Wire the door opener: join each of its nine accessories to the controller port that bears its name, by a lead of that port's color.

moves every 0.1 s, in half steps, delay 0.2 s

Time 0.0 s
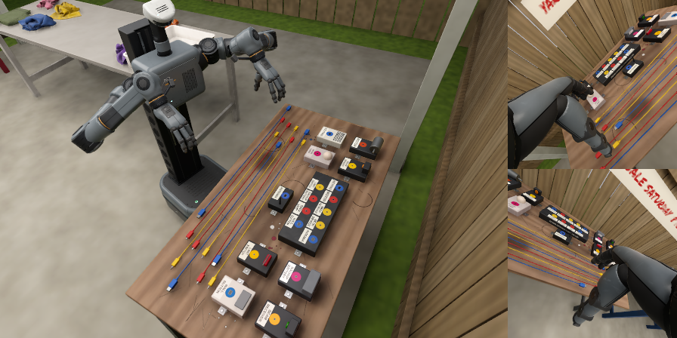C548 R424684456500600499571500430096t517487622i529606624m506607625r482607621e333689465 L504685519500600501428499570096t517513622i529394623m506393625r482393621e508674618

hold
E495510
E484531
E473552
E469559
E477545
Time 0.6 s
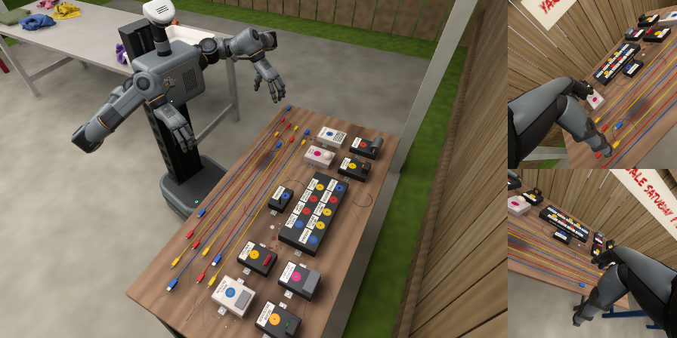C548 R424684456500600499571500430096t517487622i529606624m506607625r482607621e333689465 L504685519500600501428499570096t517513622i529394623m506393625r482393621e508674618

hold
hold
hold
hold
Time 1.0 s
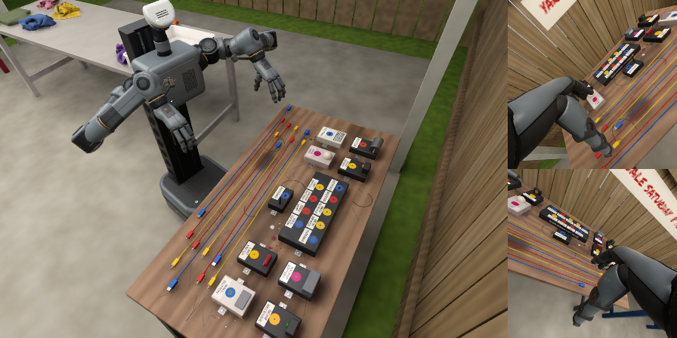C548 R424684456500600500571500430096t517487622i529606624m506607625r482607621e333689465 L504685519500600501428499570096t517513622i529394623m506393625r482393621e508674618

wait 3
R500494500e500494500 L500494500e500494500
R500482500e500482500 L500482500e500482500
R500466500e500468500 L500466500e500468500
R499454501e501458499 L499454501e500458500
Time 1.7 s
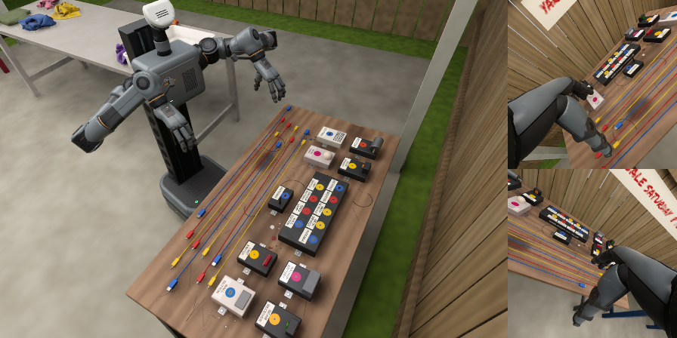C548 R425682456500600500571500430096t517487622i529606624m506607625r482607621e333687465 L504683519500600501428499570096t517513622i529394623m506393625r482393621e508672618

R499452501e504456499 L499452501e500458497
R500454500e501458499 L500454500e500458497
R501458499e500458500 L501458499e500460500
R500464500e500462500 L500464500e500462500
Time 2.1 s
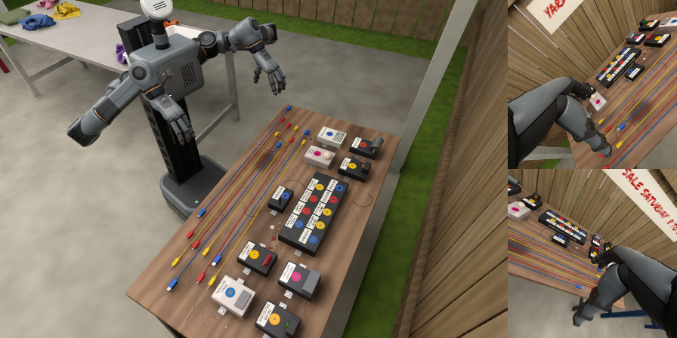C548 R424673457500600500571500430096t517487622i529606624m506607625r482607621e333680465 L503674520500600501428499570096t517513622i529394623m506393625r482393621e508666617

R499464501e500464500 L499464501e500464500
R499464501e500464500 L499464501e500464500
R500462500e500464500 L500462500e500464500
R500462500e500462500 L500462500e500462500
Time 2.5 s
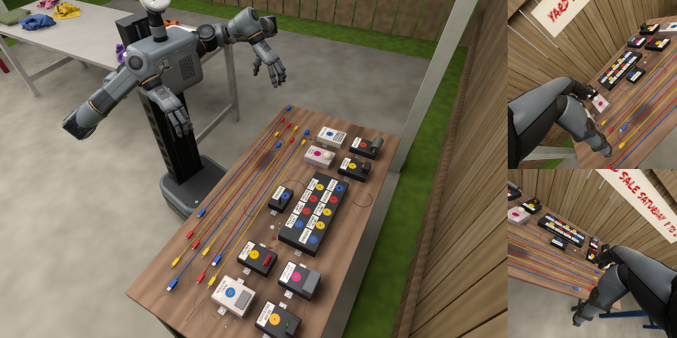C548 R424665456500600500571500430096t517487622i529606624m506607625r482607621e333671465 L503665520500600501428499570096t517513622i529394623m506393625r482393621e508657617

R500466500e500464500 L500464500e500464500
R500468500e500466500 L500468500e500466500
R500466500e500466500 L500468500e500468500
R500466500e500466500 L500466500e500466500
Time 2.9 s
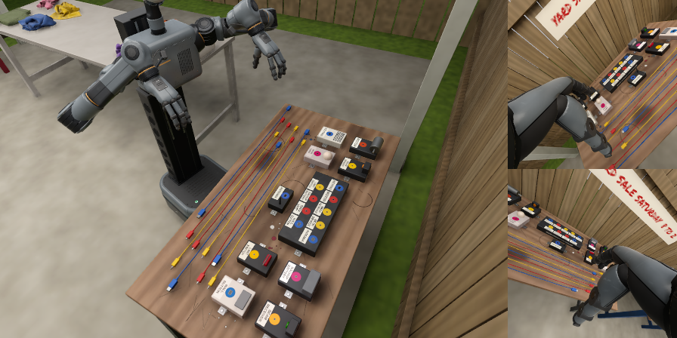C548 R424657456500600500571500430096t517487622i529606624m506607625r482607621e333663465 L504657519500600501428499570096t517513622i529394623m506393625r482393621e508649617

R501474501e499470501 L500472500e500468503
R501486501e494480503 L500486500e501478504
hold
hold
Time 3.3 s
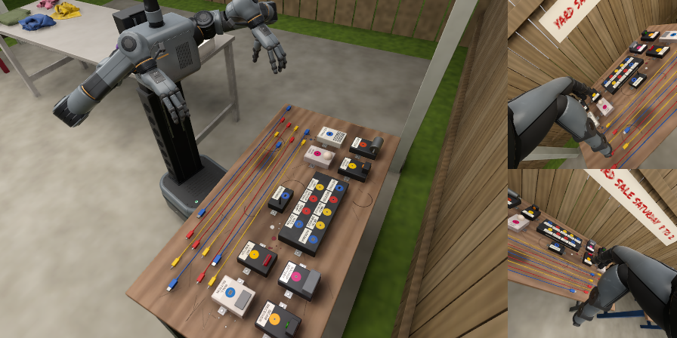C548 R425651456500600500571500430096t517487622i529606624m506607625r482607621e333656465 L504651519500600501428499570096t517513622i529394623m506393625r482393621e508642617

hold
R499498499
hold
R499498501 B500500496
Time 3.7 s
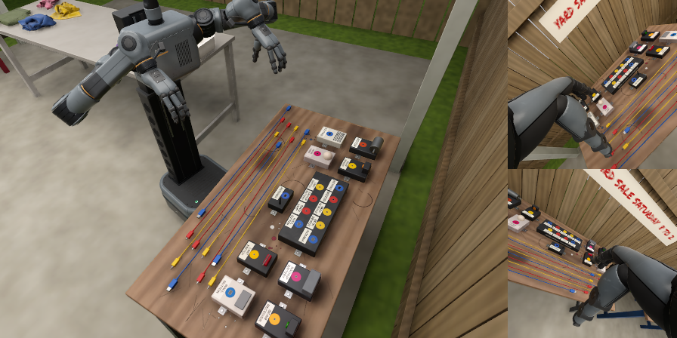C548 R425651456500600500572500430096t517487622i529606624m506607625r482607621e332655465 L504651519500600501428499570096t517513622i529394623m506393625r482393621e508641618

B500500486
B500500472
R497500497 B500500459
L496498496 B500500449
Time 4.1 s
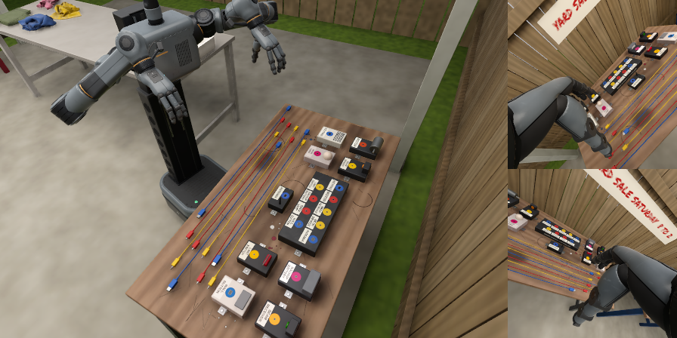C548 R422651456500600499570500428096t517487622i529606623m506607625r482607621e331655466 L502651517500600501430499571096t517513622i529394623m506393625r482393621e508641616

R494500497 B500500440
B500500432
L497500500 B500500427
B500500424
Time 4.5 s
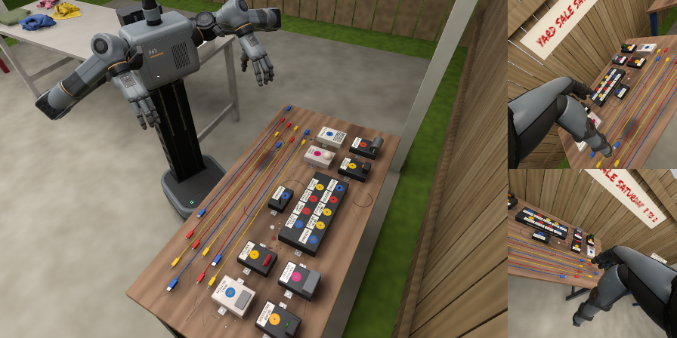C548 R399651450500600500557500418096t517487622i529606623m506607625r482607621e314655474 L489651498500600501442499582096t517513622i529394623m506393625r482393621e511641597

B500500424
B500500424
L500498500 B500500427
B500500433
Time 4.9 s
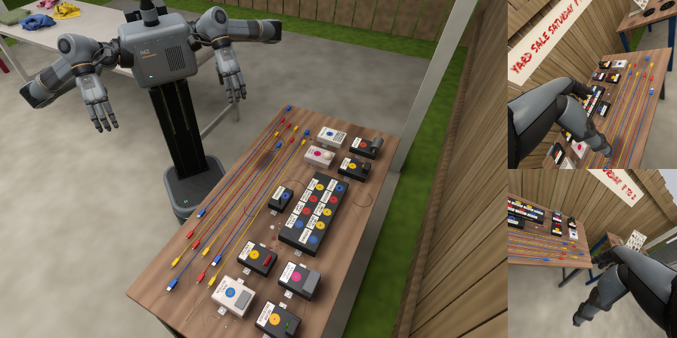C548 R364651450500600500535500406096t517487622i529606623m506607625r482607621e285655498 L463651474500600501465499594096t517513622i529394623m506393625r482393621e508641560

B500500441
B500500451
L503500503 B500500462
B500500474
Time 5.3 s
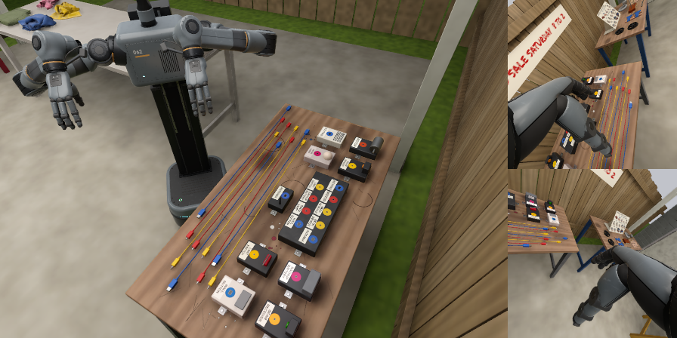C548 R341651455500600500519500402096t517487622i529606623m506607625r482607621e273655513 L442651461501600501481499598096t517513622i529394623m506393625r482393621e503641542

R504498501 B500500486
R506498499 L506500501 B503500496
B510500501
R502500498 B522500501
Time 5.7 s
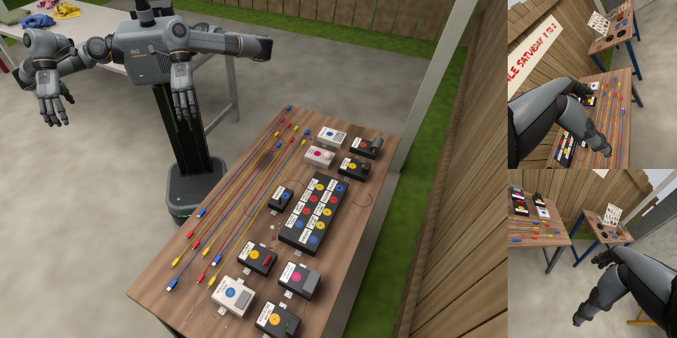C548 R333651458500600500512500401096t517487622i529606623m506607625r482607621e267655523 L434651458501600501488499599096t517513622i529394623m506393625r482393621e499641531

B533500501
B543500500
B551500500
B557500500
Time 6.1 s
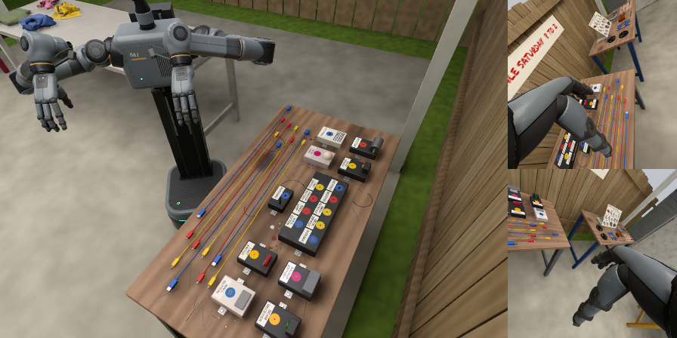C548 R335650448500600499512499401096t517487622i529606623m506607625r482607621e268655514 L436651448500600500488500599096t517513622i529394623m506393625r482393621e500641524

B561500500
B563500500
B563500500
B561500500
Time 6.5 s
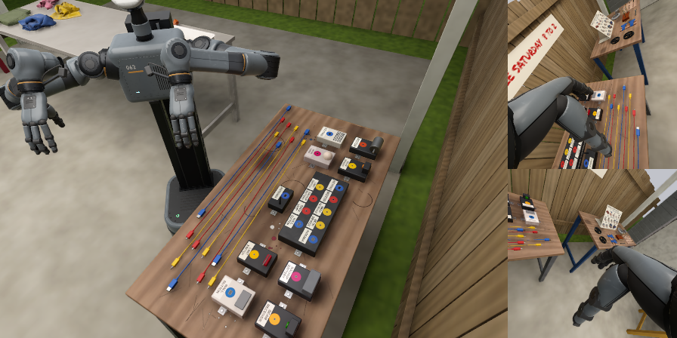C548 R338650423499600500512500401096t517487622i529606623m506607625r482607621e271655490 L439651422500600501488499599096t517513622i529394623m506393625r482393621e503641500

R500500500 B556500500
B549500500
B541500500
B531500500
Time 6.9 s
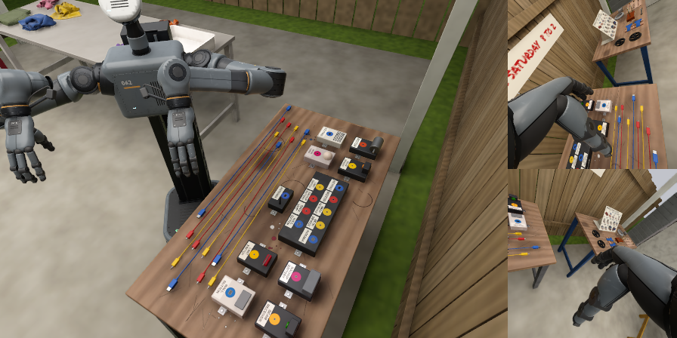C548 R341651396499600500512500401096t517487622i529606623m506607625r482607621e275655464 L443652396500600501488499599096t517513622i529394623m506393625r482393621e507641473

B520500500
B509500501
B501500507
B499500520
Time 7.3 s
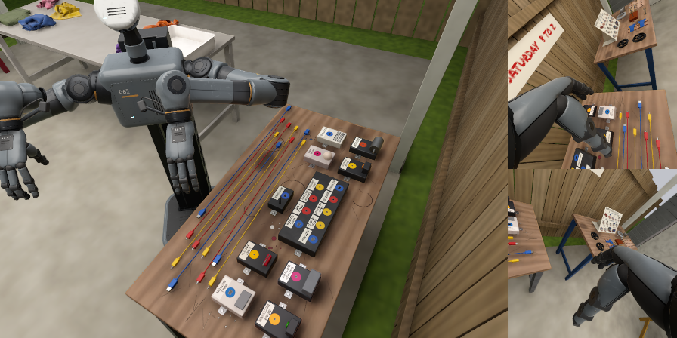C548 R343651384499600500512500401096t517487622i529606623m506607625r482607621e276655450 L444652384500600501488499599096t517513622i529394623m506393625r482393621e509641459

B499500537
R506500499 B500500552
L509504498 B500500562
R507500497 B501500569
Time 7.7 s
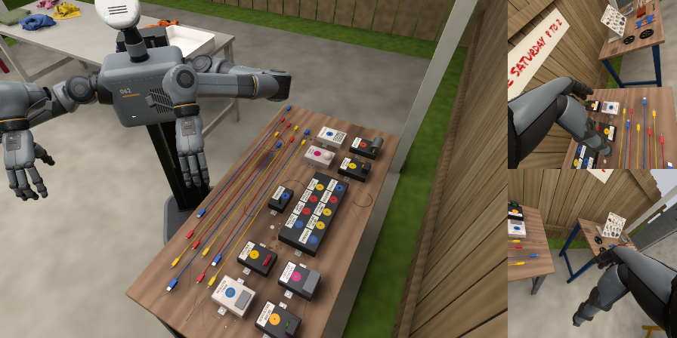C548 R352650383500600500519500402096t517487622i529606623m506607625r482607621e280655443 L453651390501600501481500598096t517513622i529394623m506393625r482393621e511641465

B500500572
B500500572
B500500568
B500500562
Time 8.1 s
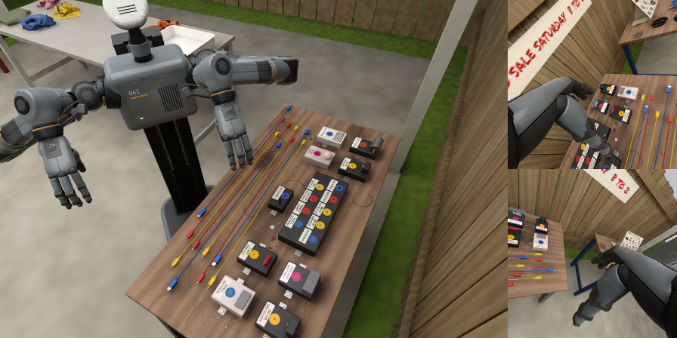C548 R381651377500600500539500408096t517487622i529606623m506607625r482607621e297655422 L478651405500600501461499592096t517513622i529394623m506393625r482393621e519641491

B500500551
R498500499 B500500538
L497498498 B500500523
B500500509
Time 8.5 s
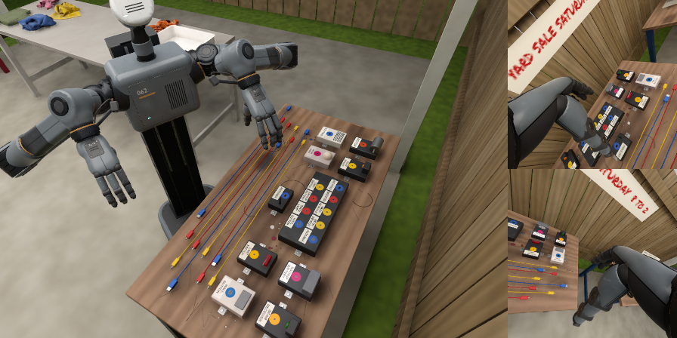C548 R407651377499600500556500417096t517487622i529606623m506607625r482607621e318655404 L497651423500600501444499583096t517513622i529394623m506393625r482393621e521641518

R494500498 L495498497
hold
hold
hold
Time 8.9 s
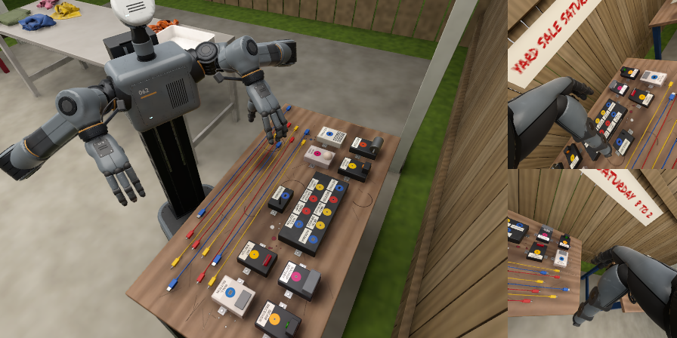C548 R408651377500600500557500418096t517487622i529606623m506607625r482607621e320655403 L498651424500600501443499582096t517513622i529394623m506393625r482393621e521641520

hold
hold
hold
hold
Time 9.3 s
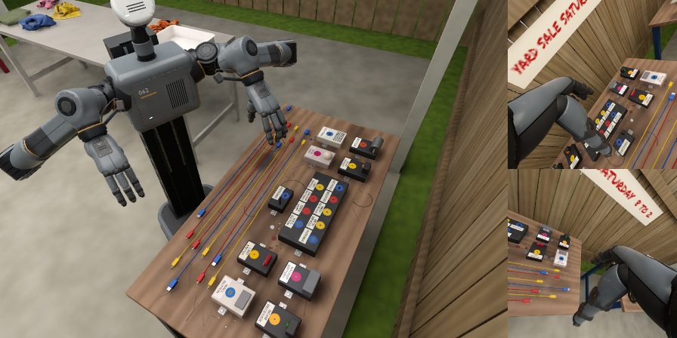C548 R408651377500600500557500418096t517487622i529606623m506607625r482607621e320655403 L498651424500600501443499582096t517513622i529394623m506393625r482393621e521641520

Lm500502500
Lm500519499r501511501
Lm500544486r504542495
Li500501500m500555464r505563468
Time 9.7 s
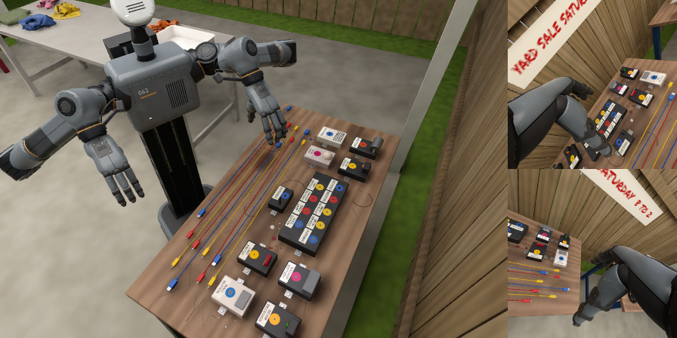C548 R408651377500600500557500418096t517487622i529606623m506607625r482607621e320655403 L498651424500600501443499582096t517513622i529394623m506395625r482393621e521641520

Lm500541458r504551450
Lm500518470r501523457
hold
Lm500501494r500501493
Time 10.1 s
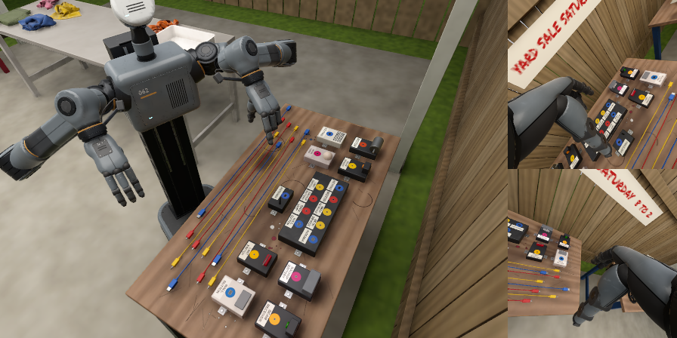C548 R408651377500600500557500418096t517487622i529606623m506607625r482607621e320655403 L498651424500600501443499582071t517513622i529395624m506454586r487460582e521641520

Lm500500495r500499495
Rm500498500
Rm500481499r501490501
Rm500456486r504458495
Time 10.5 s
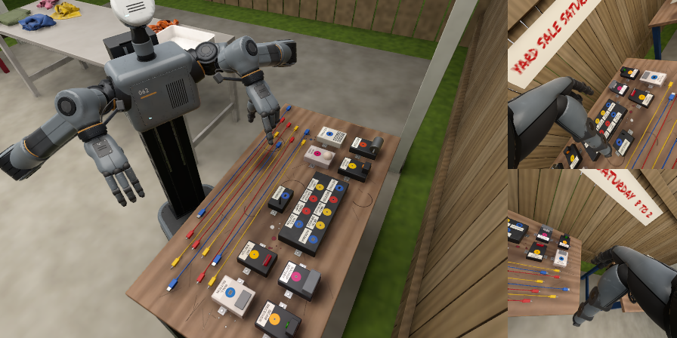C548 R408651377500600500557500418096t517487622i529606623m506607625r482607621e320655403 L498651424500600501443499582071t517513622i529395624m506456576r487460568e521641520

Ri500499500m500445464r505437468
Rm500459458r503449449
Rm500482470r501478455
Rr500497477
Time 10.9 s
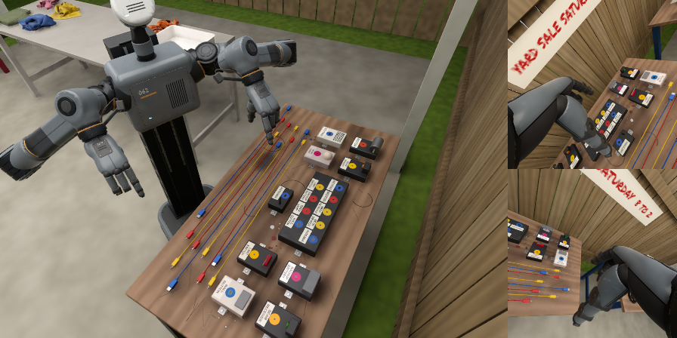C548 R408651377500600500557500418073t517487622i529605624m506548592r487543591e320655403 L498651424500600501443499582071t517513622i529395624m506456575r487460567e521641520

Rm500499494r500500492
Ri500499501m500500495r500500497 Li500501501
R503506500499500502500t500506502i499489502 L503510500501498498500t500494502i499511502
R507514500496500502500t500511502i498484502 L507528500502498497500t500489502i498516502
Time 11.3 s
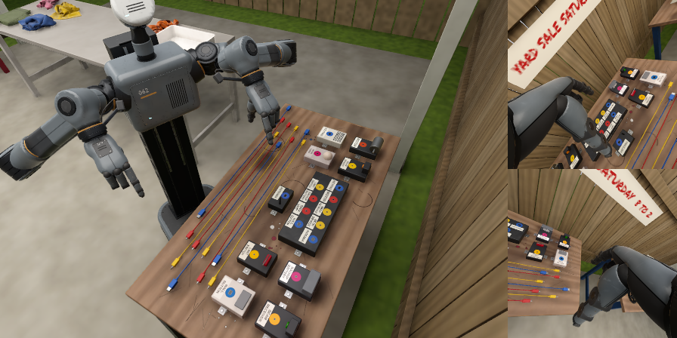C548 R408651377500600500557500418071t517487622i529605624m506544578r487540568e320655403 L498651424500600501443499582071t517513622i529395624m506456575r487460567e521641520

R514524500495500504500t500512501i499487500 L512550501503496495500t500488501i499513500
R520536502494498505500t500512500i499491499 L516570502506492495500t500488500i499509499
R526544501491498506500t500510500i499490500 L520586499507490493500t500490500i499510500
R527548500490498508500t500512500i499488500 L523596499509490491500t500488500i499512500
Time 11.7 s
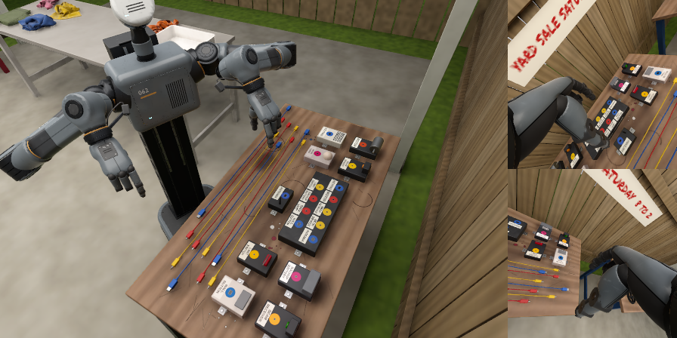C548 R410654377497600497557499418051t517499624i527589625m506544575r487540567e320655403 L500659424503600503441499581051t517501624i527411625m506456575r487460567e521643521

R528552498490498508500t500512500i499488500 L523602499510490490500t500488500i499512500
R530552499490500508500t500510500i499488500 L522604501508488489500t500490500i499512500
R529552501488500506500t500509500i499493500 L525604503507488490500t499491500i499507500e497534498
R529552501488498506500t500507500i500495500 L527602504509488491500t500493500i500505500e497532498
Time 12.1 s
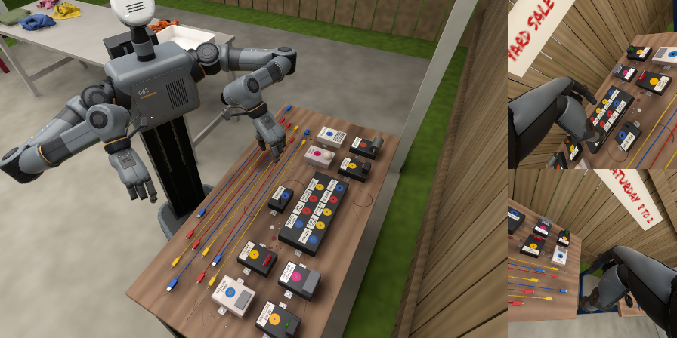C548 R416665377492599490558496419030t517513624i526575625m506544575r487540567e322657402 L505680425509599510435498576030t517487624i526425625m506456575r487460567e521650521

R529552501490498508500t500508500i500496500 L530598513510488490500t500492500i500504500e497528500
R529552501490498508500t500504499i499492498 L533592526509488487500t500496499i499508498
R529552501490498508500t501521495i498476492m500500497r500500498 L539578545509488487500t502479495i498524492m500500497r500500498
R529552501489498509500t500503500i500501500m500500499r500500499 L544562565511486488500t500497500i500499500m500500499r500501500
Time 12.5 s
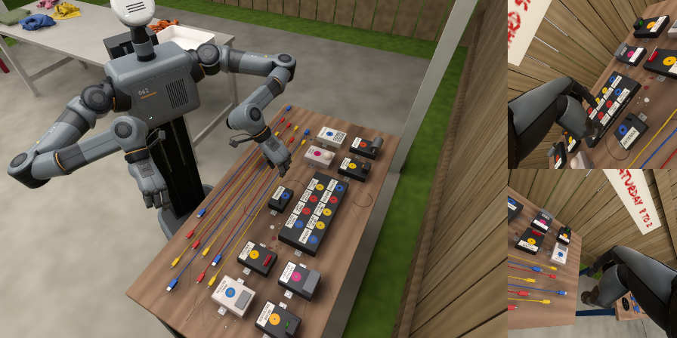C548 R423678376485597480559493420016t517523624i525566625m506544575r487540567e329661399 L512704428516597519427499568015t517477624i525434625m506456575r487460567e520658522

R529552501487498508500t501512497i500493498m500500499r500500499 L549540581511486488500t501488497i500507498m500500499r500500499
R529552501488500506500t499493502i501513504m500500502r500500501 L547520589511488488500t499507502i501487504m500500502r500500501
R529552501490500508500 L545506593510488490500e499464568
R527554500490498508500m500500501 L545502593510488490500
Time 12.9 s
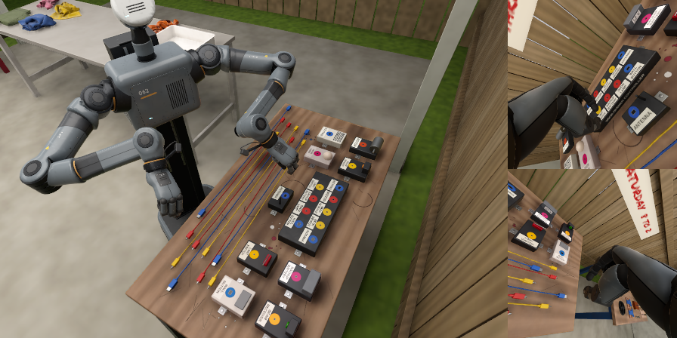C548 R429688376480594473561490421000t518534622i524557622m506544574r487540566e334665398 L521713442522594527421501562000t518466622i524443622m506456573r487460566e520659529

R527552500490498508500 L543500592510490490500
R527554500490498508500 L544500594510490490500
R529552501488498506500 L545500593509488491500
R529554501490498508500 L545500593509488491500
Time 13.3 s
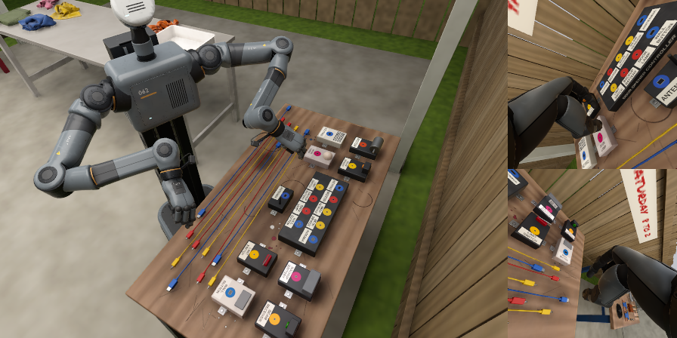C548 R435699375474590466562488422012t516526624i525567625m506544575r487540566e341670398 L531714463527590535417503555012t517474624i525433625m506456575r487460566e519651545

R530552499490498508500 L545500593510488490500
R528554498490498508500e538516502 L546500594510488490500
R527554500488498506500e537514504 L545504593510490490500
R526554501488498506500e535518505 L542510593510490490500
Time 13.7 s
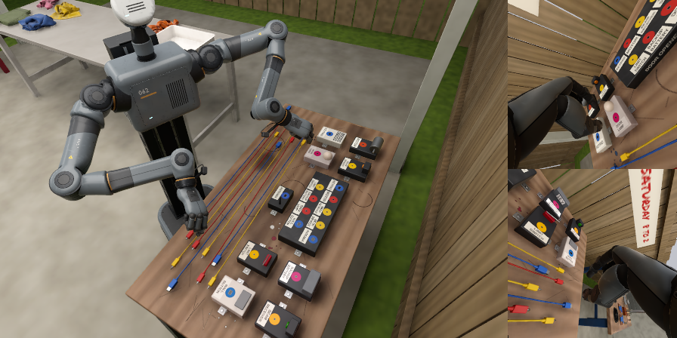C548 R442713374469585457564485424013t516526624i525567625m506544575r487540566e351676398 L543714486530585544412506547012t517474624i525433625m506456575r487460566e513638560

R524554500490498508500 L537520594510488490500
R524556500490500508500 L530532592510486490500
R524556500490500508500 L524546588510488490500
R523556499490498508500 L517558583511488488500
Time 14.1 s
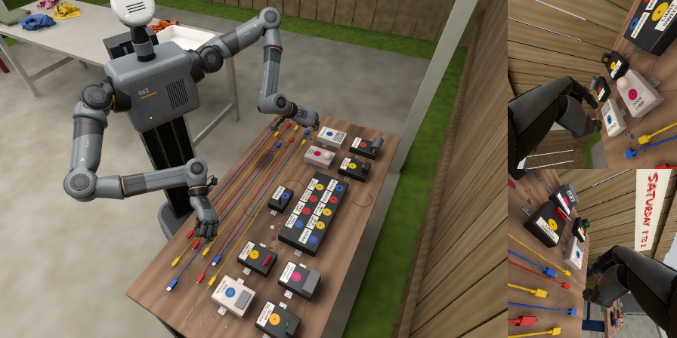C548 R447724374464579450565483426013t516526624i525567625m506544575r487540566e360681400 L551718507532579553409510540012t517474624i525433625m506456575r487460566e507630566

R520556499490498508500 L506570578510488490500
R519558501490498508500e536516515 L501576572510488490500
R519554501490498508500 L497574564507490490500
R514548500491498506500 L495570555507490490500
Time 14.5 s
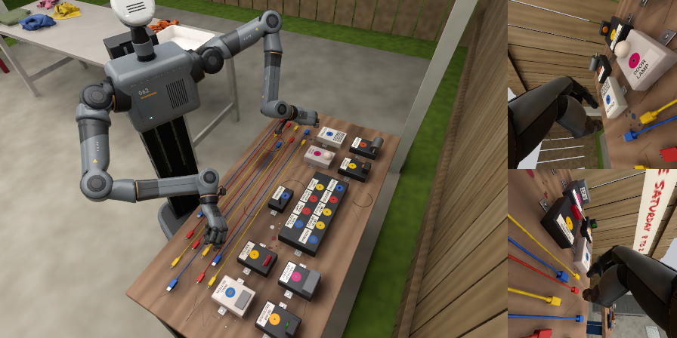C548 R451736374460573444567481428013t516526624i525567625m506544575r487540566e367685403 L553732524533572561407515532012t517474624i525433625m506456575r487460566e509636567

R510538500492498504500 L496556541507492493500
R507528500495498504500 L496540529505496496500
R504516501 L497520518502498497500
L499508509
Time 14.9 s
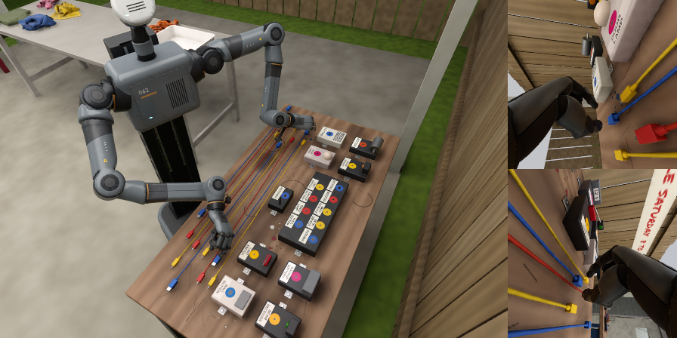C548 R454744373458567440568480430013t516526624i525567625m506544575r487540566e372688406 L552744534533567566406518528012t517474624i525433625m506456575r487460566e510644567

L499502502
hold
hold
hold
hold
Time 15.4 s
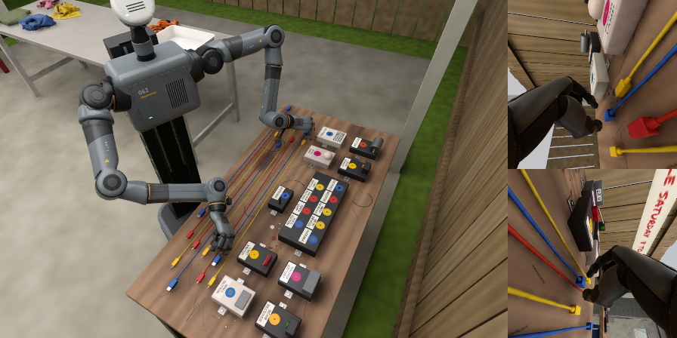C548 R454746374458567439569480430013t516526624i525567625m506544575r487540566e373689407 L552745535533567567406519528012t517474624i525433625m506456575r487460566e510646567

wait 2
R502500487500502500500 L498506496500500503500
R506504475500504503500 L496516495
R505512482 L498522496
R503520495500500500500 L500524500502500501500e507518490
R500520500 L500520500
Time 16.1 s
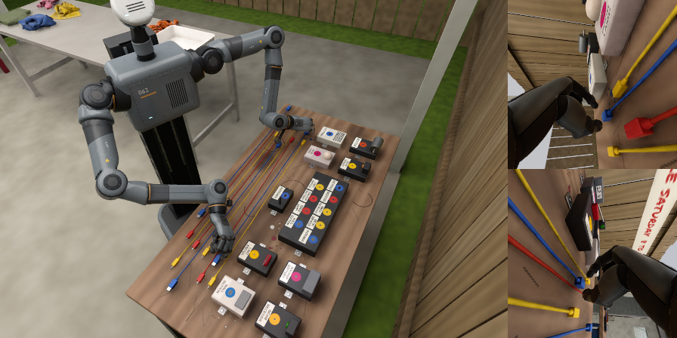C548 R455746371456567440568481429013t516526624i525567625m506544575r487540566e374689407 L551747534532567567406518528012t517474624i525433625m506456575r487460566e511648566

R497514500t501504500i500496500 L501512498t500496500i500504500
Rt500506500i499494500 L498506499t500494500i499506500
R500504500i499494500 Li499506500
Rt500505500i499494500 L500502500t500495500i499506500
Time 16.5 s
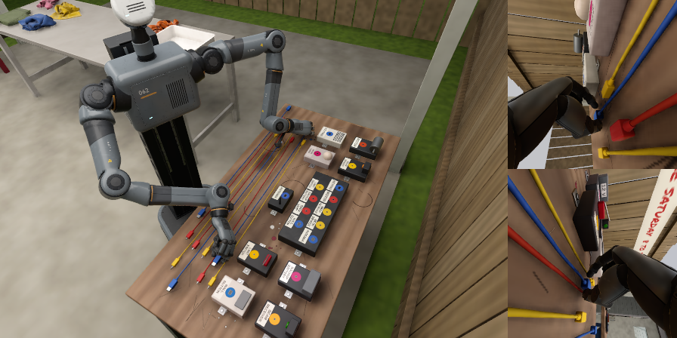C548 R455750370456567440568481429012t516527624i525566625m506544575r487540566e375690408 L552751534532567567406517528011t517473624i525434625m506456575r487460566e511651565

Rt501500500 Lt500499500i500502500
R500502500t501507498i499491497m500500499r500500499 L500502500t501493498i499508497m500500499r500500499
Rt502515496i499484494m500500497r500500497 Lt502486495i499514494m500500497r500500497
Rt503521493i499480491 Lt502485495i499515494
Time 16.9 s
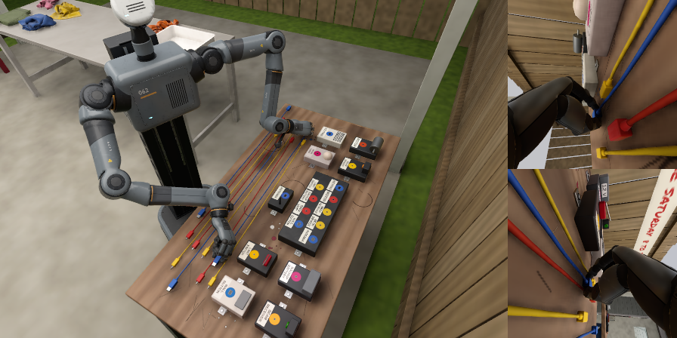C548 R455750370456567440568481429005t516531624i525560626m506544575r487540566e375690408 L551752534532567567406517528005t516469624i525439626m506456575r487460566e512651565

R500500500m500500497r500500497 Lt502488496i499513495m500500497r500500497
R500496500m500500497r500500497 L497496500t503487496i499515494m500500497r500500497
R502488501m500500497r500500497 L498488499t504485495i499517493m500500497r500500497
R502476504m500500497r500500497e500488490 L498476496t504484495m500500497r500500497
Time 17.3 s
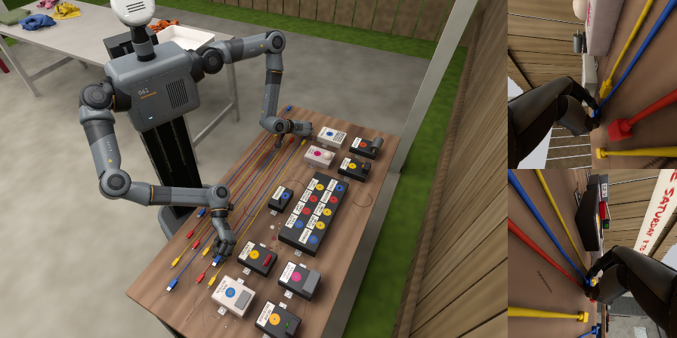C548 R455750370456567440568481429002t514533623i525558625m506544571r487540563e375690408 L551752534532567567406517528002t515467623i525440625m506456572r487460563e512651565

R503470507e500484490 L496470492m500500497r500500497
R504470508m500500497r500501497 L494468491m500500497
R506472509 L494472491m500500497r500499498
R504484505m500500497 L497484493
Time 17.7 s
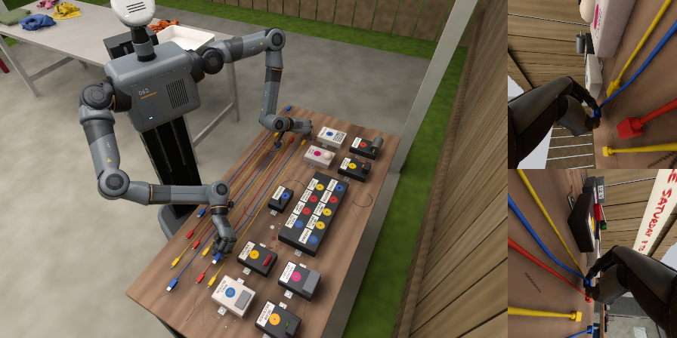C548 R455746371456567440568481429002t514533623i525558625m506544568r487540560e375688407 L551748533532567567405517528002t515467623i525441625m506456568r487460559e511648565

R502494501m500500497r500501499 Lm500499497r500499499
hold
Lt505484495r500499499
hold
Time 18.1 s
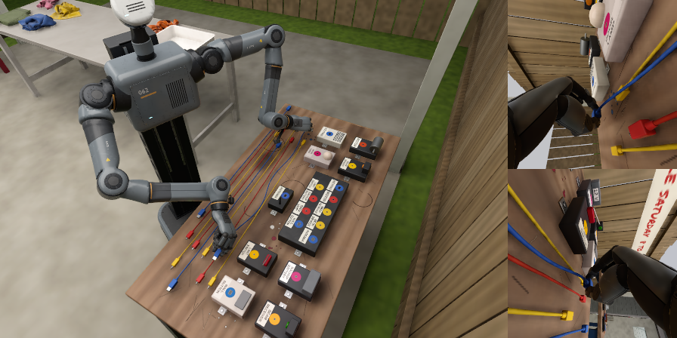C548 R456742372456567440568481429002t514533623i525558625m506544565r487542557e375687406 L550744532532567567406517528002t515467623i525441625m506456565r487459558e511646566

Le496506509
Le494510513
Le491514516
Le489518519
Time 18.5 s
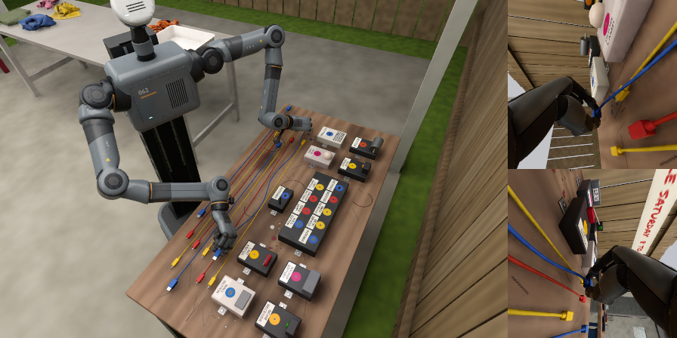C548 R456742372456567440568481429002t514533623i525558625m506544563r487542557e375687406 L550744532532567567406517528003t516467623i525441625m506455563r487458557e511646566

Le487524522
Le484528523
L500500500e483528525
Le480534525
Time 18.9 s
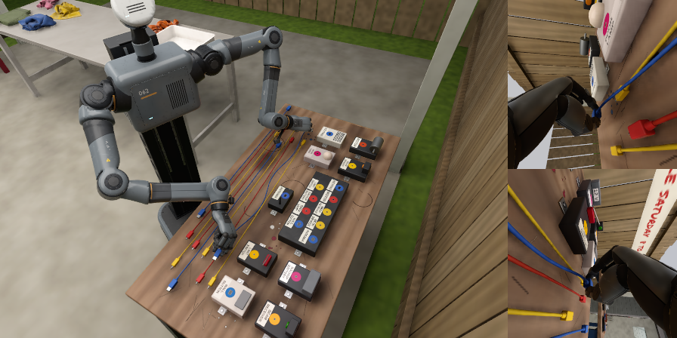C548 R456742372456567440568481429002t514533623i525558625m506544563r487542557e375688406 L550744532532567567405517528003t516467623i525441625m506455563r486458557e508650570

L498500499e476538527
R500498500 Le472538529
Le467546530
Le461552531
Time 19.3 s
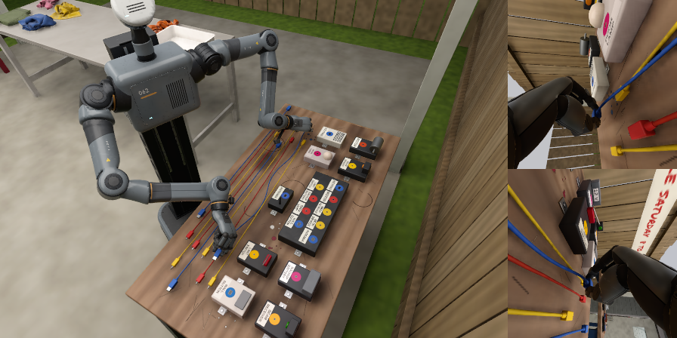C548 R456742372456567440568481429002t514533623i525558625m506544563r487542557e375688406 L550744532532567567405517527003t516467623i525441625m506455563r486458557e504657576

Le455558529
Le450562526
Le446564521
L499500502e442566516
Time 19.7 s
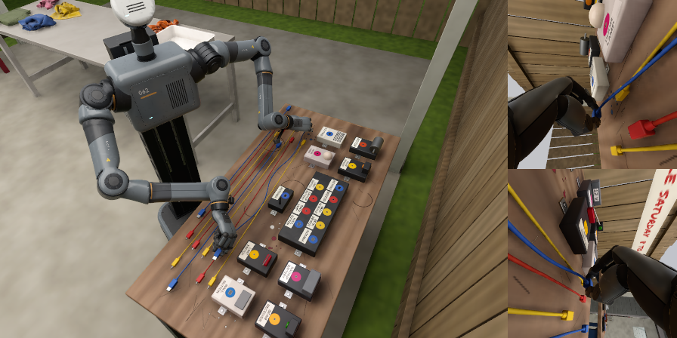C548 R456742372456567440568481429002t514533623i525558625m506544563r487542557e375688406 L550744532531567567405517527003t516467623i525441625m506455563r486458557e495668582

Le439566511
Le437566502
L500500500e436566494
Le433564487
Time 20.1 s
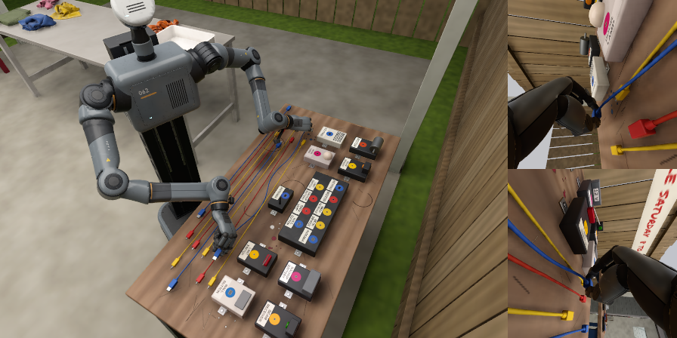C548 R456742372456567440568481429002t514533623i525558625m506544563r487542557e375688406 L550744532531567567405517527003t516467623i525441625m506455563r486458557e483682586

Le433562480
L500500500e432560474
Le433558467
R498496499500502497500 L497496498498498499500e450542470
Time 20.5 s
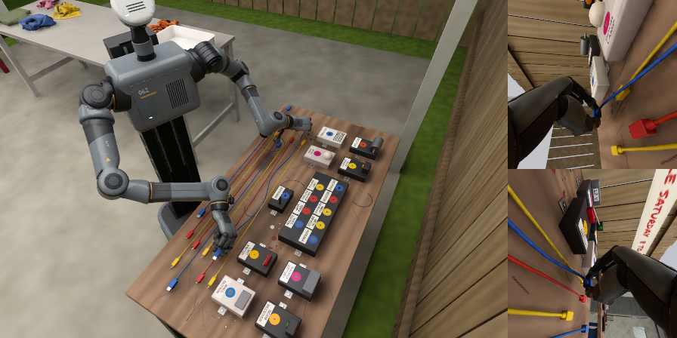C548 R456742372456567440568481429002t514533623i525558625m506544563r487542557e375687406 L550744532531567567405517527003t516467623i525441625m506455563r486458557e469696583

R498492496500506493500 L494490491495496497500e476524478
R499486494499512487500 L492484480489492495500e493516483
R499480492498518482500 L488478472485488494500
R497476490499522477500 L484470464480484493500
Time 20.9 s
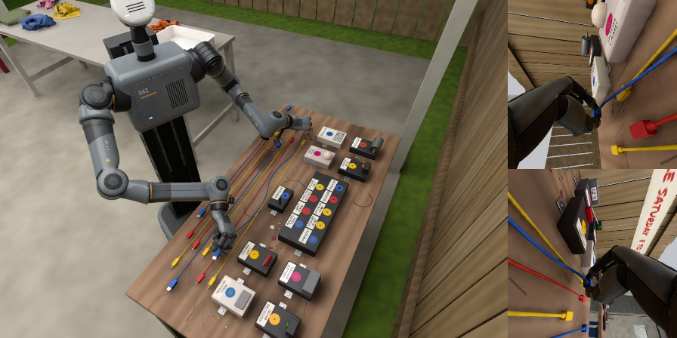C548 R456742372457568441566479428002t514533623i525558625m506544563r487542557e375688406 L550743531531568566405518526003t516467623i525441625m506455563r486458557e458706577

R495474489498524474500 L480468462477482494500
R495474489497524473500 L480466459476482493500
R494472488497524473500 L482466460476482493500t506484495i499517493r500499500
R495472487497524473500 L482470460476482493500
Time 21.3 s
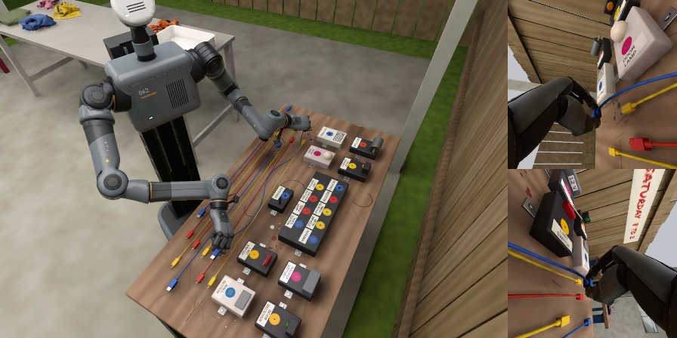C548 R456737370460574447550469419002t514533623i525558625m506544563r487542557e375689407 L546737524527576559404525512003t516467623i525441625m506455563r486458557e457710571

R495474487498526472500e502500501 L481472457476482493500
R494474488498526474500 L479472456476482493500
R495474487498524474500 L479476456477482494500
R495476487497524473500 L479478456477480494500e490520441
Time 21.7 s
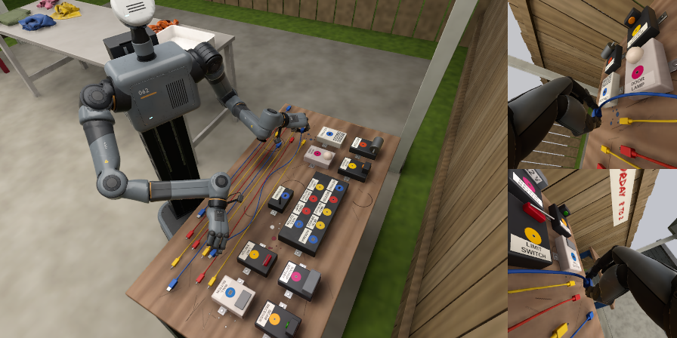C548 R455732368467581452526459413002t514533623i525558625m506544563r487542557e375690408 L542731514525584548405531493003t517467623i525441625m506455563r486457557e456715562

R493478485497526473500 L479480456476480493500e489518443
R493478485498526472500 L479484456476482493500e499512456
R493478485498524472500 L479486456477482494500e505510462
R493478485497524473500 L478488455477482494500e501508457
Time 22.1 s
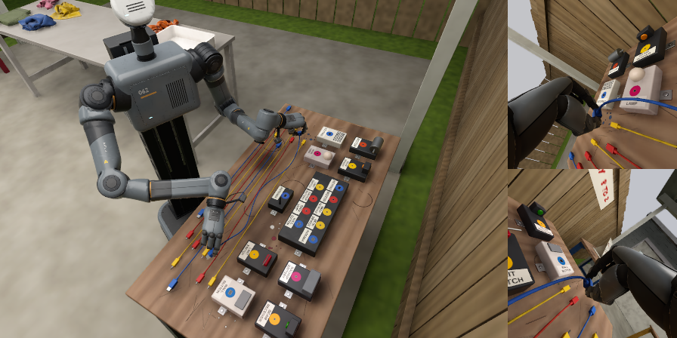C548 R454726365475586456501455411002t514533623i525558625m506544563r487542557e375691409 L537726504523591535409533474003t517467623i525441625m506455563r486457557e455719550

R493480485498526474500 L476490454476482493500t503483495
R492482484498526474500 L477492452476482493500
R492484484497524473500 L477494452476480493500
R492484484497524473500 L477496452476482493500
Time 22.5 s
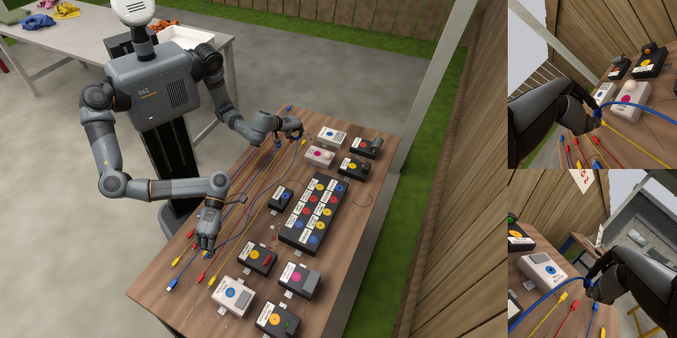C548 R453722362486590458474456414002t513533623i524558625m506544563r487542557e376692410 L533723494524595522416532456003t517467623i525441625m506455563r486457557e454721541

R491484481498524472500 L476498451476482493500
R491486481500524473500 L476500451477482494500
R491488481498526474500 L476500451477482494500
R491488481497526473500 L476500451476482493500e493498468
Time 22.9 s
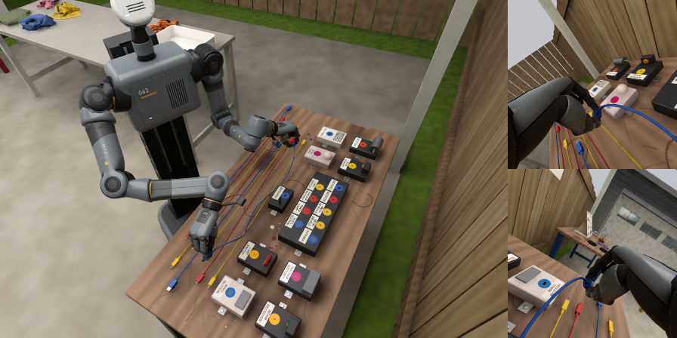C548 R451719358497591458451462422002t513533623i524558625m506544563r487542557e376694411 L528722483527596508425526439003t517467623i525441625m506455563r486457557e451722531

R491488481497526473500 L476502451476482493500e506498477
R491488481497524473500 L477502452476482493500e511498481
R491490479498524472500 L476502451476482493500e509496480
R491492479498524472500 L476502451476482493500e504496476
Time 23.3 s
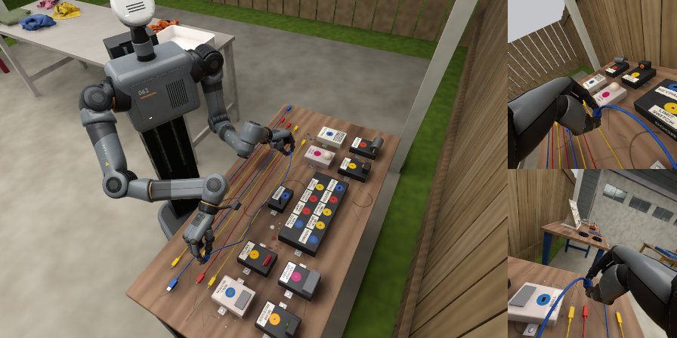C548 R449716354507590456430473434002t513533623i524558625m506544563r487542557e378695413 L523722471532594495436518426003t517467623i525441625m506455563r486457557e449722523

R491494479498524474500 L476506454477482494500e496496475
R489494478498524474500 L476510454477482494500e491496474
R489494478498526472500 L476512454476482493500e490496476
R489496478498526472500 L478512455475482494500e494496481
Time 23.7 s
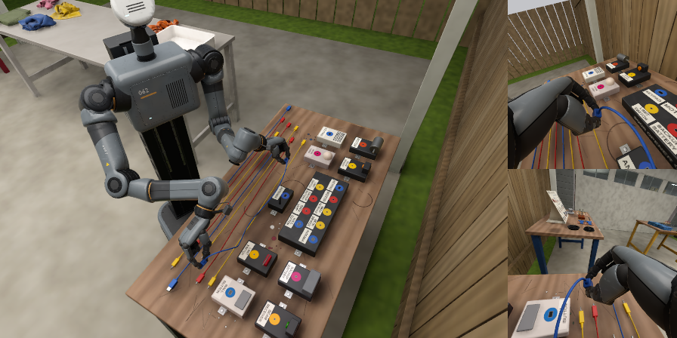C548 R448714350517586453415489448002t513533623i524558625m506544563r487542557e379696414 L518723461539591484448507415003t516467623i525441625m506455563r486457557e450721518

R490496476497524473500 L478516455475482494500e497496483
R490498476497524473500 L478522458476482493500e499496487
R490500476498526474500e512506511 L480526459476482493500e501498488
R490498476498524474500e519510518 L480528462477482494500e503498492
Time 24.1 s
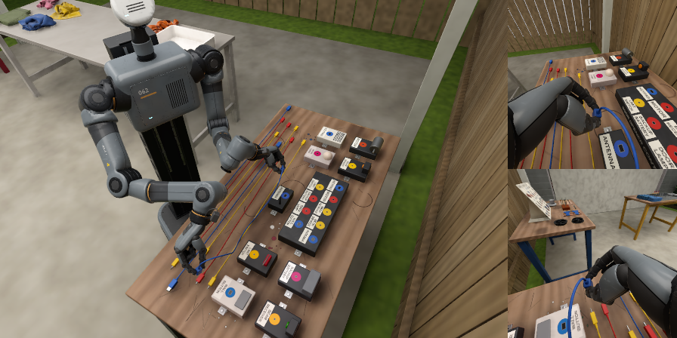C548 R446713344526581447406507465002t513533623i524558625m506544563r487542557e380697415 L513726450547584473460493409003t516467623i525441625m506455563r486457557e448720514

R492500480499520477500e516510519 L483528469479484495500e508498496
R492500484498516482500 L487524476483488496500e508500499
R494500488498512486500 L492518484488492496500e507500500
R496500495499508492500 L495510489494496498500e504500501
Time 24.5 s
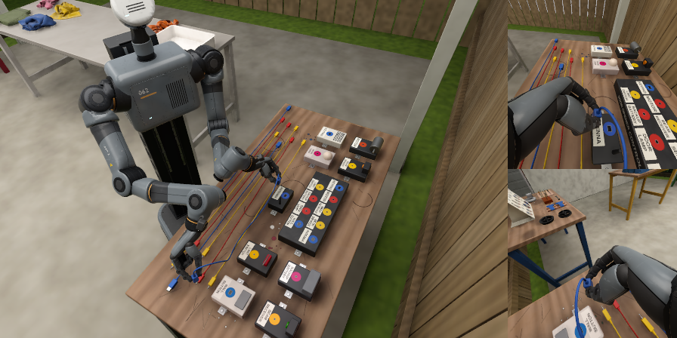C548 R444713339531575441405525482002t513533623i524558625m506544563r487542557e383698418 L509732442555577467472480406003t516467623i525441625m506455563r486457557e449720512

R498500499 L498504496e503500500
hold
R500498500
hold
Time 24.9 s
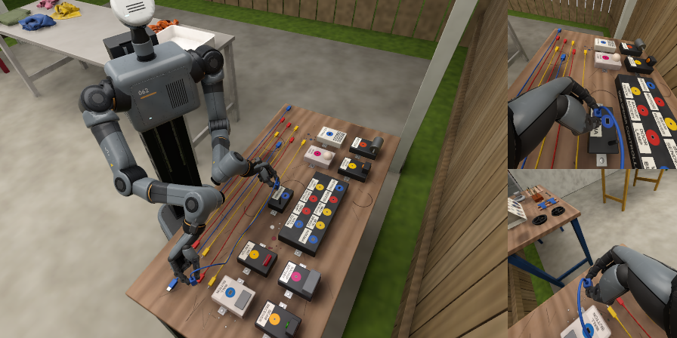C548 R443713337532572439406531488002t513533623i524558625m506544563r487542557e383699419 L508734439558574465475475406003t516467623i525441625m506455563r486457557e450720512

hold
L511500495500502500500
L521500488501504498500e525496496
L529504484503504500500e532494493
L530506485503504500500
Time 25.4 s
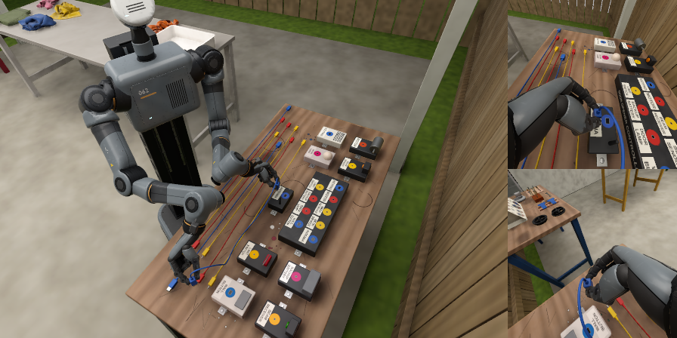C548 R443713337532572439406531487002t513533623i524558625m506544563r487542557e383698419 L508734439557574465475475407003t516467623i525441625m506455563r486457557e451720512

L525508488503504500500
L519508491501504498500
L508508496
L501506498
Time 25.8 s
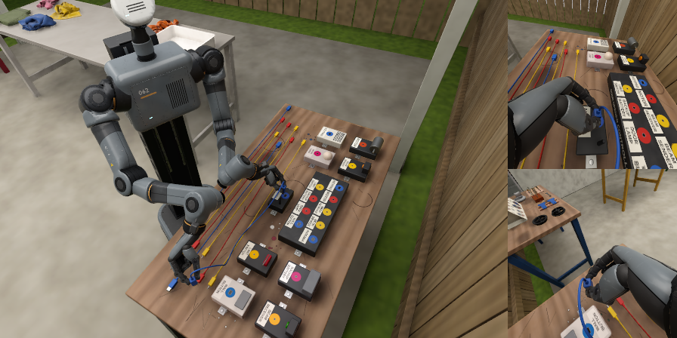C548 R443713337532572439406531487002t513533623i524558625m506544563r487542557e383698419 L514736435557574465472477407003t516467623i525441625m506455563r486457557e456718509

L500508500
L500510500
L500512500
L500512500
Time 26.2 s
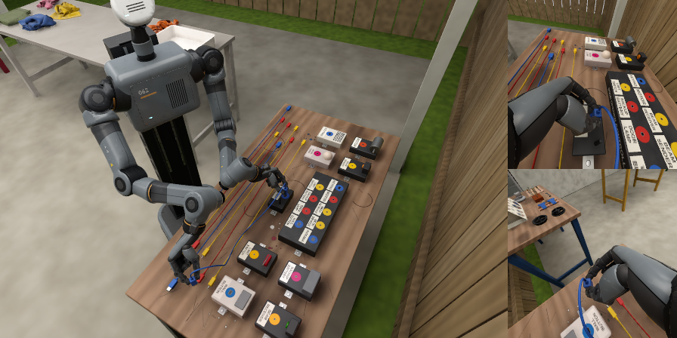C548 R443713337532572439406531487002t513533623i524558625m506544563r487542557e383698419 L516738435557574464471477407003t516467623i525441625m506455563r486457557e457718510

L502508501
hold
hold
Rt507519494m500501500r500501499
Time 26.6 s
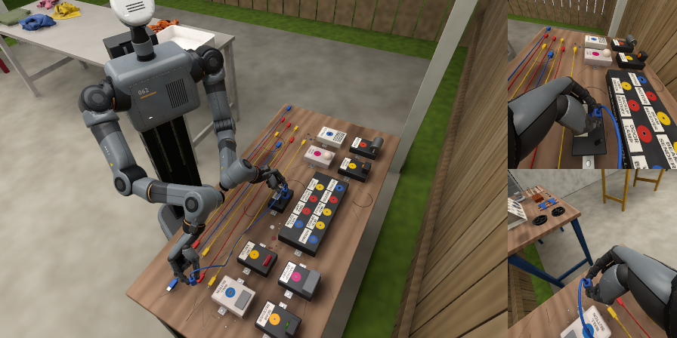C548 R443713337532572439406531487002t513533623i524558625m506544563r487542557e383698419 L516739435557574464470477407003t517467623i525441625m506455563r486457557e457718510

hold
L500506500t504480492i498520491
L502512501502500501500t506471487i498529485
L504518501t506470486i498530484
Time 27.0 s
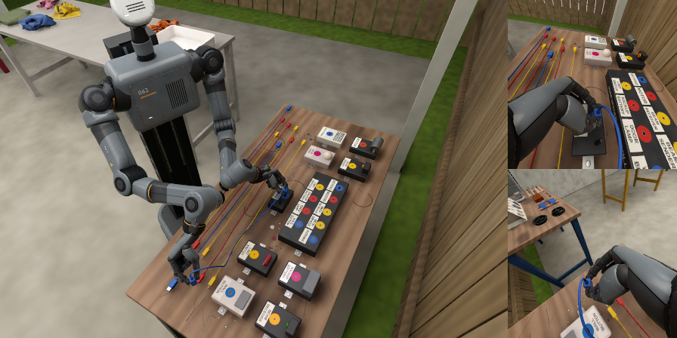C548 R443713337532572439406531487002t513533623i524558625m506545563r486543556e383698419 L516739435557574464470477407003t517467623i525441625m506455563r486457557e457718510

L506520502t506469486i498531483
L506522502502500504500
L508526503
L509526501505500503500t504476491i498524489
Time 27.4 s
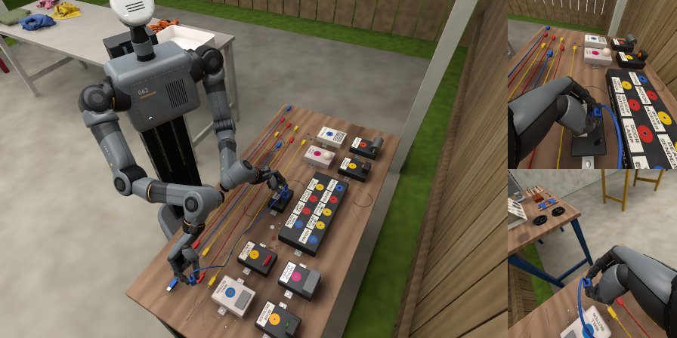C548 R443713337532572439406531487002t513533623i524558625m506545563r486543556e383698419 L516740435557574464470477407002t517466623i525441625m506455563r486457557e457718510

L508524503t502492497i499508497
Lt501500500i500499500
L506518502500500503500t501500500i500498500
L502500501t501500500i500497501
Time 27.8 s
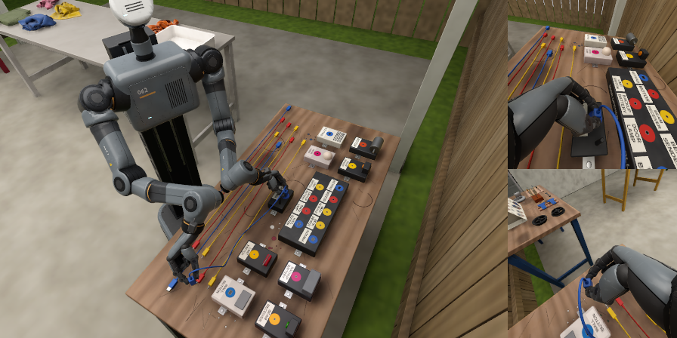C548 R442713338532572439406531487002t513533623i524558625m506545563r486543556e383698419 L516742435556575465470478407003t516468623i525441624m506455563r486457557e457718510

L497492500498500499500t500500499i500496500
L494490501t501504499i501494500m500500502r500501501
L487484508t501505500i501494500m500501506r500501505
L480474515m500502507
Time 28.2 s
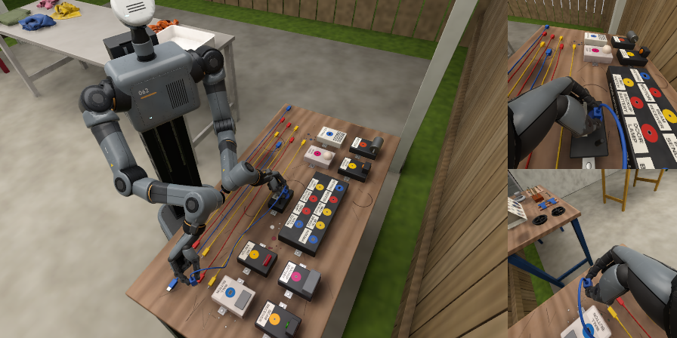C548 R443713337532572439406531487002t513533623i524558625m506545563r486543556e383698419 L516743435556575464470478407007t516471623i525439625m506455563r486457557e456719510

L470448525t500502501m500501507r500501505e493506517
L465424536m500500505r500501505e484506516
L466414545m500499504r500501504e452504505
L473418545r500501503e432500496
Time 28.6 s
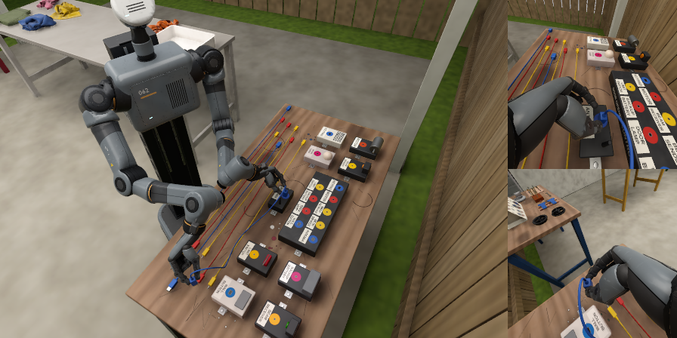C548 R443713337532572439406531487002t513533623i524558625m506545563r486543556e383698419 L512736438556575464470478407014t517475623i525433625m506457571r487458562e455719512

L485448531e452498495
L496482512e482500497
hold
hold
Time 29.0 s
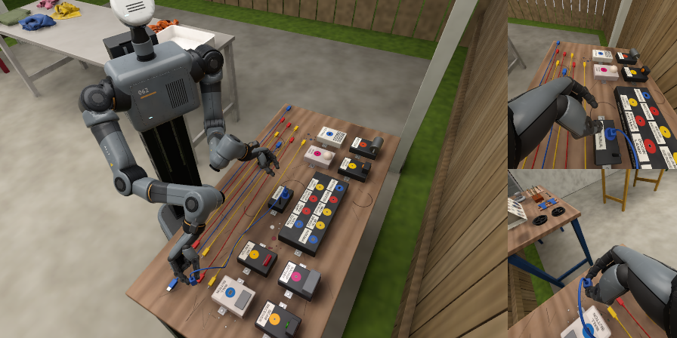C548 R443713337532572439406531487002t513533623i524558625m506545563r486543556e383698419 L506720446556575464470477407014t517475624i525433625m506456574r487460566e444720513

hold
hold
hold
L499500502
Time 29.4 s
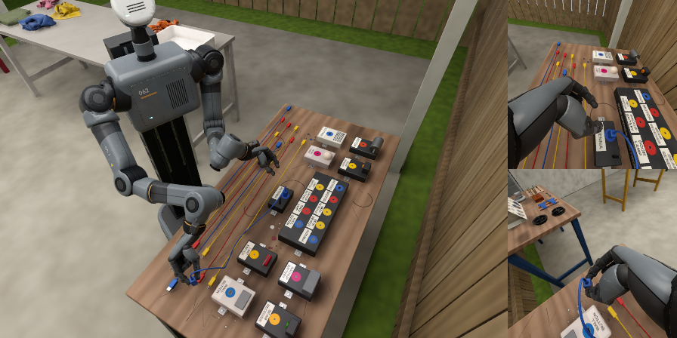C548 R443713337532572439406531487002t513533623i524558625m506545563r486543556e383698419 L507720447556575464470478407014t517475624i525433625m506456574r487460566e444720513

hold
hold
hold
B500500503
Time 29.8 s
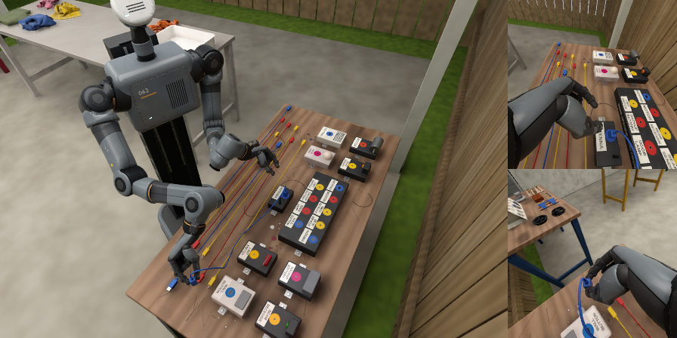C548 R443713337532572439406531487002t513533623i524558625m506545563r486543556e383698419 L507720447556575464470478407014t517475624i525433625m506456574r487460566e444720513

B500500513
B500500528
R503498502 B500500543
R508498503 L505500504 B500500554
B500500563
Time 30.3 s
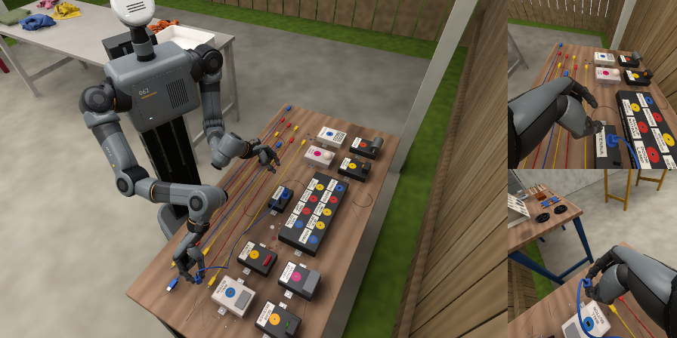C548 R452713340535572441407531482002t514533623i524558625m506545563r486543556e390698418 L510720453558575467475478406014t517475624i525433625m506456574r487460566e444720517

L500500503 B500500569
R499500501 L499500501 B500500573
B500500574
L500500503499498498500 B500500572
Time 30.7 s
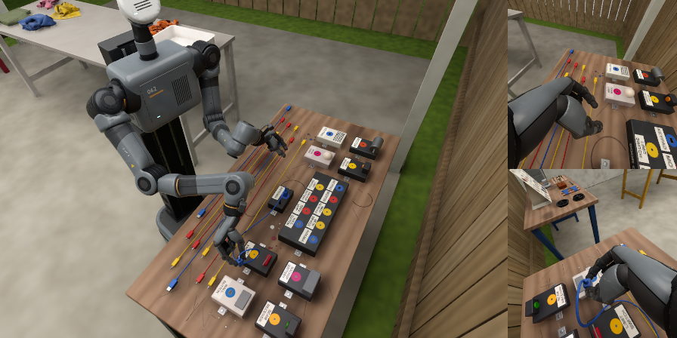C548 R481713353544572447411531467002t514533623i524558625m506545563r486543556e404698419 L519720474562575477491478403014t517475624i525433625m506456574r487460566e443720524

B500500567
Rt505519494 L499500498500500500500 B500500559
B500500548
B500500535
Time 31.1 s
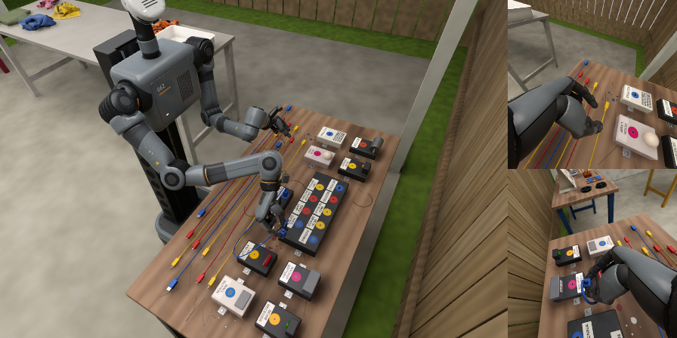C548 R513713376555572458420531449002t514533623i524558625m506545563r486543556e424698425 L524721502566574491513477404014t517475624i525433625m506456574r487460566e439720536

R498500496 B500500521
hold
R496500495 L498498496
hold
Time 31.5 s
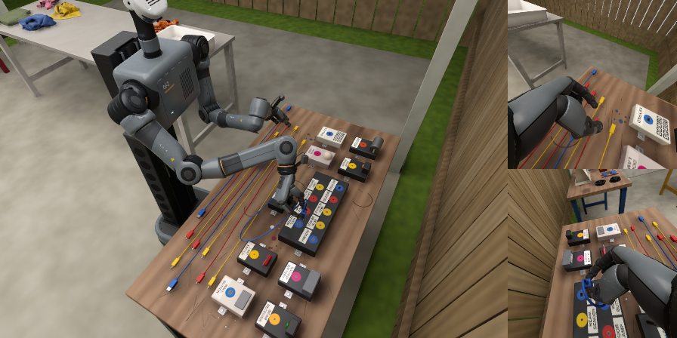C548 R528713391559572464426531440002t513533623i524558625m506545563r486543556e434698429 L525721518567574499524477406014t517475624i525433625m506456574r487460566e436720541

hold
hold
hold
R503508492
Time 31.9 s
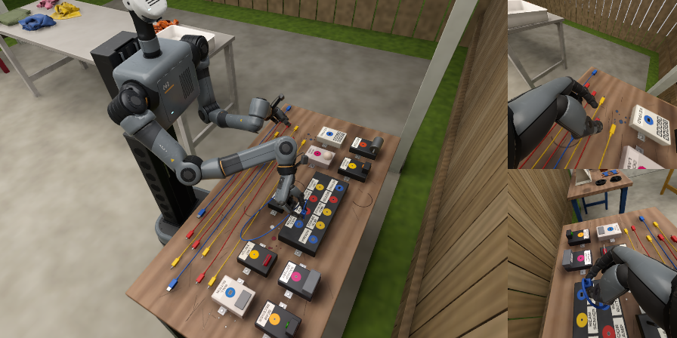C548 R527713390559572464426531440002t513533623i524558625m506545563r486543556e434698429 L524720517567574499524477406014t517475624i525433625m506456574r487460566e437720541

R504520485
R505540487497502499500
R503556492
R503562497498500501500
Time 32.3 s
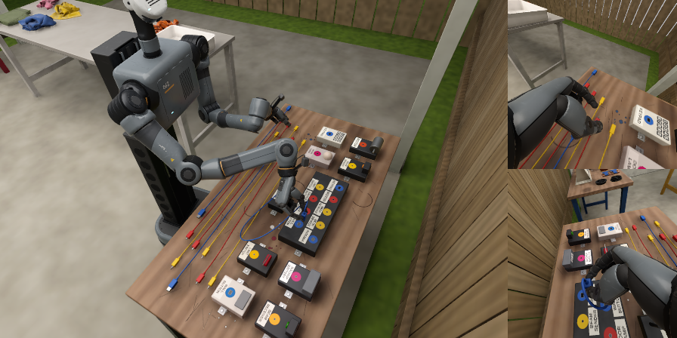C548 R528715389559572464426531440002t513533623i524558625m506545563r486543556e434698429 L525720517567574499524477406014t517475624i525433625m506456574r487460566e437720541

R502558499498500501500
R500548500
R499532498497500499500
R498516501
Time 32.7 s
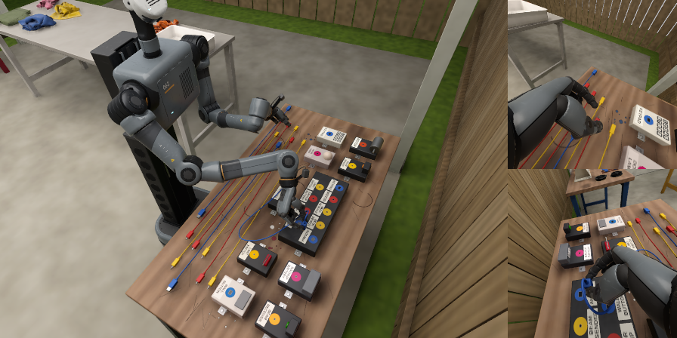C548 R529728387559572462426530440002t513533623i524558625m506545563r486543556e433700430 L525720517567574499524477406014t517475624i525433625m506456574r487460566e437720541

hold
hold
hold
R513500494
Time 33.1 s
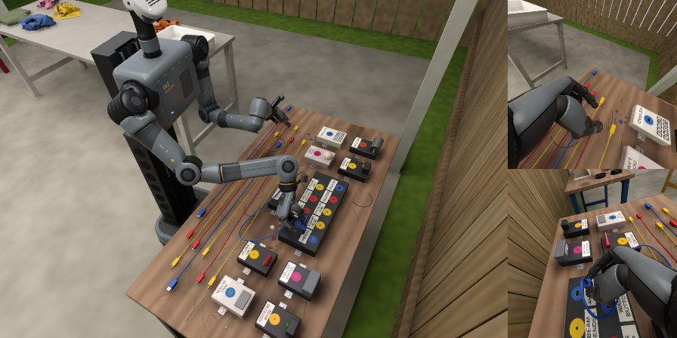C548 R529732387559571461426529440002t513533623i524558625m506545563r486543556e432701431 L525720517567574499524477406014t517475624i525433625m506456574r487460566e437720541

R524502490502502499500
R531504486
R532508484502502499500
R525510487
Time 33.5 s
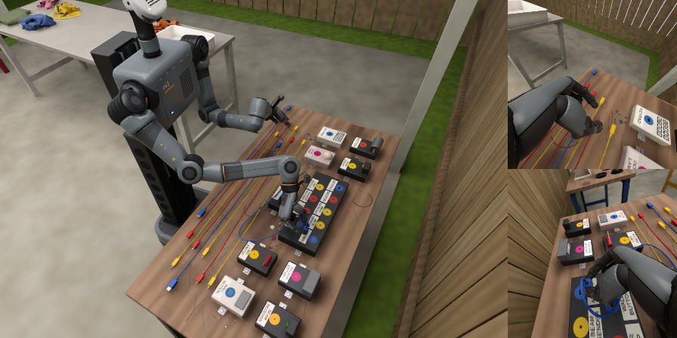C548 R531732386559571462425530440002t513533623i524558625m506545563r486543556e435699432 L524720517567574499524477406014t517475624i525433625m506456574r487460566e437720541

R516508491
R509504496499500498500
hold
hold
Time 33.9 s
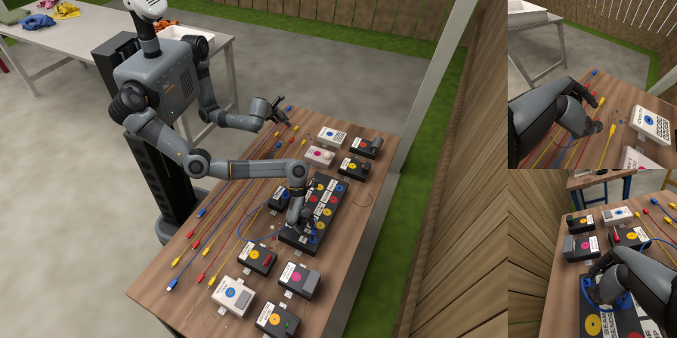C548 R537734383559571462425531441002t513533623i524558625m506545563r486543556e441694433 L525720517567574499524477406014t517475624i525433625m506456574r487460566e437720541

hold
R499502498500498500500
R497506499501496502500
R497510499
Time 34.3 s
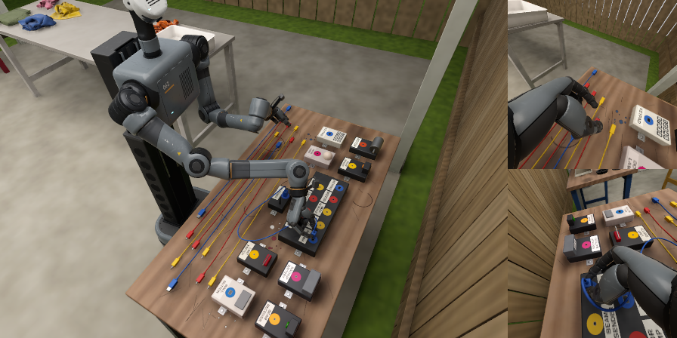C548 R537734383559571461425531441002t513533623i524558625m506545563r486543556e441693433 L525720517567574499524477406014t517475624i525433625m506456574r487460566e437720541

R499512498
R500512500
R500512500
R499512498
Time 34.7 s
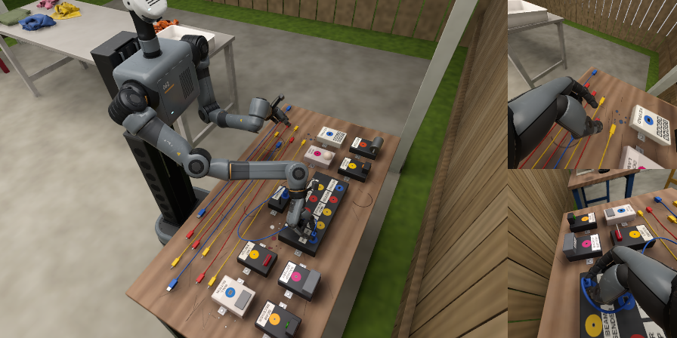C548 R537736383559571463426531440002t513533623i524558625m506545563r486543556e441694433 L525720517567574499524477406014t517475624i525433625m506456574r487460566e437720541

R499508498
hold
hold
R499514498t506522492i498479490
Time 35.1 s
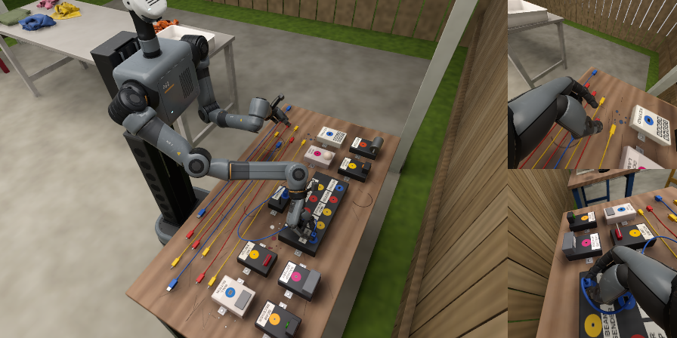C548 R537737383560571463426531440002t513533623i524558625m506545563r486543556e441694433 L524720517567574499524477406014t517475624i525433625m506456574r487460566e437720541

R500522496t508531487i498470484r500500501
R499526494502500504500t508533485i497469483
R497528493
R499528492503502503500
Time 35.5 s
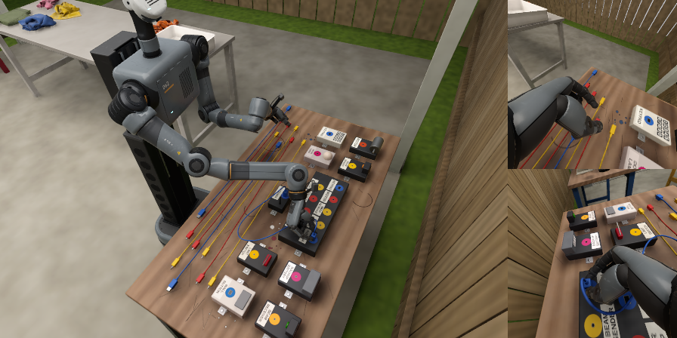C548 R537739383560571462426531440002t512533623i524557624m506545563r486543557e441694433 L524720517567574499524477406014t517475624i525433625m506456574r487460566e437720541

R498534490t507525491i498477489
R498534490t502509498i499492497
R499534492t501500500i500501500
R500526496t501500500i500503501
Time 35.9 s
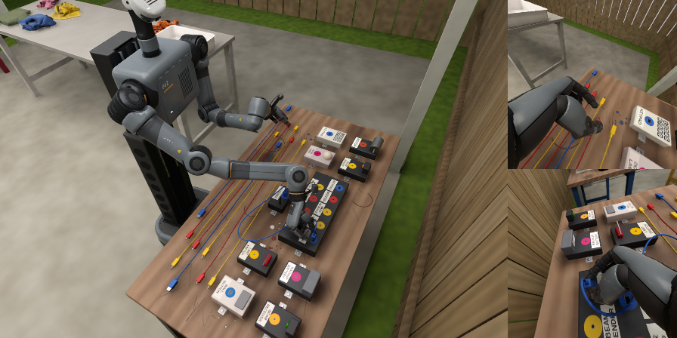C548 R537740383560571463426531440002t511532623i524555624m506545563r486543557e442693434 L524720518567574499524477406014t517475624i525433625m506456574r487460566e436720541

R500504500501500502500t500501499i500504500
R500498500500500500500t500500499i500505501
R499492503t502497500i501509501m500500502r500499501
R491484508t504495500i501512501m500499505r500499505e482510488
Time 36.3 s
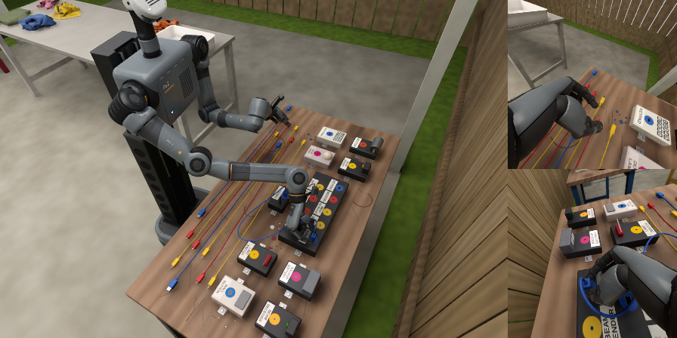C548 R537741382559572463426531441006t511529623i524557624m506545563r486543557e442693434 L524720517567574499524477406014t517475624i525433625m506456574r487460566e437720541

R480474513t505495500i501508500m500498507r500498507
R465466520t503498500i500503500m500499507r500498507
R460460524m500500506
R474472516r500500502
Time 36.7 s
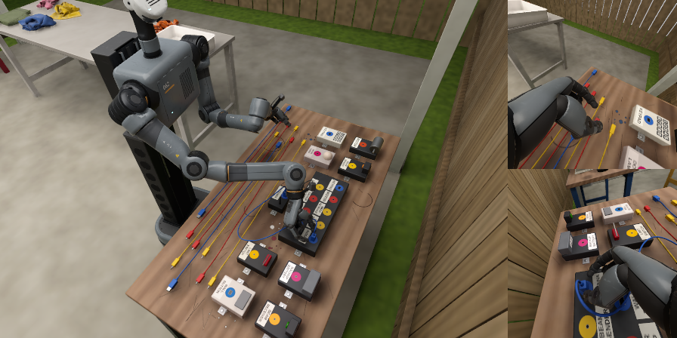C548 R533736385559572463426531440015t516524623i525568625m506543571r487541564e436698431 L525720517567574499524477406014t517475624i525433625m506456574r487460566e437720541

R492490506t501501500r500500501
Rm500500501r500500501
hold
R500500500499500498500
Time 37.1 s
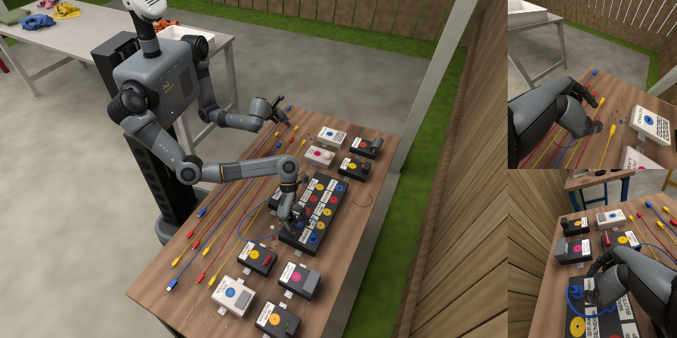C548 R529733387559572463426531441015t516525623i525568625m506544574r487540566e433700431 L524720517567574499524477406014t517475624i525433625m506456574r487460566e437720541

hold
R497494499499498503500 L500500500503502501500t500497500i500502500
R495484498499494507500t501508499i499492498m500500499r500500499 L502502499506506504500t501489498i499509498m500500498r500500499
R487472495497490512500t500501500i500498500m500501500r500500501 L503506501509510507500t500496499i500503499m500501500r500500501
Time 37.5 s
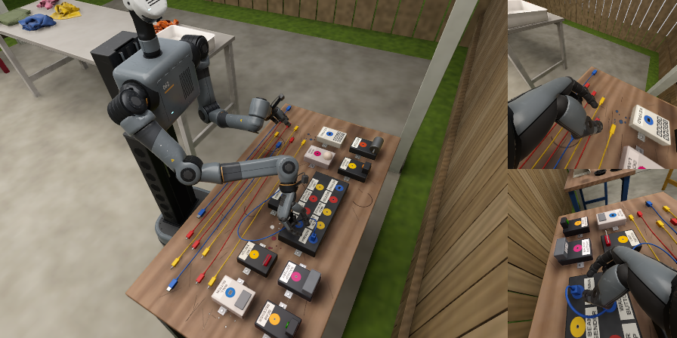C548 R529733387559571463426531440014t517525623i525568625m506543575r487540566e432701431 L524720517567574499524478405014t517475624i525433625m506456574r487460566e437720541

R478462490496488517500t501506499i500494499r500500499 L503508501515516509500t500502500i500498500m500500501
R475456487496484521500t502516496i499485495m500500497r500500497 L503508501518520512500i500495501r500500501
R469454485496482526500t499498501i500503501m500500501r500500501 L505510502522522515500e509502511
R464458483494480527500t499493502r500500502 L507510501522524516500
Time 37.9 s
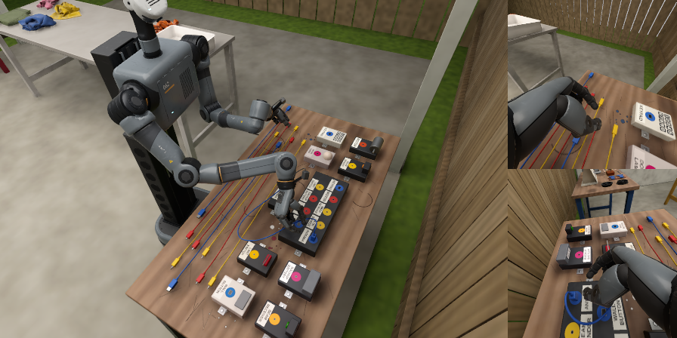C548 R526726386555577466428522434006t517530622i525562624m506544574r487540566e431701428 L525722517562578500515488402009t517471623i525435624m506456575r487460567e438720542

R460462483494480527500m500500502r500500502 L507510501524524516500
R455470482494480527500 L506510499523524514500
R454474480494480527500e471496463 L504510500522524515500
R452480479495480528500e468494462 L504512500522524515500
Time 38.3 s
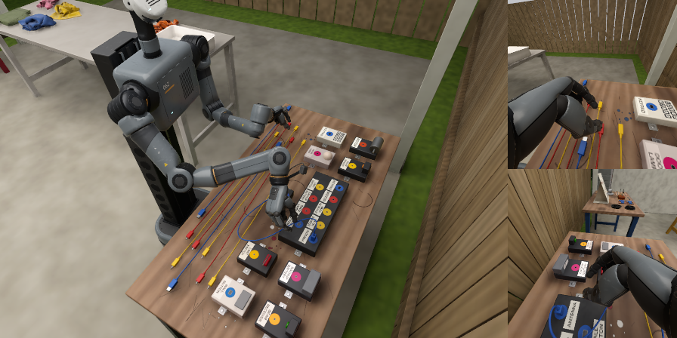C548 R517718383543585470436506423011t517527624i525566625m506544575r487540567e427700422 L526724518553585504498506400012t517473623i525434624m506456575r487460567e440721546

R449486478495482528500 L507512501523524514500
R447490477496482526500 L506512499524524516500
R444492476496480526500 L504512500522524516500
R444494476494480527500 L504512500522524515500
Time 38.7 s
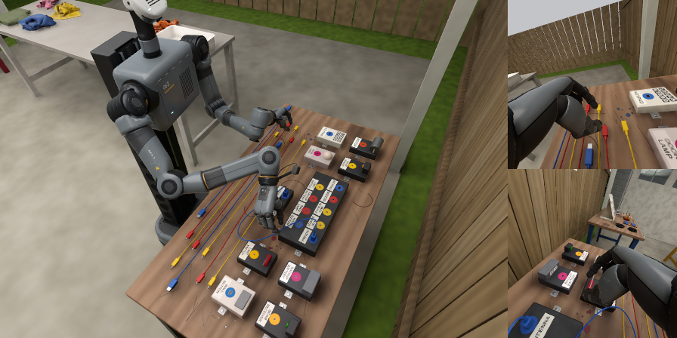C548 R506714378529592472449490415012t517527624i525566625m506544575r487540567e420700415 L527727518545589510479522405012t517473623i525434624m506456575r487460567e443721550

R442498477494480527500 L504512500522524515500
R441500475497480528500 L507512501523524514500
R441500475497480528500e446488467 L506512499523524514500
R442502477494480527500e444484467 L504512500522524516500
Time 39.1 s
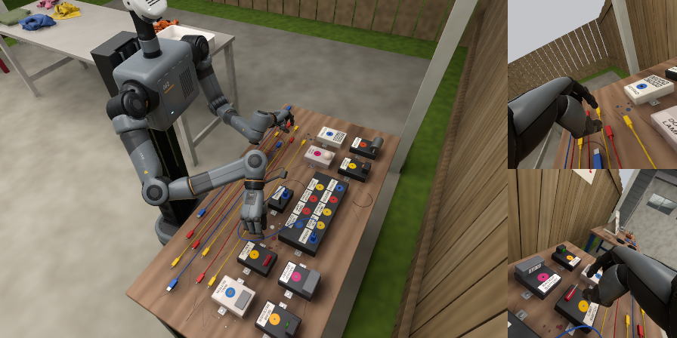C548 R493713373515595472466479408012t517527624i525566625m506544575r487540567e410700408 L528730518537591519459534416012t517473623i525434624m506456575r487460567e446720554

R442502477494480527500 L504512500522524516500
R440500476496480526500 L506512499522524515500
R440500476496482526500 L506512499523524514500
R442502477494482527500 L504512498523524514500e500500511
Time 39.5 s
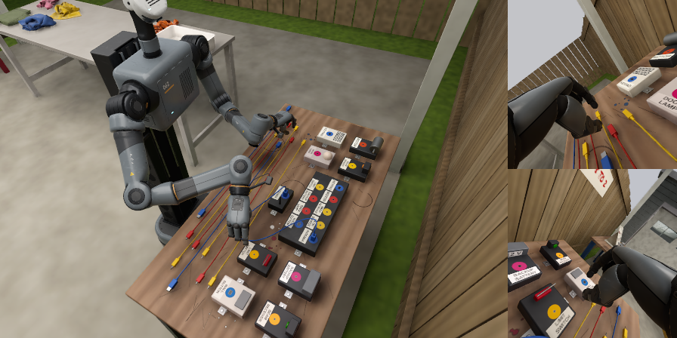C548 R480713368499595470486470406012t517527624i525566625m506544575r487540567e397697401 L529733519531591529440542432012t517473623i525434624m506456575r487460567e449720559

R447506477494480527500 L504512500522522515500e494502507
R447512479496480526500 L504512500522524516500e494502507
R451516482496480526500 L504514500522524516500e492502506
R453520483495480528500 L504514498522524515500e492502506
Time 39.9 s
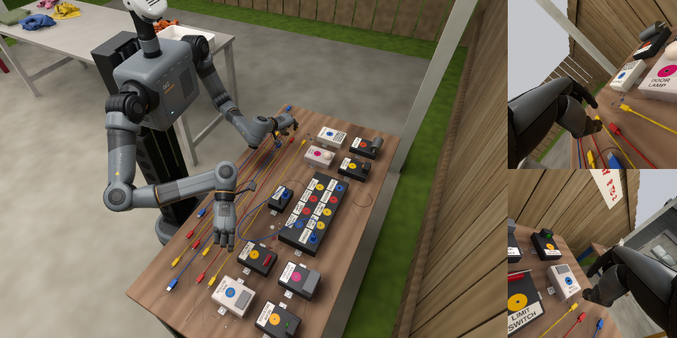C548 R467714363485593465506466406012t517527624i525566625m506544575r487540567e384692397 L530735519527588539425545451012t517473623i525434624m506456575r487460567e449720561

R456526484495480528500 L504514500523524514500
R461532484496480526500 L504514500523524514500
R463538485496480526500 L504514500522524515500
R467542488496482526500e473472492 L504514500522524515500
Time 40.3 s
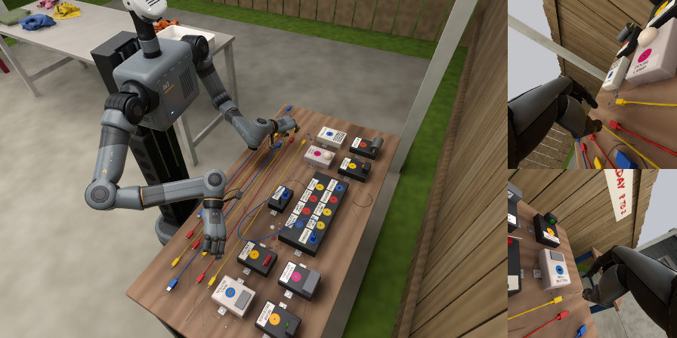C548 R456719359472587459527466410012t517527624i525566625m506544575r487540567e373686394 L531738519525583550413542474012t517473623i525434624m506456575r487460567e449720563

R469546489494480527500 L503514501524524516500
R472552490494480527500 L502514499522524516500
R474558491496480526500 L504514500522524515500
R478558494495482524500 L504512498522522515500
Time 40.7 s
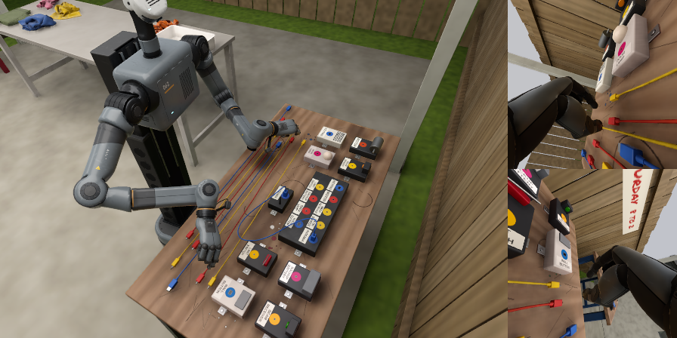C548 R449728356462578451547470417012t517527624i525566625m506544575r487540567e367680392 L532741519526576560406534498012t517473623i525434624m506456575r487460567e451719567

R481552495496484521500 L503512501519520514500
R485544496499486518500 L502510499516516511500
R490532498499488513500 L500508500511512506500
R495518498499494507500 L500504500506508504500
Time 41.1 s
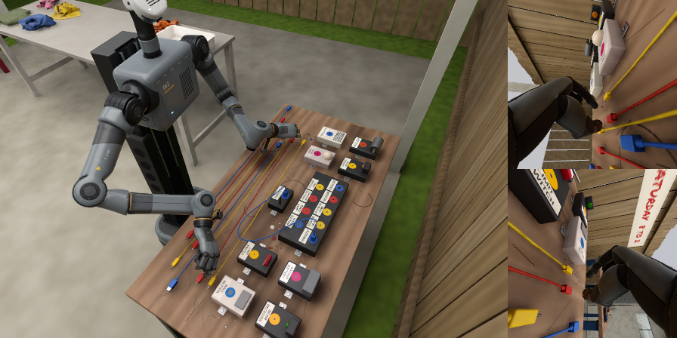C548 R444739354456569443562477425012t517527624i525566625m506544575r487540567e365680393 L532744519529569566404523518012t517473623i525434624m506456575r487460567e452718570

R497508499499498503500
hold
hold
hold
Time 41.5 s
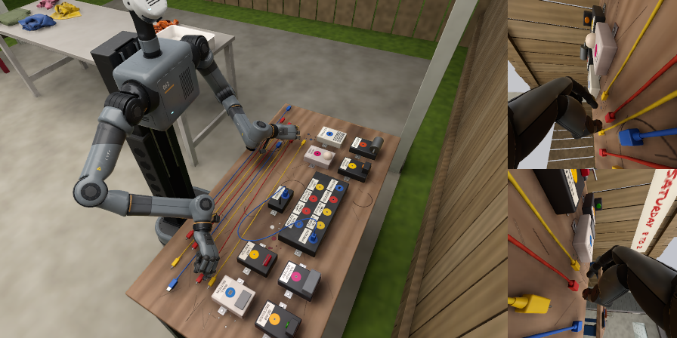C548 R443743353455567441566480428012t517527624i525566625m506544575r487540567e365681393 L532744519530567568405519523012t517473623i525434624m506456575r487460567e453717572

R500510504 L500510504
R499520507 L499522507501502502500
R498524505 L498526505
R499524503 L499524503
R500520500 L500520500
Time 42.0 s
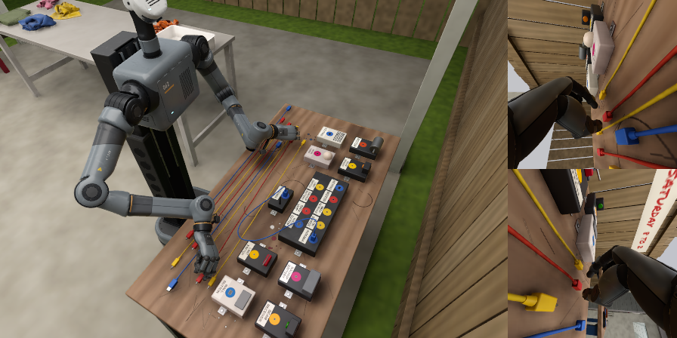C548 R443745354455567441566480427012t517527624i525566625m506544575r487540567e365682394 L532747520530567568405519523012t517473623i525434624m506456575r487460567e452717572

R500514500t500504500i500497500 L500514500t500498500i500501500
Rt500506500i499494500 Lt500495500i500503500
R500502500t500506500 L500504500
R500502500t500505500i499494500 Li500503500
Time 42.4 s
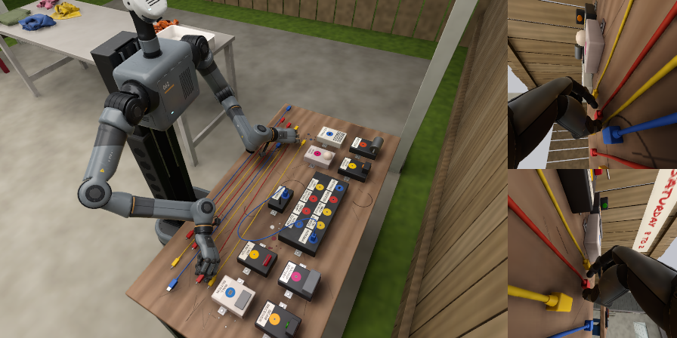C548 R442750354455567441566480427010t517529624i525565625m506544575r487540567e366684395 L532751520530567568405519524011t516473623i525434624m506456575r487460567e452717572

Rt500505500i499494500 L503504501t501496500i500503500
Rt501504498i500495498 L503504501t501496500i499503500
R500502500t501511496i499489495m500500497r500500497 Lt502495500i500503500
Rt502517493i498483492 Lt502495500i500503500
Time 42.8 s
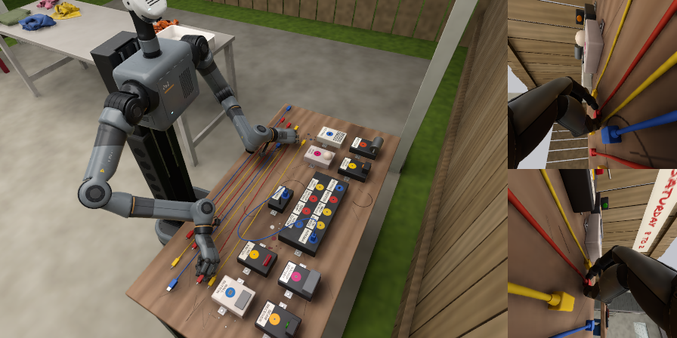C548 R442750354455567441566480427003t516533624i525560626m506544575r487540567e366684395 L532751520530567568405518524006t515469624i525438624m506456575r487460567e452717572

Rt503517494i499483493m500500497r500500497 Lt502494500i500504500
R503494501i499483493m500500497r500500497e504492494 L500496500t502494499i500504499r500500499
R503488503m500500497r500500497 L500490500t503487496i499511496m500500497r500500497
R504478505m500500497r500500497 L500480496t503480493i498518493
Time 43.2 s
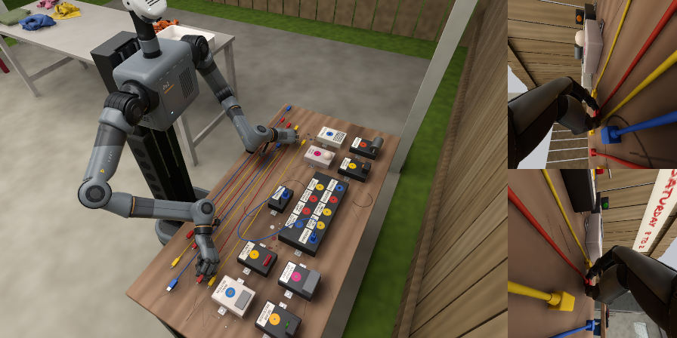C548 R442750354455567441566480427000t515535623i525559625m506544572r487540564e366684394 L532751520530567568405518524002t515467624i525440625m506456575r487460567e452717572

R503472507m500500497r500500497 L497470493t503480493i498519493m500500497r500500497
R503468507 L493468490m500500497r500500497
R503472507t505516495i499482493m500500497r500501497 L494474492m500500497r500500497e507496497
R505484507 L498484494m500500497r500500497
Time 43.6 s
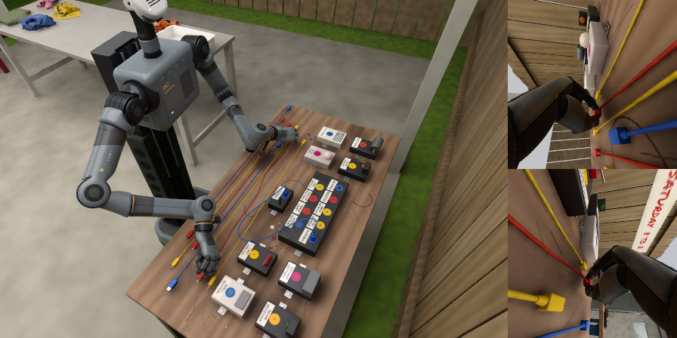C548 R443746355455567441566480428000t515535623i525559625m506544568r487540560e366682394 L532747519530567568405518524000t514464623i525441625m506456572r487460564e452717572

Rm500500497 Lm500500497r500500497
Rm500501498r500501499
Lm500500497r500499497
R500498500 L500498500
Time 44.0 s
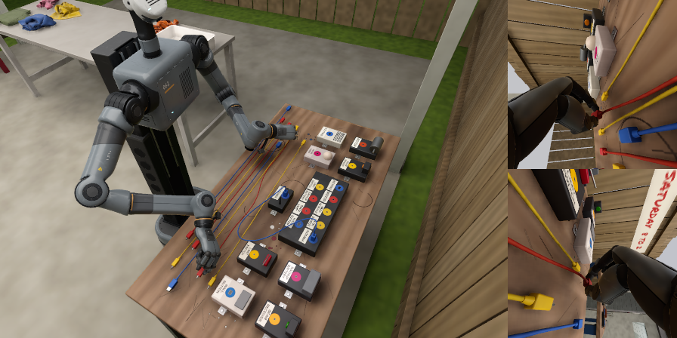C548 R444742356455567441566480427000t515534623i525559625m506544565r487541557e366681393 L531744518530567568405519524000t512464623i524442625m506456568r487460560e453717572

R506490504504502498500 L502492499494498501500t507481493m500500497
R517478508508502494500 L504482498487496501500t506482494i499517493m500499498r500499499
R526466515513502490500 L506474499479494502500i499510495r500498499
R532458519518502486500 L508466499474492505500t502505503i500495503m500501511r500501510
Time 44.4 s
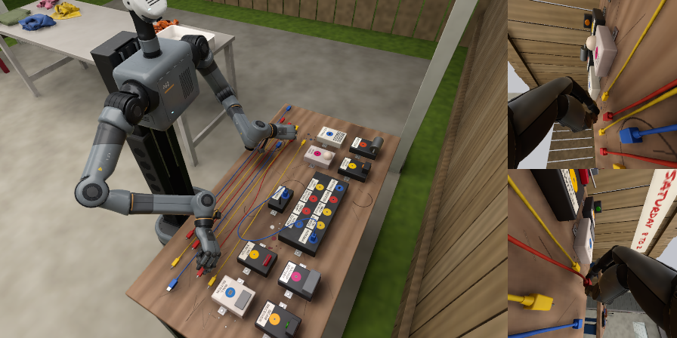C548 R444741357455568442565481427001t515534623i525558625m506545564r487542557e366681393 L531743518530568567405519523000t515456621i524450622m506456565r487459557e453717571

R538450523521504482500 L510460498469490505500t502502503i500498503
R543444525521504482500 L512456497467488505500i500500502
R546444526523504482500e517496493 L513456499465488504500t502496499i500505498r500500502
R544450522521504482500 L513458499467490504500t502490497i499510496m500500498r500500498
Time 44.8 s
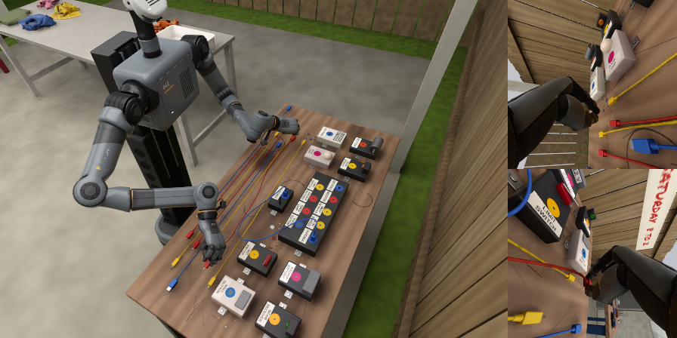C548 R451733361461579452562483423001t515534623i525559625m506545564r487542557e366680392 L533736517524580554403519514000t515459623i524446625m506457572r487460564e452718570

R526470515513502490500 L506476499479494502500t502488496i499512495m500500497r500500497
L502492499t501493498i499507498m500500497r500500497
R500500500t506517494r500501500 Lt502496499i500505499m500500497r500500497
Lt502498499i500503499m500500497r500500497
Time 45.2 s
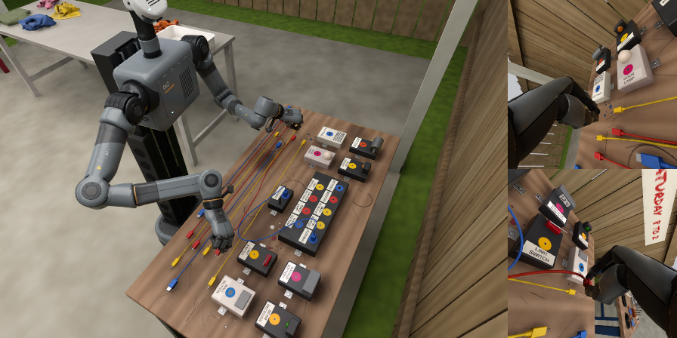C548 R460724366470588464559487420001t515534623i525559625m506545564r487542557e370680391 L535729516518591537402518503000t515457623i524449625m506456573r487459565e451719567

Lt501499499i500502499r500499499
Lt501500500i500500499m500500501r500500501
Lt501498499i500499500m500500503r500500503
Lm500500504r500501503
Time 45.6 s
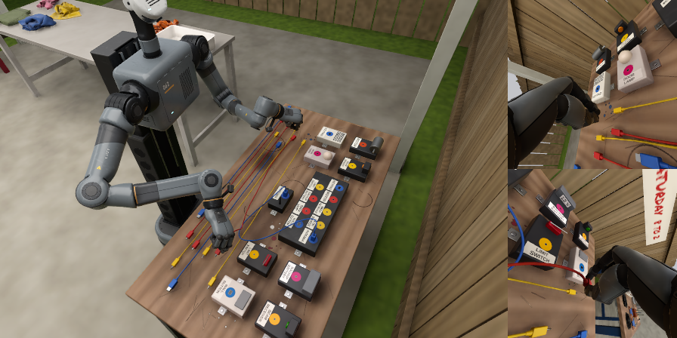C548 R460724366470588464559488420001t516534623i525559625m506545564r486543557e370680391 L535729516518591537402518502000t515460624i524450625m506456569r487459561e451719567

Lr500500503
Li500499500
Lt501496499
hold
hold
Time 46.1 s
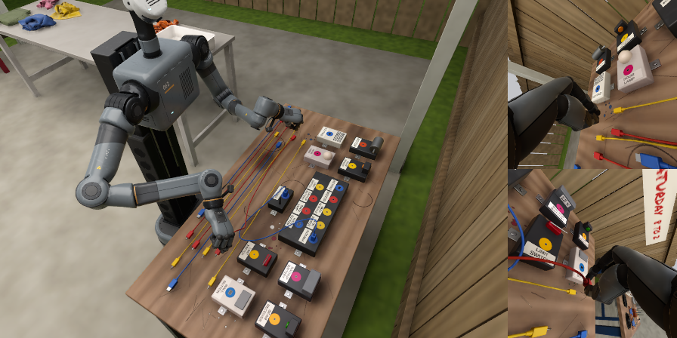C548 R460724366470588464559488420001t516534623i525559625m506545564r486543557e370680391 L535729516518591537402518502000t515461624i524451624m506456574r487459565e451718567

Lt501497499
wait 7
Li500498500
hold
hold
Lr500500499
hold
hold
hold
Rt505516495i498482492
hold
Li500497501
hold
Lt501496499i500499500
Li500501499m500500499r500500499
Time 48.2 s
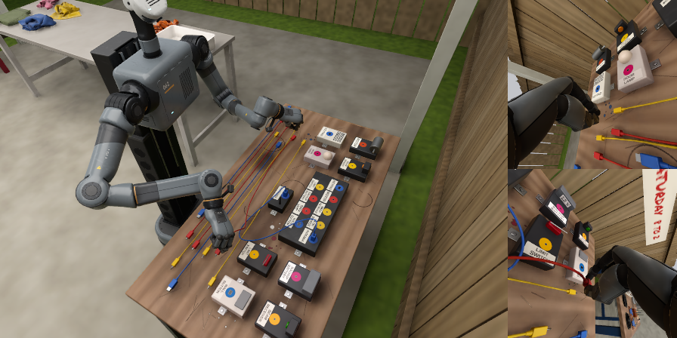C548 R460724366470588464559488420002t517534623i525558625m506545564r486543557e370680391 L535729516518591537402518502000t515461623i524450625m506456574r487459565e451718567

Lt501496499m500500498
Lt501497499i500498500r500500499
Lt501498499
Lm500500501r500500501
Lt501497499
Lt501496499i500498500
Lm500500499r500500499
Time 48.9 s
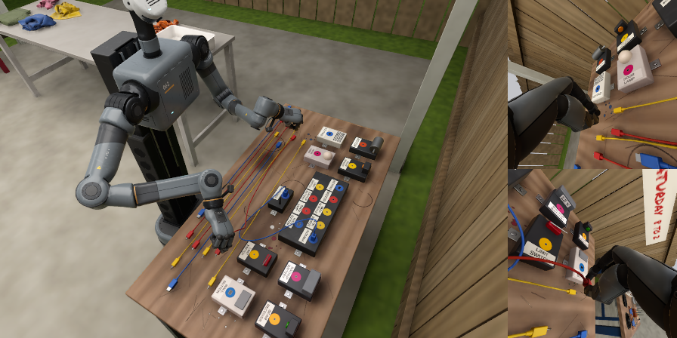C548 R460724366470588464559488420002t517534623i525558625m506545564r486543557e370680391 L535729516518591537402518502000t515461623i524451624m506456573r487459565e451718567

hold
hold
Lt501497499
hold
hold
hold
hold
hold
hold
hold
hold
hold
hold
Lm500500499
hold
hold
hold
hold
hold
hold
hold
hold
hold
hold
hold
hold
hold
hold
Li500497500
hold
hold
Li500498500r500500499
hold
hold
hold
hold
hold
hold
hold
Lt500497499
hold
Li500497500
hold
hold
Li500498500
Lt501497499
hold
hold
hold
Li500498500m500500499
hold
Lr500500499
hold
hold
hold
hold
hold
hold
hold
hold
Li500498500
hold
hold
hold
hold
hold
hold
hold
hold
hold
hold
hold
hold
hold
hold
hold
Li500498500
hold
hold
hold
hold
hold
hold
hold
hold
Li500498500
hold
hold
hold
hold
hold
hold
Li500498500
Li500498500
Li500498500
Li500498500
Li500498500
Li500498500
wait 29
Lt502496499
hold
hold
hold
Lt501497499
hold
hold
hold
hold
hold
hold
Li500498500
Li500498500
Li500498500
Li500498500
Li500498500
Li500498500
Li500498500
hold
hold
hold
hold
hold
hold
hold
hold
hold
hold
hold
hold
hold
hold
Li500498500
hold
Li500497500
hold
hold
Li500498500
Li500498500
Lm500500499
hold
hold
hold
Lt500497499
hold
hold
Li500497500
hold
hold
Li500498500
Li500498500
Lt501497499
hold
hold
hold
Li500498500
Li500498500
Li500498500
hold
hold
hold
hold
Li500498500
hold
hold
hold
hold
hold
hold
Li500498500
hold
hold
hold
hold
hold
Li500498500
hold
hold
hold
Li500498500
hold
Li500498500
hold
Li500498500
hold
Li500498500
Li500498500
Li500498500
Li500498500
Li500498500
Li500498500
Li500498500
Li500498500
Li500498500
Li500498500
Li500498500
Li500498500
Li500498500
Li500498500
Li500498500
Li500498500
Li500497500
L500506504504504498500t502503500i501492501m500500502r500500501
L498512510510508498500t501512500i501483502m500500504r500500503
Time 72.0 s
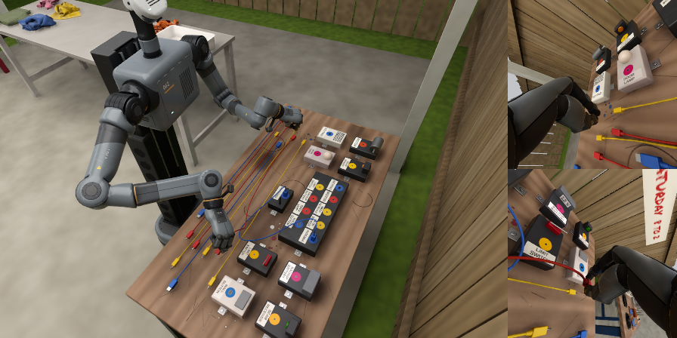C548 R460724366470588464559488420002t517534623i525558625m506545564r486543557e370680391 L535729516518591537402518502000t513461623i524452624m506456569r487459562e451718567

L497520512515510495500t501516500i502480501m500500505r500500505
L497524514520512496500t500512500m500500504
L497530519524516494500t501506500i501493499r500500502
L497534519525518493500t501501501
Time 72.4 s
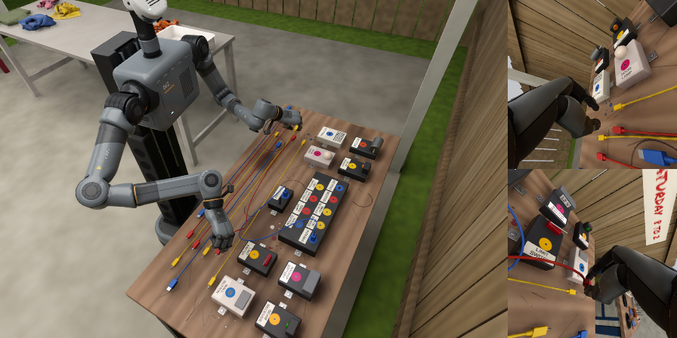C548 R460724366470588464559488420002t517534623i525558625m506545564r486543557e370680391 L535733519523586545403520512013t515474623i525434626m506457574r487459566e450718572

L495534519525516493500t501499501i500501500
L496534517525516493500
L497532514522516495500
L498526512518514497500t501499500
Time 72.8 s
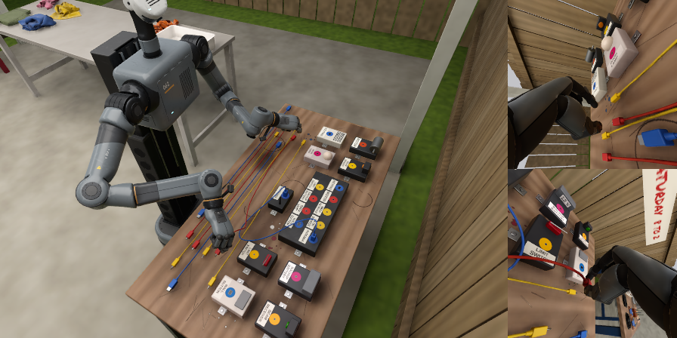C548 R460724366470588464559488420002t517534623i525558625m506545564r486543557e370680391 L534739523532577556406521526014t516475623i525432625m506457575r487459567e449717578

L499520507514510496500i500501500
L497514503509506496500t501499500
L498506501504502498500
hold
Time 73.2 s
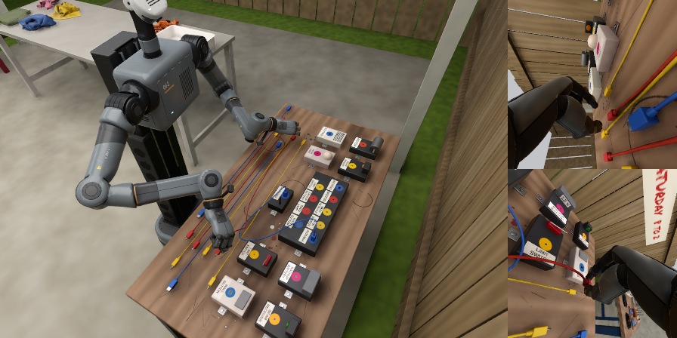C548 R460724366470588464559488420002t517534623i525558625m506545564r486543557e370680391 L534744525540568562409520537013t516474624i525433625m506457575r487459567e449715583

hold
L501512497501500502500
L505526496501498502500
L503530497
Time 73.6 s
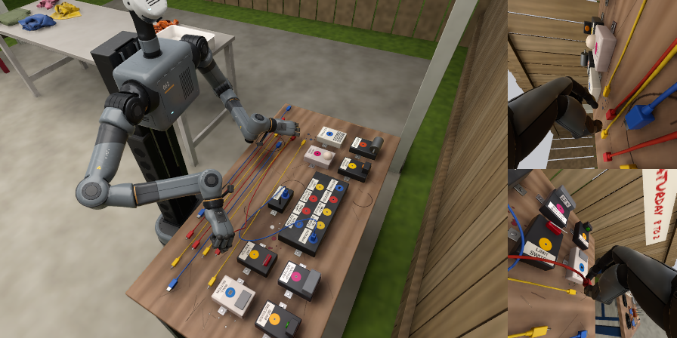C548 R460724366470588464559488420002t517534623i525558625m506545564r486543557e370680391 L534745525540567562409519538012t517474624i525434625m506457575r487459567e449715583

L502526499
L500518500
L498512501t500498500i500504500
Rt504516495i498481492 Lt500495500i499506500
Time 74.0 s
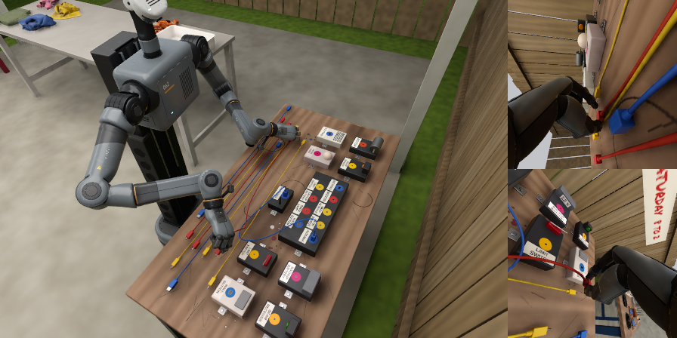C548 R460724366470588464559488420002t517534623i525558625m506545564r486543557e370680391 L535750524539567563409519537012t517474624i525434625m506457575r487459567e449716581

L500504500i499507499
L502504499t501496500i500507499
L502504499t501495500i500506500
Lt501495500e506496504
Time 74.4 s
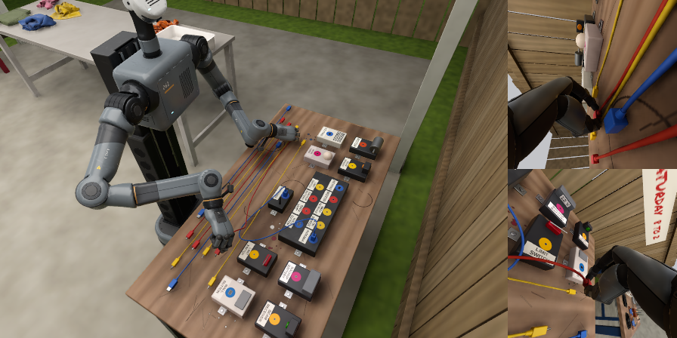C548 R460724366470588464559488420002t516534623i524558625m506545564r486543557e370680391 L534751524540567563409519537005t516470624i525441625m506457575r487459567e449716581

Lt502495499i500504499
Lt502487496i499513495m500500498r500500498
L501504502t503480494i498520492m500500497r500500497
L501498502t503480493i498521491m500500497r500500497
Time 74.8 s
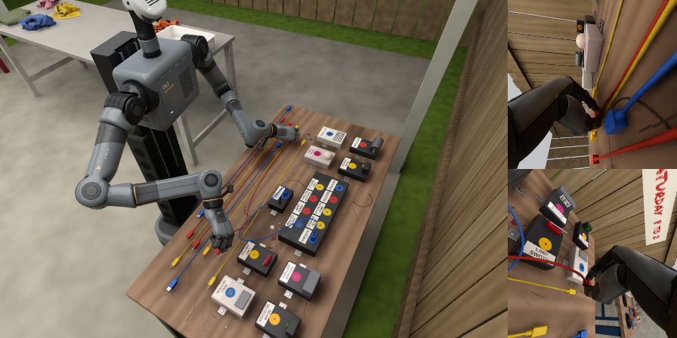C548 R460724366470588464559488420002t516534623i524558625m506545564r486543557e370680391 L534751524540567563409520537003t516468624i524442626m506457575r487459567e450715581

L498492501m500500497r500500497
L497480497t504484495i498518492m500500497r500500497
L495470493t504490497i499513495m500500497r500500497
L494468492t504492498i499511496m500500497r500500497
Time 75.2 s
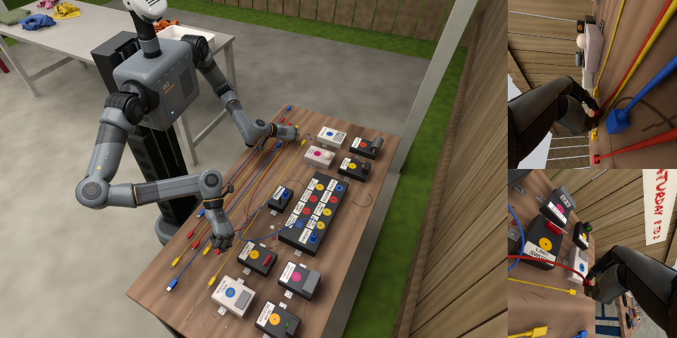C548 R460724366470588464559488420002t516534623i524558625m506545564r486543557e370680391 L534750524540567563409519537000t513466623i524443626m506456571r487459563e450715581

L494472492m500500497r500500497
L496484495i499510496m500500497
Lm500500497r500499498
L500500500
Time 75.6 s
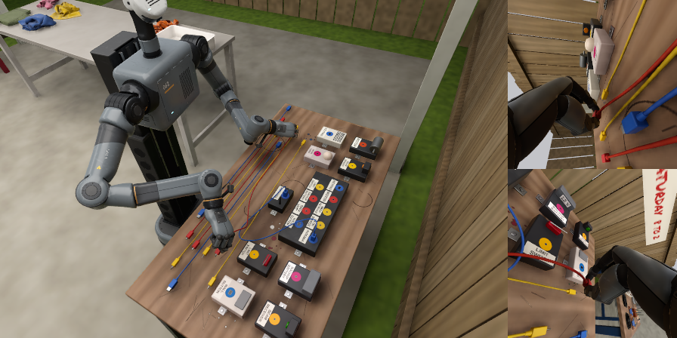C548 R460724366470588464559488420002t516534623i524558625m506545564r486543557e370680391 L533744523540567563409519537001t514467623i524443625m506456567r487459559e450715581

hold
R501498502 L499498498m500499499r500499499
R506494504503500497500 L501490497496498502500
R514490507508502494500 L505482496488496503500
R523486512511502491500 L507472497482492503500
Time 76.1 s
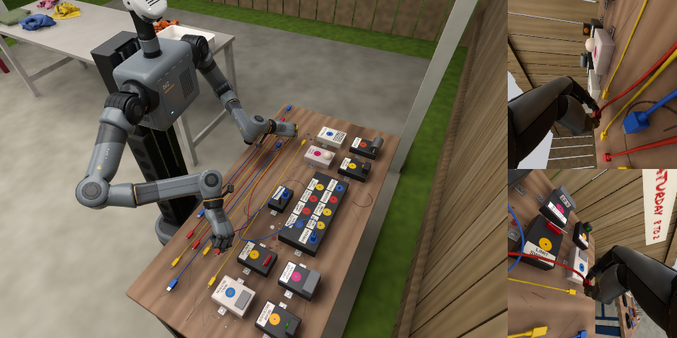C548 R460724366470588464559488420002t516534623i524558625m506545564r486543557e370680391 L533744523540567563409519537001t514467623i524443625m506456564r487458557e450716581

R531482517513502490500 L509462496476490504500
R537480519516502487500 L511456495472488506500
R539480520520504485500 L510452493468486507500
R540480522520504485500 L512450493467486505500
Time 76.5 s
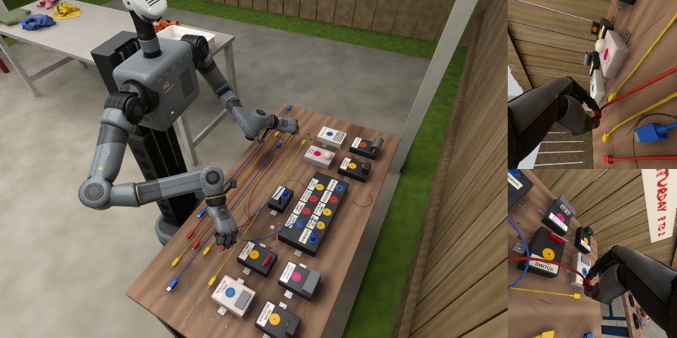C548 R466720369476593473557491418002t516534623i524558625m506545564r486543557e373682392 L535737521533577554406521528001t514467623i524443625m506455564r486458557e449717578

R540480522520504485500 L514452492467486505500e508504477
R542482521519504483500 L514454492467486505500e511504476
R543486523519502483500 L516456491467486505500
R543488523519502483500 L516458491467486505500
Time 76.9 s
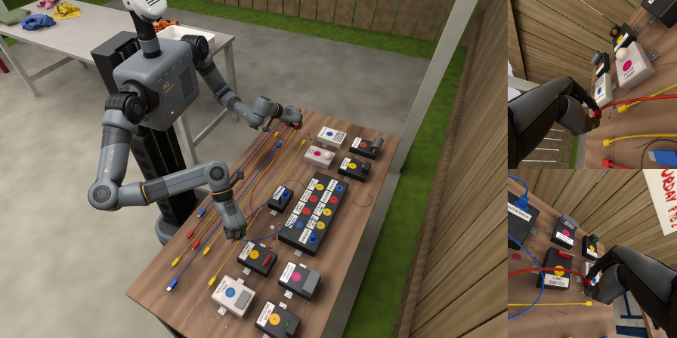C548 R474717374485598486554496416002t516534623i524558625m506545564r486543557e378685393 L537728519525589538403522514001t514467623i524443625m506455564r486458557e450717573

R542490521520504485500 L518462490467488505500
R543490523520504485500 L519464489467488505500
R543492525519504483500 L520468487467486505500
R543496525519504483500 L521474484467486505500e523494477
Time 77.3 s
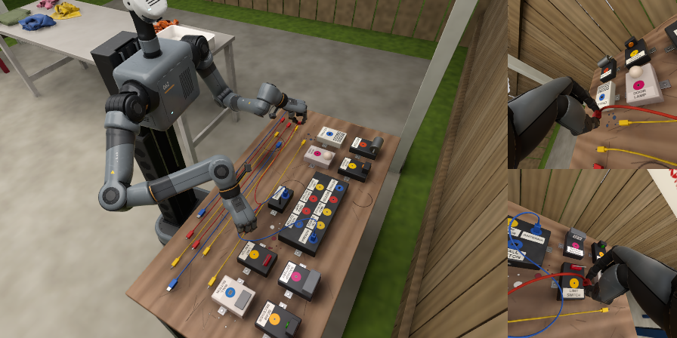C548 R484715379497600501552502414002t516534623i524558625m506545564r486543557e384689394 L540720516518597517402519499001t514467623i524443625m506455564r486458557e452718566

R543496523517502484500e524510509 L525480483468486507500e528490490
R543496523517502484500 L531488480468486507500e522492486
R543500523520504485500 L531498476467486505500e516494487
R544502522520504485500 L527510477467486505500e510496498
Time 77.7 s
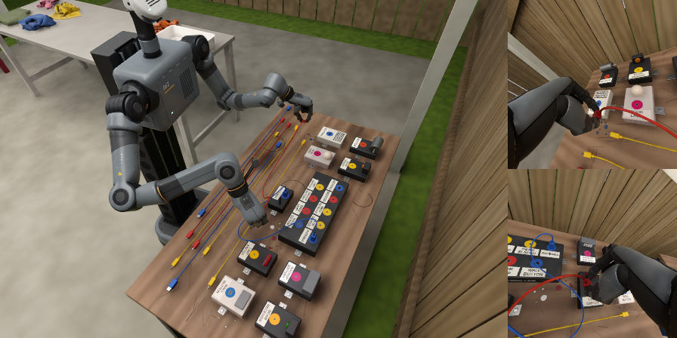C548 R494713385509598515550508414002t516534623i524558625m506545564r486543557e390693397 L545714512513599495402512485001t514467623i524443625m506455564r486458557e457717561

R545500524519504483500 L525518483467486505500t503489497e499500498
R543502525519504483500 L520526487467486505500t503490498i499510497e493504503
R542502526519502483500 L518532490467486505500e488506512
R543504523520502485500 L515538494467486505500e481508511
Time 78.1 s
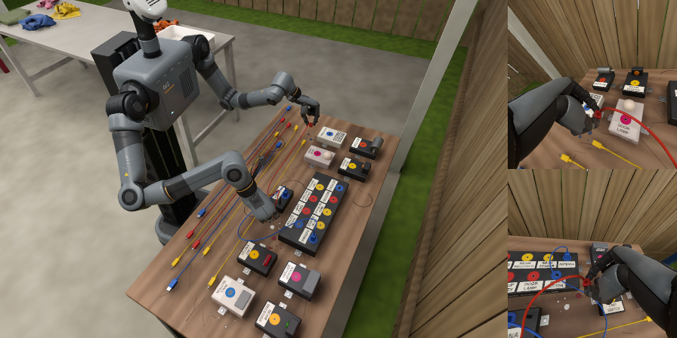C548 R504714390521594528549515414002t516534623i524558625m506545564r486543557e395696400 L551716506510595472404502473001t514467623i524443625m506455564r486458557e459716559

R543506523520504485500 L512540493467486504500e476508510
R541508524519504483500 L508544494467486505500e477506518
R541510524519504483500 L508546499467488505500e481504526
R537510521516504487500 L506544499469488505500e481504526
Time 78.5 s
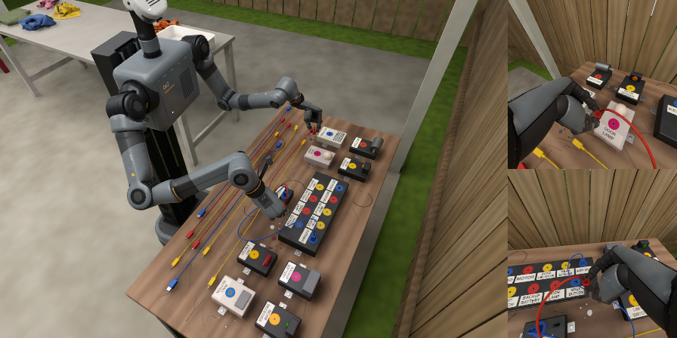C548 R514714396532585541549522416002t516534623i524558625m506545564r486543557e400699404 L554723503510586450407490464001t513467624i524443626m506455564r486458557e456718561

R532512519514504487500 L504538498474490505500t503489497i499511496e480506513
R523512514511502491500 L502528499482492503500t503490497i499510496
R514508507508500494500 L502520499487494501500
R508502503505500496500 L499510498
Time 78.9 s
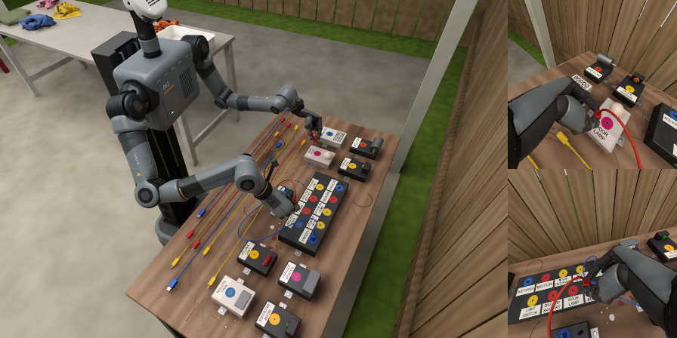C548 R523716401542576550550527418002t516534623i524558625m506545564r486543557e403703409 L556732502512573433411477460001t513467624i524443626m506455564r486458557e451719565

L500502500
L500500500500500500500
hold
hold
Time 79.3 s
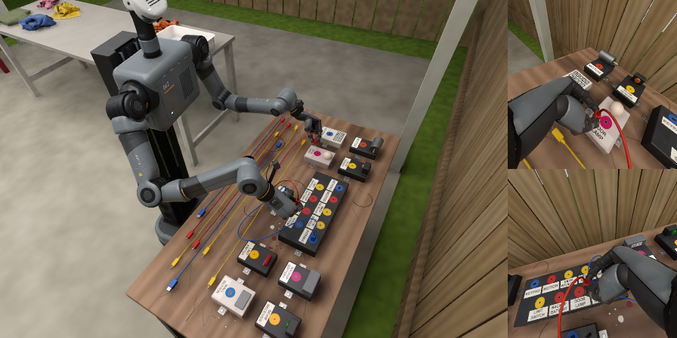C548 R525717402545572553551529419002t516534623i524558625m506545564r486543557e404704410 L556735502513570429413474459001t513467623i524443625m506455564r486458557e449719565

R511500510 L502502488e509498500
R527502521497500499500 L506504478499500503500e515496500
R537506530 L507508471e517494495
R539514529499502498500 L508512468e518494497
R530526524 L506512473498500501500e515496495
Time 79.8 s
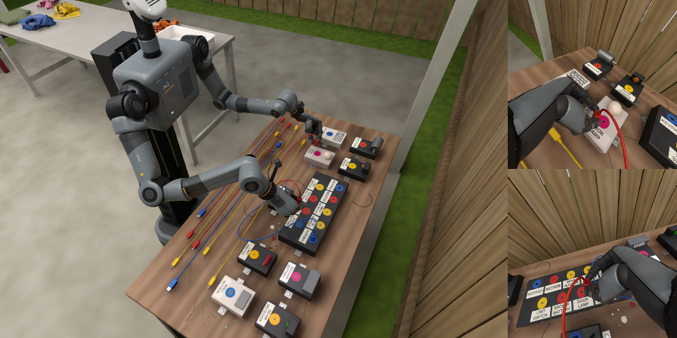C548 R527717404545572553551528418002t516534623i524558625m506545564r486543557e406704411 L557735499513569429413474459001t513467623i524443625m506455564r486458557e451719564

R521538517499500498500 L503508481
R510552509 L500506489
R503560503 L501504497
R498556501 L500508500
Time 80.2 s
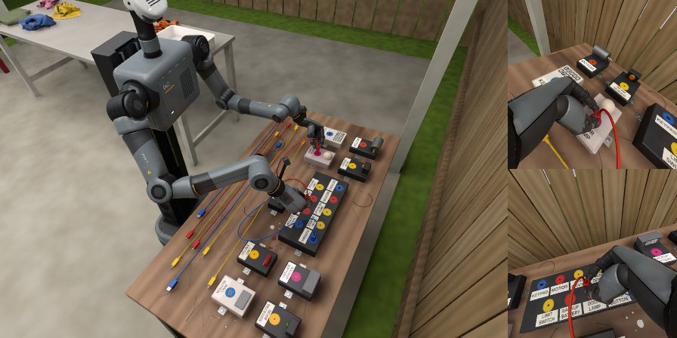C548 R534723410546572552551527418002t516534623i524558625m506545564r486543557e411704414 L558738494512569428413472459001t513467623i524443625m506455564r486458557e454718563

R498546501 L500512500500498500500
R500528500 L497512499500486500500e497502497
R500512500t506517495 L496512495501474502500t503489497e496502495
R499508498 L497510497501480502500t503487497i499512496e498500496
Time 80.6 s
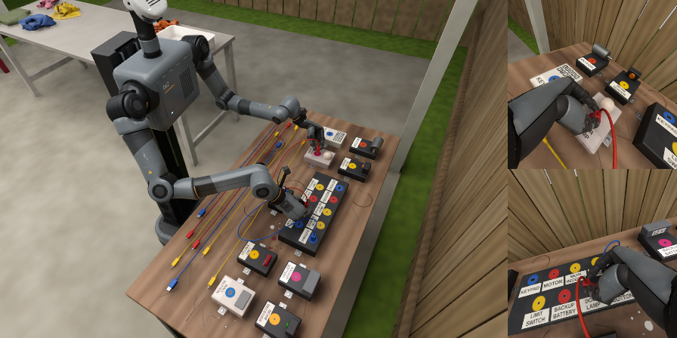C548 R535735410546572552551527418002t516534623i524558625m506545564r486543557e410707417 L558739493512569429413473459001t513467623i524443625m506455564r486458557e454718563

R502512499500498500500 Lt504485496i499513495
R506514499500486500500 Lt504483495i499515494
R508512499500476500500 Lt504482494i499517493
R504510498499482503500 Lt504480493i498518492
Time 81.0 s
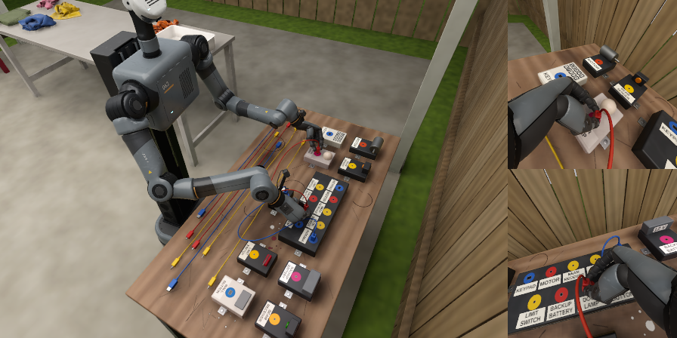C548 R535737410546572552551526418002t518533624i524558625m506545564r486543557e410707418 L558740493521569431419473448001t513467623i524443625m506455564r486458557e453718562

R502510499499492503500t501520493i499482492 Lt505480493
hold
hold
R501508502501500502500
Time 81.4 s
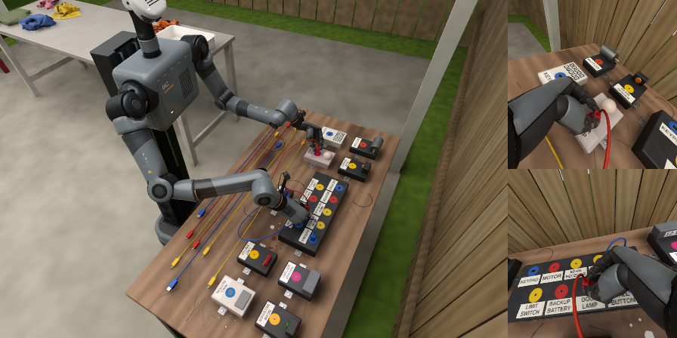C548 R535738410539572557561526425002t518533624i524558625m506545564r486543557e411705415 L558740493521569431419472448000t512466623i524444625m506455564r486458557e453718562

hold
L501508497
R502508499501502502500t504521492i498480491 L501510497t506478492i498521490
R502514499501512502500t506531486i498471484 L506516498501512502500t508469486i498530483
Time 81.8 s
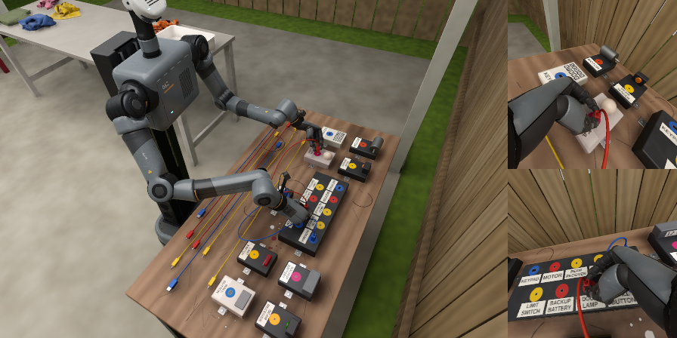C548 R535738410539572557561526425001t515534623i524557624m506545564r486543557e411705415 L558740493521569430419472448000t512466623i524444625m506455564r486458557e453718562

R500520500501526502500t506532485i498470483 L510522498501526502500t508467485i497531482
R502526504500530504500 L512528502502530504500t509467485
R505534502500526504500t507531486 L513534501504524505500t511468485
R509536500500508504500e505502507 L510534498504508505500
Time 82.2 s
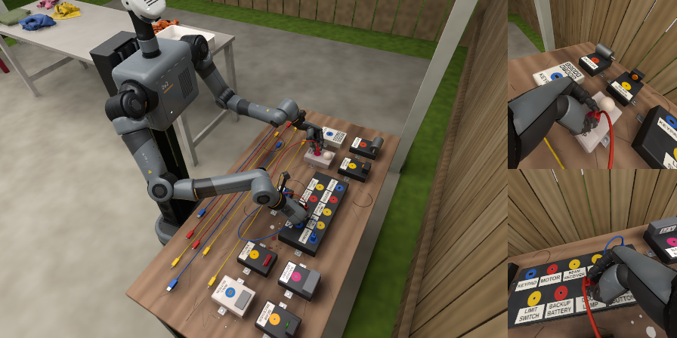C548 R535738410544572554554527420000t513535623i524557624m506545564r486543557e411706417 L558740492515569429415473456000t510465623i524445625m506455564r486458557e455717564

R506538499501490506500i498473485 L505536496502490506500t515474490i498520489
R506538498501488506500t512522492i498481490m500499502r500499502 L502532495502486504500t506490498i499508497
R506536499t509505499i500498498m500499507r500499505 L504532494t500501500i500499500
R505528502502498504500t507493502i501511502r500498509 L504526494503498501500t500502500
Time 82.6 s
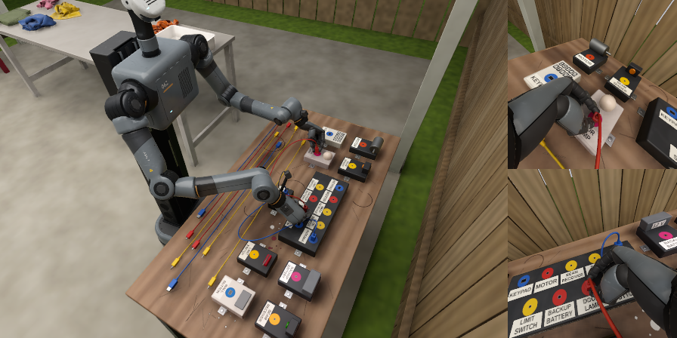C548 R535740410547573550548526416000t507537621i524554623m506545564r486543557e412707419 L559743493509569429412471461000t504463621i524449623m506455564r486458557e458716566

R502516504501498502500t507491501i501514502m500500506r500498507 L500516496500500500500t500502500i500499499
R503504503t508490502i501512502m500500506r500499505 L498508494t500502500i500499499
R502494499499500498500i501510502m500500504r500500503 L497502497499500498500t501506501i501495500m500500501r500500501
R492486491t502498500i501508501 L495492509t507510502i501489501m500501505r500501505
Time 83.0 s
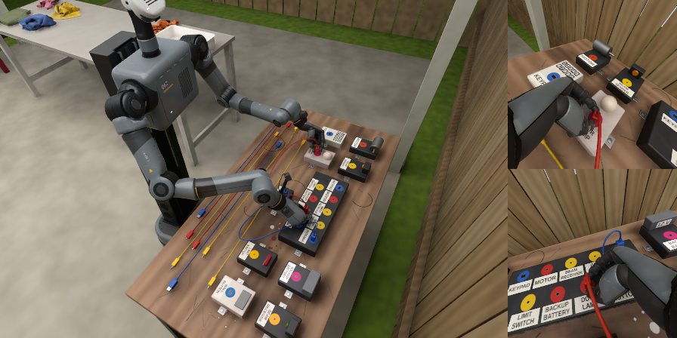C548 R535742410545573552551527418008t514529623i525562624m506544572r487540565e411707418 L559743493511569429413472459000t505466621i524446623m506455564r486458557e456717565

R483476481 L494480520t510511502i501487501m500500506r500501505
R475464474t499501500i500499500 L494466535t509505502i501492501m500500506r500501505
R471460469i500496500r500500499 L491462545t505500501i500498501m500500506r500501505
R480474478 L493474534r500501504
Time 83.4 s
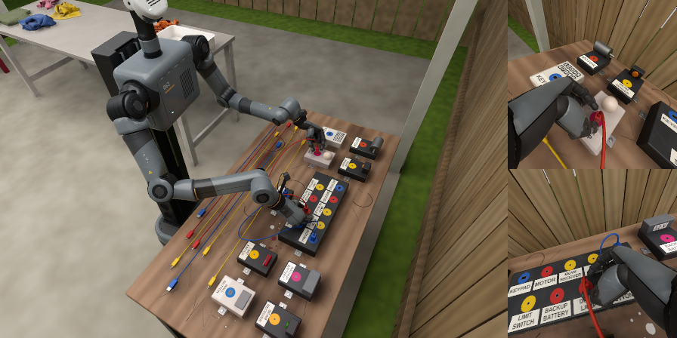C548 R534739408546572552551526418016t517525623i526571625m506544575r487540567e409707417 L558741495512569429413472459012t511475623i525436624m506456568r487459561e455717567

R492490491 Lt501498500m500500503
Ri500499500 L500500500t501499500r500500501
Lr500500501
hold
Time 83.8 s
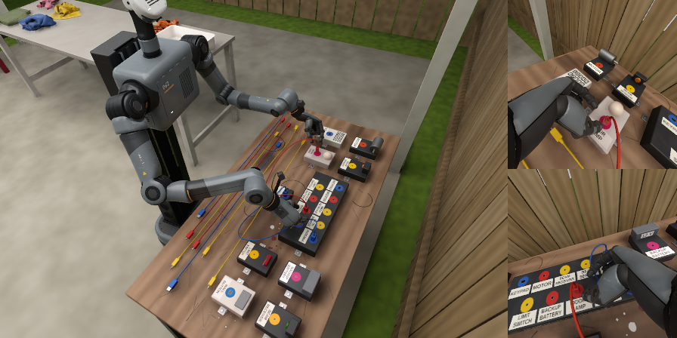C548 R530733403546572552551526418014t517526624i525567625m506544575r487540567e406706414 L557736501512569429413472459013t516475624i525434625m506456574r487460566e453717571

hold
hold
L501500502
hold
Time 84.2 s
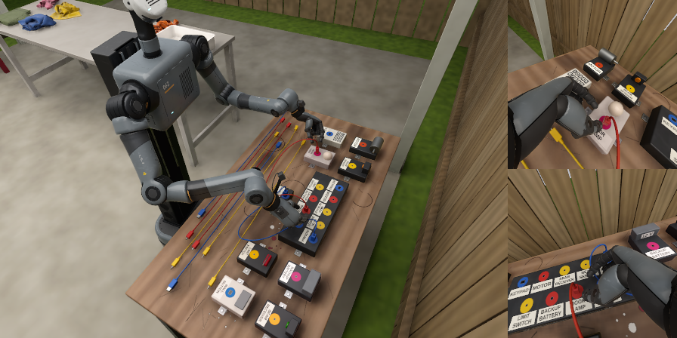C548 R530733403546572552551526418014t517525624i525567625m506544575r487540566e406706414 L557736501512569429413472459013t516474624i525434625m506456575r487460567e453717571

hold
hold
R510502513 L500502485e507500497
R519504524t500503500i500496500 L503504471t500497500i499503500
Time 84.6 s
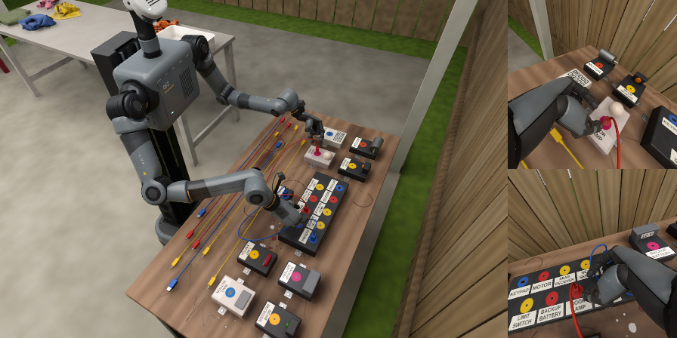C548 R530733403546572552551526418014t517525624i525567625m506544575r487540566e406706414 L557736502512569429413472459013t516474624i525434625m506456575r487460567e453717571

R523502527499500498500t500506500i500494500 L503502466501500497500t500495500i499506500
R519498524i500494500 L503496471t500495500
R511496515t500505500i500494500 L500498480t500495500i499506500
R505498507t500505500i500494500 L499498492t500495500i499506500
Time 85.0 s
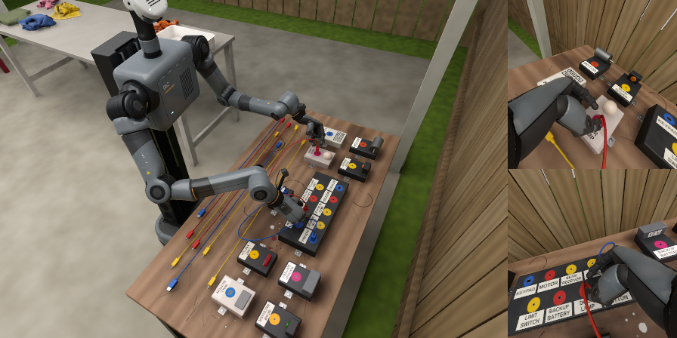C548 R534734408546572551551526418008t517529624i525563625m506544575r487540566e409706416 L557736496512569429413473459008t517471624i525438625m506456575r487460567e455717569

Rt500505500i500494500 L498500496t500495500i499506500
R501502502t500505500i500493500 Lt500495500i499507500
Rt500506499i500493499 Lt500495500i499506500
R500502500t500506499i500492498 L502502499t500498500
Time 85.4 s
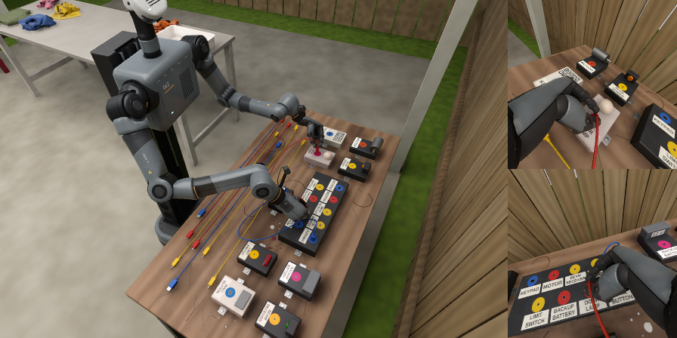C548 R535733409546572551551526418000t517535624i524556626m506544575r487540566e410706417 L557736494513569429413473459000t517465624i524445626m506456575r487460567e456717567

R503506501 L503506497t501493498i499509497r500500499
R503510503t501510497i499488496m500500498r500500498 L503510497t502485495i499514494m500500497r500500497
R504514505t502516494i499483493m500500497r500500497 L503514497t502481494i498517493
R504518505t502517494i499483493m500500497r500500497 L503520497m500500497r500500497
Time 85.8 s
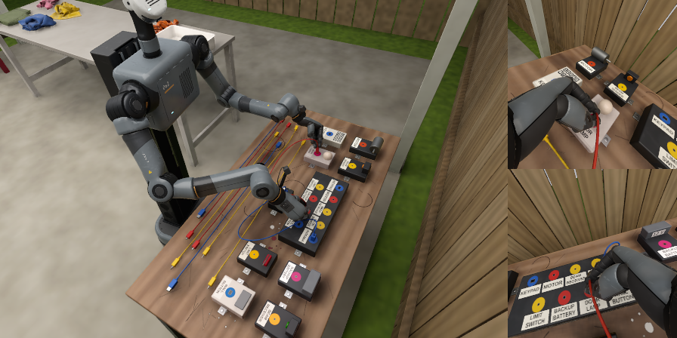C548 R535733410547572551551525418000t517536624i524552626m506544575r487540566e410706417 L557736493513569429413474459000t516465624i524449625m506456574r487460566e456717567

R503518503m500500497r500500497 L503520497m500500497r500500497
R503518501m500500497r500500497 Lm500500497r500500497
Rm500500497r500500497 Lt503480494m500500497r500500497
Rm500500497r500500497
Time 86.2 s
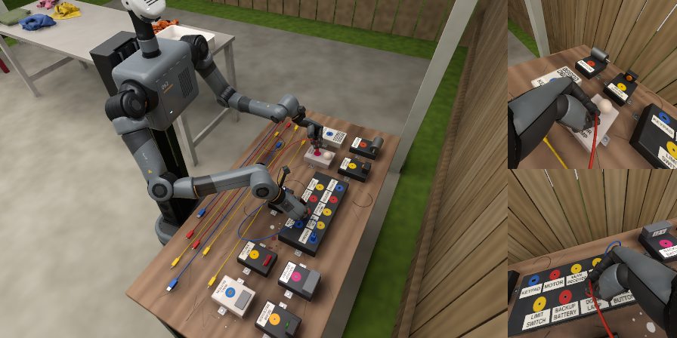C548 R535734410547572551551525418000t516538624i524550625m506544571r487541562e411706417 L557736493513569428413474459000t515465624i524452624m506456570r487460562e456717566

Li499514493m500500497r500499497
R503520501t503519493i499483492m500500497r500501497 L504518498t504477492i499517492m500500497
R505530502500500504500t503524490i498478488m500500497 L507528497502500504500t504471489i498521488m500500497
R507540501501502506500t504525490i498478488m500500497 L509538496504500505500t505471489i498522488m500499498r500499499
R507548501501502508500m500501498r500501499 L509548496505500507500m500499498r500499499
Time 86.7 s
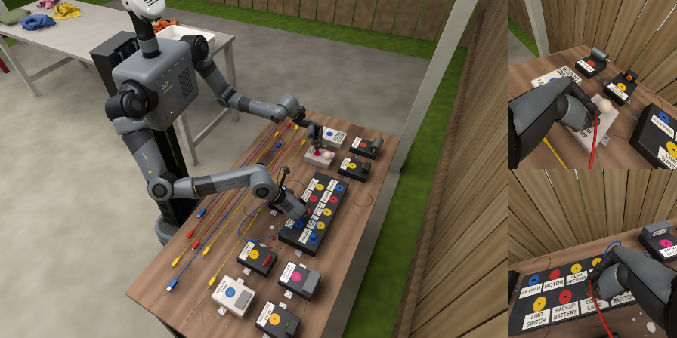C548 R535734410547572551551525418000t516537624i524548624m506544566r487541558e411707418 L557737493513568428413474459000t515465625i523453624m506456566r487459558e456717566

R507556501 L510554498r500499499
R511558500500500509500r500501499 L514554498505498507500r500499499
R513556494500500511500 L516554497t505470488
R509552490 L515554500
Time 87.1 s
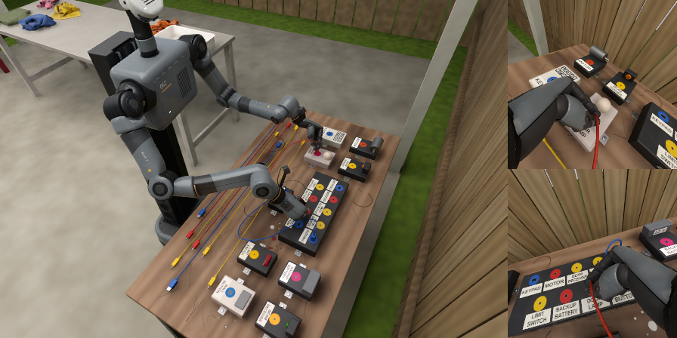C548 R536734411548571551551525418000t515537624i523546623m506545564r487542557e412706418 L557737492512568428412474460000t515465625i523455623m506455564r487458557e457717565

R502548490i499485491 L510550502
R499534492498500505500t502518493i499494496m500499502r500499502 L504536505t503479492i499510494m500501503r500501502
R499516492499500503500t501502498i501511502m500500506r500499505e486502493 L502520506503500503500t502496497i501492500m500502507r500503506
R497504493t500491500i502523504m500499510r500498509e487500490 L502508506503500501500t501508499i502478503m500500507r500501506
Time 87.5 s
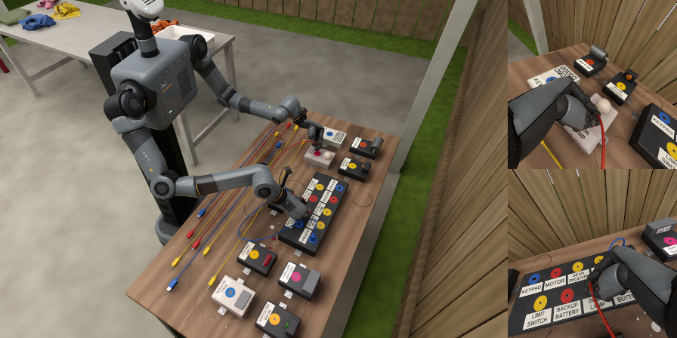C548 R537736412546572552551526418000t516537624i523542621m506545564r486543556e413706418 L558738492512568428413473459000t516465625i523456623m506455563r486457556e457717564

R494496492498502501500t500488500i502525503m500500509r500499508e489498494 L501498506502500499500t500511500i502479502m500500506r500502507
R488494488t499487500i502525503 L496494515t499512500i502479502m500500506r500500505
R483490481t500495500m500500502r500500502 L493490525t499508500i501493500m500500504
R472490471i500501500 L491492539t499502500i500499500r500500502
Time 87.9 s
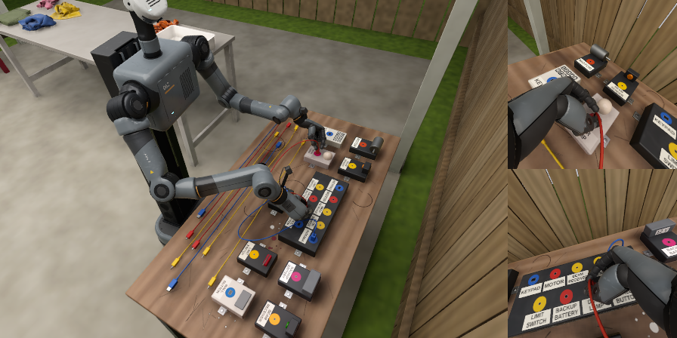C548 R536735410546573551550526418009t517528623i525564624m506544574r487541565e410706417 L559738493512569429413473459010t518472624i525435625m506456572r487460564e456717566

R470492465i499496500 L491492545t500499500i500503500e485498537
R479496476t500501500 L494496531
Lt500498500
L501502502
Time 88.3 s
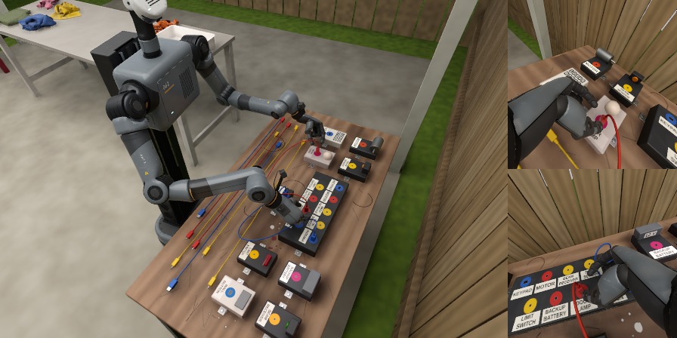C548 R530733404547573551550525417015t517525623i525568625m506544575r487541566e406706414 L557736501512569429413473459015t517475623i525433625m506456575r487460567e454717572

hold
hold
hold
R512504512 L502504484
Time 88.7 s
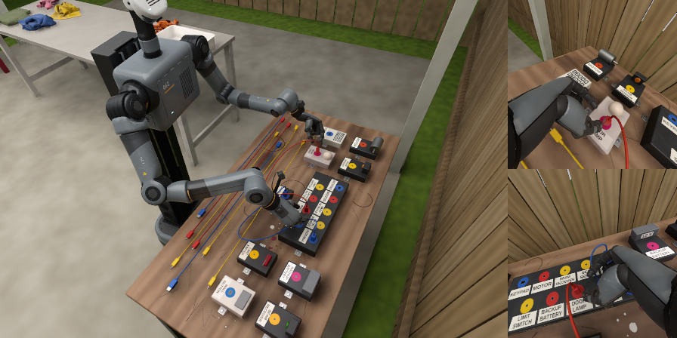C548 R530733404546573551550525417013t517526623i525567625m506544575r487541566e406706414 L557736502512569429413473459013t517474623i525433625m506456575r487460567e454717572

R522506525t500501500i500498500 L505508467t500498500i500502500
R525504528t500504500i500496500 L506506463t500496500i500504500
R522500525 L505500467t500496500i500504500
R513498516t500504500i500496500 L502498480t500496500i500505500
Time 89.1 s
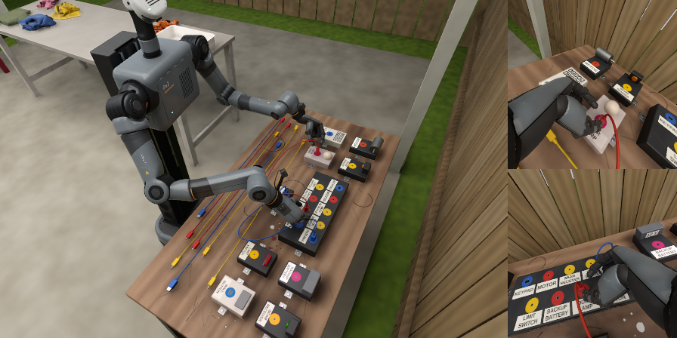C548 R534734408546573551550526418011t517527623i525565625m506544575r487541566e409706416 L558737496512569429413473459010t517472623i525435625m506456575r487460567e455717568

R505500507t500503500i500496500 L499500494t500496500i500505500
Rt500503500i500496500 L499502498t500496500i500505500
R501502502t500504500i500496500 L501502497t500496500i500505500
R501502502t500504500i500496500 Lt500496500i500505500
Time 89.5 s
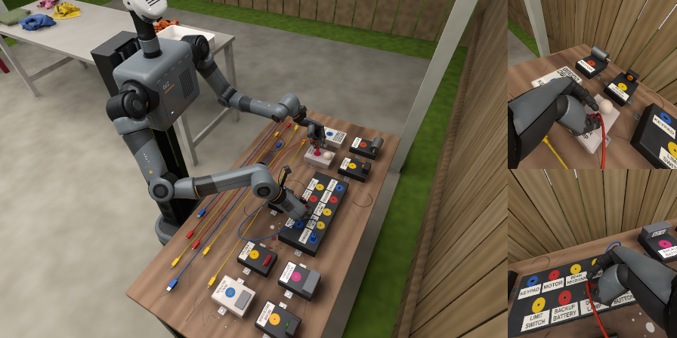C548 R536734410546573551550525417005t517531623i525561625m506544575r487541566e411706417 L558737493512569429413473459003t517468624i525440625m506456575r487460567e456717567

R501502502t500504500i500496500 L499502498t500496500i500505500
R500504500t500504500i500496500 L500504500t500501500i500505500
R500508500t500504500i500495500 L500508500t500496499i499505498r500500499
R500510500t500499500i500495500 L500510500t501490497i499510496m500500497r500500497
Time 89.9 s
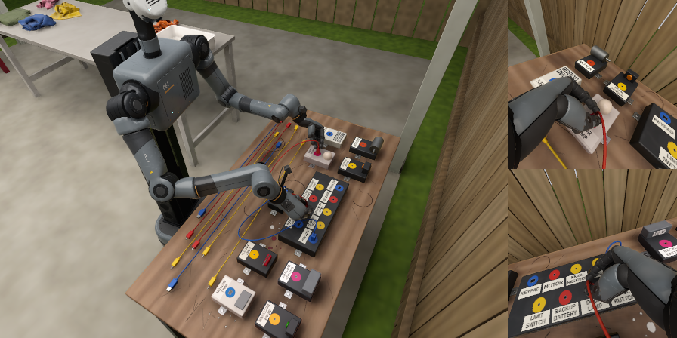C548 R536734410546573551550525417000t517535623i524556625m506544575r487541566e411706417 L558737493512569429413473459000t517464624i524446625m506456575r487460567e456717566

R500512500t500503499i500497499 L499510498t501484495i499513494
Rt500510497i499491496m500500498r500500499 L500510500t502483495i499514494m500500497r500500497
Rt501516495i499487494m500500497r500500497 Lt502484495m500500497r500500497
Rt502517495i499486494m500500497 Lm500500497r500500497
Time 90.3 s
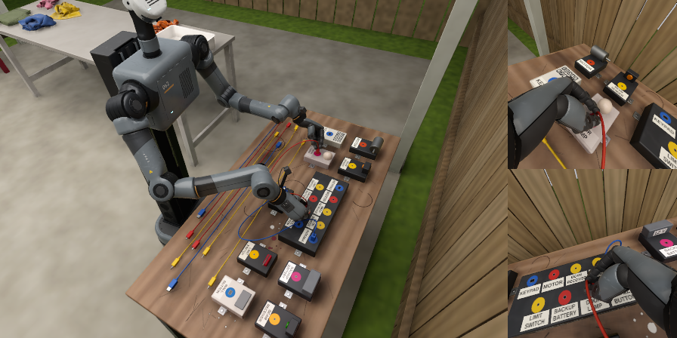C548 R536735410547572551551525418000t517535624i524553625m506544575r487541566e411706418 L558737493512569428413473459000t516464623i524448625m506456572r487460564e456717566

Rm500500497r500500497 Lm500500497r500500497
R502512499t503519494i499484493m500500497r500500497 L502512499t503482493i499516492m500500497r500500497
R503528501502500504500t503523491i498479490m500500497 L506526498503498503500t503477491i498521489m500500497
R504544500501500506500t503524490i498478489m500500497r500500497 L507542497504498505500t503476491i498522489m500500497r500499498
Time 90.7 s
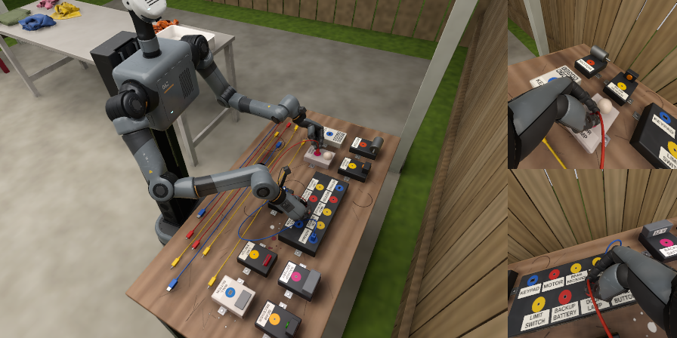C548 R536735410547572551551525418000t516537624i524552625m506544570r487541562e411707418 L558737493512569428413473459000t516463623i524448625m506456568r487460560e456717566

R504554500500500509500m500500497 L507552497506500508500m500500497r500499498
R505566496500500511500m500500497r500501497 L508562499t503476490
R507568495501500513500m500500497 L511564500m500499498r500499499
R507568495t503526490m500500497r500501498 L513564499507498510500
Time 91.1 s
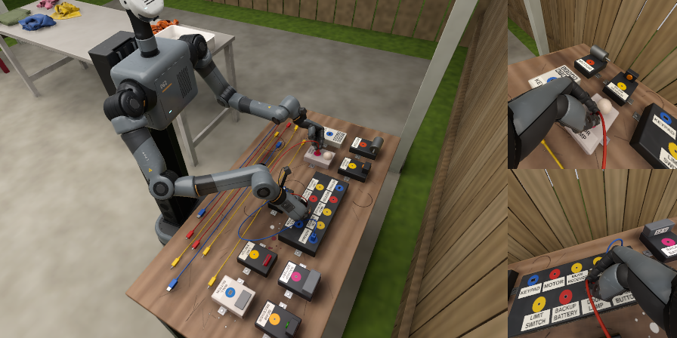C548 R536735411547572551551525418000t516537624i524551624m506544567r487541559e413706418 L558738492513569429413474459000t516464624i524450624m506456565r487459558e457716565

R517516493501500502500 L515514494501500502500
hold
R513516494
Rm500501500r500501499 Lr500499499
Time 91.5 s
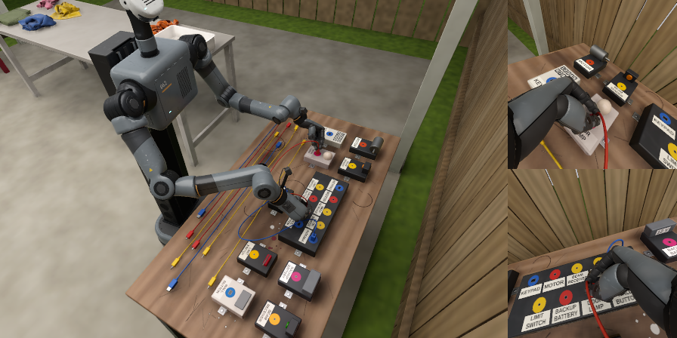C548 R537735411547571552551526418000t515535624i524549624m506544564r487542557e413706418 L559738492512568428412473460000t515465623i524452623m506455563r487458557e458716564

hold
hold
R507514495t505525490i499482490 L510514498t505476491i499516491r500500501
R507510495t503514495i499494496m500499504r500499504 L510510498t504487496i500505496m500501504r500501504
R508506494t502498499i501509500m500498507r500497507 L510506498t503502500i501489501m500500507r500501505
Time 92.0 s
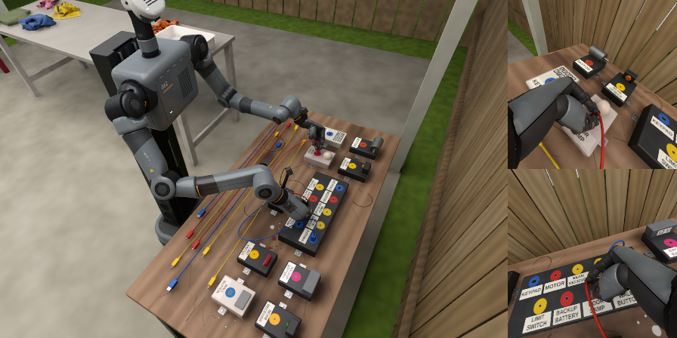C548 R537735411547571552551526418000t515535624i524549624m506545564r486543556e413706418 L559738492512568428412473460000t514464623i524452623m506455563r486457556e458717564

R506504493t502491500i502516501m500500507r500499506 L510504502t503509501i502482502m500501509r500503507
R496504486t502490500i502518502m500500506r500500506 L506504513t503511500i502481502m500500506r500502507
R484502479t502492500i501511501m500500505r500500505 L498502525t502509500i501489501m500501505
R468500470t500495499i500503500r500499503 L488500542i500497500
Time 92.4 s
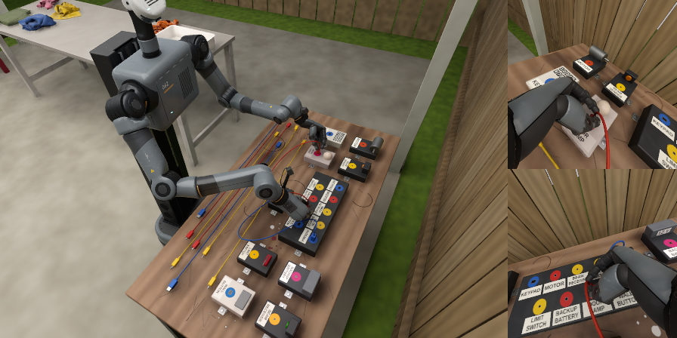C548 R538735410546572552551526418003t516531624i524557624m506543570r487541562e413706418 L560738492512569428413473459002t516468624i524443624m506456570r487459562e458717564

R460498467t500498500 L485498550t500501500
R473498477t500501500 L491498534t499498500
R492500492t500502500
hold
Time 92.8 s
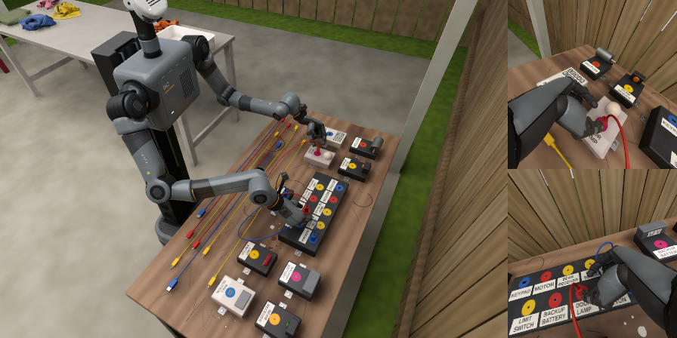C548 R531735403547572551551526418016t517523623i525567625m506543575r487540567e407707415 L558738501512569428413473459015t518477624i525433625m506457575r487460566e454717570

hold
hold
hold
L498500501
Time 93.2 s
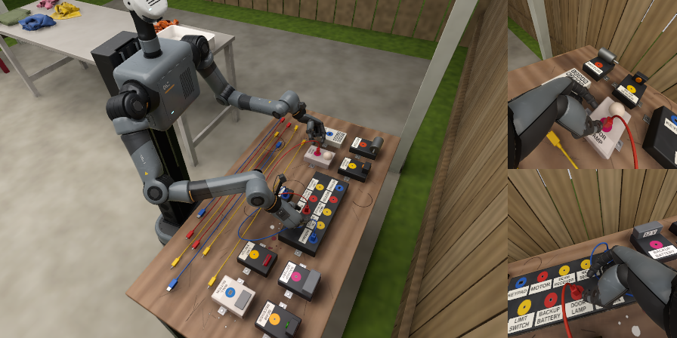C548 R531735403546572552551526418014t517525623i525567625m506543575r487540567e407707415 L558738501512569428413473459013t517475624i525433625m506457575r487460566e454717570

R500500500
L500502500
hold
hold
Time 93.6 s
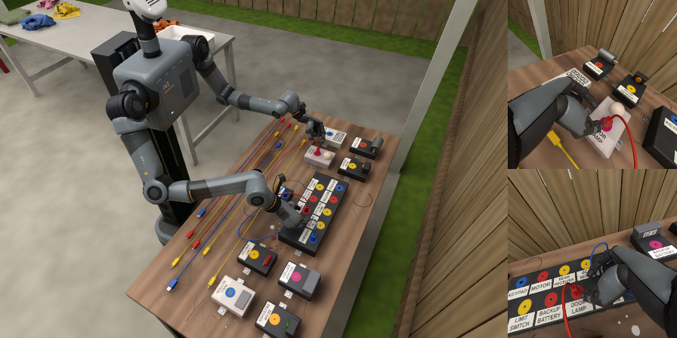C548 R531735403546572552551526418014t517525623i525567625m506543575r487540566e407707415 L558738501512569428413473459013t517475624i525433625m506457575r487460566e454717570

R492486497494498502500 L500490500506502499500t500498500i500501500
R485468491489496505500t500505499i500495499m500500499r500500499 L498480501514504498500t500494499i499505499m500500499e519488509
R478452485482492508500t500502500i500498500m500501500r500501500 L498468501521508498500t500499500i500501500m500499500
R472442481476490510500t500507499i499494499m500500498r500500498e490472463 L498458501527510497500t500493498i499507498m500500499r500500499
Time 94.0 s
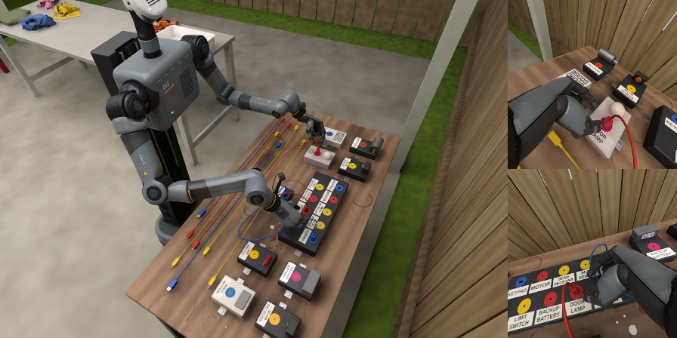C548 R530733403545574550551524418014t517525623i525567625m506543575r487540566e406706415 L558736501512571430412475459012t517473624i525434625m506457575r487460566e454717570

R464440477471488513500t499498501i500503501m500500501r500500501 L497450499531512495500t500502500i500498500m500500501r500499500
R453444472469486514500m500500501 L497448499533512496500i500498501
R446452467469486514500 L494450501535512496500t500504501r500500501
R441462460469486514500t500498500 L493452503537512495500
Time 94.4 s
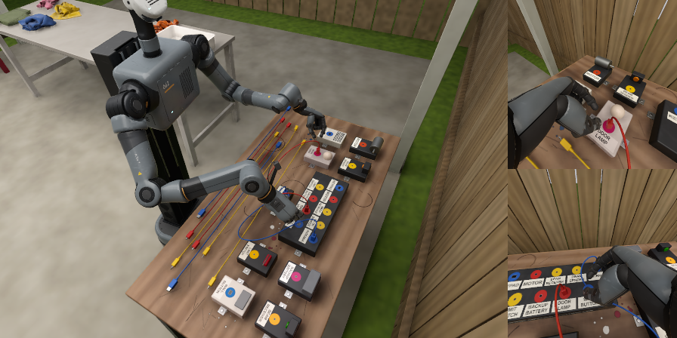C548 R523721398535586538556513418009t517529623i525564625m506544574r487540566e404701407 L558728502509584446409486462007t517470623i525437624m506456575r487460566e461713572

R436474458468486516500 L490454507537514495500
R431484456468486516500 L489458509535514496500
R428492455469486514500 L486468513535512496500
R425496452469486514500 L481474517535512496500
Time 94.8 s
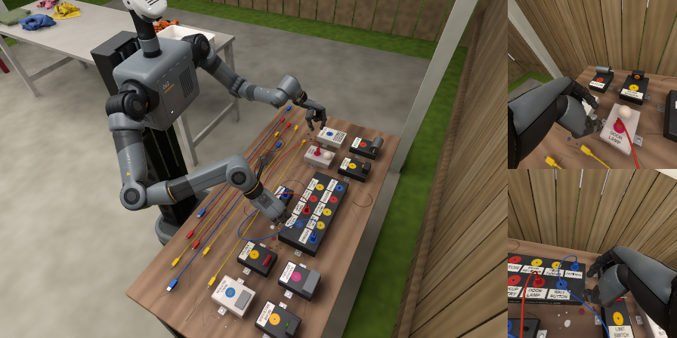C548 R509714389522596518564500423013t517526624i525567625m506544575r487540567e396695400 L556718504509595470405499469011t517473623i525434625m506456575r487460567e470708573

R424500450469486514500e430464478 L476486521535514496500
R422500451467486514500e428460481 L474500525535514496500
R423500453467486514500e428458485 L477516523535512496500
R423502453470486515500 L482528519535512496500
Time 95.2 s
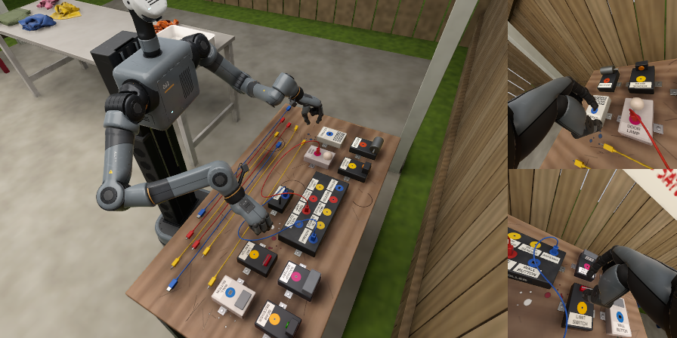C548 R492713377511599496572489432014t517526623i525567625m506544575r487540567e381689395 L552714509511599495403510480011t517473623i525434625m506456575r487460567e475704575

R427508453470488515500 L488536512535512496500
R430514454467488514500 L490540507538512497500e509486511
R434524459469486514500 L491544504535512496500
R438532463469486514500 L492546506535512496500
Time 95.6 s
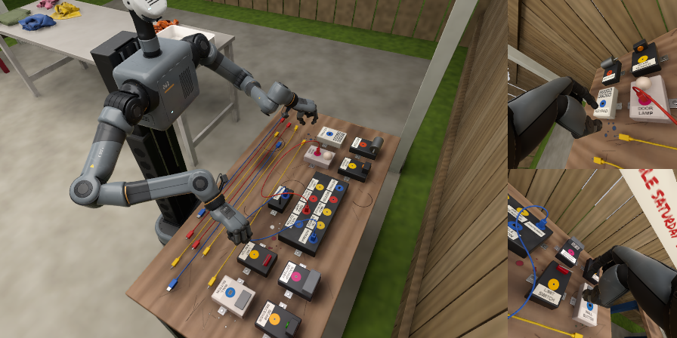C548 R475714366502596473580482443014t517526623i525567625m506544575r487540567e365680393 L548720513515597520402517492011t517473623i525434625m506456575r487460567e475702579

R444544467467488514500 L493550503535514496500
R450554469467488514500 L494552501535514496500
R458566473469486514500 L496554500535512496500
R463574479469486514500 L496552500535512496500
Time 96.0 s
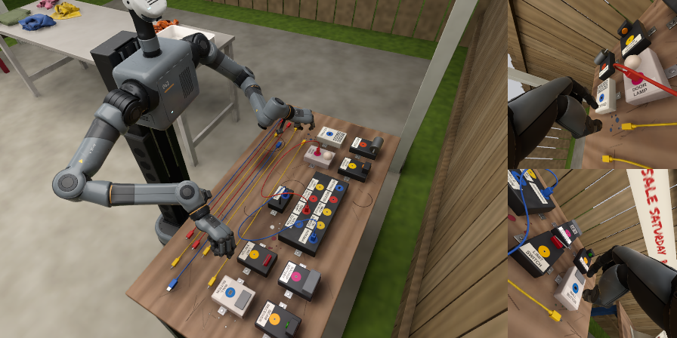C548 R462721358496587450587479456014t517526623i525567625m506544575r487540567e354675395 L546730515522587544402521507011t517473623i525434625m506456575r487460567e477700580

R469574483471488513500e491528519 L496548500531512495500
R475568487474490511500e496528517 L496544500526510495500
R483552492482492508500e499524513 L498534501521508498500
R489538496487494506500 L500522500514506498500
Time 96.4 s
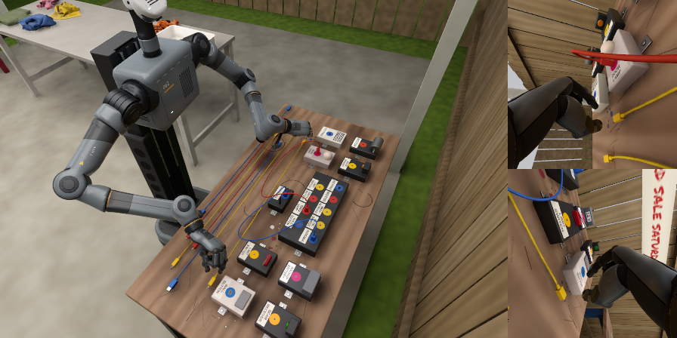C548 R454736352493573432593480470014t517526623i525567625m506544575r487540567e349679400 L546740516530573562405521521011t517473623i525434625m506456575r487460567e478701577

R497518497 L500512500506502499500
hold
R500500500
hold
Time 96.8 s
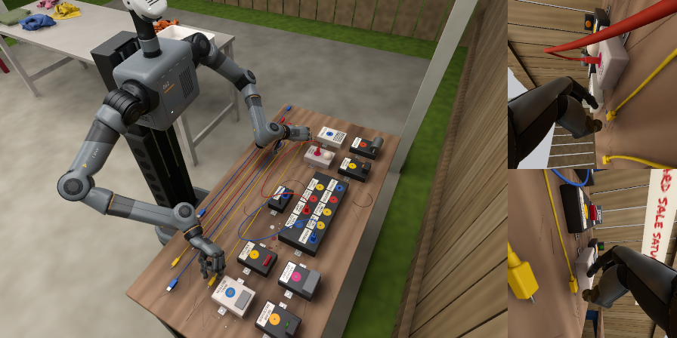C548 R453743351494567426595481475014t517526623i525567625m506544575r487540567e349683402 L546744516533567567406520526011t517473623i525434625m506456575r487460567e478701575

hold
R501510502 L499512498501500502500
R502522504 L498522496
R502526504 L499528498
R501526502 L500526500e501500497
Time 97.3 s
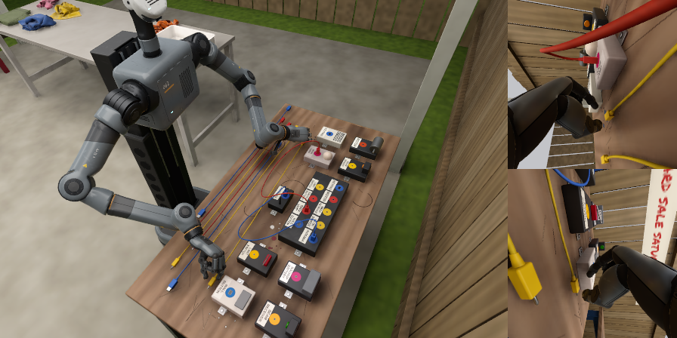C548 R453745351494567426595481475014t517526623i525567625m506544575r487540567e349684402 L545746516532567567405519526011t517473623i525434625m506456575r487460567e478702574

R500518500 L500520500500502500500
R498512501t500503500i500496500 L500512500t500497500i500504500
R498506501t500505500i499494500 Lt500495500i499506500
R500504500t500505500i499494500 L500504500t500495500i500506500
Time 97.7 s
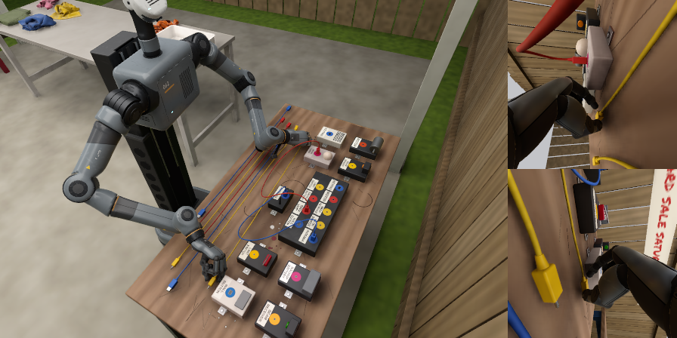C548 R453749351493567426595481474014t517526623i525567625m506544575r487540567e350687404 L546751515532567567406519527011t517473623i525435625m506456575r487460567e478702573

Rt500504500i499494500 Lt500496500i499506500
R500502500t500504500i499494500 L500502500t500496500i499506500
Rt500499500 Lt501500500i500503499
Rt501506498i499493497m500500499r500500499 Lt501493498i499509496m500500498r500500499
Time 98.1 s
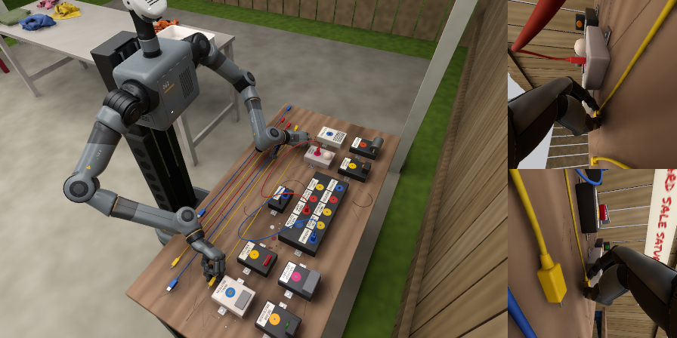C548 R453750351494567426595481475005t517531624i525560626m506544575r487540567e351688404 L545751515532567567406519527003t517468624i525441626m506456575r487460567e478702573

Rt502513496i499487494m500500497r500500497 Lt502486495i499515493m500500497r500500497
Rt503519494i499483492 Lt502481494i499518492m500500497
R500494500t503515496i499487495m500500497r500500497 L500496500t502483494m500500497r500500497
R501488502t503509498i500493498m500500497r500500497 L500490500i498518492m500500497r500500497
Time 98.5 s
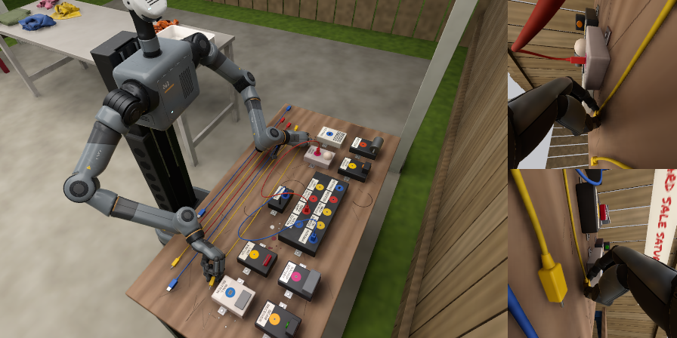C548 R453750351494567426595481475002t516532623i524556624m506544573r487540565e351688404 L545752515533567567406519527001t516467623i524443625m506456573r487460565e478702573

R503478503t503506498i500495498m500500497r500500497 L498478496t504486496i499515494m500500497r500500497
R505470507m500500497r500500497 L495470493t504492498i499510496m500500497r500500497
R504468509m500500497r500500497 L494468492t504494499i499508497m500500497r500500497
R504472509m500500497 L496472491m500500497
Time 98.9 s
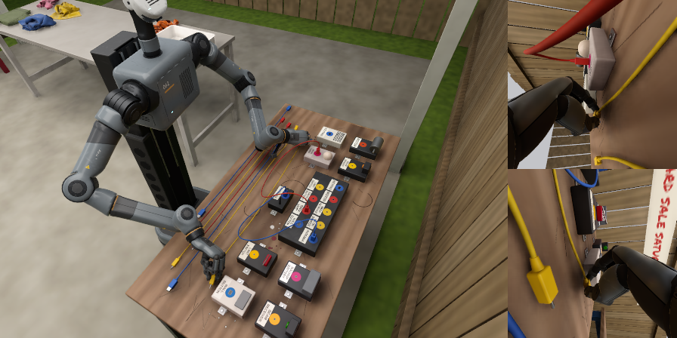C548 R453746352494567426595481474002t516532623i524557624m506544569r487540561e350686403 L545748514532567567406519527000t515466623i524443625m506456569r487460561e478702573

R502484506m500500497r500501497 L498484494m500500497r500499497
Lt503492498m500500497
Rm500500497
Rm500501498r500501499 Lm500499498r500499499
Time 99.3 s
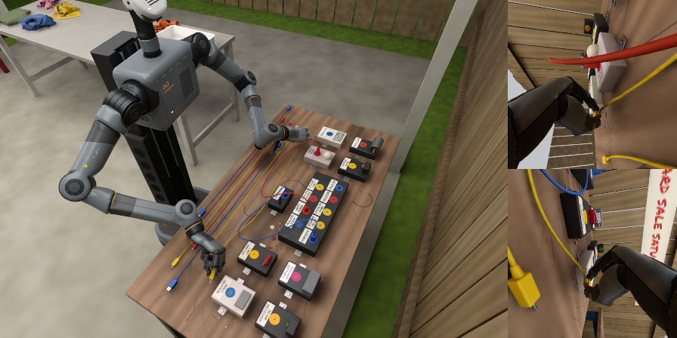C548 R454742354494567426595481474002t516532623i524557624m506544566r487541558e349684403 L544744513532567567406519527001t516467623i524443625m506456566r487459558e479701573

hold
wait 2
R502500499e502494495
hold
hold
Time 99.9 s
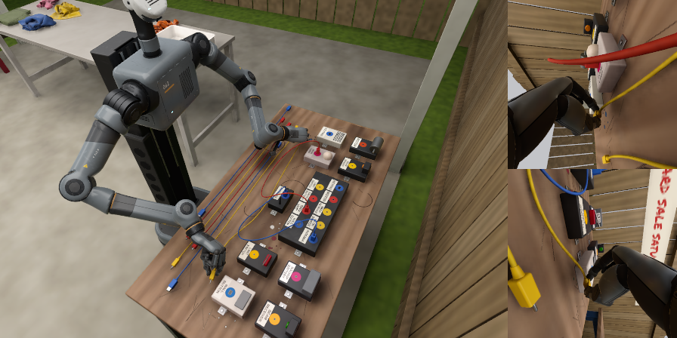C548 R454742354494567426595481474003t516532623i524557624m506545563r486542556e350684402 L544744513532567567406519527002t516467623i524443625m506455563r487458557e479701573

hold
R506492504502502495500 L504490498496498502500
R515482509504506489500 L507480495490496502500
R522472515509512485500 L512470493484494503500
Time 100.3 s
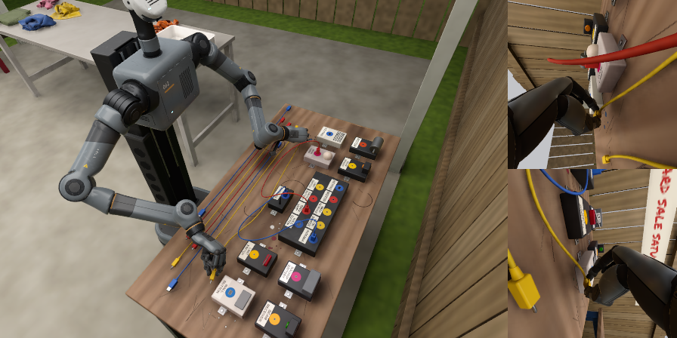C548 R454742353494567426595481474003t516532623i524557624m506545563r486542556e350684402 L544744513532567567406519527002t516467623i524443625m506455563r487458557e479701573

R527464517512516482500 L517464493479492502500
R535456520512520477500 L520456491475490502500
R537452521513522475500 L521452489473490503500
R538452523515522474500 L522452486473490503500e511492495
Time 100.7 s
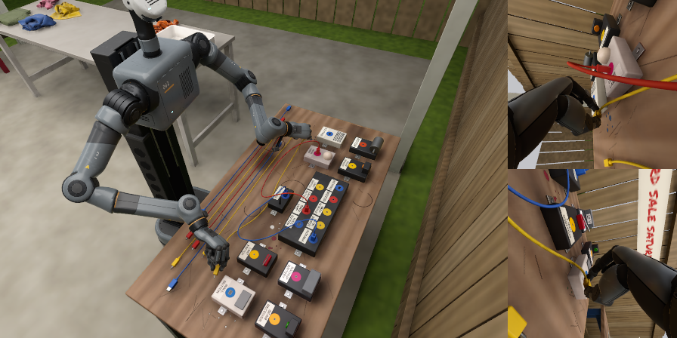C548 R458737356495572431590473466003t516532623i524557624m506545563r486542556e351687403 L547738512528574560404520521002t516467623i524443625m506455563r487458557e479701573

R537454525515520474500 L523454488473488503500e512490493
R539456525513520475500t504507498r500501500 L523456488473488503500
R541458524513522475500 L525458487473490503500
R542464526515522474500e549534512 L527462486473490503500
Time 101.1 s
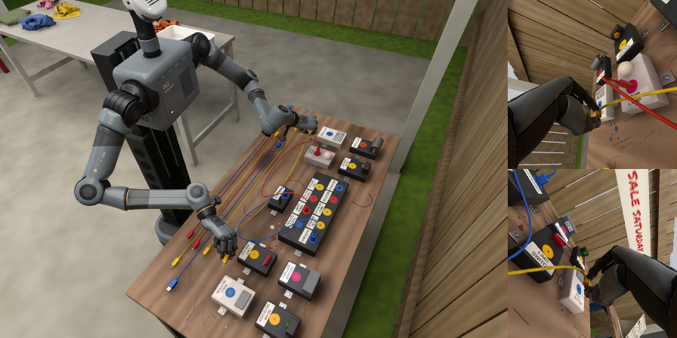C548 R467728362500580440577461449003t516532623i524557624m506545563r486542556e357695406 L551729508522586546402520508002t516467623i524443625m506455563r487458557e481699572

R542468526515520474500 L527466486473490503500
R542470526513520475500 L528468484473490503500
R542474527513522475500 L530470483473490503500
R546480530515522474500 L531474482473490503500
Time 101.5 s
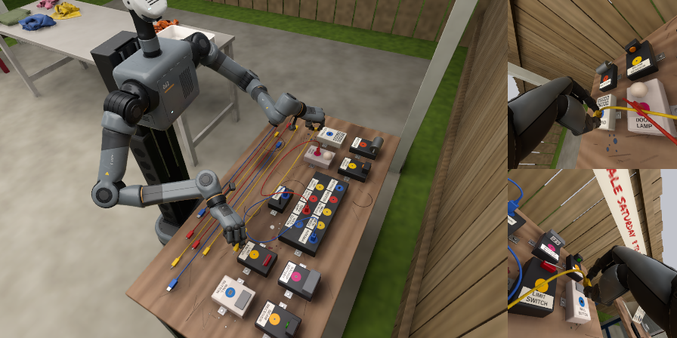C548 R477719368508586449556454431003t517532623i524557624m506545563r486543556e371704410 L557720504516595527402517495002t516467623i524443625m506455563r487458557e483699567

R548482531515522474500 L533478481471488504500
R548486529515520474500 L537482480471488504500
R548490531515520474500 L539488479473490503500
R548494531515522474500e560514528 L538492477473490503500
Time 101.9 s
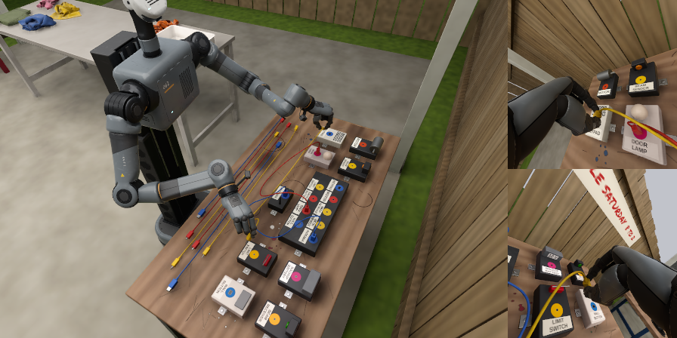C548 R486715374516588456537453420003t517532623i524557624m506545563r486543556e382709415 L563715500512599510402513485002t516467623i524443625m506455563r487458557e485698563

R549496533515522474500e560510528 L540496476473490503500
R550498535515520474500t501507498e559510531 L540504476472490501500
R552500534515520474500e558508534 L539508479472488501500t503490497r500499500
R552500534515520474500 L535512480471488504500t503489496i499510496
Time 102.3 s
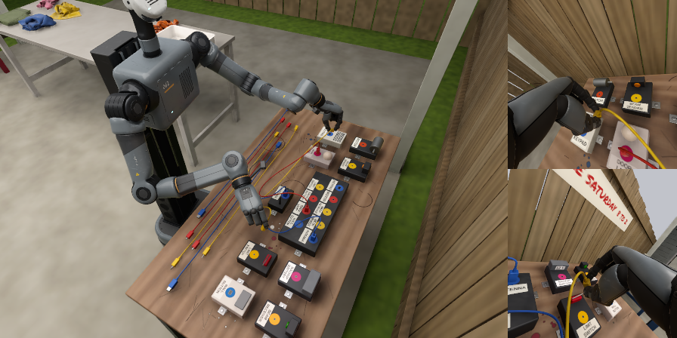C548 R498714382529588463511458410003t517532623i524557624m506545563r486543556e398713423 L573713493508599488404505474002t516467623i524443625m506455563r487458557e487696556

R552500534515520474500 L532516479471490504500t503491497i499509497
R550502535515522474500t503508498i499493498 L530522483473490503500t503489497i499511496
R550502535515522474500i500494498e552488523 L527526486472490501500t503488496i499513495
R550502535515520474500t503507499e546480502 L523532488472490501500t503486496i499514495
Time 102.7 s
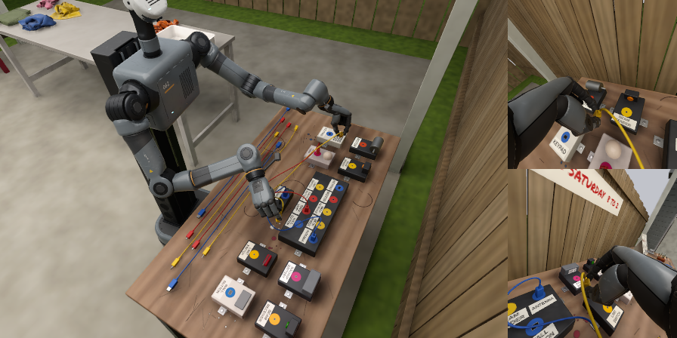C548 R509714389540586467492467406003t516532623i524557624m506545563r486543556e407714429 L580716489507595470406497467001t516467623i524443625m506455563r486457556e487696553

R550504535515520474500t501507499i499493498e547476493 L521536489473488503500t503488496i499512495
R552506534515520474500e548474495 L518540490473488503500t503492498i499508497
R552508534516520476500t502509498i499491497e547476508 L516544491473490503500
R544508531515518478500t502508498i499492497e543484523 L513544494475490502500
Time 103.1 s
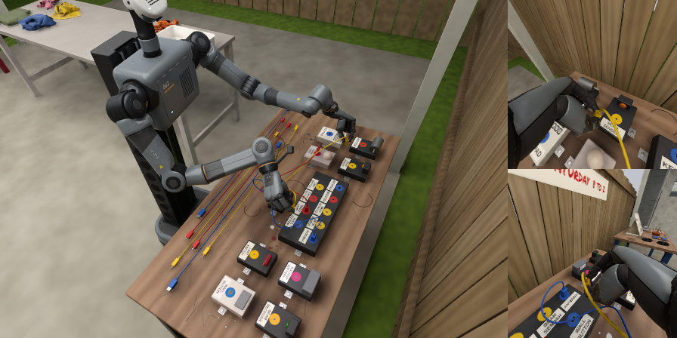C548 R520714396551580468472481406003t516532623i524557624m506545563r486543556e418710431 L585723485508587452409487461001t516467623i524443625m506455563r486457556e486697550

R536508528511516480500e534488529 L509538496479492502500
R528506520508512483500 L506530499484494503500
R519506514506508489500 L504520498489494500500
R509504507504504494500 L501510497494496501500
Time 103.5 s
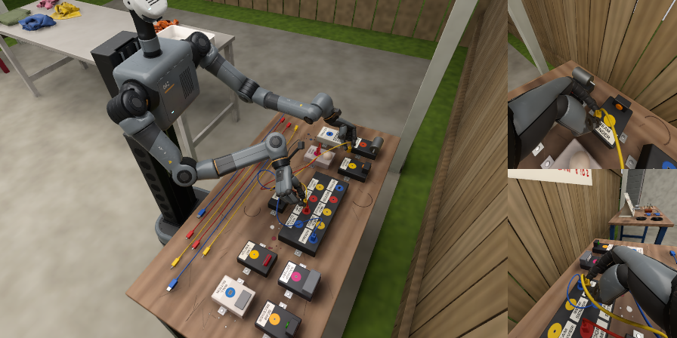C548 R532716404560573468456497410002t515532623i524556624m506545563r486543556e428705436 L589732483510576436412476458002t516467623i524443625m506455563r486457556e483699548

hold
hold
hold
hold
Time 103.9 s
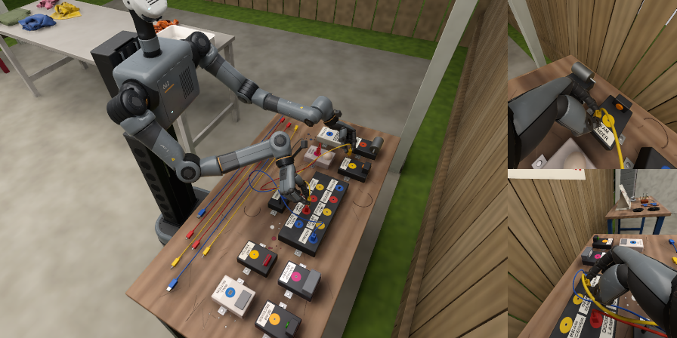C548 R534717405562571468453501412002t515532623i524556624m506545563r486543556e430705438 L589734482511573433414474457002t516467623i524443625m506455563r486457556e483699548

hold
hold
hold
hold
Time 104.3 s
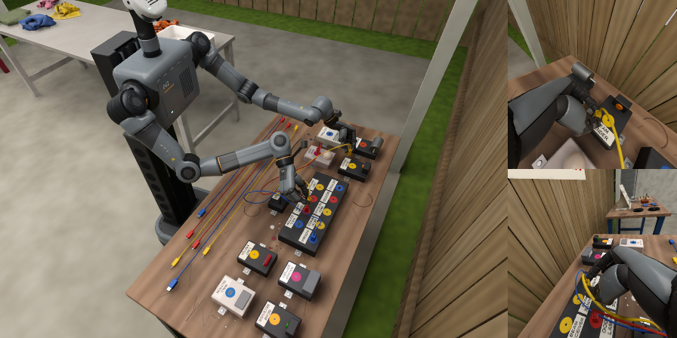C548 R534717405562571468453501412002t515532623i524556624m506545563r486543556e429705438 L589734482511574433414474457002t516467623i524443625m506455563r486457556e483699548

R514498487503500501500 L504500489
R531498476506500499500 L508502477499500498500
R541504469508500499500 L510506467
R542514466509500500500t503509498i499491497 L511510465501500497500
R535524474506500499500 L509510470
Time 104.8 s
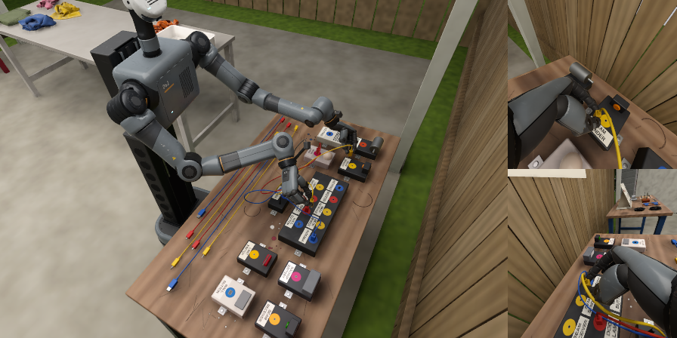C548 R538717402562572470453504412002t515532623i524556624m506545563r486543556e434701437 L590734479512573433413475457002t516467623i524443625m506455563r486457556e484697544

R523536483504500500500t503511497i499490496 L505508481499500498500
R510550493t503513496i499488495 L502506490
R502556499t504515495i499486494 L499506498
R498556501t504513496i499488495 L500508500
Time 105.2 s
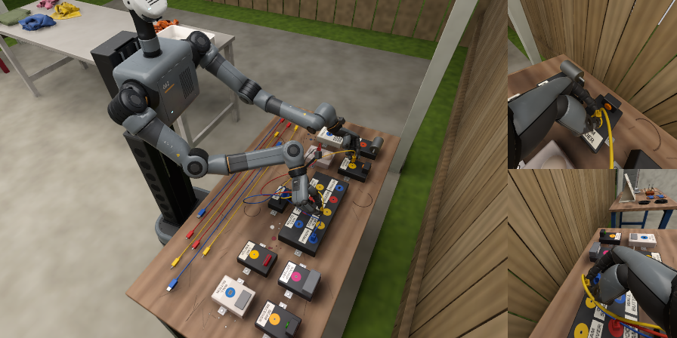C548 R544722396562574473453507412002t515532623i524556625m506545563r486543556e438698437 L592736474513573433413476457002t517467623i524443625m506455563r486457556e485695541

R498544501t504508498i500493497 L500512500500498500500
R500526500 L497514497500486500500
R500512500 L496514495501474502500
R498506501t503508498 L497510497501480502500t502491498i499509497
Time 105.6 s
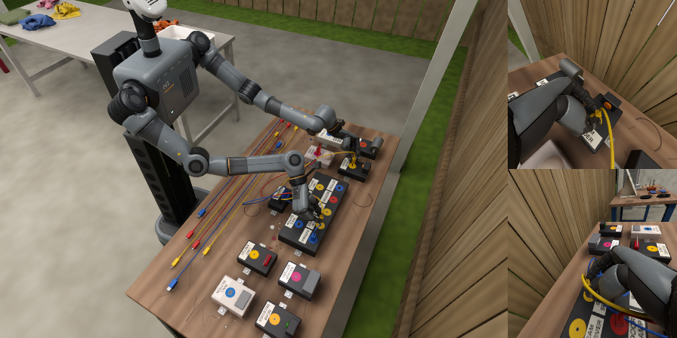C548 R545733396562574473453507412002t514532623i524556624m506545563r486543556e438698439 L592738473513573433413476457002t517467623i524443625m506455563r486457556e485695540

R500510500500498500500 Lt502489497i499511496
R503514497500486500500 Lt503487496i499512495
R502514495500476500500 Lt503485495i499514494
R499514494501480502500t502510498i499490497 Lt503484495i499516494
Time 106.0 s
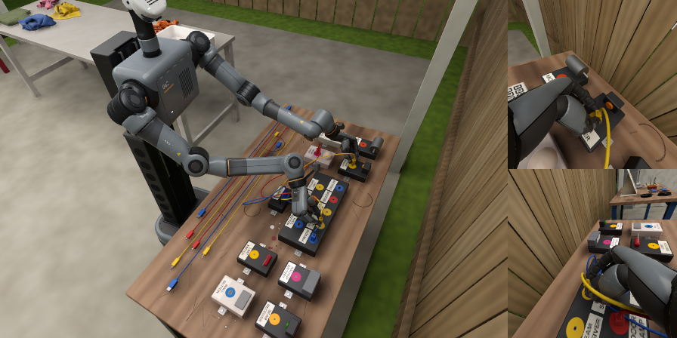C548 R545735396562573473453507412002t515532623i524556624m506545563r486543556e438698439 L592740473521573435419476446001t517467623i524443625m506455563r486457556e484695537

Rt501512497i499489496 Lt503486496i499514495
Rt503514496i499487495 Lt503491498i499508497
Rt503516495i499485494 Lt503490497i499510496
Rt504518494i499484493 Lt504487496i499512495
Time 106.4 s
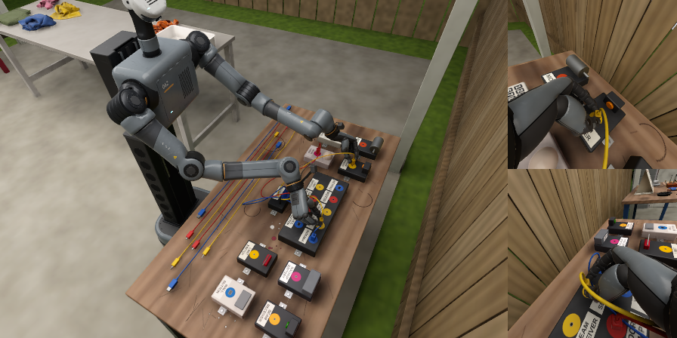C548 R545737396565573481465507407002t515532623i524556624m506545563r486543556e434701436 L591740473521573435419476446001t516467623i524443625m506455563r486457556e484695537

Ri499483492 Lt504485495i499514494
R498508496500504500500t504522492i498480490 L501504497500502500500t504481493i498519492
R501516497501516502500t506531487i498471484 L506512498500514500500t504480492i498520491
R503526497501528502500t506532486i498471483 L509520500501526502500t504482494i499517493
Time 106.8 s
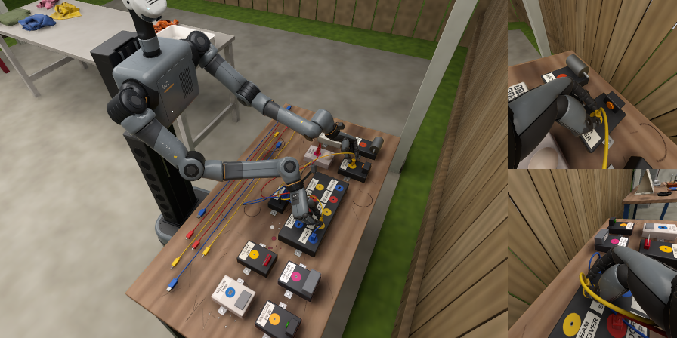C548 R545737396565573481465507407001t515533623i524555624m506545563r486543556e434701437 L592740473521573435419475446001t516467623i524443625m506455563r486457556e484695537

R505532496502530504500 L512528502502530504500t505480493i498521491
R504534494501524506500t507532486i497471483 L511534500502524504500t505476491i498524489
R503540488501506506500 L507536497503504503500t505473488i498526486
R504536485502490504500 L505538496504486505500t504477491i498521490
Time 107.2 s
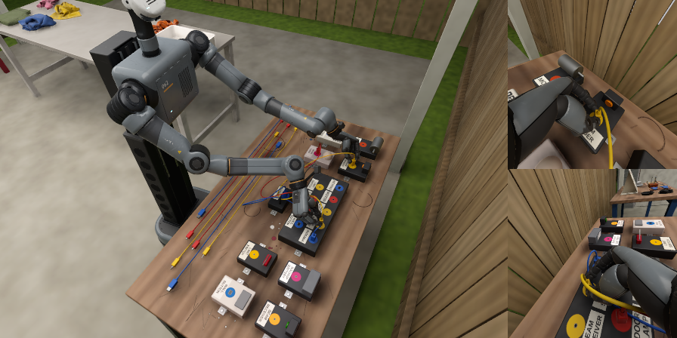C548 R545738397562573472451508413000t513534623i524555624m506545563r486543556e441696441 L592741473510573433412475460001t516466623i524443625m506455563r486457556e486692537

R503532486502490504500t509521492i498480489m500499503r500499502 L501538497504486505500t502491498i500506498
R503534488t508505499i500498498m500500506r500497506 Lt501499500i500497501
R503524492t507493502i501510501m500498508r500499507 L502528499t501500500i500497501
R501514493501500502500t506491502i501512501m500499508r500498507 L503504497500500500500t501501500i500497500
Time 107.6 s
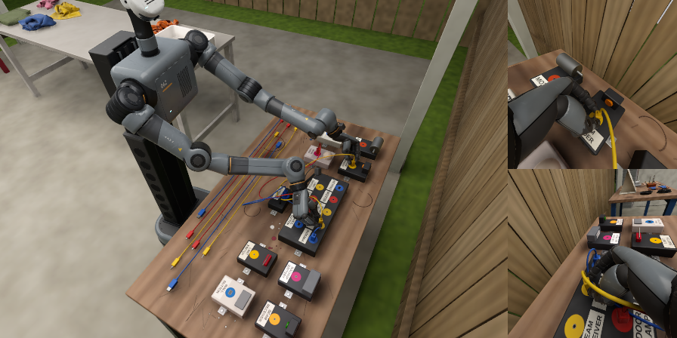C548 R545740396562574473453508412000t510535622i524555624m506544565r487542558e441696441 L592743473512574434413475457002t515468623i524444625m506455563r486457556e487691535

R499502494499500498500t503490502i501510501m500500506r500499505 L498494496499500498500t501501499i500496500
R497492499t501492501i501508500 L497486499t501504500i501490501m500500502r500501502e497512519
R486482504e484512487 L497478508t501506500i501489500m500500506r500501505
R475470507t499500500i500503500 L495472524t501504500i501494500m500502507r500503506
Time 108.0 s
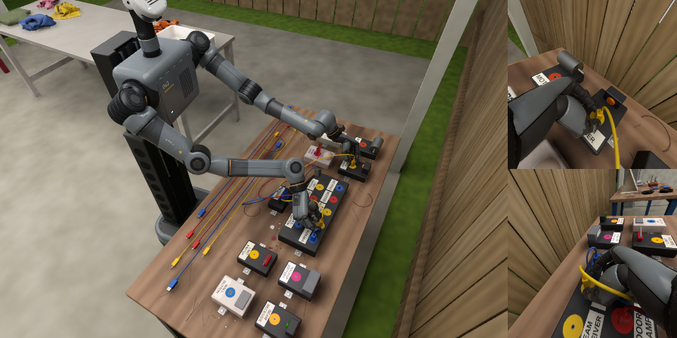C548 R545741396562574474453508412011t517527624i525566625m506543574r487540565e439698440 L592744473512574434413475457005t516470623i524442624m506455563r486457556e486693537

R461446510t499502500i500499501 L493446540t500501500m500501507r500502506
R448422512i500497500 L491422550t500499500m500500505r500501505
R443408509t500502500e458524474 L491410554m500499504
R449414509i500498500e469512468 L491416550r500500502
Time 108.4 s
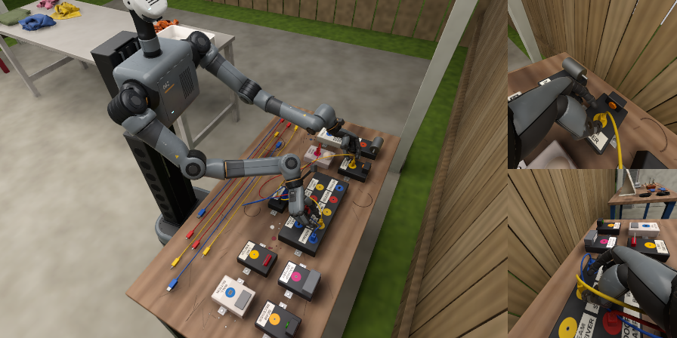C548 R540734397562574473453508412016t517524624i526570625m506544575r487540567e434702438 L592737477512574434413476457013t517475623i525433625m506457570r487460563e485696543

R470450506i500499500e482504479 L495448528
R490484502 L500484509500502500500
hold
hold
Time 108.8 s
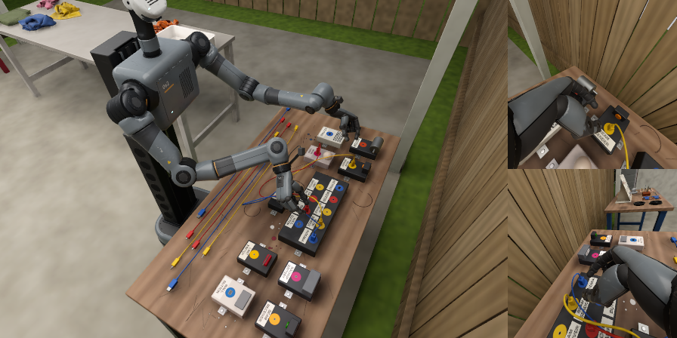C548 R530718399562574473453508412013t517526624i525567625m506544575r487540567e427706433 L590721487513573433413476457013t517474623i525433625m506456574r487460566e484698552

hold
hold
L499498498
hold
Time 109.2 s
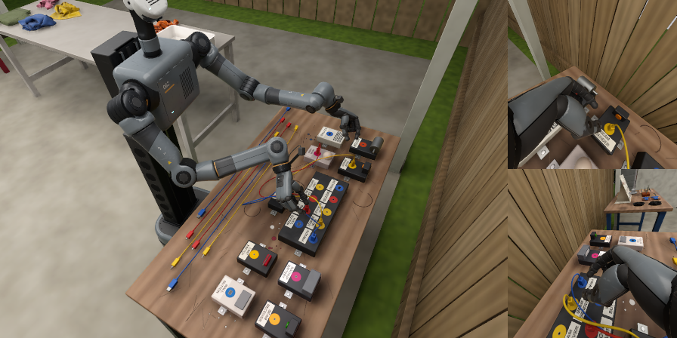C548 R530718399562574473453507412013t517526624i525567625m506544575r487540567e427706433 L590721487512573433413476457013t517474623i525433625m506456574r487460566e484698552

R500500500
hold
hold
R528528494510500498500
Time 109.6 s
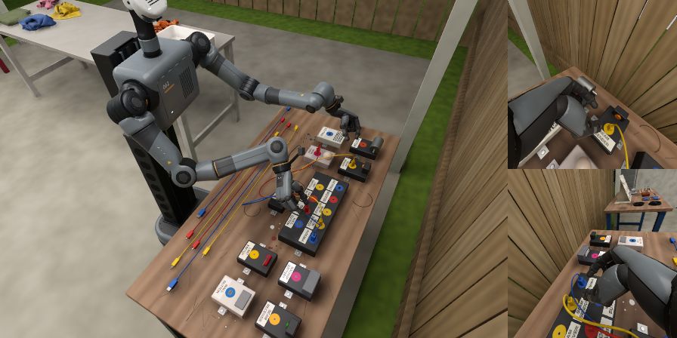C548 R530718399562574473453507412013t517526624i525567625m506544575r487540567e427706433 L590721487512573433413476457013t517474623i525433625m506456574r487460566e485698552

R557558486518500497500t500504500i500498500
R567564484522500495500t500506500i500496500
R558552488520500496500t500506500i500495500
R534532494512500497500t500506500i500495500
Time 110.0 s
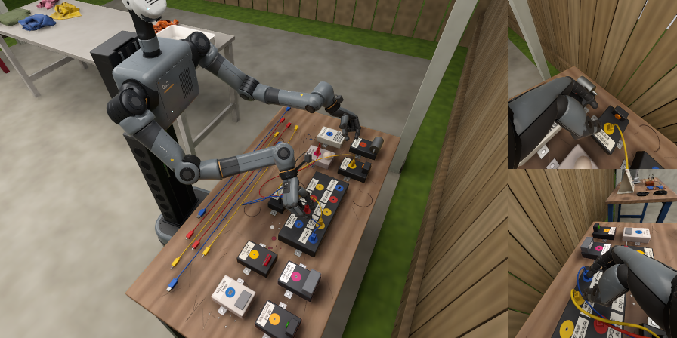C548 R538726398563575479453516413010t517528624i525566625m506544575r487540567e431703434 L590721487512573433413476457013t517474623i525433625m506456574r487460566e484698552

R514514498506500498500t500505500i500495500
R506506498t500506500i500495500
R504504498502500499500t500506500i500495500
Rt500506500i500495500
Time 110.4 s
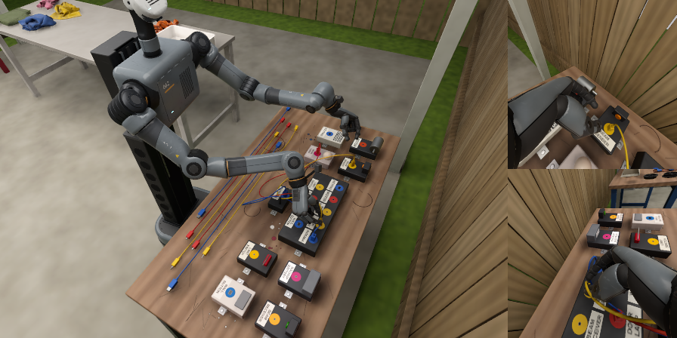C548 R545732396565575485453524415000t517535624i525559625m506544575r487540567e437698436 L590721487512573433413476457013t517474623i525433625m506456574r487460566e484698552

R502504499i500495500 L500500500
R500506500t500505499i500496499
R500510500t501512496i499490496m500500498r500501498
R500516500t502518494i499485494m500500497r500500497
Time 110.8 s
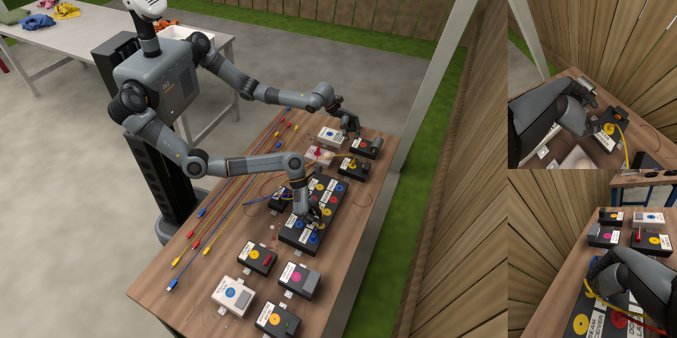C548 R545732396565575486453524415000t517539625i524555626m506544575r487540567e438698436 L590721487512573433413476457013t517474623i525433625m506456574r487460566e484698552

R500520500t502519493i499483493m500500497r500500497
Rm500500497r500500497
Rt503516494i499486494m500500497r500500497
Rt503510497i499492497m500500497r500500497
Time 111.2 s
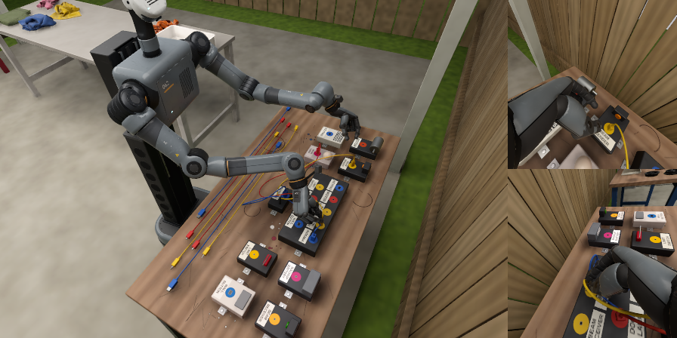C548 R545733397566574485454524415000t515541624i524553625m506544572r487540564e438698436 L590720487512573433413476457013t517474623i525433625m506456574r487460566e484698552

Rt504508498i500494498m500500497r500501498
R498520496t504509497
R499530494502500506500i499493497r500501500
R503542492503500507500m500500501r500500501
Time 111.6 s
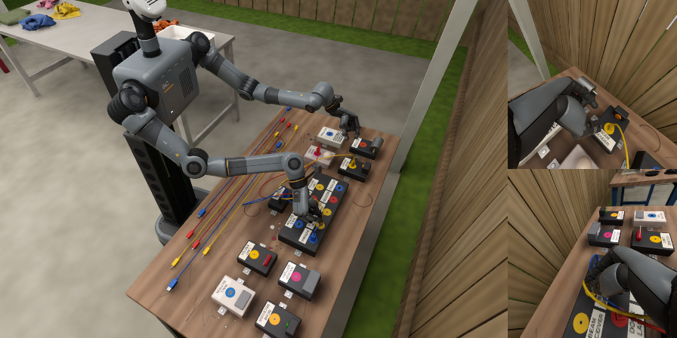C548 R545733397566574485454524415000t515541624i524553625m506544568r487541560e438698436 L590720487512573433413476457013t517474623i525433625m506456574r487460566e484698552

R503552492503502507500t501511497i499491497
R503560492503502507500t501512496i499491496
R505562487504502509500t501514496i499490496
R510510493501500502500t501515495i499489495
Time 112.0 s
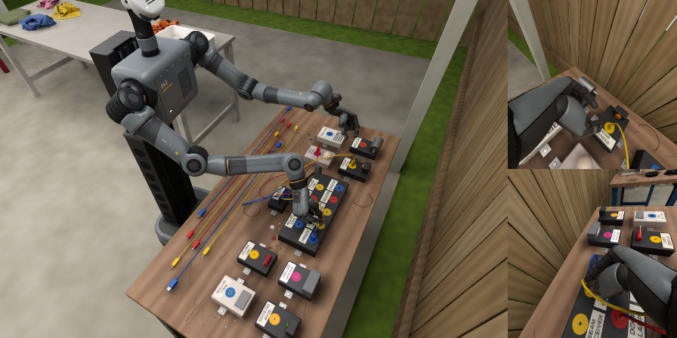C548 R545734396565574485453524415000t517540624i524552625m506544569r487541561e439697437 L589719488513573433413476458013t517474623i525433625m506456574r487460566e484698552

Rt502516495i499488495m500500499
Rt502516494i499486494r500500499
hold
Rm500500499
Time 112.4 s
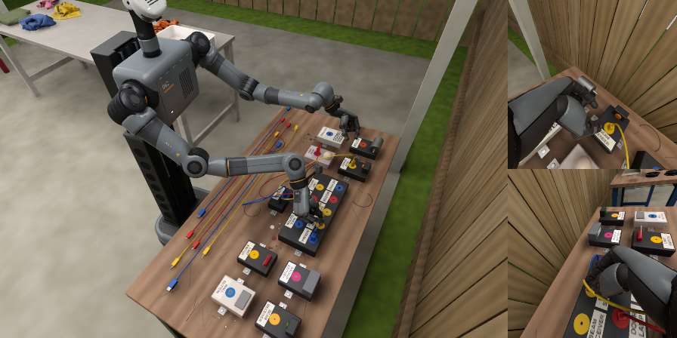C548 R546733396565574485454524415000t515541624i524552625m506544568r487541561e438697437 L590721487512573433413476457013t517474623i525433625m506456574r487460566e484698552

Rt504516494i499485493r500501499
R506512493t504514495i499487494
R506508493t503503498i500497497m500500503r500500502
R506504493t502490500i501509500m500500506r500499505
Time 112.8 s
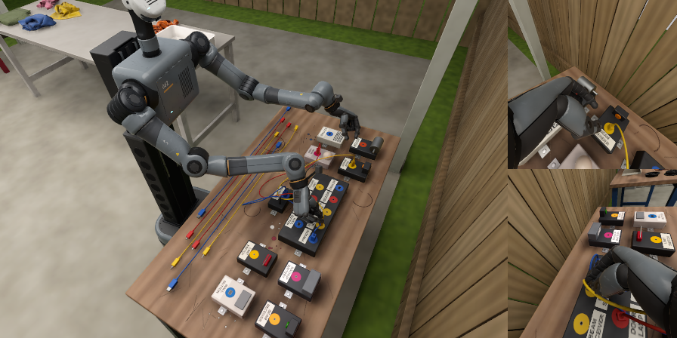C548 R546733396565574485454524415000t515542623i524553625m506544567r487542560e438697437 L590720488512573433413476457013t517474623i525433625m506456574r487460566e484698552

R507502495t502485500i501513500m500500507r500500506
R500500496t503484500i501514501r500499505
R485500500t503487500i501507501
R467502505t501494500
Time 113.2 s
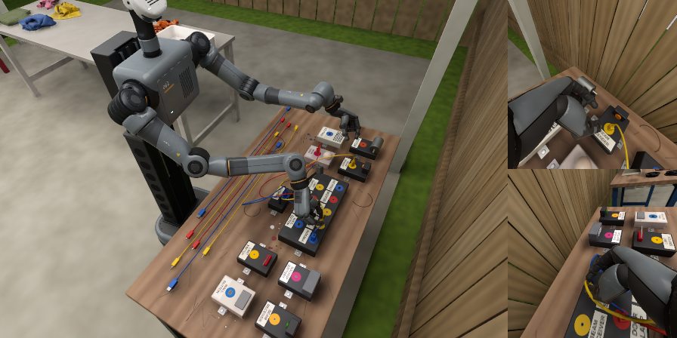C548 R547733396565575485453524415005t516532623i525562624m506544574r487541565e439697437 L590721487512573433413476457013t517474623i525433625m506456574r487460566e484698552

R454504509t500500501
R457504508
R477502503t499503500
hold
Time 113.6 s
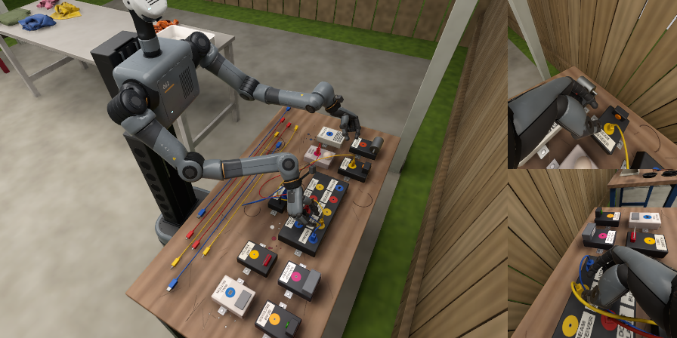C548 R539734397565575485453524415015t517524624i525567625m506544575r487540567e433702436 L590720487512573433413476457013t517474623i525433625m506456574r487460566e484698552

hold
hold
hold
hold
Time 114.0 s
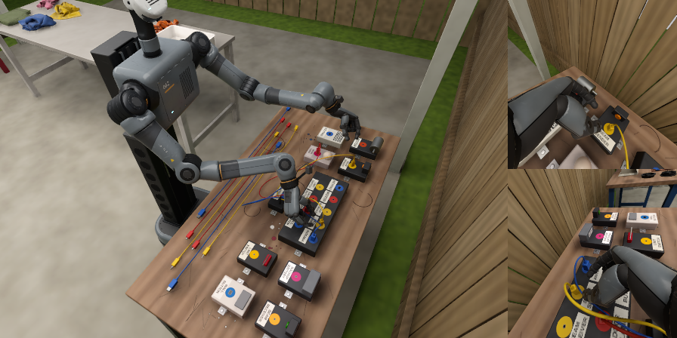C548 R538734397565575485453523415013t517526624i525567625m506544575r487540567e430704436 L590721487512573433413476457013t517474623i525433625m506456574r487460566e484698552

R500502500
hold
hold
R500500500
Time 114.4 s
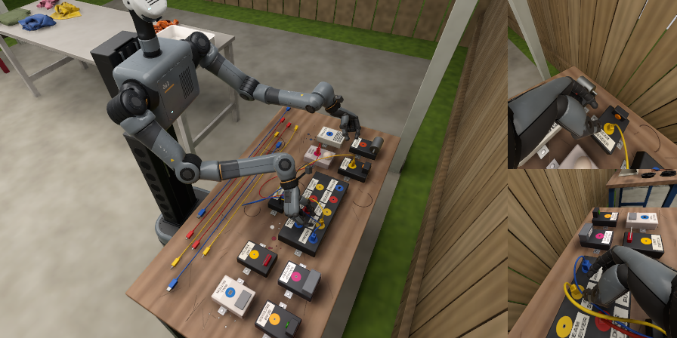C548 R538734397565575485453523415013t517526623i525567625m506544575r487540567e430704436 L590721487512573433413476457013t517474623i525433625m506456574r487460566e484698552

hold
R502500499
R514498498502500499500
R532496497t500502500i500497500
R538494497t500504500i499494500
R533490496t500504500i499494500
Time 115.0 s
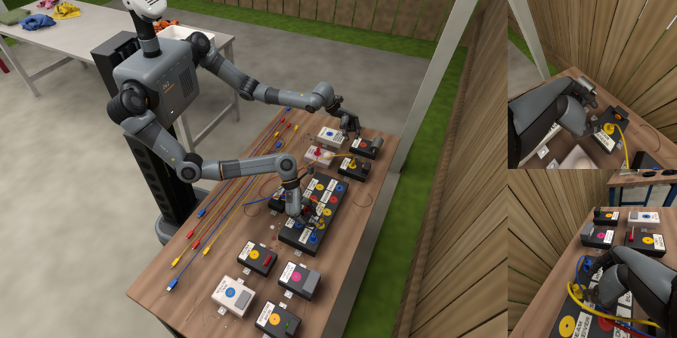C548 R540734397565575486453524415013t517526623i525567625m506544575r487540567e432703436 L590721487512573433413476457013t517474623i525433625m506456574r487460566e484698552

R521492498502500499500t500504500i499494500
R511496500t500504500i499493499
Rt500504500i499492499
R503500501t500504500i499493499
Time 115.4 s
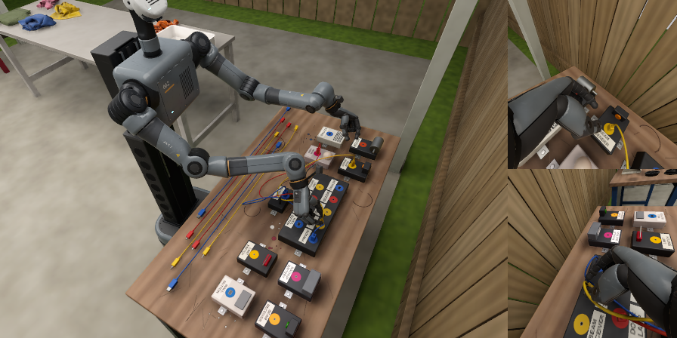C548 R546733396565575486453525415005t517531624i525561626m506544575r487540567e438698437 L590721487512573433413476457013t517474623i525433625m506456574r487460566e484698552

Rt500504500i499493500
R502502499t500504500i499493499
R500506500t500499500i499493498
R498508501t500502499i499495498
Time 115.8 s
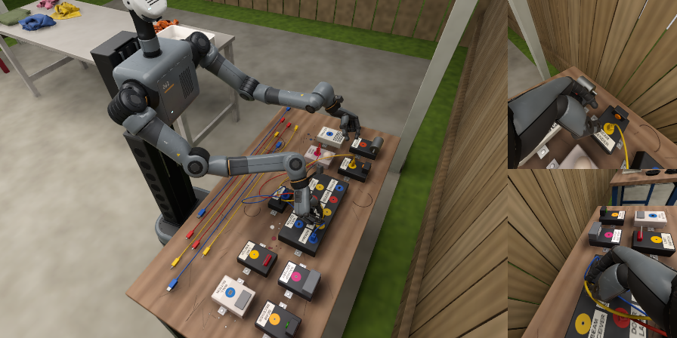C548 R546733396565575486453525415000t517535624i524555626m506544575r487540567e439697437 L590721487512573433413476457013t517474623i525433625m506456574r487460566e484698552

R498514501t501508498i499491497m500500499r500500499
R499516498t502515496i499488495m500500497r500500497
R497516499501500502500t502517495i499485494
Rm500500497r500500497
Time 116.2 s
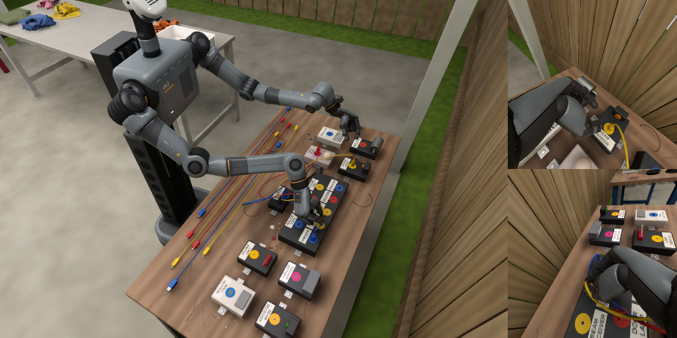C548 R547734396566574486454525415000t516534624i524551625m506544574r487540566e439697437 L590720487512573433413476457013t517474623i525433625m506456574r487460566e484698552

Rm500500497r500500497
R499516498t503518494i499485493m500500497r500500497
Rt503520493i499483492m500500497r500500497
R497528497502502504500t504526490i498478488m500500497r500500497
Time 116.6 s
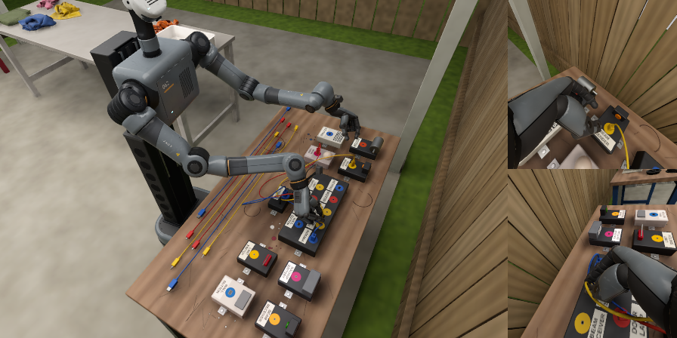C548 R546734396566574486454525415000t516535624i524550625m506544570r487540562e438697437 L590720487512573433413476457013t517474623i525433625m506456574r487460566e484698552

R495542493502502506500i498477488m500500497
R493550494504502509500t504527490m500500497r500501498
R492560492m500500497r500501498
R507508495500500500500m500501498
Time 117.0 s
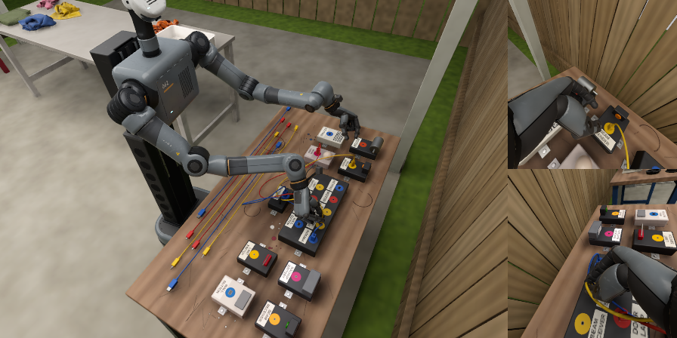C548 R546734396566574486454525415000t515534624i524548624m506544566r487540559e439697437 L589720488512573433413476457013t517474623i525433625m506456574r487460566e484698552

Rr500501499
hold
hold
Ri498478488r500501499
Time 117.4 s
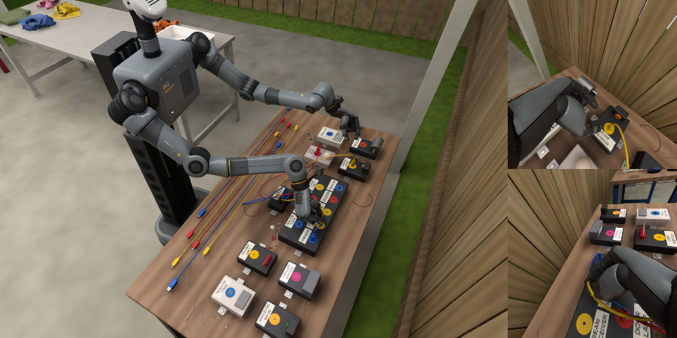C548 R547734396566574486454525415000t512538623i524547624m506545564r487542557e439697438 L590721487512574433413475457013t517474623i525433625m506456574r487460566e484698552

hold
Rr500501500
R498502496t507518493i499485492m500499501r500500502
R498498496t506503498i500502499m500499505r500498506
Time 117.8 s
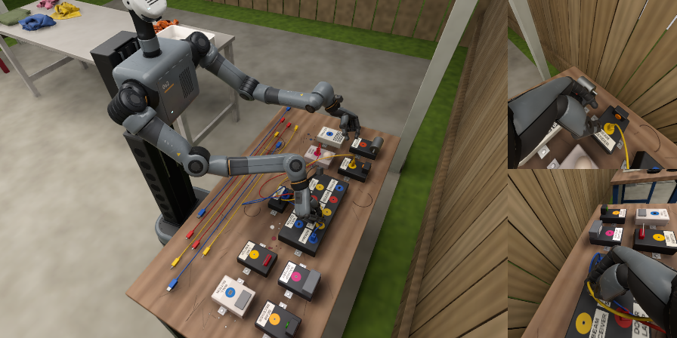C548 R547734396566574486454525415000t512538623i524547624m506545564r486543556e439697438 L590720487512573433413476457013t517474623i525433625m506456574r487460566e484698552

R500494496t505491500i501516501m500497508r500498506
R498490496t505488501i502518501m500499508r500499505
R487492501t503487501i502517501m500501506r500499505
R475496507t502491501i501507501r500499504
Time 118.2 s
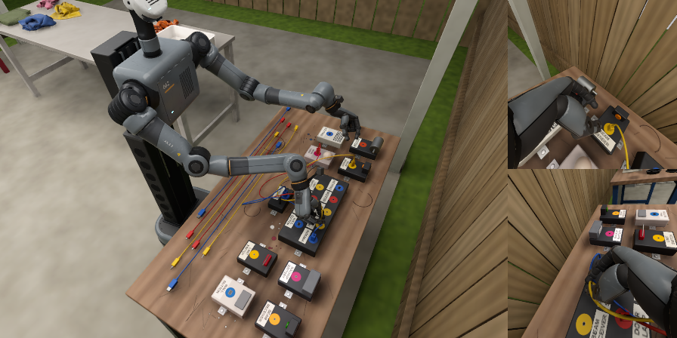C548 R547734396565574486453525415000t516534623i524556624m506543570r487541562e439697437 L590721487512573433413476457013t517474623i525433625m506456574r487460566e484698552

R458500509t501494500i500502500m500501502
R448500510t500499500i500499500
R459502507t499502500
Rt499503500
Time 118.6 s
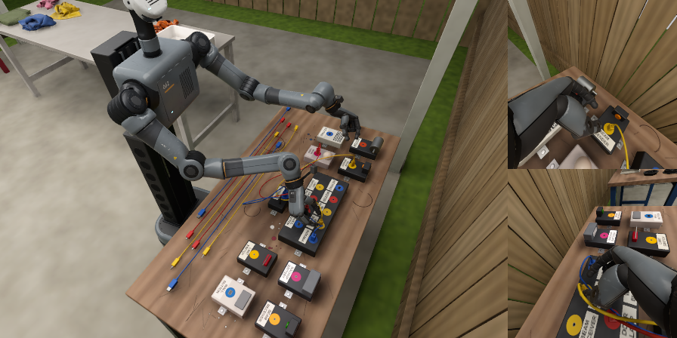C548 R540733397565574486454525415016t518523624i525567625m506544575r487540566e434701437 L590721487512573433413475457013t517474623i525433625m506456574r487460566e484698552

R498500501
hold
R500500500
R500488500
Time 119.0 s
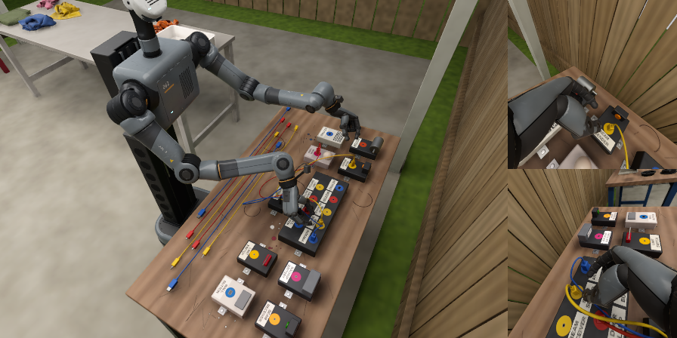C548 R537733398565574486454525415013t517525624i525566625m506544575r487540566e429705437 L590721487512573433413476457013t517474623i525433625m506456574r487460566e484698552

R500472500e503492486
R500454500e504486468
R499442498e506480458
R500446500e509482470
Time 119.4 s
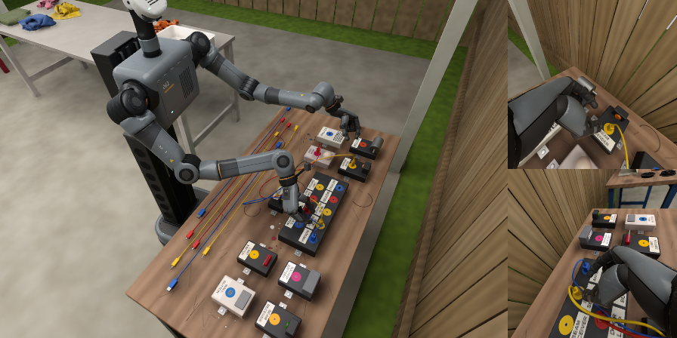C548 R537729398565574486454525415013t517526624i525566625m506544575r487540566e430705436 L590721487512573433413476457013t517474623i525433625m506456574r487460566e484698552

R500460500e507488486
R500476500
R500492500
hold
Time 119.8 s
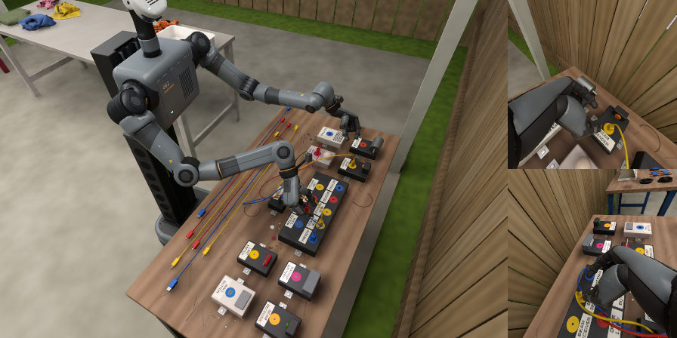C548 R537719398566574486454525415013t517526624i525566625m506544575r487540566e431701430 L590721487512573433413476457013t517474623i525433625m506456574r487460566e484698552

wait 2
B500500508
B500500523
R501500502 L502500504 B500500542
R502498506 L501500508 B500500556
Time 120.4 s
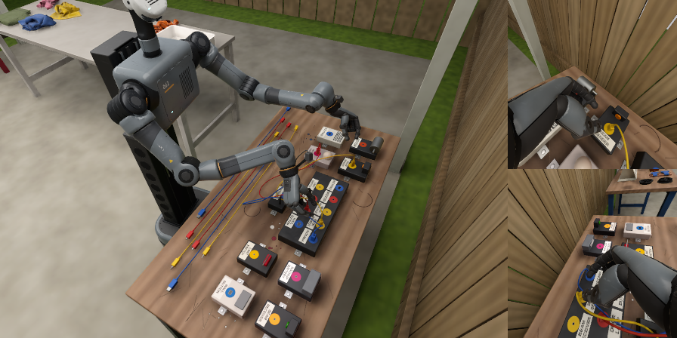C548 R537719398566574486454525415013t517526624i525566625m506544575r487540566e431701430 L590721488512574433413476457013t517474623i525433625m506456574r487460566e484698552

R503498508 B500500563
R502498506 L499500504 B500500562
B500500554
R497500496 B500500540
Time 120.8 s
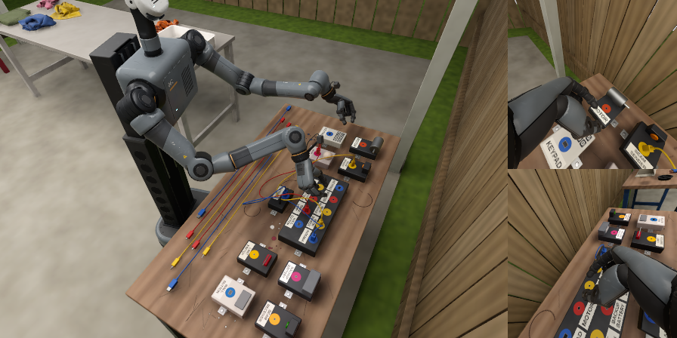C548 R553719422567574496467525409013t517526624i525566625m506544575r487540566e444701437 L592721519522574436421476444013t517474623i525433625m506456574r487460566e477698566

L499498494 B500500521
R499500494
R499500492 L501500492
hold
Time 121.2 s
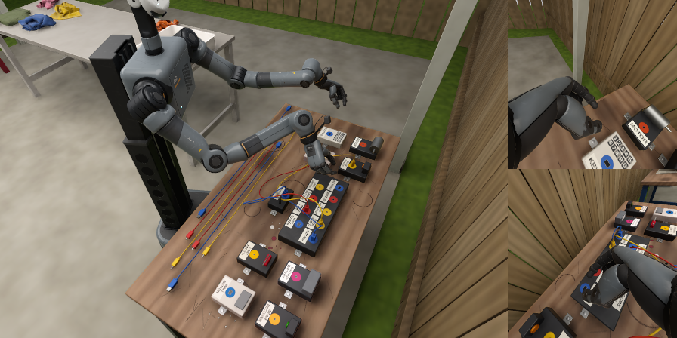C548 R564718444567574505479525405013t517526624i525566625m506544575r487540566e453701445 L590721545530573439428475435013t517474623i525433625m506456574r487460566e470698577

hold
hold
hold
R487496490499498504500 L494494497504502499500
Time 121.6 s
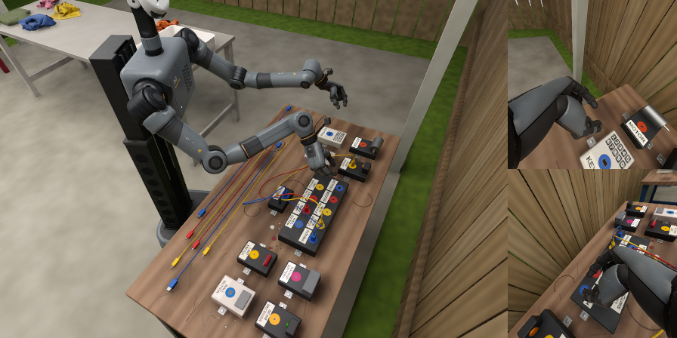C548 R563719442567574504479525406013t517526624i525566625m506544575r487540566e453701444 L590721542530573439428476435013t517474623i525433625m506456574r487460566e471698576

R469490478495496509500 L485486490510504501500
R451484468492492513500 L474478485516508500500
R438482460490490515500 L466476484520510499500
R427484451488488520500 L457478481522512501500
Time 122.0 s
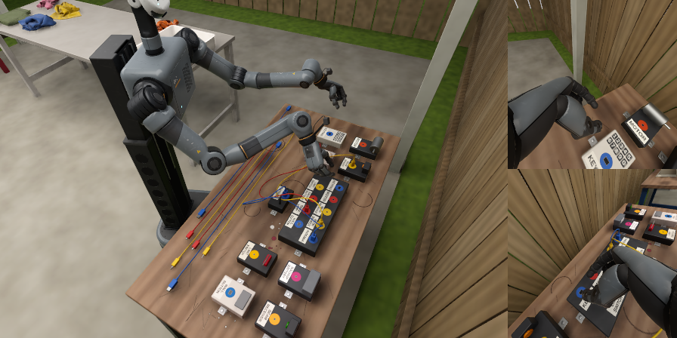C548 R560718440564576504479523405013t517526624i525566625m506544575r487540566e451702442 L588720542529576441427478435013t517474623i525433625m506456574r487460566e470698576

R422486446489488522500 L453482478524514501500
R418488442487488524500e453510448 L450486474526514501500
R416492442487486524500e448506444 L448490475528514500500
R416494442487486524500e445506449 L448492475528514500500
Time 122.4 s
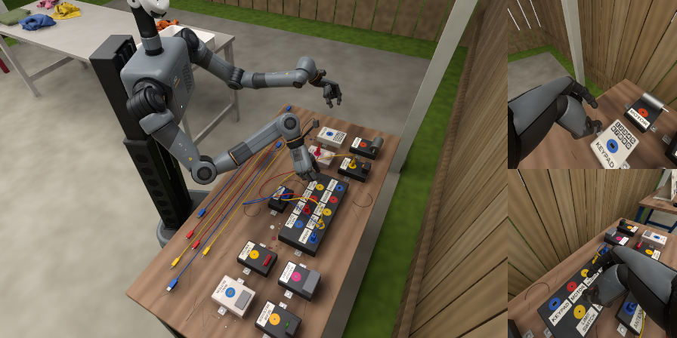C548 R545714430553585503485513402013t517526624i525566625m506544575r487540566e442706434 L580715539524584452421488439013t517474623i525433625m506456574r487460566e468700578

R418496444487488524500e443504453 L449492476526514501500
R418498444487488524500e441500453 L448496475526514501500
R418500444487488524500e437496454 L448498475526514501500
R416500444487488524500e434492456 L446498475527514503500
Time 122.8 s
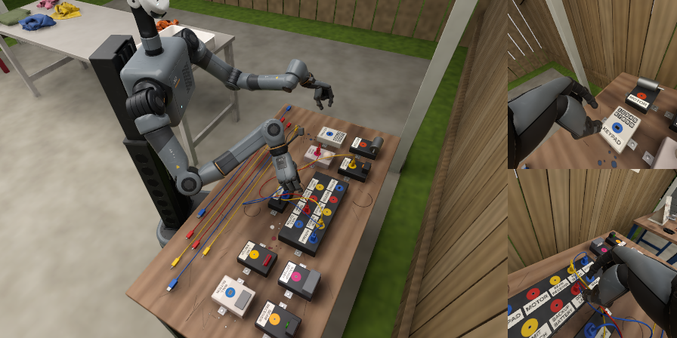C548 R526713417537593499494501400013t517526624i525566625m506544575r487540566e430707423 L568713534521593469416501446013t517474623i525433625m506456574r487460566e465702580

R416500444487488524500e432488458 L446498475527514503500
R418500444489488522500e428486459 L446500473526514501500
R418500444489488522500 L446500475526514501500
R416500446487486524500 L446500475526512501500
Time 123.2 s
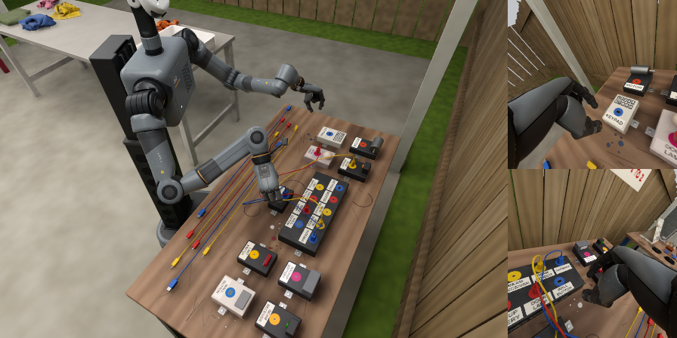C548 R507713405521597492504491400013t517526624i525566625m506544575r487540566e416706413 L556713529518597486410510457013t517474623i525433625m506456574r487460566e463703582

R416500446487486524500 L446500475526512501500
R418500444487488524500 L448504475527514503500e502496502
R416500444487488524500 L450506476527514503500e504494501
R416500446487488522500 L453510478526514501500e504498499
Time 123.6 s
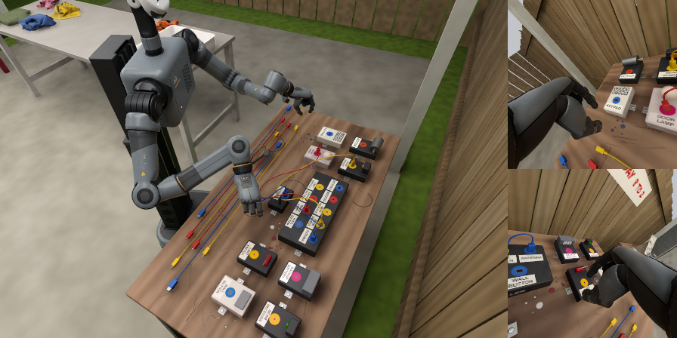C548 R488713393506599485517484403013t517526624i525566625m506544575r487540566e398701406 L544713524518598504407518468013t517474623i525433625m506456574r487460566e462704582

R416500446487488522500 L455516480526512501500e502500498
R416500444487488522500 L457520479526512501500
R416500444487488524500 L461524479526514501500
R416504444487488524500 L463528481527514503500
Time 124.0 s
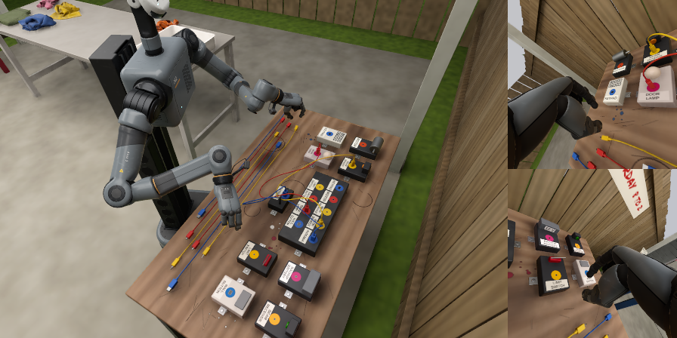C548 R470713381491596475529479407013t517526624i525566625m506544575r487540566e379692402 L534715520519596522404523482013t517474623i525433625m506456574r487460566e463704582

R416508446487486524500e417446517 L466530484527512503500
R419520448485486524500e422444520 L468536486526514501500
R421532450485486524500e432446523 L470540486526514501500
R425546453485486524500e447454523 L474544487526512501500
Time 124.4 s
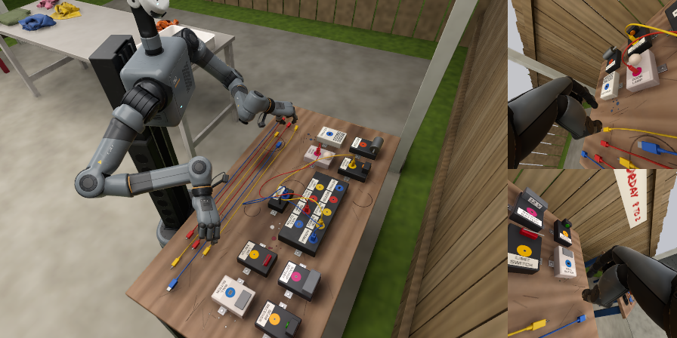C548 R451714368477591465542477412013t517526624i525566625m506544575r487540566e360682405 L526721516521590538403524497013t517474623i525433625m506456574r487460566e463704581

R430560457485486524500e458478530 L478548487526514501500
R438572460487486524500e470502532 L480554488526514501500
R445578467487488524500e483504520 L481556490524512501500
R454574474488488520500e495496505 L483550492522512501500
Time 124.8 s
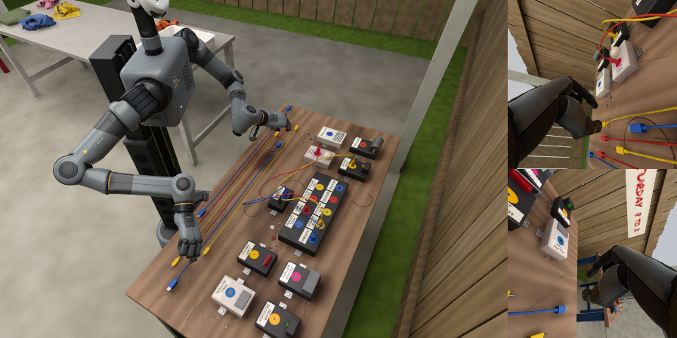C548 R432725356464579451557477421013t517526624i525566625m506544575r487540566e347673412 L520731514527579555404524514013t517474623i525433625m506456574r487460566e463704579

R463566479490490517500 L487544494520510501500
R472552484494492513500 L489534495514508502500
R482534488495494509500 L494524497508506501500
R491518495 L496512499504502499500
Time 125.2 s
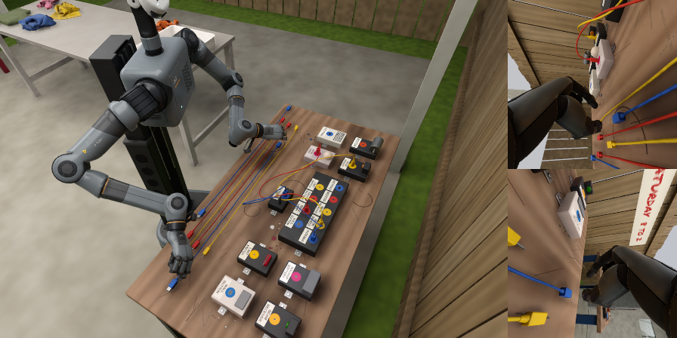C548 R423739351458570442566480428013t517526624i525566625m506544575r487540566e346673413 L517741513532570564405520524013t517474623i525433625m506456574r487460566e463705576

L498504500502500500500
hold
R500498500
hold
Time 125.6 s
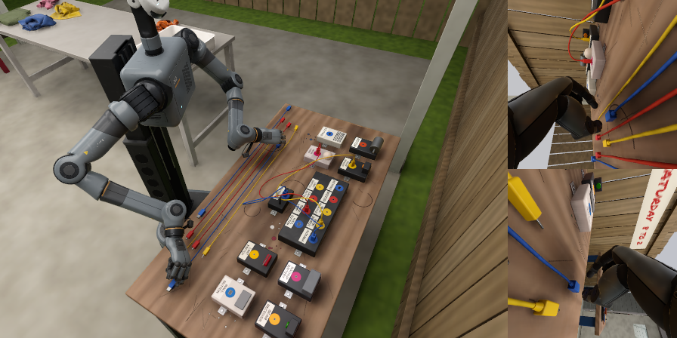C548 R421743349457567439569481430013t517526624i525566625m506544575r487540566e346674413 L515744512533567567406519528013t517474623i525433625m506456574r487460566e462705575

hold
hold
L502500500
hold
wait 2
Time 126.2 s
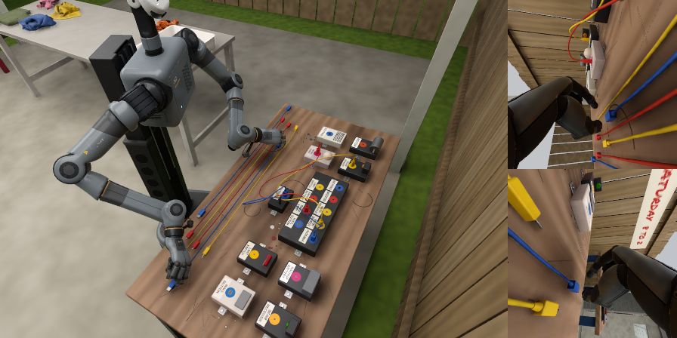C548 R421743349457567440568481430013t517526624i525566625m506544575r487540566e346674413 L516744512533567567406519528013t517474623i525433625m506456574r487460566e463705575

R497512504 L500514502
R493522509 L501526504500500502500
R495526509 L500530502
R499524504 L500526500
R500520500e507504495 L500520500
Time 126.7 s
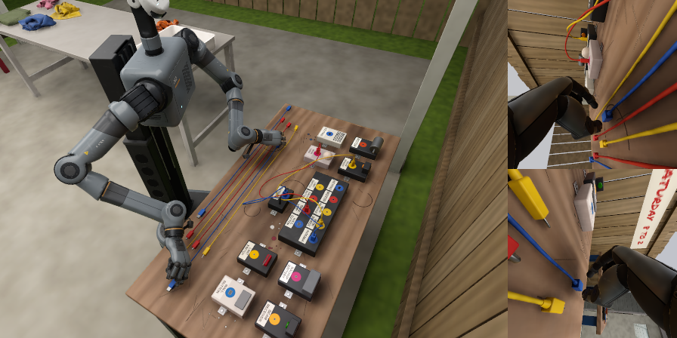C548 R420746350457567439569481430013t517526624i525566625m506544575r487540566e347676414 L516747513532567567406518528013t517474623i525433625m506456574r487460566e462706575

R502512500t500502500i500497500e505500493 L500512500t500498500i500502500
R500506500t500505500i500495500e502502498 L500506500t500496500i499504500
R498504500i500495500 L500504500e506496501
Rt500504500i500495500 Lt501497500i500504500
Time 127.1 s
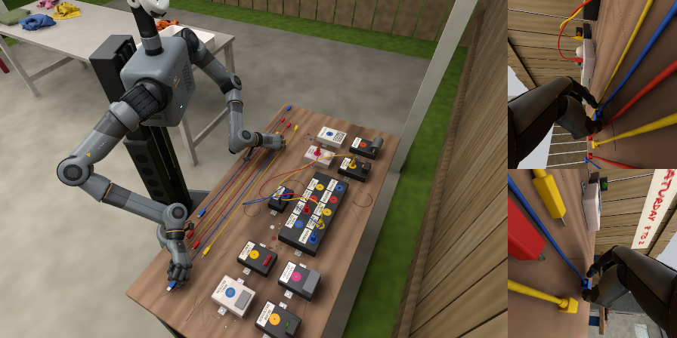C548 R420750350457567439569481430013t517526624i525566625m506544575r487540566e348676413 L516751512532567567406518528012t516474623i525434625m506456574r487460566e461707575

R500502500t500504500i500495500 L500502502t501497500i500505500
Rt500500499i500499500 Lt501497500i500505500
R500502500t501506498i499493497m500500499r500500499 Li499506500
Rt502513496i499487495m500500497r500500497 Li499505499
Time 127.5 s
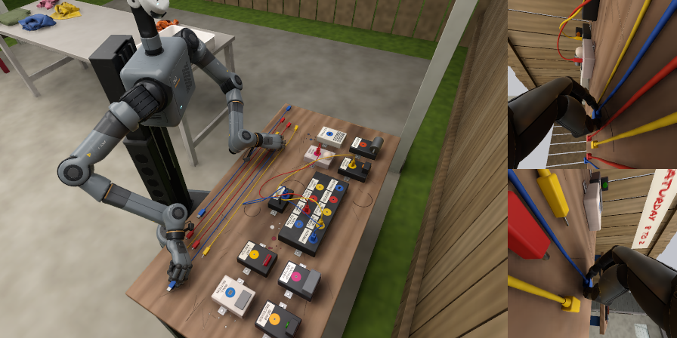C548 R420750350457567439569481430006t517530624i525560625m506544575r487540566e348677413 L516751512533567567406518528007t516470623i525438625m506456574r487460566e462706575

R500500500t502518495i498482493 Lt501492498i499511496m500500498r500500498
R500496502m500500497r500500497 L500498500t502485495i499517492m500500497r500500497
R500488502i499482493m500500497r500500497 L498492498t502483494i499518492m500500497
R503478504t504511497i499488495m500500497r500500497 L496478497t502485495i499515494m500500497r500500497
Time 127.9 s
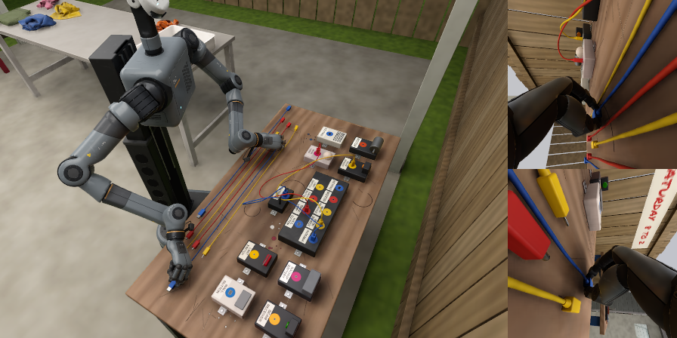C548 R420750350457567439568481430003t516532623i525559625m506544573r487540564e348677413 L516751512533567567406518528004t517469623i525440626m506456574r487460566e462706575

R505470507t504506498i499492497m500500497r500500497 L495470495t502491498i499509497m500500497r500500497
R505468509m500500497r500500497 L495470491t503493499i499508498m500500497r500500497
R505472509m500500497 L495474491m500500497r500500497
R505484505i499492497m500500497r500501498 L497484494m500500497
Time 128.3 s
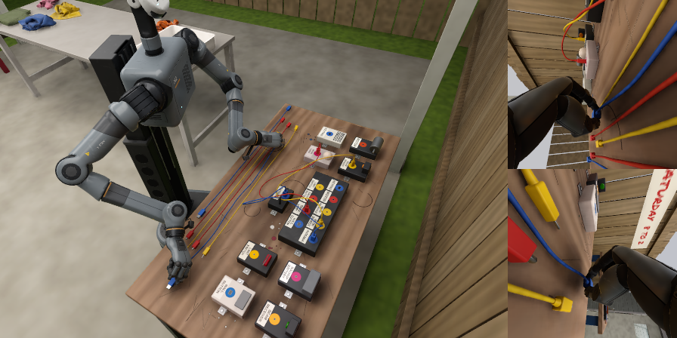C548 R421746351457567440568481430003t516532623i525559625m506544569r487540560e347675413 L515747512532567567406518528003t515468623i525441625m506456570r487460562e462706575

L500494498m500500497r500499498
Rm500500497r500501499
Lm500500497r500499498
R500498502m500501499r500501499 L500498500
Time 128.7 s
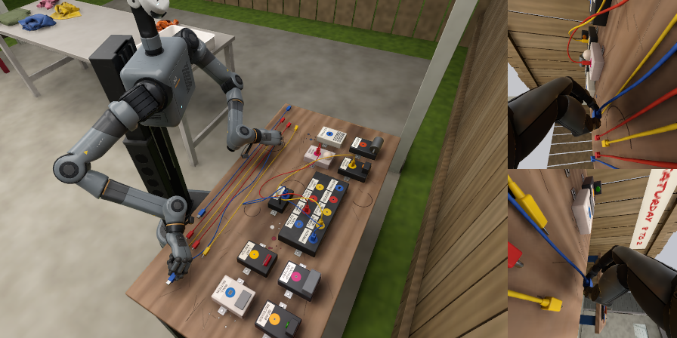C548 R421743352457567440568481430004t517531623i525559625m506544565r487541558e346674413 L515744510532567567406518528004t516469623i525441625m506456566r487460559e463705574

R509490505501502496500 L504492501496498499500
R521482507503508490500 L508482503490492497500t503492498m500499500r500498499
R536470511502514484500 L515472506483488496500
R545462516503516479500e518528498 L519464510479484495500
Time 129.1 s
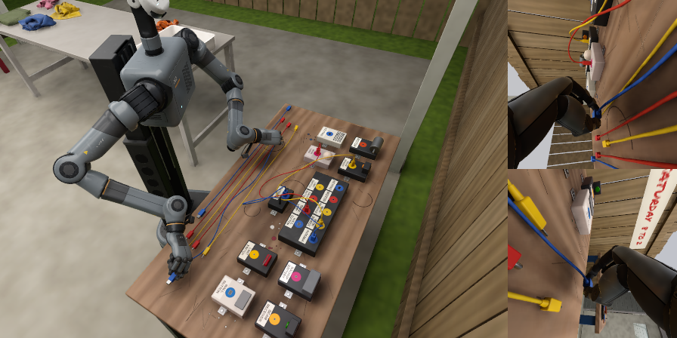C548 R422742353457568440568480429005t517531623i525559625m506545564r487542557e346674414 L515743510532568566406519527004t516469623i525441625m506456563r487459557e463705574

R553454521505518473500e524534499 L524458511475480493500
R557448523504522471500e532542498 L526454511473478491500
R559448522504524471500 L526454511472478489500
R561448522504522471500 L526454511473478491500
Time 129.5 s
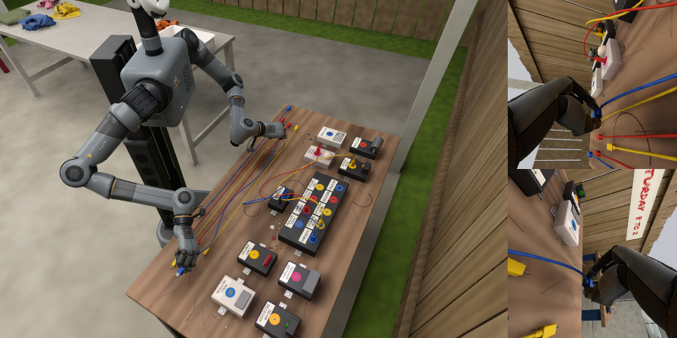C548 R432734356462576447555472421005t517531623i525559625m506545564r487542557e349680414 L519736512527576559404525512004t516469623i525441625m506455564r486457556e463705575

R561452522504522471500 L528456512473478491500
R561456522504522471500 L528458512473478491500
R564460524504522471500e570546493 L530462512473478491500e504496497
R566466526504522471500e574542494 L532466514473478491500e506496499
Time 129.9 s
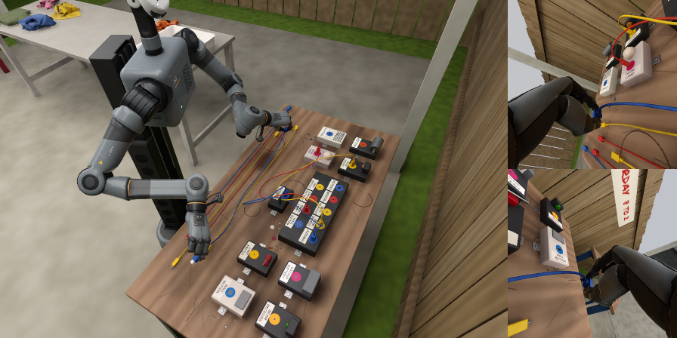C548 R445724362472585455534465413005t517531623i525559625m506545564r487542557e360692413 L524726514524586545406532490004t516469623i525441625m506455564r486457556e462705575

R568472525504522471500e580542498 L534468516472478489500
R568476525504522471500e581540503 L534472516472478489500
R568480527504522469500e584536507 L536476515471478492500
R570484529504522469500e584532513 L538478515471480492500
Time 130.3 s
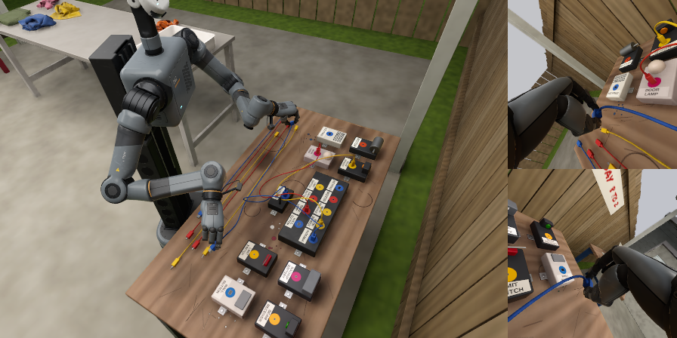C548 R460716367485591462511463408005t517531623i525559625m506545564r487542557e376701412 L531719516523592530411533467004t516469623i525441625m506455564r486457556e463705574

R570490529504522471500t502510498i499491497r500501500e585528517 L541484517473480491500
R572496529504522471500t502508499i499493498 L543488519473478491500
R574498529504522469500t502510498i499491497e587530545 L545494520471478492500
R574498529504522469500t502511497i499488496e589532565 L545498520470478490500
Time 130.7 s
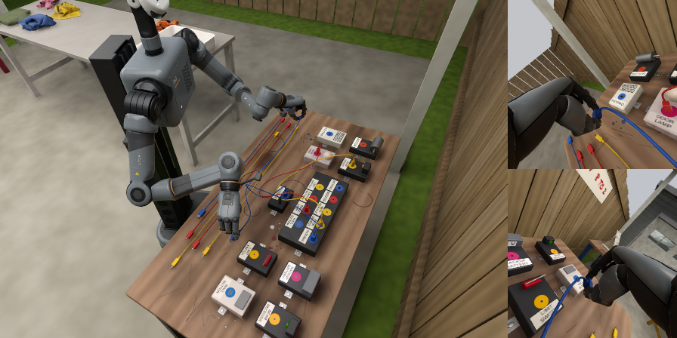C548 R475713373500594466487467407005t517531623i525559625m506545564r486542557e394708415 L540714519525596513420528447004t516469623i525441625m506455564r486457556e463705572

R573498531504522469500t503513496i499486495e589526575 L543504521472478489500
R573498533504522471500t503515496i499485494e581514564 L543508519473478491500
R573500531504522471500t504517495i499484493 L541512517471478492500
R572500529504520469500t504515495i499486494 L536516515473478491500
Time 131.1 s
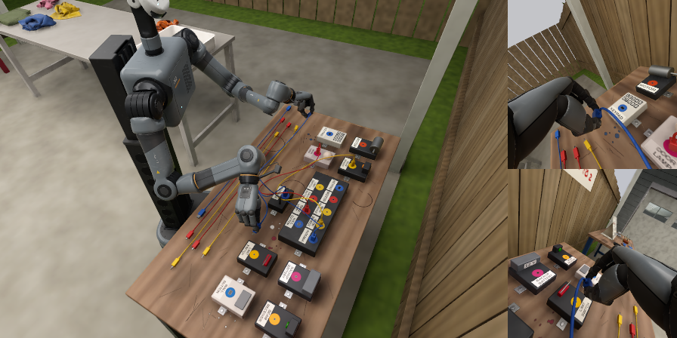C548 R492713380516593468464475410004t516532623i525559625m506545564r486543557e414715427 L550714523531595497432520429004t516469623i525441625m506455564r486457556e463705571

R573500531506520469500t505517494i499484493 L532522516473478491500t502492498
R573500531506522469500t504515495i499486494 L530526514470478490500
R575500533504522469500t504509498i499491497m500500499 L526530513470478490500e492506501
R575500533504522469500t504511497i499489496 L524534513473478491500e500500512
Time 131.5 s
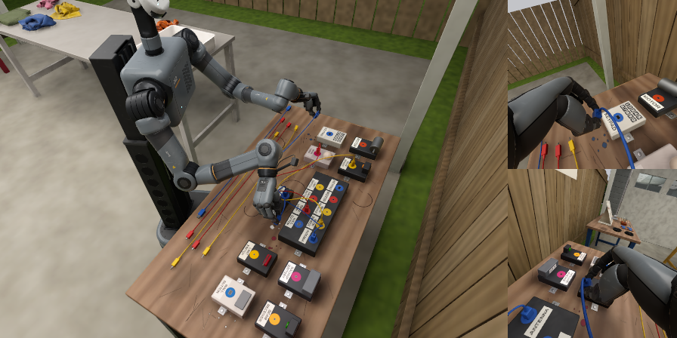C548 R509712387531589468446489417003t516532623i525558624m506545564r486543557e429714437 L559717525538591483446506416004t516469623i525441625m506455564r486457556e462706568

R575500531504522471500t503507498i499493497 L520540512473478491500e495502511
R573500531504522471500 L517544510473478491500
R566500528505520473500t501509498i499491497 L513544508475480493500
R556500525505516475500t501511497i499489496 L509538505477484493500e490508503
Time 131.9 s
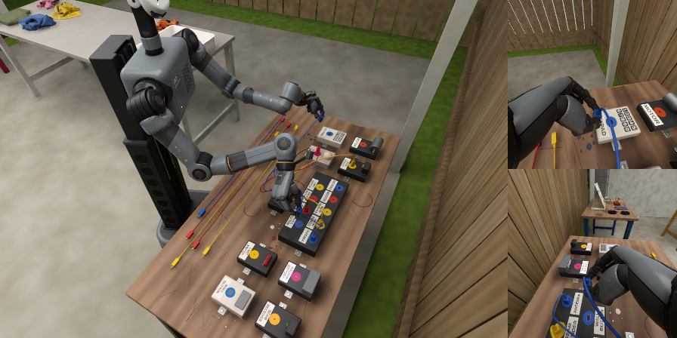C548 R526712393545582464432505427004t516531623i525559625m506545563r486543557e442709444 L564725528547583471461490408004t516469623i525441625m506455564r486457556e461707569

R541498519504512481500t501509498i499491497 L506528503483488494500e498502512
R528498512502508488500t502508498 L504520503490492497500e502498512
R513500504501504494500 L502508502494496499500e501498506
hold
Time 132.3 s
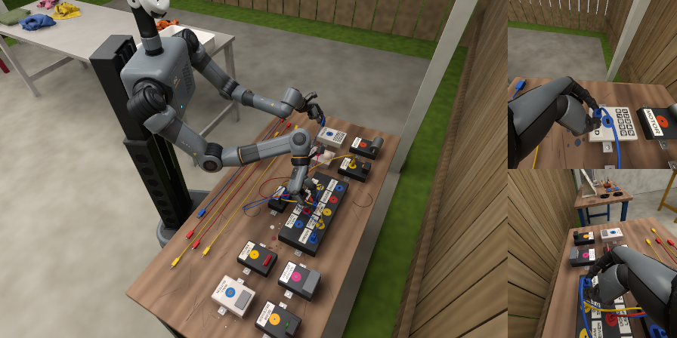C548 R539712398553574460425520437004t515532623i525559624m506545563r486543557e450704449 L567733529555575464472476407004t516469623i525441625m506455564r486457556e459708570

R500500498i499492498 L498500498
R500498500
R500498502 L498500502
L500500502
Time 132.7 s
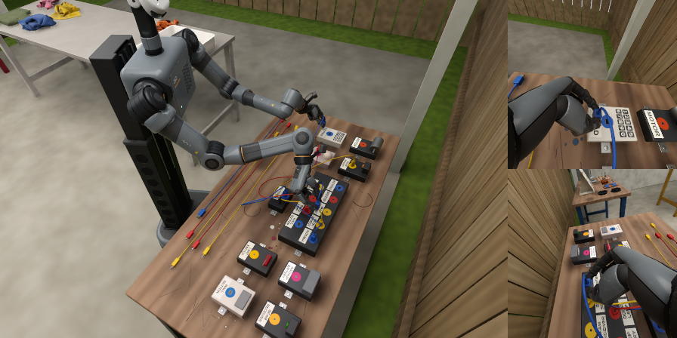C548 R540712399555573459424522438004t515532623i525559625m506545563r486543557e452703450 L567734529556574463474474407004t516469623i525441625m506455564r486457556e459708570

hold
hold
L509500493
L521504487502502500500
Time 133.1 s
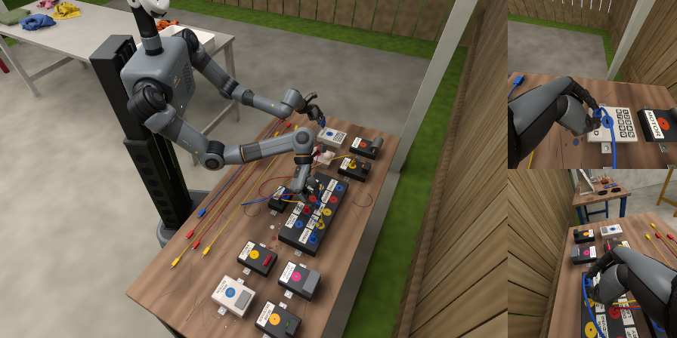C548 R541712399555573459424522438004t515532623i525559625m506545563r486543557e452703450 L568734529556574463474474407004t516469623i525441625m506455564r486457556e459708570

L528508484
L530510482502502500500
L524508485502504500500e523484491
L515508490t501491497e518486502
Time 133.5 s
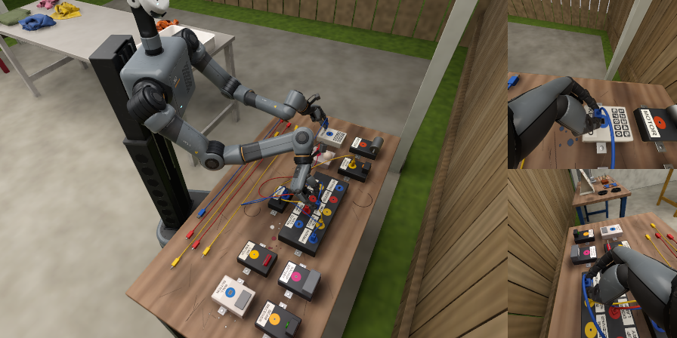C548 R540712399555573459424522438004t515532623i525559625m506545563r486543557e452703450 L571735527556574463473475407004t516469623i525441625m506455564r486457556e462706568

L508506497i499508497
L502506500t502492498
L500508500
L500510500e503496508
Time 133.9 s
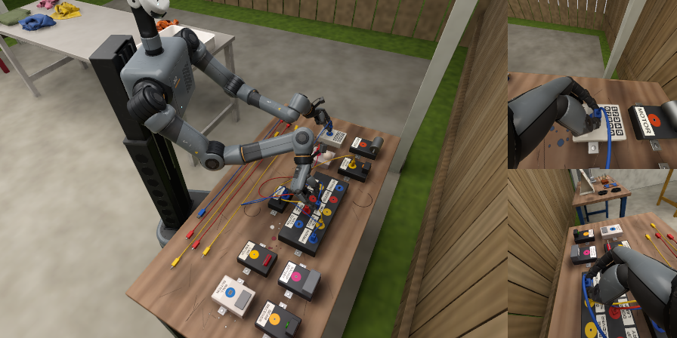C548 R541712399555573459424522438004t515532623i525559625m506545563r486543557e452703450 L575737524555575463471476407004t516468623i525441625m506455564r486457556e466703567

L500512500e505496507
L502512500
L500510500
Lt502490497i499509497
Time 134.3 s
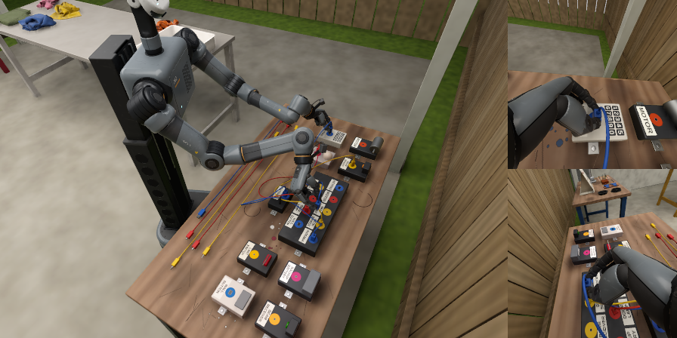C548 R541712399555573459424522438004t515532623i525559625m506545563r486543557e452703450 L575739524556574463471476407004t516468623i525441625m506455564r486457556e466703567

Lt503488497i499511496
L500506498t503486496i499513495
R500500498 Lt503484495i499515494
Lt503483494i498516493
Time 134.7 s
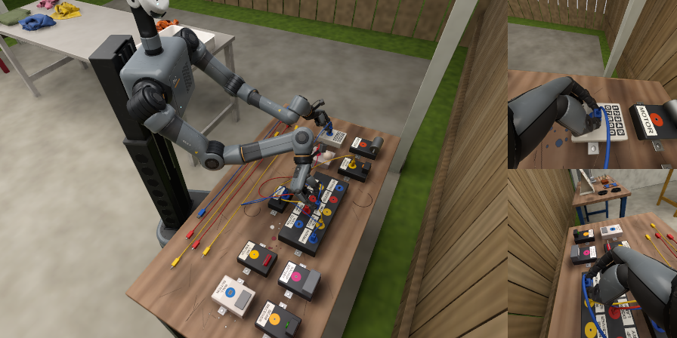C548 R540712399555573459424522438004t515532623i525559625m506545563r486543557e452703450 L576740524556574463471476407004t516468623i525441625m506455564r486457556e466703567

Lt504482494i499517493
hold
hold
hold
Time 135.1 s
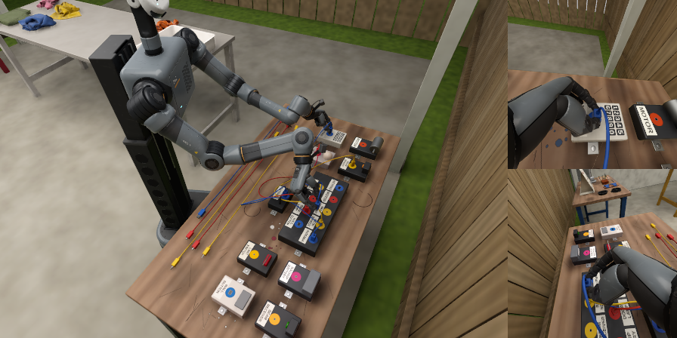C548 R540712399555573459424522438004t515532623i525559625m506545563r486543557e452703450 L576740524556574463471476407003t515468623i525442625m506455564r486457556e466703567

hold
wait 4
R502500502 L498506500
hold
hold
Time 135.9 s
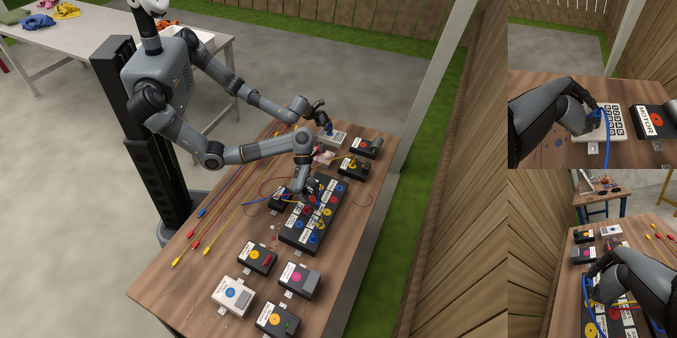C548 R540712399555573459424522438004t515532623i525559625m506545563r486543557e452703450 L576740524556574463471476407003t515468623i525442625m506455564r486457556e466703567

hold
hold
L500506500
hold
Lt506482494
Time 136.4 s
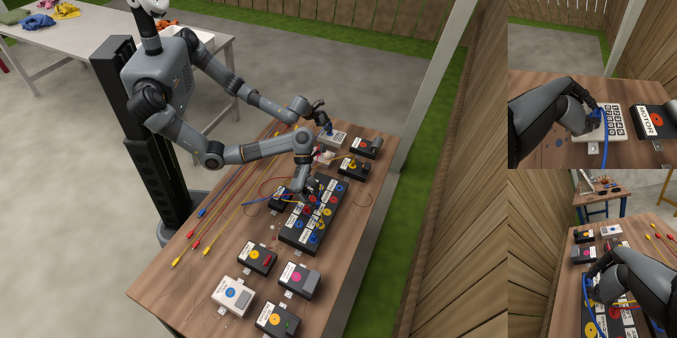C548 R540712399555573459424522438004t515532623i525559625m506545563r486543557e452703450 L576740524556574463471476407003t515468623i525442625m506455564r486457556e466703567

L500512500t507473489i498525488
L500522502t508469486i498529484
L501528504501500504500t507468486i497530484
L503530504
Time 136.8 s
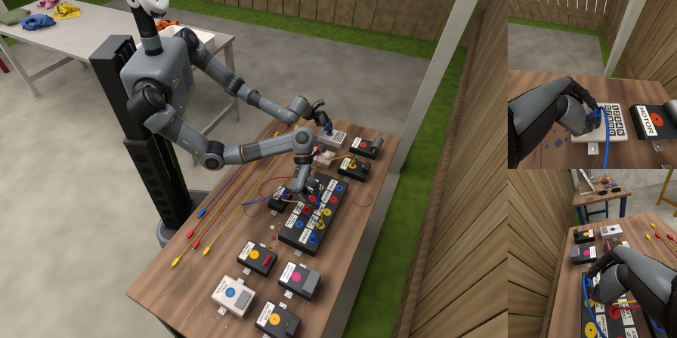C548 R540712399555573459424522438004t515532623i525559625m506545563r486543557e452703450 L576740524556574463471476407002t516467623i524442625m506455564r486457556e466703567

L503534504503498506500
L503538506t507469486i498528485
Ri499491497 L503540506t503485495i499514494
L505534505t500499500i500499500
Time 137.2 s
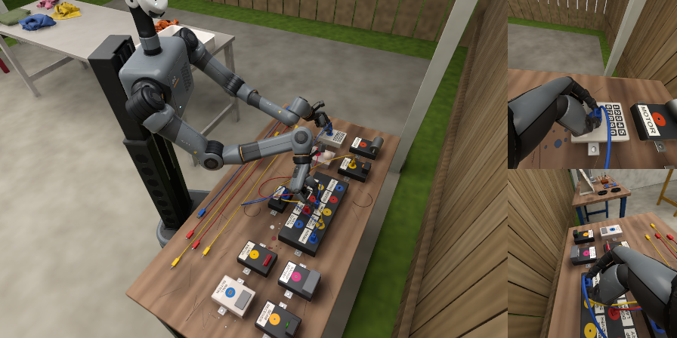C548 R540711399555573459424522438004t515532623i525559625m506545563r486543557e452703450 L576742524556575464471476407002t516468623i524443624m506455564r486457556e467703566

L503528504t501500500
L500508500500500502500t500499500i500497501
L498502498500500500500t500499499i500495501
L498496498t501501499i501494501
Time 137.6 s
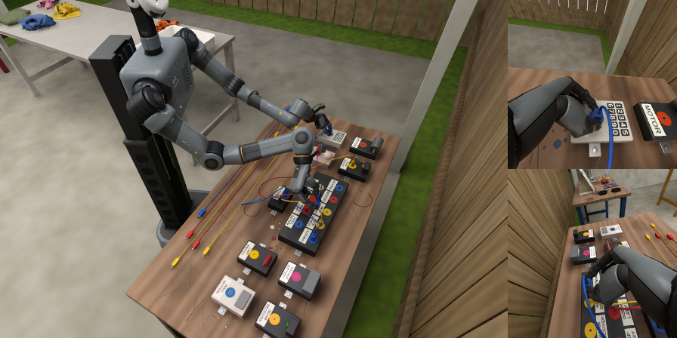C548 R540712399555573459424522438004t515532623i525559625m506545563r486543557e452703450 L576744525555575464472476407006t515472624i524444623m506455564r486457556e466703566

R500500500 L492488503498500500500t501504500i501490501m500501505r500502504
L483478510t502505500i501491500m500500506r500501505
L468456518t501502500i500495500m500500506r500501505
L457428526i500499500m500500506r500501506e479514543
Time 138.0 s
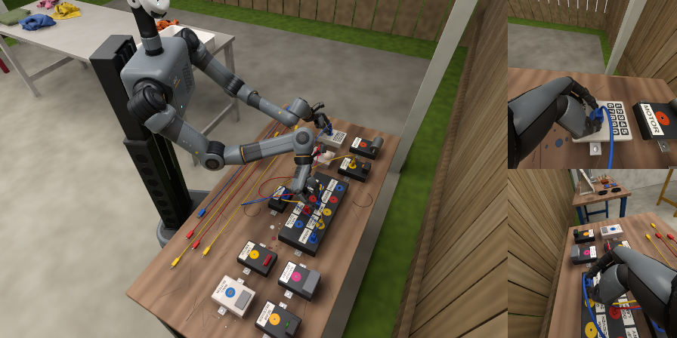C548 R541712399555573459424522438004t515532623i525559625m506545563r486543557e452703450 L575743525555575463472476407012t516474623i525435625m506455566r487458558e466704567

L454412530t500499500e482510545
L453410528m500501504r500501504e484506534
L466432521502500500500
L485470508
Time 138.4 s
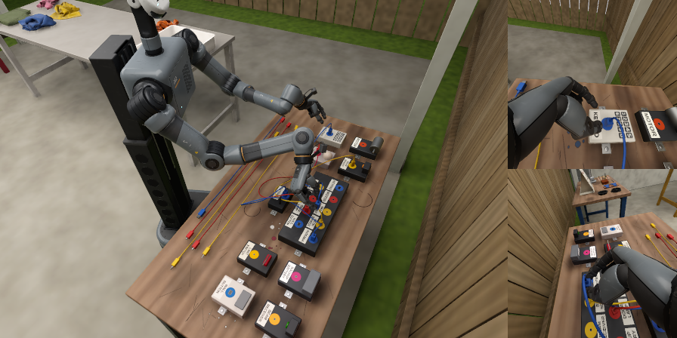C548 R541712399555573459424522438004t515532623i525559625m506545563r486543557e452703450 L564725531555575463471475407014t517475623i525432625m506456574r487459565e460707576

R500502498 L498494500
hold
hold
R500498502
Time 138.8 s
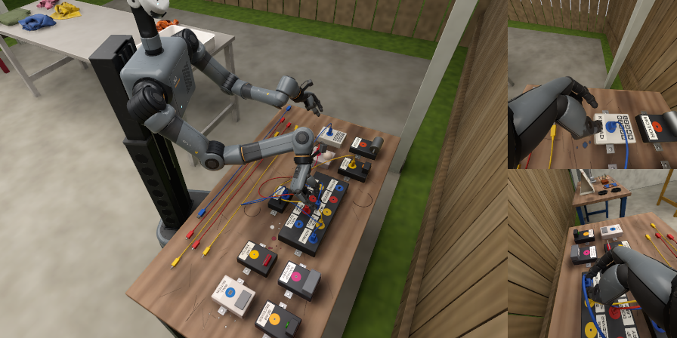C548 R541712399555573459424522438004t515532623i525559625m506545563r486543557e452703450 L563721532555575464471476407014t517475623i525432625m506456575r487460566e460707577

B500500504
B500500516
L500500502 B500500533
R500500504 L499500506 B500500550
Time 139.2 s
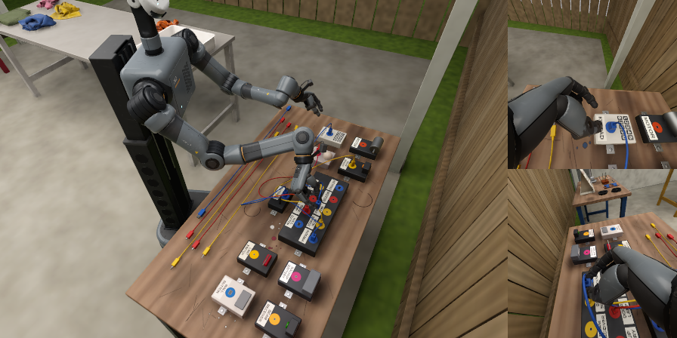C548 R541712400555573459425522438004t515532623i525559625m506545563r486543557e452703450 L562721533556575464472476407014t517475623i525432625m506456575r487460566e460707577

R501498508 B500500562
L498500506 B500500568
R500498502 L500500504 B500500570
R500500500 B500500568
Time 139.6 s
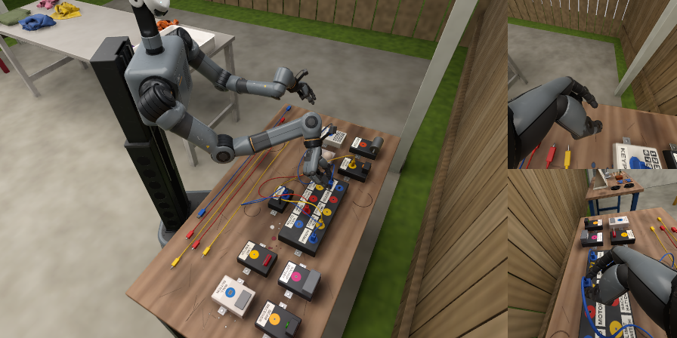C548 R557712425561573468435522427004t515532623i525559625m506545563r486543557e460703459 L557721560560575473487476404014t517475623i525432625m506456575r487460566e451707586

B500500562
B500500552
R498500498 L498500498 B500500539
R499500496 B500500523
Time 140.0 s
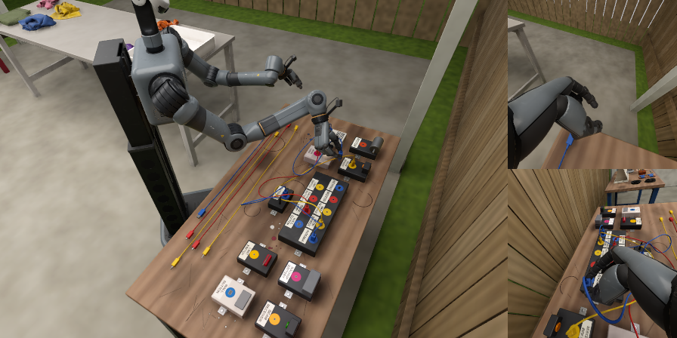C548 R571712460566573481451522416004t515532623i525559625m506545563r486543557e470702474 L545721592565575485506476403014t517475623i525432625m506456575r487460566e435707597

R500500494 L502498494 B500500508
R500500492 L504498493
hold
hold
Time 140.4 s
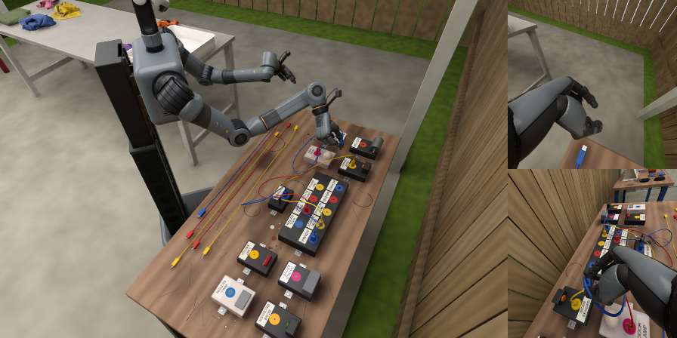C548 R574712471567573485456522413004t515532623i525559625m506545563r486543557e473703481 L540721601566575489512476404014t517475623i525432625m506456575r487460566e428707600

hold
hold
hold
hold
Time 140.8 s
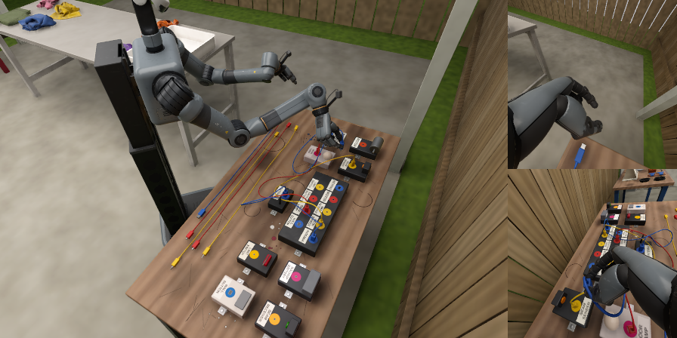C548 R574712470567573485456522413004t515532623i525559625m506545563r486543557e472703480 L540721600565575489511476404014t517475623i525432625m506456575r487460566e428707600

R492500483500504500500
R485500466500510500500
R477502445500516500500
R470510431500522500500
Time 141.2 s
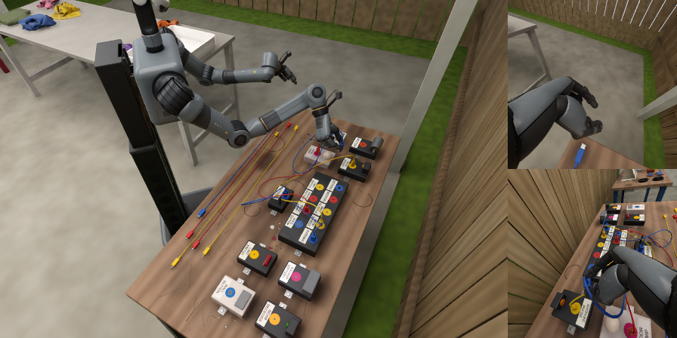C548 R573712467566573483454522414004t515532623i525559625m506545563r486543557e472703480 L541721600565575489512476404014t517475623i525432625m506456575r487460566e428707600

R468528426500528500500
R469550430499532502500
R478564448499530502500
R488568469500524500500
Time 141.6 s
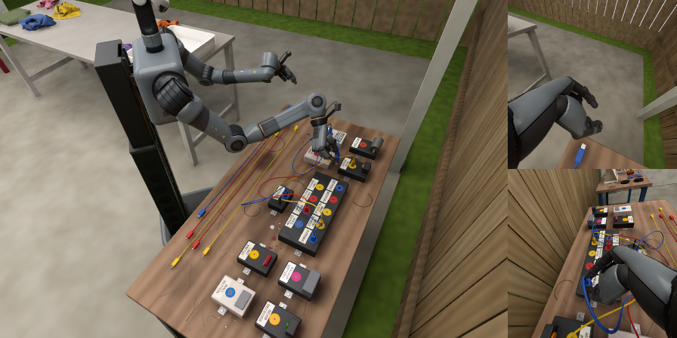C548 R566718450561573470437522426004t515532623i525559625m506545563r486543557e469706475 L540721600565575489512476404014t517475623i525432625m506456575r487460566e428707600

R494556486500516500500
R495540494500510500500
R498520499500506500500
hold
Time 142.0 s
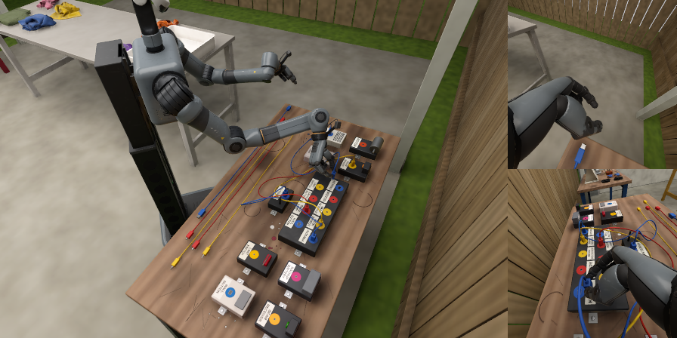C548 R564729446557573462428522434004t515532623i525559625m506545563r486543557e469706475 L541721600565575489512476404014t517475623i525432625m506456575r487460566e428707600

hold
hold
R509504492
R517508486
R524510482
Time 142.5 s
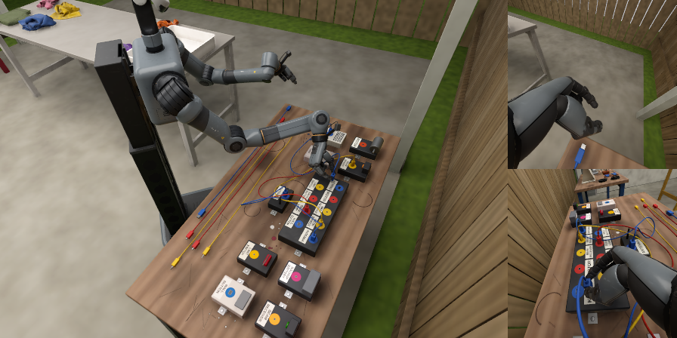C548 R564731446556573461427522435004t515532623i525559625m506545563r486543557e469706475 L540721600565575489512476404014t517475623i525432625m506456575r487460566e428707600

R527510479501500498500
R524510482
R514510489
R507506496499498498500
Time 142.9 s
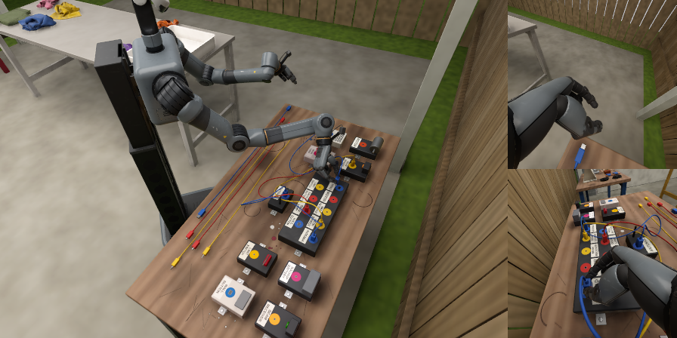C548 R569733442556573461427522435004t515532623i525559625m506545563r486543557e473703474 L540721600565575489512476404014t517475623i525432625m506456575r487460566e428707600

R502506499
R498508499500500500500
R498510499
R500514500
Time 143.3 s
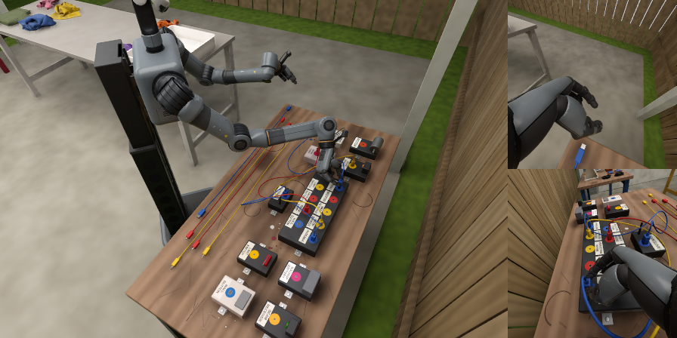C548 R571735440557572461428523435004t515532623i525559625m506545563r486543557e474702473 L540721600565575489512476404014t517475623i525432625m506456575r487460566e428707600

R502514499
Rt502510498i499491497m500500501
Rt502512497i499489496
Rt503514496i499487495
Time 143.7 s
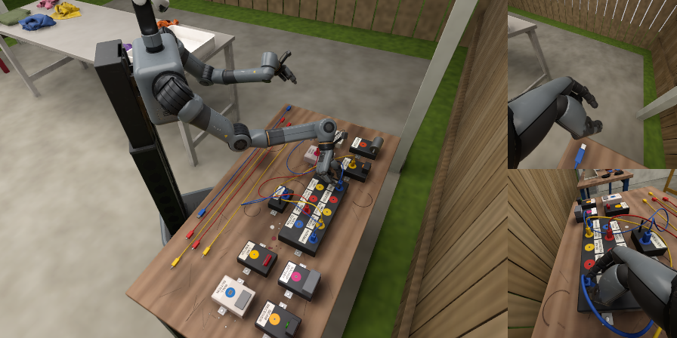C548 R571737440557572461427523435004t515531623i525558625m506545563r486543557e475702473 L540721600566575489512476404014t517475623i525432625m506456575r487460566e428707600

Rt503515496i499485494
Rt504517495i499484493
Rt504518494i499482492
hold
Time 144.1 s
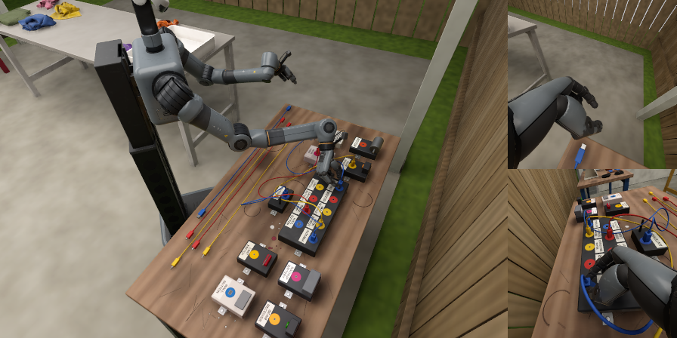C548 R571737440557572461427523435003t515532623i524558625m506545564r486543557e475702473 L540721600566575489512476404014t517475623i525432625m506456575r487460566e428707600

hold
Ri499483493
hold
hold
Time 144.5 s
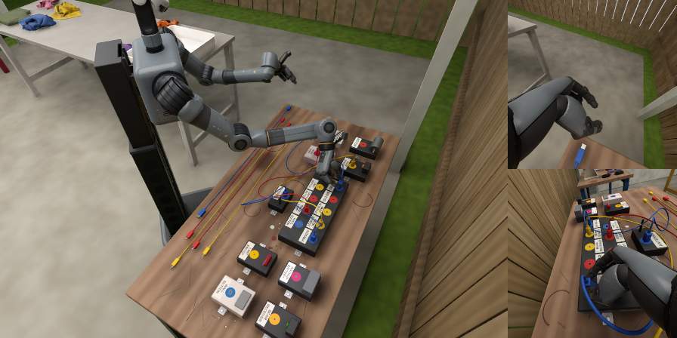C548 R571737440557572461427523435003t514532623i524558625m506545564r486543557e475702473 L540721600566575489512476404014t517475623i525432625m506456575r487460566e428707600

hold
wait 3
R499514498
R499524496499500502500t506526490i498475488
R499528496501500504500t507531486i497470483
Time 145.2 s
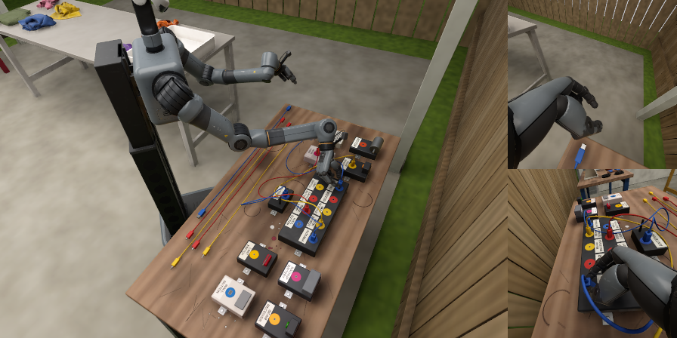C548 R571737440557572461427523435003t514532623i524558625m506545564r486543557e475702473 L540721600566575489512476404014t517475623i525432625m506456575r487460566e428707600

R502526494t508532486
R500526494t509532486
R500528494501500504500t507525491i498478489
R500528492t502509498i499492498
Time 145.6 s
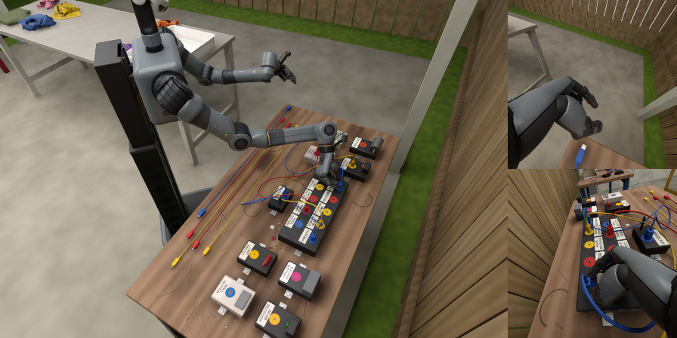C548 R571740440557572461427522435002t513532623i524556624m506545564r486543557e475701473 L540721601566575489512476404014t517475623i525432625m506456575r487460566e428707600

R500528492t500500499i500501500 L506502495
R500522494t500499500i500502500
R501510496502500501500i500503500
R501502498t499499500i500502500
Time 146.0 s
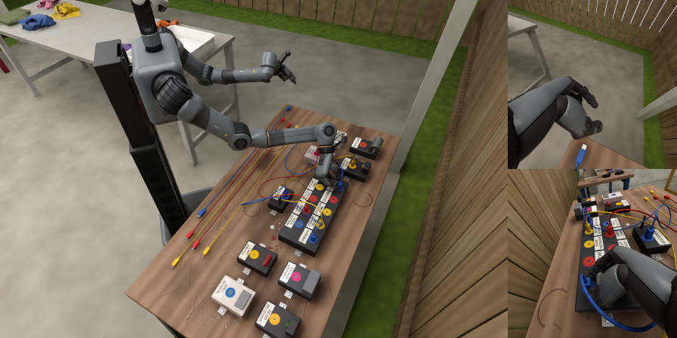C548 R571741440557573461427522435005t514530623i524557624m506545564r486543557e476701473 L540721601566575489512476404014t517475623i525432625m506456575r487460566e428707600

R498496499500502500500t500496500i501506500m500500502r500499502
R490486505t502494500i501507500m500499505r500499505
R479470515498500499500t503495500i500507500m500498507r500498506 L499498502
R466442523t503498500m500499507r500498506
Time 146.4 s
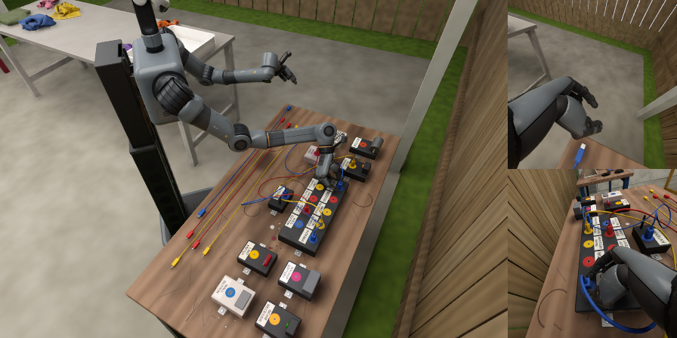C548 R570740440556573461427522436012t514525623i525563624m506545566r487542559e474703473 L541721600565575489512476404014t517475623i525432625m506456575r487460566e429707600

R454418528t501501500m500500506r500499505e470522504 L498500501
R452410530i500501501
R457416525r500500502
R475450515t501501500m500500501
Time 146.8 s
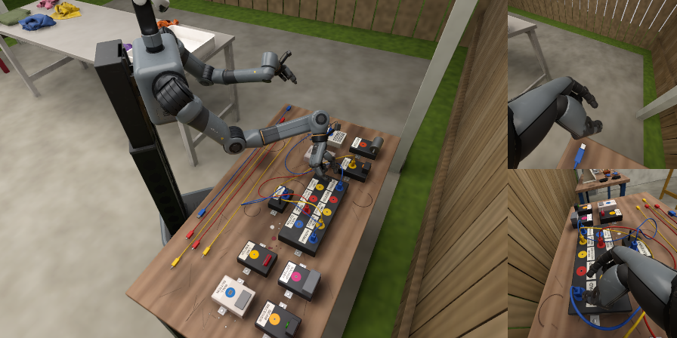C548 R563727445557572461427522435015t516524623i525567624m506544573r487540565e469706474 L541721600565575489511476404014t517475623i525432625m506456575r487460566e428707600

R490482505 L500500500
hold
hold
hold
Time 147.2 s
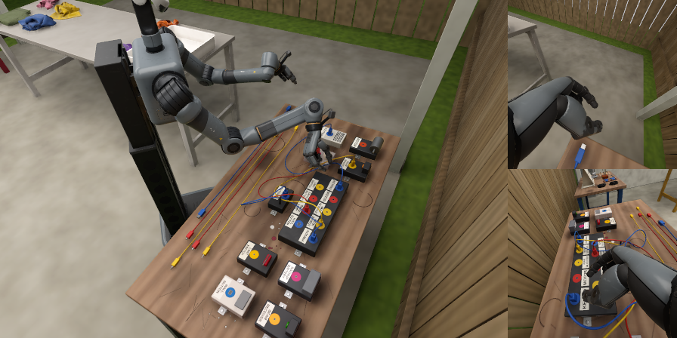C548 R558718448557572461427522435015t517525623i525568625m506544575r487540566e467708476 L540721600565575489512476404014t517475623i525432625m506456575r487460566e428707600

hold
B500500497
B500500490
B500500478
R501500496 B500500466
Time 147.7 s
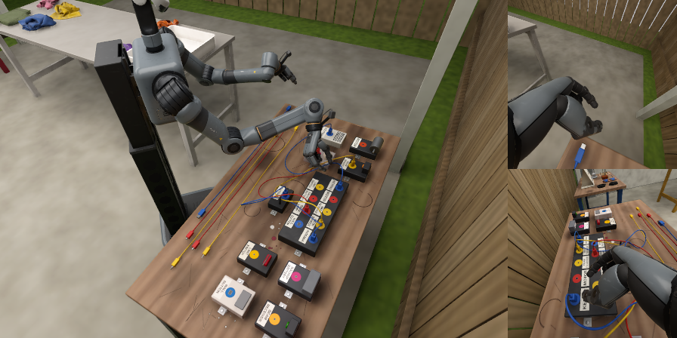C548 R558718447557572461427522435015t517525623i525568625m506544575r487540566e467708475 L541721600565575489511476404014t517475623i525432625m506456575r487460566e428707600

L501498496 B500500455
R499500496 L501498494 B500500447
L501500496 B500500439
R498500498 L500500498 B500500433
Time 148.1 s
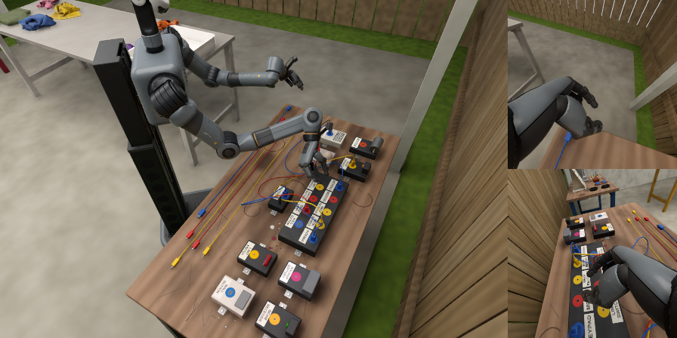C548 R550718429552572455420522444015t517525623i525568625m506544575r487540566e463708469 L549721583564575482501476403014t517475623i525432625m506456575r487460566e436707596

B500500427
R498500498 B500500423
B500500421
B500500420
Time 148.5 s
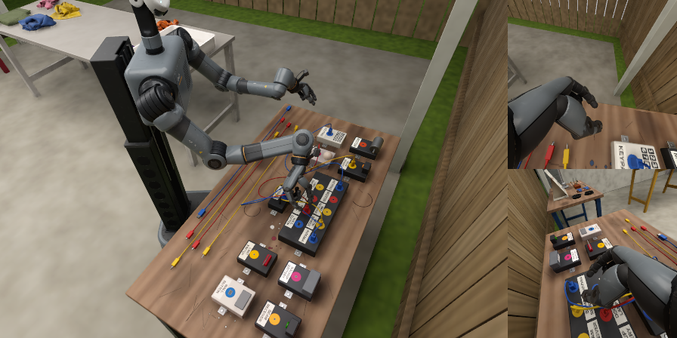C548 R525718394540572444409522464015t517525623i525568625m506544575r487540566e449708452 L561721544558575467478476405014t517475623i525432625m506456575r487460566e456707581

B500500421
B500500424
B500500429
B500500435
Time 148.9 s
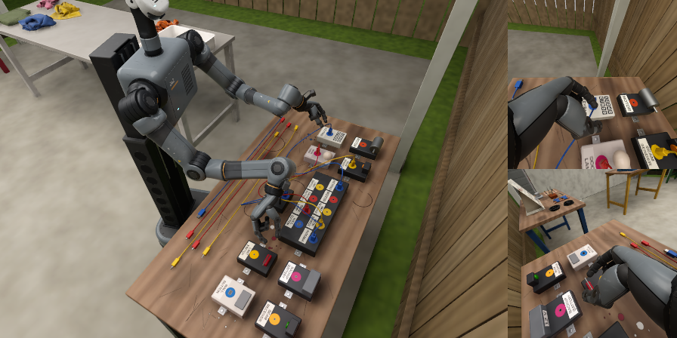C548 R497718369528573437404522483015t517525623i525568625m506544575r487540566e437708442 L564721508550575456459476412014t517475623i525432625m506456575r487460566e467707569

B500500442
R501500502 B500500452
B500500461
R502498504 L500500504 B500500471
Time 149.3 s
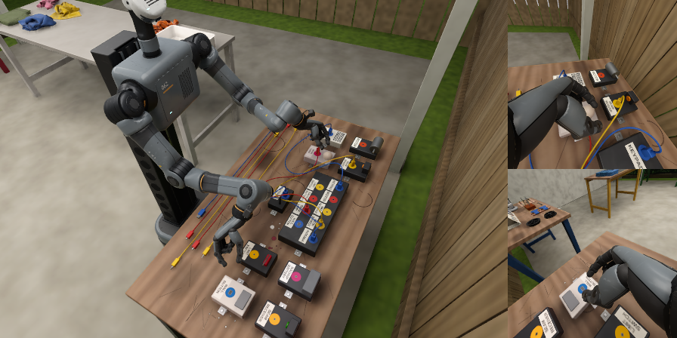C548 R468718351515573433403522502015t517525623i525568625m506544575r487540566e422708435 L559721475541575448443476421014t517475623i525432625m506456575r487460566e476707552

R502498504 B500500482
R504498502 L503500505
L502500503
hold
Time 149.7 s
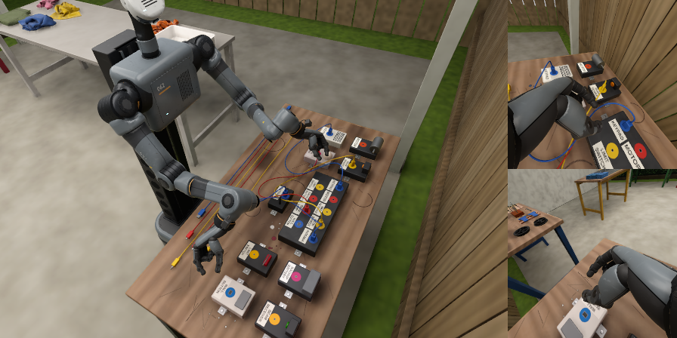C548 R455718346510573432403522509015t517525623i525568625m506544575r487540566e414708432 L556721462537575445437476426014t517475623i525432625m506456575r487460566e479707544

hold
hold
hold
R499496503500496504500i500498499 L500494507504502500500
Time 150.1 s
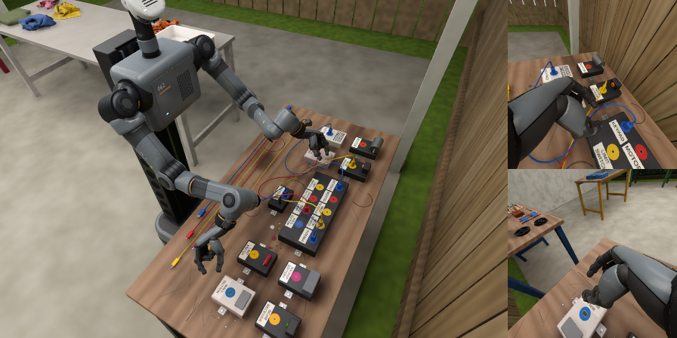C548 R456718346510572432403522509015t517525623i525568625m506544575r487540566e415708432 L556721463537575445437476426014t517475623i525432625m506456575r487460566e479707545

R498492508503490510500t500507499i499491498m500500499r500500499 L498488515507504500500t501492499i500508498m500500499r500500499
R495486512504486514500t500501500i500498500m500500501r500500501 L495482524513508502500t500499500i500501500m500499500r500500501
R494484513504482519500t500506499i499495499m500500499r500500499 L494480529517510501500t500494499i499506499m500500499r500500499
R492486518504478523500t500499501i501503501m500500501r500500501 L493480535520510502500t502484495i499515495m500500497r500500497
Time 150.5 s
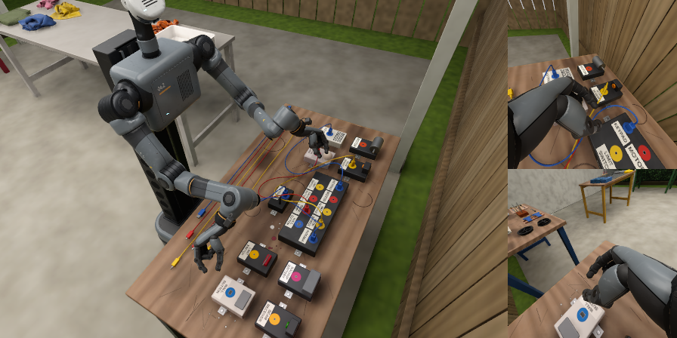C548 R456717348510574434401516503008t517528623i525562624m506544575r487540566e413708432 L555719466535578448435480427008t517471623i525437624m506456574r487460566e480706547

R492490521505476525500 L493482539522512501500t500498500i500502500m500501500r500500499
R493492523506476526500 L492484542522512501500t499507502i500493502m500500502r500500502
R491492524506476526500 L491488543523512503500m500500502
R492494526506476526500 L490490546523512503500
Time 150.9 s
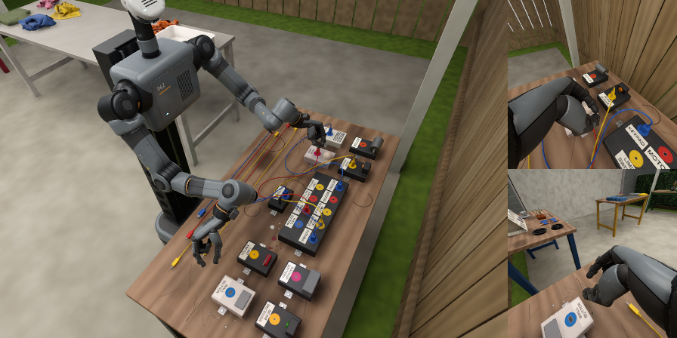C548 R454715352507578438401500488010t517528624i525565625m506544575r487540567e410710432 L554715474530585456430489430000t518464621i524443623m506457573r487460565e482705550

R492496526506476526500e478514511 L490492546523512503500
R492496526506476526500e478514513 L492494545523514503500e511488538
R492498526506474526500e473512509 L492496545523514503500
R490498527506476526500 L491496547523512503500
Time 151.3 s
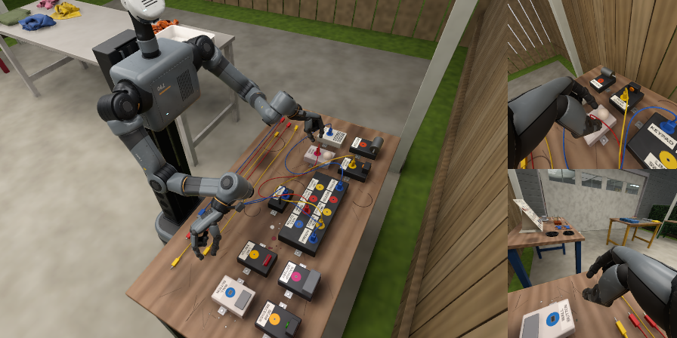C548 R452713357502582443406482470011t517527624i525565625m506544575r487540567e404713433 L552714484525592469423499436010t516473624i525435625m506456575r487460567e483704557

R490500527505476525500 L490496546522512501500
R492502526505476525500 L492496545522512501500
R494502525506476526500 L490500546524512502500
R493504523506476526500 L491500547524512502500
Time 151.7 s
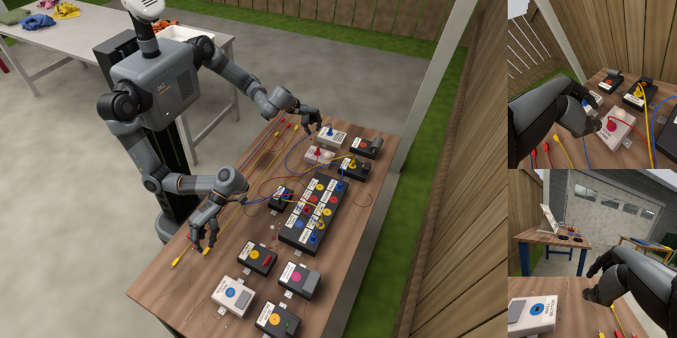C548 R450713363496584446419466452011t517527624i525565625m506544575r487540567e398716435 L550713494522596482417508444011t516473624i525435625m506456575r487460567e484702565

R493508520506476526500 L490498546523512503500
R495510519506474526500 L490498546523512503500
R494512517506474526500e470508508 L490498546522512501500
R495514515505476525500e475510520 L490502546522512501500
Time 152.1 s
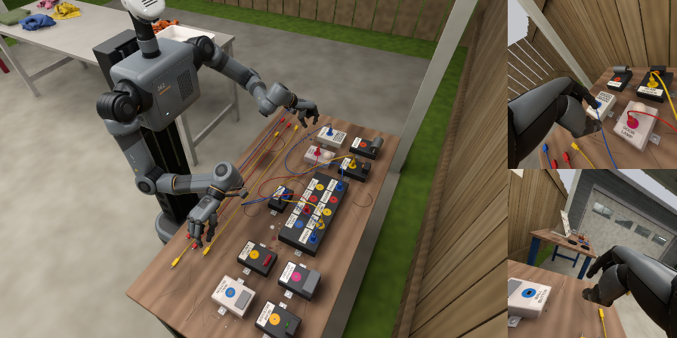C548 R449715368488585449438454437011t517527624i525565625m506544575r487540567e391717435 L548713505519598497412516454011t516473624i525435625m506456575r487460567e484699574

R496516516507476524500e474506515 L492502545523512503500
R498516515506476526500e471504506 L491504543523512503500
R495518512506476526500e474504511 L491506540523512503500
R496520509506476526500e475506520 L490510538523514503500
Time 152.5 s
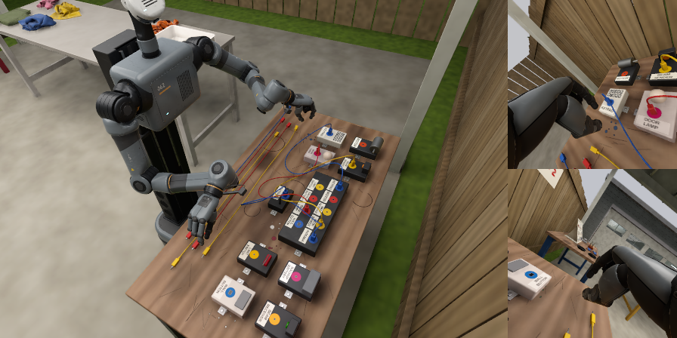C548 R447718372481585451460448425011t517527624i525565625m506544575r487540567e385719437 L546713515518598512408521466011t516473624i525435625m506456575r487460567e483695582

R497522511506474526500e473504514 L492512537522514501500
R498522513505474525500 L493518535522512501500
R497522511507476524500 L493520532523512503500
R498524508508476525500 L492522530523512503500e497476527
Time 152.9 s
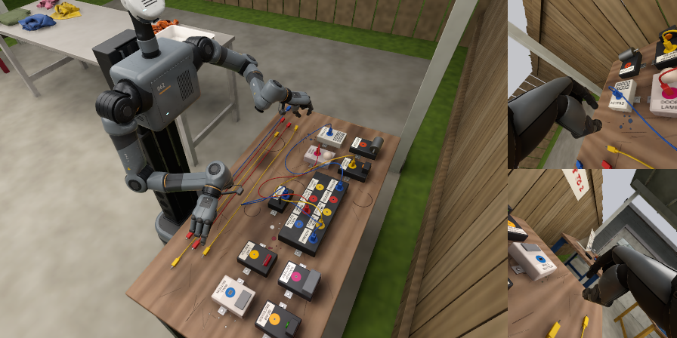C548 R447722374473583450487446417011t517527624i525565625m506544575r487540567e379720440 L544716524519595526405525479011t516473624i525435625m506456575r487460567e481691590

R500526507506476526500 L493526527522512501500
R497526507505476525500 L495530526522512501500
R498526508505474525500 L494532525523512503500
R498528508506474526500 L493534523523512503500
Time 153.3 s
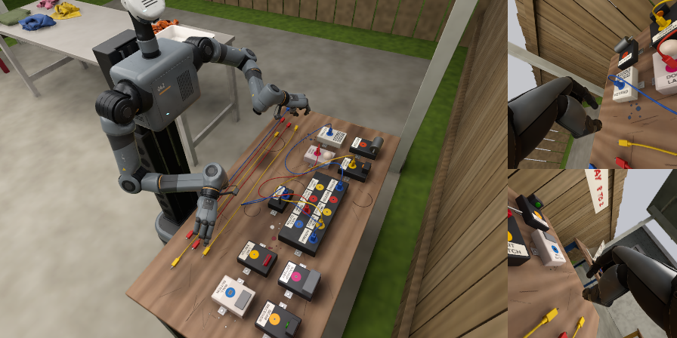C548 R446727376467579449512450414011t517527624i525565625m506544575r487540567e373719439 L542721531521589540404526492011t516473624i525435625m506456575r487460567e480686596

R499528505506476526500 L494538522522512501500
R499530505508476525500 L495542519522512501500
R500530504507476524500 L496544516523512503500
R499530505505476525500 L497546514523512503500
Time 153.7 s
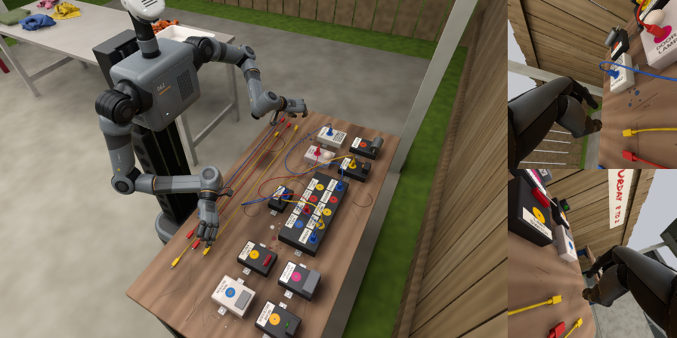C548 R445733377461574446537459417011t517527624i525565625m506544575r487540567e367718437 L541728537524582552403525506011t516473624i525435625m506456575r487460567e479684599

R499530505506476526500 L497546514522514501500
R500528504507476524500 L495544512519512500500e502500496
R499522503507480519500 L497540511517510501500
R499516503504486514500 L498528508513506502500
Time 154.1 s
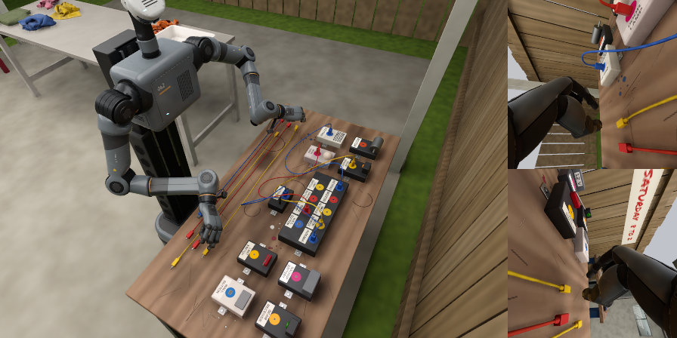C548 R445740378457569442559473424011t517527624i525565625m506544575r487540567e363717435 L540738540529572563404521519011t516473624i525435625m506456575r487460567e478685599

R499512503503490510500 L499520505508504502500
R498506501
L500502500502502499500
R500500500500500500500
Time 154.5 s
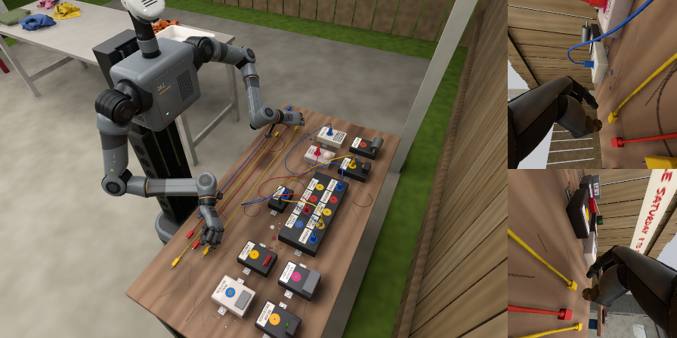C548 R445743379456567440569481430011t517527624i525565625m506544575r487540567e360715433 L540744542531567568405518525011t516473624i525435625m506456575r487460567e479685598

hold
R500502500 L500502500498498501500
R499514503e497496495 L498516501498484501500
R499526505500498500500e493498497 L499530503500472500500
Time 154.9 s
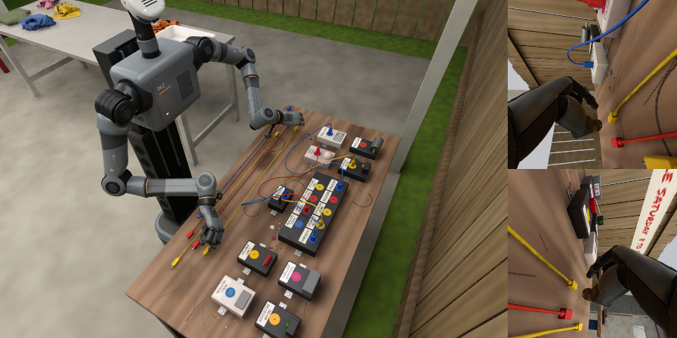C548 R445743379456567440569481430011t517527624i525565625m506544575r487540567e360715433 L540744542531566568405519526011t516473624i525435625m506456575r487460567e479685598

R499530503 L501530502502478499500
R498528501 L500526500
R498518501 L500520500
R498512501t500504500i500497500 L500514500t501497500i500502500
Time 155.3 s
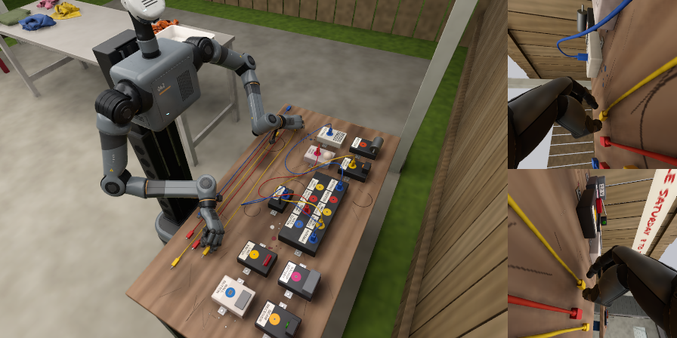C548 R445748379457567439569482430011t517527624i525565625m506544575r487540567e360715433 L540749542521566572402519512011t516473624i525435625m506456575r487460567e479691593

R500506500t500506500i500495500 L500506500t501494500i500504500
R502504499t500506500i500494500 L500502500
Rt500505500i500494500 Lt501495500i500504500
R500502500t500505500i499494500 L501504502t500495500i499504500
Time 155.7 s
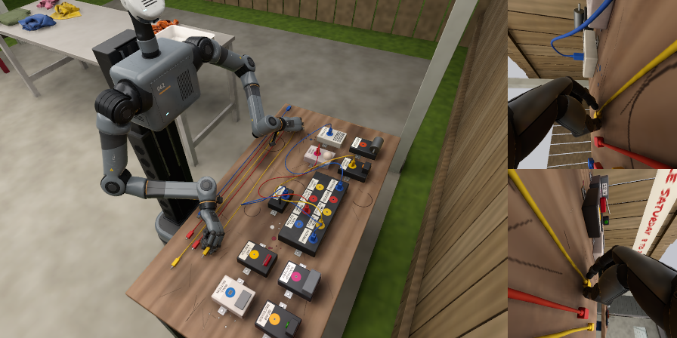C548 R445751379457567439569481430005t517531624i525562625m506544575r487540567e359715433 L540752542521566572402519512006t516470624i525437625m506456575r487460567e478693592

Rt501504498i500495498m500500499r500500499 Li499504500
Rt501511496i499489495m500500497r500500497 Lt501497499i500503499r500500499
Rt502517494i499483492 Lt501490496i499509496m500500498r500500497
Rt502517494i498482492m500500497r500500497 L500502500t503484494i499516493m500500497
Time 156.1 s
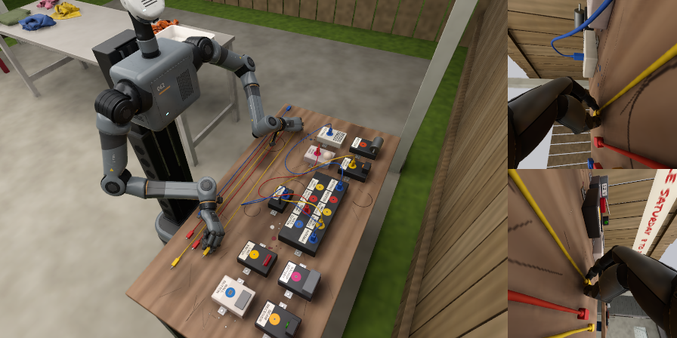C548 R445751379457567439569481430002t517534624i525559625m506544575r487540567e360715433 L540752542522566572403519512002t516467624i525440625m506456575r487460567e478693592

R501496502m500500497r500500497 L500498500t502483494i498518493m500500497r500500497
R501488502t505516495m500500497r500500497 L499490498t503485495m500500497r500500497
R502478503t505513496i499485494m500500497r500500497 L497478495t503488496i499514494m500500497r500500497
R504472507t504508498i499490497m500500497r500500497 L495470491t504493498i499509497m500500497r500500497
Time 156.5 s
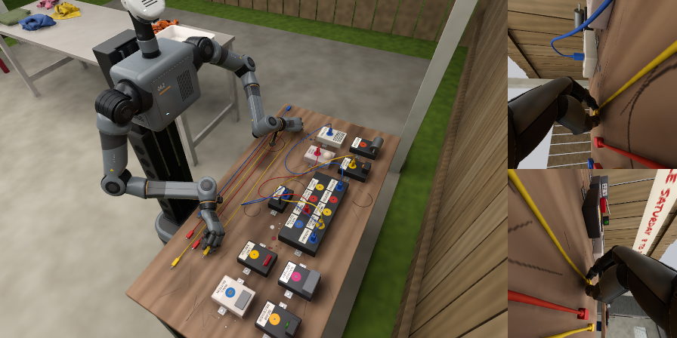C548 R445750380457567439569481430000t514536623i525558625m506544571r487540562e360715433 L540752542521566572402519512000t515464623i525441624m506456572r487460564e478693592

R505470509t504506498i499492497m500500497 L497470490t504495499i500507498m500500497r500500497
R505472509m500500497r500501497 L497472490m500500497
R503484505m500500497 L499484494m500500497r500499497
R501494502m500500497 L499494498m500500497
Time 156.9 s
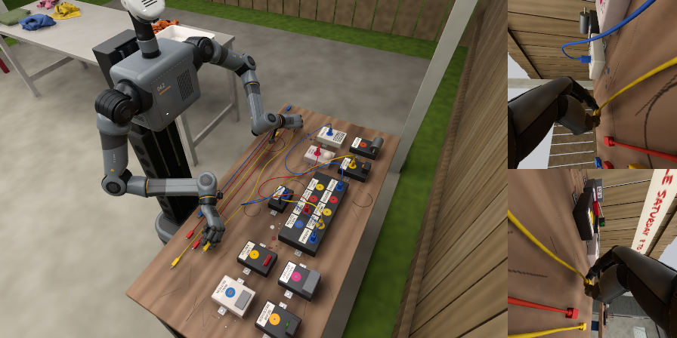C548 R446744381457567439569481430001t516534623i525559625m506544567r487540559e360716434 L539746541522566572403519512000t516465623i525440625m506456568r487460560e479692592

Rt502508498m500501498r500501499
Lt501493498m500499498r500499499
R500498500 L500498500498500501500
R502490499502502496500 L502488492494500501500e505492501
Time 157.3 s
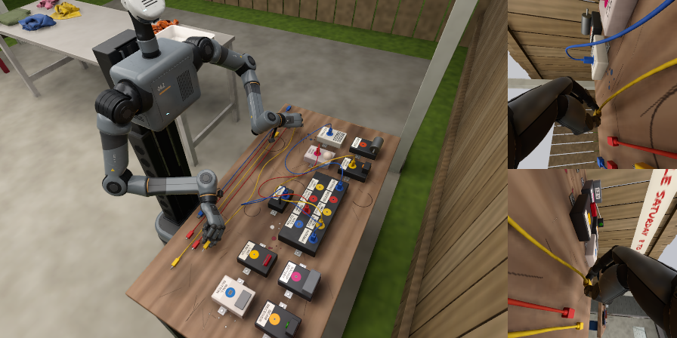C548 R446743381457567439569481430001t516534623i525558625m506545564r487542557e361716434 L539744540521566572402519512001t517466623i525441625m506456565r487459557e479692592

R505480497507506489500 L503476482489500504500
R509468495511508484500 L506460471482498506500
R509458492516510479500 L508448463476498507500
R511450491518512475500 L511438456473498509500
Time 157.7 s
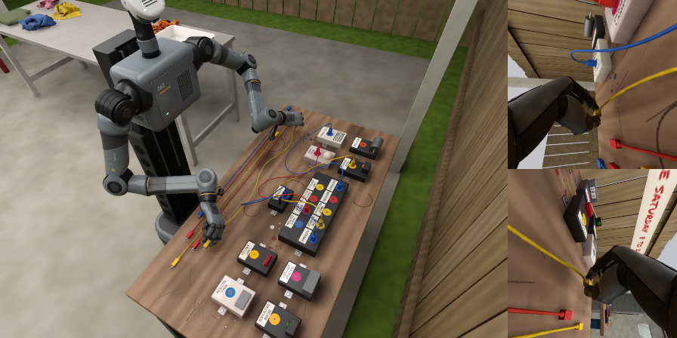C548 R447740381459571443566480428002t516534623i525558625m506545563r487542557e361716434 L539741537520571568402517511001t516466623i525441625m506455564r487458557e480690592

R513446490519512473500e522506501 L513432451468498509500
R514446489520512472500 L513432448467498510500e515496486
R514448489520514472500 L512436446468500509500e517498481
R516448488519514473500 L513444443468498509500e517504474
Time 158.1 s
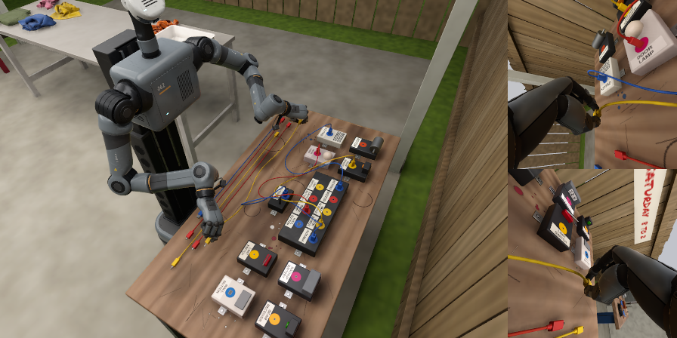C548 R450730380470585457556479420002t516534623i525558625m506545563r487542557e365717435 L542728527513585551401512506001t516466623i525441625m506455564r487458557e482690591

R516452488519514473500 L515452442467498510500
R518456487520514472500 L515460440467498510500
R520460486520514472500 L515466435468498509500
R523464484519514473500 L517474431468498509500
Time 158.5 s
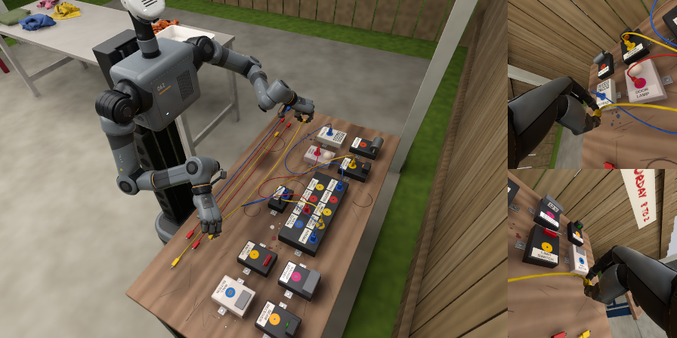C548 R454720378485595473543482411002t516534623i525558624m506545563r487542557e373719437 L544716514506596529400505502001t516466623i525441625m506455564r487458557e485691585

R526470482519512473500 L518482429468498509500
R531478482520512472500e531494482 L519490426467498510500t502492497i499509496r500499500
R535486481520514472500e523492477 L518494424467498510500t502492498i499508497
R536498479519514473500e520494486 L517500423467498508500t502491497i499510496
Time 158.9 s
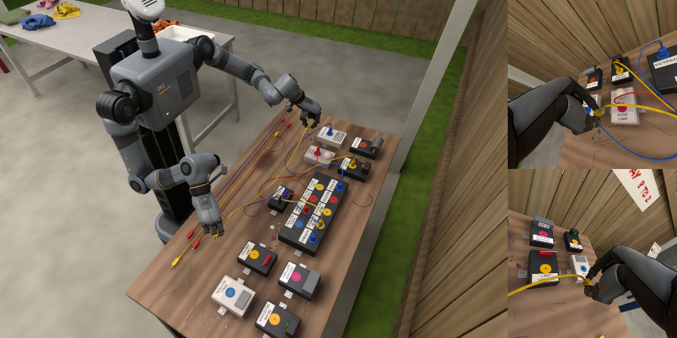C548 R460713375505599489530488406002t516534623i525558624m506545563r487542557e383719438 L548712498497600505400497500001t516466623i525441625m506455564r486458557e488694575

R535512481520514472500t503509498r500501500e508494490 L517504423467498508500t502489497i499511496
R529522483520514472500 L517510427467498510500t503487496i499513495
R523530484519512470500e491502505 L516516430467498510500t503485495i499515494
R519536489519512470500t502508498e477504504 L515526435467498508500t504484495i499517493
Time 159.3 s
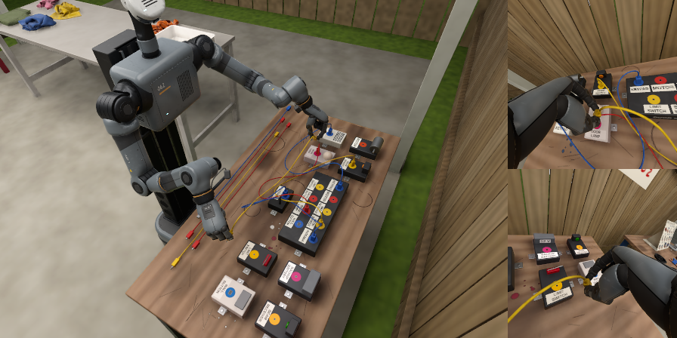C548 R469713371525597502518498402002t516534623i525558625m506545563r486543557e387717434 L551712480490598481401490500001t516465623i525441624m506455564r486457557e490696564

R513542490519514473500t502510497i499490496e470504504 L515532440467498508500
R511546491520514472500t502508498i499492498e470506508 L514544445467498510500
R508550493520514472500e476508521 L514554452468498509500
R506546494517512474500t503509498i499491497e476506521 L510558462470498508500
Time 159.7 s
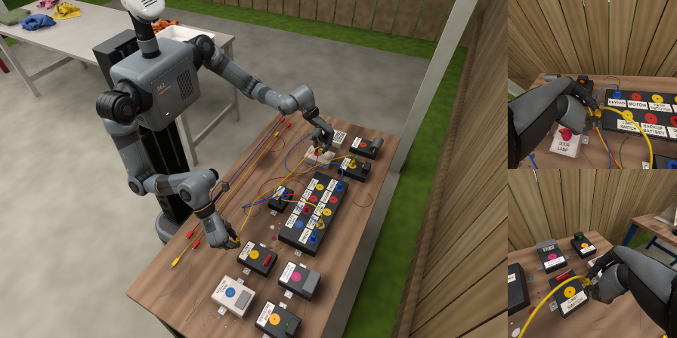C548 R473722369545588513509510401001t516534623i525558624m506545563r486543557e384718435 L555717465483589458402482502000t516465623i525441624m506455564r486457557e488700556

R504542495515510477500t503508498i499492497e472504512 L507556473474498506500
R501532497511508484500e479504508 L506548483481498504500
R500522500507506489500 L503534489488498503500
R500512500505504492500 L501518495t504487496i499514494
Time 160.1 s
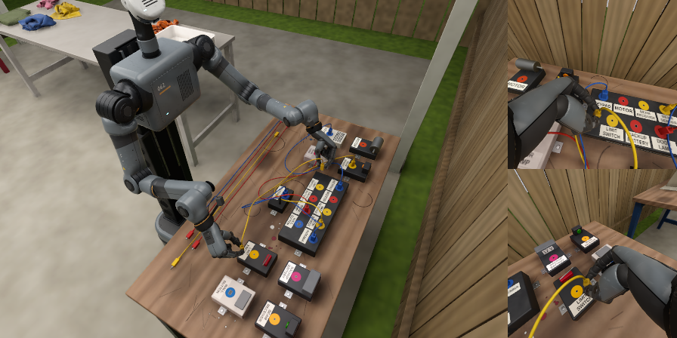C548 R475731368562576519504521402002t517534624i525559625m506545563r486543557e378719438 L556729456478577440403476506000t516465623i525441624m506455564r486457557e483704553

L500506500497500499500t503493498i499509497
Lt503494499i499507498
hold
hold
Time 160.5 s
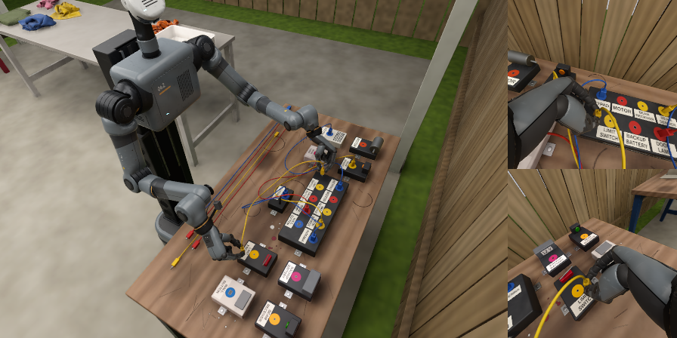C548 R475733368566573520503524403002t517534624i525559625m506545563r486543557e377720440 L557732454477574437403476506001t516465623i525441624m506455564r486457557e482706552

hold
hold
hold
hold
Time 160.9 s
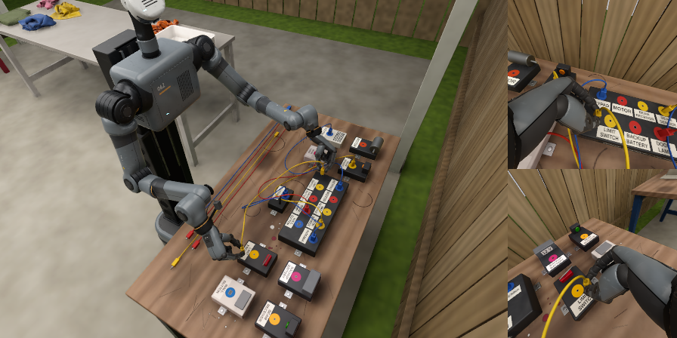C548 R475733368566573520503524403002t517534624i525559625m506545563r486543557e377720440 L557732455477574437403476506001t517466624i525441625m506455564r486457557e481706552

R500500500
hold
R505502501e498498492 L499500494
R516506504e499496487 L496502481499500503500
R526510505e503496486 L491506468499500505500
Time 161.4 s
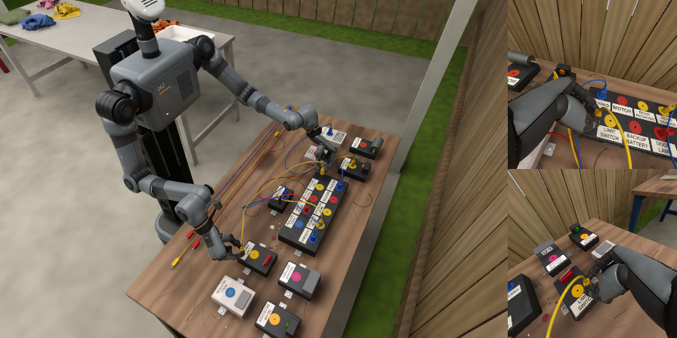C548 R475733368566573519503524403002t517534624i525559625m506545563r486543557e377720440 L557732455478574437403476506001t517466624i525441625m506455564r486457557e481706552

R532512507499498498500e508496486 L488510460
R531512509e512498493 L491512461499500503500
R523512507e513500499 L492508470
R515508505e510500501 L494508482498498501500
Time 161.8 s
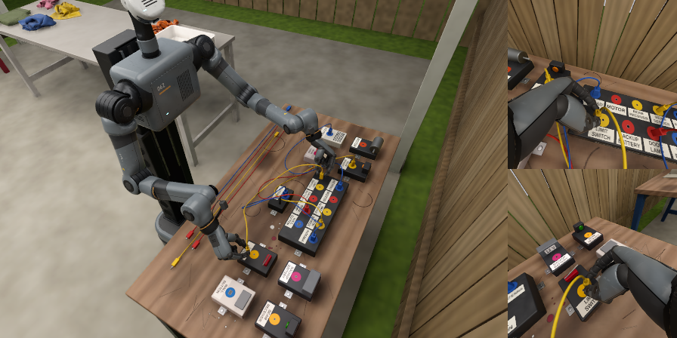C548 R481735369566573520503523403002t517534624i525559625m506545563r486543557e378719437 L555733449476573437404474507001t517466624i525441625m506455564r486457557e482705548

R507506503 L498506492
R501506502 L500506500
R500510500 L501508502
R502512499500494500500 L498514501501494502500
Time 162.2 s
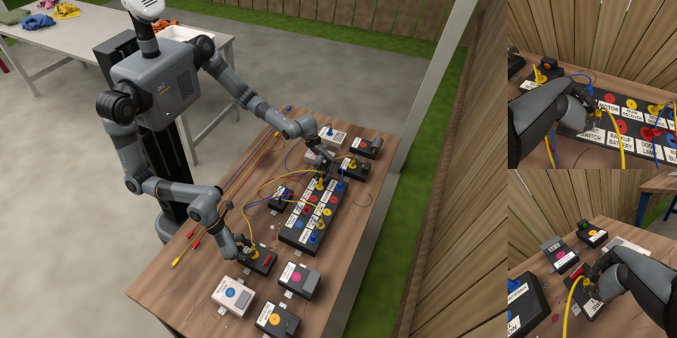C548 R484737370566573520504523403002t517534624i525559625m506545563r486543557e380719437 L554735444475573436404473506001t517466624i525441625m506455564r486457557e481705544

R503514498500480500500 L495516499501480502500
R502512496500476500500 L493512497500476500500
Ri499491497 L495508496500486500500t502491497i499509496
R501506497t501511497i499489496 L499506498t502489497i499511496
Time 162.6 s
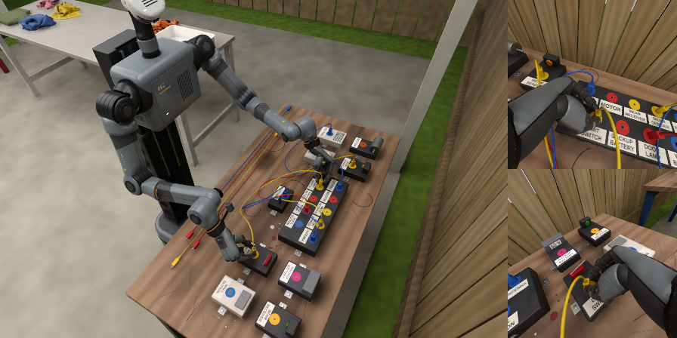C548 R485739370564572525513523403002t517534624i525558625m506545563r486543557e378718433 L553737444481573434404472497001t517466624i525441625m506455564r486457557e478707543

Rt502513496i499487495 Lt502487496i499512495
Rt502515495i499486494 Lt502485495i499513495
Rt503516494i499484493 Lt503484494i499515494
Rt504518494i499483493 Lt503483494i499516493
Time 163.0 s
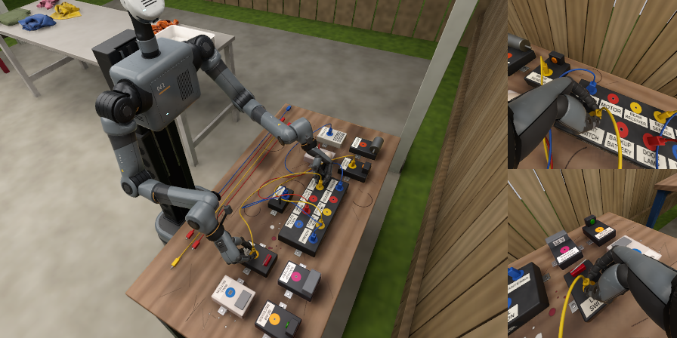C548 R485740370563572528516523404001t516534623i524558625m506545563r486543557e378718433 L553738444484572433404472494001t517466624i525442624m506455564r486457557e478708542

hold
hold
R501512502501514502500t504521492i498480490 L503516498501514502500t504480493i498519492
R501520502501528502500t506530486i498471484 L507526496503528501500t506471487i498527485
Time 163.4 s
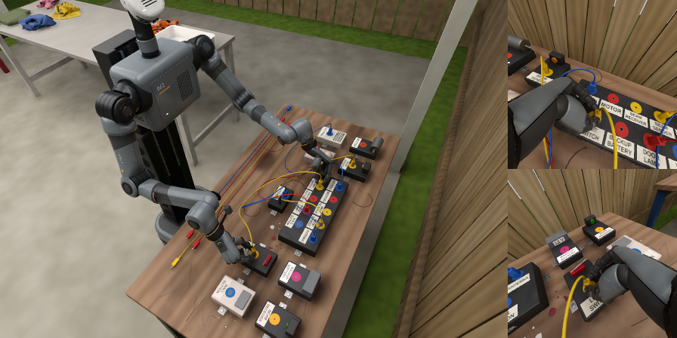C548 R485740370563572528516523404000t516535623i524558625m506545563r486543557e378718433 L553738444484572433404472494000t516465623i525442624m506455564r486457557e478708542

R502526503501530502500t506531486i498470484e511508526 L510526497503530501500t507470486i498528484
R507530503502524503500i498471484e506504515 L508532498502524503500t507469486i498529485
R507534496503506505500 L506536494505506504500t506469486i498528485
R508534493503488505500t505524491i498477489 L501534495507488503500t506470486
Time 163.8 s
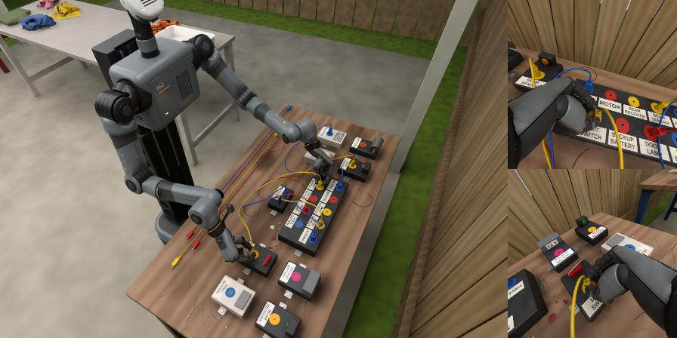C548 R484741370567572518501523403000t515535623i524557624m506545563r486543557e380719437 L554739444474573437404473508000t515465623i524443624m506455564r486457557e482705543

R506536494503488505500t502509497i499492497 L500536496504486502500t505477491i498518491m500501502r500501502
Rt500501500i500501501 Lt504495498i500503498m500500506r500503506
R506524499501498502500t500500499i500502500 L501526497t504507500i501491501m500502508r500501506
R503506501t500500499i500503500 L498510501503500501500t504508501i501489502m500501508r500502507
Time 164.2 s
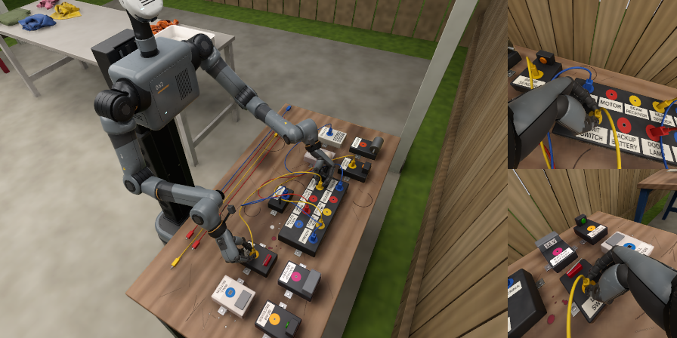C548 R485743370566573519502523403000t515534623i524556624m506545563r486543557e380718435 L554741443475573436404472506000t513465623i524444623m506455564r486457557e482704541

R501498502500500500500t500500499i501504500 L498496501499500498500t503508501i501488502m500500506r500500503
R497492499499500498500t500496500i501508501m500500502r500499501 L499490503i501489502r500500503
R489482497t501494501i501509501m500499506r500499505 L504482511t500501500r500500503
R477472493i500505501m500498507r500497507 L509474523i500498501r500500502e511494522
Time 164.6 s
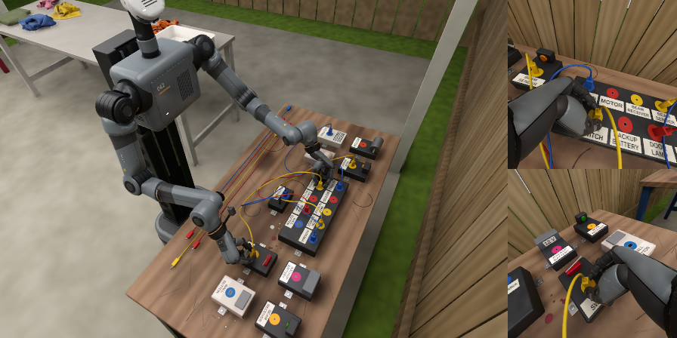C548 R485744369565573520503524403004t515531623i525559624m506545563r486543557e379719436 L554742443475573436404472506010t517473624i525437624m506457574r487460565e481706542

R465462488m500499507r500498507 L513464534t499499500i500503500
R459460485t501500500m500500505r500499505 L517460541
R473474490t501500500m500501504 L513474525i500503499
R491492496 L502492508500502500500
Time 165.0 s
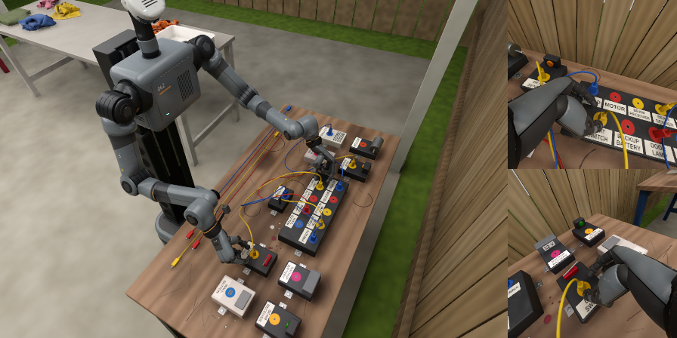C548 R480738368566572520503523403013t516526624i525567625m506543571r487540563e375719435 L556737448475573436404472506014t517474624i526430626m506456575r487460567e482705547

Rr500500501 Li500501500
hold
hold
L501500502
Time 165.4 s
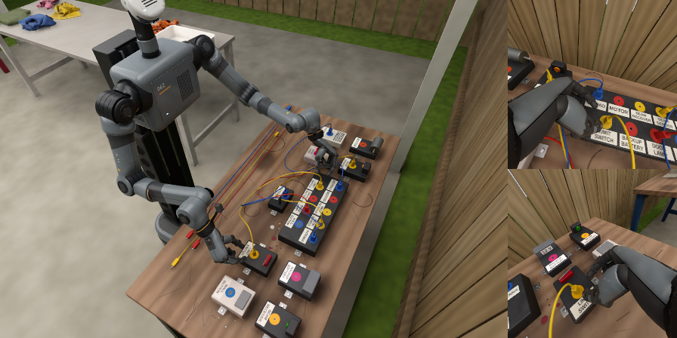C548 R477735367566572520504523403013t517526624i525566625m506544575r487540566e373718435 L557733451475573436404472506013t517474624i525433625m506456575r487460567e483704549

R498492501499500503500t500501500 L499492505502500499500t500499500
R497482502495498508500 L497478511507500496500
R496470505489494513500 L494462522515502494500
R492458507485492518500 L489446532521504492500
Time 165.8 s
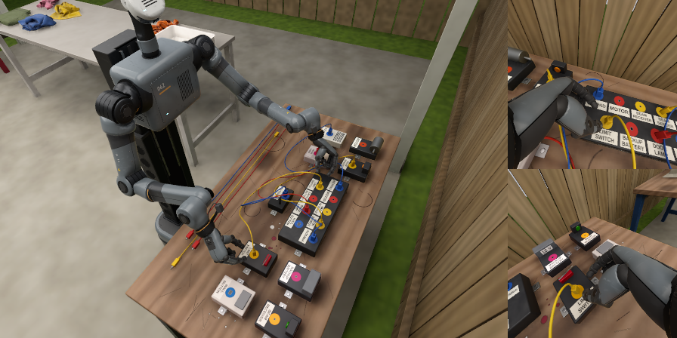C548 R476735367565573520503523403013t517526624i525566625m506544575r487540567e373718434 L557733451475573437404472506012t517474624i525434625m506456575r487460567e483704549

R489448509484490524500 L484438544524504490500
R483446510483488526500e496482458 L482442555530504487500
R478450513481486527500 L479450566532506488500
R472456516480486528500 L477460574532506488500
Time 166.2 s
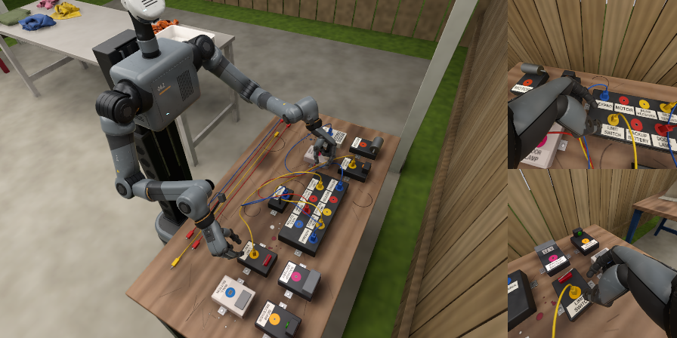C548 R474726368554583515506514401012t517527624i525566625m506544575r487540567e374716430 L555722459479583448403478505012t517473624i525434625m506456575r487460567e486702553

R469464518480486528500 L475474580532506488500
R464470521481486530500 L474484585534506487500
R459478524481486530500 L471492589534506487500e497484565
R454484525480488528500 L471496589532506488500e491482568
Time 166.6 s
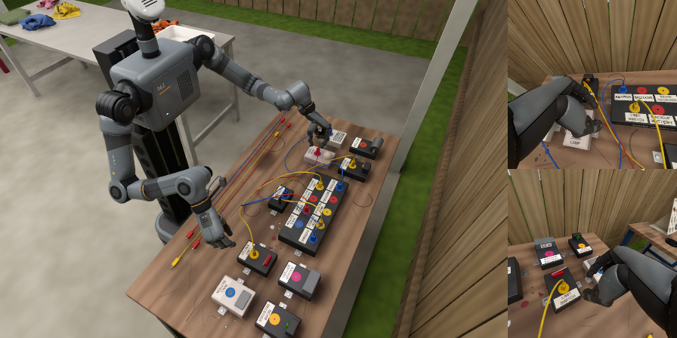C548 R468717371535594506514501401012t517527624i525566625m506544575r487540567e371713422 L551714475486594470401487504012t517473624i525434625m506456575r487460567e487699563

R450490525480488528500 L472500591532504488500e486484566
R448496526480486528500 L472502591532504488500e481482567
R451504527481486530500 L472502591532506488500
R453512526481488530500 L471502592532506488500
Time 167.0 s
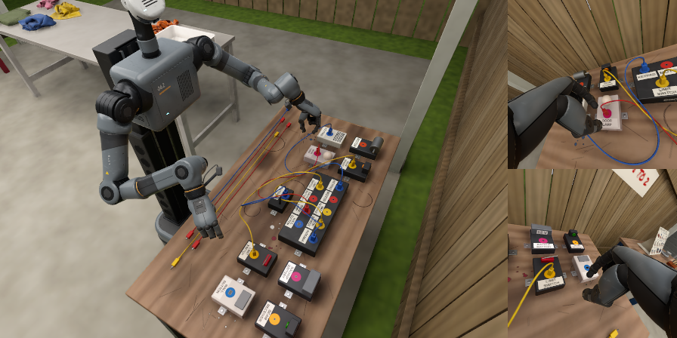C548 R457713376513599493525490404012t517527624i525566625m506544575r487540567e365709418 L545713495496600493400496505012t517473624i525434625m506456575r487460567e485696577

R458520523481488527500 L471504589532504488500
R462526522481486527500 L473508588532504488500
R466534520480488528500 L476518582532504488500
R471540517481488530500e475476485 L478528576532506488500
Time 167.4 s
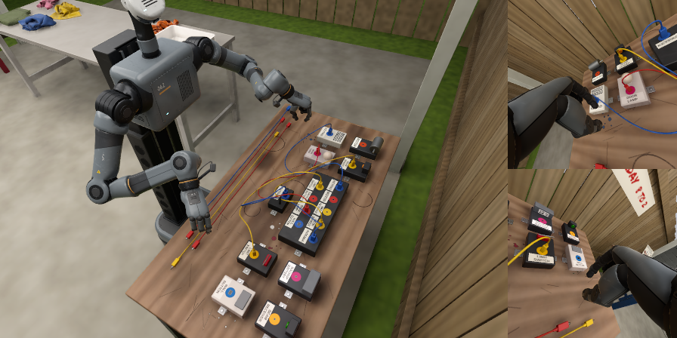C548 R446716381493597479537483409012t517527624i525566625m506544575r487540567e356705417 L540713516506598517401505509012t517473624i525434625m506456575r487460567e479691592

R476546514481488530500 L479540566532506488500
R479550512481486527500 L482552560532504488500
R482556513481486527500 L485564553531504486500e485480523
R487562513480488528500 L485576546531504486500
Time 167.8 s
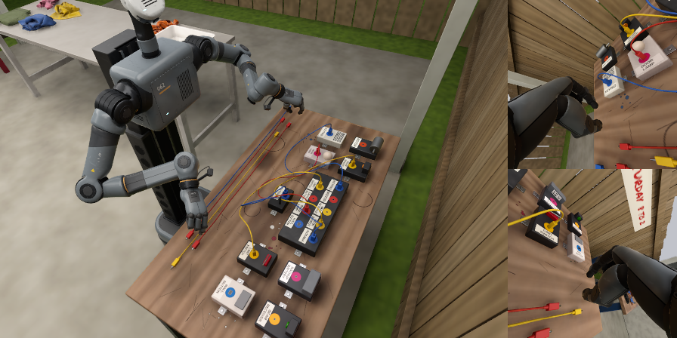C548 R439723384475589462550479416012t517527624i525566625m506544575r487540567e350701414 L535719534517591539402512515012t517473624i525434625m506456575r487460567e472684604

R489560509481488527500 L487580538530504487500
R492556507484488524500 L490578529526504489500
R494546506488490519500 L493566523523502491500
R494534506492494514500 L494548517518502494500
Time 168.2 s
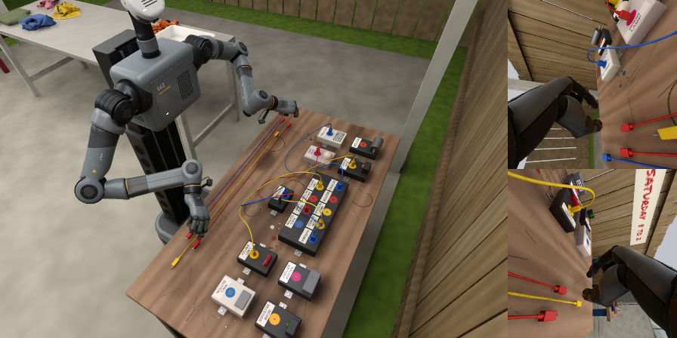C548 R435736386462576447562479425012t517527624i525566625m506544575r487540567e350700413 L532734545527577558404517522012t517473624i525434625m506456575r487460567e469683607

R497522502493496509500 L496528509510502497500
L498512504
L500502500
hold
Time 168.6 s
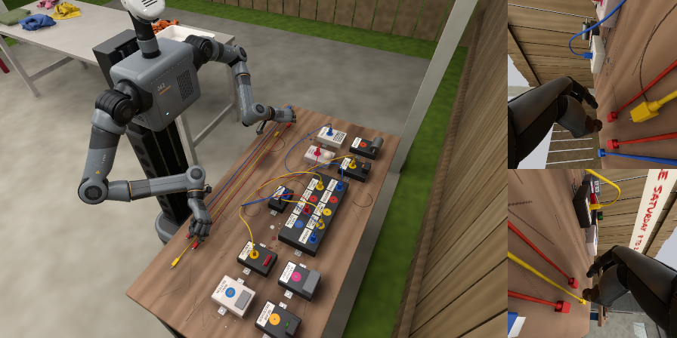C548 R434743387457566439568480430012t517527624i525566625m506544575r487540567e351701413 L531744549532567567405519526012t517473624i525434625m506456575r487460567e468687605

hold
R502512499 L499512503
R503524498501502502500e511504498 L498522504501502502500
R502526499 L498528501
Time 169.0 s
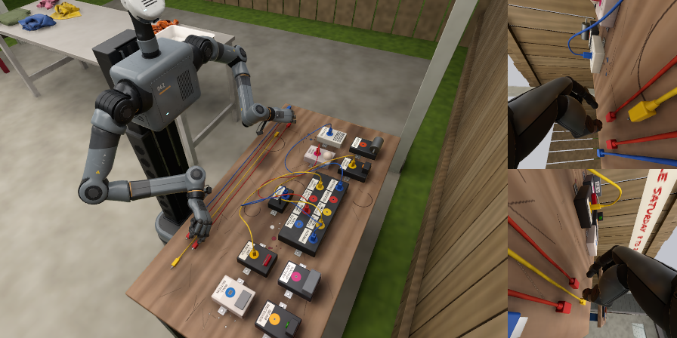C548 R434743386457566439569480430012t517527624i525566625m506544575r487540567e352701413 L531745549532567567405519526012t517473624i525434625m506456575r487460567e468687605

R500524500 L500526500e502504496
R500520500 L500518500
R500514500t500503500i500496500 L500512500t500497500i500503500
Rt500505500i499493500 Lt500495500i499505500
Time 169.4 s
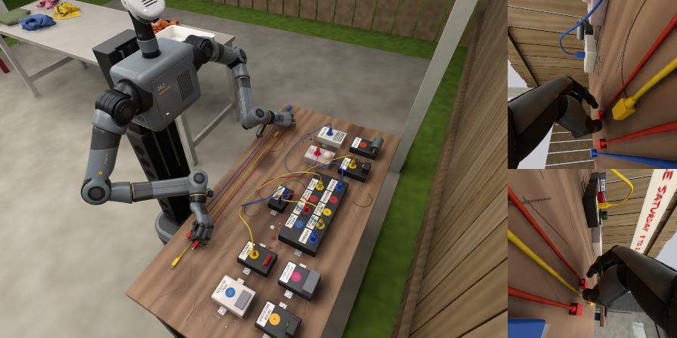C548 R434749386456566440568481429012t517527624i525566625m506544575r487540567e353702414 L531750549532567567406518527012t517473624i525434625m506456575r487460567e468688604

R500504500i499493499 L500504500t500495500i499505500
R499504498t500505500i499493499 Lt500495500i499506500
Rt501505500i500494500 L500502500t500495500i499506500
Rt501502500i500499500 Lt500495500i499507500
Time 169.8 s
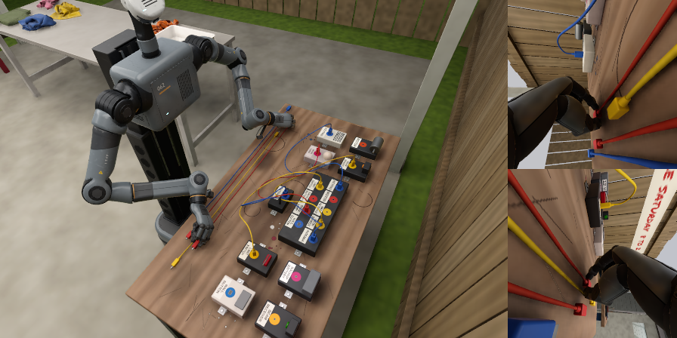C548 R434750386456566440568481429005t516530624i525560625m506544575r487540567e353702414 L531752549532567567406519527005t516469624i525438625m506456575r487460567e468689604

Rt502510498i499491497m500500499r500500499 Lt501496499i500506498
R499504498t503518494i499483493m500500497r500500497 Lt502489496i499512495m500500497r500500497
R499502498t503522493i498480492 Lt503482493i499518491
R500496500m500500497r500500497 L500498500t503482493i499519491m500500497r500500497
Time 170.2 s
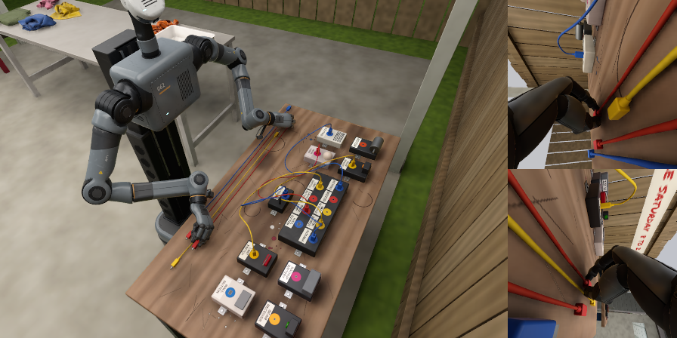C548 R434750386456566440568481429002t515533624i524557625m506544573r487540565e353702414 L531752549533567567406519527002t516467624i525441626m506456574r487460566e468689604

R500490500m500500497r500500497 L497490499t503482494i498520492m500500497r500500497
R502478503i498480491m500500497r500500497 L495478496t504485496i499516494m500500497r500500497
R504470507m500500497r500500497 L496470493t504490498i499511497m500500497r500500497
R505470509 L495470491t504492498i499509497m500500497r500500497
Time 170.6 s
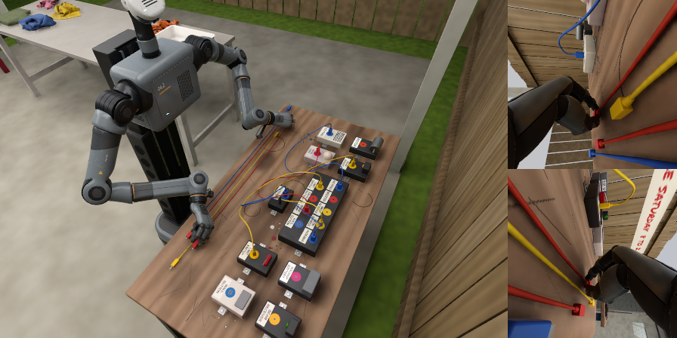C548 R435749386456566440568481429000t513535623i524557625m506544570r487540562e353702414 L530750549532567567406518527000t514465623i525442625m506456571r487460562e468689604

R505474509m500500497r500501497 L495474491t504492498m500500497
R504484507 L497482495m500500497r500499497
R501494502m500500497r500501498 Lm500500497
R500498500
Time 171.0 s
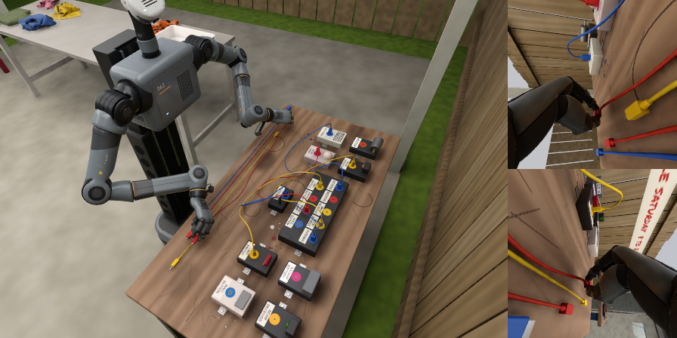C548 R436743388456566440568481429000t512535623i524557625m506544567r487541558e354702414 L529744547532567567406518527001t515466624i525441625m506456567r487460559e468687605

Lm500499498r500499499
R503498501502500499500m500501499r500501499 L502498499
R514488503505500497500 L509488495494498501500
R528476504509502492500 L518476492487496501500
R545460508513506487500 L529462490480492502500
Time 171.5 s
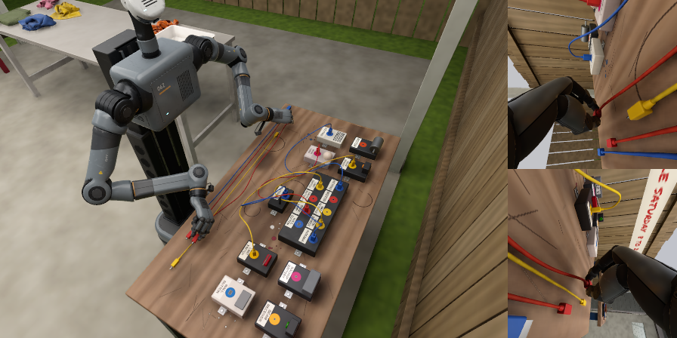C548 R436743389456567440568481429000t512535623i524557625m506544564r487542557e354702414 L529744547532567567405518527001t516466624i525441625m506455564r487458557e468687605

R558448512519508484500e547518500 L538448489474490504500e512480505
R569438515523508480500e561518501 L547438486470488504500e516478504
R574434514524508479500 L551434484467488503500
R579434516524508479500 L553436483465488504500
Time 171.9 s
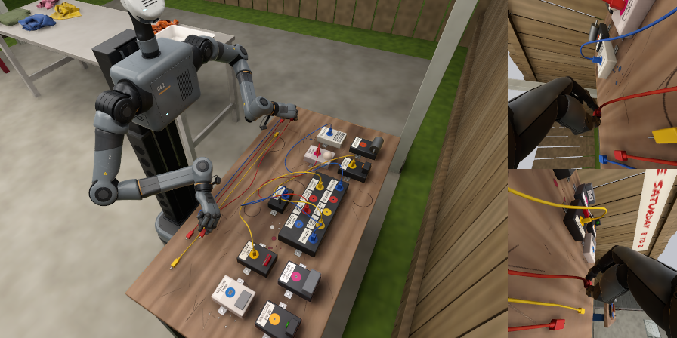C548 R445735391460576449564483425000t512535623i524557625m506545564r486542556e361705414 L535736545527576558404520519002t516466624i525441625m506455563r487458557e470685605

R582438517524510479500 L554440482465488504500
R585446517525510476500 L559448481465486504500
R589454517527510475500 L562454479465486504500
R592464518526508477500 L566462477467486503500
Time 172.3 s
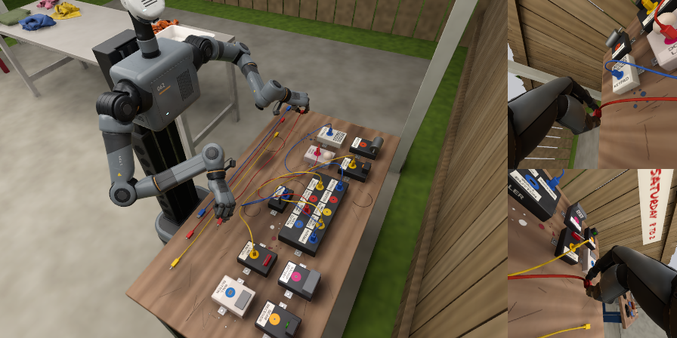C548 R465720395473591469555488417000t512535623i524557625m506545564r486542556e383710417 L548722540519591537402519503002t516466624i525441625m506455563r487458557e474684603

R593472519526508477500e583492518 L568468478467486503500e527510468
R596482520525510476500e575490521 L570476477465488504500e529508467
R597490519525510476500e571488525 L572482476465488504500t503490497i499511496r500499500
R597496522525508476500e565486527 L574490475465486504500t504488496i499513495
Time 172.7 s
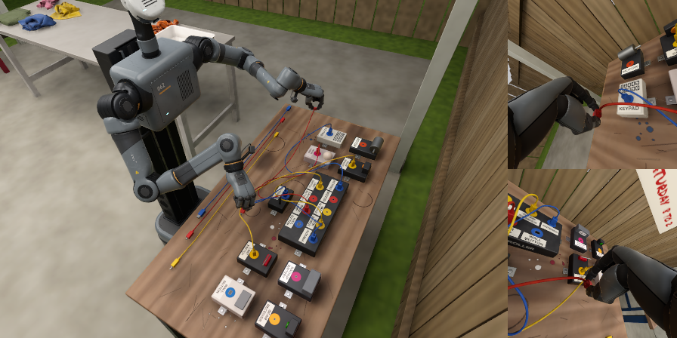C548 R483714400486598488549496413000t512535623i524557625m506545564r486542556e398709421 L561715535513598517402515489002t516466624i525441625m506455563r487458557e478686598

R597500522523508477500e557482522 L578496475464486503500t504486496i499514494
R597502522523510477500e551474504 L578502475466486502500t504485495i499516493
R598502521525510476500e545468490 L574506475467486503500t504483495i499517493
R596506520525508476500e542466489 L570514477467486503500t504481493i498519492
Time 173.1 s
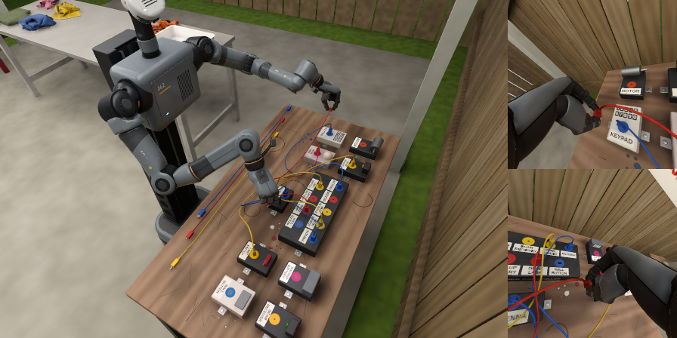C548 R505713405503600507542505410000t512535623i524557625m506545564r486542556e413706426 L577713528509599492403506476001t516466623i525442625m506455563r486457557e485688588

R596510520525508476500e538464489 L567520479464486503500
R593518519527510475500e533466490 L560530480464486503500
R589528517527510475500e529470494 L557540482466486502500
R583542518527510475500e524476497 L552550485467486503500
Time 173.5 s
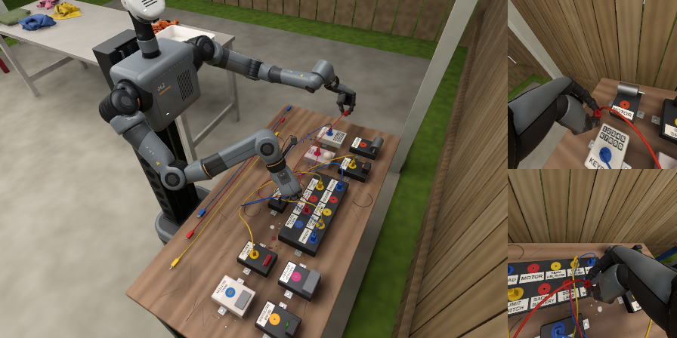C548 R527714410520595525538516409000t512535623i524557625m506545564r486542556e423698424 L593715522507594467406495466001t515465623i525442625m506455563r486457557e490689578

R577552517525510476500e521480499 L544558488467486503500
R563558512523510477500e516484500 L536562490469488502500
R549558508521508481500e512486500 L526558494473490502500
R534550506514506485500e510492506 L517546497482492501500t506482494
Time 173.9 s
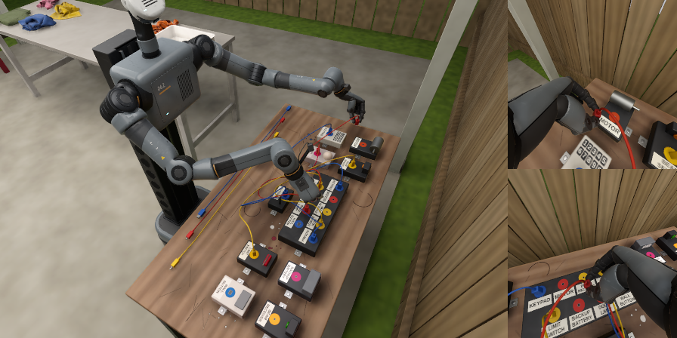C548 R546721415538583541535528411000t512535623i524557625m506545564r486542556e429692424 L604725517509583445410483459000t515465623i525442625m506455563r486457557e493691568

R522536501510504489500 L511534498488494500500
R509520499 L507516500493496500500t506488497i499514495
Lt505492498i499510496
L500500500
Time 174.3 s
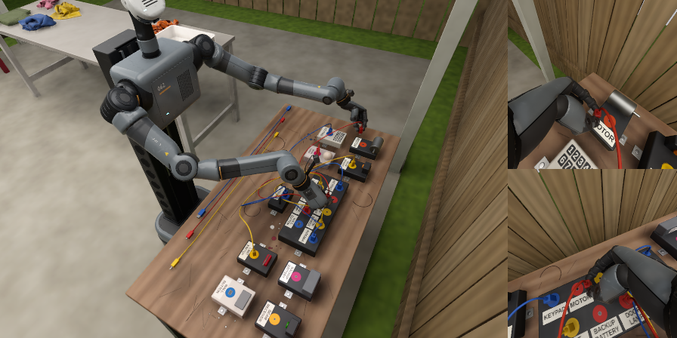C548 R555731417549572548535535413000t512535623i524557625m506545564r486542556e432689425 L609735516511574433413475458000t515465623i525442625m506455563r486457557e494692562

Li499510497
hold
R501502502 L499500498
R509504507 L502502487
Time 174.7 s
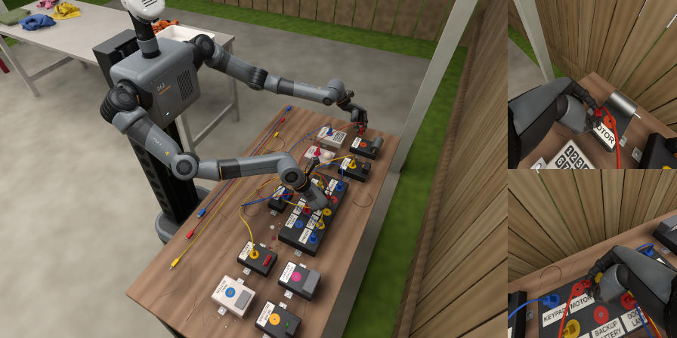C548 R556732417550572548535535413000t512535623i524557625m506545564r486542556e432689426 L609736516512573432413474457002t517467624i525441625m506455563r486457557e494692562

R517504513 L504506475502500499500
R525508518 L505510465501500497500
R528512520503502501500 L505512462501500497500
R525510518 L507510468
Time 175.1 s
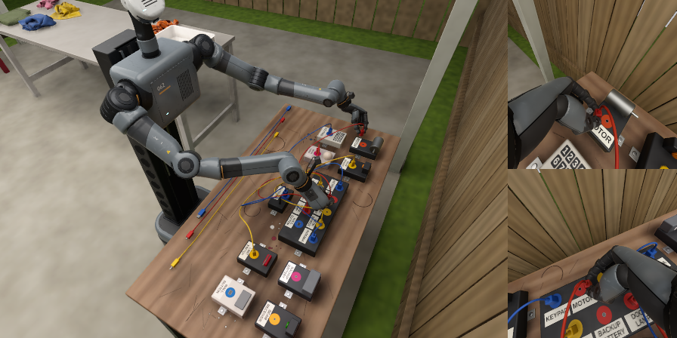C548 R558733418550572548535535413000t512535623i524557625m506545564r486542556e434688427 L609736513512573433413475457002t517467624i525441626m506455563r486457557e495691559

R514508512 L503510477501500497500
R506508506 L500506488
R501506502 L499506498
R498508501 L500508500
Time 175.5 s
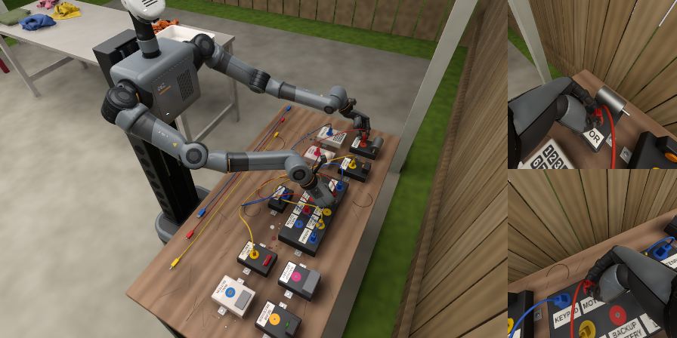C548 R563735422550572549534536413000t512535623i524557625m506545564r486542556e440684433 L611739506513573433413476457002t517467624i525441626m506455563r486457557e496691554

R500510500500502500500 L500510500500496500500
R499512503500514500500 L498512497500484500500t501491498
R500510504500524500500 L495512496499474503500
R499510503500520500500 L498510497499482503500t501489497i499512496
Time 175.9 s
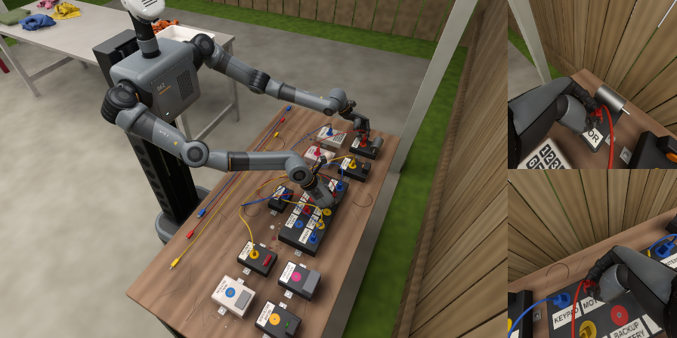C548 R563737422551571548532536412000t512534623i524557625m506545564r486542556e441684435 L611740506515573434414477455002t517467624i525441626m506455563r486457557e495692552

R501510502 L501510497t502487496i499513495
L501510497501498502500t503485495i499515494
Lt504483494i499516493
Lt504481494i499518492
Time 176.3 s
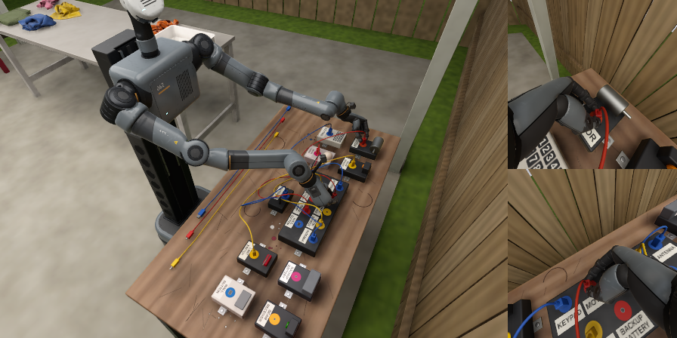C548 R563737423557571542523536409000t512534623i524557625m506545564r486542556e441684437 L610741505522573435419476446002t516467624i524442625m506455563r486457557e494693551

R501510497499498503500t507523491i498477489 L502510499500502500500t504477492i498522490
R502516496499486503500t508532486i497469483 L504516500501514502500t506469486i498530483
R506522494499474503500t508533485i497468482 L508520502502526503500t507468485i498531482
R505524492500476504500t509533485i497468481 L508522502502524503500t508468485
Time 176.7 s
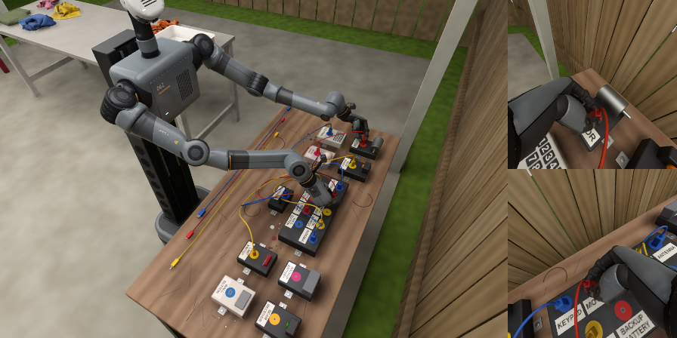C548 R563737423556571542523536409000t512535623i524557625m506545564r486542556e441684437 L610741505522573435419477446001t515466623i524442625m506455563r486457557e494693551

R506524494500484504500t513532485i497470482 L507526500501516502500
R504528511502486503500t518531486i498474484e517476513 L505528501502510503500
R503532517502488503500t518530488i498477486e517472509 L505526501502510503500
R501532497500496504500e518470510 L503528501
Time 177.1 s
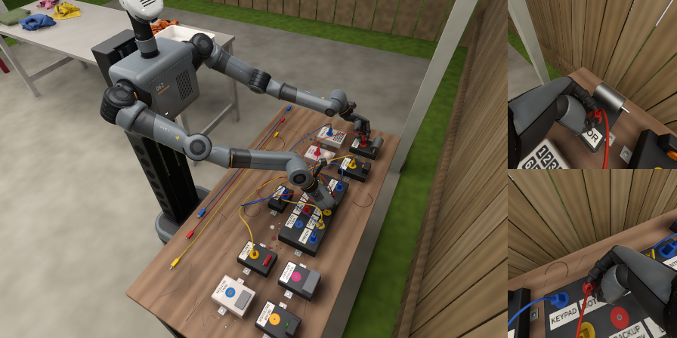C548 R563739422548572550537536414000t501538621i524547622m506545564r486542556e445679439 L611742505511573433412476459000t512465623i524444624m506455563r486457557e498688549

R501536490499508505500e510486513 L503536498503494505500
R502540499499516505500t519528489i498480487e503500510 L503540501503484505500t508477491i498522489
R499542503501512506500t518519494i500492494m500499503r500499503e501504506 L502542499503488505500t502493498i499506498
R495548503501504506500t515502501i501511503m500498507r500499505e498506497 Lt499500500i500499500
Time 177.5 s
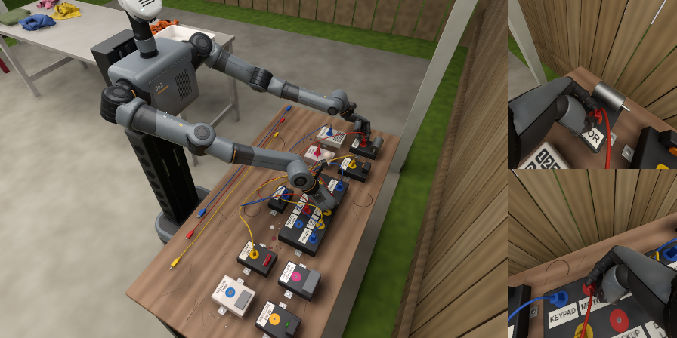C548 R564739421547572552538536415000t499538620i523543620m506545564r486542556e448673440 L611743505510573433411476461000t513465623i524444624m506455563r486457557e499685547

R490552511501498509500t518489504i502523505m500501508r500497507e481516465 L500530500502500503500t499501500i500499500
R512510497501500502500t514501503i501513506m500500506r500498507e500500507 L511510496501500502500t498501500i500499500
Rt510504502m500500505r500500506e509496534 Lt498503500i500499500
Rt508506501i500501502 Lt500506500i500495500m500501502r500501502
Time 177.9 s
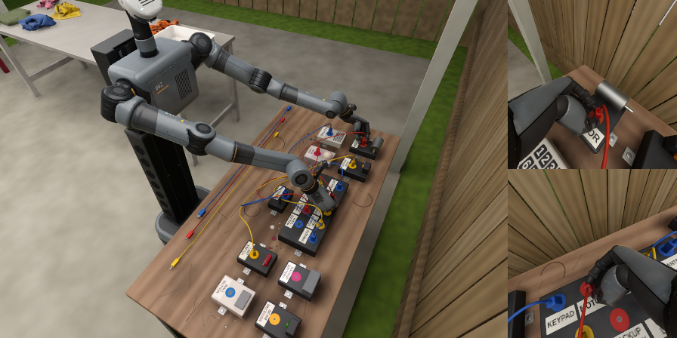C548 R563741421548573549533537413000t510534622i524554623m506544570r487540561e447672436 L611744505513573433413476457002t514466623i525440625m506455563r486457557e498687547

Rt506504501i500498500 L501512502t504505500i501494500m500500506r500502506
Rt499501500 L497510499t505503500i501492501m500500506r500503507
R500504500 Lt505502500i501491501m500500506r500501506
Rt497499499 Lt502499500i501491501m500500505r500500504
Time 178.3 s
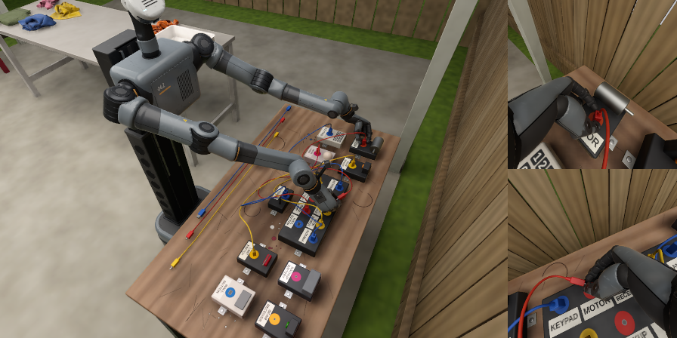C548 R566740421549572549533537413000t520537624i524557625m506544575r487540567e449671440 L613745505512573433413475457010t513474623i525440624m506456566r487458559e499686546

Li501490502m500501505r500500503
Rt499498500 Li501490502
R500500500t500493500i501506499e495504480 L500506500t500498500i501489502
R502496499t500489500i501510499e489500462 L501502502i501489502
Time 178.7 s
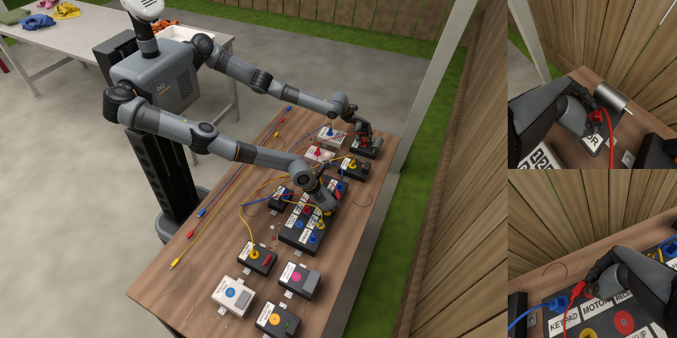C548 R565740421549572549533537413000t517537623i524556625m506544575r487540567e449671440 L613745505513574434413476457012t517476624i525437623m506456573r487459566e499687546

R503492498e490498467 L501498502t500498500i501490502
R502492499e492496475 L501496502
R489488497e481494444 L497490511i500496502
R475484489e464494416 L493482523i500499501
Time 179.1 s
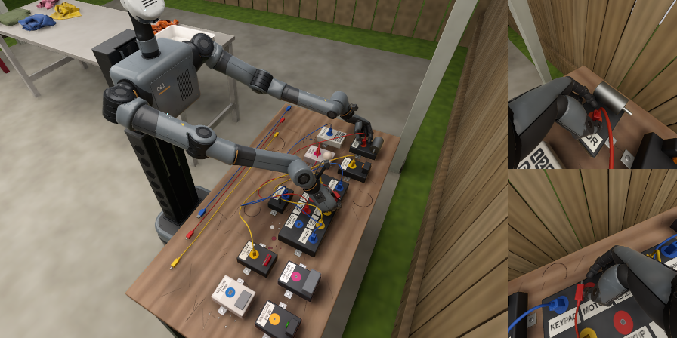C548 R565740421549572549533537413010t517528623i525565624m506544575r487540567e447671434 L613744504512574434413476457015t517475624i526430625m506457575r487460567e499687547

R457476479e452492403 L485470534i499505500
R449468477 L482464541i499507499
R463476485 L486474531t500501500
R485492498 Lt500501500i500503499
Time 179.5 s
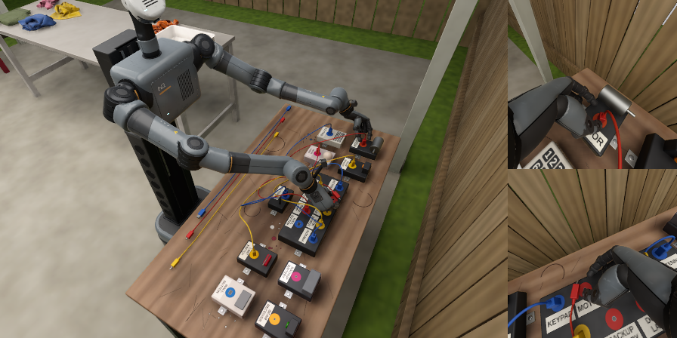C548 R561736418549572549533537413013t517526623i525566624m506544575r487540567e440670419 L611740509512574434413475457015t517473624i526427626m506457575r487460567e496690554

L501500502
hold
hold
hold
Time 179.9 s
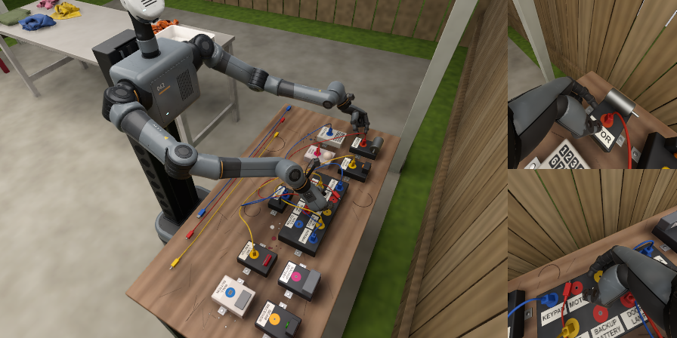C548 R556733417549572549533537413013t517526623i525566624m506544575r487540567e435668411 L609737513512574434413475457013t517474624i525433625m506457575r487460567e495692559

hold
R500498500
L500500500
hold
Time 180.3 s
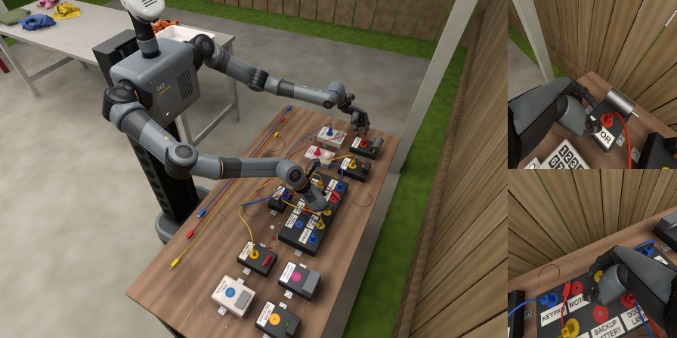C548 R556733417549572549533537413013t517526623i525566624m506544575r487540567e435668411 L609737513512574434413475457013t517474624i525433625m506457575r487460567e495692559

hold
R497490499 L499486498
R497480499 L500472500
R499466498 L498456501
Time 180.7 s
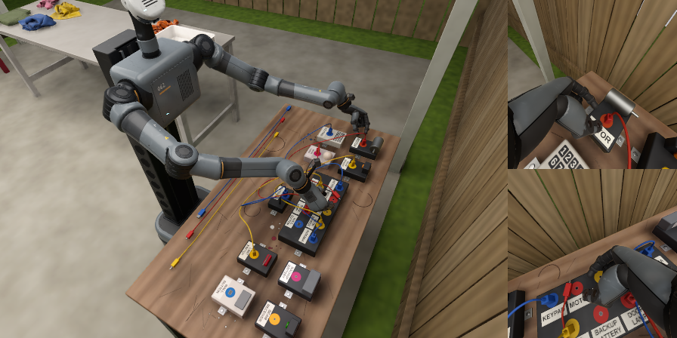C548 R556733417549572549533537413013t517526623i525566624m506544575r487540567e435668411 L609737513512574434413475457013t517474624i525433625m506457575r487460567e495692559

R500458500 L497446499
R500456500 L498442501
R498460501 L500444500
R500468500 L500456500
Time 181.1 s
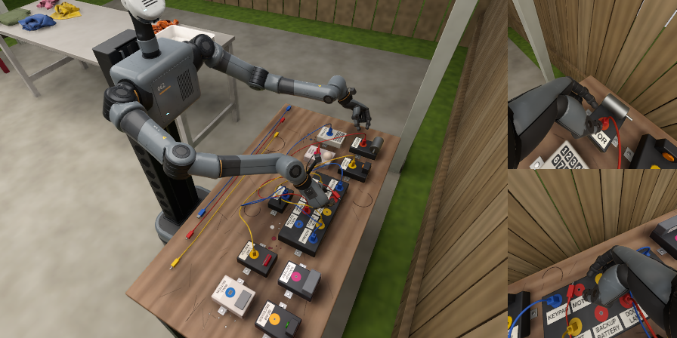C548 R556726416549572549533537413013t517526623i525566624m506544575r487540567e434666409 L609728513512574434413475457013t517474624i525433625m506457575r487460567e495691561

R500478500e499484494 L500470500
R501490502e501488497 L500486500
R500496500
hold
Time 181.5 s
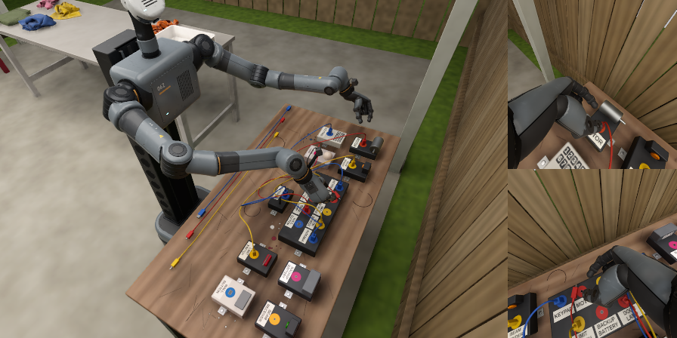C548 R556719416549572549533537413013t517526623i525566624m506544575r487540567e434662407 L609719513512574434413475457013t517474624i525433625m506457575r487460567e496689562

hold
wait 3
R501502502
L500500500
R500500500
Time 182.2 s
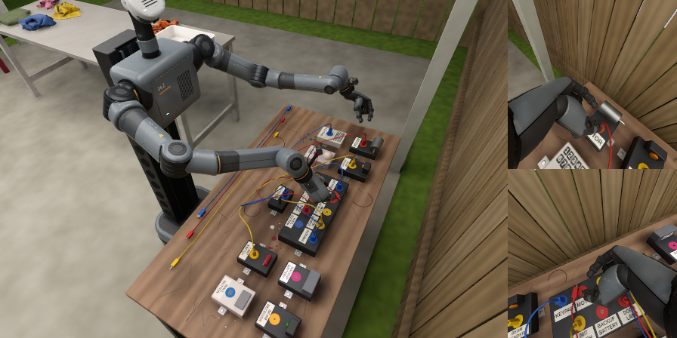C548 R556719416549572549533537413013t517526623i525566624m506544575r487540567e434661407 L609718513512574434413475457013t517474624i525433625m506457575r487460567e496689563

hold
L500500500
B500500505
R500500500 B500500518
R501500502 L499500503 B500500536
R503500505 L501500506 B500500553
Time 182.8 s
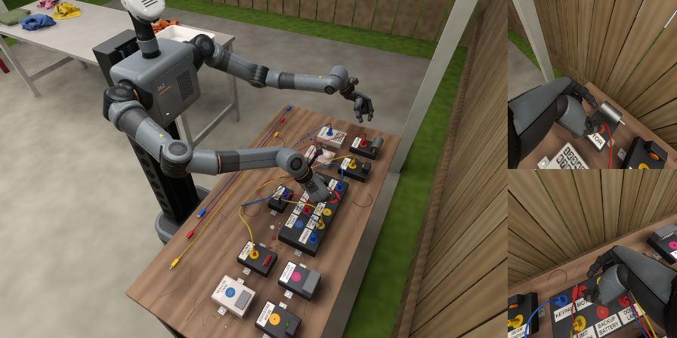C548 R557719418549572550534537413013t517526623i525566624m506544575r487540567e436662408 L609718514513574434414475456013t517474624i525433625m506457575r487460567e495689564

R503498510 L501500511 B500500563
R502498508 B500500565
B500500560
L499498496 B500500549
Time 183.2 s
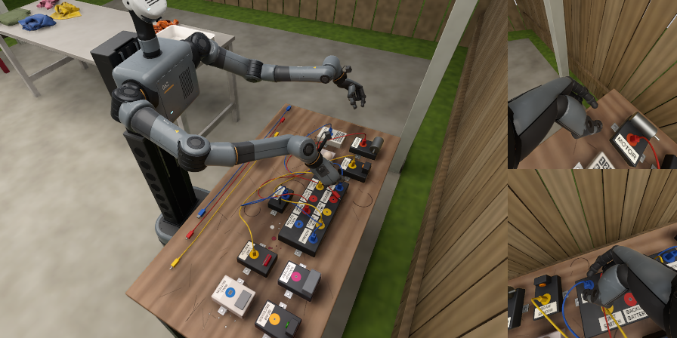C548 R568719441542572556545537419013t517526623i525566624m506544575r487540567e449662414 L608719544521574436420475445013t517474624i525433625m506457575r487460567e488689577

B500500532
R498500494 L500498494 B500500514
R498500492 L502500491
hold
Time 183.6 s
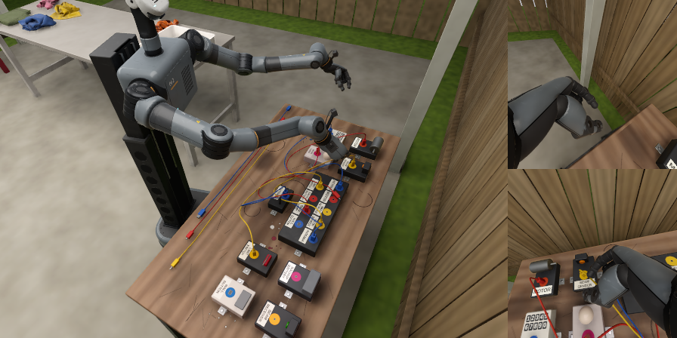C548 R577719469533572561557537426013t517526623i525566624m506544575r487540567e463662425 L600719577531574440430475433013t517474624i525433625m506457575r487460567e477689591

hold
hold
hold
hold
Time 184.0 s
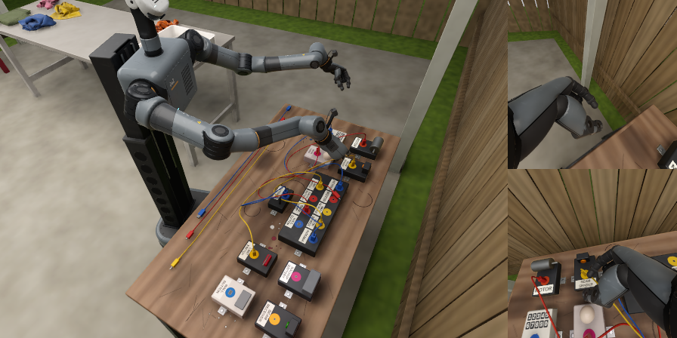C548 R577719469533572562557537427013t517526623i525566624m506544575r487540567e463662424 L601719576531574440430475433013t517474624i525433625m506457575r487460567e477689591

hold
hold
R499494494496496501500i500501500
R498488490490492500500
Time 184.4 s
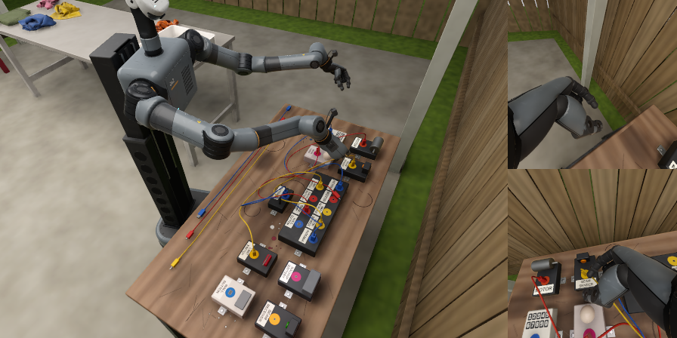C548 R577719469533572561557537427013t517526623i525566624m506544575r487540567e463662424 L601719577531574440430475433013t517474624i525433625m506457575r487460567e478689591

R498484484484488502500
R496484476478486503500
R494484468474482504500
R494486466472480505500
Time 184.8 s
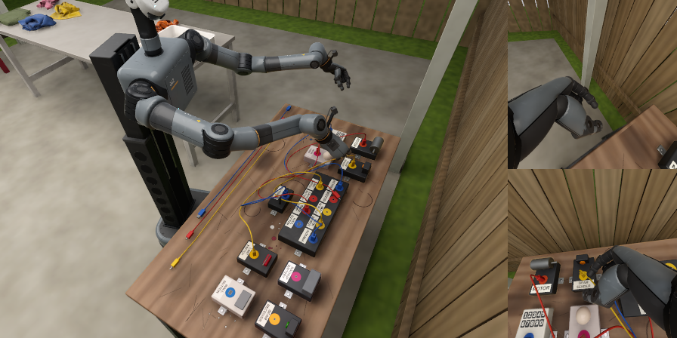C548 R577717467529576558561532428013t517526623i525567624m506544575r487540567e464659424 L600719577531574440430475433013t517474624i525433625m506457575r487460567e477689591

R493490465472478503500
R493492463472478503500
R492494461470480503500 L500500498
R493494463470480503500
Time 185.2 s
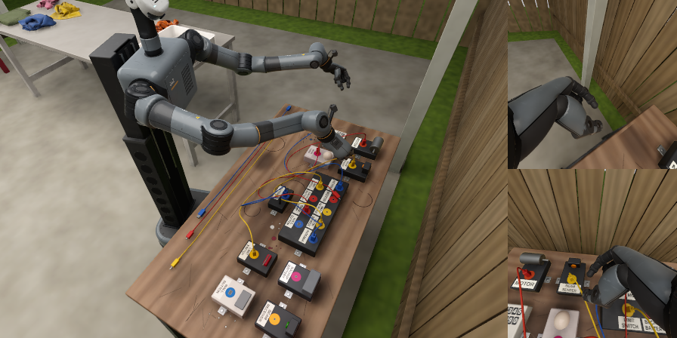C548 R575714459519587545570520432013t517526623i525567624m506544575r487540567e464655422 L600719577531574440430475433013t517474624i525433625m506457575r487460567e477689591

R492498461472478505500
R491500463472478505500e496480493
R491502465472480503500
R494502466472480503500
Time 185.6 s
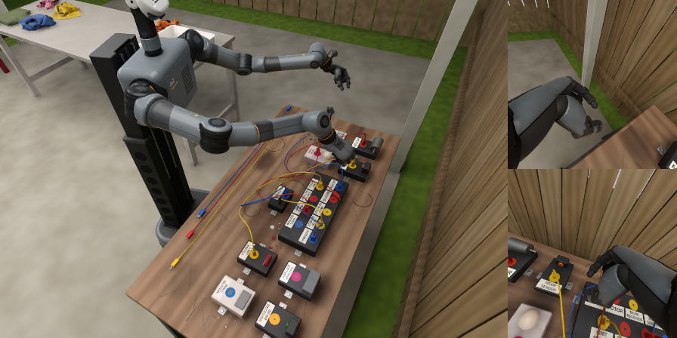C548 R573714450510596527580508441013t517526623i525567624m506544575r487540567e463652421 L600719577531574440430475433013t517474624i525433625m506457575r487460567e477689591

R492508467472480505500 L500500500
R493510471472480505500
R494514475472478503500
R494518477472478503500
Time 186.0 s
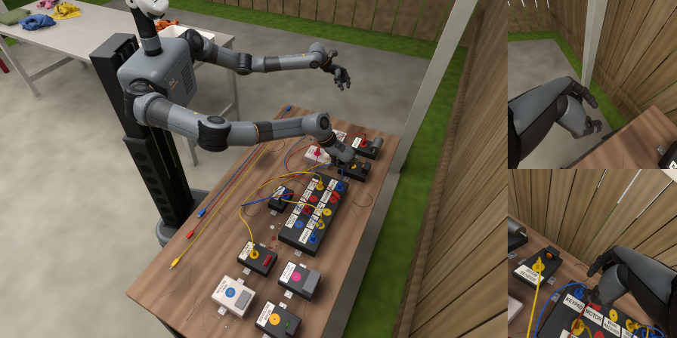C548 R571715442505600507588499453013t517526623i525567624m506544575r487540567e463649419 L600719577531574440430475433013t517474624i525433625m506457575r487460567e477689591

R495520479472478505500
R495522481470480505500
R496528484470480503500 L499500502
R495532487472478503500e506506507
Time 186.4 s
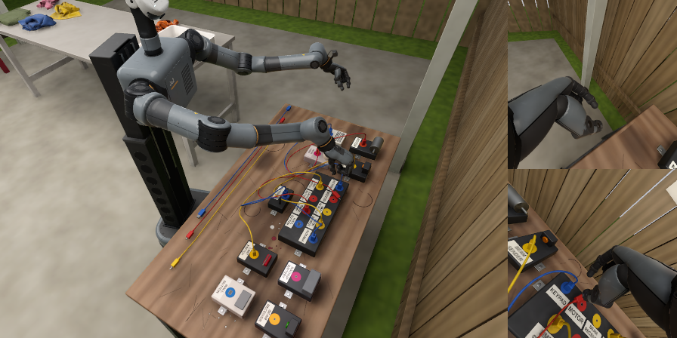C548 R570718436502599486595494469013t517526623i525567624m506544575r487540567e463649419 L601719576531574440430475433013t517474624i525433625m506457575r487460567e478689591

R495536487472478503500e504508507
R496536491474480502500e504514509
R496536493476482504500e505518511
R496532493478484503500e505514511
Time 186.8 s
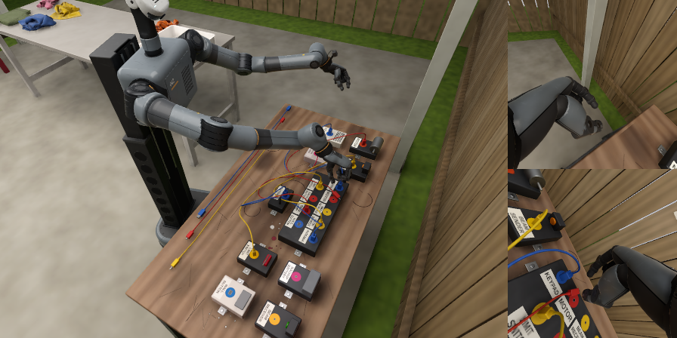C548 R569725432503594465599491486013t517526623i525567624m506544575r487540567e464651421 L600719577531574440430475433013t517474624i525433625m506457575r487460567e477689591

R497526497484488502500
R497518497488492501500 L500500498
R497508497
hold
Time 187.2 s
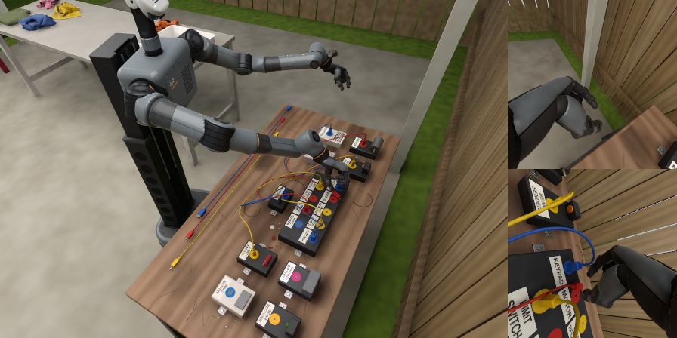C548 R569732430506587451600493499013t517526623i525567624m506544575r487540567e464654423 L600719577531574440430475433013t517474624i525433625m506457575r487460567e477689591

R500500500 L500498500
hold
hold
R500506498
R501514494
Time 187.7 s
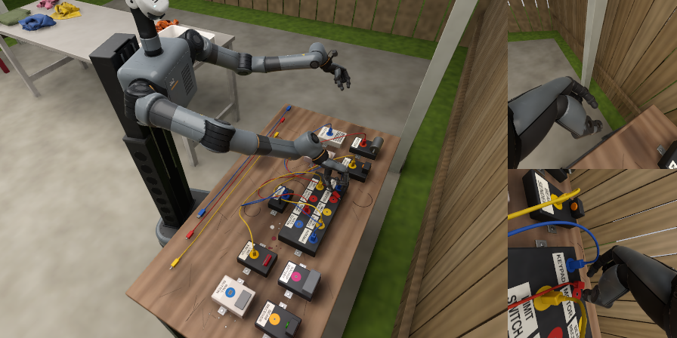C548 R569733430507585449600493501013t517526623i525567624m506544575r487540567e464655424 L600719577531574440430475433013t517474624i525433625m506457575r487460567e477689591

R499522496
R500524500
R498520500
R500512500
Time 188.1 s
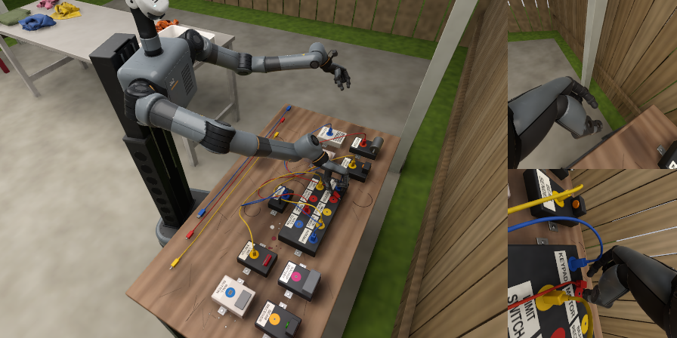C548 R569736429506586449600493501013t517526623i525567624m506544575r487540567e464658425 L600719577531574440430475433013t517474624i525433625m506457575r487460567e477689591

hold
Ri500500501
R498502499t500502500i500499500
Rt500505500i500496500
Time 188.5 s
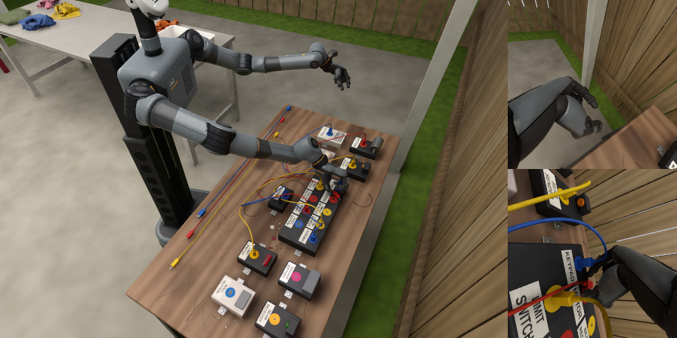C548 R569738429507586449600493501013t517526623i525567624m506544575r487540567e465659425 L600719577531574440430475433013t517474624i525433625m506457575r487460567e477689591

R500502500i500495500
Rt500504500
Rt500504500i500495500
Ri500494500
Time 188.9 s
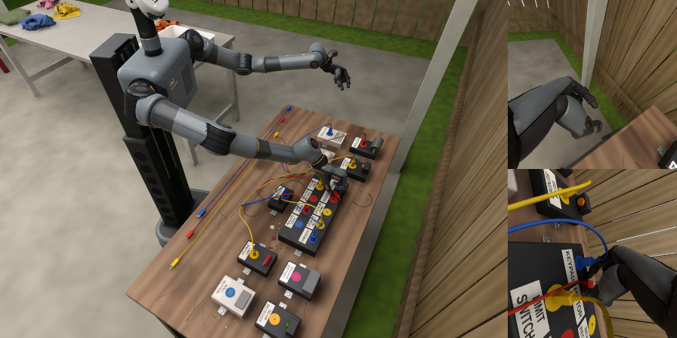C548 R569739429507586449600493501008t517530623i525564625m506544575r487540567e464659425 L600719577531574440430475433013t517474624i525433625m506457575r487460567e477689591

Rt500504500i500494500
Rt500503499i499494498
Rt501511497i499487495m500500498r500500498
Rt502518494i498480492m500500497r500500497
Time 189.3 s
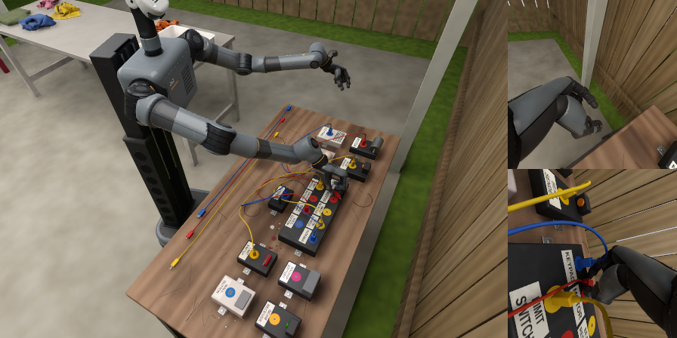C548 R569738429507586449600493501004t517532624i525562626m506544575r487540567e465659425 L600719577531574440430475433013t517474624i525433625m506457575r487460567e477689591

Rt502519494i498480492m500500497
Rm500500497r500500497
R498504499m500500497r500500497
Rm500500497r500500497
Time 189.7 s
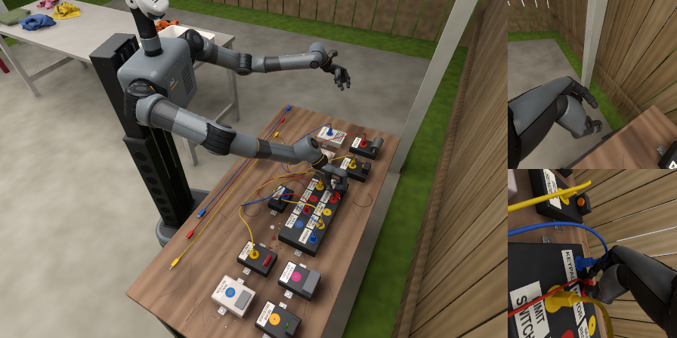C548 R569739429507586449600493501000t515534623i525559625m506544572r487541564e465659425 L600719577531574440430475433013t517474624i525433625m506457575r487460567e477689591

Rm500500497r500500497
hold
R500502500m500500497r500501497
R500498500
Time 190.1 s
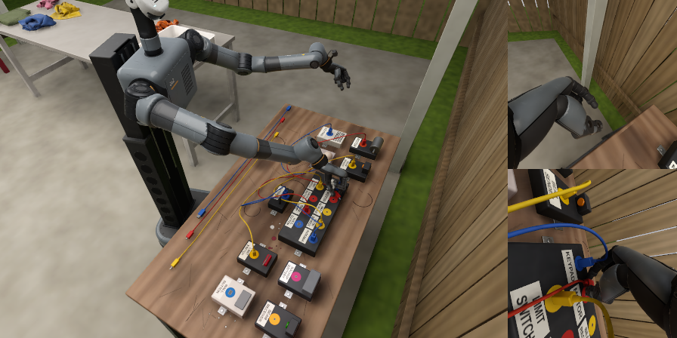C548 R569739429507586449600493501000t514535623i525559625m506544568r487541560e464659425 L600719577531574440430475433013t517474624i525433625m506457575r487460567e477689591

R498490500m500500497r500501498
R498478499
R500468500t505515495i499484494m500501498r500501499
R500466500t504510497i499489496r500501499
R500472502500498500500t503508498i499491497
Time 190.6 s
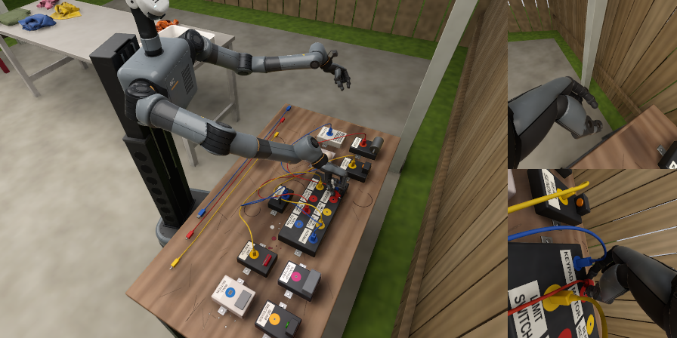C548 R568737429506586449600493501000t514535623i525559625m506544564r487542557e464658424 L601719577531574440430475433013t517474624i525433625m506457575r487460567e477689591

R500484500t503508498
R502494500
hold
hold
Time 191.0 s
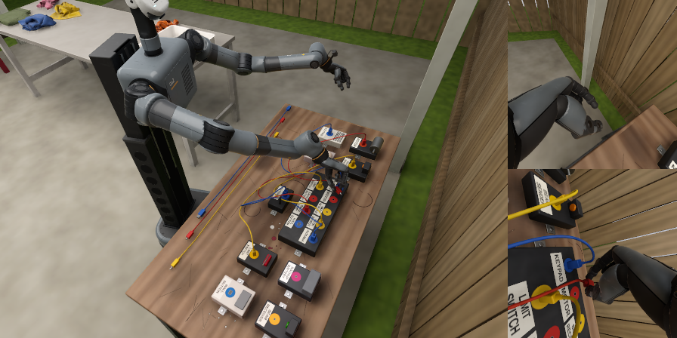C548 R568731429507586449600493502002t515534623i525559625m506545563r486543556e464655422 L600719577531574440430475433013t517474624i525433625m506457575r487460567e477689591

R498494499504504499500
R497488497510508498500e498488492
R497480495517514496500e495482487
R494476493521516495500
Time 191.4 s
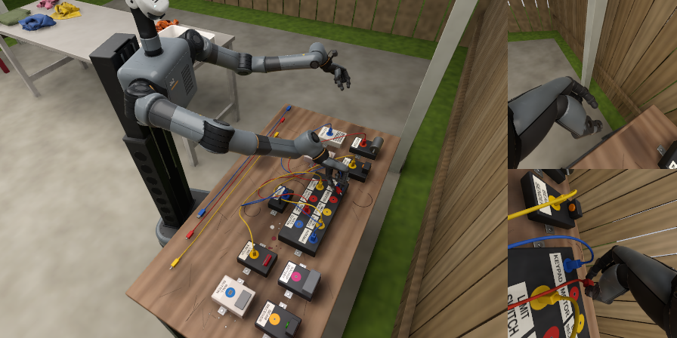C548 R569731429507586450600493501002t515534623i525559625m506545563r486543556e464654422 L601719577531574440430475433013t517474624i525433625m506457575r487460567e477689591

R493472489523520494500
R493472489527522493500
R493472489529522493500
R491472488529522493500
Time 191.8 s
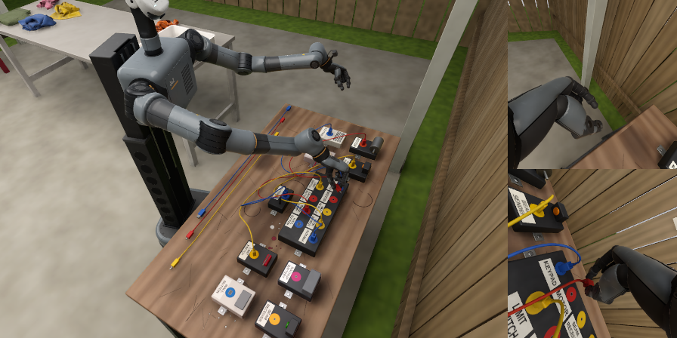C548 R567726428505593462599490487002t515534623i525559625m506545563r486543556e462651418 L601719577531574440430475433013t517474624i525433625m506457575r487460567e477689591

R491472488527522493500
R491474488527522493500
R491476488527522493500
R489478488529522493500e479490474
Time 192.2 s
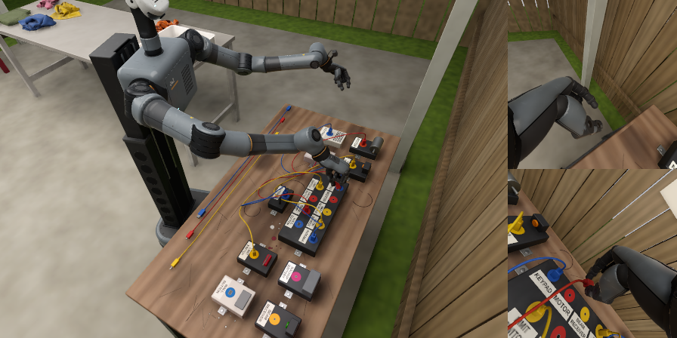C548 R566720426506599485594489467002t515534623i525559625m506545563r486543556e457649411 L600719577531574440430475433013t517474624i525433625m506457575r487460567e477689591

R486480487529522493500e475488473
R486482485527522493500
R483488481527522493500
R479494482529522493500
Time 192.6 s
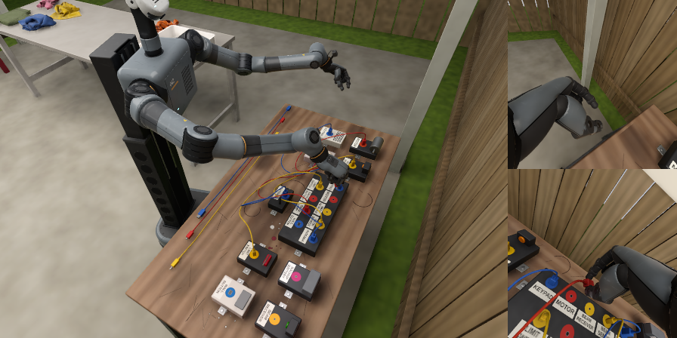C548 R564716425510599502587492452002t515534623i525559625m506545563r486543556e453647406 L601719577531574440430475433013t517474624i525433625m506457575r487460567e477689591

R479502482529522493500
R484510483529522493500
R486518487529522493500
R489522490527522493500
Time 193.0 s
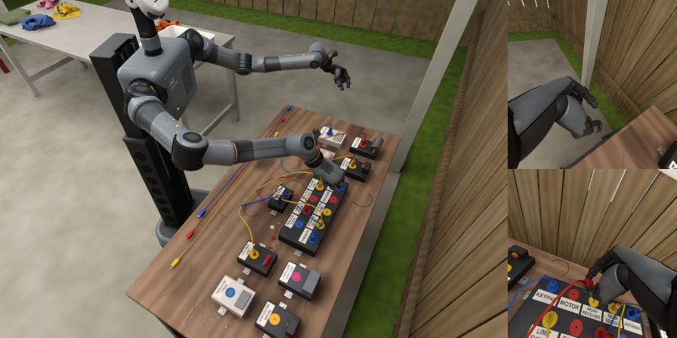C548 R560714421518596521578499437002t515534623i525559625m506545563r486543556e447648400 L600719577531574440430475433013t517474624i525433625m506457575r487460567e477689591

R490524492527522493500
R490524492529522493500
R492526492529520493500e483518490
R492528494529522493500
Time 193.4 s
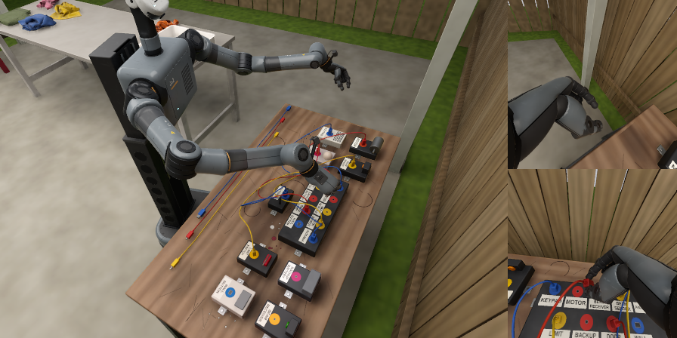C548 R558718419528589537566510426002t515534623i525559625m506545563r486543556e442653397 L601719577531574440430475433013t517474624i525433625m506457575r487460567e477689591

R492530494529522493500
R492528494527522491500
R494530493527522491500
R495532497529522493500
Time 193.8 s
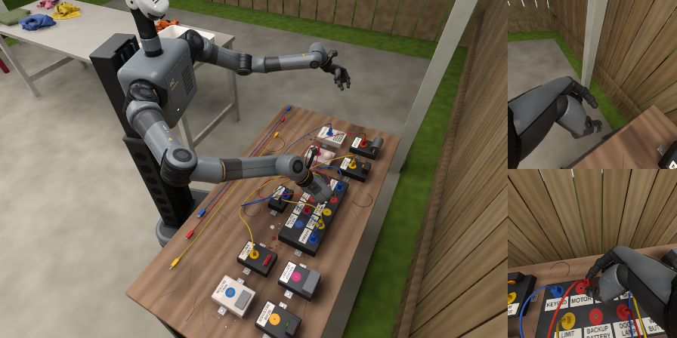C548 R556724419540577550555524420002t515534623i525559625m506545563r486543556e438658395 L601719577531574440430475433013t517474624i525433625m506457575r487460567e477689591

R495530497525520494500
R496524499521518495500
R496518501517512496500
R498514499512508497500
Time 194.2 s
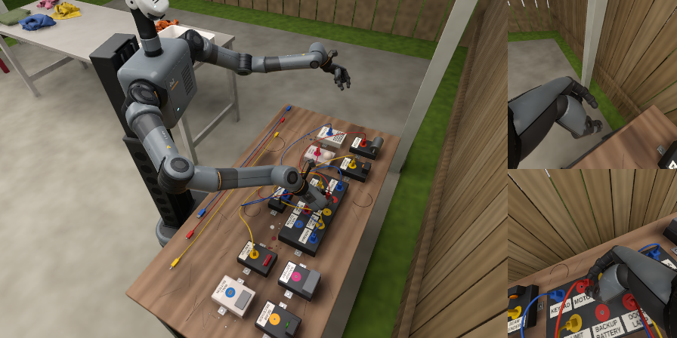C548 R556730417553564557543538418002t515534623i525559625m506545563r486543556e434666394 L600719577531574440430475433013t517474624i525433625m506457575r487460567e477689591

R500506498506506499500
R500502500
hold
hold
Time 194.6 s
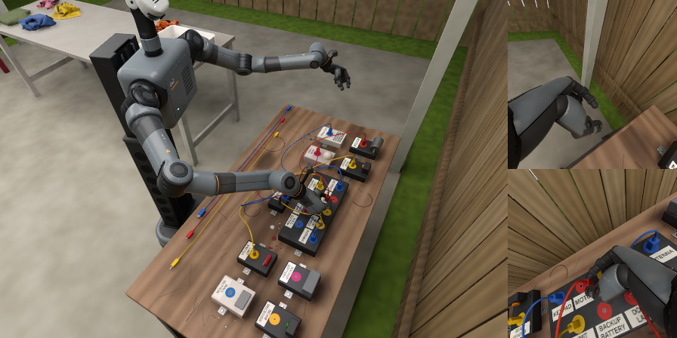C548 R556733417558557558538544419002t515534623i525559625m506545563r486543556e433670395 L600719577531574440430475433013t517474624i525433625m506457575r487460567e477689591

R508500506e507496504
R518498514501500498500e517498510
R528502520e525506519
R531508519502500500500 L500502502
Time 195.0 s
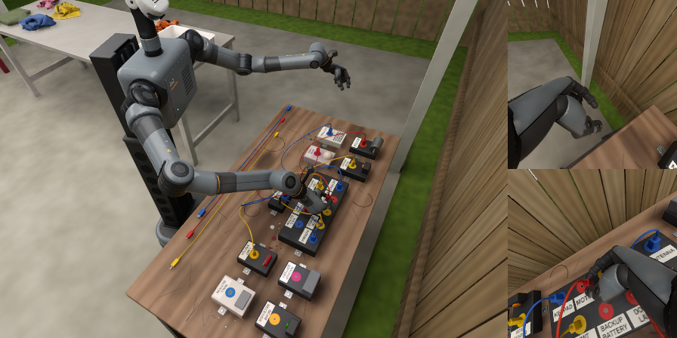C548 R557733418558557558538544419002t515534623i525559625m506545563r486543556e434670395 L600718577531574440430475433013t517474624i525433625m506457575r487460567e477689591

R525512517
R517510510
R508506506
R502504501
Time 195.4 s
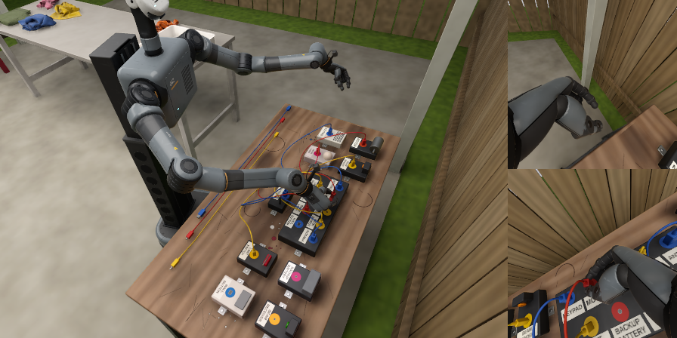C548 R562735422558556559538545419002t515534623i525559625m506545563r486543556e439671400 L601719577531574440430475433013t517474624i525433625m506457575r487460567e477689591

R500508498 L500498498
R500512498500498500500
R502512500500484500500
R504510499500474500500
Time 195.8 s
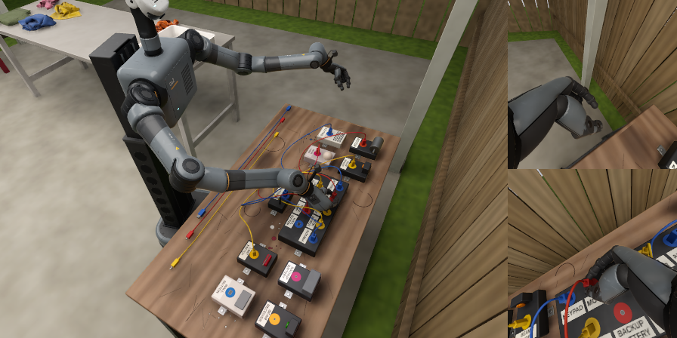C548 R563737422558556559539545420002t515534623i525559625m506545563r486543556e440673401 L601719577531574440430475433013t517474624i525433625m506457575r487460567e477689591

R503508497500482500500t503511497i499489496
Rt503513496i499487495
R500506500500498502500t503514496i499486495 L500500502
R500506502t504516495i499484494
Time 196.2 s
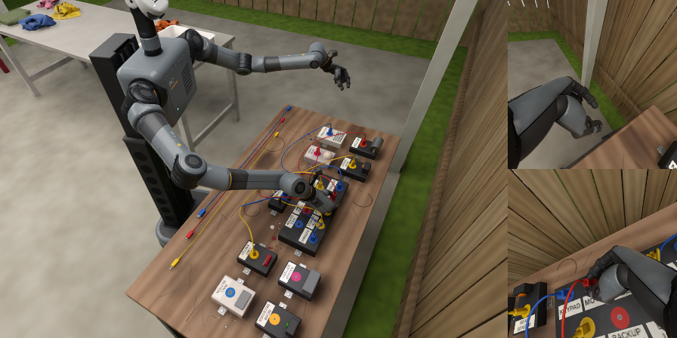C548 R564737422551556566548545425002t515534623i525559625m506545563r486543556e443669402 L600719577531574440430475433013t517474624i525433625m506457575r487460567e478689591

R500506502500498500500t505518494i499483493 L500500500
Rt505519494i499482493
hold
hold
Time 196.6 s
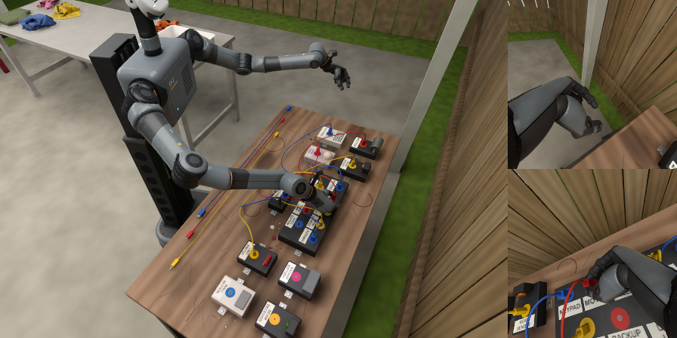C548 R564737422550556566549545425001t514534623i524558625m506545563r486543556e443669402 L600718577531574440430475433013t517474624i525433625m506457575r487460567e477689591

hold
hold
hold
hold
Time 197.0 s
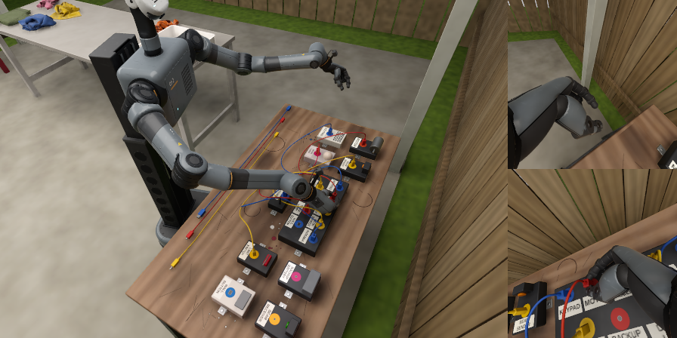C548 R564737422550556566549545425000t514535623i524558625m506545563r486543556e443669402 L600718577531574440430475433013t517474624i525433625m506457575r487460567e477689591

hold
R497514505500514502500
R495522505500528502500t507527489i498474487
R493526506500530502500t508532485i497470483
R495530505500524502500
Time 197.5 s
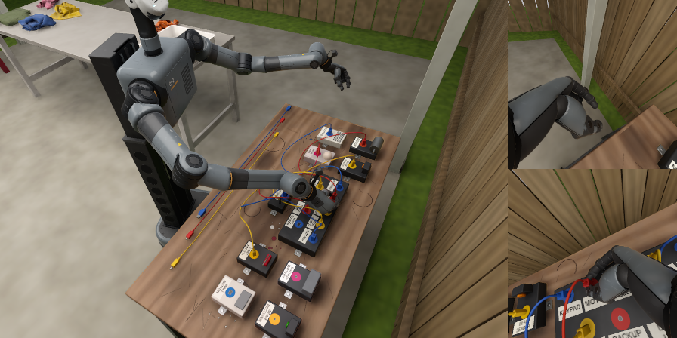C548 R564738422552556564545545423000t513535623i524558625m506545563r486543556e443670402 L600718577531574440430475433013t517474624i525433625m506457575r487460567e477689591

R499532504500504502500t511532485
R500536502503488503500t510524491i498477489
R500538502t504508498i499492497
R498536500502496501500t500499500i500501500
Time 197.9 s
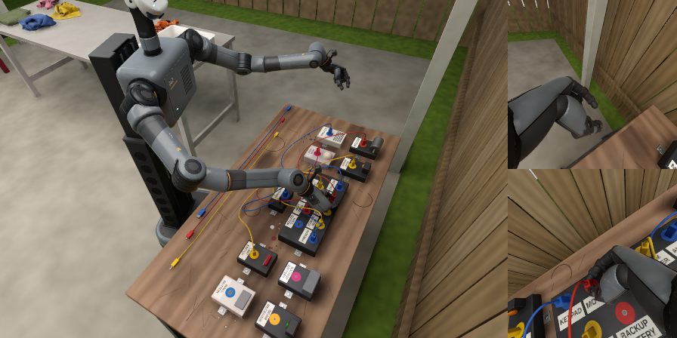C548 R564739422560558555534544417000t510537622i524556624m506545563r486542555e441676404 L600718577531574440430475433013t517474624i525433625m506457575r487460567e477689591

R498530500502498500500t500499500i500501500r500500501
R499520502t500498500i500502500
R499512502505500497500t500498500i500502500e493504496
R496506501t502495500i501506500m500500502r500500503
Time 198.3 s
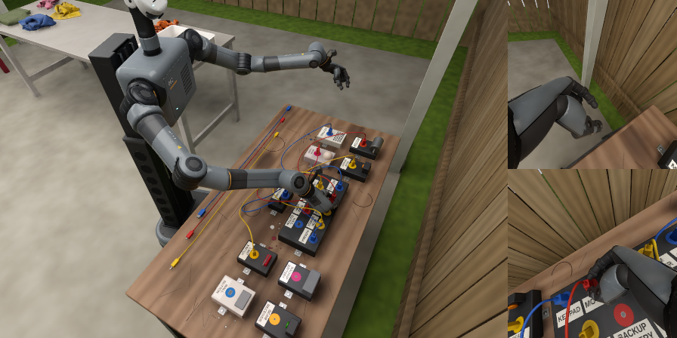C548 R564740422557558558537544418002t510534623i525558625m506545563r487542554e442674404 L600718577531574440430475433013t517474624i525433625m506457575r487460567e477689591

R488496495t505493501i501508500m500499505r500500508
R479482482t505494501m500498507r500499508 L502500500
R466452469t504497500i500503500m500499507r500500511
R458422463m500500506 L499498496
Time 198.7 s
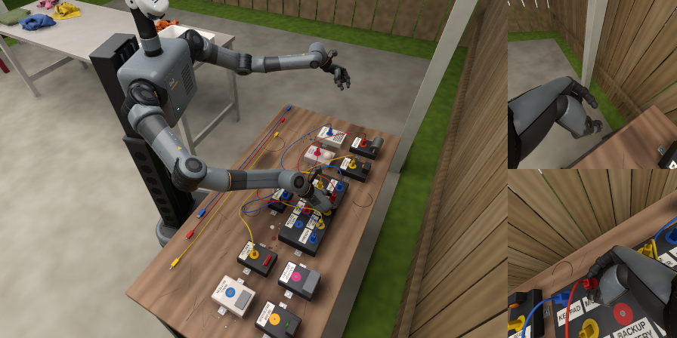C548 R563739423557557558538545419009t512529623i525564625m506545566r487541557e441673402 L600719577531574440430475433013t517474624i525433625m506457575r487460567e477689591

R454410462t502500500r500500503e451432450
R459414467
R475446481m500500501
R493482496500498500500
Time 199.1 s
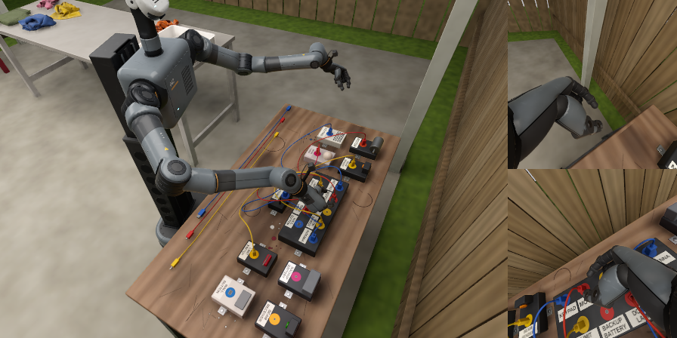C548 R555725415558556559538545419013t516526623i525567625m506544574r487541567e431664392 L601718576531574440430475433013t517474624i525433625m506457575r487460567e478689591

L500502502
R502500501
B500500499
B500500492
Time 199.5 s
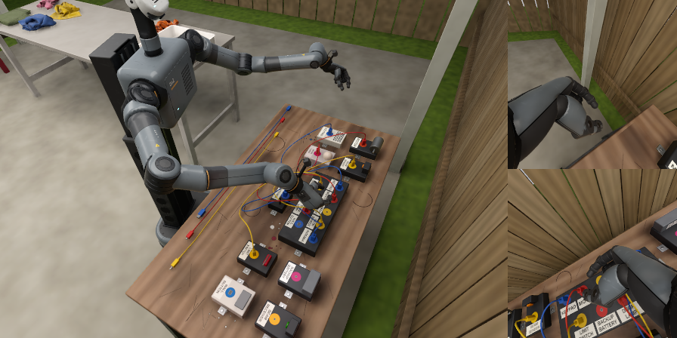C548 R552718413558556559538545419013t517526623i525567625m506544574r487540567e428659389 L601719576531574440430475433013t517474624i525433625m506457575r487460567e477689591

B500500480
R499502496 L501500498 B500500465
R498502492 B500500452
L500498492 B500500441
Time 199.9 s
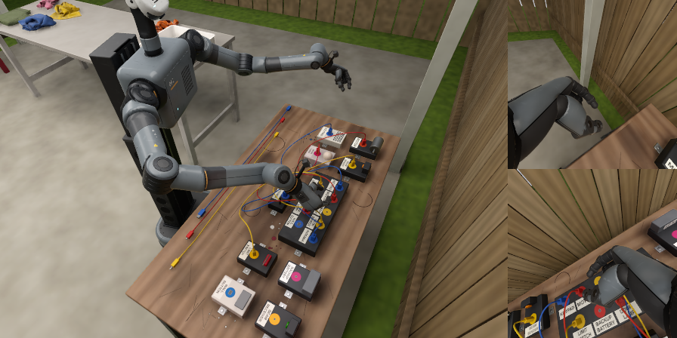C548 R549718410559556558537545419013t517526623i525567625m506543574r487540567e425659389 L602719572530574439428475435013t517474624i525433625m506457575r487460567e479689589

R497500497 B500500433
R497500499 B500500428
L500500500 B500500426
B500500426
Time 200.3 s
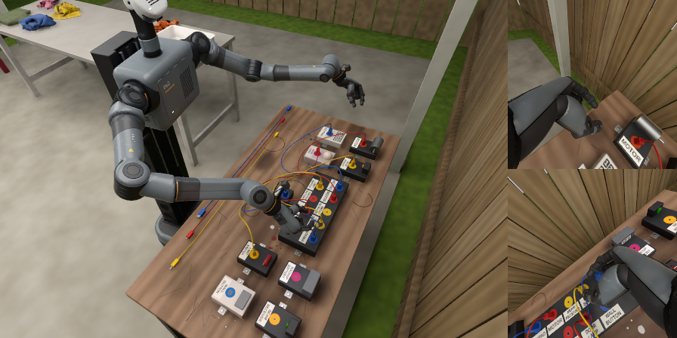C548 R530718384568556547522545414013t517526623i525567625m506544574r487540567e403658385 L609719535519574435418475448013t517474624i525433625m506457575r487460567e491689573

L499500498 B500500428
B500500432
L498500501 B500500441
B500500452
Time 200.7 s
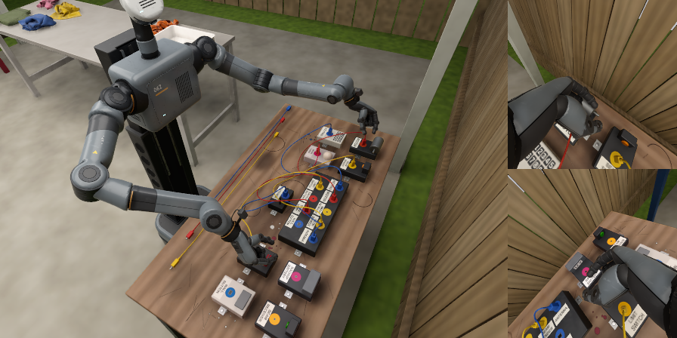C548 R493718354578556529501545411013t517526623i525567625m506544574r487540567e368658386 L607719481502574433408475469013t517474624i525433625m506457575r487460567e503689543

R503498503 L503500506 B500500463
L503500506 B500500476
R503498503 L502500504 B500500490
R504500504 L502500507
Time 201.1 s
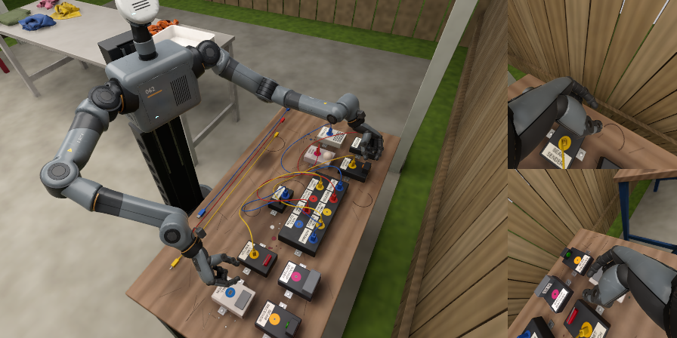C548 R472718342581556519489545411013t517526623i525567625m506544574r487540567e355659389 L601719453494574433405475481013t517474624i525433625m506457575r487460567e505689532

hold
L501500501
hold
hold
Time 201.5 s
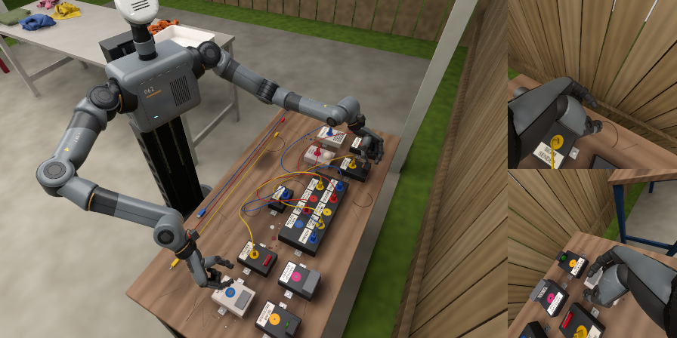C548 R469718341581556517488545412013t517526623i525567625m506544574r487540567e353659390 L600719451493574433405475483013t517474624i525433625m506457575r487460567e506689530

hold
R500498500
hold
hold
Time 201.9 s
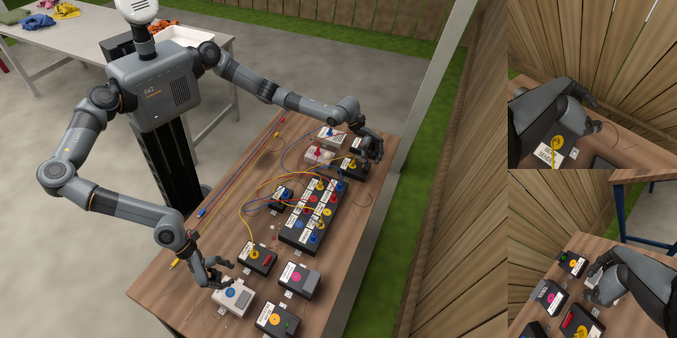C548 R469718341581556517488545412013t517526623i525567625m506544574r487540567e353659390 L600719451493574433405475483013t517474624i525433625m506457575r487460567e506689530

R496494510496498504500 L492494514504502498500
R491490522493494510500 L481488532511502497500
R484484537489490517500 L474482552515504495500
R482482549485488522500 L466480566520506494500
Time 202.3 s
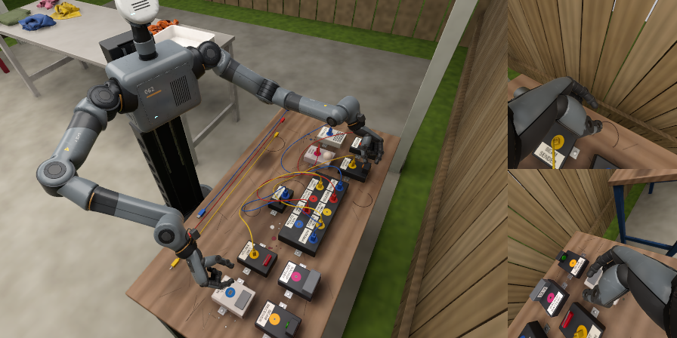C548 R469718342580557517487544411013t517526623i525567625m506544574r487540567e353658390 L600718451493575434404476483013t517474624i525433625m506457575r487460567e505689531

R480484557483486525500 L459482579524506495500
R478488562481484526500 L455486587527508495500
R476492565481482529500 L454490591528508493500
R476494565481482529500e494474500 L451494591529508492500e478494586
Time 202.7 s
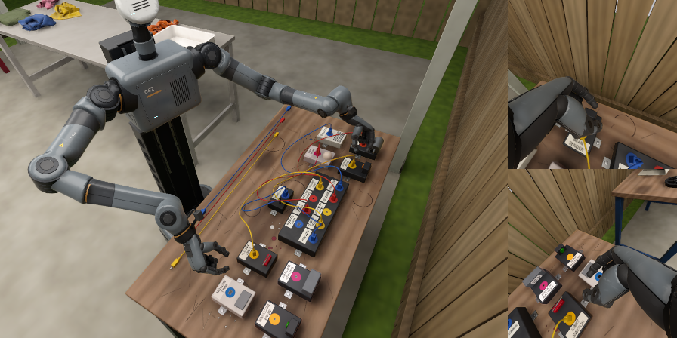C548 R465715351569570517489533406013t517526623i525567625m506544574r487540567e349654390 L593715466494584445403483483013t517474624i525433625m506457575r487460567e503692545

R477494566481484529500 L451496591528508493500
R476494567481484529500 L451498591528508493500
R477496566481482529500 L453498590530508495500
R477498566481482529500 L453498590530508495500
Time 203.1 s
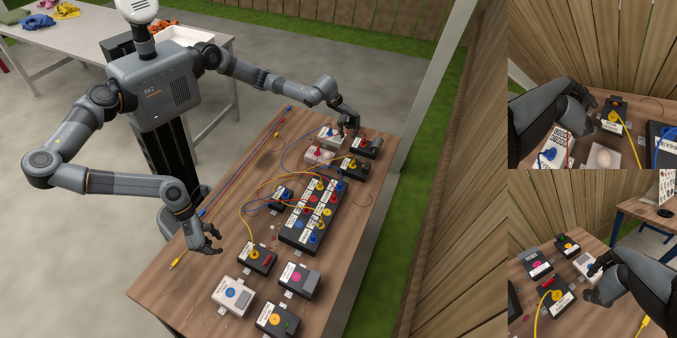C548 R459714365550586512496517402013t517526623i525567625m506544574r487540567e348649390 L583713486497593464401492486013t517474624i525433625m506457575r487460567e498692563

R477500566481484529500 L453500590528508493500
R476500567481484529500e524494495 L454502591528508493500e456476574
R477498569481484529500 L453502592530508495500
R477498569481484529500 L453500592531508493500
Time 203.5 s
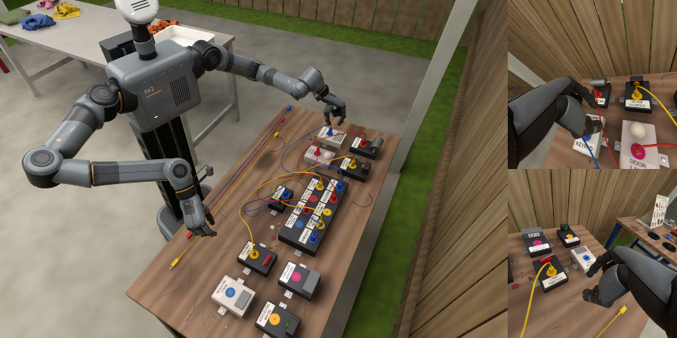C548 R453714380529596504506503400013t517526623i525567625m506544574r487540567e350648389 L573713506501599484400500491013t517474624i525433625m506457575r487460567e490689579

R476502565481484529500 L453500590529508492500
R478506562481484529500 L453502590528508493500
R480512560481484529500 L453502590528506493500e431472554
R481516559481482529500 L454504591528506493500e427470550
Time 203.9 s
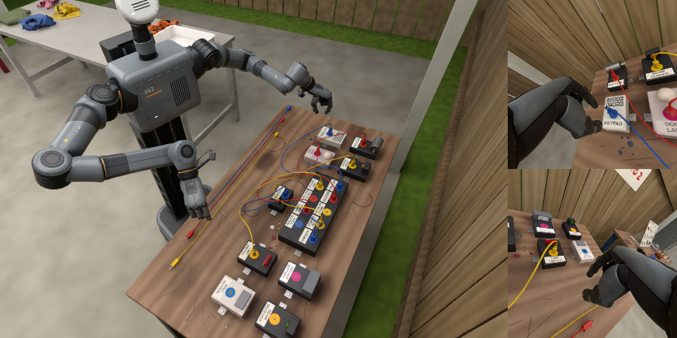C548 R447714394508599492519491402013t517526623i525567625m506544574r487540567e357648388 L563713527507600505400507497013t517474624i525433625m506457575r487460567e478684593

R482522554481484529500 L454506591528508493500e420470546
R484530550481484529500 L453508590528508493500e417468540
R485536546481484529500 L454518588531506493500e409488528
R485540543481484529500e571520514 L455530587532506492500e400520505
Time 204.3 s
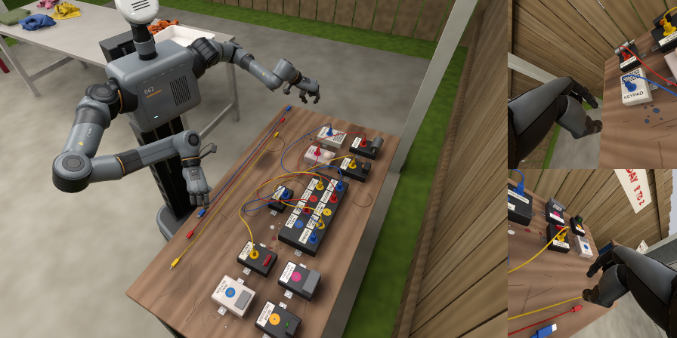C548 R443717406488597478533483407013t517526623i525567625m506544574r487540567e369652388 L553714548514596525401513505013t517474624i525433625m506457575r487460567e461678604

R487546540481484529500e588494519 L458548581532508492500e392544484
R489554536481484529500e604474528 L460562575532508492500e391552467
R491558530481484529500e606478538 L467576565531506490500e408544464
R491562527483484528500e598494547 L472584556529506492500e432524473
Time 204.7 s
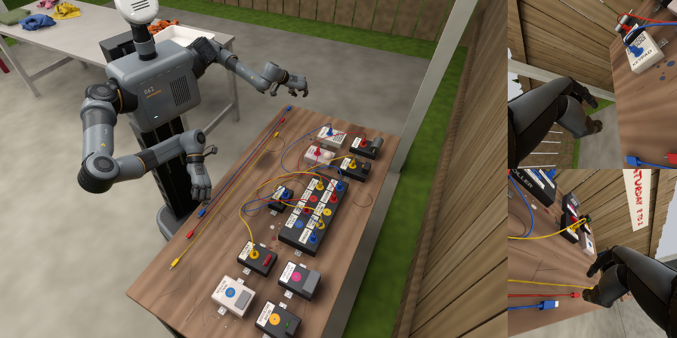C548 R439726415472588462549479415013t517526623i525567625m506544574r487540567e386656391 L543719567522587545402517514013t517474624i525433625m506457575r487460567e439681606

R492560523484486526500e581510548 L475580545525506493500e454512482
R494552519487488523500e564518546 L480572536521506495500e470508486
R495540514491492516500e544518535 L484556526517506497500e481508488
R496526510493494510500e528514526 L489538517511504497500e488506492
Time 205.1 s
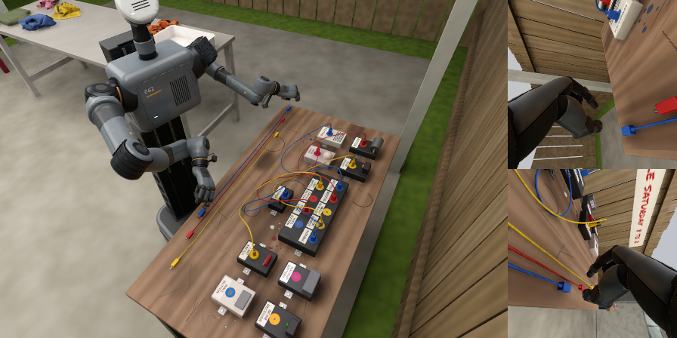C548 R437738421460574446562479425013t517526623i525567625m506544574r487540567e407654401 L537736580529574561404519522013t517474624i525433625m506457575r487460567e424687600

R497514506497496506500 L493520510
hold
hold
hold
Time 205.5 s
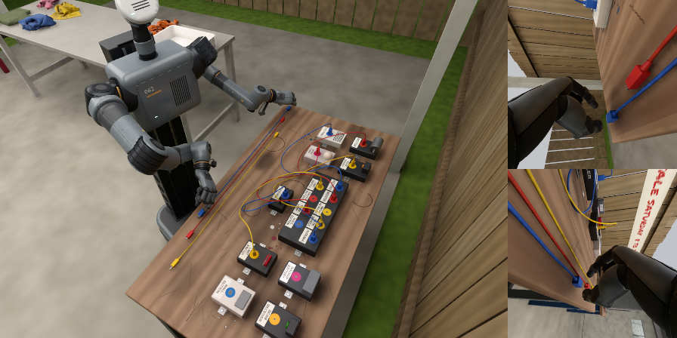C548 R436744423456567440568481429013t517526623i525567625m506544574r487540567e414657407 L534745584533567567406519527013t517474624i525433625m506457575r487460567e421688598

hold
hold
L501498501
hold
hold
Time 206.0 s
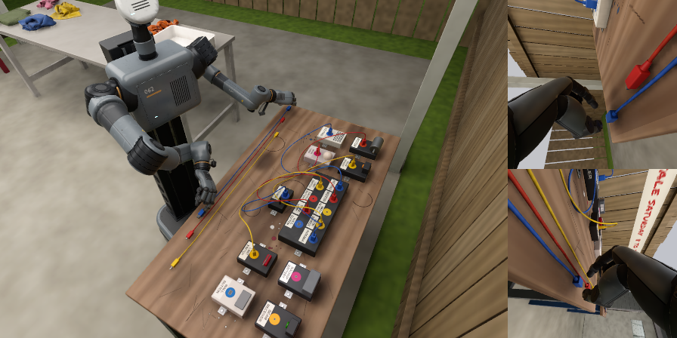C548 R436744423456567440568481429013t517526623i525567625m506544574r487540567e414657407 L535744585532567566406519527013t517474624i525433625m506457575r487460567e421688598

hold
R502508491e506492503 L493512496
R506514484e512488508 L487524493500502500500
R507520490e513498512 L490528493
R503524497e515506516 L497526497
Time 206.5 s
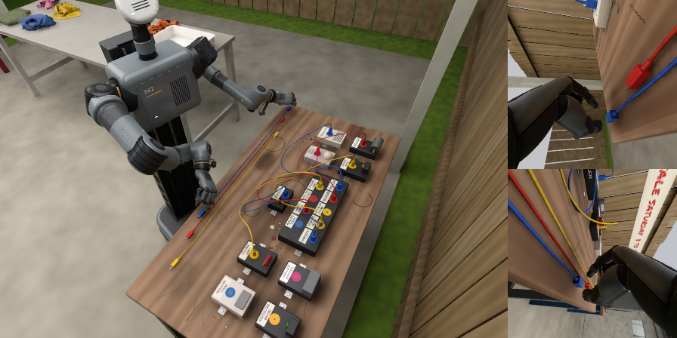C548 R436745422456567440568481429013t517526623i525567625m506544574r487540567e415656407 L534746584533567566406519527013t517474624i525433625m506457575r487460567e420689597

R500520500 L500520500
R500512500t500502500i500497500 L500514500t500498500i500503500
Rt500504500i500495500 L500508500t500495500i499505500
R500504500t500504500 Li499505500
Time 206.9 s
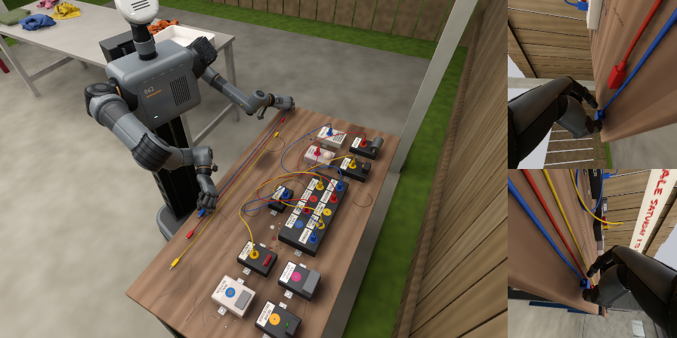C548 R437749421456567440568481429013t517526623i525567625m506544574r487540567e417657409 L533751584533567566406519528013t517474624i525433625m506457575r487460567e420690596

Rt500504500i500495500 L500502500t501495500i500506500
R500502500t500504500i500495500 Lt500496500i499506500
Rt500504500i500494500 L500502500t501500500i500504500
Rt500499500 Lt501494498i499507497m500500499r500500499
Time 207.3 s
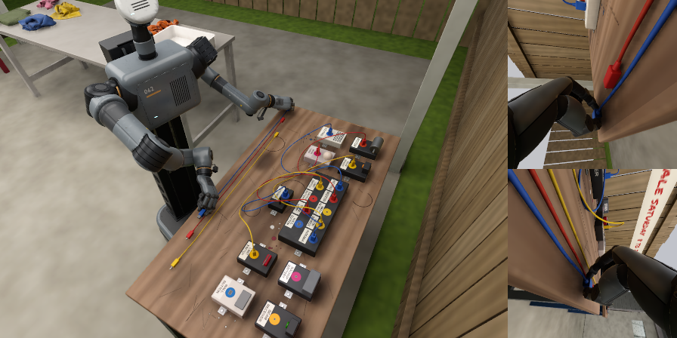C548 R437750421456567440568481429007t517530623i525563625m506544574r487540567e417657409 L533752583533567566406519528006t516470624i525439625m506457575r487460567e420691596

Rt500507498i499490497r500500499 Lt502487496i499513495m500500497r500500497
Rt502515496i499483494m500500497r500500497 Lt503481494i499517492
R497498500t502520494i498478491 L497496500m500500497r500500497
R497490503m500500497r500500497 L497488500i498518492m500500497r500500497
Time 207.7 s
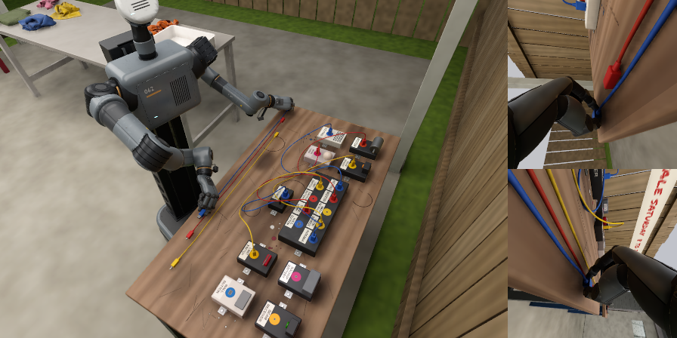C548 R437750421456567440568481429005t517531624i525561626m506544574r487540566e417657409 L533752583533567566406519528003t516468623i525441625m506456574r487460565e420691596

R502480504m500500497r500500497e510474504 L498478496t504485496i499515495m500500497r500500497
R505472507m500500497r500500497e522460515 L495470493t503491498i499509497m500500497r500500497
R506470508m500500497r500500497e525456520 L494470492t503493498i499508497m500500497r500500497
R505472510e523458522 L495474490m500500497
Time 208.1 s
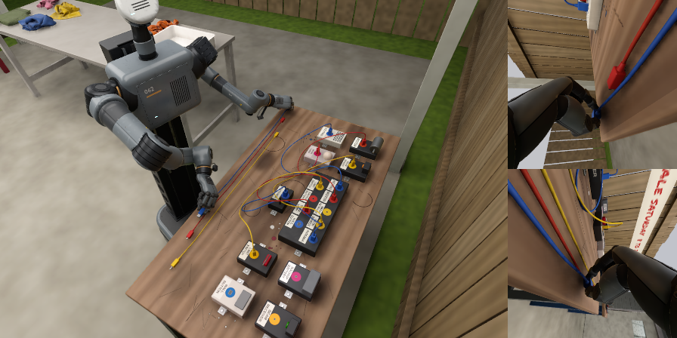C548 R437747421456567440568481429001t514534623i525559625m506544570r487540562e419653411 L532749583533567566406519528002t515467623i525441625m506456569r487460561e419690597

R503482506m500500497r500501497 L497484494m500500497r500499498
Lm500500497
hold
Rm500501498r500501499 Lm500499499r500499499
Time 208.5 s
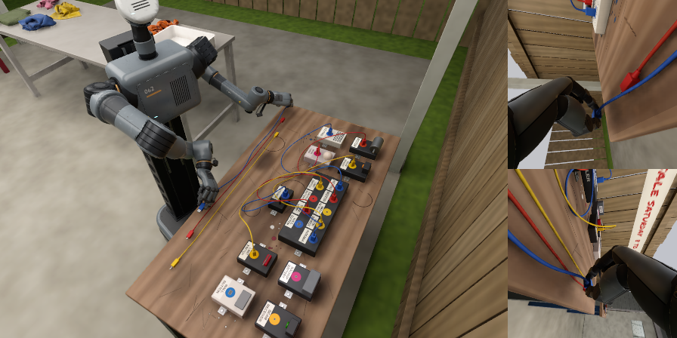C548 R438742423456567440568481429001t514534623i525559625m506544567r487541558e422647413 L532744582533567566406519528003t516468623i525441625m506456565r487459558e418688597

hold
hold
L499500499
hold
hold
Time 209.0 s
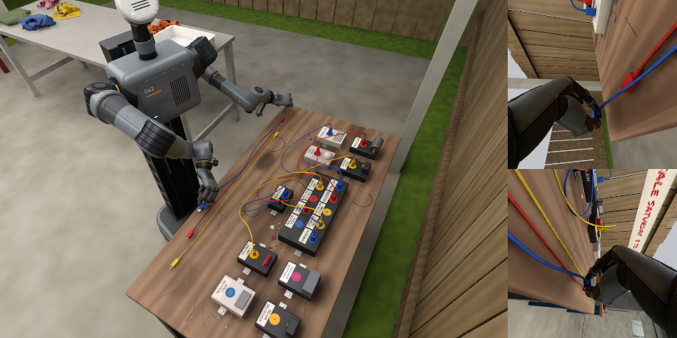C548 R438742423456567440568481429002t514534623i525559625m506545564r487542557e422647413 L532744582533567566406519528004t516468623i525441625m506455564r487458557e418688597

hold
R501492493500504494500e500488500 L501492490496496499500e500502500
R502482486501508490500e499472499 L502482477491492498500e504514493
R505472477502514486500e494458495 L504470463486488495500e505524486
R506466470505518480500e482456484 L504462452481484494500e506530479
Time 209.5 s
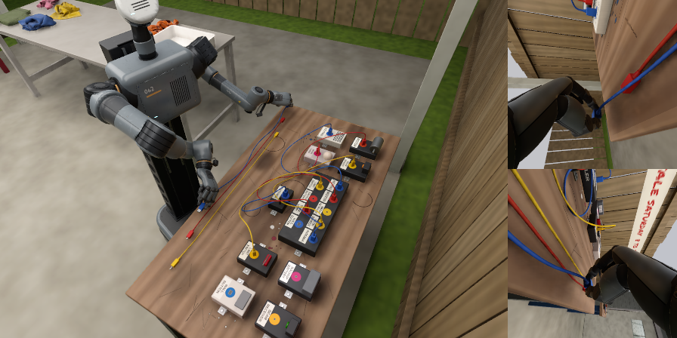C548 R438742422457568441567480428002t514534623i525559625m506545564r487542557e422646413 L531744581533568566406520527004t516468623i525441625m506455564r487458557e418688597

R507458466505520474500 L503454443477482492500
R508454461505522474500 L505450439474480493500
R508454459505522472500 L506448437474478493500
R508456459505522472500 L506450437474478493500
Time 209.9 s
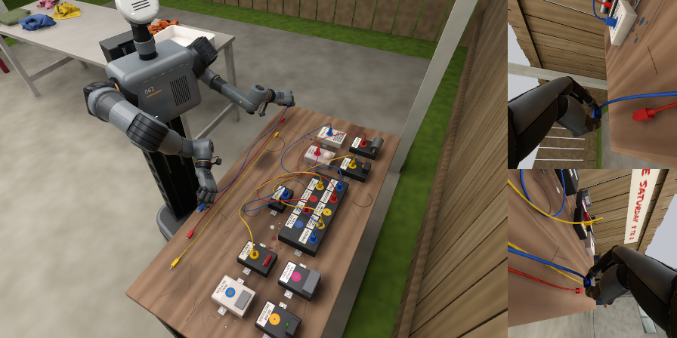C548 R440734416461577449552472419002t514534623i525559625m506545564r487542557e415635407 L532735569529577558405528510004t516468623i525441625m506455564r487458557e421697590

R508458459505522472500 L505452436473480491500
R508462459505522472500 L506454435473480491500e540548447
R508466456503522473500 L506458435474478493500e547548443
R510468454505524474500 L507464433474478493500e547546434
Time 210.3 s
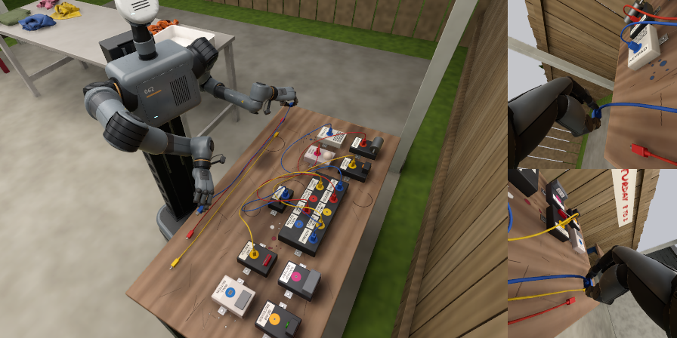C548 R442725408470585457533467412002t514534623i525559625m506545564r487542557e407629402 L534725556525585547406533492004t516468623i525441625m506455564r487458557e425706582

R511472453506524473500e445492474 L507468430473478491500e550538440
R509476452505522472500e445496477 L506474429473480491500e559526454
R506480449505522472500e451494482 L506478429473480491500t503490498i499509497r500499499e557524450
R509482449505522472500e456494486 L506482429474480493500t503491498i499508497e546524433
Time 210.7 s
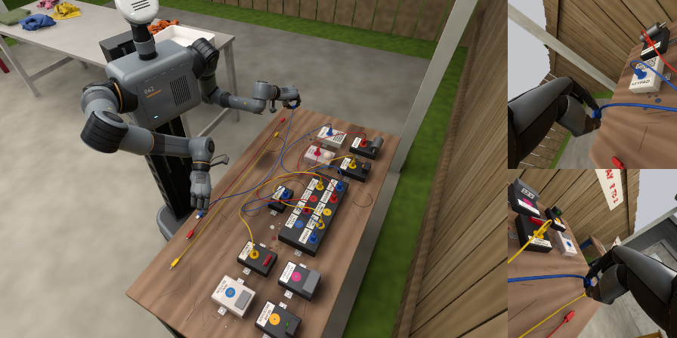C548 R444719399481592464510466407002t514534623i525559625m506545564r487542557e396625397 L535717541524591533411535470004t516469623i525441625m506455564r487458557e436715569

R511484447505522472500e460498487 L506488426473478494500e535520424
R511488447505522472500e466502490 L507492422473478491500
R512494446505522472500e470504491 L507496422473480491500i499509497
R511498444505522472500 L505498423474480493500t503489497i499511496
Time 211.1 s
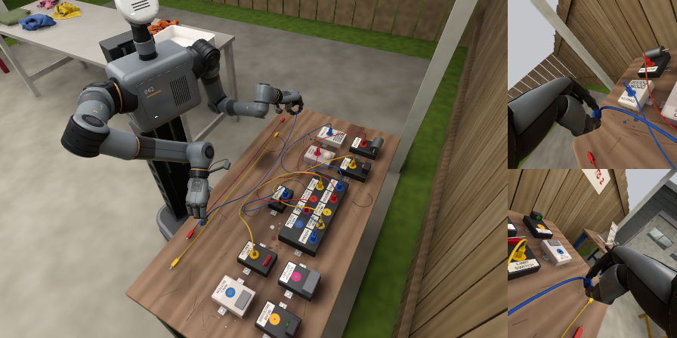C548 R446715387496595470488470406002t513534623i525559625m506545564r487542557e386624393 L536714525526595518420532449004t516468623i525441625m506455564r486457556e446720556

R511498444505522472500 L505500423474480493500t503487496i499513495
R511500444505522472500e467522489 L507500422473480491500t503485496i499514495
R511504444506522473500e471524490 L505500421473480491500t504484495i499516494
R511508447506522473500 L505500421473480491500t504482494i499518493
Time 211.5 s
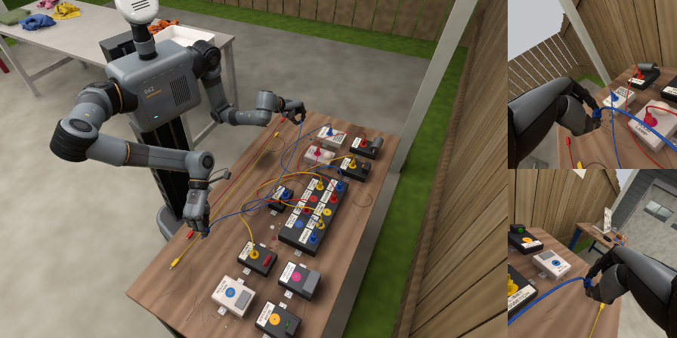C548 R449714375512595472466478409002t513534623i525559625m506545564r487542557e379626391 L538713507530595504431525432003t516468623i525441625m506455564r486457556e450721540

R511510450505522472500 L505500421471480493500e524492451
R511514453505522472500e476538491 L505500423471480493500e531490461
R510518454506522470500e474552490 L507500425473480491500e531488463
R508524459506522470500e474560493 L505500421473480491500t504486496i499515494m500500499e525486461
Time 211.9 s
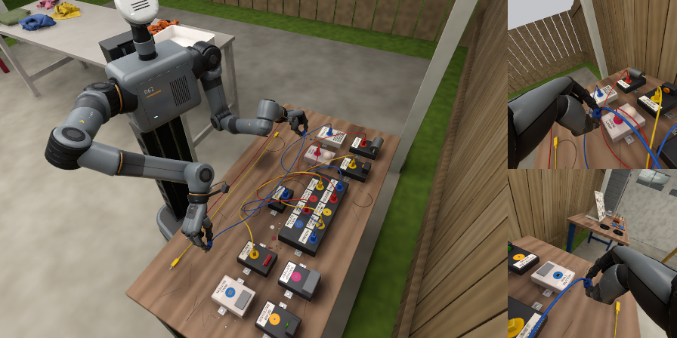C548 R452715364527592473448491415002t513534623i525559625m506545564r487542557e375631390 L539713489537592489444513418002t516467623i525441625m506455564r486457556e453720526

R511528461505522472500e470586494 L504500419473480491500t504491498i499510497e528484461
R510532463505522472500e465610500 L505500421473478491500t504493498i499508497e525482458
R507538466505522472500e465622511 L505500421471478493500e527480459
R506540470505522472500e473620521 L504500422473480494500e523478461
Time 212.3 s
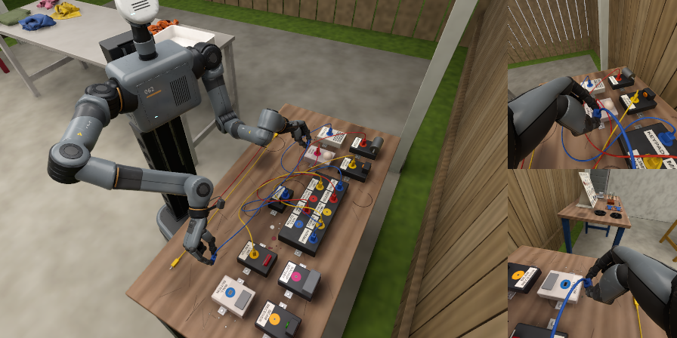C548 R455720354542586471434507425002t513534623i525559625m506545564r487542557e369645388 L540713471545586478458499409003t516468623i525441625m506455563r486457556e459717518

R502542474503522473500e480610528 L504500430476482494500t502490497i499510496e523480467
R502540480503518476500e487594532 L503498440479486494500t502492498i499508497e519482471
R504530487502514483500e495570528 L504498457483488495500t502490498i499510497
R501520493501510487500e499546521 L502500469487492496500t502492498i499508497
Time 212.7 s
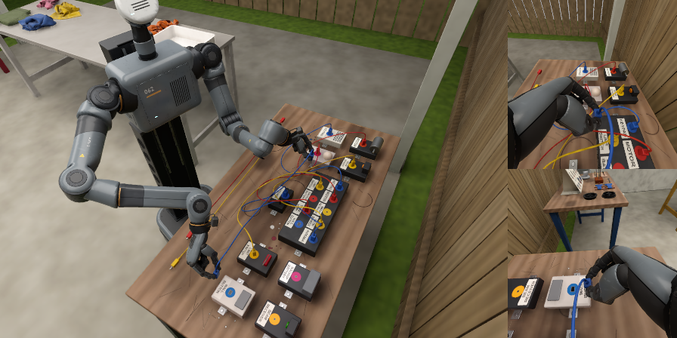C548 R456729347553578466426524438002t513534623i525559625m506545564r487542557e363670392 L542713454554578469472482406004t517468623i525441625m506455563r486457556e465713509

R500510497e498524511 L501500484
Li499509497
hold
hold
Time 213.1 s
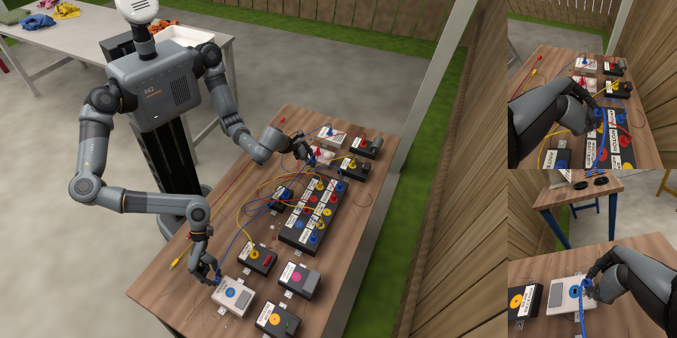C548 R456734344558573463424532444002t513534623i525559625m506545564r487542557e362681396 L542712446558574466478475406004t517468623i525441625m506455563r486457556e466710505

R501500501
hold
R501500501
hold
R501500501
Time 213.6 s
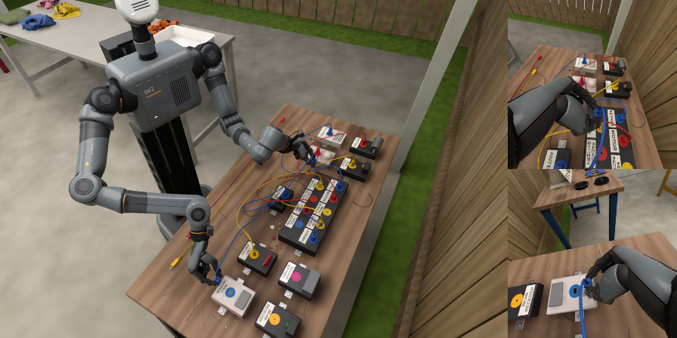C548 R457734345558573463424532443002t513534623i525559625m506545564r487542557e362681396 L542712447558574466477475406004t517468623i525441625m506455563r486457556e466711505

hold
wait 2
R511498494e512510505
R522496485e526520510
R530502479e536524514
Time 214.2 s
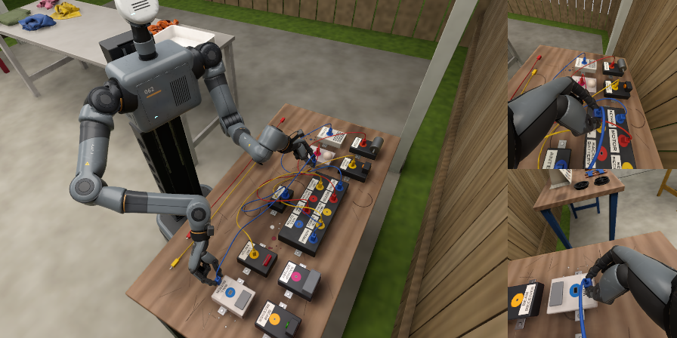C548 R457734344558573463424532443002t513534623i525559625m506545564r487542557e363681396 L542712447558574466477475406004t517468623i525441625m506455563r486457556e466711505

R532508478501502501500e542524517
R528510482e537520516
R518508487e525514512
R508506494e513512509
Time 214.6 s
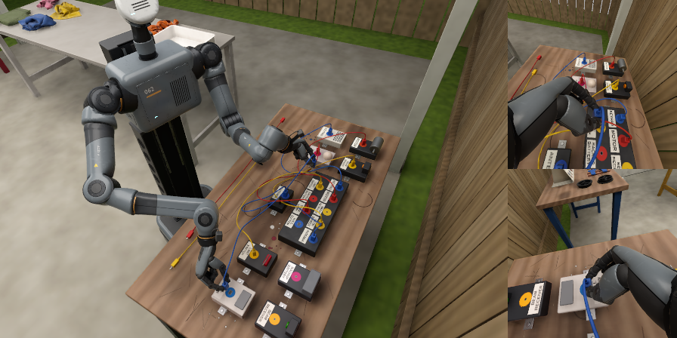C548 R464735340557573463423532444002t513534623i525559625m506545564r487542557e370686399 L543712447558574466477475406004t517468623i525441625m506455563r486457556e466711505

R501504499e505512510
R500508500e503514511
R500510500e503514511
R501514501e503514511
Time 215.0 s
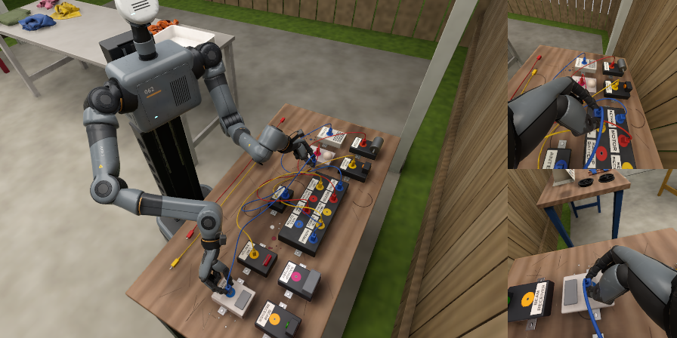C548 R465736339557573463423532444002t513534623i525559625m506545564r487542557e374689401 L542712447558574466477475406004t517468623i525441625m506455563r486457556e466711505

R501512499e505512510
Re503508508
R499508499
hold
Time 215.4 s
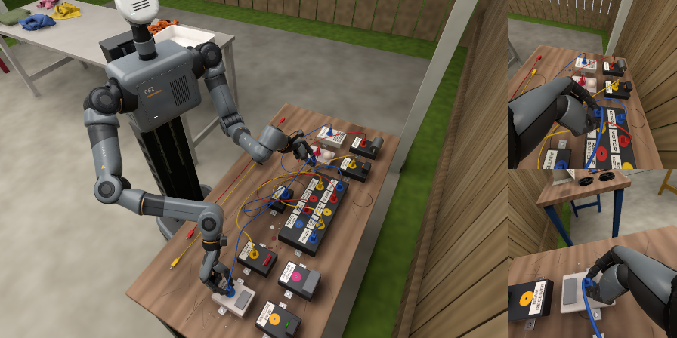C548 R466738339557573463423532444002t513533623i525559625m506545564r487542557e375692404 L542712447558574466477474406004t517468623i525441625m506455563r486457556e466711505

hold
R499516499t506522492i498477490m500500499
R499524499501500501500t507531486i497469483e506514511
R499528499t507533485i497468482e509518514 Lt501492498
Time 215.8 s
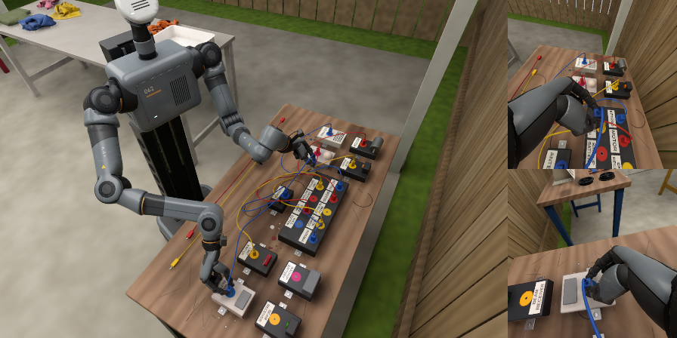C548 R466738339558573463424532444002t514533623i525559625m506545564r487542557e375692404 L542712447558574466477474406004t517468623i525441625m506455563r486457556e466710505

R497530497503500503500t508533485r500501499e509514514
R497534494
R498538493504500504500t507525490i498476488
R501536496t503509498i499492497r500499501
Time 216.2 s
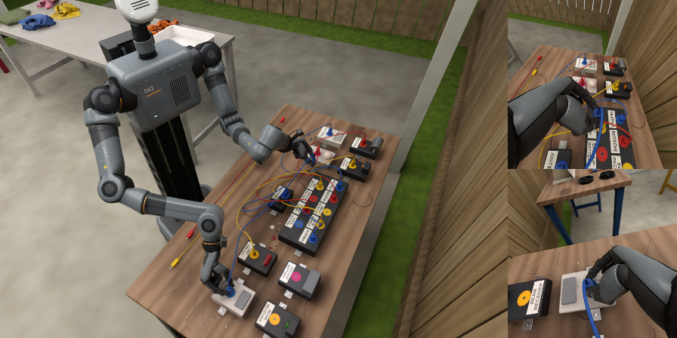C548 R465740339558573463424532444001t512533623i524557625m506545563r486543557e376694406 L542712447558574466477474406004t516468623i525441625m506455563r486457556e466710505

R499530499t501500500i500502501
R500522500t501500500i500503501
R501502501500500500500t501500500i500504501
R502496504t502500500i501505501
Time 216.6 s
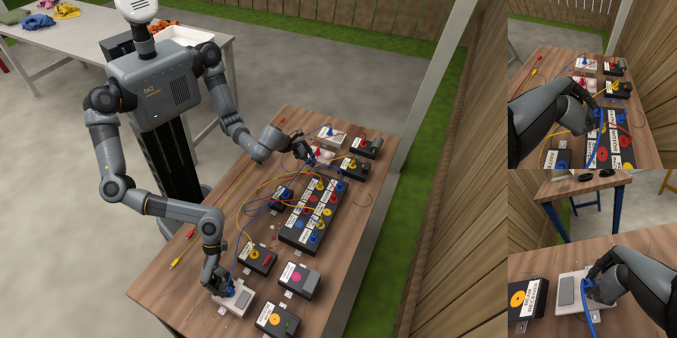C548 R465743338557574464423532444004t510530623i524555624m506545563r487542557e377695407 L542712447558574466477474406004t516468623i525441625m506455563r486457556e466710505

R500492506499500499500t503496500i501509501m500500502r500500501 L501500501500498500500
R492484509t504493500i501511500m500500506r500499505e487508505
R478470512t504496500i501508500r500499505e475516509 L499500499
R463444520i500503500m500500506r500499506
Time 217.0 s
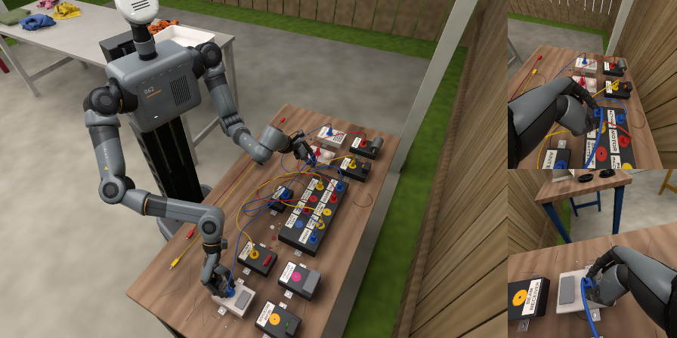C548 R465742339557573464424532444010t513528623i525563625m506545565r487542558e376695407 L543712447558574466478475406004t516468623i525441625m506455563r486457556e466710505

R453422527m500500505r500499505
R452410529i500499500m500499505 L499498501
R456416527t501500500e457490490
R474448517r500500501
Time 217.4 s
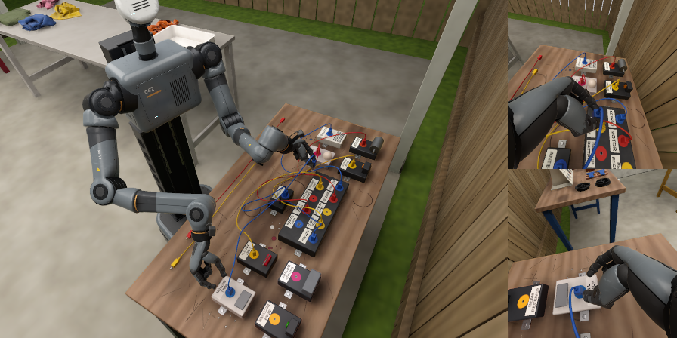C548 R457729344558573464424532444015t516525623i525568625m506544572r487540565e368697408 L542712446559574466478475406004t516468623i525441625m506455563r486457556e466710505

R490482505
R500500500
hold
hold
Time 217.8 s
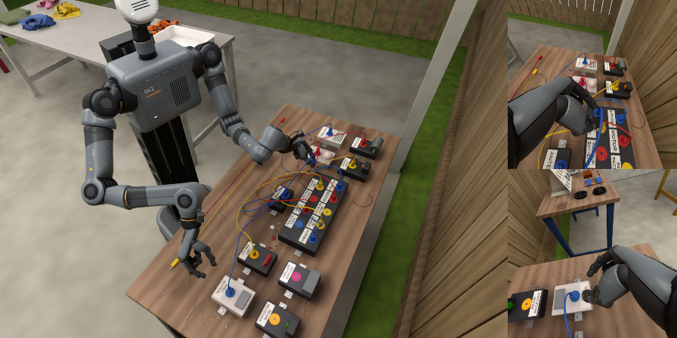C548 R452719347557573464424532444015t517525623i525568625m506543575r487540567e361696407 L542712447558574466478475406004t516468623i525441625m506455563r486457556e466710505

B500500492
B500500477
R497500500 L499500499 B500500459
R494500498 B500500445
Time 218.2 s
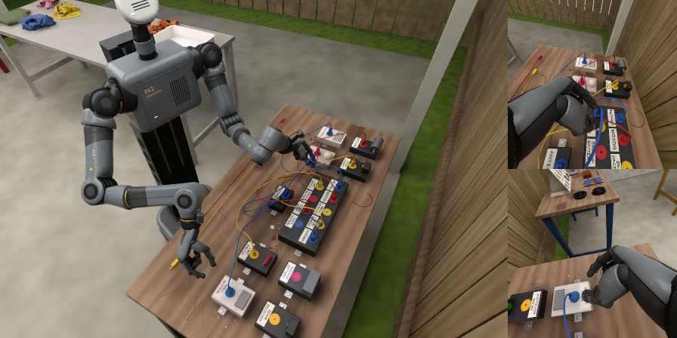C548 R450719346557573463423532445015t517525623i525568625m506543575r487540567e361696407 L542712445558574466477474406004t516468623i525441625m506455563r486457556e466710504

R493500496501502498500 L494498495 B500500436
B500500431
R499500502500500500500 B500500430
L502500501500502500500 B500500433
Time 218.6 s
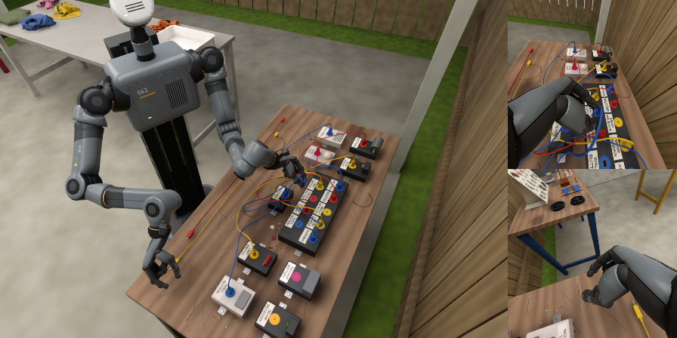C548 R421720338550573454415532459015t517525623i525568625m506543575r487540567e345696412 L528712420551574456462475411004t516468623i525441625m506455563r486457556e463710493

B500500441
B500500453
L501500503 B500500467
R504498500 B500500484
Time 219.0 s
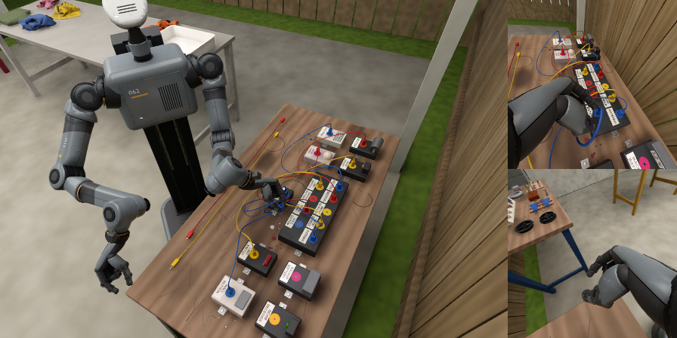C548 R386720336540573445408532476015t517525623i525568625m506543575r487540567e326696424 L507712396542574447445475421004t516468623i525441625m506455563r486457556e458710479

R508498501 L507500505
hold
R502500501 L502502501
L498500499
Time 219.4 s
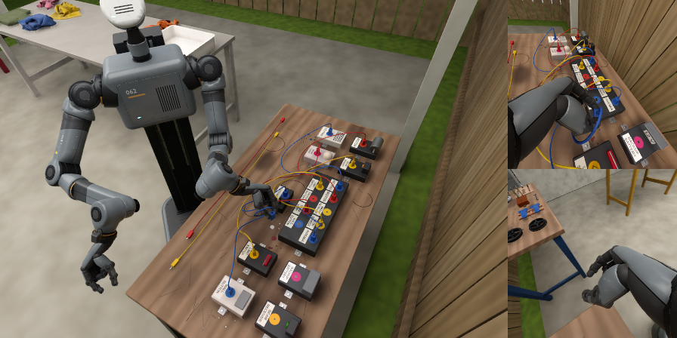C548 R379719336538573443407532480015t517525623i525568625m506543575r487540567e320696428 L502712391539574445441475423004t516468623i525441625m506455563r486457556e455710475

hold
hold
hold
L503500503
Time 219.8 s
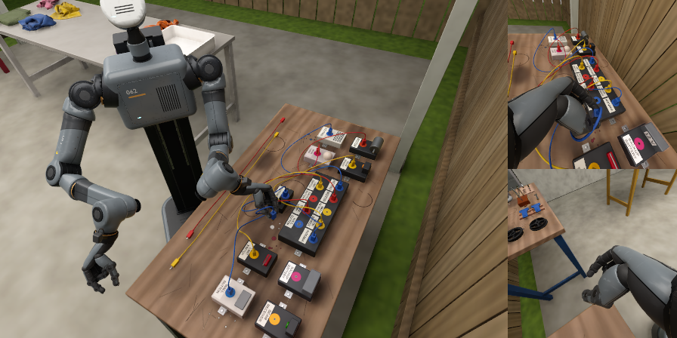C548 R380720336538573444407532480015t517525623i525568625m506543575r487540567e321696428 L502712391540574445441475423004t516468623i525441625m506455563r486457556e456711476

L511500510500496500500
L522500522500492500500
L536504536503486499500
L548514544503482499500
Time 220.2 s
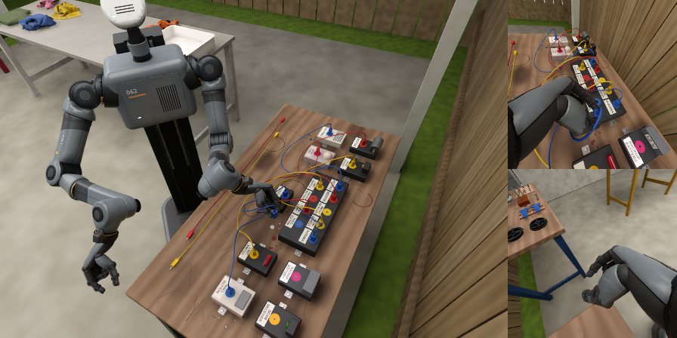C548 R380720336538573444407532480015t517525623i525568625m506543575r487540567e321696428 L504712393541574446443475422004t516468623i525441625m506455563r486457556e456711476

L551536547503476499500
L547556542503472499500
L531564527503474499500
L516566516501480498500
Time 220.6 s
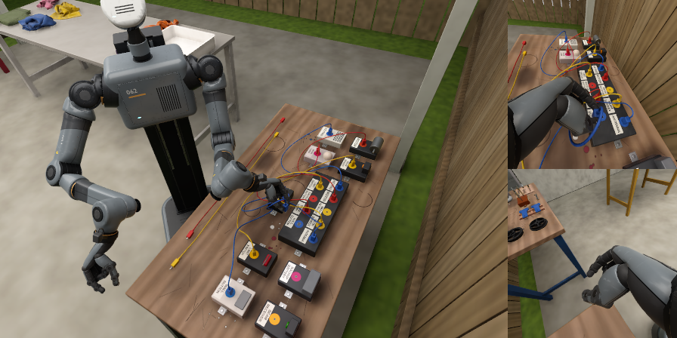C548 R380719336538573443407532480015t517525623i525568625m506543575r487540567e321696428 L514718402549574454455476414004t516468623i525441625m506455563r486457556e458712479

L506554508501486498500
L502538505501490498500e504500501
L502518501
hold
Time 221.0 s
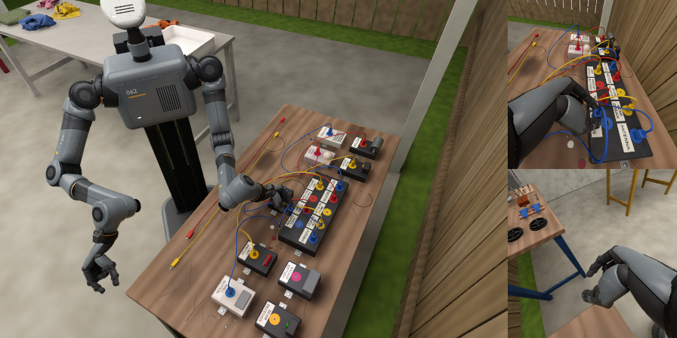C548 R379719336538573443407532480015t517525623i525568625m506543575r487540567e321696428 L518731406556574463468478408004t516468623i525441625m506455563r486457556e457713481

hold
hold
hold
L508500494
L520502486499498502500
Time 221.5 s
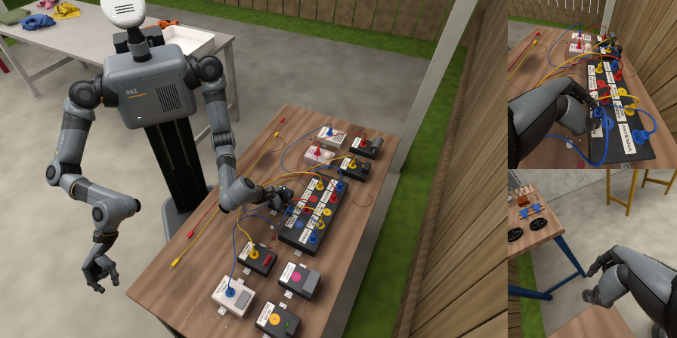C548 R379720336538573443407532480015t517525623i525568625m506543575r487540567e321696428 L518732406556574463468478408004t516468623i525441625m506455563r486457556e458713481

L525506481497496501500
L526510479
L523512482498498499500
L517508489
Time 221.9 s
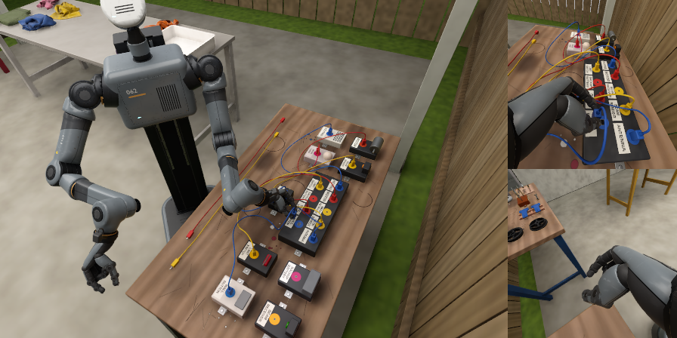C548 R380719336538573443407532480015t517525623i525568625m506543575r487540567e321696428 L522733403556574463470477408004t516468623i525441625m506455563r486457556e459711478

L508506496
L503506499498500499500
L500508500
L497512501
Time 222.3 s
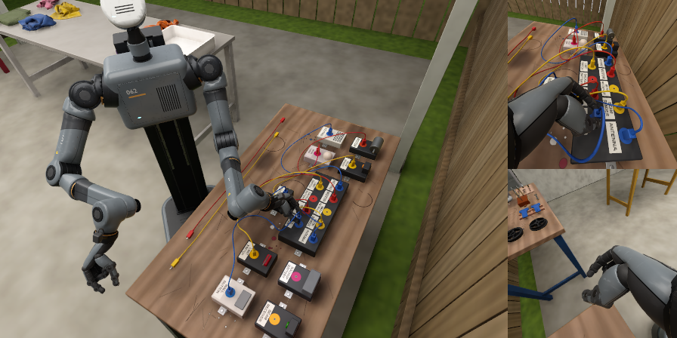C548 R380720336538573443407532480015t517525623i525568625m506543575r487540567e321696428 L525735400557574463471476407004t516468623i525441625m506455563r486457556e461709475

L500514500
L503512499
hold
L500506500t502490497i499510496
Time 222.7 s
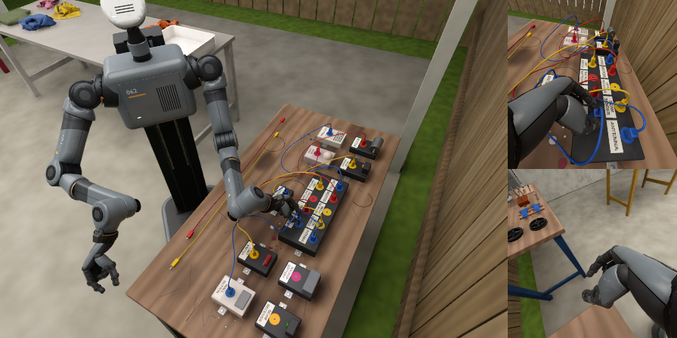C548 R379719336538573443407532480015t517525623i525568625m506543575r487540567e321696428 L525737400557573463471476408003t516468623i525441625m506455563r486457556e461710476

Lt502488497i499512496
Lt502486496i499514495
L502506501t503481494i499518493m500500501r500500501
L502514501501500503500t504472489i498527487
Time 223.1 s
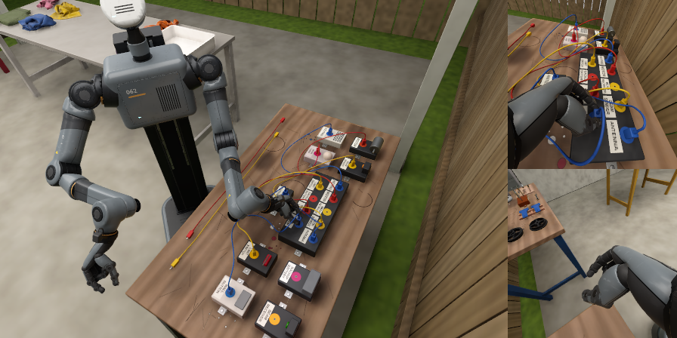C548 R379719336538573443407532480015t517525623i525568625m506543575r487540567e321696428 L526737400557573463471476408003t516468623i525441625m506455563r486457556e461710475

L504520501t505468486i497530484
L504522501t506467486
L505526504503500503500i498529484
L506530502505500504500
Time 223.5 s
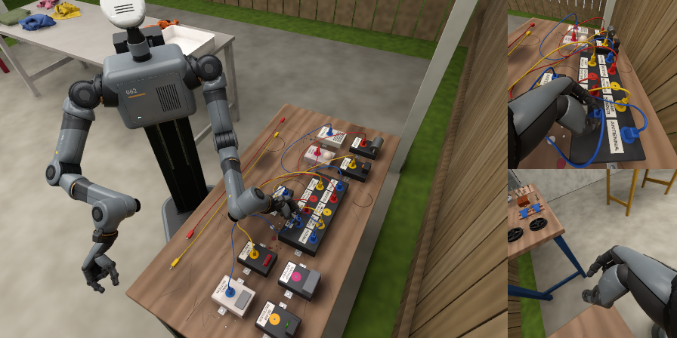C548 R379719337538573443407532480015t517525623i525568625m506543575r487540567e321696428 L526738400557573463471476408002t514468623i524443624m506455564r486457557e461710475

L508534503t505474490i498522489
L508532503t502491497i499508497
R505500498 Lt501500500i500499500
L502518501t500501500i500498501
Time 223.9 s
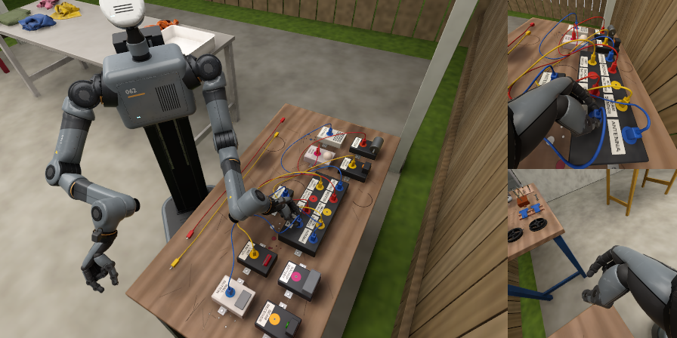C548 R379719337538573443407532480015t517525623i525568625m506543575r487540567e321696428 L526740400557573463471476407002t514468623i524444624m506455564r486457557e461709475

L501500498500500500500i500497501
L498494499t500501499i500497500
L496490501t501504500i501493500m500500502r500501501
L485482506498500499500t503506500i501492500m500501505r500501505
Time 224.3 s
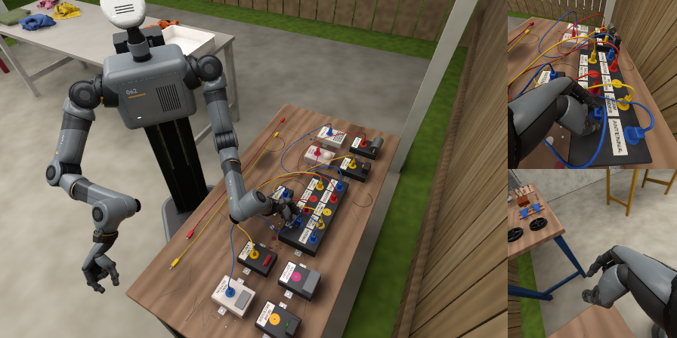C548 R380719336538573444407532480015t517525623i525568625m506543575r487540567e321696428 L526742400557574463471476407006t514471623i525442625m506455564r486457557e461710476

L477472511t502503500m500501507r500503507
L467448522m500501507r500502507
L457424527t501499500m500500505
L452414530m500499503r500500503e486508510
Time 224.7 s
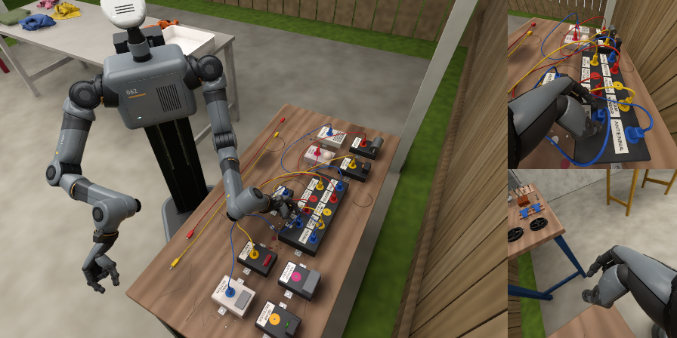C548 R380719336538573444407532480015t517525623i525568625m506543575r487540567e321696428 L524738402557573463471476408014t516476623i525434625m506456569r487459561e459711477

L457416527m500499502e488504504
L475450517e490500499
R500500500 L492484504m500500501
hold
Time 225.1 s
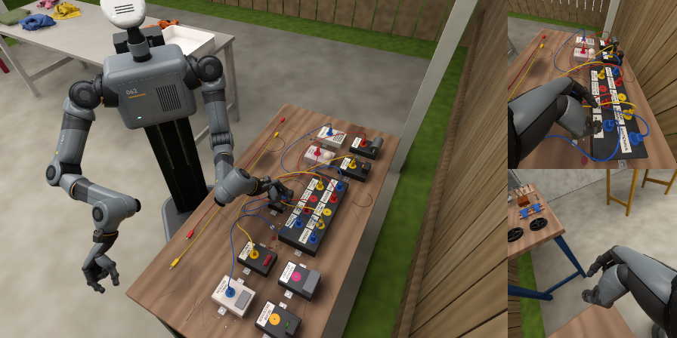C548 R380719336538573443407532480015t517525623i525568625m506543575r487540567e321696428 L514721408557573462471475408014t517475623i525433625m506456574r487460566e456713480

hold
hold
L499500502
B500500504
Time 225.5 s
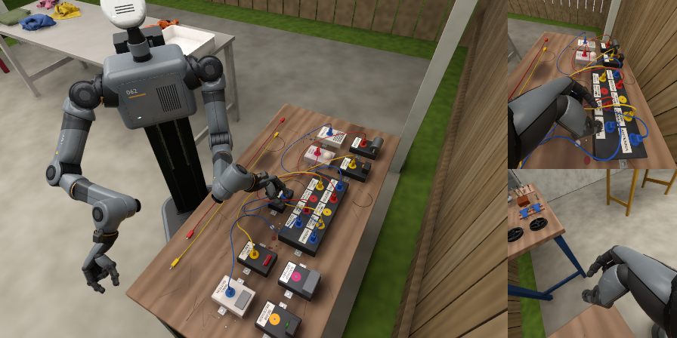C548 R380719336538573444407532480015t517525623i525568625m506543575r487540567e321696428 L513719408557573463471476408014t517475623i525433625m506456575r487460567e455713479

B501500513
L500500500 B503500528
R504500499 L504500501 B504500543
B505500555
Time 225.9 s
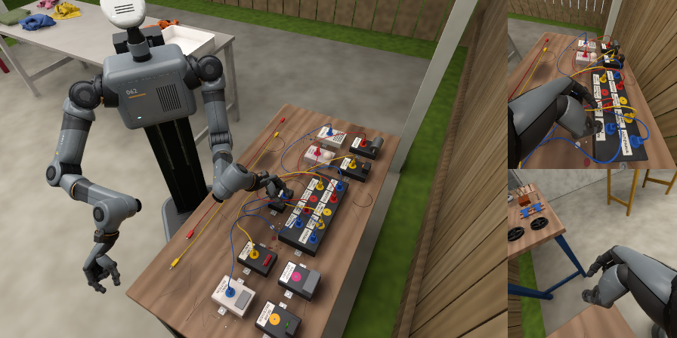C548 R382719336538573444408532479015t517525623i525568625m506543575r487540567e322696427 L514719410557573463472476407014t517475623i525433625m506456575r487460567e456713480

R506500501 B506500564
L501500503 B507500570
L501500503 B508500574
B508501575
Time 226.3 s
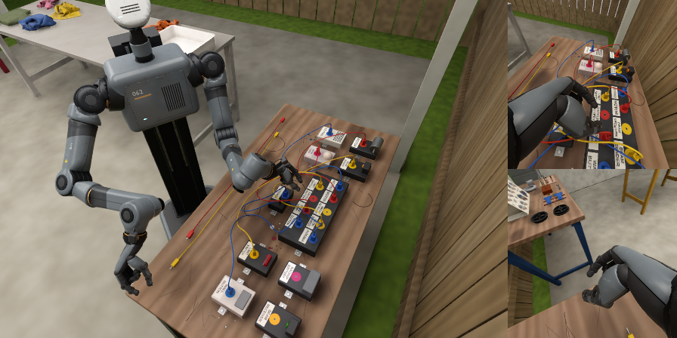C548 R410719335546573450412532465015t517525623i525568625m506543575r487540567e337696415 L530719428562573473486476404014t517475623i525433625m506456575r487460567e461713488

R502500501 B507500573
B506500568
B506500560
R497498500 L497498500 B505500550
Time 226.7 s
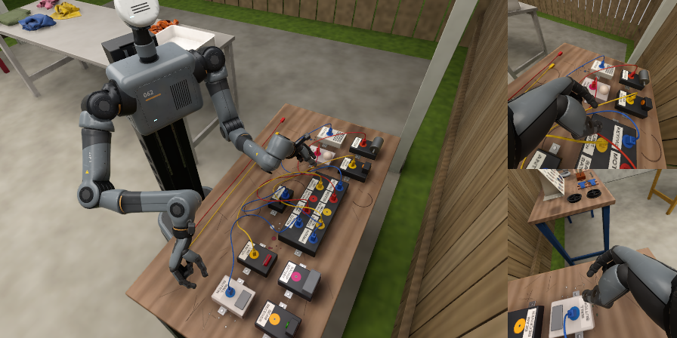C548 R451720340556574462422532447015t517525623i525568625m506543575r487540567e362696403 L547719458567573487508476403014t517475623i525433625m506456575r487460567e466713502

R496500498 B504500537
L497500497 B502500523
R496500498 L497498497
R495498497 L497498497
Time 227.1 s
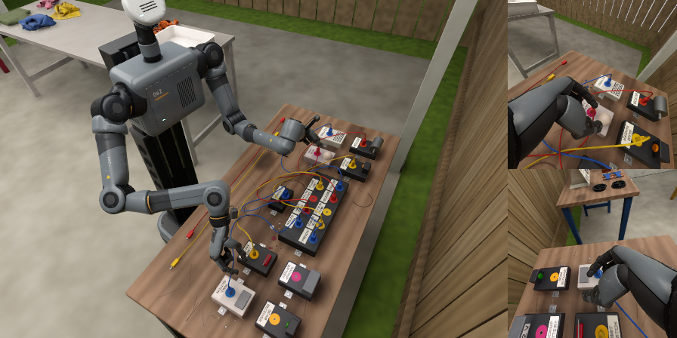C548 R478720350561574471431532435015t517525623i525568625m506543575r487540567e380696398 L555719481568573497523476406014t517475623i525433625m506456575r487460567e468713512

L497498497
hold
R501502502
hold
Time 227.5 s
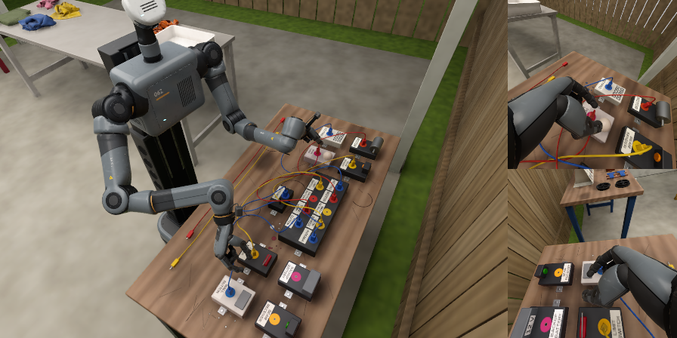C548 R480719351562573472432532434015t517525623i525568625m506543575r487540567e382696397 L555719483568573498524475406014t517475623i525433625m506456575r487460567e468713512

hold
hold
R493494501498496504500t500502500i500498500 L495494507504504502500t500498500i500502500
R487490503498492510500t500506499i499493498r500500499 L492490512509508505500t501493499i500507498m500500499r500500499e489504499
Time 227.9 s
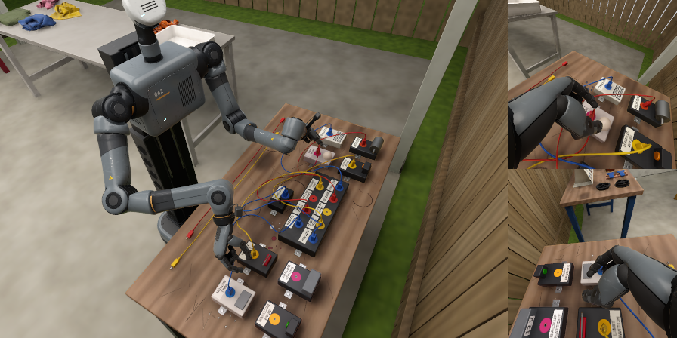C548 R480720351562573472432532434015t517525623i525568625m506543575r487540567e381696397 L555719482568573498524476406014t517475623i525433625m506456575r487460567e468713512

R478486508497490515500t500502500i500498500r500501500 L487486519515514509500t500499500i500501500m500501500r500500501e480506498
R472482510495486519500t501506499i500493498m500500499r500500499 L481484524517518512500t500493498i499507498m500500499r500500499e478508505
R466482509495482522500t500499501i500502501m500500501r500500501 L476486530520522512500t501484495i499515495m500500497r500500497e477512516
R462486510495482525500 L475488533523524512500t500498500i500502500m500499500r500500499e478514523
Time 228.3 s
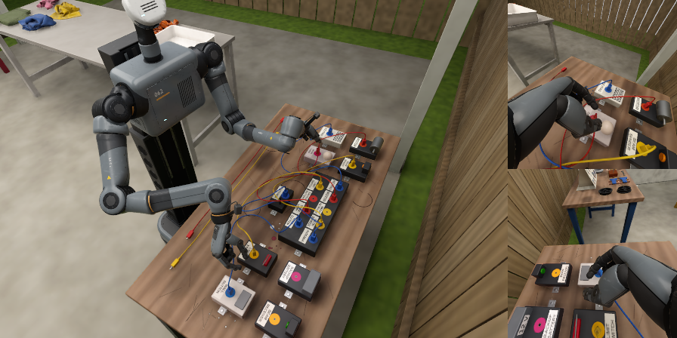C548 R477718352558577474433527430009t517528623i525563624m506543575r487540566e380695396 L553717485565576499519483403008t517471623i525437624m506456574r487460566e466713512

R459490513495482525500m500500501 L474492534524524514500t500508503i501492503m500500502r500500501e479514528
R459492513495480525500 L474494534525524515500t499511503r500500502e481514531
R459492513493480526500 L472494536525524515500e482514535
R459494513493482526500 L472494536524524514500i500498500e483514539
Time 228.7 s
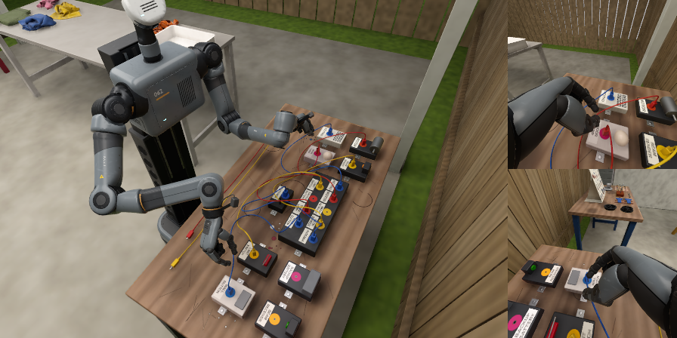C548 R468715354547585477440512421010t517528624i525565625m506543575r487540567e374691393 L547714492557582501503500400002t517467622i525440624m506456574r487460565e461716517

R459496513495482525500 L473496537524524514500t500501500
R457498514495480525500 L472498536524524514500
R457498514495480525500 L472498536524524517500
R457498514495480525500 L472500536524524517500
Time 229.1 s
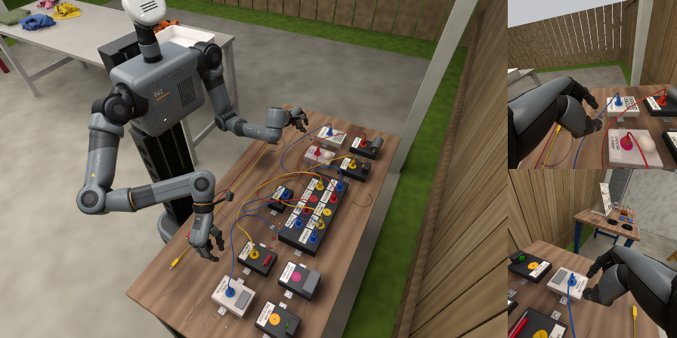C548 R459714357533592479451497413010t517528624i525565625m506543575r487540567e367687391 L541714500549587507483518403010t517472623i525435625m506456575r487460566e457719526

R457498514493482526500 L472500536524524514500
R457500514493482526500 L472500536524524514500
R459502513495480525500e469468494 L474502534524524514500
R459504513495480525500e469466494 L472504533524524514500
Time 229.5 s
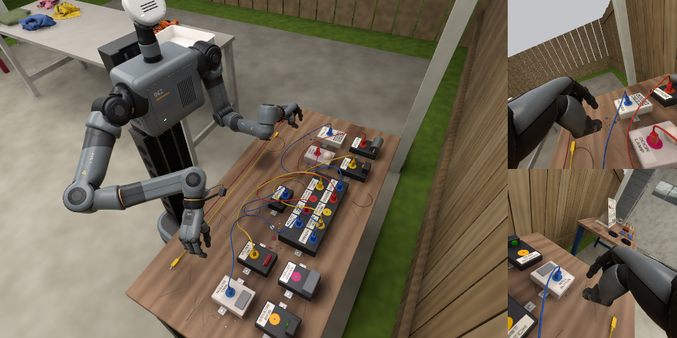C548 R449714360518596478466485407010t517528624i525565625m506543575r487540567e359683390 L535714508541590515463531413011t517473623i525435625m506456575r487460566e453721537

R462506513495482525500e473470496 L474506531525524515500
R463506512495482525500 L477508529524524517500
R466510512493480526500 L479512528523524515500e466494543
R466514512493480526500 L477516526524524514500e458494540
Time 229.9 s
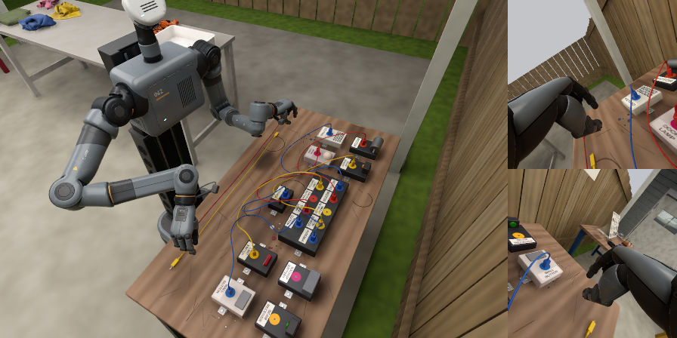C548 R440714363502597475484476404010t517528624i525565625m506543575r487540567e352676389 L529714516534590525444541428011t517473623i525435625m506456575r487460566e449721549

R469518512495482525500 L478518523524524514500e460492540
R470520511495482525500 L481520524524524514500e454490535
R475522510495480525500 L482522522523524515500e458486537
R475526510495480525500 L482526520524524517500e458484534
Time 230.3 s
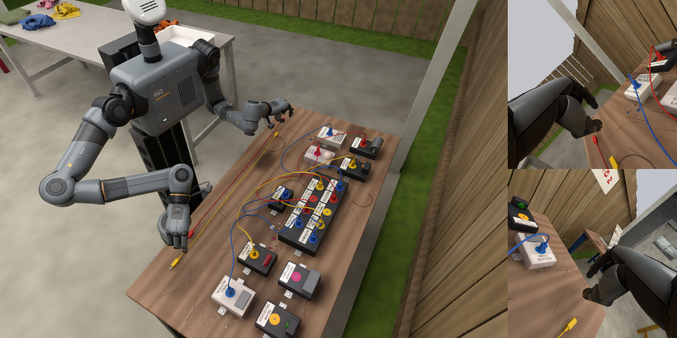C548 R431718366486594469505470405010t517528624i525565625m506543575r487540567e347670389 L523718522530588537426546451011t517473623i525435625m506456575r487460566e439719560

R476530509495480525500 L484530518524526514500e456484531
R478532508495482525500 L485532517524524514500e465482536
R481534508495482525500 L486534514524524514500e483480542
R484536508495480525500 L487538513523524515500
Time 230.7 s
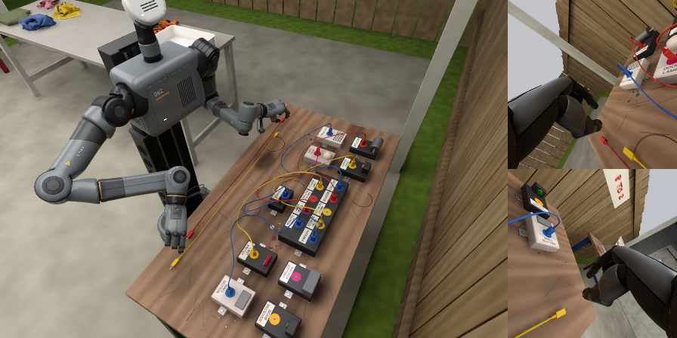C548 R425724367473589462525469409010t517528624i525565625m506543575r487540567e345669389 L519724527528584547414543474011t517473623i525435625m506456575r487460566e430715568

R485538510495480525500 L490540513523524515500
R485542507493480526500 L490542510524524514500
R487544506495480525500 L491544508524524514500
R489546506493482523500 L492546509523524515500
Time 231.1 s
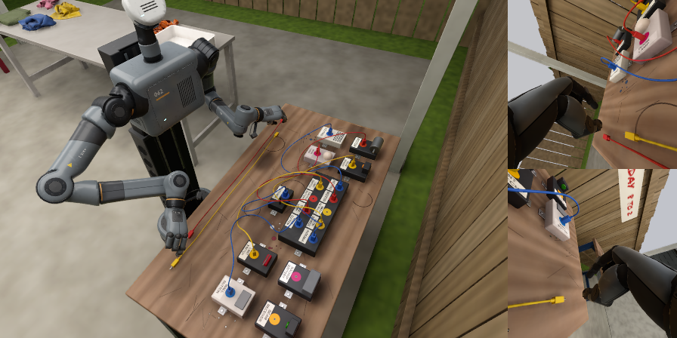C548 R421730369464581455542471414010t517528624i525565625m506543575r487540567e345670389 L517731530528578555407537495011t517473623i525435625m506456575r487460566e429712575

R491544505495484522500 L494542508521522514500
R493538503495486519500 L494536505517520512500
R495528504497488515500 L495528504513514510500
R495518504498492510500 L495520504511510507500
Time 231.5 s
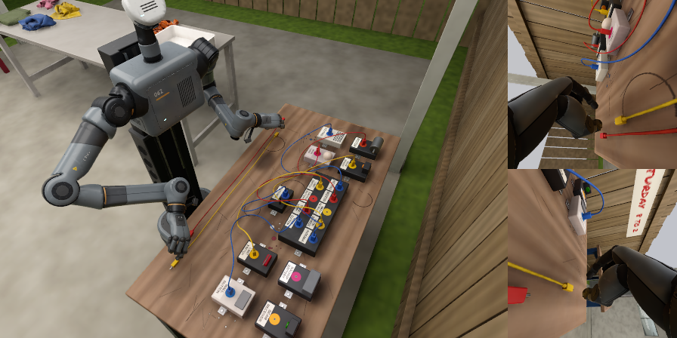C548 R419740369456571446558476422010t517528624i525565625m506543575r487540567e347674390 L515740532531571564405526518011t517473623i525435625m506456575r487460566e429708582

R498508501
L500502500
R500500500
hold
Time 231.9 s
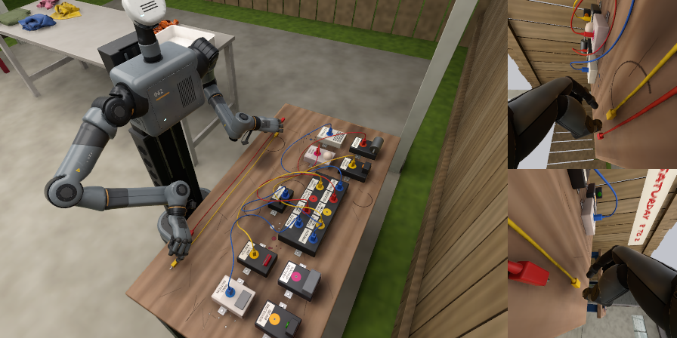C548 R418744370454567441565480426010t517528624i525565625m506543575r487540567e347676391 L514744533533567566406519527011t517473623i525435625m506456575r487460566e430706584

hold
hold
R497500500
R496500498
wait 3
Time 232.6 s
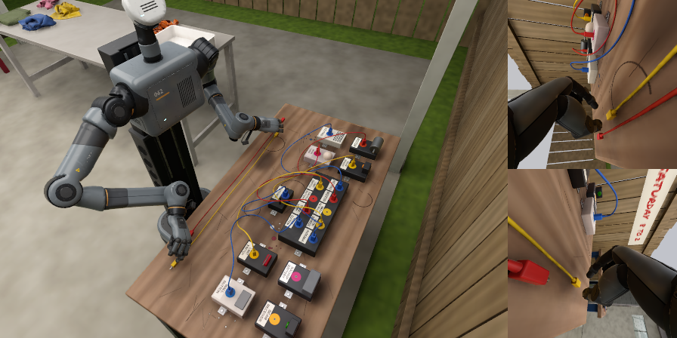C548 R417744370454567442564480426010t517528624i525565625m506543575r487540567e347675391 L515744533533567566406519527011t517473623i525435625m506456575r487460566e430706584

R503508495501498502500 L498510494
R506516492 L497520490501500502500
R505522493 L497526493e509504498
R503524497500498500500 L499526498
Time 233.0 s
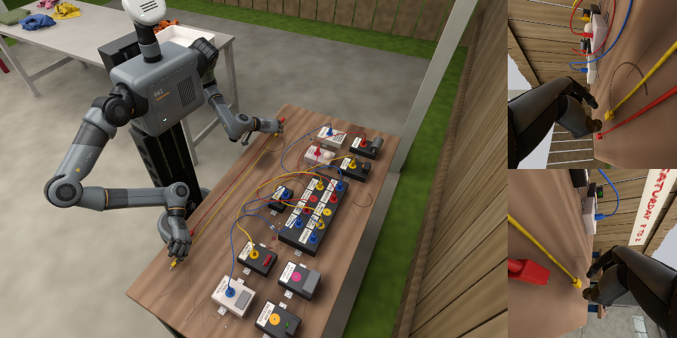C548 R418745369454567442565481427010t517528624i525565625m506543575r487540567e348676391 L514747532533567567406519527011t517473623i525435625m506456575r487460566e430707583

R500520500e507504499 L501520502
R498512501t500505500i500497500 L500512500t500498500i500502500
R500506500t500507500i499495500 L500508500t500496500i500505500
Rt500507500i499494500 Lt500496500
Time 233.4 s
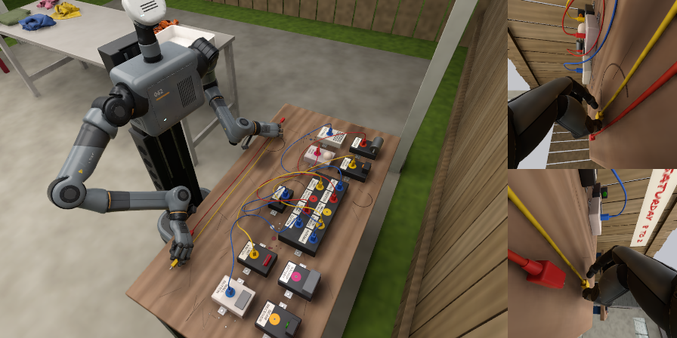C548 R418749368454567441566481427010t517528624i525565625m506543575r487540567e349677391 L514751531532567567406519527011t517473623i525435625m506456575r487460566e432707583

R500502500t500506500i499494500 L500502500t500496500i500505500
R500502500t500502499i500498499 Lt500496500i499505500
Rt501508497i499492497m500500498r500500499 Lt500496500i499505500
Rt502515495i499486494m500500497r500500497 Lt501500500i500502499
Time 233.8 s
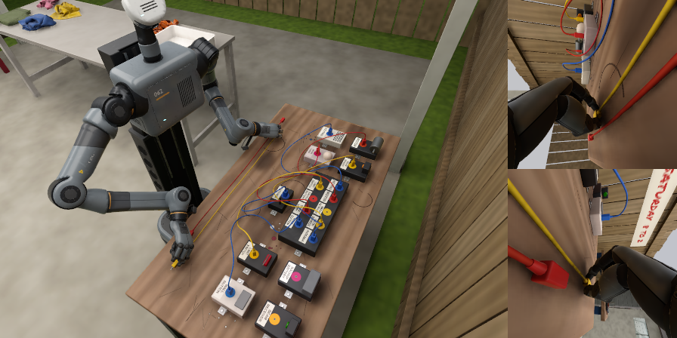C548 R418750368455567441566481427002t516534624i525560626m506543575r487540567e349678391 L514751531532567567406519527004t517468623i525440625m506456575r487460566e432707583

Rt503519493i499482492m500500497 Lt501494498i499508497m500500498r500500499
Rt503517494m500500497r500500497 Lt502487496i499514494m500500497r500500497
R500494503m500500497r500500497 L500496500t502484495i499516494m500500497
R500488503t505516494m500500497r500500497 L499488498t502484494i498517492m500500497r500500497
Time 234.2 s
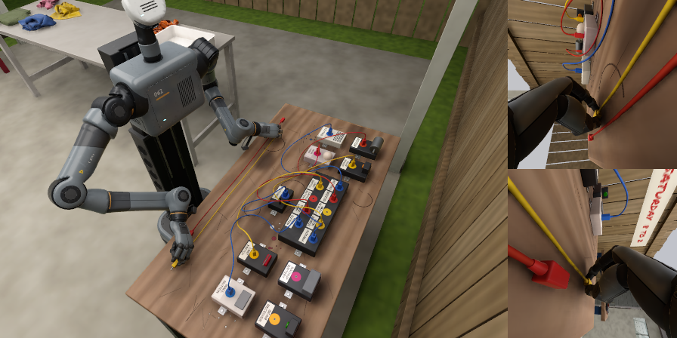C548 R418750368455567441566481427000t515536623i525559624m506543572r487540564e349678391 L514751531533567567406519527001t516466623i525442625m506456573r487460565e432707583

R503478503m500500497r500500497 L496478495t502490497i499511496m500500497r500500497
R505472506 L495472494t503495499i500507498m500500497r500500497
R506470508m500500497r500500497 L494470492m500500497r500500497
R506472508 L495472491m500500497r500500497
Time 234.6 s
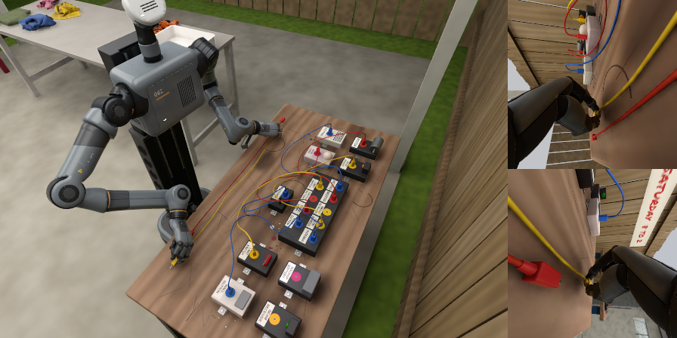C548 R418747369455567441566481427000t514536623i525559624m506544568r487540561e349677391 L514748531532567567406519527000t515466623i524443625m506456570r487460562e431707583

R505482506t506517494m500500497r500501498 L498484494t502493498m500500497
Lm500500497r500499498
R500500500 L500498500
Ri499482493m500501499r500501499 Lm500499498r500499499
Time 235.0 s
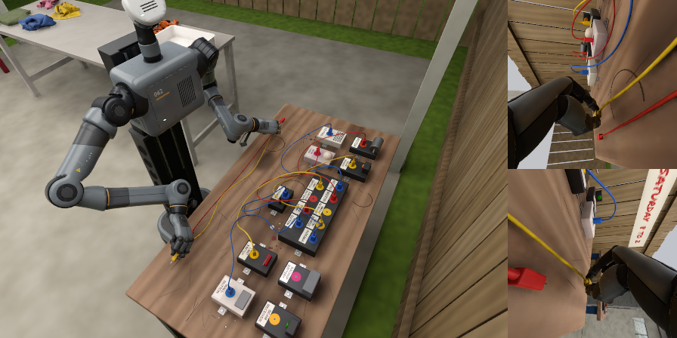C548 R420742370455567441566481427000t515536623i525559624m506544565r487541558e348675390 L513744529532567567406519527001t516467623i524442625m506456566r487460558e431708582

L500500500
Lr500499499
hold
R500498500 L502498499
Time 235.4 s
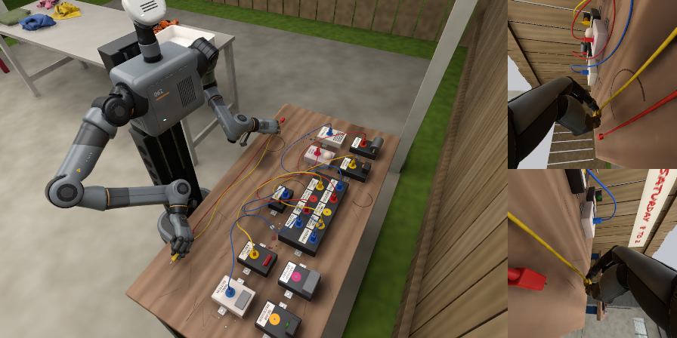C548 R419742370455567441566481427000t515536623i525559625m506544564r487542557e348675390 L513744529532567567406519527002t516467623i524442625m506455564r487458557e431708582

R506490495502502496500 L502488490494498499500
R514478489506504492500 L506476479489494499500
R522464480511506486500 L512464467482490497500
R530454473513508481500 L516452456477486498500
R535444467516510479500t507517494r500501499e500460487 L518442446472484497500
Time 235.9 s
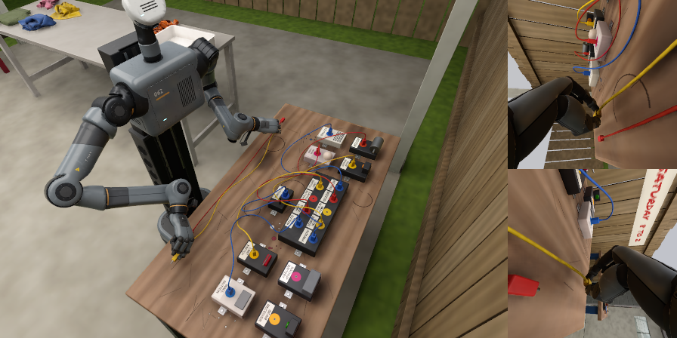C548 R421740369456569443564480426000t515536623i525559625m506545564r487542557e348674390 L513741527531570564405520524002t516467623i524442625m506455564r486458557e431709580

R538440464517512476500e500458487 L520436442471482496500
R538440464517512476500e500462490 L520436442471480496500e538532423
R538442464517512476500 L520438442469480497500e560526431
R541446462518512475500 L522442441469482497500e560522428
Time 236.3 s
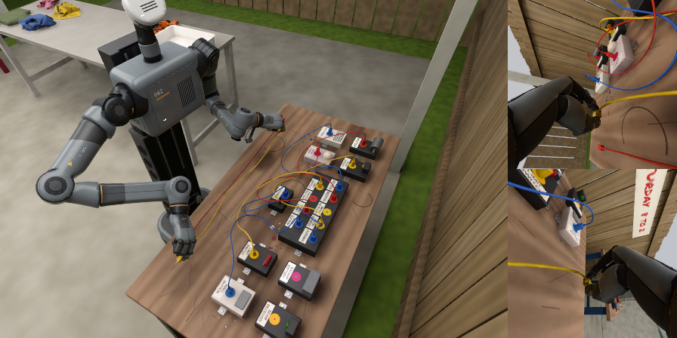C548 R428729363464582455555480419000t516536623i525559625m506545564r486543556e347666387 L517730516526581553404526508002t516467623i524442625m506455564r486458557e434716566

R544450462518512475500 L522448438471482496500e546516417
R544458459517510476500 L522456435471482496500e535510410
R546464455517510476500 L524462431469482494500t503492498m500500499e531504411
R547472454518512475500 L524470429468482495500t503490497i499510496e526498415
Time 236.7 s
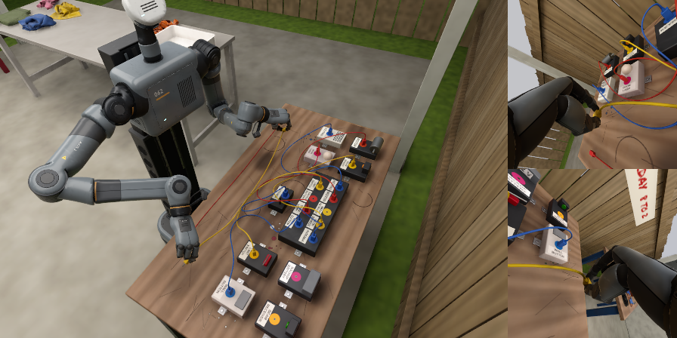C548 R438718355477592470544482412000t517536623i525559625m506545564r486543556e348660386 L522717502522590536405528488002t516467623i524442625m506455564r486458557e446721549

R550474454517512473500 L525476426469482497500t502492498i499508497r500499500e522492420
R552482453515512475500 L525486426471482496500t502491497i499510496e532488435
R553488451517510476500 L526492425469482494500t503489496i499511495e542486450
R555492450517510476500 L527496422468482495500t503487496i499513495e550484460
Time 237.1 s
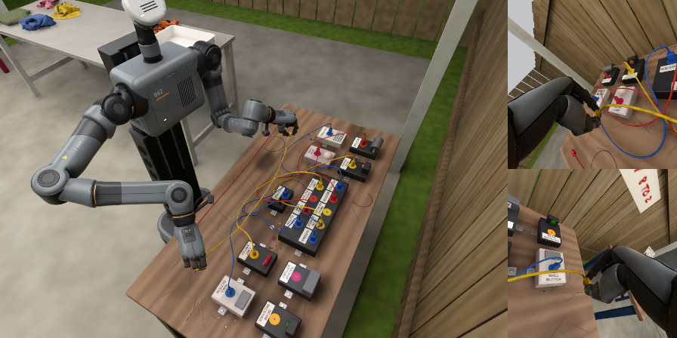C548 R449711346493598484533487407000t517536623i525559625m506545564r486543556e352660384 L527711486521596518409526469001t516467623i524442625m506455563r486457557e452721530

R556496449517512476500 L527498419468482495500t504485495i499514494e541480456
R556500449515512475500 L527498419469482497500t504483495i499516493e537478457
R554502449515512475500 L527500419469482497500t504484495e541476462
R552506450517512476500 L527502422468482495500e535478464
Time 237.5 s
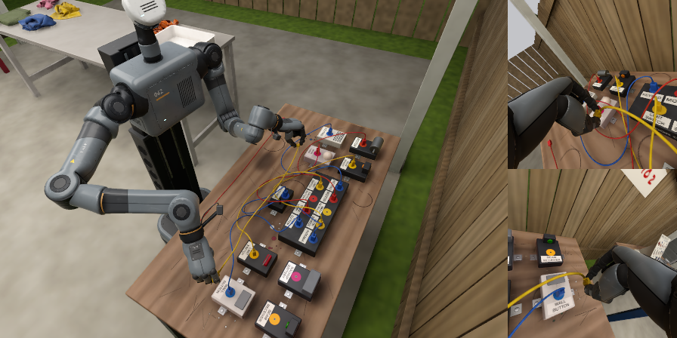C548 R461710335510599497523495403000t517536623i525559625m506545564r486543556e361665382 L532709468523597498415520451001t516466623i524443624m506455563r486457557e461717520

R552512453517512476500 L525504423468482495500e528478464
R549518455515512475500 L523510424468482495500e523478468
R546524458515512475500t504517494 L523518427468482495500e521480472
R542532460515512475500 L521526431468482495500e516482479
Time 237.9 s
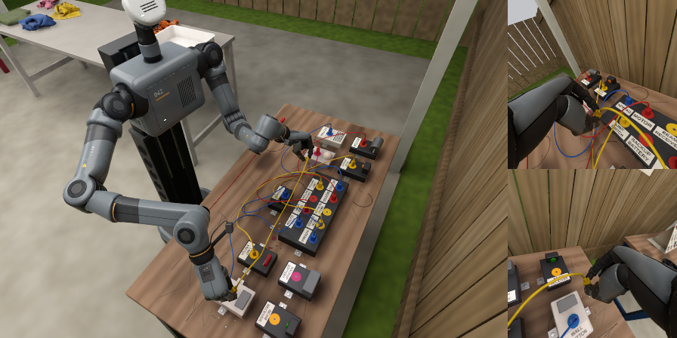C548 R473711325528596508514504401000t517536623i525559625m506545564r486543556e372670382 L538710449528594480424509436001t516466623i524443624m506455563r486457557e469712511

R539540463515512475500 L518534436468482495500e516484485
R533548468517512476500 L517546442468482495500e511488488
R530556470517512476500 L517554448468482495500e506492488
R524556475515510477500 L513556456472484497500e508494494
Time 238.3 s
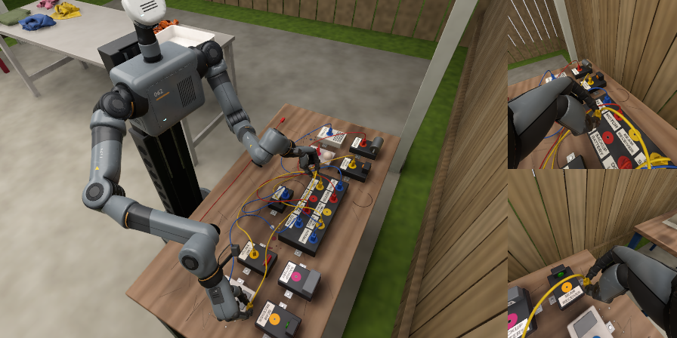C548 R485719315549585518507517402000t516536623i525559625m506545564r486543556e386675385 L544716432536585461435493424001t516466623i524443624m506455563r486457557e473707506

R520554481512510480500 L509554464475486497500e507496497
R513542487509508485500 L508542475482490497500
R508530491505506491500 L505530483487492497500
R503514495 L501514492492496499500t504487496i499514494
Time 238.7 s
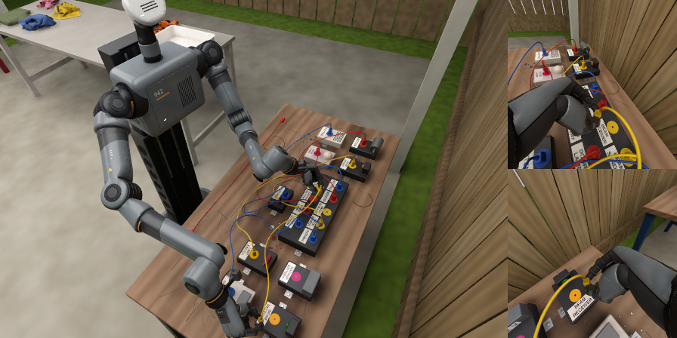C548 R490729311562575523504526404000t516536623i525559625m506545564r486543556e394678387 L547727423542576451443480420001t516466623i524443624m506455563r486457557e474706504

Lt503492498i499508497
R500500500500500500500 Lt503494499i499507498
hold
hold
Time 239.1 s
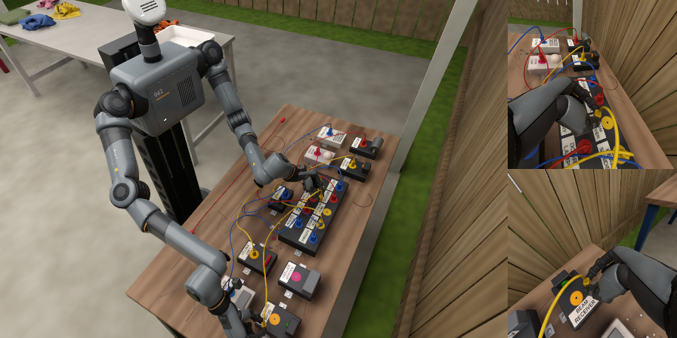C548 R491733310566572523503528404000t516536623i525559625m506545564r486543556e398679389 L547731420545572448446475420001t516466623i524442624m506455563r486457557e474706504

hold
hold
R498498501
hold
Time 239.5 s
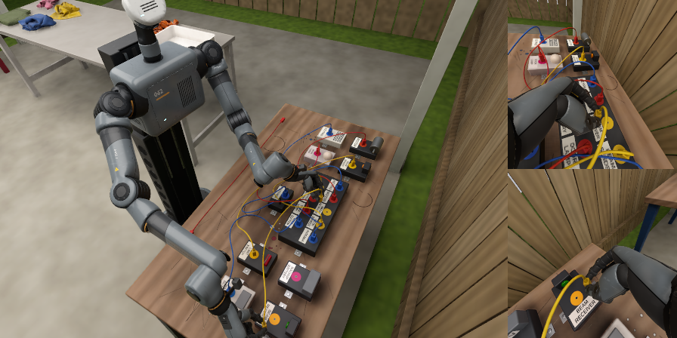C548 R491733310566572523503528404000t516536623i525559625m506545564r486543556e398679389 L547731420545572448446475420002t517467623i524442625m506455563r486457557e474706504

L500500500
R506502508 L506504495
R517504517496500498500 L513508484
R526508525495500497500 L519512476502500499500
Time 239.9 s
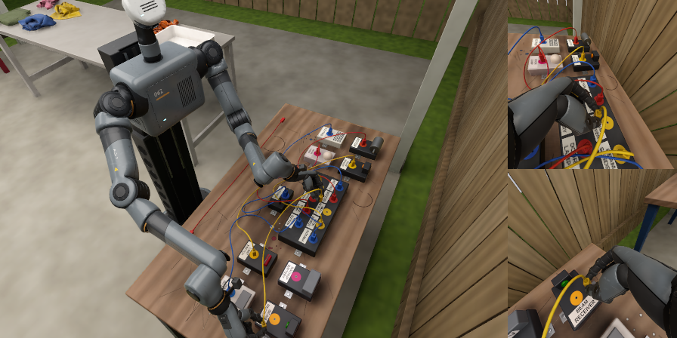C548 R491733310566572523503528404000t516536623i525559625m506545564r486543556e397679389 L547731420545573448446476420002t517467623i524442625m506455563r486457557e474706504

R530512530495500497500t506516495i499481492 L523512474
R527510527496500498500 L519510476t502492498i499508497
R519510520497500500500 L513508484t502490497i499510496e517482486
R509506511 L506506492t502493498i499507497e517488496
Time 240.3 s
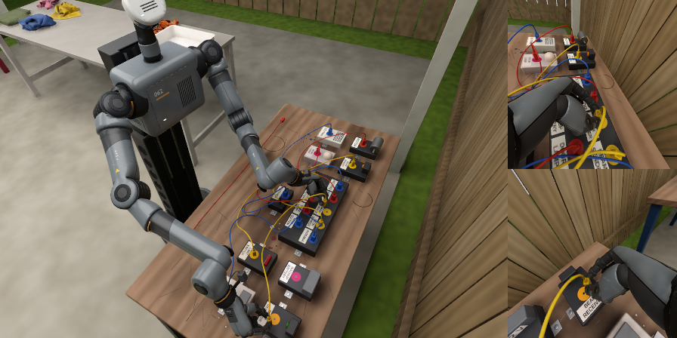C548 R496734314567571521503525403000t516536623i525559625m506545564r486543556e397682390 L551733416545573448446477419002t517467623i524442625m506455563r486457557e476702499

R501506504 L504504499502500499500e511494501
R500508500 L501508502e507498502
R500510500 L498512501500502500500
R503512503500512500500 L503512500498512501500
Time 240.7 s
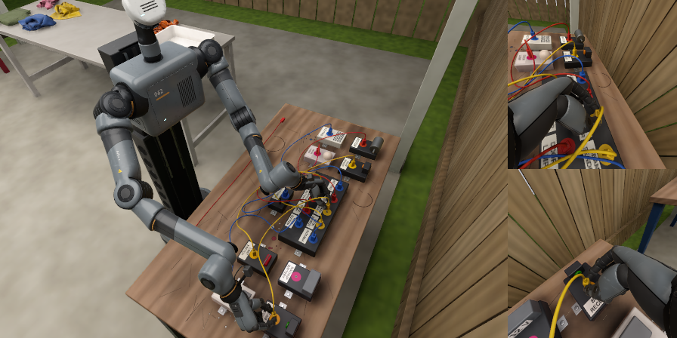C548 R499736317567572520503524403000t517535623i525559625m506545564r486543556e398683392 L553735414546573449446478419002t517467623i524442625m506455563r486457557e479699497

R502514506500526500500 L506512501500524500500
R502508506500522500500 L505508503500522500500
R501506504 Lt502491497i499508497
Rt504518494 L502506499t502489496i499510496
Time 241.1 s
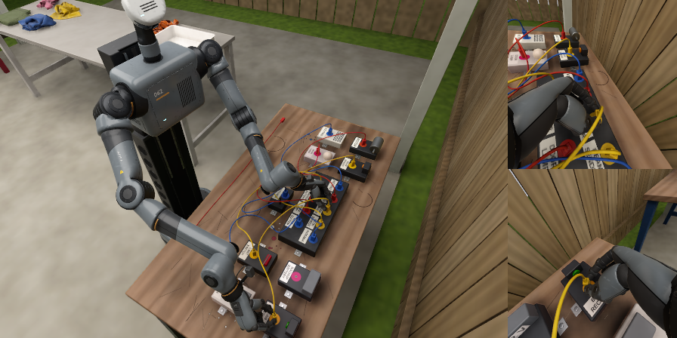C548 R499738317569571513494524403000t517535624i525559625m506545564r486543556e399685393 L554737413541573445438477425002t517467623i524442624m506455563r486457557e480701501

Lt502487496i499512495
Lt502486496i499514495
Lt503484495i499515494
Lt503483495i499516494
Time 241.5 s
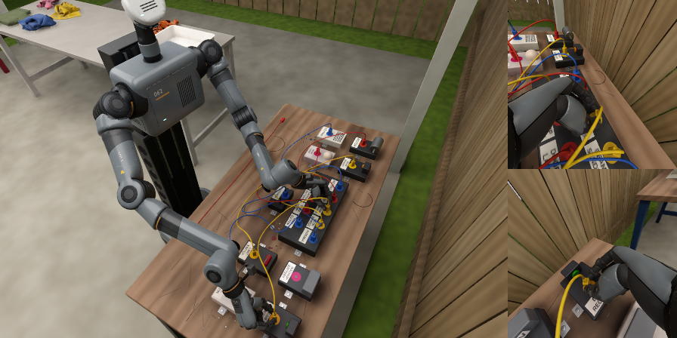C548 R499739317569571511490524403000t517535624i525558625m506545564r486543556e399686394 L554737413538572443435477427001t517467623i524443624m506455563r486457557e480702502

hold
hold
R502512499500490500500t505527489i498473486r500500501 L502512499501490502500t505474489i498525487m500500501
R503522495501476502500t506531486i498469483 L502522496501476502500t506470487i498528484
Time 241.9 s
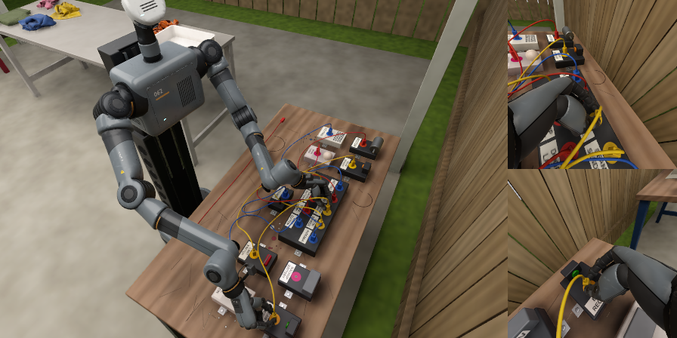C548 R499739317569571511490524403000t517535623i525558625m506545564r486543556e399686394 L554737413538572443435477427001t516466623i524443625m506455563r486457557e480702502

R502530490501470504500t506532485i497469482 L501528492503470503500t506469486i497530483
R503534487501474504500 L502532493505472503500t507469486e502458452
R504538492501488504500t508532485 L507534497m500500499e508474475
R505538496502508506500t507530486i498471484 L513540500504506505500t508471487i498528485e508500504
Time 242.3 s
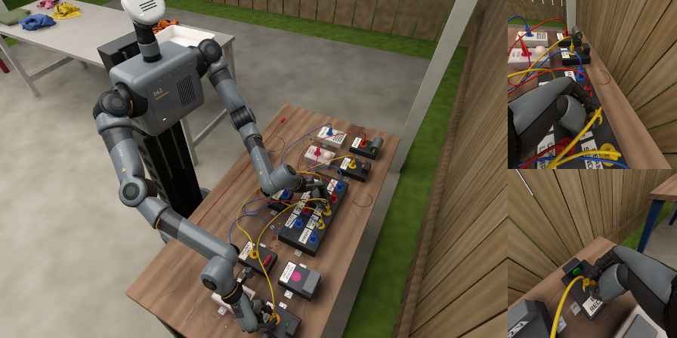C548 R499740317567571520504524403000t515535623i524557624m506545564r486543557e403683393 L554739413546572448445477419000t514465623i524444624m506455564r486457557e479698496

R503538500502514506500t504516495i499486494 L512534498504512505500t505485495i499514494e504510515
R503540500t501501500i500502501 L510536500504506505500t501500500i500499500m500500501e501506504
R502534499t501500500i500502501 L507530497503502503500t501500500i500498501m500500501
R503510500501500502500t499499500i500502500 L503510497t500500499i500497500
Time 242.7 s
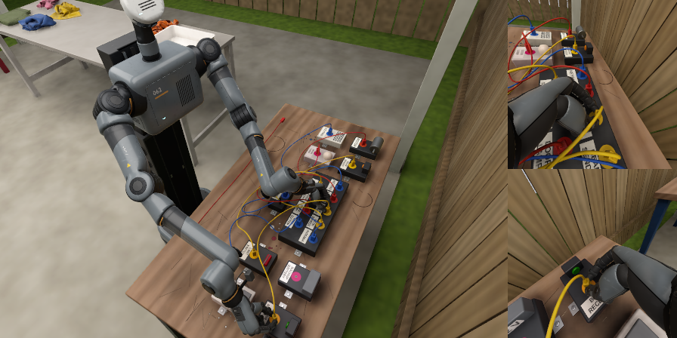C548 R499742316567572520504524403000t515535623i524557624m506545564r486543557e408681395 L554740413546573450447478419000t514466623i524445624m506455563r486457557e481696495

R500502503500500500500t499500499i500503500 L500500500500500500500i500498500
R498494504499500498500t500498499i501505500 L500494500499500498500t499502500i500496500
R492484499t501493500i501509501m500499504r500498504e469498487 L495484507t501506500i501492500m500501504r500502504
R481474495i501508501m500499507r500498506e466492484 L485476517t503507501i501493500m500500506r500501505
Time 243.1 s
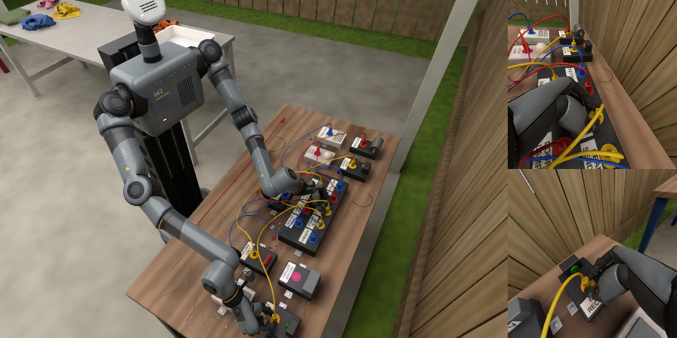C548 R499743316566572520503524403004t515532623i525559624m506545564r486543557e403684394 L554742413545573449446477419004t514468622i525441624m506455564r486457557e481698497

R468466490t501496500i500503500m500499507r500498507e456492481 L477468526t502504501m500500506r500501505
R459460484m500500506r500499505 L474462534t501501501m500500506r500501505
R466466487i500499500m500500504r500499504 L480468529m500501505r500501504
R482484494 L489486512r500501504
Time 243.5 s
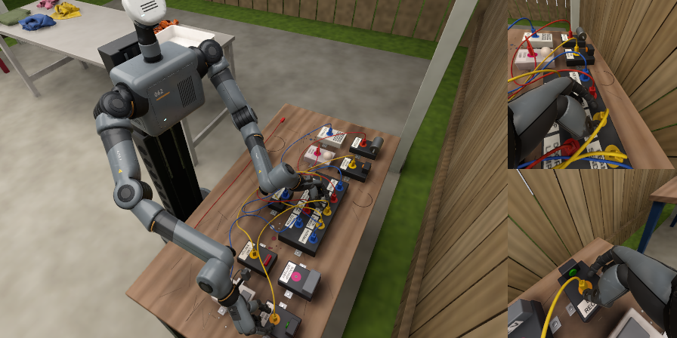C548 R496738315567572519503523403013t517526624i525567625m506543570r487541563e396683391 L552737416545573449446477419013t516474623i525434624m506455569r487458561e480701501

R497498500m500501502
R503502500 L502502499m500500501
R503500500
Lt501500500
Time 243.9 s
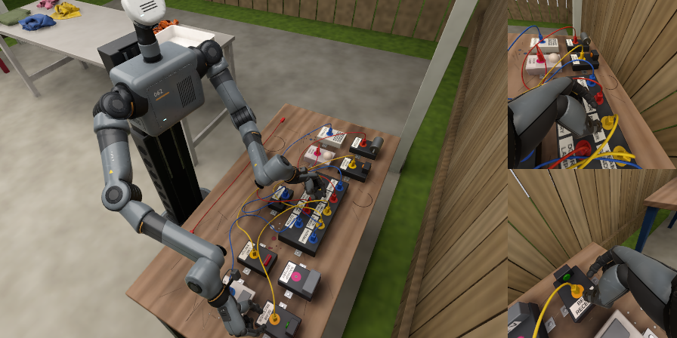C548 R491734314567572519503523403013t517526623i525566625m506543574r487540566e391682389 L548733420545573449446477419013t516474624i525433624m506456574r487460566e479704505

hold
L498500501
hold
hold
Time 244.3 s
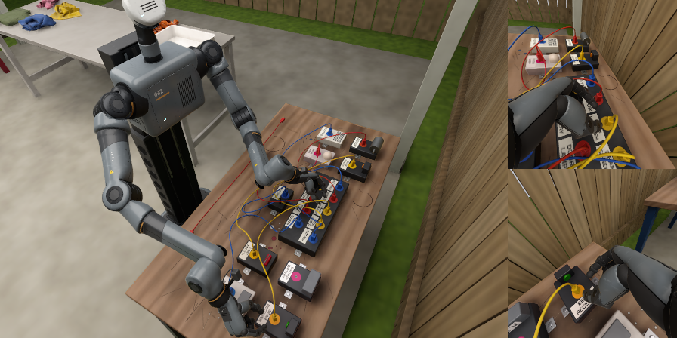C548 R491734314567572519503523403013t517526623i525566625m506544575r487540567e391682389 L549733420545573449446477419013t517474624i525433624m506456575r487460567e479704505

hold
R495486507498498504500 L497486513506504501500t500499500
R490472513494496508500t501504499i500495499m500500499r500500499 L495470525511506501500t500495499i500503500m500500499
R484458521490494513500t500501500i500499500m500499500r500501500 L493454539517510502500t500499500i500500501m500499500
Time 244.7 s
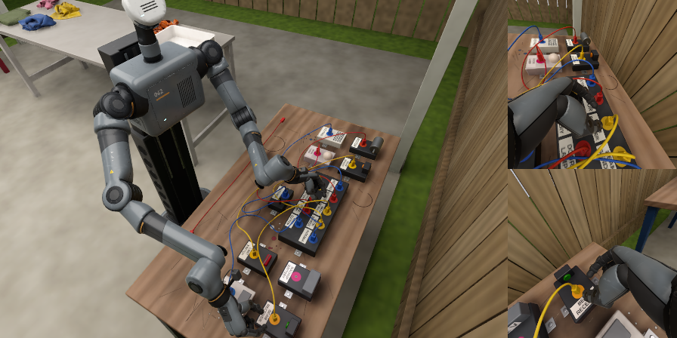C548 R491734314566572520503523403013t517526623i525566625m506544575r487540567e391682389 L548733420545573449445477419013t517474624i525433624m506456575r487460567e479704505

R478448530487492519500t501505499i500495499m500500499 L492442553523514502500m500499500
R473442540484490521500t500499501i500502501m500500501r500500501 L490440570527516504500i500499500m500500501e521506542
R467446548482488522500 L489444581529518504500e523506551
R463454553483486524500 L487456588532518505500t500501500e520508556
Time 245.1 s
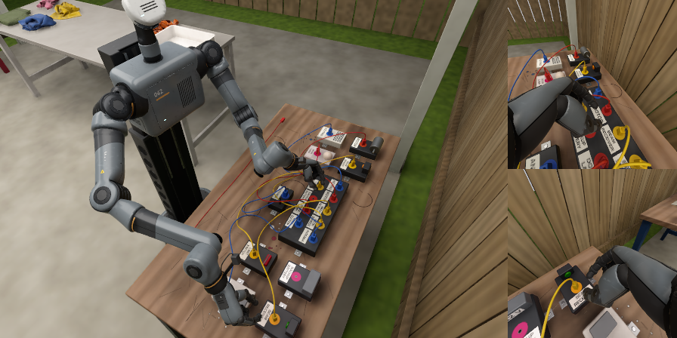C548 R487724319557581516506515401008t517529623i525563624m506544574r487541566e383680386 L547723430540581456439488422011t517472624i525434625m506456575r487460567e481706510

R461464557482486525500 L485466592532518505500e516508561
R458474560482486525500 L484478598532518505500
R455482565483486524500m500500499 L484488601532518505500
R453490569483488524500 L482496602532518505500e484518569
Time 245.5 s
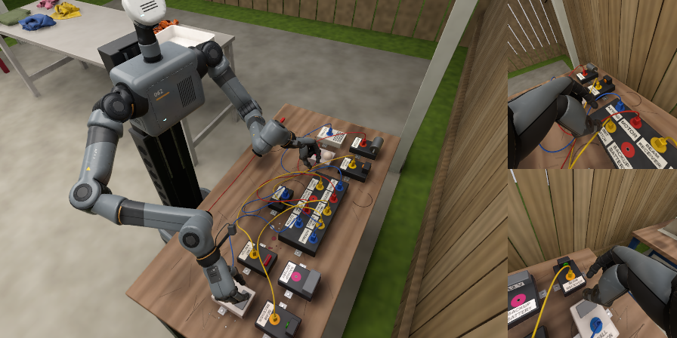C548 R479715330540591508513503401011t517527624i525565625m506544575r487540567e372675384 L543714450532590471428503430012t517473624i525434625m506456575r487460567e485708523

R452496570482488525500e458474498 L482500602532518505500e464526560
R449498570482486525500 L482502602532518505500e458526560
R447500571485486525500 L482500602531518503500e465516567
R448502573485488525500 L481500600529518504500e462510570
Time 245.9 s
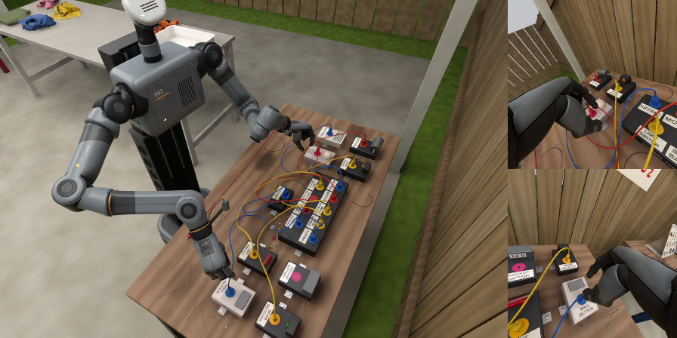C548 R468713345523597497523492403012t517527624i525565625m506544575r487540567e361670384 L540713473526596489419515443012t517473624i525434625m506456575r487460567e482712538

R450502572482488525500 L483500599529516504500e448512560
R450502572482488525500 L483502599532516505500e434516551
R448502573483488527500 L481502600532518505500e424514549
R449504570483488527500 L481502600531518503500e418510548
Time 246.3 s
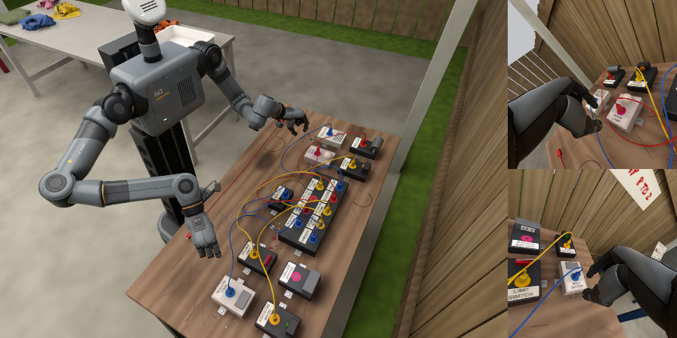C548 R456713360506599485533484407012t517527624i525565625m506544575r487540567e354665384 L536713496522597507412523459012t517473624i525434625m506456575r487460567e472715552

R450508569482488525500 L481502600531518503500e413506545
R452514568482488525500 L481504600531518503500e419492556
R455520562482488525500 L481510598532518505500e432474578
R460530558483488527500 L482520595532518505500e439456593
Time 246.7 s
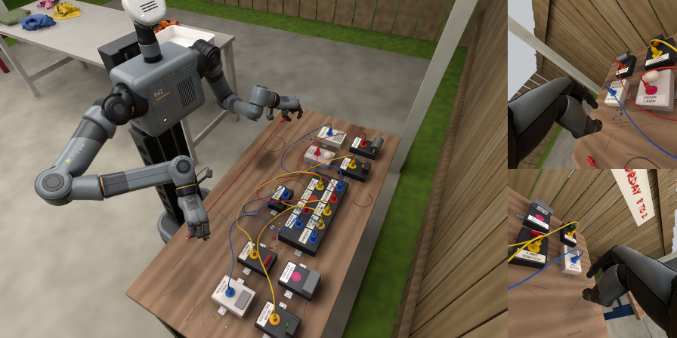C548 R443715376488594469546478414012t517527624i525565625m506544575r487540567e351664385 L531714521522593528406528480012t517473624i525434625m506456575r487460567e450717566

R465538555483488527500 L484530591532518505500
R468548549483488524500 L484544582532518505500
R471556544483488524500 L485558574531518503500
R473566537482488525500 L486572565531518503500
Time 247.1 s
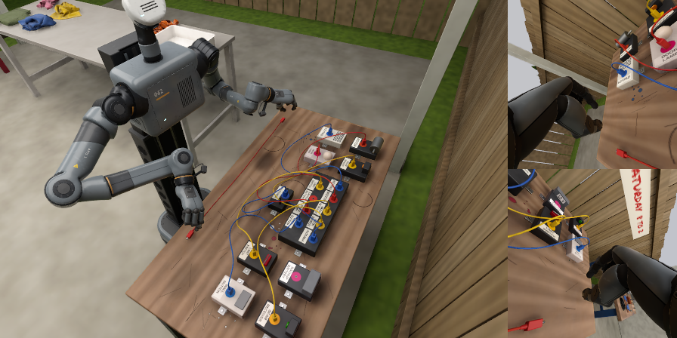C548 R436721387476587457557477421012t517527624i525565625m506544575r487540567e353670386 L528718539524586545404528497012t517473624i525434625m506456575r487460567e440709582

R477572535482488525500 L490582557531518503500e471442550
R481570531485488523500 L492582548527516504500e488456536
R486564524487490519500 L493574539524514504500e495470525
R490550516490494513500 L494556528518510503500
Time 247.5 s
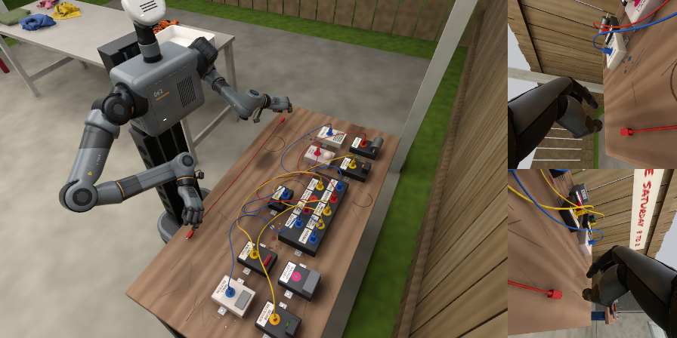C548 R429735394465575443568478430012t517527624i525565625m506544575r487540567e357680389 L525734554529574560404523517012t517473624i525434625m506456575r487460567e429696595

R493534511495496509500 L494538518511508501500
R495516507497498505500 L496518508
L500506503
R500500500
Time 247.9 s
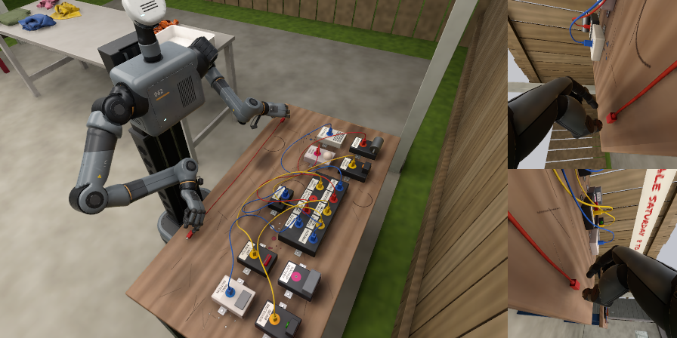C548 R427744397461567437573480434012t517527624i525565625m506544575r487540567e361687392 L524745560532567566405519526012t517473624i525434625m506456575r487460567e429691599

hold
L500498500501500502500
hold
R500504497 L498504501
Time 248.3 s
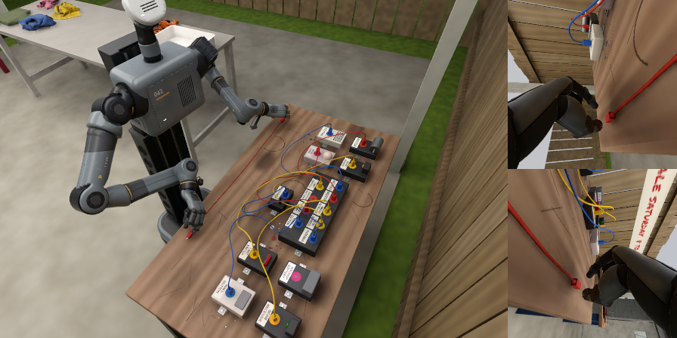C548 R427744398461567436573480434012t517527624i525565625m506544575r487540567e361687392 L524745560532568566405519526012t517473624i525434625m506456575r487460567e429691599

R501512494500498500500 L497514503
R501520494 L496522501
R500524497 L497526500
R500522500 L498524501
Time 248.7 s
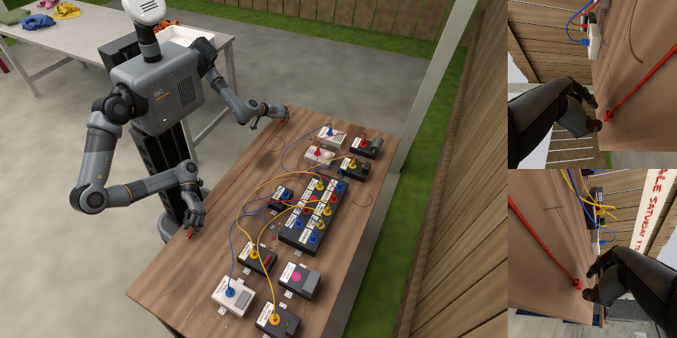C548 R427746397461567436573480435012t517527624i525565625m506544575r487540567e361687392 L524747560532567567405519526012t517473624i525434625m506456575r487460567e429691599

R500516500 L500516500
R500510500t500506500i500494500e506500498 L500508500t500495500i500504500
L500504500
R500502500t500505500i500493500 L500502500t500495500i500504500
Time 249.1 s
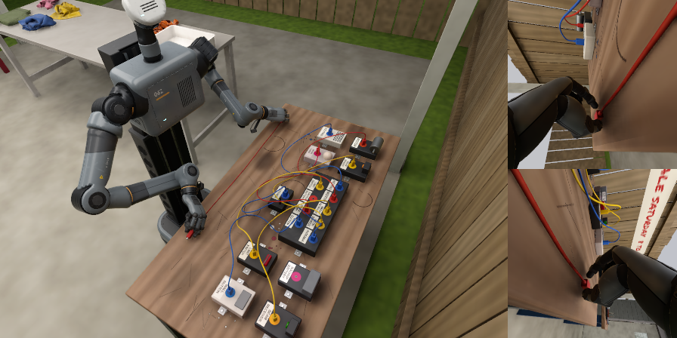C548 R427750397461567436573480435011t517527624i525565625m506544575r487540567e361689393 L524751560532567567405519527012t517473624i525434625m506456575r487460567e429693597

Rt500505500i499493500 L500502500t500495500i500504500
R500502500t500504499i499495498 Lt500495500i499504500
Rt501510497i499489495m500500498r500500497 L500502500t500495500i499505500
R500502500501500502500t502517494i498483492m500500497 Lt501494498i500506498m500500499r500500499
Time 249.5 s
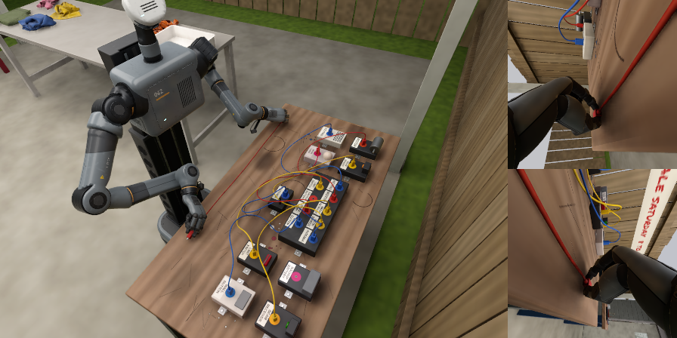C548 R428750397462567436573480435003t517532624i525559626m506544575r487540567e362689393 L523752560532567567405519526003t516467624i525439625m506456575r487460567e429693597

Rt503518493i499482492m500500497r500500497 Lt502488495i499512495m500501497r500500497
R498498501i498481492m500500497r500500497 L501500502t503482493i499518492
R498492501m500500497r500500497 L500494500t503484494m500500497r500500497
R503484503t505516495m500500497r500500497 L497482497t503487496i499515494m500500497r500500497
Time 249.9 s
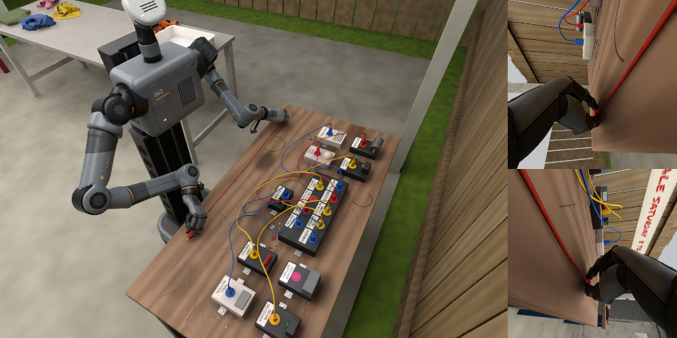C548 R427750397461567436573481435000t515535623i525558625m506544571r487540563e362689393 L524752560532567567405519526000t516465623i525440625m506457573r487460564e429693597

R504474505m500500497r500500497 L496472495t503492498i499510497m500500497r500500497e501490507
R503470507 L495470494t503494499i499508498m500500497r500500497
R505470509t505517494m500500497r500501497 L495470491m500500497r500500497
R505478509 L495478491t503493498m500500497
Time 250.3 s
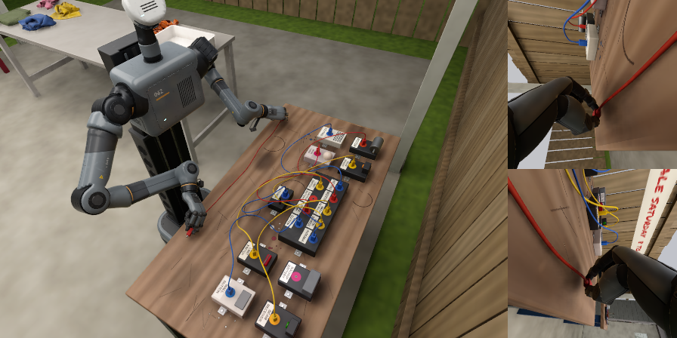C548 R428746397461567436574481435001t515534623i524558625m506544568r487540560e362688392 L523748559532567567405519526000t515465623i525440625m506457570r487460561e428692598

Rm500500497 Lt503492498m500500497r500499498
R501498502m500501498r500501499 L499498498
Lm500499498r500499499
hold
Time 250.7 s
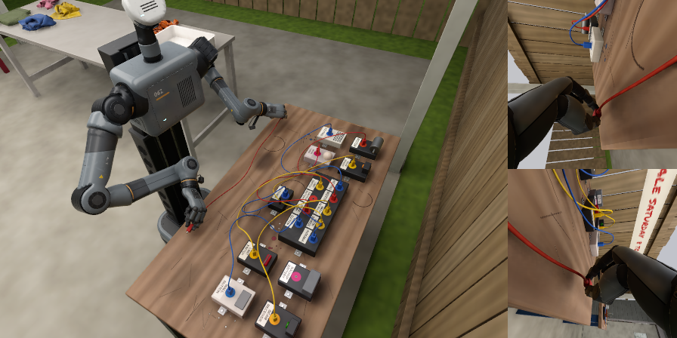C548 R429743399461567436573481435001t515534623i524558625m506545564r487542557e362688392 L522744558532567567405519526001t516466623i525441625m506457566r487459558e428691598

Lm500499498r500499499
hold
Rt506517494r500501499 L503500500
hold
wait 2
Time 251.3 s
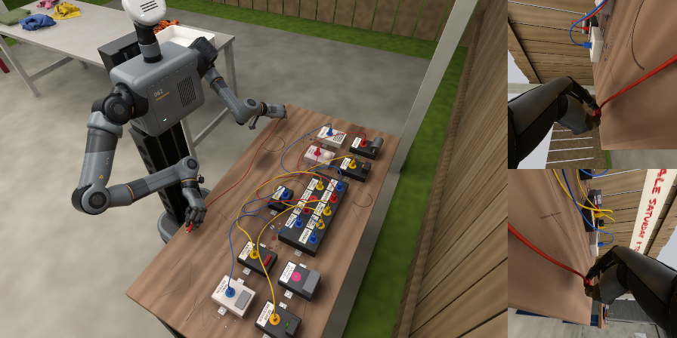C548 R429743399461567436573481435001t515534623i524558625m506545564r486543556e362688392 L523744558532567567405519526001t516466623i525441625m506455563r486458557e428691598

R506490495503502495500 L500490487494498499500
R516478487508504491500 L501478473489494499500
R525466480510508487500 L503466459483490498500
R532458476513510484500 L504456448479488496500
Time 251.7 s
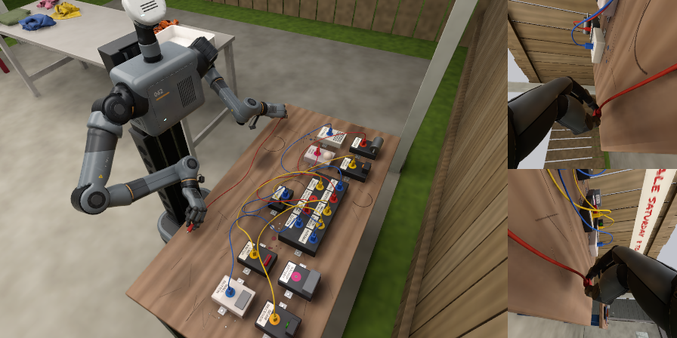C548 R430741398462569438572480434001t516534623i524558625m506545564r486543556e362687392 L523743556531569565405520525001t516466623i525441625m506455563r486458557e428692598

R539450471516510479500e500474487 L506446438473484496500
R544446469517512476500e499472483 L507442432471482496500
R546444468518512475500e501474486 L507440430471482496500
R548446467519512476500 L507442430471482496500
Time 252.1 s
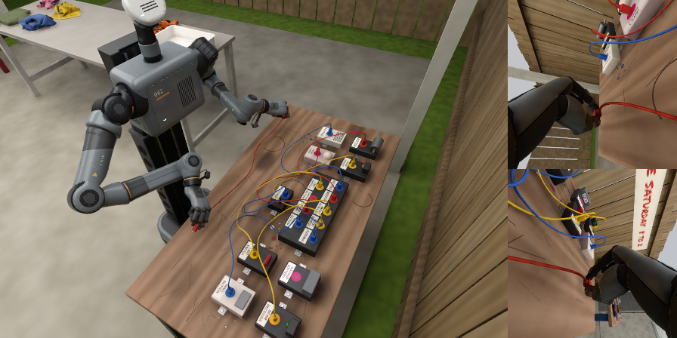C548 R437732393468580448564478427001t516534623i524558625m506545564r486543556e361683390 L524733544527579555404525511001t516466623i525441625m506455563r486458557e429700591

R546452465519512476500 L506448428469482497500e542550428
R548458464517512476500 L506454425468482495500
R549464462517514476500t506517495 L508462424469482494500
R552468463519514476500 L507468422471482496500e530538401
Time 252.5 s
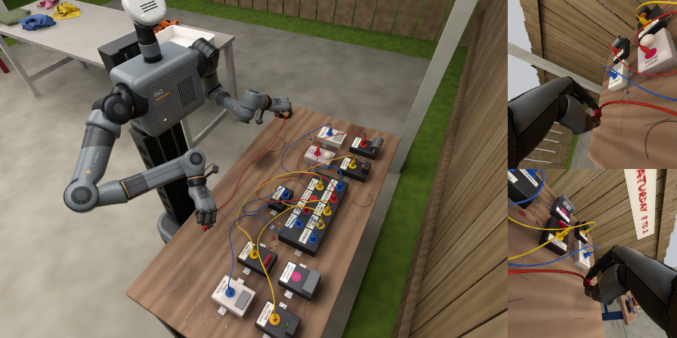C548 R448722386480591464553479418001t516534623i524558625m506545564r486543556e362678387 L525721528523589539405529491001t516466623i525441625m506455563r486458557e437712576

R555474460518512475500 L507476420471482496500e522530397
R557480459517512476500 L507482417471482496500e521520405
R557484459517512476500 L507488414469482494500i499509497e520512414
R557488459518512475500 L506494412468482495500t503490497i499511496e517506419
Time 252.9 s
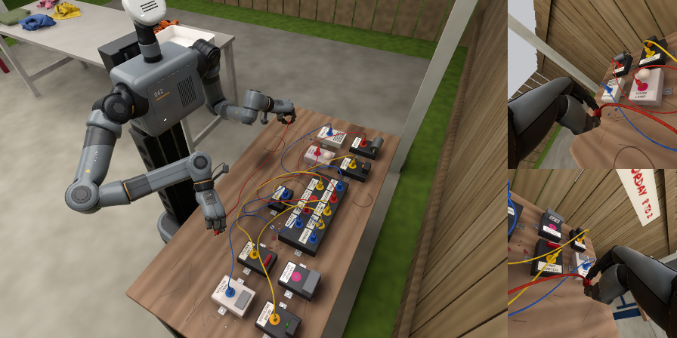C548 R460716378494597478541482410002t517534623i524558625m506545564r486543556e365678386 L526715509522595521408528472001t516466623i525441625m506455563r486458557e444720555

R558494458518512475500 L508498411468482495500t504488496i499513495
R560496456518512475500 L508498411469482494500t504486495i499514494
R561498455518512475500e534508503 L506500412471482496500t504484495i499516493e521494444
R563502457518512475500e535508502 L505500411469484497500t504482494i499517492e538492458
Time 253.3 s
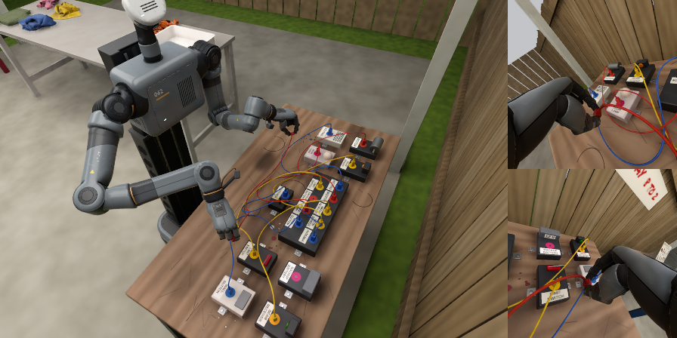C548 R473714369510599492530489405002t517534623i524558625m506545564r486543556e370680387 L528713489525597501414522453001t516466623i525441625m506455563r486458557e447722537

R560506459517514476500 L508502411468484495500e545490466
R558508460517514476500 L507504414469482494500i499516493e534488462
R554514461518512475500 L506506415469482494500e528488462
R551522464518512475500 L504512417468482495500e525488467
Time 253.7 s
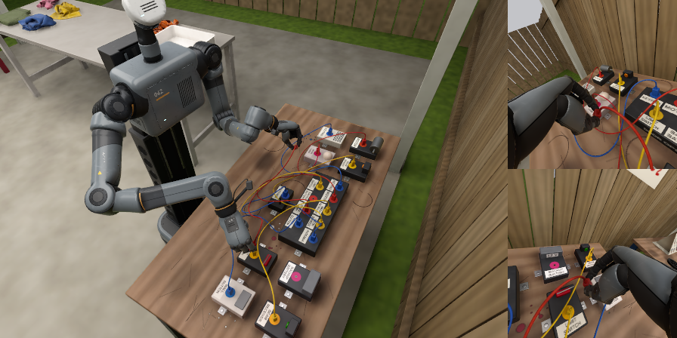C548 R487714360528596504519498402002t517534623i524558625m506545564r486543556e378682387 L530714469529594483422513438001t515466623i525442624m506455563r486458557e454720527

R546530465518512478500 L504520419468482495500e525488474
R544536469517512476500 L505528424468482495500e528488480
R541544472518514475500 L507540430468482495500e520490484
R537550473517514476500 L504548435471484496500e505494483
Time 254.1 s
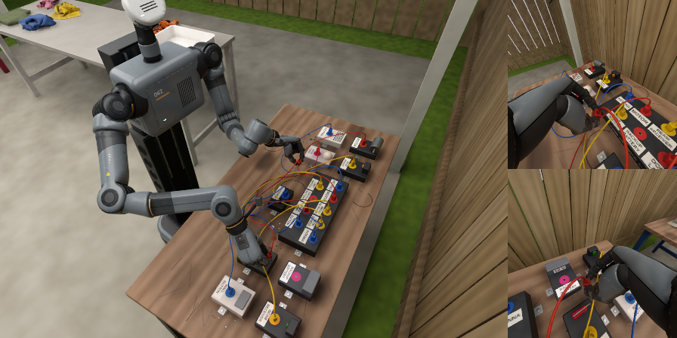C548 R499719353545588514511510401002t517534623i524558625m506545564r486543556e385686390 L531717450536587467432500427001t515466623i525442624m506455563r486458557e460717519

R529552479516512479500 L502550442472486497500e506494488
R523552484513510481500t502518494 L501550453475486497500e508496494
R516542487509508485500 L503540469481488495500
R511528494507506489500 L502528480487494497500
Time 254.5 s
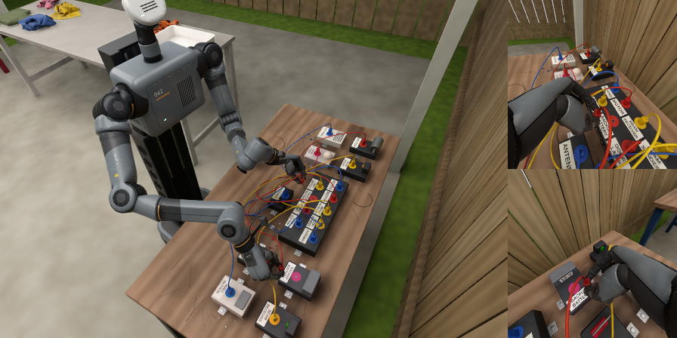C548 R507729347560577520504522403002t516534623i524558625m506545564r486543556e391690394 L532727436543578454441485420001t515466623i525442624m506455563r486458557e463716516

R505514496 L500514490493498501500t506485495i499514494
Lt505491498i499509497
Lt505493498i499507498
hold
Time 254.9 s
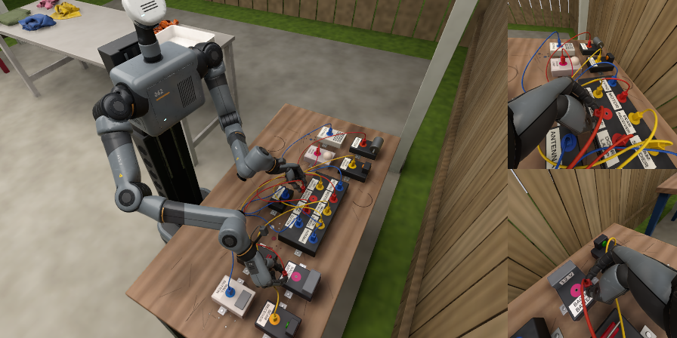C548 R509734346566572521502526403001t513534623i524558625m506545564r486543556e393693397 L532732432546573450445479419001t516466623i525441624m506455563r486458557e463715515

Lt503492498
Lt502492498
hold
R501500502 L502500499
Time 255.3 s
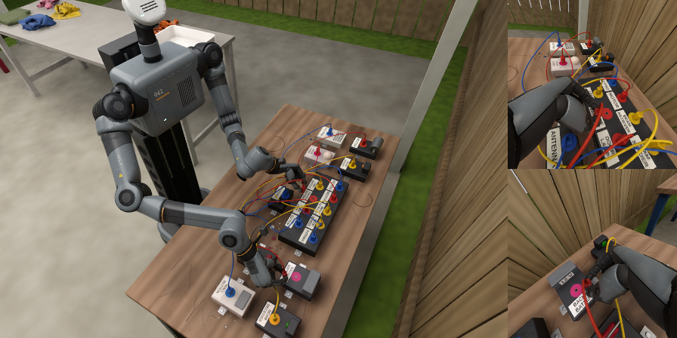C548 R509734346566572521502526403001t513534623i524558625m506545564r486543556e393693397 L532732432546573450445479419002t518466623i525440625m506455563r486458557e463715515

R513502503504500502500 L512504496502498499500
R526506507505500503500 L524506491505498496500
R536510509508500504500 L534510488506500498500
R538510508508500504500 L540510488506500498500
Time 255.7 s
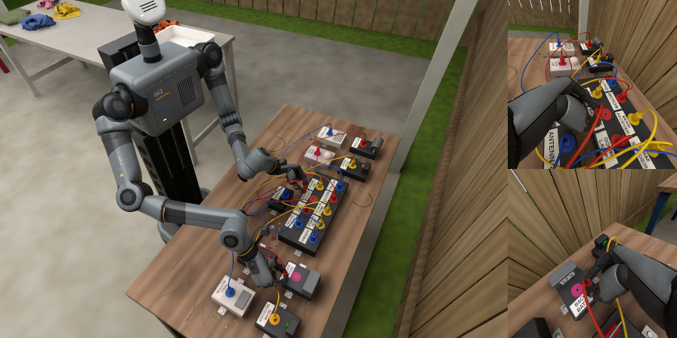C548 R511735346565572522502528404001t513534623i524558625m506545564r486543556e395692397 L534733431547573451445481419002t518466624i525440625m506455563r486458557e463715514

R532508508505500503500 L532510492t500491497
R521508506504500502500 L521508494503500497500
R508506504 L509506495
R501506502 L502504499
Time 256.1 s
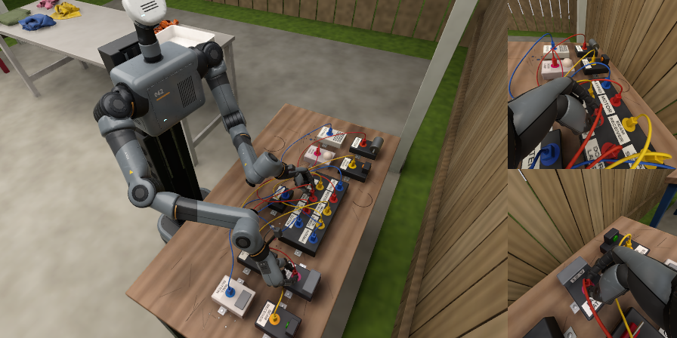C548 R519737348563573526502533406000t513534623i524557625m506545564r486543556e405690399 L542735429549574454445485418001t516466623i525440625m506455563r486458557e468712510

R500508500 L498506501
R500510500500502500500 L500510500500504500500
R503510503500514500500 L504512502500516500500
R502512506501526502500 L507510502500524500500e519508539
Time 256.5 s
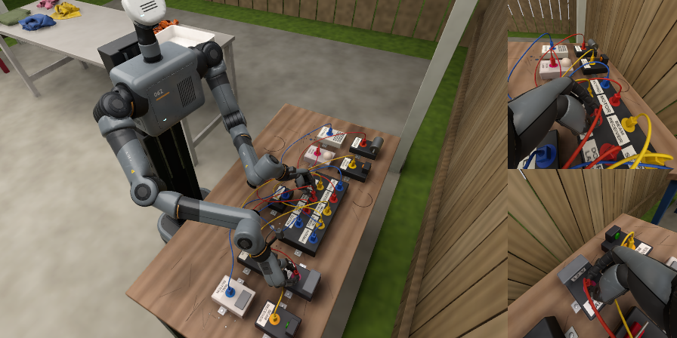C548 R519739348564572526501533406000t513534623i524557625m506545564r486543556e406690400 L542737429548574454444486418001t515465623i525440625m506455563r486458557e468712510

R501510504501520502500 L505508503501518502500t502491498i499509497
R501508502 L504506502t502489497i499511496
Lt502487496i499512495
Lt503486496i499514495
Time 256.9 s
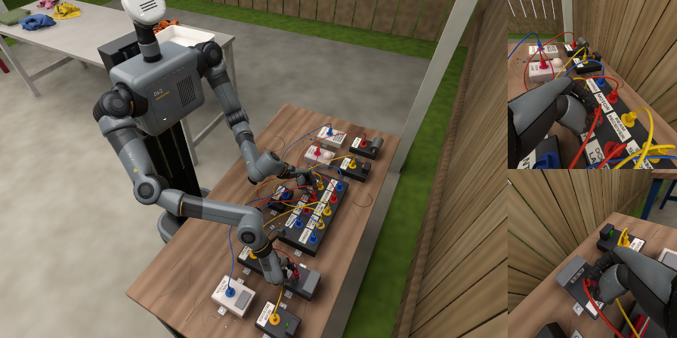C548 R519739349566572518489533406000t513534623i524557625m506545564r486543556e408691402 L542738429543574448435486426001t516466623i525441625m506455563r486458557e471713515

Lt503484495i499515494
Lt504482494i499517493
hold
hold
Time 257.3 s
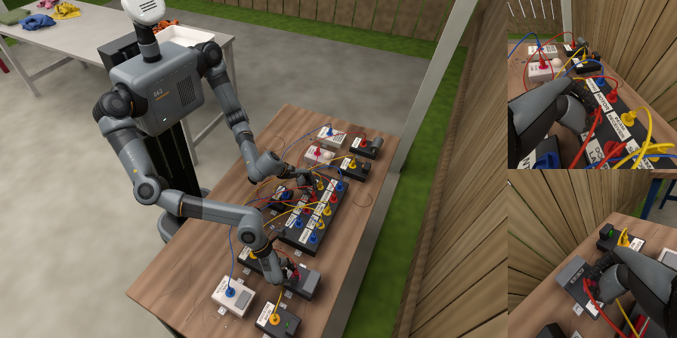C548 R519739349567572518489533406000t513534623i524557625m506545564r486543556e408691402 L542738429542574448435486426000t515465623i525441625m506455563r486458557e471713515

R502514499500486503500 L503512497500486500500
R503522495500472503500t507526489i498474487r500500501 L505518496501472502500t505474490i498525488
R504528492501470502500t507531486i497470483 L503522495503468503500t506469486i498529484
R504534492503476503500t508532486i498470483 L505528493503474503500e511480466
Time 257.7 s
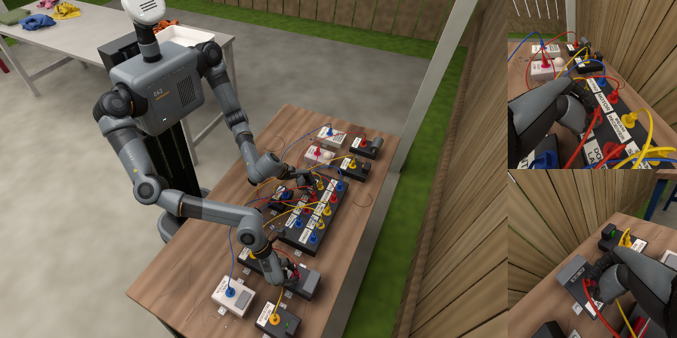C548 R519740349565573522496533406000t513534623i524557625m506545564r486543556e408691402 L542738429546574451440486422000t515465623i525442624m506455563r486458557e471712514

R505534496502496506500 L512532498504494505500i497529484e522490495
R504538499502512506500 L517536502504512505500i498527485e518502519
R504540499502512506500t508524491i499480490m500499502r500499502 L514534499504512505500t510478491i499518491m500500503r500501502e508506516
R502538499501506504500t507506498i500499498m500498507r500498506 L509526498t509496499i500501499m500500506r500502506
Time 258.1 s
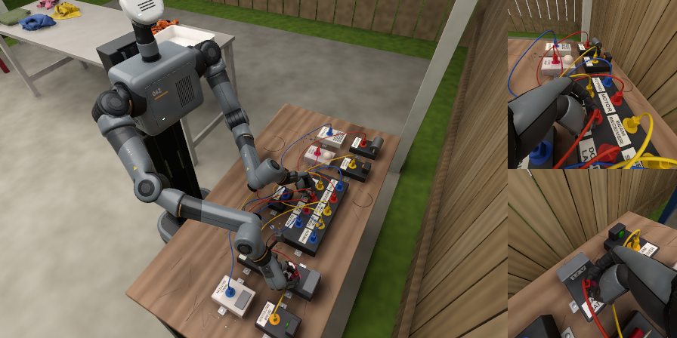C548 R520742348562573528503533406000t511534623i524554623m506545564r486543557e411688401 L543740428549575456447486417000t508464622i524445623m506455563r486458557e473709509

R500530500t506494500i501511501m500500508r500499507 L506518498501500502500t507508501i501490502m500502508r500502508
R501518502501500502500t506493501i501513502m500501507 L503508497t507510501i501489502m500501508r500501508
R503498503t504493501i501514503m500500505r500499505 L502498499499500498500t505510501i501490501
R497490503499500498500t503496500i501515503r500499505 L498488501t502507501i500495501m500499503r500500502
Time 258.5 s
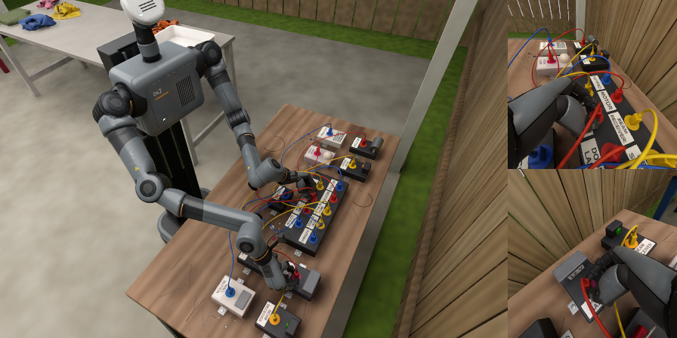C548 R519744348562573527501533406005t514529623i524557622m506544571r487541563e411689402 L543742429548575455445486418004t515468623i525439624m506457571r487460564e473710511

R486484499t501499500i501513502r500499504 L490480510t500501500i500499500
R472474491t500501500i501508501r500500501e462498479 L482472519i500501500
R457448486t499501500i500499500r500500499 L474448531t499498500
R448422483t499501500i499495500 L467422539i500501500
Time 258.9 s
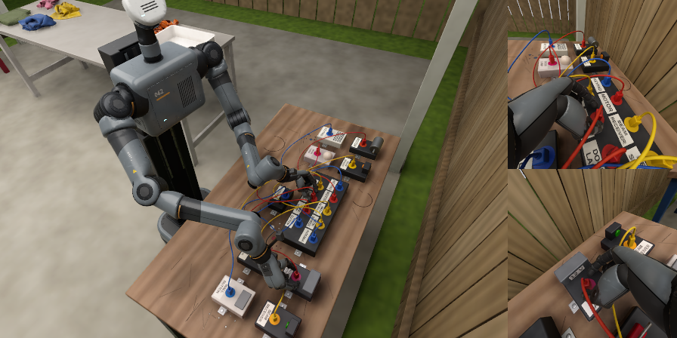C548 R518741348563573526501533406017t518525624i526572625m506544575r487540568e407691401 L542739430548575454445486418015t518476623i525432625m506456575r487460567e473711512

R445408483 L464412545
R449414485i500497500 L467418542e498506520
R470448491 L482450525
R493482498 L496484508
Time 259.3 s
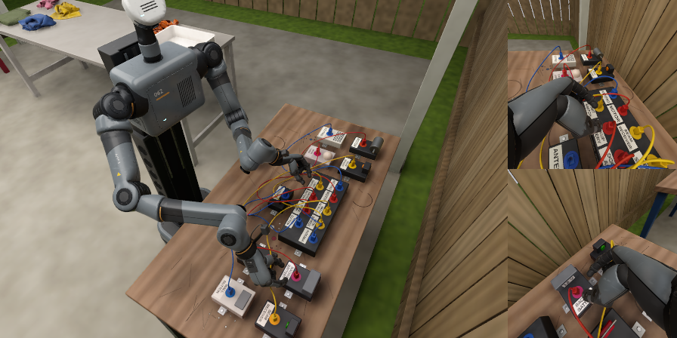C548 R507724344563573526501533405014t517526624i525568625m506543575r487540567e394689394 L535722439548574454445485418013t517474623i525433625m506456575r487460567e470714518

hold
hold
hold
hold
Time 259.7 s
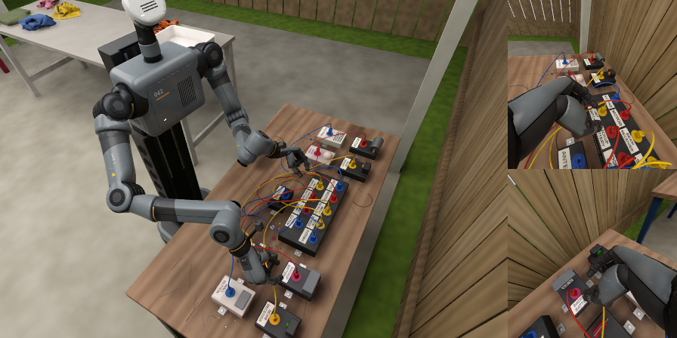C548 R505720344563573526501533406014t517526624i525567625m506544575r487540567e391687392 L534718441548575454445486418013t517474623i525433625m506456575r487460567e470714519

L497498500
R500500500 L497498500
hold
hold
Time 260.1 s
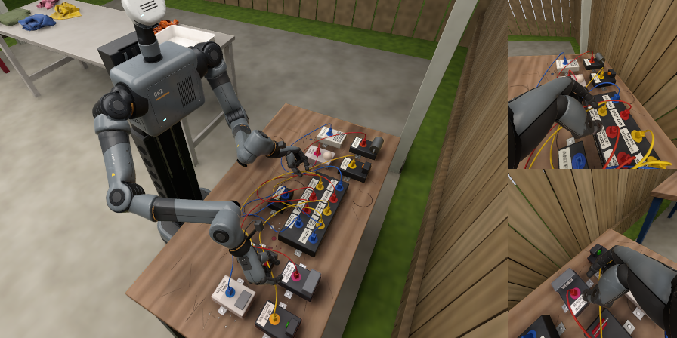C548 R505720344563573526501533406014t517526624i525567625m506544575r487540567e391687392 L533718441548575454445486418013t517474623i525433625m506456575r487460567e470714519

R497500500 L518532478495500504500
L539560456492500509500t500498500i500503500
L545566448492500512500t500496500i500505500
L539554453492500509500t500496500i500506500
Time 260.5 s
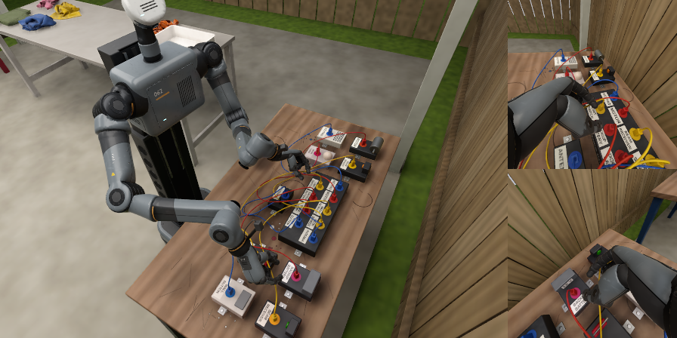C548 R504720344563573526501533406014t517526624i525567625m506544575r487540567e390687392 L537724436546575452445482418012t517474623i525434625m506456575r487460567e471713516

L523532471494500505500t499496500i499506500
L510514490t499496500i499506500
L503506497498500501500t500496500i500506500
L503506497498500501500t500496500i499506500
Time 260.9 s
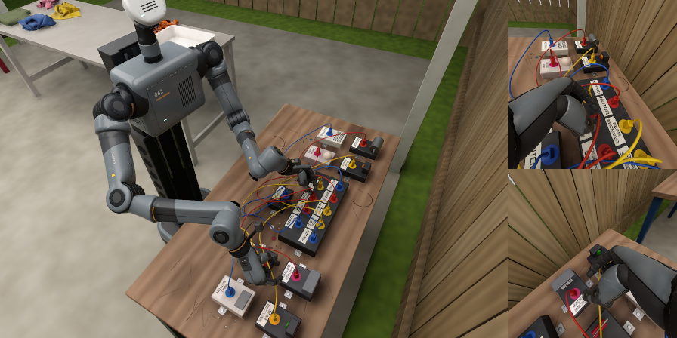C548 R504720344563573526501533406014t517526624i525567625m506544575r487540567e390687392 L543732429543575450447476419003t517469624i525442625m506456575r487460567e472711511

Lt500496500i499506500
L502504499t500496500i499506499
L500504500t501500500
L501508502t501494498i500507497m500500499r500500499
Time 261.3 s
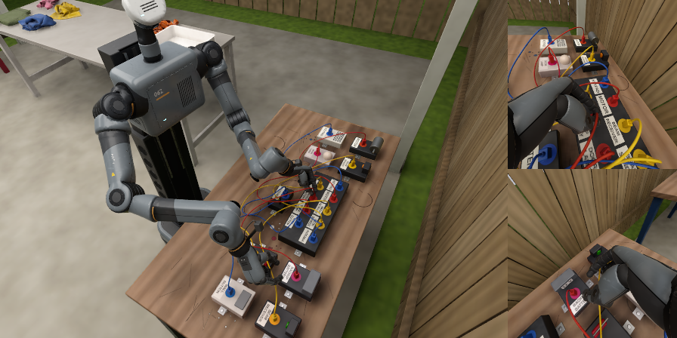C548 R504720344563573526501533406014t517526624i525567625m506544575r487540567e390687392 L543733428542575449447475419000t517465624i524447626m506456575r487460567e472711511

L501514502t501489496i499512495m500500497r500500497
L501516502t502483494i499516493
Lm500500497r500500497
Lt502484495m500500497r500500497
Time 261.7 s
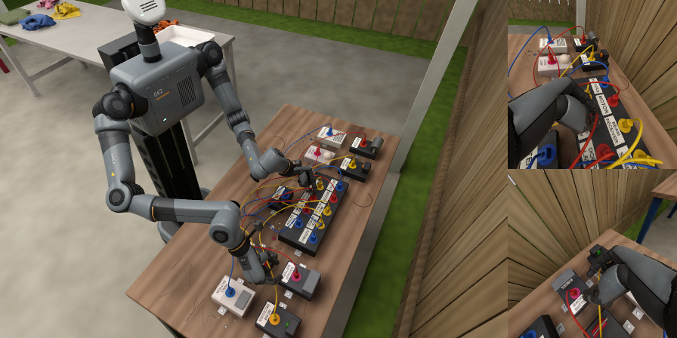C548 R504720344563573526501533406014t517526624i525567625m506544575r487540567e390687392 L543734429543575449447475419000t517466623i524450625m506456573r487460565e472711511

L503514500m500500497r500500497
Lm500500497r500500497
hold
Lm500500497r500499497
hold
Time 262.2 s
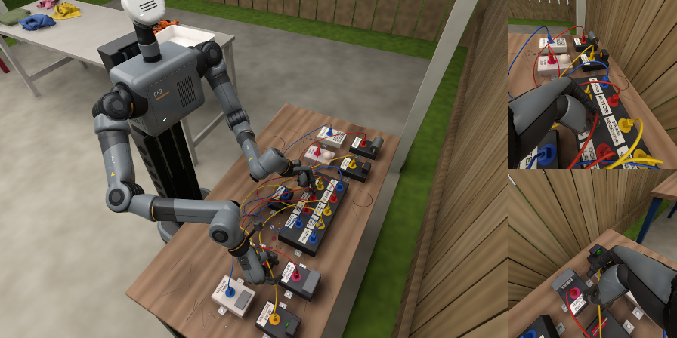C548 R504720344563573526501533406014t517526624i525567625m506544575r487540567e390687392 L543734429543574449447475419000t516466623i524451624m506456567r487459559e472711511

L503514500t502481494i498516492m500500497r500499498
L506522501503500503500t503476491i498521489r500499499
L510532502504500505500t503475491i498522489m500499498r500499499
L510538502505500506500i498521489r500499499e508498501
L507540502
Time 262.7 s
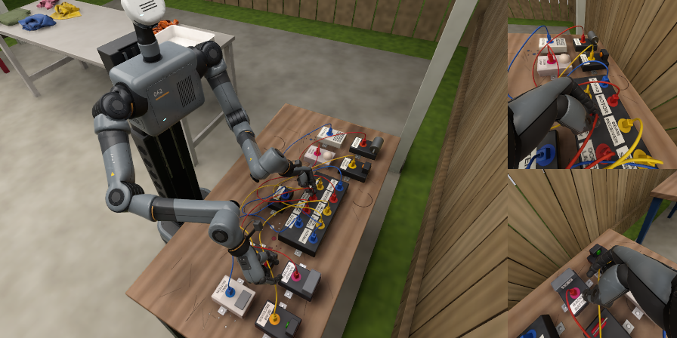C548 R504720344563573526501533406014t517526624i525567625m506544575r487540567e390687392 L543734428543574449446475419000t515466624i524452624m506456565r487458557e472711511

L504544502507500505500t506473490i498520489
L506550501
R507506497 L508550501
L513550503
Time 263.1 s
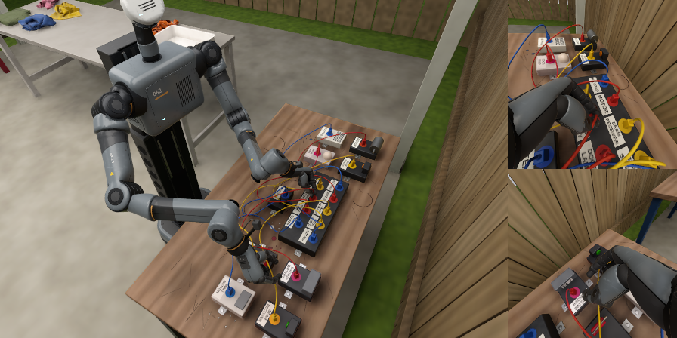C548 R503719344563573526502533405014t517526624i525567625m506544575r487540567e390687392 L544735428542575449446475419000t513467624i523454623m506455564r486457557e473710511

L511552504508498506500
L505548503t506473490
L503534503505500503500t505481493i499510494m500501502r500501502
L501516502504500502500t504496498i501493500m500502507r500502506
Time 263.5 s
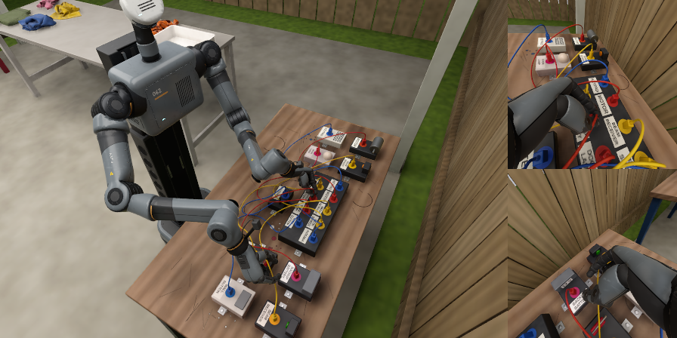C548 R503719344563573526502533405014t517526624i525567625m506544575r487540567e390687392 L544735429542575449447475419000t514467624i523454623m506455564r486457557e474710511

L498504501503500500500t503506500i502481502m500500508r500501506
L495492504500500500500t503508500i502480501m500500507r500501506
L490488510t502510501i502481501m500500507r500501505
L484484521t500505501i501488500m500500504
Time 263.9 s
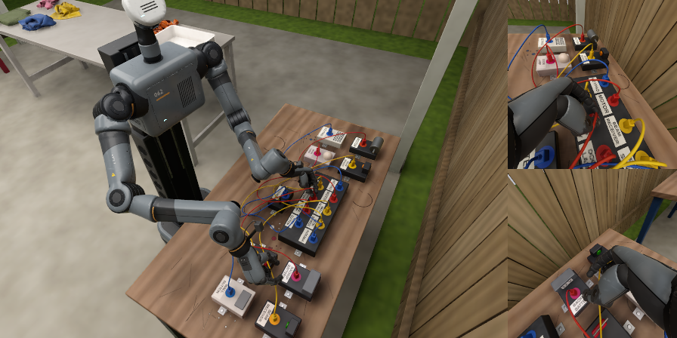C548 R504720344563573526501533406014t517526624i525567625m506544575r487540567e390688392 L544735429541576449447475419003t516468623i524443624m506456571r487459562e473711511

L474470534t500501500m500500501r500500502
L467450542i500499500e490514532
L466432543i500504500
L468428539i500506500
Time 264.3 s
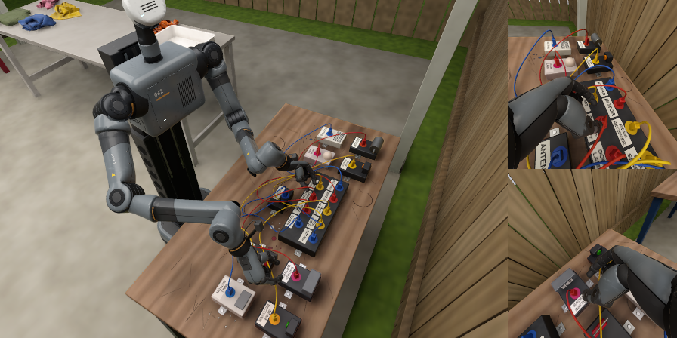C548 R504720344563573526501533406014t517526624i525567625m506544575r487540567e390687392 L539730434542575449446475419017t517475624i526427625m506456575r487460567e470713515

L479456525
L494484508
hold
hold
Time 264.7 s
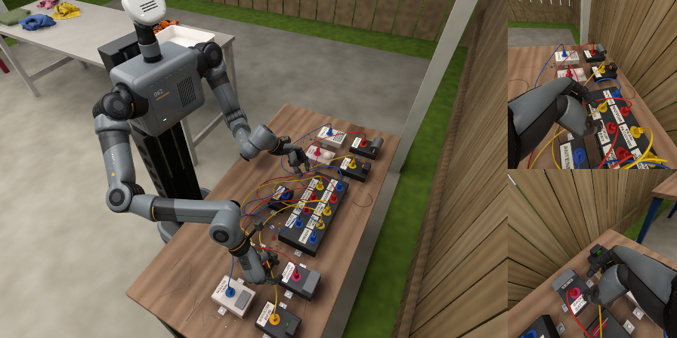C548 R504720344563573526501533406014t517526624i525567625m506544575r487540567e390687392 L534718441542575449446475419013t517474623i525433625m506456575r487460567e469715519

hold
L498500501
R493494503t500495500i500505500 L494496508t500507500i501493500
R479488509t500490500i501510500 L487488519t499513500i501488500
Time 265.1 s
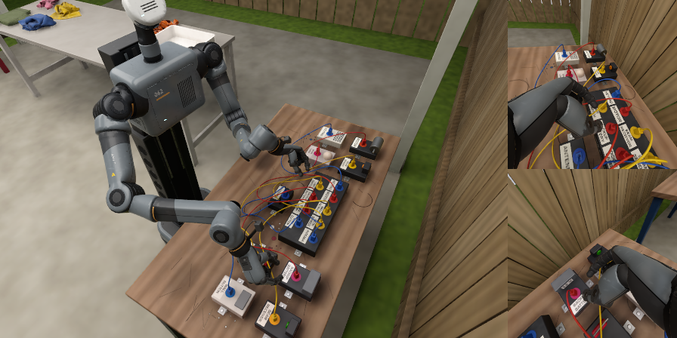C548 R504720344563573526501533406014t517526624i525567625m506544575r487540567e390687392 L534718441542575449447475419013t517474623i525433625m506456575r487460567e469715519

R461478516t500485500i501515500 L478476536t500517500i502484500
R445466524t500486500i501513500e438498491 L468466552i501488500e488512533
R436460529e431494491 L461462560t500507500e486512537
R436460529e432494496 L461462560502500499500e485510535
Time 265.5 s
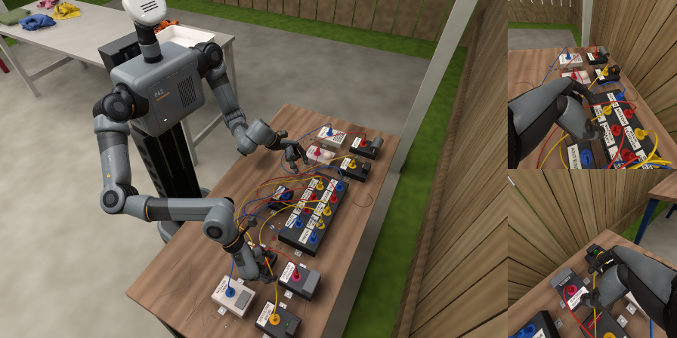C548 R499717346563573526501533406031t517514624i527580626m506544575r487540567e385688391 L531715447541575449446474419034t517488624i527419625m506456575r487460567e467716521

R446468523e443494497 L466468551e487508529
R460476517 L476478537e488506517
R478486510 L488486523e489504509
R491494505 L495494509e494502502
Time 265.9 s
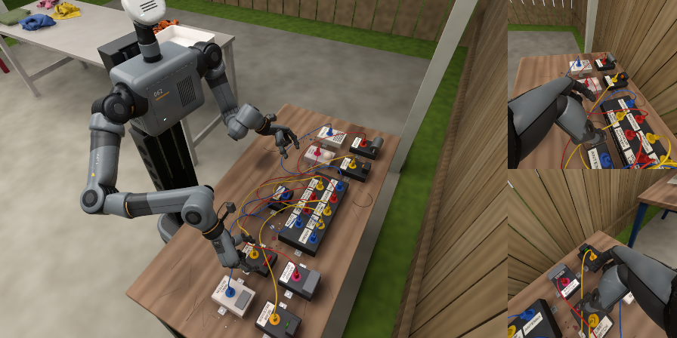C548 R486709352563573526501532405041t517507624i527585625m506544575r487540567e371687390 L523707459542575449446475419041t517493623i527415625m506456575r487460567e464718529

hold
hold
hold
hold
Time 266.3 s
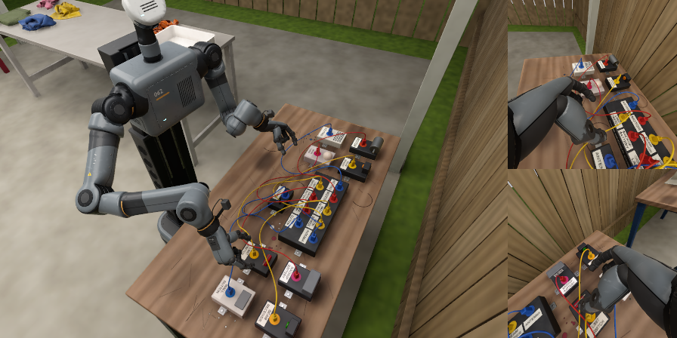C548 R484708353563573526501533406041t517507624i527585625m506544575r487540567e368686390 L522706461542575449446475419041t517493623i527415625m506456575r487460567e463719530

R500500500
R502502499 L503502500
hold
hold
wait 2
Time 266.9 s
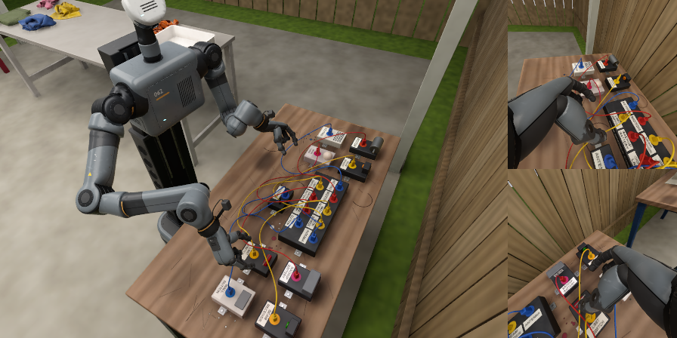C548 R484708353563573526501533406041t517507624i527585625m506544575r487540567e368686390 L522706461542575449446475419041t517493623i527415625m506456575r487460567e463719530

hold
hold
hold
hold
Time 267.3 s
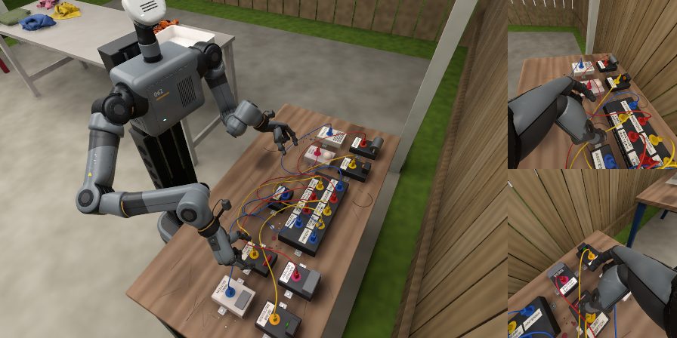C548 R484708353563573526501533406041t517507624i527585625m506544575r487540567e368686390 L522706461542575449446475419041t517493623i527415625m506456575r487460567e463719530

hold
hold
hold
hold
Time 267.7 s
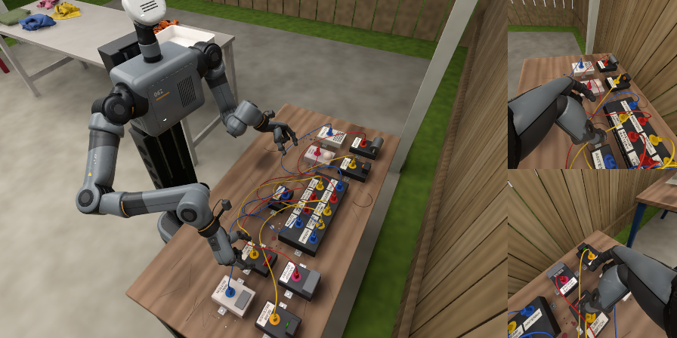C548 R484708353563573526501533406041t517507624i527585625m506544575r487540567e368686390 L522706461542575449446475419041t517493623i527415625m506456575r487460567e463719530

done
